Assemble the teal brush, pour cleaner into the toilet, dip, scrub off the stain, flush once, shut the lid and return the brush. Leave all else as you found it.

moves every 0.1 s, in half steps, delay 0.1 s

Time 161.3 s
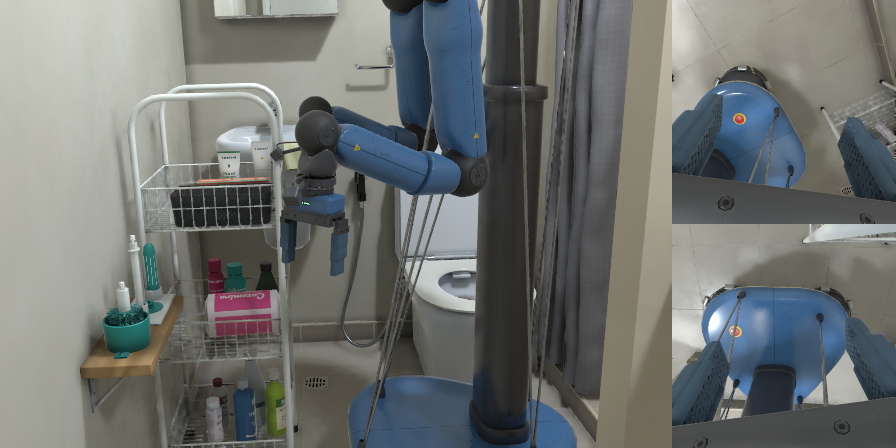C516 R482602623496600494475505597094e547566671 L485600526493600498417495555094e556566563

hold
B502504499
B506513495
B512526490
B518538485
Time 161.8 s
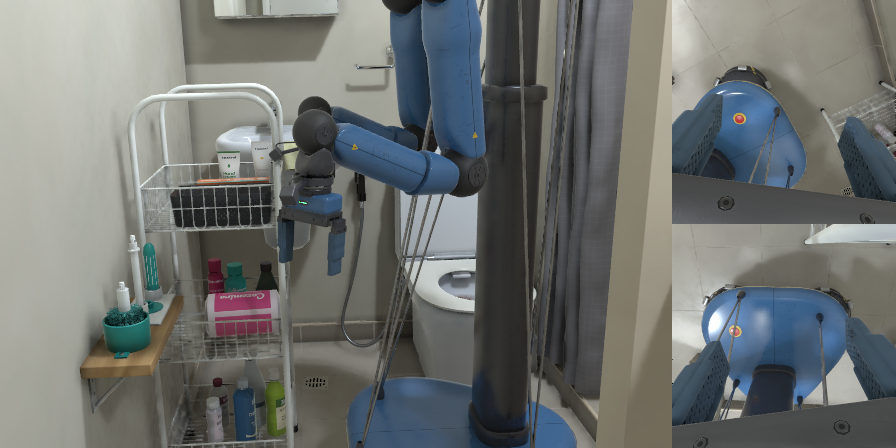C516 R481601621496600493476506597094e546566668 L483599524492600498417495556094e555566561

B523547482
B526553481
B526553480
B525551480
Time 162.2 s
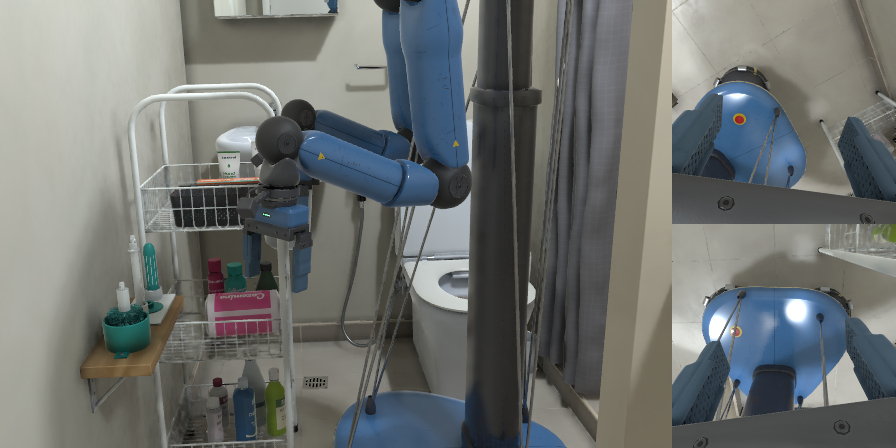C516 R472602602496600494482505598094e541566649 L468600505493600499421495561094e544566541

B522545482
B517537486
B512526490
B507514495
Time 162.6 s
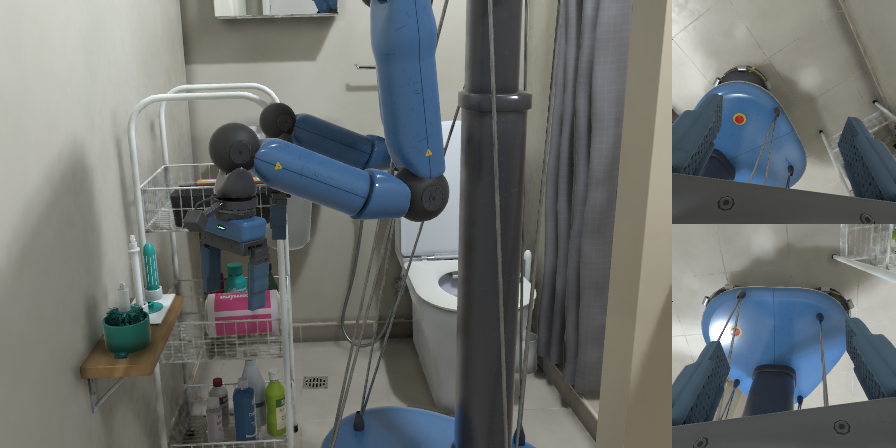C516 R463602587496600495487505599094e534566629 L455600491493600500424495565094e531566521

hold
hold
hold
hold
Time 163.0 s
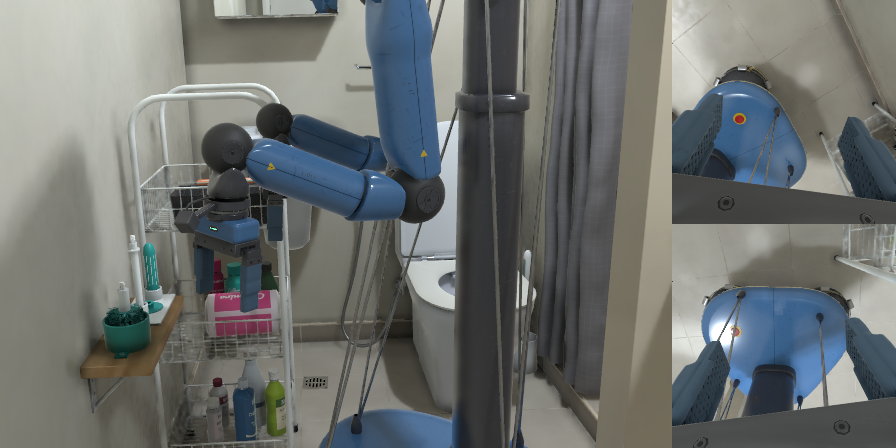C516 R463602587496600494487505599094e533566626 L454600490493600499424495565094e529566517

hold
hold
hold
hold
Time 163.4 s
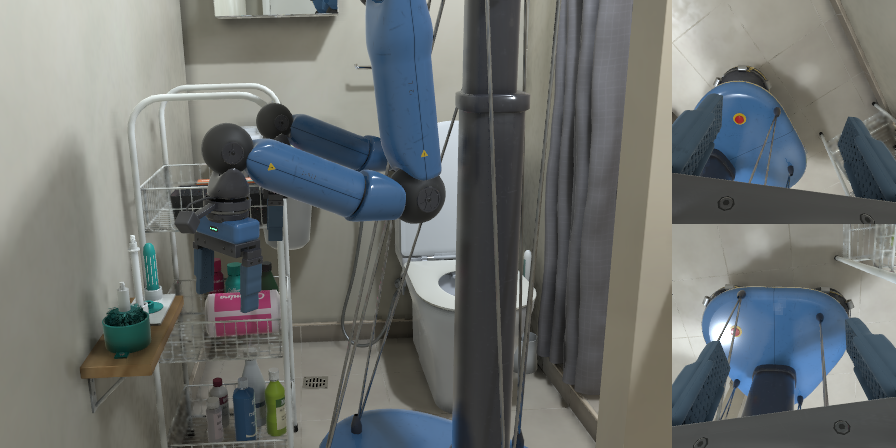C516 R462602586496600494487505599094e533566626 L453600489493600499424495565094e529566518

hold
hold
R492498499500510500460 L486504510506492503460
R482498497500522500460 L472506524511484506460
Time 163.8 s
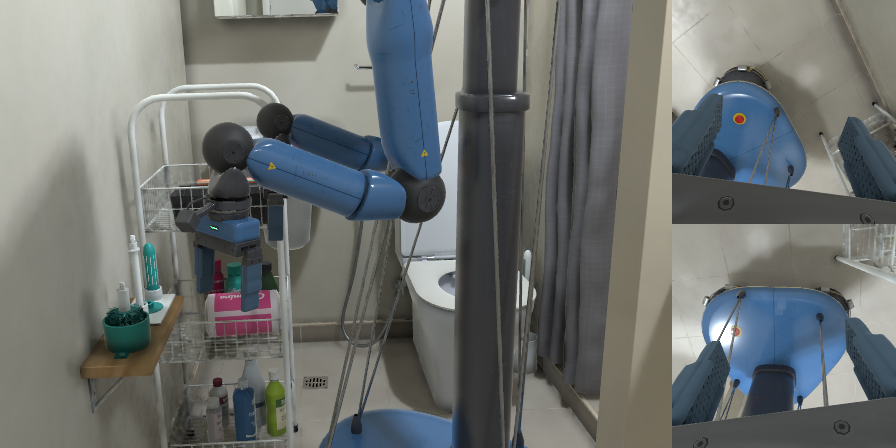C516 R462602586495600494488505599094e533566626 L453600490492600500424494564094e529566517

R470498496498536498460 L454510540519474511460
R460496496498548498460 L438514556526462514500
R446494496498564498466 L421518570534450517463
R434494493499578496500 L412518580542442520500
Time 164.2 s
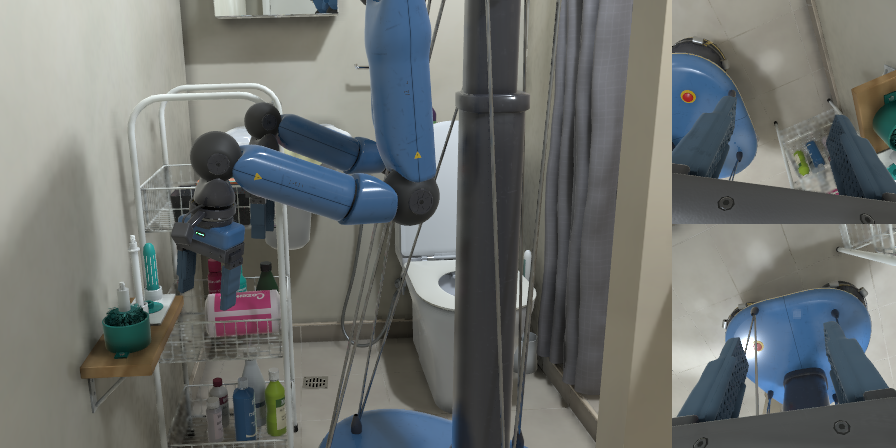C516 R455601585495600495519506598056e527567623 L442603500482598513412479542067e526566516

R428492492499586496500 L411520586550436519500
R426490494498588498500 L413518585556432516500
R426490496498588498500 L415516583561434511500
R428490494496590497500 L418514581562436507500
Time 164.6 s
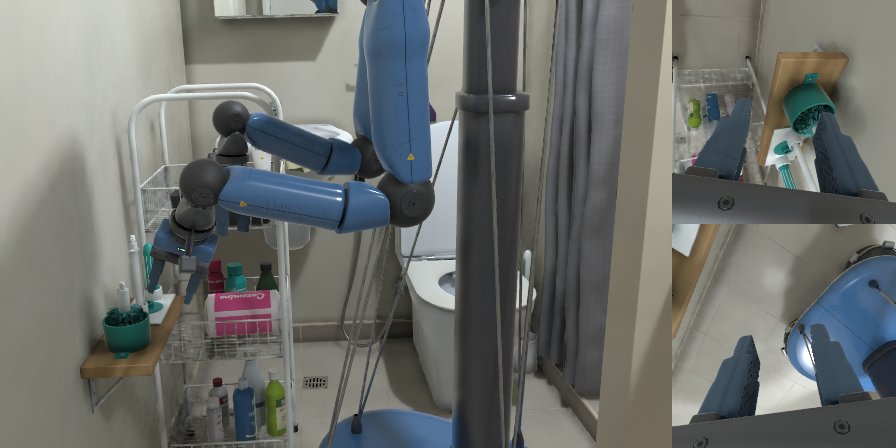C516 R439599584495600497575506566043e513566616 L422607518460585533409463484051e524566514

R428490494496590497500 L422512578563440501500
R426490494498590498500 L431512571561446499500
R426488494498590498500 L443508557553454497500
R426488492498590498500 L455506544545464496500
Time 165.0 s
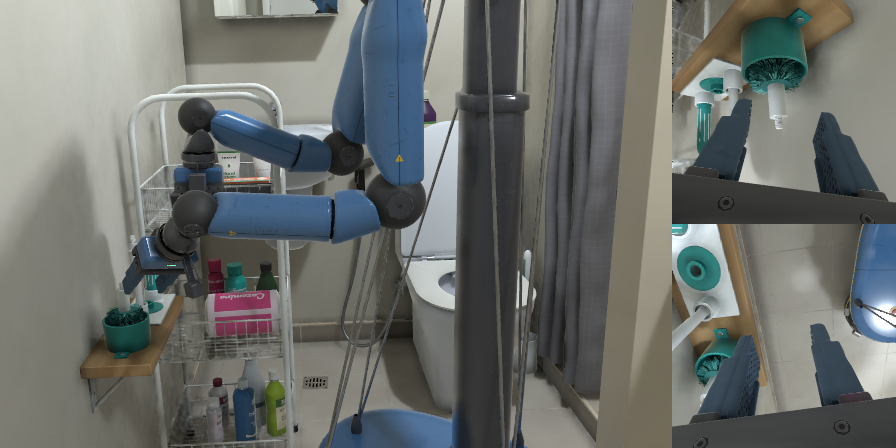C516 R423597582496600498600504502043e498563611 L406610535442567547427482434051e520567513

R425488489499590496500 L469504532533476497500
R425490487499590496500 L481502520523486497500
R424490483500586498500 L491500509510492499500
R424490481500582498500
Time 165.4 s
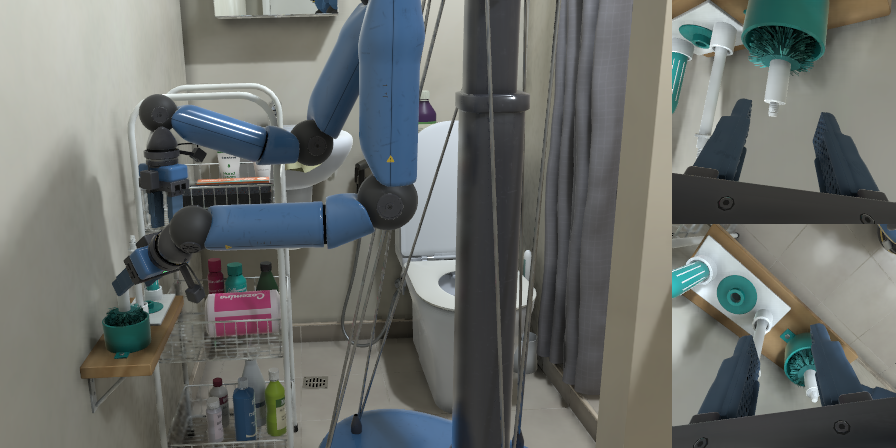C516 R406595580498600500579501438043e482557606 L400611541436558550438500421051e517567512

R432492482500570498500 L502500500500500500500
R444494484500556500500
R459496488498542500500
R473496492498528500500
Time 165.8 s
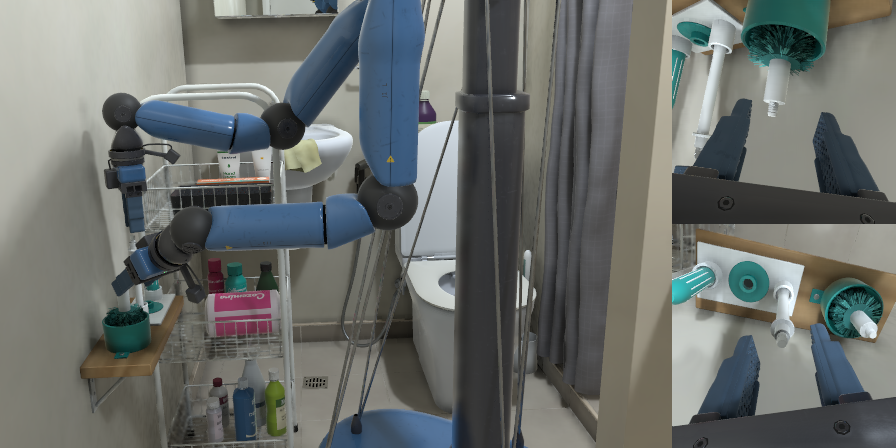C516 R392594576500600501540500408043e468547601 L400611541435558550439500421051e517567512

R486498496
R498498498500502502500
R502500500
R500500500500500500500
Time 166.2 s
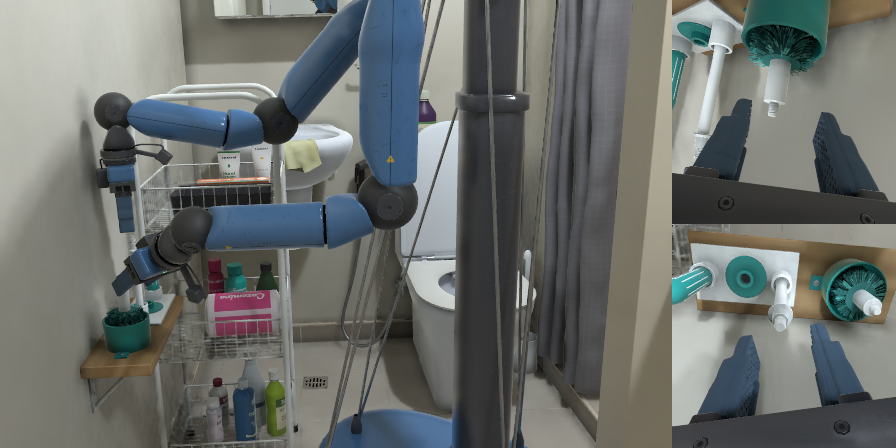C516 R389593575500600500532500405043e464544600 L400611541435558550439500421051e517567512

R500500500
R502502500 L498500502
R508512503 L493508507
R511524506 L488516514
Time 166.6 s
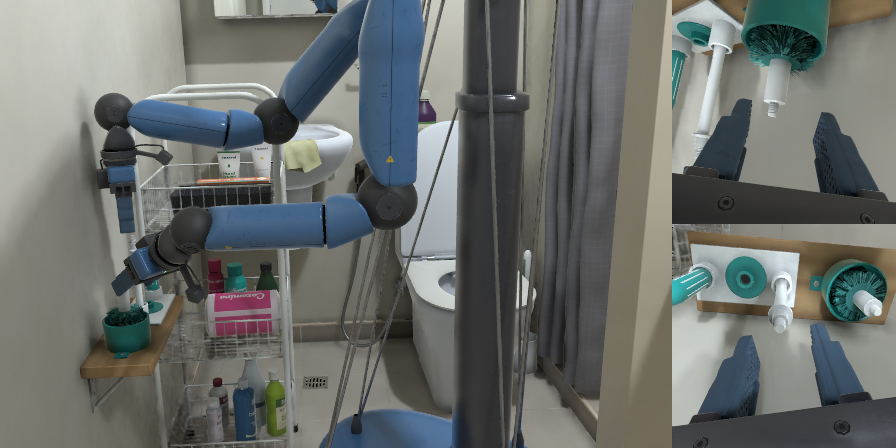C516 R389594575500600500532500405043e465544601 L399611541435558550439500421051e517567512

R511532506 L480528523
R507532505 L475536531
R502532502 L476534529
R500528500500500500460 L479526521500500500460
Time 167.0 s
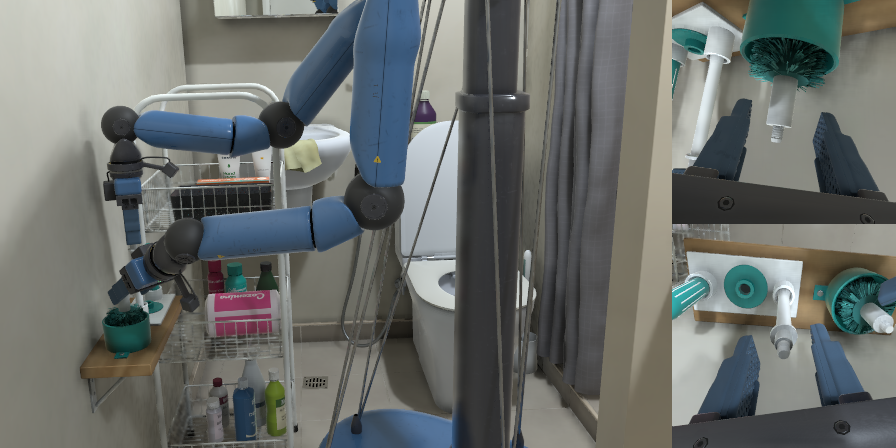C516 R391601576500600500532500405043e467546601 L395618547435557550439500421051e512567512

R500516500500500500460 L483520518500500500460
R500502500500500500460 L486514514500500500460
R500498500500500500461
L498500502500500500460
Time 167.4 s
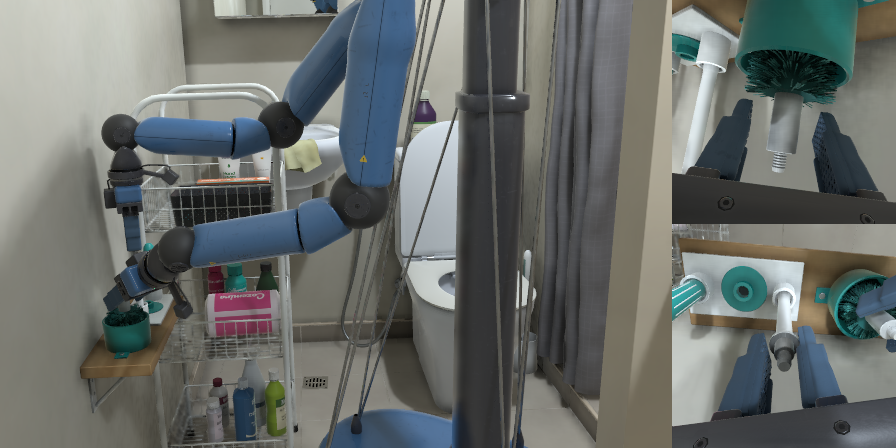C516 R391604576500600500532500405017e467546602 L391622550435557550439500421043e506566513

L502500500500500500464
hold
hold
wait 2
R500482500 L500482498
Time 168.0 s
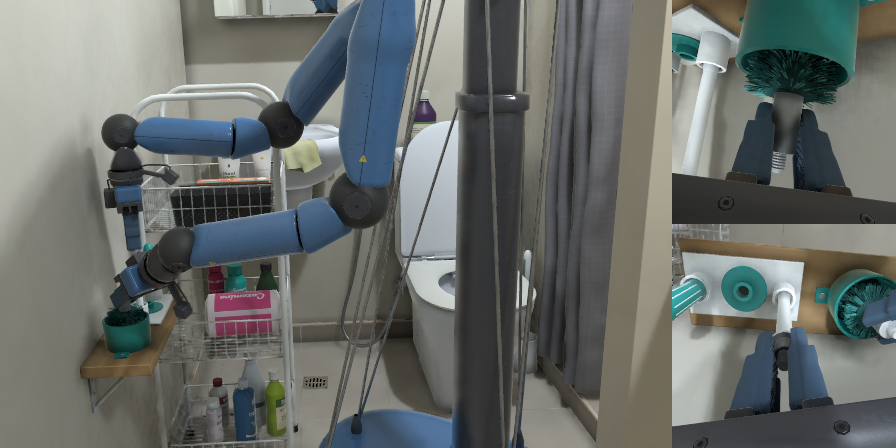C516 R391604576500600500532500405013e467546601 L391622550435557550439500421020e506566513

R500464500 L500460498
R502448500 L502438498
R504444499500498500500 L509428491
R512456490500486500500 L533446466
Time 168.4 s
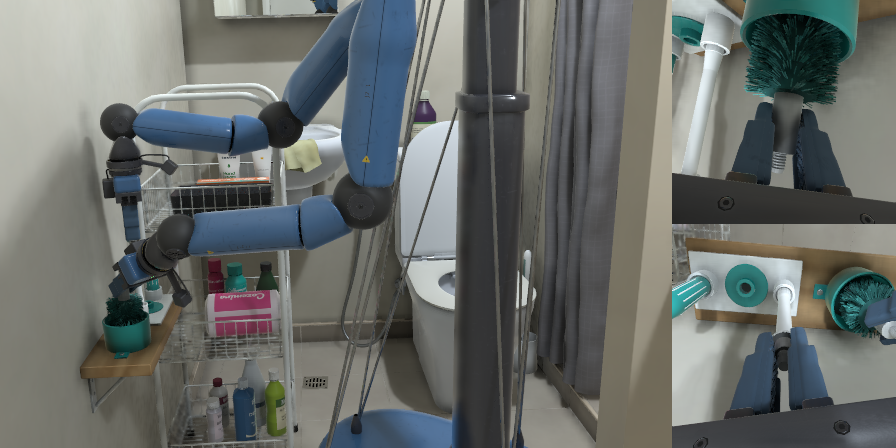C516 R391597576500600500532500405013e467546601 L391614550435558550439500421020e508567513

R521476479500468500500 L561478442500502500500
R531494468500450500500 L578506432500508500500
R536504459500438500500 L586526435500514500500
R537508455502426500500 L587546446502520500500
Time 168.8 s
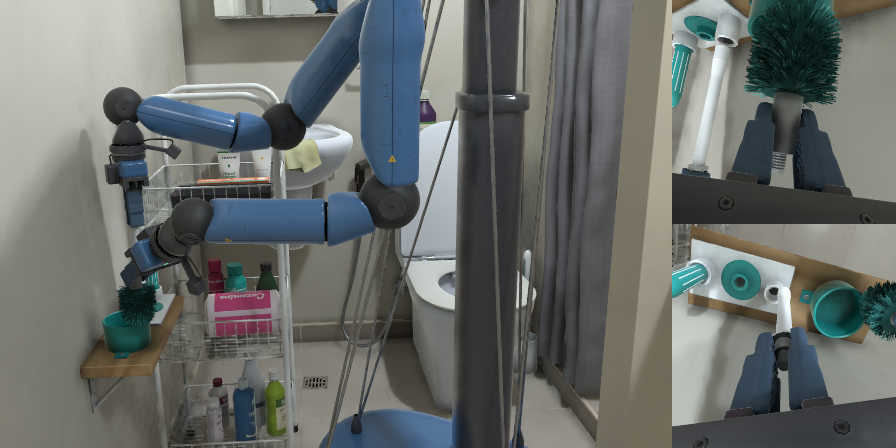C516 R395591572500600500553500415013e469547600 L403608539437558551437500422020e520567512

R533508454500418500500 L583564453500524500500
R529508456500416500500 L573582458500528500500
R525510455500414500500 L556596462500528500500
R523508455500412500500 L533606466500524500500
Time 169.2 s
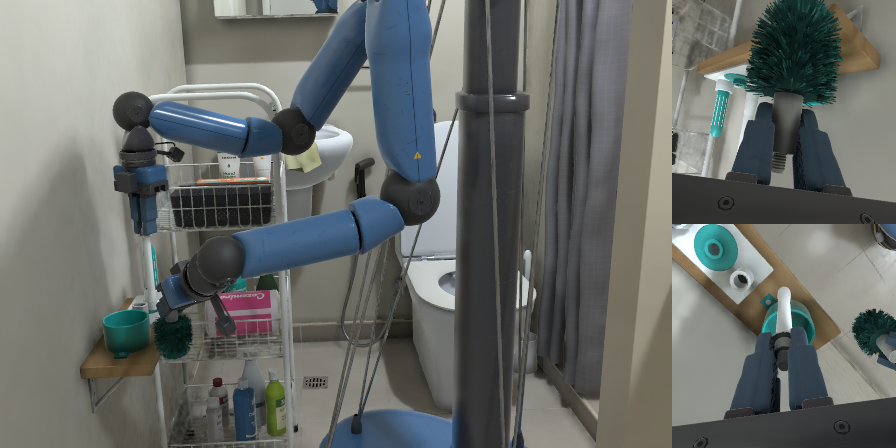C516 R403593562500600500592500460013e474549596 L421621528447557562424500435020e525566516

R523506455500414498500 L514610472498522500500
R522508457500422498500 L499598480498518500500
R520506460500428500500 L490584486498514498500
R522506459498426502500 L487570492498510498500
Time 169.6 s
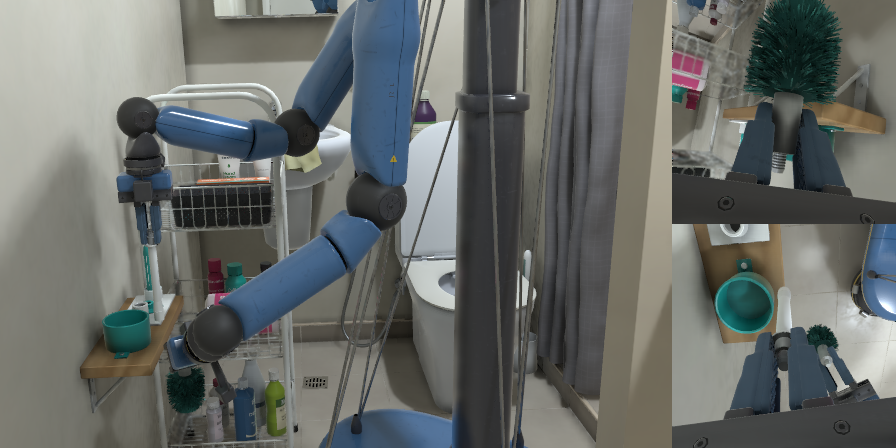C516 R408595552500600500597499523013e476549592 L425644522457557570414500448020e510567510

R525508455498420500500 L489554494498508500500
R527510453500416500500 L494534497
R525508453500414500500 L500514498
R523510455500412500500
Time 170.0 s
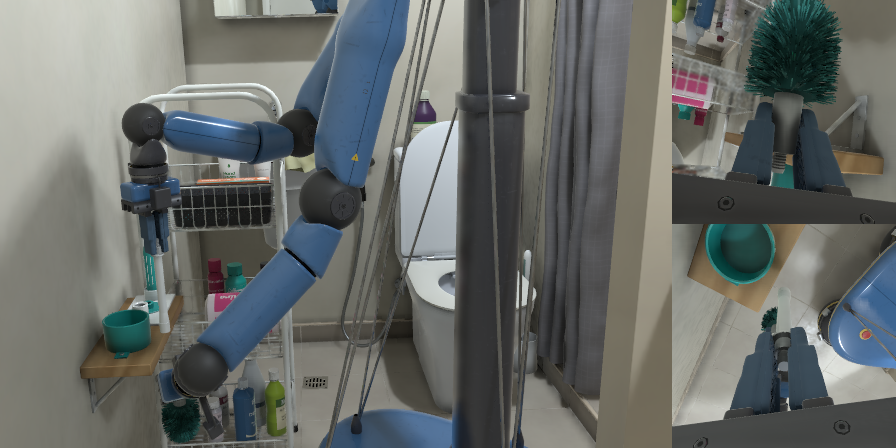C516 R413597542500600500567500574013e478549588 L422656521462557573411500454020e493564502

R521512454500412500500
R518512456500416500500
R516512458500420500500
R516514462498428500500
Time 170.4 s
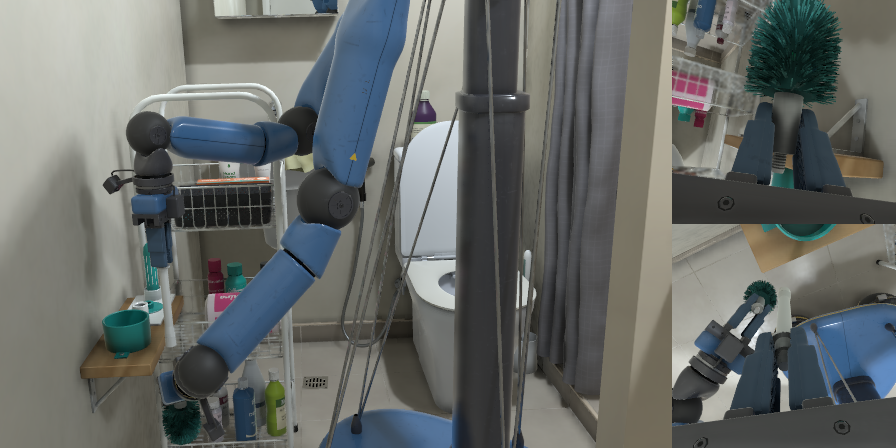C516 R418599532500600501507499600013e478547583 L423657521462557572411500454020e493563502

R513512467498440500500
R510508475500454502500 L500498500500502500500
R506504483500468502500
R505504491500482500500 L500500500
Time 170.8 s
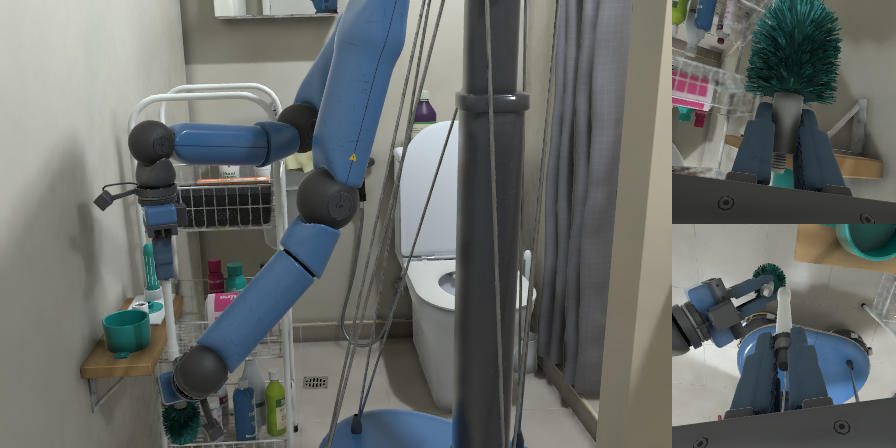C516 R420602525500600500461500592013e479545579 L423657521462557573411500454020e493563501

hold
hold
hold
R505506491
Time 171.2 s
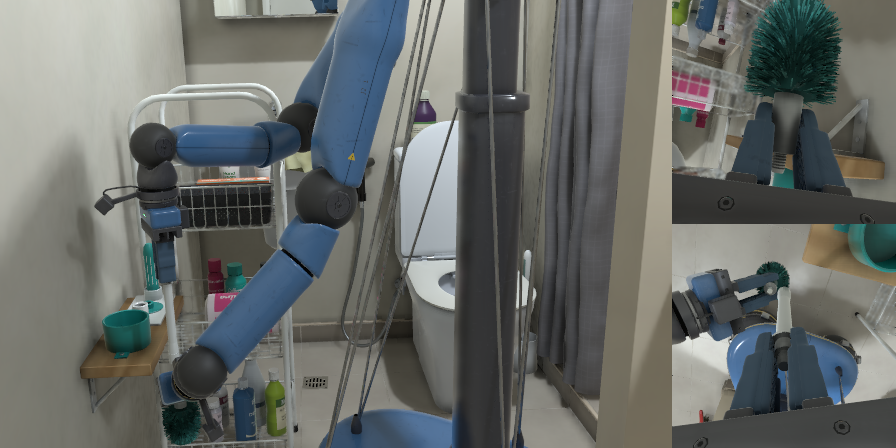C516 R421603524500600500454500589013e479545579 L423657521463557573411500454020e492563501

R511514479500500502500
R513516478
R511514481
R508514489
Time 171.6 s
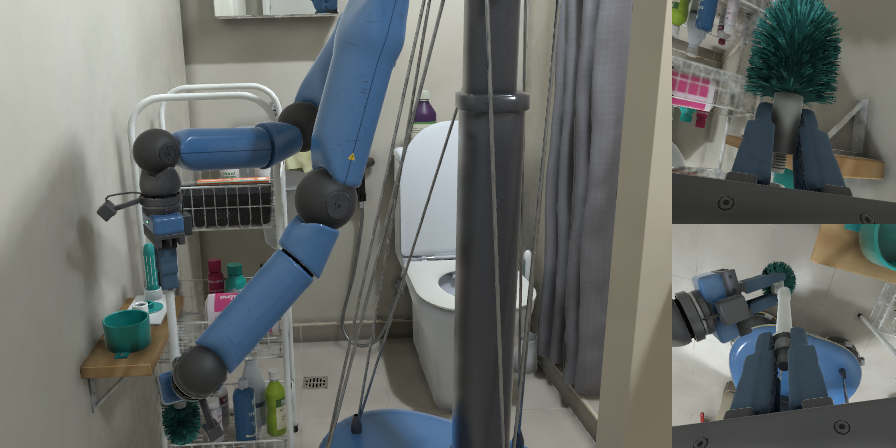C516 R423605520499600500454499589013e480544577 L423657521463558573411500454020e492563501

R503516496
R500518500
R500516500498506500500
R502510500500544500500 L500498500500496500500
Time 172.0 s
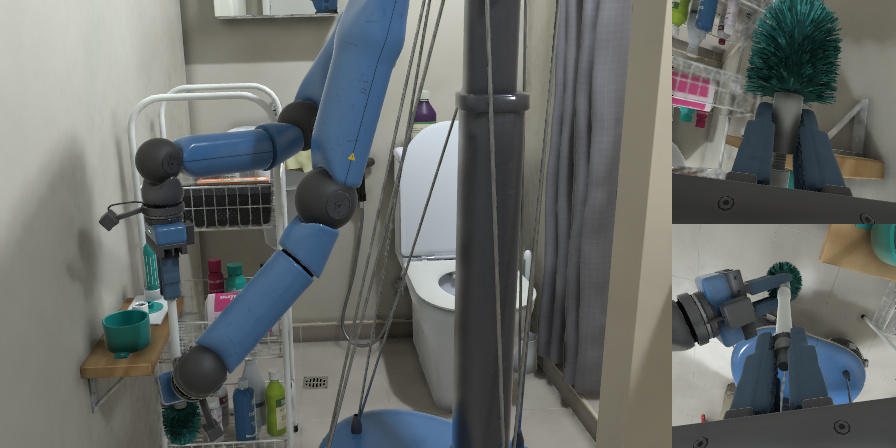C516 R424609519499600500454500589013e480544576 L423657521463558573411500454020e492563501

R502502500500586500500 L500498500500492498500
R502502500500606500500 L498498500500488498500
R502504502500610500500 L498498500500486498500
R502504500500608502500 L498498500500484500500
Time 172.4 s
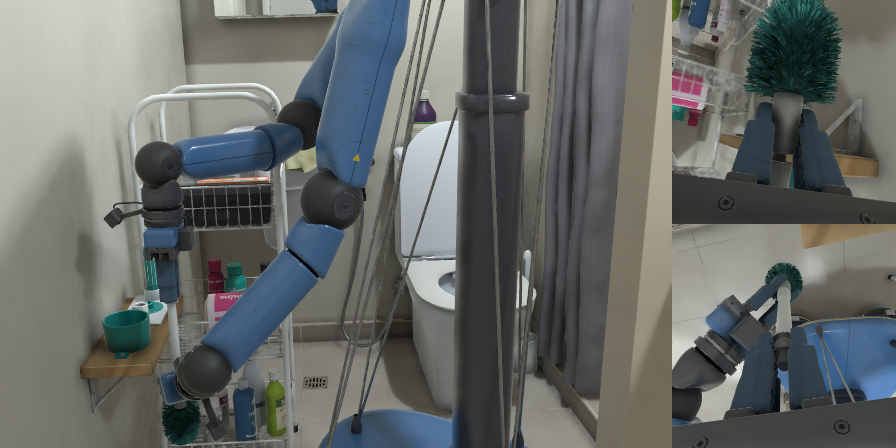C516 R423610519499600500506500600013e479543576 L423657521459557571414500450020e495564503

R502502500500608500500 L498498500500484500500
R502502500500610500500 L500498498500484498500
R502504500500610500500 L500498498498484498500
R502504502500608500500 L498498500498486500500
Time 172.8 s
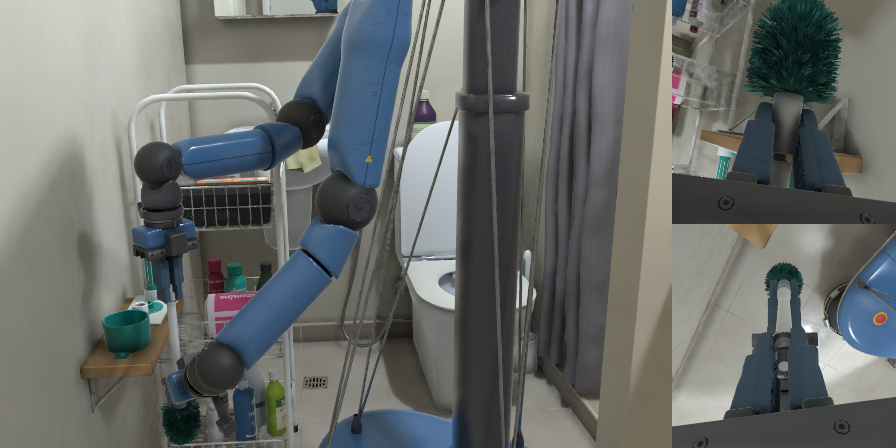C516 R423610519500600501577500564013e479543575 L422657521450557566420500440020e501566506

R502502502500608502500 L498498500498486500500
R502504500500608500500 L500498498498484500500
R502504500500610500500 L500500498500484500500
R502502500500610500500 L498498500500486500500
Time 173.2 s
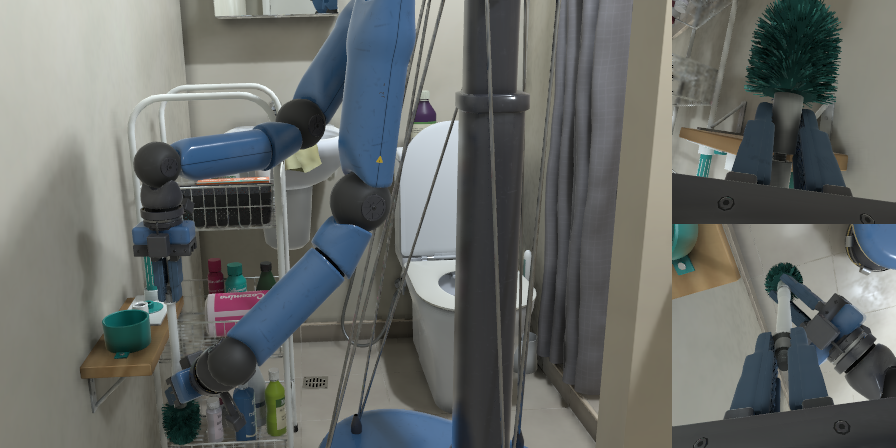C516 R423610519500600501599500487013e479543575 L422657520443557559428500431020e507566508

R502502502500610500500 L500498500498486500500
R502502500500608500500 L500498498498484500500
R502504500500608500500 L500498498500484500500
R502502502500608500500 L500498498500484500500
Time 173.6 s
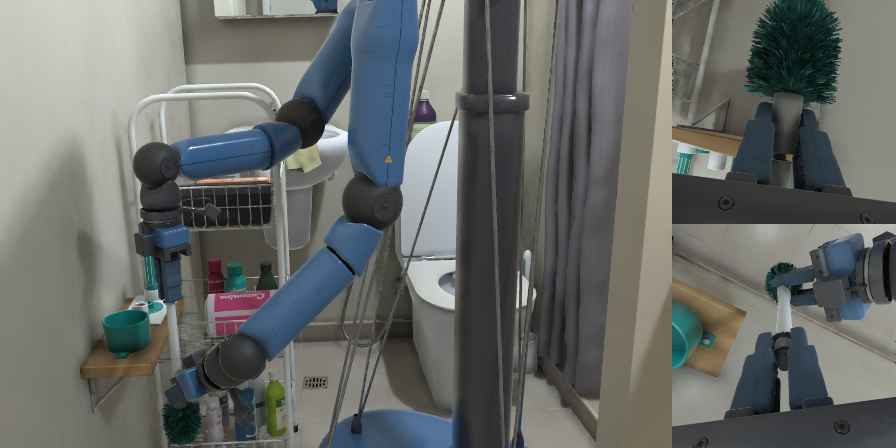C516 R424610519501600500558500418013e479543575 L422657520437557552436500423020e511567511

R502502502500608500500 L500498498500484500500
R502502502500608500500 L500498498500486500500
R502502502500608500500 L500498500500486500500
R500502502500608500500 L498498500500484500500
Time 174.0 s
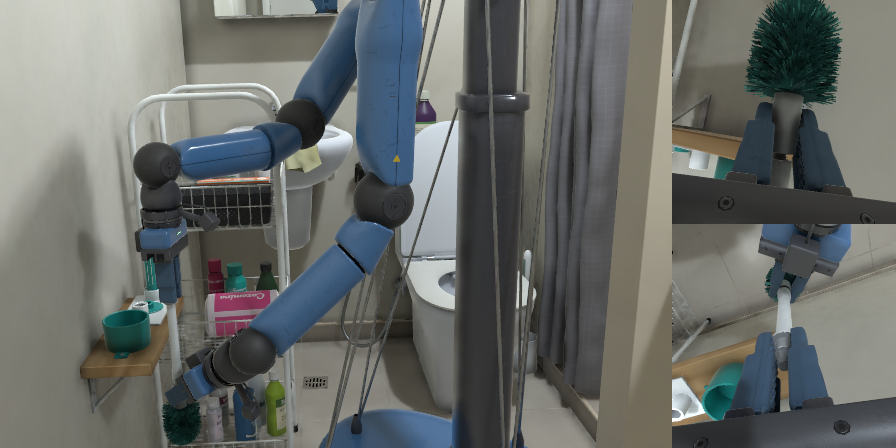C516 R424610519501600500480500402013e479543576 L422657520431558545446500416020e516567512

R502502502500608500500 L500498498500484500500
R502502500500608500500 L500498498500484500500
R502502500500608500500 L500498500502484500500
R502502502500608500500 L500498498502486500500
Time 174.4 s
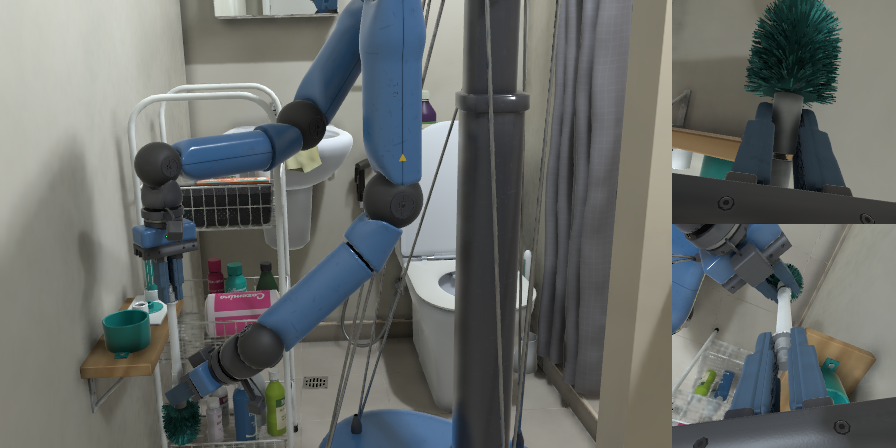C516 R424610519500600499414500449013e479543576 L422657520426558536456500410020e520567513

R502502502500608500500 L500498498500486500500
R500502502500608500500 L500498500500488498500
R502502500500600500500 L500500498502490498500
R502504500500562500500 L500500498
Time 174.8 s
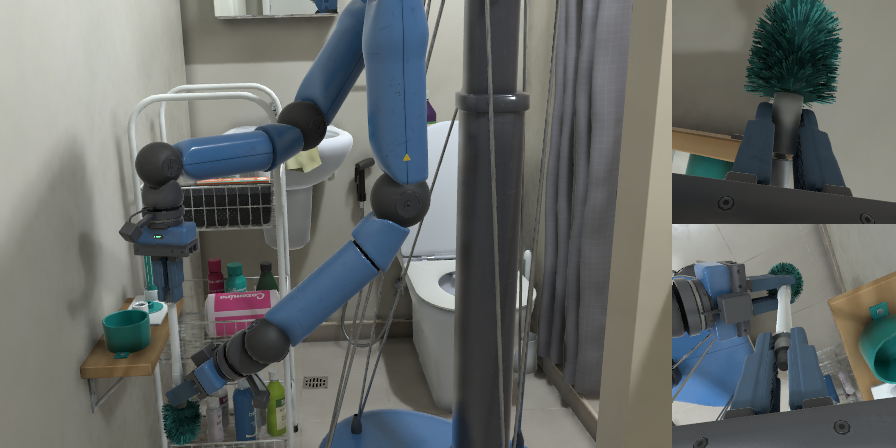C516 R424610519499600499404500528013e480544576 L422657520423557528466499406020e523566514

hold
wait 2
R502504502500500500512
hold
hold
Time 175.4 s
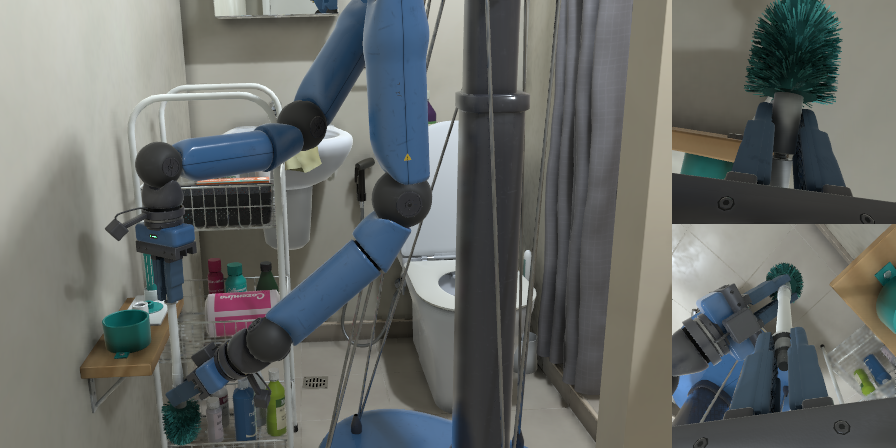C516 R424610519499600499416500554013e480544576 L422657519422557526468499405020e523566514

hold
hold
L502500500500500500500
R500498500
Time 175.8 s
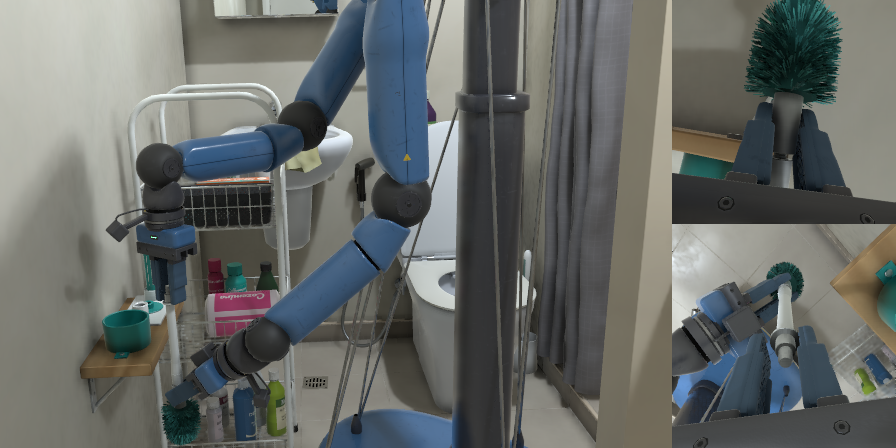C516 R424611519499600499416500554025e480544576 L421657519423558526468500405020e523566513

R500494500502498498500
R500492500502474498500 L502500502500502500500
R500494500502430500500 L502500502500506500500
R500498500500400500500 L500498500500510500500
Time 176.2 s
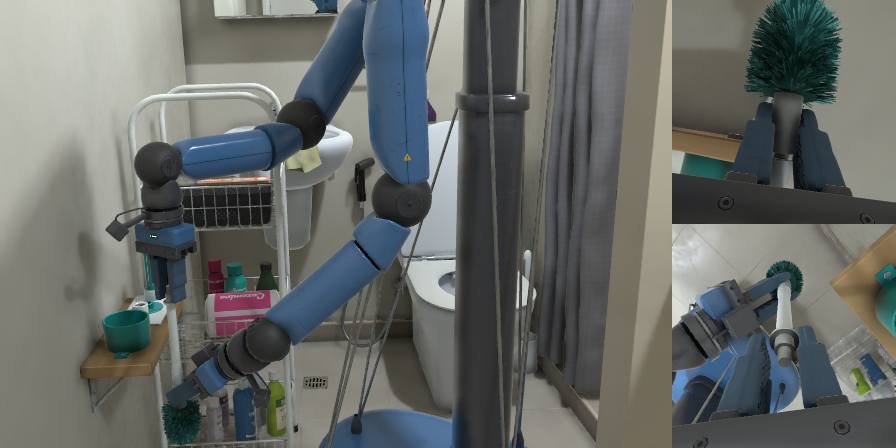C516 R424610519500600500411500546025e479543576 L422657519423558527468500405020e523566513

R500500500500392500500 L500498500500512500500
R500500500500392500500 L500500502500514500500
R500500500500390500500 L500500502500516500500
R500498500500390500500 L500498500500516500500
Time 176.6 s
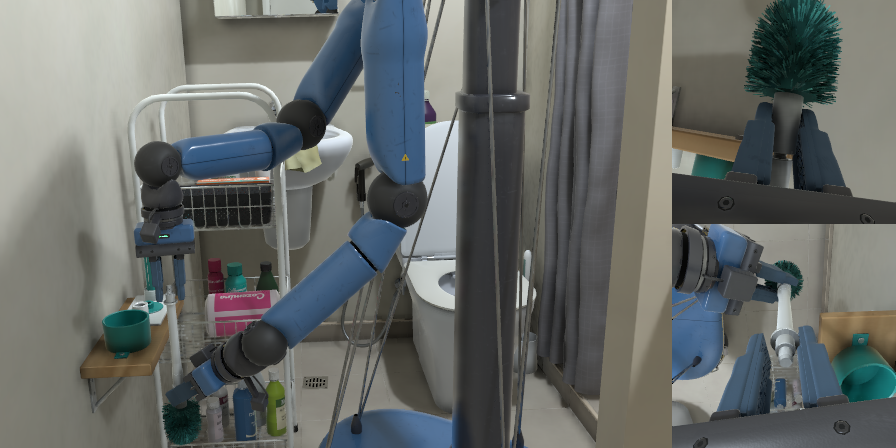C516 R424610519500600500405500469025e479543576 L422657520425558533459500409020e520567513

R500498500500392500500 L502500500500514500500
R502500500500392500500 L502500500500514500500
R502500500500390500500 L500498502500516500500
R500500500500390500500 L500498502500516500500
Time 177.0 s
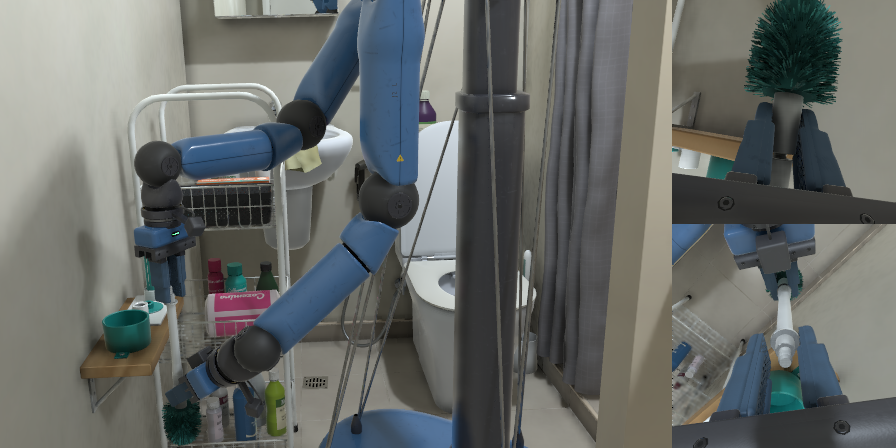C516 R424610519500600500459500409025e479543576 L422657520430558542449500414020e517567513

R500500500502390500500 L502500500500514500500
R500498500502390500500 L500498500500514500500
R500498500500390500500 L502498502500516500500
R500500500500392500500 L502500500500516500500
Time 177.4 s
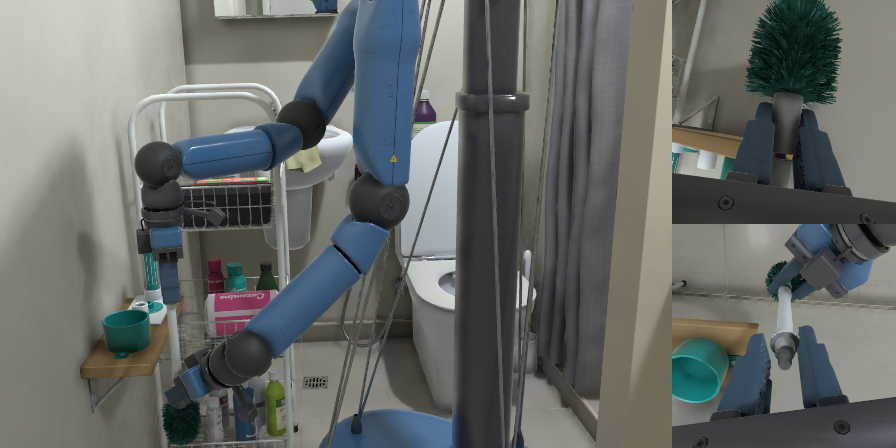C516 R424610519500600500541500409025e479543576 L422657520435557550439500421020e513567511

R500500500500392500500 L500500500500516500500
R500498500500390500500 L502500502500516500500
R500498500500390500500 L500498502500514500500
R502500502500390500500 L502498500500514500500
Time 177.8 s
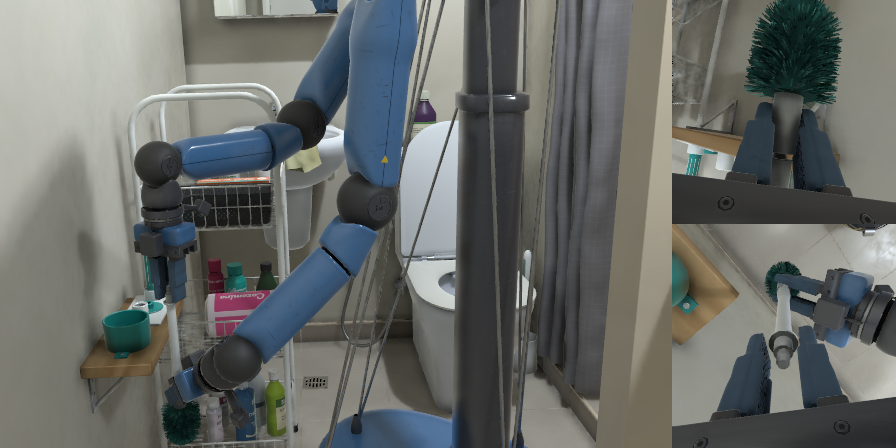C516 R424610519500600500595500469025e479543576 L422657520442557557430500429020e508566509

R502500502500390500500 L500498500500516500500
R500500500502390500500 L502500500500516500500
R500500500502392500500 L500500500500514500500
R500500500500390500500 L502500500500514500500
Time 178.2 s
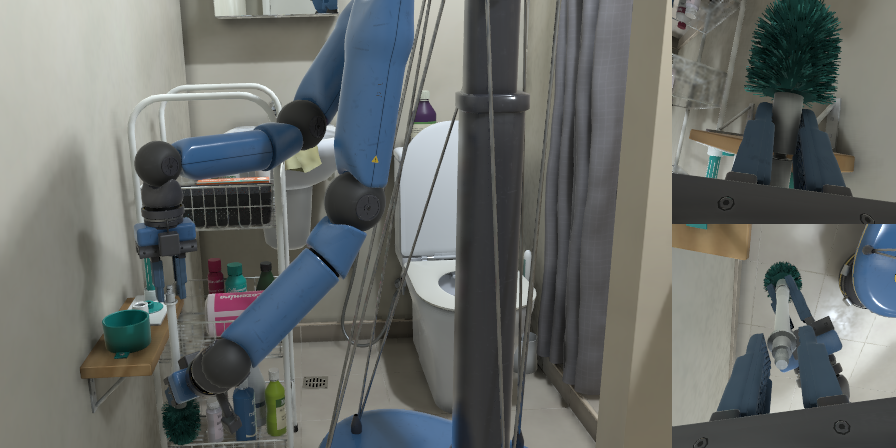C516 R424610519500600500587500550025e479543576 L422657520449557564422500437020e503566507

R500498500500390500500 L502498500500516500500
R500498500500392500500 L502498502500516500500
R500500500500390500500 L500498502500516500500
R500500500500390500475 L500500500500514500500
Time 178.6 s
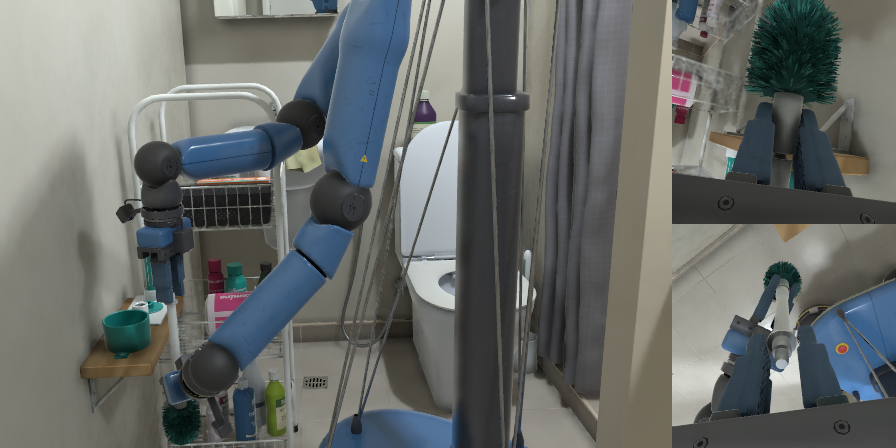C516 R424610519500600500522500598025e479543576 L423657521456557569415500447020e497565504

R500498500500390500500 L502500500500510500500
R500498500500416500500 L502498500500506500500
R502500500500460500500
hold
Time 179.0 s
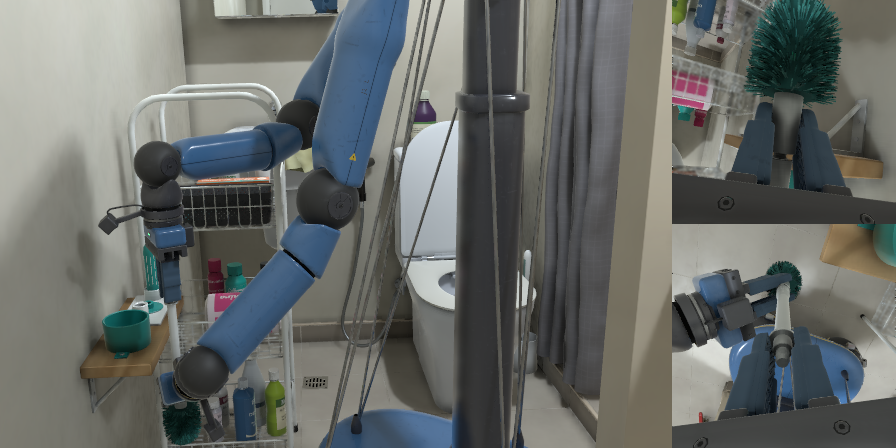C516 R424610519500600500448500585014e479543576 L423657521462557573411500454020e493563501

hold
R500500500500526500500
R500500500500570500500 L498498500500496500500
R500500500500600500500 L498498500500490500500
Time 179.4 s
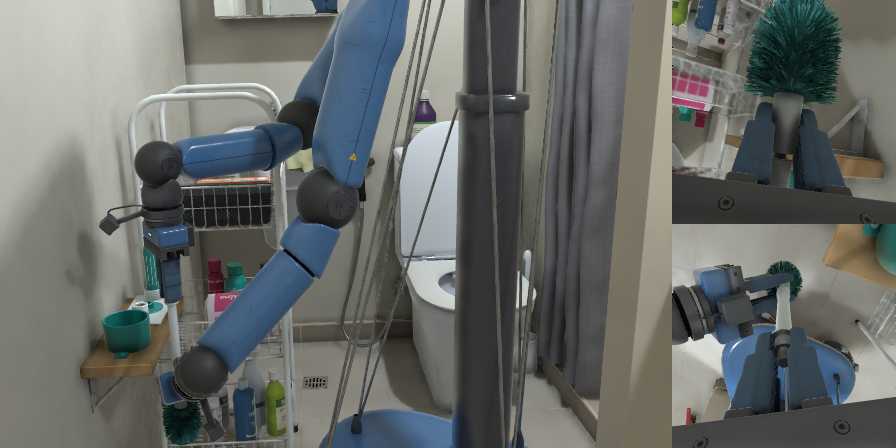C516 R424610519500600500451500587013e479543576 L423657521462557573411500454020e493563501

R502502500500608500500 L500498500500486500500
R502502500500610500500 L500498500500484500500
R502502500500610500500 L498498498500484500500
R500502500500610500500 L498498498500486500500
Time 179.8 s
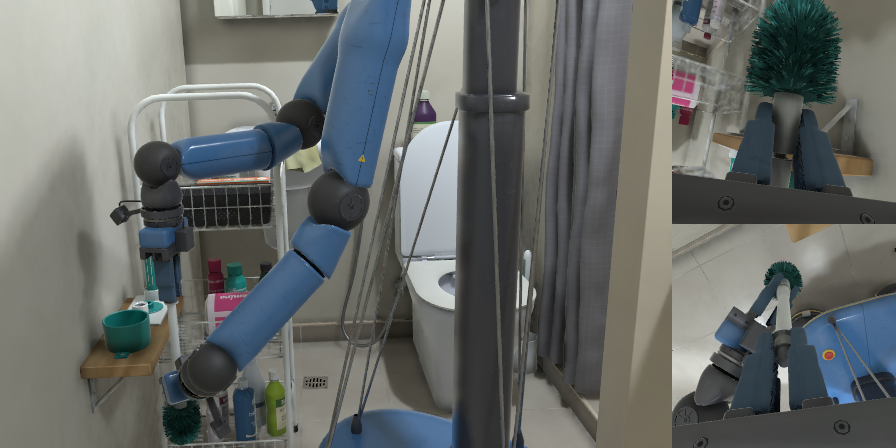C516 R424610519500600500528500596013e479543576 L423657521455557569416500446020e498565504

R500502502500610500500 L500500500500486500500
R500502502500610502500 L498498500500484500500
R502500502500610500500 L500498500500484500500
R502500500500610500500 L500498498500484500500
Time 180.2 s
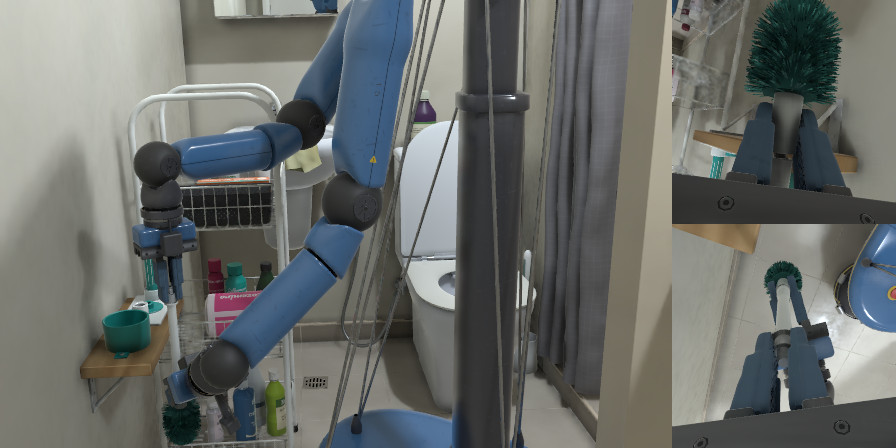C516 R424610519500600500590500544013e479543576 L422657520448557563423500436020e503566507

R502502500500610500500 L500500498500484498500
R500502500502610500500 L500500498500484498500
R500502500502610500500 L498498498500484500500
R500500502500610500500 L498498500500486500500
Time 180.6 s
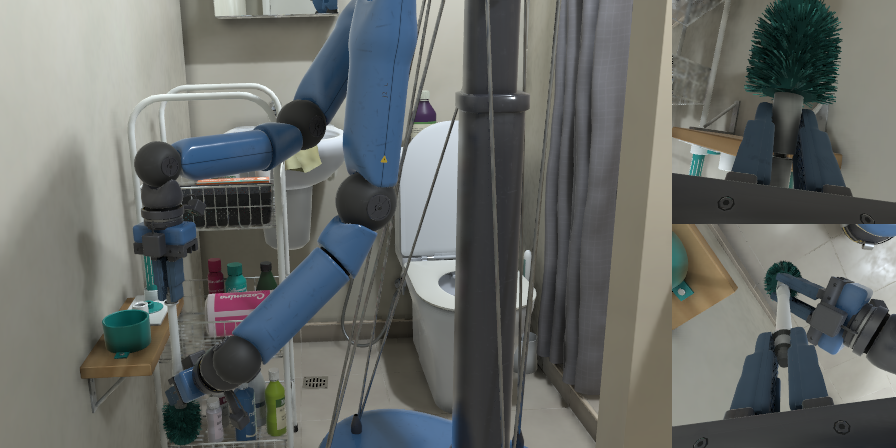C516 R424610519500600500593500462013e479543576 L422657520441557556431500428020e509567509

R502500502500610500500 L500498500500486500500
R502502500500610500500 L500498498500484500500
R502502500502610500500 L500498498500484498500
R500500500502610500500 L498498498500484500500
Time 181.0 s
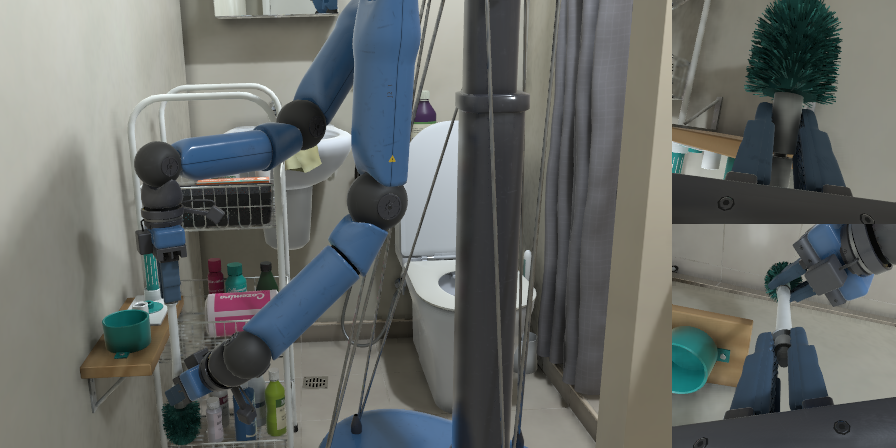C516 R424610519500600500534500406013e479543576 L422657520434557549440500420020e513567512

R500502502500608500500 L500500498500484500500
R500502502500610500500 L500500498500486498500
R500502502502610500500 L500498500500486500500
R502502502502610500500 L500498500500484500500
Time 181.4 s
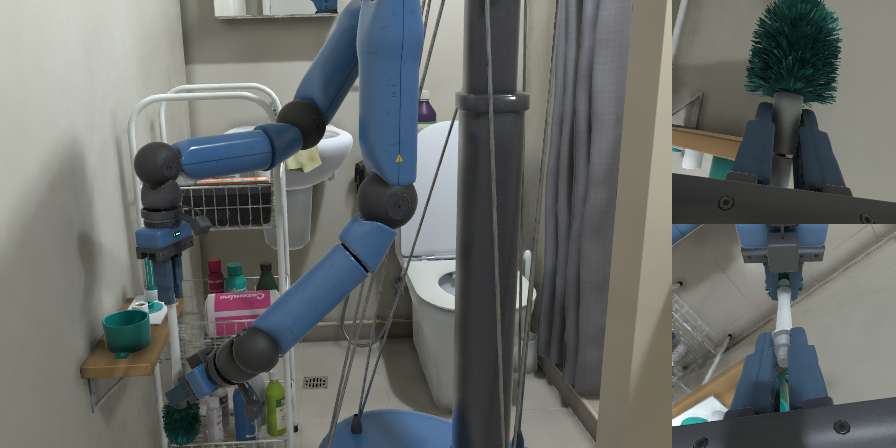C516 R424610519500600499453500412013e479543576 L422657520429557541449500414020e517567513

R502500500502610500500 L498498498500484500500
R502502500502610500500 L500498498500484500500
R502502502500608500500 L500498498500486498500
R500502502500610500500 L500498498500488500500
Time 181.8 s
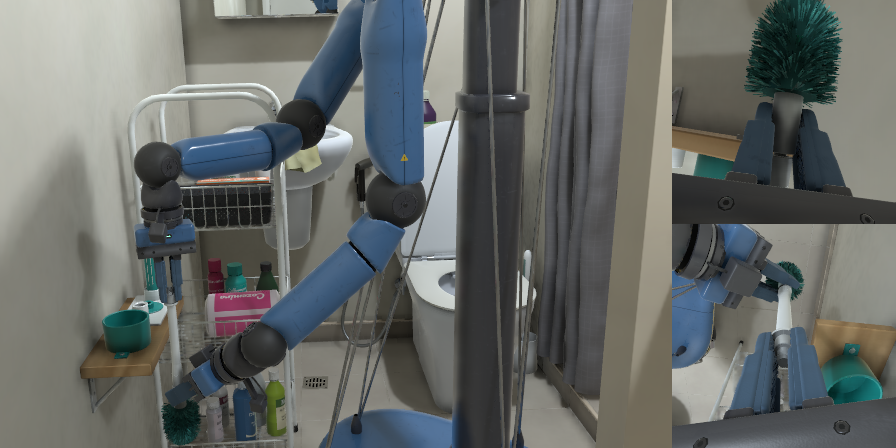C516 R424610519500600500403500476013e479543576 L422657520425557532460500408020e521567514

R500502502502610500500 L500498500500488500500
R502502502502584500500
R502502500502540500500
L502500498500498498500
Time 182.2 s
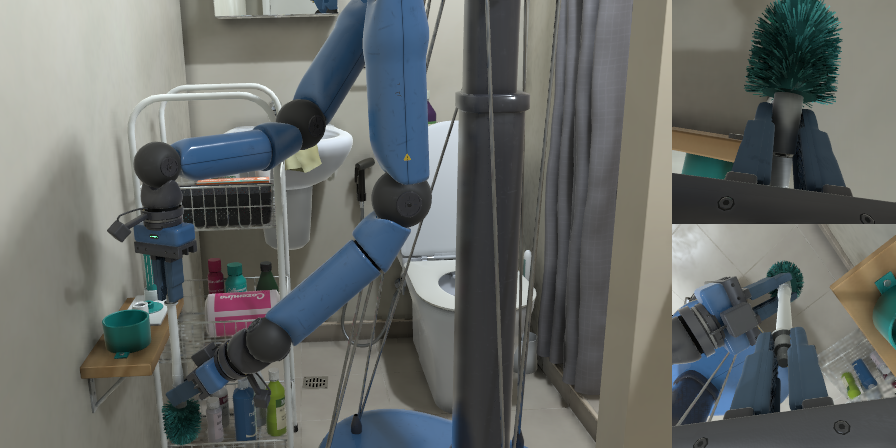C516 R424610519500600500413500549013e479543576 L422657519422557526468500405020e523566514

R500502500500502500500
hold
hold
R502502502502498502512
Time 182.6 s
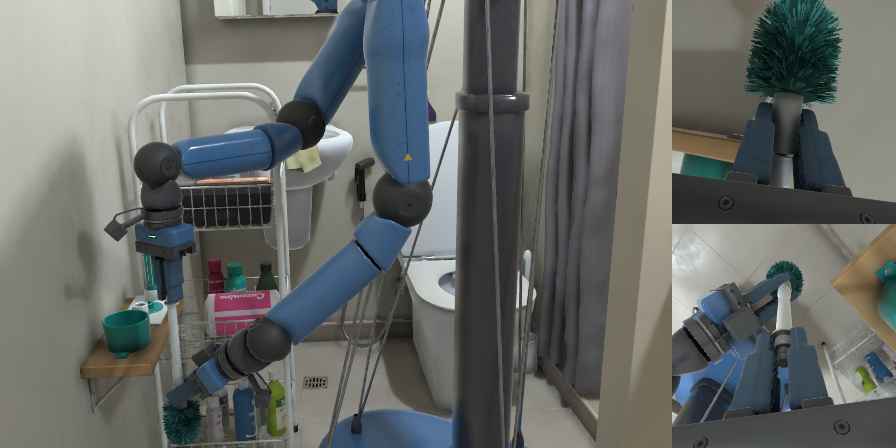C516 R424610519500600500416501554013e479543576 L422657519422558526468500405020e523566514

hold
hold
R500502500
hold
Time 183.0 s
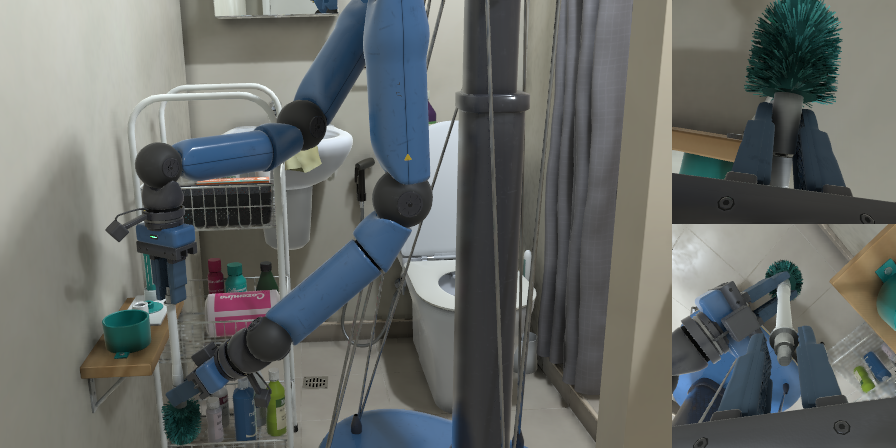C516 R424610519500600500416500554025e479543576 L422657519423558526468500405020e523566514

hold
hold
hold
R500498500500476500500 L500500500500502500500
R500500500500430500500 L500500500500506500500
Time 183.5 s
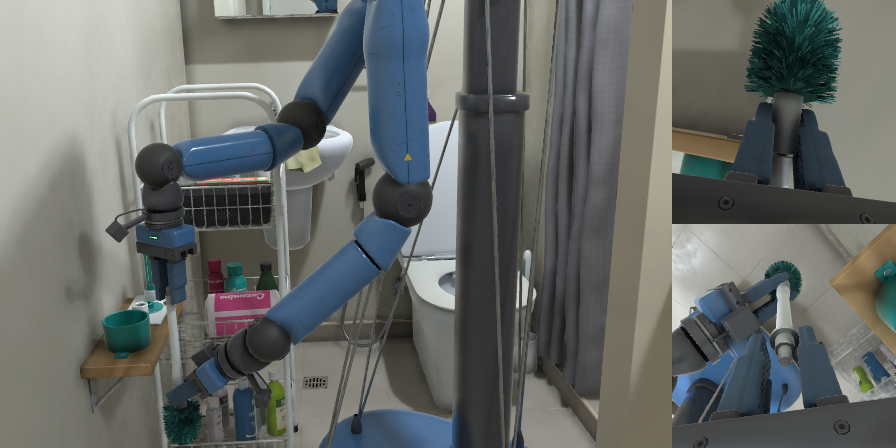C516 R424610519500600500414499551025e479543576 L422657519423558526468500405020e523566514

R500500500500400500500 L500498502500510502500
R500500500500392500500 L500498502500514500500
R500498500500390500500 L500498500500514500500
R500500500500390500500 L500500500500514500500
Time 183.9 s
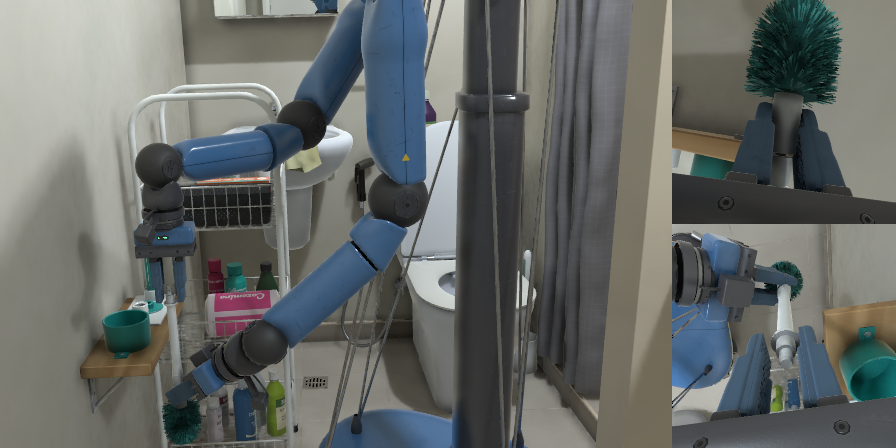C516 R424610519499600500402499480025e479543576 L422657519425558532460500408020e521567514

R500500500500390500500 L502500502500516500500
R500500500502392500500 L502500502500516500500
R500498500502390500500 L502500500500514500500
R502498500500390500500 L500498500500514500500
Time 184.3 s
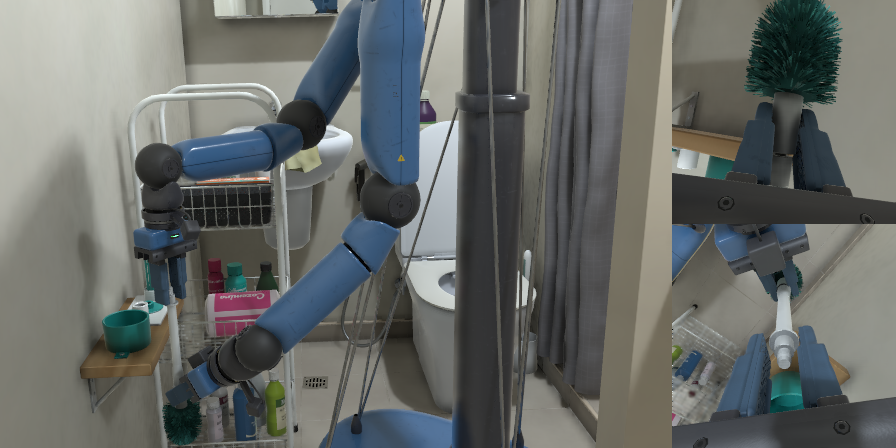C516 R424611519499600500449500414025e479543576 L422657520429558541450500413020e518567513

R500498500500390500500 L500498500500516500500
R500500502500390500500 L502500502500516500500
R500500500502390500500 L500498502500516500500
R500500500502392500500 L500498500500514500500
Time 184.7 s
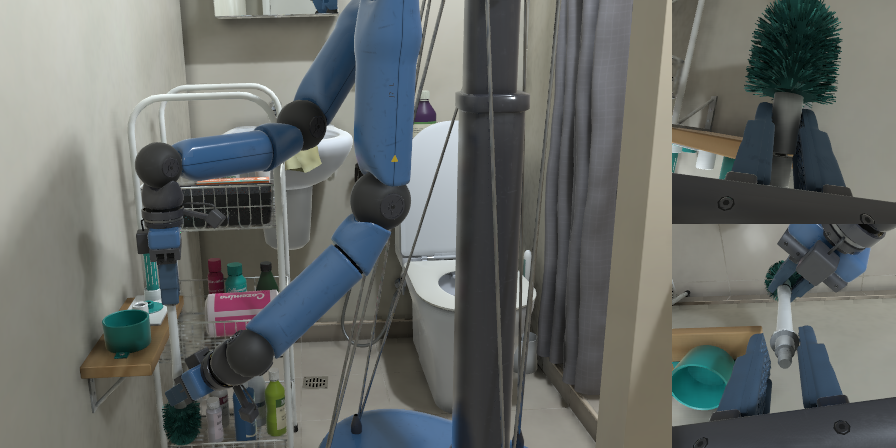C516 R424610519500600500531500405025e479543576 L422657520434557549440500420020e514567512

R500500500500392500500 L502500500500514500500
R500500500500390500500 L502500502500516500500
R502498500500390500500 L502500502500516500500
R502498500502390500500 L500498500500514500500
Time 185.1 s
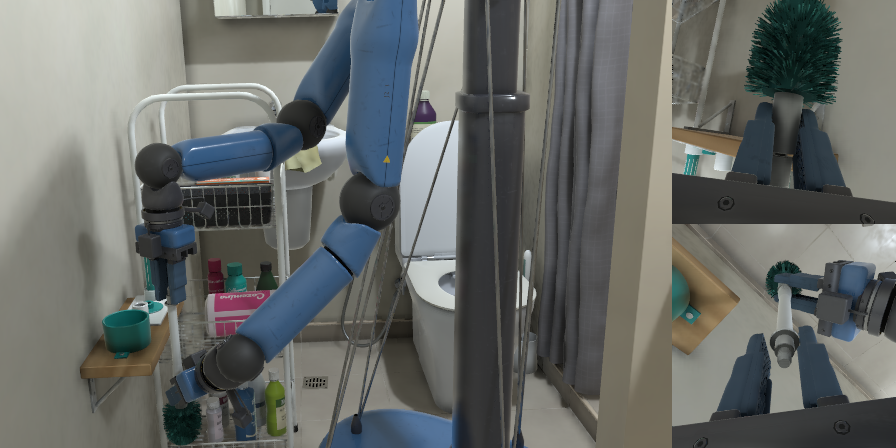C516 R424610519500600500591500459025e479543576 L422657520441557556431500428020e510567510

R500500500502390500500 L502500500500516500500
R500500500500392500500 L500498500500516500500
R500500500500392500500 L502498500500516498500
R500500500500390500500 L500498500500514500500
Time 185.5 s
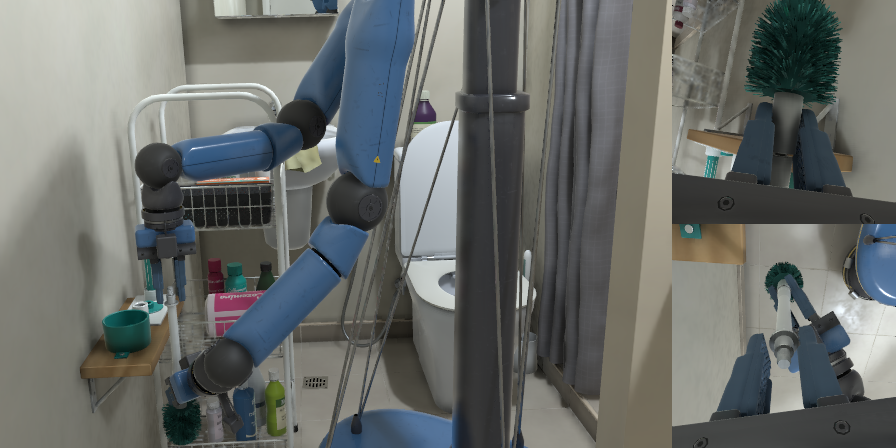C516 R424610519500600500592500540025e479543576 L422657520448557563423500436020e505566507

R500498500500390500500 L502500500500514500500
R500498500500390500500 L502500502500516500500
R500500500500390500500 L500500502500516500500
R500500500500390500500 L500498500500516500500
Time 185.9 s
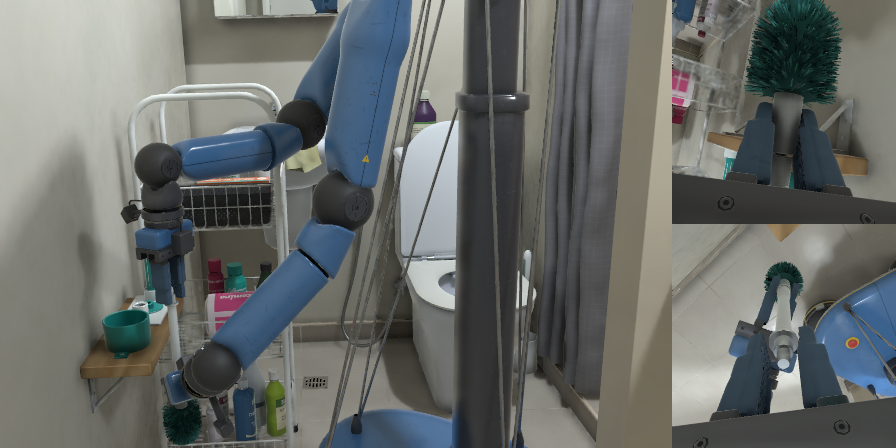C516 R424610519500600500532500595025e479543576 L423657521455557569416500446020e499565504

R500498500500390500475 L502498500500514500500
R500498500500390500500 L502498500500510500500
R502500500500416500500 L500498500500506500500
R502500502500460500500
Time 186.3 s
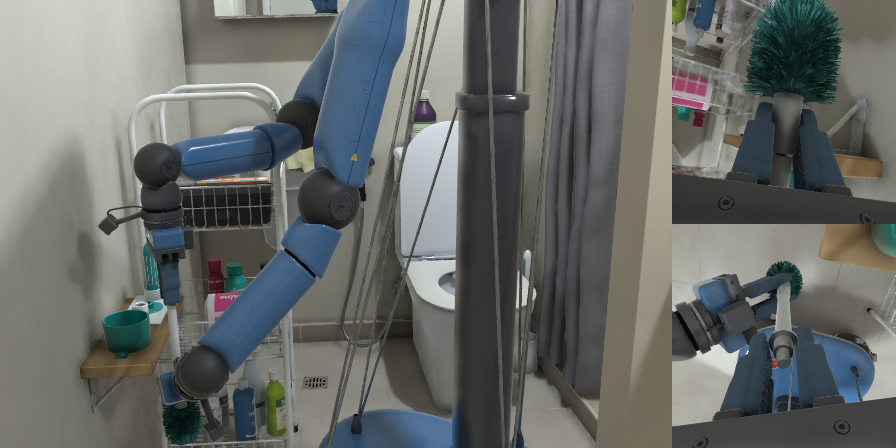C516 R424610519500600500453500588016e479543576 L423657521462557573411500453020e494564502

hold
hold
R500500500500526500500
R500500500500574500500 L500498500500494500500
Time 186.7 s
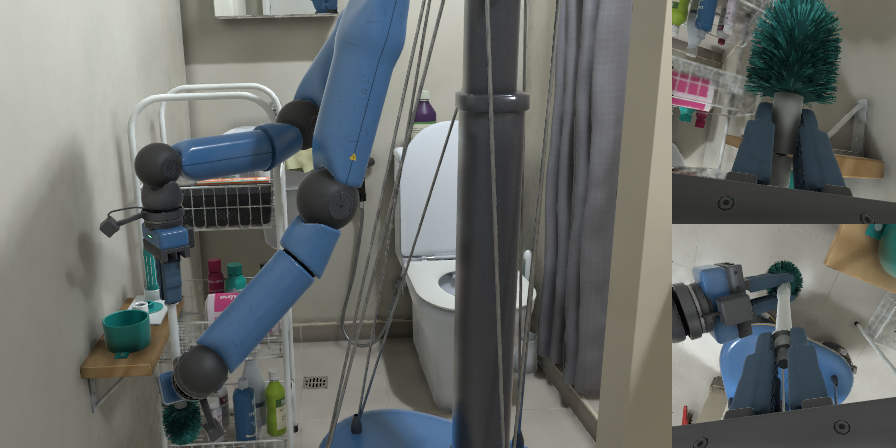C516 R424610519500600500446500584013e479543576 L423657521462558573411500454020e493563501

R500500500500604500500 L500498500502488500500
R502500500500612500500 L500500500502486500500
R500500500500614500500 L500498498500486500500
R500500500500616500500 L500498498500484500500
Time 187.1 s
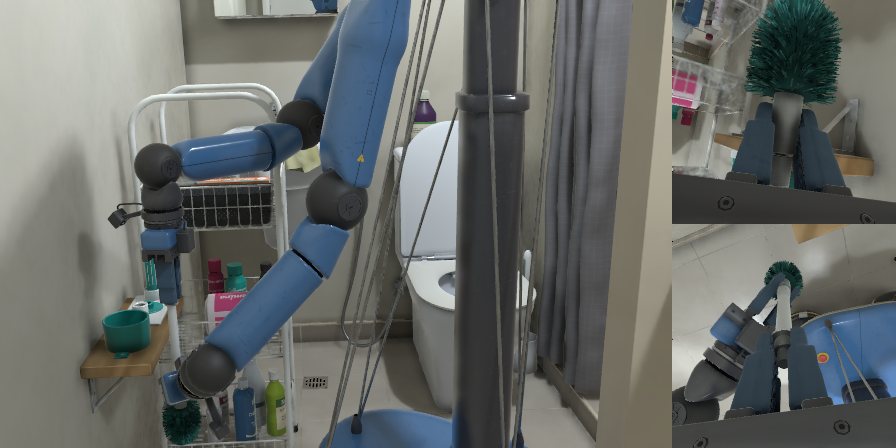C516 R424611519500600500520500598013e479543576 L423657520456557569415500447020e497564503

R500500502502616500500 L498498500500482500500
R500500502502614500500 L498500500500484500500
R500500502502614500500 L498500498500484500500
R502500500502614500500 L500498498500484500500
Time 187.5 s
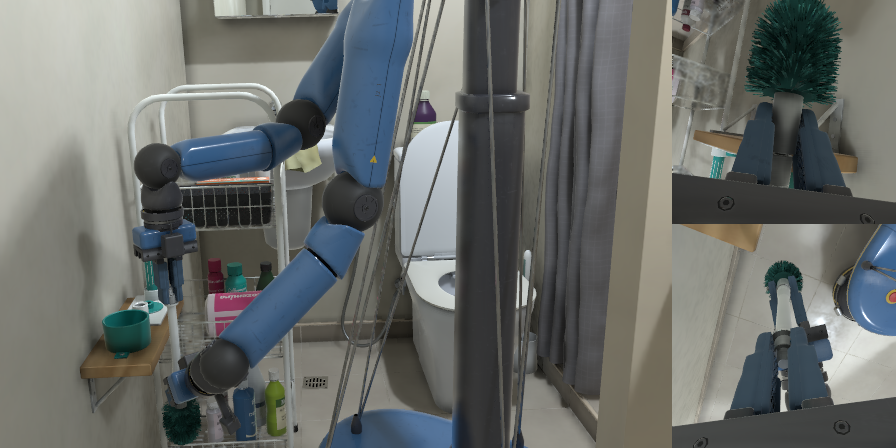C516 R424611519500600499588500547013e479543576 L422657520448557563423500437020e503566506

R502500502502616500500 L500498498502484500500
R500500502502616500500 L498498498500484500500
R500500502502614500500 L500500498500484498500
R500500502502614500500 L498498498502484500500
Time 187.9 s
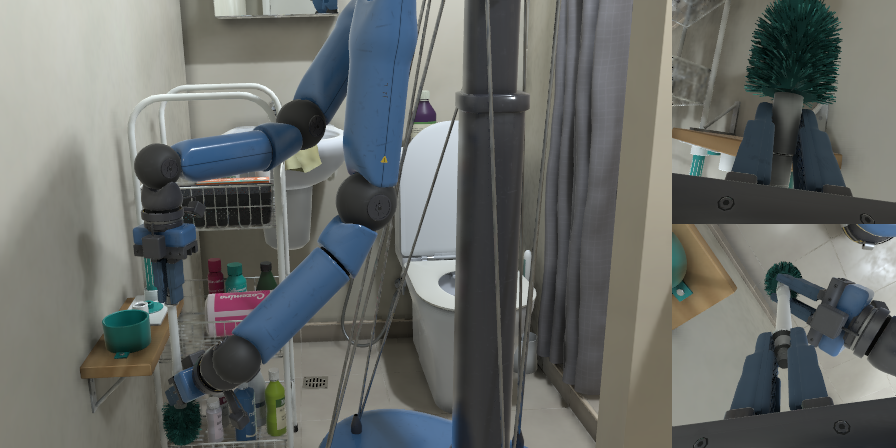C516 R424611519500600500593499462013e479543576 L422657520441558556431500428020e508567509

R502500502502616500500 L500500498502484500500
R500500502502616500500 L498498498500482500500
R502500502502614500500 L500498500502482498500
R500500502502614502500 L500498500502484498500
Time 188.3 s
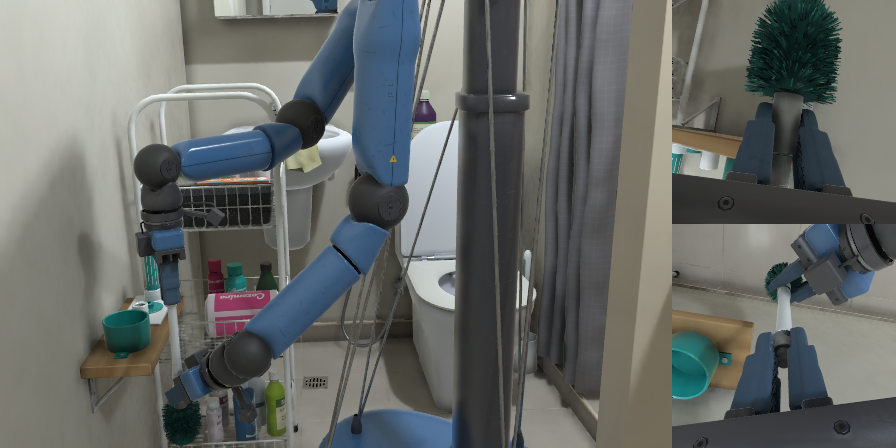C516 R424611519501600500530500405013e479543576 L422657520434557548441500420020e513567511

R502502500502614502500 L500500498500484498500
R500500500500614502500 L498500498500484500500
R500500500500614500500 L498500498500484500500
R502500502500616500500 L502500498500484498500
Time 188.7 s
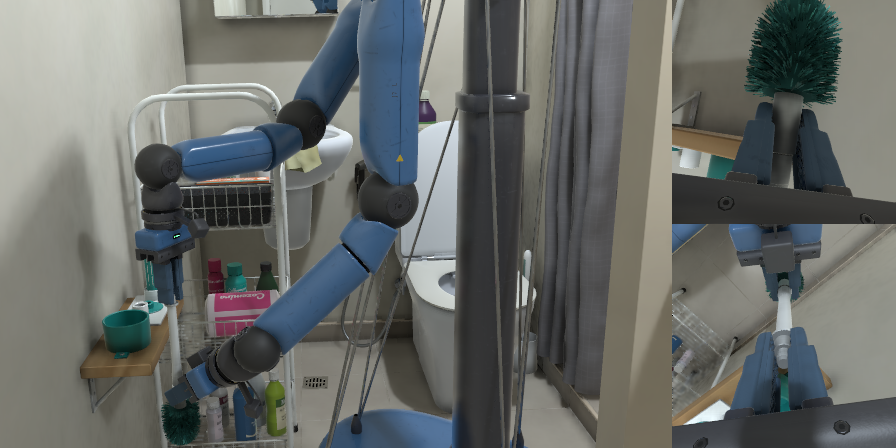C516 R424611519500600500447500415013e479543576 L422657520428557540451499413020e517567513

R502500502500614500500 L500498498500484498500
R500500502502614500500 L500500500502484498500
R500502500502616500500 L500500498502486500500
R500500500502616500500 L500500498500488500500
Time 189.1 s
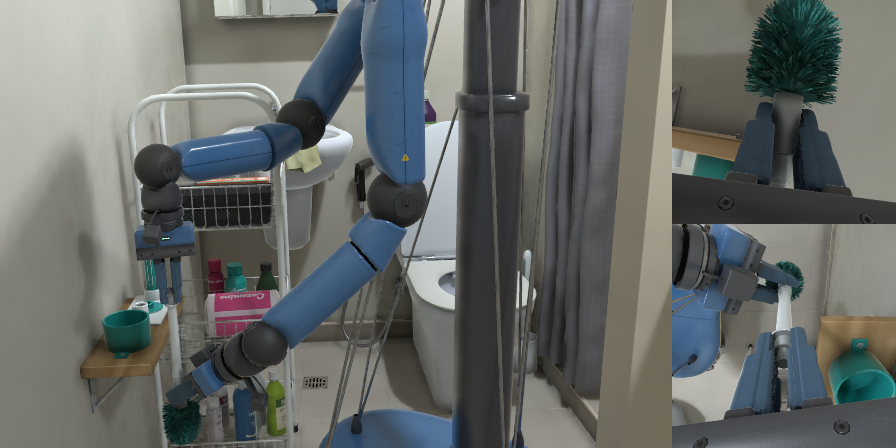C516 R424611519500600500401500486013e479543576 L422657519424557532461500408020e521567514

R500500500500590502500 L500498498500492498500
R500500500500544502500 L500498498500494500500
R502500500500512500500
hold
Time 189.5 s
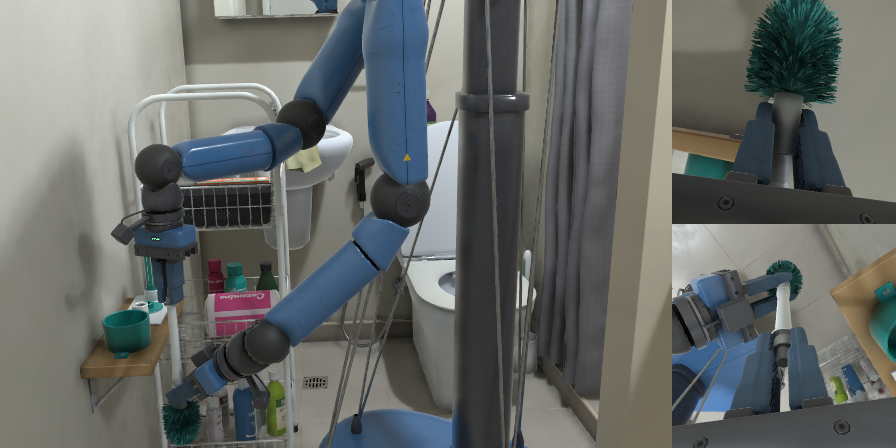C516 R424611519500600500407500536013e479543576 L422657519423557528465500406020e522566514

R500500500
R500500500500502500529
hold
hold
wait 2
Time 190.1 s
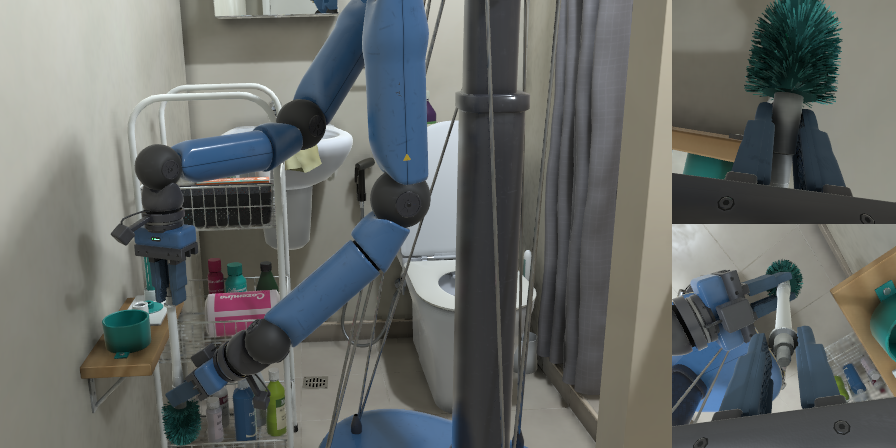C516 R424611519500600500407500537031e479543576 L422657519423557528466500406020e522566514

hold
R500490500
R500474500
R497466508500494502509
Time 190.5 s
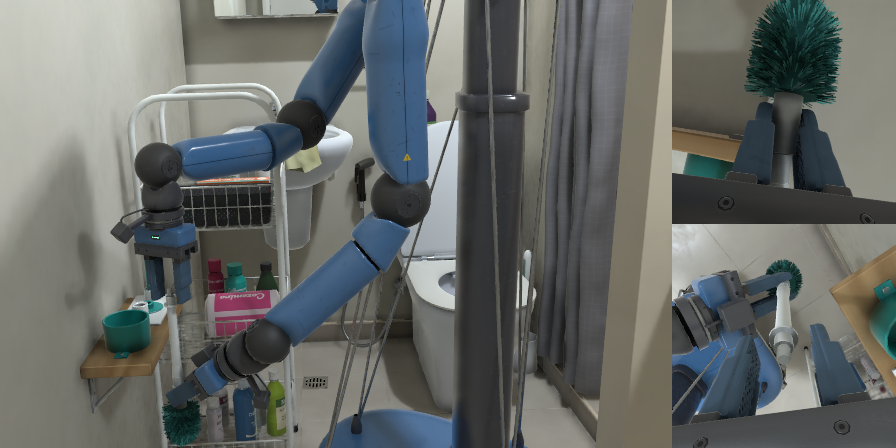C516 R424610519500600500407500537042e479543576 L422657519423557528466500406020e522566514

R493468521501484506500
R484486542504470513500
R475510559507458521500
R469528576510446526500
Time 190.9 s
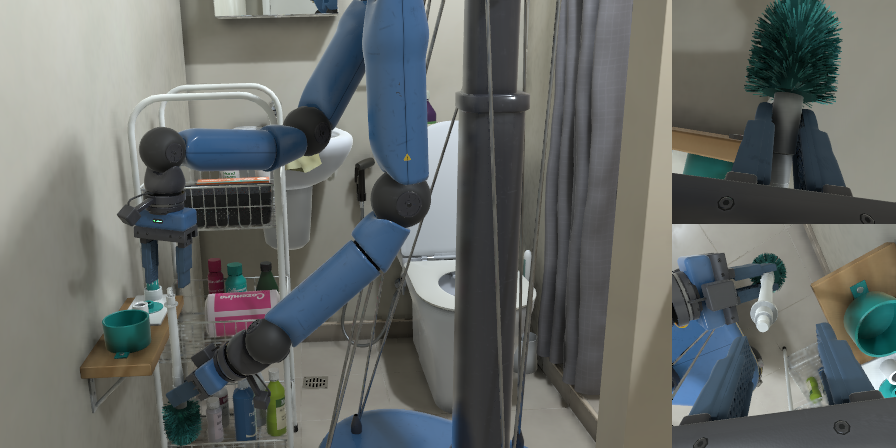C516 R421605525492600501403492521051e482547580 L422657519423557528466500406020e522566514

R465536590516436531500
R464538598520430533500
R464536598523428534500
R466534598528430532500
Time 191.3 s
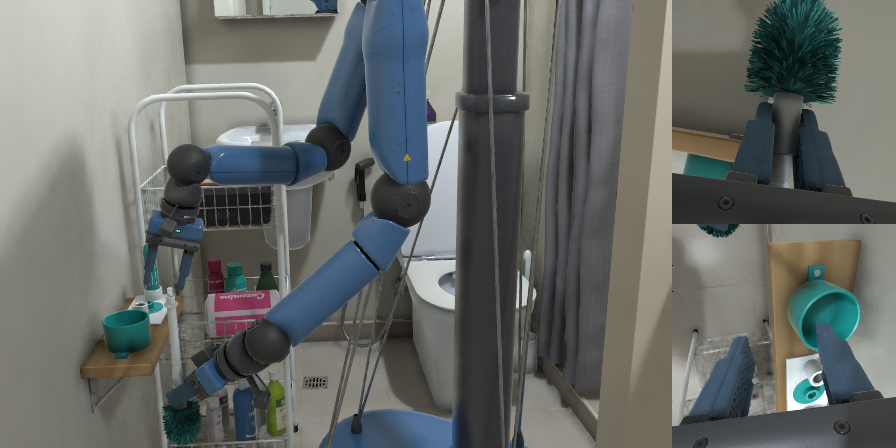C516 R413613545468595503409470471051e491557593 L422657519423557528466500406020e522566514

R466534598532432533500
R468532596536434531500
R470528597542434532500
R473526593544438531500
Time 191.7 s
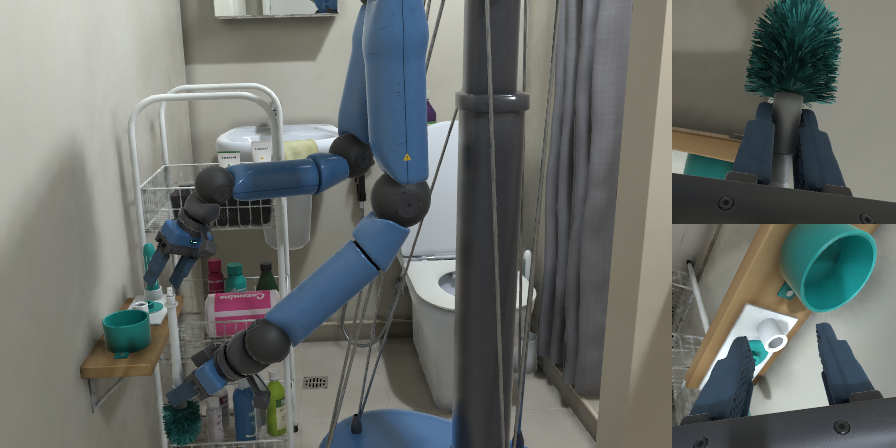C516 R406620567445583503445466423051e504564607 L422657519423557528466500406020e522566514

R476524585544446529500
R479522576541454524500
R483516562536462519500
R487512547528472516500
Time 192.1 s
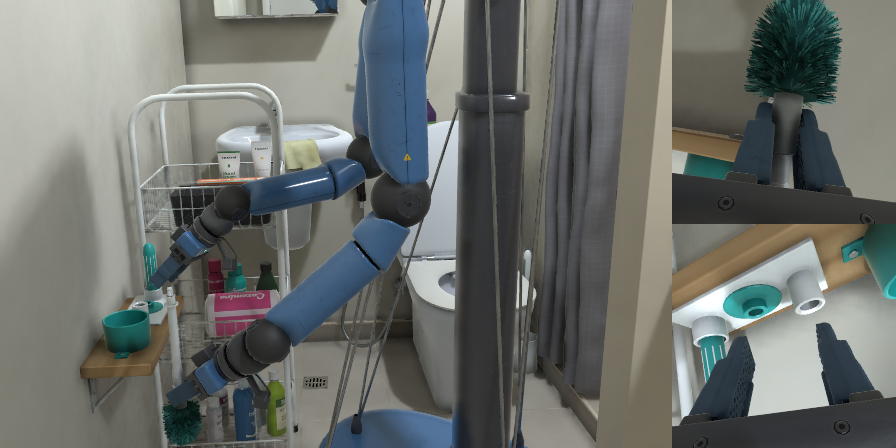C516 R401625585428570502486488402051e513566616 L422657519423557528466500406020e522566514

R494510531519482511500
R495504518511490506500
R499500508
R500500502
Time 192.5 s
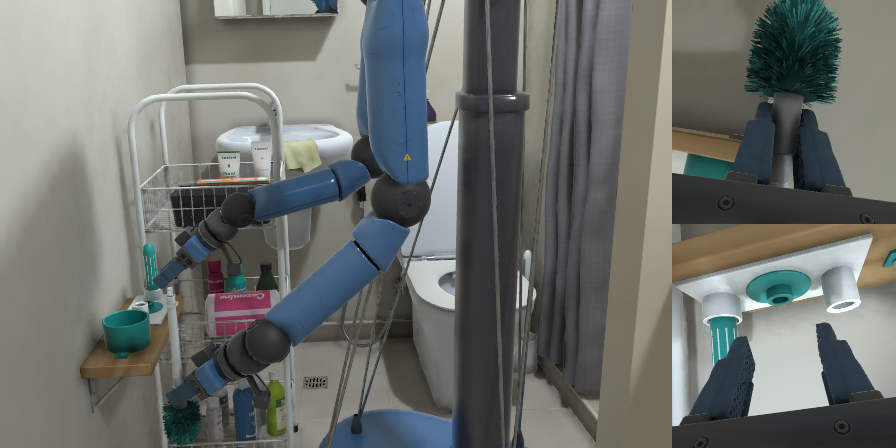C516 R399627591423564501499500400051e516567617 L422657519423557528466500406020e522566514

hold
hold
R490510501
R480522499
R470532500
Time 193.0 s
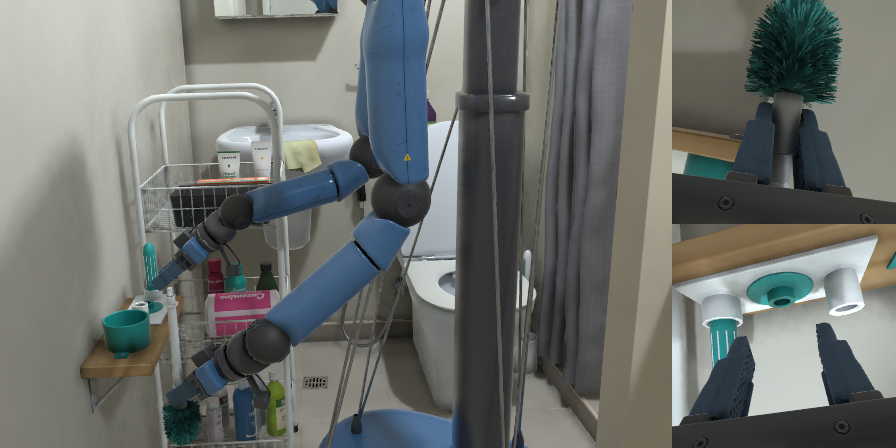C516 R398628591423564501499500400051e515566617 L422657519423557528466500406020e522566514

R464538499
R470532500
R478524501
R484520500
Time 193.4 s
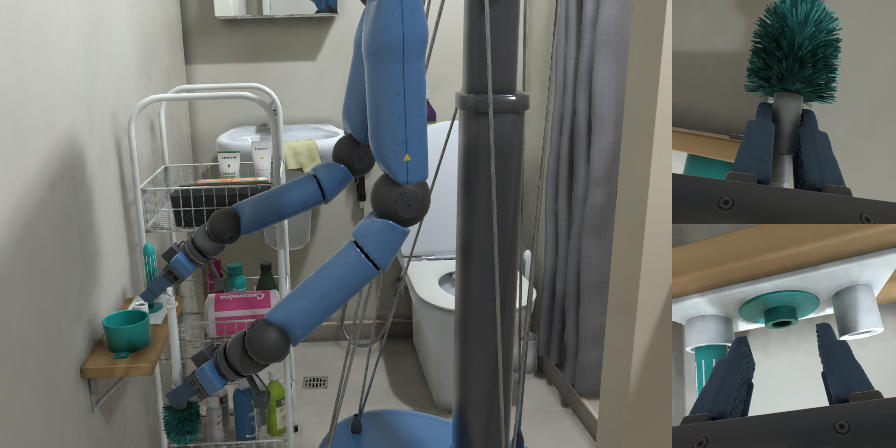C516 R391636591423564501499500400051e505565614 L422657519423557528466500406020e522566514

R490518501
R496510501
R498502500
hold
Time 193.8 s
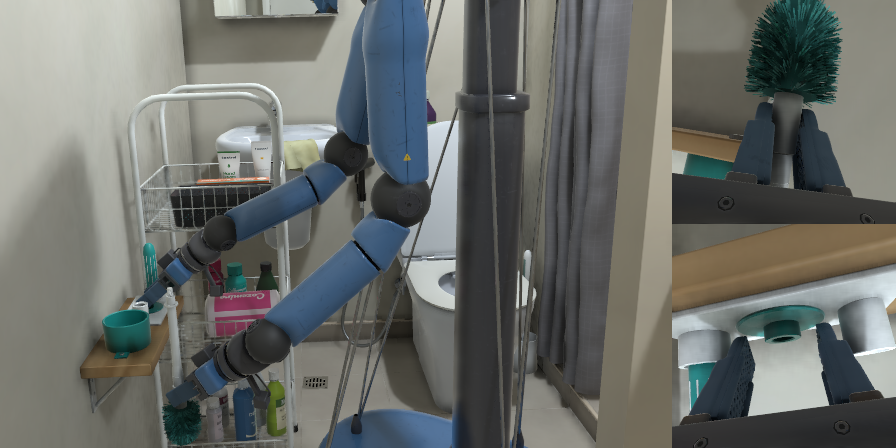C516 R389639591423564501498500400051e501564613 L422657519423557528466500406020e522566514

R500500500500500500460
R500500500500500500460
R500500500500500500460
R502500500500500500460
R502498500500500500472
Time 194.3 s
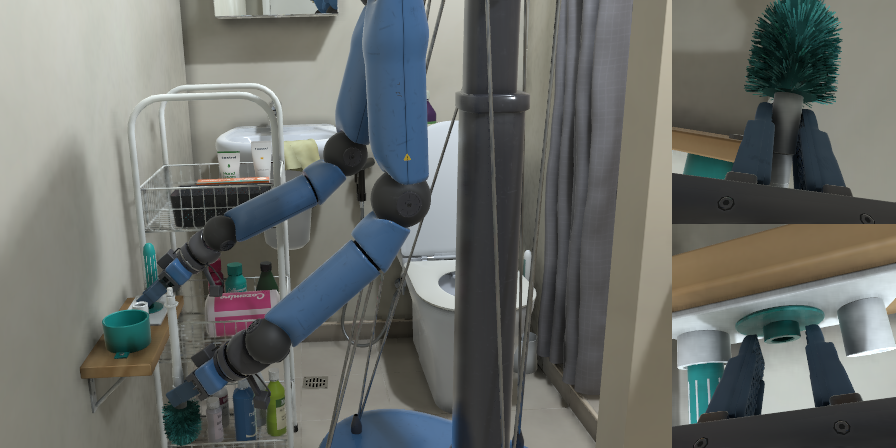C516 R388639591423564501498500400028e501564613 L422657519423557528466500406020e522566514

hold
hold
R500500500
hold
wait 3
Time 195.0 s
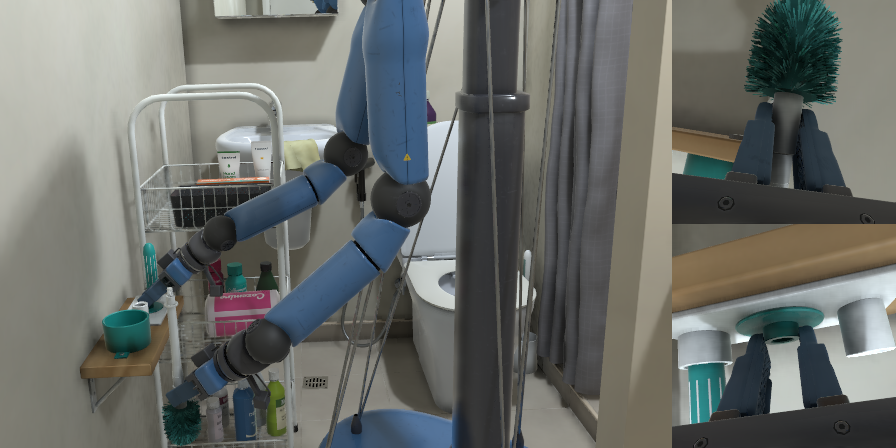C516 R389639591423564501498500400025e501564613 L422657519423557528466500406020e522566514

R504482499
R512460498
R521438495500498500500
R529424484500494500500
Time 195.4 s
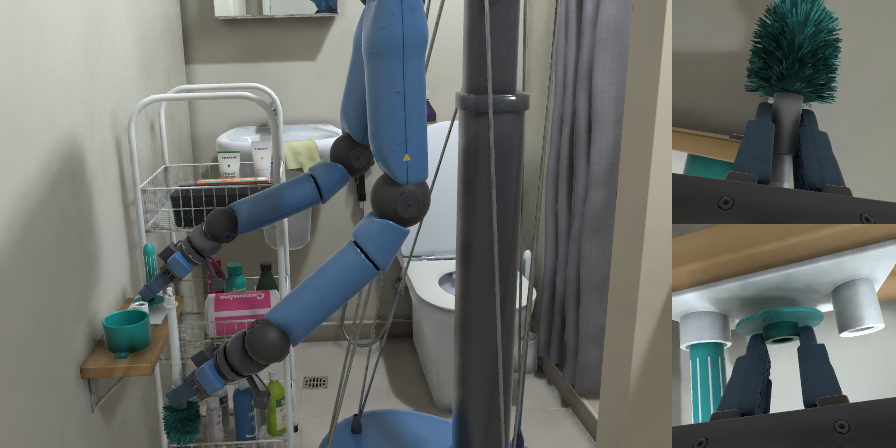C516 R390633591424565501499500400025e504565614 L422657519423557528466500406020e522566514

R534428448500486502500
R536442414500476502500
R539452396500468500500
R540456389500466500500
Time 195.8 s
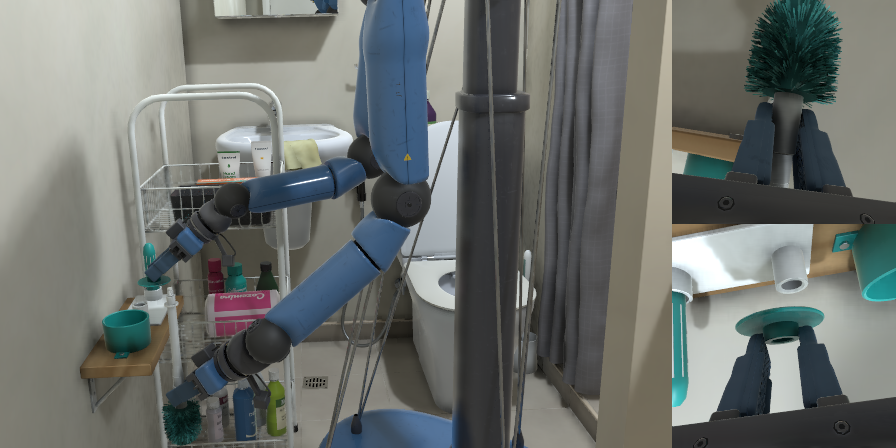C516 R398618577424564491512500401025e514566616 L422657519423557528466500406020e522566514

R540458387500464500500
R542456387500464500500
R544456389500464500500
R544456387500464500500
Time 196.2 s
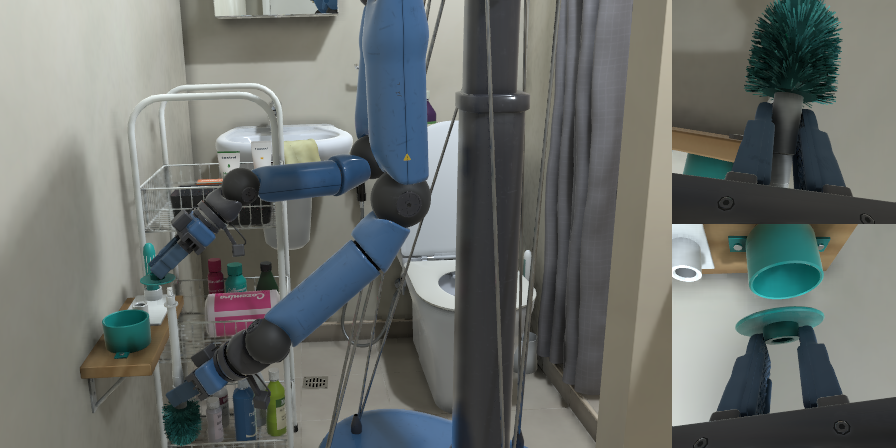C516 R408609553429564472538501407025e515566615 L422657519423557528466500406020e522566514

R544456387498464500500
R544456391498464500500
R541458399498466500500
R537466412500472500500
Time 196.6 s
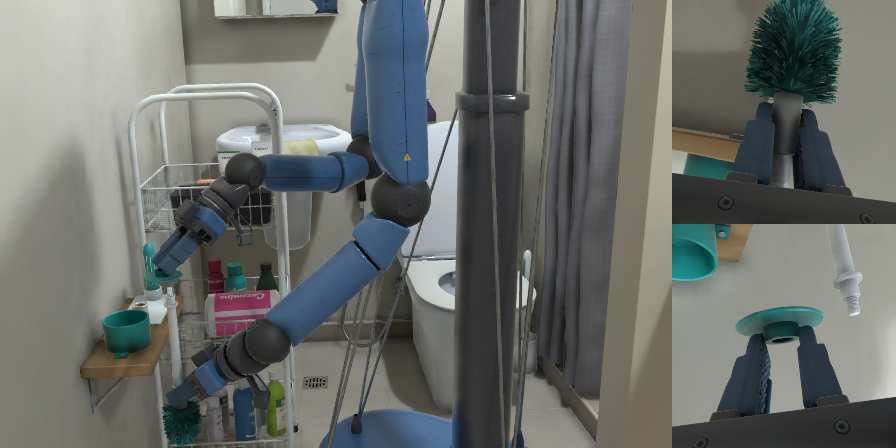C516 R418599529439564453561500421025e513566611 L422657519423557528466500406020e522566514

R525488439500480500500
R515510468498488500500
R506512489
hold
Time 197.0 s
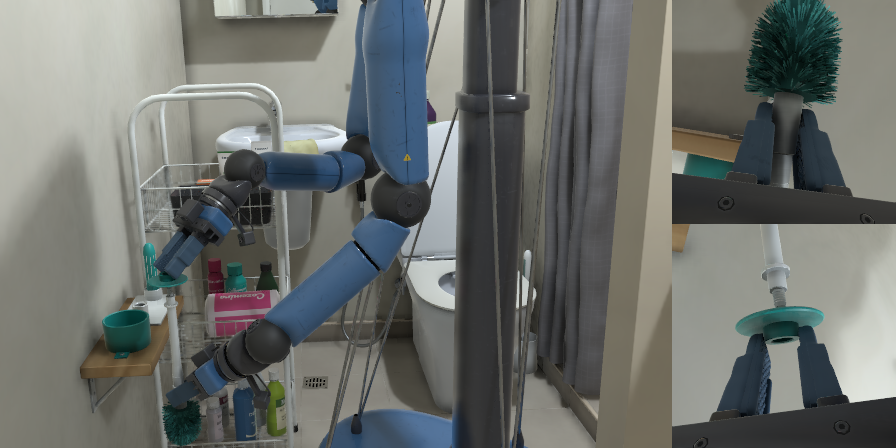C516 R422598518445564446571500429025e510565607 L422657519423557528466500406020e522566514

R500500500
hold
R500502500
R502510502502500500500
R503516505
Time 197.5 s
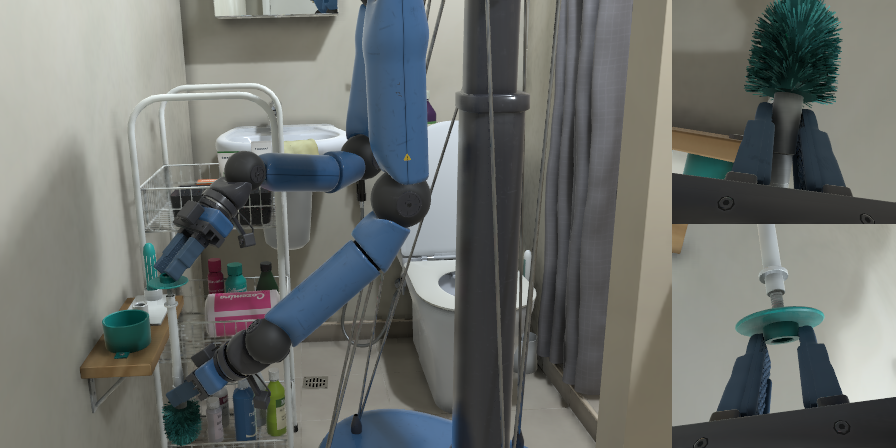C516 R422598517445564445571500429025e510565607 L422657519423557528466500406020e522566514

R504520503
R502520502
R500520500
R500520500
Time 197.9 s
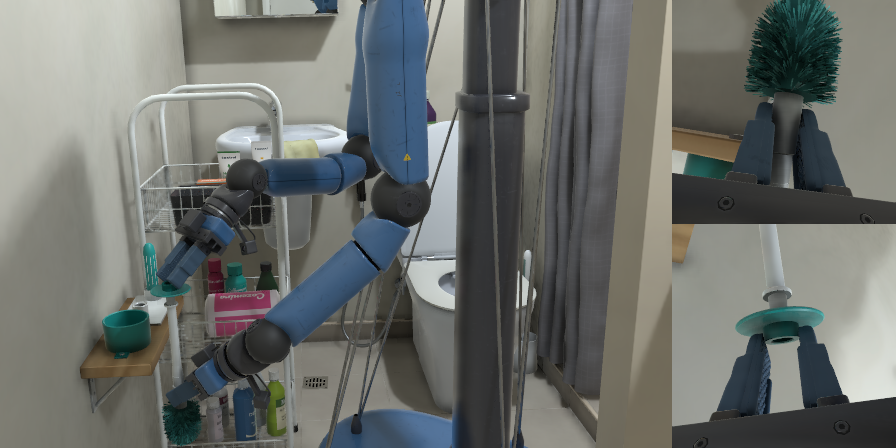C516 R423602518445564446571500429025e510565608 L422657519423557528466500406020e522566514

R500518500
R502518500500500498522
R500510500
R500504502
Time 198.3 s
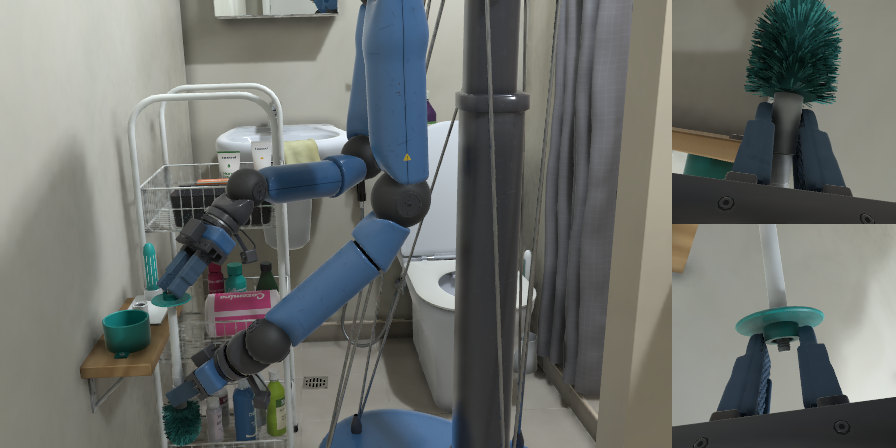C516 R423607518446564446571500429025e510565607 L422657519423557528466499406020e522566514

hold
hold
hold
hold
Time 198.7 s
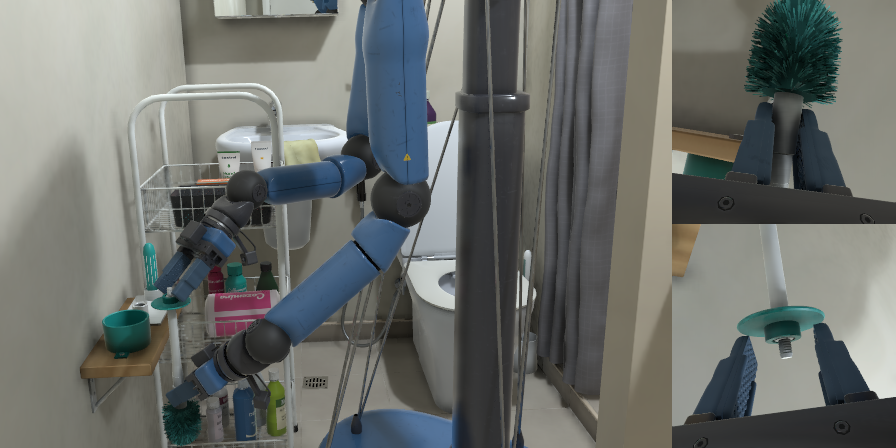C516 R423607518446564446571500429047e510565607 L422657519423557528466500406020e522566514

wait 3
R507486507
R516470516
R520460533503502496500
R513458550503506492500
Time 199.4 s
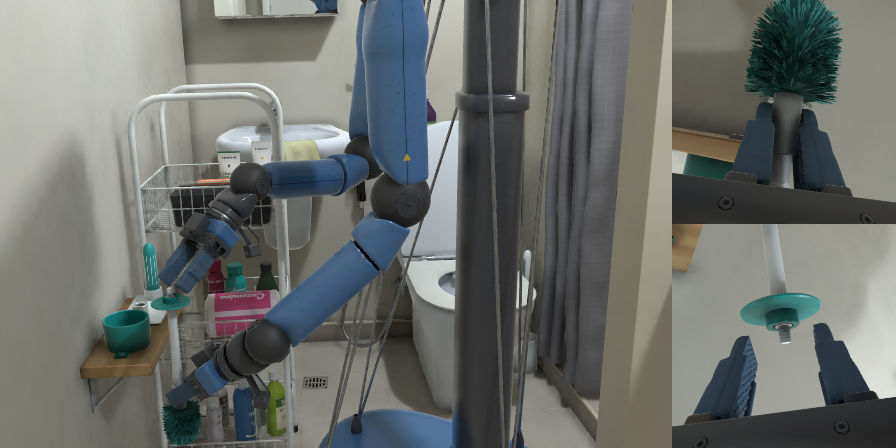C516 R425603521446565446571500429047e512566609 L422657519423557528466500406020e522566514

R488474573507514481500
R461496591510522471500 L500500500500502500500
R447504600513524467500 L500500500500508500500
R447506604513526465500 L498500502500516500500
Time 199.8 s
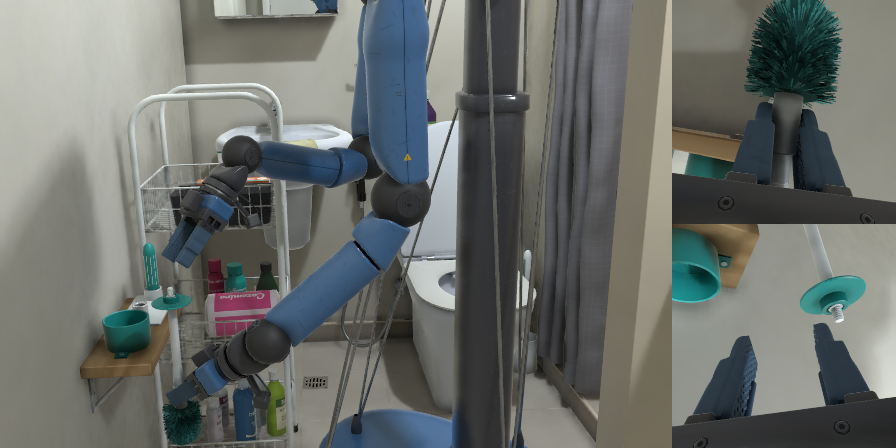C516 R421599538452576456561494421047e513566612 L422657519423557529465500407020e522566514

R447506604513526467500 L498498502500522500500
R449506606515524468500 L500498502500524500500
R453506606514524470500 L502500502500526500500
R455504607516524472500 L500498502500526500500
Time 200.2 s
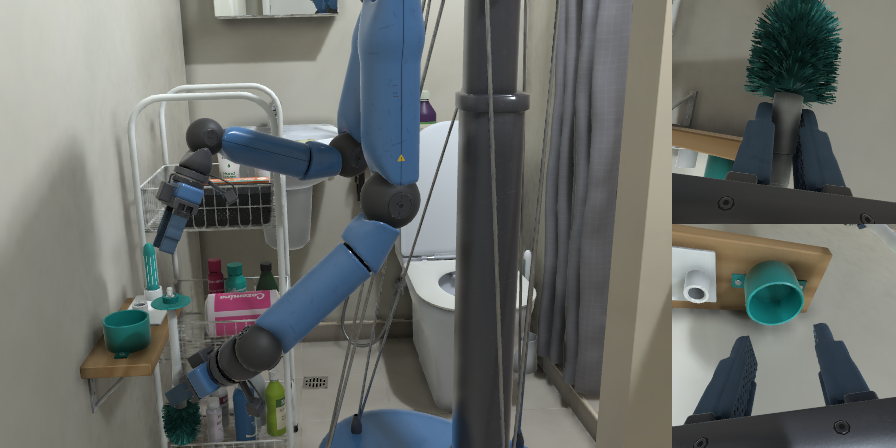C516 R410600561466590472543489411047e502564610 L422657520429557541449500414020e518567513

R454504609520524471500 L502498502500526498500
R456504609524524471500 L502500502500526500500
R458506609524524473500 L502500500500526500500
R458508607522522475500 L502498500500526500500
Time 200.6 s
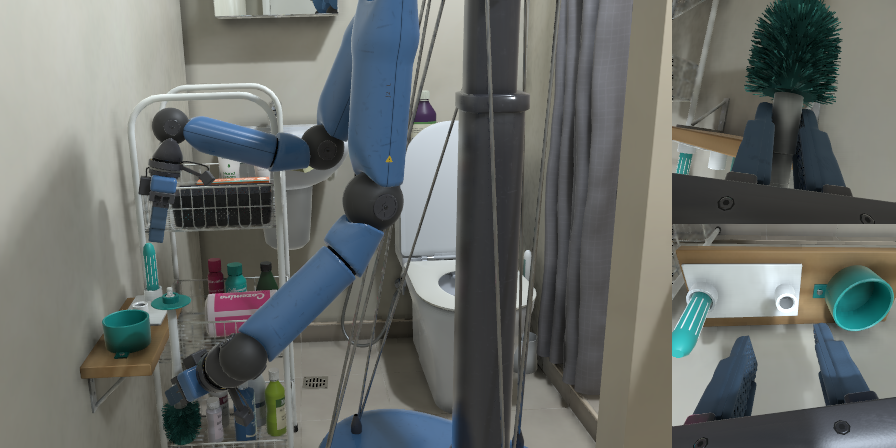C516 R400601585483598491525496403047e488560610 L422657520439557555433500426020e511567510

R460516595515518478500 L502498502500524500500
R462524579509516481500 L502500502500524500500
R472524557502512488500 L502500500500526500500
R481518534497506495500 L502498500500526500500
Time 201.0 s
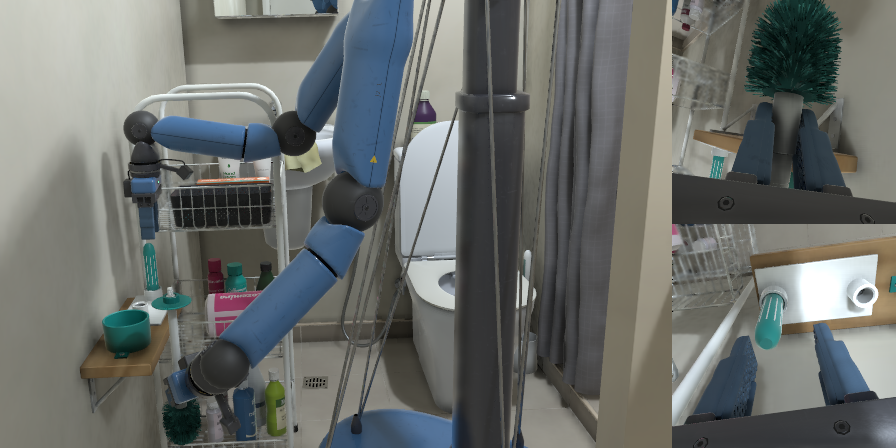C516 R391605604499600502511502401047e473552613 L422657520450557565420500440020e503566506

R492510515 L502498500500524500500
L502500500500520500500
R500498500500500500500
hold
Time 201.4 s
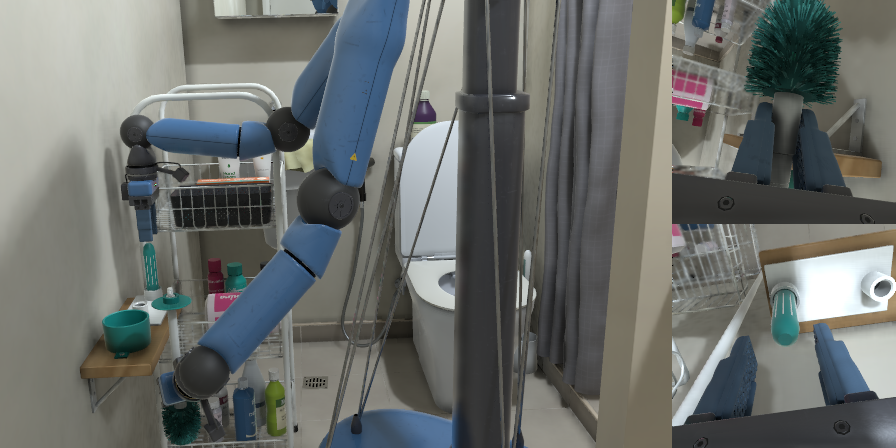C516 R390607607500600500509500400047e470550615 L423657520462557573411500454020e493564501

L500498500500500500500
hold
R500502498
R500518498
R500536500
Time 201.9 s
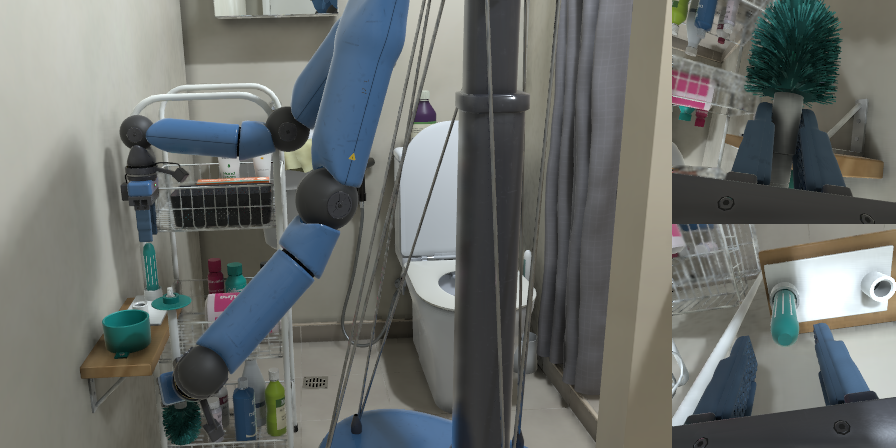C516 R390608607500600500509500400047e469550615 L423657521462557573411500454020e493563501

R502554500
R500566500
R500564500
R502552500500500500460
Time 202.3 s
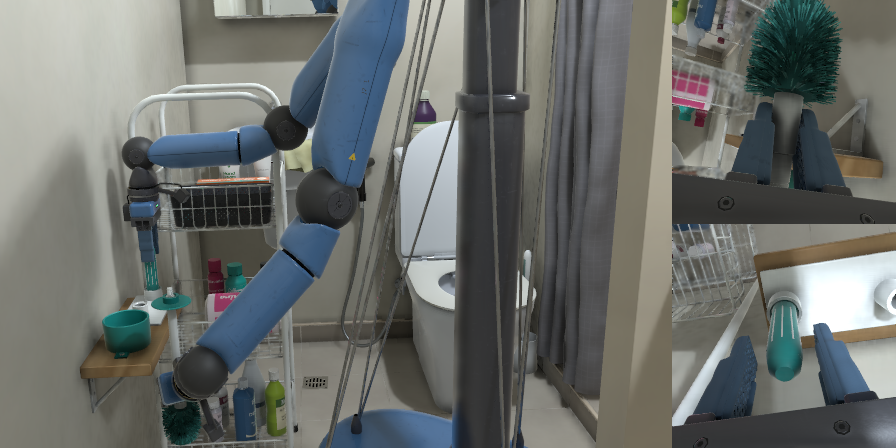C516 R390621607500600500509500400047e468549615 L423657520462557573411500454020e493563501

R502540500500500500460
R500530500500500502460
R500518500500500502461
hold
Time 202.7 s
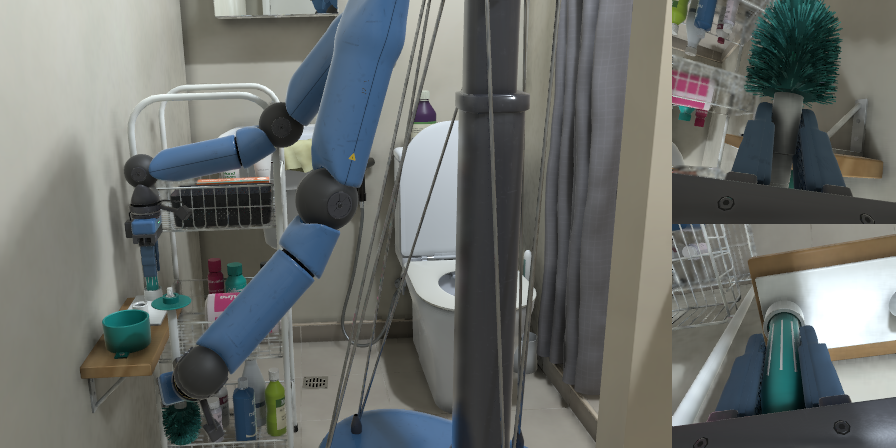C516 R389629607500600500509500400026e466548614 L423657520462557573411500454020e493563501

hold
hold
hold
hold
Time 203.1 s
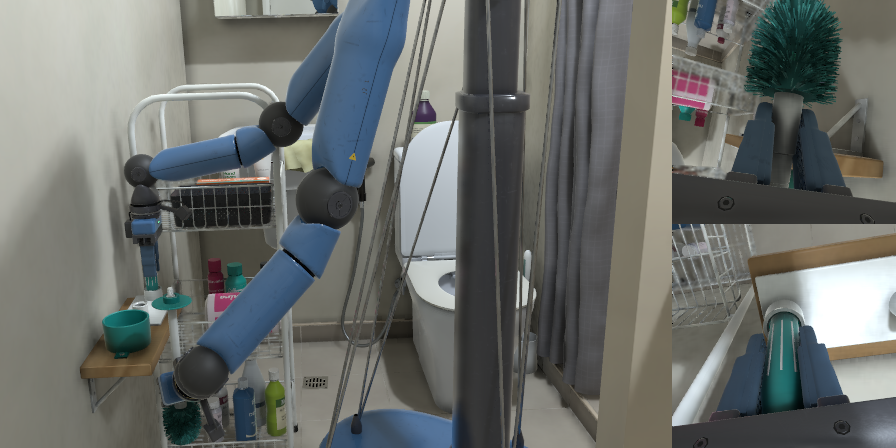C516 R389629607500600500509500400026e466547614 L423657520462557573411500454020e493563501

hold
R502490500
R502470500
R503444494500494500500
R510432485500484500500
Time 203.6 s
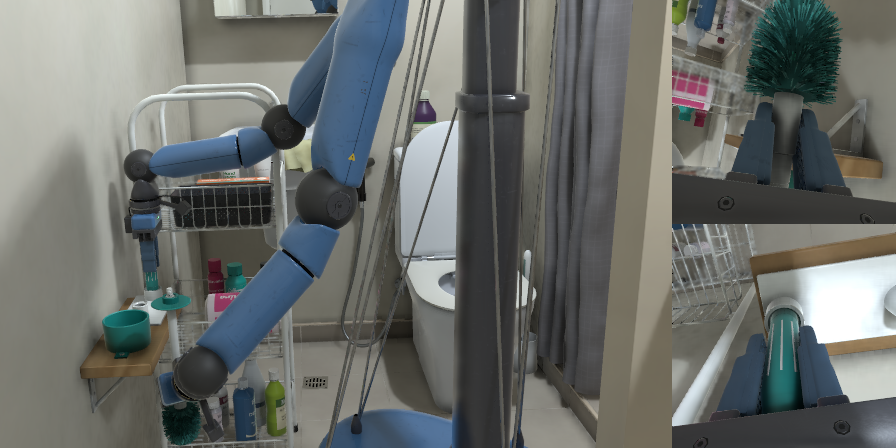C516 R390624607500600500510500401026e467549614 L423657520462557573411500454020e493563501

R521448465500466500500
R530470444502444500500
R536480428502428498500
R537478424500418498500
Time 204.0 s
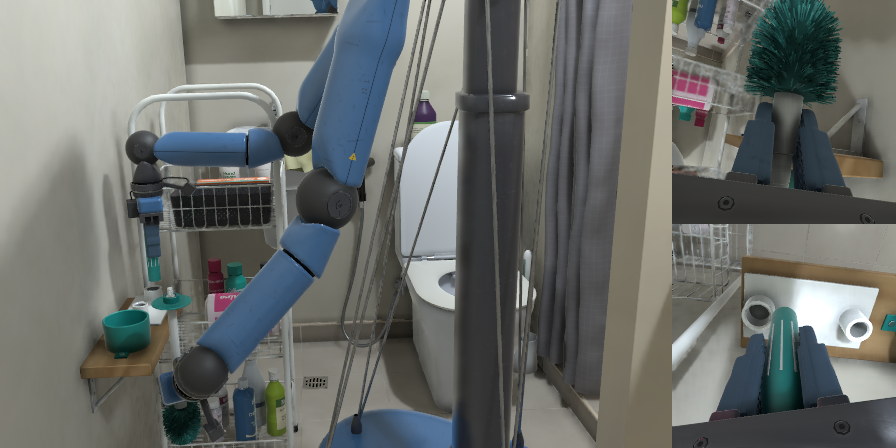C516 R395614598499600501542501409026e473552612 L423657521462557573411500454020e493563501

R533476426500414498500
R529476427500414500500
R526476433498414500500
R523474435498414498500
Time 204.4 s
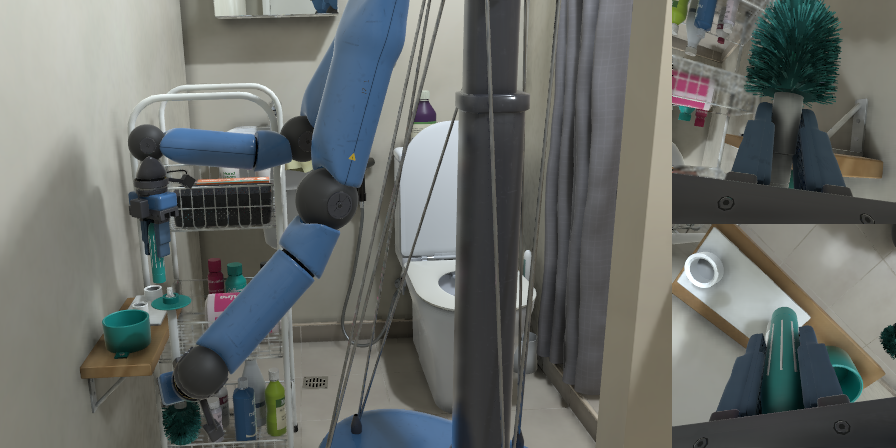C516 R402609581499600500588501453026e478554606 L423657520462557573411500454020e493563501

R519474436500414498500
R517474438500414500500
R517474440500414500500
R518472442500414500500
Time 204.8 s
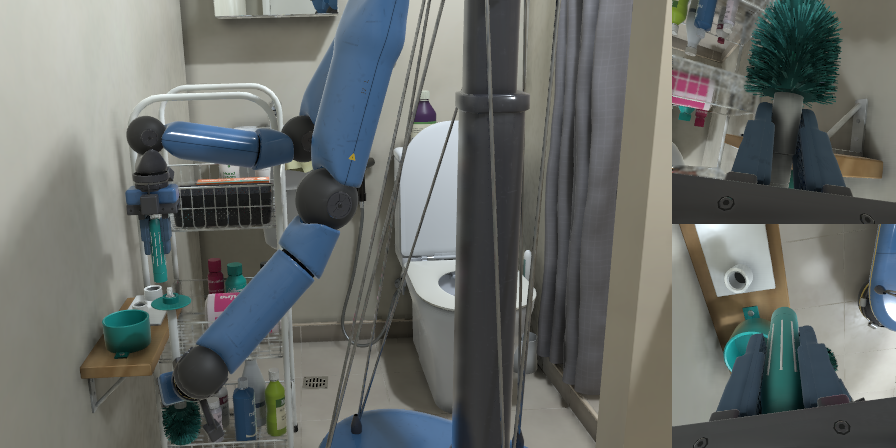C516 R406604567500600500598500518026e479554601 L423657520462557573411500454020e493563501

R518472442500412500500
R518472444500414500500
R516472444500414500500
R518472442500414500500
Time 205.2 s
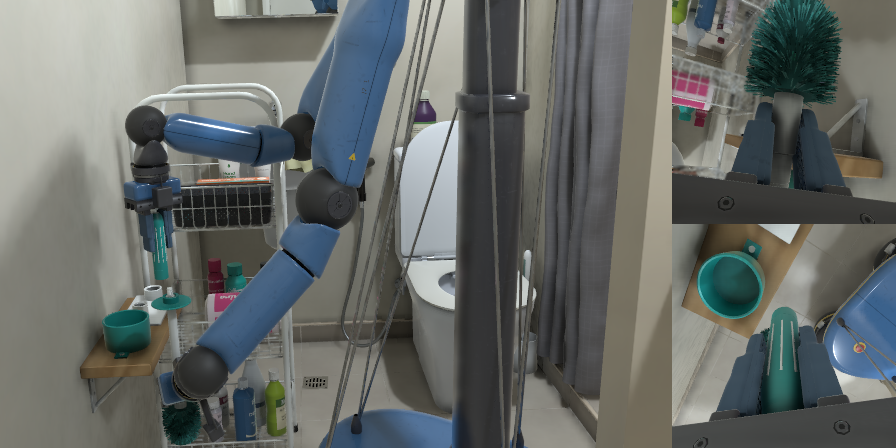C516 R410598554500600500566500575026e478552595 L423657520462557573411500454020e493563501

R521472440500414500500
R521474440500414500500
R520476442500418500500
R520480444500422500500
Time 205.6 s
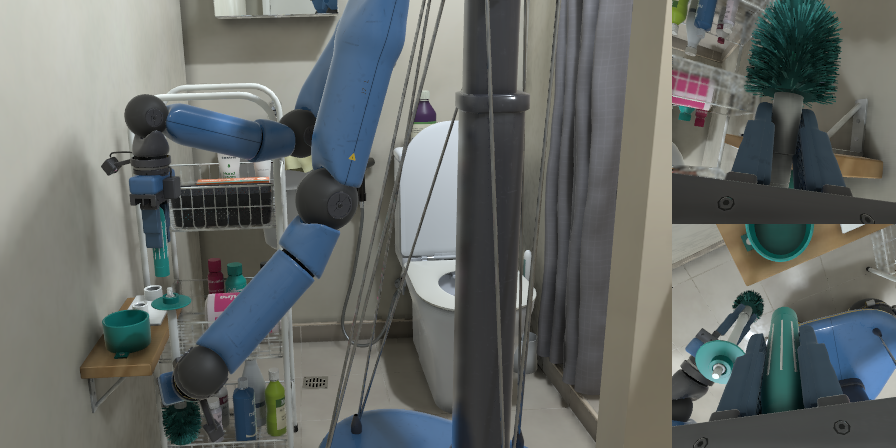C516 R414592541499600501507500600026e478549588 L423657520462557573411500454020e493563501

R517484450500434500500
R514486460500446500500
R510490471498462500500
R506494483498476500500
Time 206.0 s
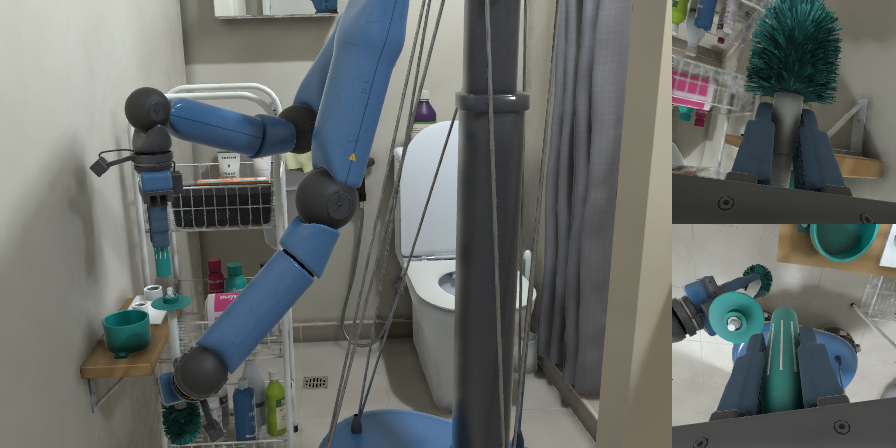C516 R418589531499600500461499592026e478546582 L423657520462557573411500454020e493563501

R503498492500488500500
hold
hold
R508500487
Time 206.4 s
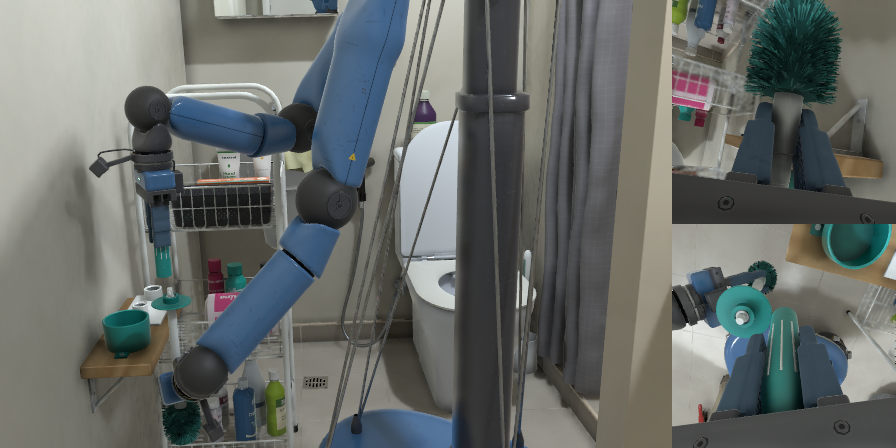C516 R418588529499600500453500589026e478545581 L423657520462557573411500454020e493563501

R514502472500500498500
R519504464
R519506462500500498500
R517508464
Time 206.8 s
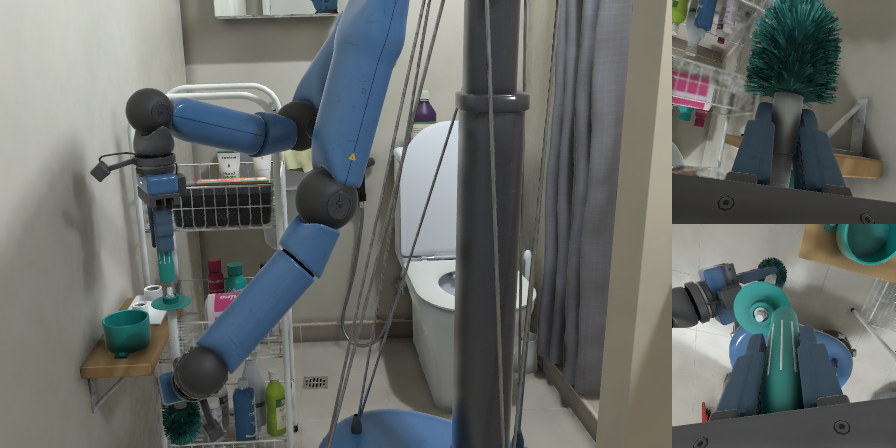C516 R422589523500600500453500588026e478544578 L423657520462557573411500454020e493563501

R512508471
R508510485
R505516495500500498500
R502518500
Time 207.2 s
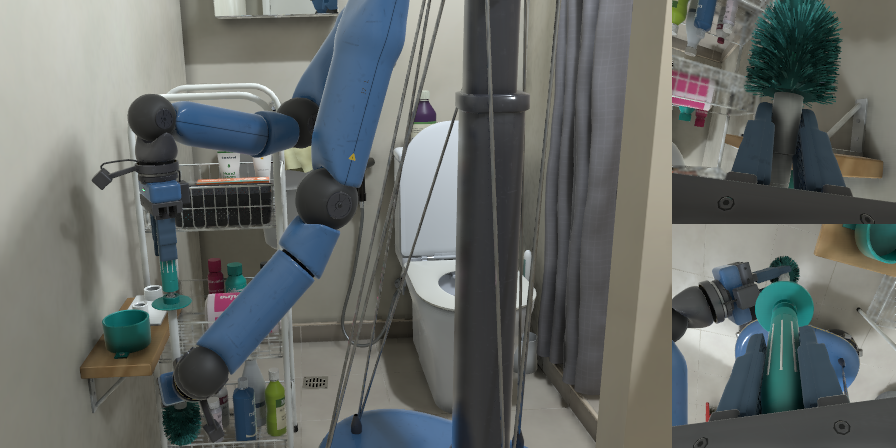C516 R424591518500600501454500589026e479542575 L423657520462557573411499454020e493563501

R502514500500508498500
R502514502500546500500 L498496498498498500500
R504512503500586500500 L498494498498494500500
R504512503498604500500 L498496498498488500500
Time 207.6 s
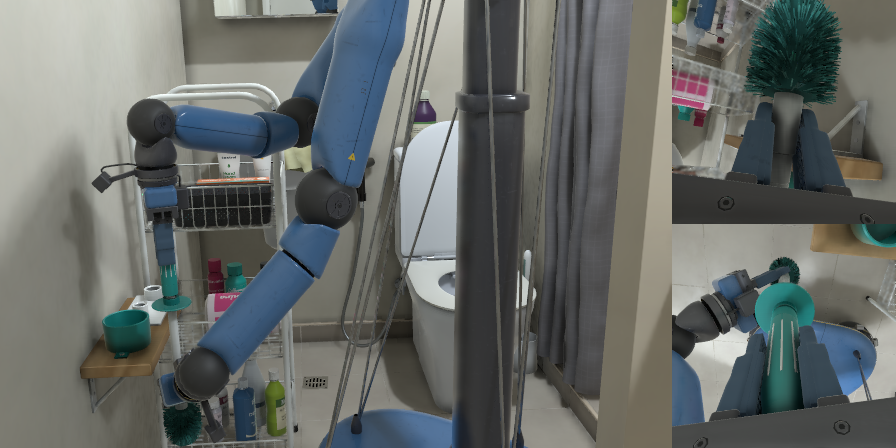C516 R423593518501600501476499597026e478542575 L423657521461557572412500453020e493563501

R504512501498608500500 L498496500498486500500
R504512501500610500500 L498496500498484500500
R502512500498608500500 L496494497498484500500
R502512500498608500500 L498494498498484500500
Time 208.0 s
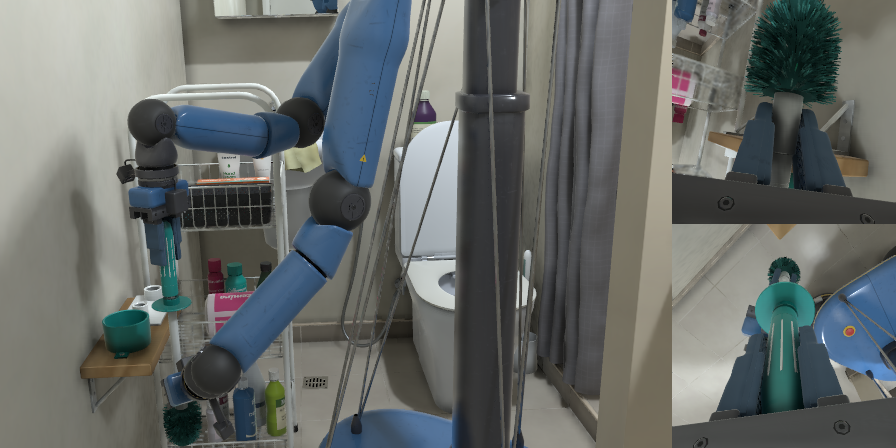C516 R424593518500600501554499584026e479542575 L423657520454557568418501443020e498565504

R502512500498610500500 L498494500498484500500
R502512500498608502500 L498494500498486500500
R502512502498608502500 L500494500498486502500
R502512500498610502500 L498494500498484502500
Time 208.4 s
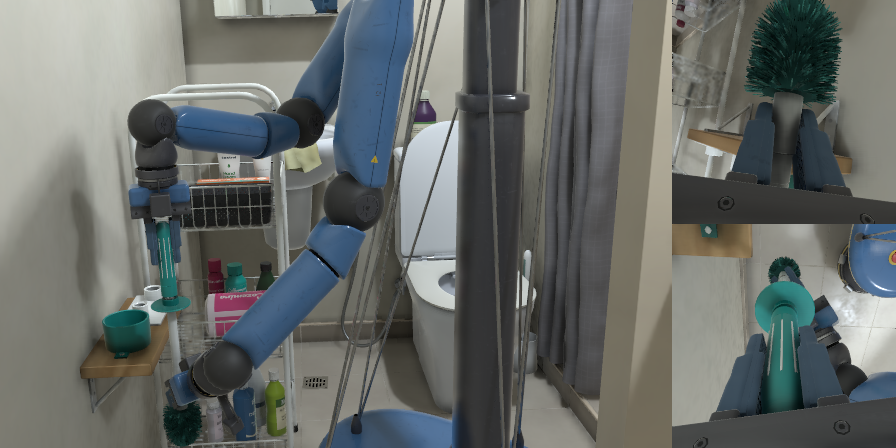C516 R423593518500600500598500518026e479542575 L422657520446557562425501434020e503566507

R502512500500610502500 L500494500498484500500
R502510500500608502500 L500494498498486502500
R502510502497608504500 L500494498496486501500
R500510502499610504500 L500494500498484502500
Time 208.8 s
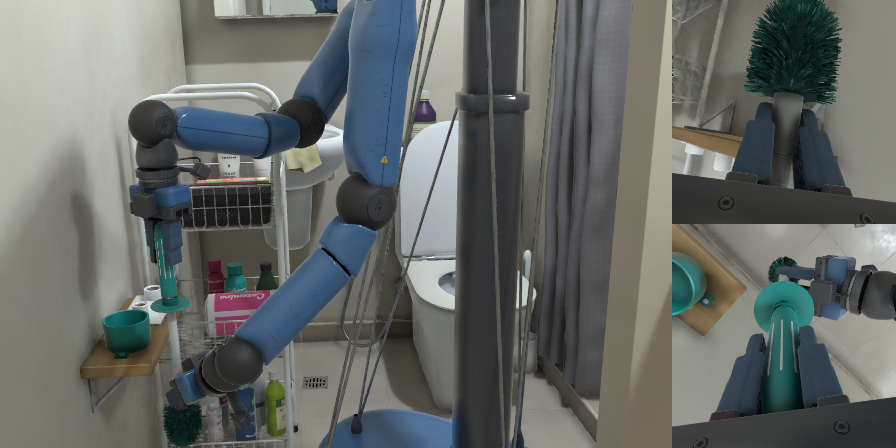C516 R424593518500600501580500440026e479542575 L422657520440557555433501426020e508567509

R500510502500610502500 L500494500498484502500
R500510502500610502500 L500494498498486502500
R502510502500608502500 L500494498498486502500
R502510502502608502500 L500492498498484502500
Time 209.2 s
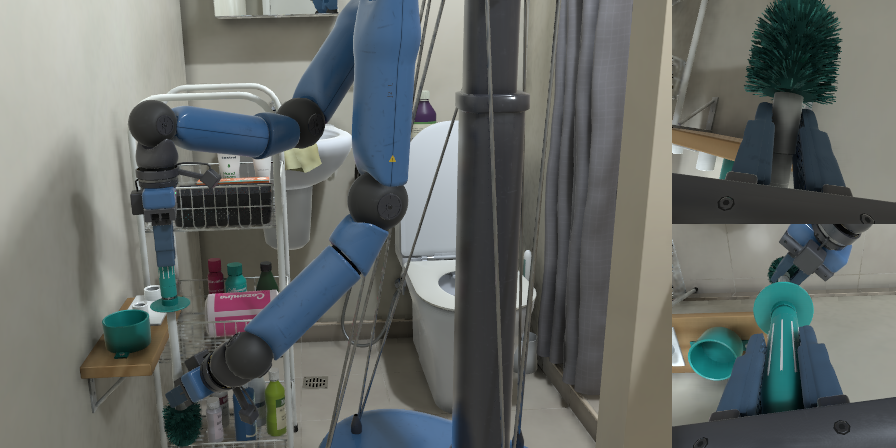C516 R424593518500600501511501401026e479542575 L422658520434558548442501419020e513567511

R501510504502610502500 L500492500498484502500
R501510504502610502500 L500494498498484502500
R501510504502610502500 L500494498498486502500
R504512503502608502500 L502494498498486502500
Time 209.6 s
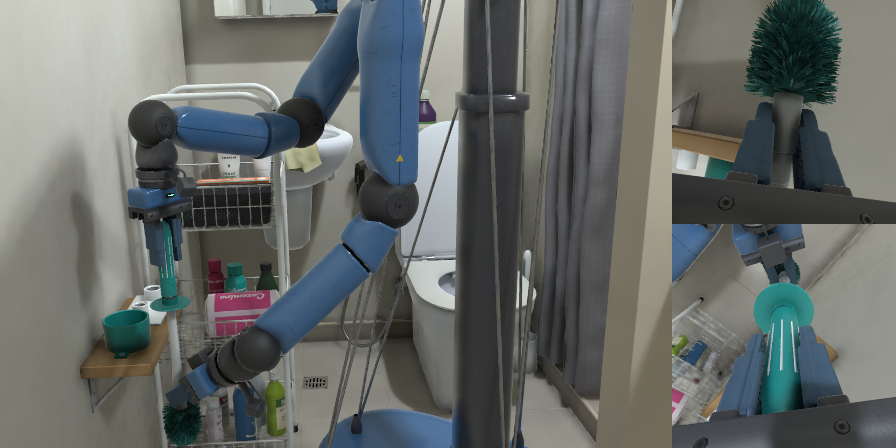C516 R424593518500600501434501425026e479542575 L422657520428558539452501412020e517567513

R504510503502608502500 L500494498500484502500
R502510502502610500500 L500494498500484500500
R503512505500610500500 L502494498498486500500
R503512505500608500500 L500494498498488500500
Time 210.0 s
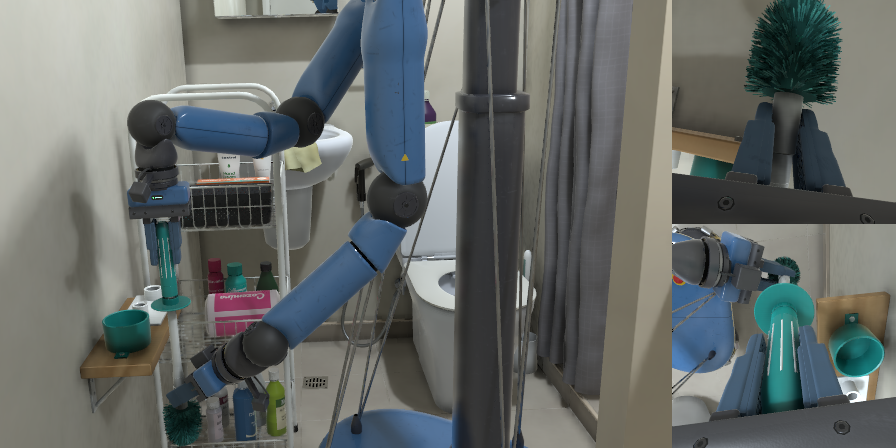C516 R423593518501600501400501497026e478542574 L422657520424558531463501407020e521567514

R504512503500600500500 L500496498500490500500
R504512503502564500500
hold
R504512503500506498500
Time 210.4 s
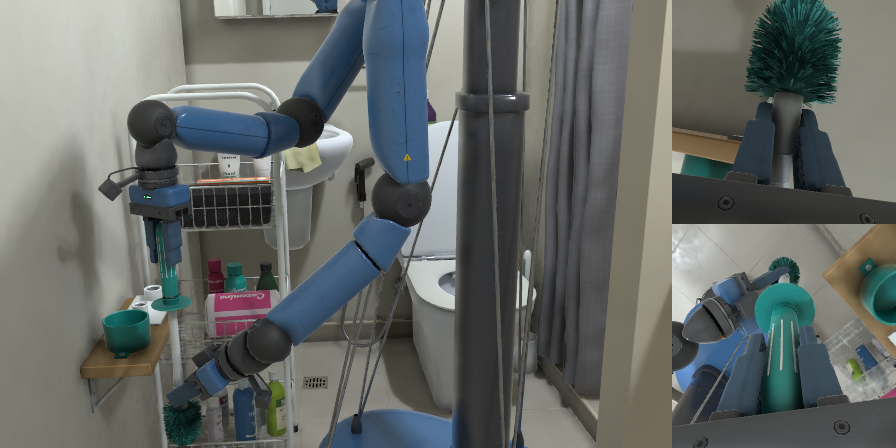C516 R424593518501600501415500552026e478542575 L422657519423558526468500405020e523566513

hold
hold
R503512505500500500510
R503512505500500500509
hold
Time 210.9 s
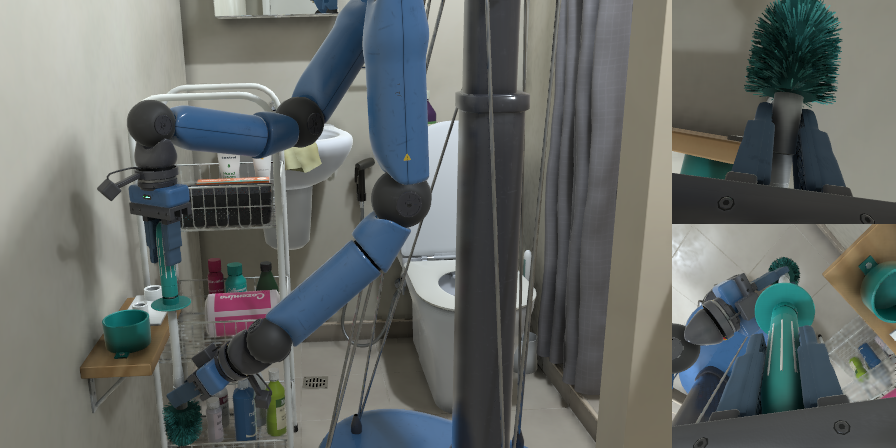C516 R423593518501600501415500553026e478542575 L422657519423558526468500405020e523566514

hold
hold
hold
L502500500
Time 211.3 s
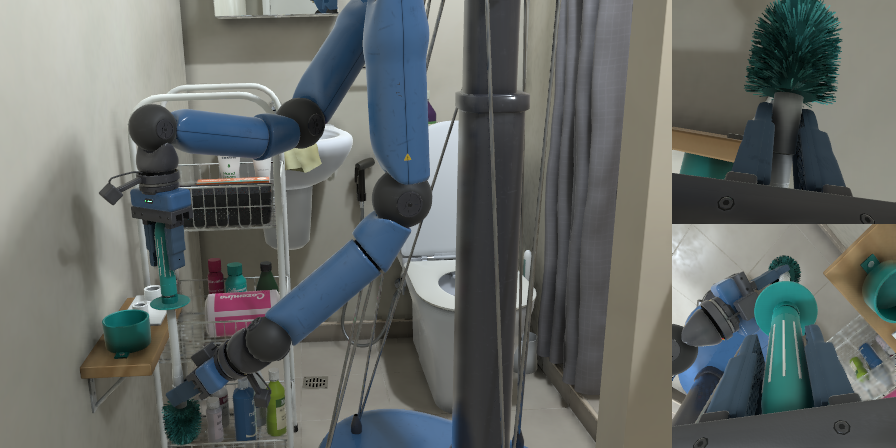C516 R424595518501600501415500553035e479542575 L422657519423558526468500405020e523566514

R500494500
R500490500500492502500
R500492500500454502500 L502500500500504500500
R500498500500412500500 L502500500500508500500
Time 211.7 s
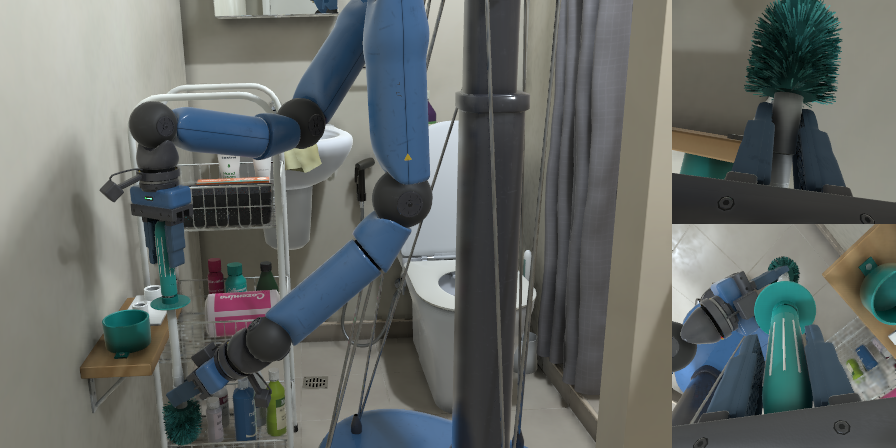C516 R424594518500600501412499547035e479542575 L422657519423558527468501405020e523566514

R500500500500394498500 L500498502500512500500
R500500500500390498500 L500498502500514500500
R500498500498390500500 L500500500500514500500
R500498500498392500500 L500500500500514502500
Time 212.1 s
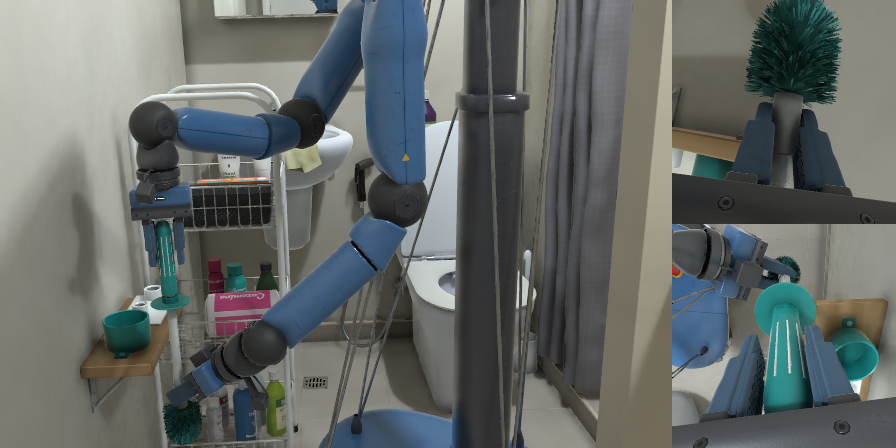C516 R424594518500600501405500469035e479542575 L422657520426558534459501409020e521567514

R500500500500392498500 L500498502500516502500
R500500500502390498500 L502498502500516500500
R500498500500390500500 L502498500500514500500
R500498500500390500500 L500498500500514500500
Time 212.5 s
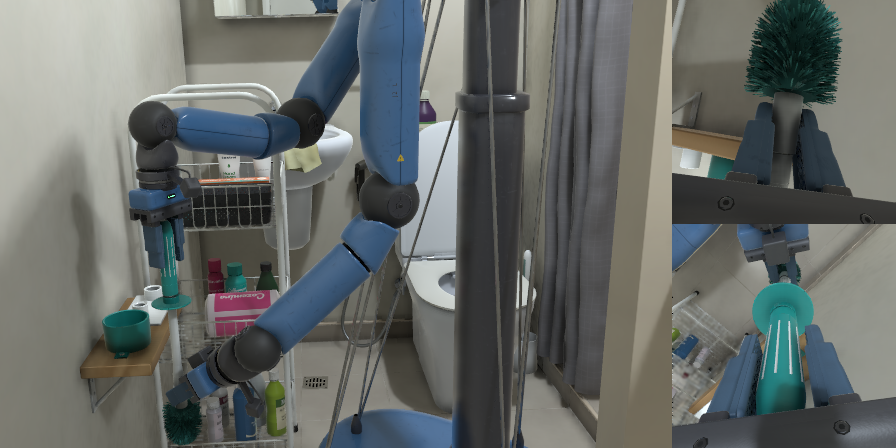C516 R424593518500600501459501409035e479542575 L422657520430557542449500414020e518567513

R500500500500390500500 L502500500500516500500
R502500500500390498500 L502500500500516500500
R502500500500390498500 L500498500500516500500
R500498500500390500500 L500498500500514500500
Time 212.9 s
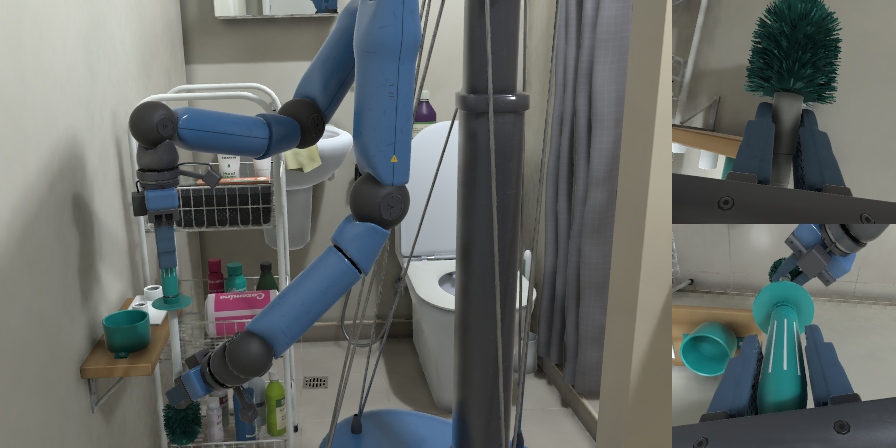C516 R424594518500600501540501408035e479543575 L422657520435557550439500421020e514567512

R500498500500392500500 L500498502500514500500
R500500500500390498500 L502500502500516500500
R500500500500390498500 L502500500500516500500
R500500500500390500500 L500498500500516500500
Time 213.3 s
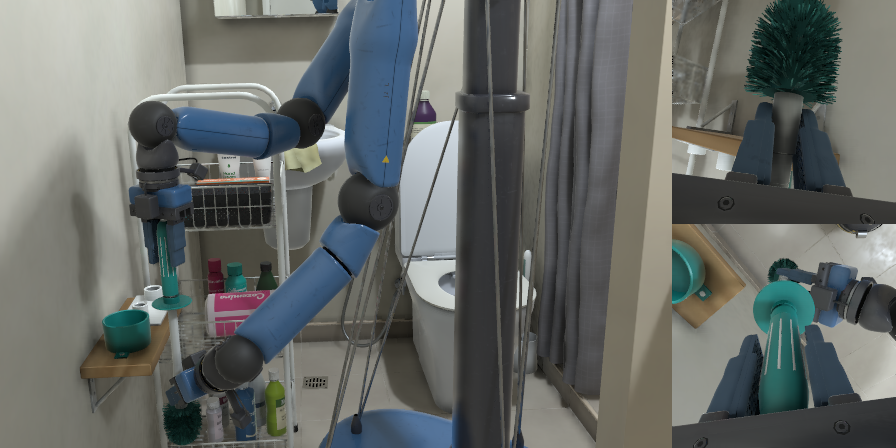C516 R424593518500600501595500469035e479542575 L422657520441557557430500428020e509567510

R502500500500392500500 L500498500500514500500
R502498500500392500500 L502498500500514500500
R500498500500390500500 L502498500500516500500
R500500500500390498500 L500500500500516500500
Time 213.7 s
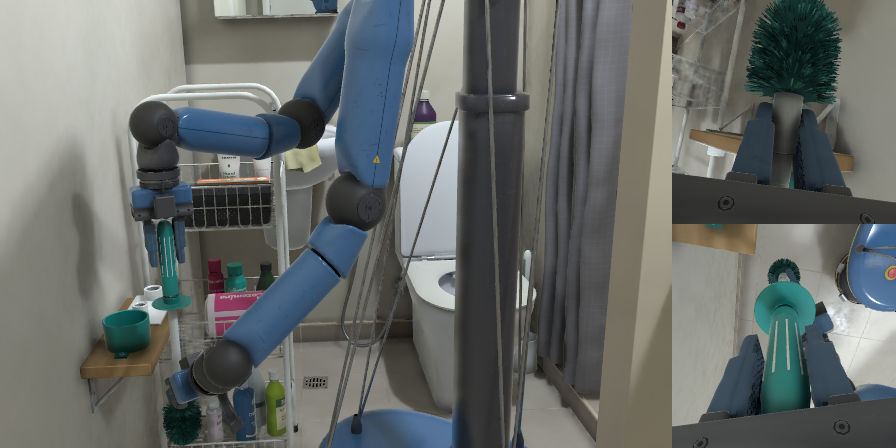C516 R424593518500600501587500549035e479543575 L423657520448557564422500437020e504566507

R500500500500390498500 L500500500500514500500
R500498500500390500500 L502498500500514500500
R500500502500390500500 L502498500500516500500
R502500500500390500465 L502500500500516500500
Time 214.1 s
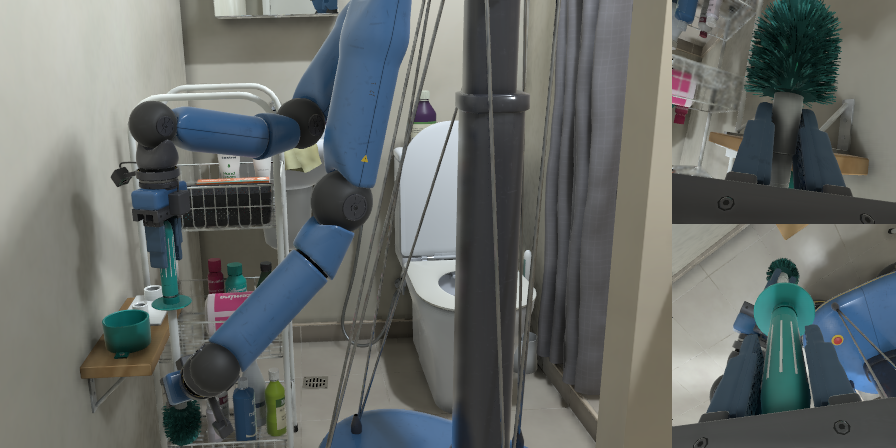C516 R424593518500600501521499598035e479542575 L423657520456557569416500446020e499565504

R500498500500390498500 L500498500500512500500
R500498500500398498500 L500498500500508500500
R500500500498438500500 L500498500500504500500
R502500502500478500500 L502498500500502500500
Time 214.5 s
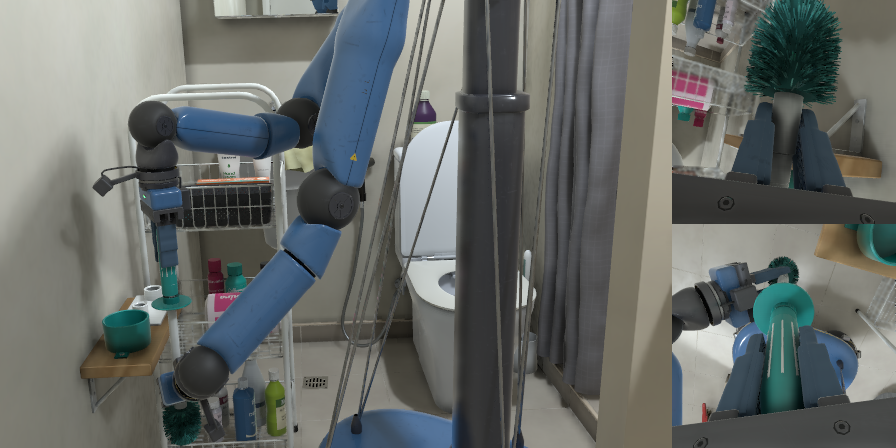C516 R424593518500600501448499585026e479542575 L423657520462557573411500454020e493564501

hold
R500500500500508500500 L500498500
R500500500500548500500 L498500500500496500500
R500500500500588502500 L498498500500492500500
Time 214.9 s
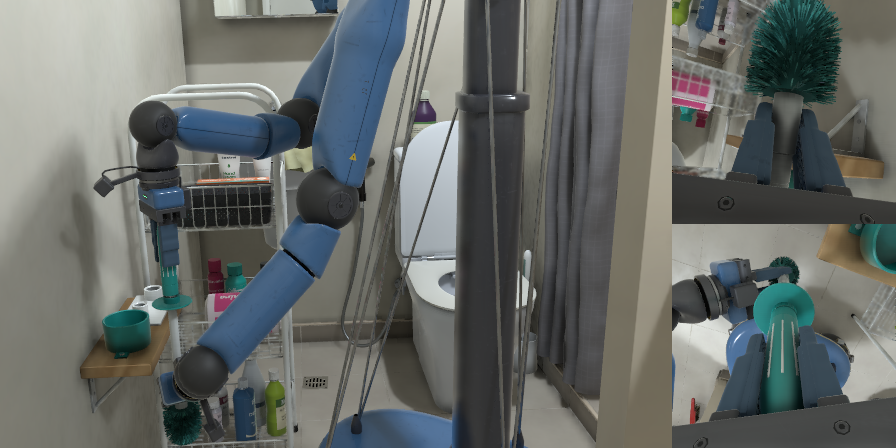C516 R424593518500600501450500587026e479542575 L423657520462557573411500454020e493563501

R502500500500606502500 L500498500500488500500
R500500500500608500500 L500498500500486500500
R500500500500610500500 L500500500500484500500
R500500500502610502500 L500500498500484500500
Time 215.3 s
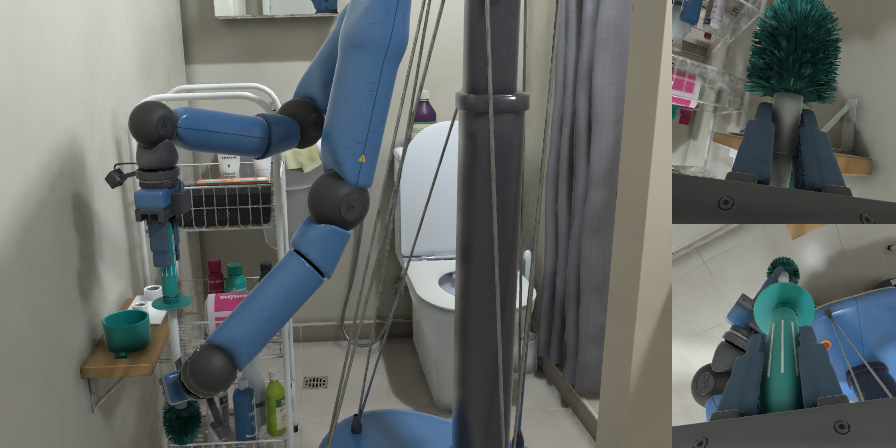C516 R424593518501600500527499596026e479542575 L423657520456557569416500446020e497565503

R500500500502610502500 L500500498500486500500
R500500502502610502500 L500498500498486500500
R500500502502610502500 L500498500498484500500
R500500502502610502500 L500500498498484500500
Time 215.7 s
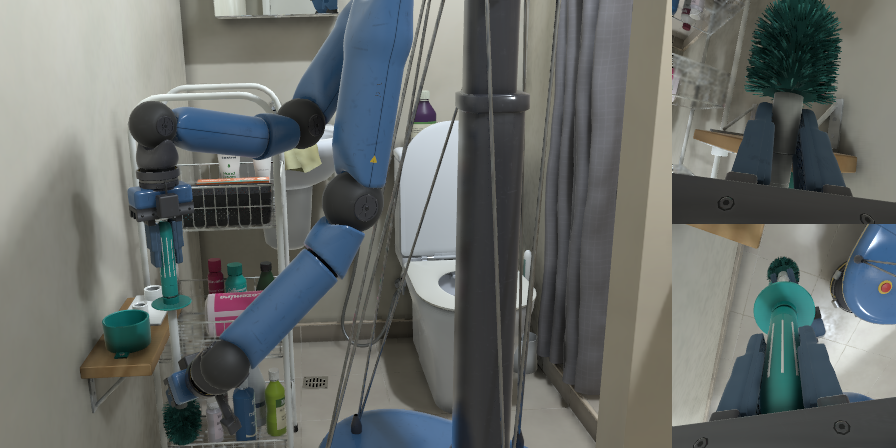C516 R424594518501600500590499544026e479543575 L423657520448557564423500437020e503566506

R500502502502610500500 L500500498498484500500
R500500500502610500500 L500500498498484500500
R500500500502610500500 L500498500500486500500
R502500500502608500500 L498498500498486502500
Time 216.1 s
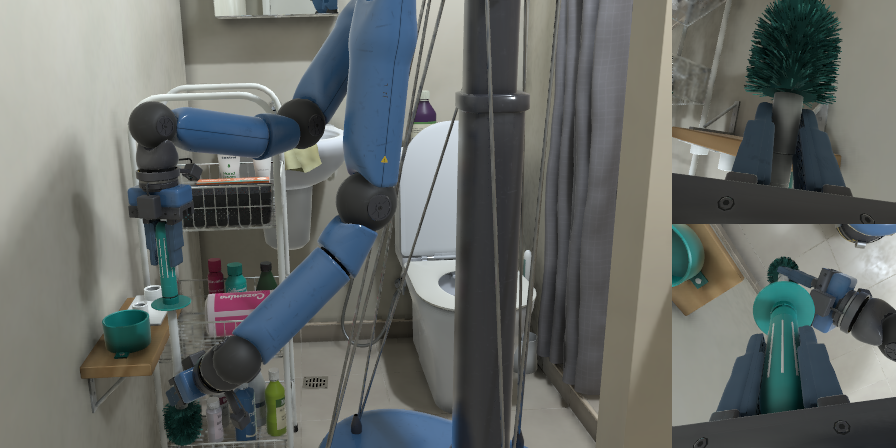C516 R424594518501600500593499462026e479543575 L423657520441558557431501428020e508567509

R502500502502610500500 L500498500498484502500
R502500500502610500500 L500498498498484502500
R500502500502610500500 L500500498498486500500
R500500500502610500500 L498498498498484502500
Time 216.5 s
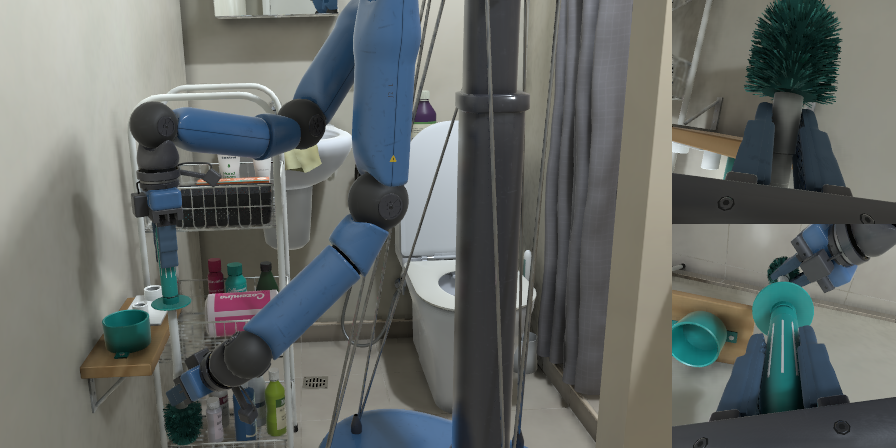C516 R424594518500600500534500406026e479543575 L422657520435558550440501420020e513567511

R502500502502610500500 L500498498498484502500
R502500502502608500500 L500498500498486500500
R500500500500610500500 L500498500500486500500
R500502500500610500500 L500498498500484500500
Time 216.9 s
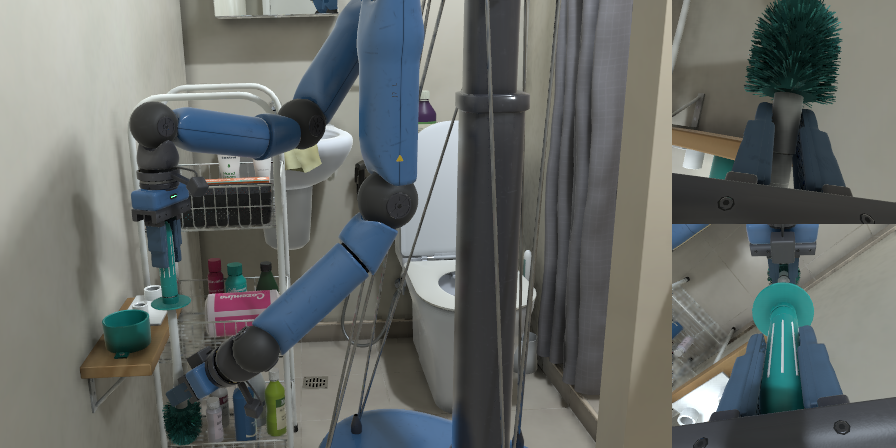C516 R424594518500600500453500412026e479543575 L422657520430558542449500414020e517567513

R500500500500610500500 L500498498498484502500
R502500500500610500500 L500498500500484502500
R502502500500610500500 L500498500500484500500
R500500500500608500500 L500498500500486500500
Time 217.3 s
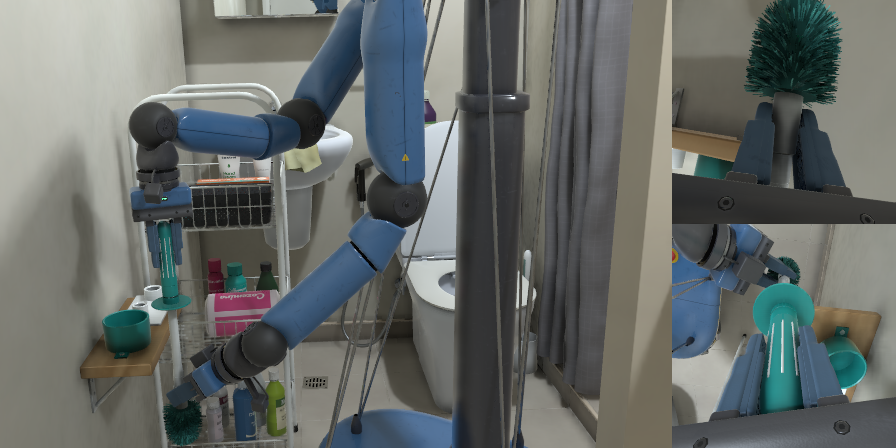C516 R424594518500600501403500476026e479543575 L422657519425558532460500408020e521567514

R500500500500610502500 L500498498500488500500
R502502500500602502500 L500500498500492500500
R500502500500562500500 L500500500500496500500
R500500500500522500500
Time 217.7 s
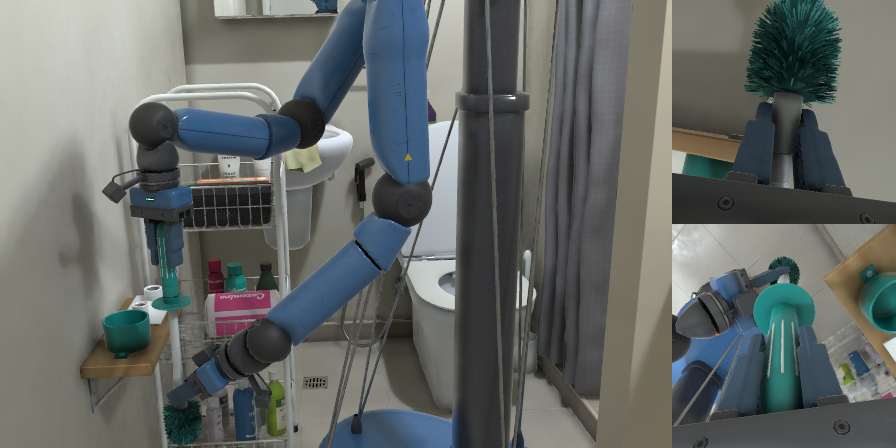C516 R424594518500600501413500550026e479543575 L422657519423558527467500405020e523566514

R500500500 L502498500
hold
R500500500500500502510
R500500500500500502509
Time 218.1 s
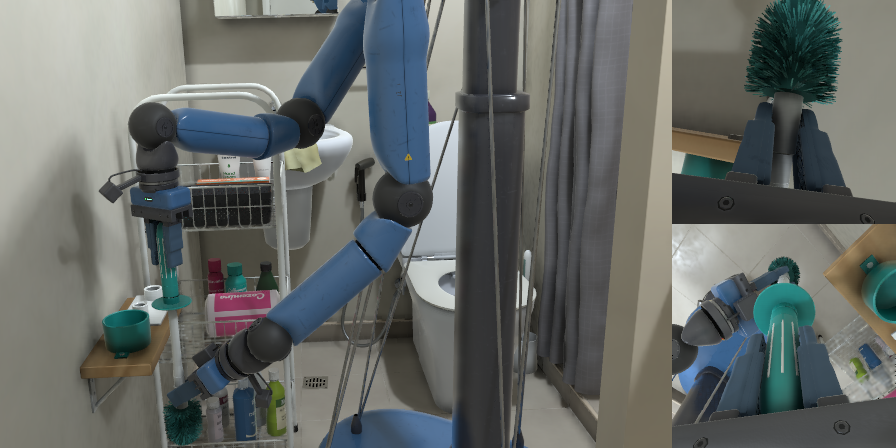C516 R424594518501600501415500553026e479542575 L422657519423558526468500405020e523566514

hold
hold
hold
hold
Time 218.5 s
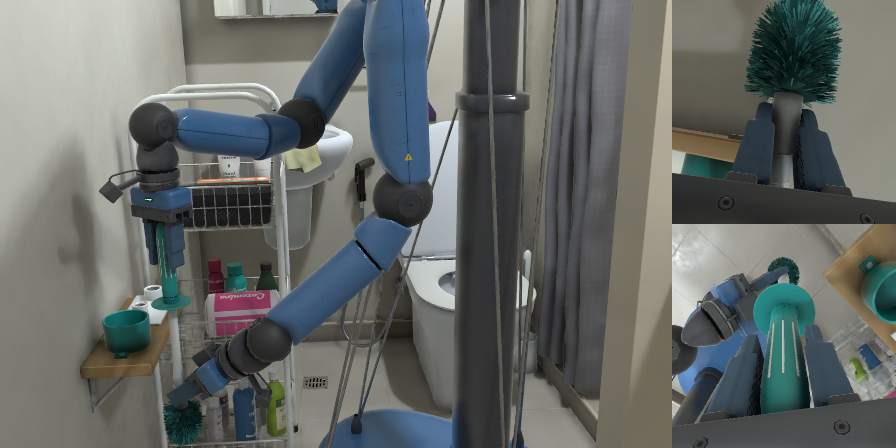C516 R424594518500600501415500553035e479543575 L422657519423558526468500405020e523566514

hold
hold
R500500500500492500500
R500500500500454500500 L500498500500504500500
R500498500500412498500 L500498500500508500500
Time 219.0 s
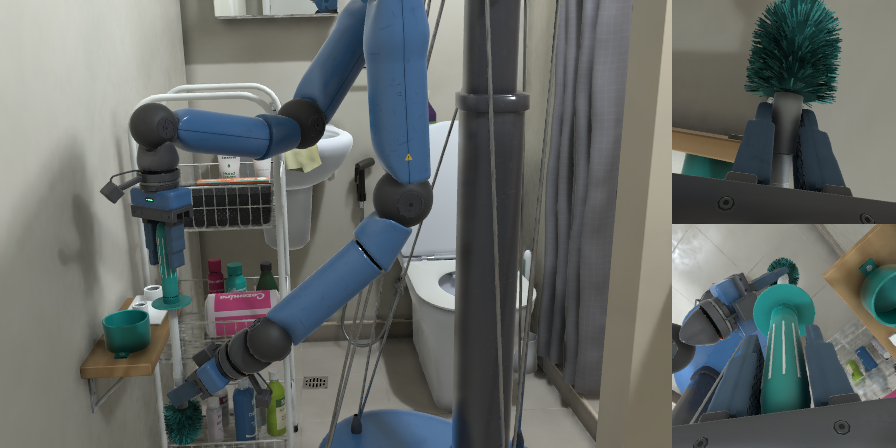C516 R424594518500600501412500547035e479543575 L422657519423558527467500405020e523566514

R500498500500394498500 L500500500500510500500
R500500500500392500500 L500500502500514500500
R502500500500390500500 L500498502500516500500
R502500500500390500500 L500498500500514500500
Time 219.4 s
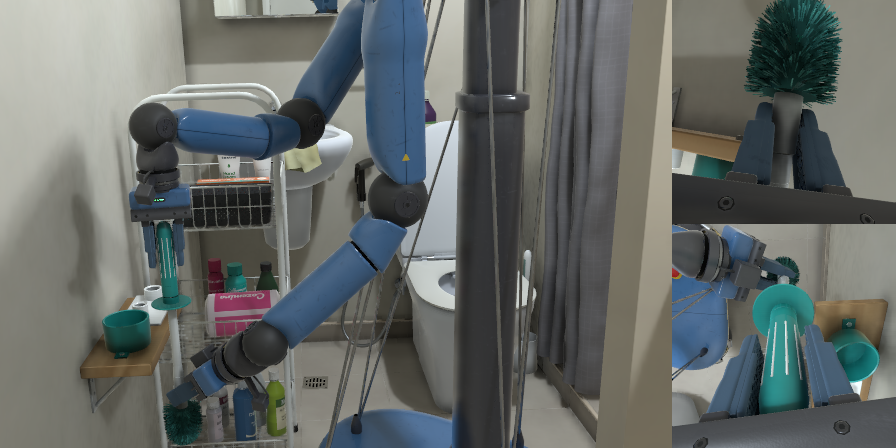C516 R424594518500600501405500470035e479542575 L422657519426558534459500409020e521567514

R500498500500390498500 L502500500500514500500
R500498500500392498500 L502500500500516500500
R500500500500392500500 L502498502500516500500
R500500502500390500500 L500498500500514500500
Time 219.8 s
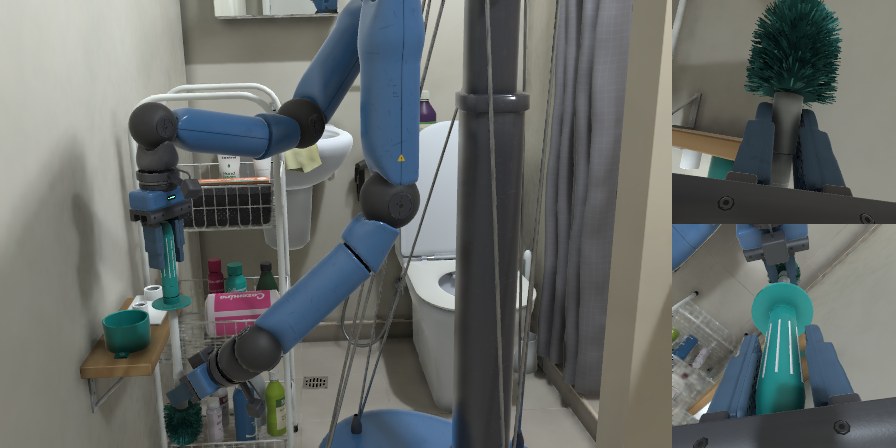C516 R424594518500600501458501409035e479542575 L422657519430558542449500414020e518567513

R500498500500390498500 L500500500500514500500
R500498500500390498500 L500500500500516500500
R502500500500390500500 L500498502500516500500
R502500500500390500500 L502498502500516500500
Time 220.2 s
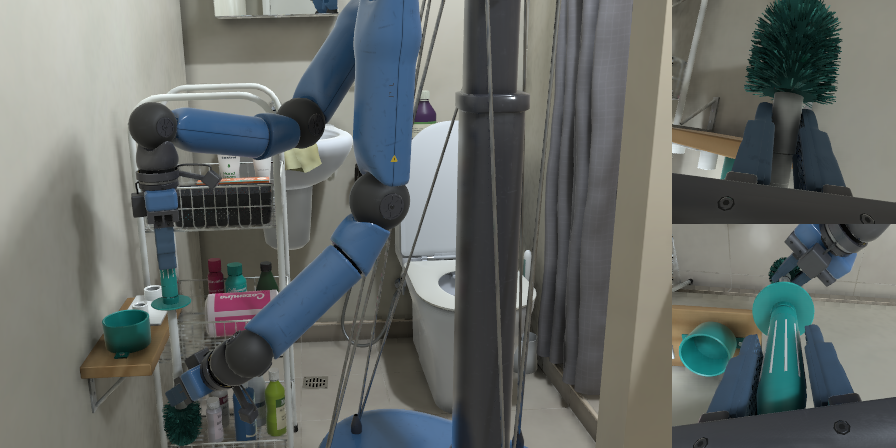C516 R424594518500600501540501408035e479542575 L422657520435558550439500421020e514567512

R500500500500390500500 L502498500500514500500
R500500500500390498500 L502498500500514500500
R500500502500390498500 L502500500500516500500
R500498500500392500500 L500498500500516500500
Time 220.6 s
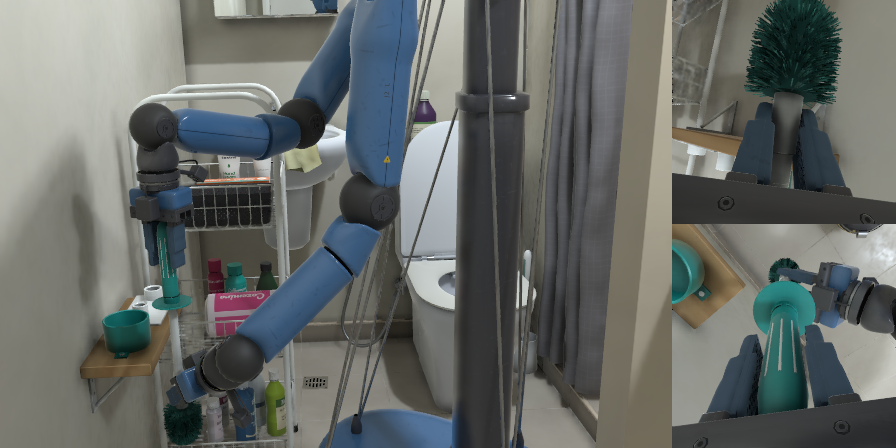C516 R424594518500600501595500469035e479543575 L423657520442558557430500428020e510567510

R500500500500392500500 L500500500500514500500
R502500500500390500500 L500498500500514500500
R500498500500390500500 L502498502500516500500
R500498500500390500500 L500498500500516500500
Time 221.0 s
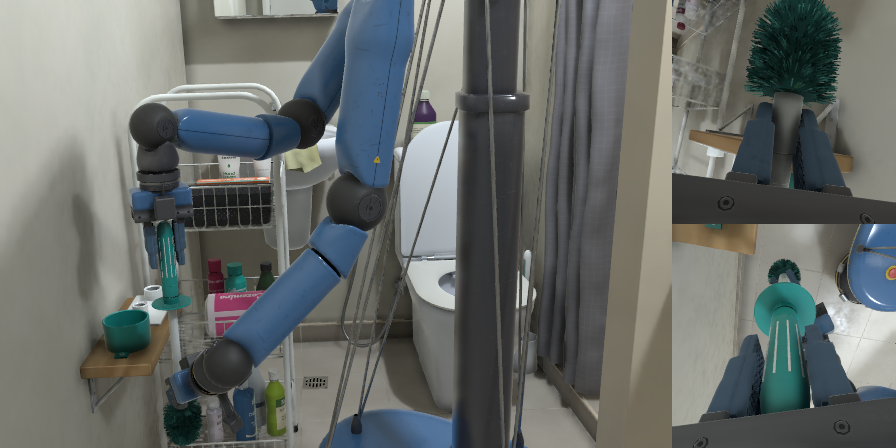C516 R424594518500600501587500549035e479543575 L423657520448558563422500437020e504566507

R500498500500390498500 L502500500500516500500
R502500500500390498500 L502500500500516500500
R500500500500390500500 L502500500500514500500
R500500500500390500465 L500498500500514500500
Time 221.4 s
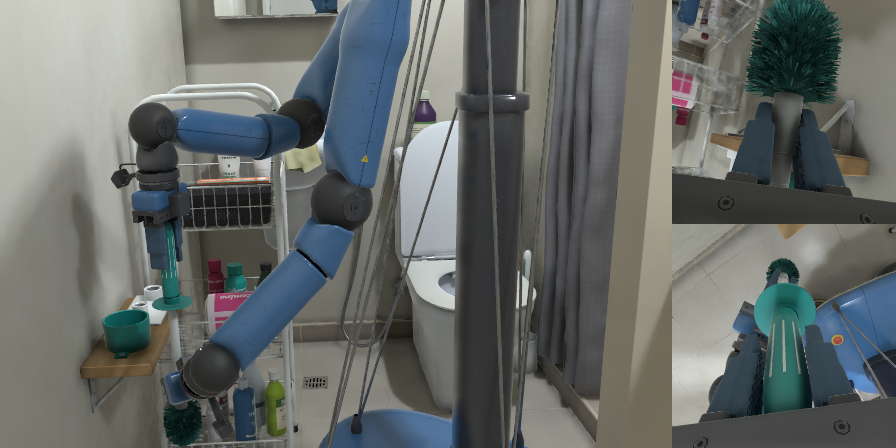C516 R424594518500600501521499598035e479542575 L423657520456558569415500447020e499565504

R500498500500390500500 L500498500500512500500
R502498500500398500500 L502498500500510500500
R502500500500438500500
R500500500500478500500 L500498500
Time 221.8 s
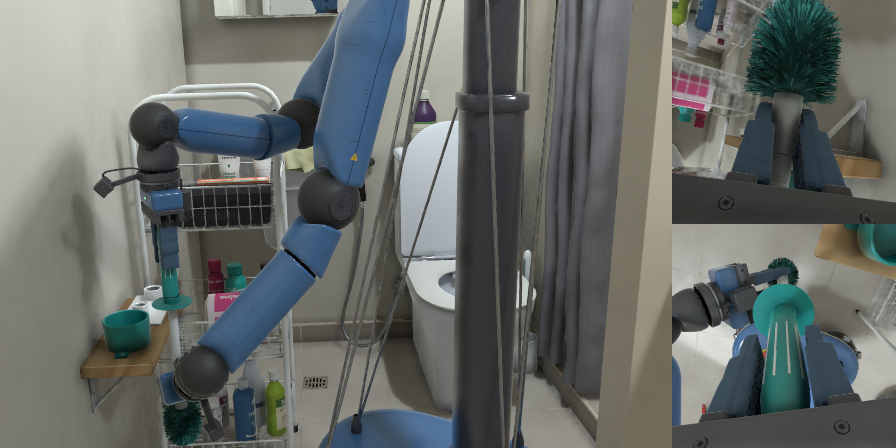C516 R424594518500600501448499585029e479543575 L423657520462558573411500454020e494564501

hold
R500500502500508500500
R500500502500550500500 L500500500500496500500
R500500500500592500500 L500500500500492500500
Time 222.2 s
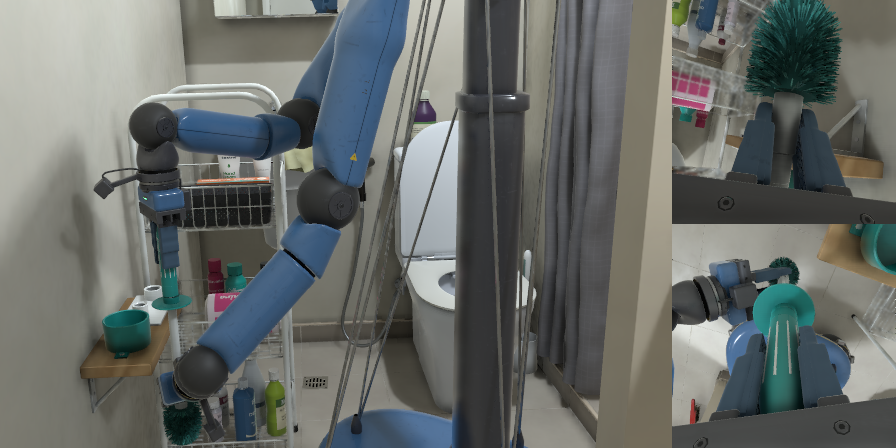C516 R424594518500600500451500587026e479543575 L423657520462558572411500454020e493563501

R502500500502610500500 L500498500500488500500
R502498500502614502500 L500498500500484500500
R502500500500616502500 L498498500500484500500
R500500500500614502500 L500500498500484500500
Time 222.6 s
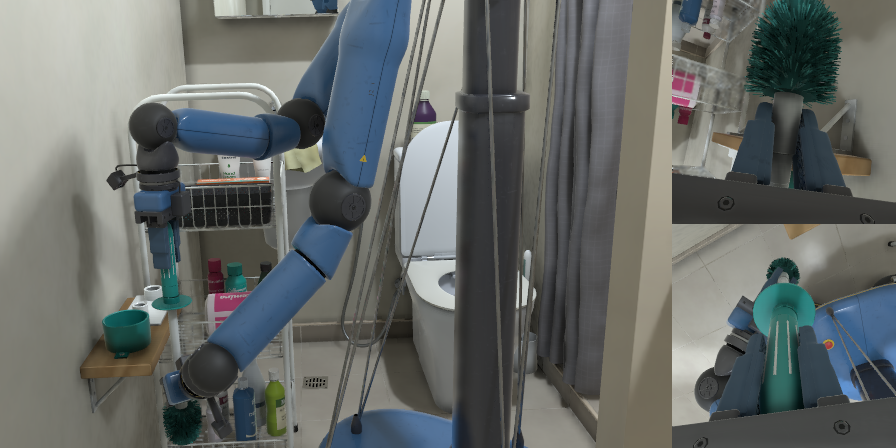C516 R424594518501600501531499595026e479543575 L423657520455557569416500445020e498565504

R500500500502614502500 L500500498500484500500
R500500502502614500500 L500500500500484500500
R498500502502614502500 L498498500500484500500
R500500502502616502500 L500498498498484500500
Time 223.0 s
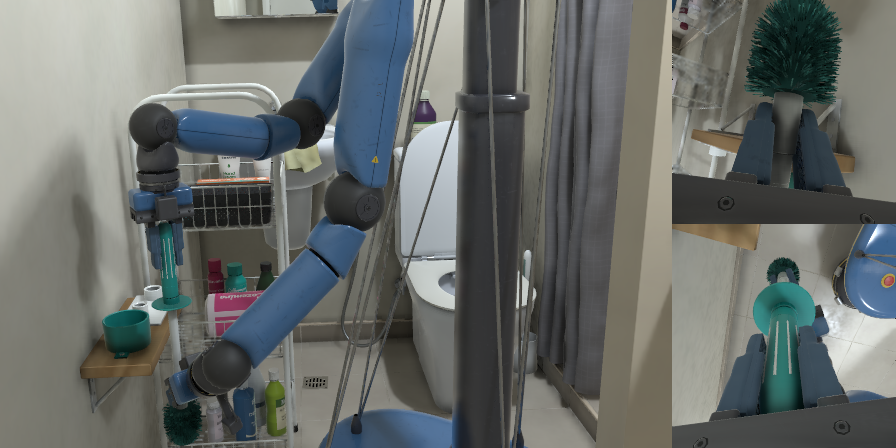C516 R424594518501600500593499537026e479543575 L423657520447557563424500435020e504566507

R500500502502616502500 L500498498498484500500
R500500502502614502500 L500500498500484500500
R500500500502614500500 L498500498500484500500
R500500500502614500500 L500498500498484500500
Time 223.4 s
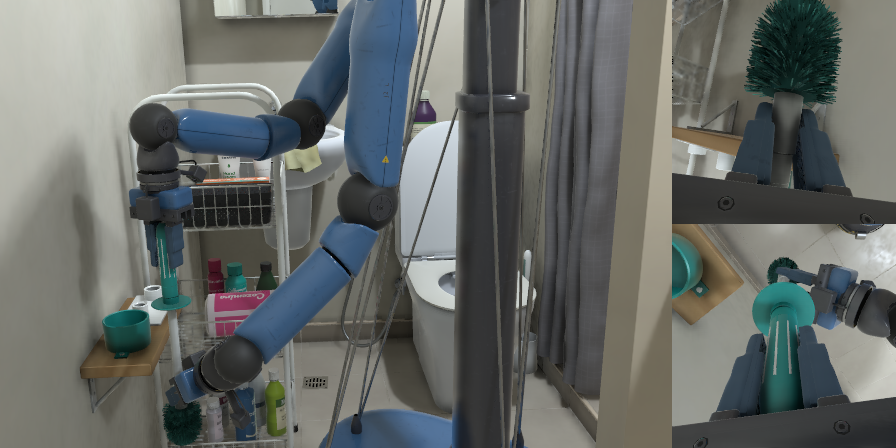C516 R424595518500600500588499453026e479543576 L422657520440558556432500427020e509567509

R500500500502614500500 L500498500500484500500
R500500500502614500500 L500498498500484502500
R502500502502614500500 L500498498498484502500
R502500502502616500500 L500498498498484502500
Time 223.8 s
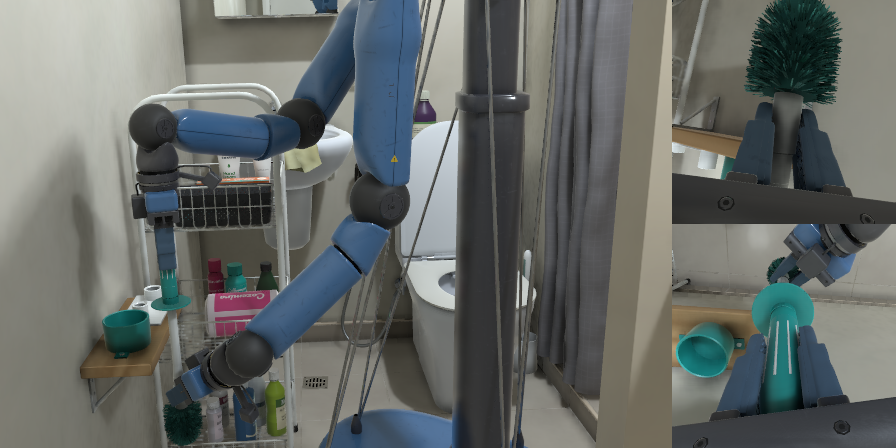C516 R424595518500600500521500402026e479543575 L422657520434558548442500419020e514567512

R500500502502616500500 L500498498500484502500
R500500500502614500500 L498498500500484502500
R500500500502614500500 L500498500500484500500
R502500500502614500500 L500498498500484500500
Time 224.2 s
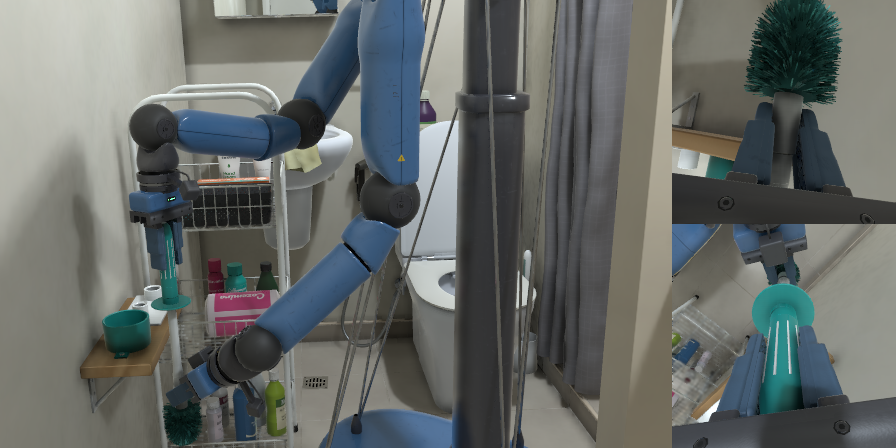C516 R424595518500600500438500422026e479543575 L422657520429558539452500412020e518567513

R502500502502614500500 L500498498498484502500
R502500502502614500500 L500498498500484502500
R500500502502616500500 L500498498500486500500
R500500500502606500500 L500498498500490500500
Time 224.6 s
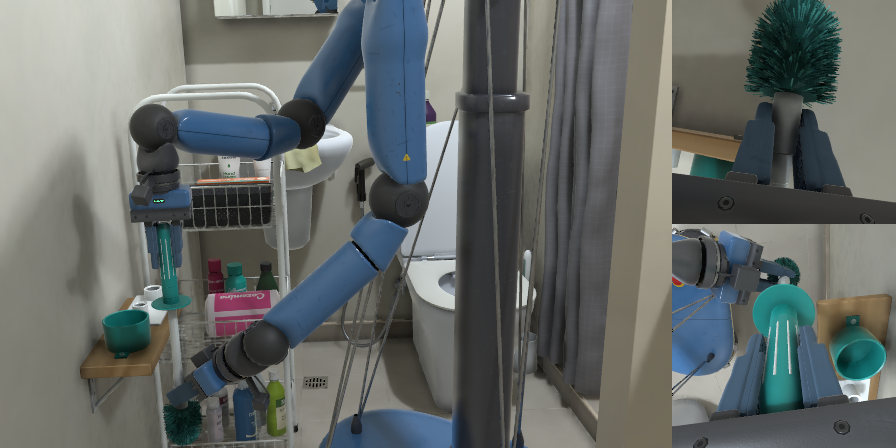C516 R424595518500600500400500497026e479543575 L422657519424558530463500407020e522567514

R500500500502566500500
R500500500500526500500
hold
L500498498500494500500
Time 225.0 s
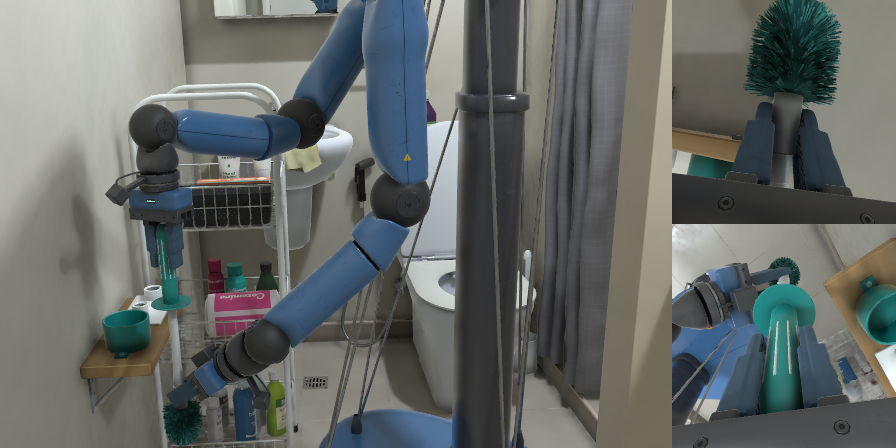C516 R424595518500600501406500535026e479543575 L422657519424558530464500407020e522566514

L500498500500492500500
hold
L500498498500494502500
L500498498500494502500
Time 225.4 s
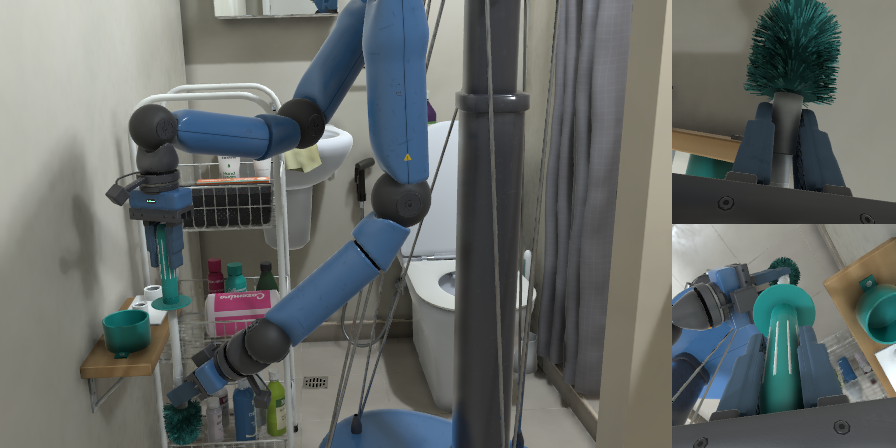C516 R424595518500600501406500535026e479543575 L422657519424558529465500406020e523566514

hold
R500498500500506500521
hold
hold
hold
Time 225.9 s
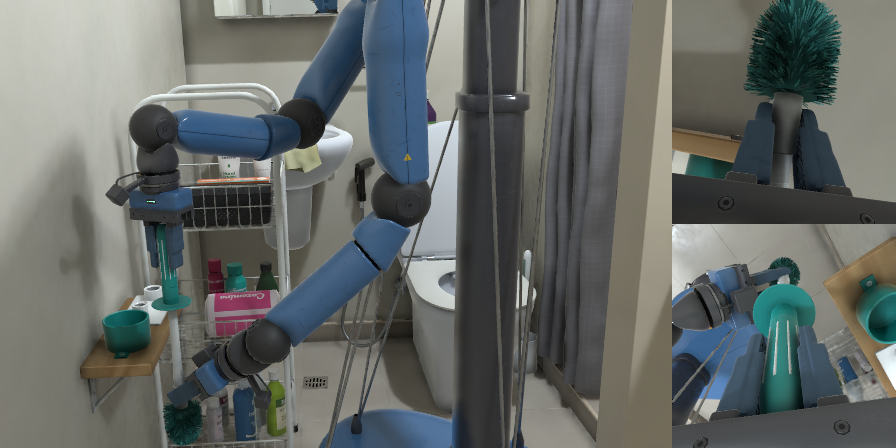C516 R424595518500600501406500535028e479543575 L422657519423558528465500406020e523566514

hold
R502500500
L500498500500502500500
hold
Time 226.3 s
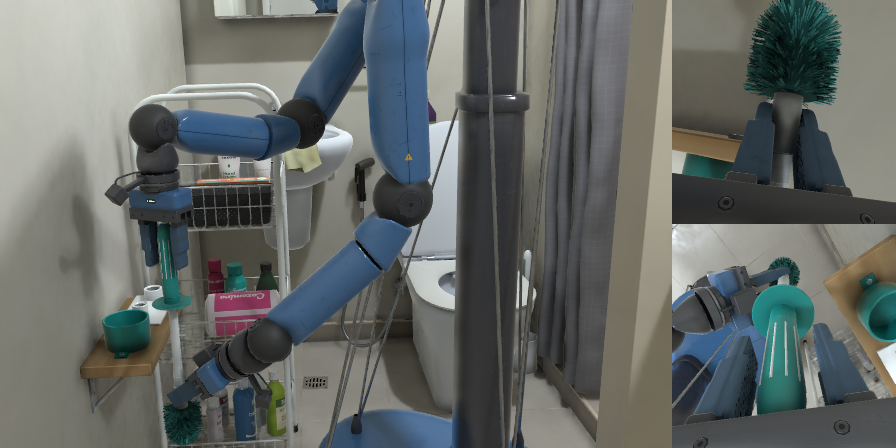C516 R424595518500600501407500537047e479543575 L422657519423558527467500406020e523566514

R502500502 L500498500500502500500
R508500517
R513498534
R523500554500498502500
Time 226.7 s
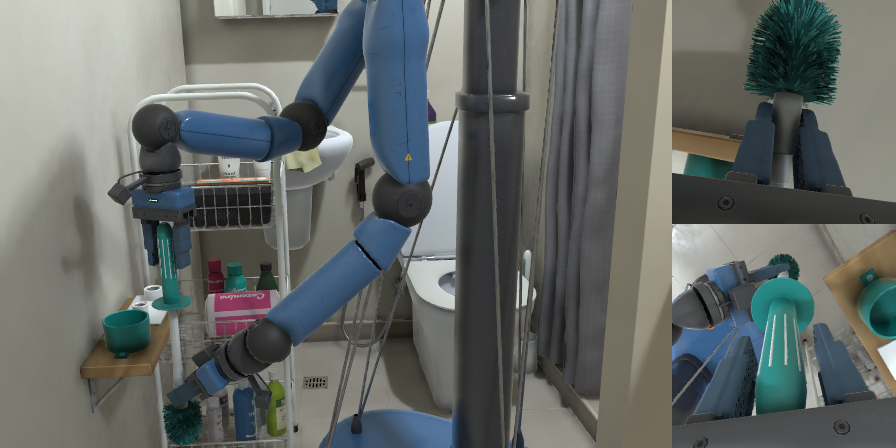C516 R425595521500600501407500537047e480544576 L422657519423558528466500406020e523566514

R528502571502494502505
R535508582501482506500
R540514589502468512500 L500496500
R545522595504458517500 L503482507500504500500
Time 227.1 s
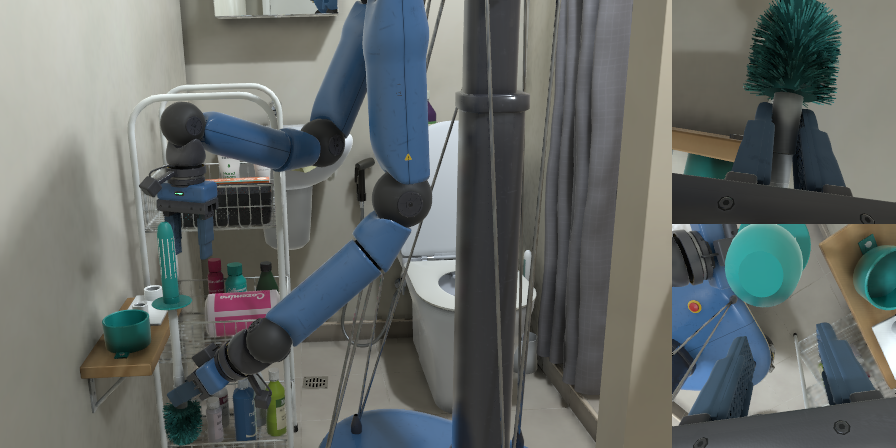C516 R431596537496600500404496528052e488554588 L422657519423558528466500406020e523566514

R547524596505450519500 L508462517500508500500
R549522598507448519500 L512438528500514500500
R549522598509448520500 L513418536500518500500
R549522598511450522500 L509408540500518500500
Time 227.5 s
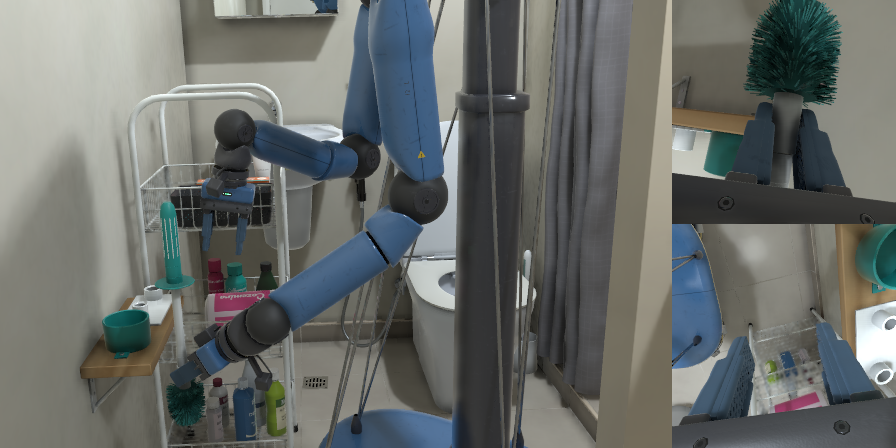C516 R442601558481598500402481490052e507565607 L424646524426558534459500409020e530566515

R549520598513450520500 L500404540502518502500
R549520596517450521500 L490404541502516502500
R549518596519450521500 L482406540500516500500
R551516596520450519500 L468410538500514500500
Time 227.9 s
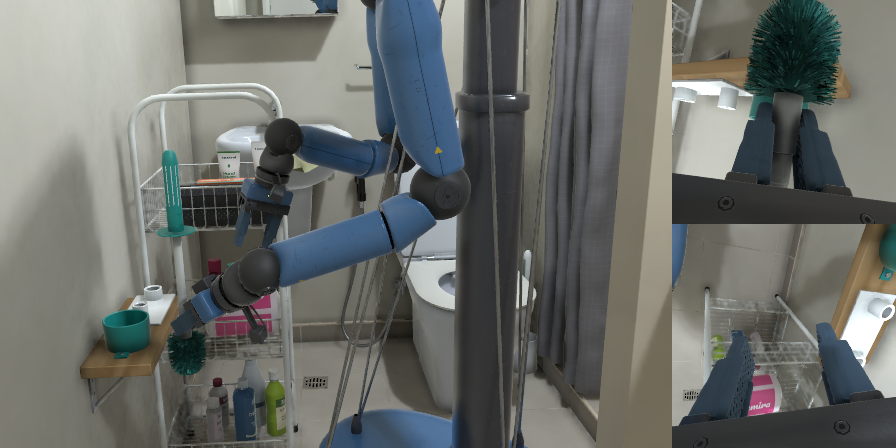C516 R453605580465594500418470452052e530566627 L423626532431558543447500415020e538564515

R553516596522452517500 L458414538502512500500
R553514596524456518500 L444424538502510500500
R553514596528456518500 L432436537
R553512596531458521500 L420458537500504502500
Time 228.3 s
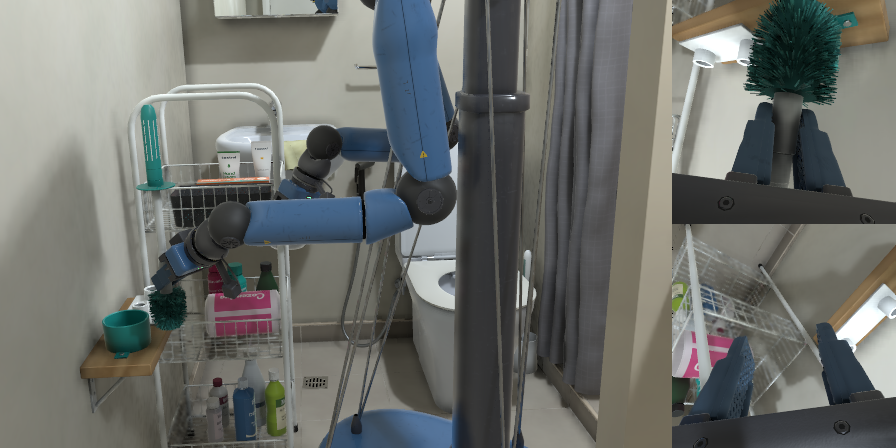C516 R464608601453588501445471422052e556557642 L413608541435558548440500420020e532565512

R553512596535462521500 L414480538500504502500
R544508585538468519500 L421510531
R536506572538474518500 L436534523
R527504552531482512500 L460554512
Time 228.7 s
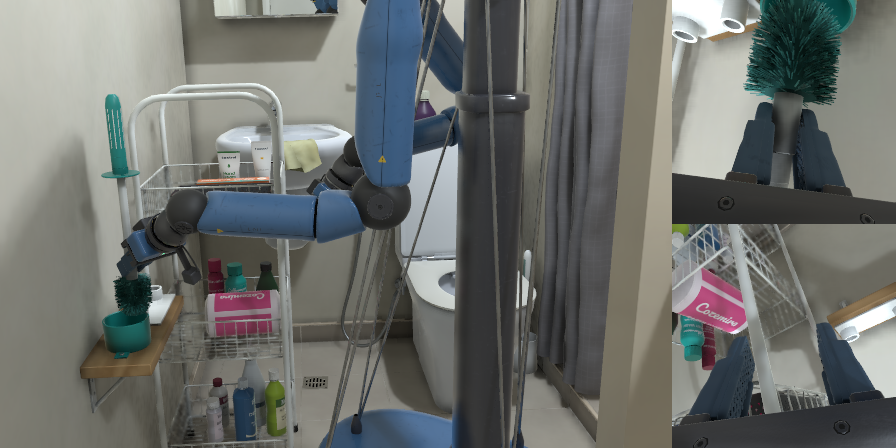C516 R475611621439579508472489405052e581542642 L395606549435558550439500421020e514567512

R518502533521490509500e536478432 L483562506
R508500517e517490452 L498554500
R503500507504500501500e505498480 L502540498
L502528498
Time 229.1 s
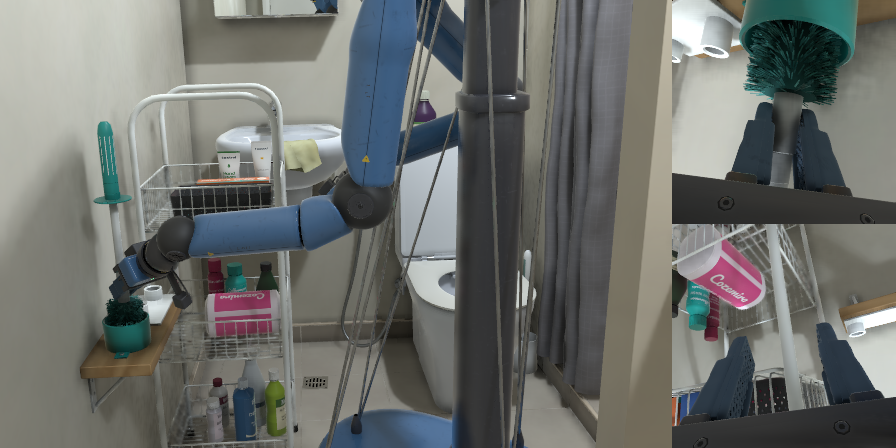C516 R478611627434574514479500402052e589536630 L391618550435558550439500421020e507566513

R498500500500500500500 L500522500498500500531
L500512500
hold
hold
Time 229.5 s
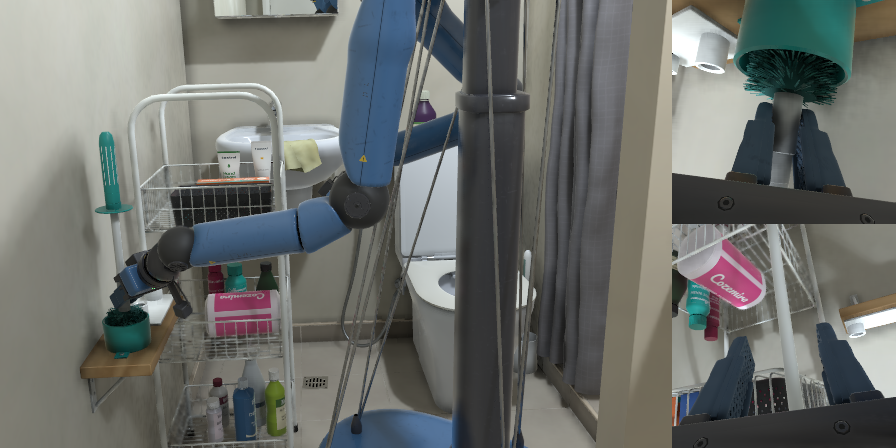C516 R478611627434574514479500402052e589536631 L391622550435558549439499421020e506566513

hold
hold
hold
hold
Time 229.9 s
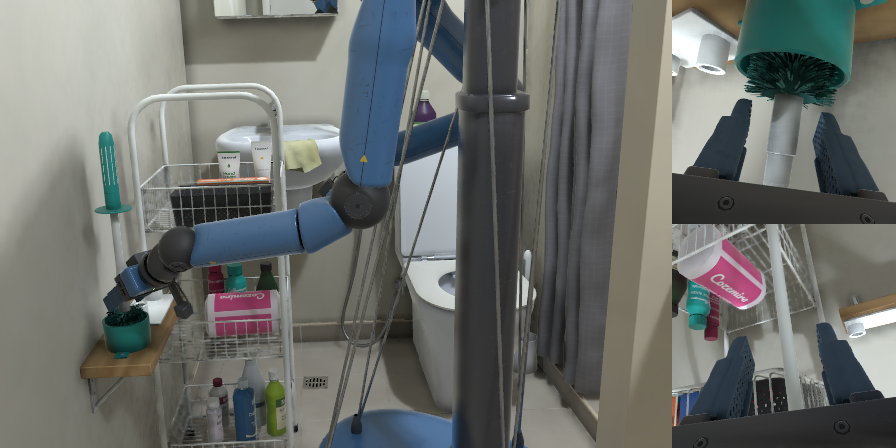C516 R478611627435574514479500402052e589536631 L391622550435558549439499421051e506566513

hold
hold
hold
hold
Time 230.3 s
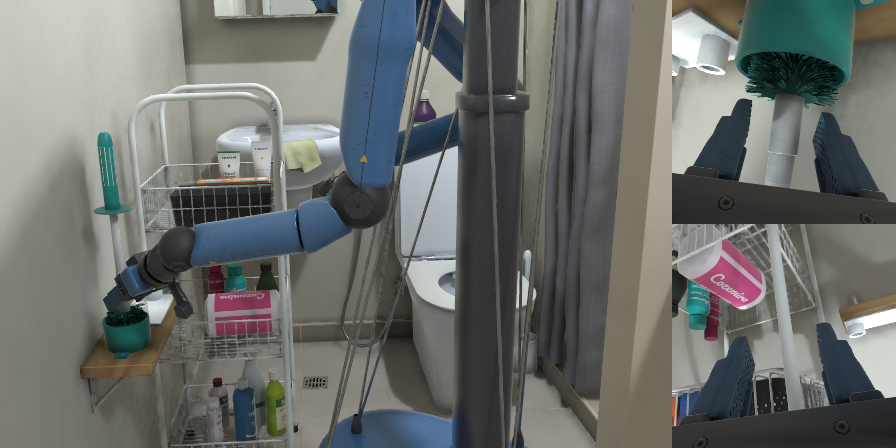C516 R478611627435574514479500402052e589536631 L391622550435558549439499421051e506566513

hold
hold
hold
hold
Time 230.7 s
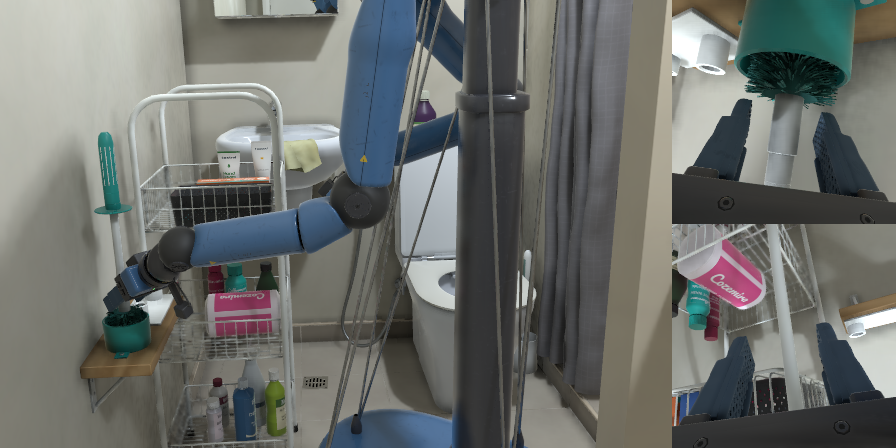C516 R478611627435574514479500402052e589536631 L391622550435558549439499421051e506566513

L509490491
L523478483
L536464475
L550456473502498500505
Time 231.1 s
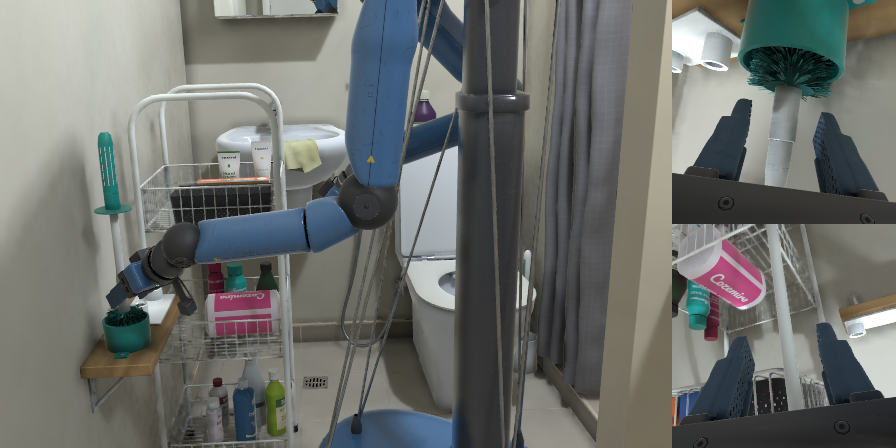C516 R478611627435574514479500402052e589536631 L395619547435558549439499421051e509567513

L567456481502496498500
L582460493503494496500
L592462503505492497500
L597462512504492499500
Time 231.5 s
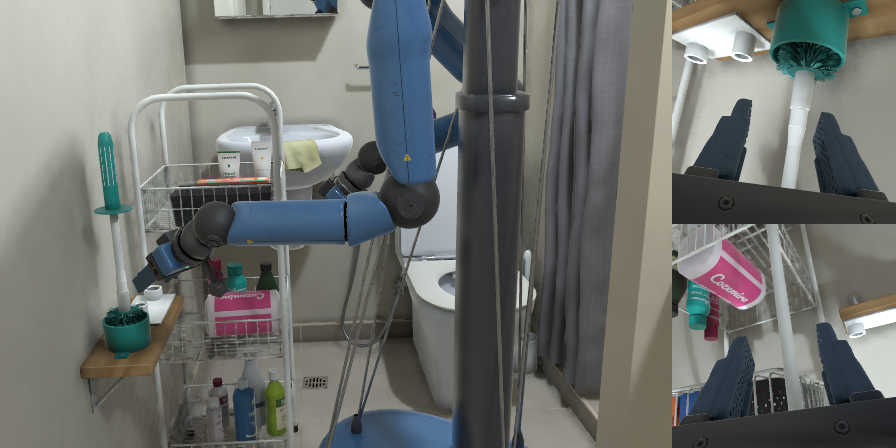C516 R478611627435574514479500402052e589536631 L411610544435559548442502419056e526566512

L600462520502494500500
L602462525500498500500
L602460523
L600460522500504500500
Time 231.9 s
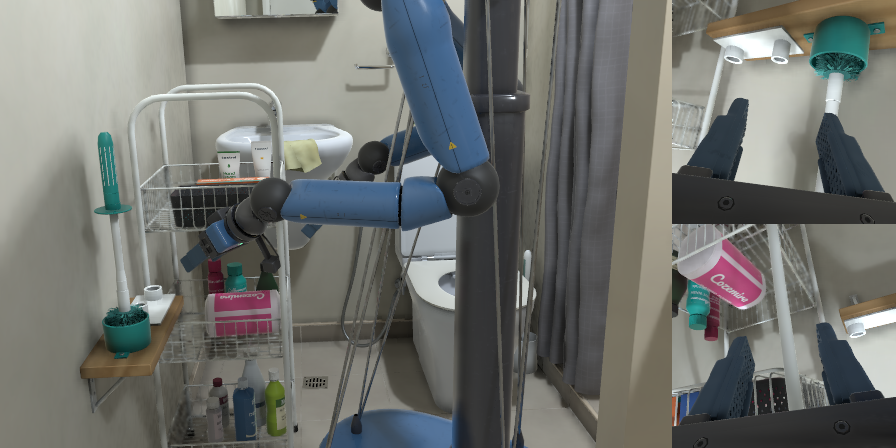C516 R478611627434574514479500402052e589536631 L433601548433559546445502416056e548560506

L600462522500508502500
L598462520500510502500
L592462517500512502500
L583464514499514504500
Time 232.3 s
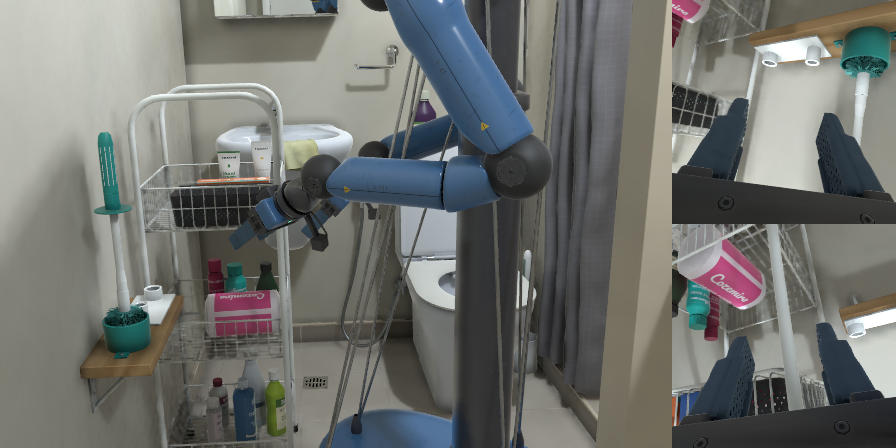C516 R478611627434574514479500402052e589536631 L455592552435558549440501420056e563550490

L563474511499514504500
L541484508500510502500
L520492505
L506496503500502500500
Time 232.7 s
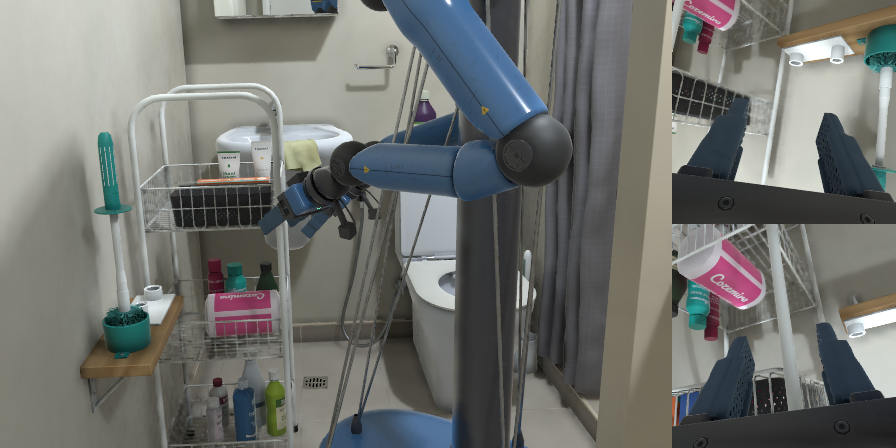C516 R478611627434574514479501402052e589536631 L467587554438557554434500425056e563541471

hold
hold
hold
B500499496
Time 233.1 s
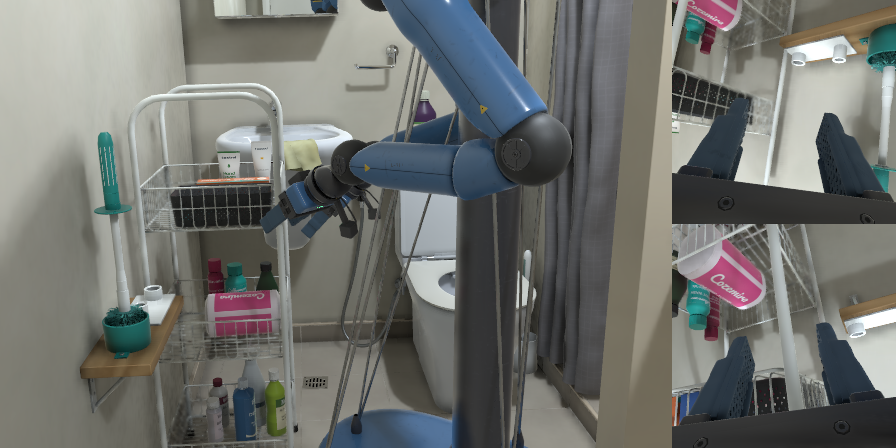C516 R478611627434574514479500402052e589536631 L468587554439557554433500425056e562541470

B501497489
B501495480
B501493472
B502490465
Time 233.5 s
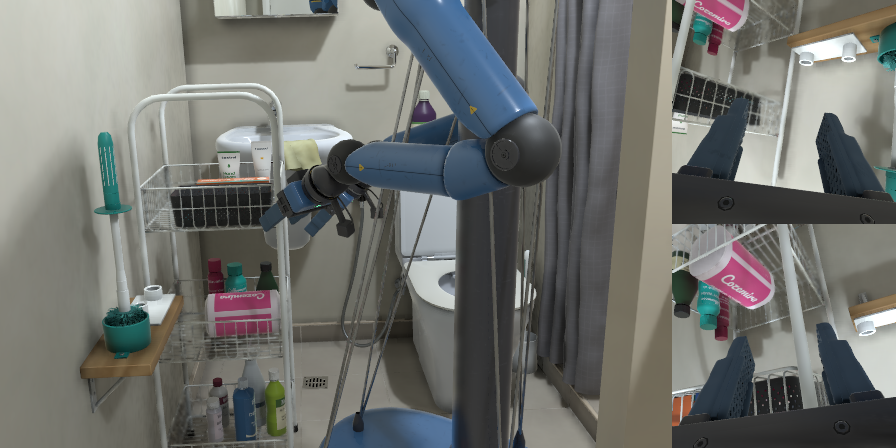C516 R481611631435574517475501403052e591536630 L467587559441557557430500428056e559541470

L500500500 B502488458
B502487451
B502486445
B503484439
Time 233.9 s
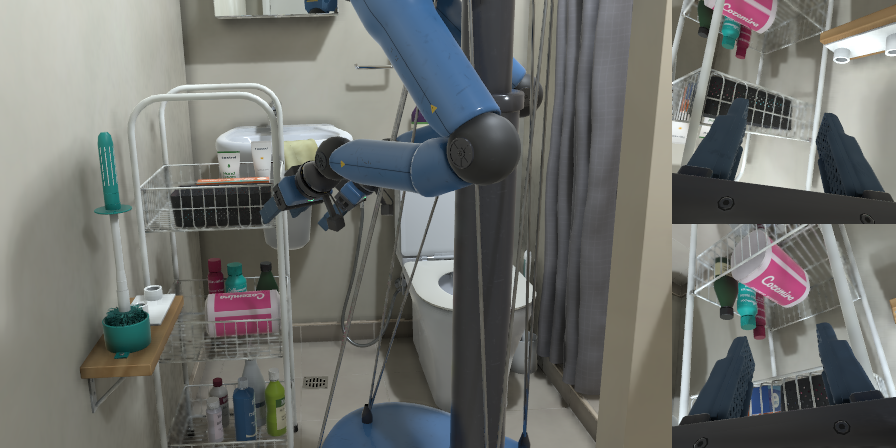C516 R490611644438574526462500407052e599536628 L466587574450558564421499439056e547541473

B503482434
B503481430
B503480426
B503479423
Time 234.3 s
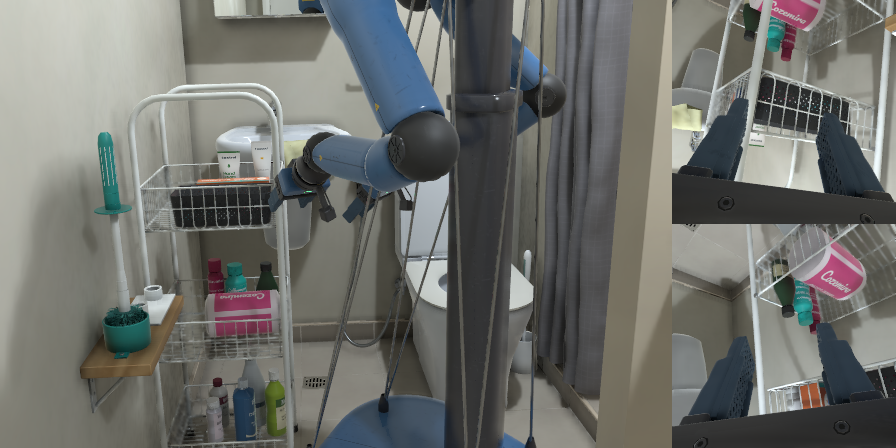C516 R507611660445574538444501417052e610536623 L469587597464558573410500456056e528541481

B503478421
B503478420
B503479419
B503479419
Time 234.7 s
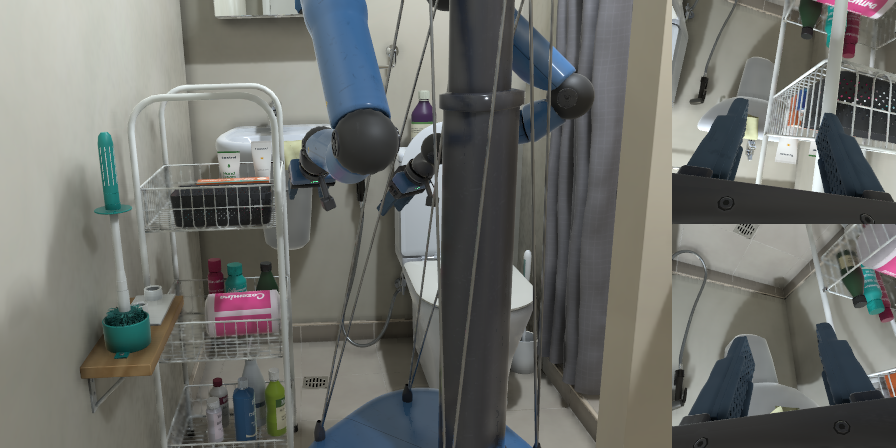C516 R531611675456574550425500434052e621536613 L479587622483558580402500480056e508541496

B503479420
B503479422
B503480425
B503480429
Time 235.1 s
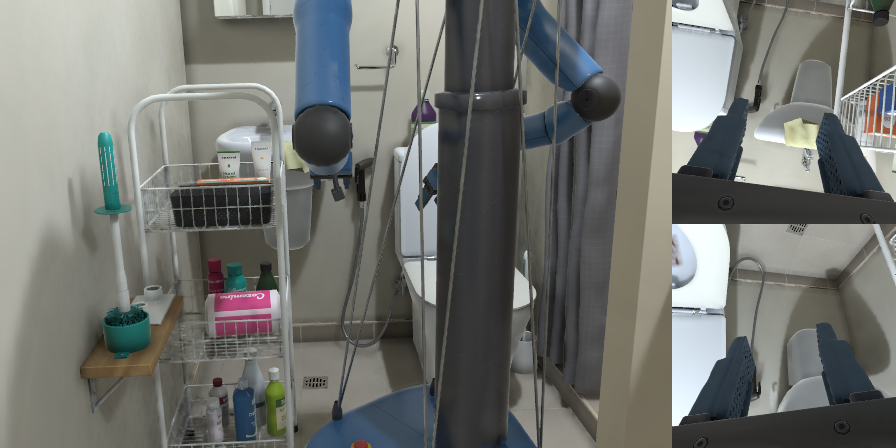C516 R558611683469574560411500454052e630536601 L495587645503558582400500504056e492541515

B503481433
B503483437
B502485442
B502487449
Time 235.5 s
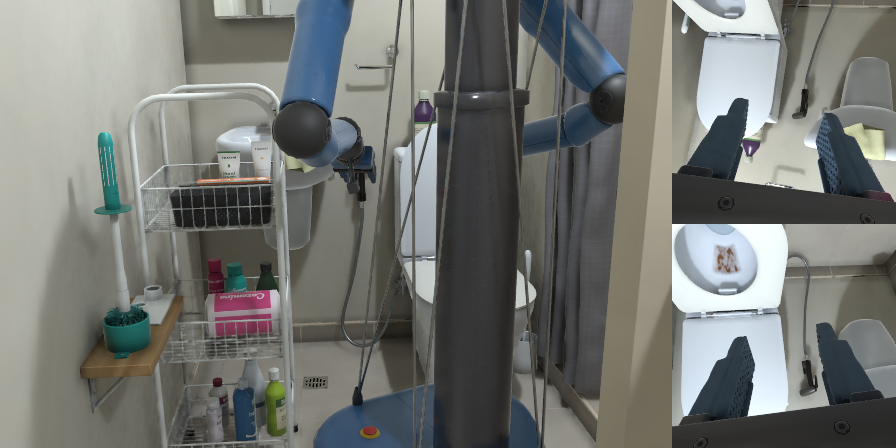C516 R581611685482574565404500473052e636536589 L512587660520558579403499524056e482541534

B502488456
B502490463
B502492470
B501494477
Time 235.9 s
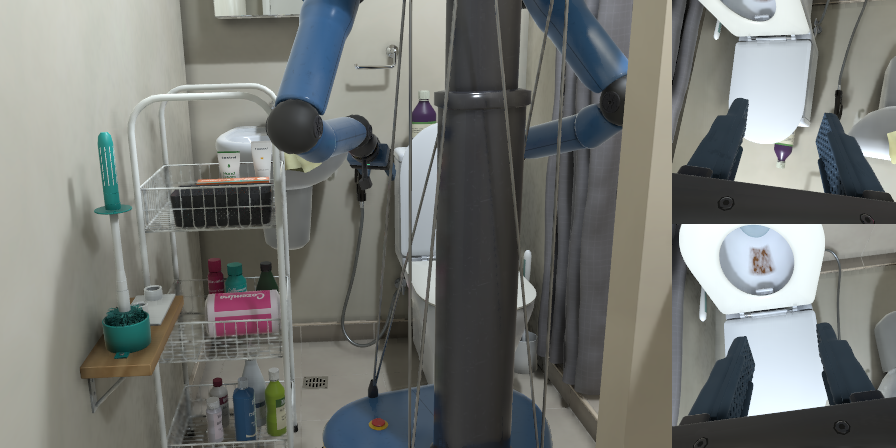C516 R596611683491574566401500485052e638536581 L524587667530558576407499537056e478541548

B501496485
hold
hold
hold
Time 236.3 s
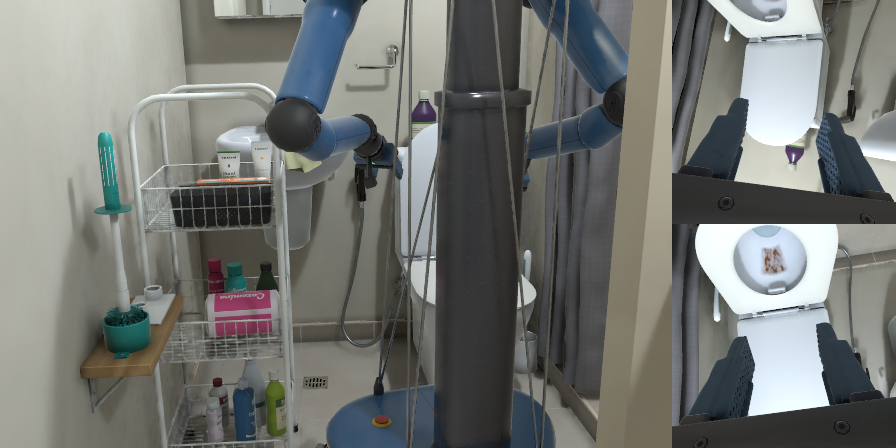C516 R600611682493574567401500489052e638536578 L527587669532558575408499540056e477541553

hold
hold
R496488516502500500524
R487474533504502501500
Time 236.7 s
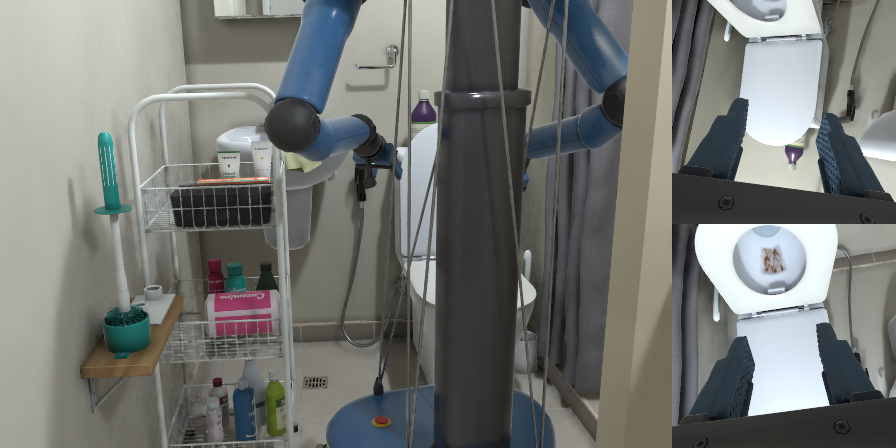C516 R600611682493574567401501489052e638536578 L527587669532558575408499540056e477541553

R478458553504504503500
R471444573506504503500
R466434586508502503500
R463430590508502503500
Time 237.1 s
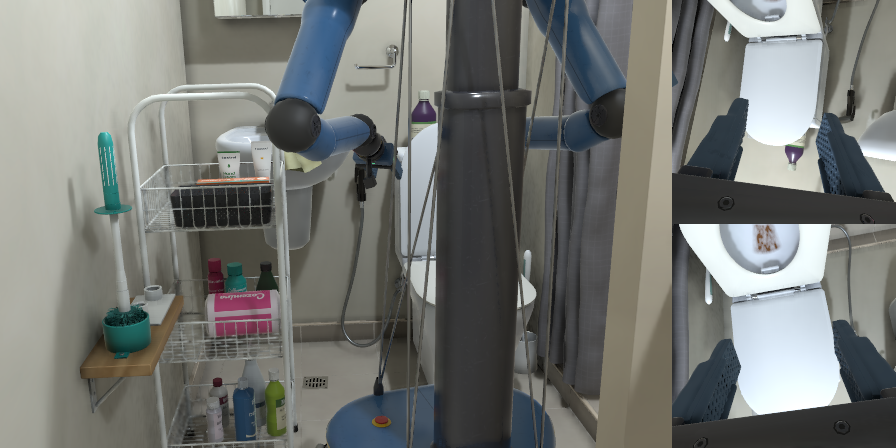C516 R595601696493571570400499491076e634543583 L527587669532558575408499540056e477541553

R465428592508502503500
R467426592508502501500
R467426592508500501500
R465426592508498503500
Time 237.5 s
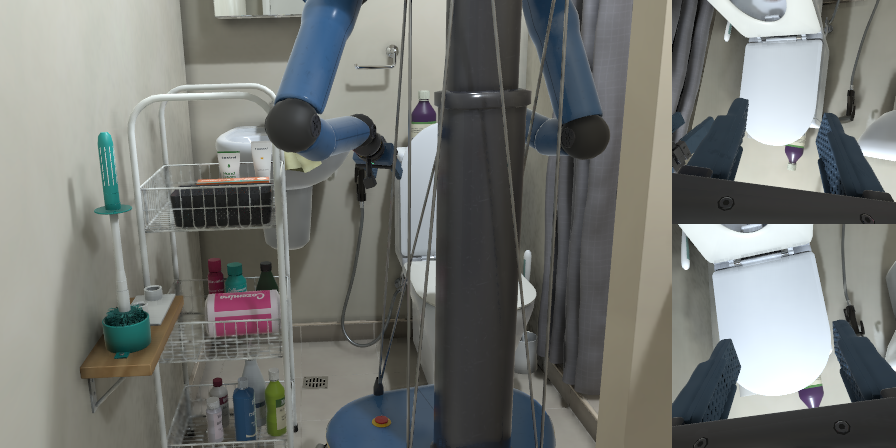C516 R587585716493567574400498493076e625555598 L527587669532558575408499540056e477541553

R465426590508498503500
R467424590508498501500
R467426590506496499500
R467426590506496499500
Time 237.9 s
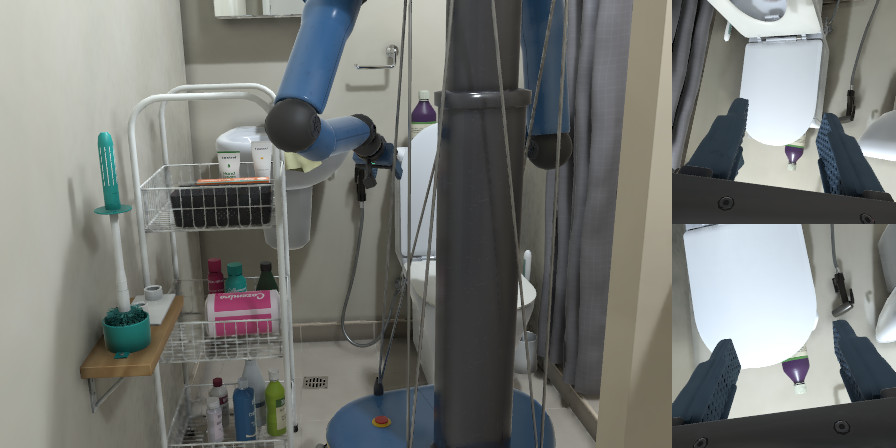C516 R579568736491563578400497490076e614565621 L527587669532558575408499540056e477541553

R467424590506496499500
R469424589506496499500
R470426583504494499500
R473434575504494499500
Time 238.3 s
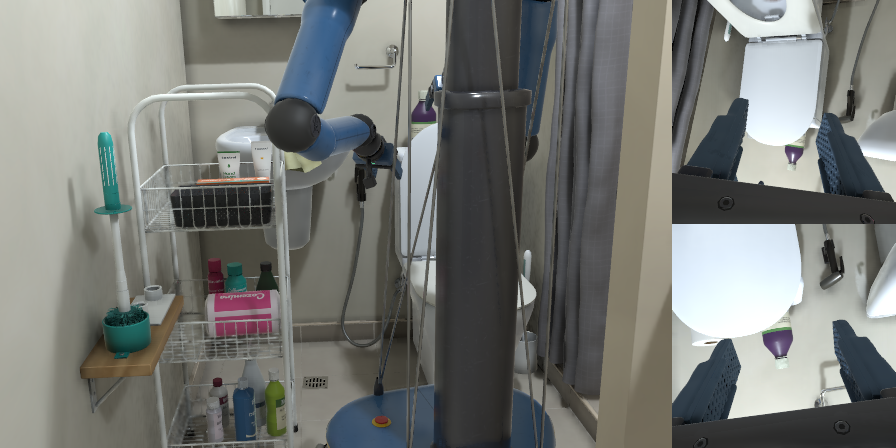C516 R572552756489559580401499487076e603566647 L527587669532558575408499540056e477541553

R480450558504496499500
R487466536
R494482517
hold
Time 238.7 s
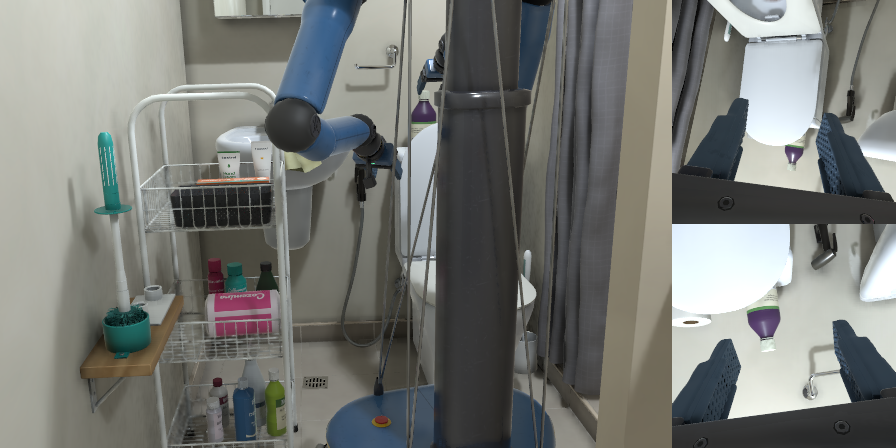C516 R568542768487558581401500484076e596562665 L527587669532558575408500540056e477541553

hold
hold
R500498500
B502497500
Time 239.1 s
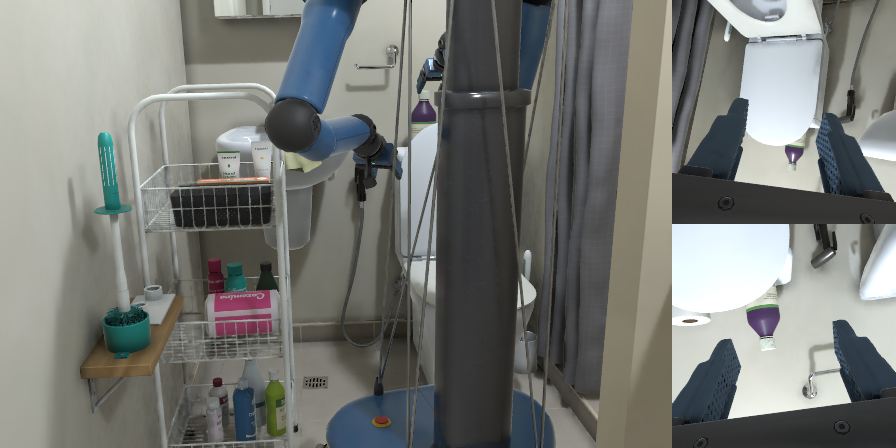C516 R568542768487558581401500484076e596562665 L527587669532558575408499540056e477541553

B506486500
B513472501
B518460501
B522453501
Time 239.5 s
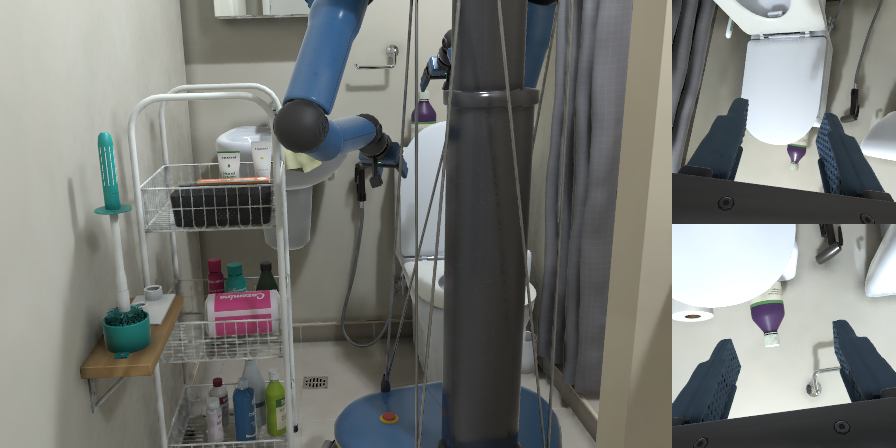C516 R573541772487557581401501484076e601562670 L533587674533557575408500540056e482541557

B523450500
B521454500
B517463501
B511476501
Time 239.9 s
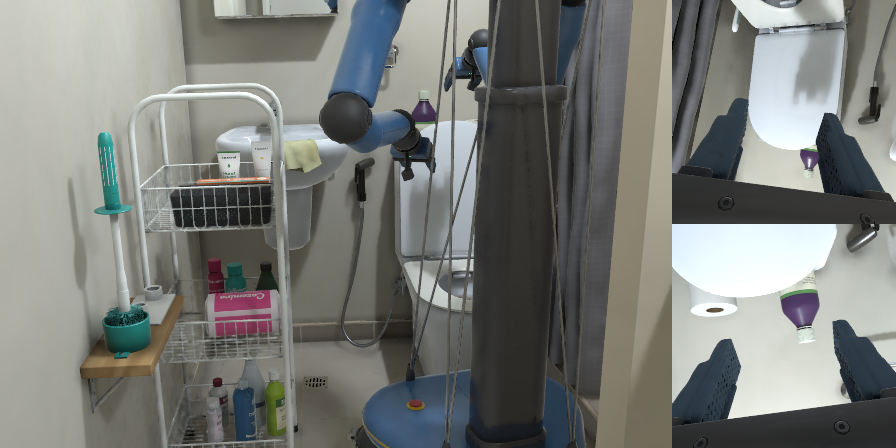C516 R593542789487558580401499484076e619562684 L553587690532558575408499540056e500541571

B504491500
R493496493
hold
hold
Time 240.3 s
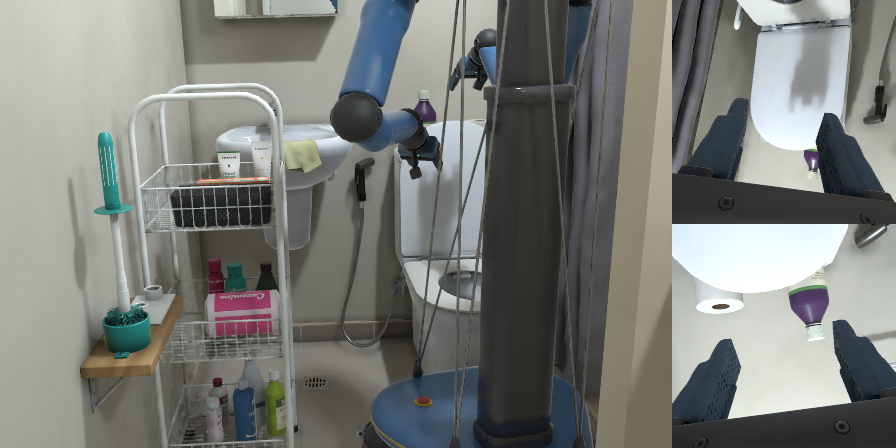C516 R596542791487558580401500484076e625562689 L555587692532558575408499540056e506541576

hold
hold
hold
hold
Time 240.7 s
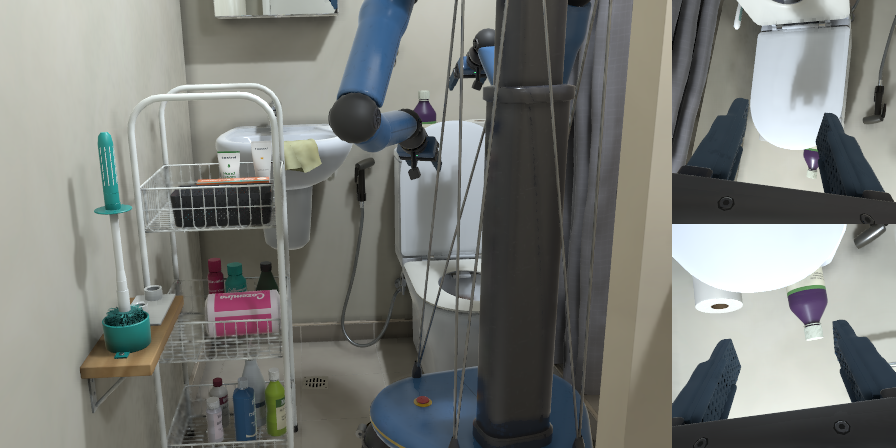C516 R596542791487558580401500484076e624562688 L555587692532558575408499540056e505541575

hold
hold
hold
R502504500 L502504500
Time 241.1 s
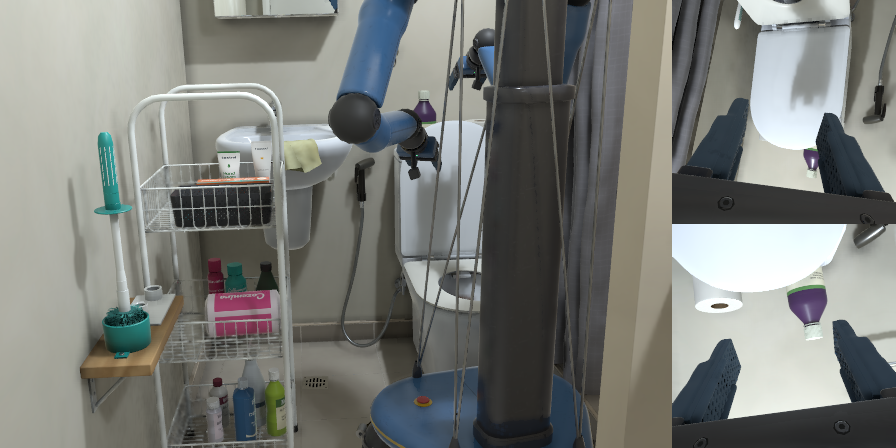C516 R595542790487558581401500484076e624562689 L555587692532557575408500540056e505541576

R502514500e500512500 L502512500e500512500
R500522500e500524502 L500522500e502526498
R498530500e499534504 L498530500e502534498
R498538500e500538500 L500538500e500538500
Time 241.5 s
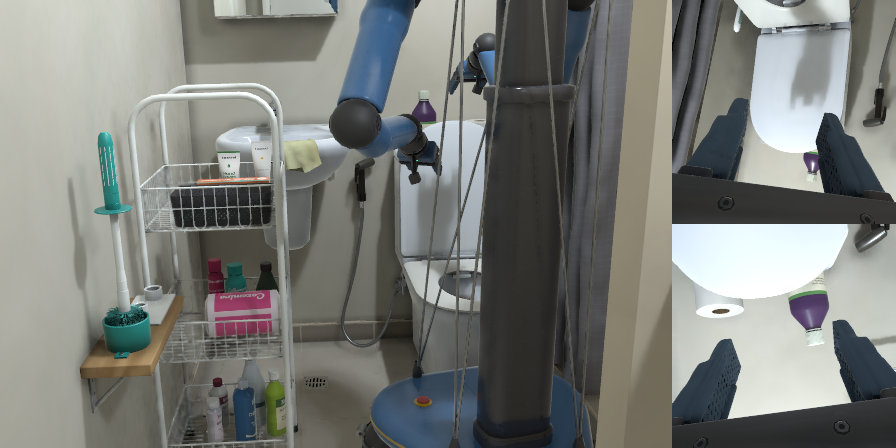C516 R596546791487558581401500484076e624565688 L555591692532558575408499540056e505544576

R500546500e503542496 L500546500e500542502
R502550500e503544494 L500550500e500542502
R502546500e503542496 L500544500e500542500
R500540500e500540500 L500540500e500540500
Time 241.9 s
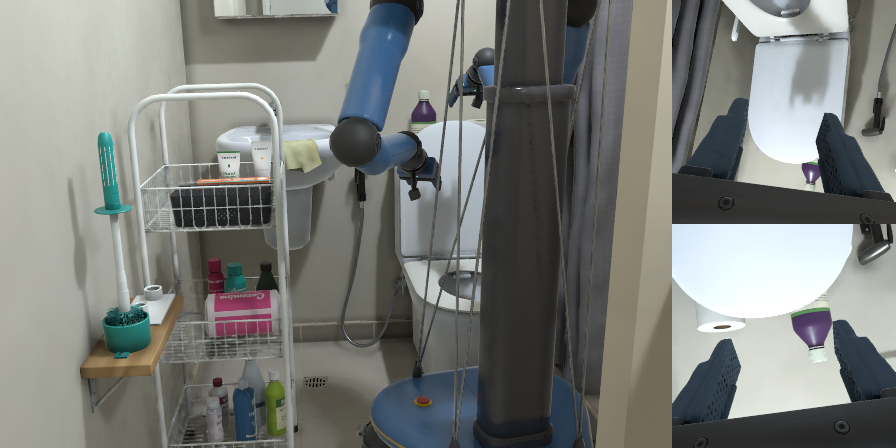C516 R596556791487558580401500484076e625574688 L555601692532557575408499540056e505552576

R500538500e500540502 L500540500e500540500
R500538500e500540500 L500540500e500540500
R500538500e500540502 L500538500e500540500
R500538500e500540500 L500540500e500540500
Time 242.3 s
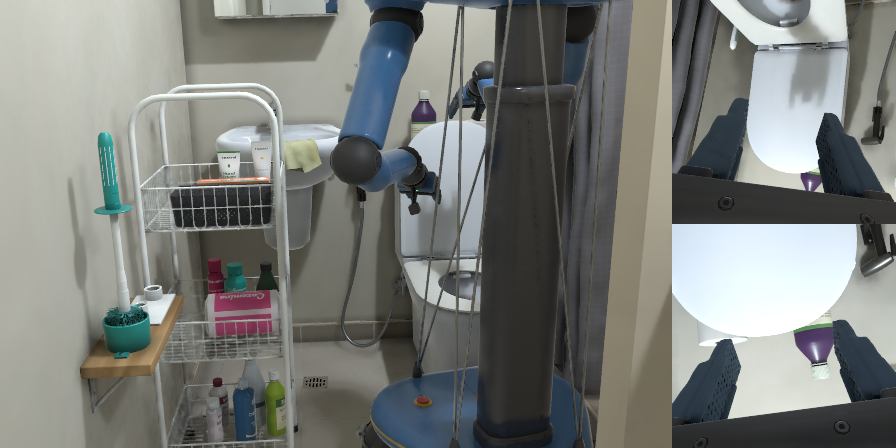C516 R596565791487558581401500484076e625583687 L555610692532557575408499540056e506562576

R500538500e500540500 L500538500e500540500
R500540500e500540500 L500540500e500540500
R500538500e500540500 L500538500e500540500
R500540500e500540500 L500540500e500540500
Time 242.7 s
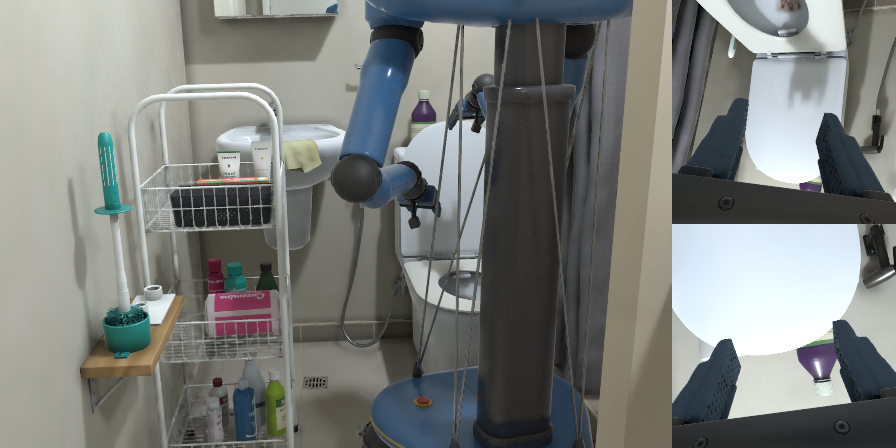C516 R596574791487558581401500484076e625592687 L555619692532558575408499540056e506570576

R500540500e500540498 L500542500e500540500
R500538500e500540500 L500538500e500540500
R500538500e500540502 L500536500e500540500
R500538500e500540502 L500538498e498540500
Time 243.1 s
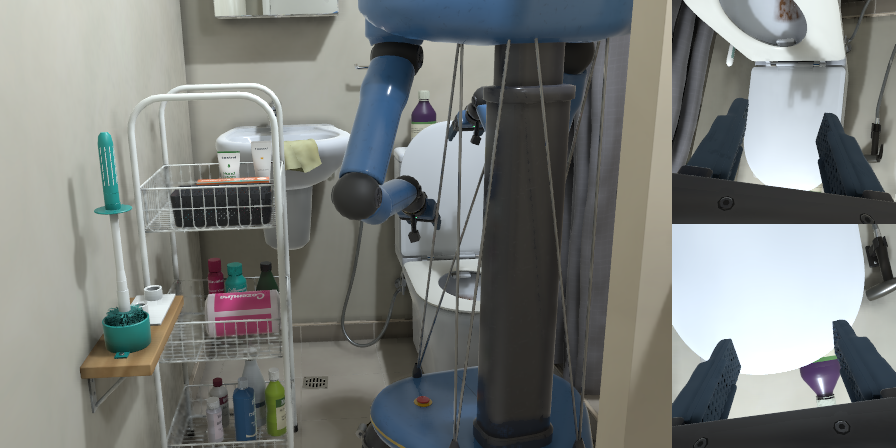C516 R596583791487558581401500484076e625601687 L555628692532557575408499540056e506579576

R500540498e500540500 L500540500e500540500
R500540498e500540498 L500540500e500540500
R500538500e500540500 L500538500e500540500
R500538500e500540502 L500540500e500540500
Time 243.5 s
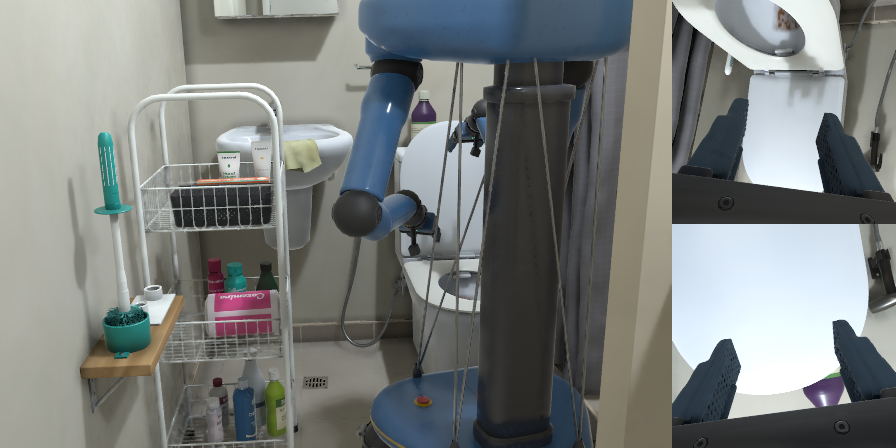C516 R596592791487558581401500484076e625610687 L555637692532557575408500540056e506588576

R500540500e500540500 L500540500e500540500
R500536500e500538502 L500534500e500538500
R500526500e497536508 L500526500e498536498
R500516500e497526508 L500516500e498526498
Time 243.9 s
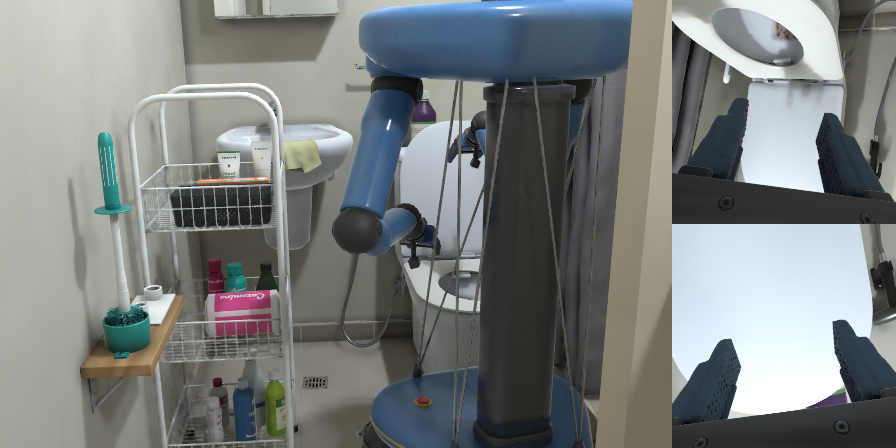C516 R596600791487558580401500484076e625619688 L555645692532558575408499540056e506597576

L500506500
hold
hold
hold
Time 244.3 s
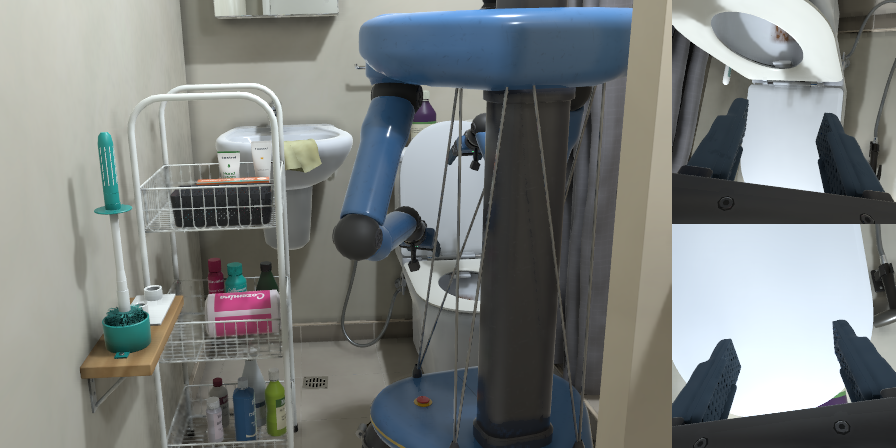C516 R596601791487558581401500484076e624622689 L555646692532558575408500540056e506600576

hold
R498488514
R494470529502498498500
R489448549502494498500
R484432566504492499500
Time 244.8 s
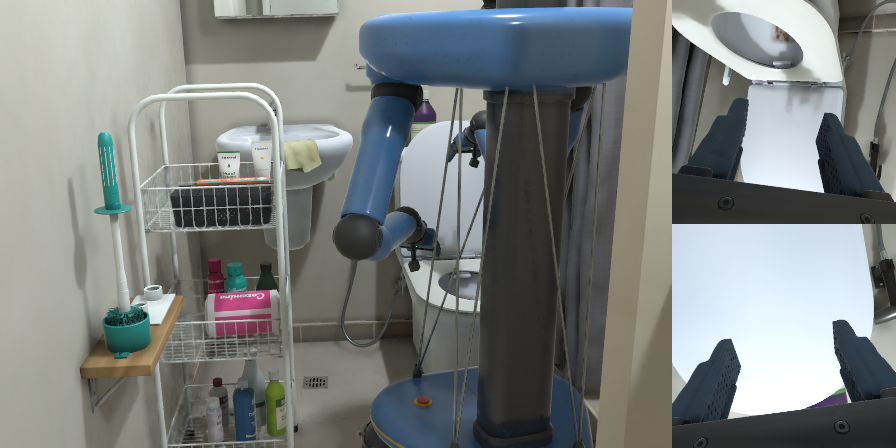C516 R595598794487557581401501483076e623620693 L555646692532557575408499540056e506600576

R481418576505492497500
R479414580505492497500
R478412582504492499500
R480414582502492498500
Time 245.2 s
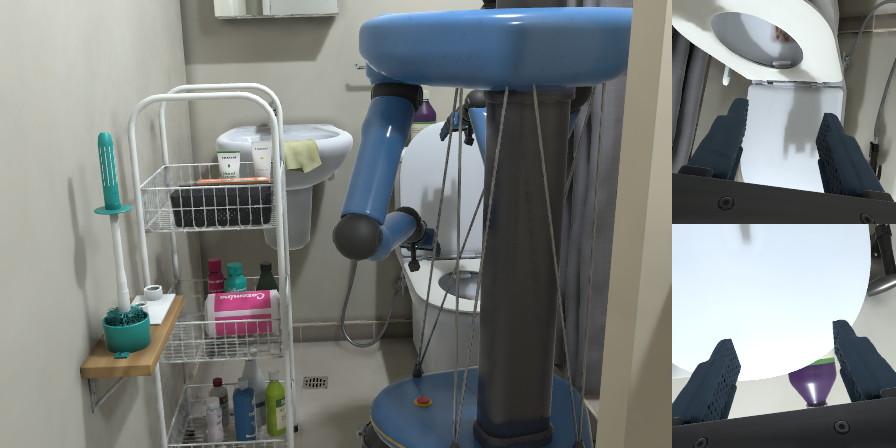C516 R591581810483555582403503478076e618609712 L555647692532558575408499540056e506600576

R480412582505492497500
R478412582505490497500
R476416585505490497500
R473422587505490497500
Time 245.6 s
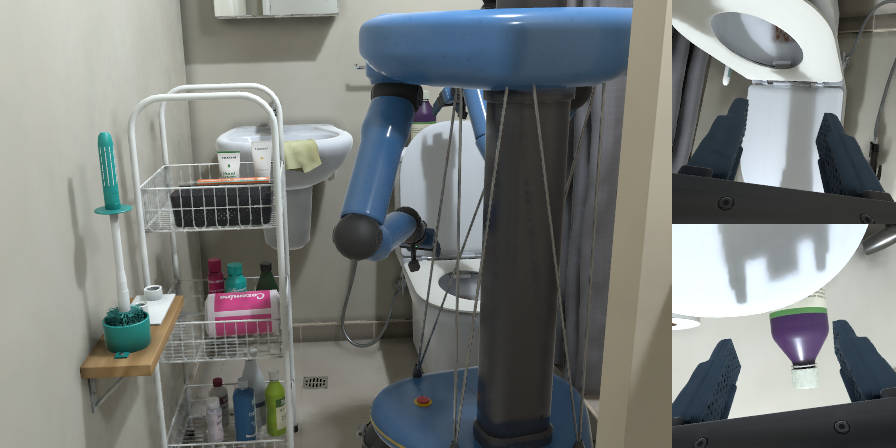C516 R586562828479554581404506471076e614591731 L555647692532558575408499540056e506600576

R469434587502492500500
R468446582499494504500
R471468563497496510500
R478486541496498512500
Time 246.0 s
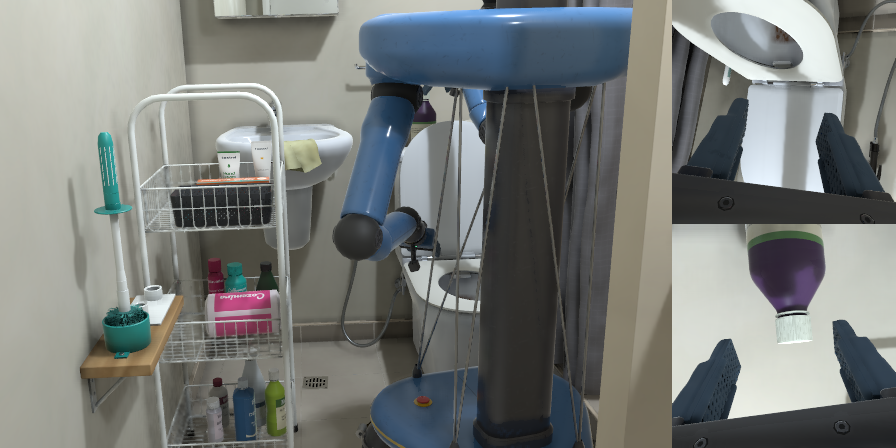C516 R580547848474553580406506465076e611569743 L555647692532557575408499540056e506600576

R489496521499500508500
hold
hold
hold
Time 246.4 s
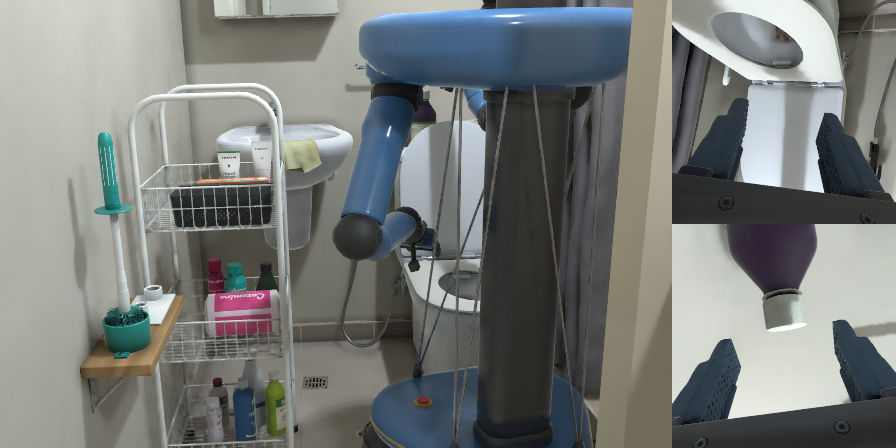C516 R577545853470553579406500465076e611562745 L555647692532558575408500540056e506600576

R495508509498500500500
R491518519
R488522527498500500500
R486524528498500500500
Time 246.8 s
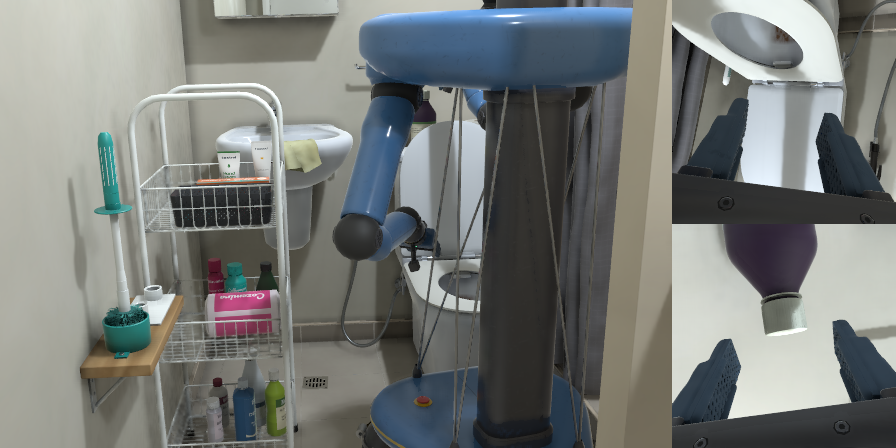C516 R576547855470554579406500465076e611561746 L555647692532558575408500540056e506600576

R488522529
R488520529500500500460
R490518527500500500460
R491514521500500500460
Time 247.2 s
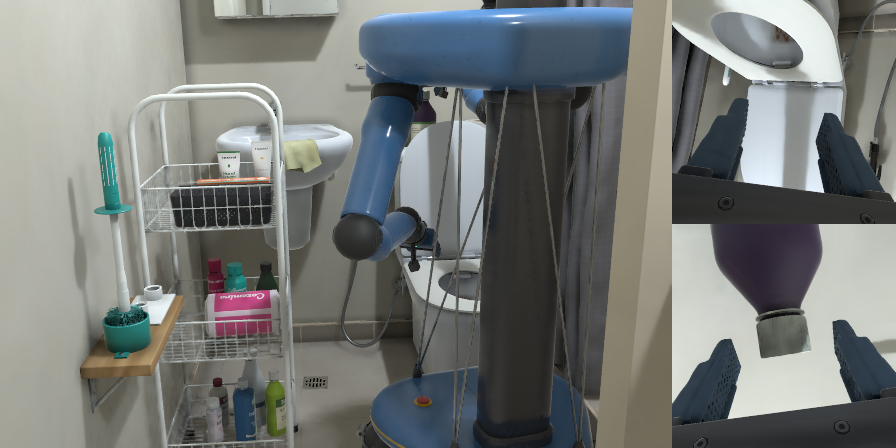C516 R573552862471555578406500465076e610555747 L555647692532558575408500540056e506600576

R496508512
hold
R500500500500500500460
R500500498500500500460
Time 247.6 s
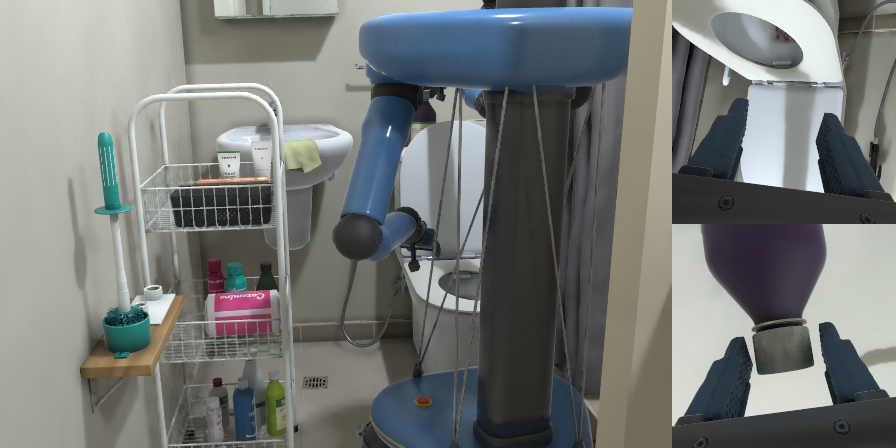C516 R572554865471555578406500465048e610551748 L555647692532558575408500540056e506600576

R500500498500500500490
R500500500500500500490
R500500500500500500490
hold
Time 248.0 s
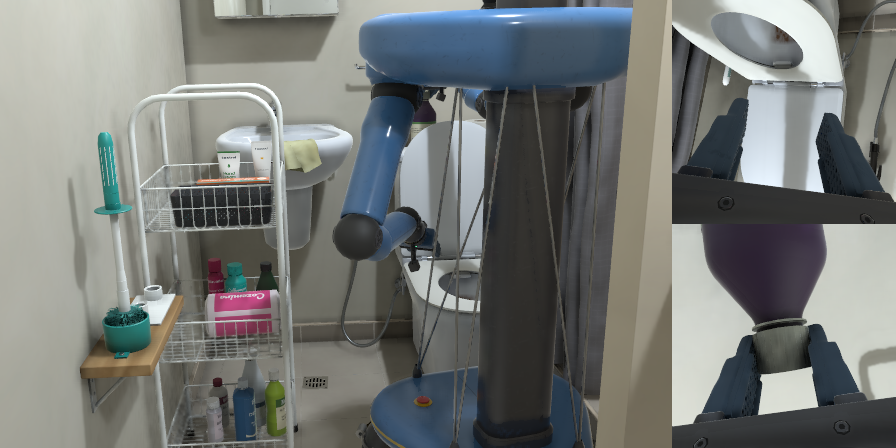C516 R572554865471555578406500465039e610552748 L555647692532558575408500540056e506600576

hold
hold
hold
R500482498 L500506516500500498538
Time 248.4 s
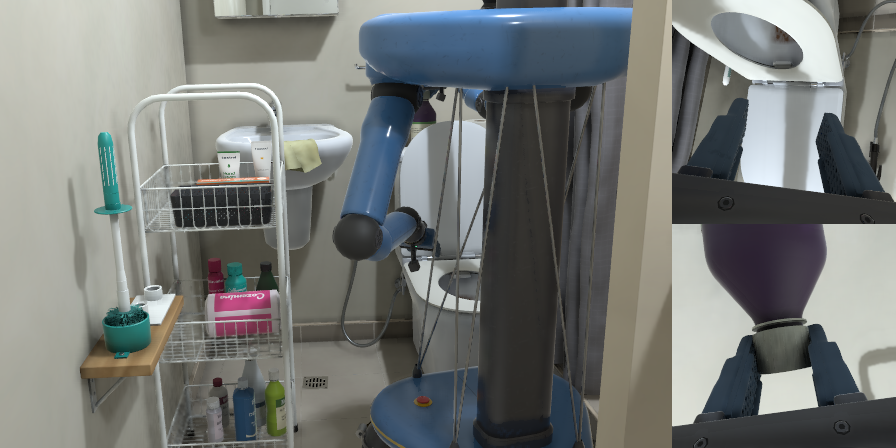C516 R572554865471555578406500465039e610552748 L555647692532558575408500540056e506600576

R501462496 L499514534
R501436492 L498520558505498497500
R500420486 L497526578505498493500
R501408482 L495530594507502491500
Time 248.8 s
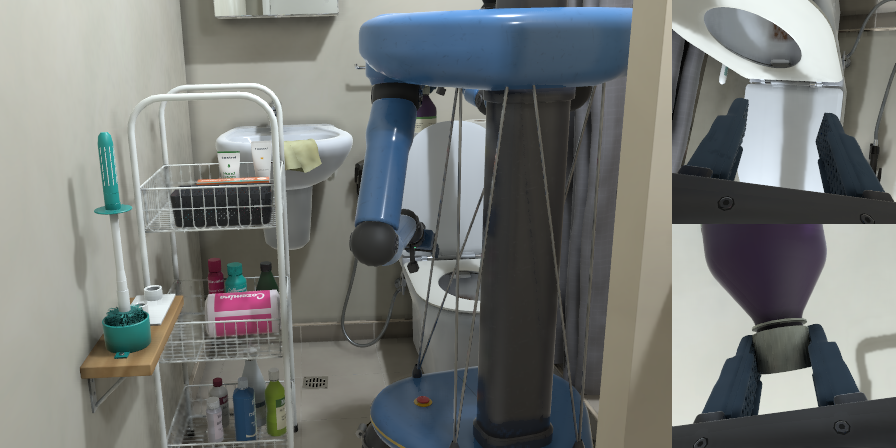C516 R572547864471555578406500465039e610548748 L555650700533556576408501539061e516606578

R501402478 L492534602509506493500
R503404466 L487534603509510493500
R503416450 L486534601511512493500
R504450430 L487530593513514496500
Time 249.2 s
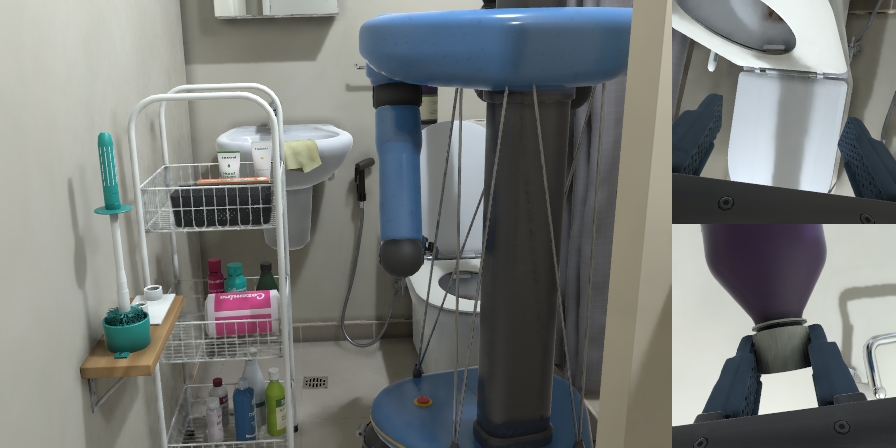C516 R572527859471555578406500465039e609539749 L553657722539549578410504543094e531619597

R504484414 L486526583510514497500
R506504402 L484526581510514497500
R506510390500498500500 L486526583513514496500
R501528391500494500500 L488522571512512498500
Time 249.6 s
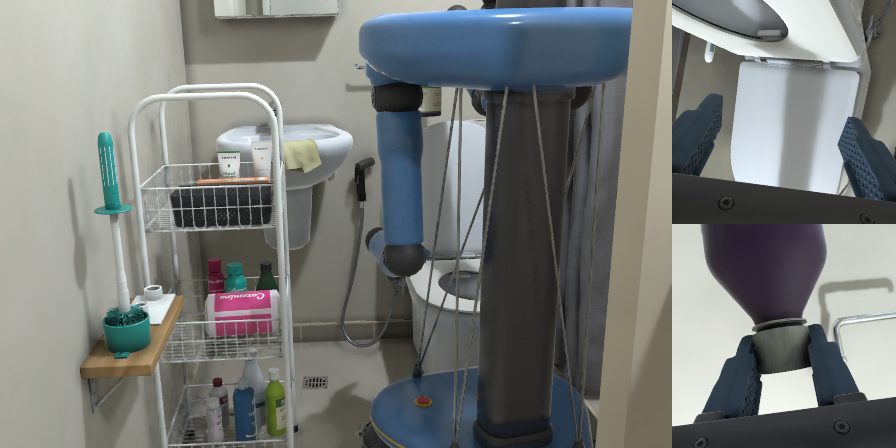C516 R573521841471555578406500465039e606551747 L550664742549541577415503553094e533625619

R496556402500490500500 L489516551508508499500
R489582422498484500500 L494510529504504501500
R482600441498478500500 L499504510502502500500
R481610451500476500500
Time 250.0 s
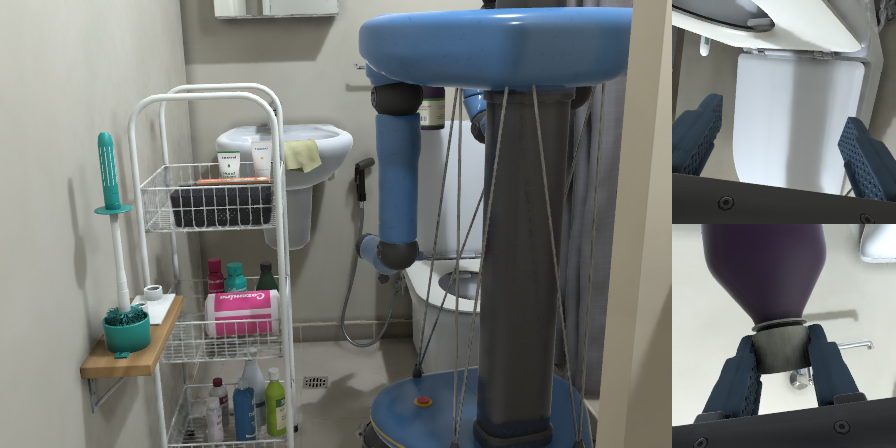C516 R572532820465555576409500458039e606571740 L548668754555534576419500558094e531626634

R480612453500478500500
R480608453500478500500
R480608453500478500500
R483608451500478500500
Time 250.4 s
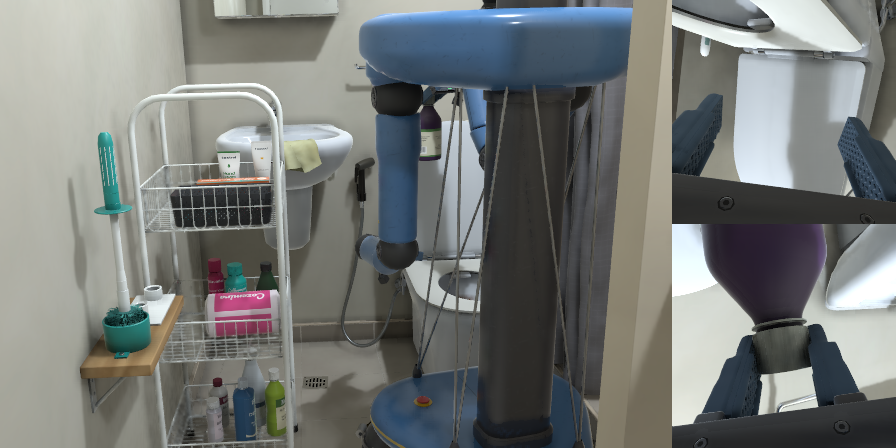C516 R568557810452555569418500443039e611592729 L548668754555534576419500559094e530626634

R483606449500478500500
R483604449500478500500
R483604449498478500500
R483606449498478500500
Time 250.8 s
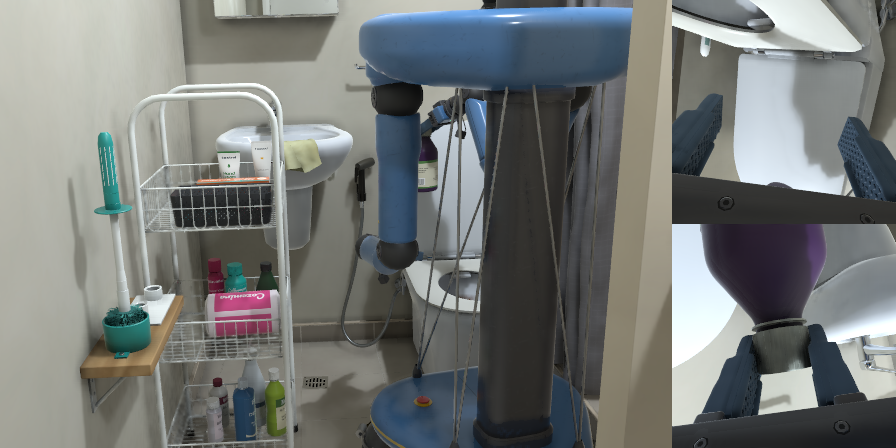C516 R564581799442555560428500430039e616608713 L548668754555534576419500559094e531626634

R485604449500480500500
R485604447500480500500
R485604447500480500500
R485604447500482500500
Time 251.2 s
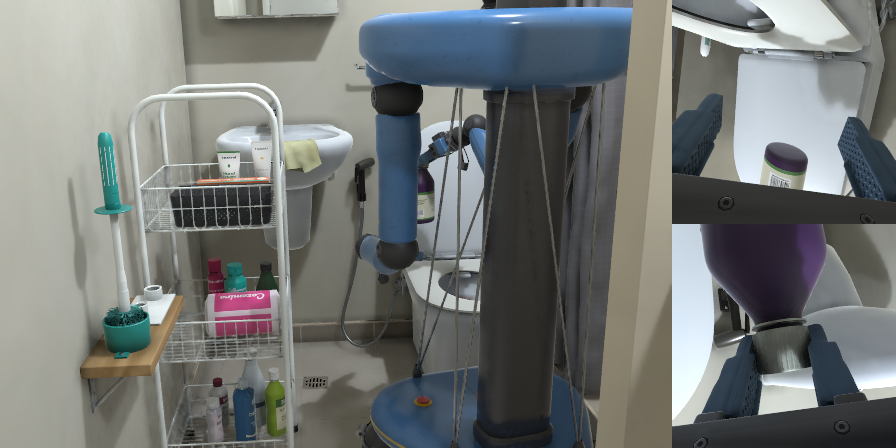C516 R560605787433555550441500420039e622618697 L548668754555534576419500559094e531626634

R486604445500482500500
R485600447500482500500
R489594452500484500500
R491576460500486500500
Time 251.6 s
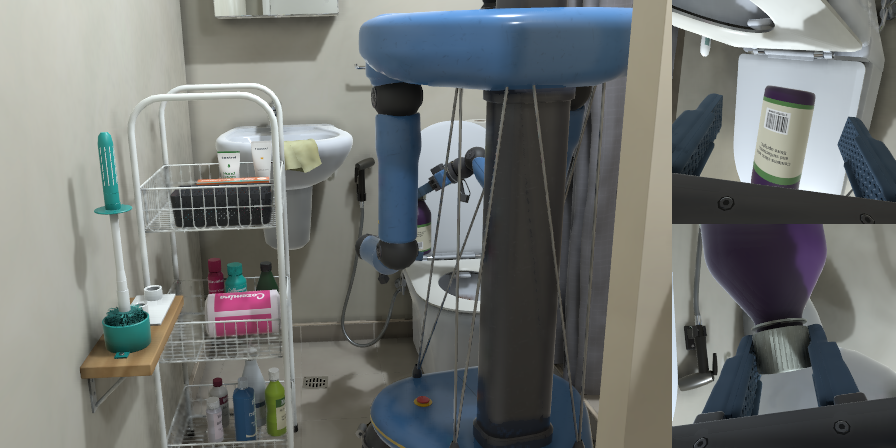C516 R557628776426555540452500412039e627624682 L548668754555534576419500559094e531626634

R494554471500490498500
R497530481
R499510492500498500500
hold
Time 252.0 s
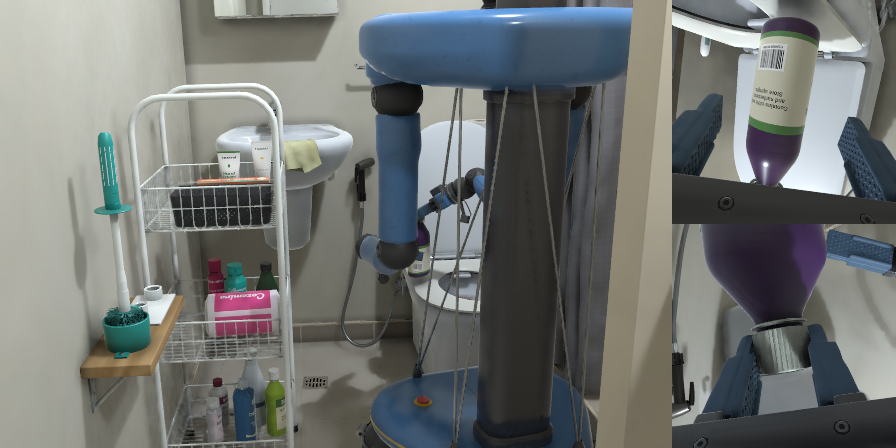C516 R555642769424555534459500409039e629625676 L548668754555534576419500559094e531626634

hold
hold
hold
hold
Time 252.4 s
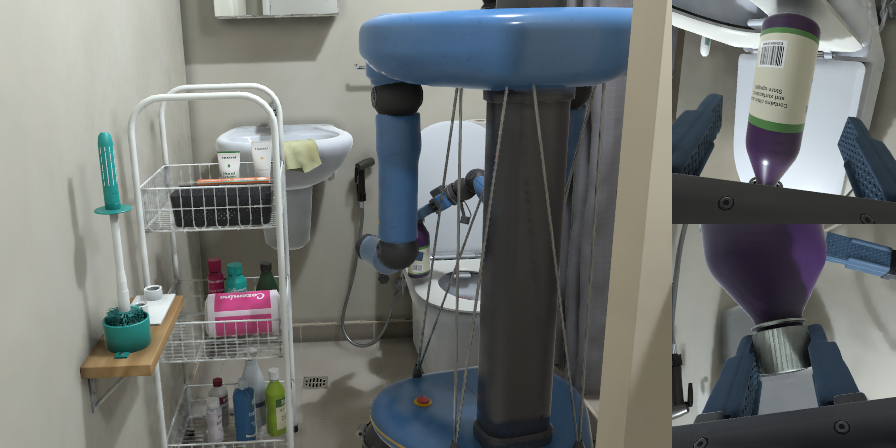C516 R555642769424555534460500409039e629625676 L548668754555534576419500559094e531626634

R500496500
hold
hold
hold
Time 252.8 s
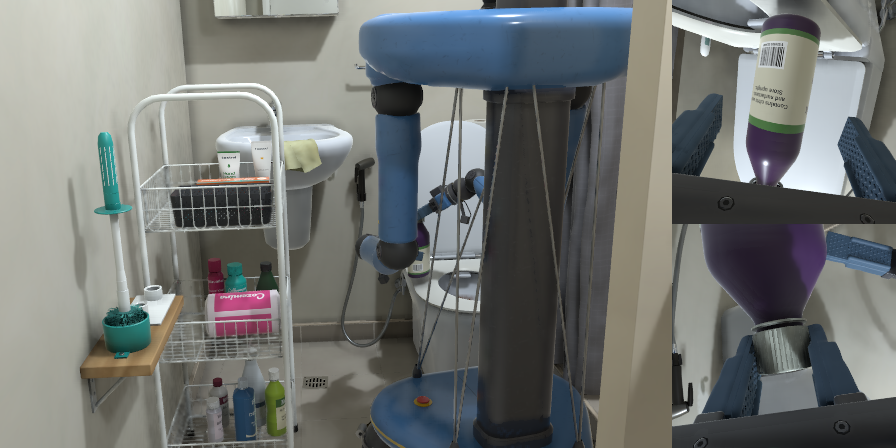C516 R555642769424555534459500409039e629625676 L548668754555534576419500559094e531626634

L510502514500502500500
L522504529500506500500
L534506543500508500500
L541506552500510498500
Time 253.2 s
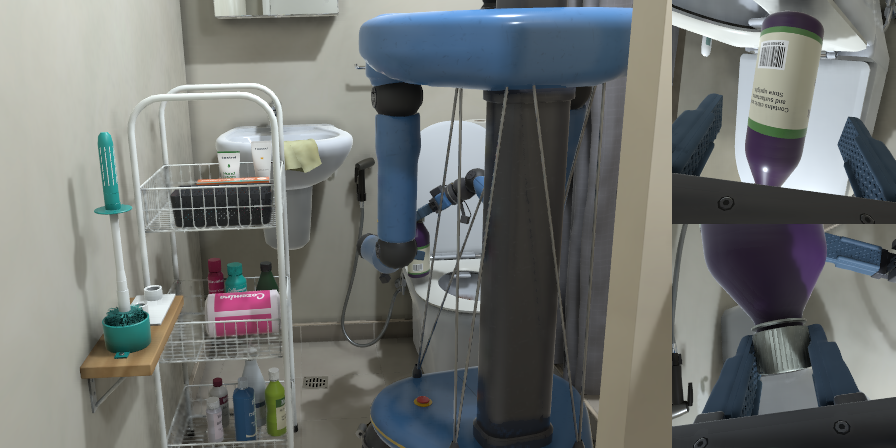C516 R555641769424555534459500409039e629625676 L550669757557534575420500560094e530626638

L540504548500508498500
L535502541500504500494
R500496498 L528500532
L523498525500500500494
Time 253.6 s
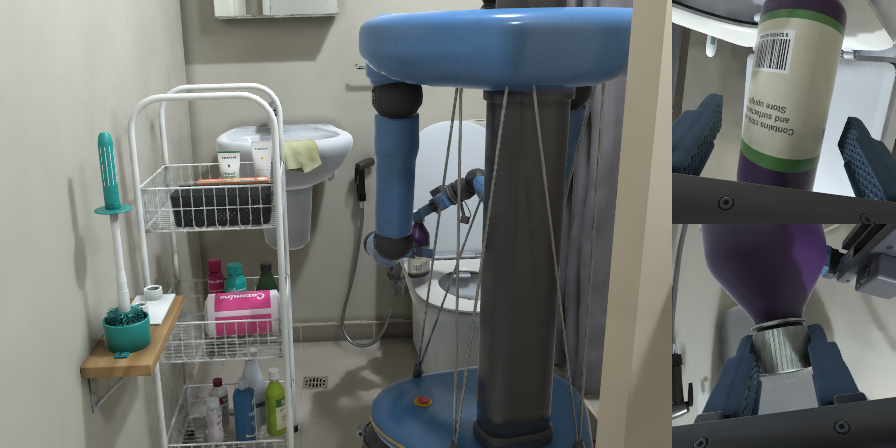C516 R555642769424555534459500409039e629625676 L559670768561533572424501565094e529625650

L514500514500500500494
L503500505500500500494
L500498500500500500494
L500498500500500500494
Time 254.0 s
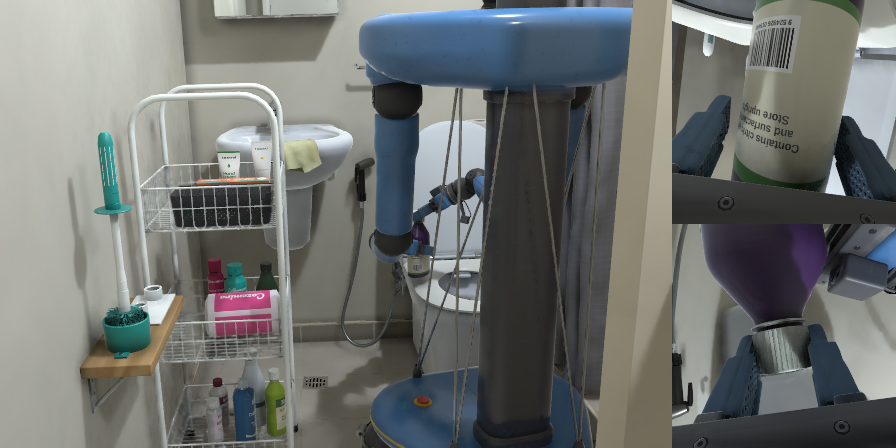C516 R555641769424555534460500409039e629625676 L562670772561534572424501565082e530624654

L500498500500500500494
L500498500500500500494
L500500498500500500494
L500500498500500500494
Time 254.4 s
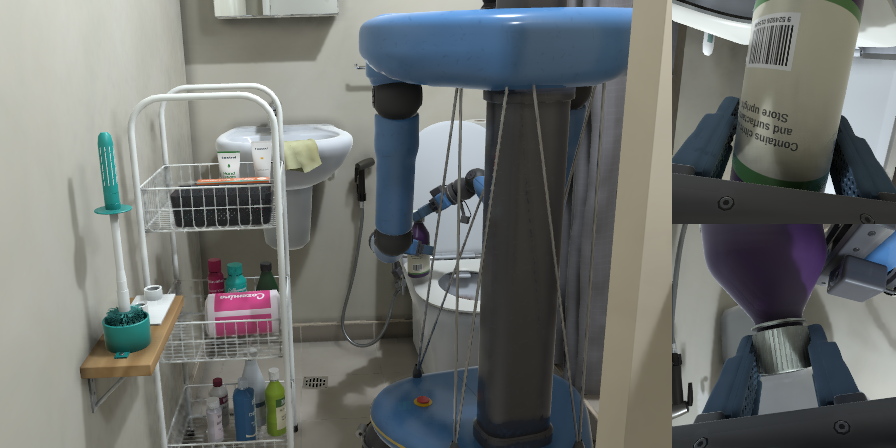C516 R555641769424555534459500409039e629625676 L562670772561534572424501565070e530624654

L500500500500500500494
L500498500
L500498500500500500494
L500498498500500500494
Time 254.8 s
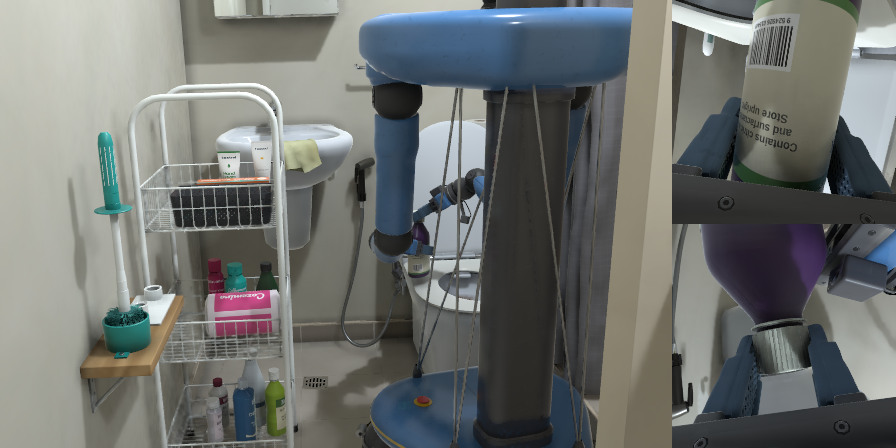C516 R555641769424555534459500409039e629625676 L562670772561534572424501565064e529624654

R500498500500500500519
L500500500500500500504
hold
L500496500
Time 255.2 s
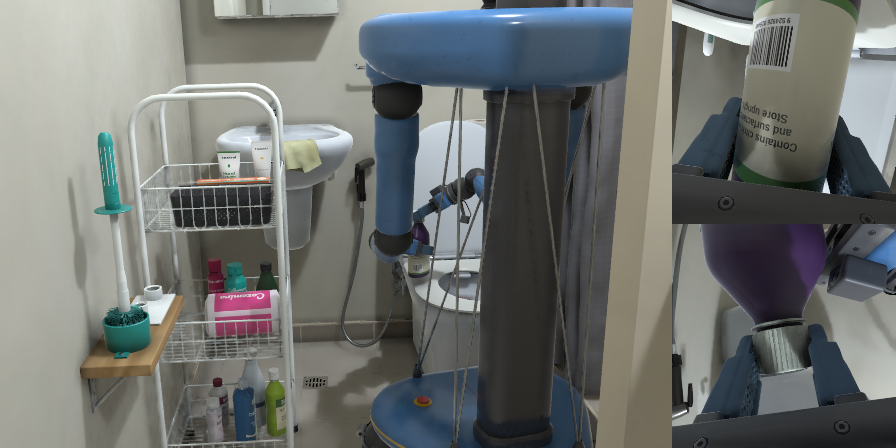C516 R555641769424555534459500409046e629625676 L562670772561534572424501565063e530624654

hold
hold
R500502498499500494500 L498498502502500502500
R502502498494500483500 L495498505505500505500
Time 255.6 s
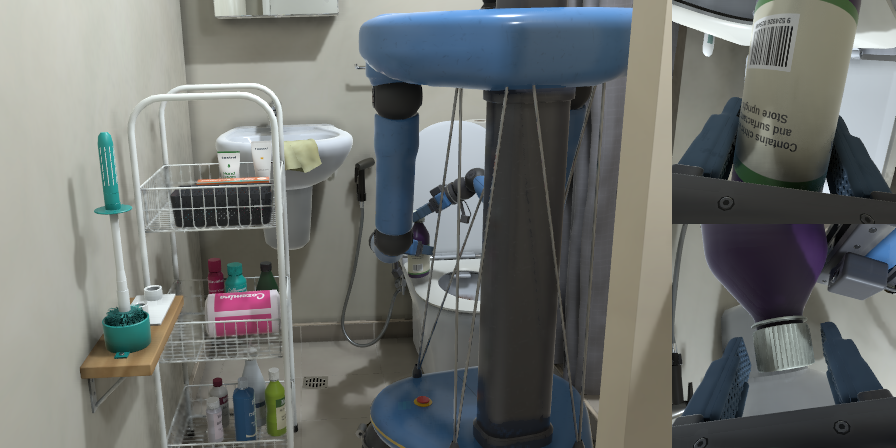C516 R555641769424555534459500409058e629625676 L562670772561534572424501565063e530624654

R502502498490500468500 L491496509509500507500
R504504499484502453500 L486496512511500510500
R506504499477516446500 L486496512512500512500
R508502499469540445500 L486496512514500514500
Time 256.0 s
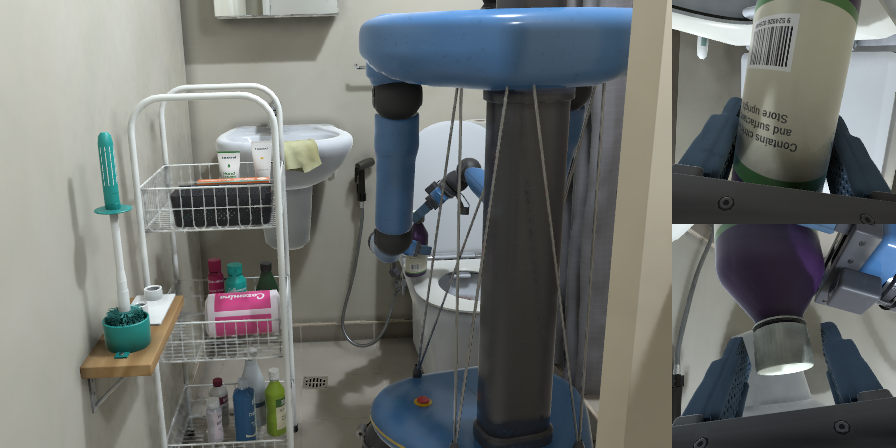C516 R556642769439573530459503409058e625623683 L560670774559533574424493564063e529624655

R508500497463566458500 L486494512514500514500
R507498497460590480500 L486492514514500512500
R503500496463602503500 L488492514514500512500
R500498498471604520500 L488492514512500512500
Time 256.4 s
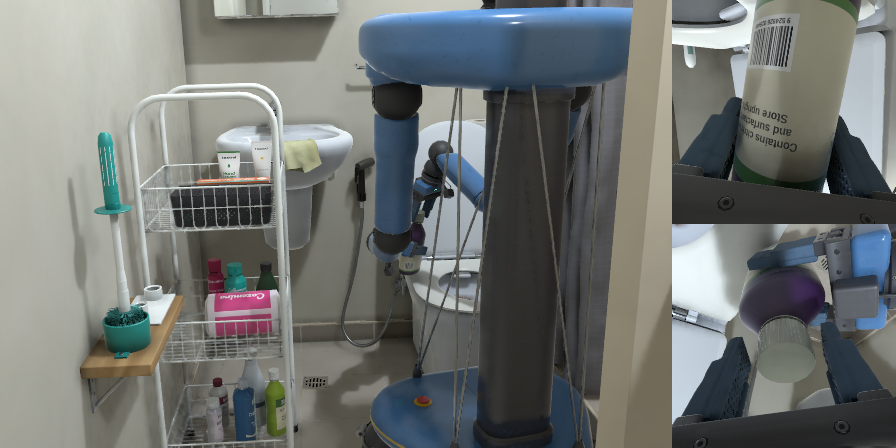C516 R558643769477594525422497437058e613618693 L557669777556531577425478563063e529624657

R500498500478604529500 L488494510510500512500
R500498500481604534500 L491492507511500510500
R500500500481604534500 L495494505507500505500
R500500500477604531500 L498496502
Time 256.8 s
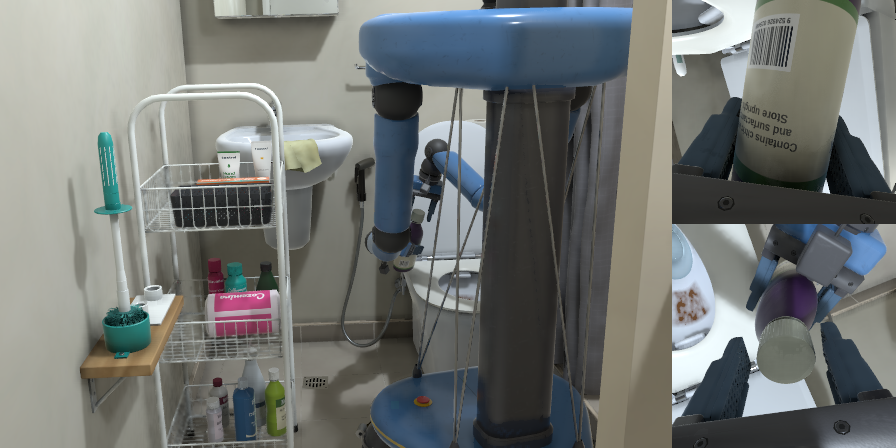C516 R557642769478594524404474513058e613618693 L554668779554529579428467561063e529623658

R500498500475604531500
R500498500474604529500
R500498500474602529500
R500498500474602529500
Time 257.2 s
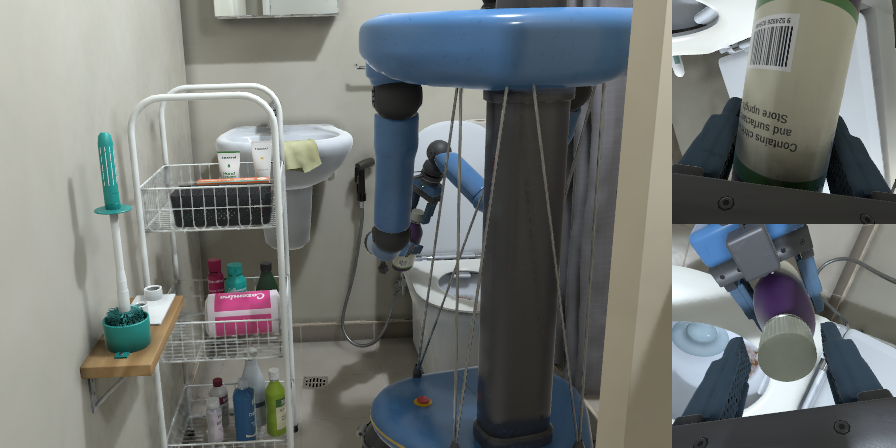C516 R558642769476594526451466580058e613618693 L554668780553528580428466560063e529623658

R500500498474604529500
R500500498474604529500
R500498500478592525460
R500498500481574520460
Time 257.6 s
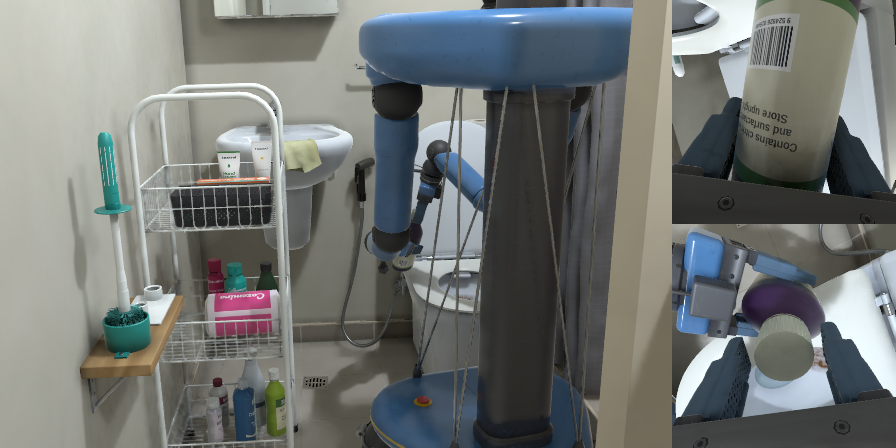C516 R558643769476594526530482594058e613618693 L554668780553528580428466560063e529623658

R500498500488548514460
R500500500
R500500498500504502460
R500498498500500500460
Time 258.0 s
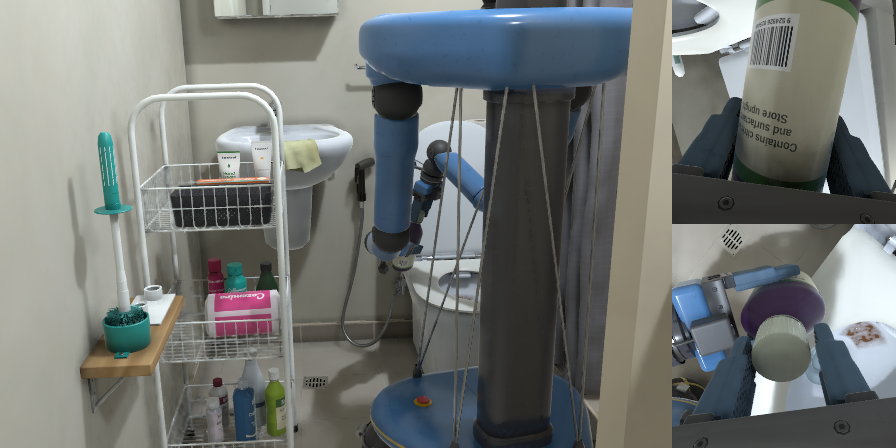C516 R557642769476594526564495577041e613618693 L554668780553528580428466560063e529623658

R500498500505478493500 L500496500502498502500
R500498500517436482500
R501500496524406473500 L502498498500504502500
R499500496524396471500
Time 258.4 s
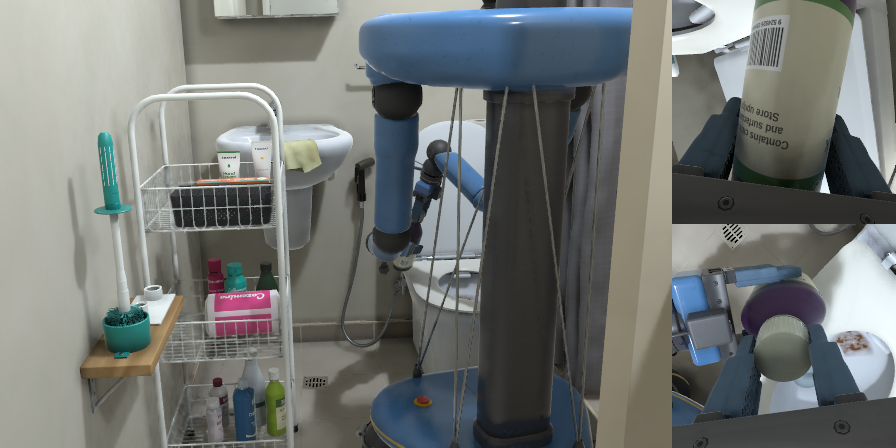C516 R558642769476593526547487588039e613618693 L554668780551527582426465558063e529624657

R498500498524392471500 L502498502
R498500498524394471500
R499500496524396471500
R499500496524398471500
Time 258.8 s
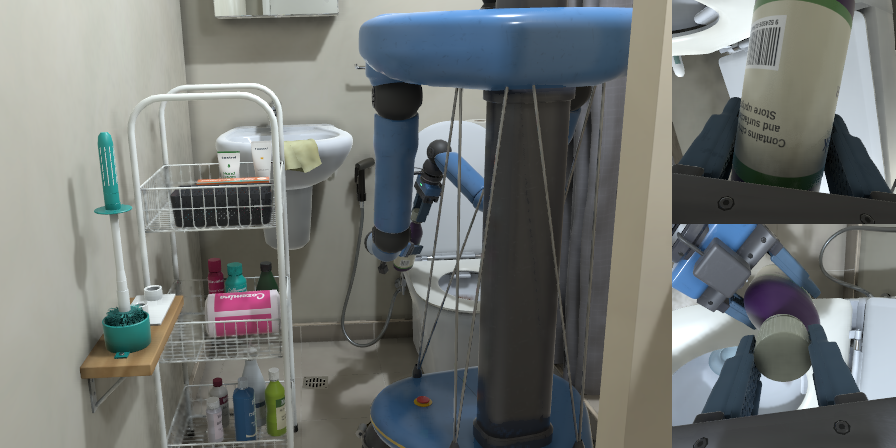C516 R558642769476593526468467589039e613618693 L554668779553528580428465560063e529623658

R499500496524398471500
R501500496524398471500
R501500496524398473500
R501500496524398473500
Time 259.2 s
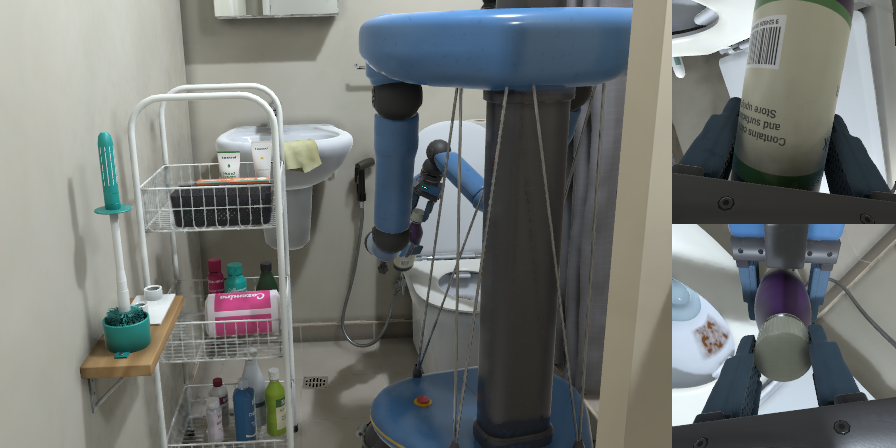C516 R558642769477593527411468533039e613618693 L554668779553528580429464560063e529623658

R501500496524398471500
R501498496524396471500
R500500498524396471500
R500500498524398473500
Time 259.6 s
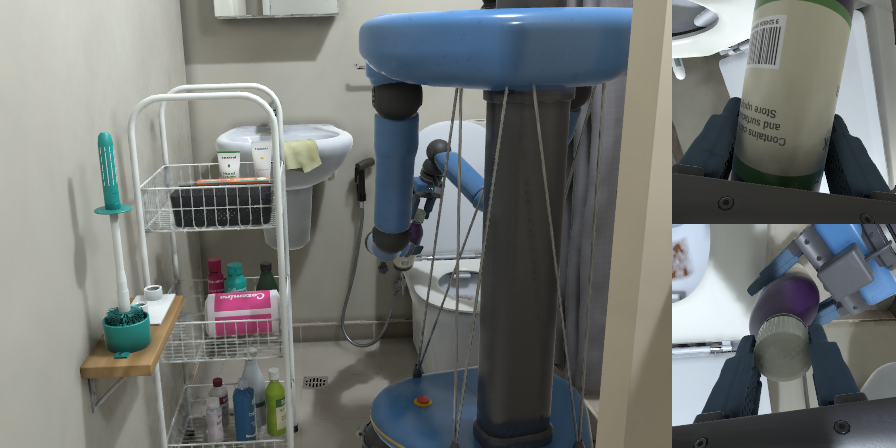C516 R558642769477594526411490456039e613618693 L554668779553528580429463560063e529623658

R501500496524398473500
R501498496526396473500
R500498498526396473500
R500500498524398473500
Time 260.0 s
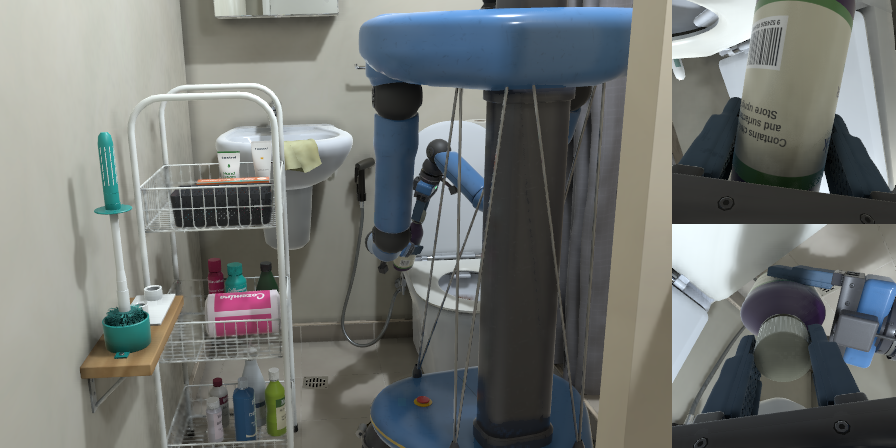C516 R558642769477594526467518407039e613618693 L554668779553528580429463560063e529623658

R500500498524398473500
R500500498526398473500
R501498496526398473500 L500496500500500498504
R498498498524398473500
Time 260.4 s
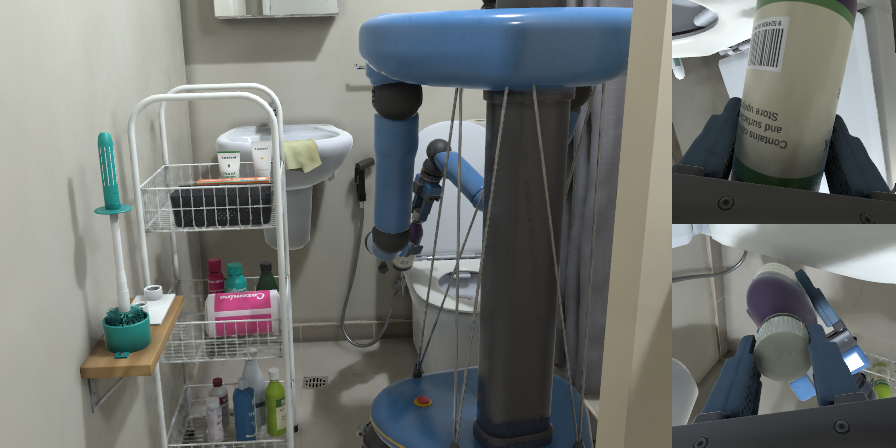C516 R558642769477594526545534418039e613618693 L554668779553528580429464560063e529623658

R498498498524398473500
R498498498524398473500
R500500498526398473500
R500500500526400473500
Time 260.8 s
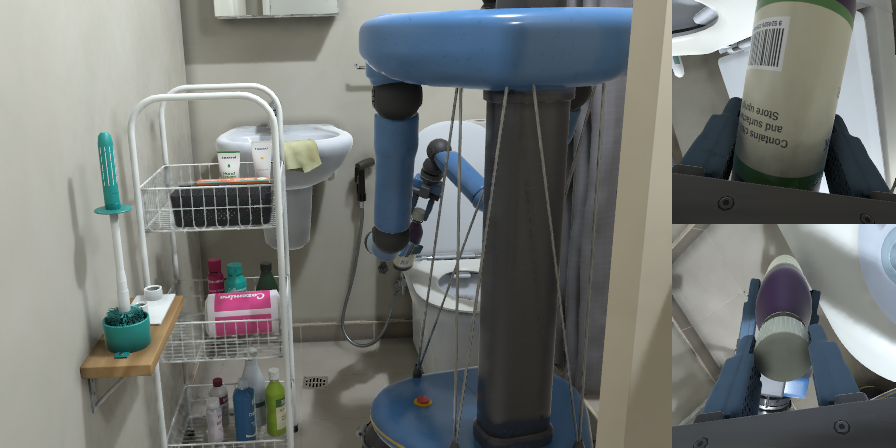C516 R558641768476594525594529481039e613618693 L554668780553528580428465560062e529623658

R502494498519422478500
R503486496510464489500
R505474493
R510462487
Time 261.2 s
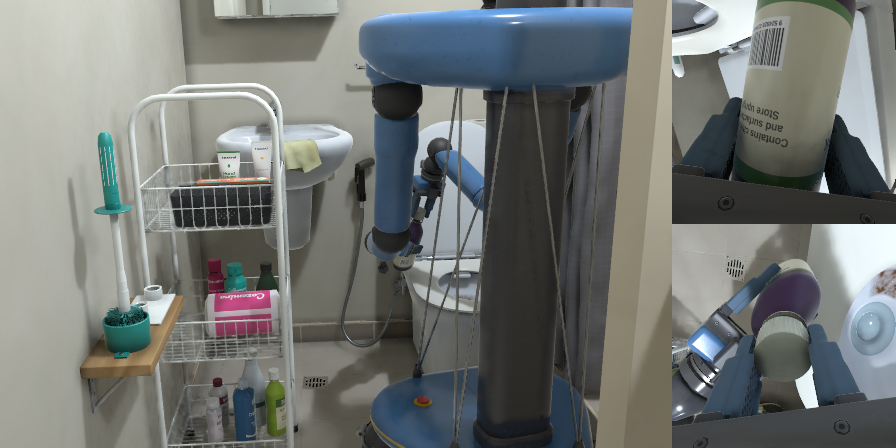C516 R558640768476594526592513537039e613618693 L554668780553528580428465560062e529623658

R512456488500500500500 L500498500
R509462491
R507476495
R503490496
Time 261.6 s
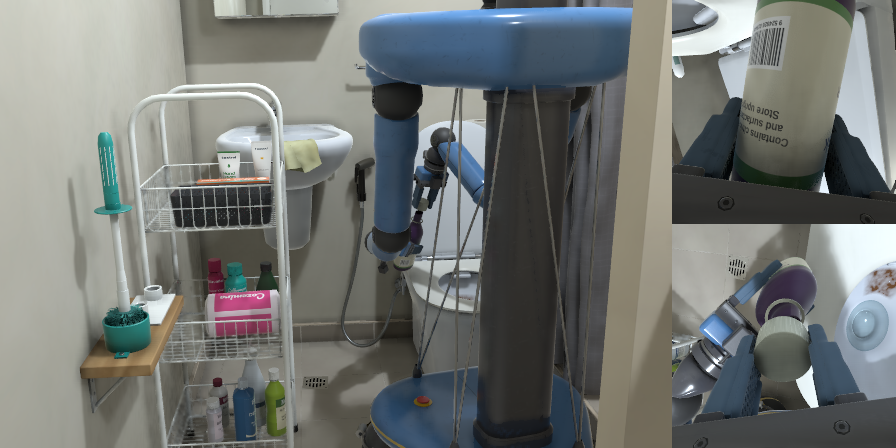C516 R560632766476594526592513537039e613618694 L554668780553528580428465560062e529623658

hold
hold
hold
hold
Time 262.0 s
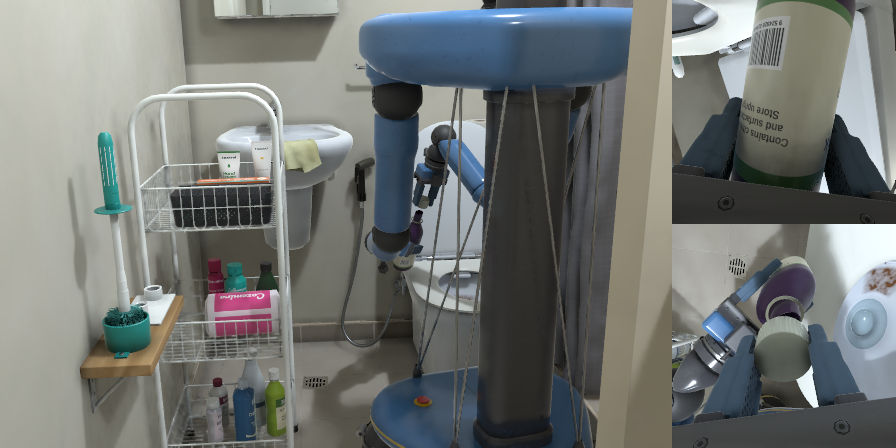C516 R560631765476594526592513537039e613618694 L554668780553528580428465560062e529623658

hold
hold
L502496498
hold
hold
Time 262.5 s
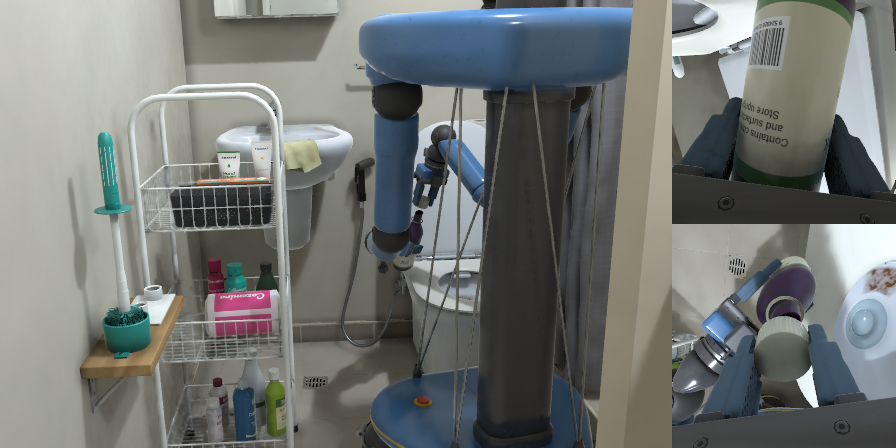C516 R560631765476594526592513537039e613618694 L554668780553528580428465560062e529623658

hold
L514498490495500495500
L534498477487504490500
L558496462480506483500
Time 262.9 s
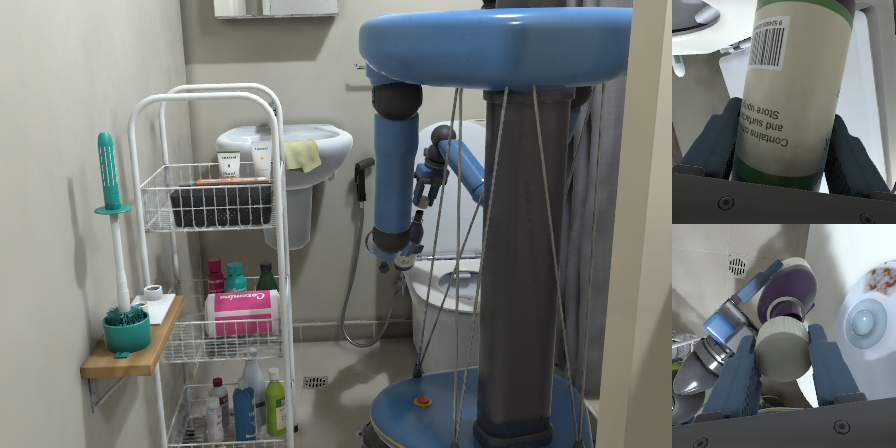C516 R560631765476594526592513537039e613618694 L556668779554529579428467561062e529623657

L578494450475508478500
L591496440469510473500
L596494437468510471500
L598494433468512471500
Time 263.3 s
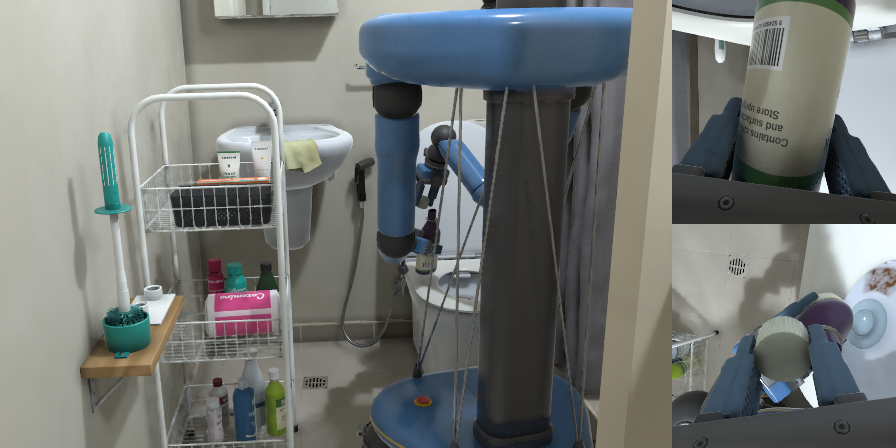C516 R560631765476594526592513537039e613618694 L572667768563534570428491569062e531625651

L598494433467512473500
L598492435465512473500
L598492435466512471500
L598492433466510471500
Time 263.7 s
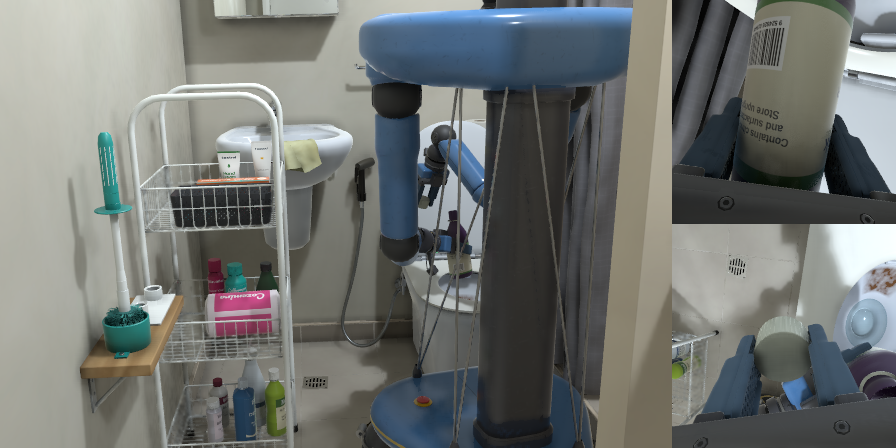C516 R560631765476594526592513537039e613618694 L594666754576536555436524573062e533626646

L596492433466510471500
L594492435464512469500
L591494440462512468500
L574500450460508468500
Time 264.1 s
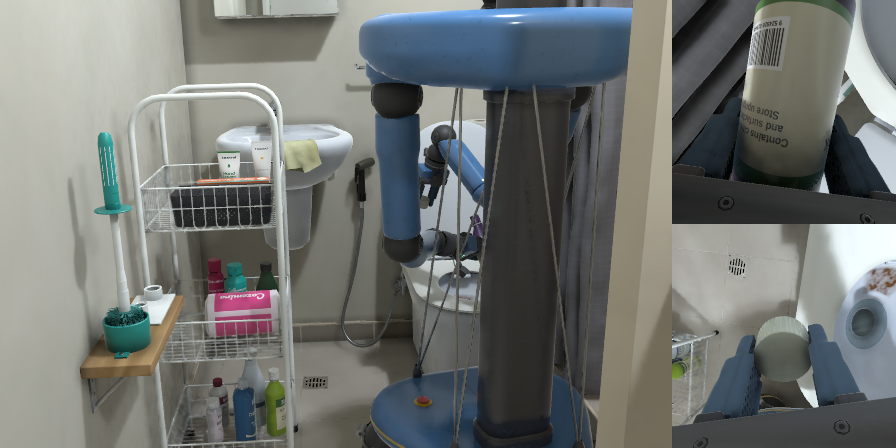C516 R560631765476594526592513537039e613618694 L615665739587530540450556566062e535626645

L554506459460506470500
L532510474462504472500
L516514486461500474500
L507518493461500474500
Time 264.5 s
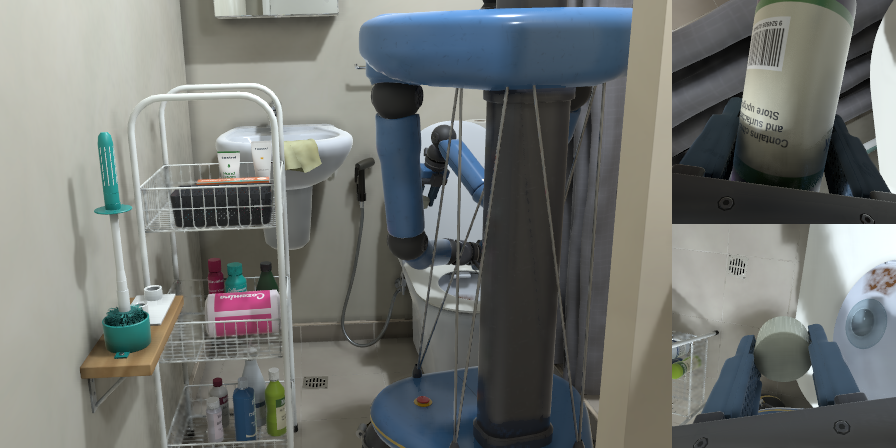C516 R560631765476594526592513537039e613618694 L628666730594519528469582547062e538625649

L503518496463500475500
L498518500465500477500
L497516504465500479500
L497510506469500479500
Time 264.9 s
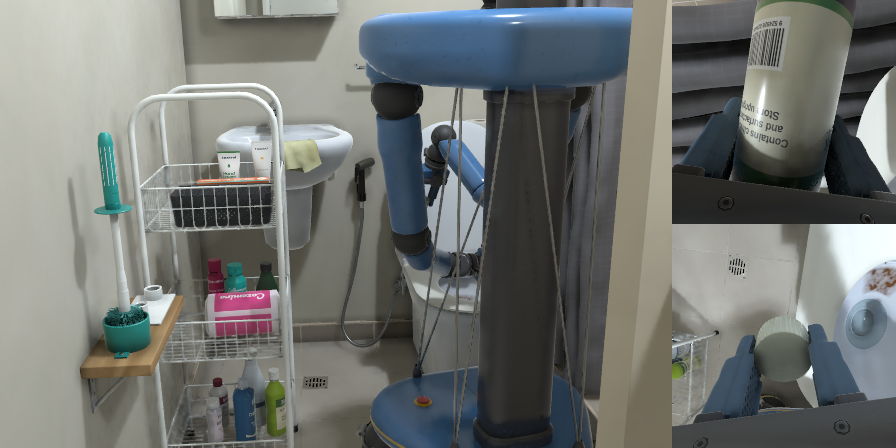C516 R560631765476594526592513537039e613618694 L629671729597509524486597521062e541623655

L497508506472500482500
L495504507474500482500
L495500507474500482500
L495498507478500487500
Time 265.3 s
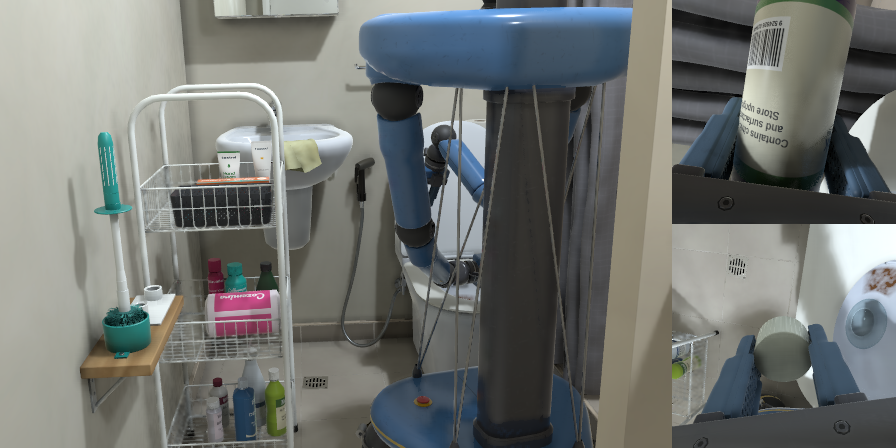C516 R560631765476594526592513537039e613618694 L628673731597499523501600499062e544621663

L497498506483500490500
L498498502491500493500
L500498502
hold
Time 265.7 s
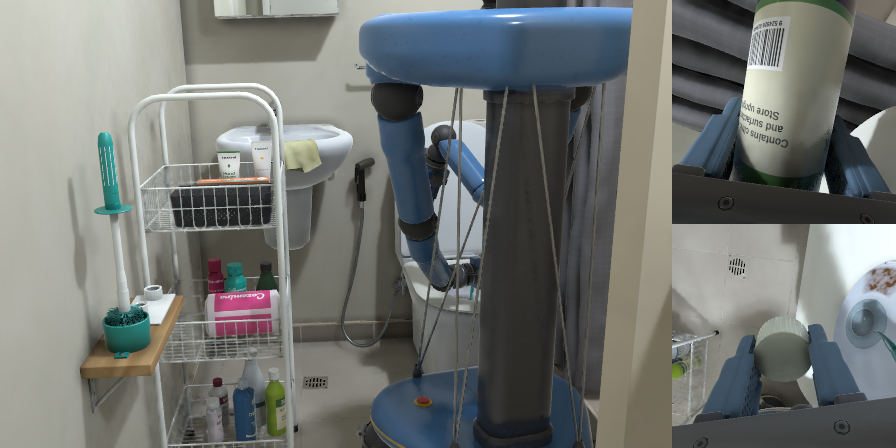C516 R560631765476594526592513537039e613618694 L627673732597494524510598485062e547618669

hold
hold
hold
hold
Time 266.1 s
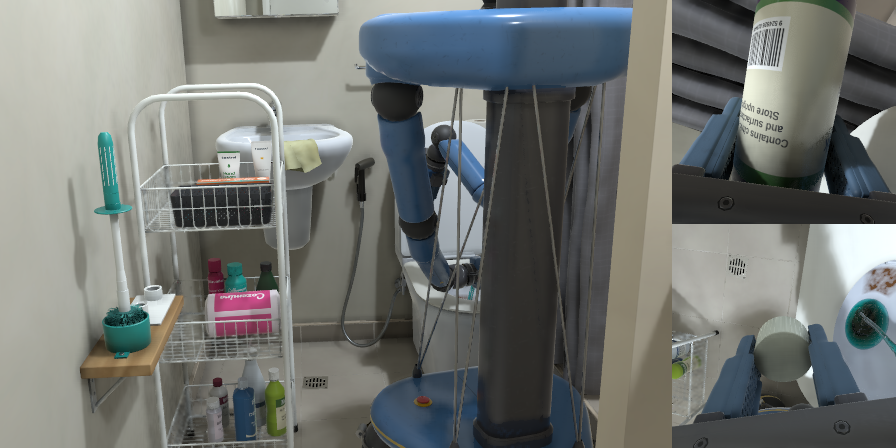C516 R560631765476594526592513537039e613618694 L627673732597494524510598485062e547618669

L500498498502500500500
L503498496507500505500
L503498494515500510500
L503496492526500516500
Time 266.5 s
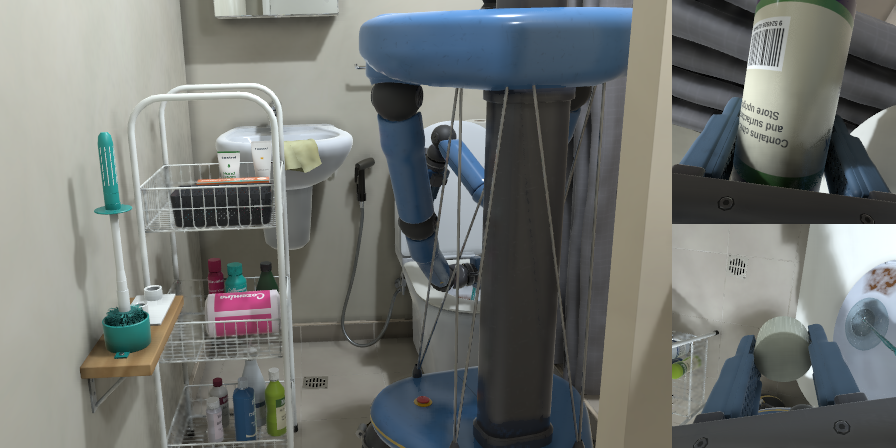C516 R560631765476594526592513537039e613618694 L627673732597495523508599488062e546619668

L505492491533500521500
L505488493537500525500
L503486496541500526500
L500482498543500526500
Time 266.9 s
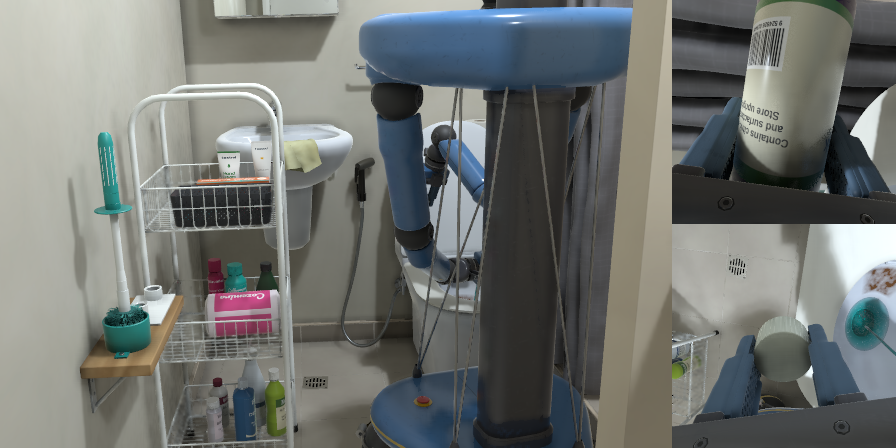C516 R560631765476594526592513537039e613618694 L628672730597505523492599511062e542622658

L498478502542500528500
L491476509542500528500
L482478516542498528500
L466484525542496528500
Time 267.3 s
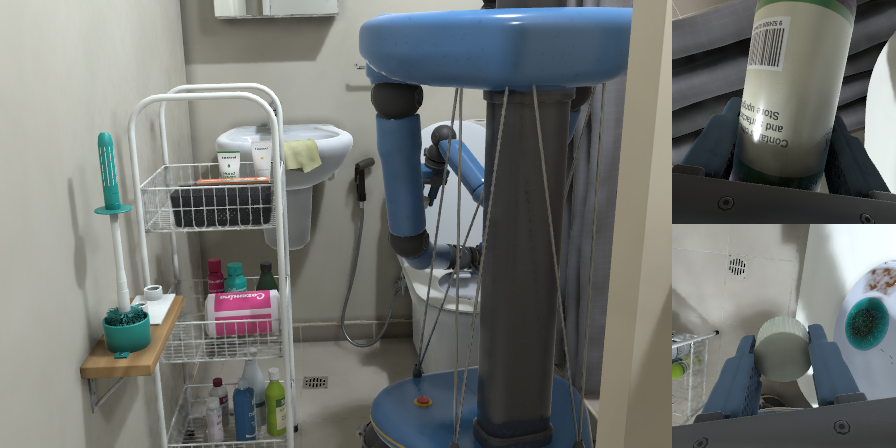C516 R560631765476594526592513537039e613618694 L628667731595518527472586543062e539625650

L451488535542496528500
L433494545540494530500
L417498557538490530500
L408502562535488527500
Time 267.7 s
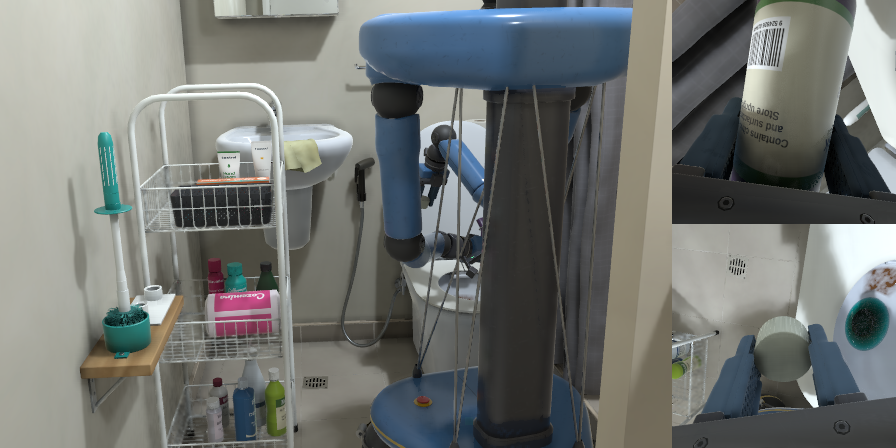C516 R560631765476594526592513537039e613618694 L617665738588529537453559565062e535626646

L406504563533488527500
L404506563533490527500
L404504565535490527500
L404504565535488527500
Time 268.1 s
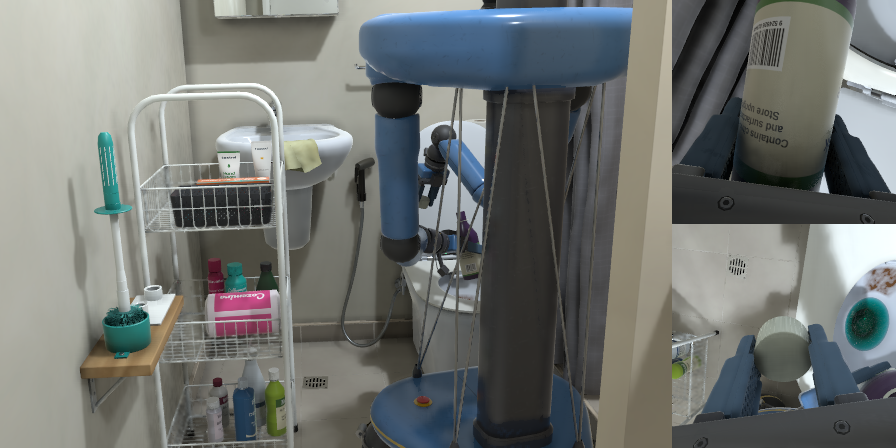C516 R560631765476594526592513537039e613618694 L596666752578535553438528573062e533626646

L404504565533488527500
L404504563533488527500
L404502563533488527500
L409502560531490525500
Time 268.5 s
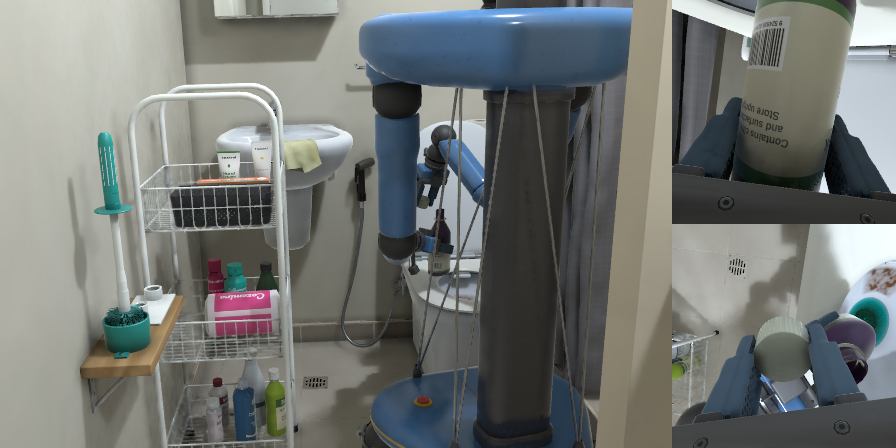C516 R560631765476594526592513537039e613618694 L575667766565534568429495570062e531625650

L417500555529490522500
L438500542522492517500
L458500526514494512500
L480498513
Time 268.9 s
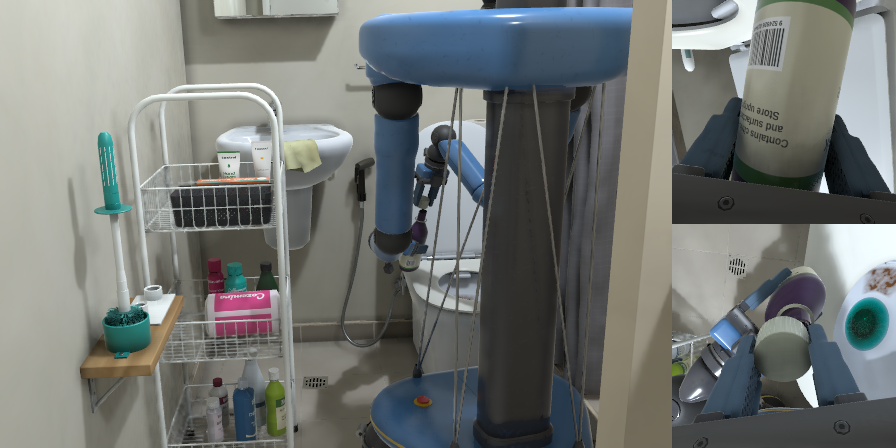C516 R560631765476594526592513537039e613618694 L557667778555529579428469562062e529624657

hold
L500498500500500500500
hold
R500500500
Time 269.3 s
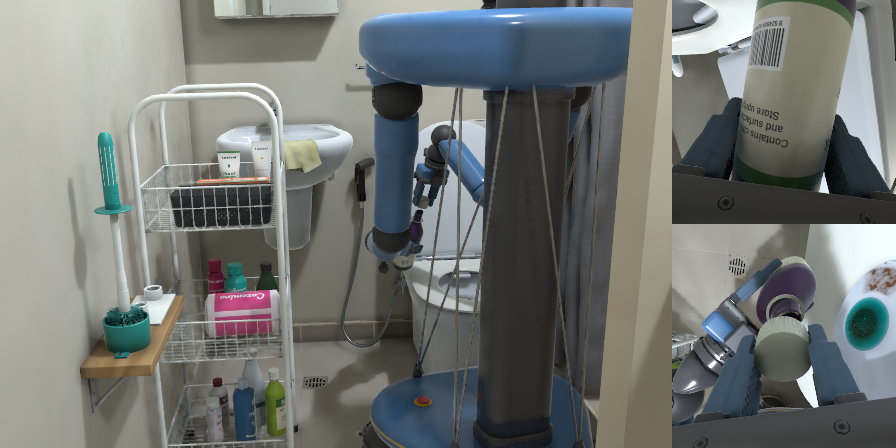C516 R560631765476594526592513537039e613618694 L554667780553528580428465560062e529623658

R497510504500500498500
R497522508
R495526509501500496500
R495526509
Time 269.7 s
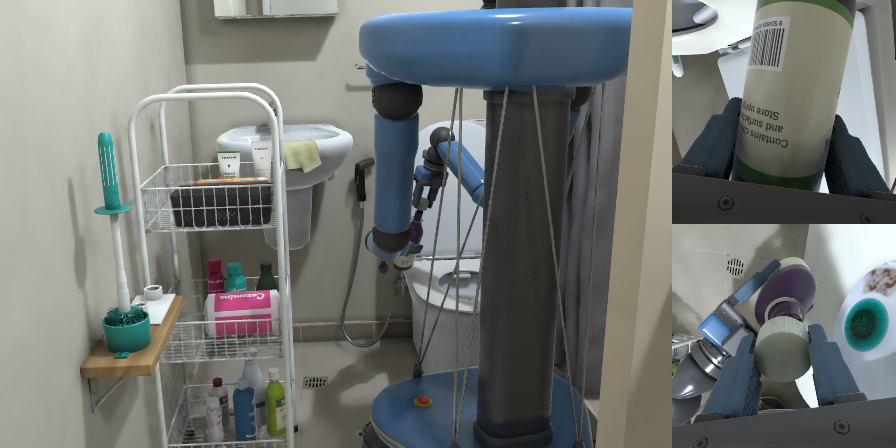C516 R560633766477594526592512537039e613618694 L554667780553528580428465560062e529623658

R495524507
R495524505
R495524505
R495520505498508502500
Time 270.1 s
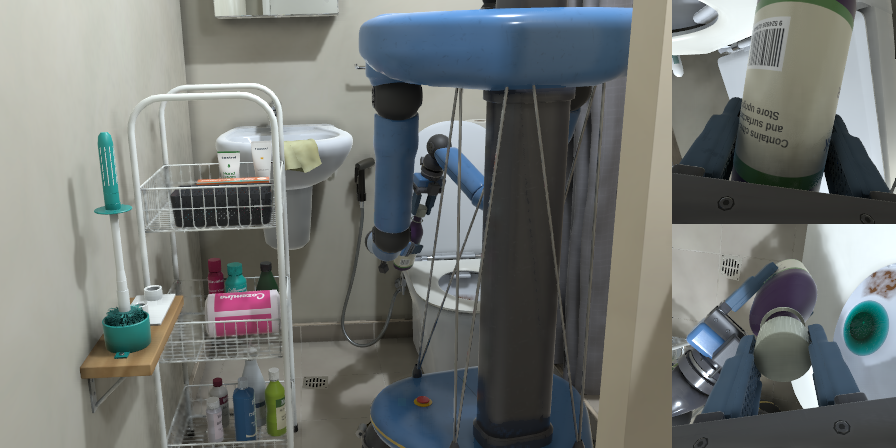C516 R559639768479594526592511537039e613618693 L554667780553528580428465560062e529623658

R495510503490544513500
R498504500481582522500
R498502500478598527500 L502496498502500500504
R498502500478602527500
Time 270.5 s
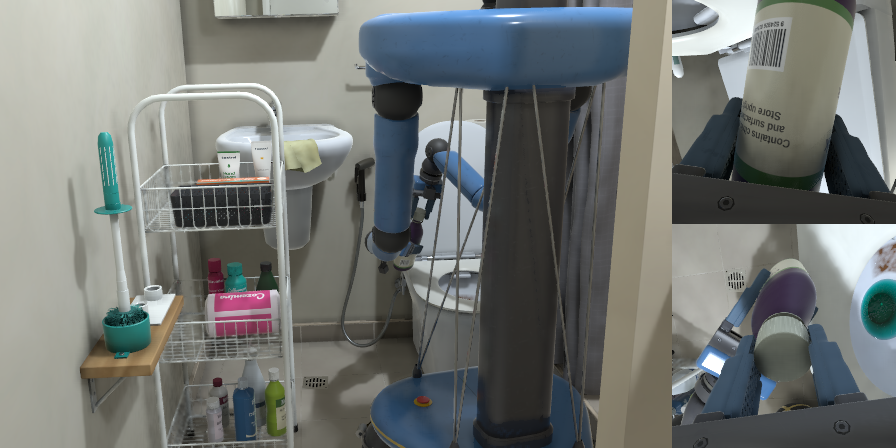C516 R558642769478594526598521505039e613618693 L554668780553528580428466560062e529623658

R498502502476602527500
R497502504476604529500
R497502504478604529500 L500494500
R500500502478604527500
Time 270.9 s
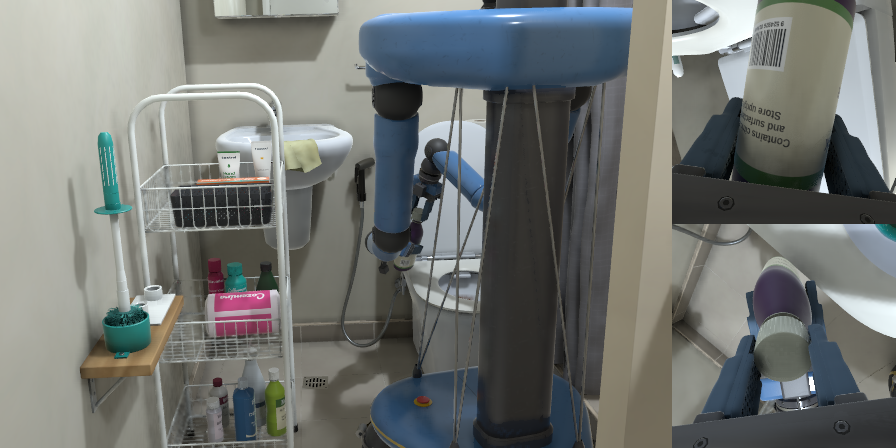C516 R557642769478594525566533433039e612617694 L554668780553528580428466560062e529623658

R500502502478604527500
R499502504478602527500 L500496498
R501502504476604527500
R501502504476604527500
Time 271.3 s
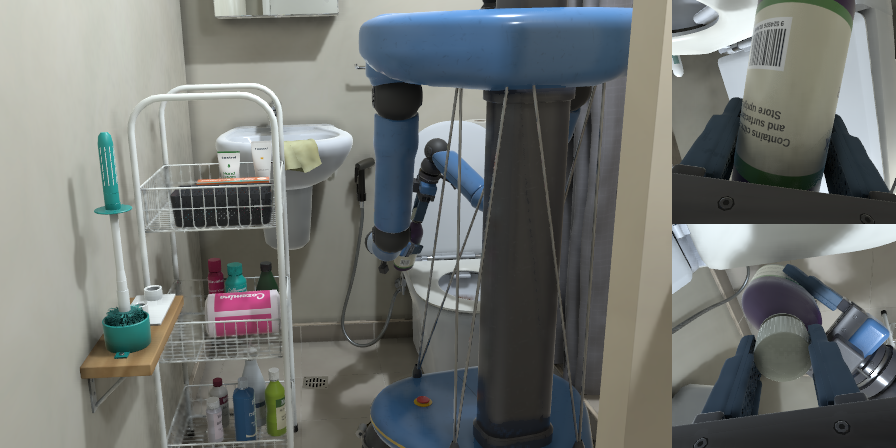C516 R557642769478594526492525403039e612617694 L554668780553528580428466560062e529623658

R502502502478604527500
R502502502478604527500
R504502503476604527500
R504504503476602527500
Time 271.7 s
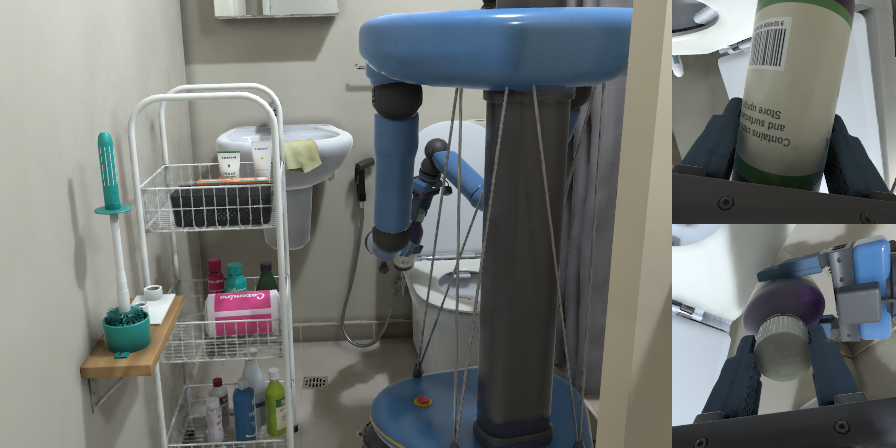C516 R557642770478594526423500436039e612617694 L554668780553528580428466560062e529623658

R504504503476602527500
R504504501476604527500
R502502500476604527500
R502504498476602525500
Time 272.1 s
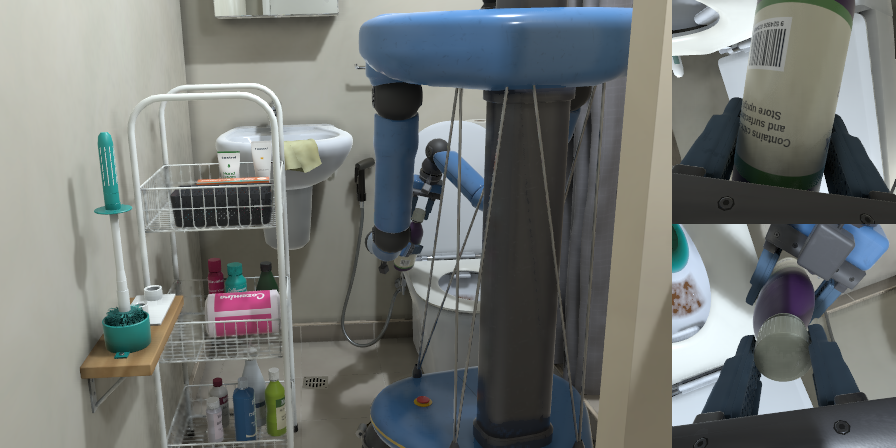C516 R558642770477594526404474510039e613617694 L554668780553529580428466560062e529623658

R502504498476602527500
R502504498476604527500
R502504498474604527500
R500504498476596525500
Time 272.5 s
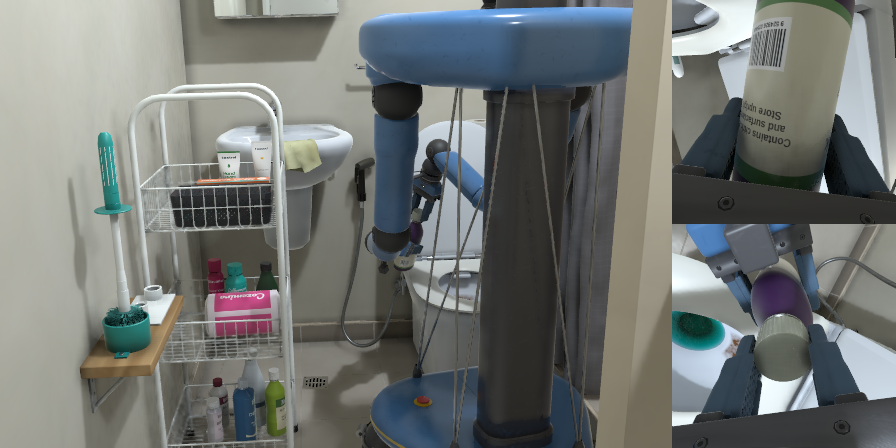C516 R558642770478594526446466577039e613618694 L554668780553528580428466560062e529623658

R498504498485562518500 L500494502502498500500
L500494502504496501504
R498502498
R498502498495506503500
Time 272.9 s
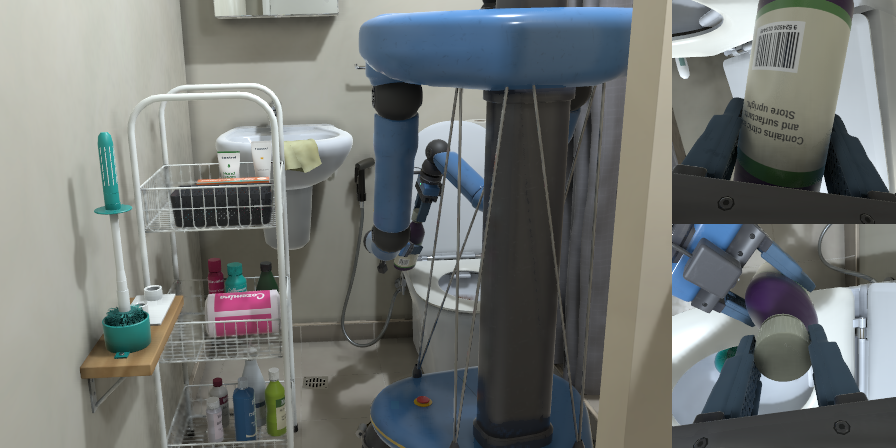C516 R558642770479594527487470595039e613618693 L554668779555529578430466562061e528623659

hold
hold
hold
R498502498495504503519
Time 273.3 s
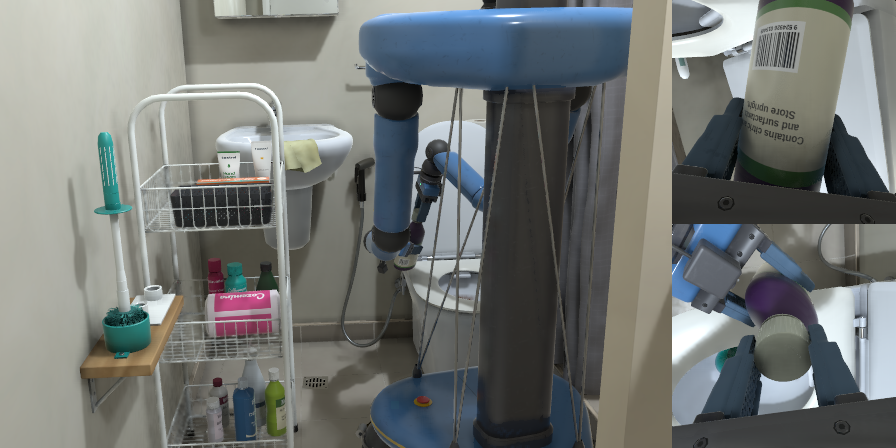C516 R559642770479594527488470595039e613618693 L554668779555530578430466562060e528623659

hold
hold
hold
hold
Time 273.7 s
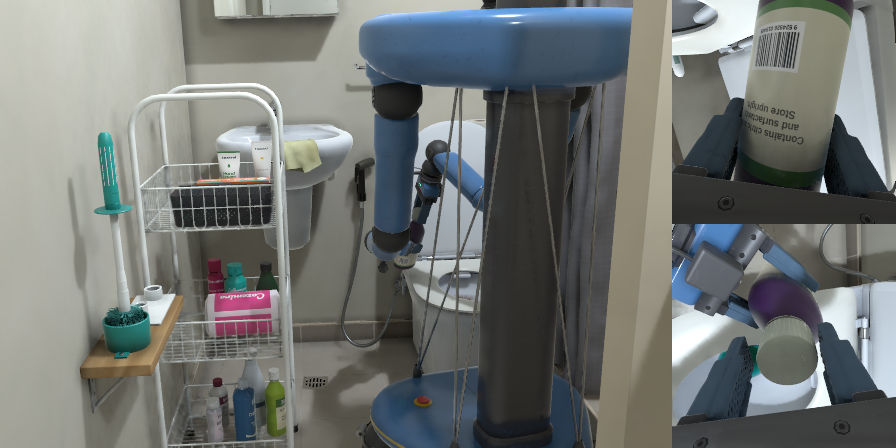C516 R558643770479594526489471595058e613618693 L554667780553528580428465560060e529623658

hold
R498498498502490498500 L498500498500500502500
R495498493509468495500 L495500493499500504500
R495498491514444490500 L495500493501498504500
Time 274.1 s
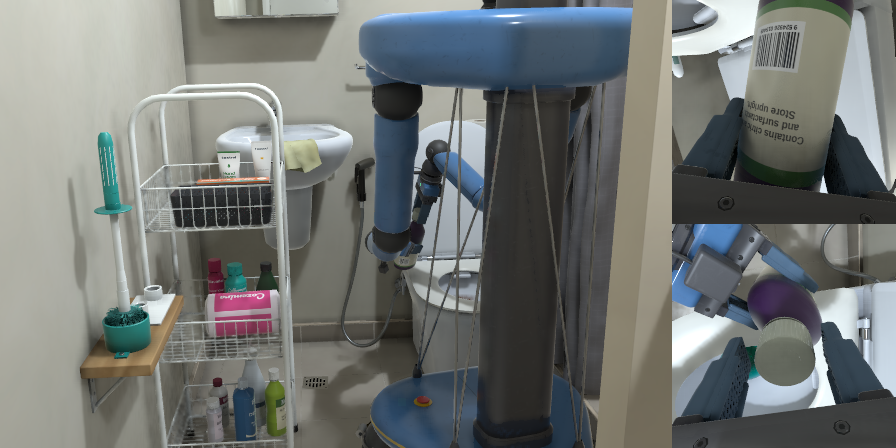C516 R558643770478594526487471595058e613618694 L554668780553528580428465560060e529623658

R497498493519424482500
R500498498521414477500
R500500500524412475500
R500500500524412475500
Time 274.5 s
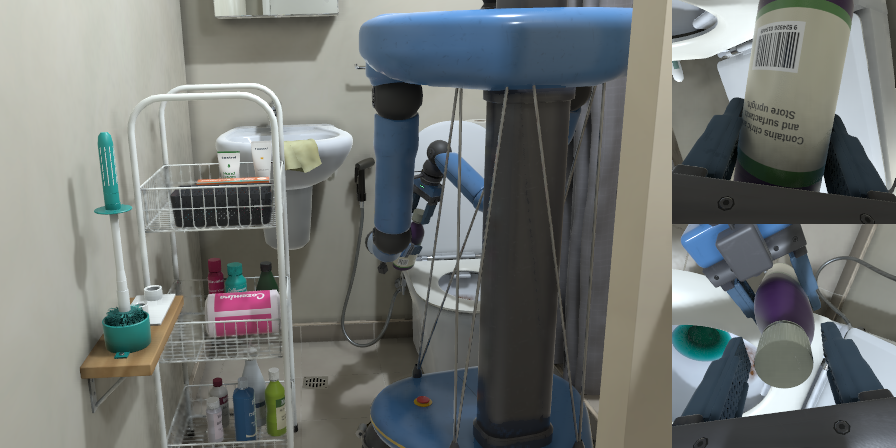C516 R557643769476594526438465570058e613618693 L554668779552529581428463559060e529624656

R500498500522412475500
R500498500520410473500 L500498498498500500500
R500500500518410472500 L503500494495500495500
R500500498516410472500 L507502491493502493500
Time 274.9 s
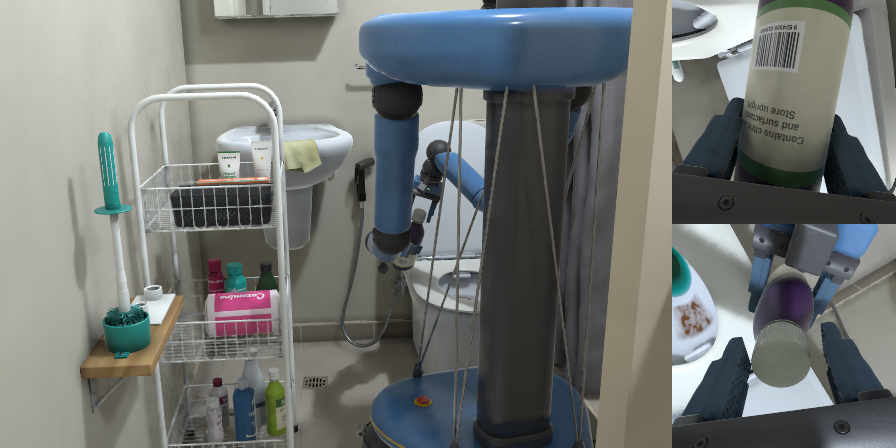C516 R557643769477594525404474508058e613618693 L554668779552530580428464559060e529624656

R502500498516410472500 L512504490489502490500
R502498500521410479500 L514504486488500486500
R498498502529410492500 L514504486488500486500
R496498501536418513500 L512502486488500488500
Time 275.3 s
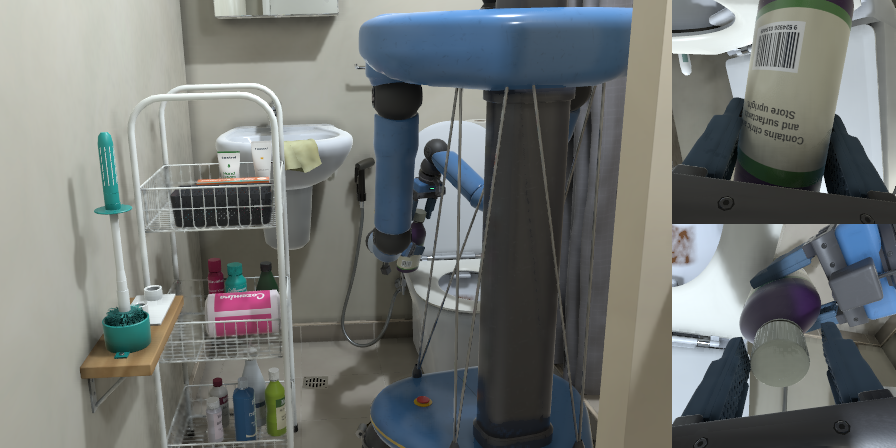C516 R558643769478595523419496442058e612617694 L556669776555532578426474562060e529624655

R494498499535432535500 L512502486486500488500
R494498501531454549500 L514502484486500486500
R492496501526478558500 L514500486488500486500
R494494501519494553460 L512500488490500488500
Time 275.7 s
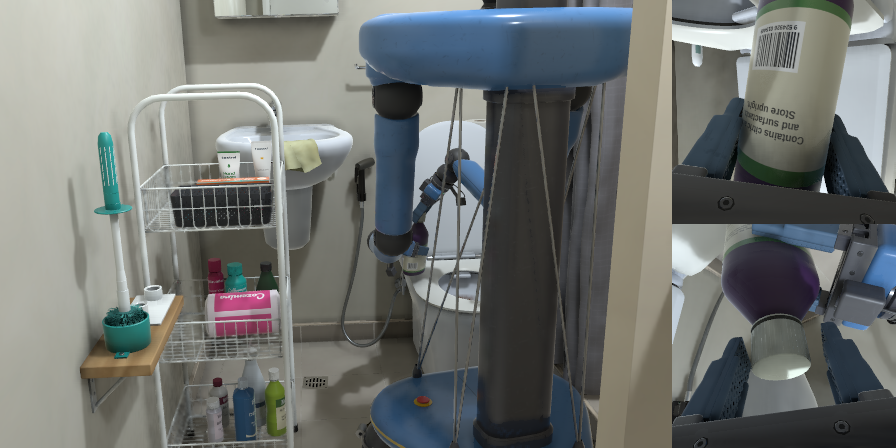C516 R556643769446579528458503409058e623622685 L559670773558534574424489564060e529624654

R498494502512500540460 L510498489491500491500
R498496500507500523460 L505498493495500495500
R500498500503500508500
R500500500
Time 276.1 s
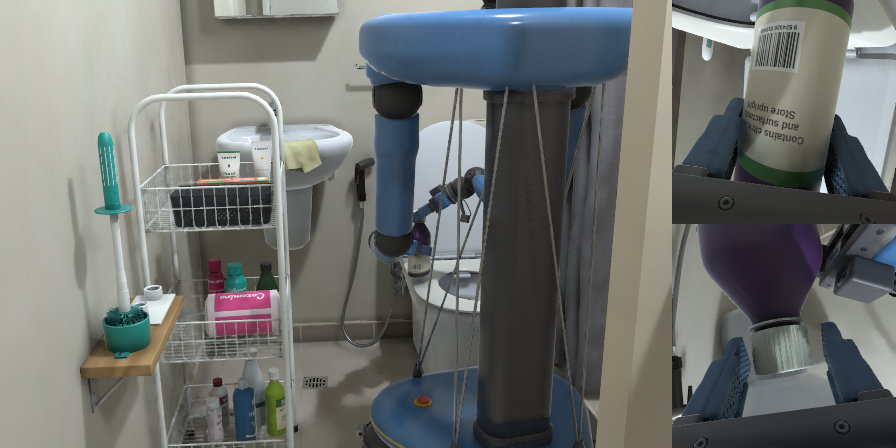C516 R555641769424556533460500408058e629625677 L561670771560535572424498565060e529625653

R500500500500500500460
R500500498500500500490 L500498500498500498500
R500500498500500500490
R500500498500500500490
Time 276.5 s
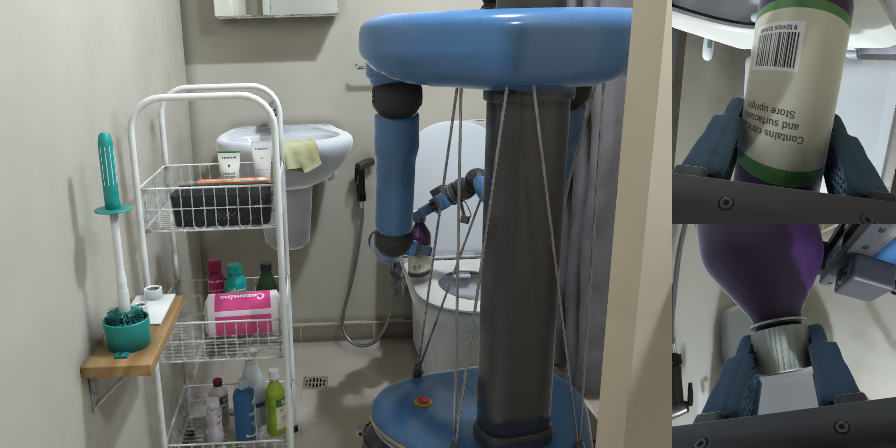C516 R555641769424555534460500409039e629625676 L561670771560535572424498565060e529625653

hold
L500498502500500500500
hold
hold
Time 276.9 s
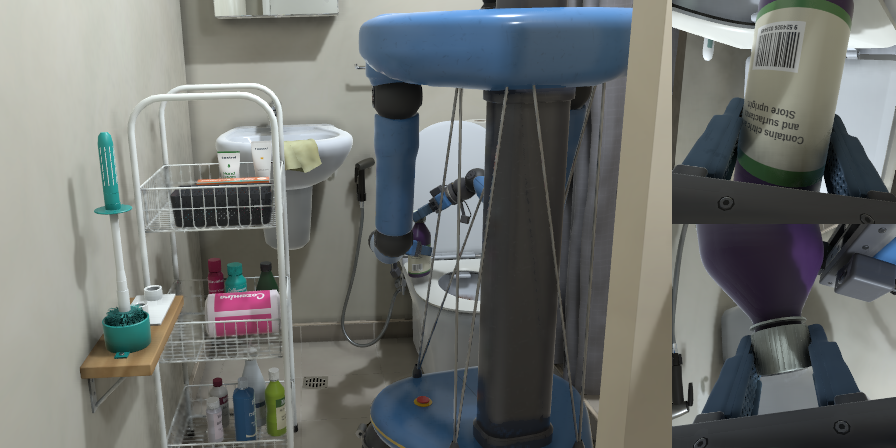C516 R555641769424555534460501409039e629625676 L561670771560535572424498565060e529624653

hold
L500498500498500500534
hold
hold
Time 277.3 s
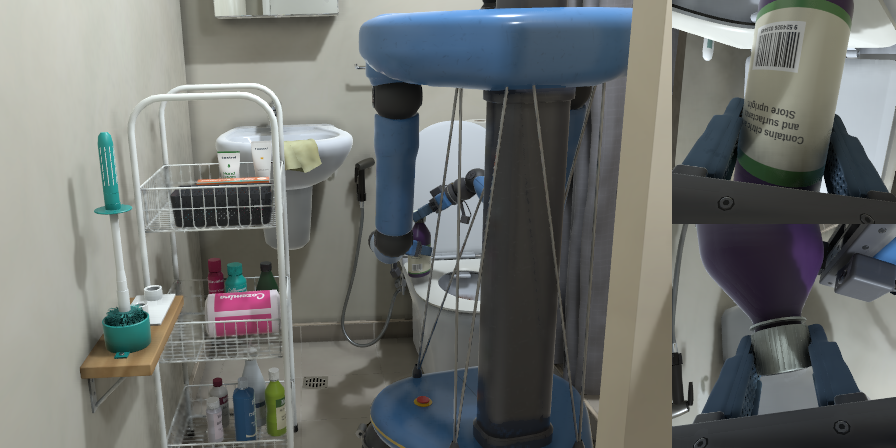C516 R555641769424555534459501409039e629625676 L561670771560535572424498565060e529624653

hold
hold
hold
hold
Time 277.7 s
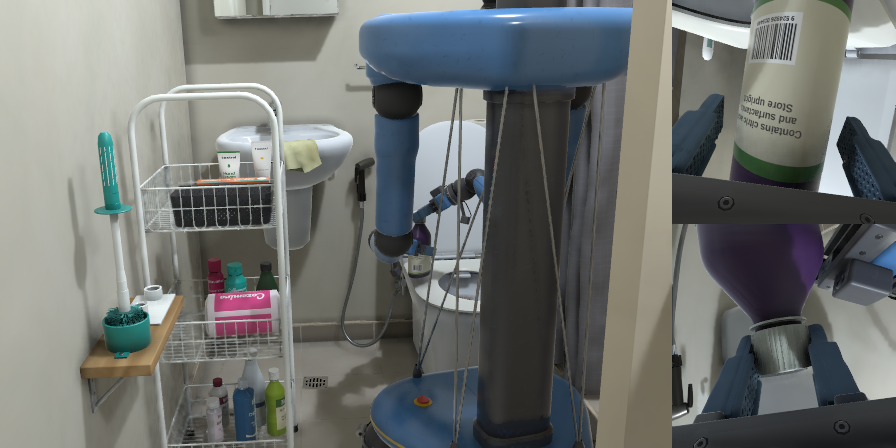C516 R555642769424555534460500409039e629625676 L561670771560535572424499565094e529624653

hold
hold
hold
L495498493
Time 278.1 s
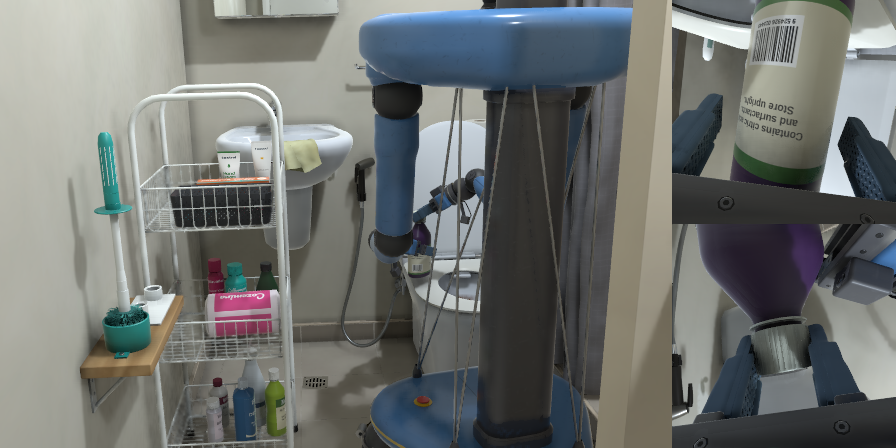C516 R555642769424555534460500409039e629625676 L561670771560535572424499565094e529624653

L486496482
L473494466
L457492449
R499488504500502500500 L448488438500498500467
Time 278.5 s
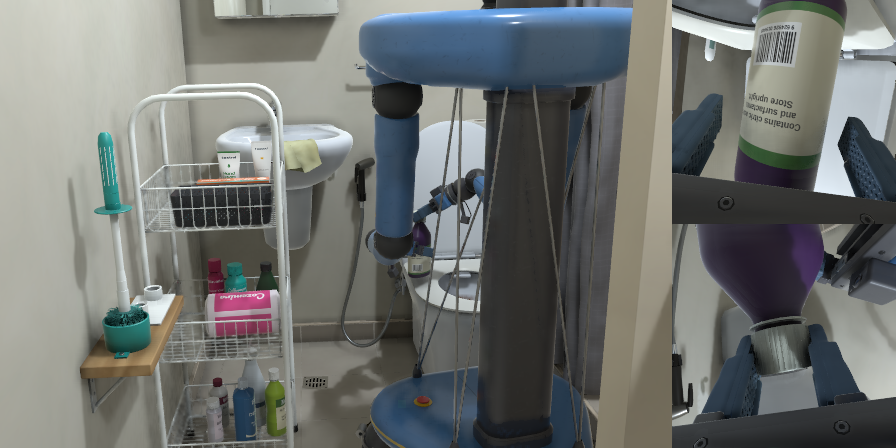C516 R555642769424555534460500409039e629625676 L558669767560536571424499565094e529625649

R502474512500504500500 L443480431498494500500
R505450523500508500500 L441470429494484501500
R509426536500512500500 L444458427487474504500
R512408546500514500500 L446446428485466506500
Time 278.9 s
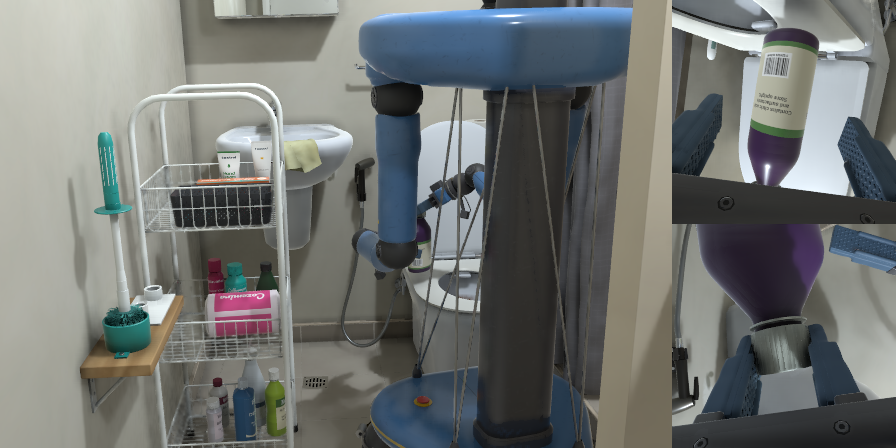C516 R556636772425555536457500410039e628625679 L545665752556538574420500560094e531626633

R513396550500518500500 L445440430485462506500
R513392552502518500500 L447438432485458506500
R513392552502518500500 L447434432485456504500
R513392552500520502500 L450436436487458504500
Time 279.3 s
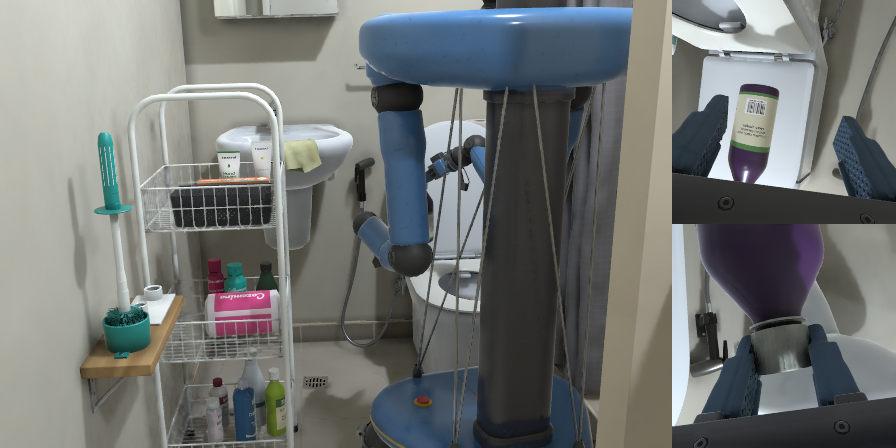C516 R558614783430555545446500416039e624621691 L533653736532549581407502535078e537623612

R513392552500520502500 L454442441491460505500
R513392550502520500500 L462452452493466503500
R513392550502522500500 L473464466496476501500
R513392548500522500500 L485478480498486502500
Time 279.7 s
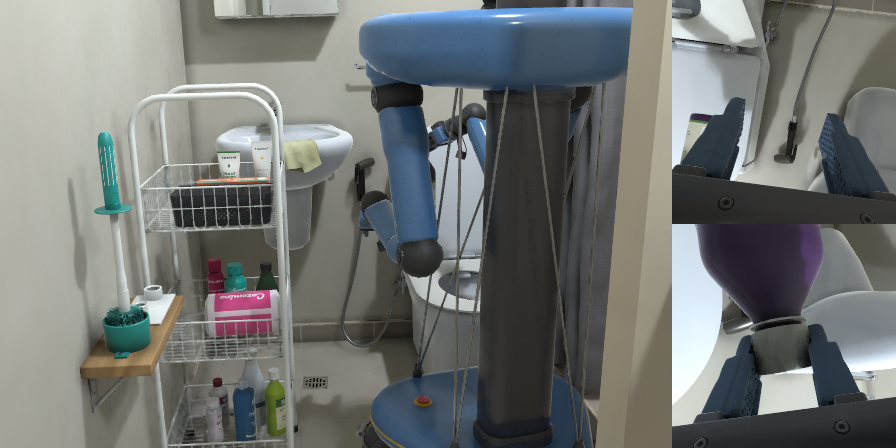C516 R561591795437555555434500425039e618613707 L523640723506556582400501507061e540619599

R513392548500520500500 L493492491
R515390549502522500500
R516390547502522500500
R516390545500522500500
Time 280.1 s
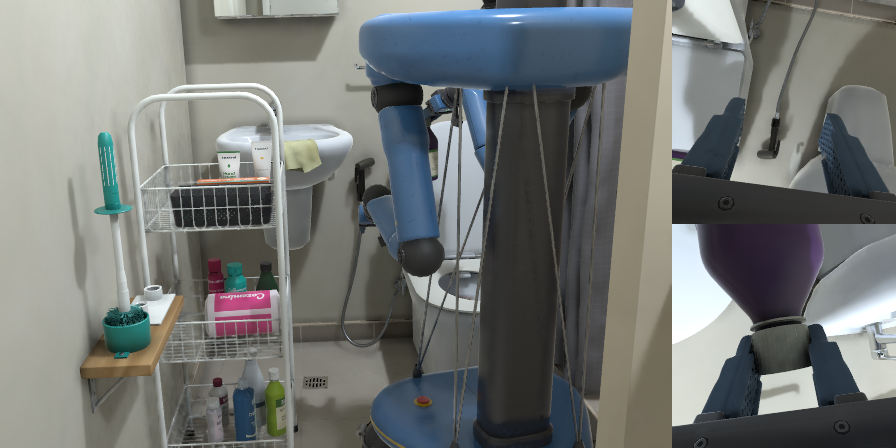C516 R565567806448555565422500437039e612599723 L521637720501557582400500501061e540618596

R516390545500522500500
R516390545502522500500
R518388545502522500500
R517396551502522500500
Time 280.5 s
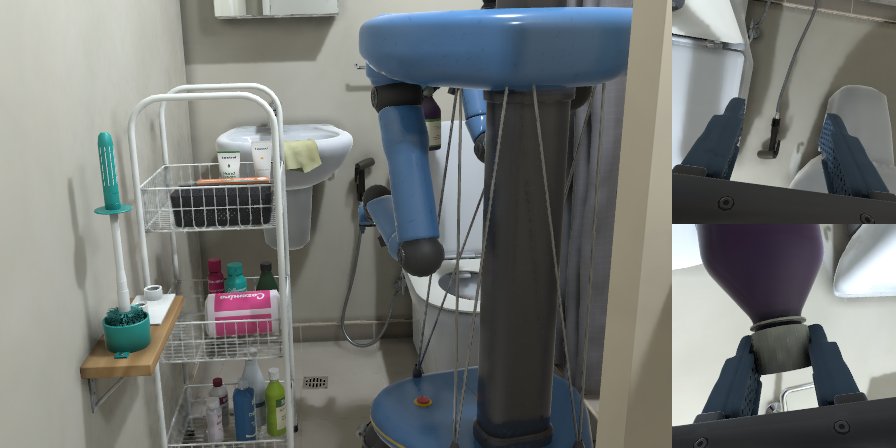C516 R568543816459555573413500451039e606580736 L521637721501557582400500501061e540618596

R513410564502520502500
R506434584502514502500
R500464601502506500500
R497484605
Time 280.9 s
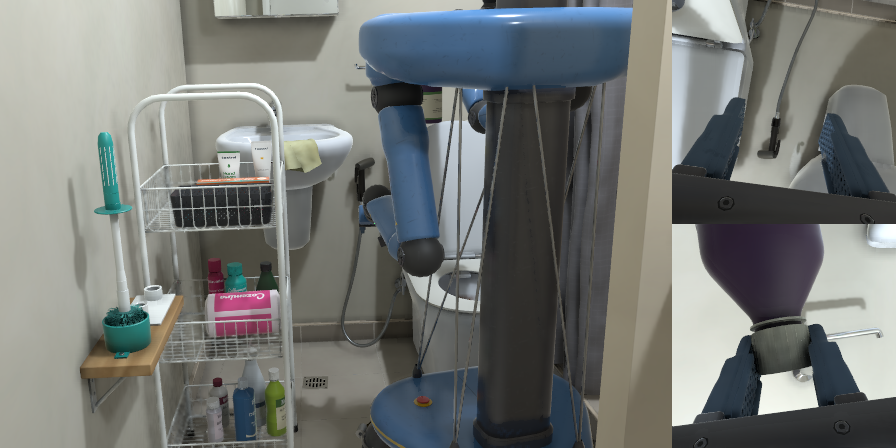C516 R570524830469555578407499464039e604558744 L521637721501557582400500501061e540618596

R494494596
R494502588502500500500
R495524576
R495550562
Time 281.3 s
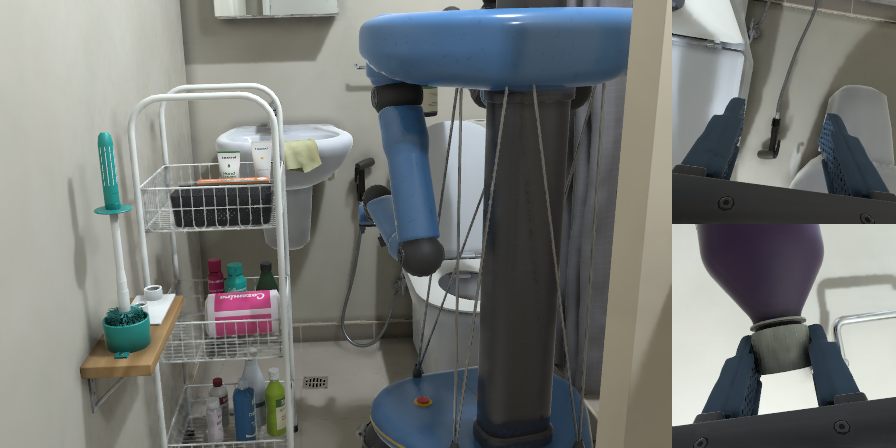C516 R569522852470555578406500465039e606541748 L521637721501557582400500501061e540618596

R498572542
R499582524
R500584516
R498576514
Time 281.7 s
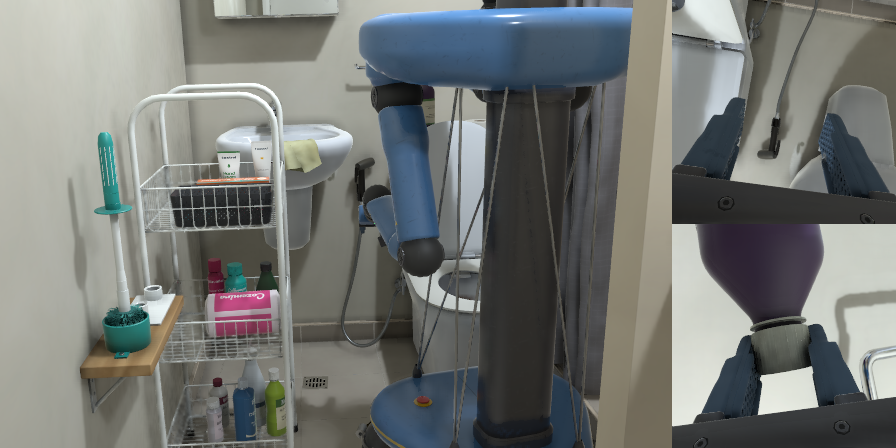C516 R569536862470554578406500465039e608540748 L521637721501557582400500501061e540618596

R499562510
R499550506
R502538502
R500526500500500500536
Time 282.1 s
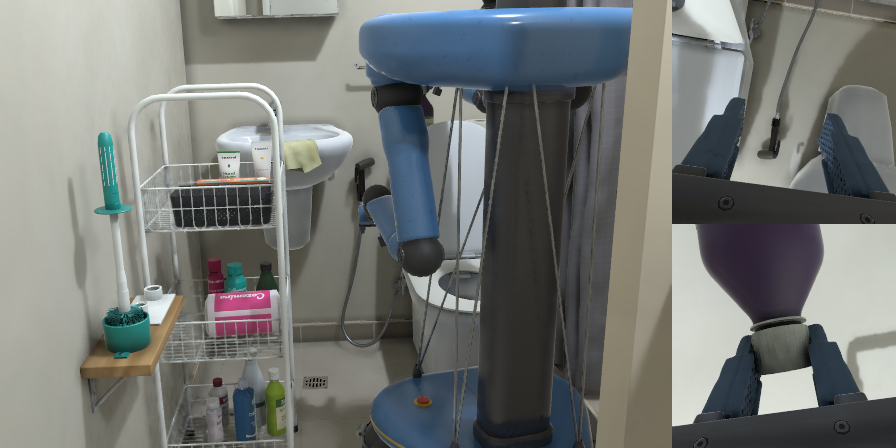C516 R569551865470554579406500465039e608548748 L521637721501557582400500501061e540618596

R500512500
hold
hold
hold
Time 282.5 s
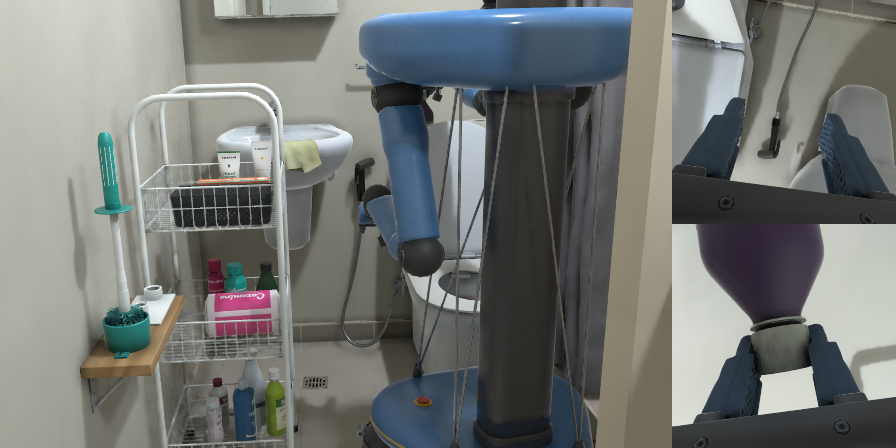C516 R569554865470554579406500465039e608550747 L521637721501557582400500501061e540618596

hold
hold
hold
hold
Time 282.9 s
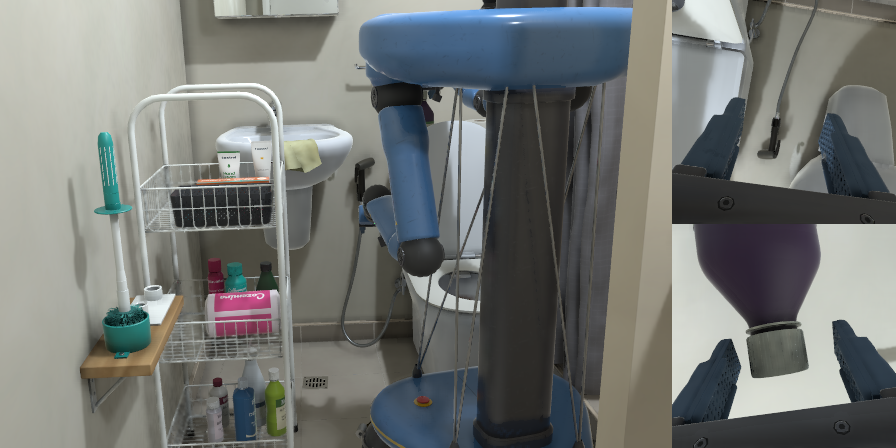C516 R569554865470554578407500465075e608550747 L521637721501557582400500501061e540618596

hold
R506488487
R512474469
R521464450
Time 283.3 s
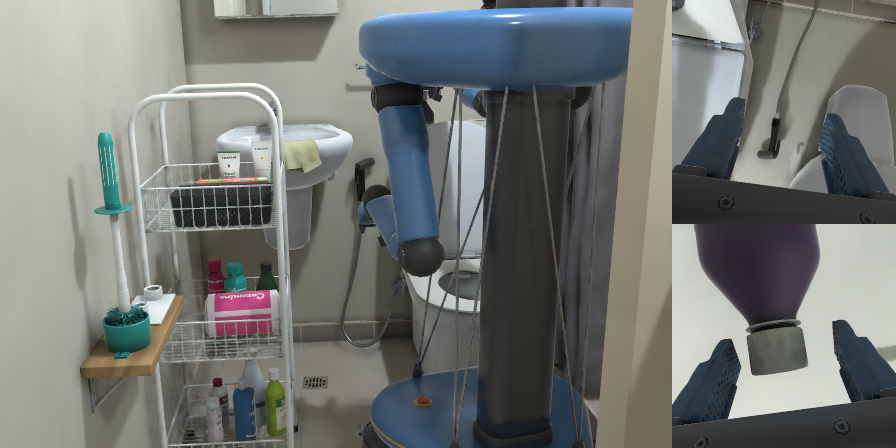C516 R569553864470554579407500465075e608551747 L521637721501557582400500501061e540618596

R530466434498502500519
R542494421494506497500
R552530417493508495500
R557556415491508495500
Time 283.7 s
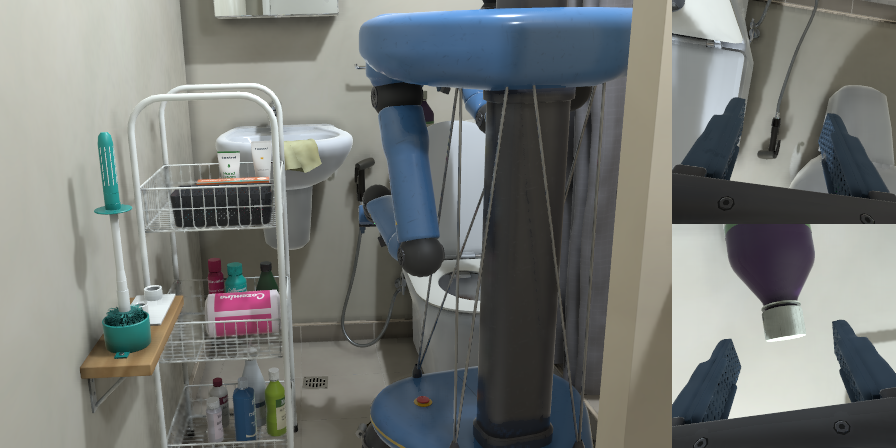C516 R575548850472556578406500466075e610565744 L521637721501557582400500501061e540618596

R554568417491508495500
R546576418489506494500
R540582419488502496500
R536586418488500496500
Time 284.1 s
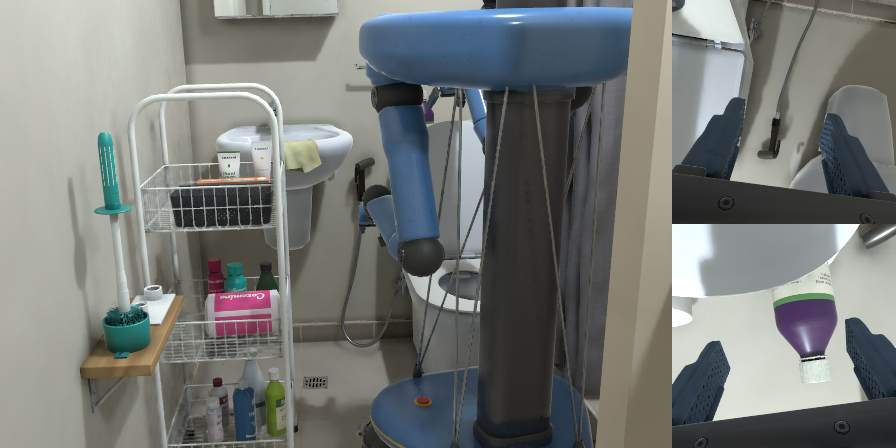C516 R587562832479561576404502472094e614584735 L521637721501557582400500501061e540618596

R534588420488500496500
R531590422488498496500
R527590421488498498500
R527590421488498498500
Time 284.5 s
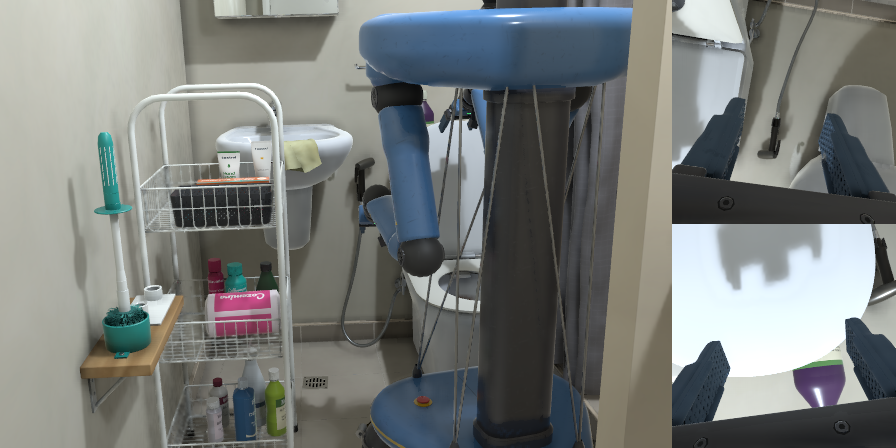C516 R595580814480568571404502471094e619601722 L521637721501557582400500501061e540618596

R527592421486498496500
R527592421486500496500
R525588421486500496500
R526586419486502496500
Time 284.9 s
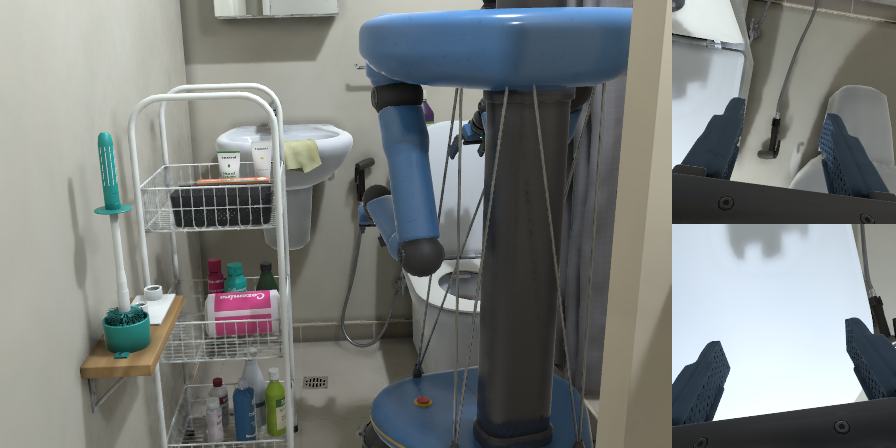C516 R601600797480574564405501470094e625615705 L521637721501557582400500501061e540618596

R528586419486502496500
R528586419486502496500
R528586419486502496500
R528584417486502496500
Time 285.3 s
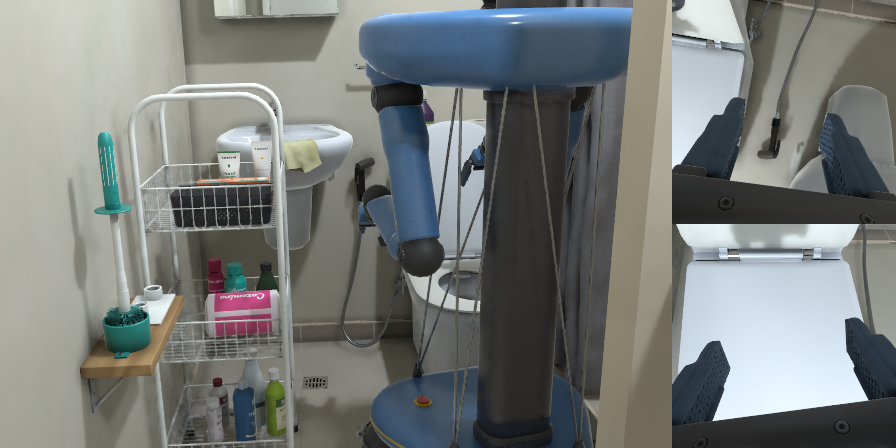C516 R607620779483581557404501471094e630623685 L521637721501557582400500501061e540618596

R526584417486502496500
R526584417486502496500
R526582419486500496500
R526582419488500496500
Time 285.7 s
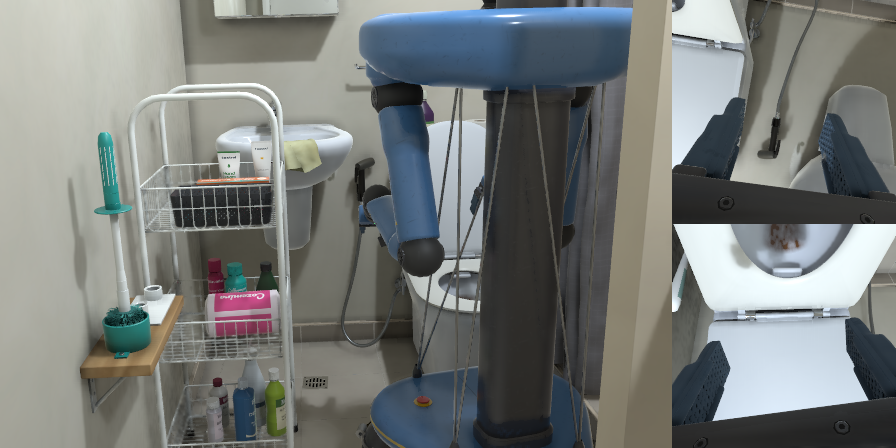C516 R613638760487586549404501472094e634626663 L521637721501557582400500501061e540618596

R526584417488502496500
R524584417486502496500
R524582417486502496500
R525576421488502498500
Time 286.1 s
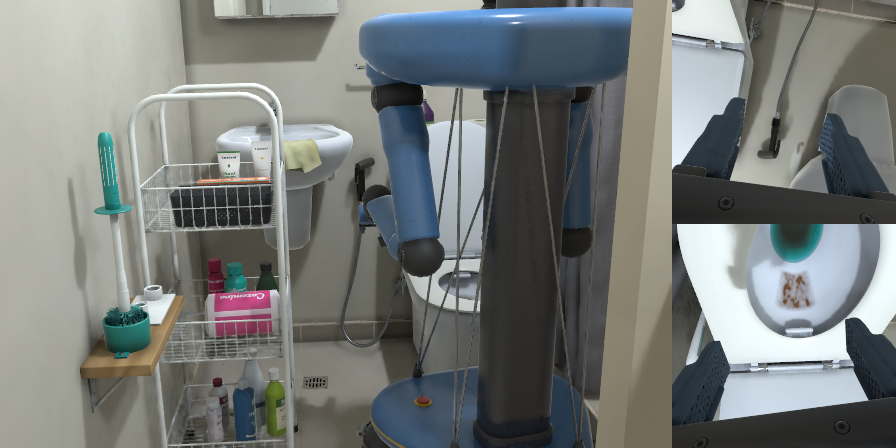C516 R618657742489591540404501473094e638624642 L521637721501557582400500501061e540618596

R522570428488502498500
R516554446490502499500
R511536465494500499500
R506516483496500499500
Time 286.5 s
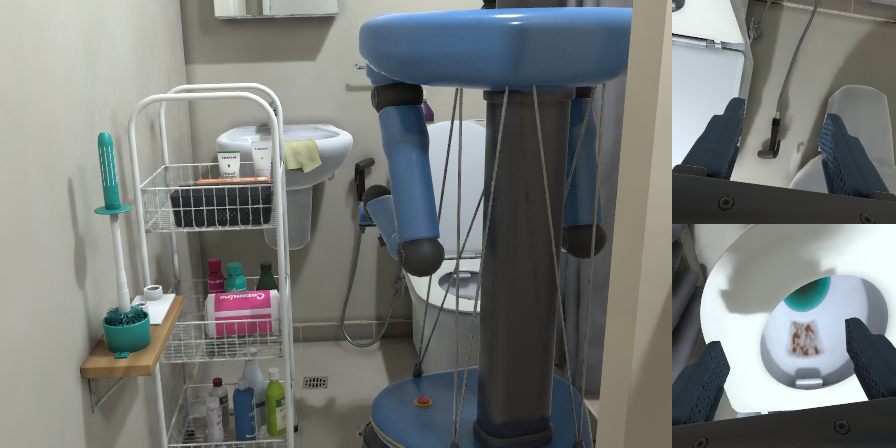C516 R623672727491594533403500474094e640620628 L521637720501557582400500501061e540618596

hold
hold
hold
B500500503
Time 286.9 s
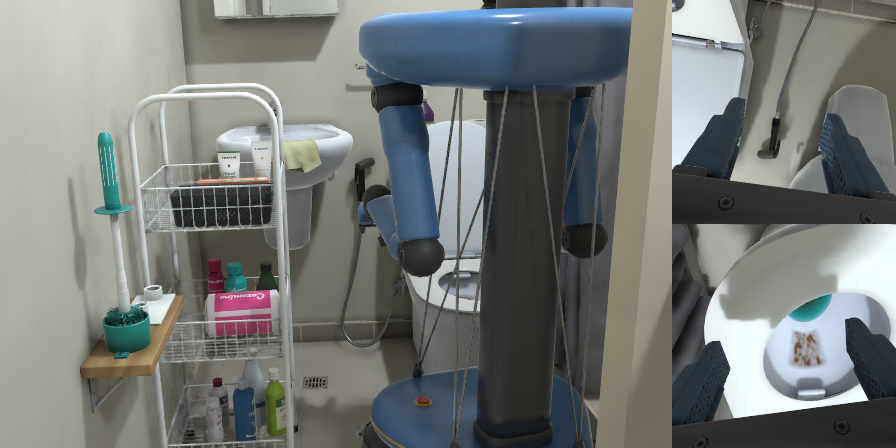C516 R624674724491595531403500474094e639619627 L521637721501557582400500501061e540618596

R500500500 B498499511
B496499522
B494499534
B492499545
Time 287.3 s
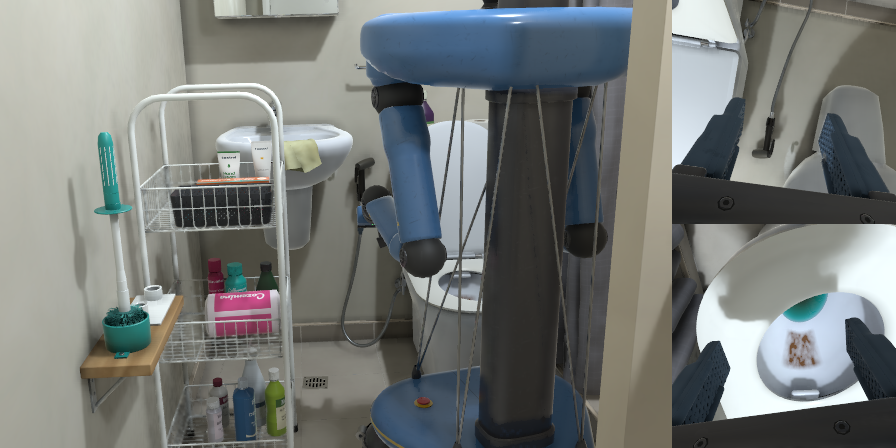C516 R621674725490595531404500471094e640619628 L519637718498557582400500497061e542618594

B490499555
B488499562
B488498568
B487497573
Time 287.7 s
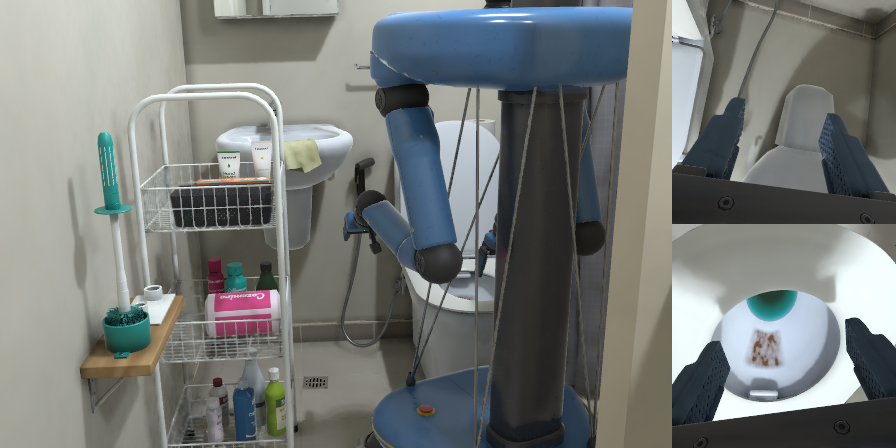C516 R606674725486595529410500456094e641620632 L507637701485557580402500481061e550618583

B487497576
B486498576
B487498575
B487498571
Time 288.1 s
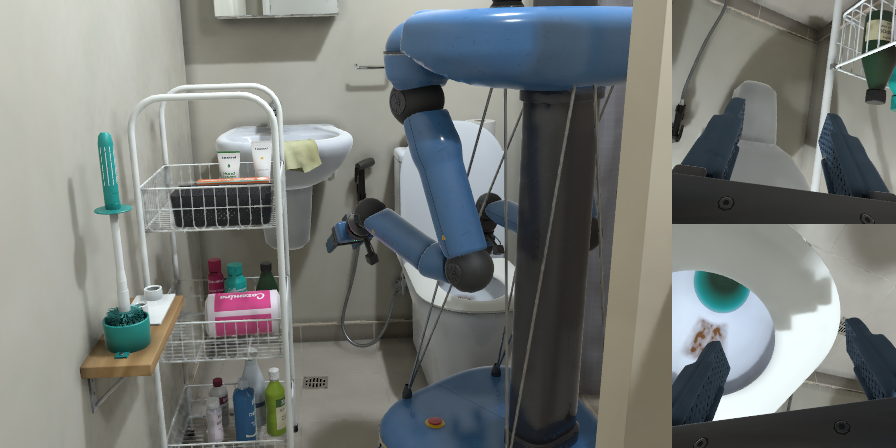C516 R587674722479595525423500437094e641620639 L495637675467557575409500459061e564618570

B488498566
B490498560
B491498551
B493499541
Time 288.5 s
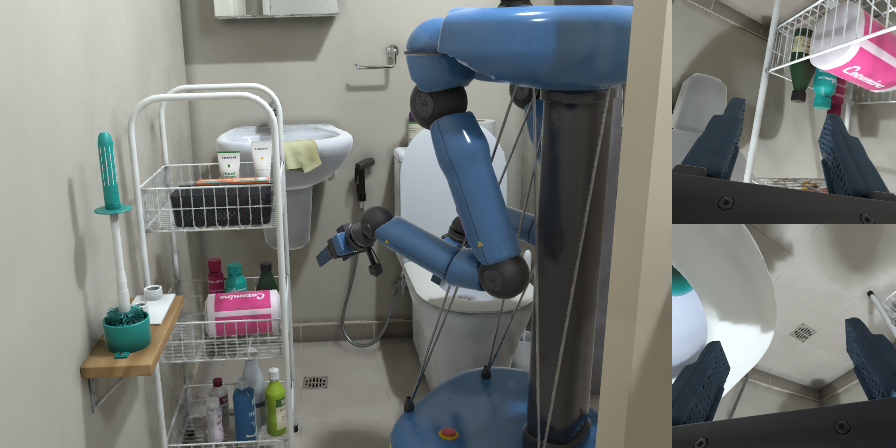C516 R570674714475595520437500422094e640620645 L490637650452557566419500441061e579618562

B495499531
B497500520
hold
hold
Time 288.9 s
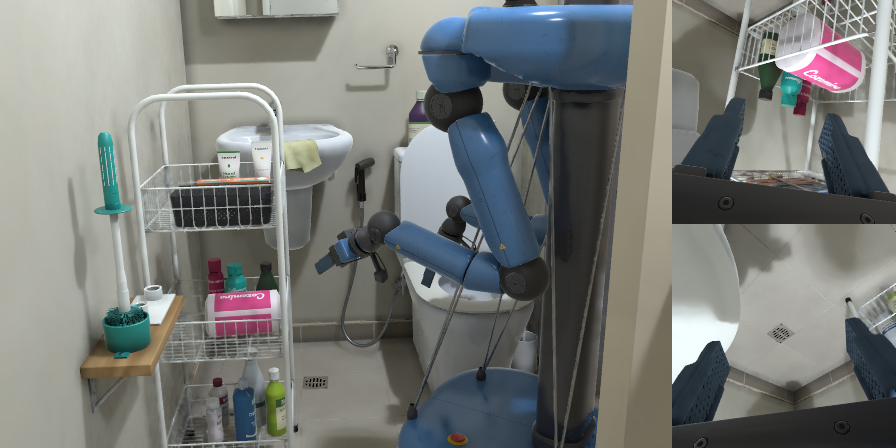C516 R562674710473595517446500416094e639620648 L489637638446557561425500434061e587618559

hold
hold
hold
L488492486494498499500
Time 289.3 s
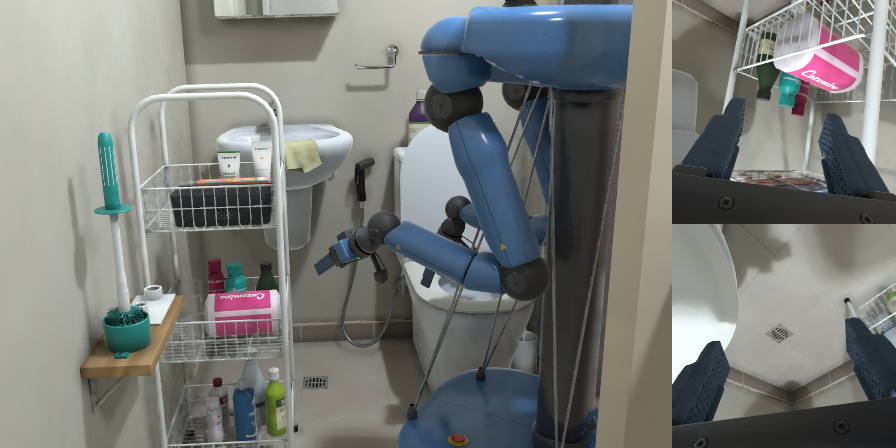C516 R562674710473595517446500416094e639619648 L489637638446557561425500433061e587618559

L474486472488496498500
L456476453480492499500
L440466437474488498500
L430458427474486496500
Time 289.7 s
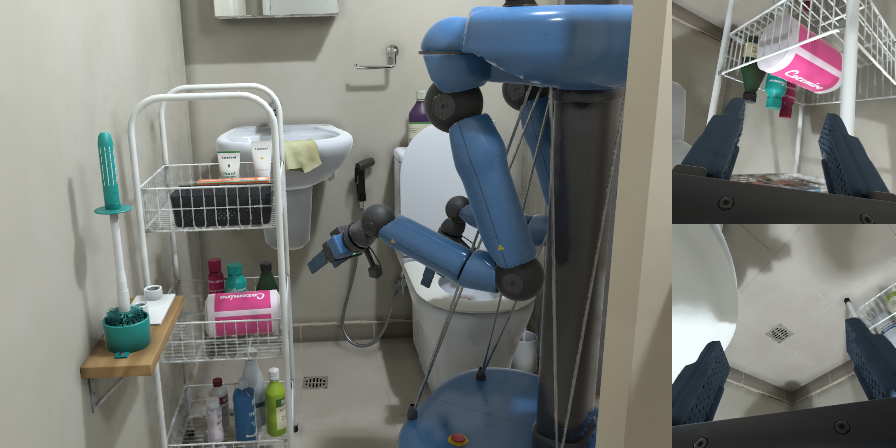C516 R562674710473595517446500416094e639619648 L483634632444563554427494431061e584620564

L424452423476486497500
L424446421482484497500
L426442423490482499500
L426438425494482501500
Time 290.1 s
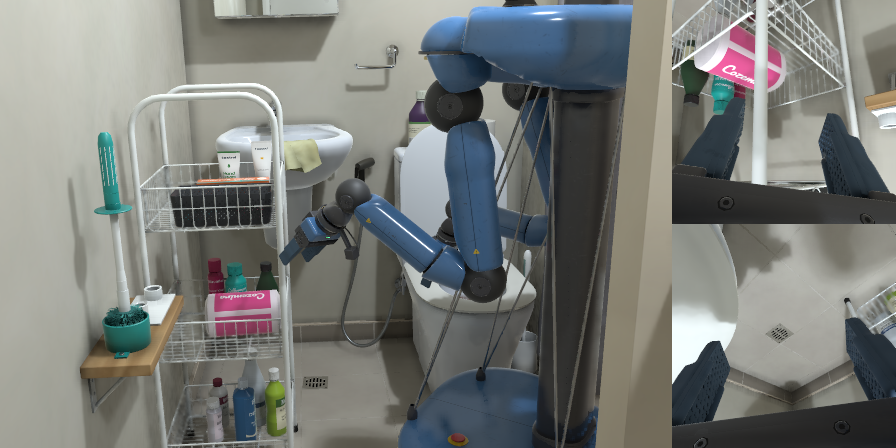C516 R562674710473595517446500416094e639619648 L467624616441572537435484426061e567625577

L428434427498480502500
L429432429502478502500
L429430429505478505500
L431426432507478507500
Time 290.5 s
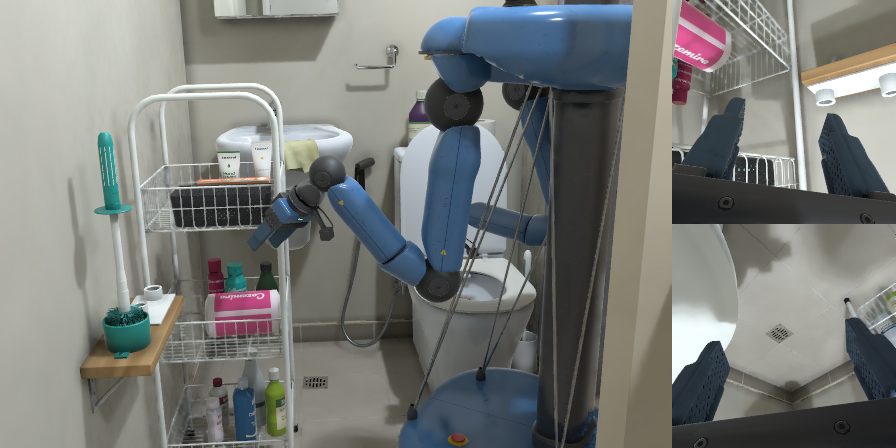C516 R562674710473595517446500416094e639619648 L452610599435571527447483417061e544626581

L433424432507476507500
L435424434509476505500
L437422434509476505500
L437422434509476507500
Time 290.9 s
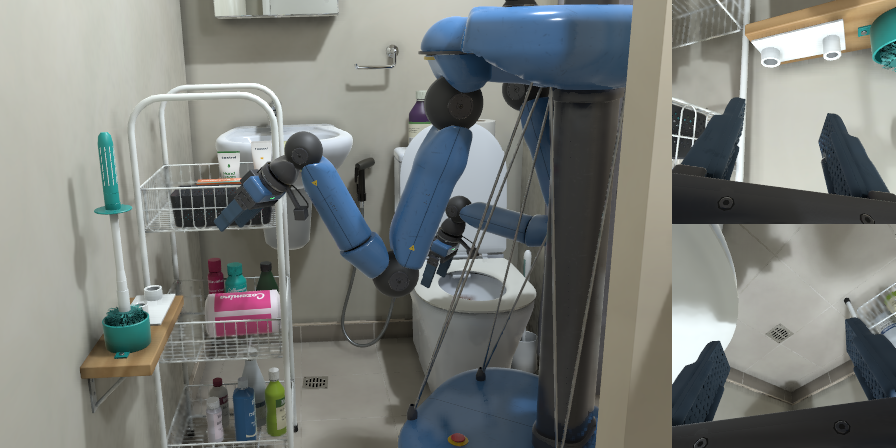C516 R562674710473595517446500416094e639619648 L437593584428567519462486408061e522621577

L437422434509478507500
L436420436507480505500
L438420437507480505500
L439422435507480507500
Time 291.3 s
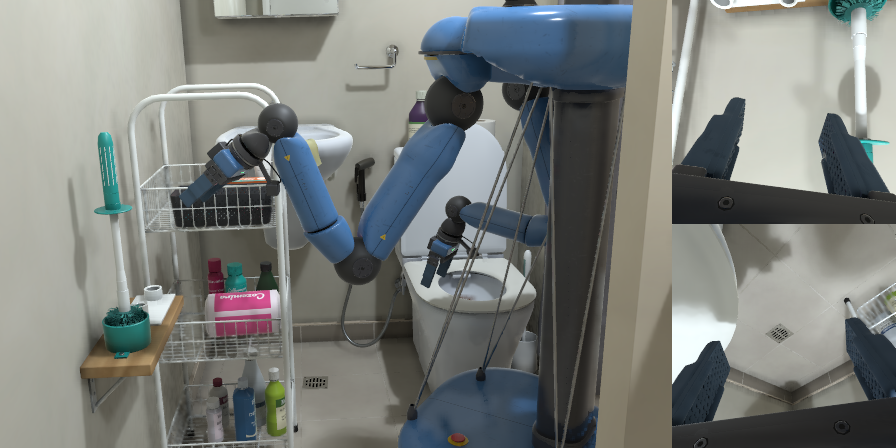C516 R562674710473595517446500416094e639619648 L422576570423563511479492403061e503610570

L441422435507480507500
L444424438507482505500
L449432444507484505500
L462448458505486505500
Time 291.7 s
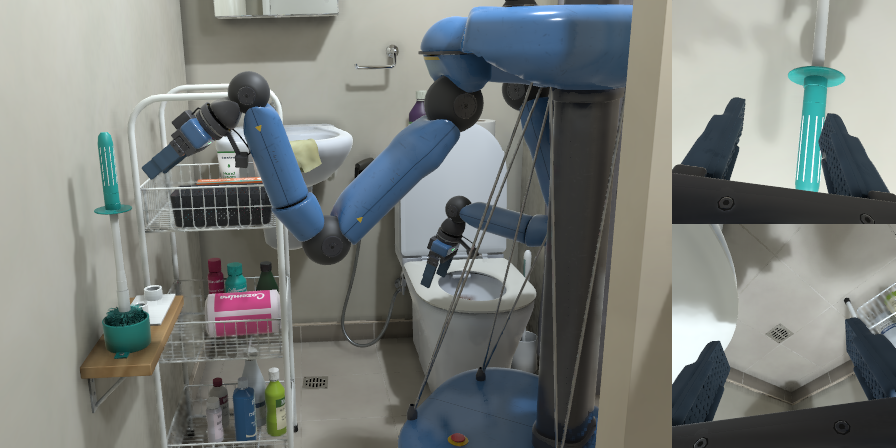C516 R562674710473595517446500416094e639619648 L409559555420559504493497400061e489596562

L475466474504490503500
L490482488502496502500
hold
L500500500
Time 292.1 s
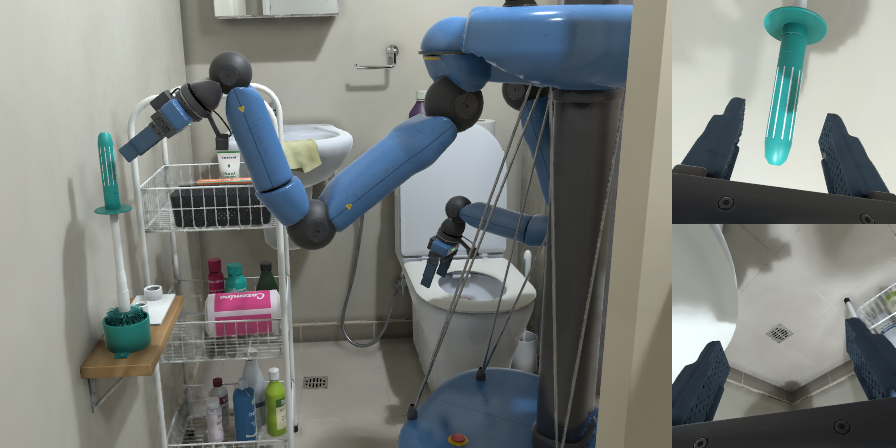C516 R562674710473595517446500416094e639619648 L403551549418558500501500400061e483589559

hold
hold
hold
L492508501
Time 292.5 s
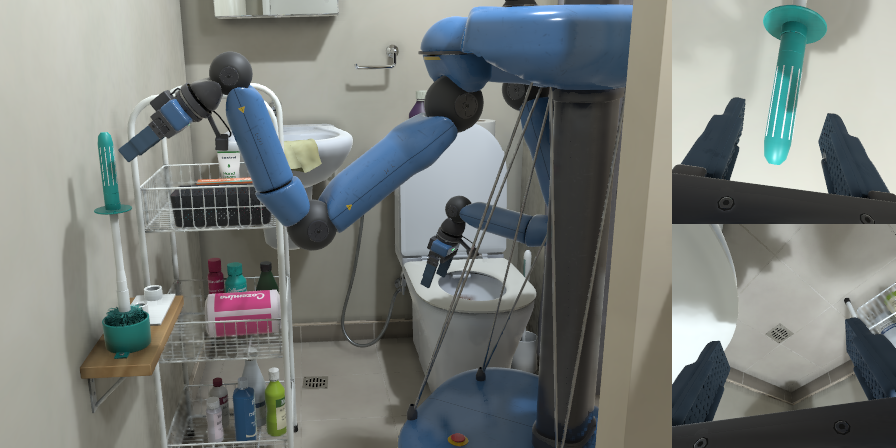C516 R562674710473595517446500416094e639619648 L403551549418557500501500400061e484589559

L480518499
L470526500
L464532499
L466530499
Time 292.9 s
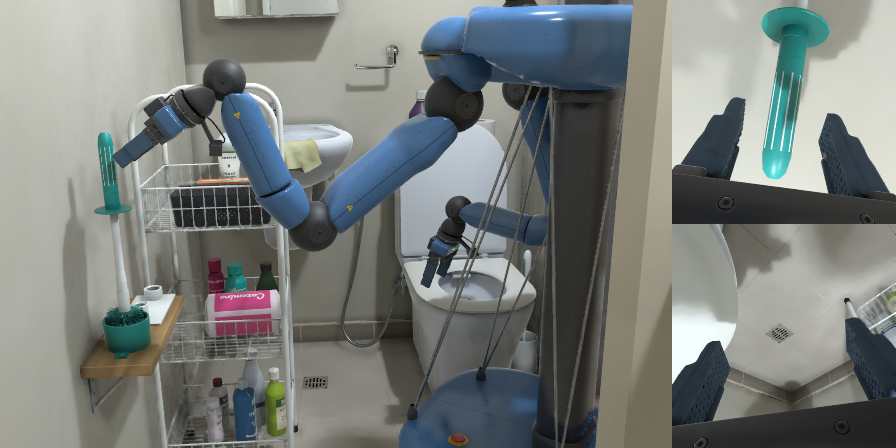C516 R562674710473595517446500416094e639619648 L399554549418557500500500400061e484590560

L470522500500500500460
L476518501500500500460
L480514501500500500460
L488508500
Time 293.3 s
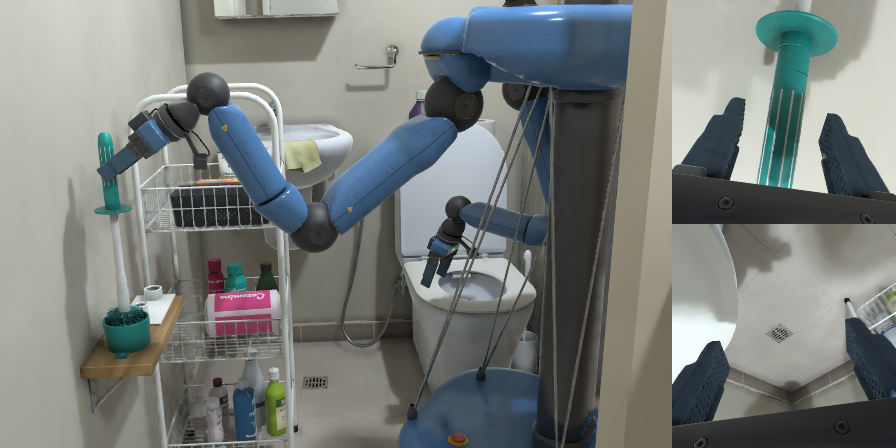C516 R562674710473595517446500416094e639619648 L392560549418558500500500400061e485591561

hold
L500498500500500502460
L500498500500500502465
L500500500500500500500
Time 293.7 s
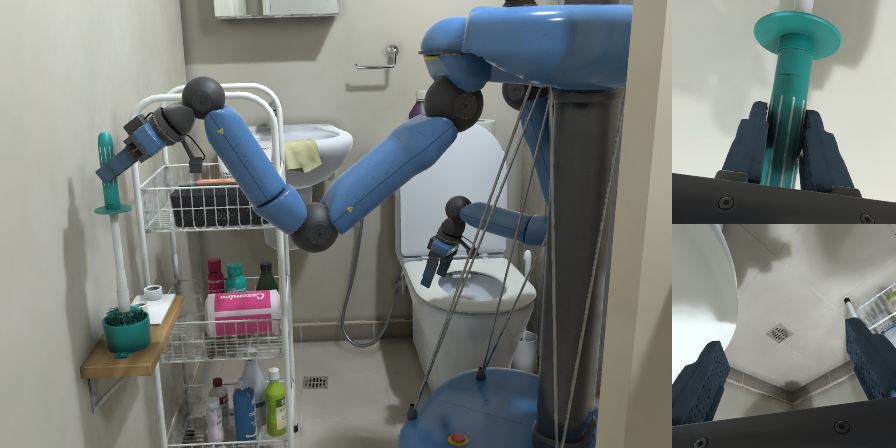C516 R562674710473595517446500416094e639619648 L390561549418557500500500400026e485591561

hold
hold
L502482500
L502460500
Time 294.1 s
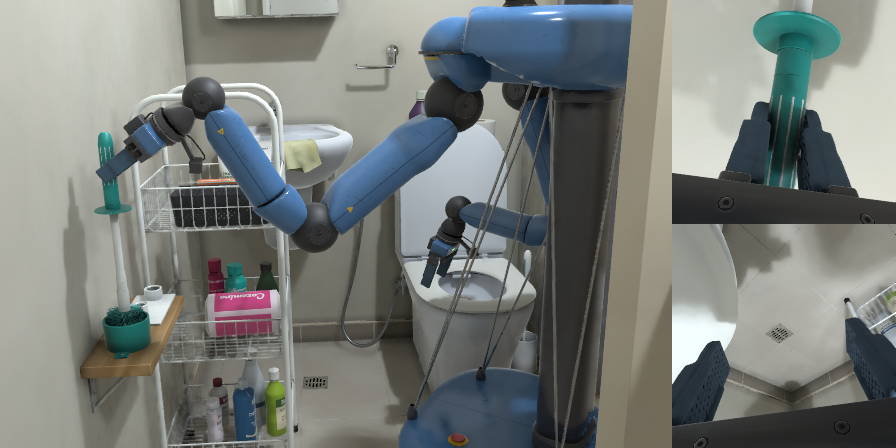C516 R562674710473595517446500416094e639619648 L390561549418557500500500400026e485591561

L500436500
L508424501
L542440504
L576468509500504502500
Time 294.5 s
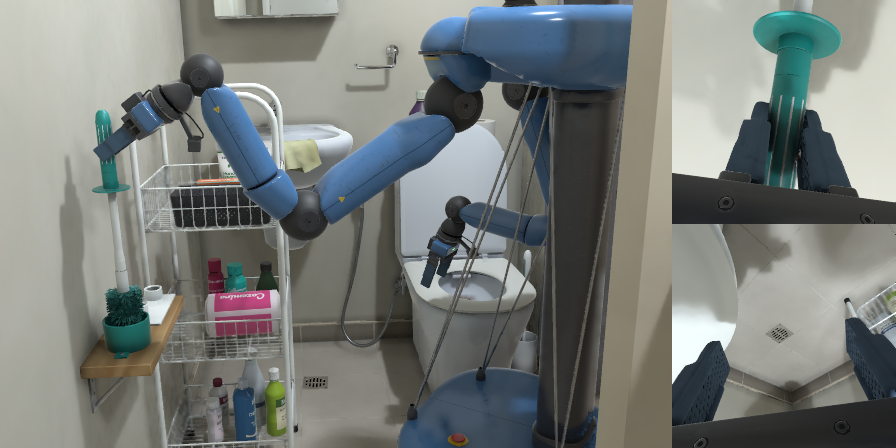C516 R562674710473595517446500416094e639619648 L391549549418558500500500400025e479583560

L589506525500516502500
L589538543500528502500
L583558556502536500500
L578568566502540500500
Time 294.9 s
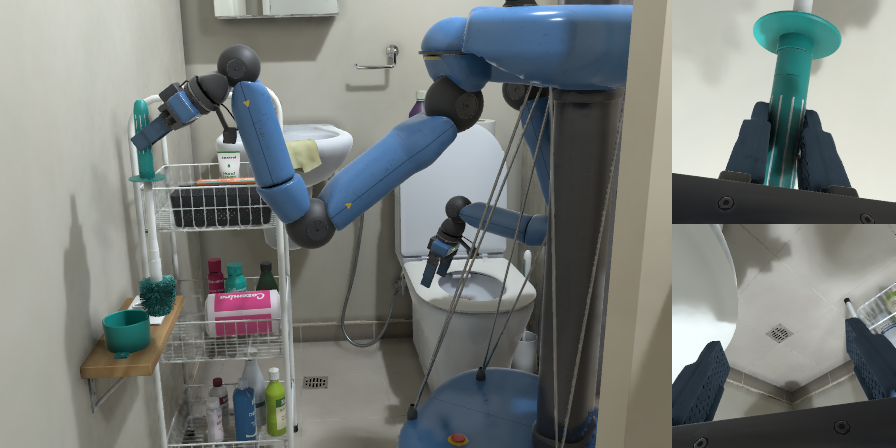C516 R562674710473595517446500416094e639620648 L409549554418556509490500401025e485590558

L573572569500540500500
L573574571498538500500
L573574571498538500500
L575572571500540498500
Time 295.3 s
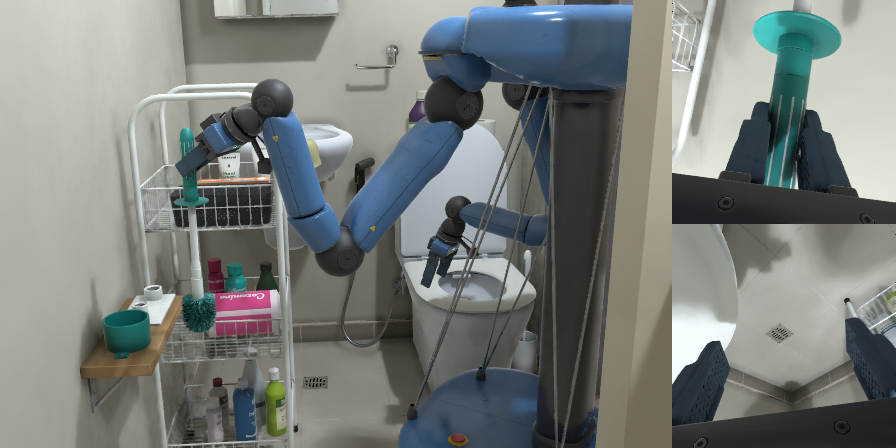C516 R562674710473595517446500416094e639620648 L425564569424556531462500408025e498605560

L575570571500540498500
L576570574500538498500
L578568574500538500500
L578564574500538500500
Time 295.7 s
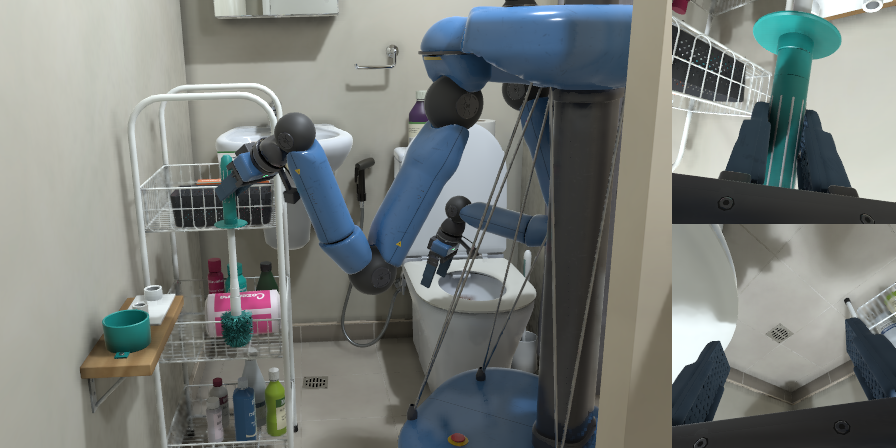C516 R562674710473595517446500416094e639620648 L441580584436557551437500422025e515616567

L578562574500538498500
L581562572500538498500
L583562570500538500500
L583560570500536500500
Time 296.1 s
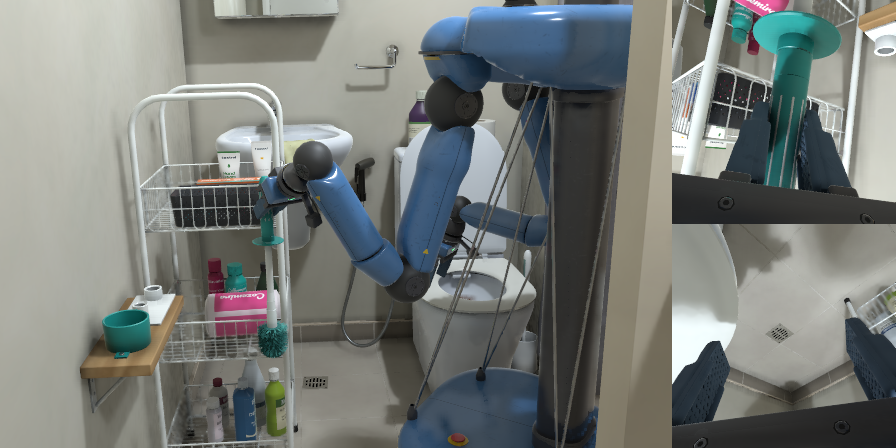C516 R562674710473595517446500416094e639620648 L458594600453557567418500443025e533624574

L583558568500536500500
L583556566500536500500
L578554562500534498500
L571548555500530498500
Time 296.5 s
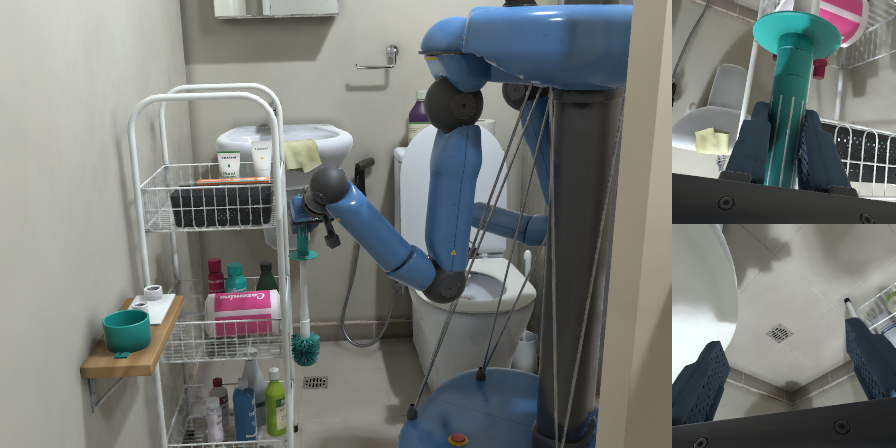C516 R562674710473595517446500416094e639620648 L477607616473557577406499467025e552626580

L555536540500524500500
L537524525500516500500
L516512512
L503502505500502500500
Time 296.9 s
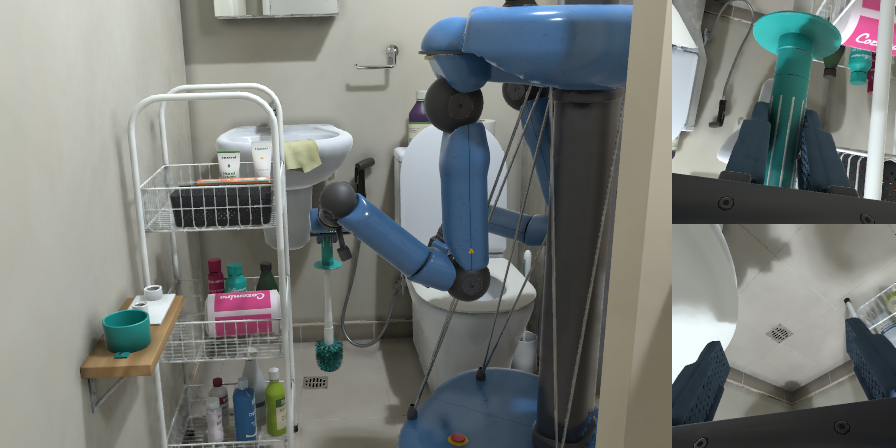C516 R562674710473595517446500416094e639619648 L489616625487557581401500485025e563626581

hold
hold
L500500498
hold
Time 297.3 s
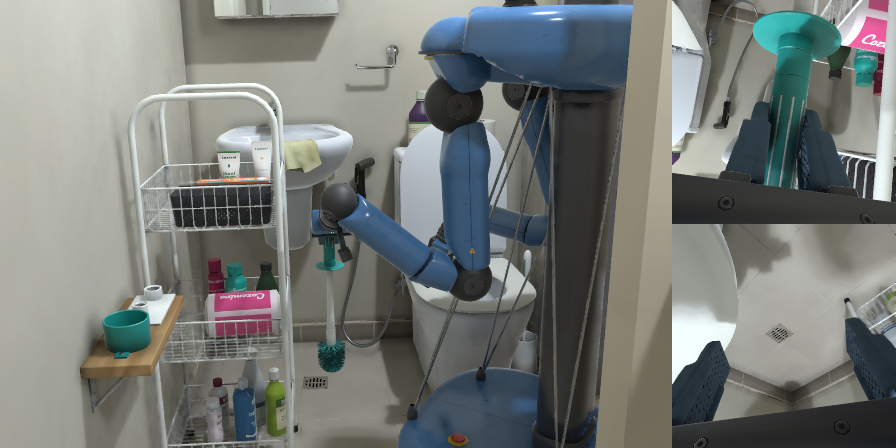C516 R562674710473595517446500416094e639619648 L490616626488557581401500486025e563626581

B501500497
L500498500 B502498487
B504496473
B507494459
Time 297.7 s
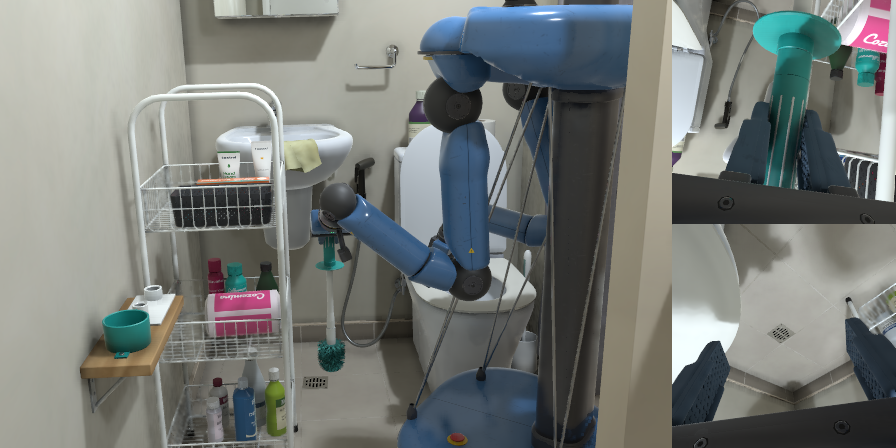C516 R564674711473595518444500417094e640619648 L490616628489557581401500487025e563626582

B509492448
B510490439
B510489433
B511489429
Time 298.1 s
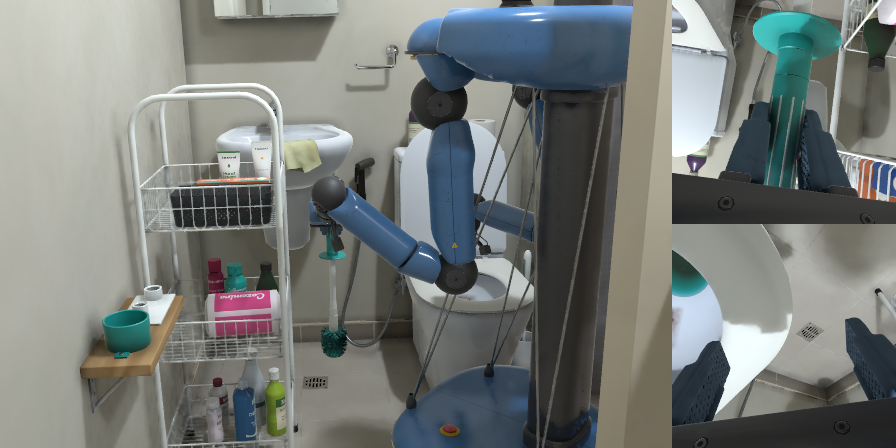C516 R578674720476595522432500426094e643620646 L492616649502557582400500503025e557626593

B511489428
B511490430
B510491436
B508492444
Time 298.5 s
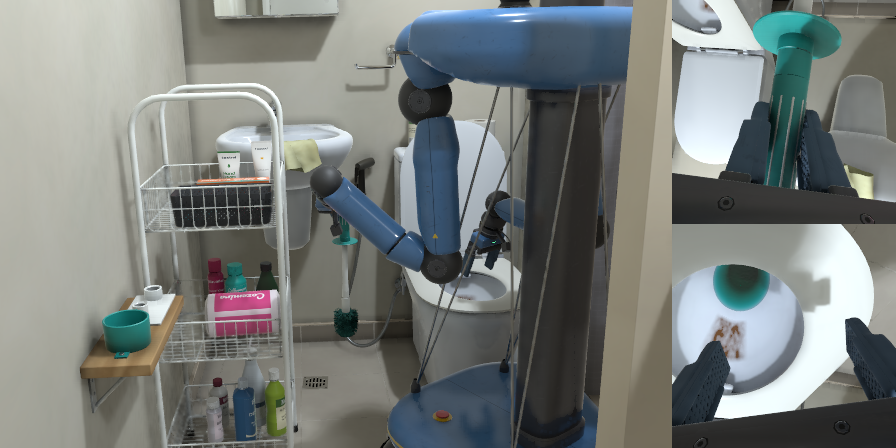C516 R600674729481595526418500443094e648619643 L501616679520557580403500525025e552626609

B507493454
B505495466
B503497480
hold
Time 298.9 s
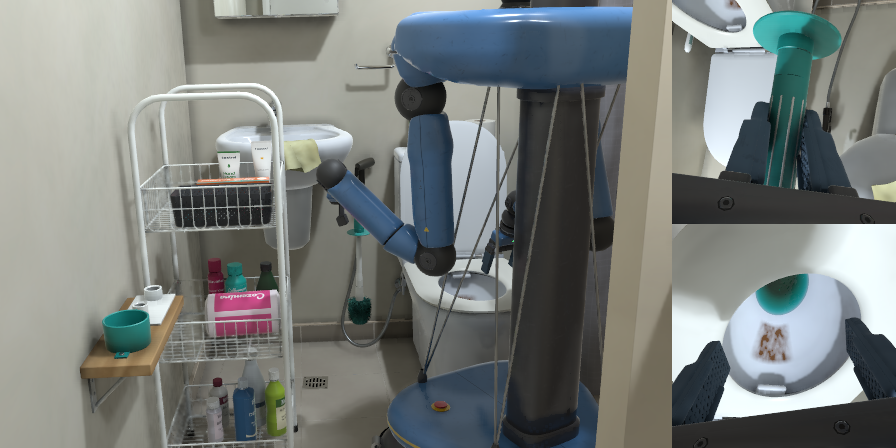C516 R616674732485595529410499456094e651619640 L510616697531557576408499538025e551626621

hold
B500500500
hold
hold
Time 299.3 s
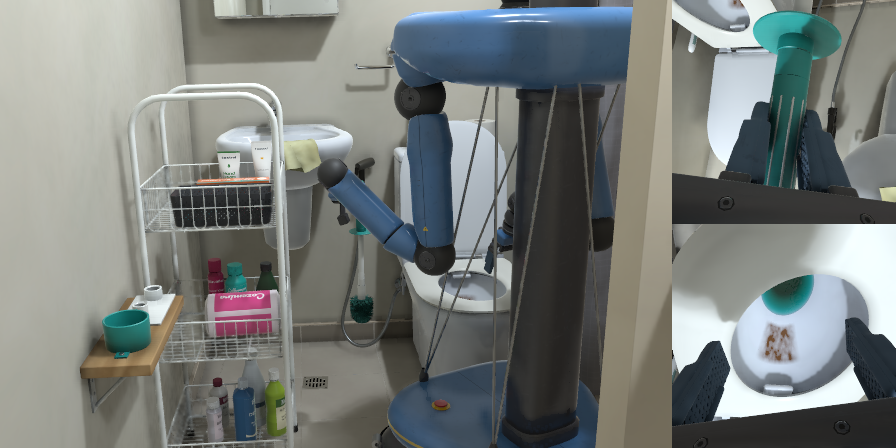C516 R617674732486595529410500457094e651619640 L511616698532557576408500539025e551626622

hold
hold
L513496510500506500500
L529492522500512500500
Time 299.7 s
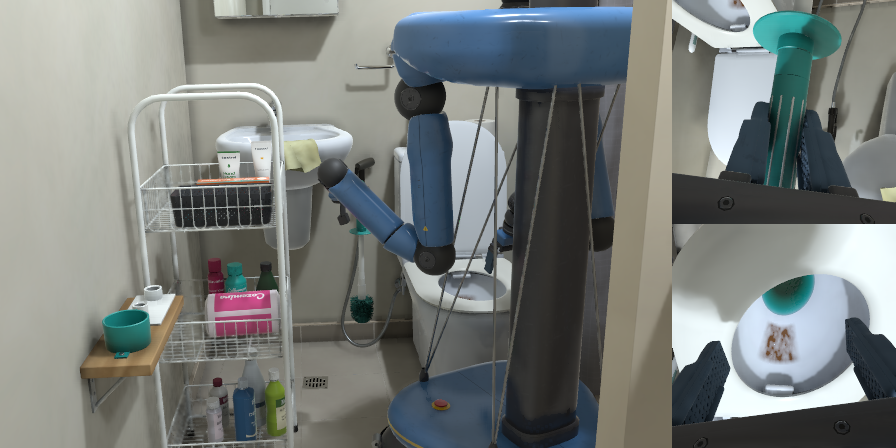C516 R617674733486595529410500457094e651619640 L511616699532557575408500540025e551626622

L549488539500520500500
L565482552500528500500
L578480560500534500500
L584478564502536500500
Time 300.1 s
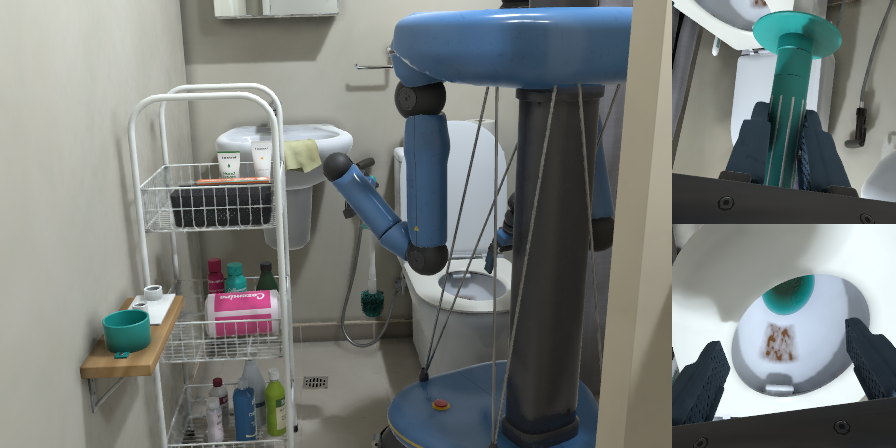C516 R617674733486595529410500457094e651620640 L522614707543558570415500553025e546626624

L587478567502536500500
L587478567500536500500
L588478565500534498500
L588480565502532498500
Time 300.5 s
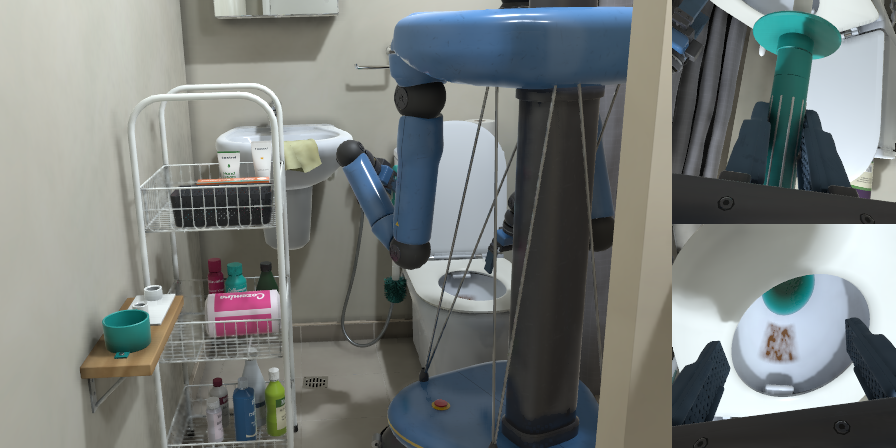C516 R617674733486595529410500457094e651620640 L540610721560558555432500574025e537626636

L588484565502532500500
L588486565500532500500
L588488565500532500500
L590490563502532500500
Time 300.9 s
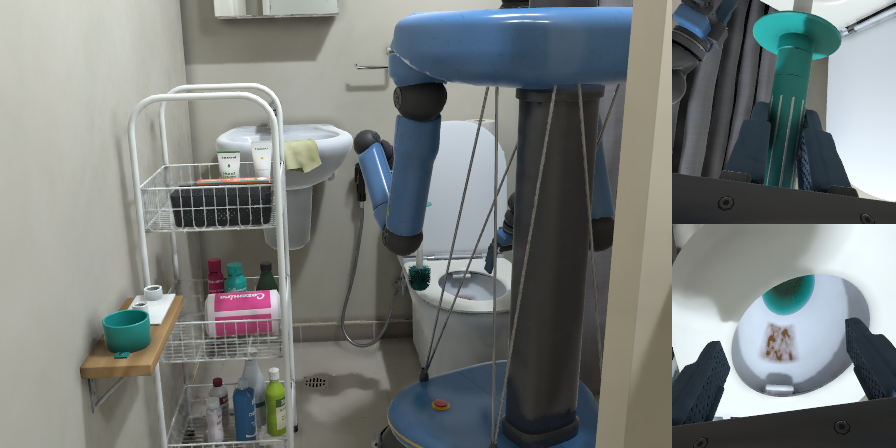C516 R617674733486595529410500457094e651619640 L560606736572557539453500588025e535622653

L590494563500530500500
L586498563500528500500
L581500558500526500500
L572502551500522500500
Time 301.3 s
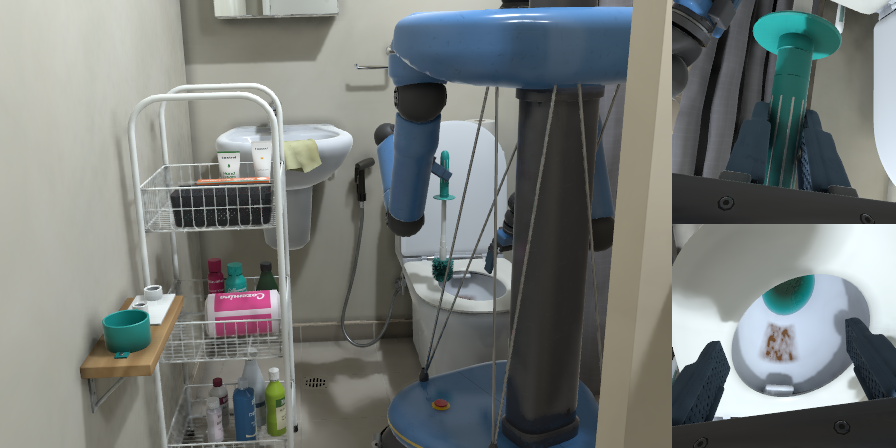C516 R617674733486595529410500457094e651619640 L580606750579557521475500597025e539615670

L553502538500516500500
L535502525500510500500
L516500512
hold
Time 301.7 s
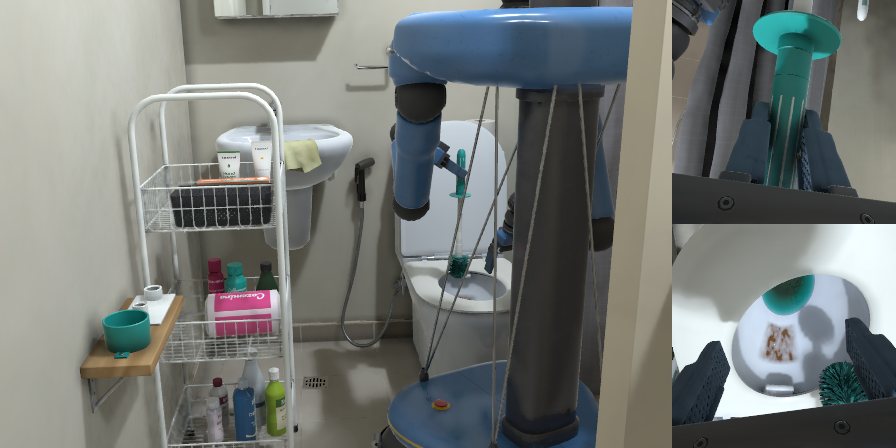C516 R617674733486595529410500457094e651619640 L592606758581557510488500599025e543608681

L500498500
hold
L502502502500502500500
L504516503
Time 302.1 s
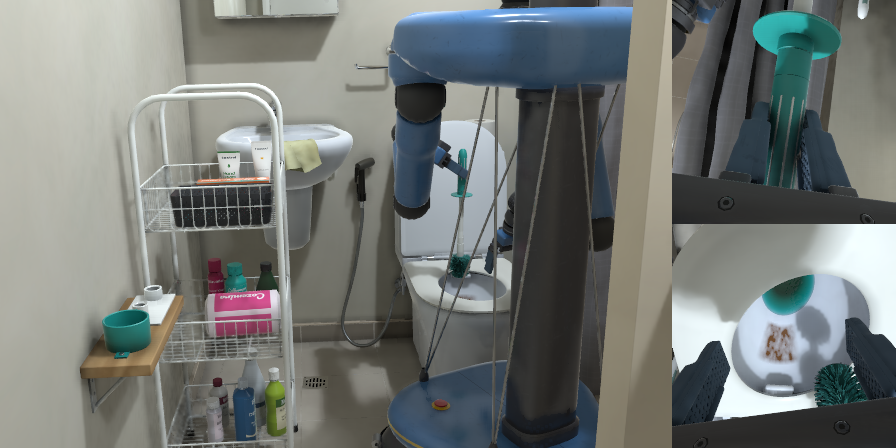C516 R617674733486595529410500457094e651619640 L593606759581557510488500599025e544608681

L509536505500502500500
L517564508500504500500
L525588512500506500500
L527604512500506500500
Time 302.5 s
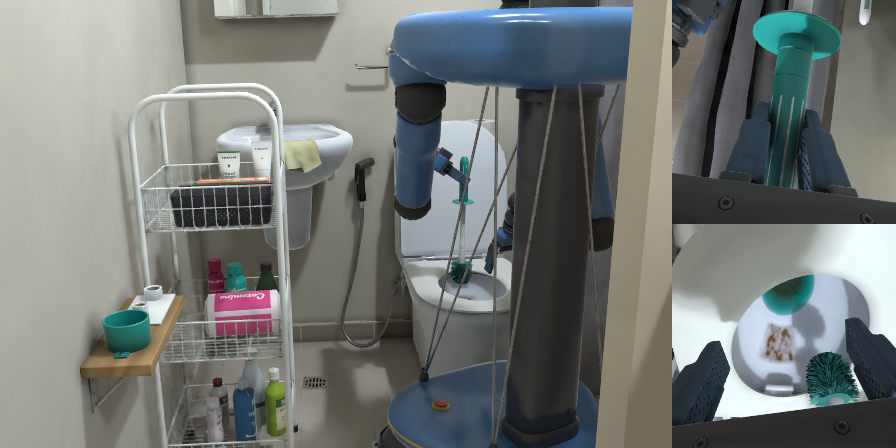C516 R617674733486595529410500457094e651619640 L595615760582557508490500600025e545608681

L525612512500504500500
L519612509500504500500
L513606506
L509602505
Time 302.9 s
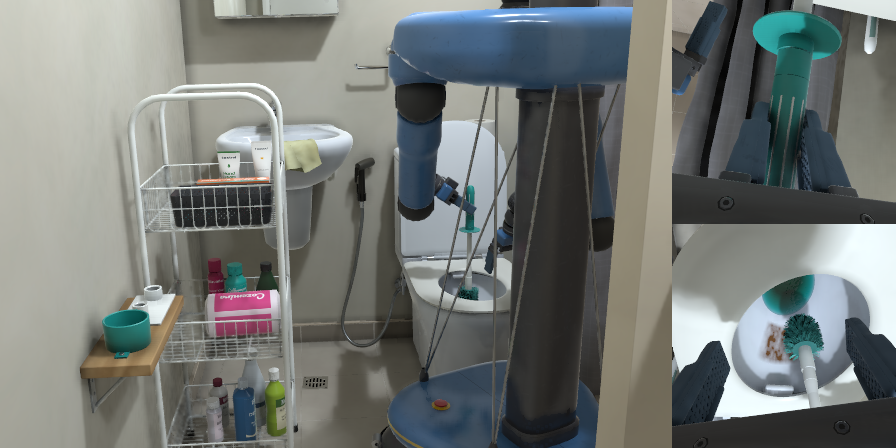C516 R617674733486595529410500457094e651620640 L601639763582557504495500600025e546609680

L508602503
L506596501
L506588501
L504570501
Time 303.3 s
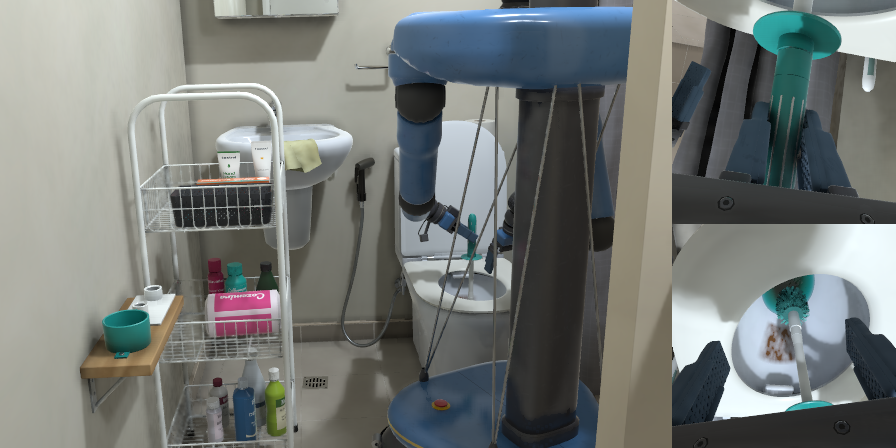C516 R617674733486595529410500457094e651619640 L603662763582556504495500600025e548605684

L502550500
L500528500
hold
L499490504
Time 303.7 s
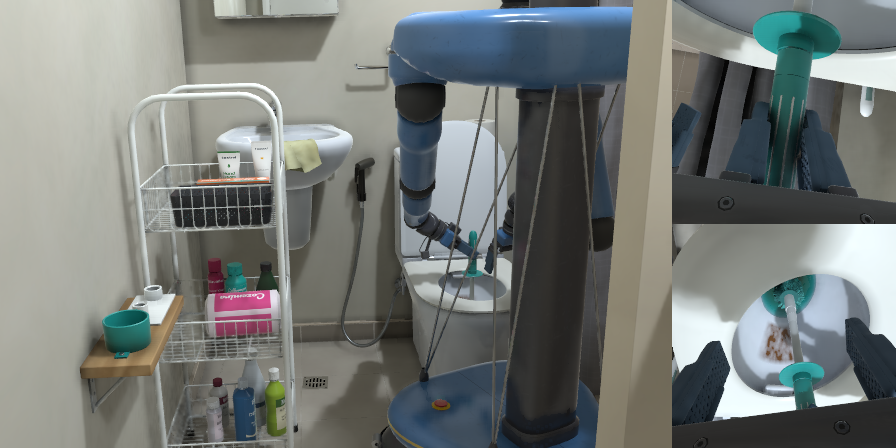C516 R617674733486595529410500457094e651619640 L603673763582557505495500600025e549596694

L499472510
L499448518
L500428528
L500420530506506499500
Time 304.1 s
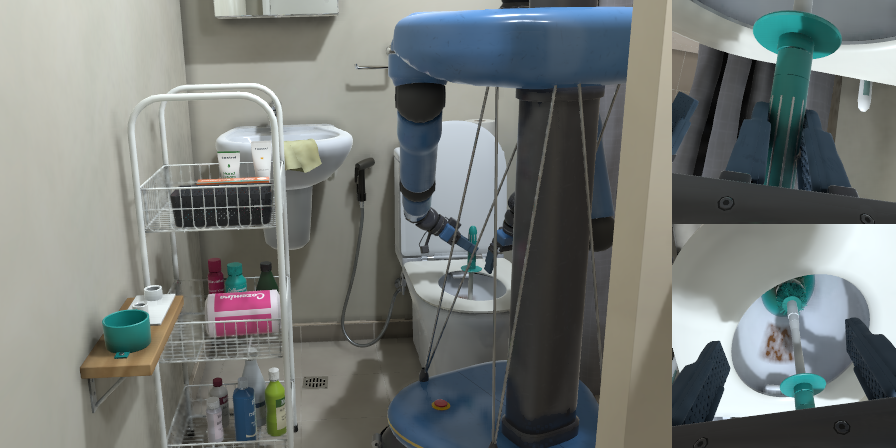C516 R617674733486595529410500457094e651620640 L603667766582557504495500600025e549599691

L501424524510512499500
L504440515518520499500
L507460505529528498500
L508478497531532496500
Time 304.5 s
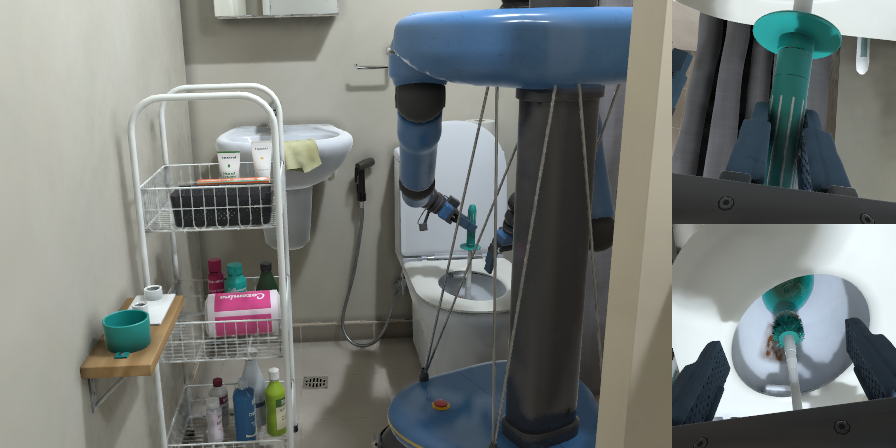C516 R617674733486595529410500457094e651619640 L603652771582557502504492600025e548597693

L509486495529532498500
L505492495524526499500
L503496494518518499500
L499514490517510496500
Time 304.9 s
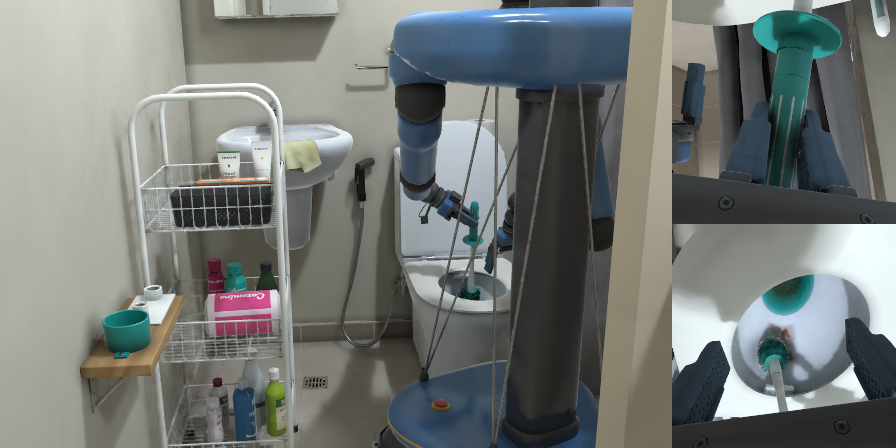C516 R617674733486595529410500457094e651619640 L605649770582557494526473593025e549592697

L495546477515504496500
L490584460
L485606449
L487584462
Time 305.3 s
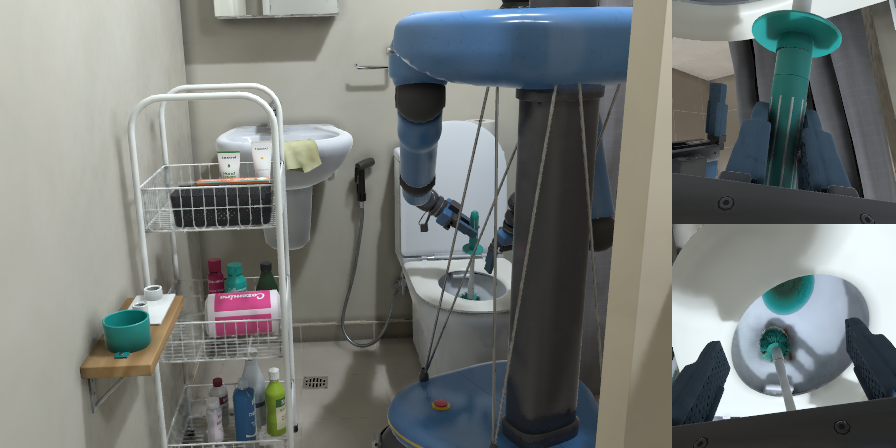C516 R617674732486595529410500457094e651619640 L604658763582556491530470590025e549596694

hold
L505474525
L514422555
L517402563510500499500
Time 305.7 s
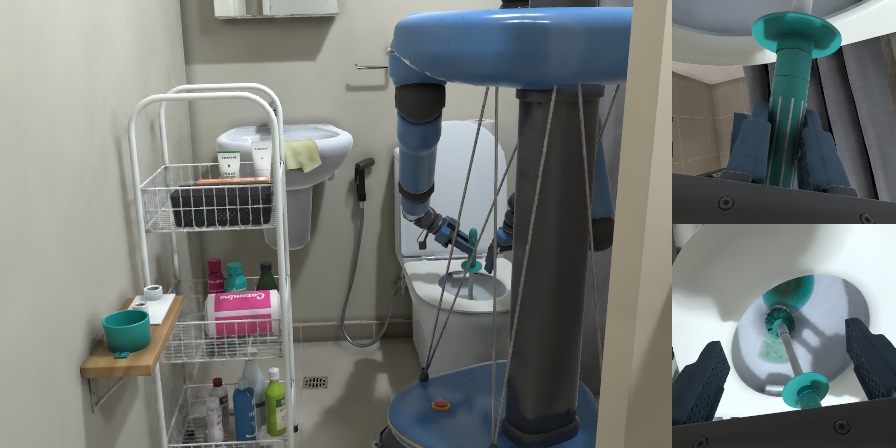C516 R617674733486595529410500457094e651620640 L602666759582556491530470591025e548598692

L514414555
L506466527
L497528492
L489580464
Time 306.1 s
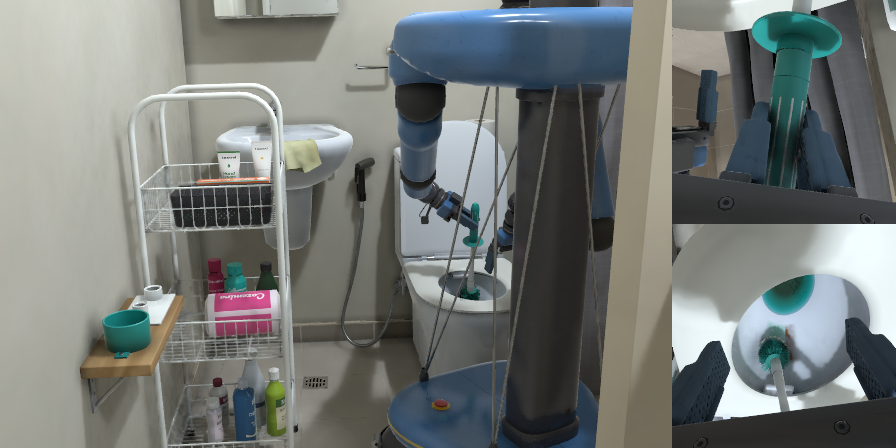C516 R617674733486595529410500457094e651619640 L605650768581557490531471591025e550591698

L485606449
L487582462
L496536487510498499500
L505474525
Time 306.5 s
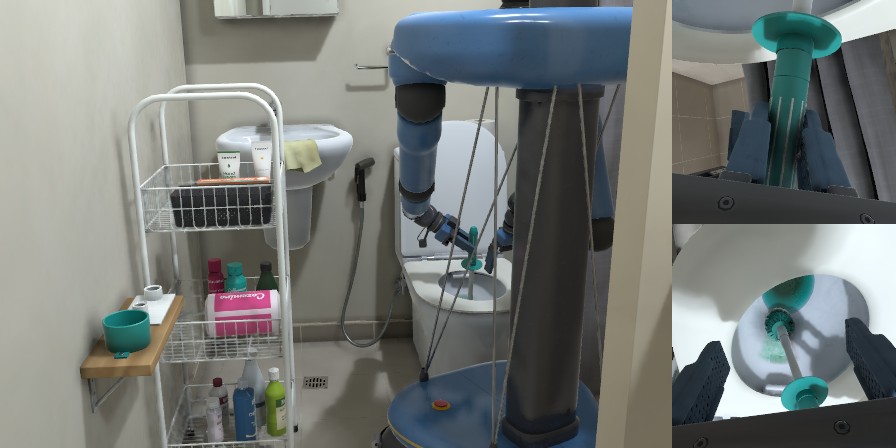C516 R617674732486595529410500457094e651620640 L602667758582556491530470590025e548599691

L512422554
L515402567
L512416556
L506468527512498498500
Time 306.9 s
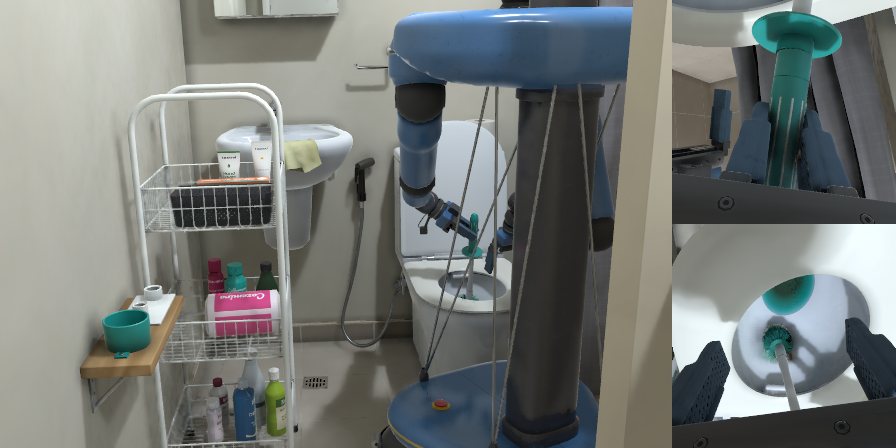C516 R617674733486595529410500457094e651620640 L604655765581557491531471591025e549594696

L497528493
L489578464512498498500
L487606450
L491584460
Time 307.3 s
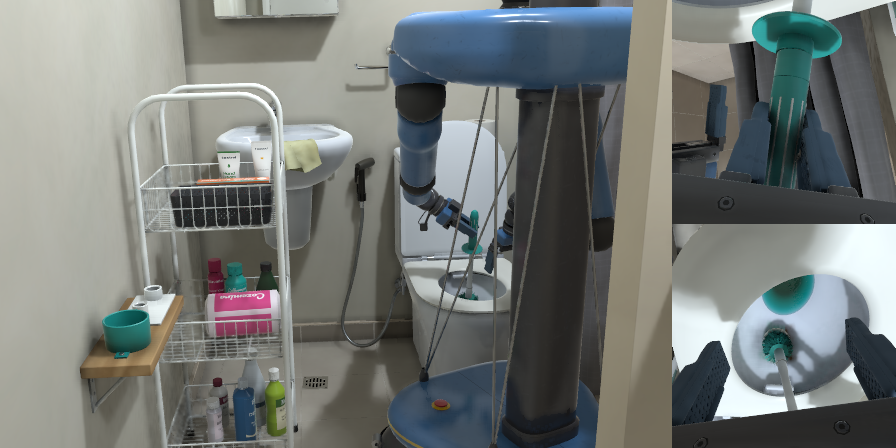C516 R617674732486595529410500457094e651619640 L603658763581558491531470590025e549596694

L497536490510498499500
L504474527510496499500
L510420558510492499500
L510400568510490497500
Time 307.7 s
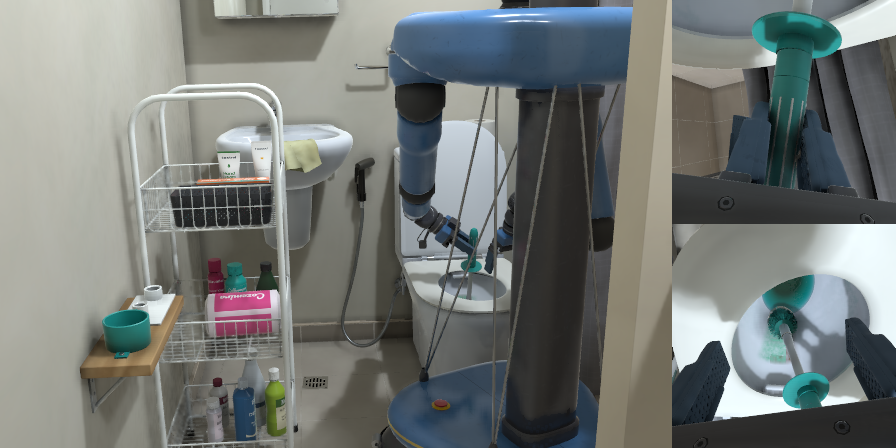C516 R617674732486595529410500457094e651620640 L602666759581558492530471591025e548600691

L508416558511488495500
L502466529511488493500
L497526493513488494500
L496542483513490496500
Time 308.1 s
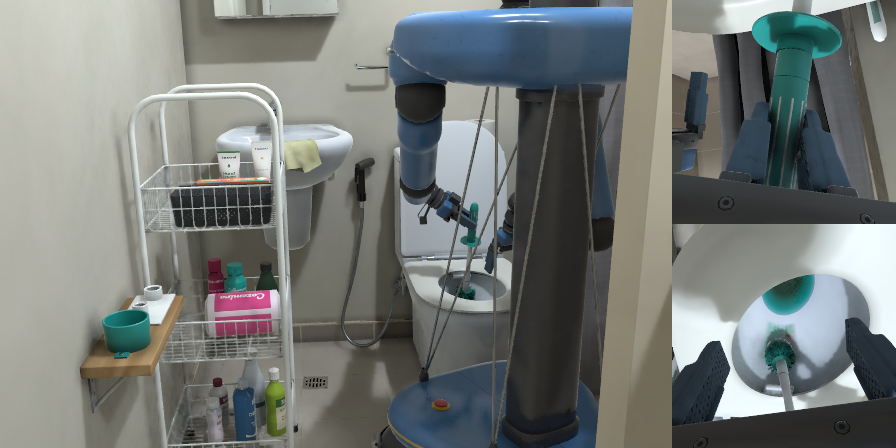C516 R617674733486595529410500457094e651619640 L604650769581558498523472593025e549597693

L499522494
hold
hold
L499552478510494497500
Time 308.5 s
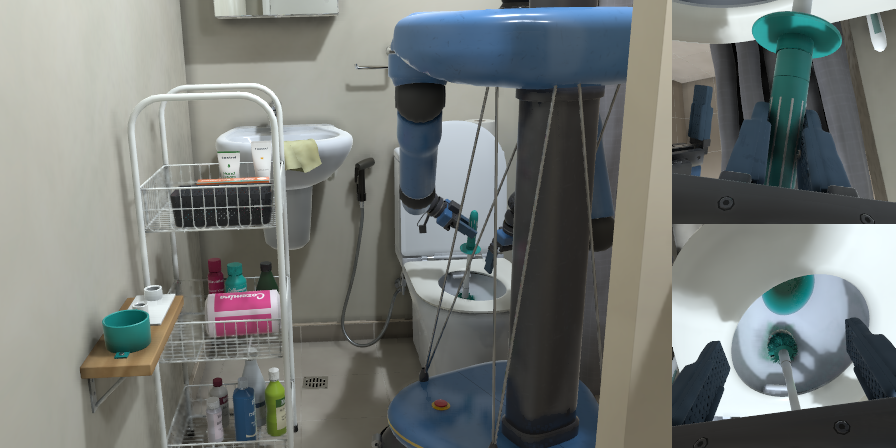C516 R617674732486595529410500457094e651619640 L603655766582557502519470594025e548603688

L497594453511488495500
L497574465509484495500
L498516502508482497500
L499456538508482499500
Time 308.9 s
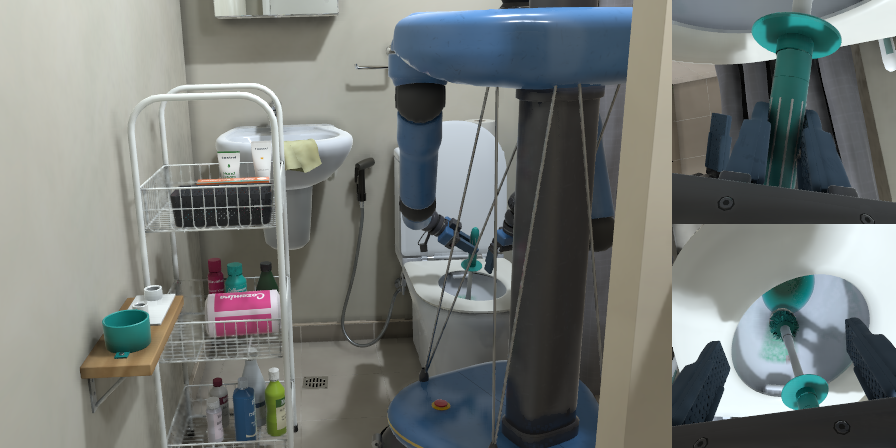C516 R617674732486595529410500457094e651620640 L603668758583555507512469594025e547610679

L499410564510482501500
L497404566510482501500
L495428552510480499500
L494486517512480500500
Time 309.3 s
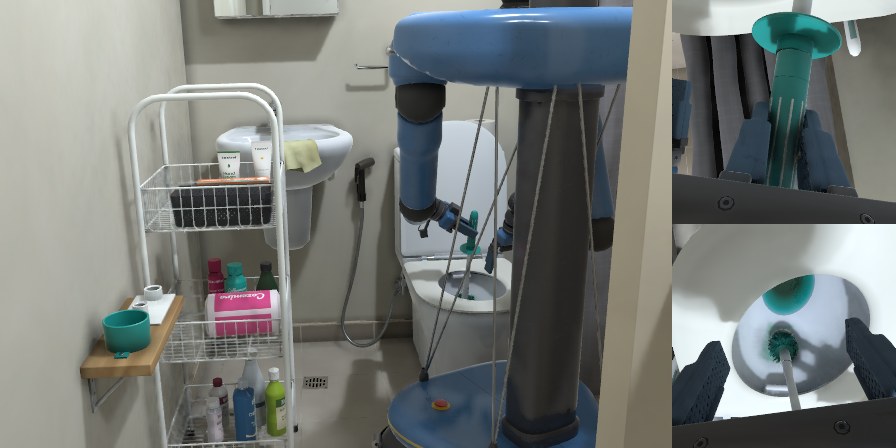C516 R617674733486595529410500457094e651620640 L603653768583554516501471596025e547609680

L497544481512480502500
L498590455512480502500
L499604447510480503500
L499572467508480503500
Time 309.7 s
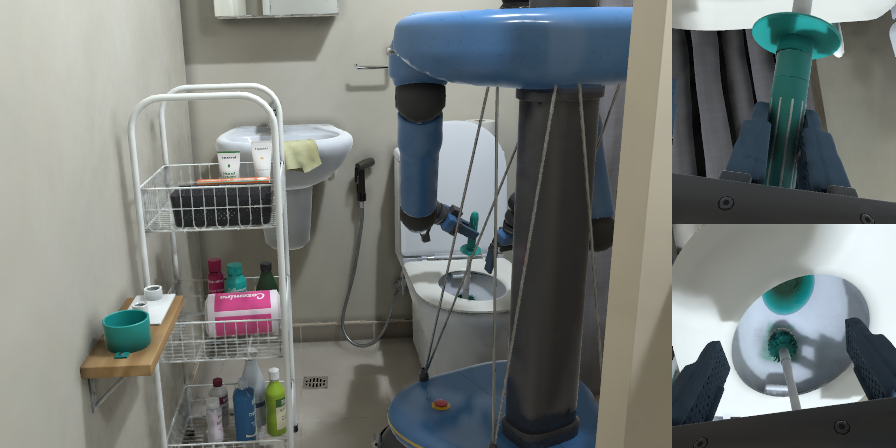C516 R617674732486595529410500457094e651619640 L603659764582550527488469594025e547615670

L494520497507480505500
L489458535507482505500
L485414561507482505500
L485402564510484503500
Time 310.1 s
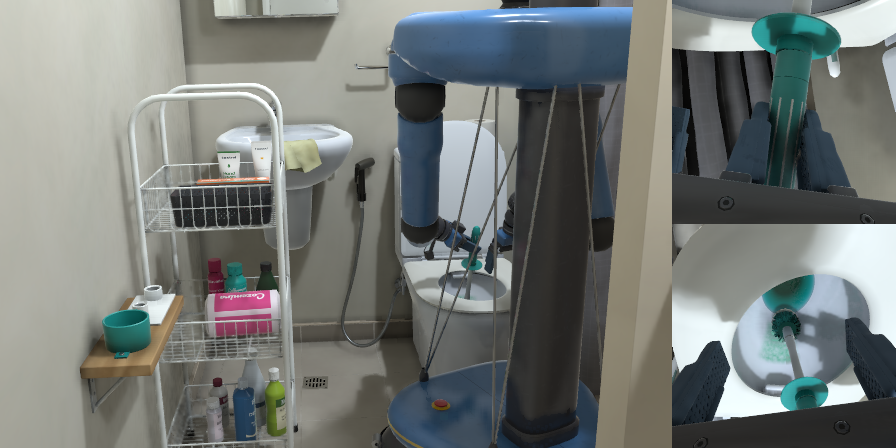C516 R617674733486595529410500457094e651620640 L603664762579550536476471593025e547619663

L487426551512486502500
L494484515514486502500
L501542480514486502500
L506588454514486504500
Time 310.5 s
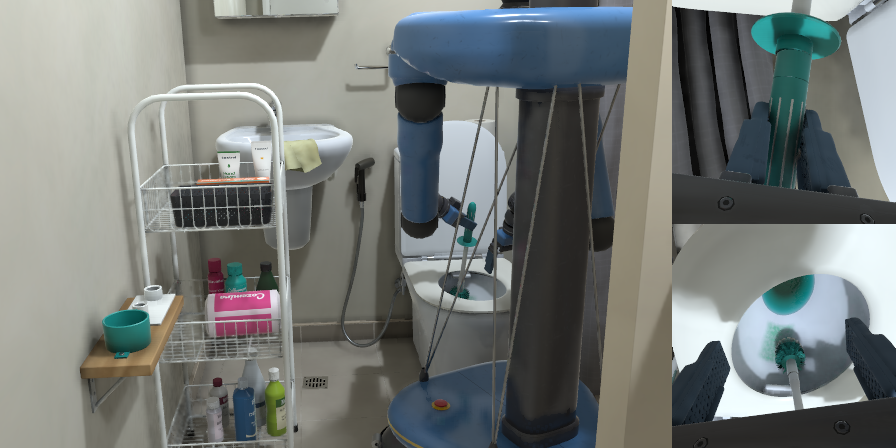C516 R617674733486595529410500457094e651619640 L602650770576550543468472590025e547617666

L508602447509488505500
L503572466
L496520497507494507500
L487458533
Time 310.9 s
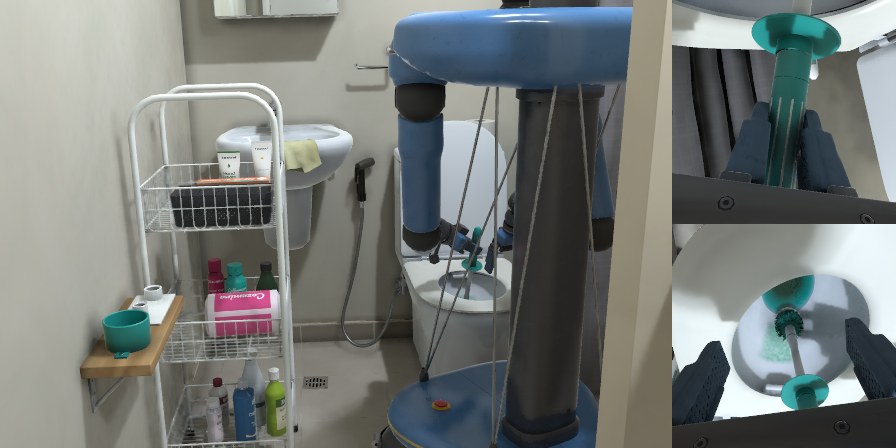C516 R617674732486595529410500457094e651620640 L604667759573548548462471588025e547622655

L480412558
L479402562
L485426548511496506500
L494482513
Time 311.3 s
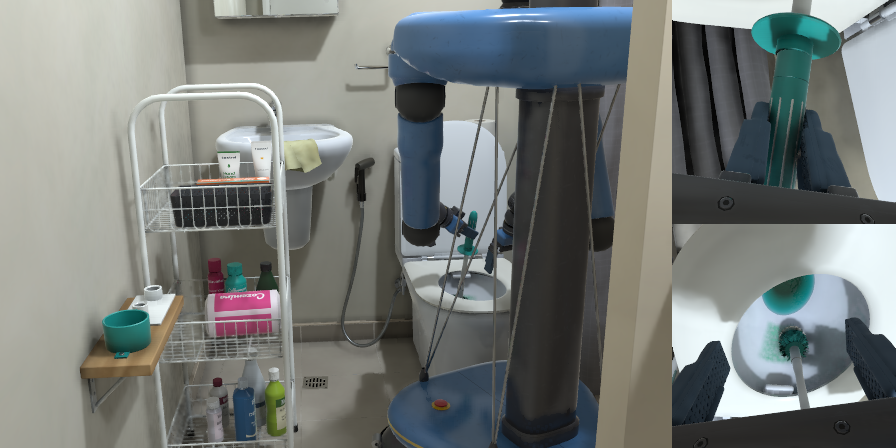C516 R617674733486595529410500457094e651620640 L601654768572550548461472588025e547620661

L503542480
L510590455
L513602449
L507570467
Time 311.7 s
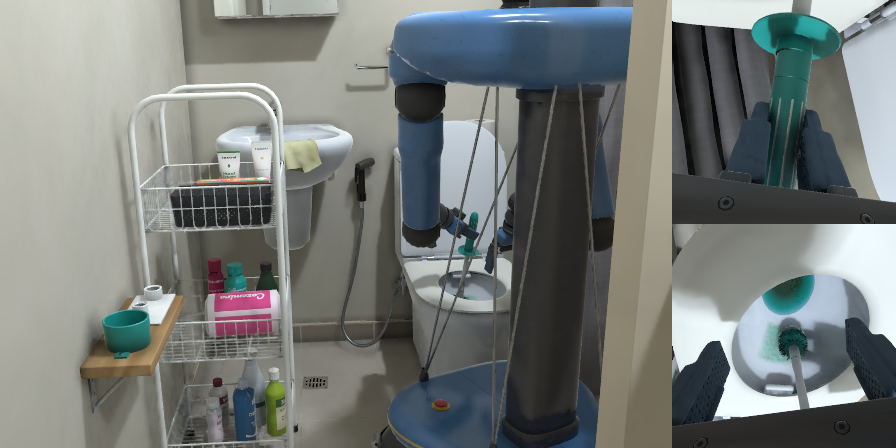C516 R617674732486595529410500457094e651619640 L602659764572549549461471587026e548621657

L499520496507498507500
L487458533
L477410559
L477402561
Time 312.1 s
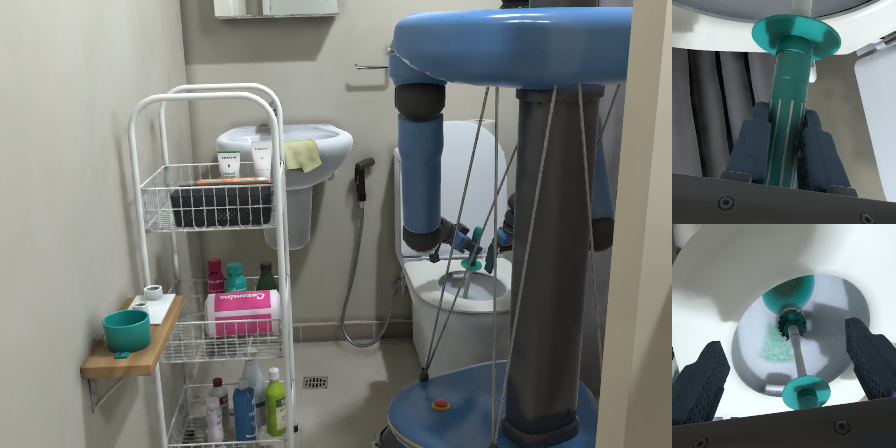C516 R617674733486595529410500457094e651620640 L603664761572550548461471588025e548622655

L483426546
L494484513
L505542482
L512588457
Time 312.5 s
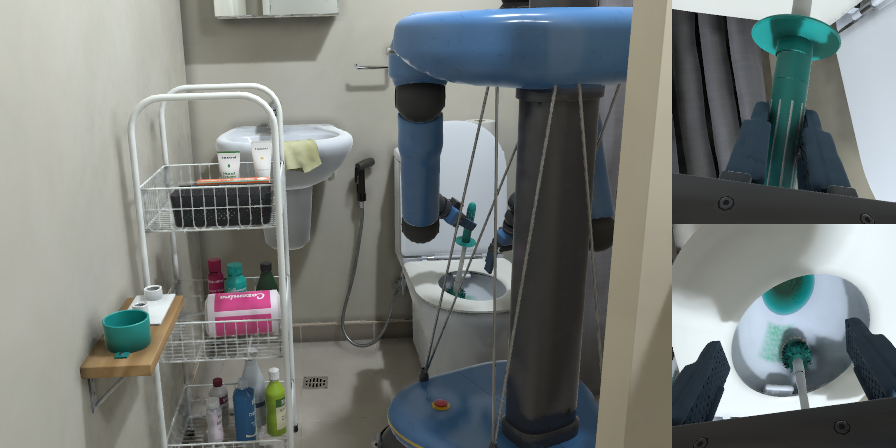C516 R617674733486595529410500457094e651619640 L601650769572551548462472588025e548619662

L515602450
L509572467
L499520496
L487456533507498507500
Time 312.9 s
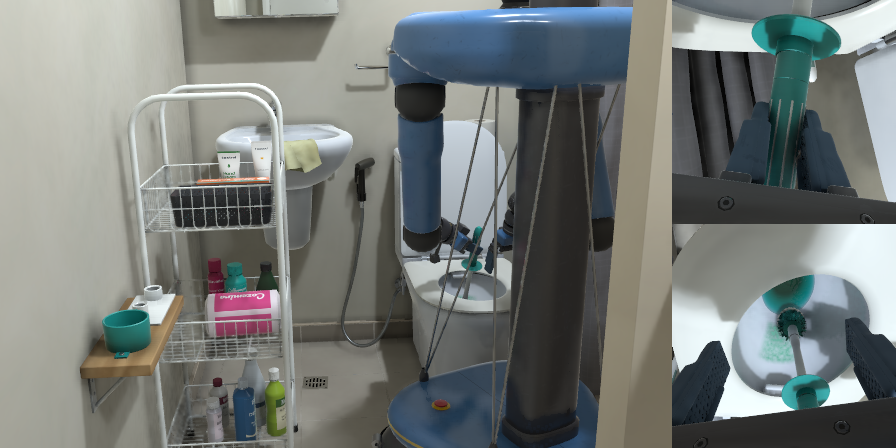C516 R617674732486595529410500457094e651619640 L604667759572549549461470587025e548622654

L478410557
L475402559
L481422550
L489448533507502505500
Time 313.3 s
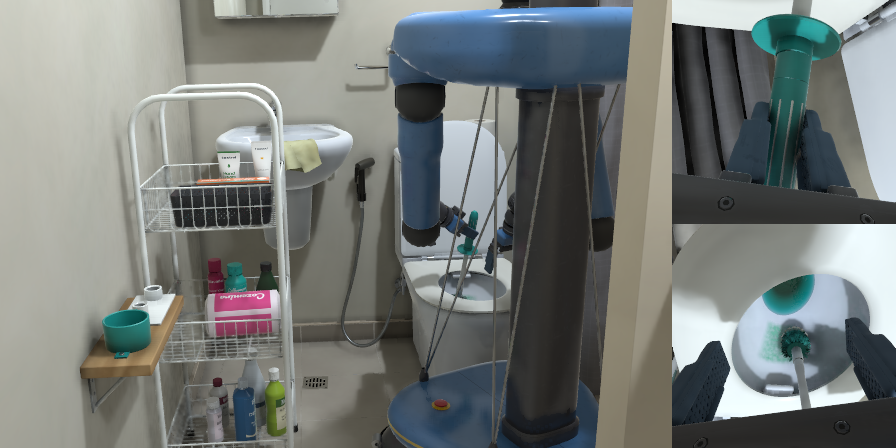C516 R617674733486595529410500457094e651620640 L601653767572551548462472588025e547620660

L498468516501508504500
L505476507492518501500
L508470503480526497500
L508462501472528498500
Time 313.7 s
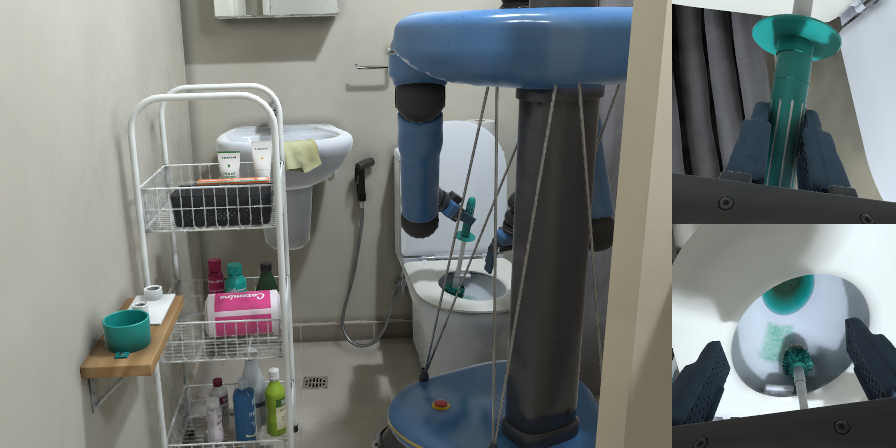C516 R617674733486595529410500457094e651620640 L600645772574553540469474591025e548616669

L505454497472530498500
L495438489476526499500
L487422480480522497500
L478410471488512498500
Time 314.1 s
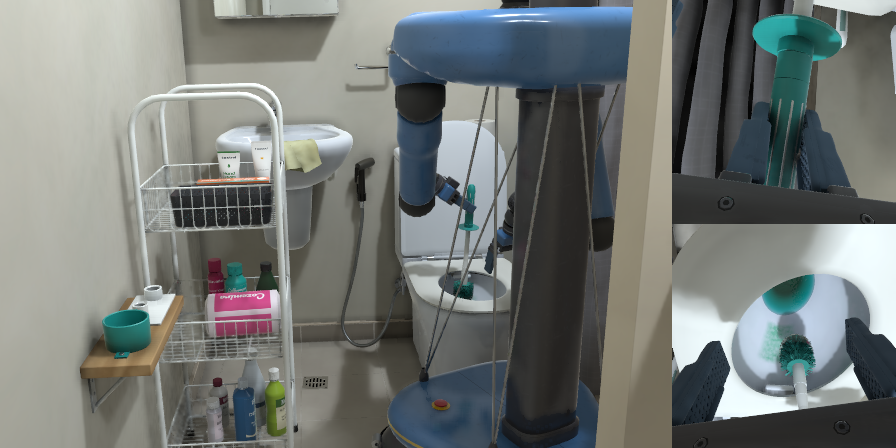C516 R617674733486595529410500457094e651619640 L601635771581557512489495599025e547606684

L471406464496504499500
L469414463
L472424468
L481444477
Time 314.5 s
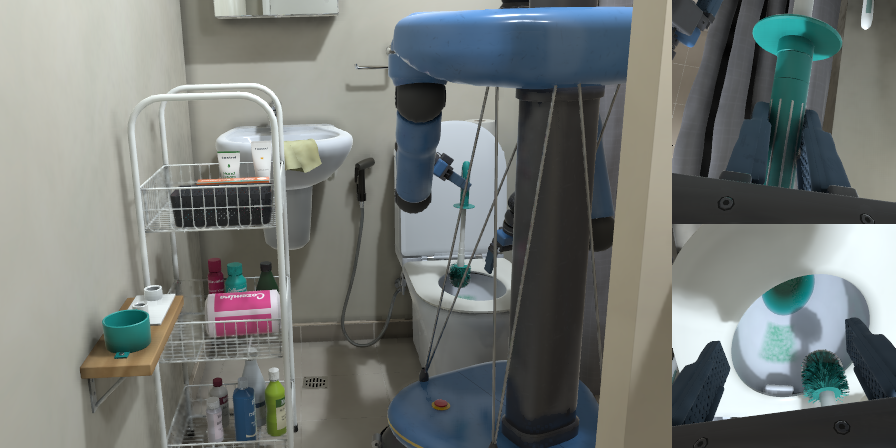C516 R617674732486595529410500457094e651619640 L595615764582558504495501600025e545605685

L488464486
L493482493
hold
L500498498
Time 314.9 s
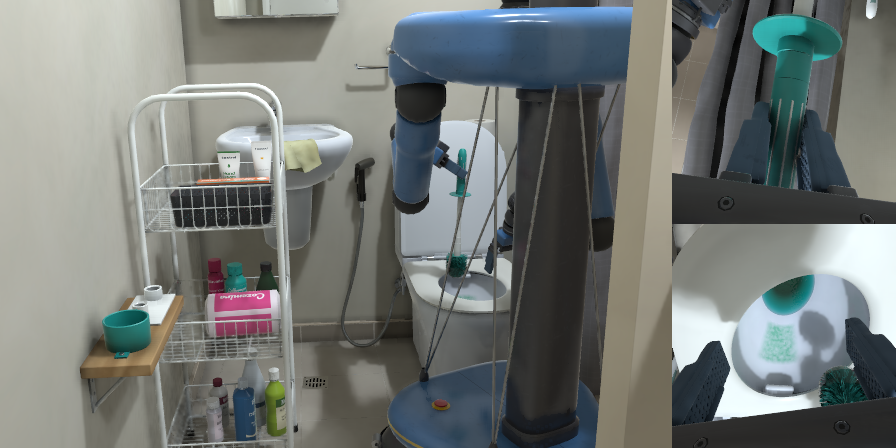C516 R617674733486595529410500457094e651620640 L592607760582557504495501600025e543605685

hold
hold
L487498492502496500500
L471496480502490500500
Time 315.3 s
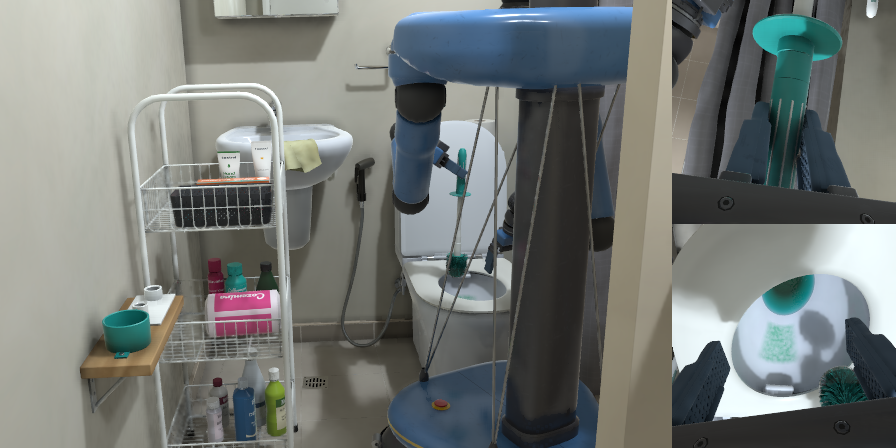C516 R617674733486595529410500457094e651619640 L592607760582557504495501600025e543605685

L450494465500484500500
L434494452500478500500
L421496442500474498500
L416498438500470498500
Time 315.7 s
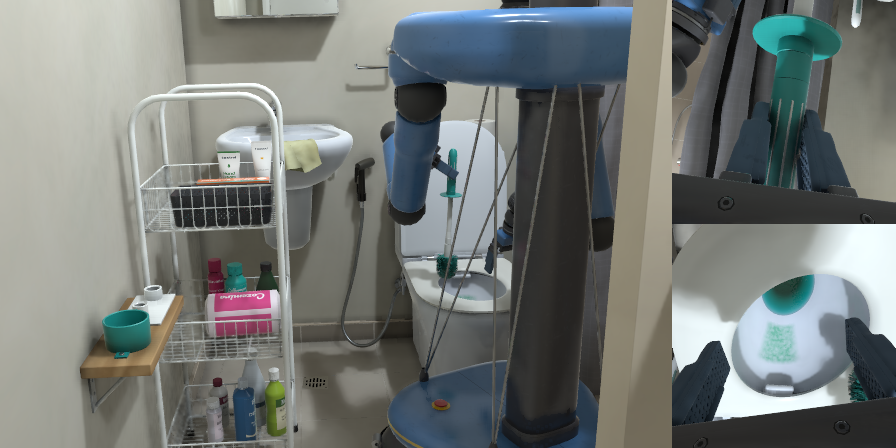C516 R617674733486595529410500457094e651620640 L582606753580558515483500598025e539612675

L414502437498468500500
L414506435498468500500
L412510435500468500500
L412512435500468500500
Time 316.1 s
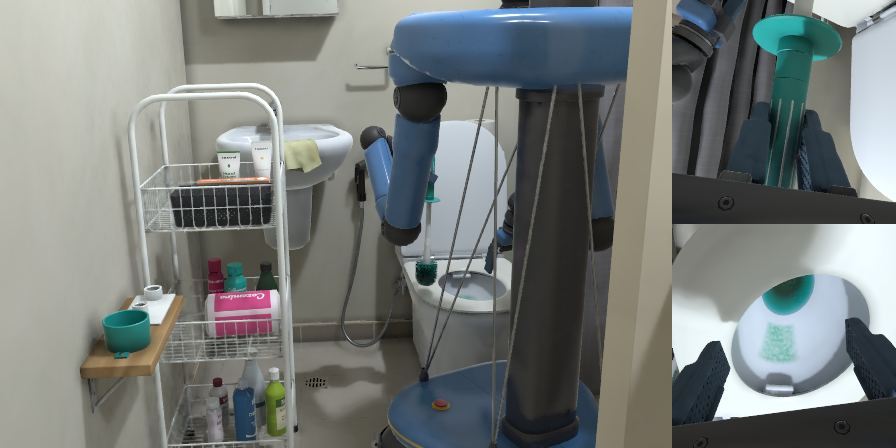C516 R617674733486595529410500457094e651619640 L563606739575557533459500591025e535621658

L413514433500468500500
L413516433500466500500
L413518433500464500500
L413518433500464500500
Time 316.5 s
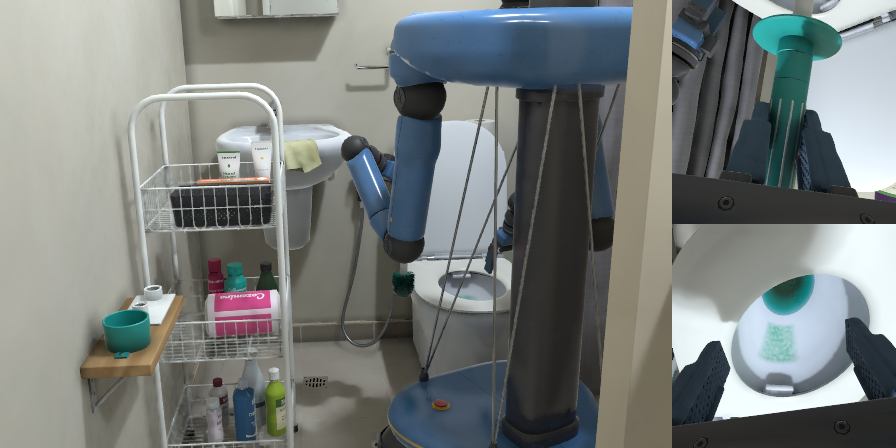C516 R617674733486595529410500457094e651620640 L543609724564557551438500578025e536625639

L413520433498464500500
L415520433498462500500
L420520436500462500500
L427518443500466500500
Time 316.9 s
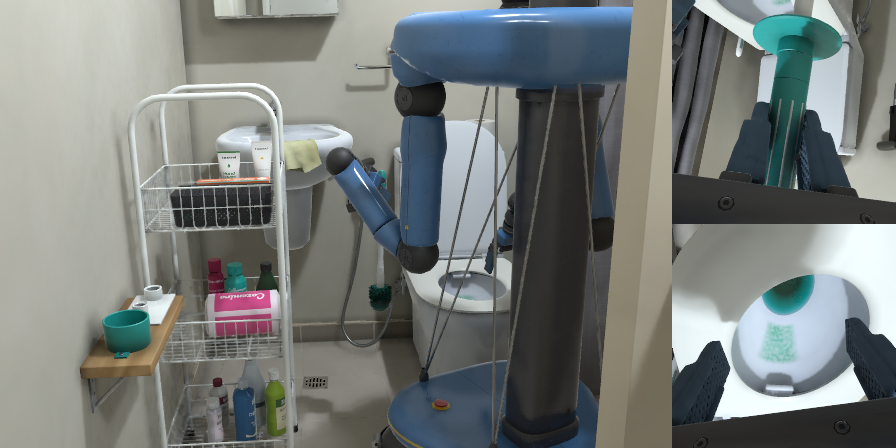C516 R617674733486595529410500457094e651619640 L524613709548557567418500558025e544626626

L443514458498476500500
L462508470498484500500
L482504485500492500500
hold
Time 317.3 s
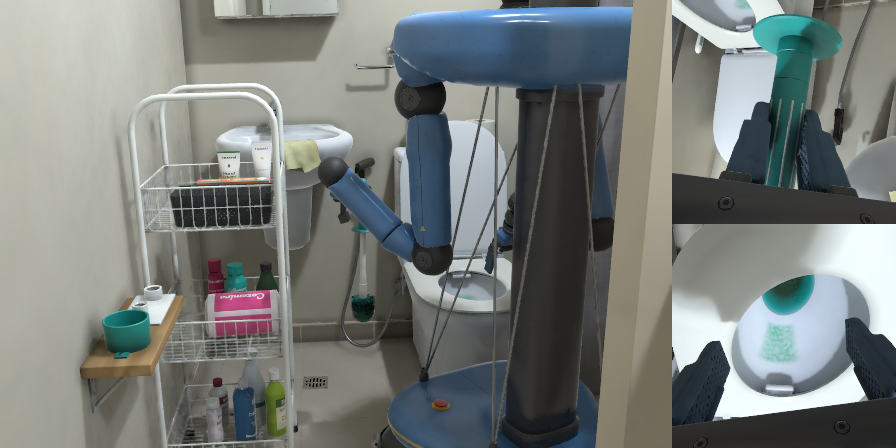C516 R617674733486595529410500457094e651619640 L512616699534557575409501541025e550626622

L498500500
hold
hold
hold
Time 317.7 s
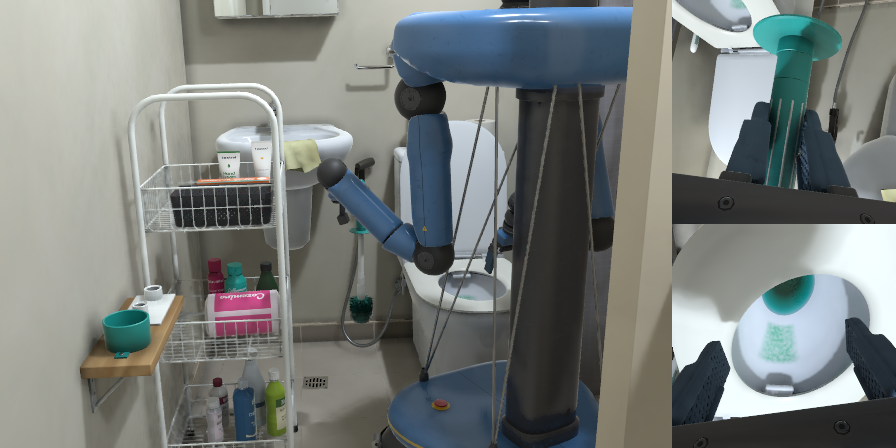C516 R617674733486595529410500457094e651619640 L511616699533557575408500540025e551626622

B499501507
B497503520
B495505534
B493506546
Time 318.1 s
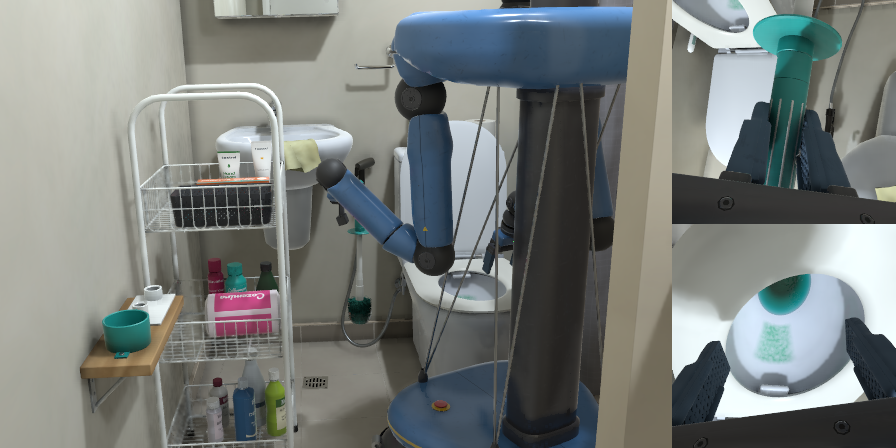C516 R615675732485595528411499454094e651619640 L509616696531557576407500538025e551626620

B491508556
B490509565
B489509570
B488509572
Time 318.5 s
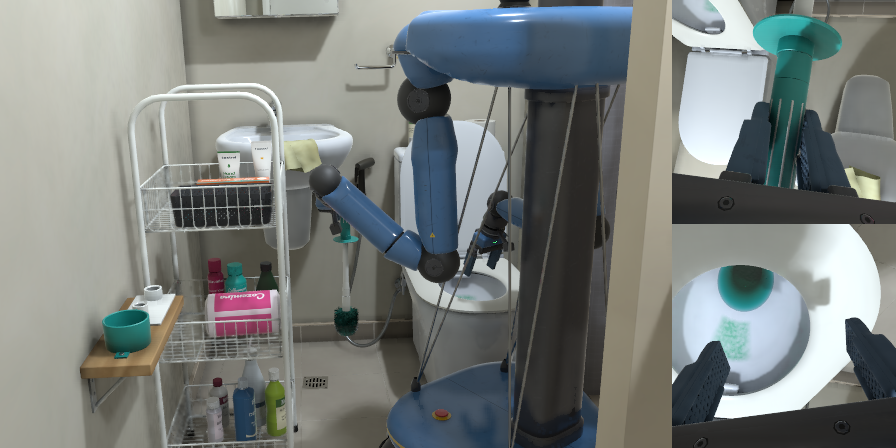C516 R596674728480595526420500440094e647620644 L499616675518557580402500522025e552626607

B488510572
B489509569
B491508563
B492507555
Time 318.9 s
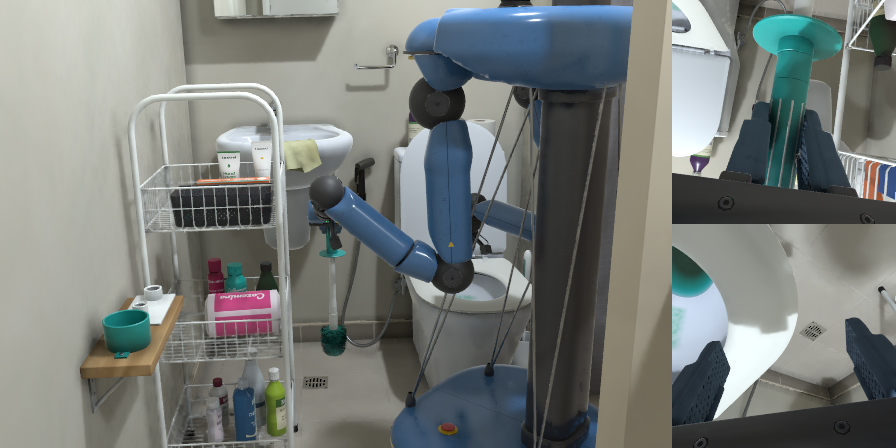C516 R574674719475595521435500424094e642620647 L490616645500557582400500500025e557626591

B493506545
B495504532
B498503518
hold
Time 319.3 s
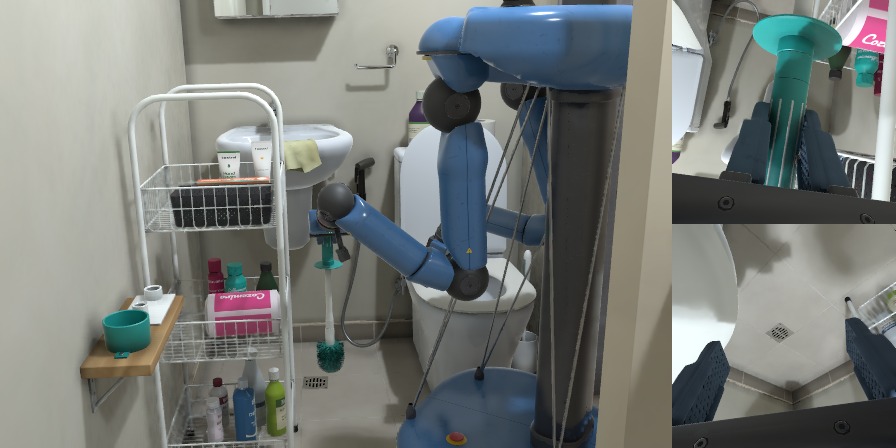C516 R561674710473595517446500416094e638620649 L489616625488557581401500486025e562626581

hold
hold
hold
hold
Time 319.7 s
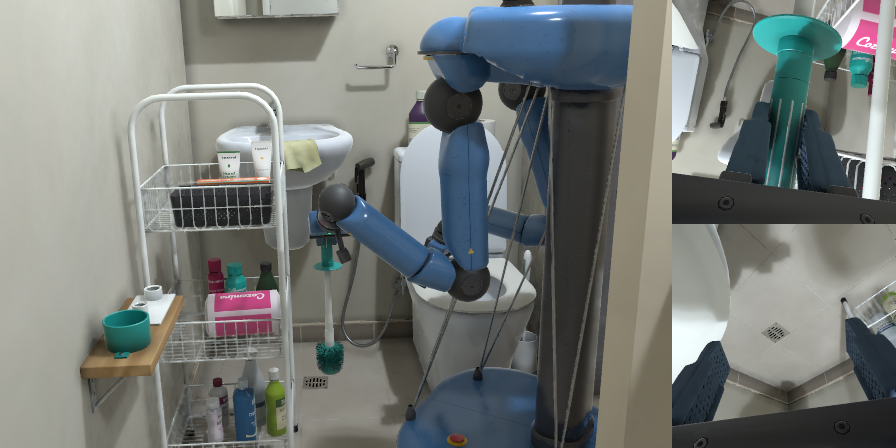C516 R560674710473595517447500415094e638620649 L488616624488557581401500485025e562626581

hold
hold
R502488514502504498460 L487490490500494500500
R504474531505508497460 L471478478500488500500
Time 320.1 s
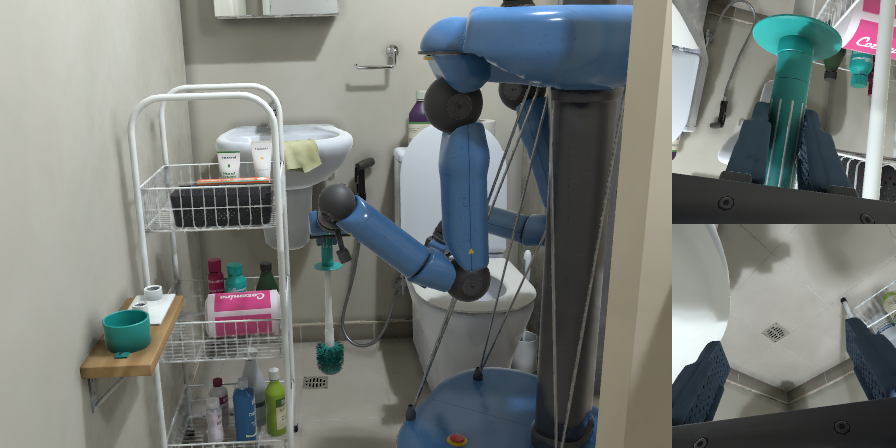C516 R560674710472595517447500415094e638619649 L488616624488557581401500485025e563626581

R505456551505512493460 L451464463500480500500
R508442570507518491460 L434454450500472500500
R511432582509524493460 L424446441500470500500
R514426589509528495460 L418440436502470502500
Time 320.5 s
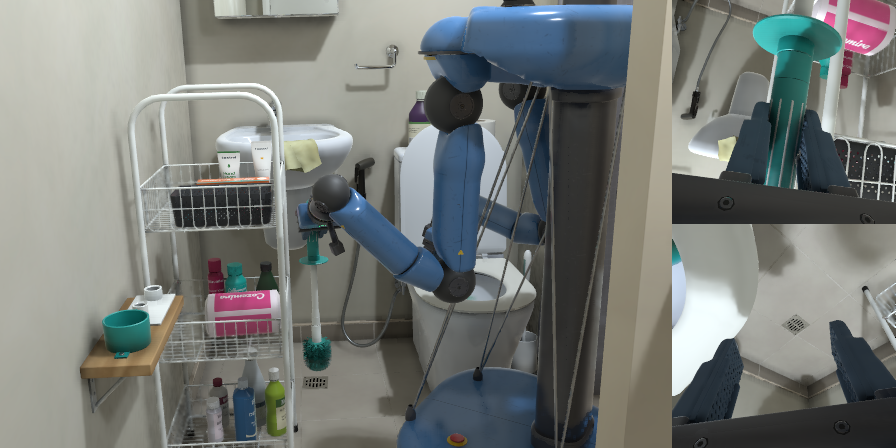C516 R561665720479595523439506421064e631622652 L478609616476557578405501470025e553626580

R516422589506530499460 L417438434500468500500
R518424589506530501465 L417440434500468500500
R520426590505530505500 L419442432500470502500
R522426588505530509500 L419442430500470502500
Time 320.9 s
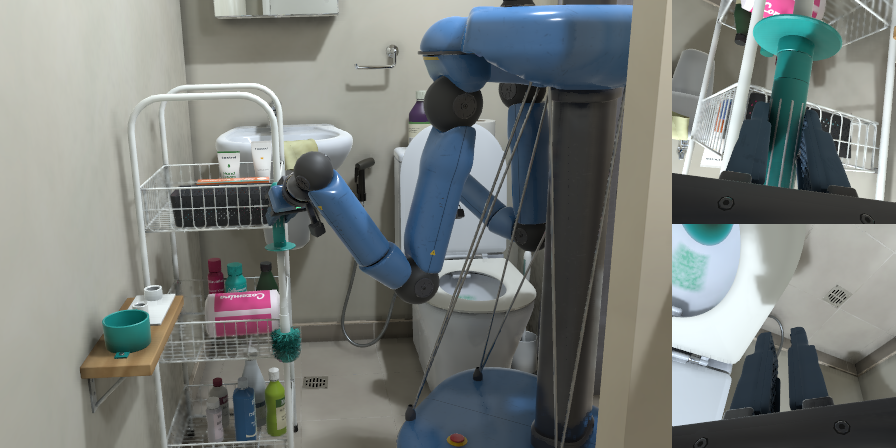C516 R564649740486594532424510436006e617626663 L460596602459557571414501449025e533624574

R526426589507528511500 L419440430498470500500
R528426589508526513500 L419440430498468502500
R528428589508526515500 L423436430500470502500
R530430589506524515500 L427432431502472502500
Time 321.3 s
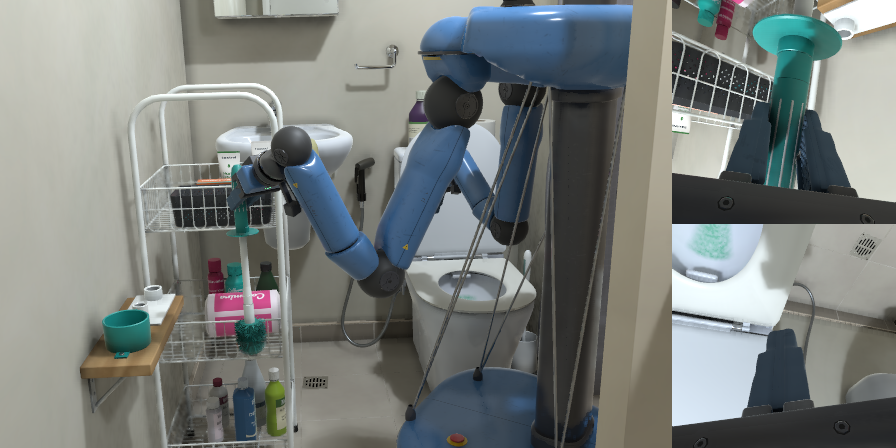C516 R570632760485591539411505454000e607626679 L442583586443558559428500431025e515617566

R534430590506520515500 L433426432502472502500
R534430588508520517500 L439420433504472503500
R534428586510518516500 L445416434504472503500
R536428586510516516500 L447414436504470503500
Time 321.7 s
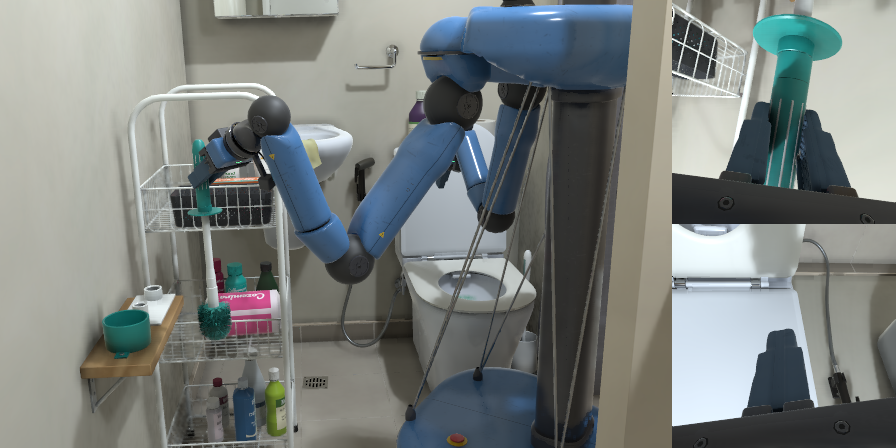C516 R577617779481587546405495470000e603622698 L426567571432556547444501417025e500605557

R538428586508516513500 L440418437502460502500
R539428584506514513500 L432428440498450502500
R539426584505514511500 L429444447496446501500
R539426582505514511500 L429462458496448501500
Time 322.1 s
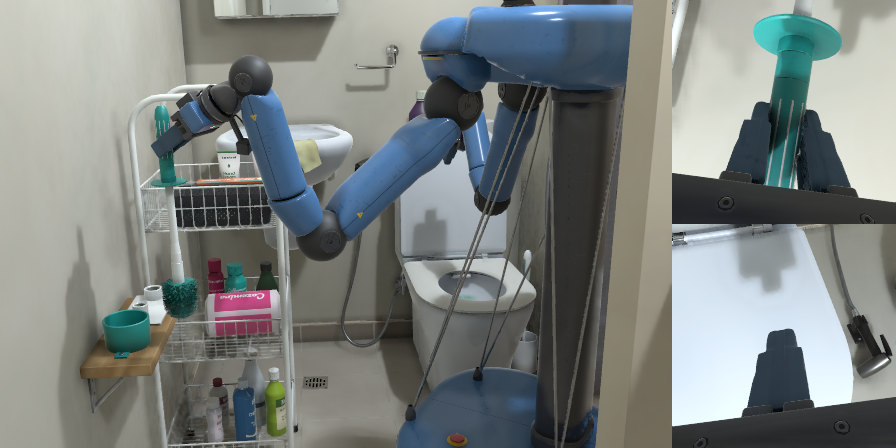C516 R585601798478582553403486481000e605614717 L413549556421555525471501404025e487591553

R537426578505512509500 L427480471496462501500
R539424578503512507500 L424490483498478500500
R537422578499514506500 L437498491500490500500
R538420576497516506500 L454502497
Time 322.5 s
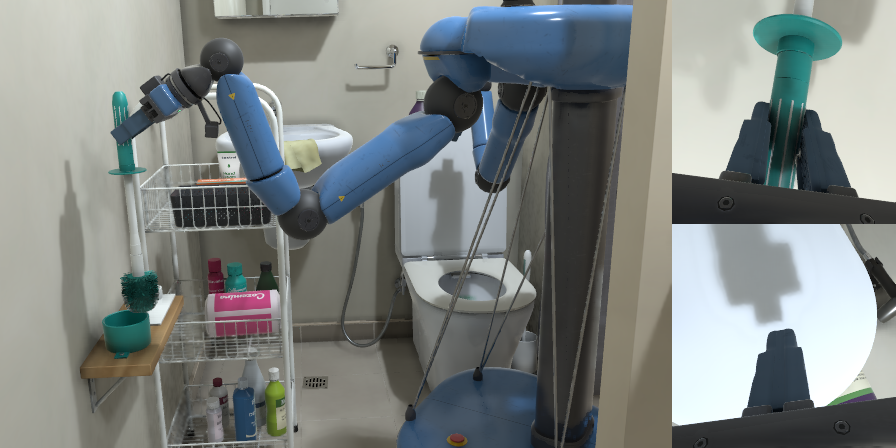C516 R593584817478579557403480490000e608601734 L396544549417556500499499400025e479583558

R536422576495516505500 L476502501
R533428579491518505500
R525442582485524508500
R518460585480530511500
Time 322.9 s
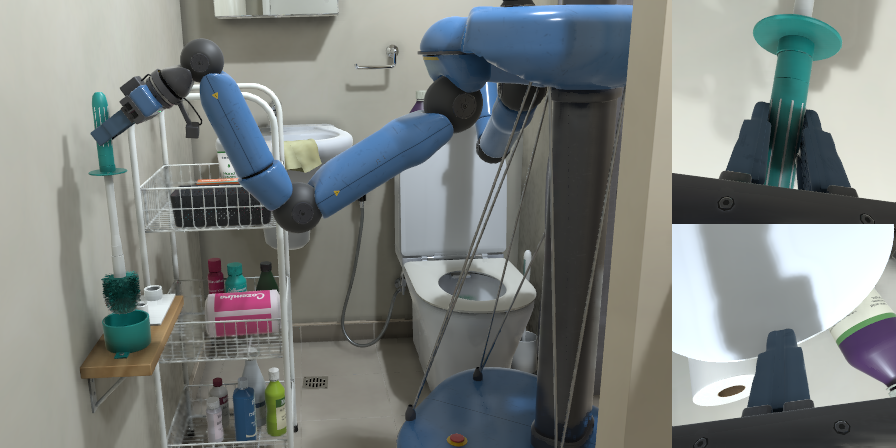C516 R601567834481581555403475503000e611581750 L390544548417555499501499400025e477581559

R507490580480532515500
R492520570479534519500
R483542560477534521500
R477564547480532523500
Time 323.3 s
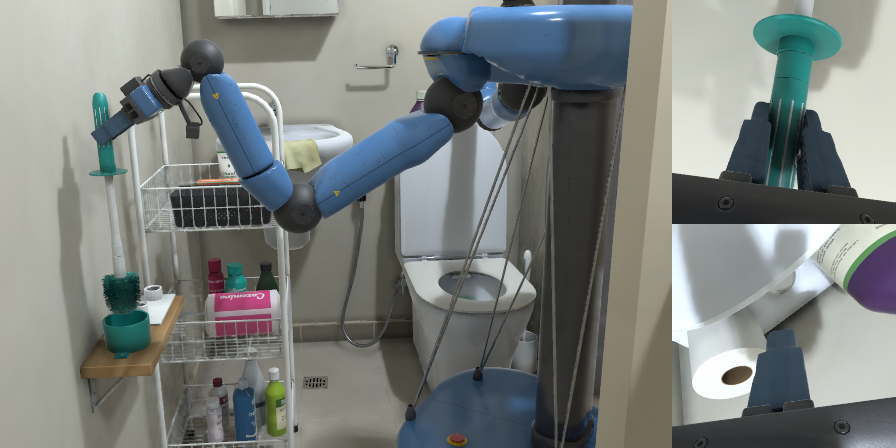C516 R603564851484588545410467530000e612559759 L390544549417556499500499400025e477581559

R473580535484528524500
R475572523487522520500
R480550513492516513500
R489526507497508508500
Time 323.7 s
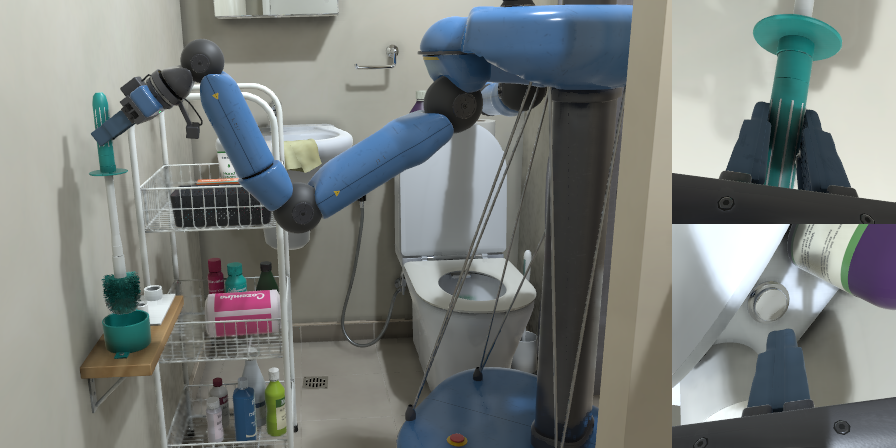C516 R598579859477590537425460553000e611549761 L390544549417556499500499400025e477581559

R496510501
hold
hold
hold
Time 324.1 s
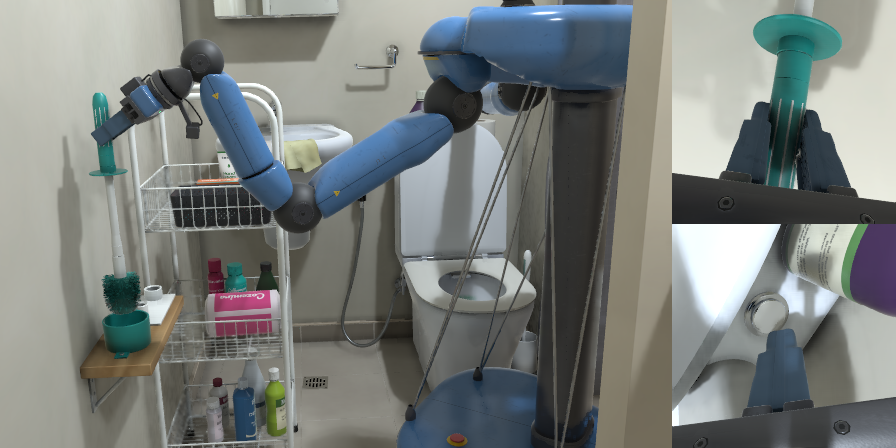C516 R596582860476590536429458556000e611549761 L390544549417556499500499400025e477581559

hold
R500502500
hold
R500502500
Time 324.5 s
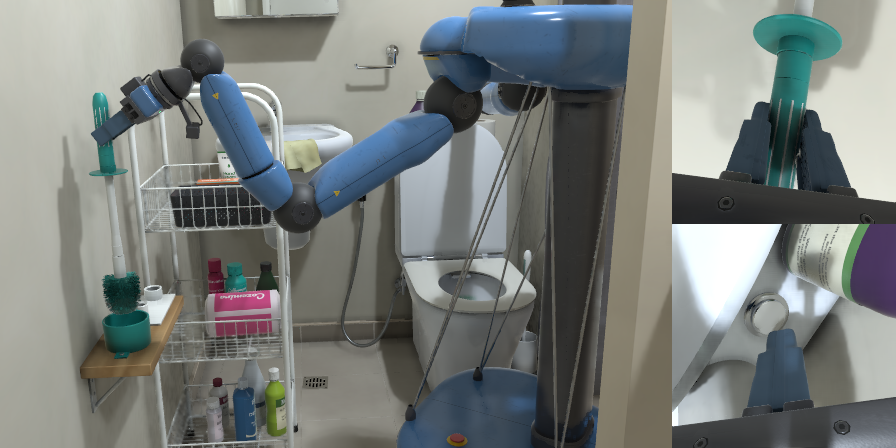C516 R596582860476590536429458556000e611549761 L390544549417556499500499400025e477581559

hold
hold
R502500500503492494500
R504500501508482489500
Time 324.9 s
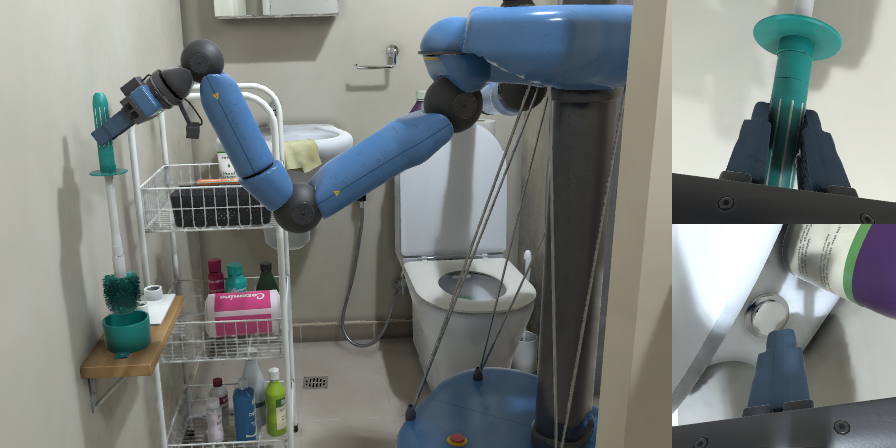C516 R596582860476590536429458556000e611549761 L390544549417556499500499400025e477581559

R504500503513472482500
R504500503518462474500
R503502505520456471500
R505506505520454471500
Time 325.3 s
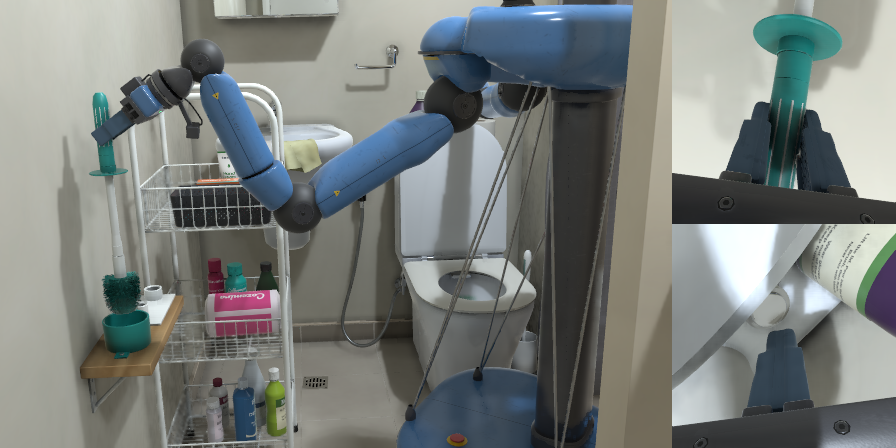C516 R597582861480589540414464536000e609553761 L390544549417556499500499400025e477581559

R503510508518456472500
R500516514518462476500
R495530521512476484500
R490542527505488491500
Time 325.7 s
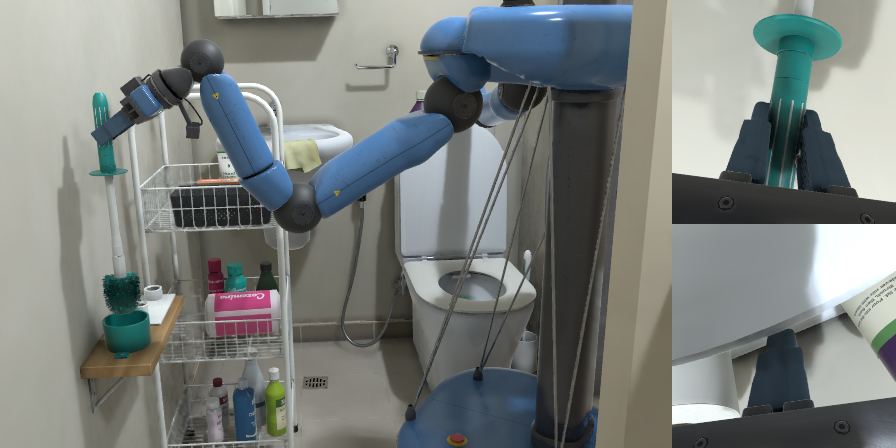C516 R597585863484587547402481501000e608559759 L390544549417556499500499400025e477581559

R490542527
R493536521
R496528512
R497526504
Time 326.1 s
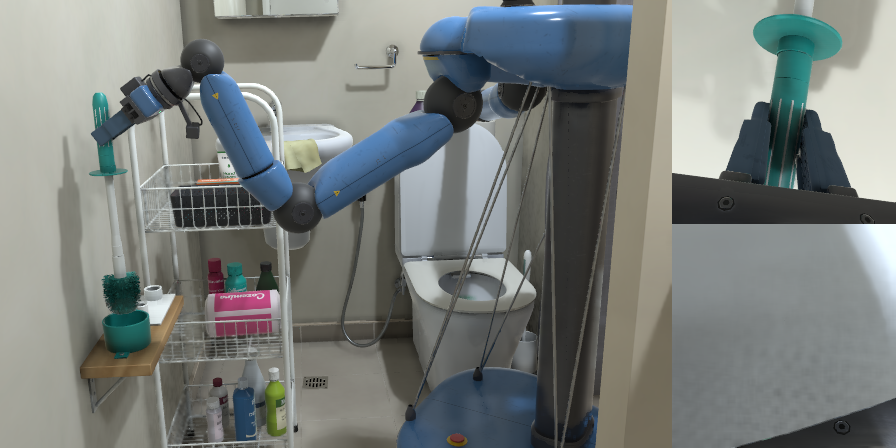C516 R595594868485586548401486495000e607553761 L390544549417556499500499400025e477581559

R500526500
R502528500
R502526500
R502532500
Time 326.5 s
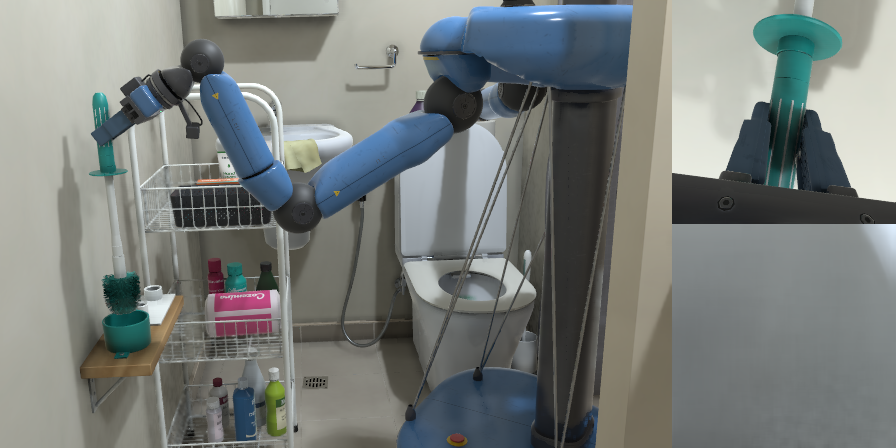C516 R595599869485586549401485495000e607553761 L390544548417556499500499400025e477581559

R502530500
L501496506
R502524500
hold
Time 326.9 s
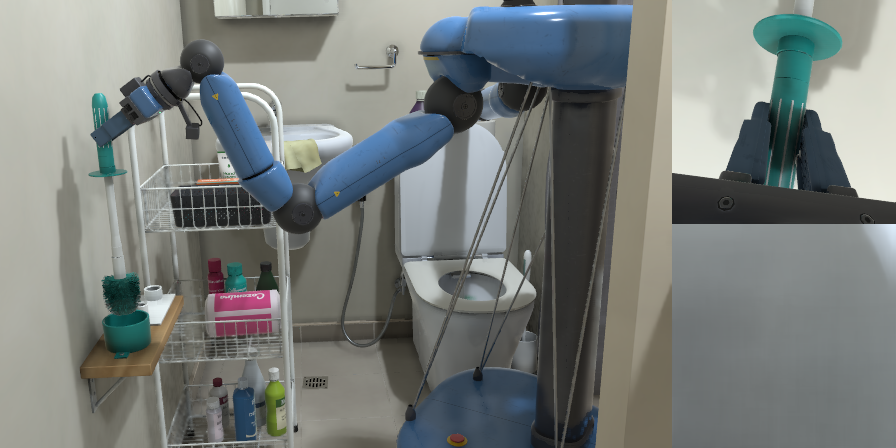C516 R595600869485586549401485495000e607554760 L390544548417556499500499400025e477581559

hold
hold
hold
hold
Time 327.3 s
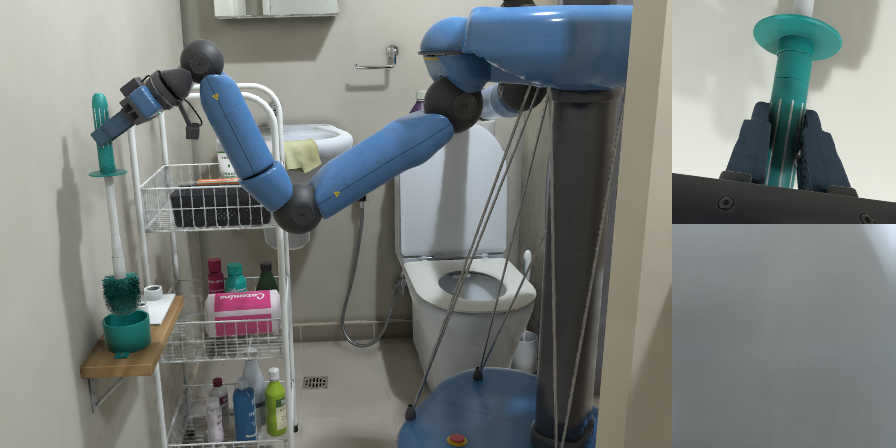C516 R595600869485586549401485495000e607554760 L390544548417556499500499400025e477581559

hold
hold
hold
hold
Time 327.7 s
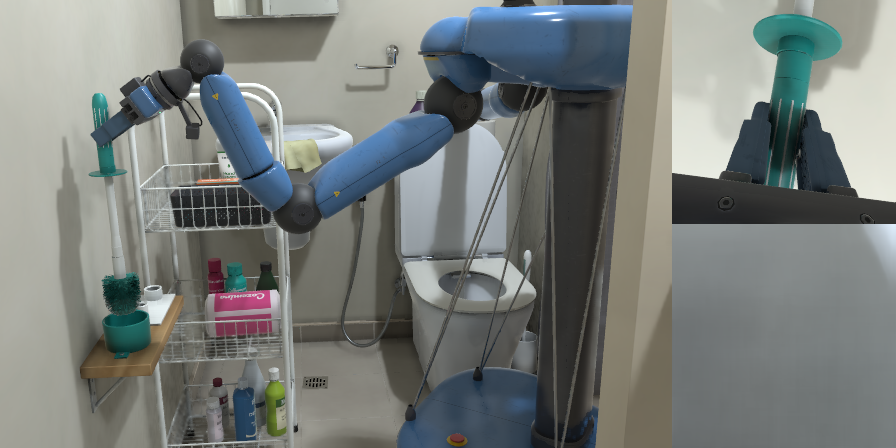C516 R595600869485586549401485495000e607554760 L390544548417556499500499400025e477581559

hold
hold
hold
hold
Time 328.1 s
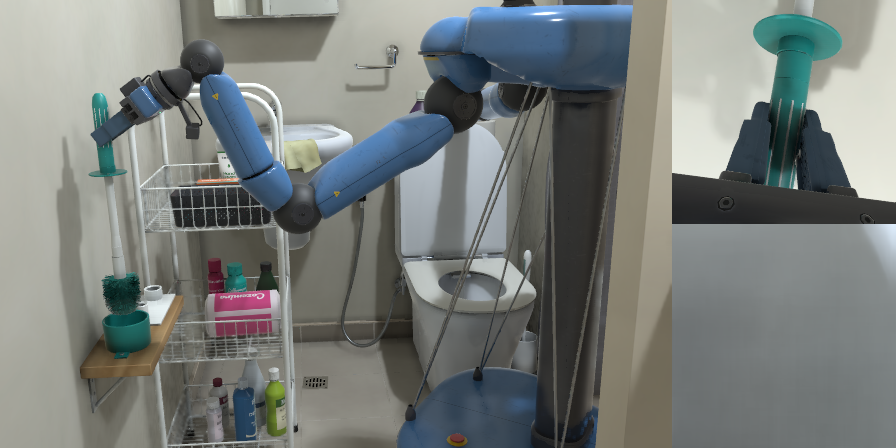C516 R595600869485586549401485495000e607554760 L390544548417556499500499400025e477581559

hold
R502508500
R502490500
R502476498
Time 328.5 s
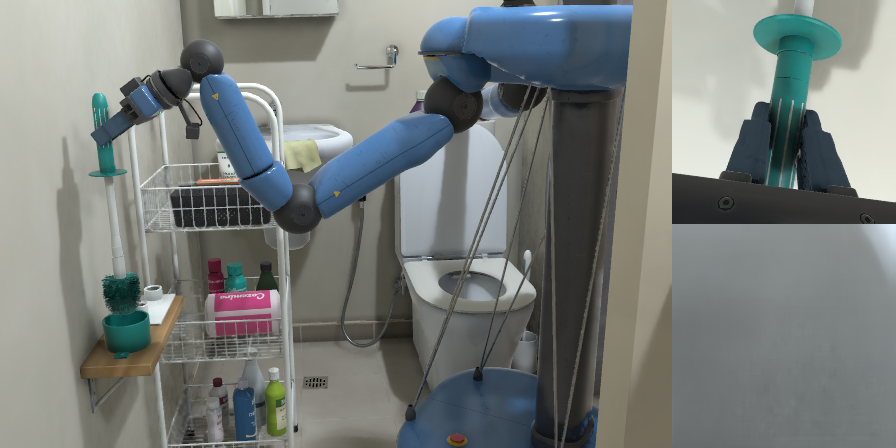C516 R595599869485586549401485495000e607554760 L390544548417556499500499400025e477581559

R503462494
R509452479
R514456460
R514452456
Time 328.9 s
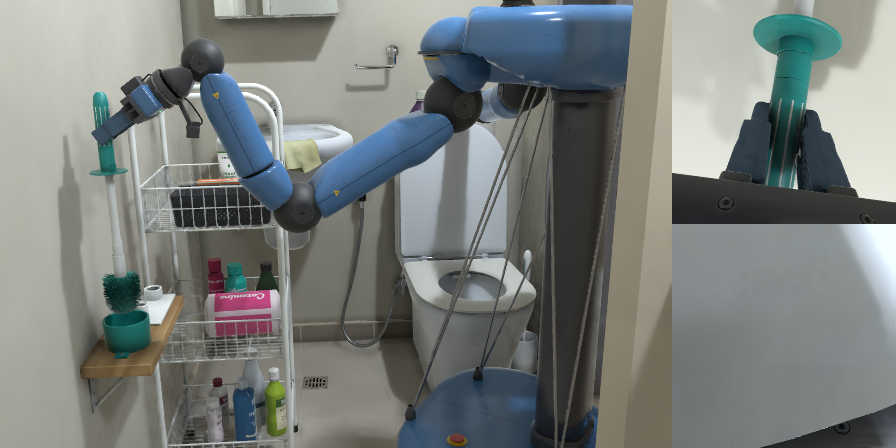C516 R596592867485586549401485495000e607557760 L390544549417556499500499400025e477581560

R512438461500500500540
R508424469501496496540
R503420478500492488540
R501432480501484476540
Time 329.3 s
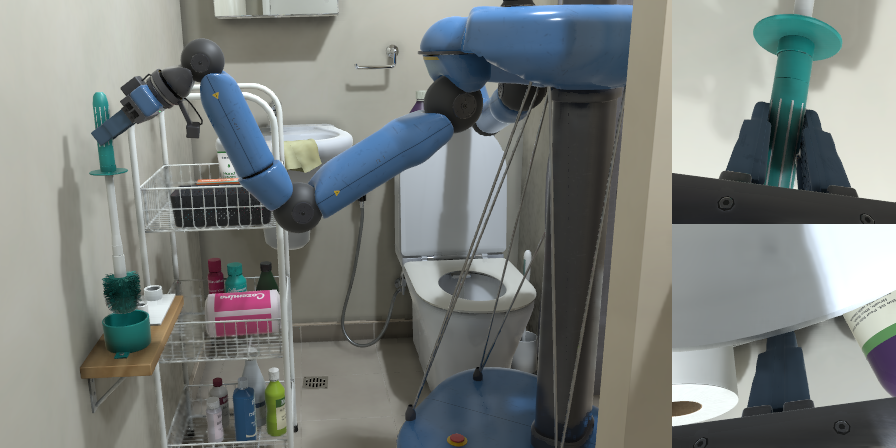C516 R598579858486586549401487494000e608564758 L390544549417556499500499400025e477581559

R500454474501476462540
R490472470501466448540
R477478466499454437534
R469484463495448433500
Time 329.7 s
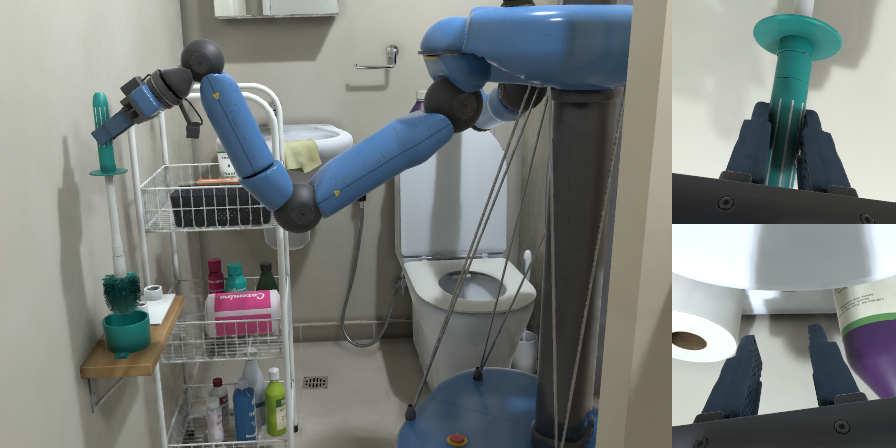C516 R597568853501587549404514476047e603562758 L390544549417556499501499400025e477581559

R465490465492446430500
R464500469486444429500
R466506471480446430500
R469514473475448434500
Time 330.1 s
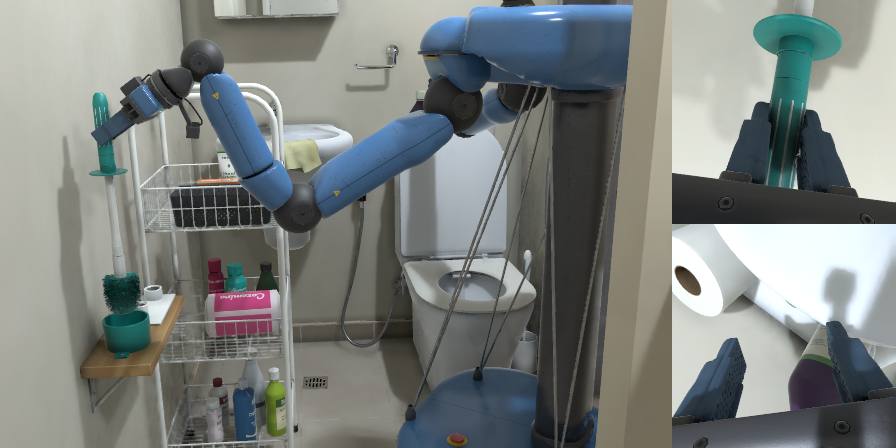C516 R590565845526583549441554440066e590566755 L390544549417556499501499400025e477581559

R471518476471448435500
R472518484469450435500
R475518494466452439500
R477516503469458447500
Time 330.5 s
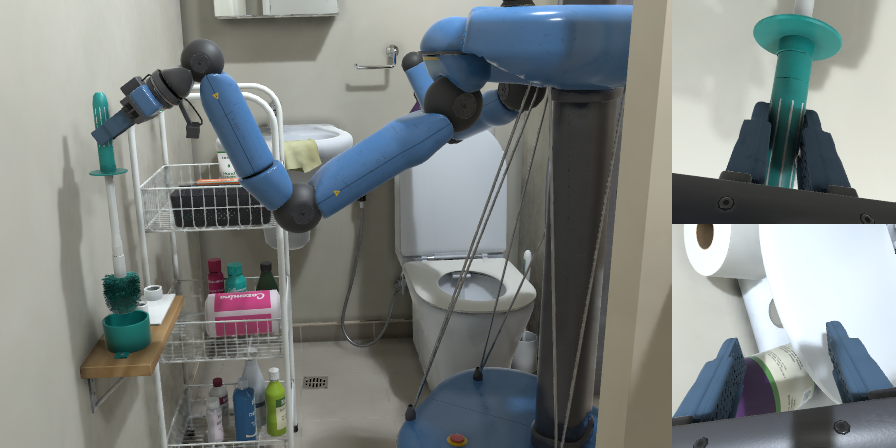C516 R583569840547575547499554416066e580569750 L390544549417556499501499400025e477581559

R481512507474466458500
R486508510480474469500
R492504513489482478500
R495502507493490489500
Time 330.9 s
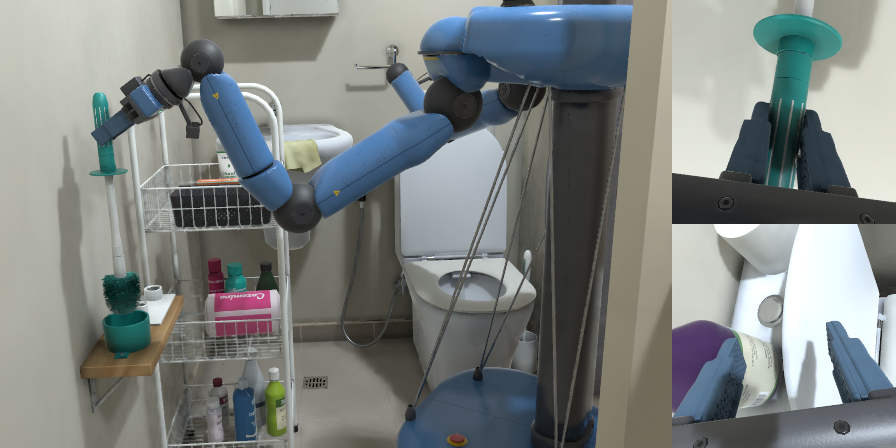C516 R579572841558566547537530412066e575568749 L390544549417556499500499400025e477581559

hold
hold
R502500500
hold
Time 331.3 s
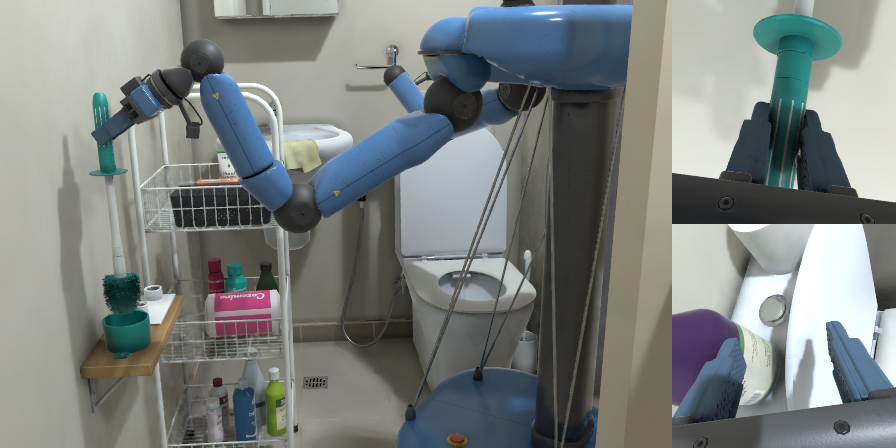C516 R578572842559565548542525413066e574567749 L390544549417556499500499400025e477581559

hold
R502500500
hold
hold
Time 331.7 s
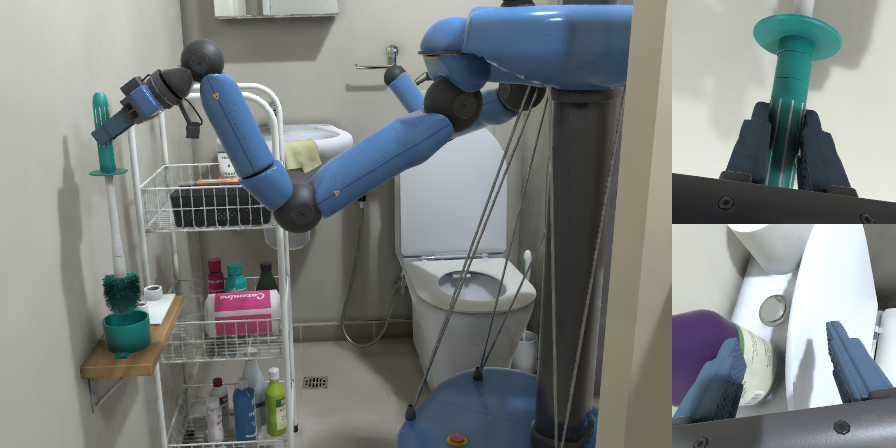C516 R578572842559565548542525413066e574567749 L390544549417556499500499400025e477581559

hold
hold
hold
hold
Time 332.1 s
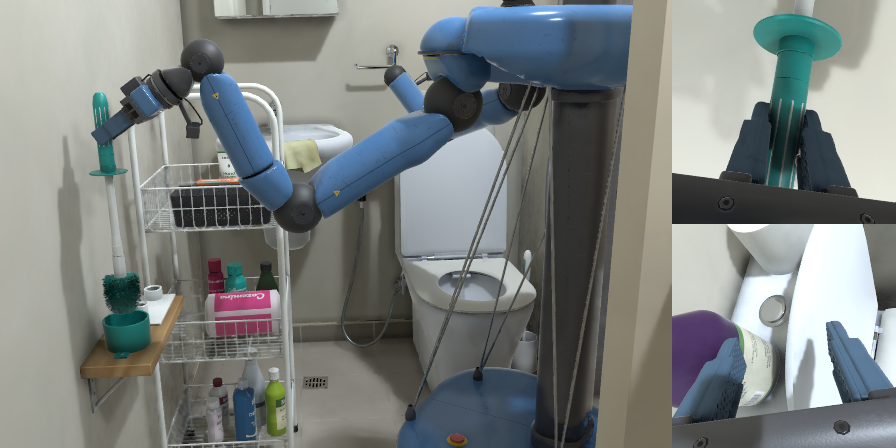C516 R578572842559565548542525413066e574567749 L390544549417556499500499400025e477581559

hold
hold
hold
hold
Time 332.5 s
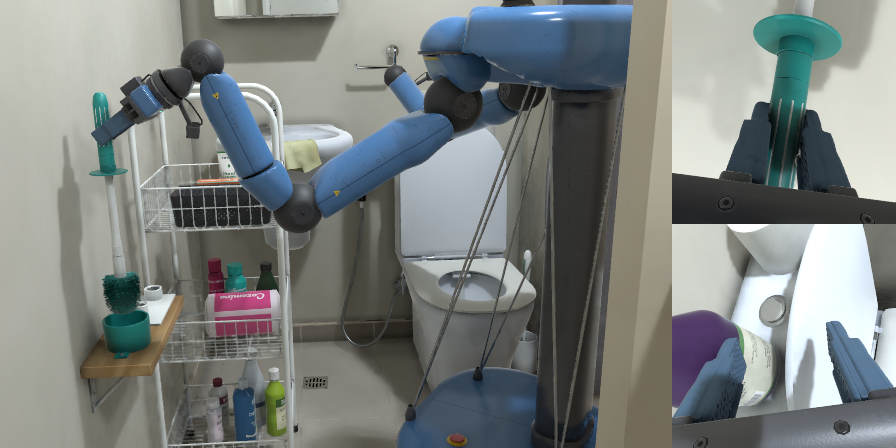C516 R578572842559565548542525413066e574567749 L390544549417556499500499400025e477581559

hold
hold
hold
hold
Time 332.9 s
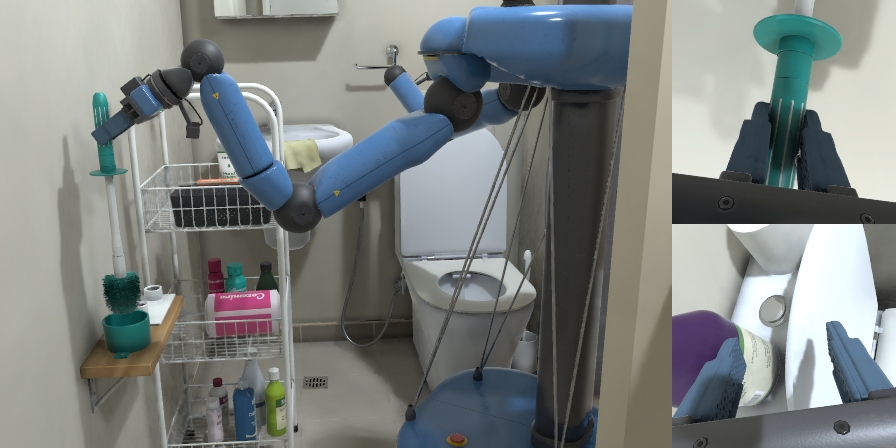C516 R578572842559565548542525413066e574567749 L390544549417556499500499400025e477581559

hold
hold
hold
hold
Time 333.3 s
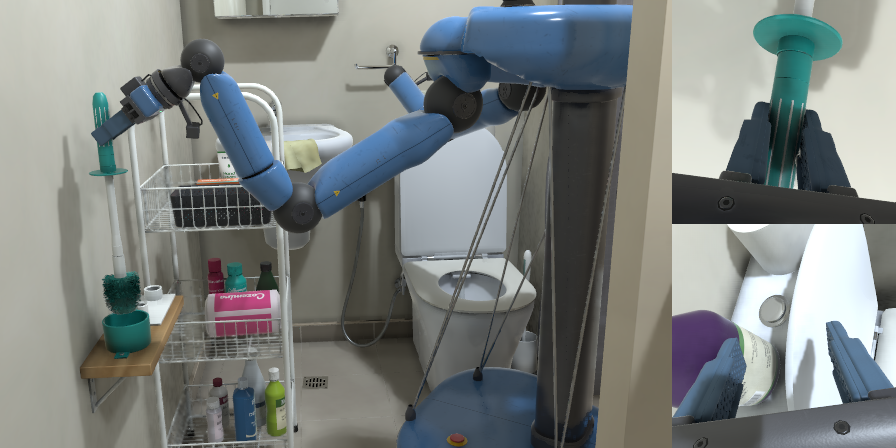C516 R578572842559565548542525413066e574567749 L390544549417556499500499400025e477581559

hold
hold
hold
hold
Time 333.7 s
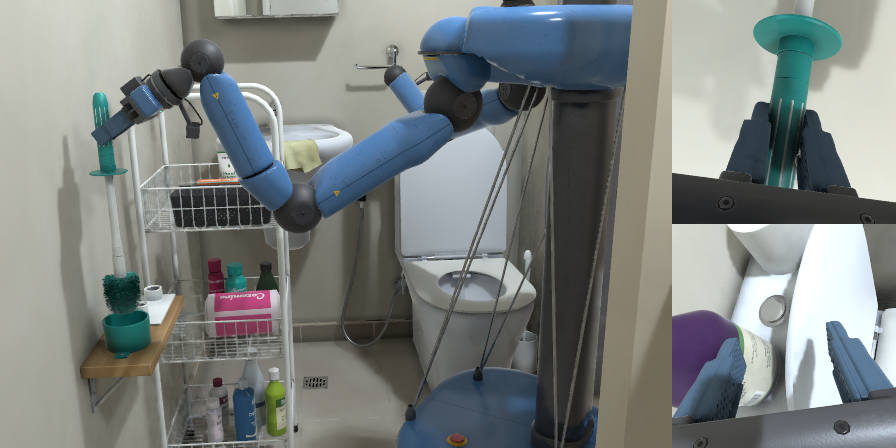C516 R578572842559565548542525413066e574567749 L390544549417556499500499400025e477581559

hold
hold
hold
hold
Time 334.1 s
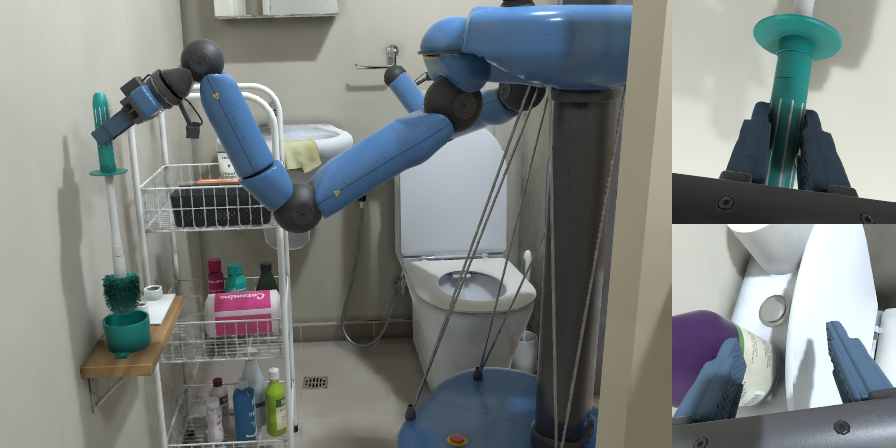C516 R578572842559565548542525413066e574567749 L390544549417556499500499400025e477581559

hold
hold
hold
hold
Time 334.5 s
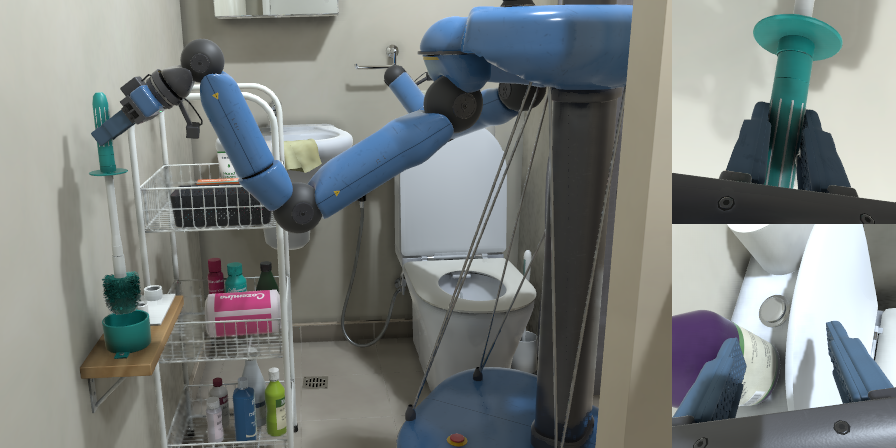C516 R578572842559565548542525413066e574567749 L390544549417556499500499400025e477581559

hold
hold
R513512506500500500480
R527526512
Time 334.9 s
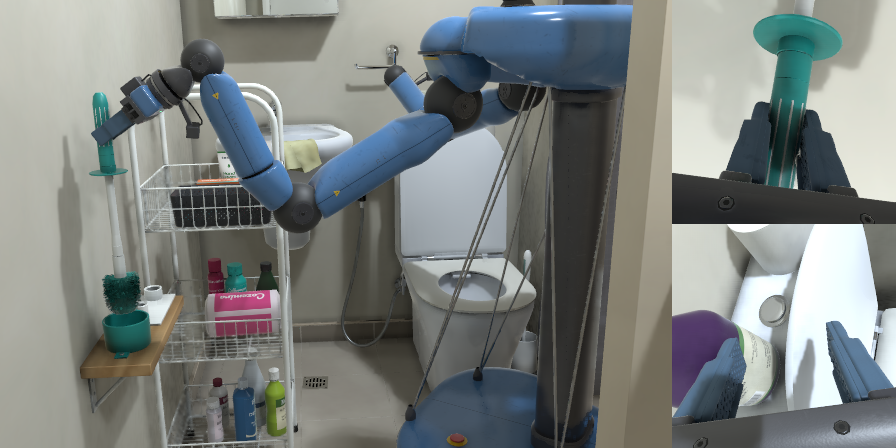C516 R578572842559565548542525413066e574567749 L390544549417556499500499400025e477581559

R536536515
R538538514502500500500
R528524488506500501500
R514506460512500502500
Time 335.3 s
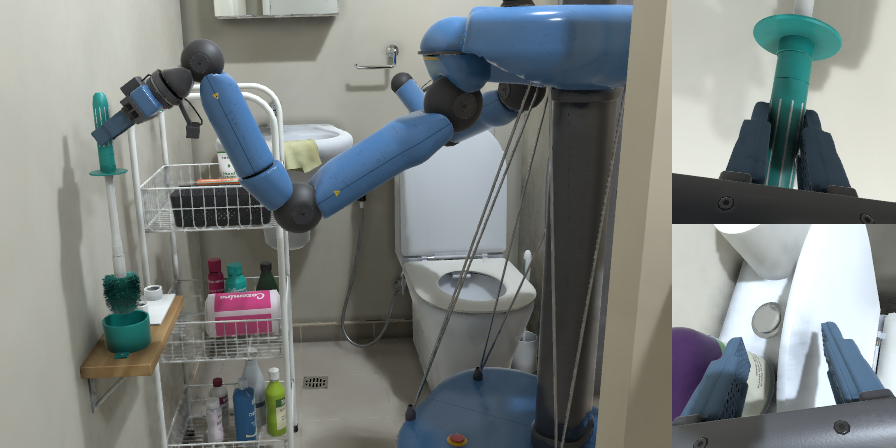C516 R585579845559565548542526413052e579571749 L390544549417556499500499400025e477581559

R506496446514500502500
R504496444514500502500
R504498444514500504500
R504500444512502504500
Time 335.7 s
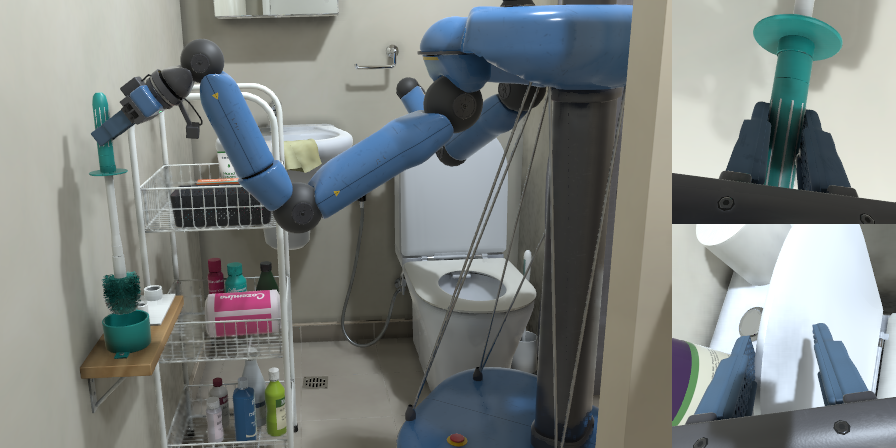C516 R587579835558561554542535416046e580586741 L390544549417556499501499400025e477581559

R506502444512502502500
R506502442514502502500
R505504434514502504500
R505510424516502504500
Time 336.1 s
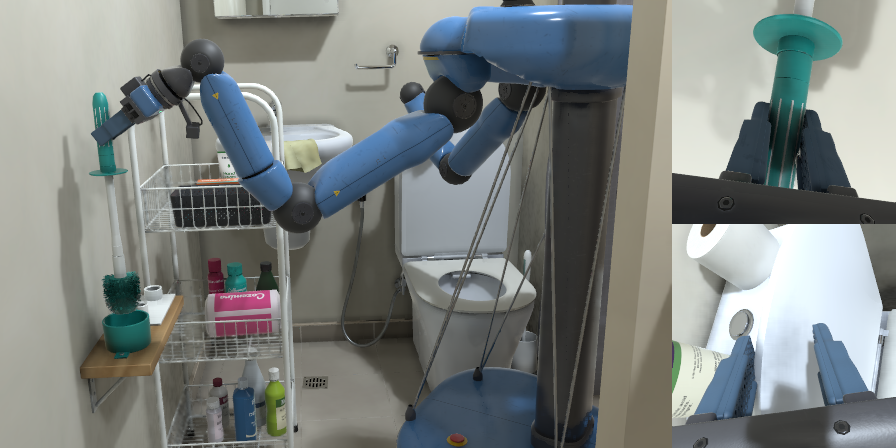C516 R588580822557556560540545420046e582597731 L390544549417556499501499400025e477581559

R506518404519504507500
R508524388523504509500
R509530382523504509500
R509540382523506509500
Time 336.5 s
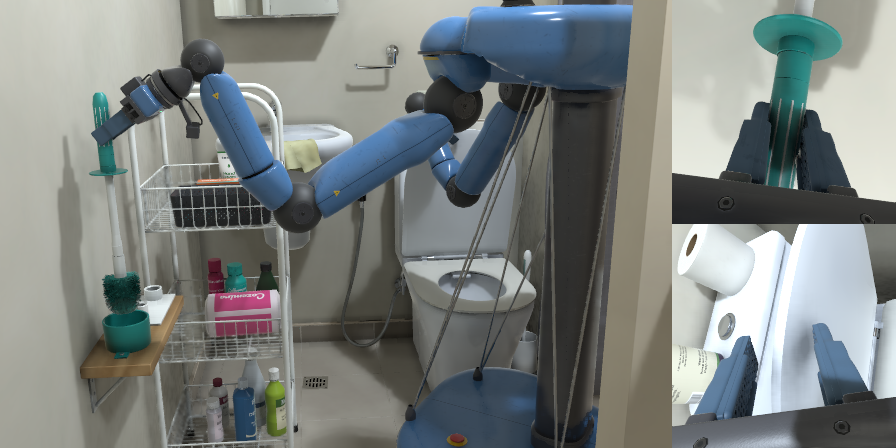C516 R589583801555550567536558427046e585612714 L390544549417556499501499400025e477581559

R508548384523506511500
R508556386520504513500
R507564392518504515500
R507570396516506514500
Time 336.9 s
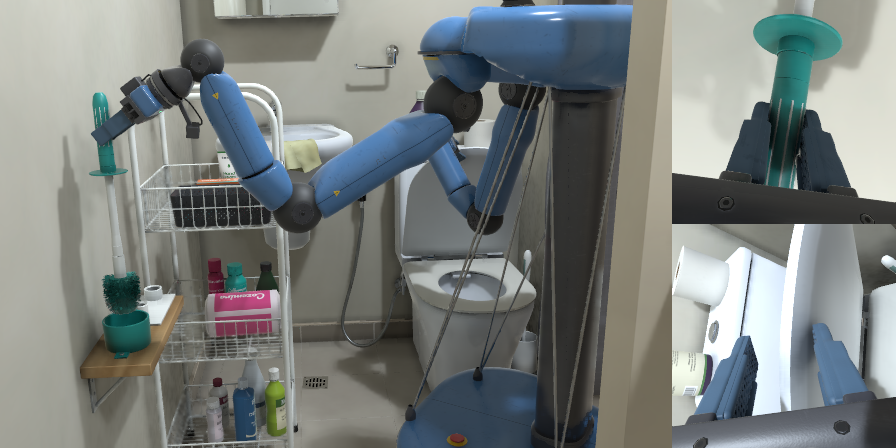C516 R591593775553543573529572437046e597624688 L390544549417556499501499400025e477581559

R508578398514506516500
R508586402512504518500
R507594410512502518500
R506600416510502518500
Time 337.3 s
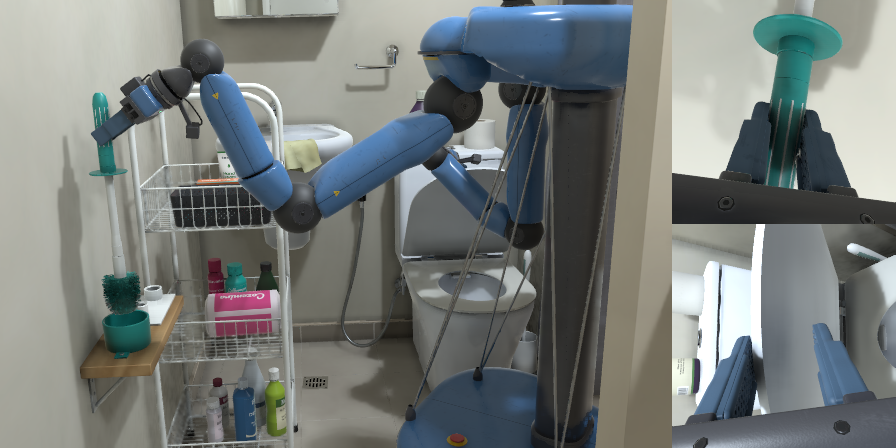C516 R592610753550540577517582446046e618626666 L390544549417556499501499400025e477581559

R505606420505500519500
R504610426505498521500
R505616434503498521500
R504622442501498520500
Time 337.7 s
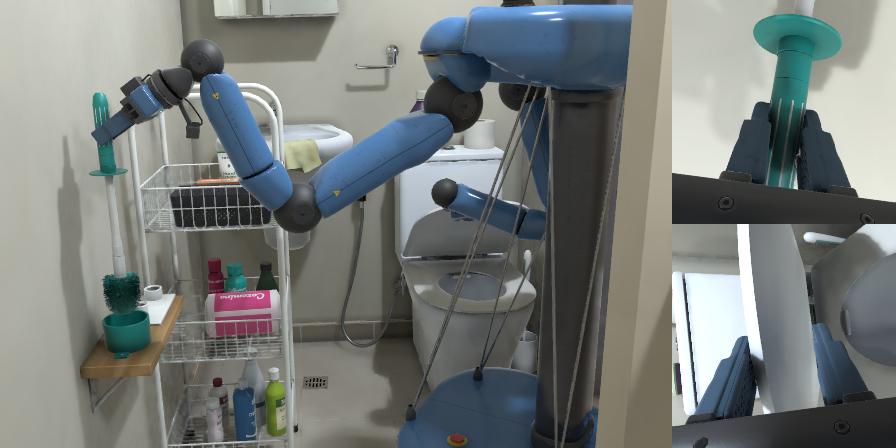C516 R594632735544541580505587452046e642620659 L390544549417556499500499400025e477581559

R503624450497496518500
R502622458495494518500
R503610468496494516500
R501594476496494514500
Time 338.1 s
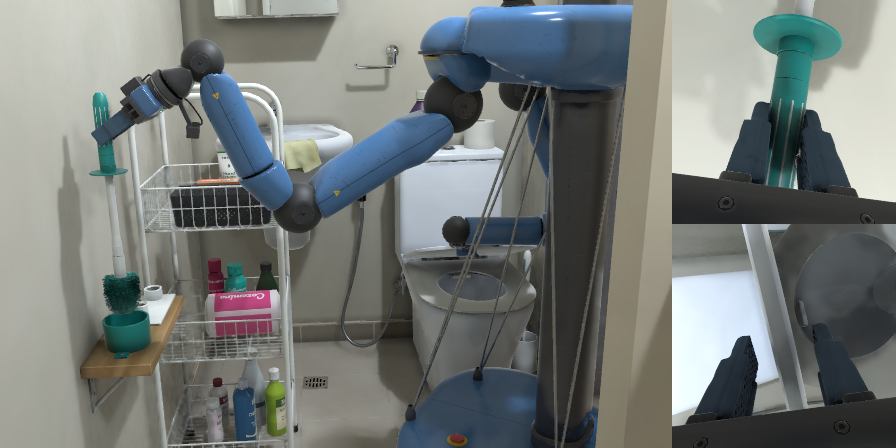C516 R594658724535546581495588452046e652616666 L390544549417556499500499400025e477581559

R500580484494494511500
R500570488495494509500
R501560492495494507500
R501552496495496507500
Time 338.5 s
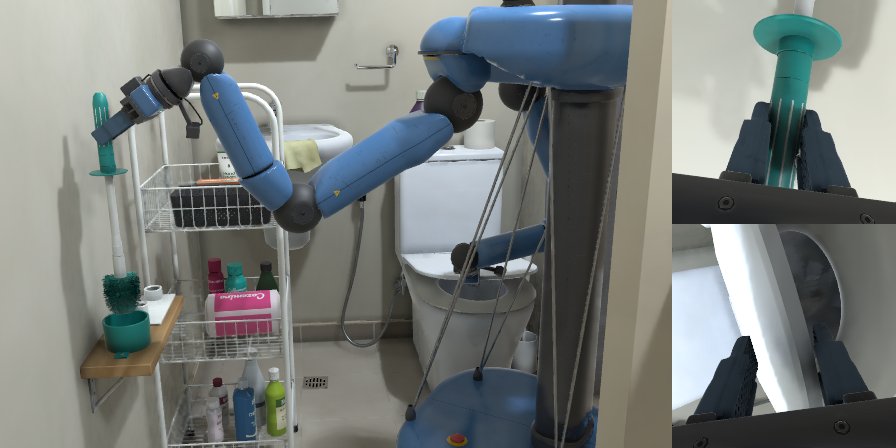C516 R595676720527551582490586450046e653616671 L390544549417556499500499400025e477581559

R501546496495496505500
R499542494495496505500
R496526485
R493508475
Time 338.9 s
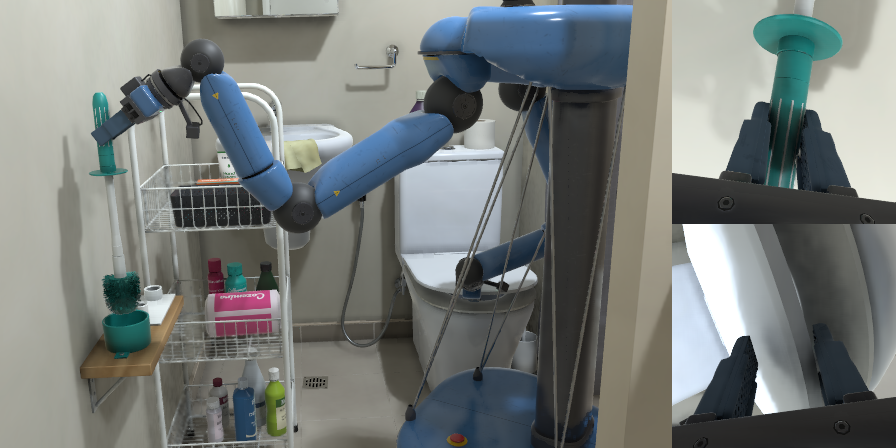C516 R595688718522555581488584447046e652617672 L390544549417556499500499400025e477581559

R490498470500498500500
R490498468
R490498468
R492498471
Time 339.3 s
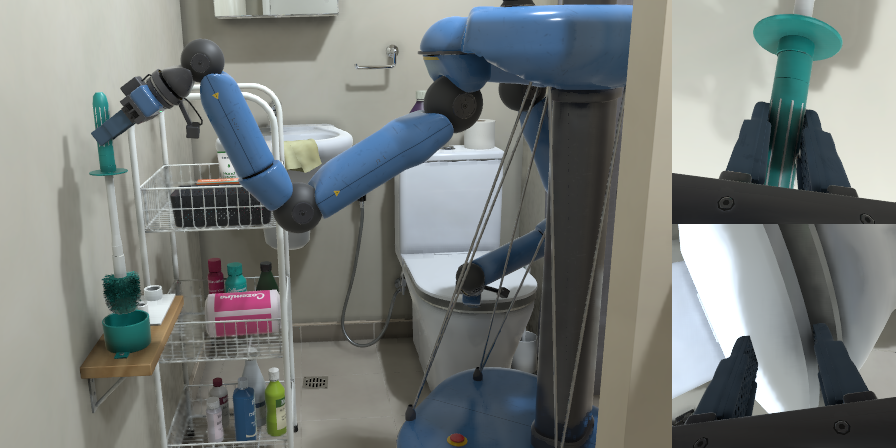C516 R593689712521555581488584447046e649618680 L390544549417556499500499400025e477581559

R497498481
R499500494
hold
hold
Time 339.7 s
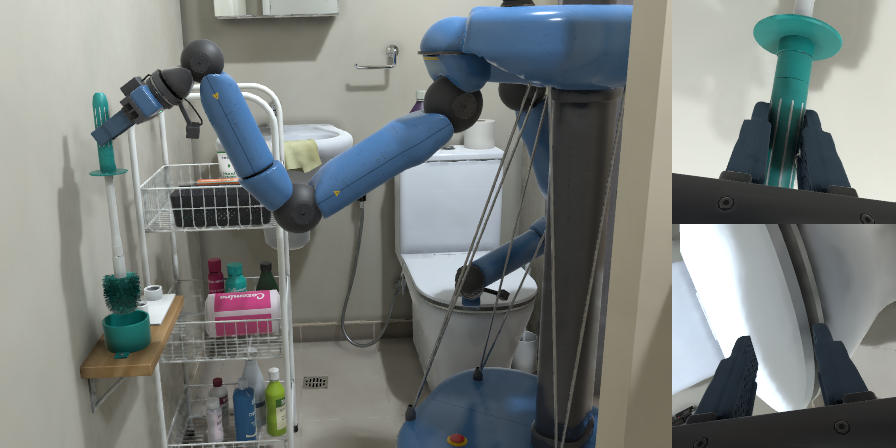C516 R592688708521555581488584446046e646618683 L390544549417556499500499400025e477581559

hold
hold
hold
R498498500
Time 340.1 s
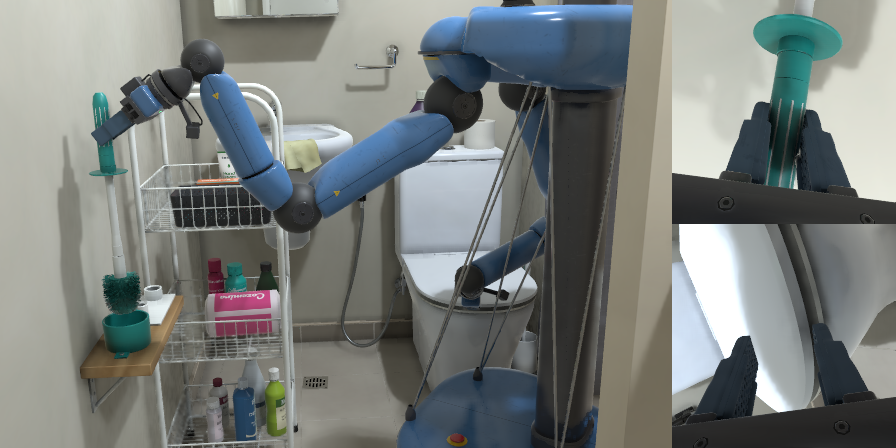C516 R592688708521555581488584446046e646618683 L390544549417556499500499400025e477581559

hold
hold
R500500500
hold
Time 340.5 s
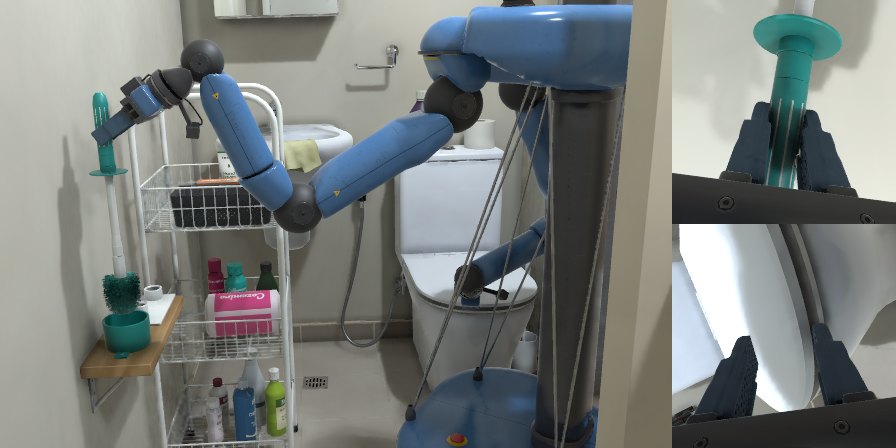C516 R591688708521555581488584446046e646619683 L390544549417556499500499400025e477581559

R499496496500500500520 L500508500
R498486488 L498526502
R498472488496500501500 L497544504
R499458496490500503500 L497556504
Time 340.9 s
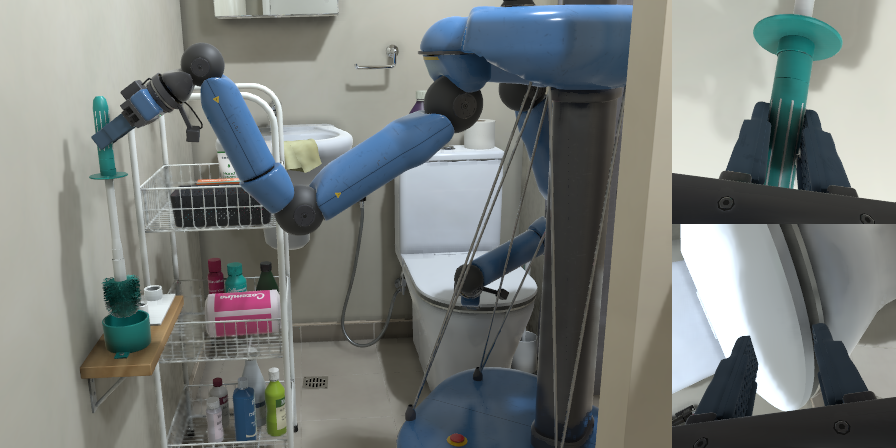C516 R591687707521555581488584446046e645619684 L390547549417556499500499400025e478583560

R502446502485502504500 L498554502502500498500
R501438504483500506500 L498544502
R503444507483500504500 L500532500
R503456507488500502500 L500524500
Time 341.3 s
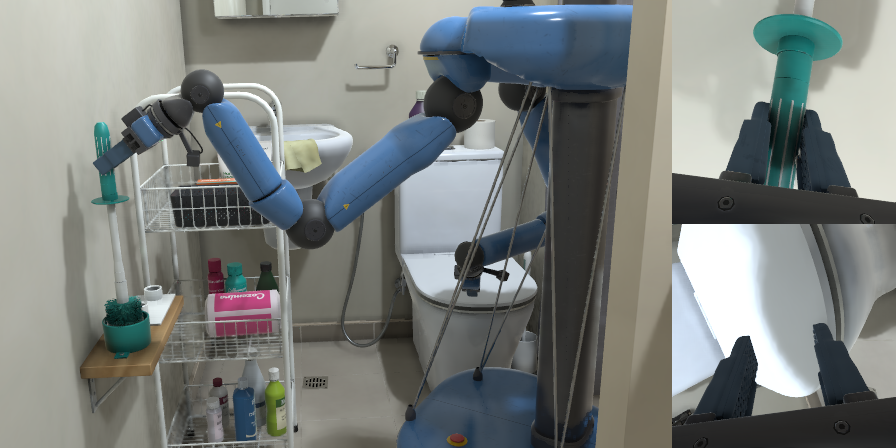C516 R591676707520564574485577438053e653615683 L389558549417556500500500400025e483590561

R502474502 L502516500500500500536
R500490500498500502500 L502508500
hold
L498506500
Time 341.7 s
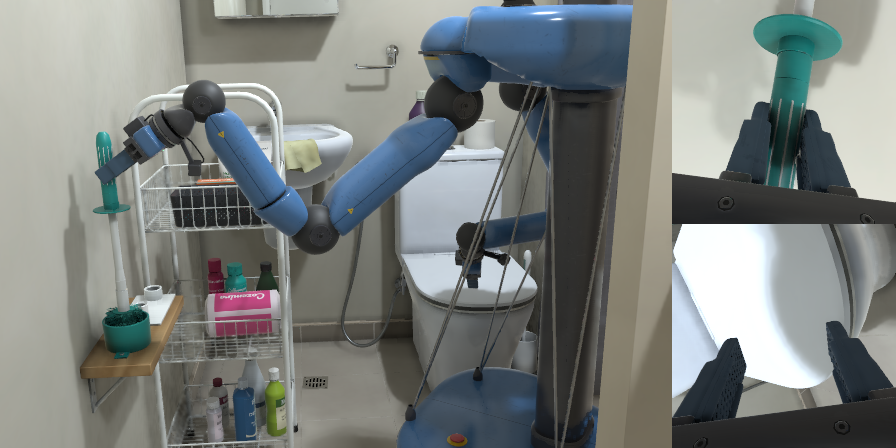C516 R591669707519569570484572433066e658613679 L389562549417555500500500400025e485592562

hold
hold
hold
hold
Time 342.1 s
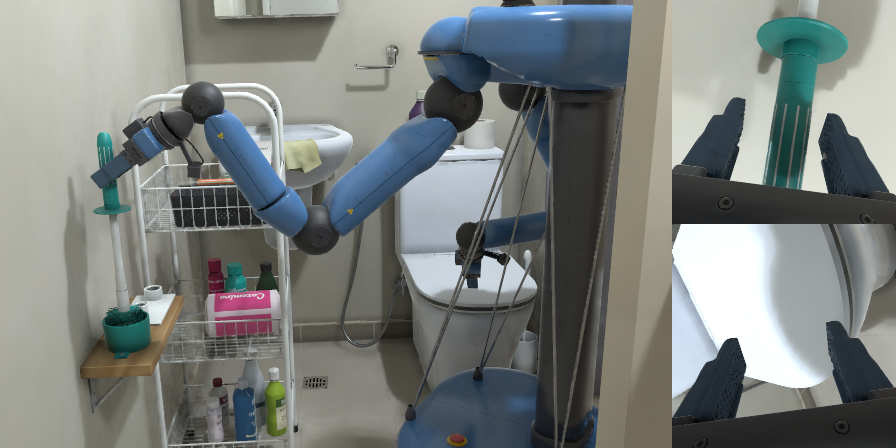C516 R591669707519569570484572433066e658613679 L389562549417556500500500400061e485593562

hold
hold
L508498501
L520494501
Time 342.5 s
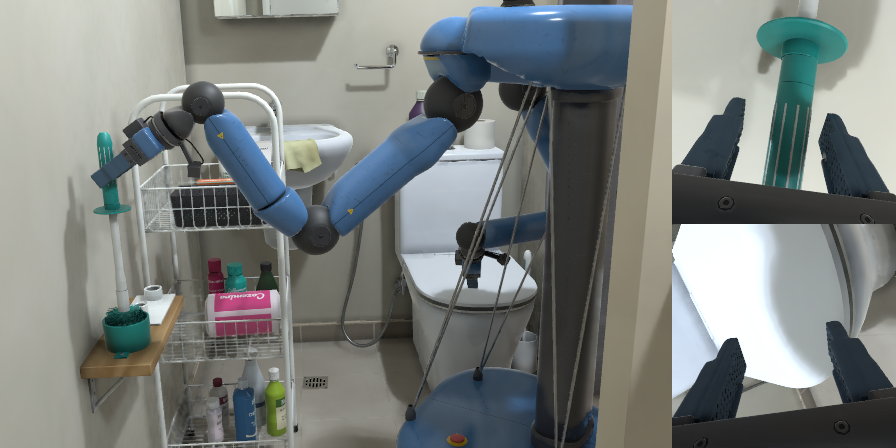C516 R591669707519569570484572433066e658613679 L389562549417556500500500400061e485593562

L538492499
L557490500
L566488501
L569486500
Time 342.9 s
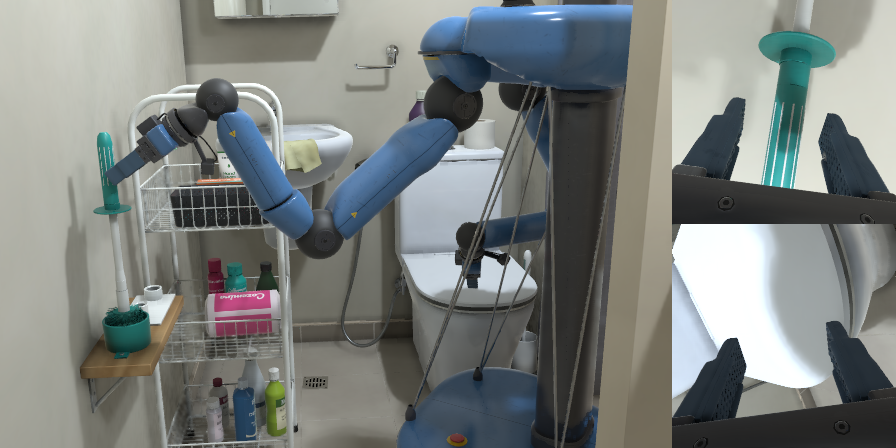C516 R591670707519569570484572433066e658613679 L397561550417556499501500400061e487595561

L561488499
L546492501
L528494502
hold
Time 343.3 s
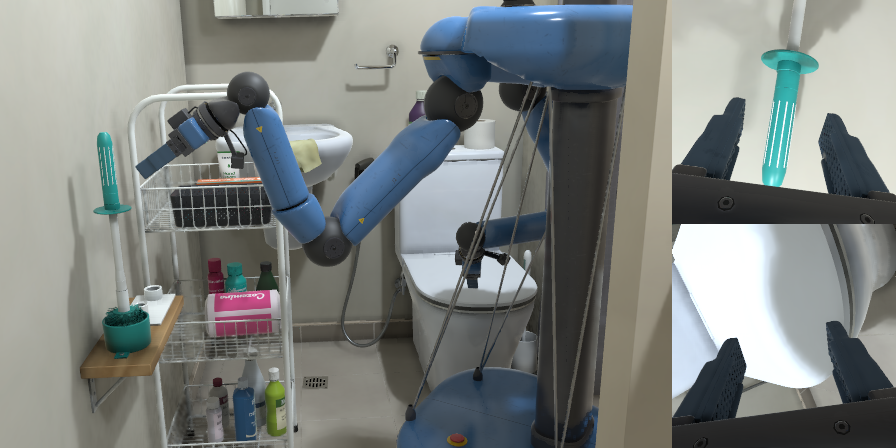C516 R591669707519569570484572433066e658613679 L410559550417556500501500400061e491598560

hold
hold
hold
hold
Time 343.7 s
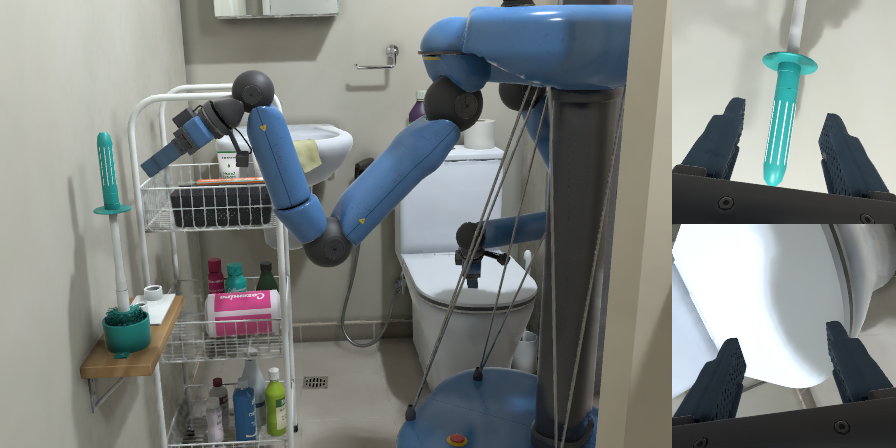C516 R591670707519569570484572433066e658613679 L412558550417556500500500400061e491598560

hold
hold
hold
hold
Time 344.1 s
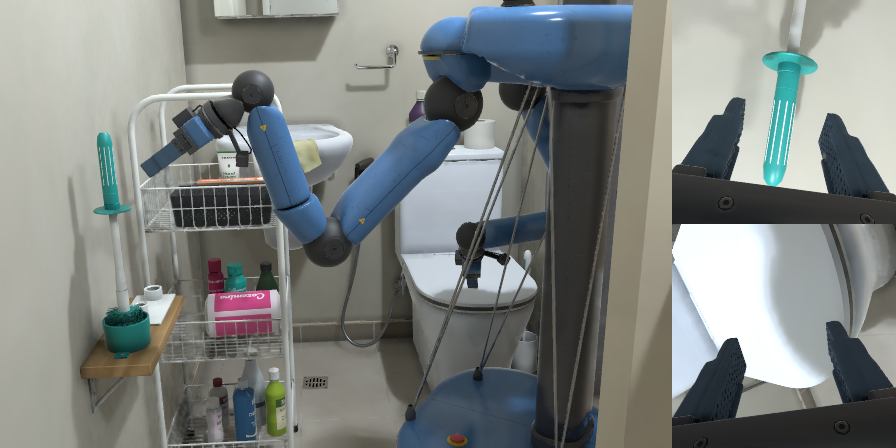C516 R591670707519569570484572433066e658613679 L412558550417556500500500400061e491598560

hold
hold
hold
hold
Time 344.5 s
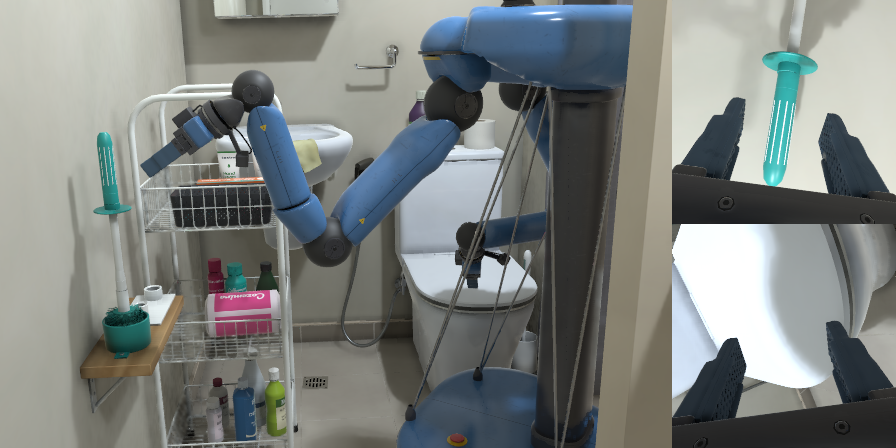C516 R591669707519569570484572433066e658613679 L412558550417556500500500400061e491598560

hold
hold
hold
hold
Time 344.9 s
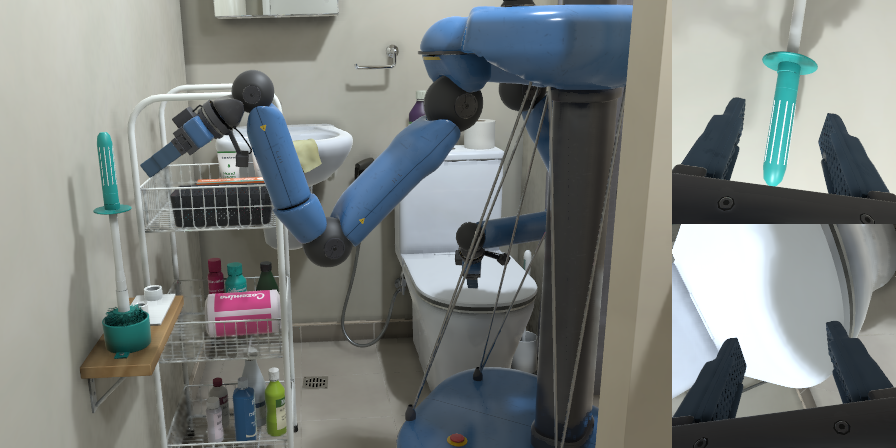C516 R591669707519569570484572433066e658613679 L412558550417556500500500400061e491598560

done
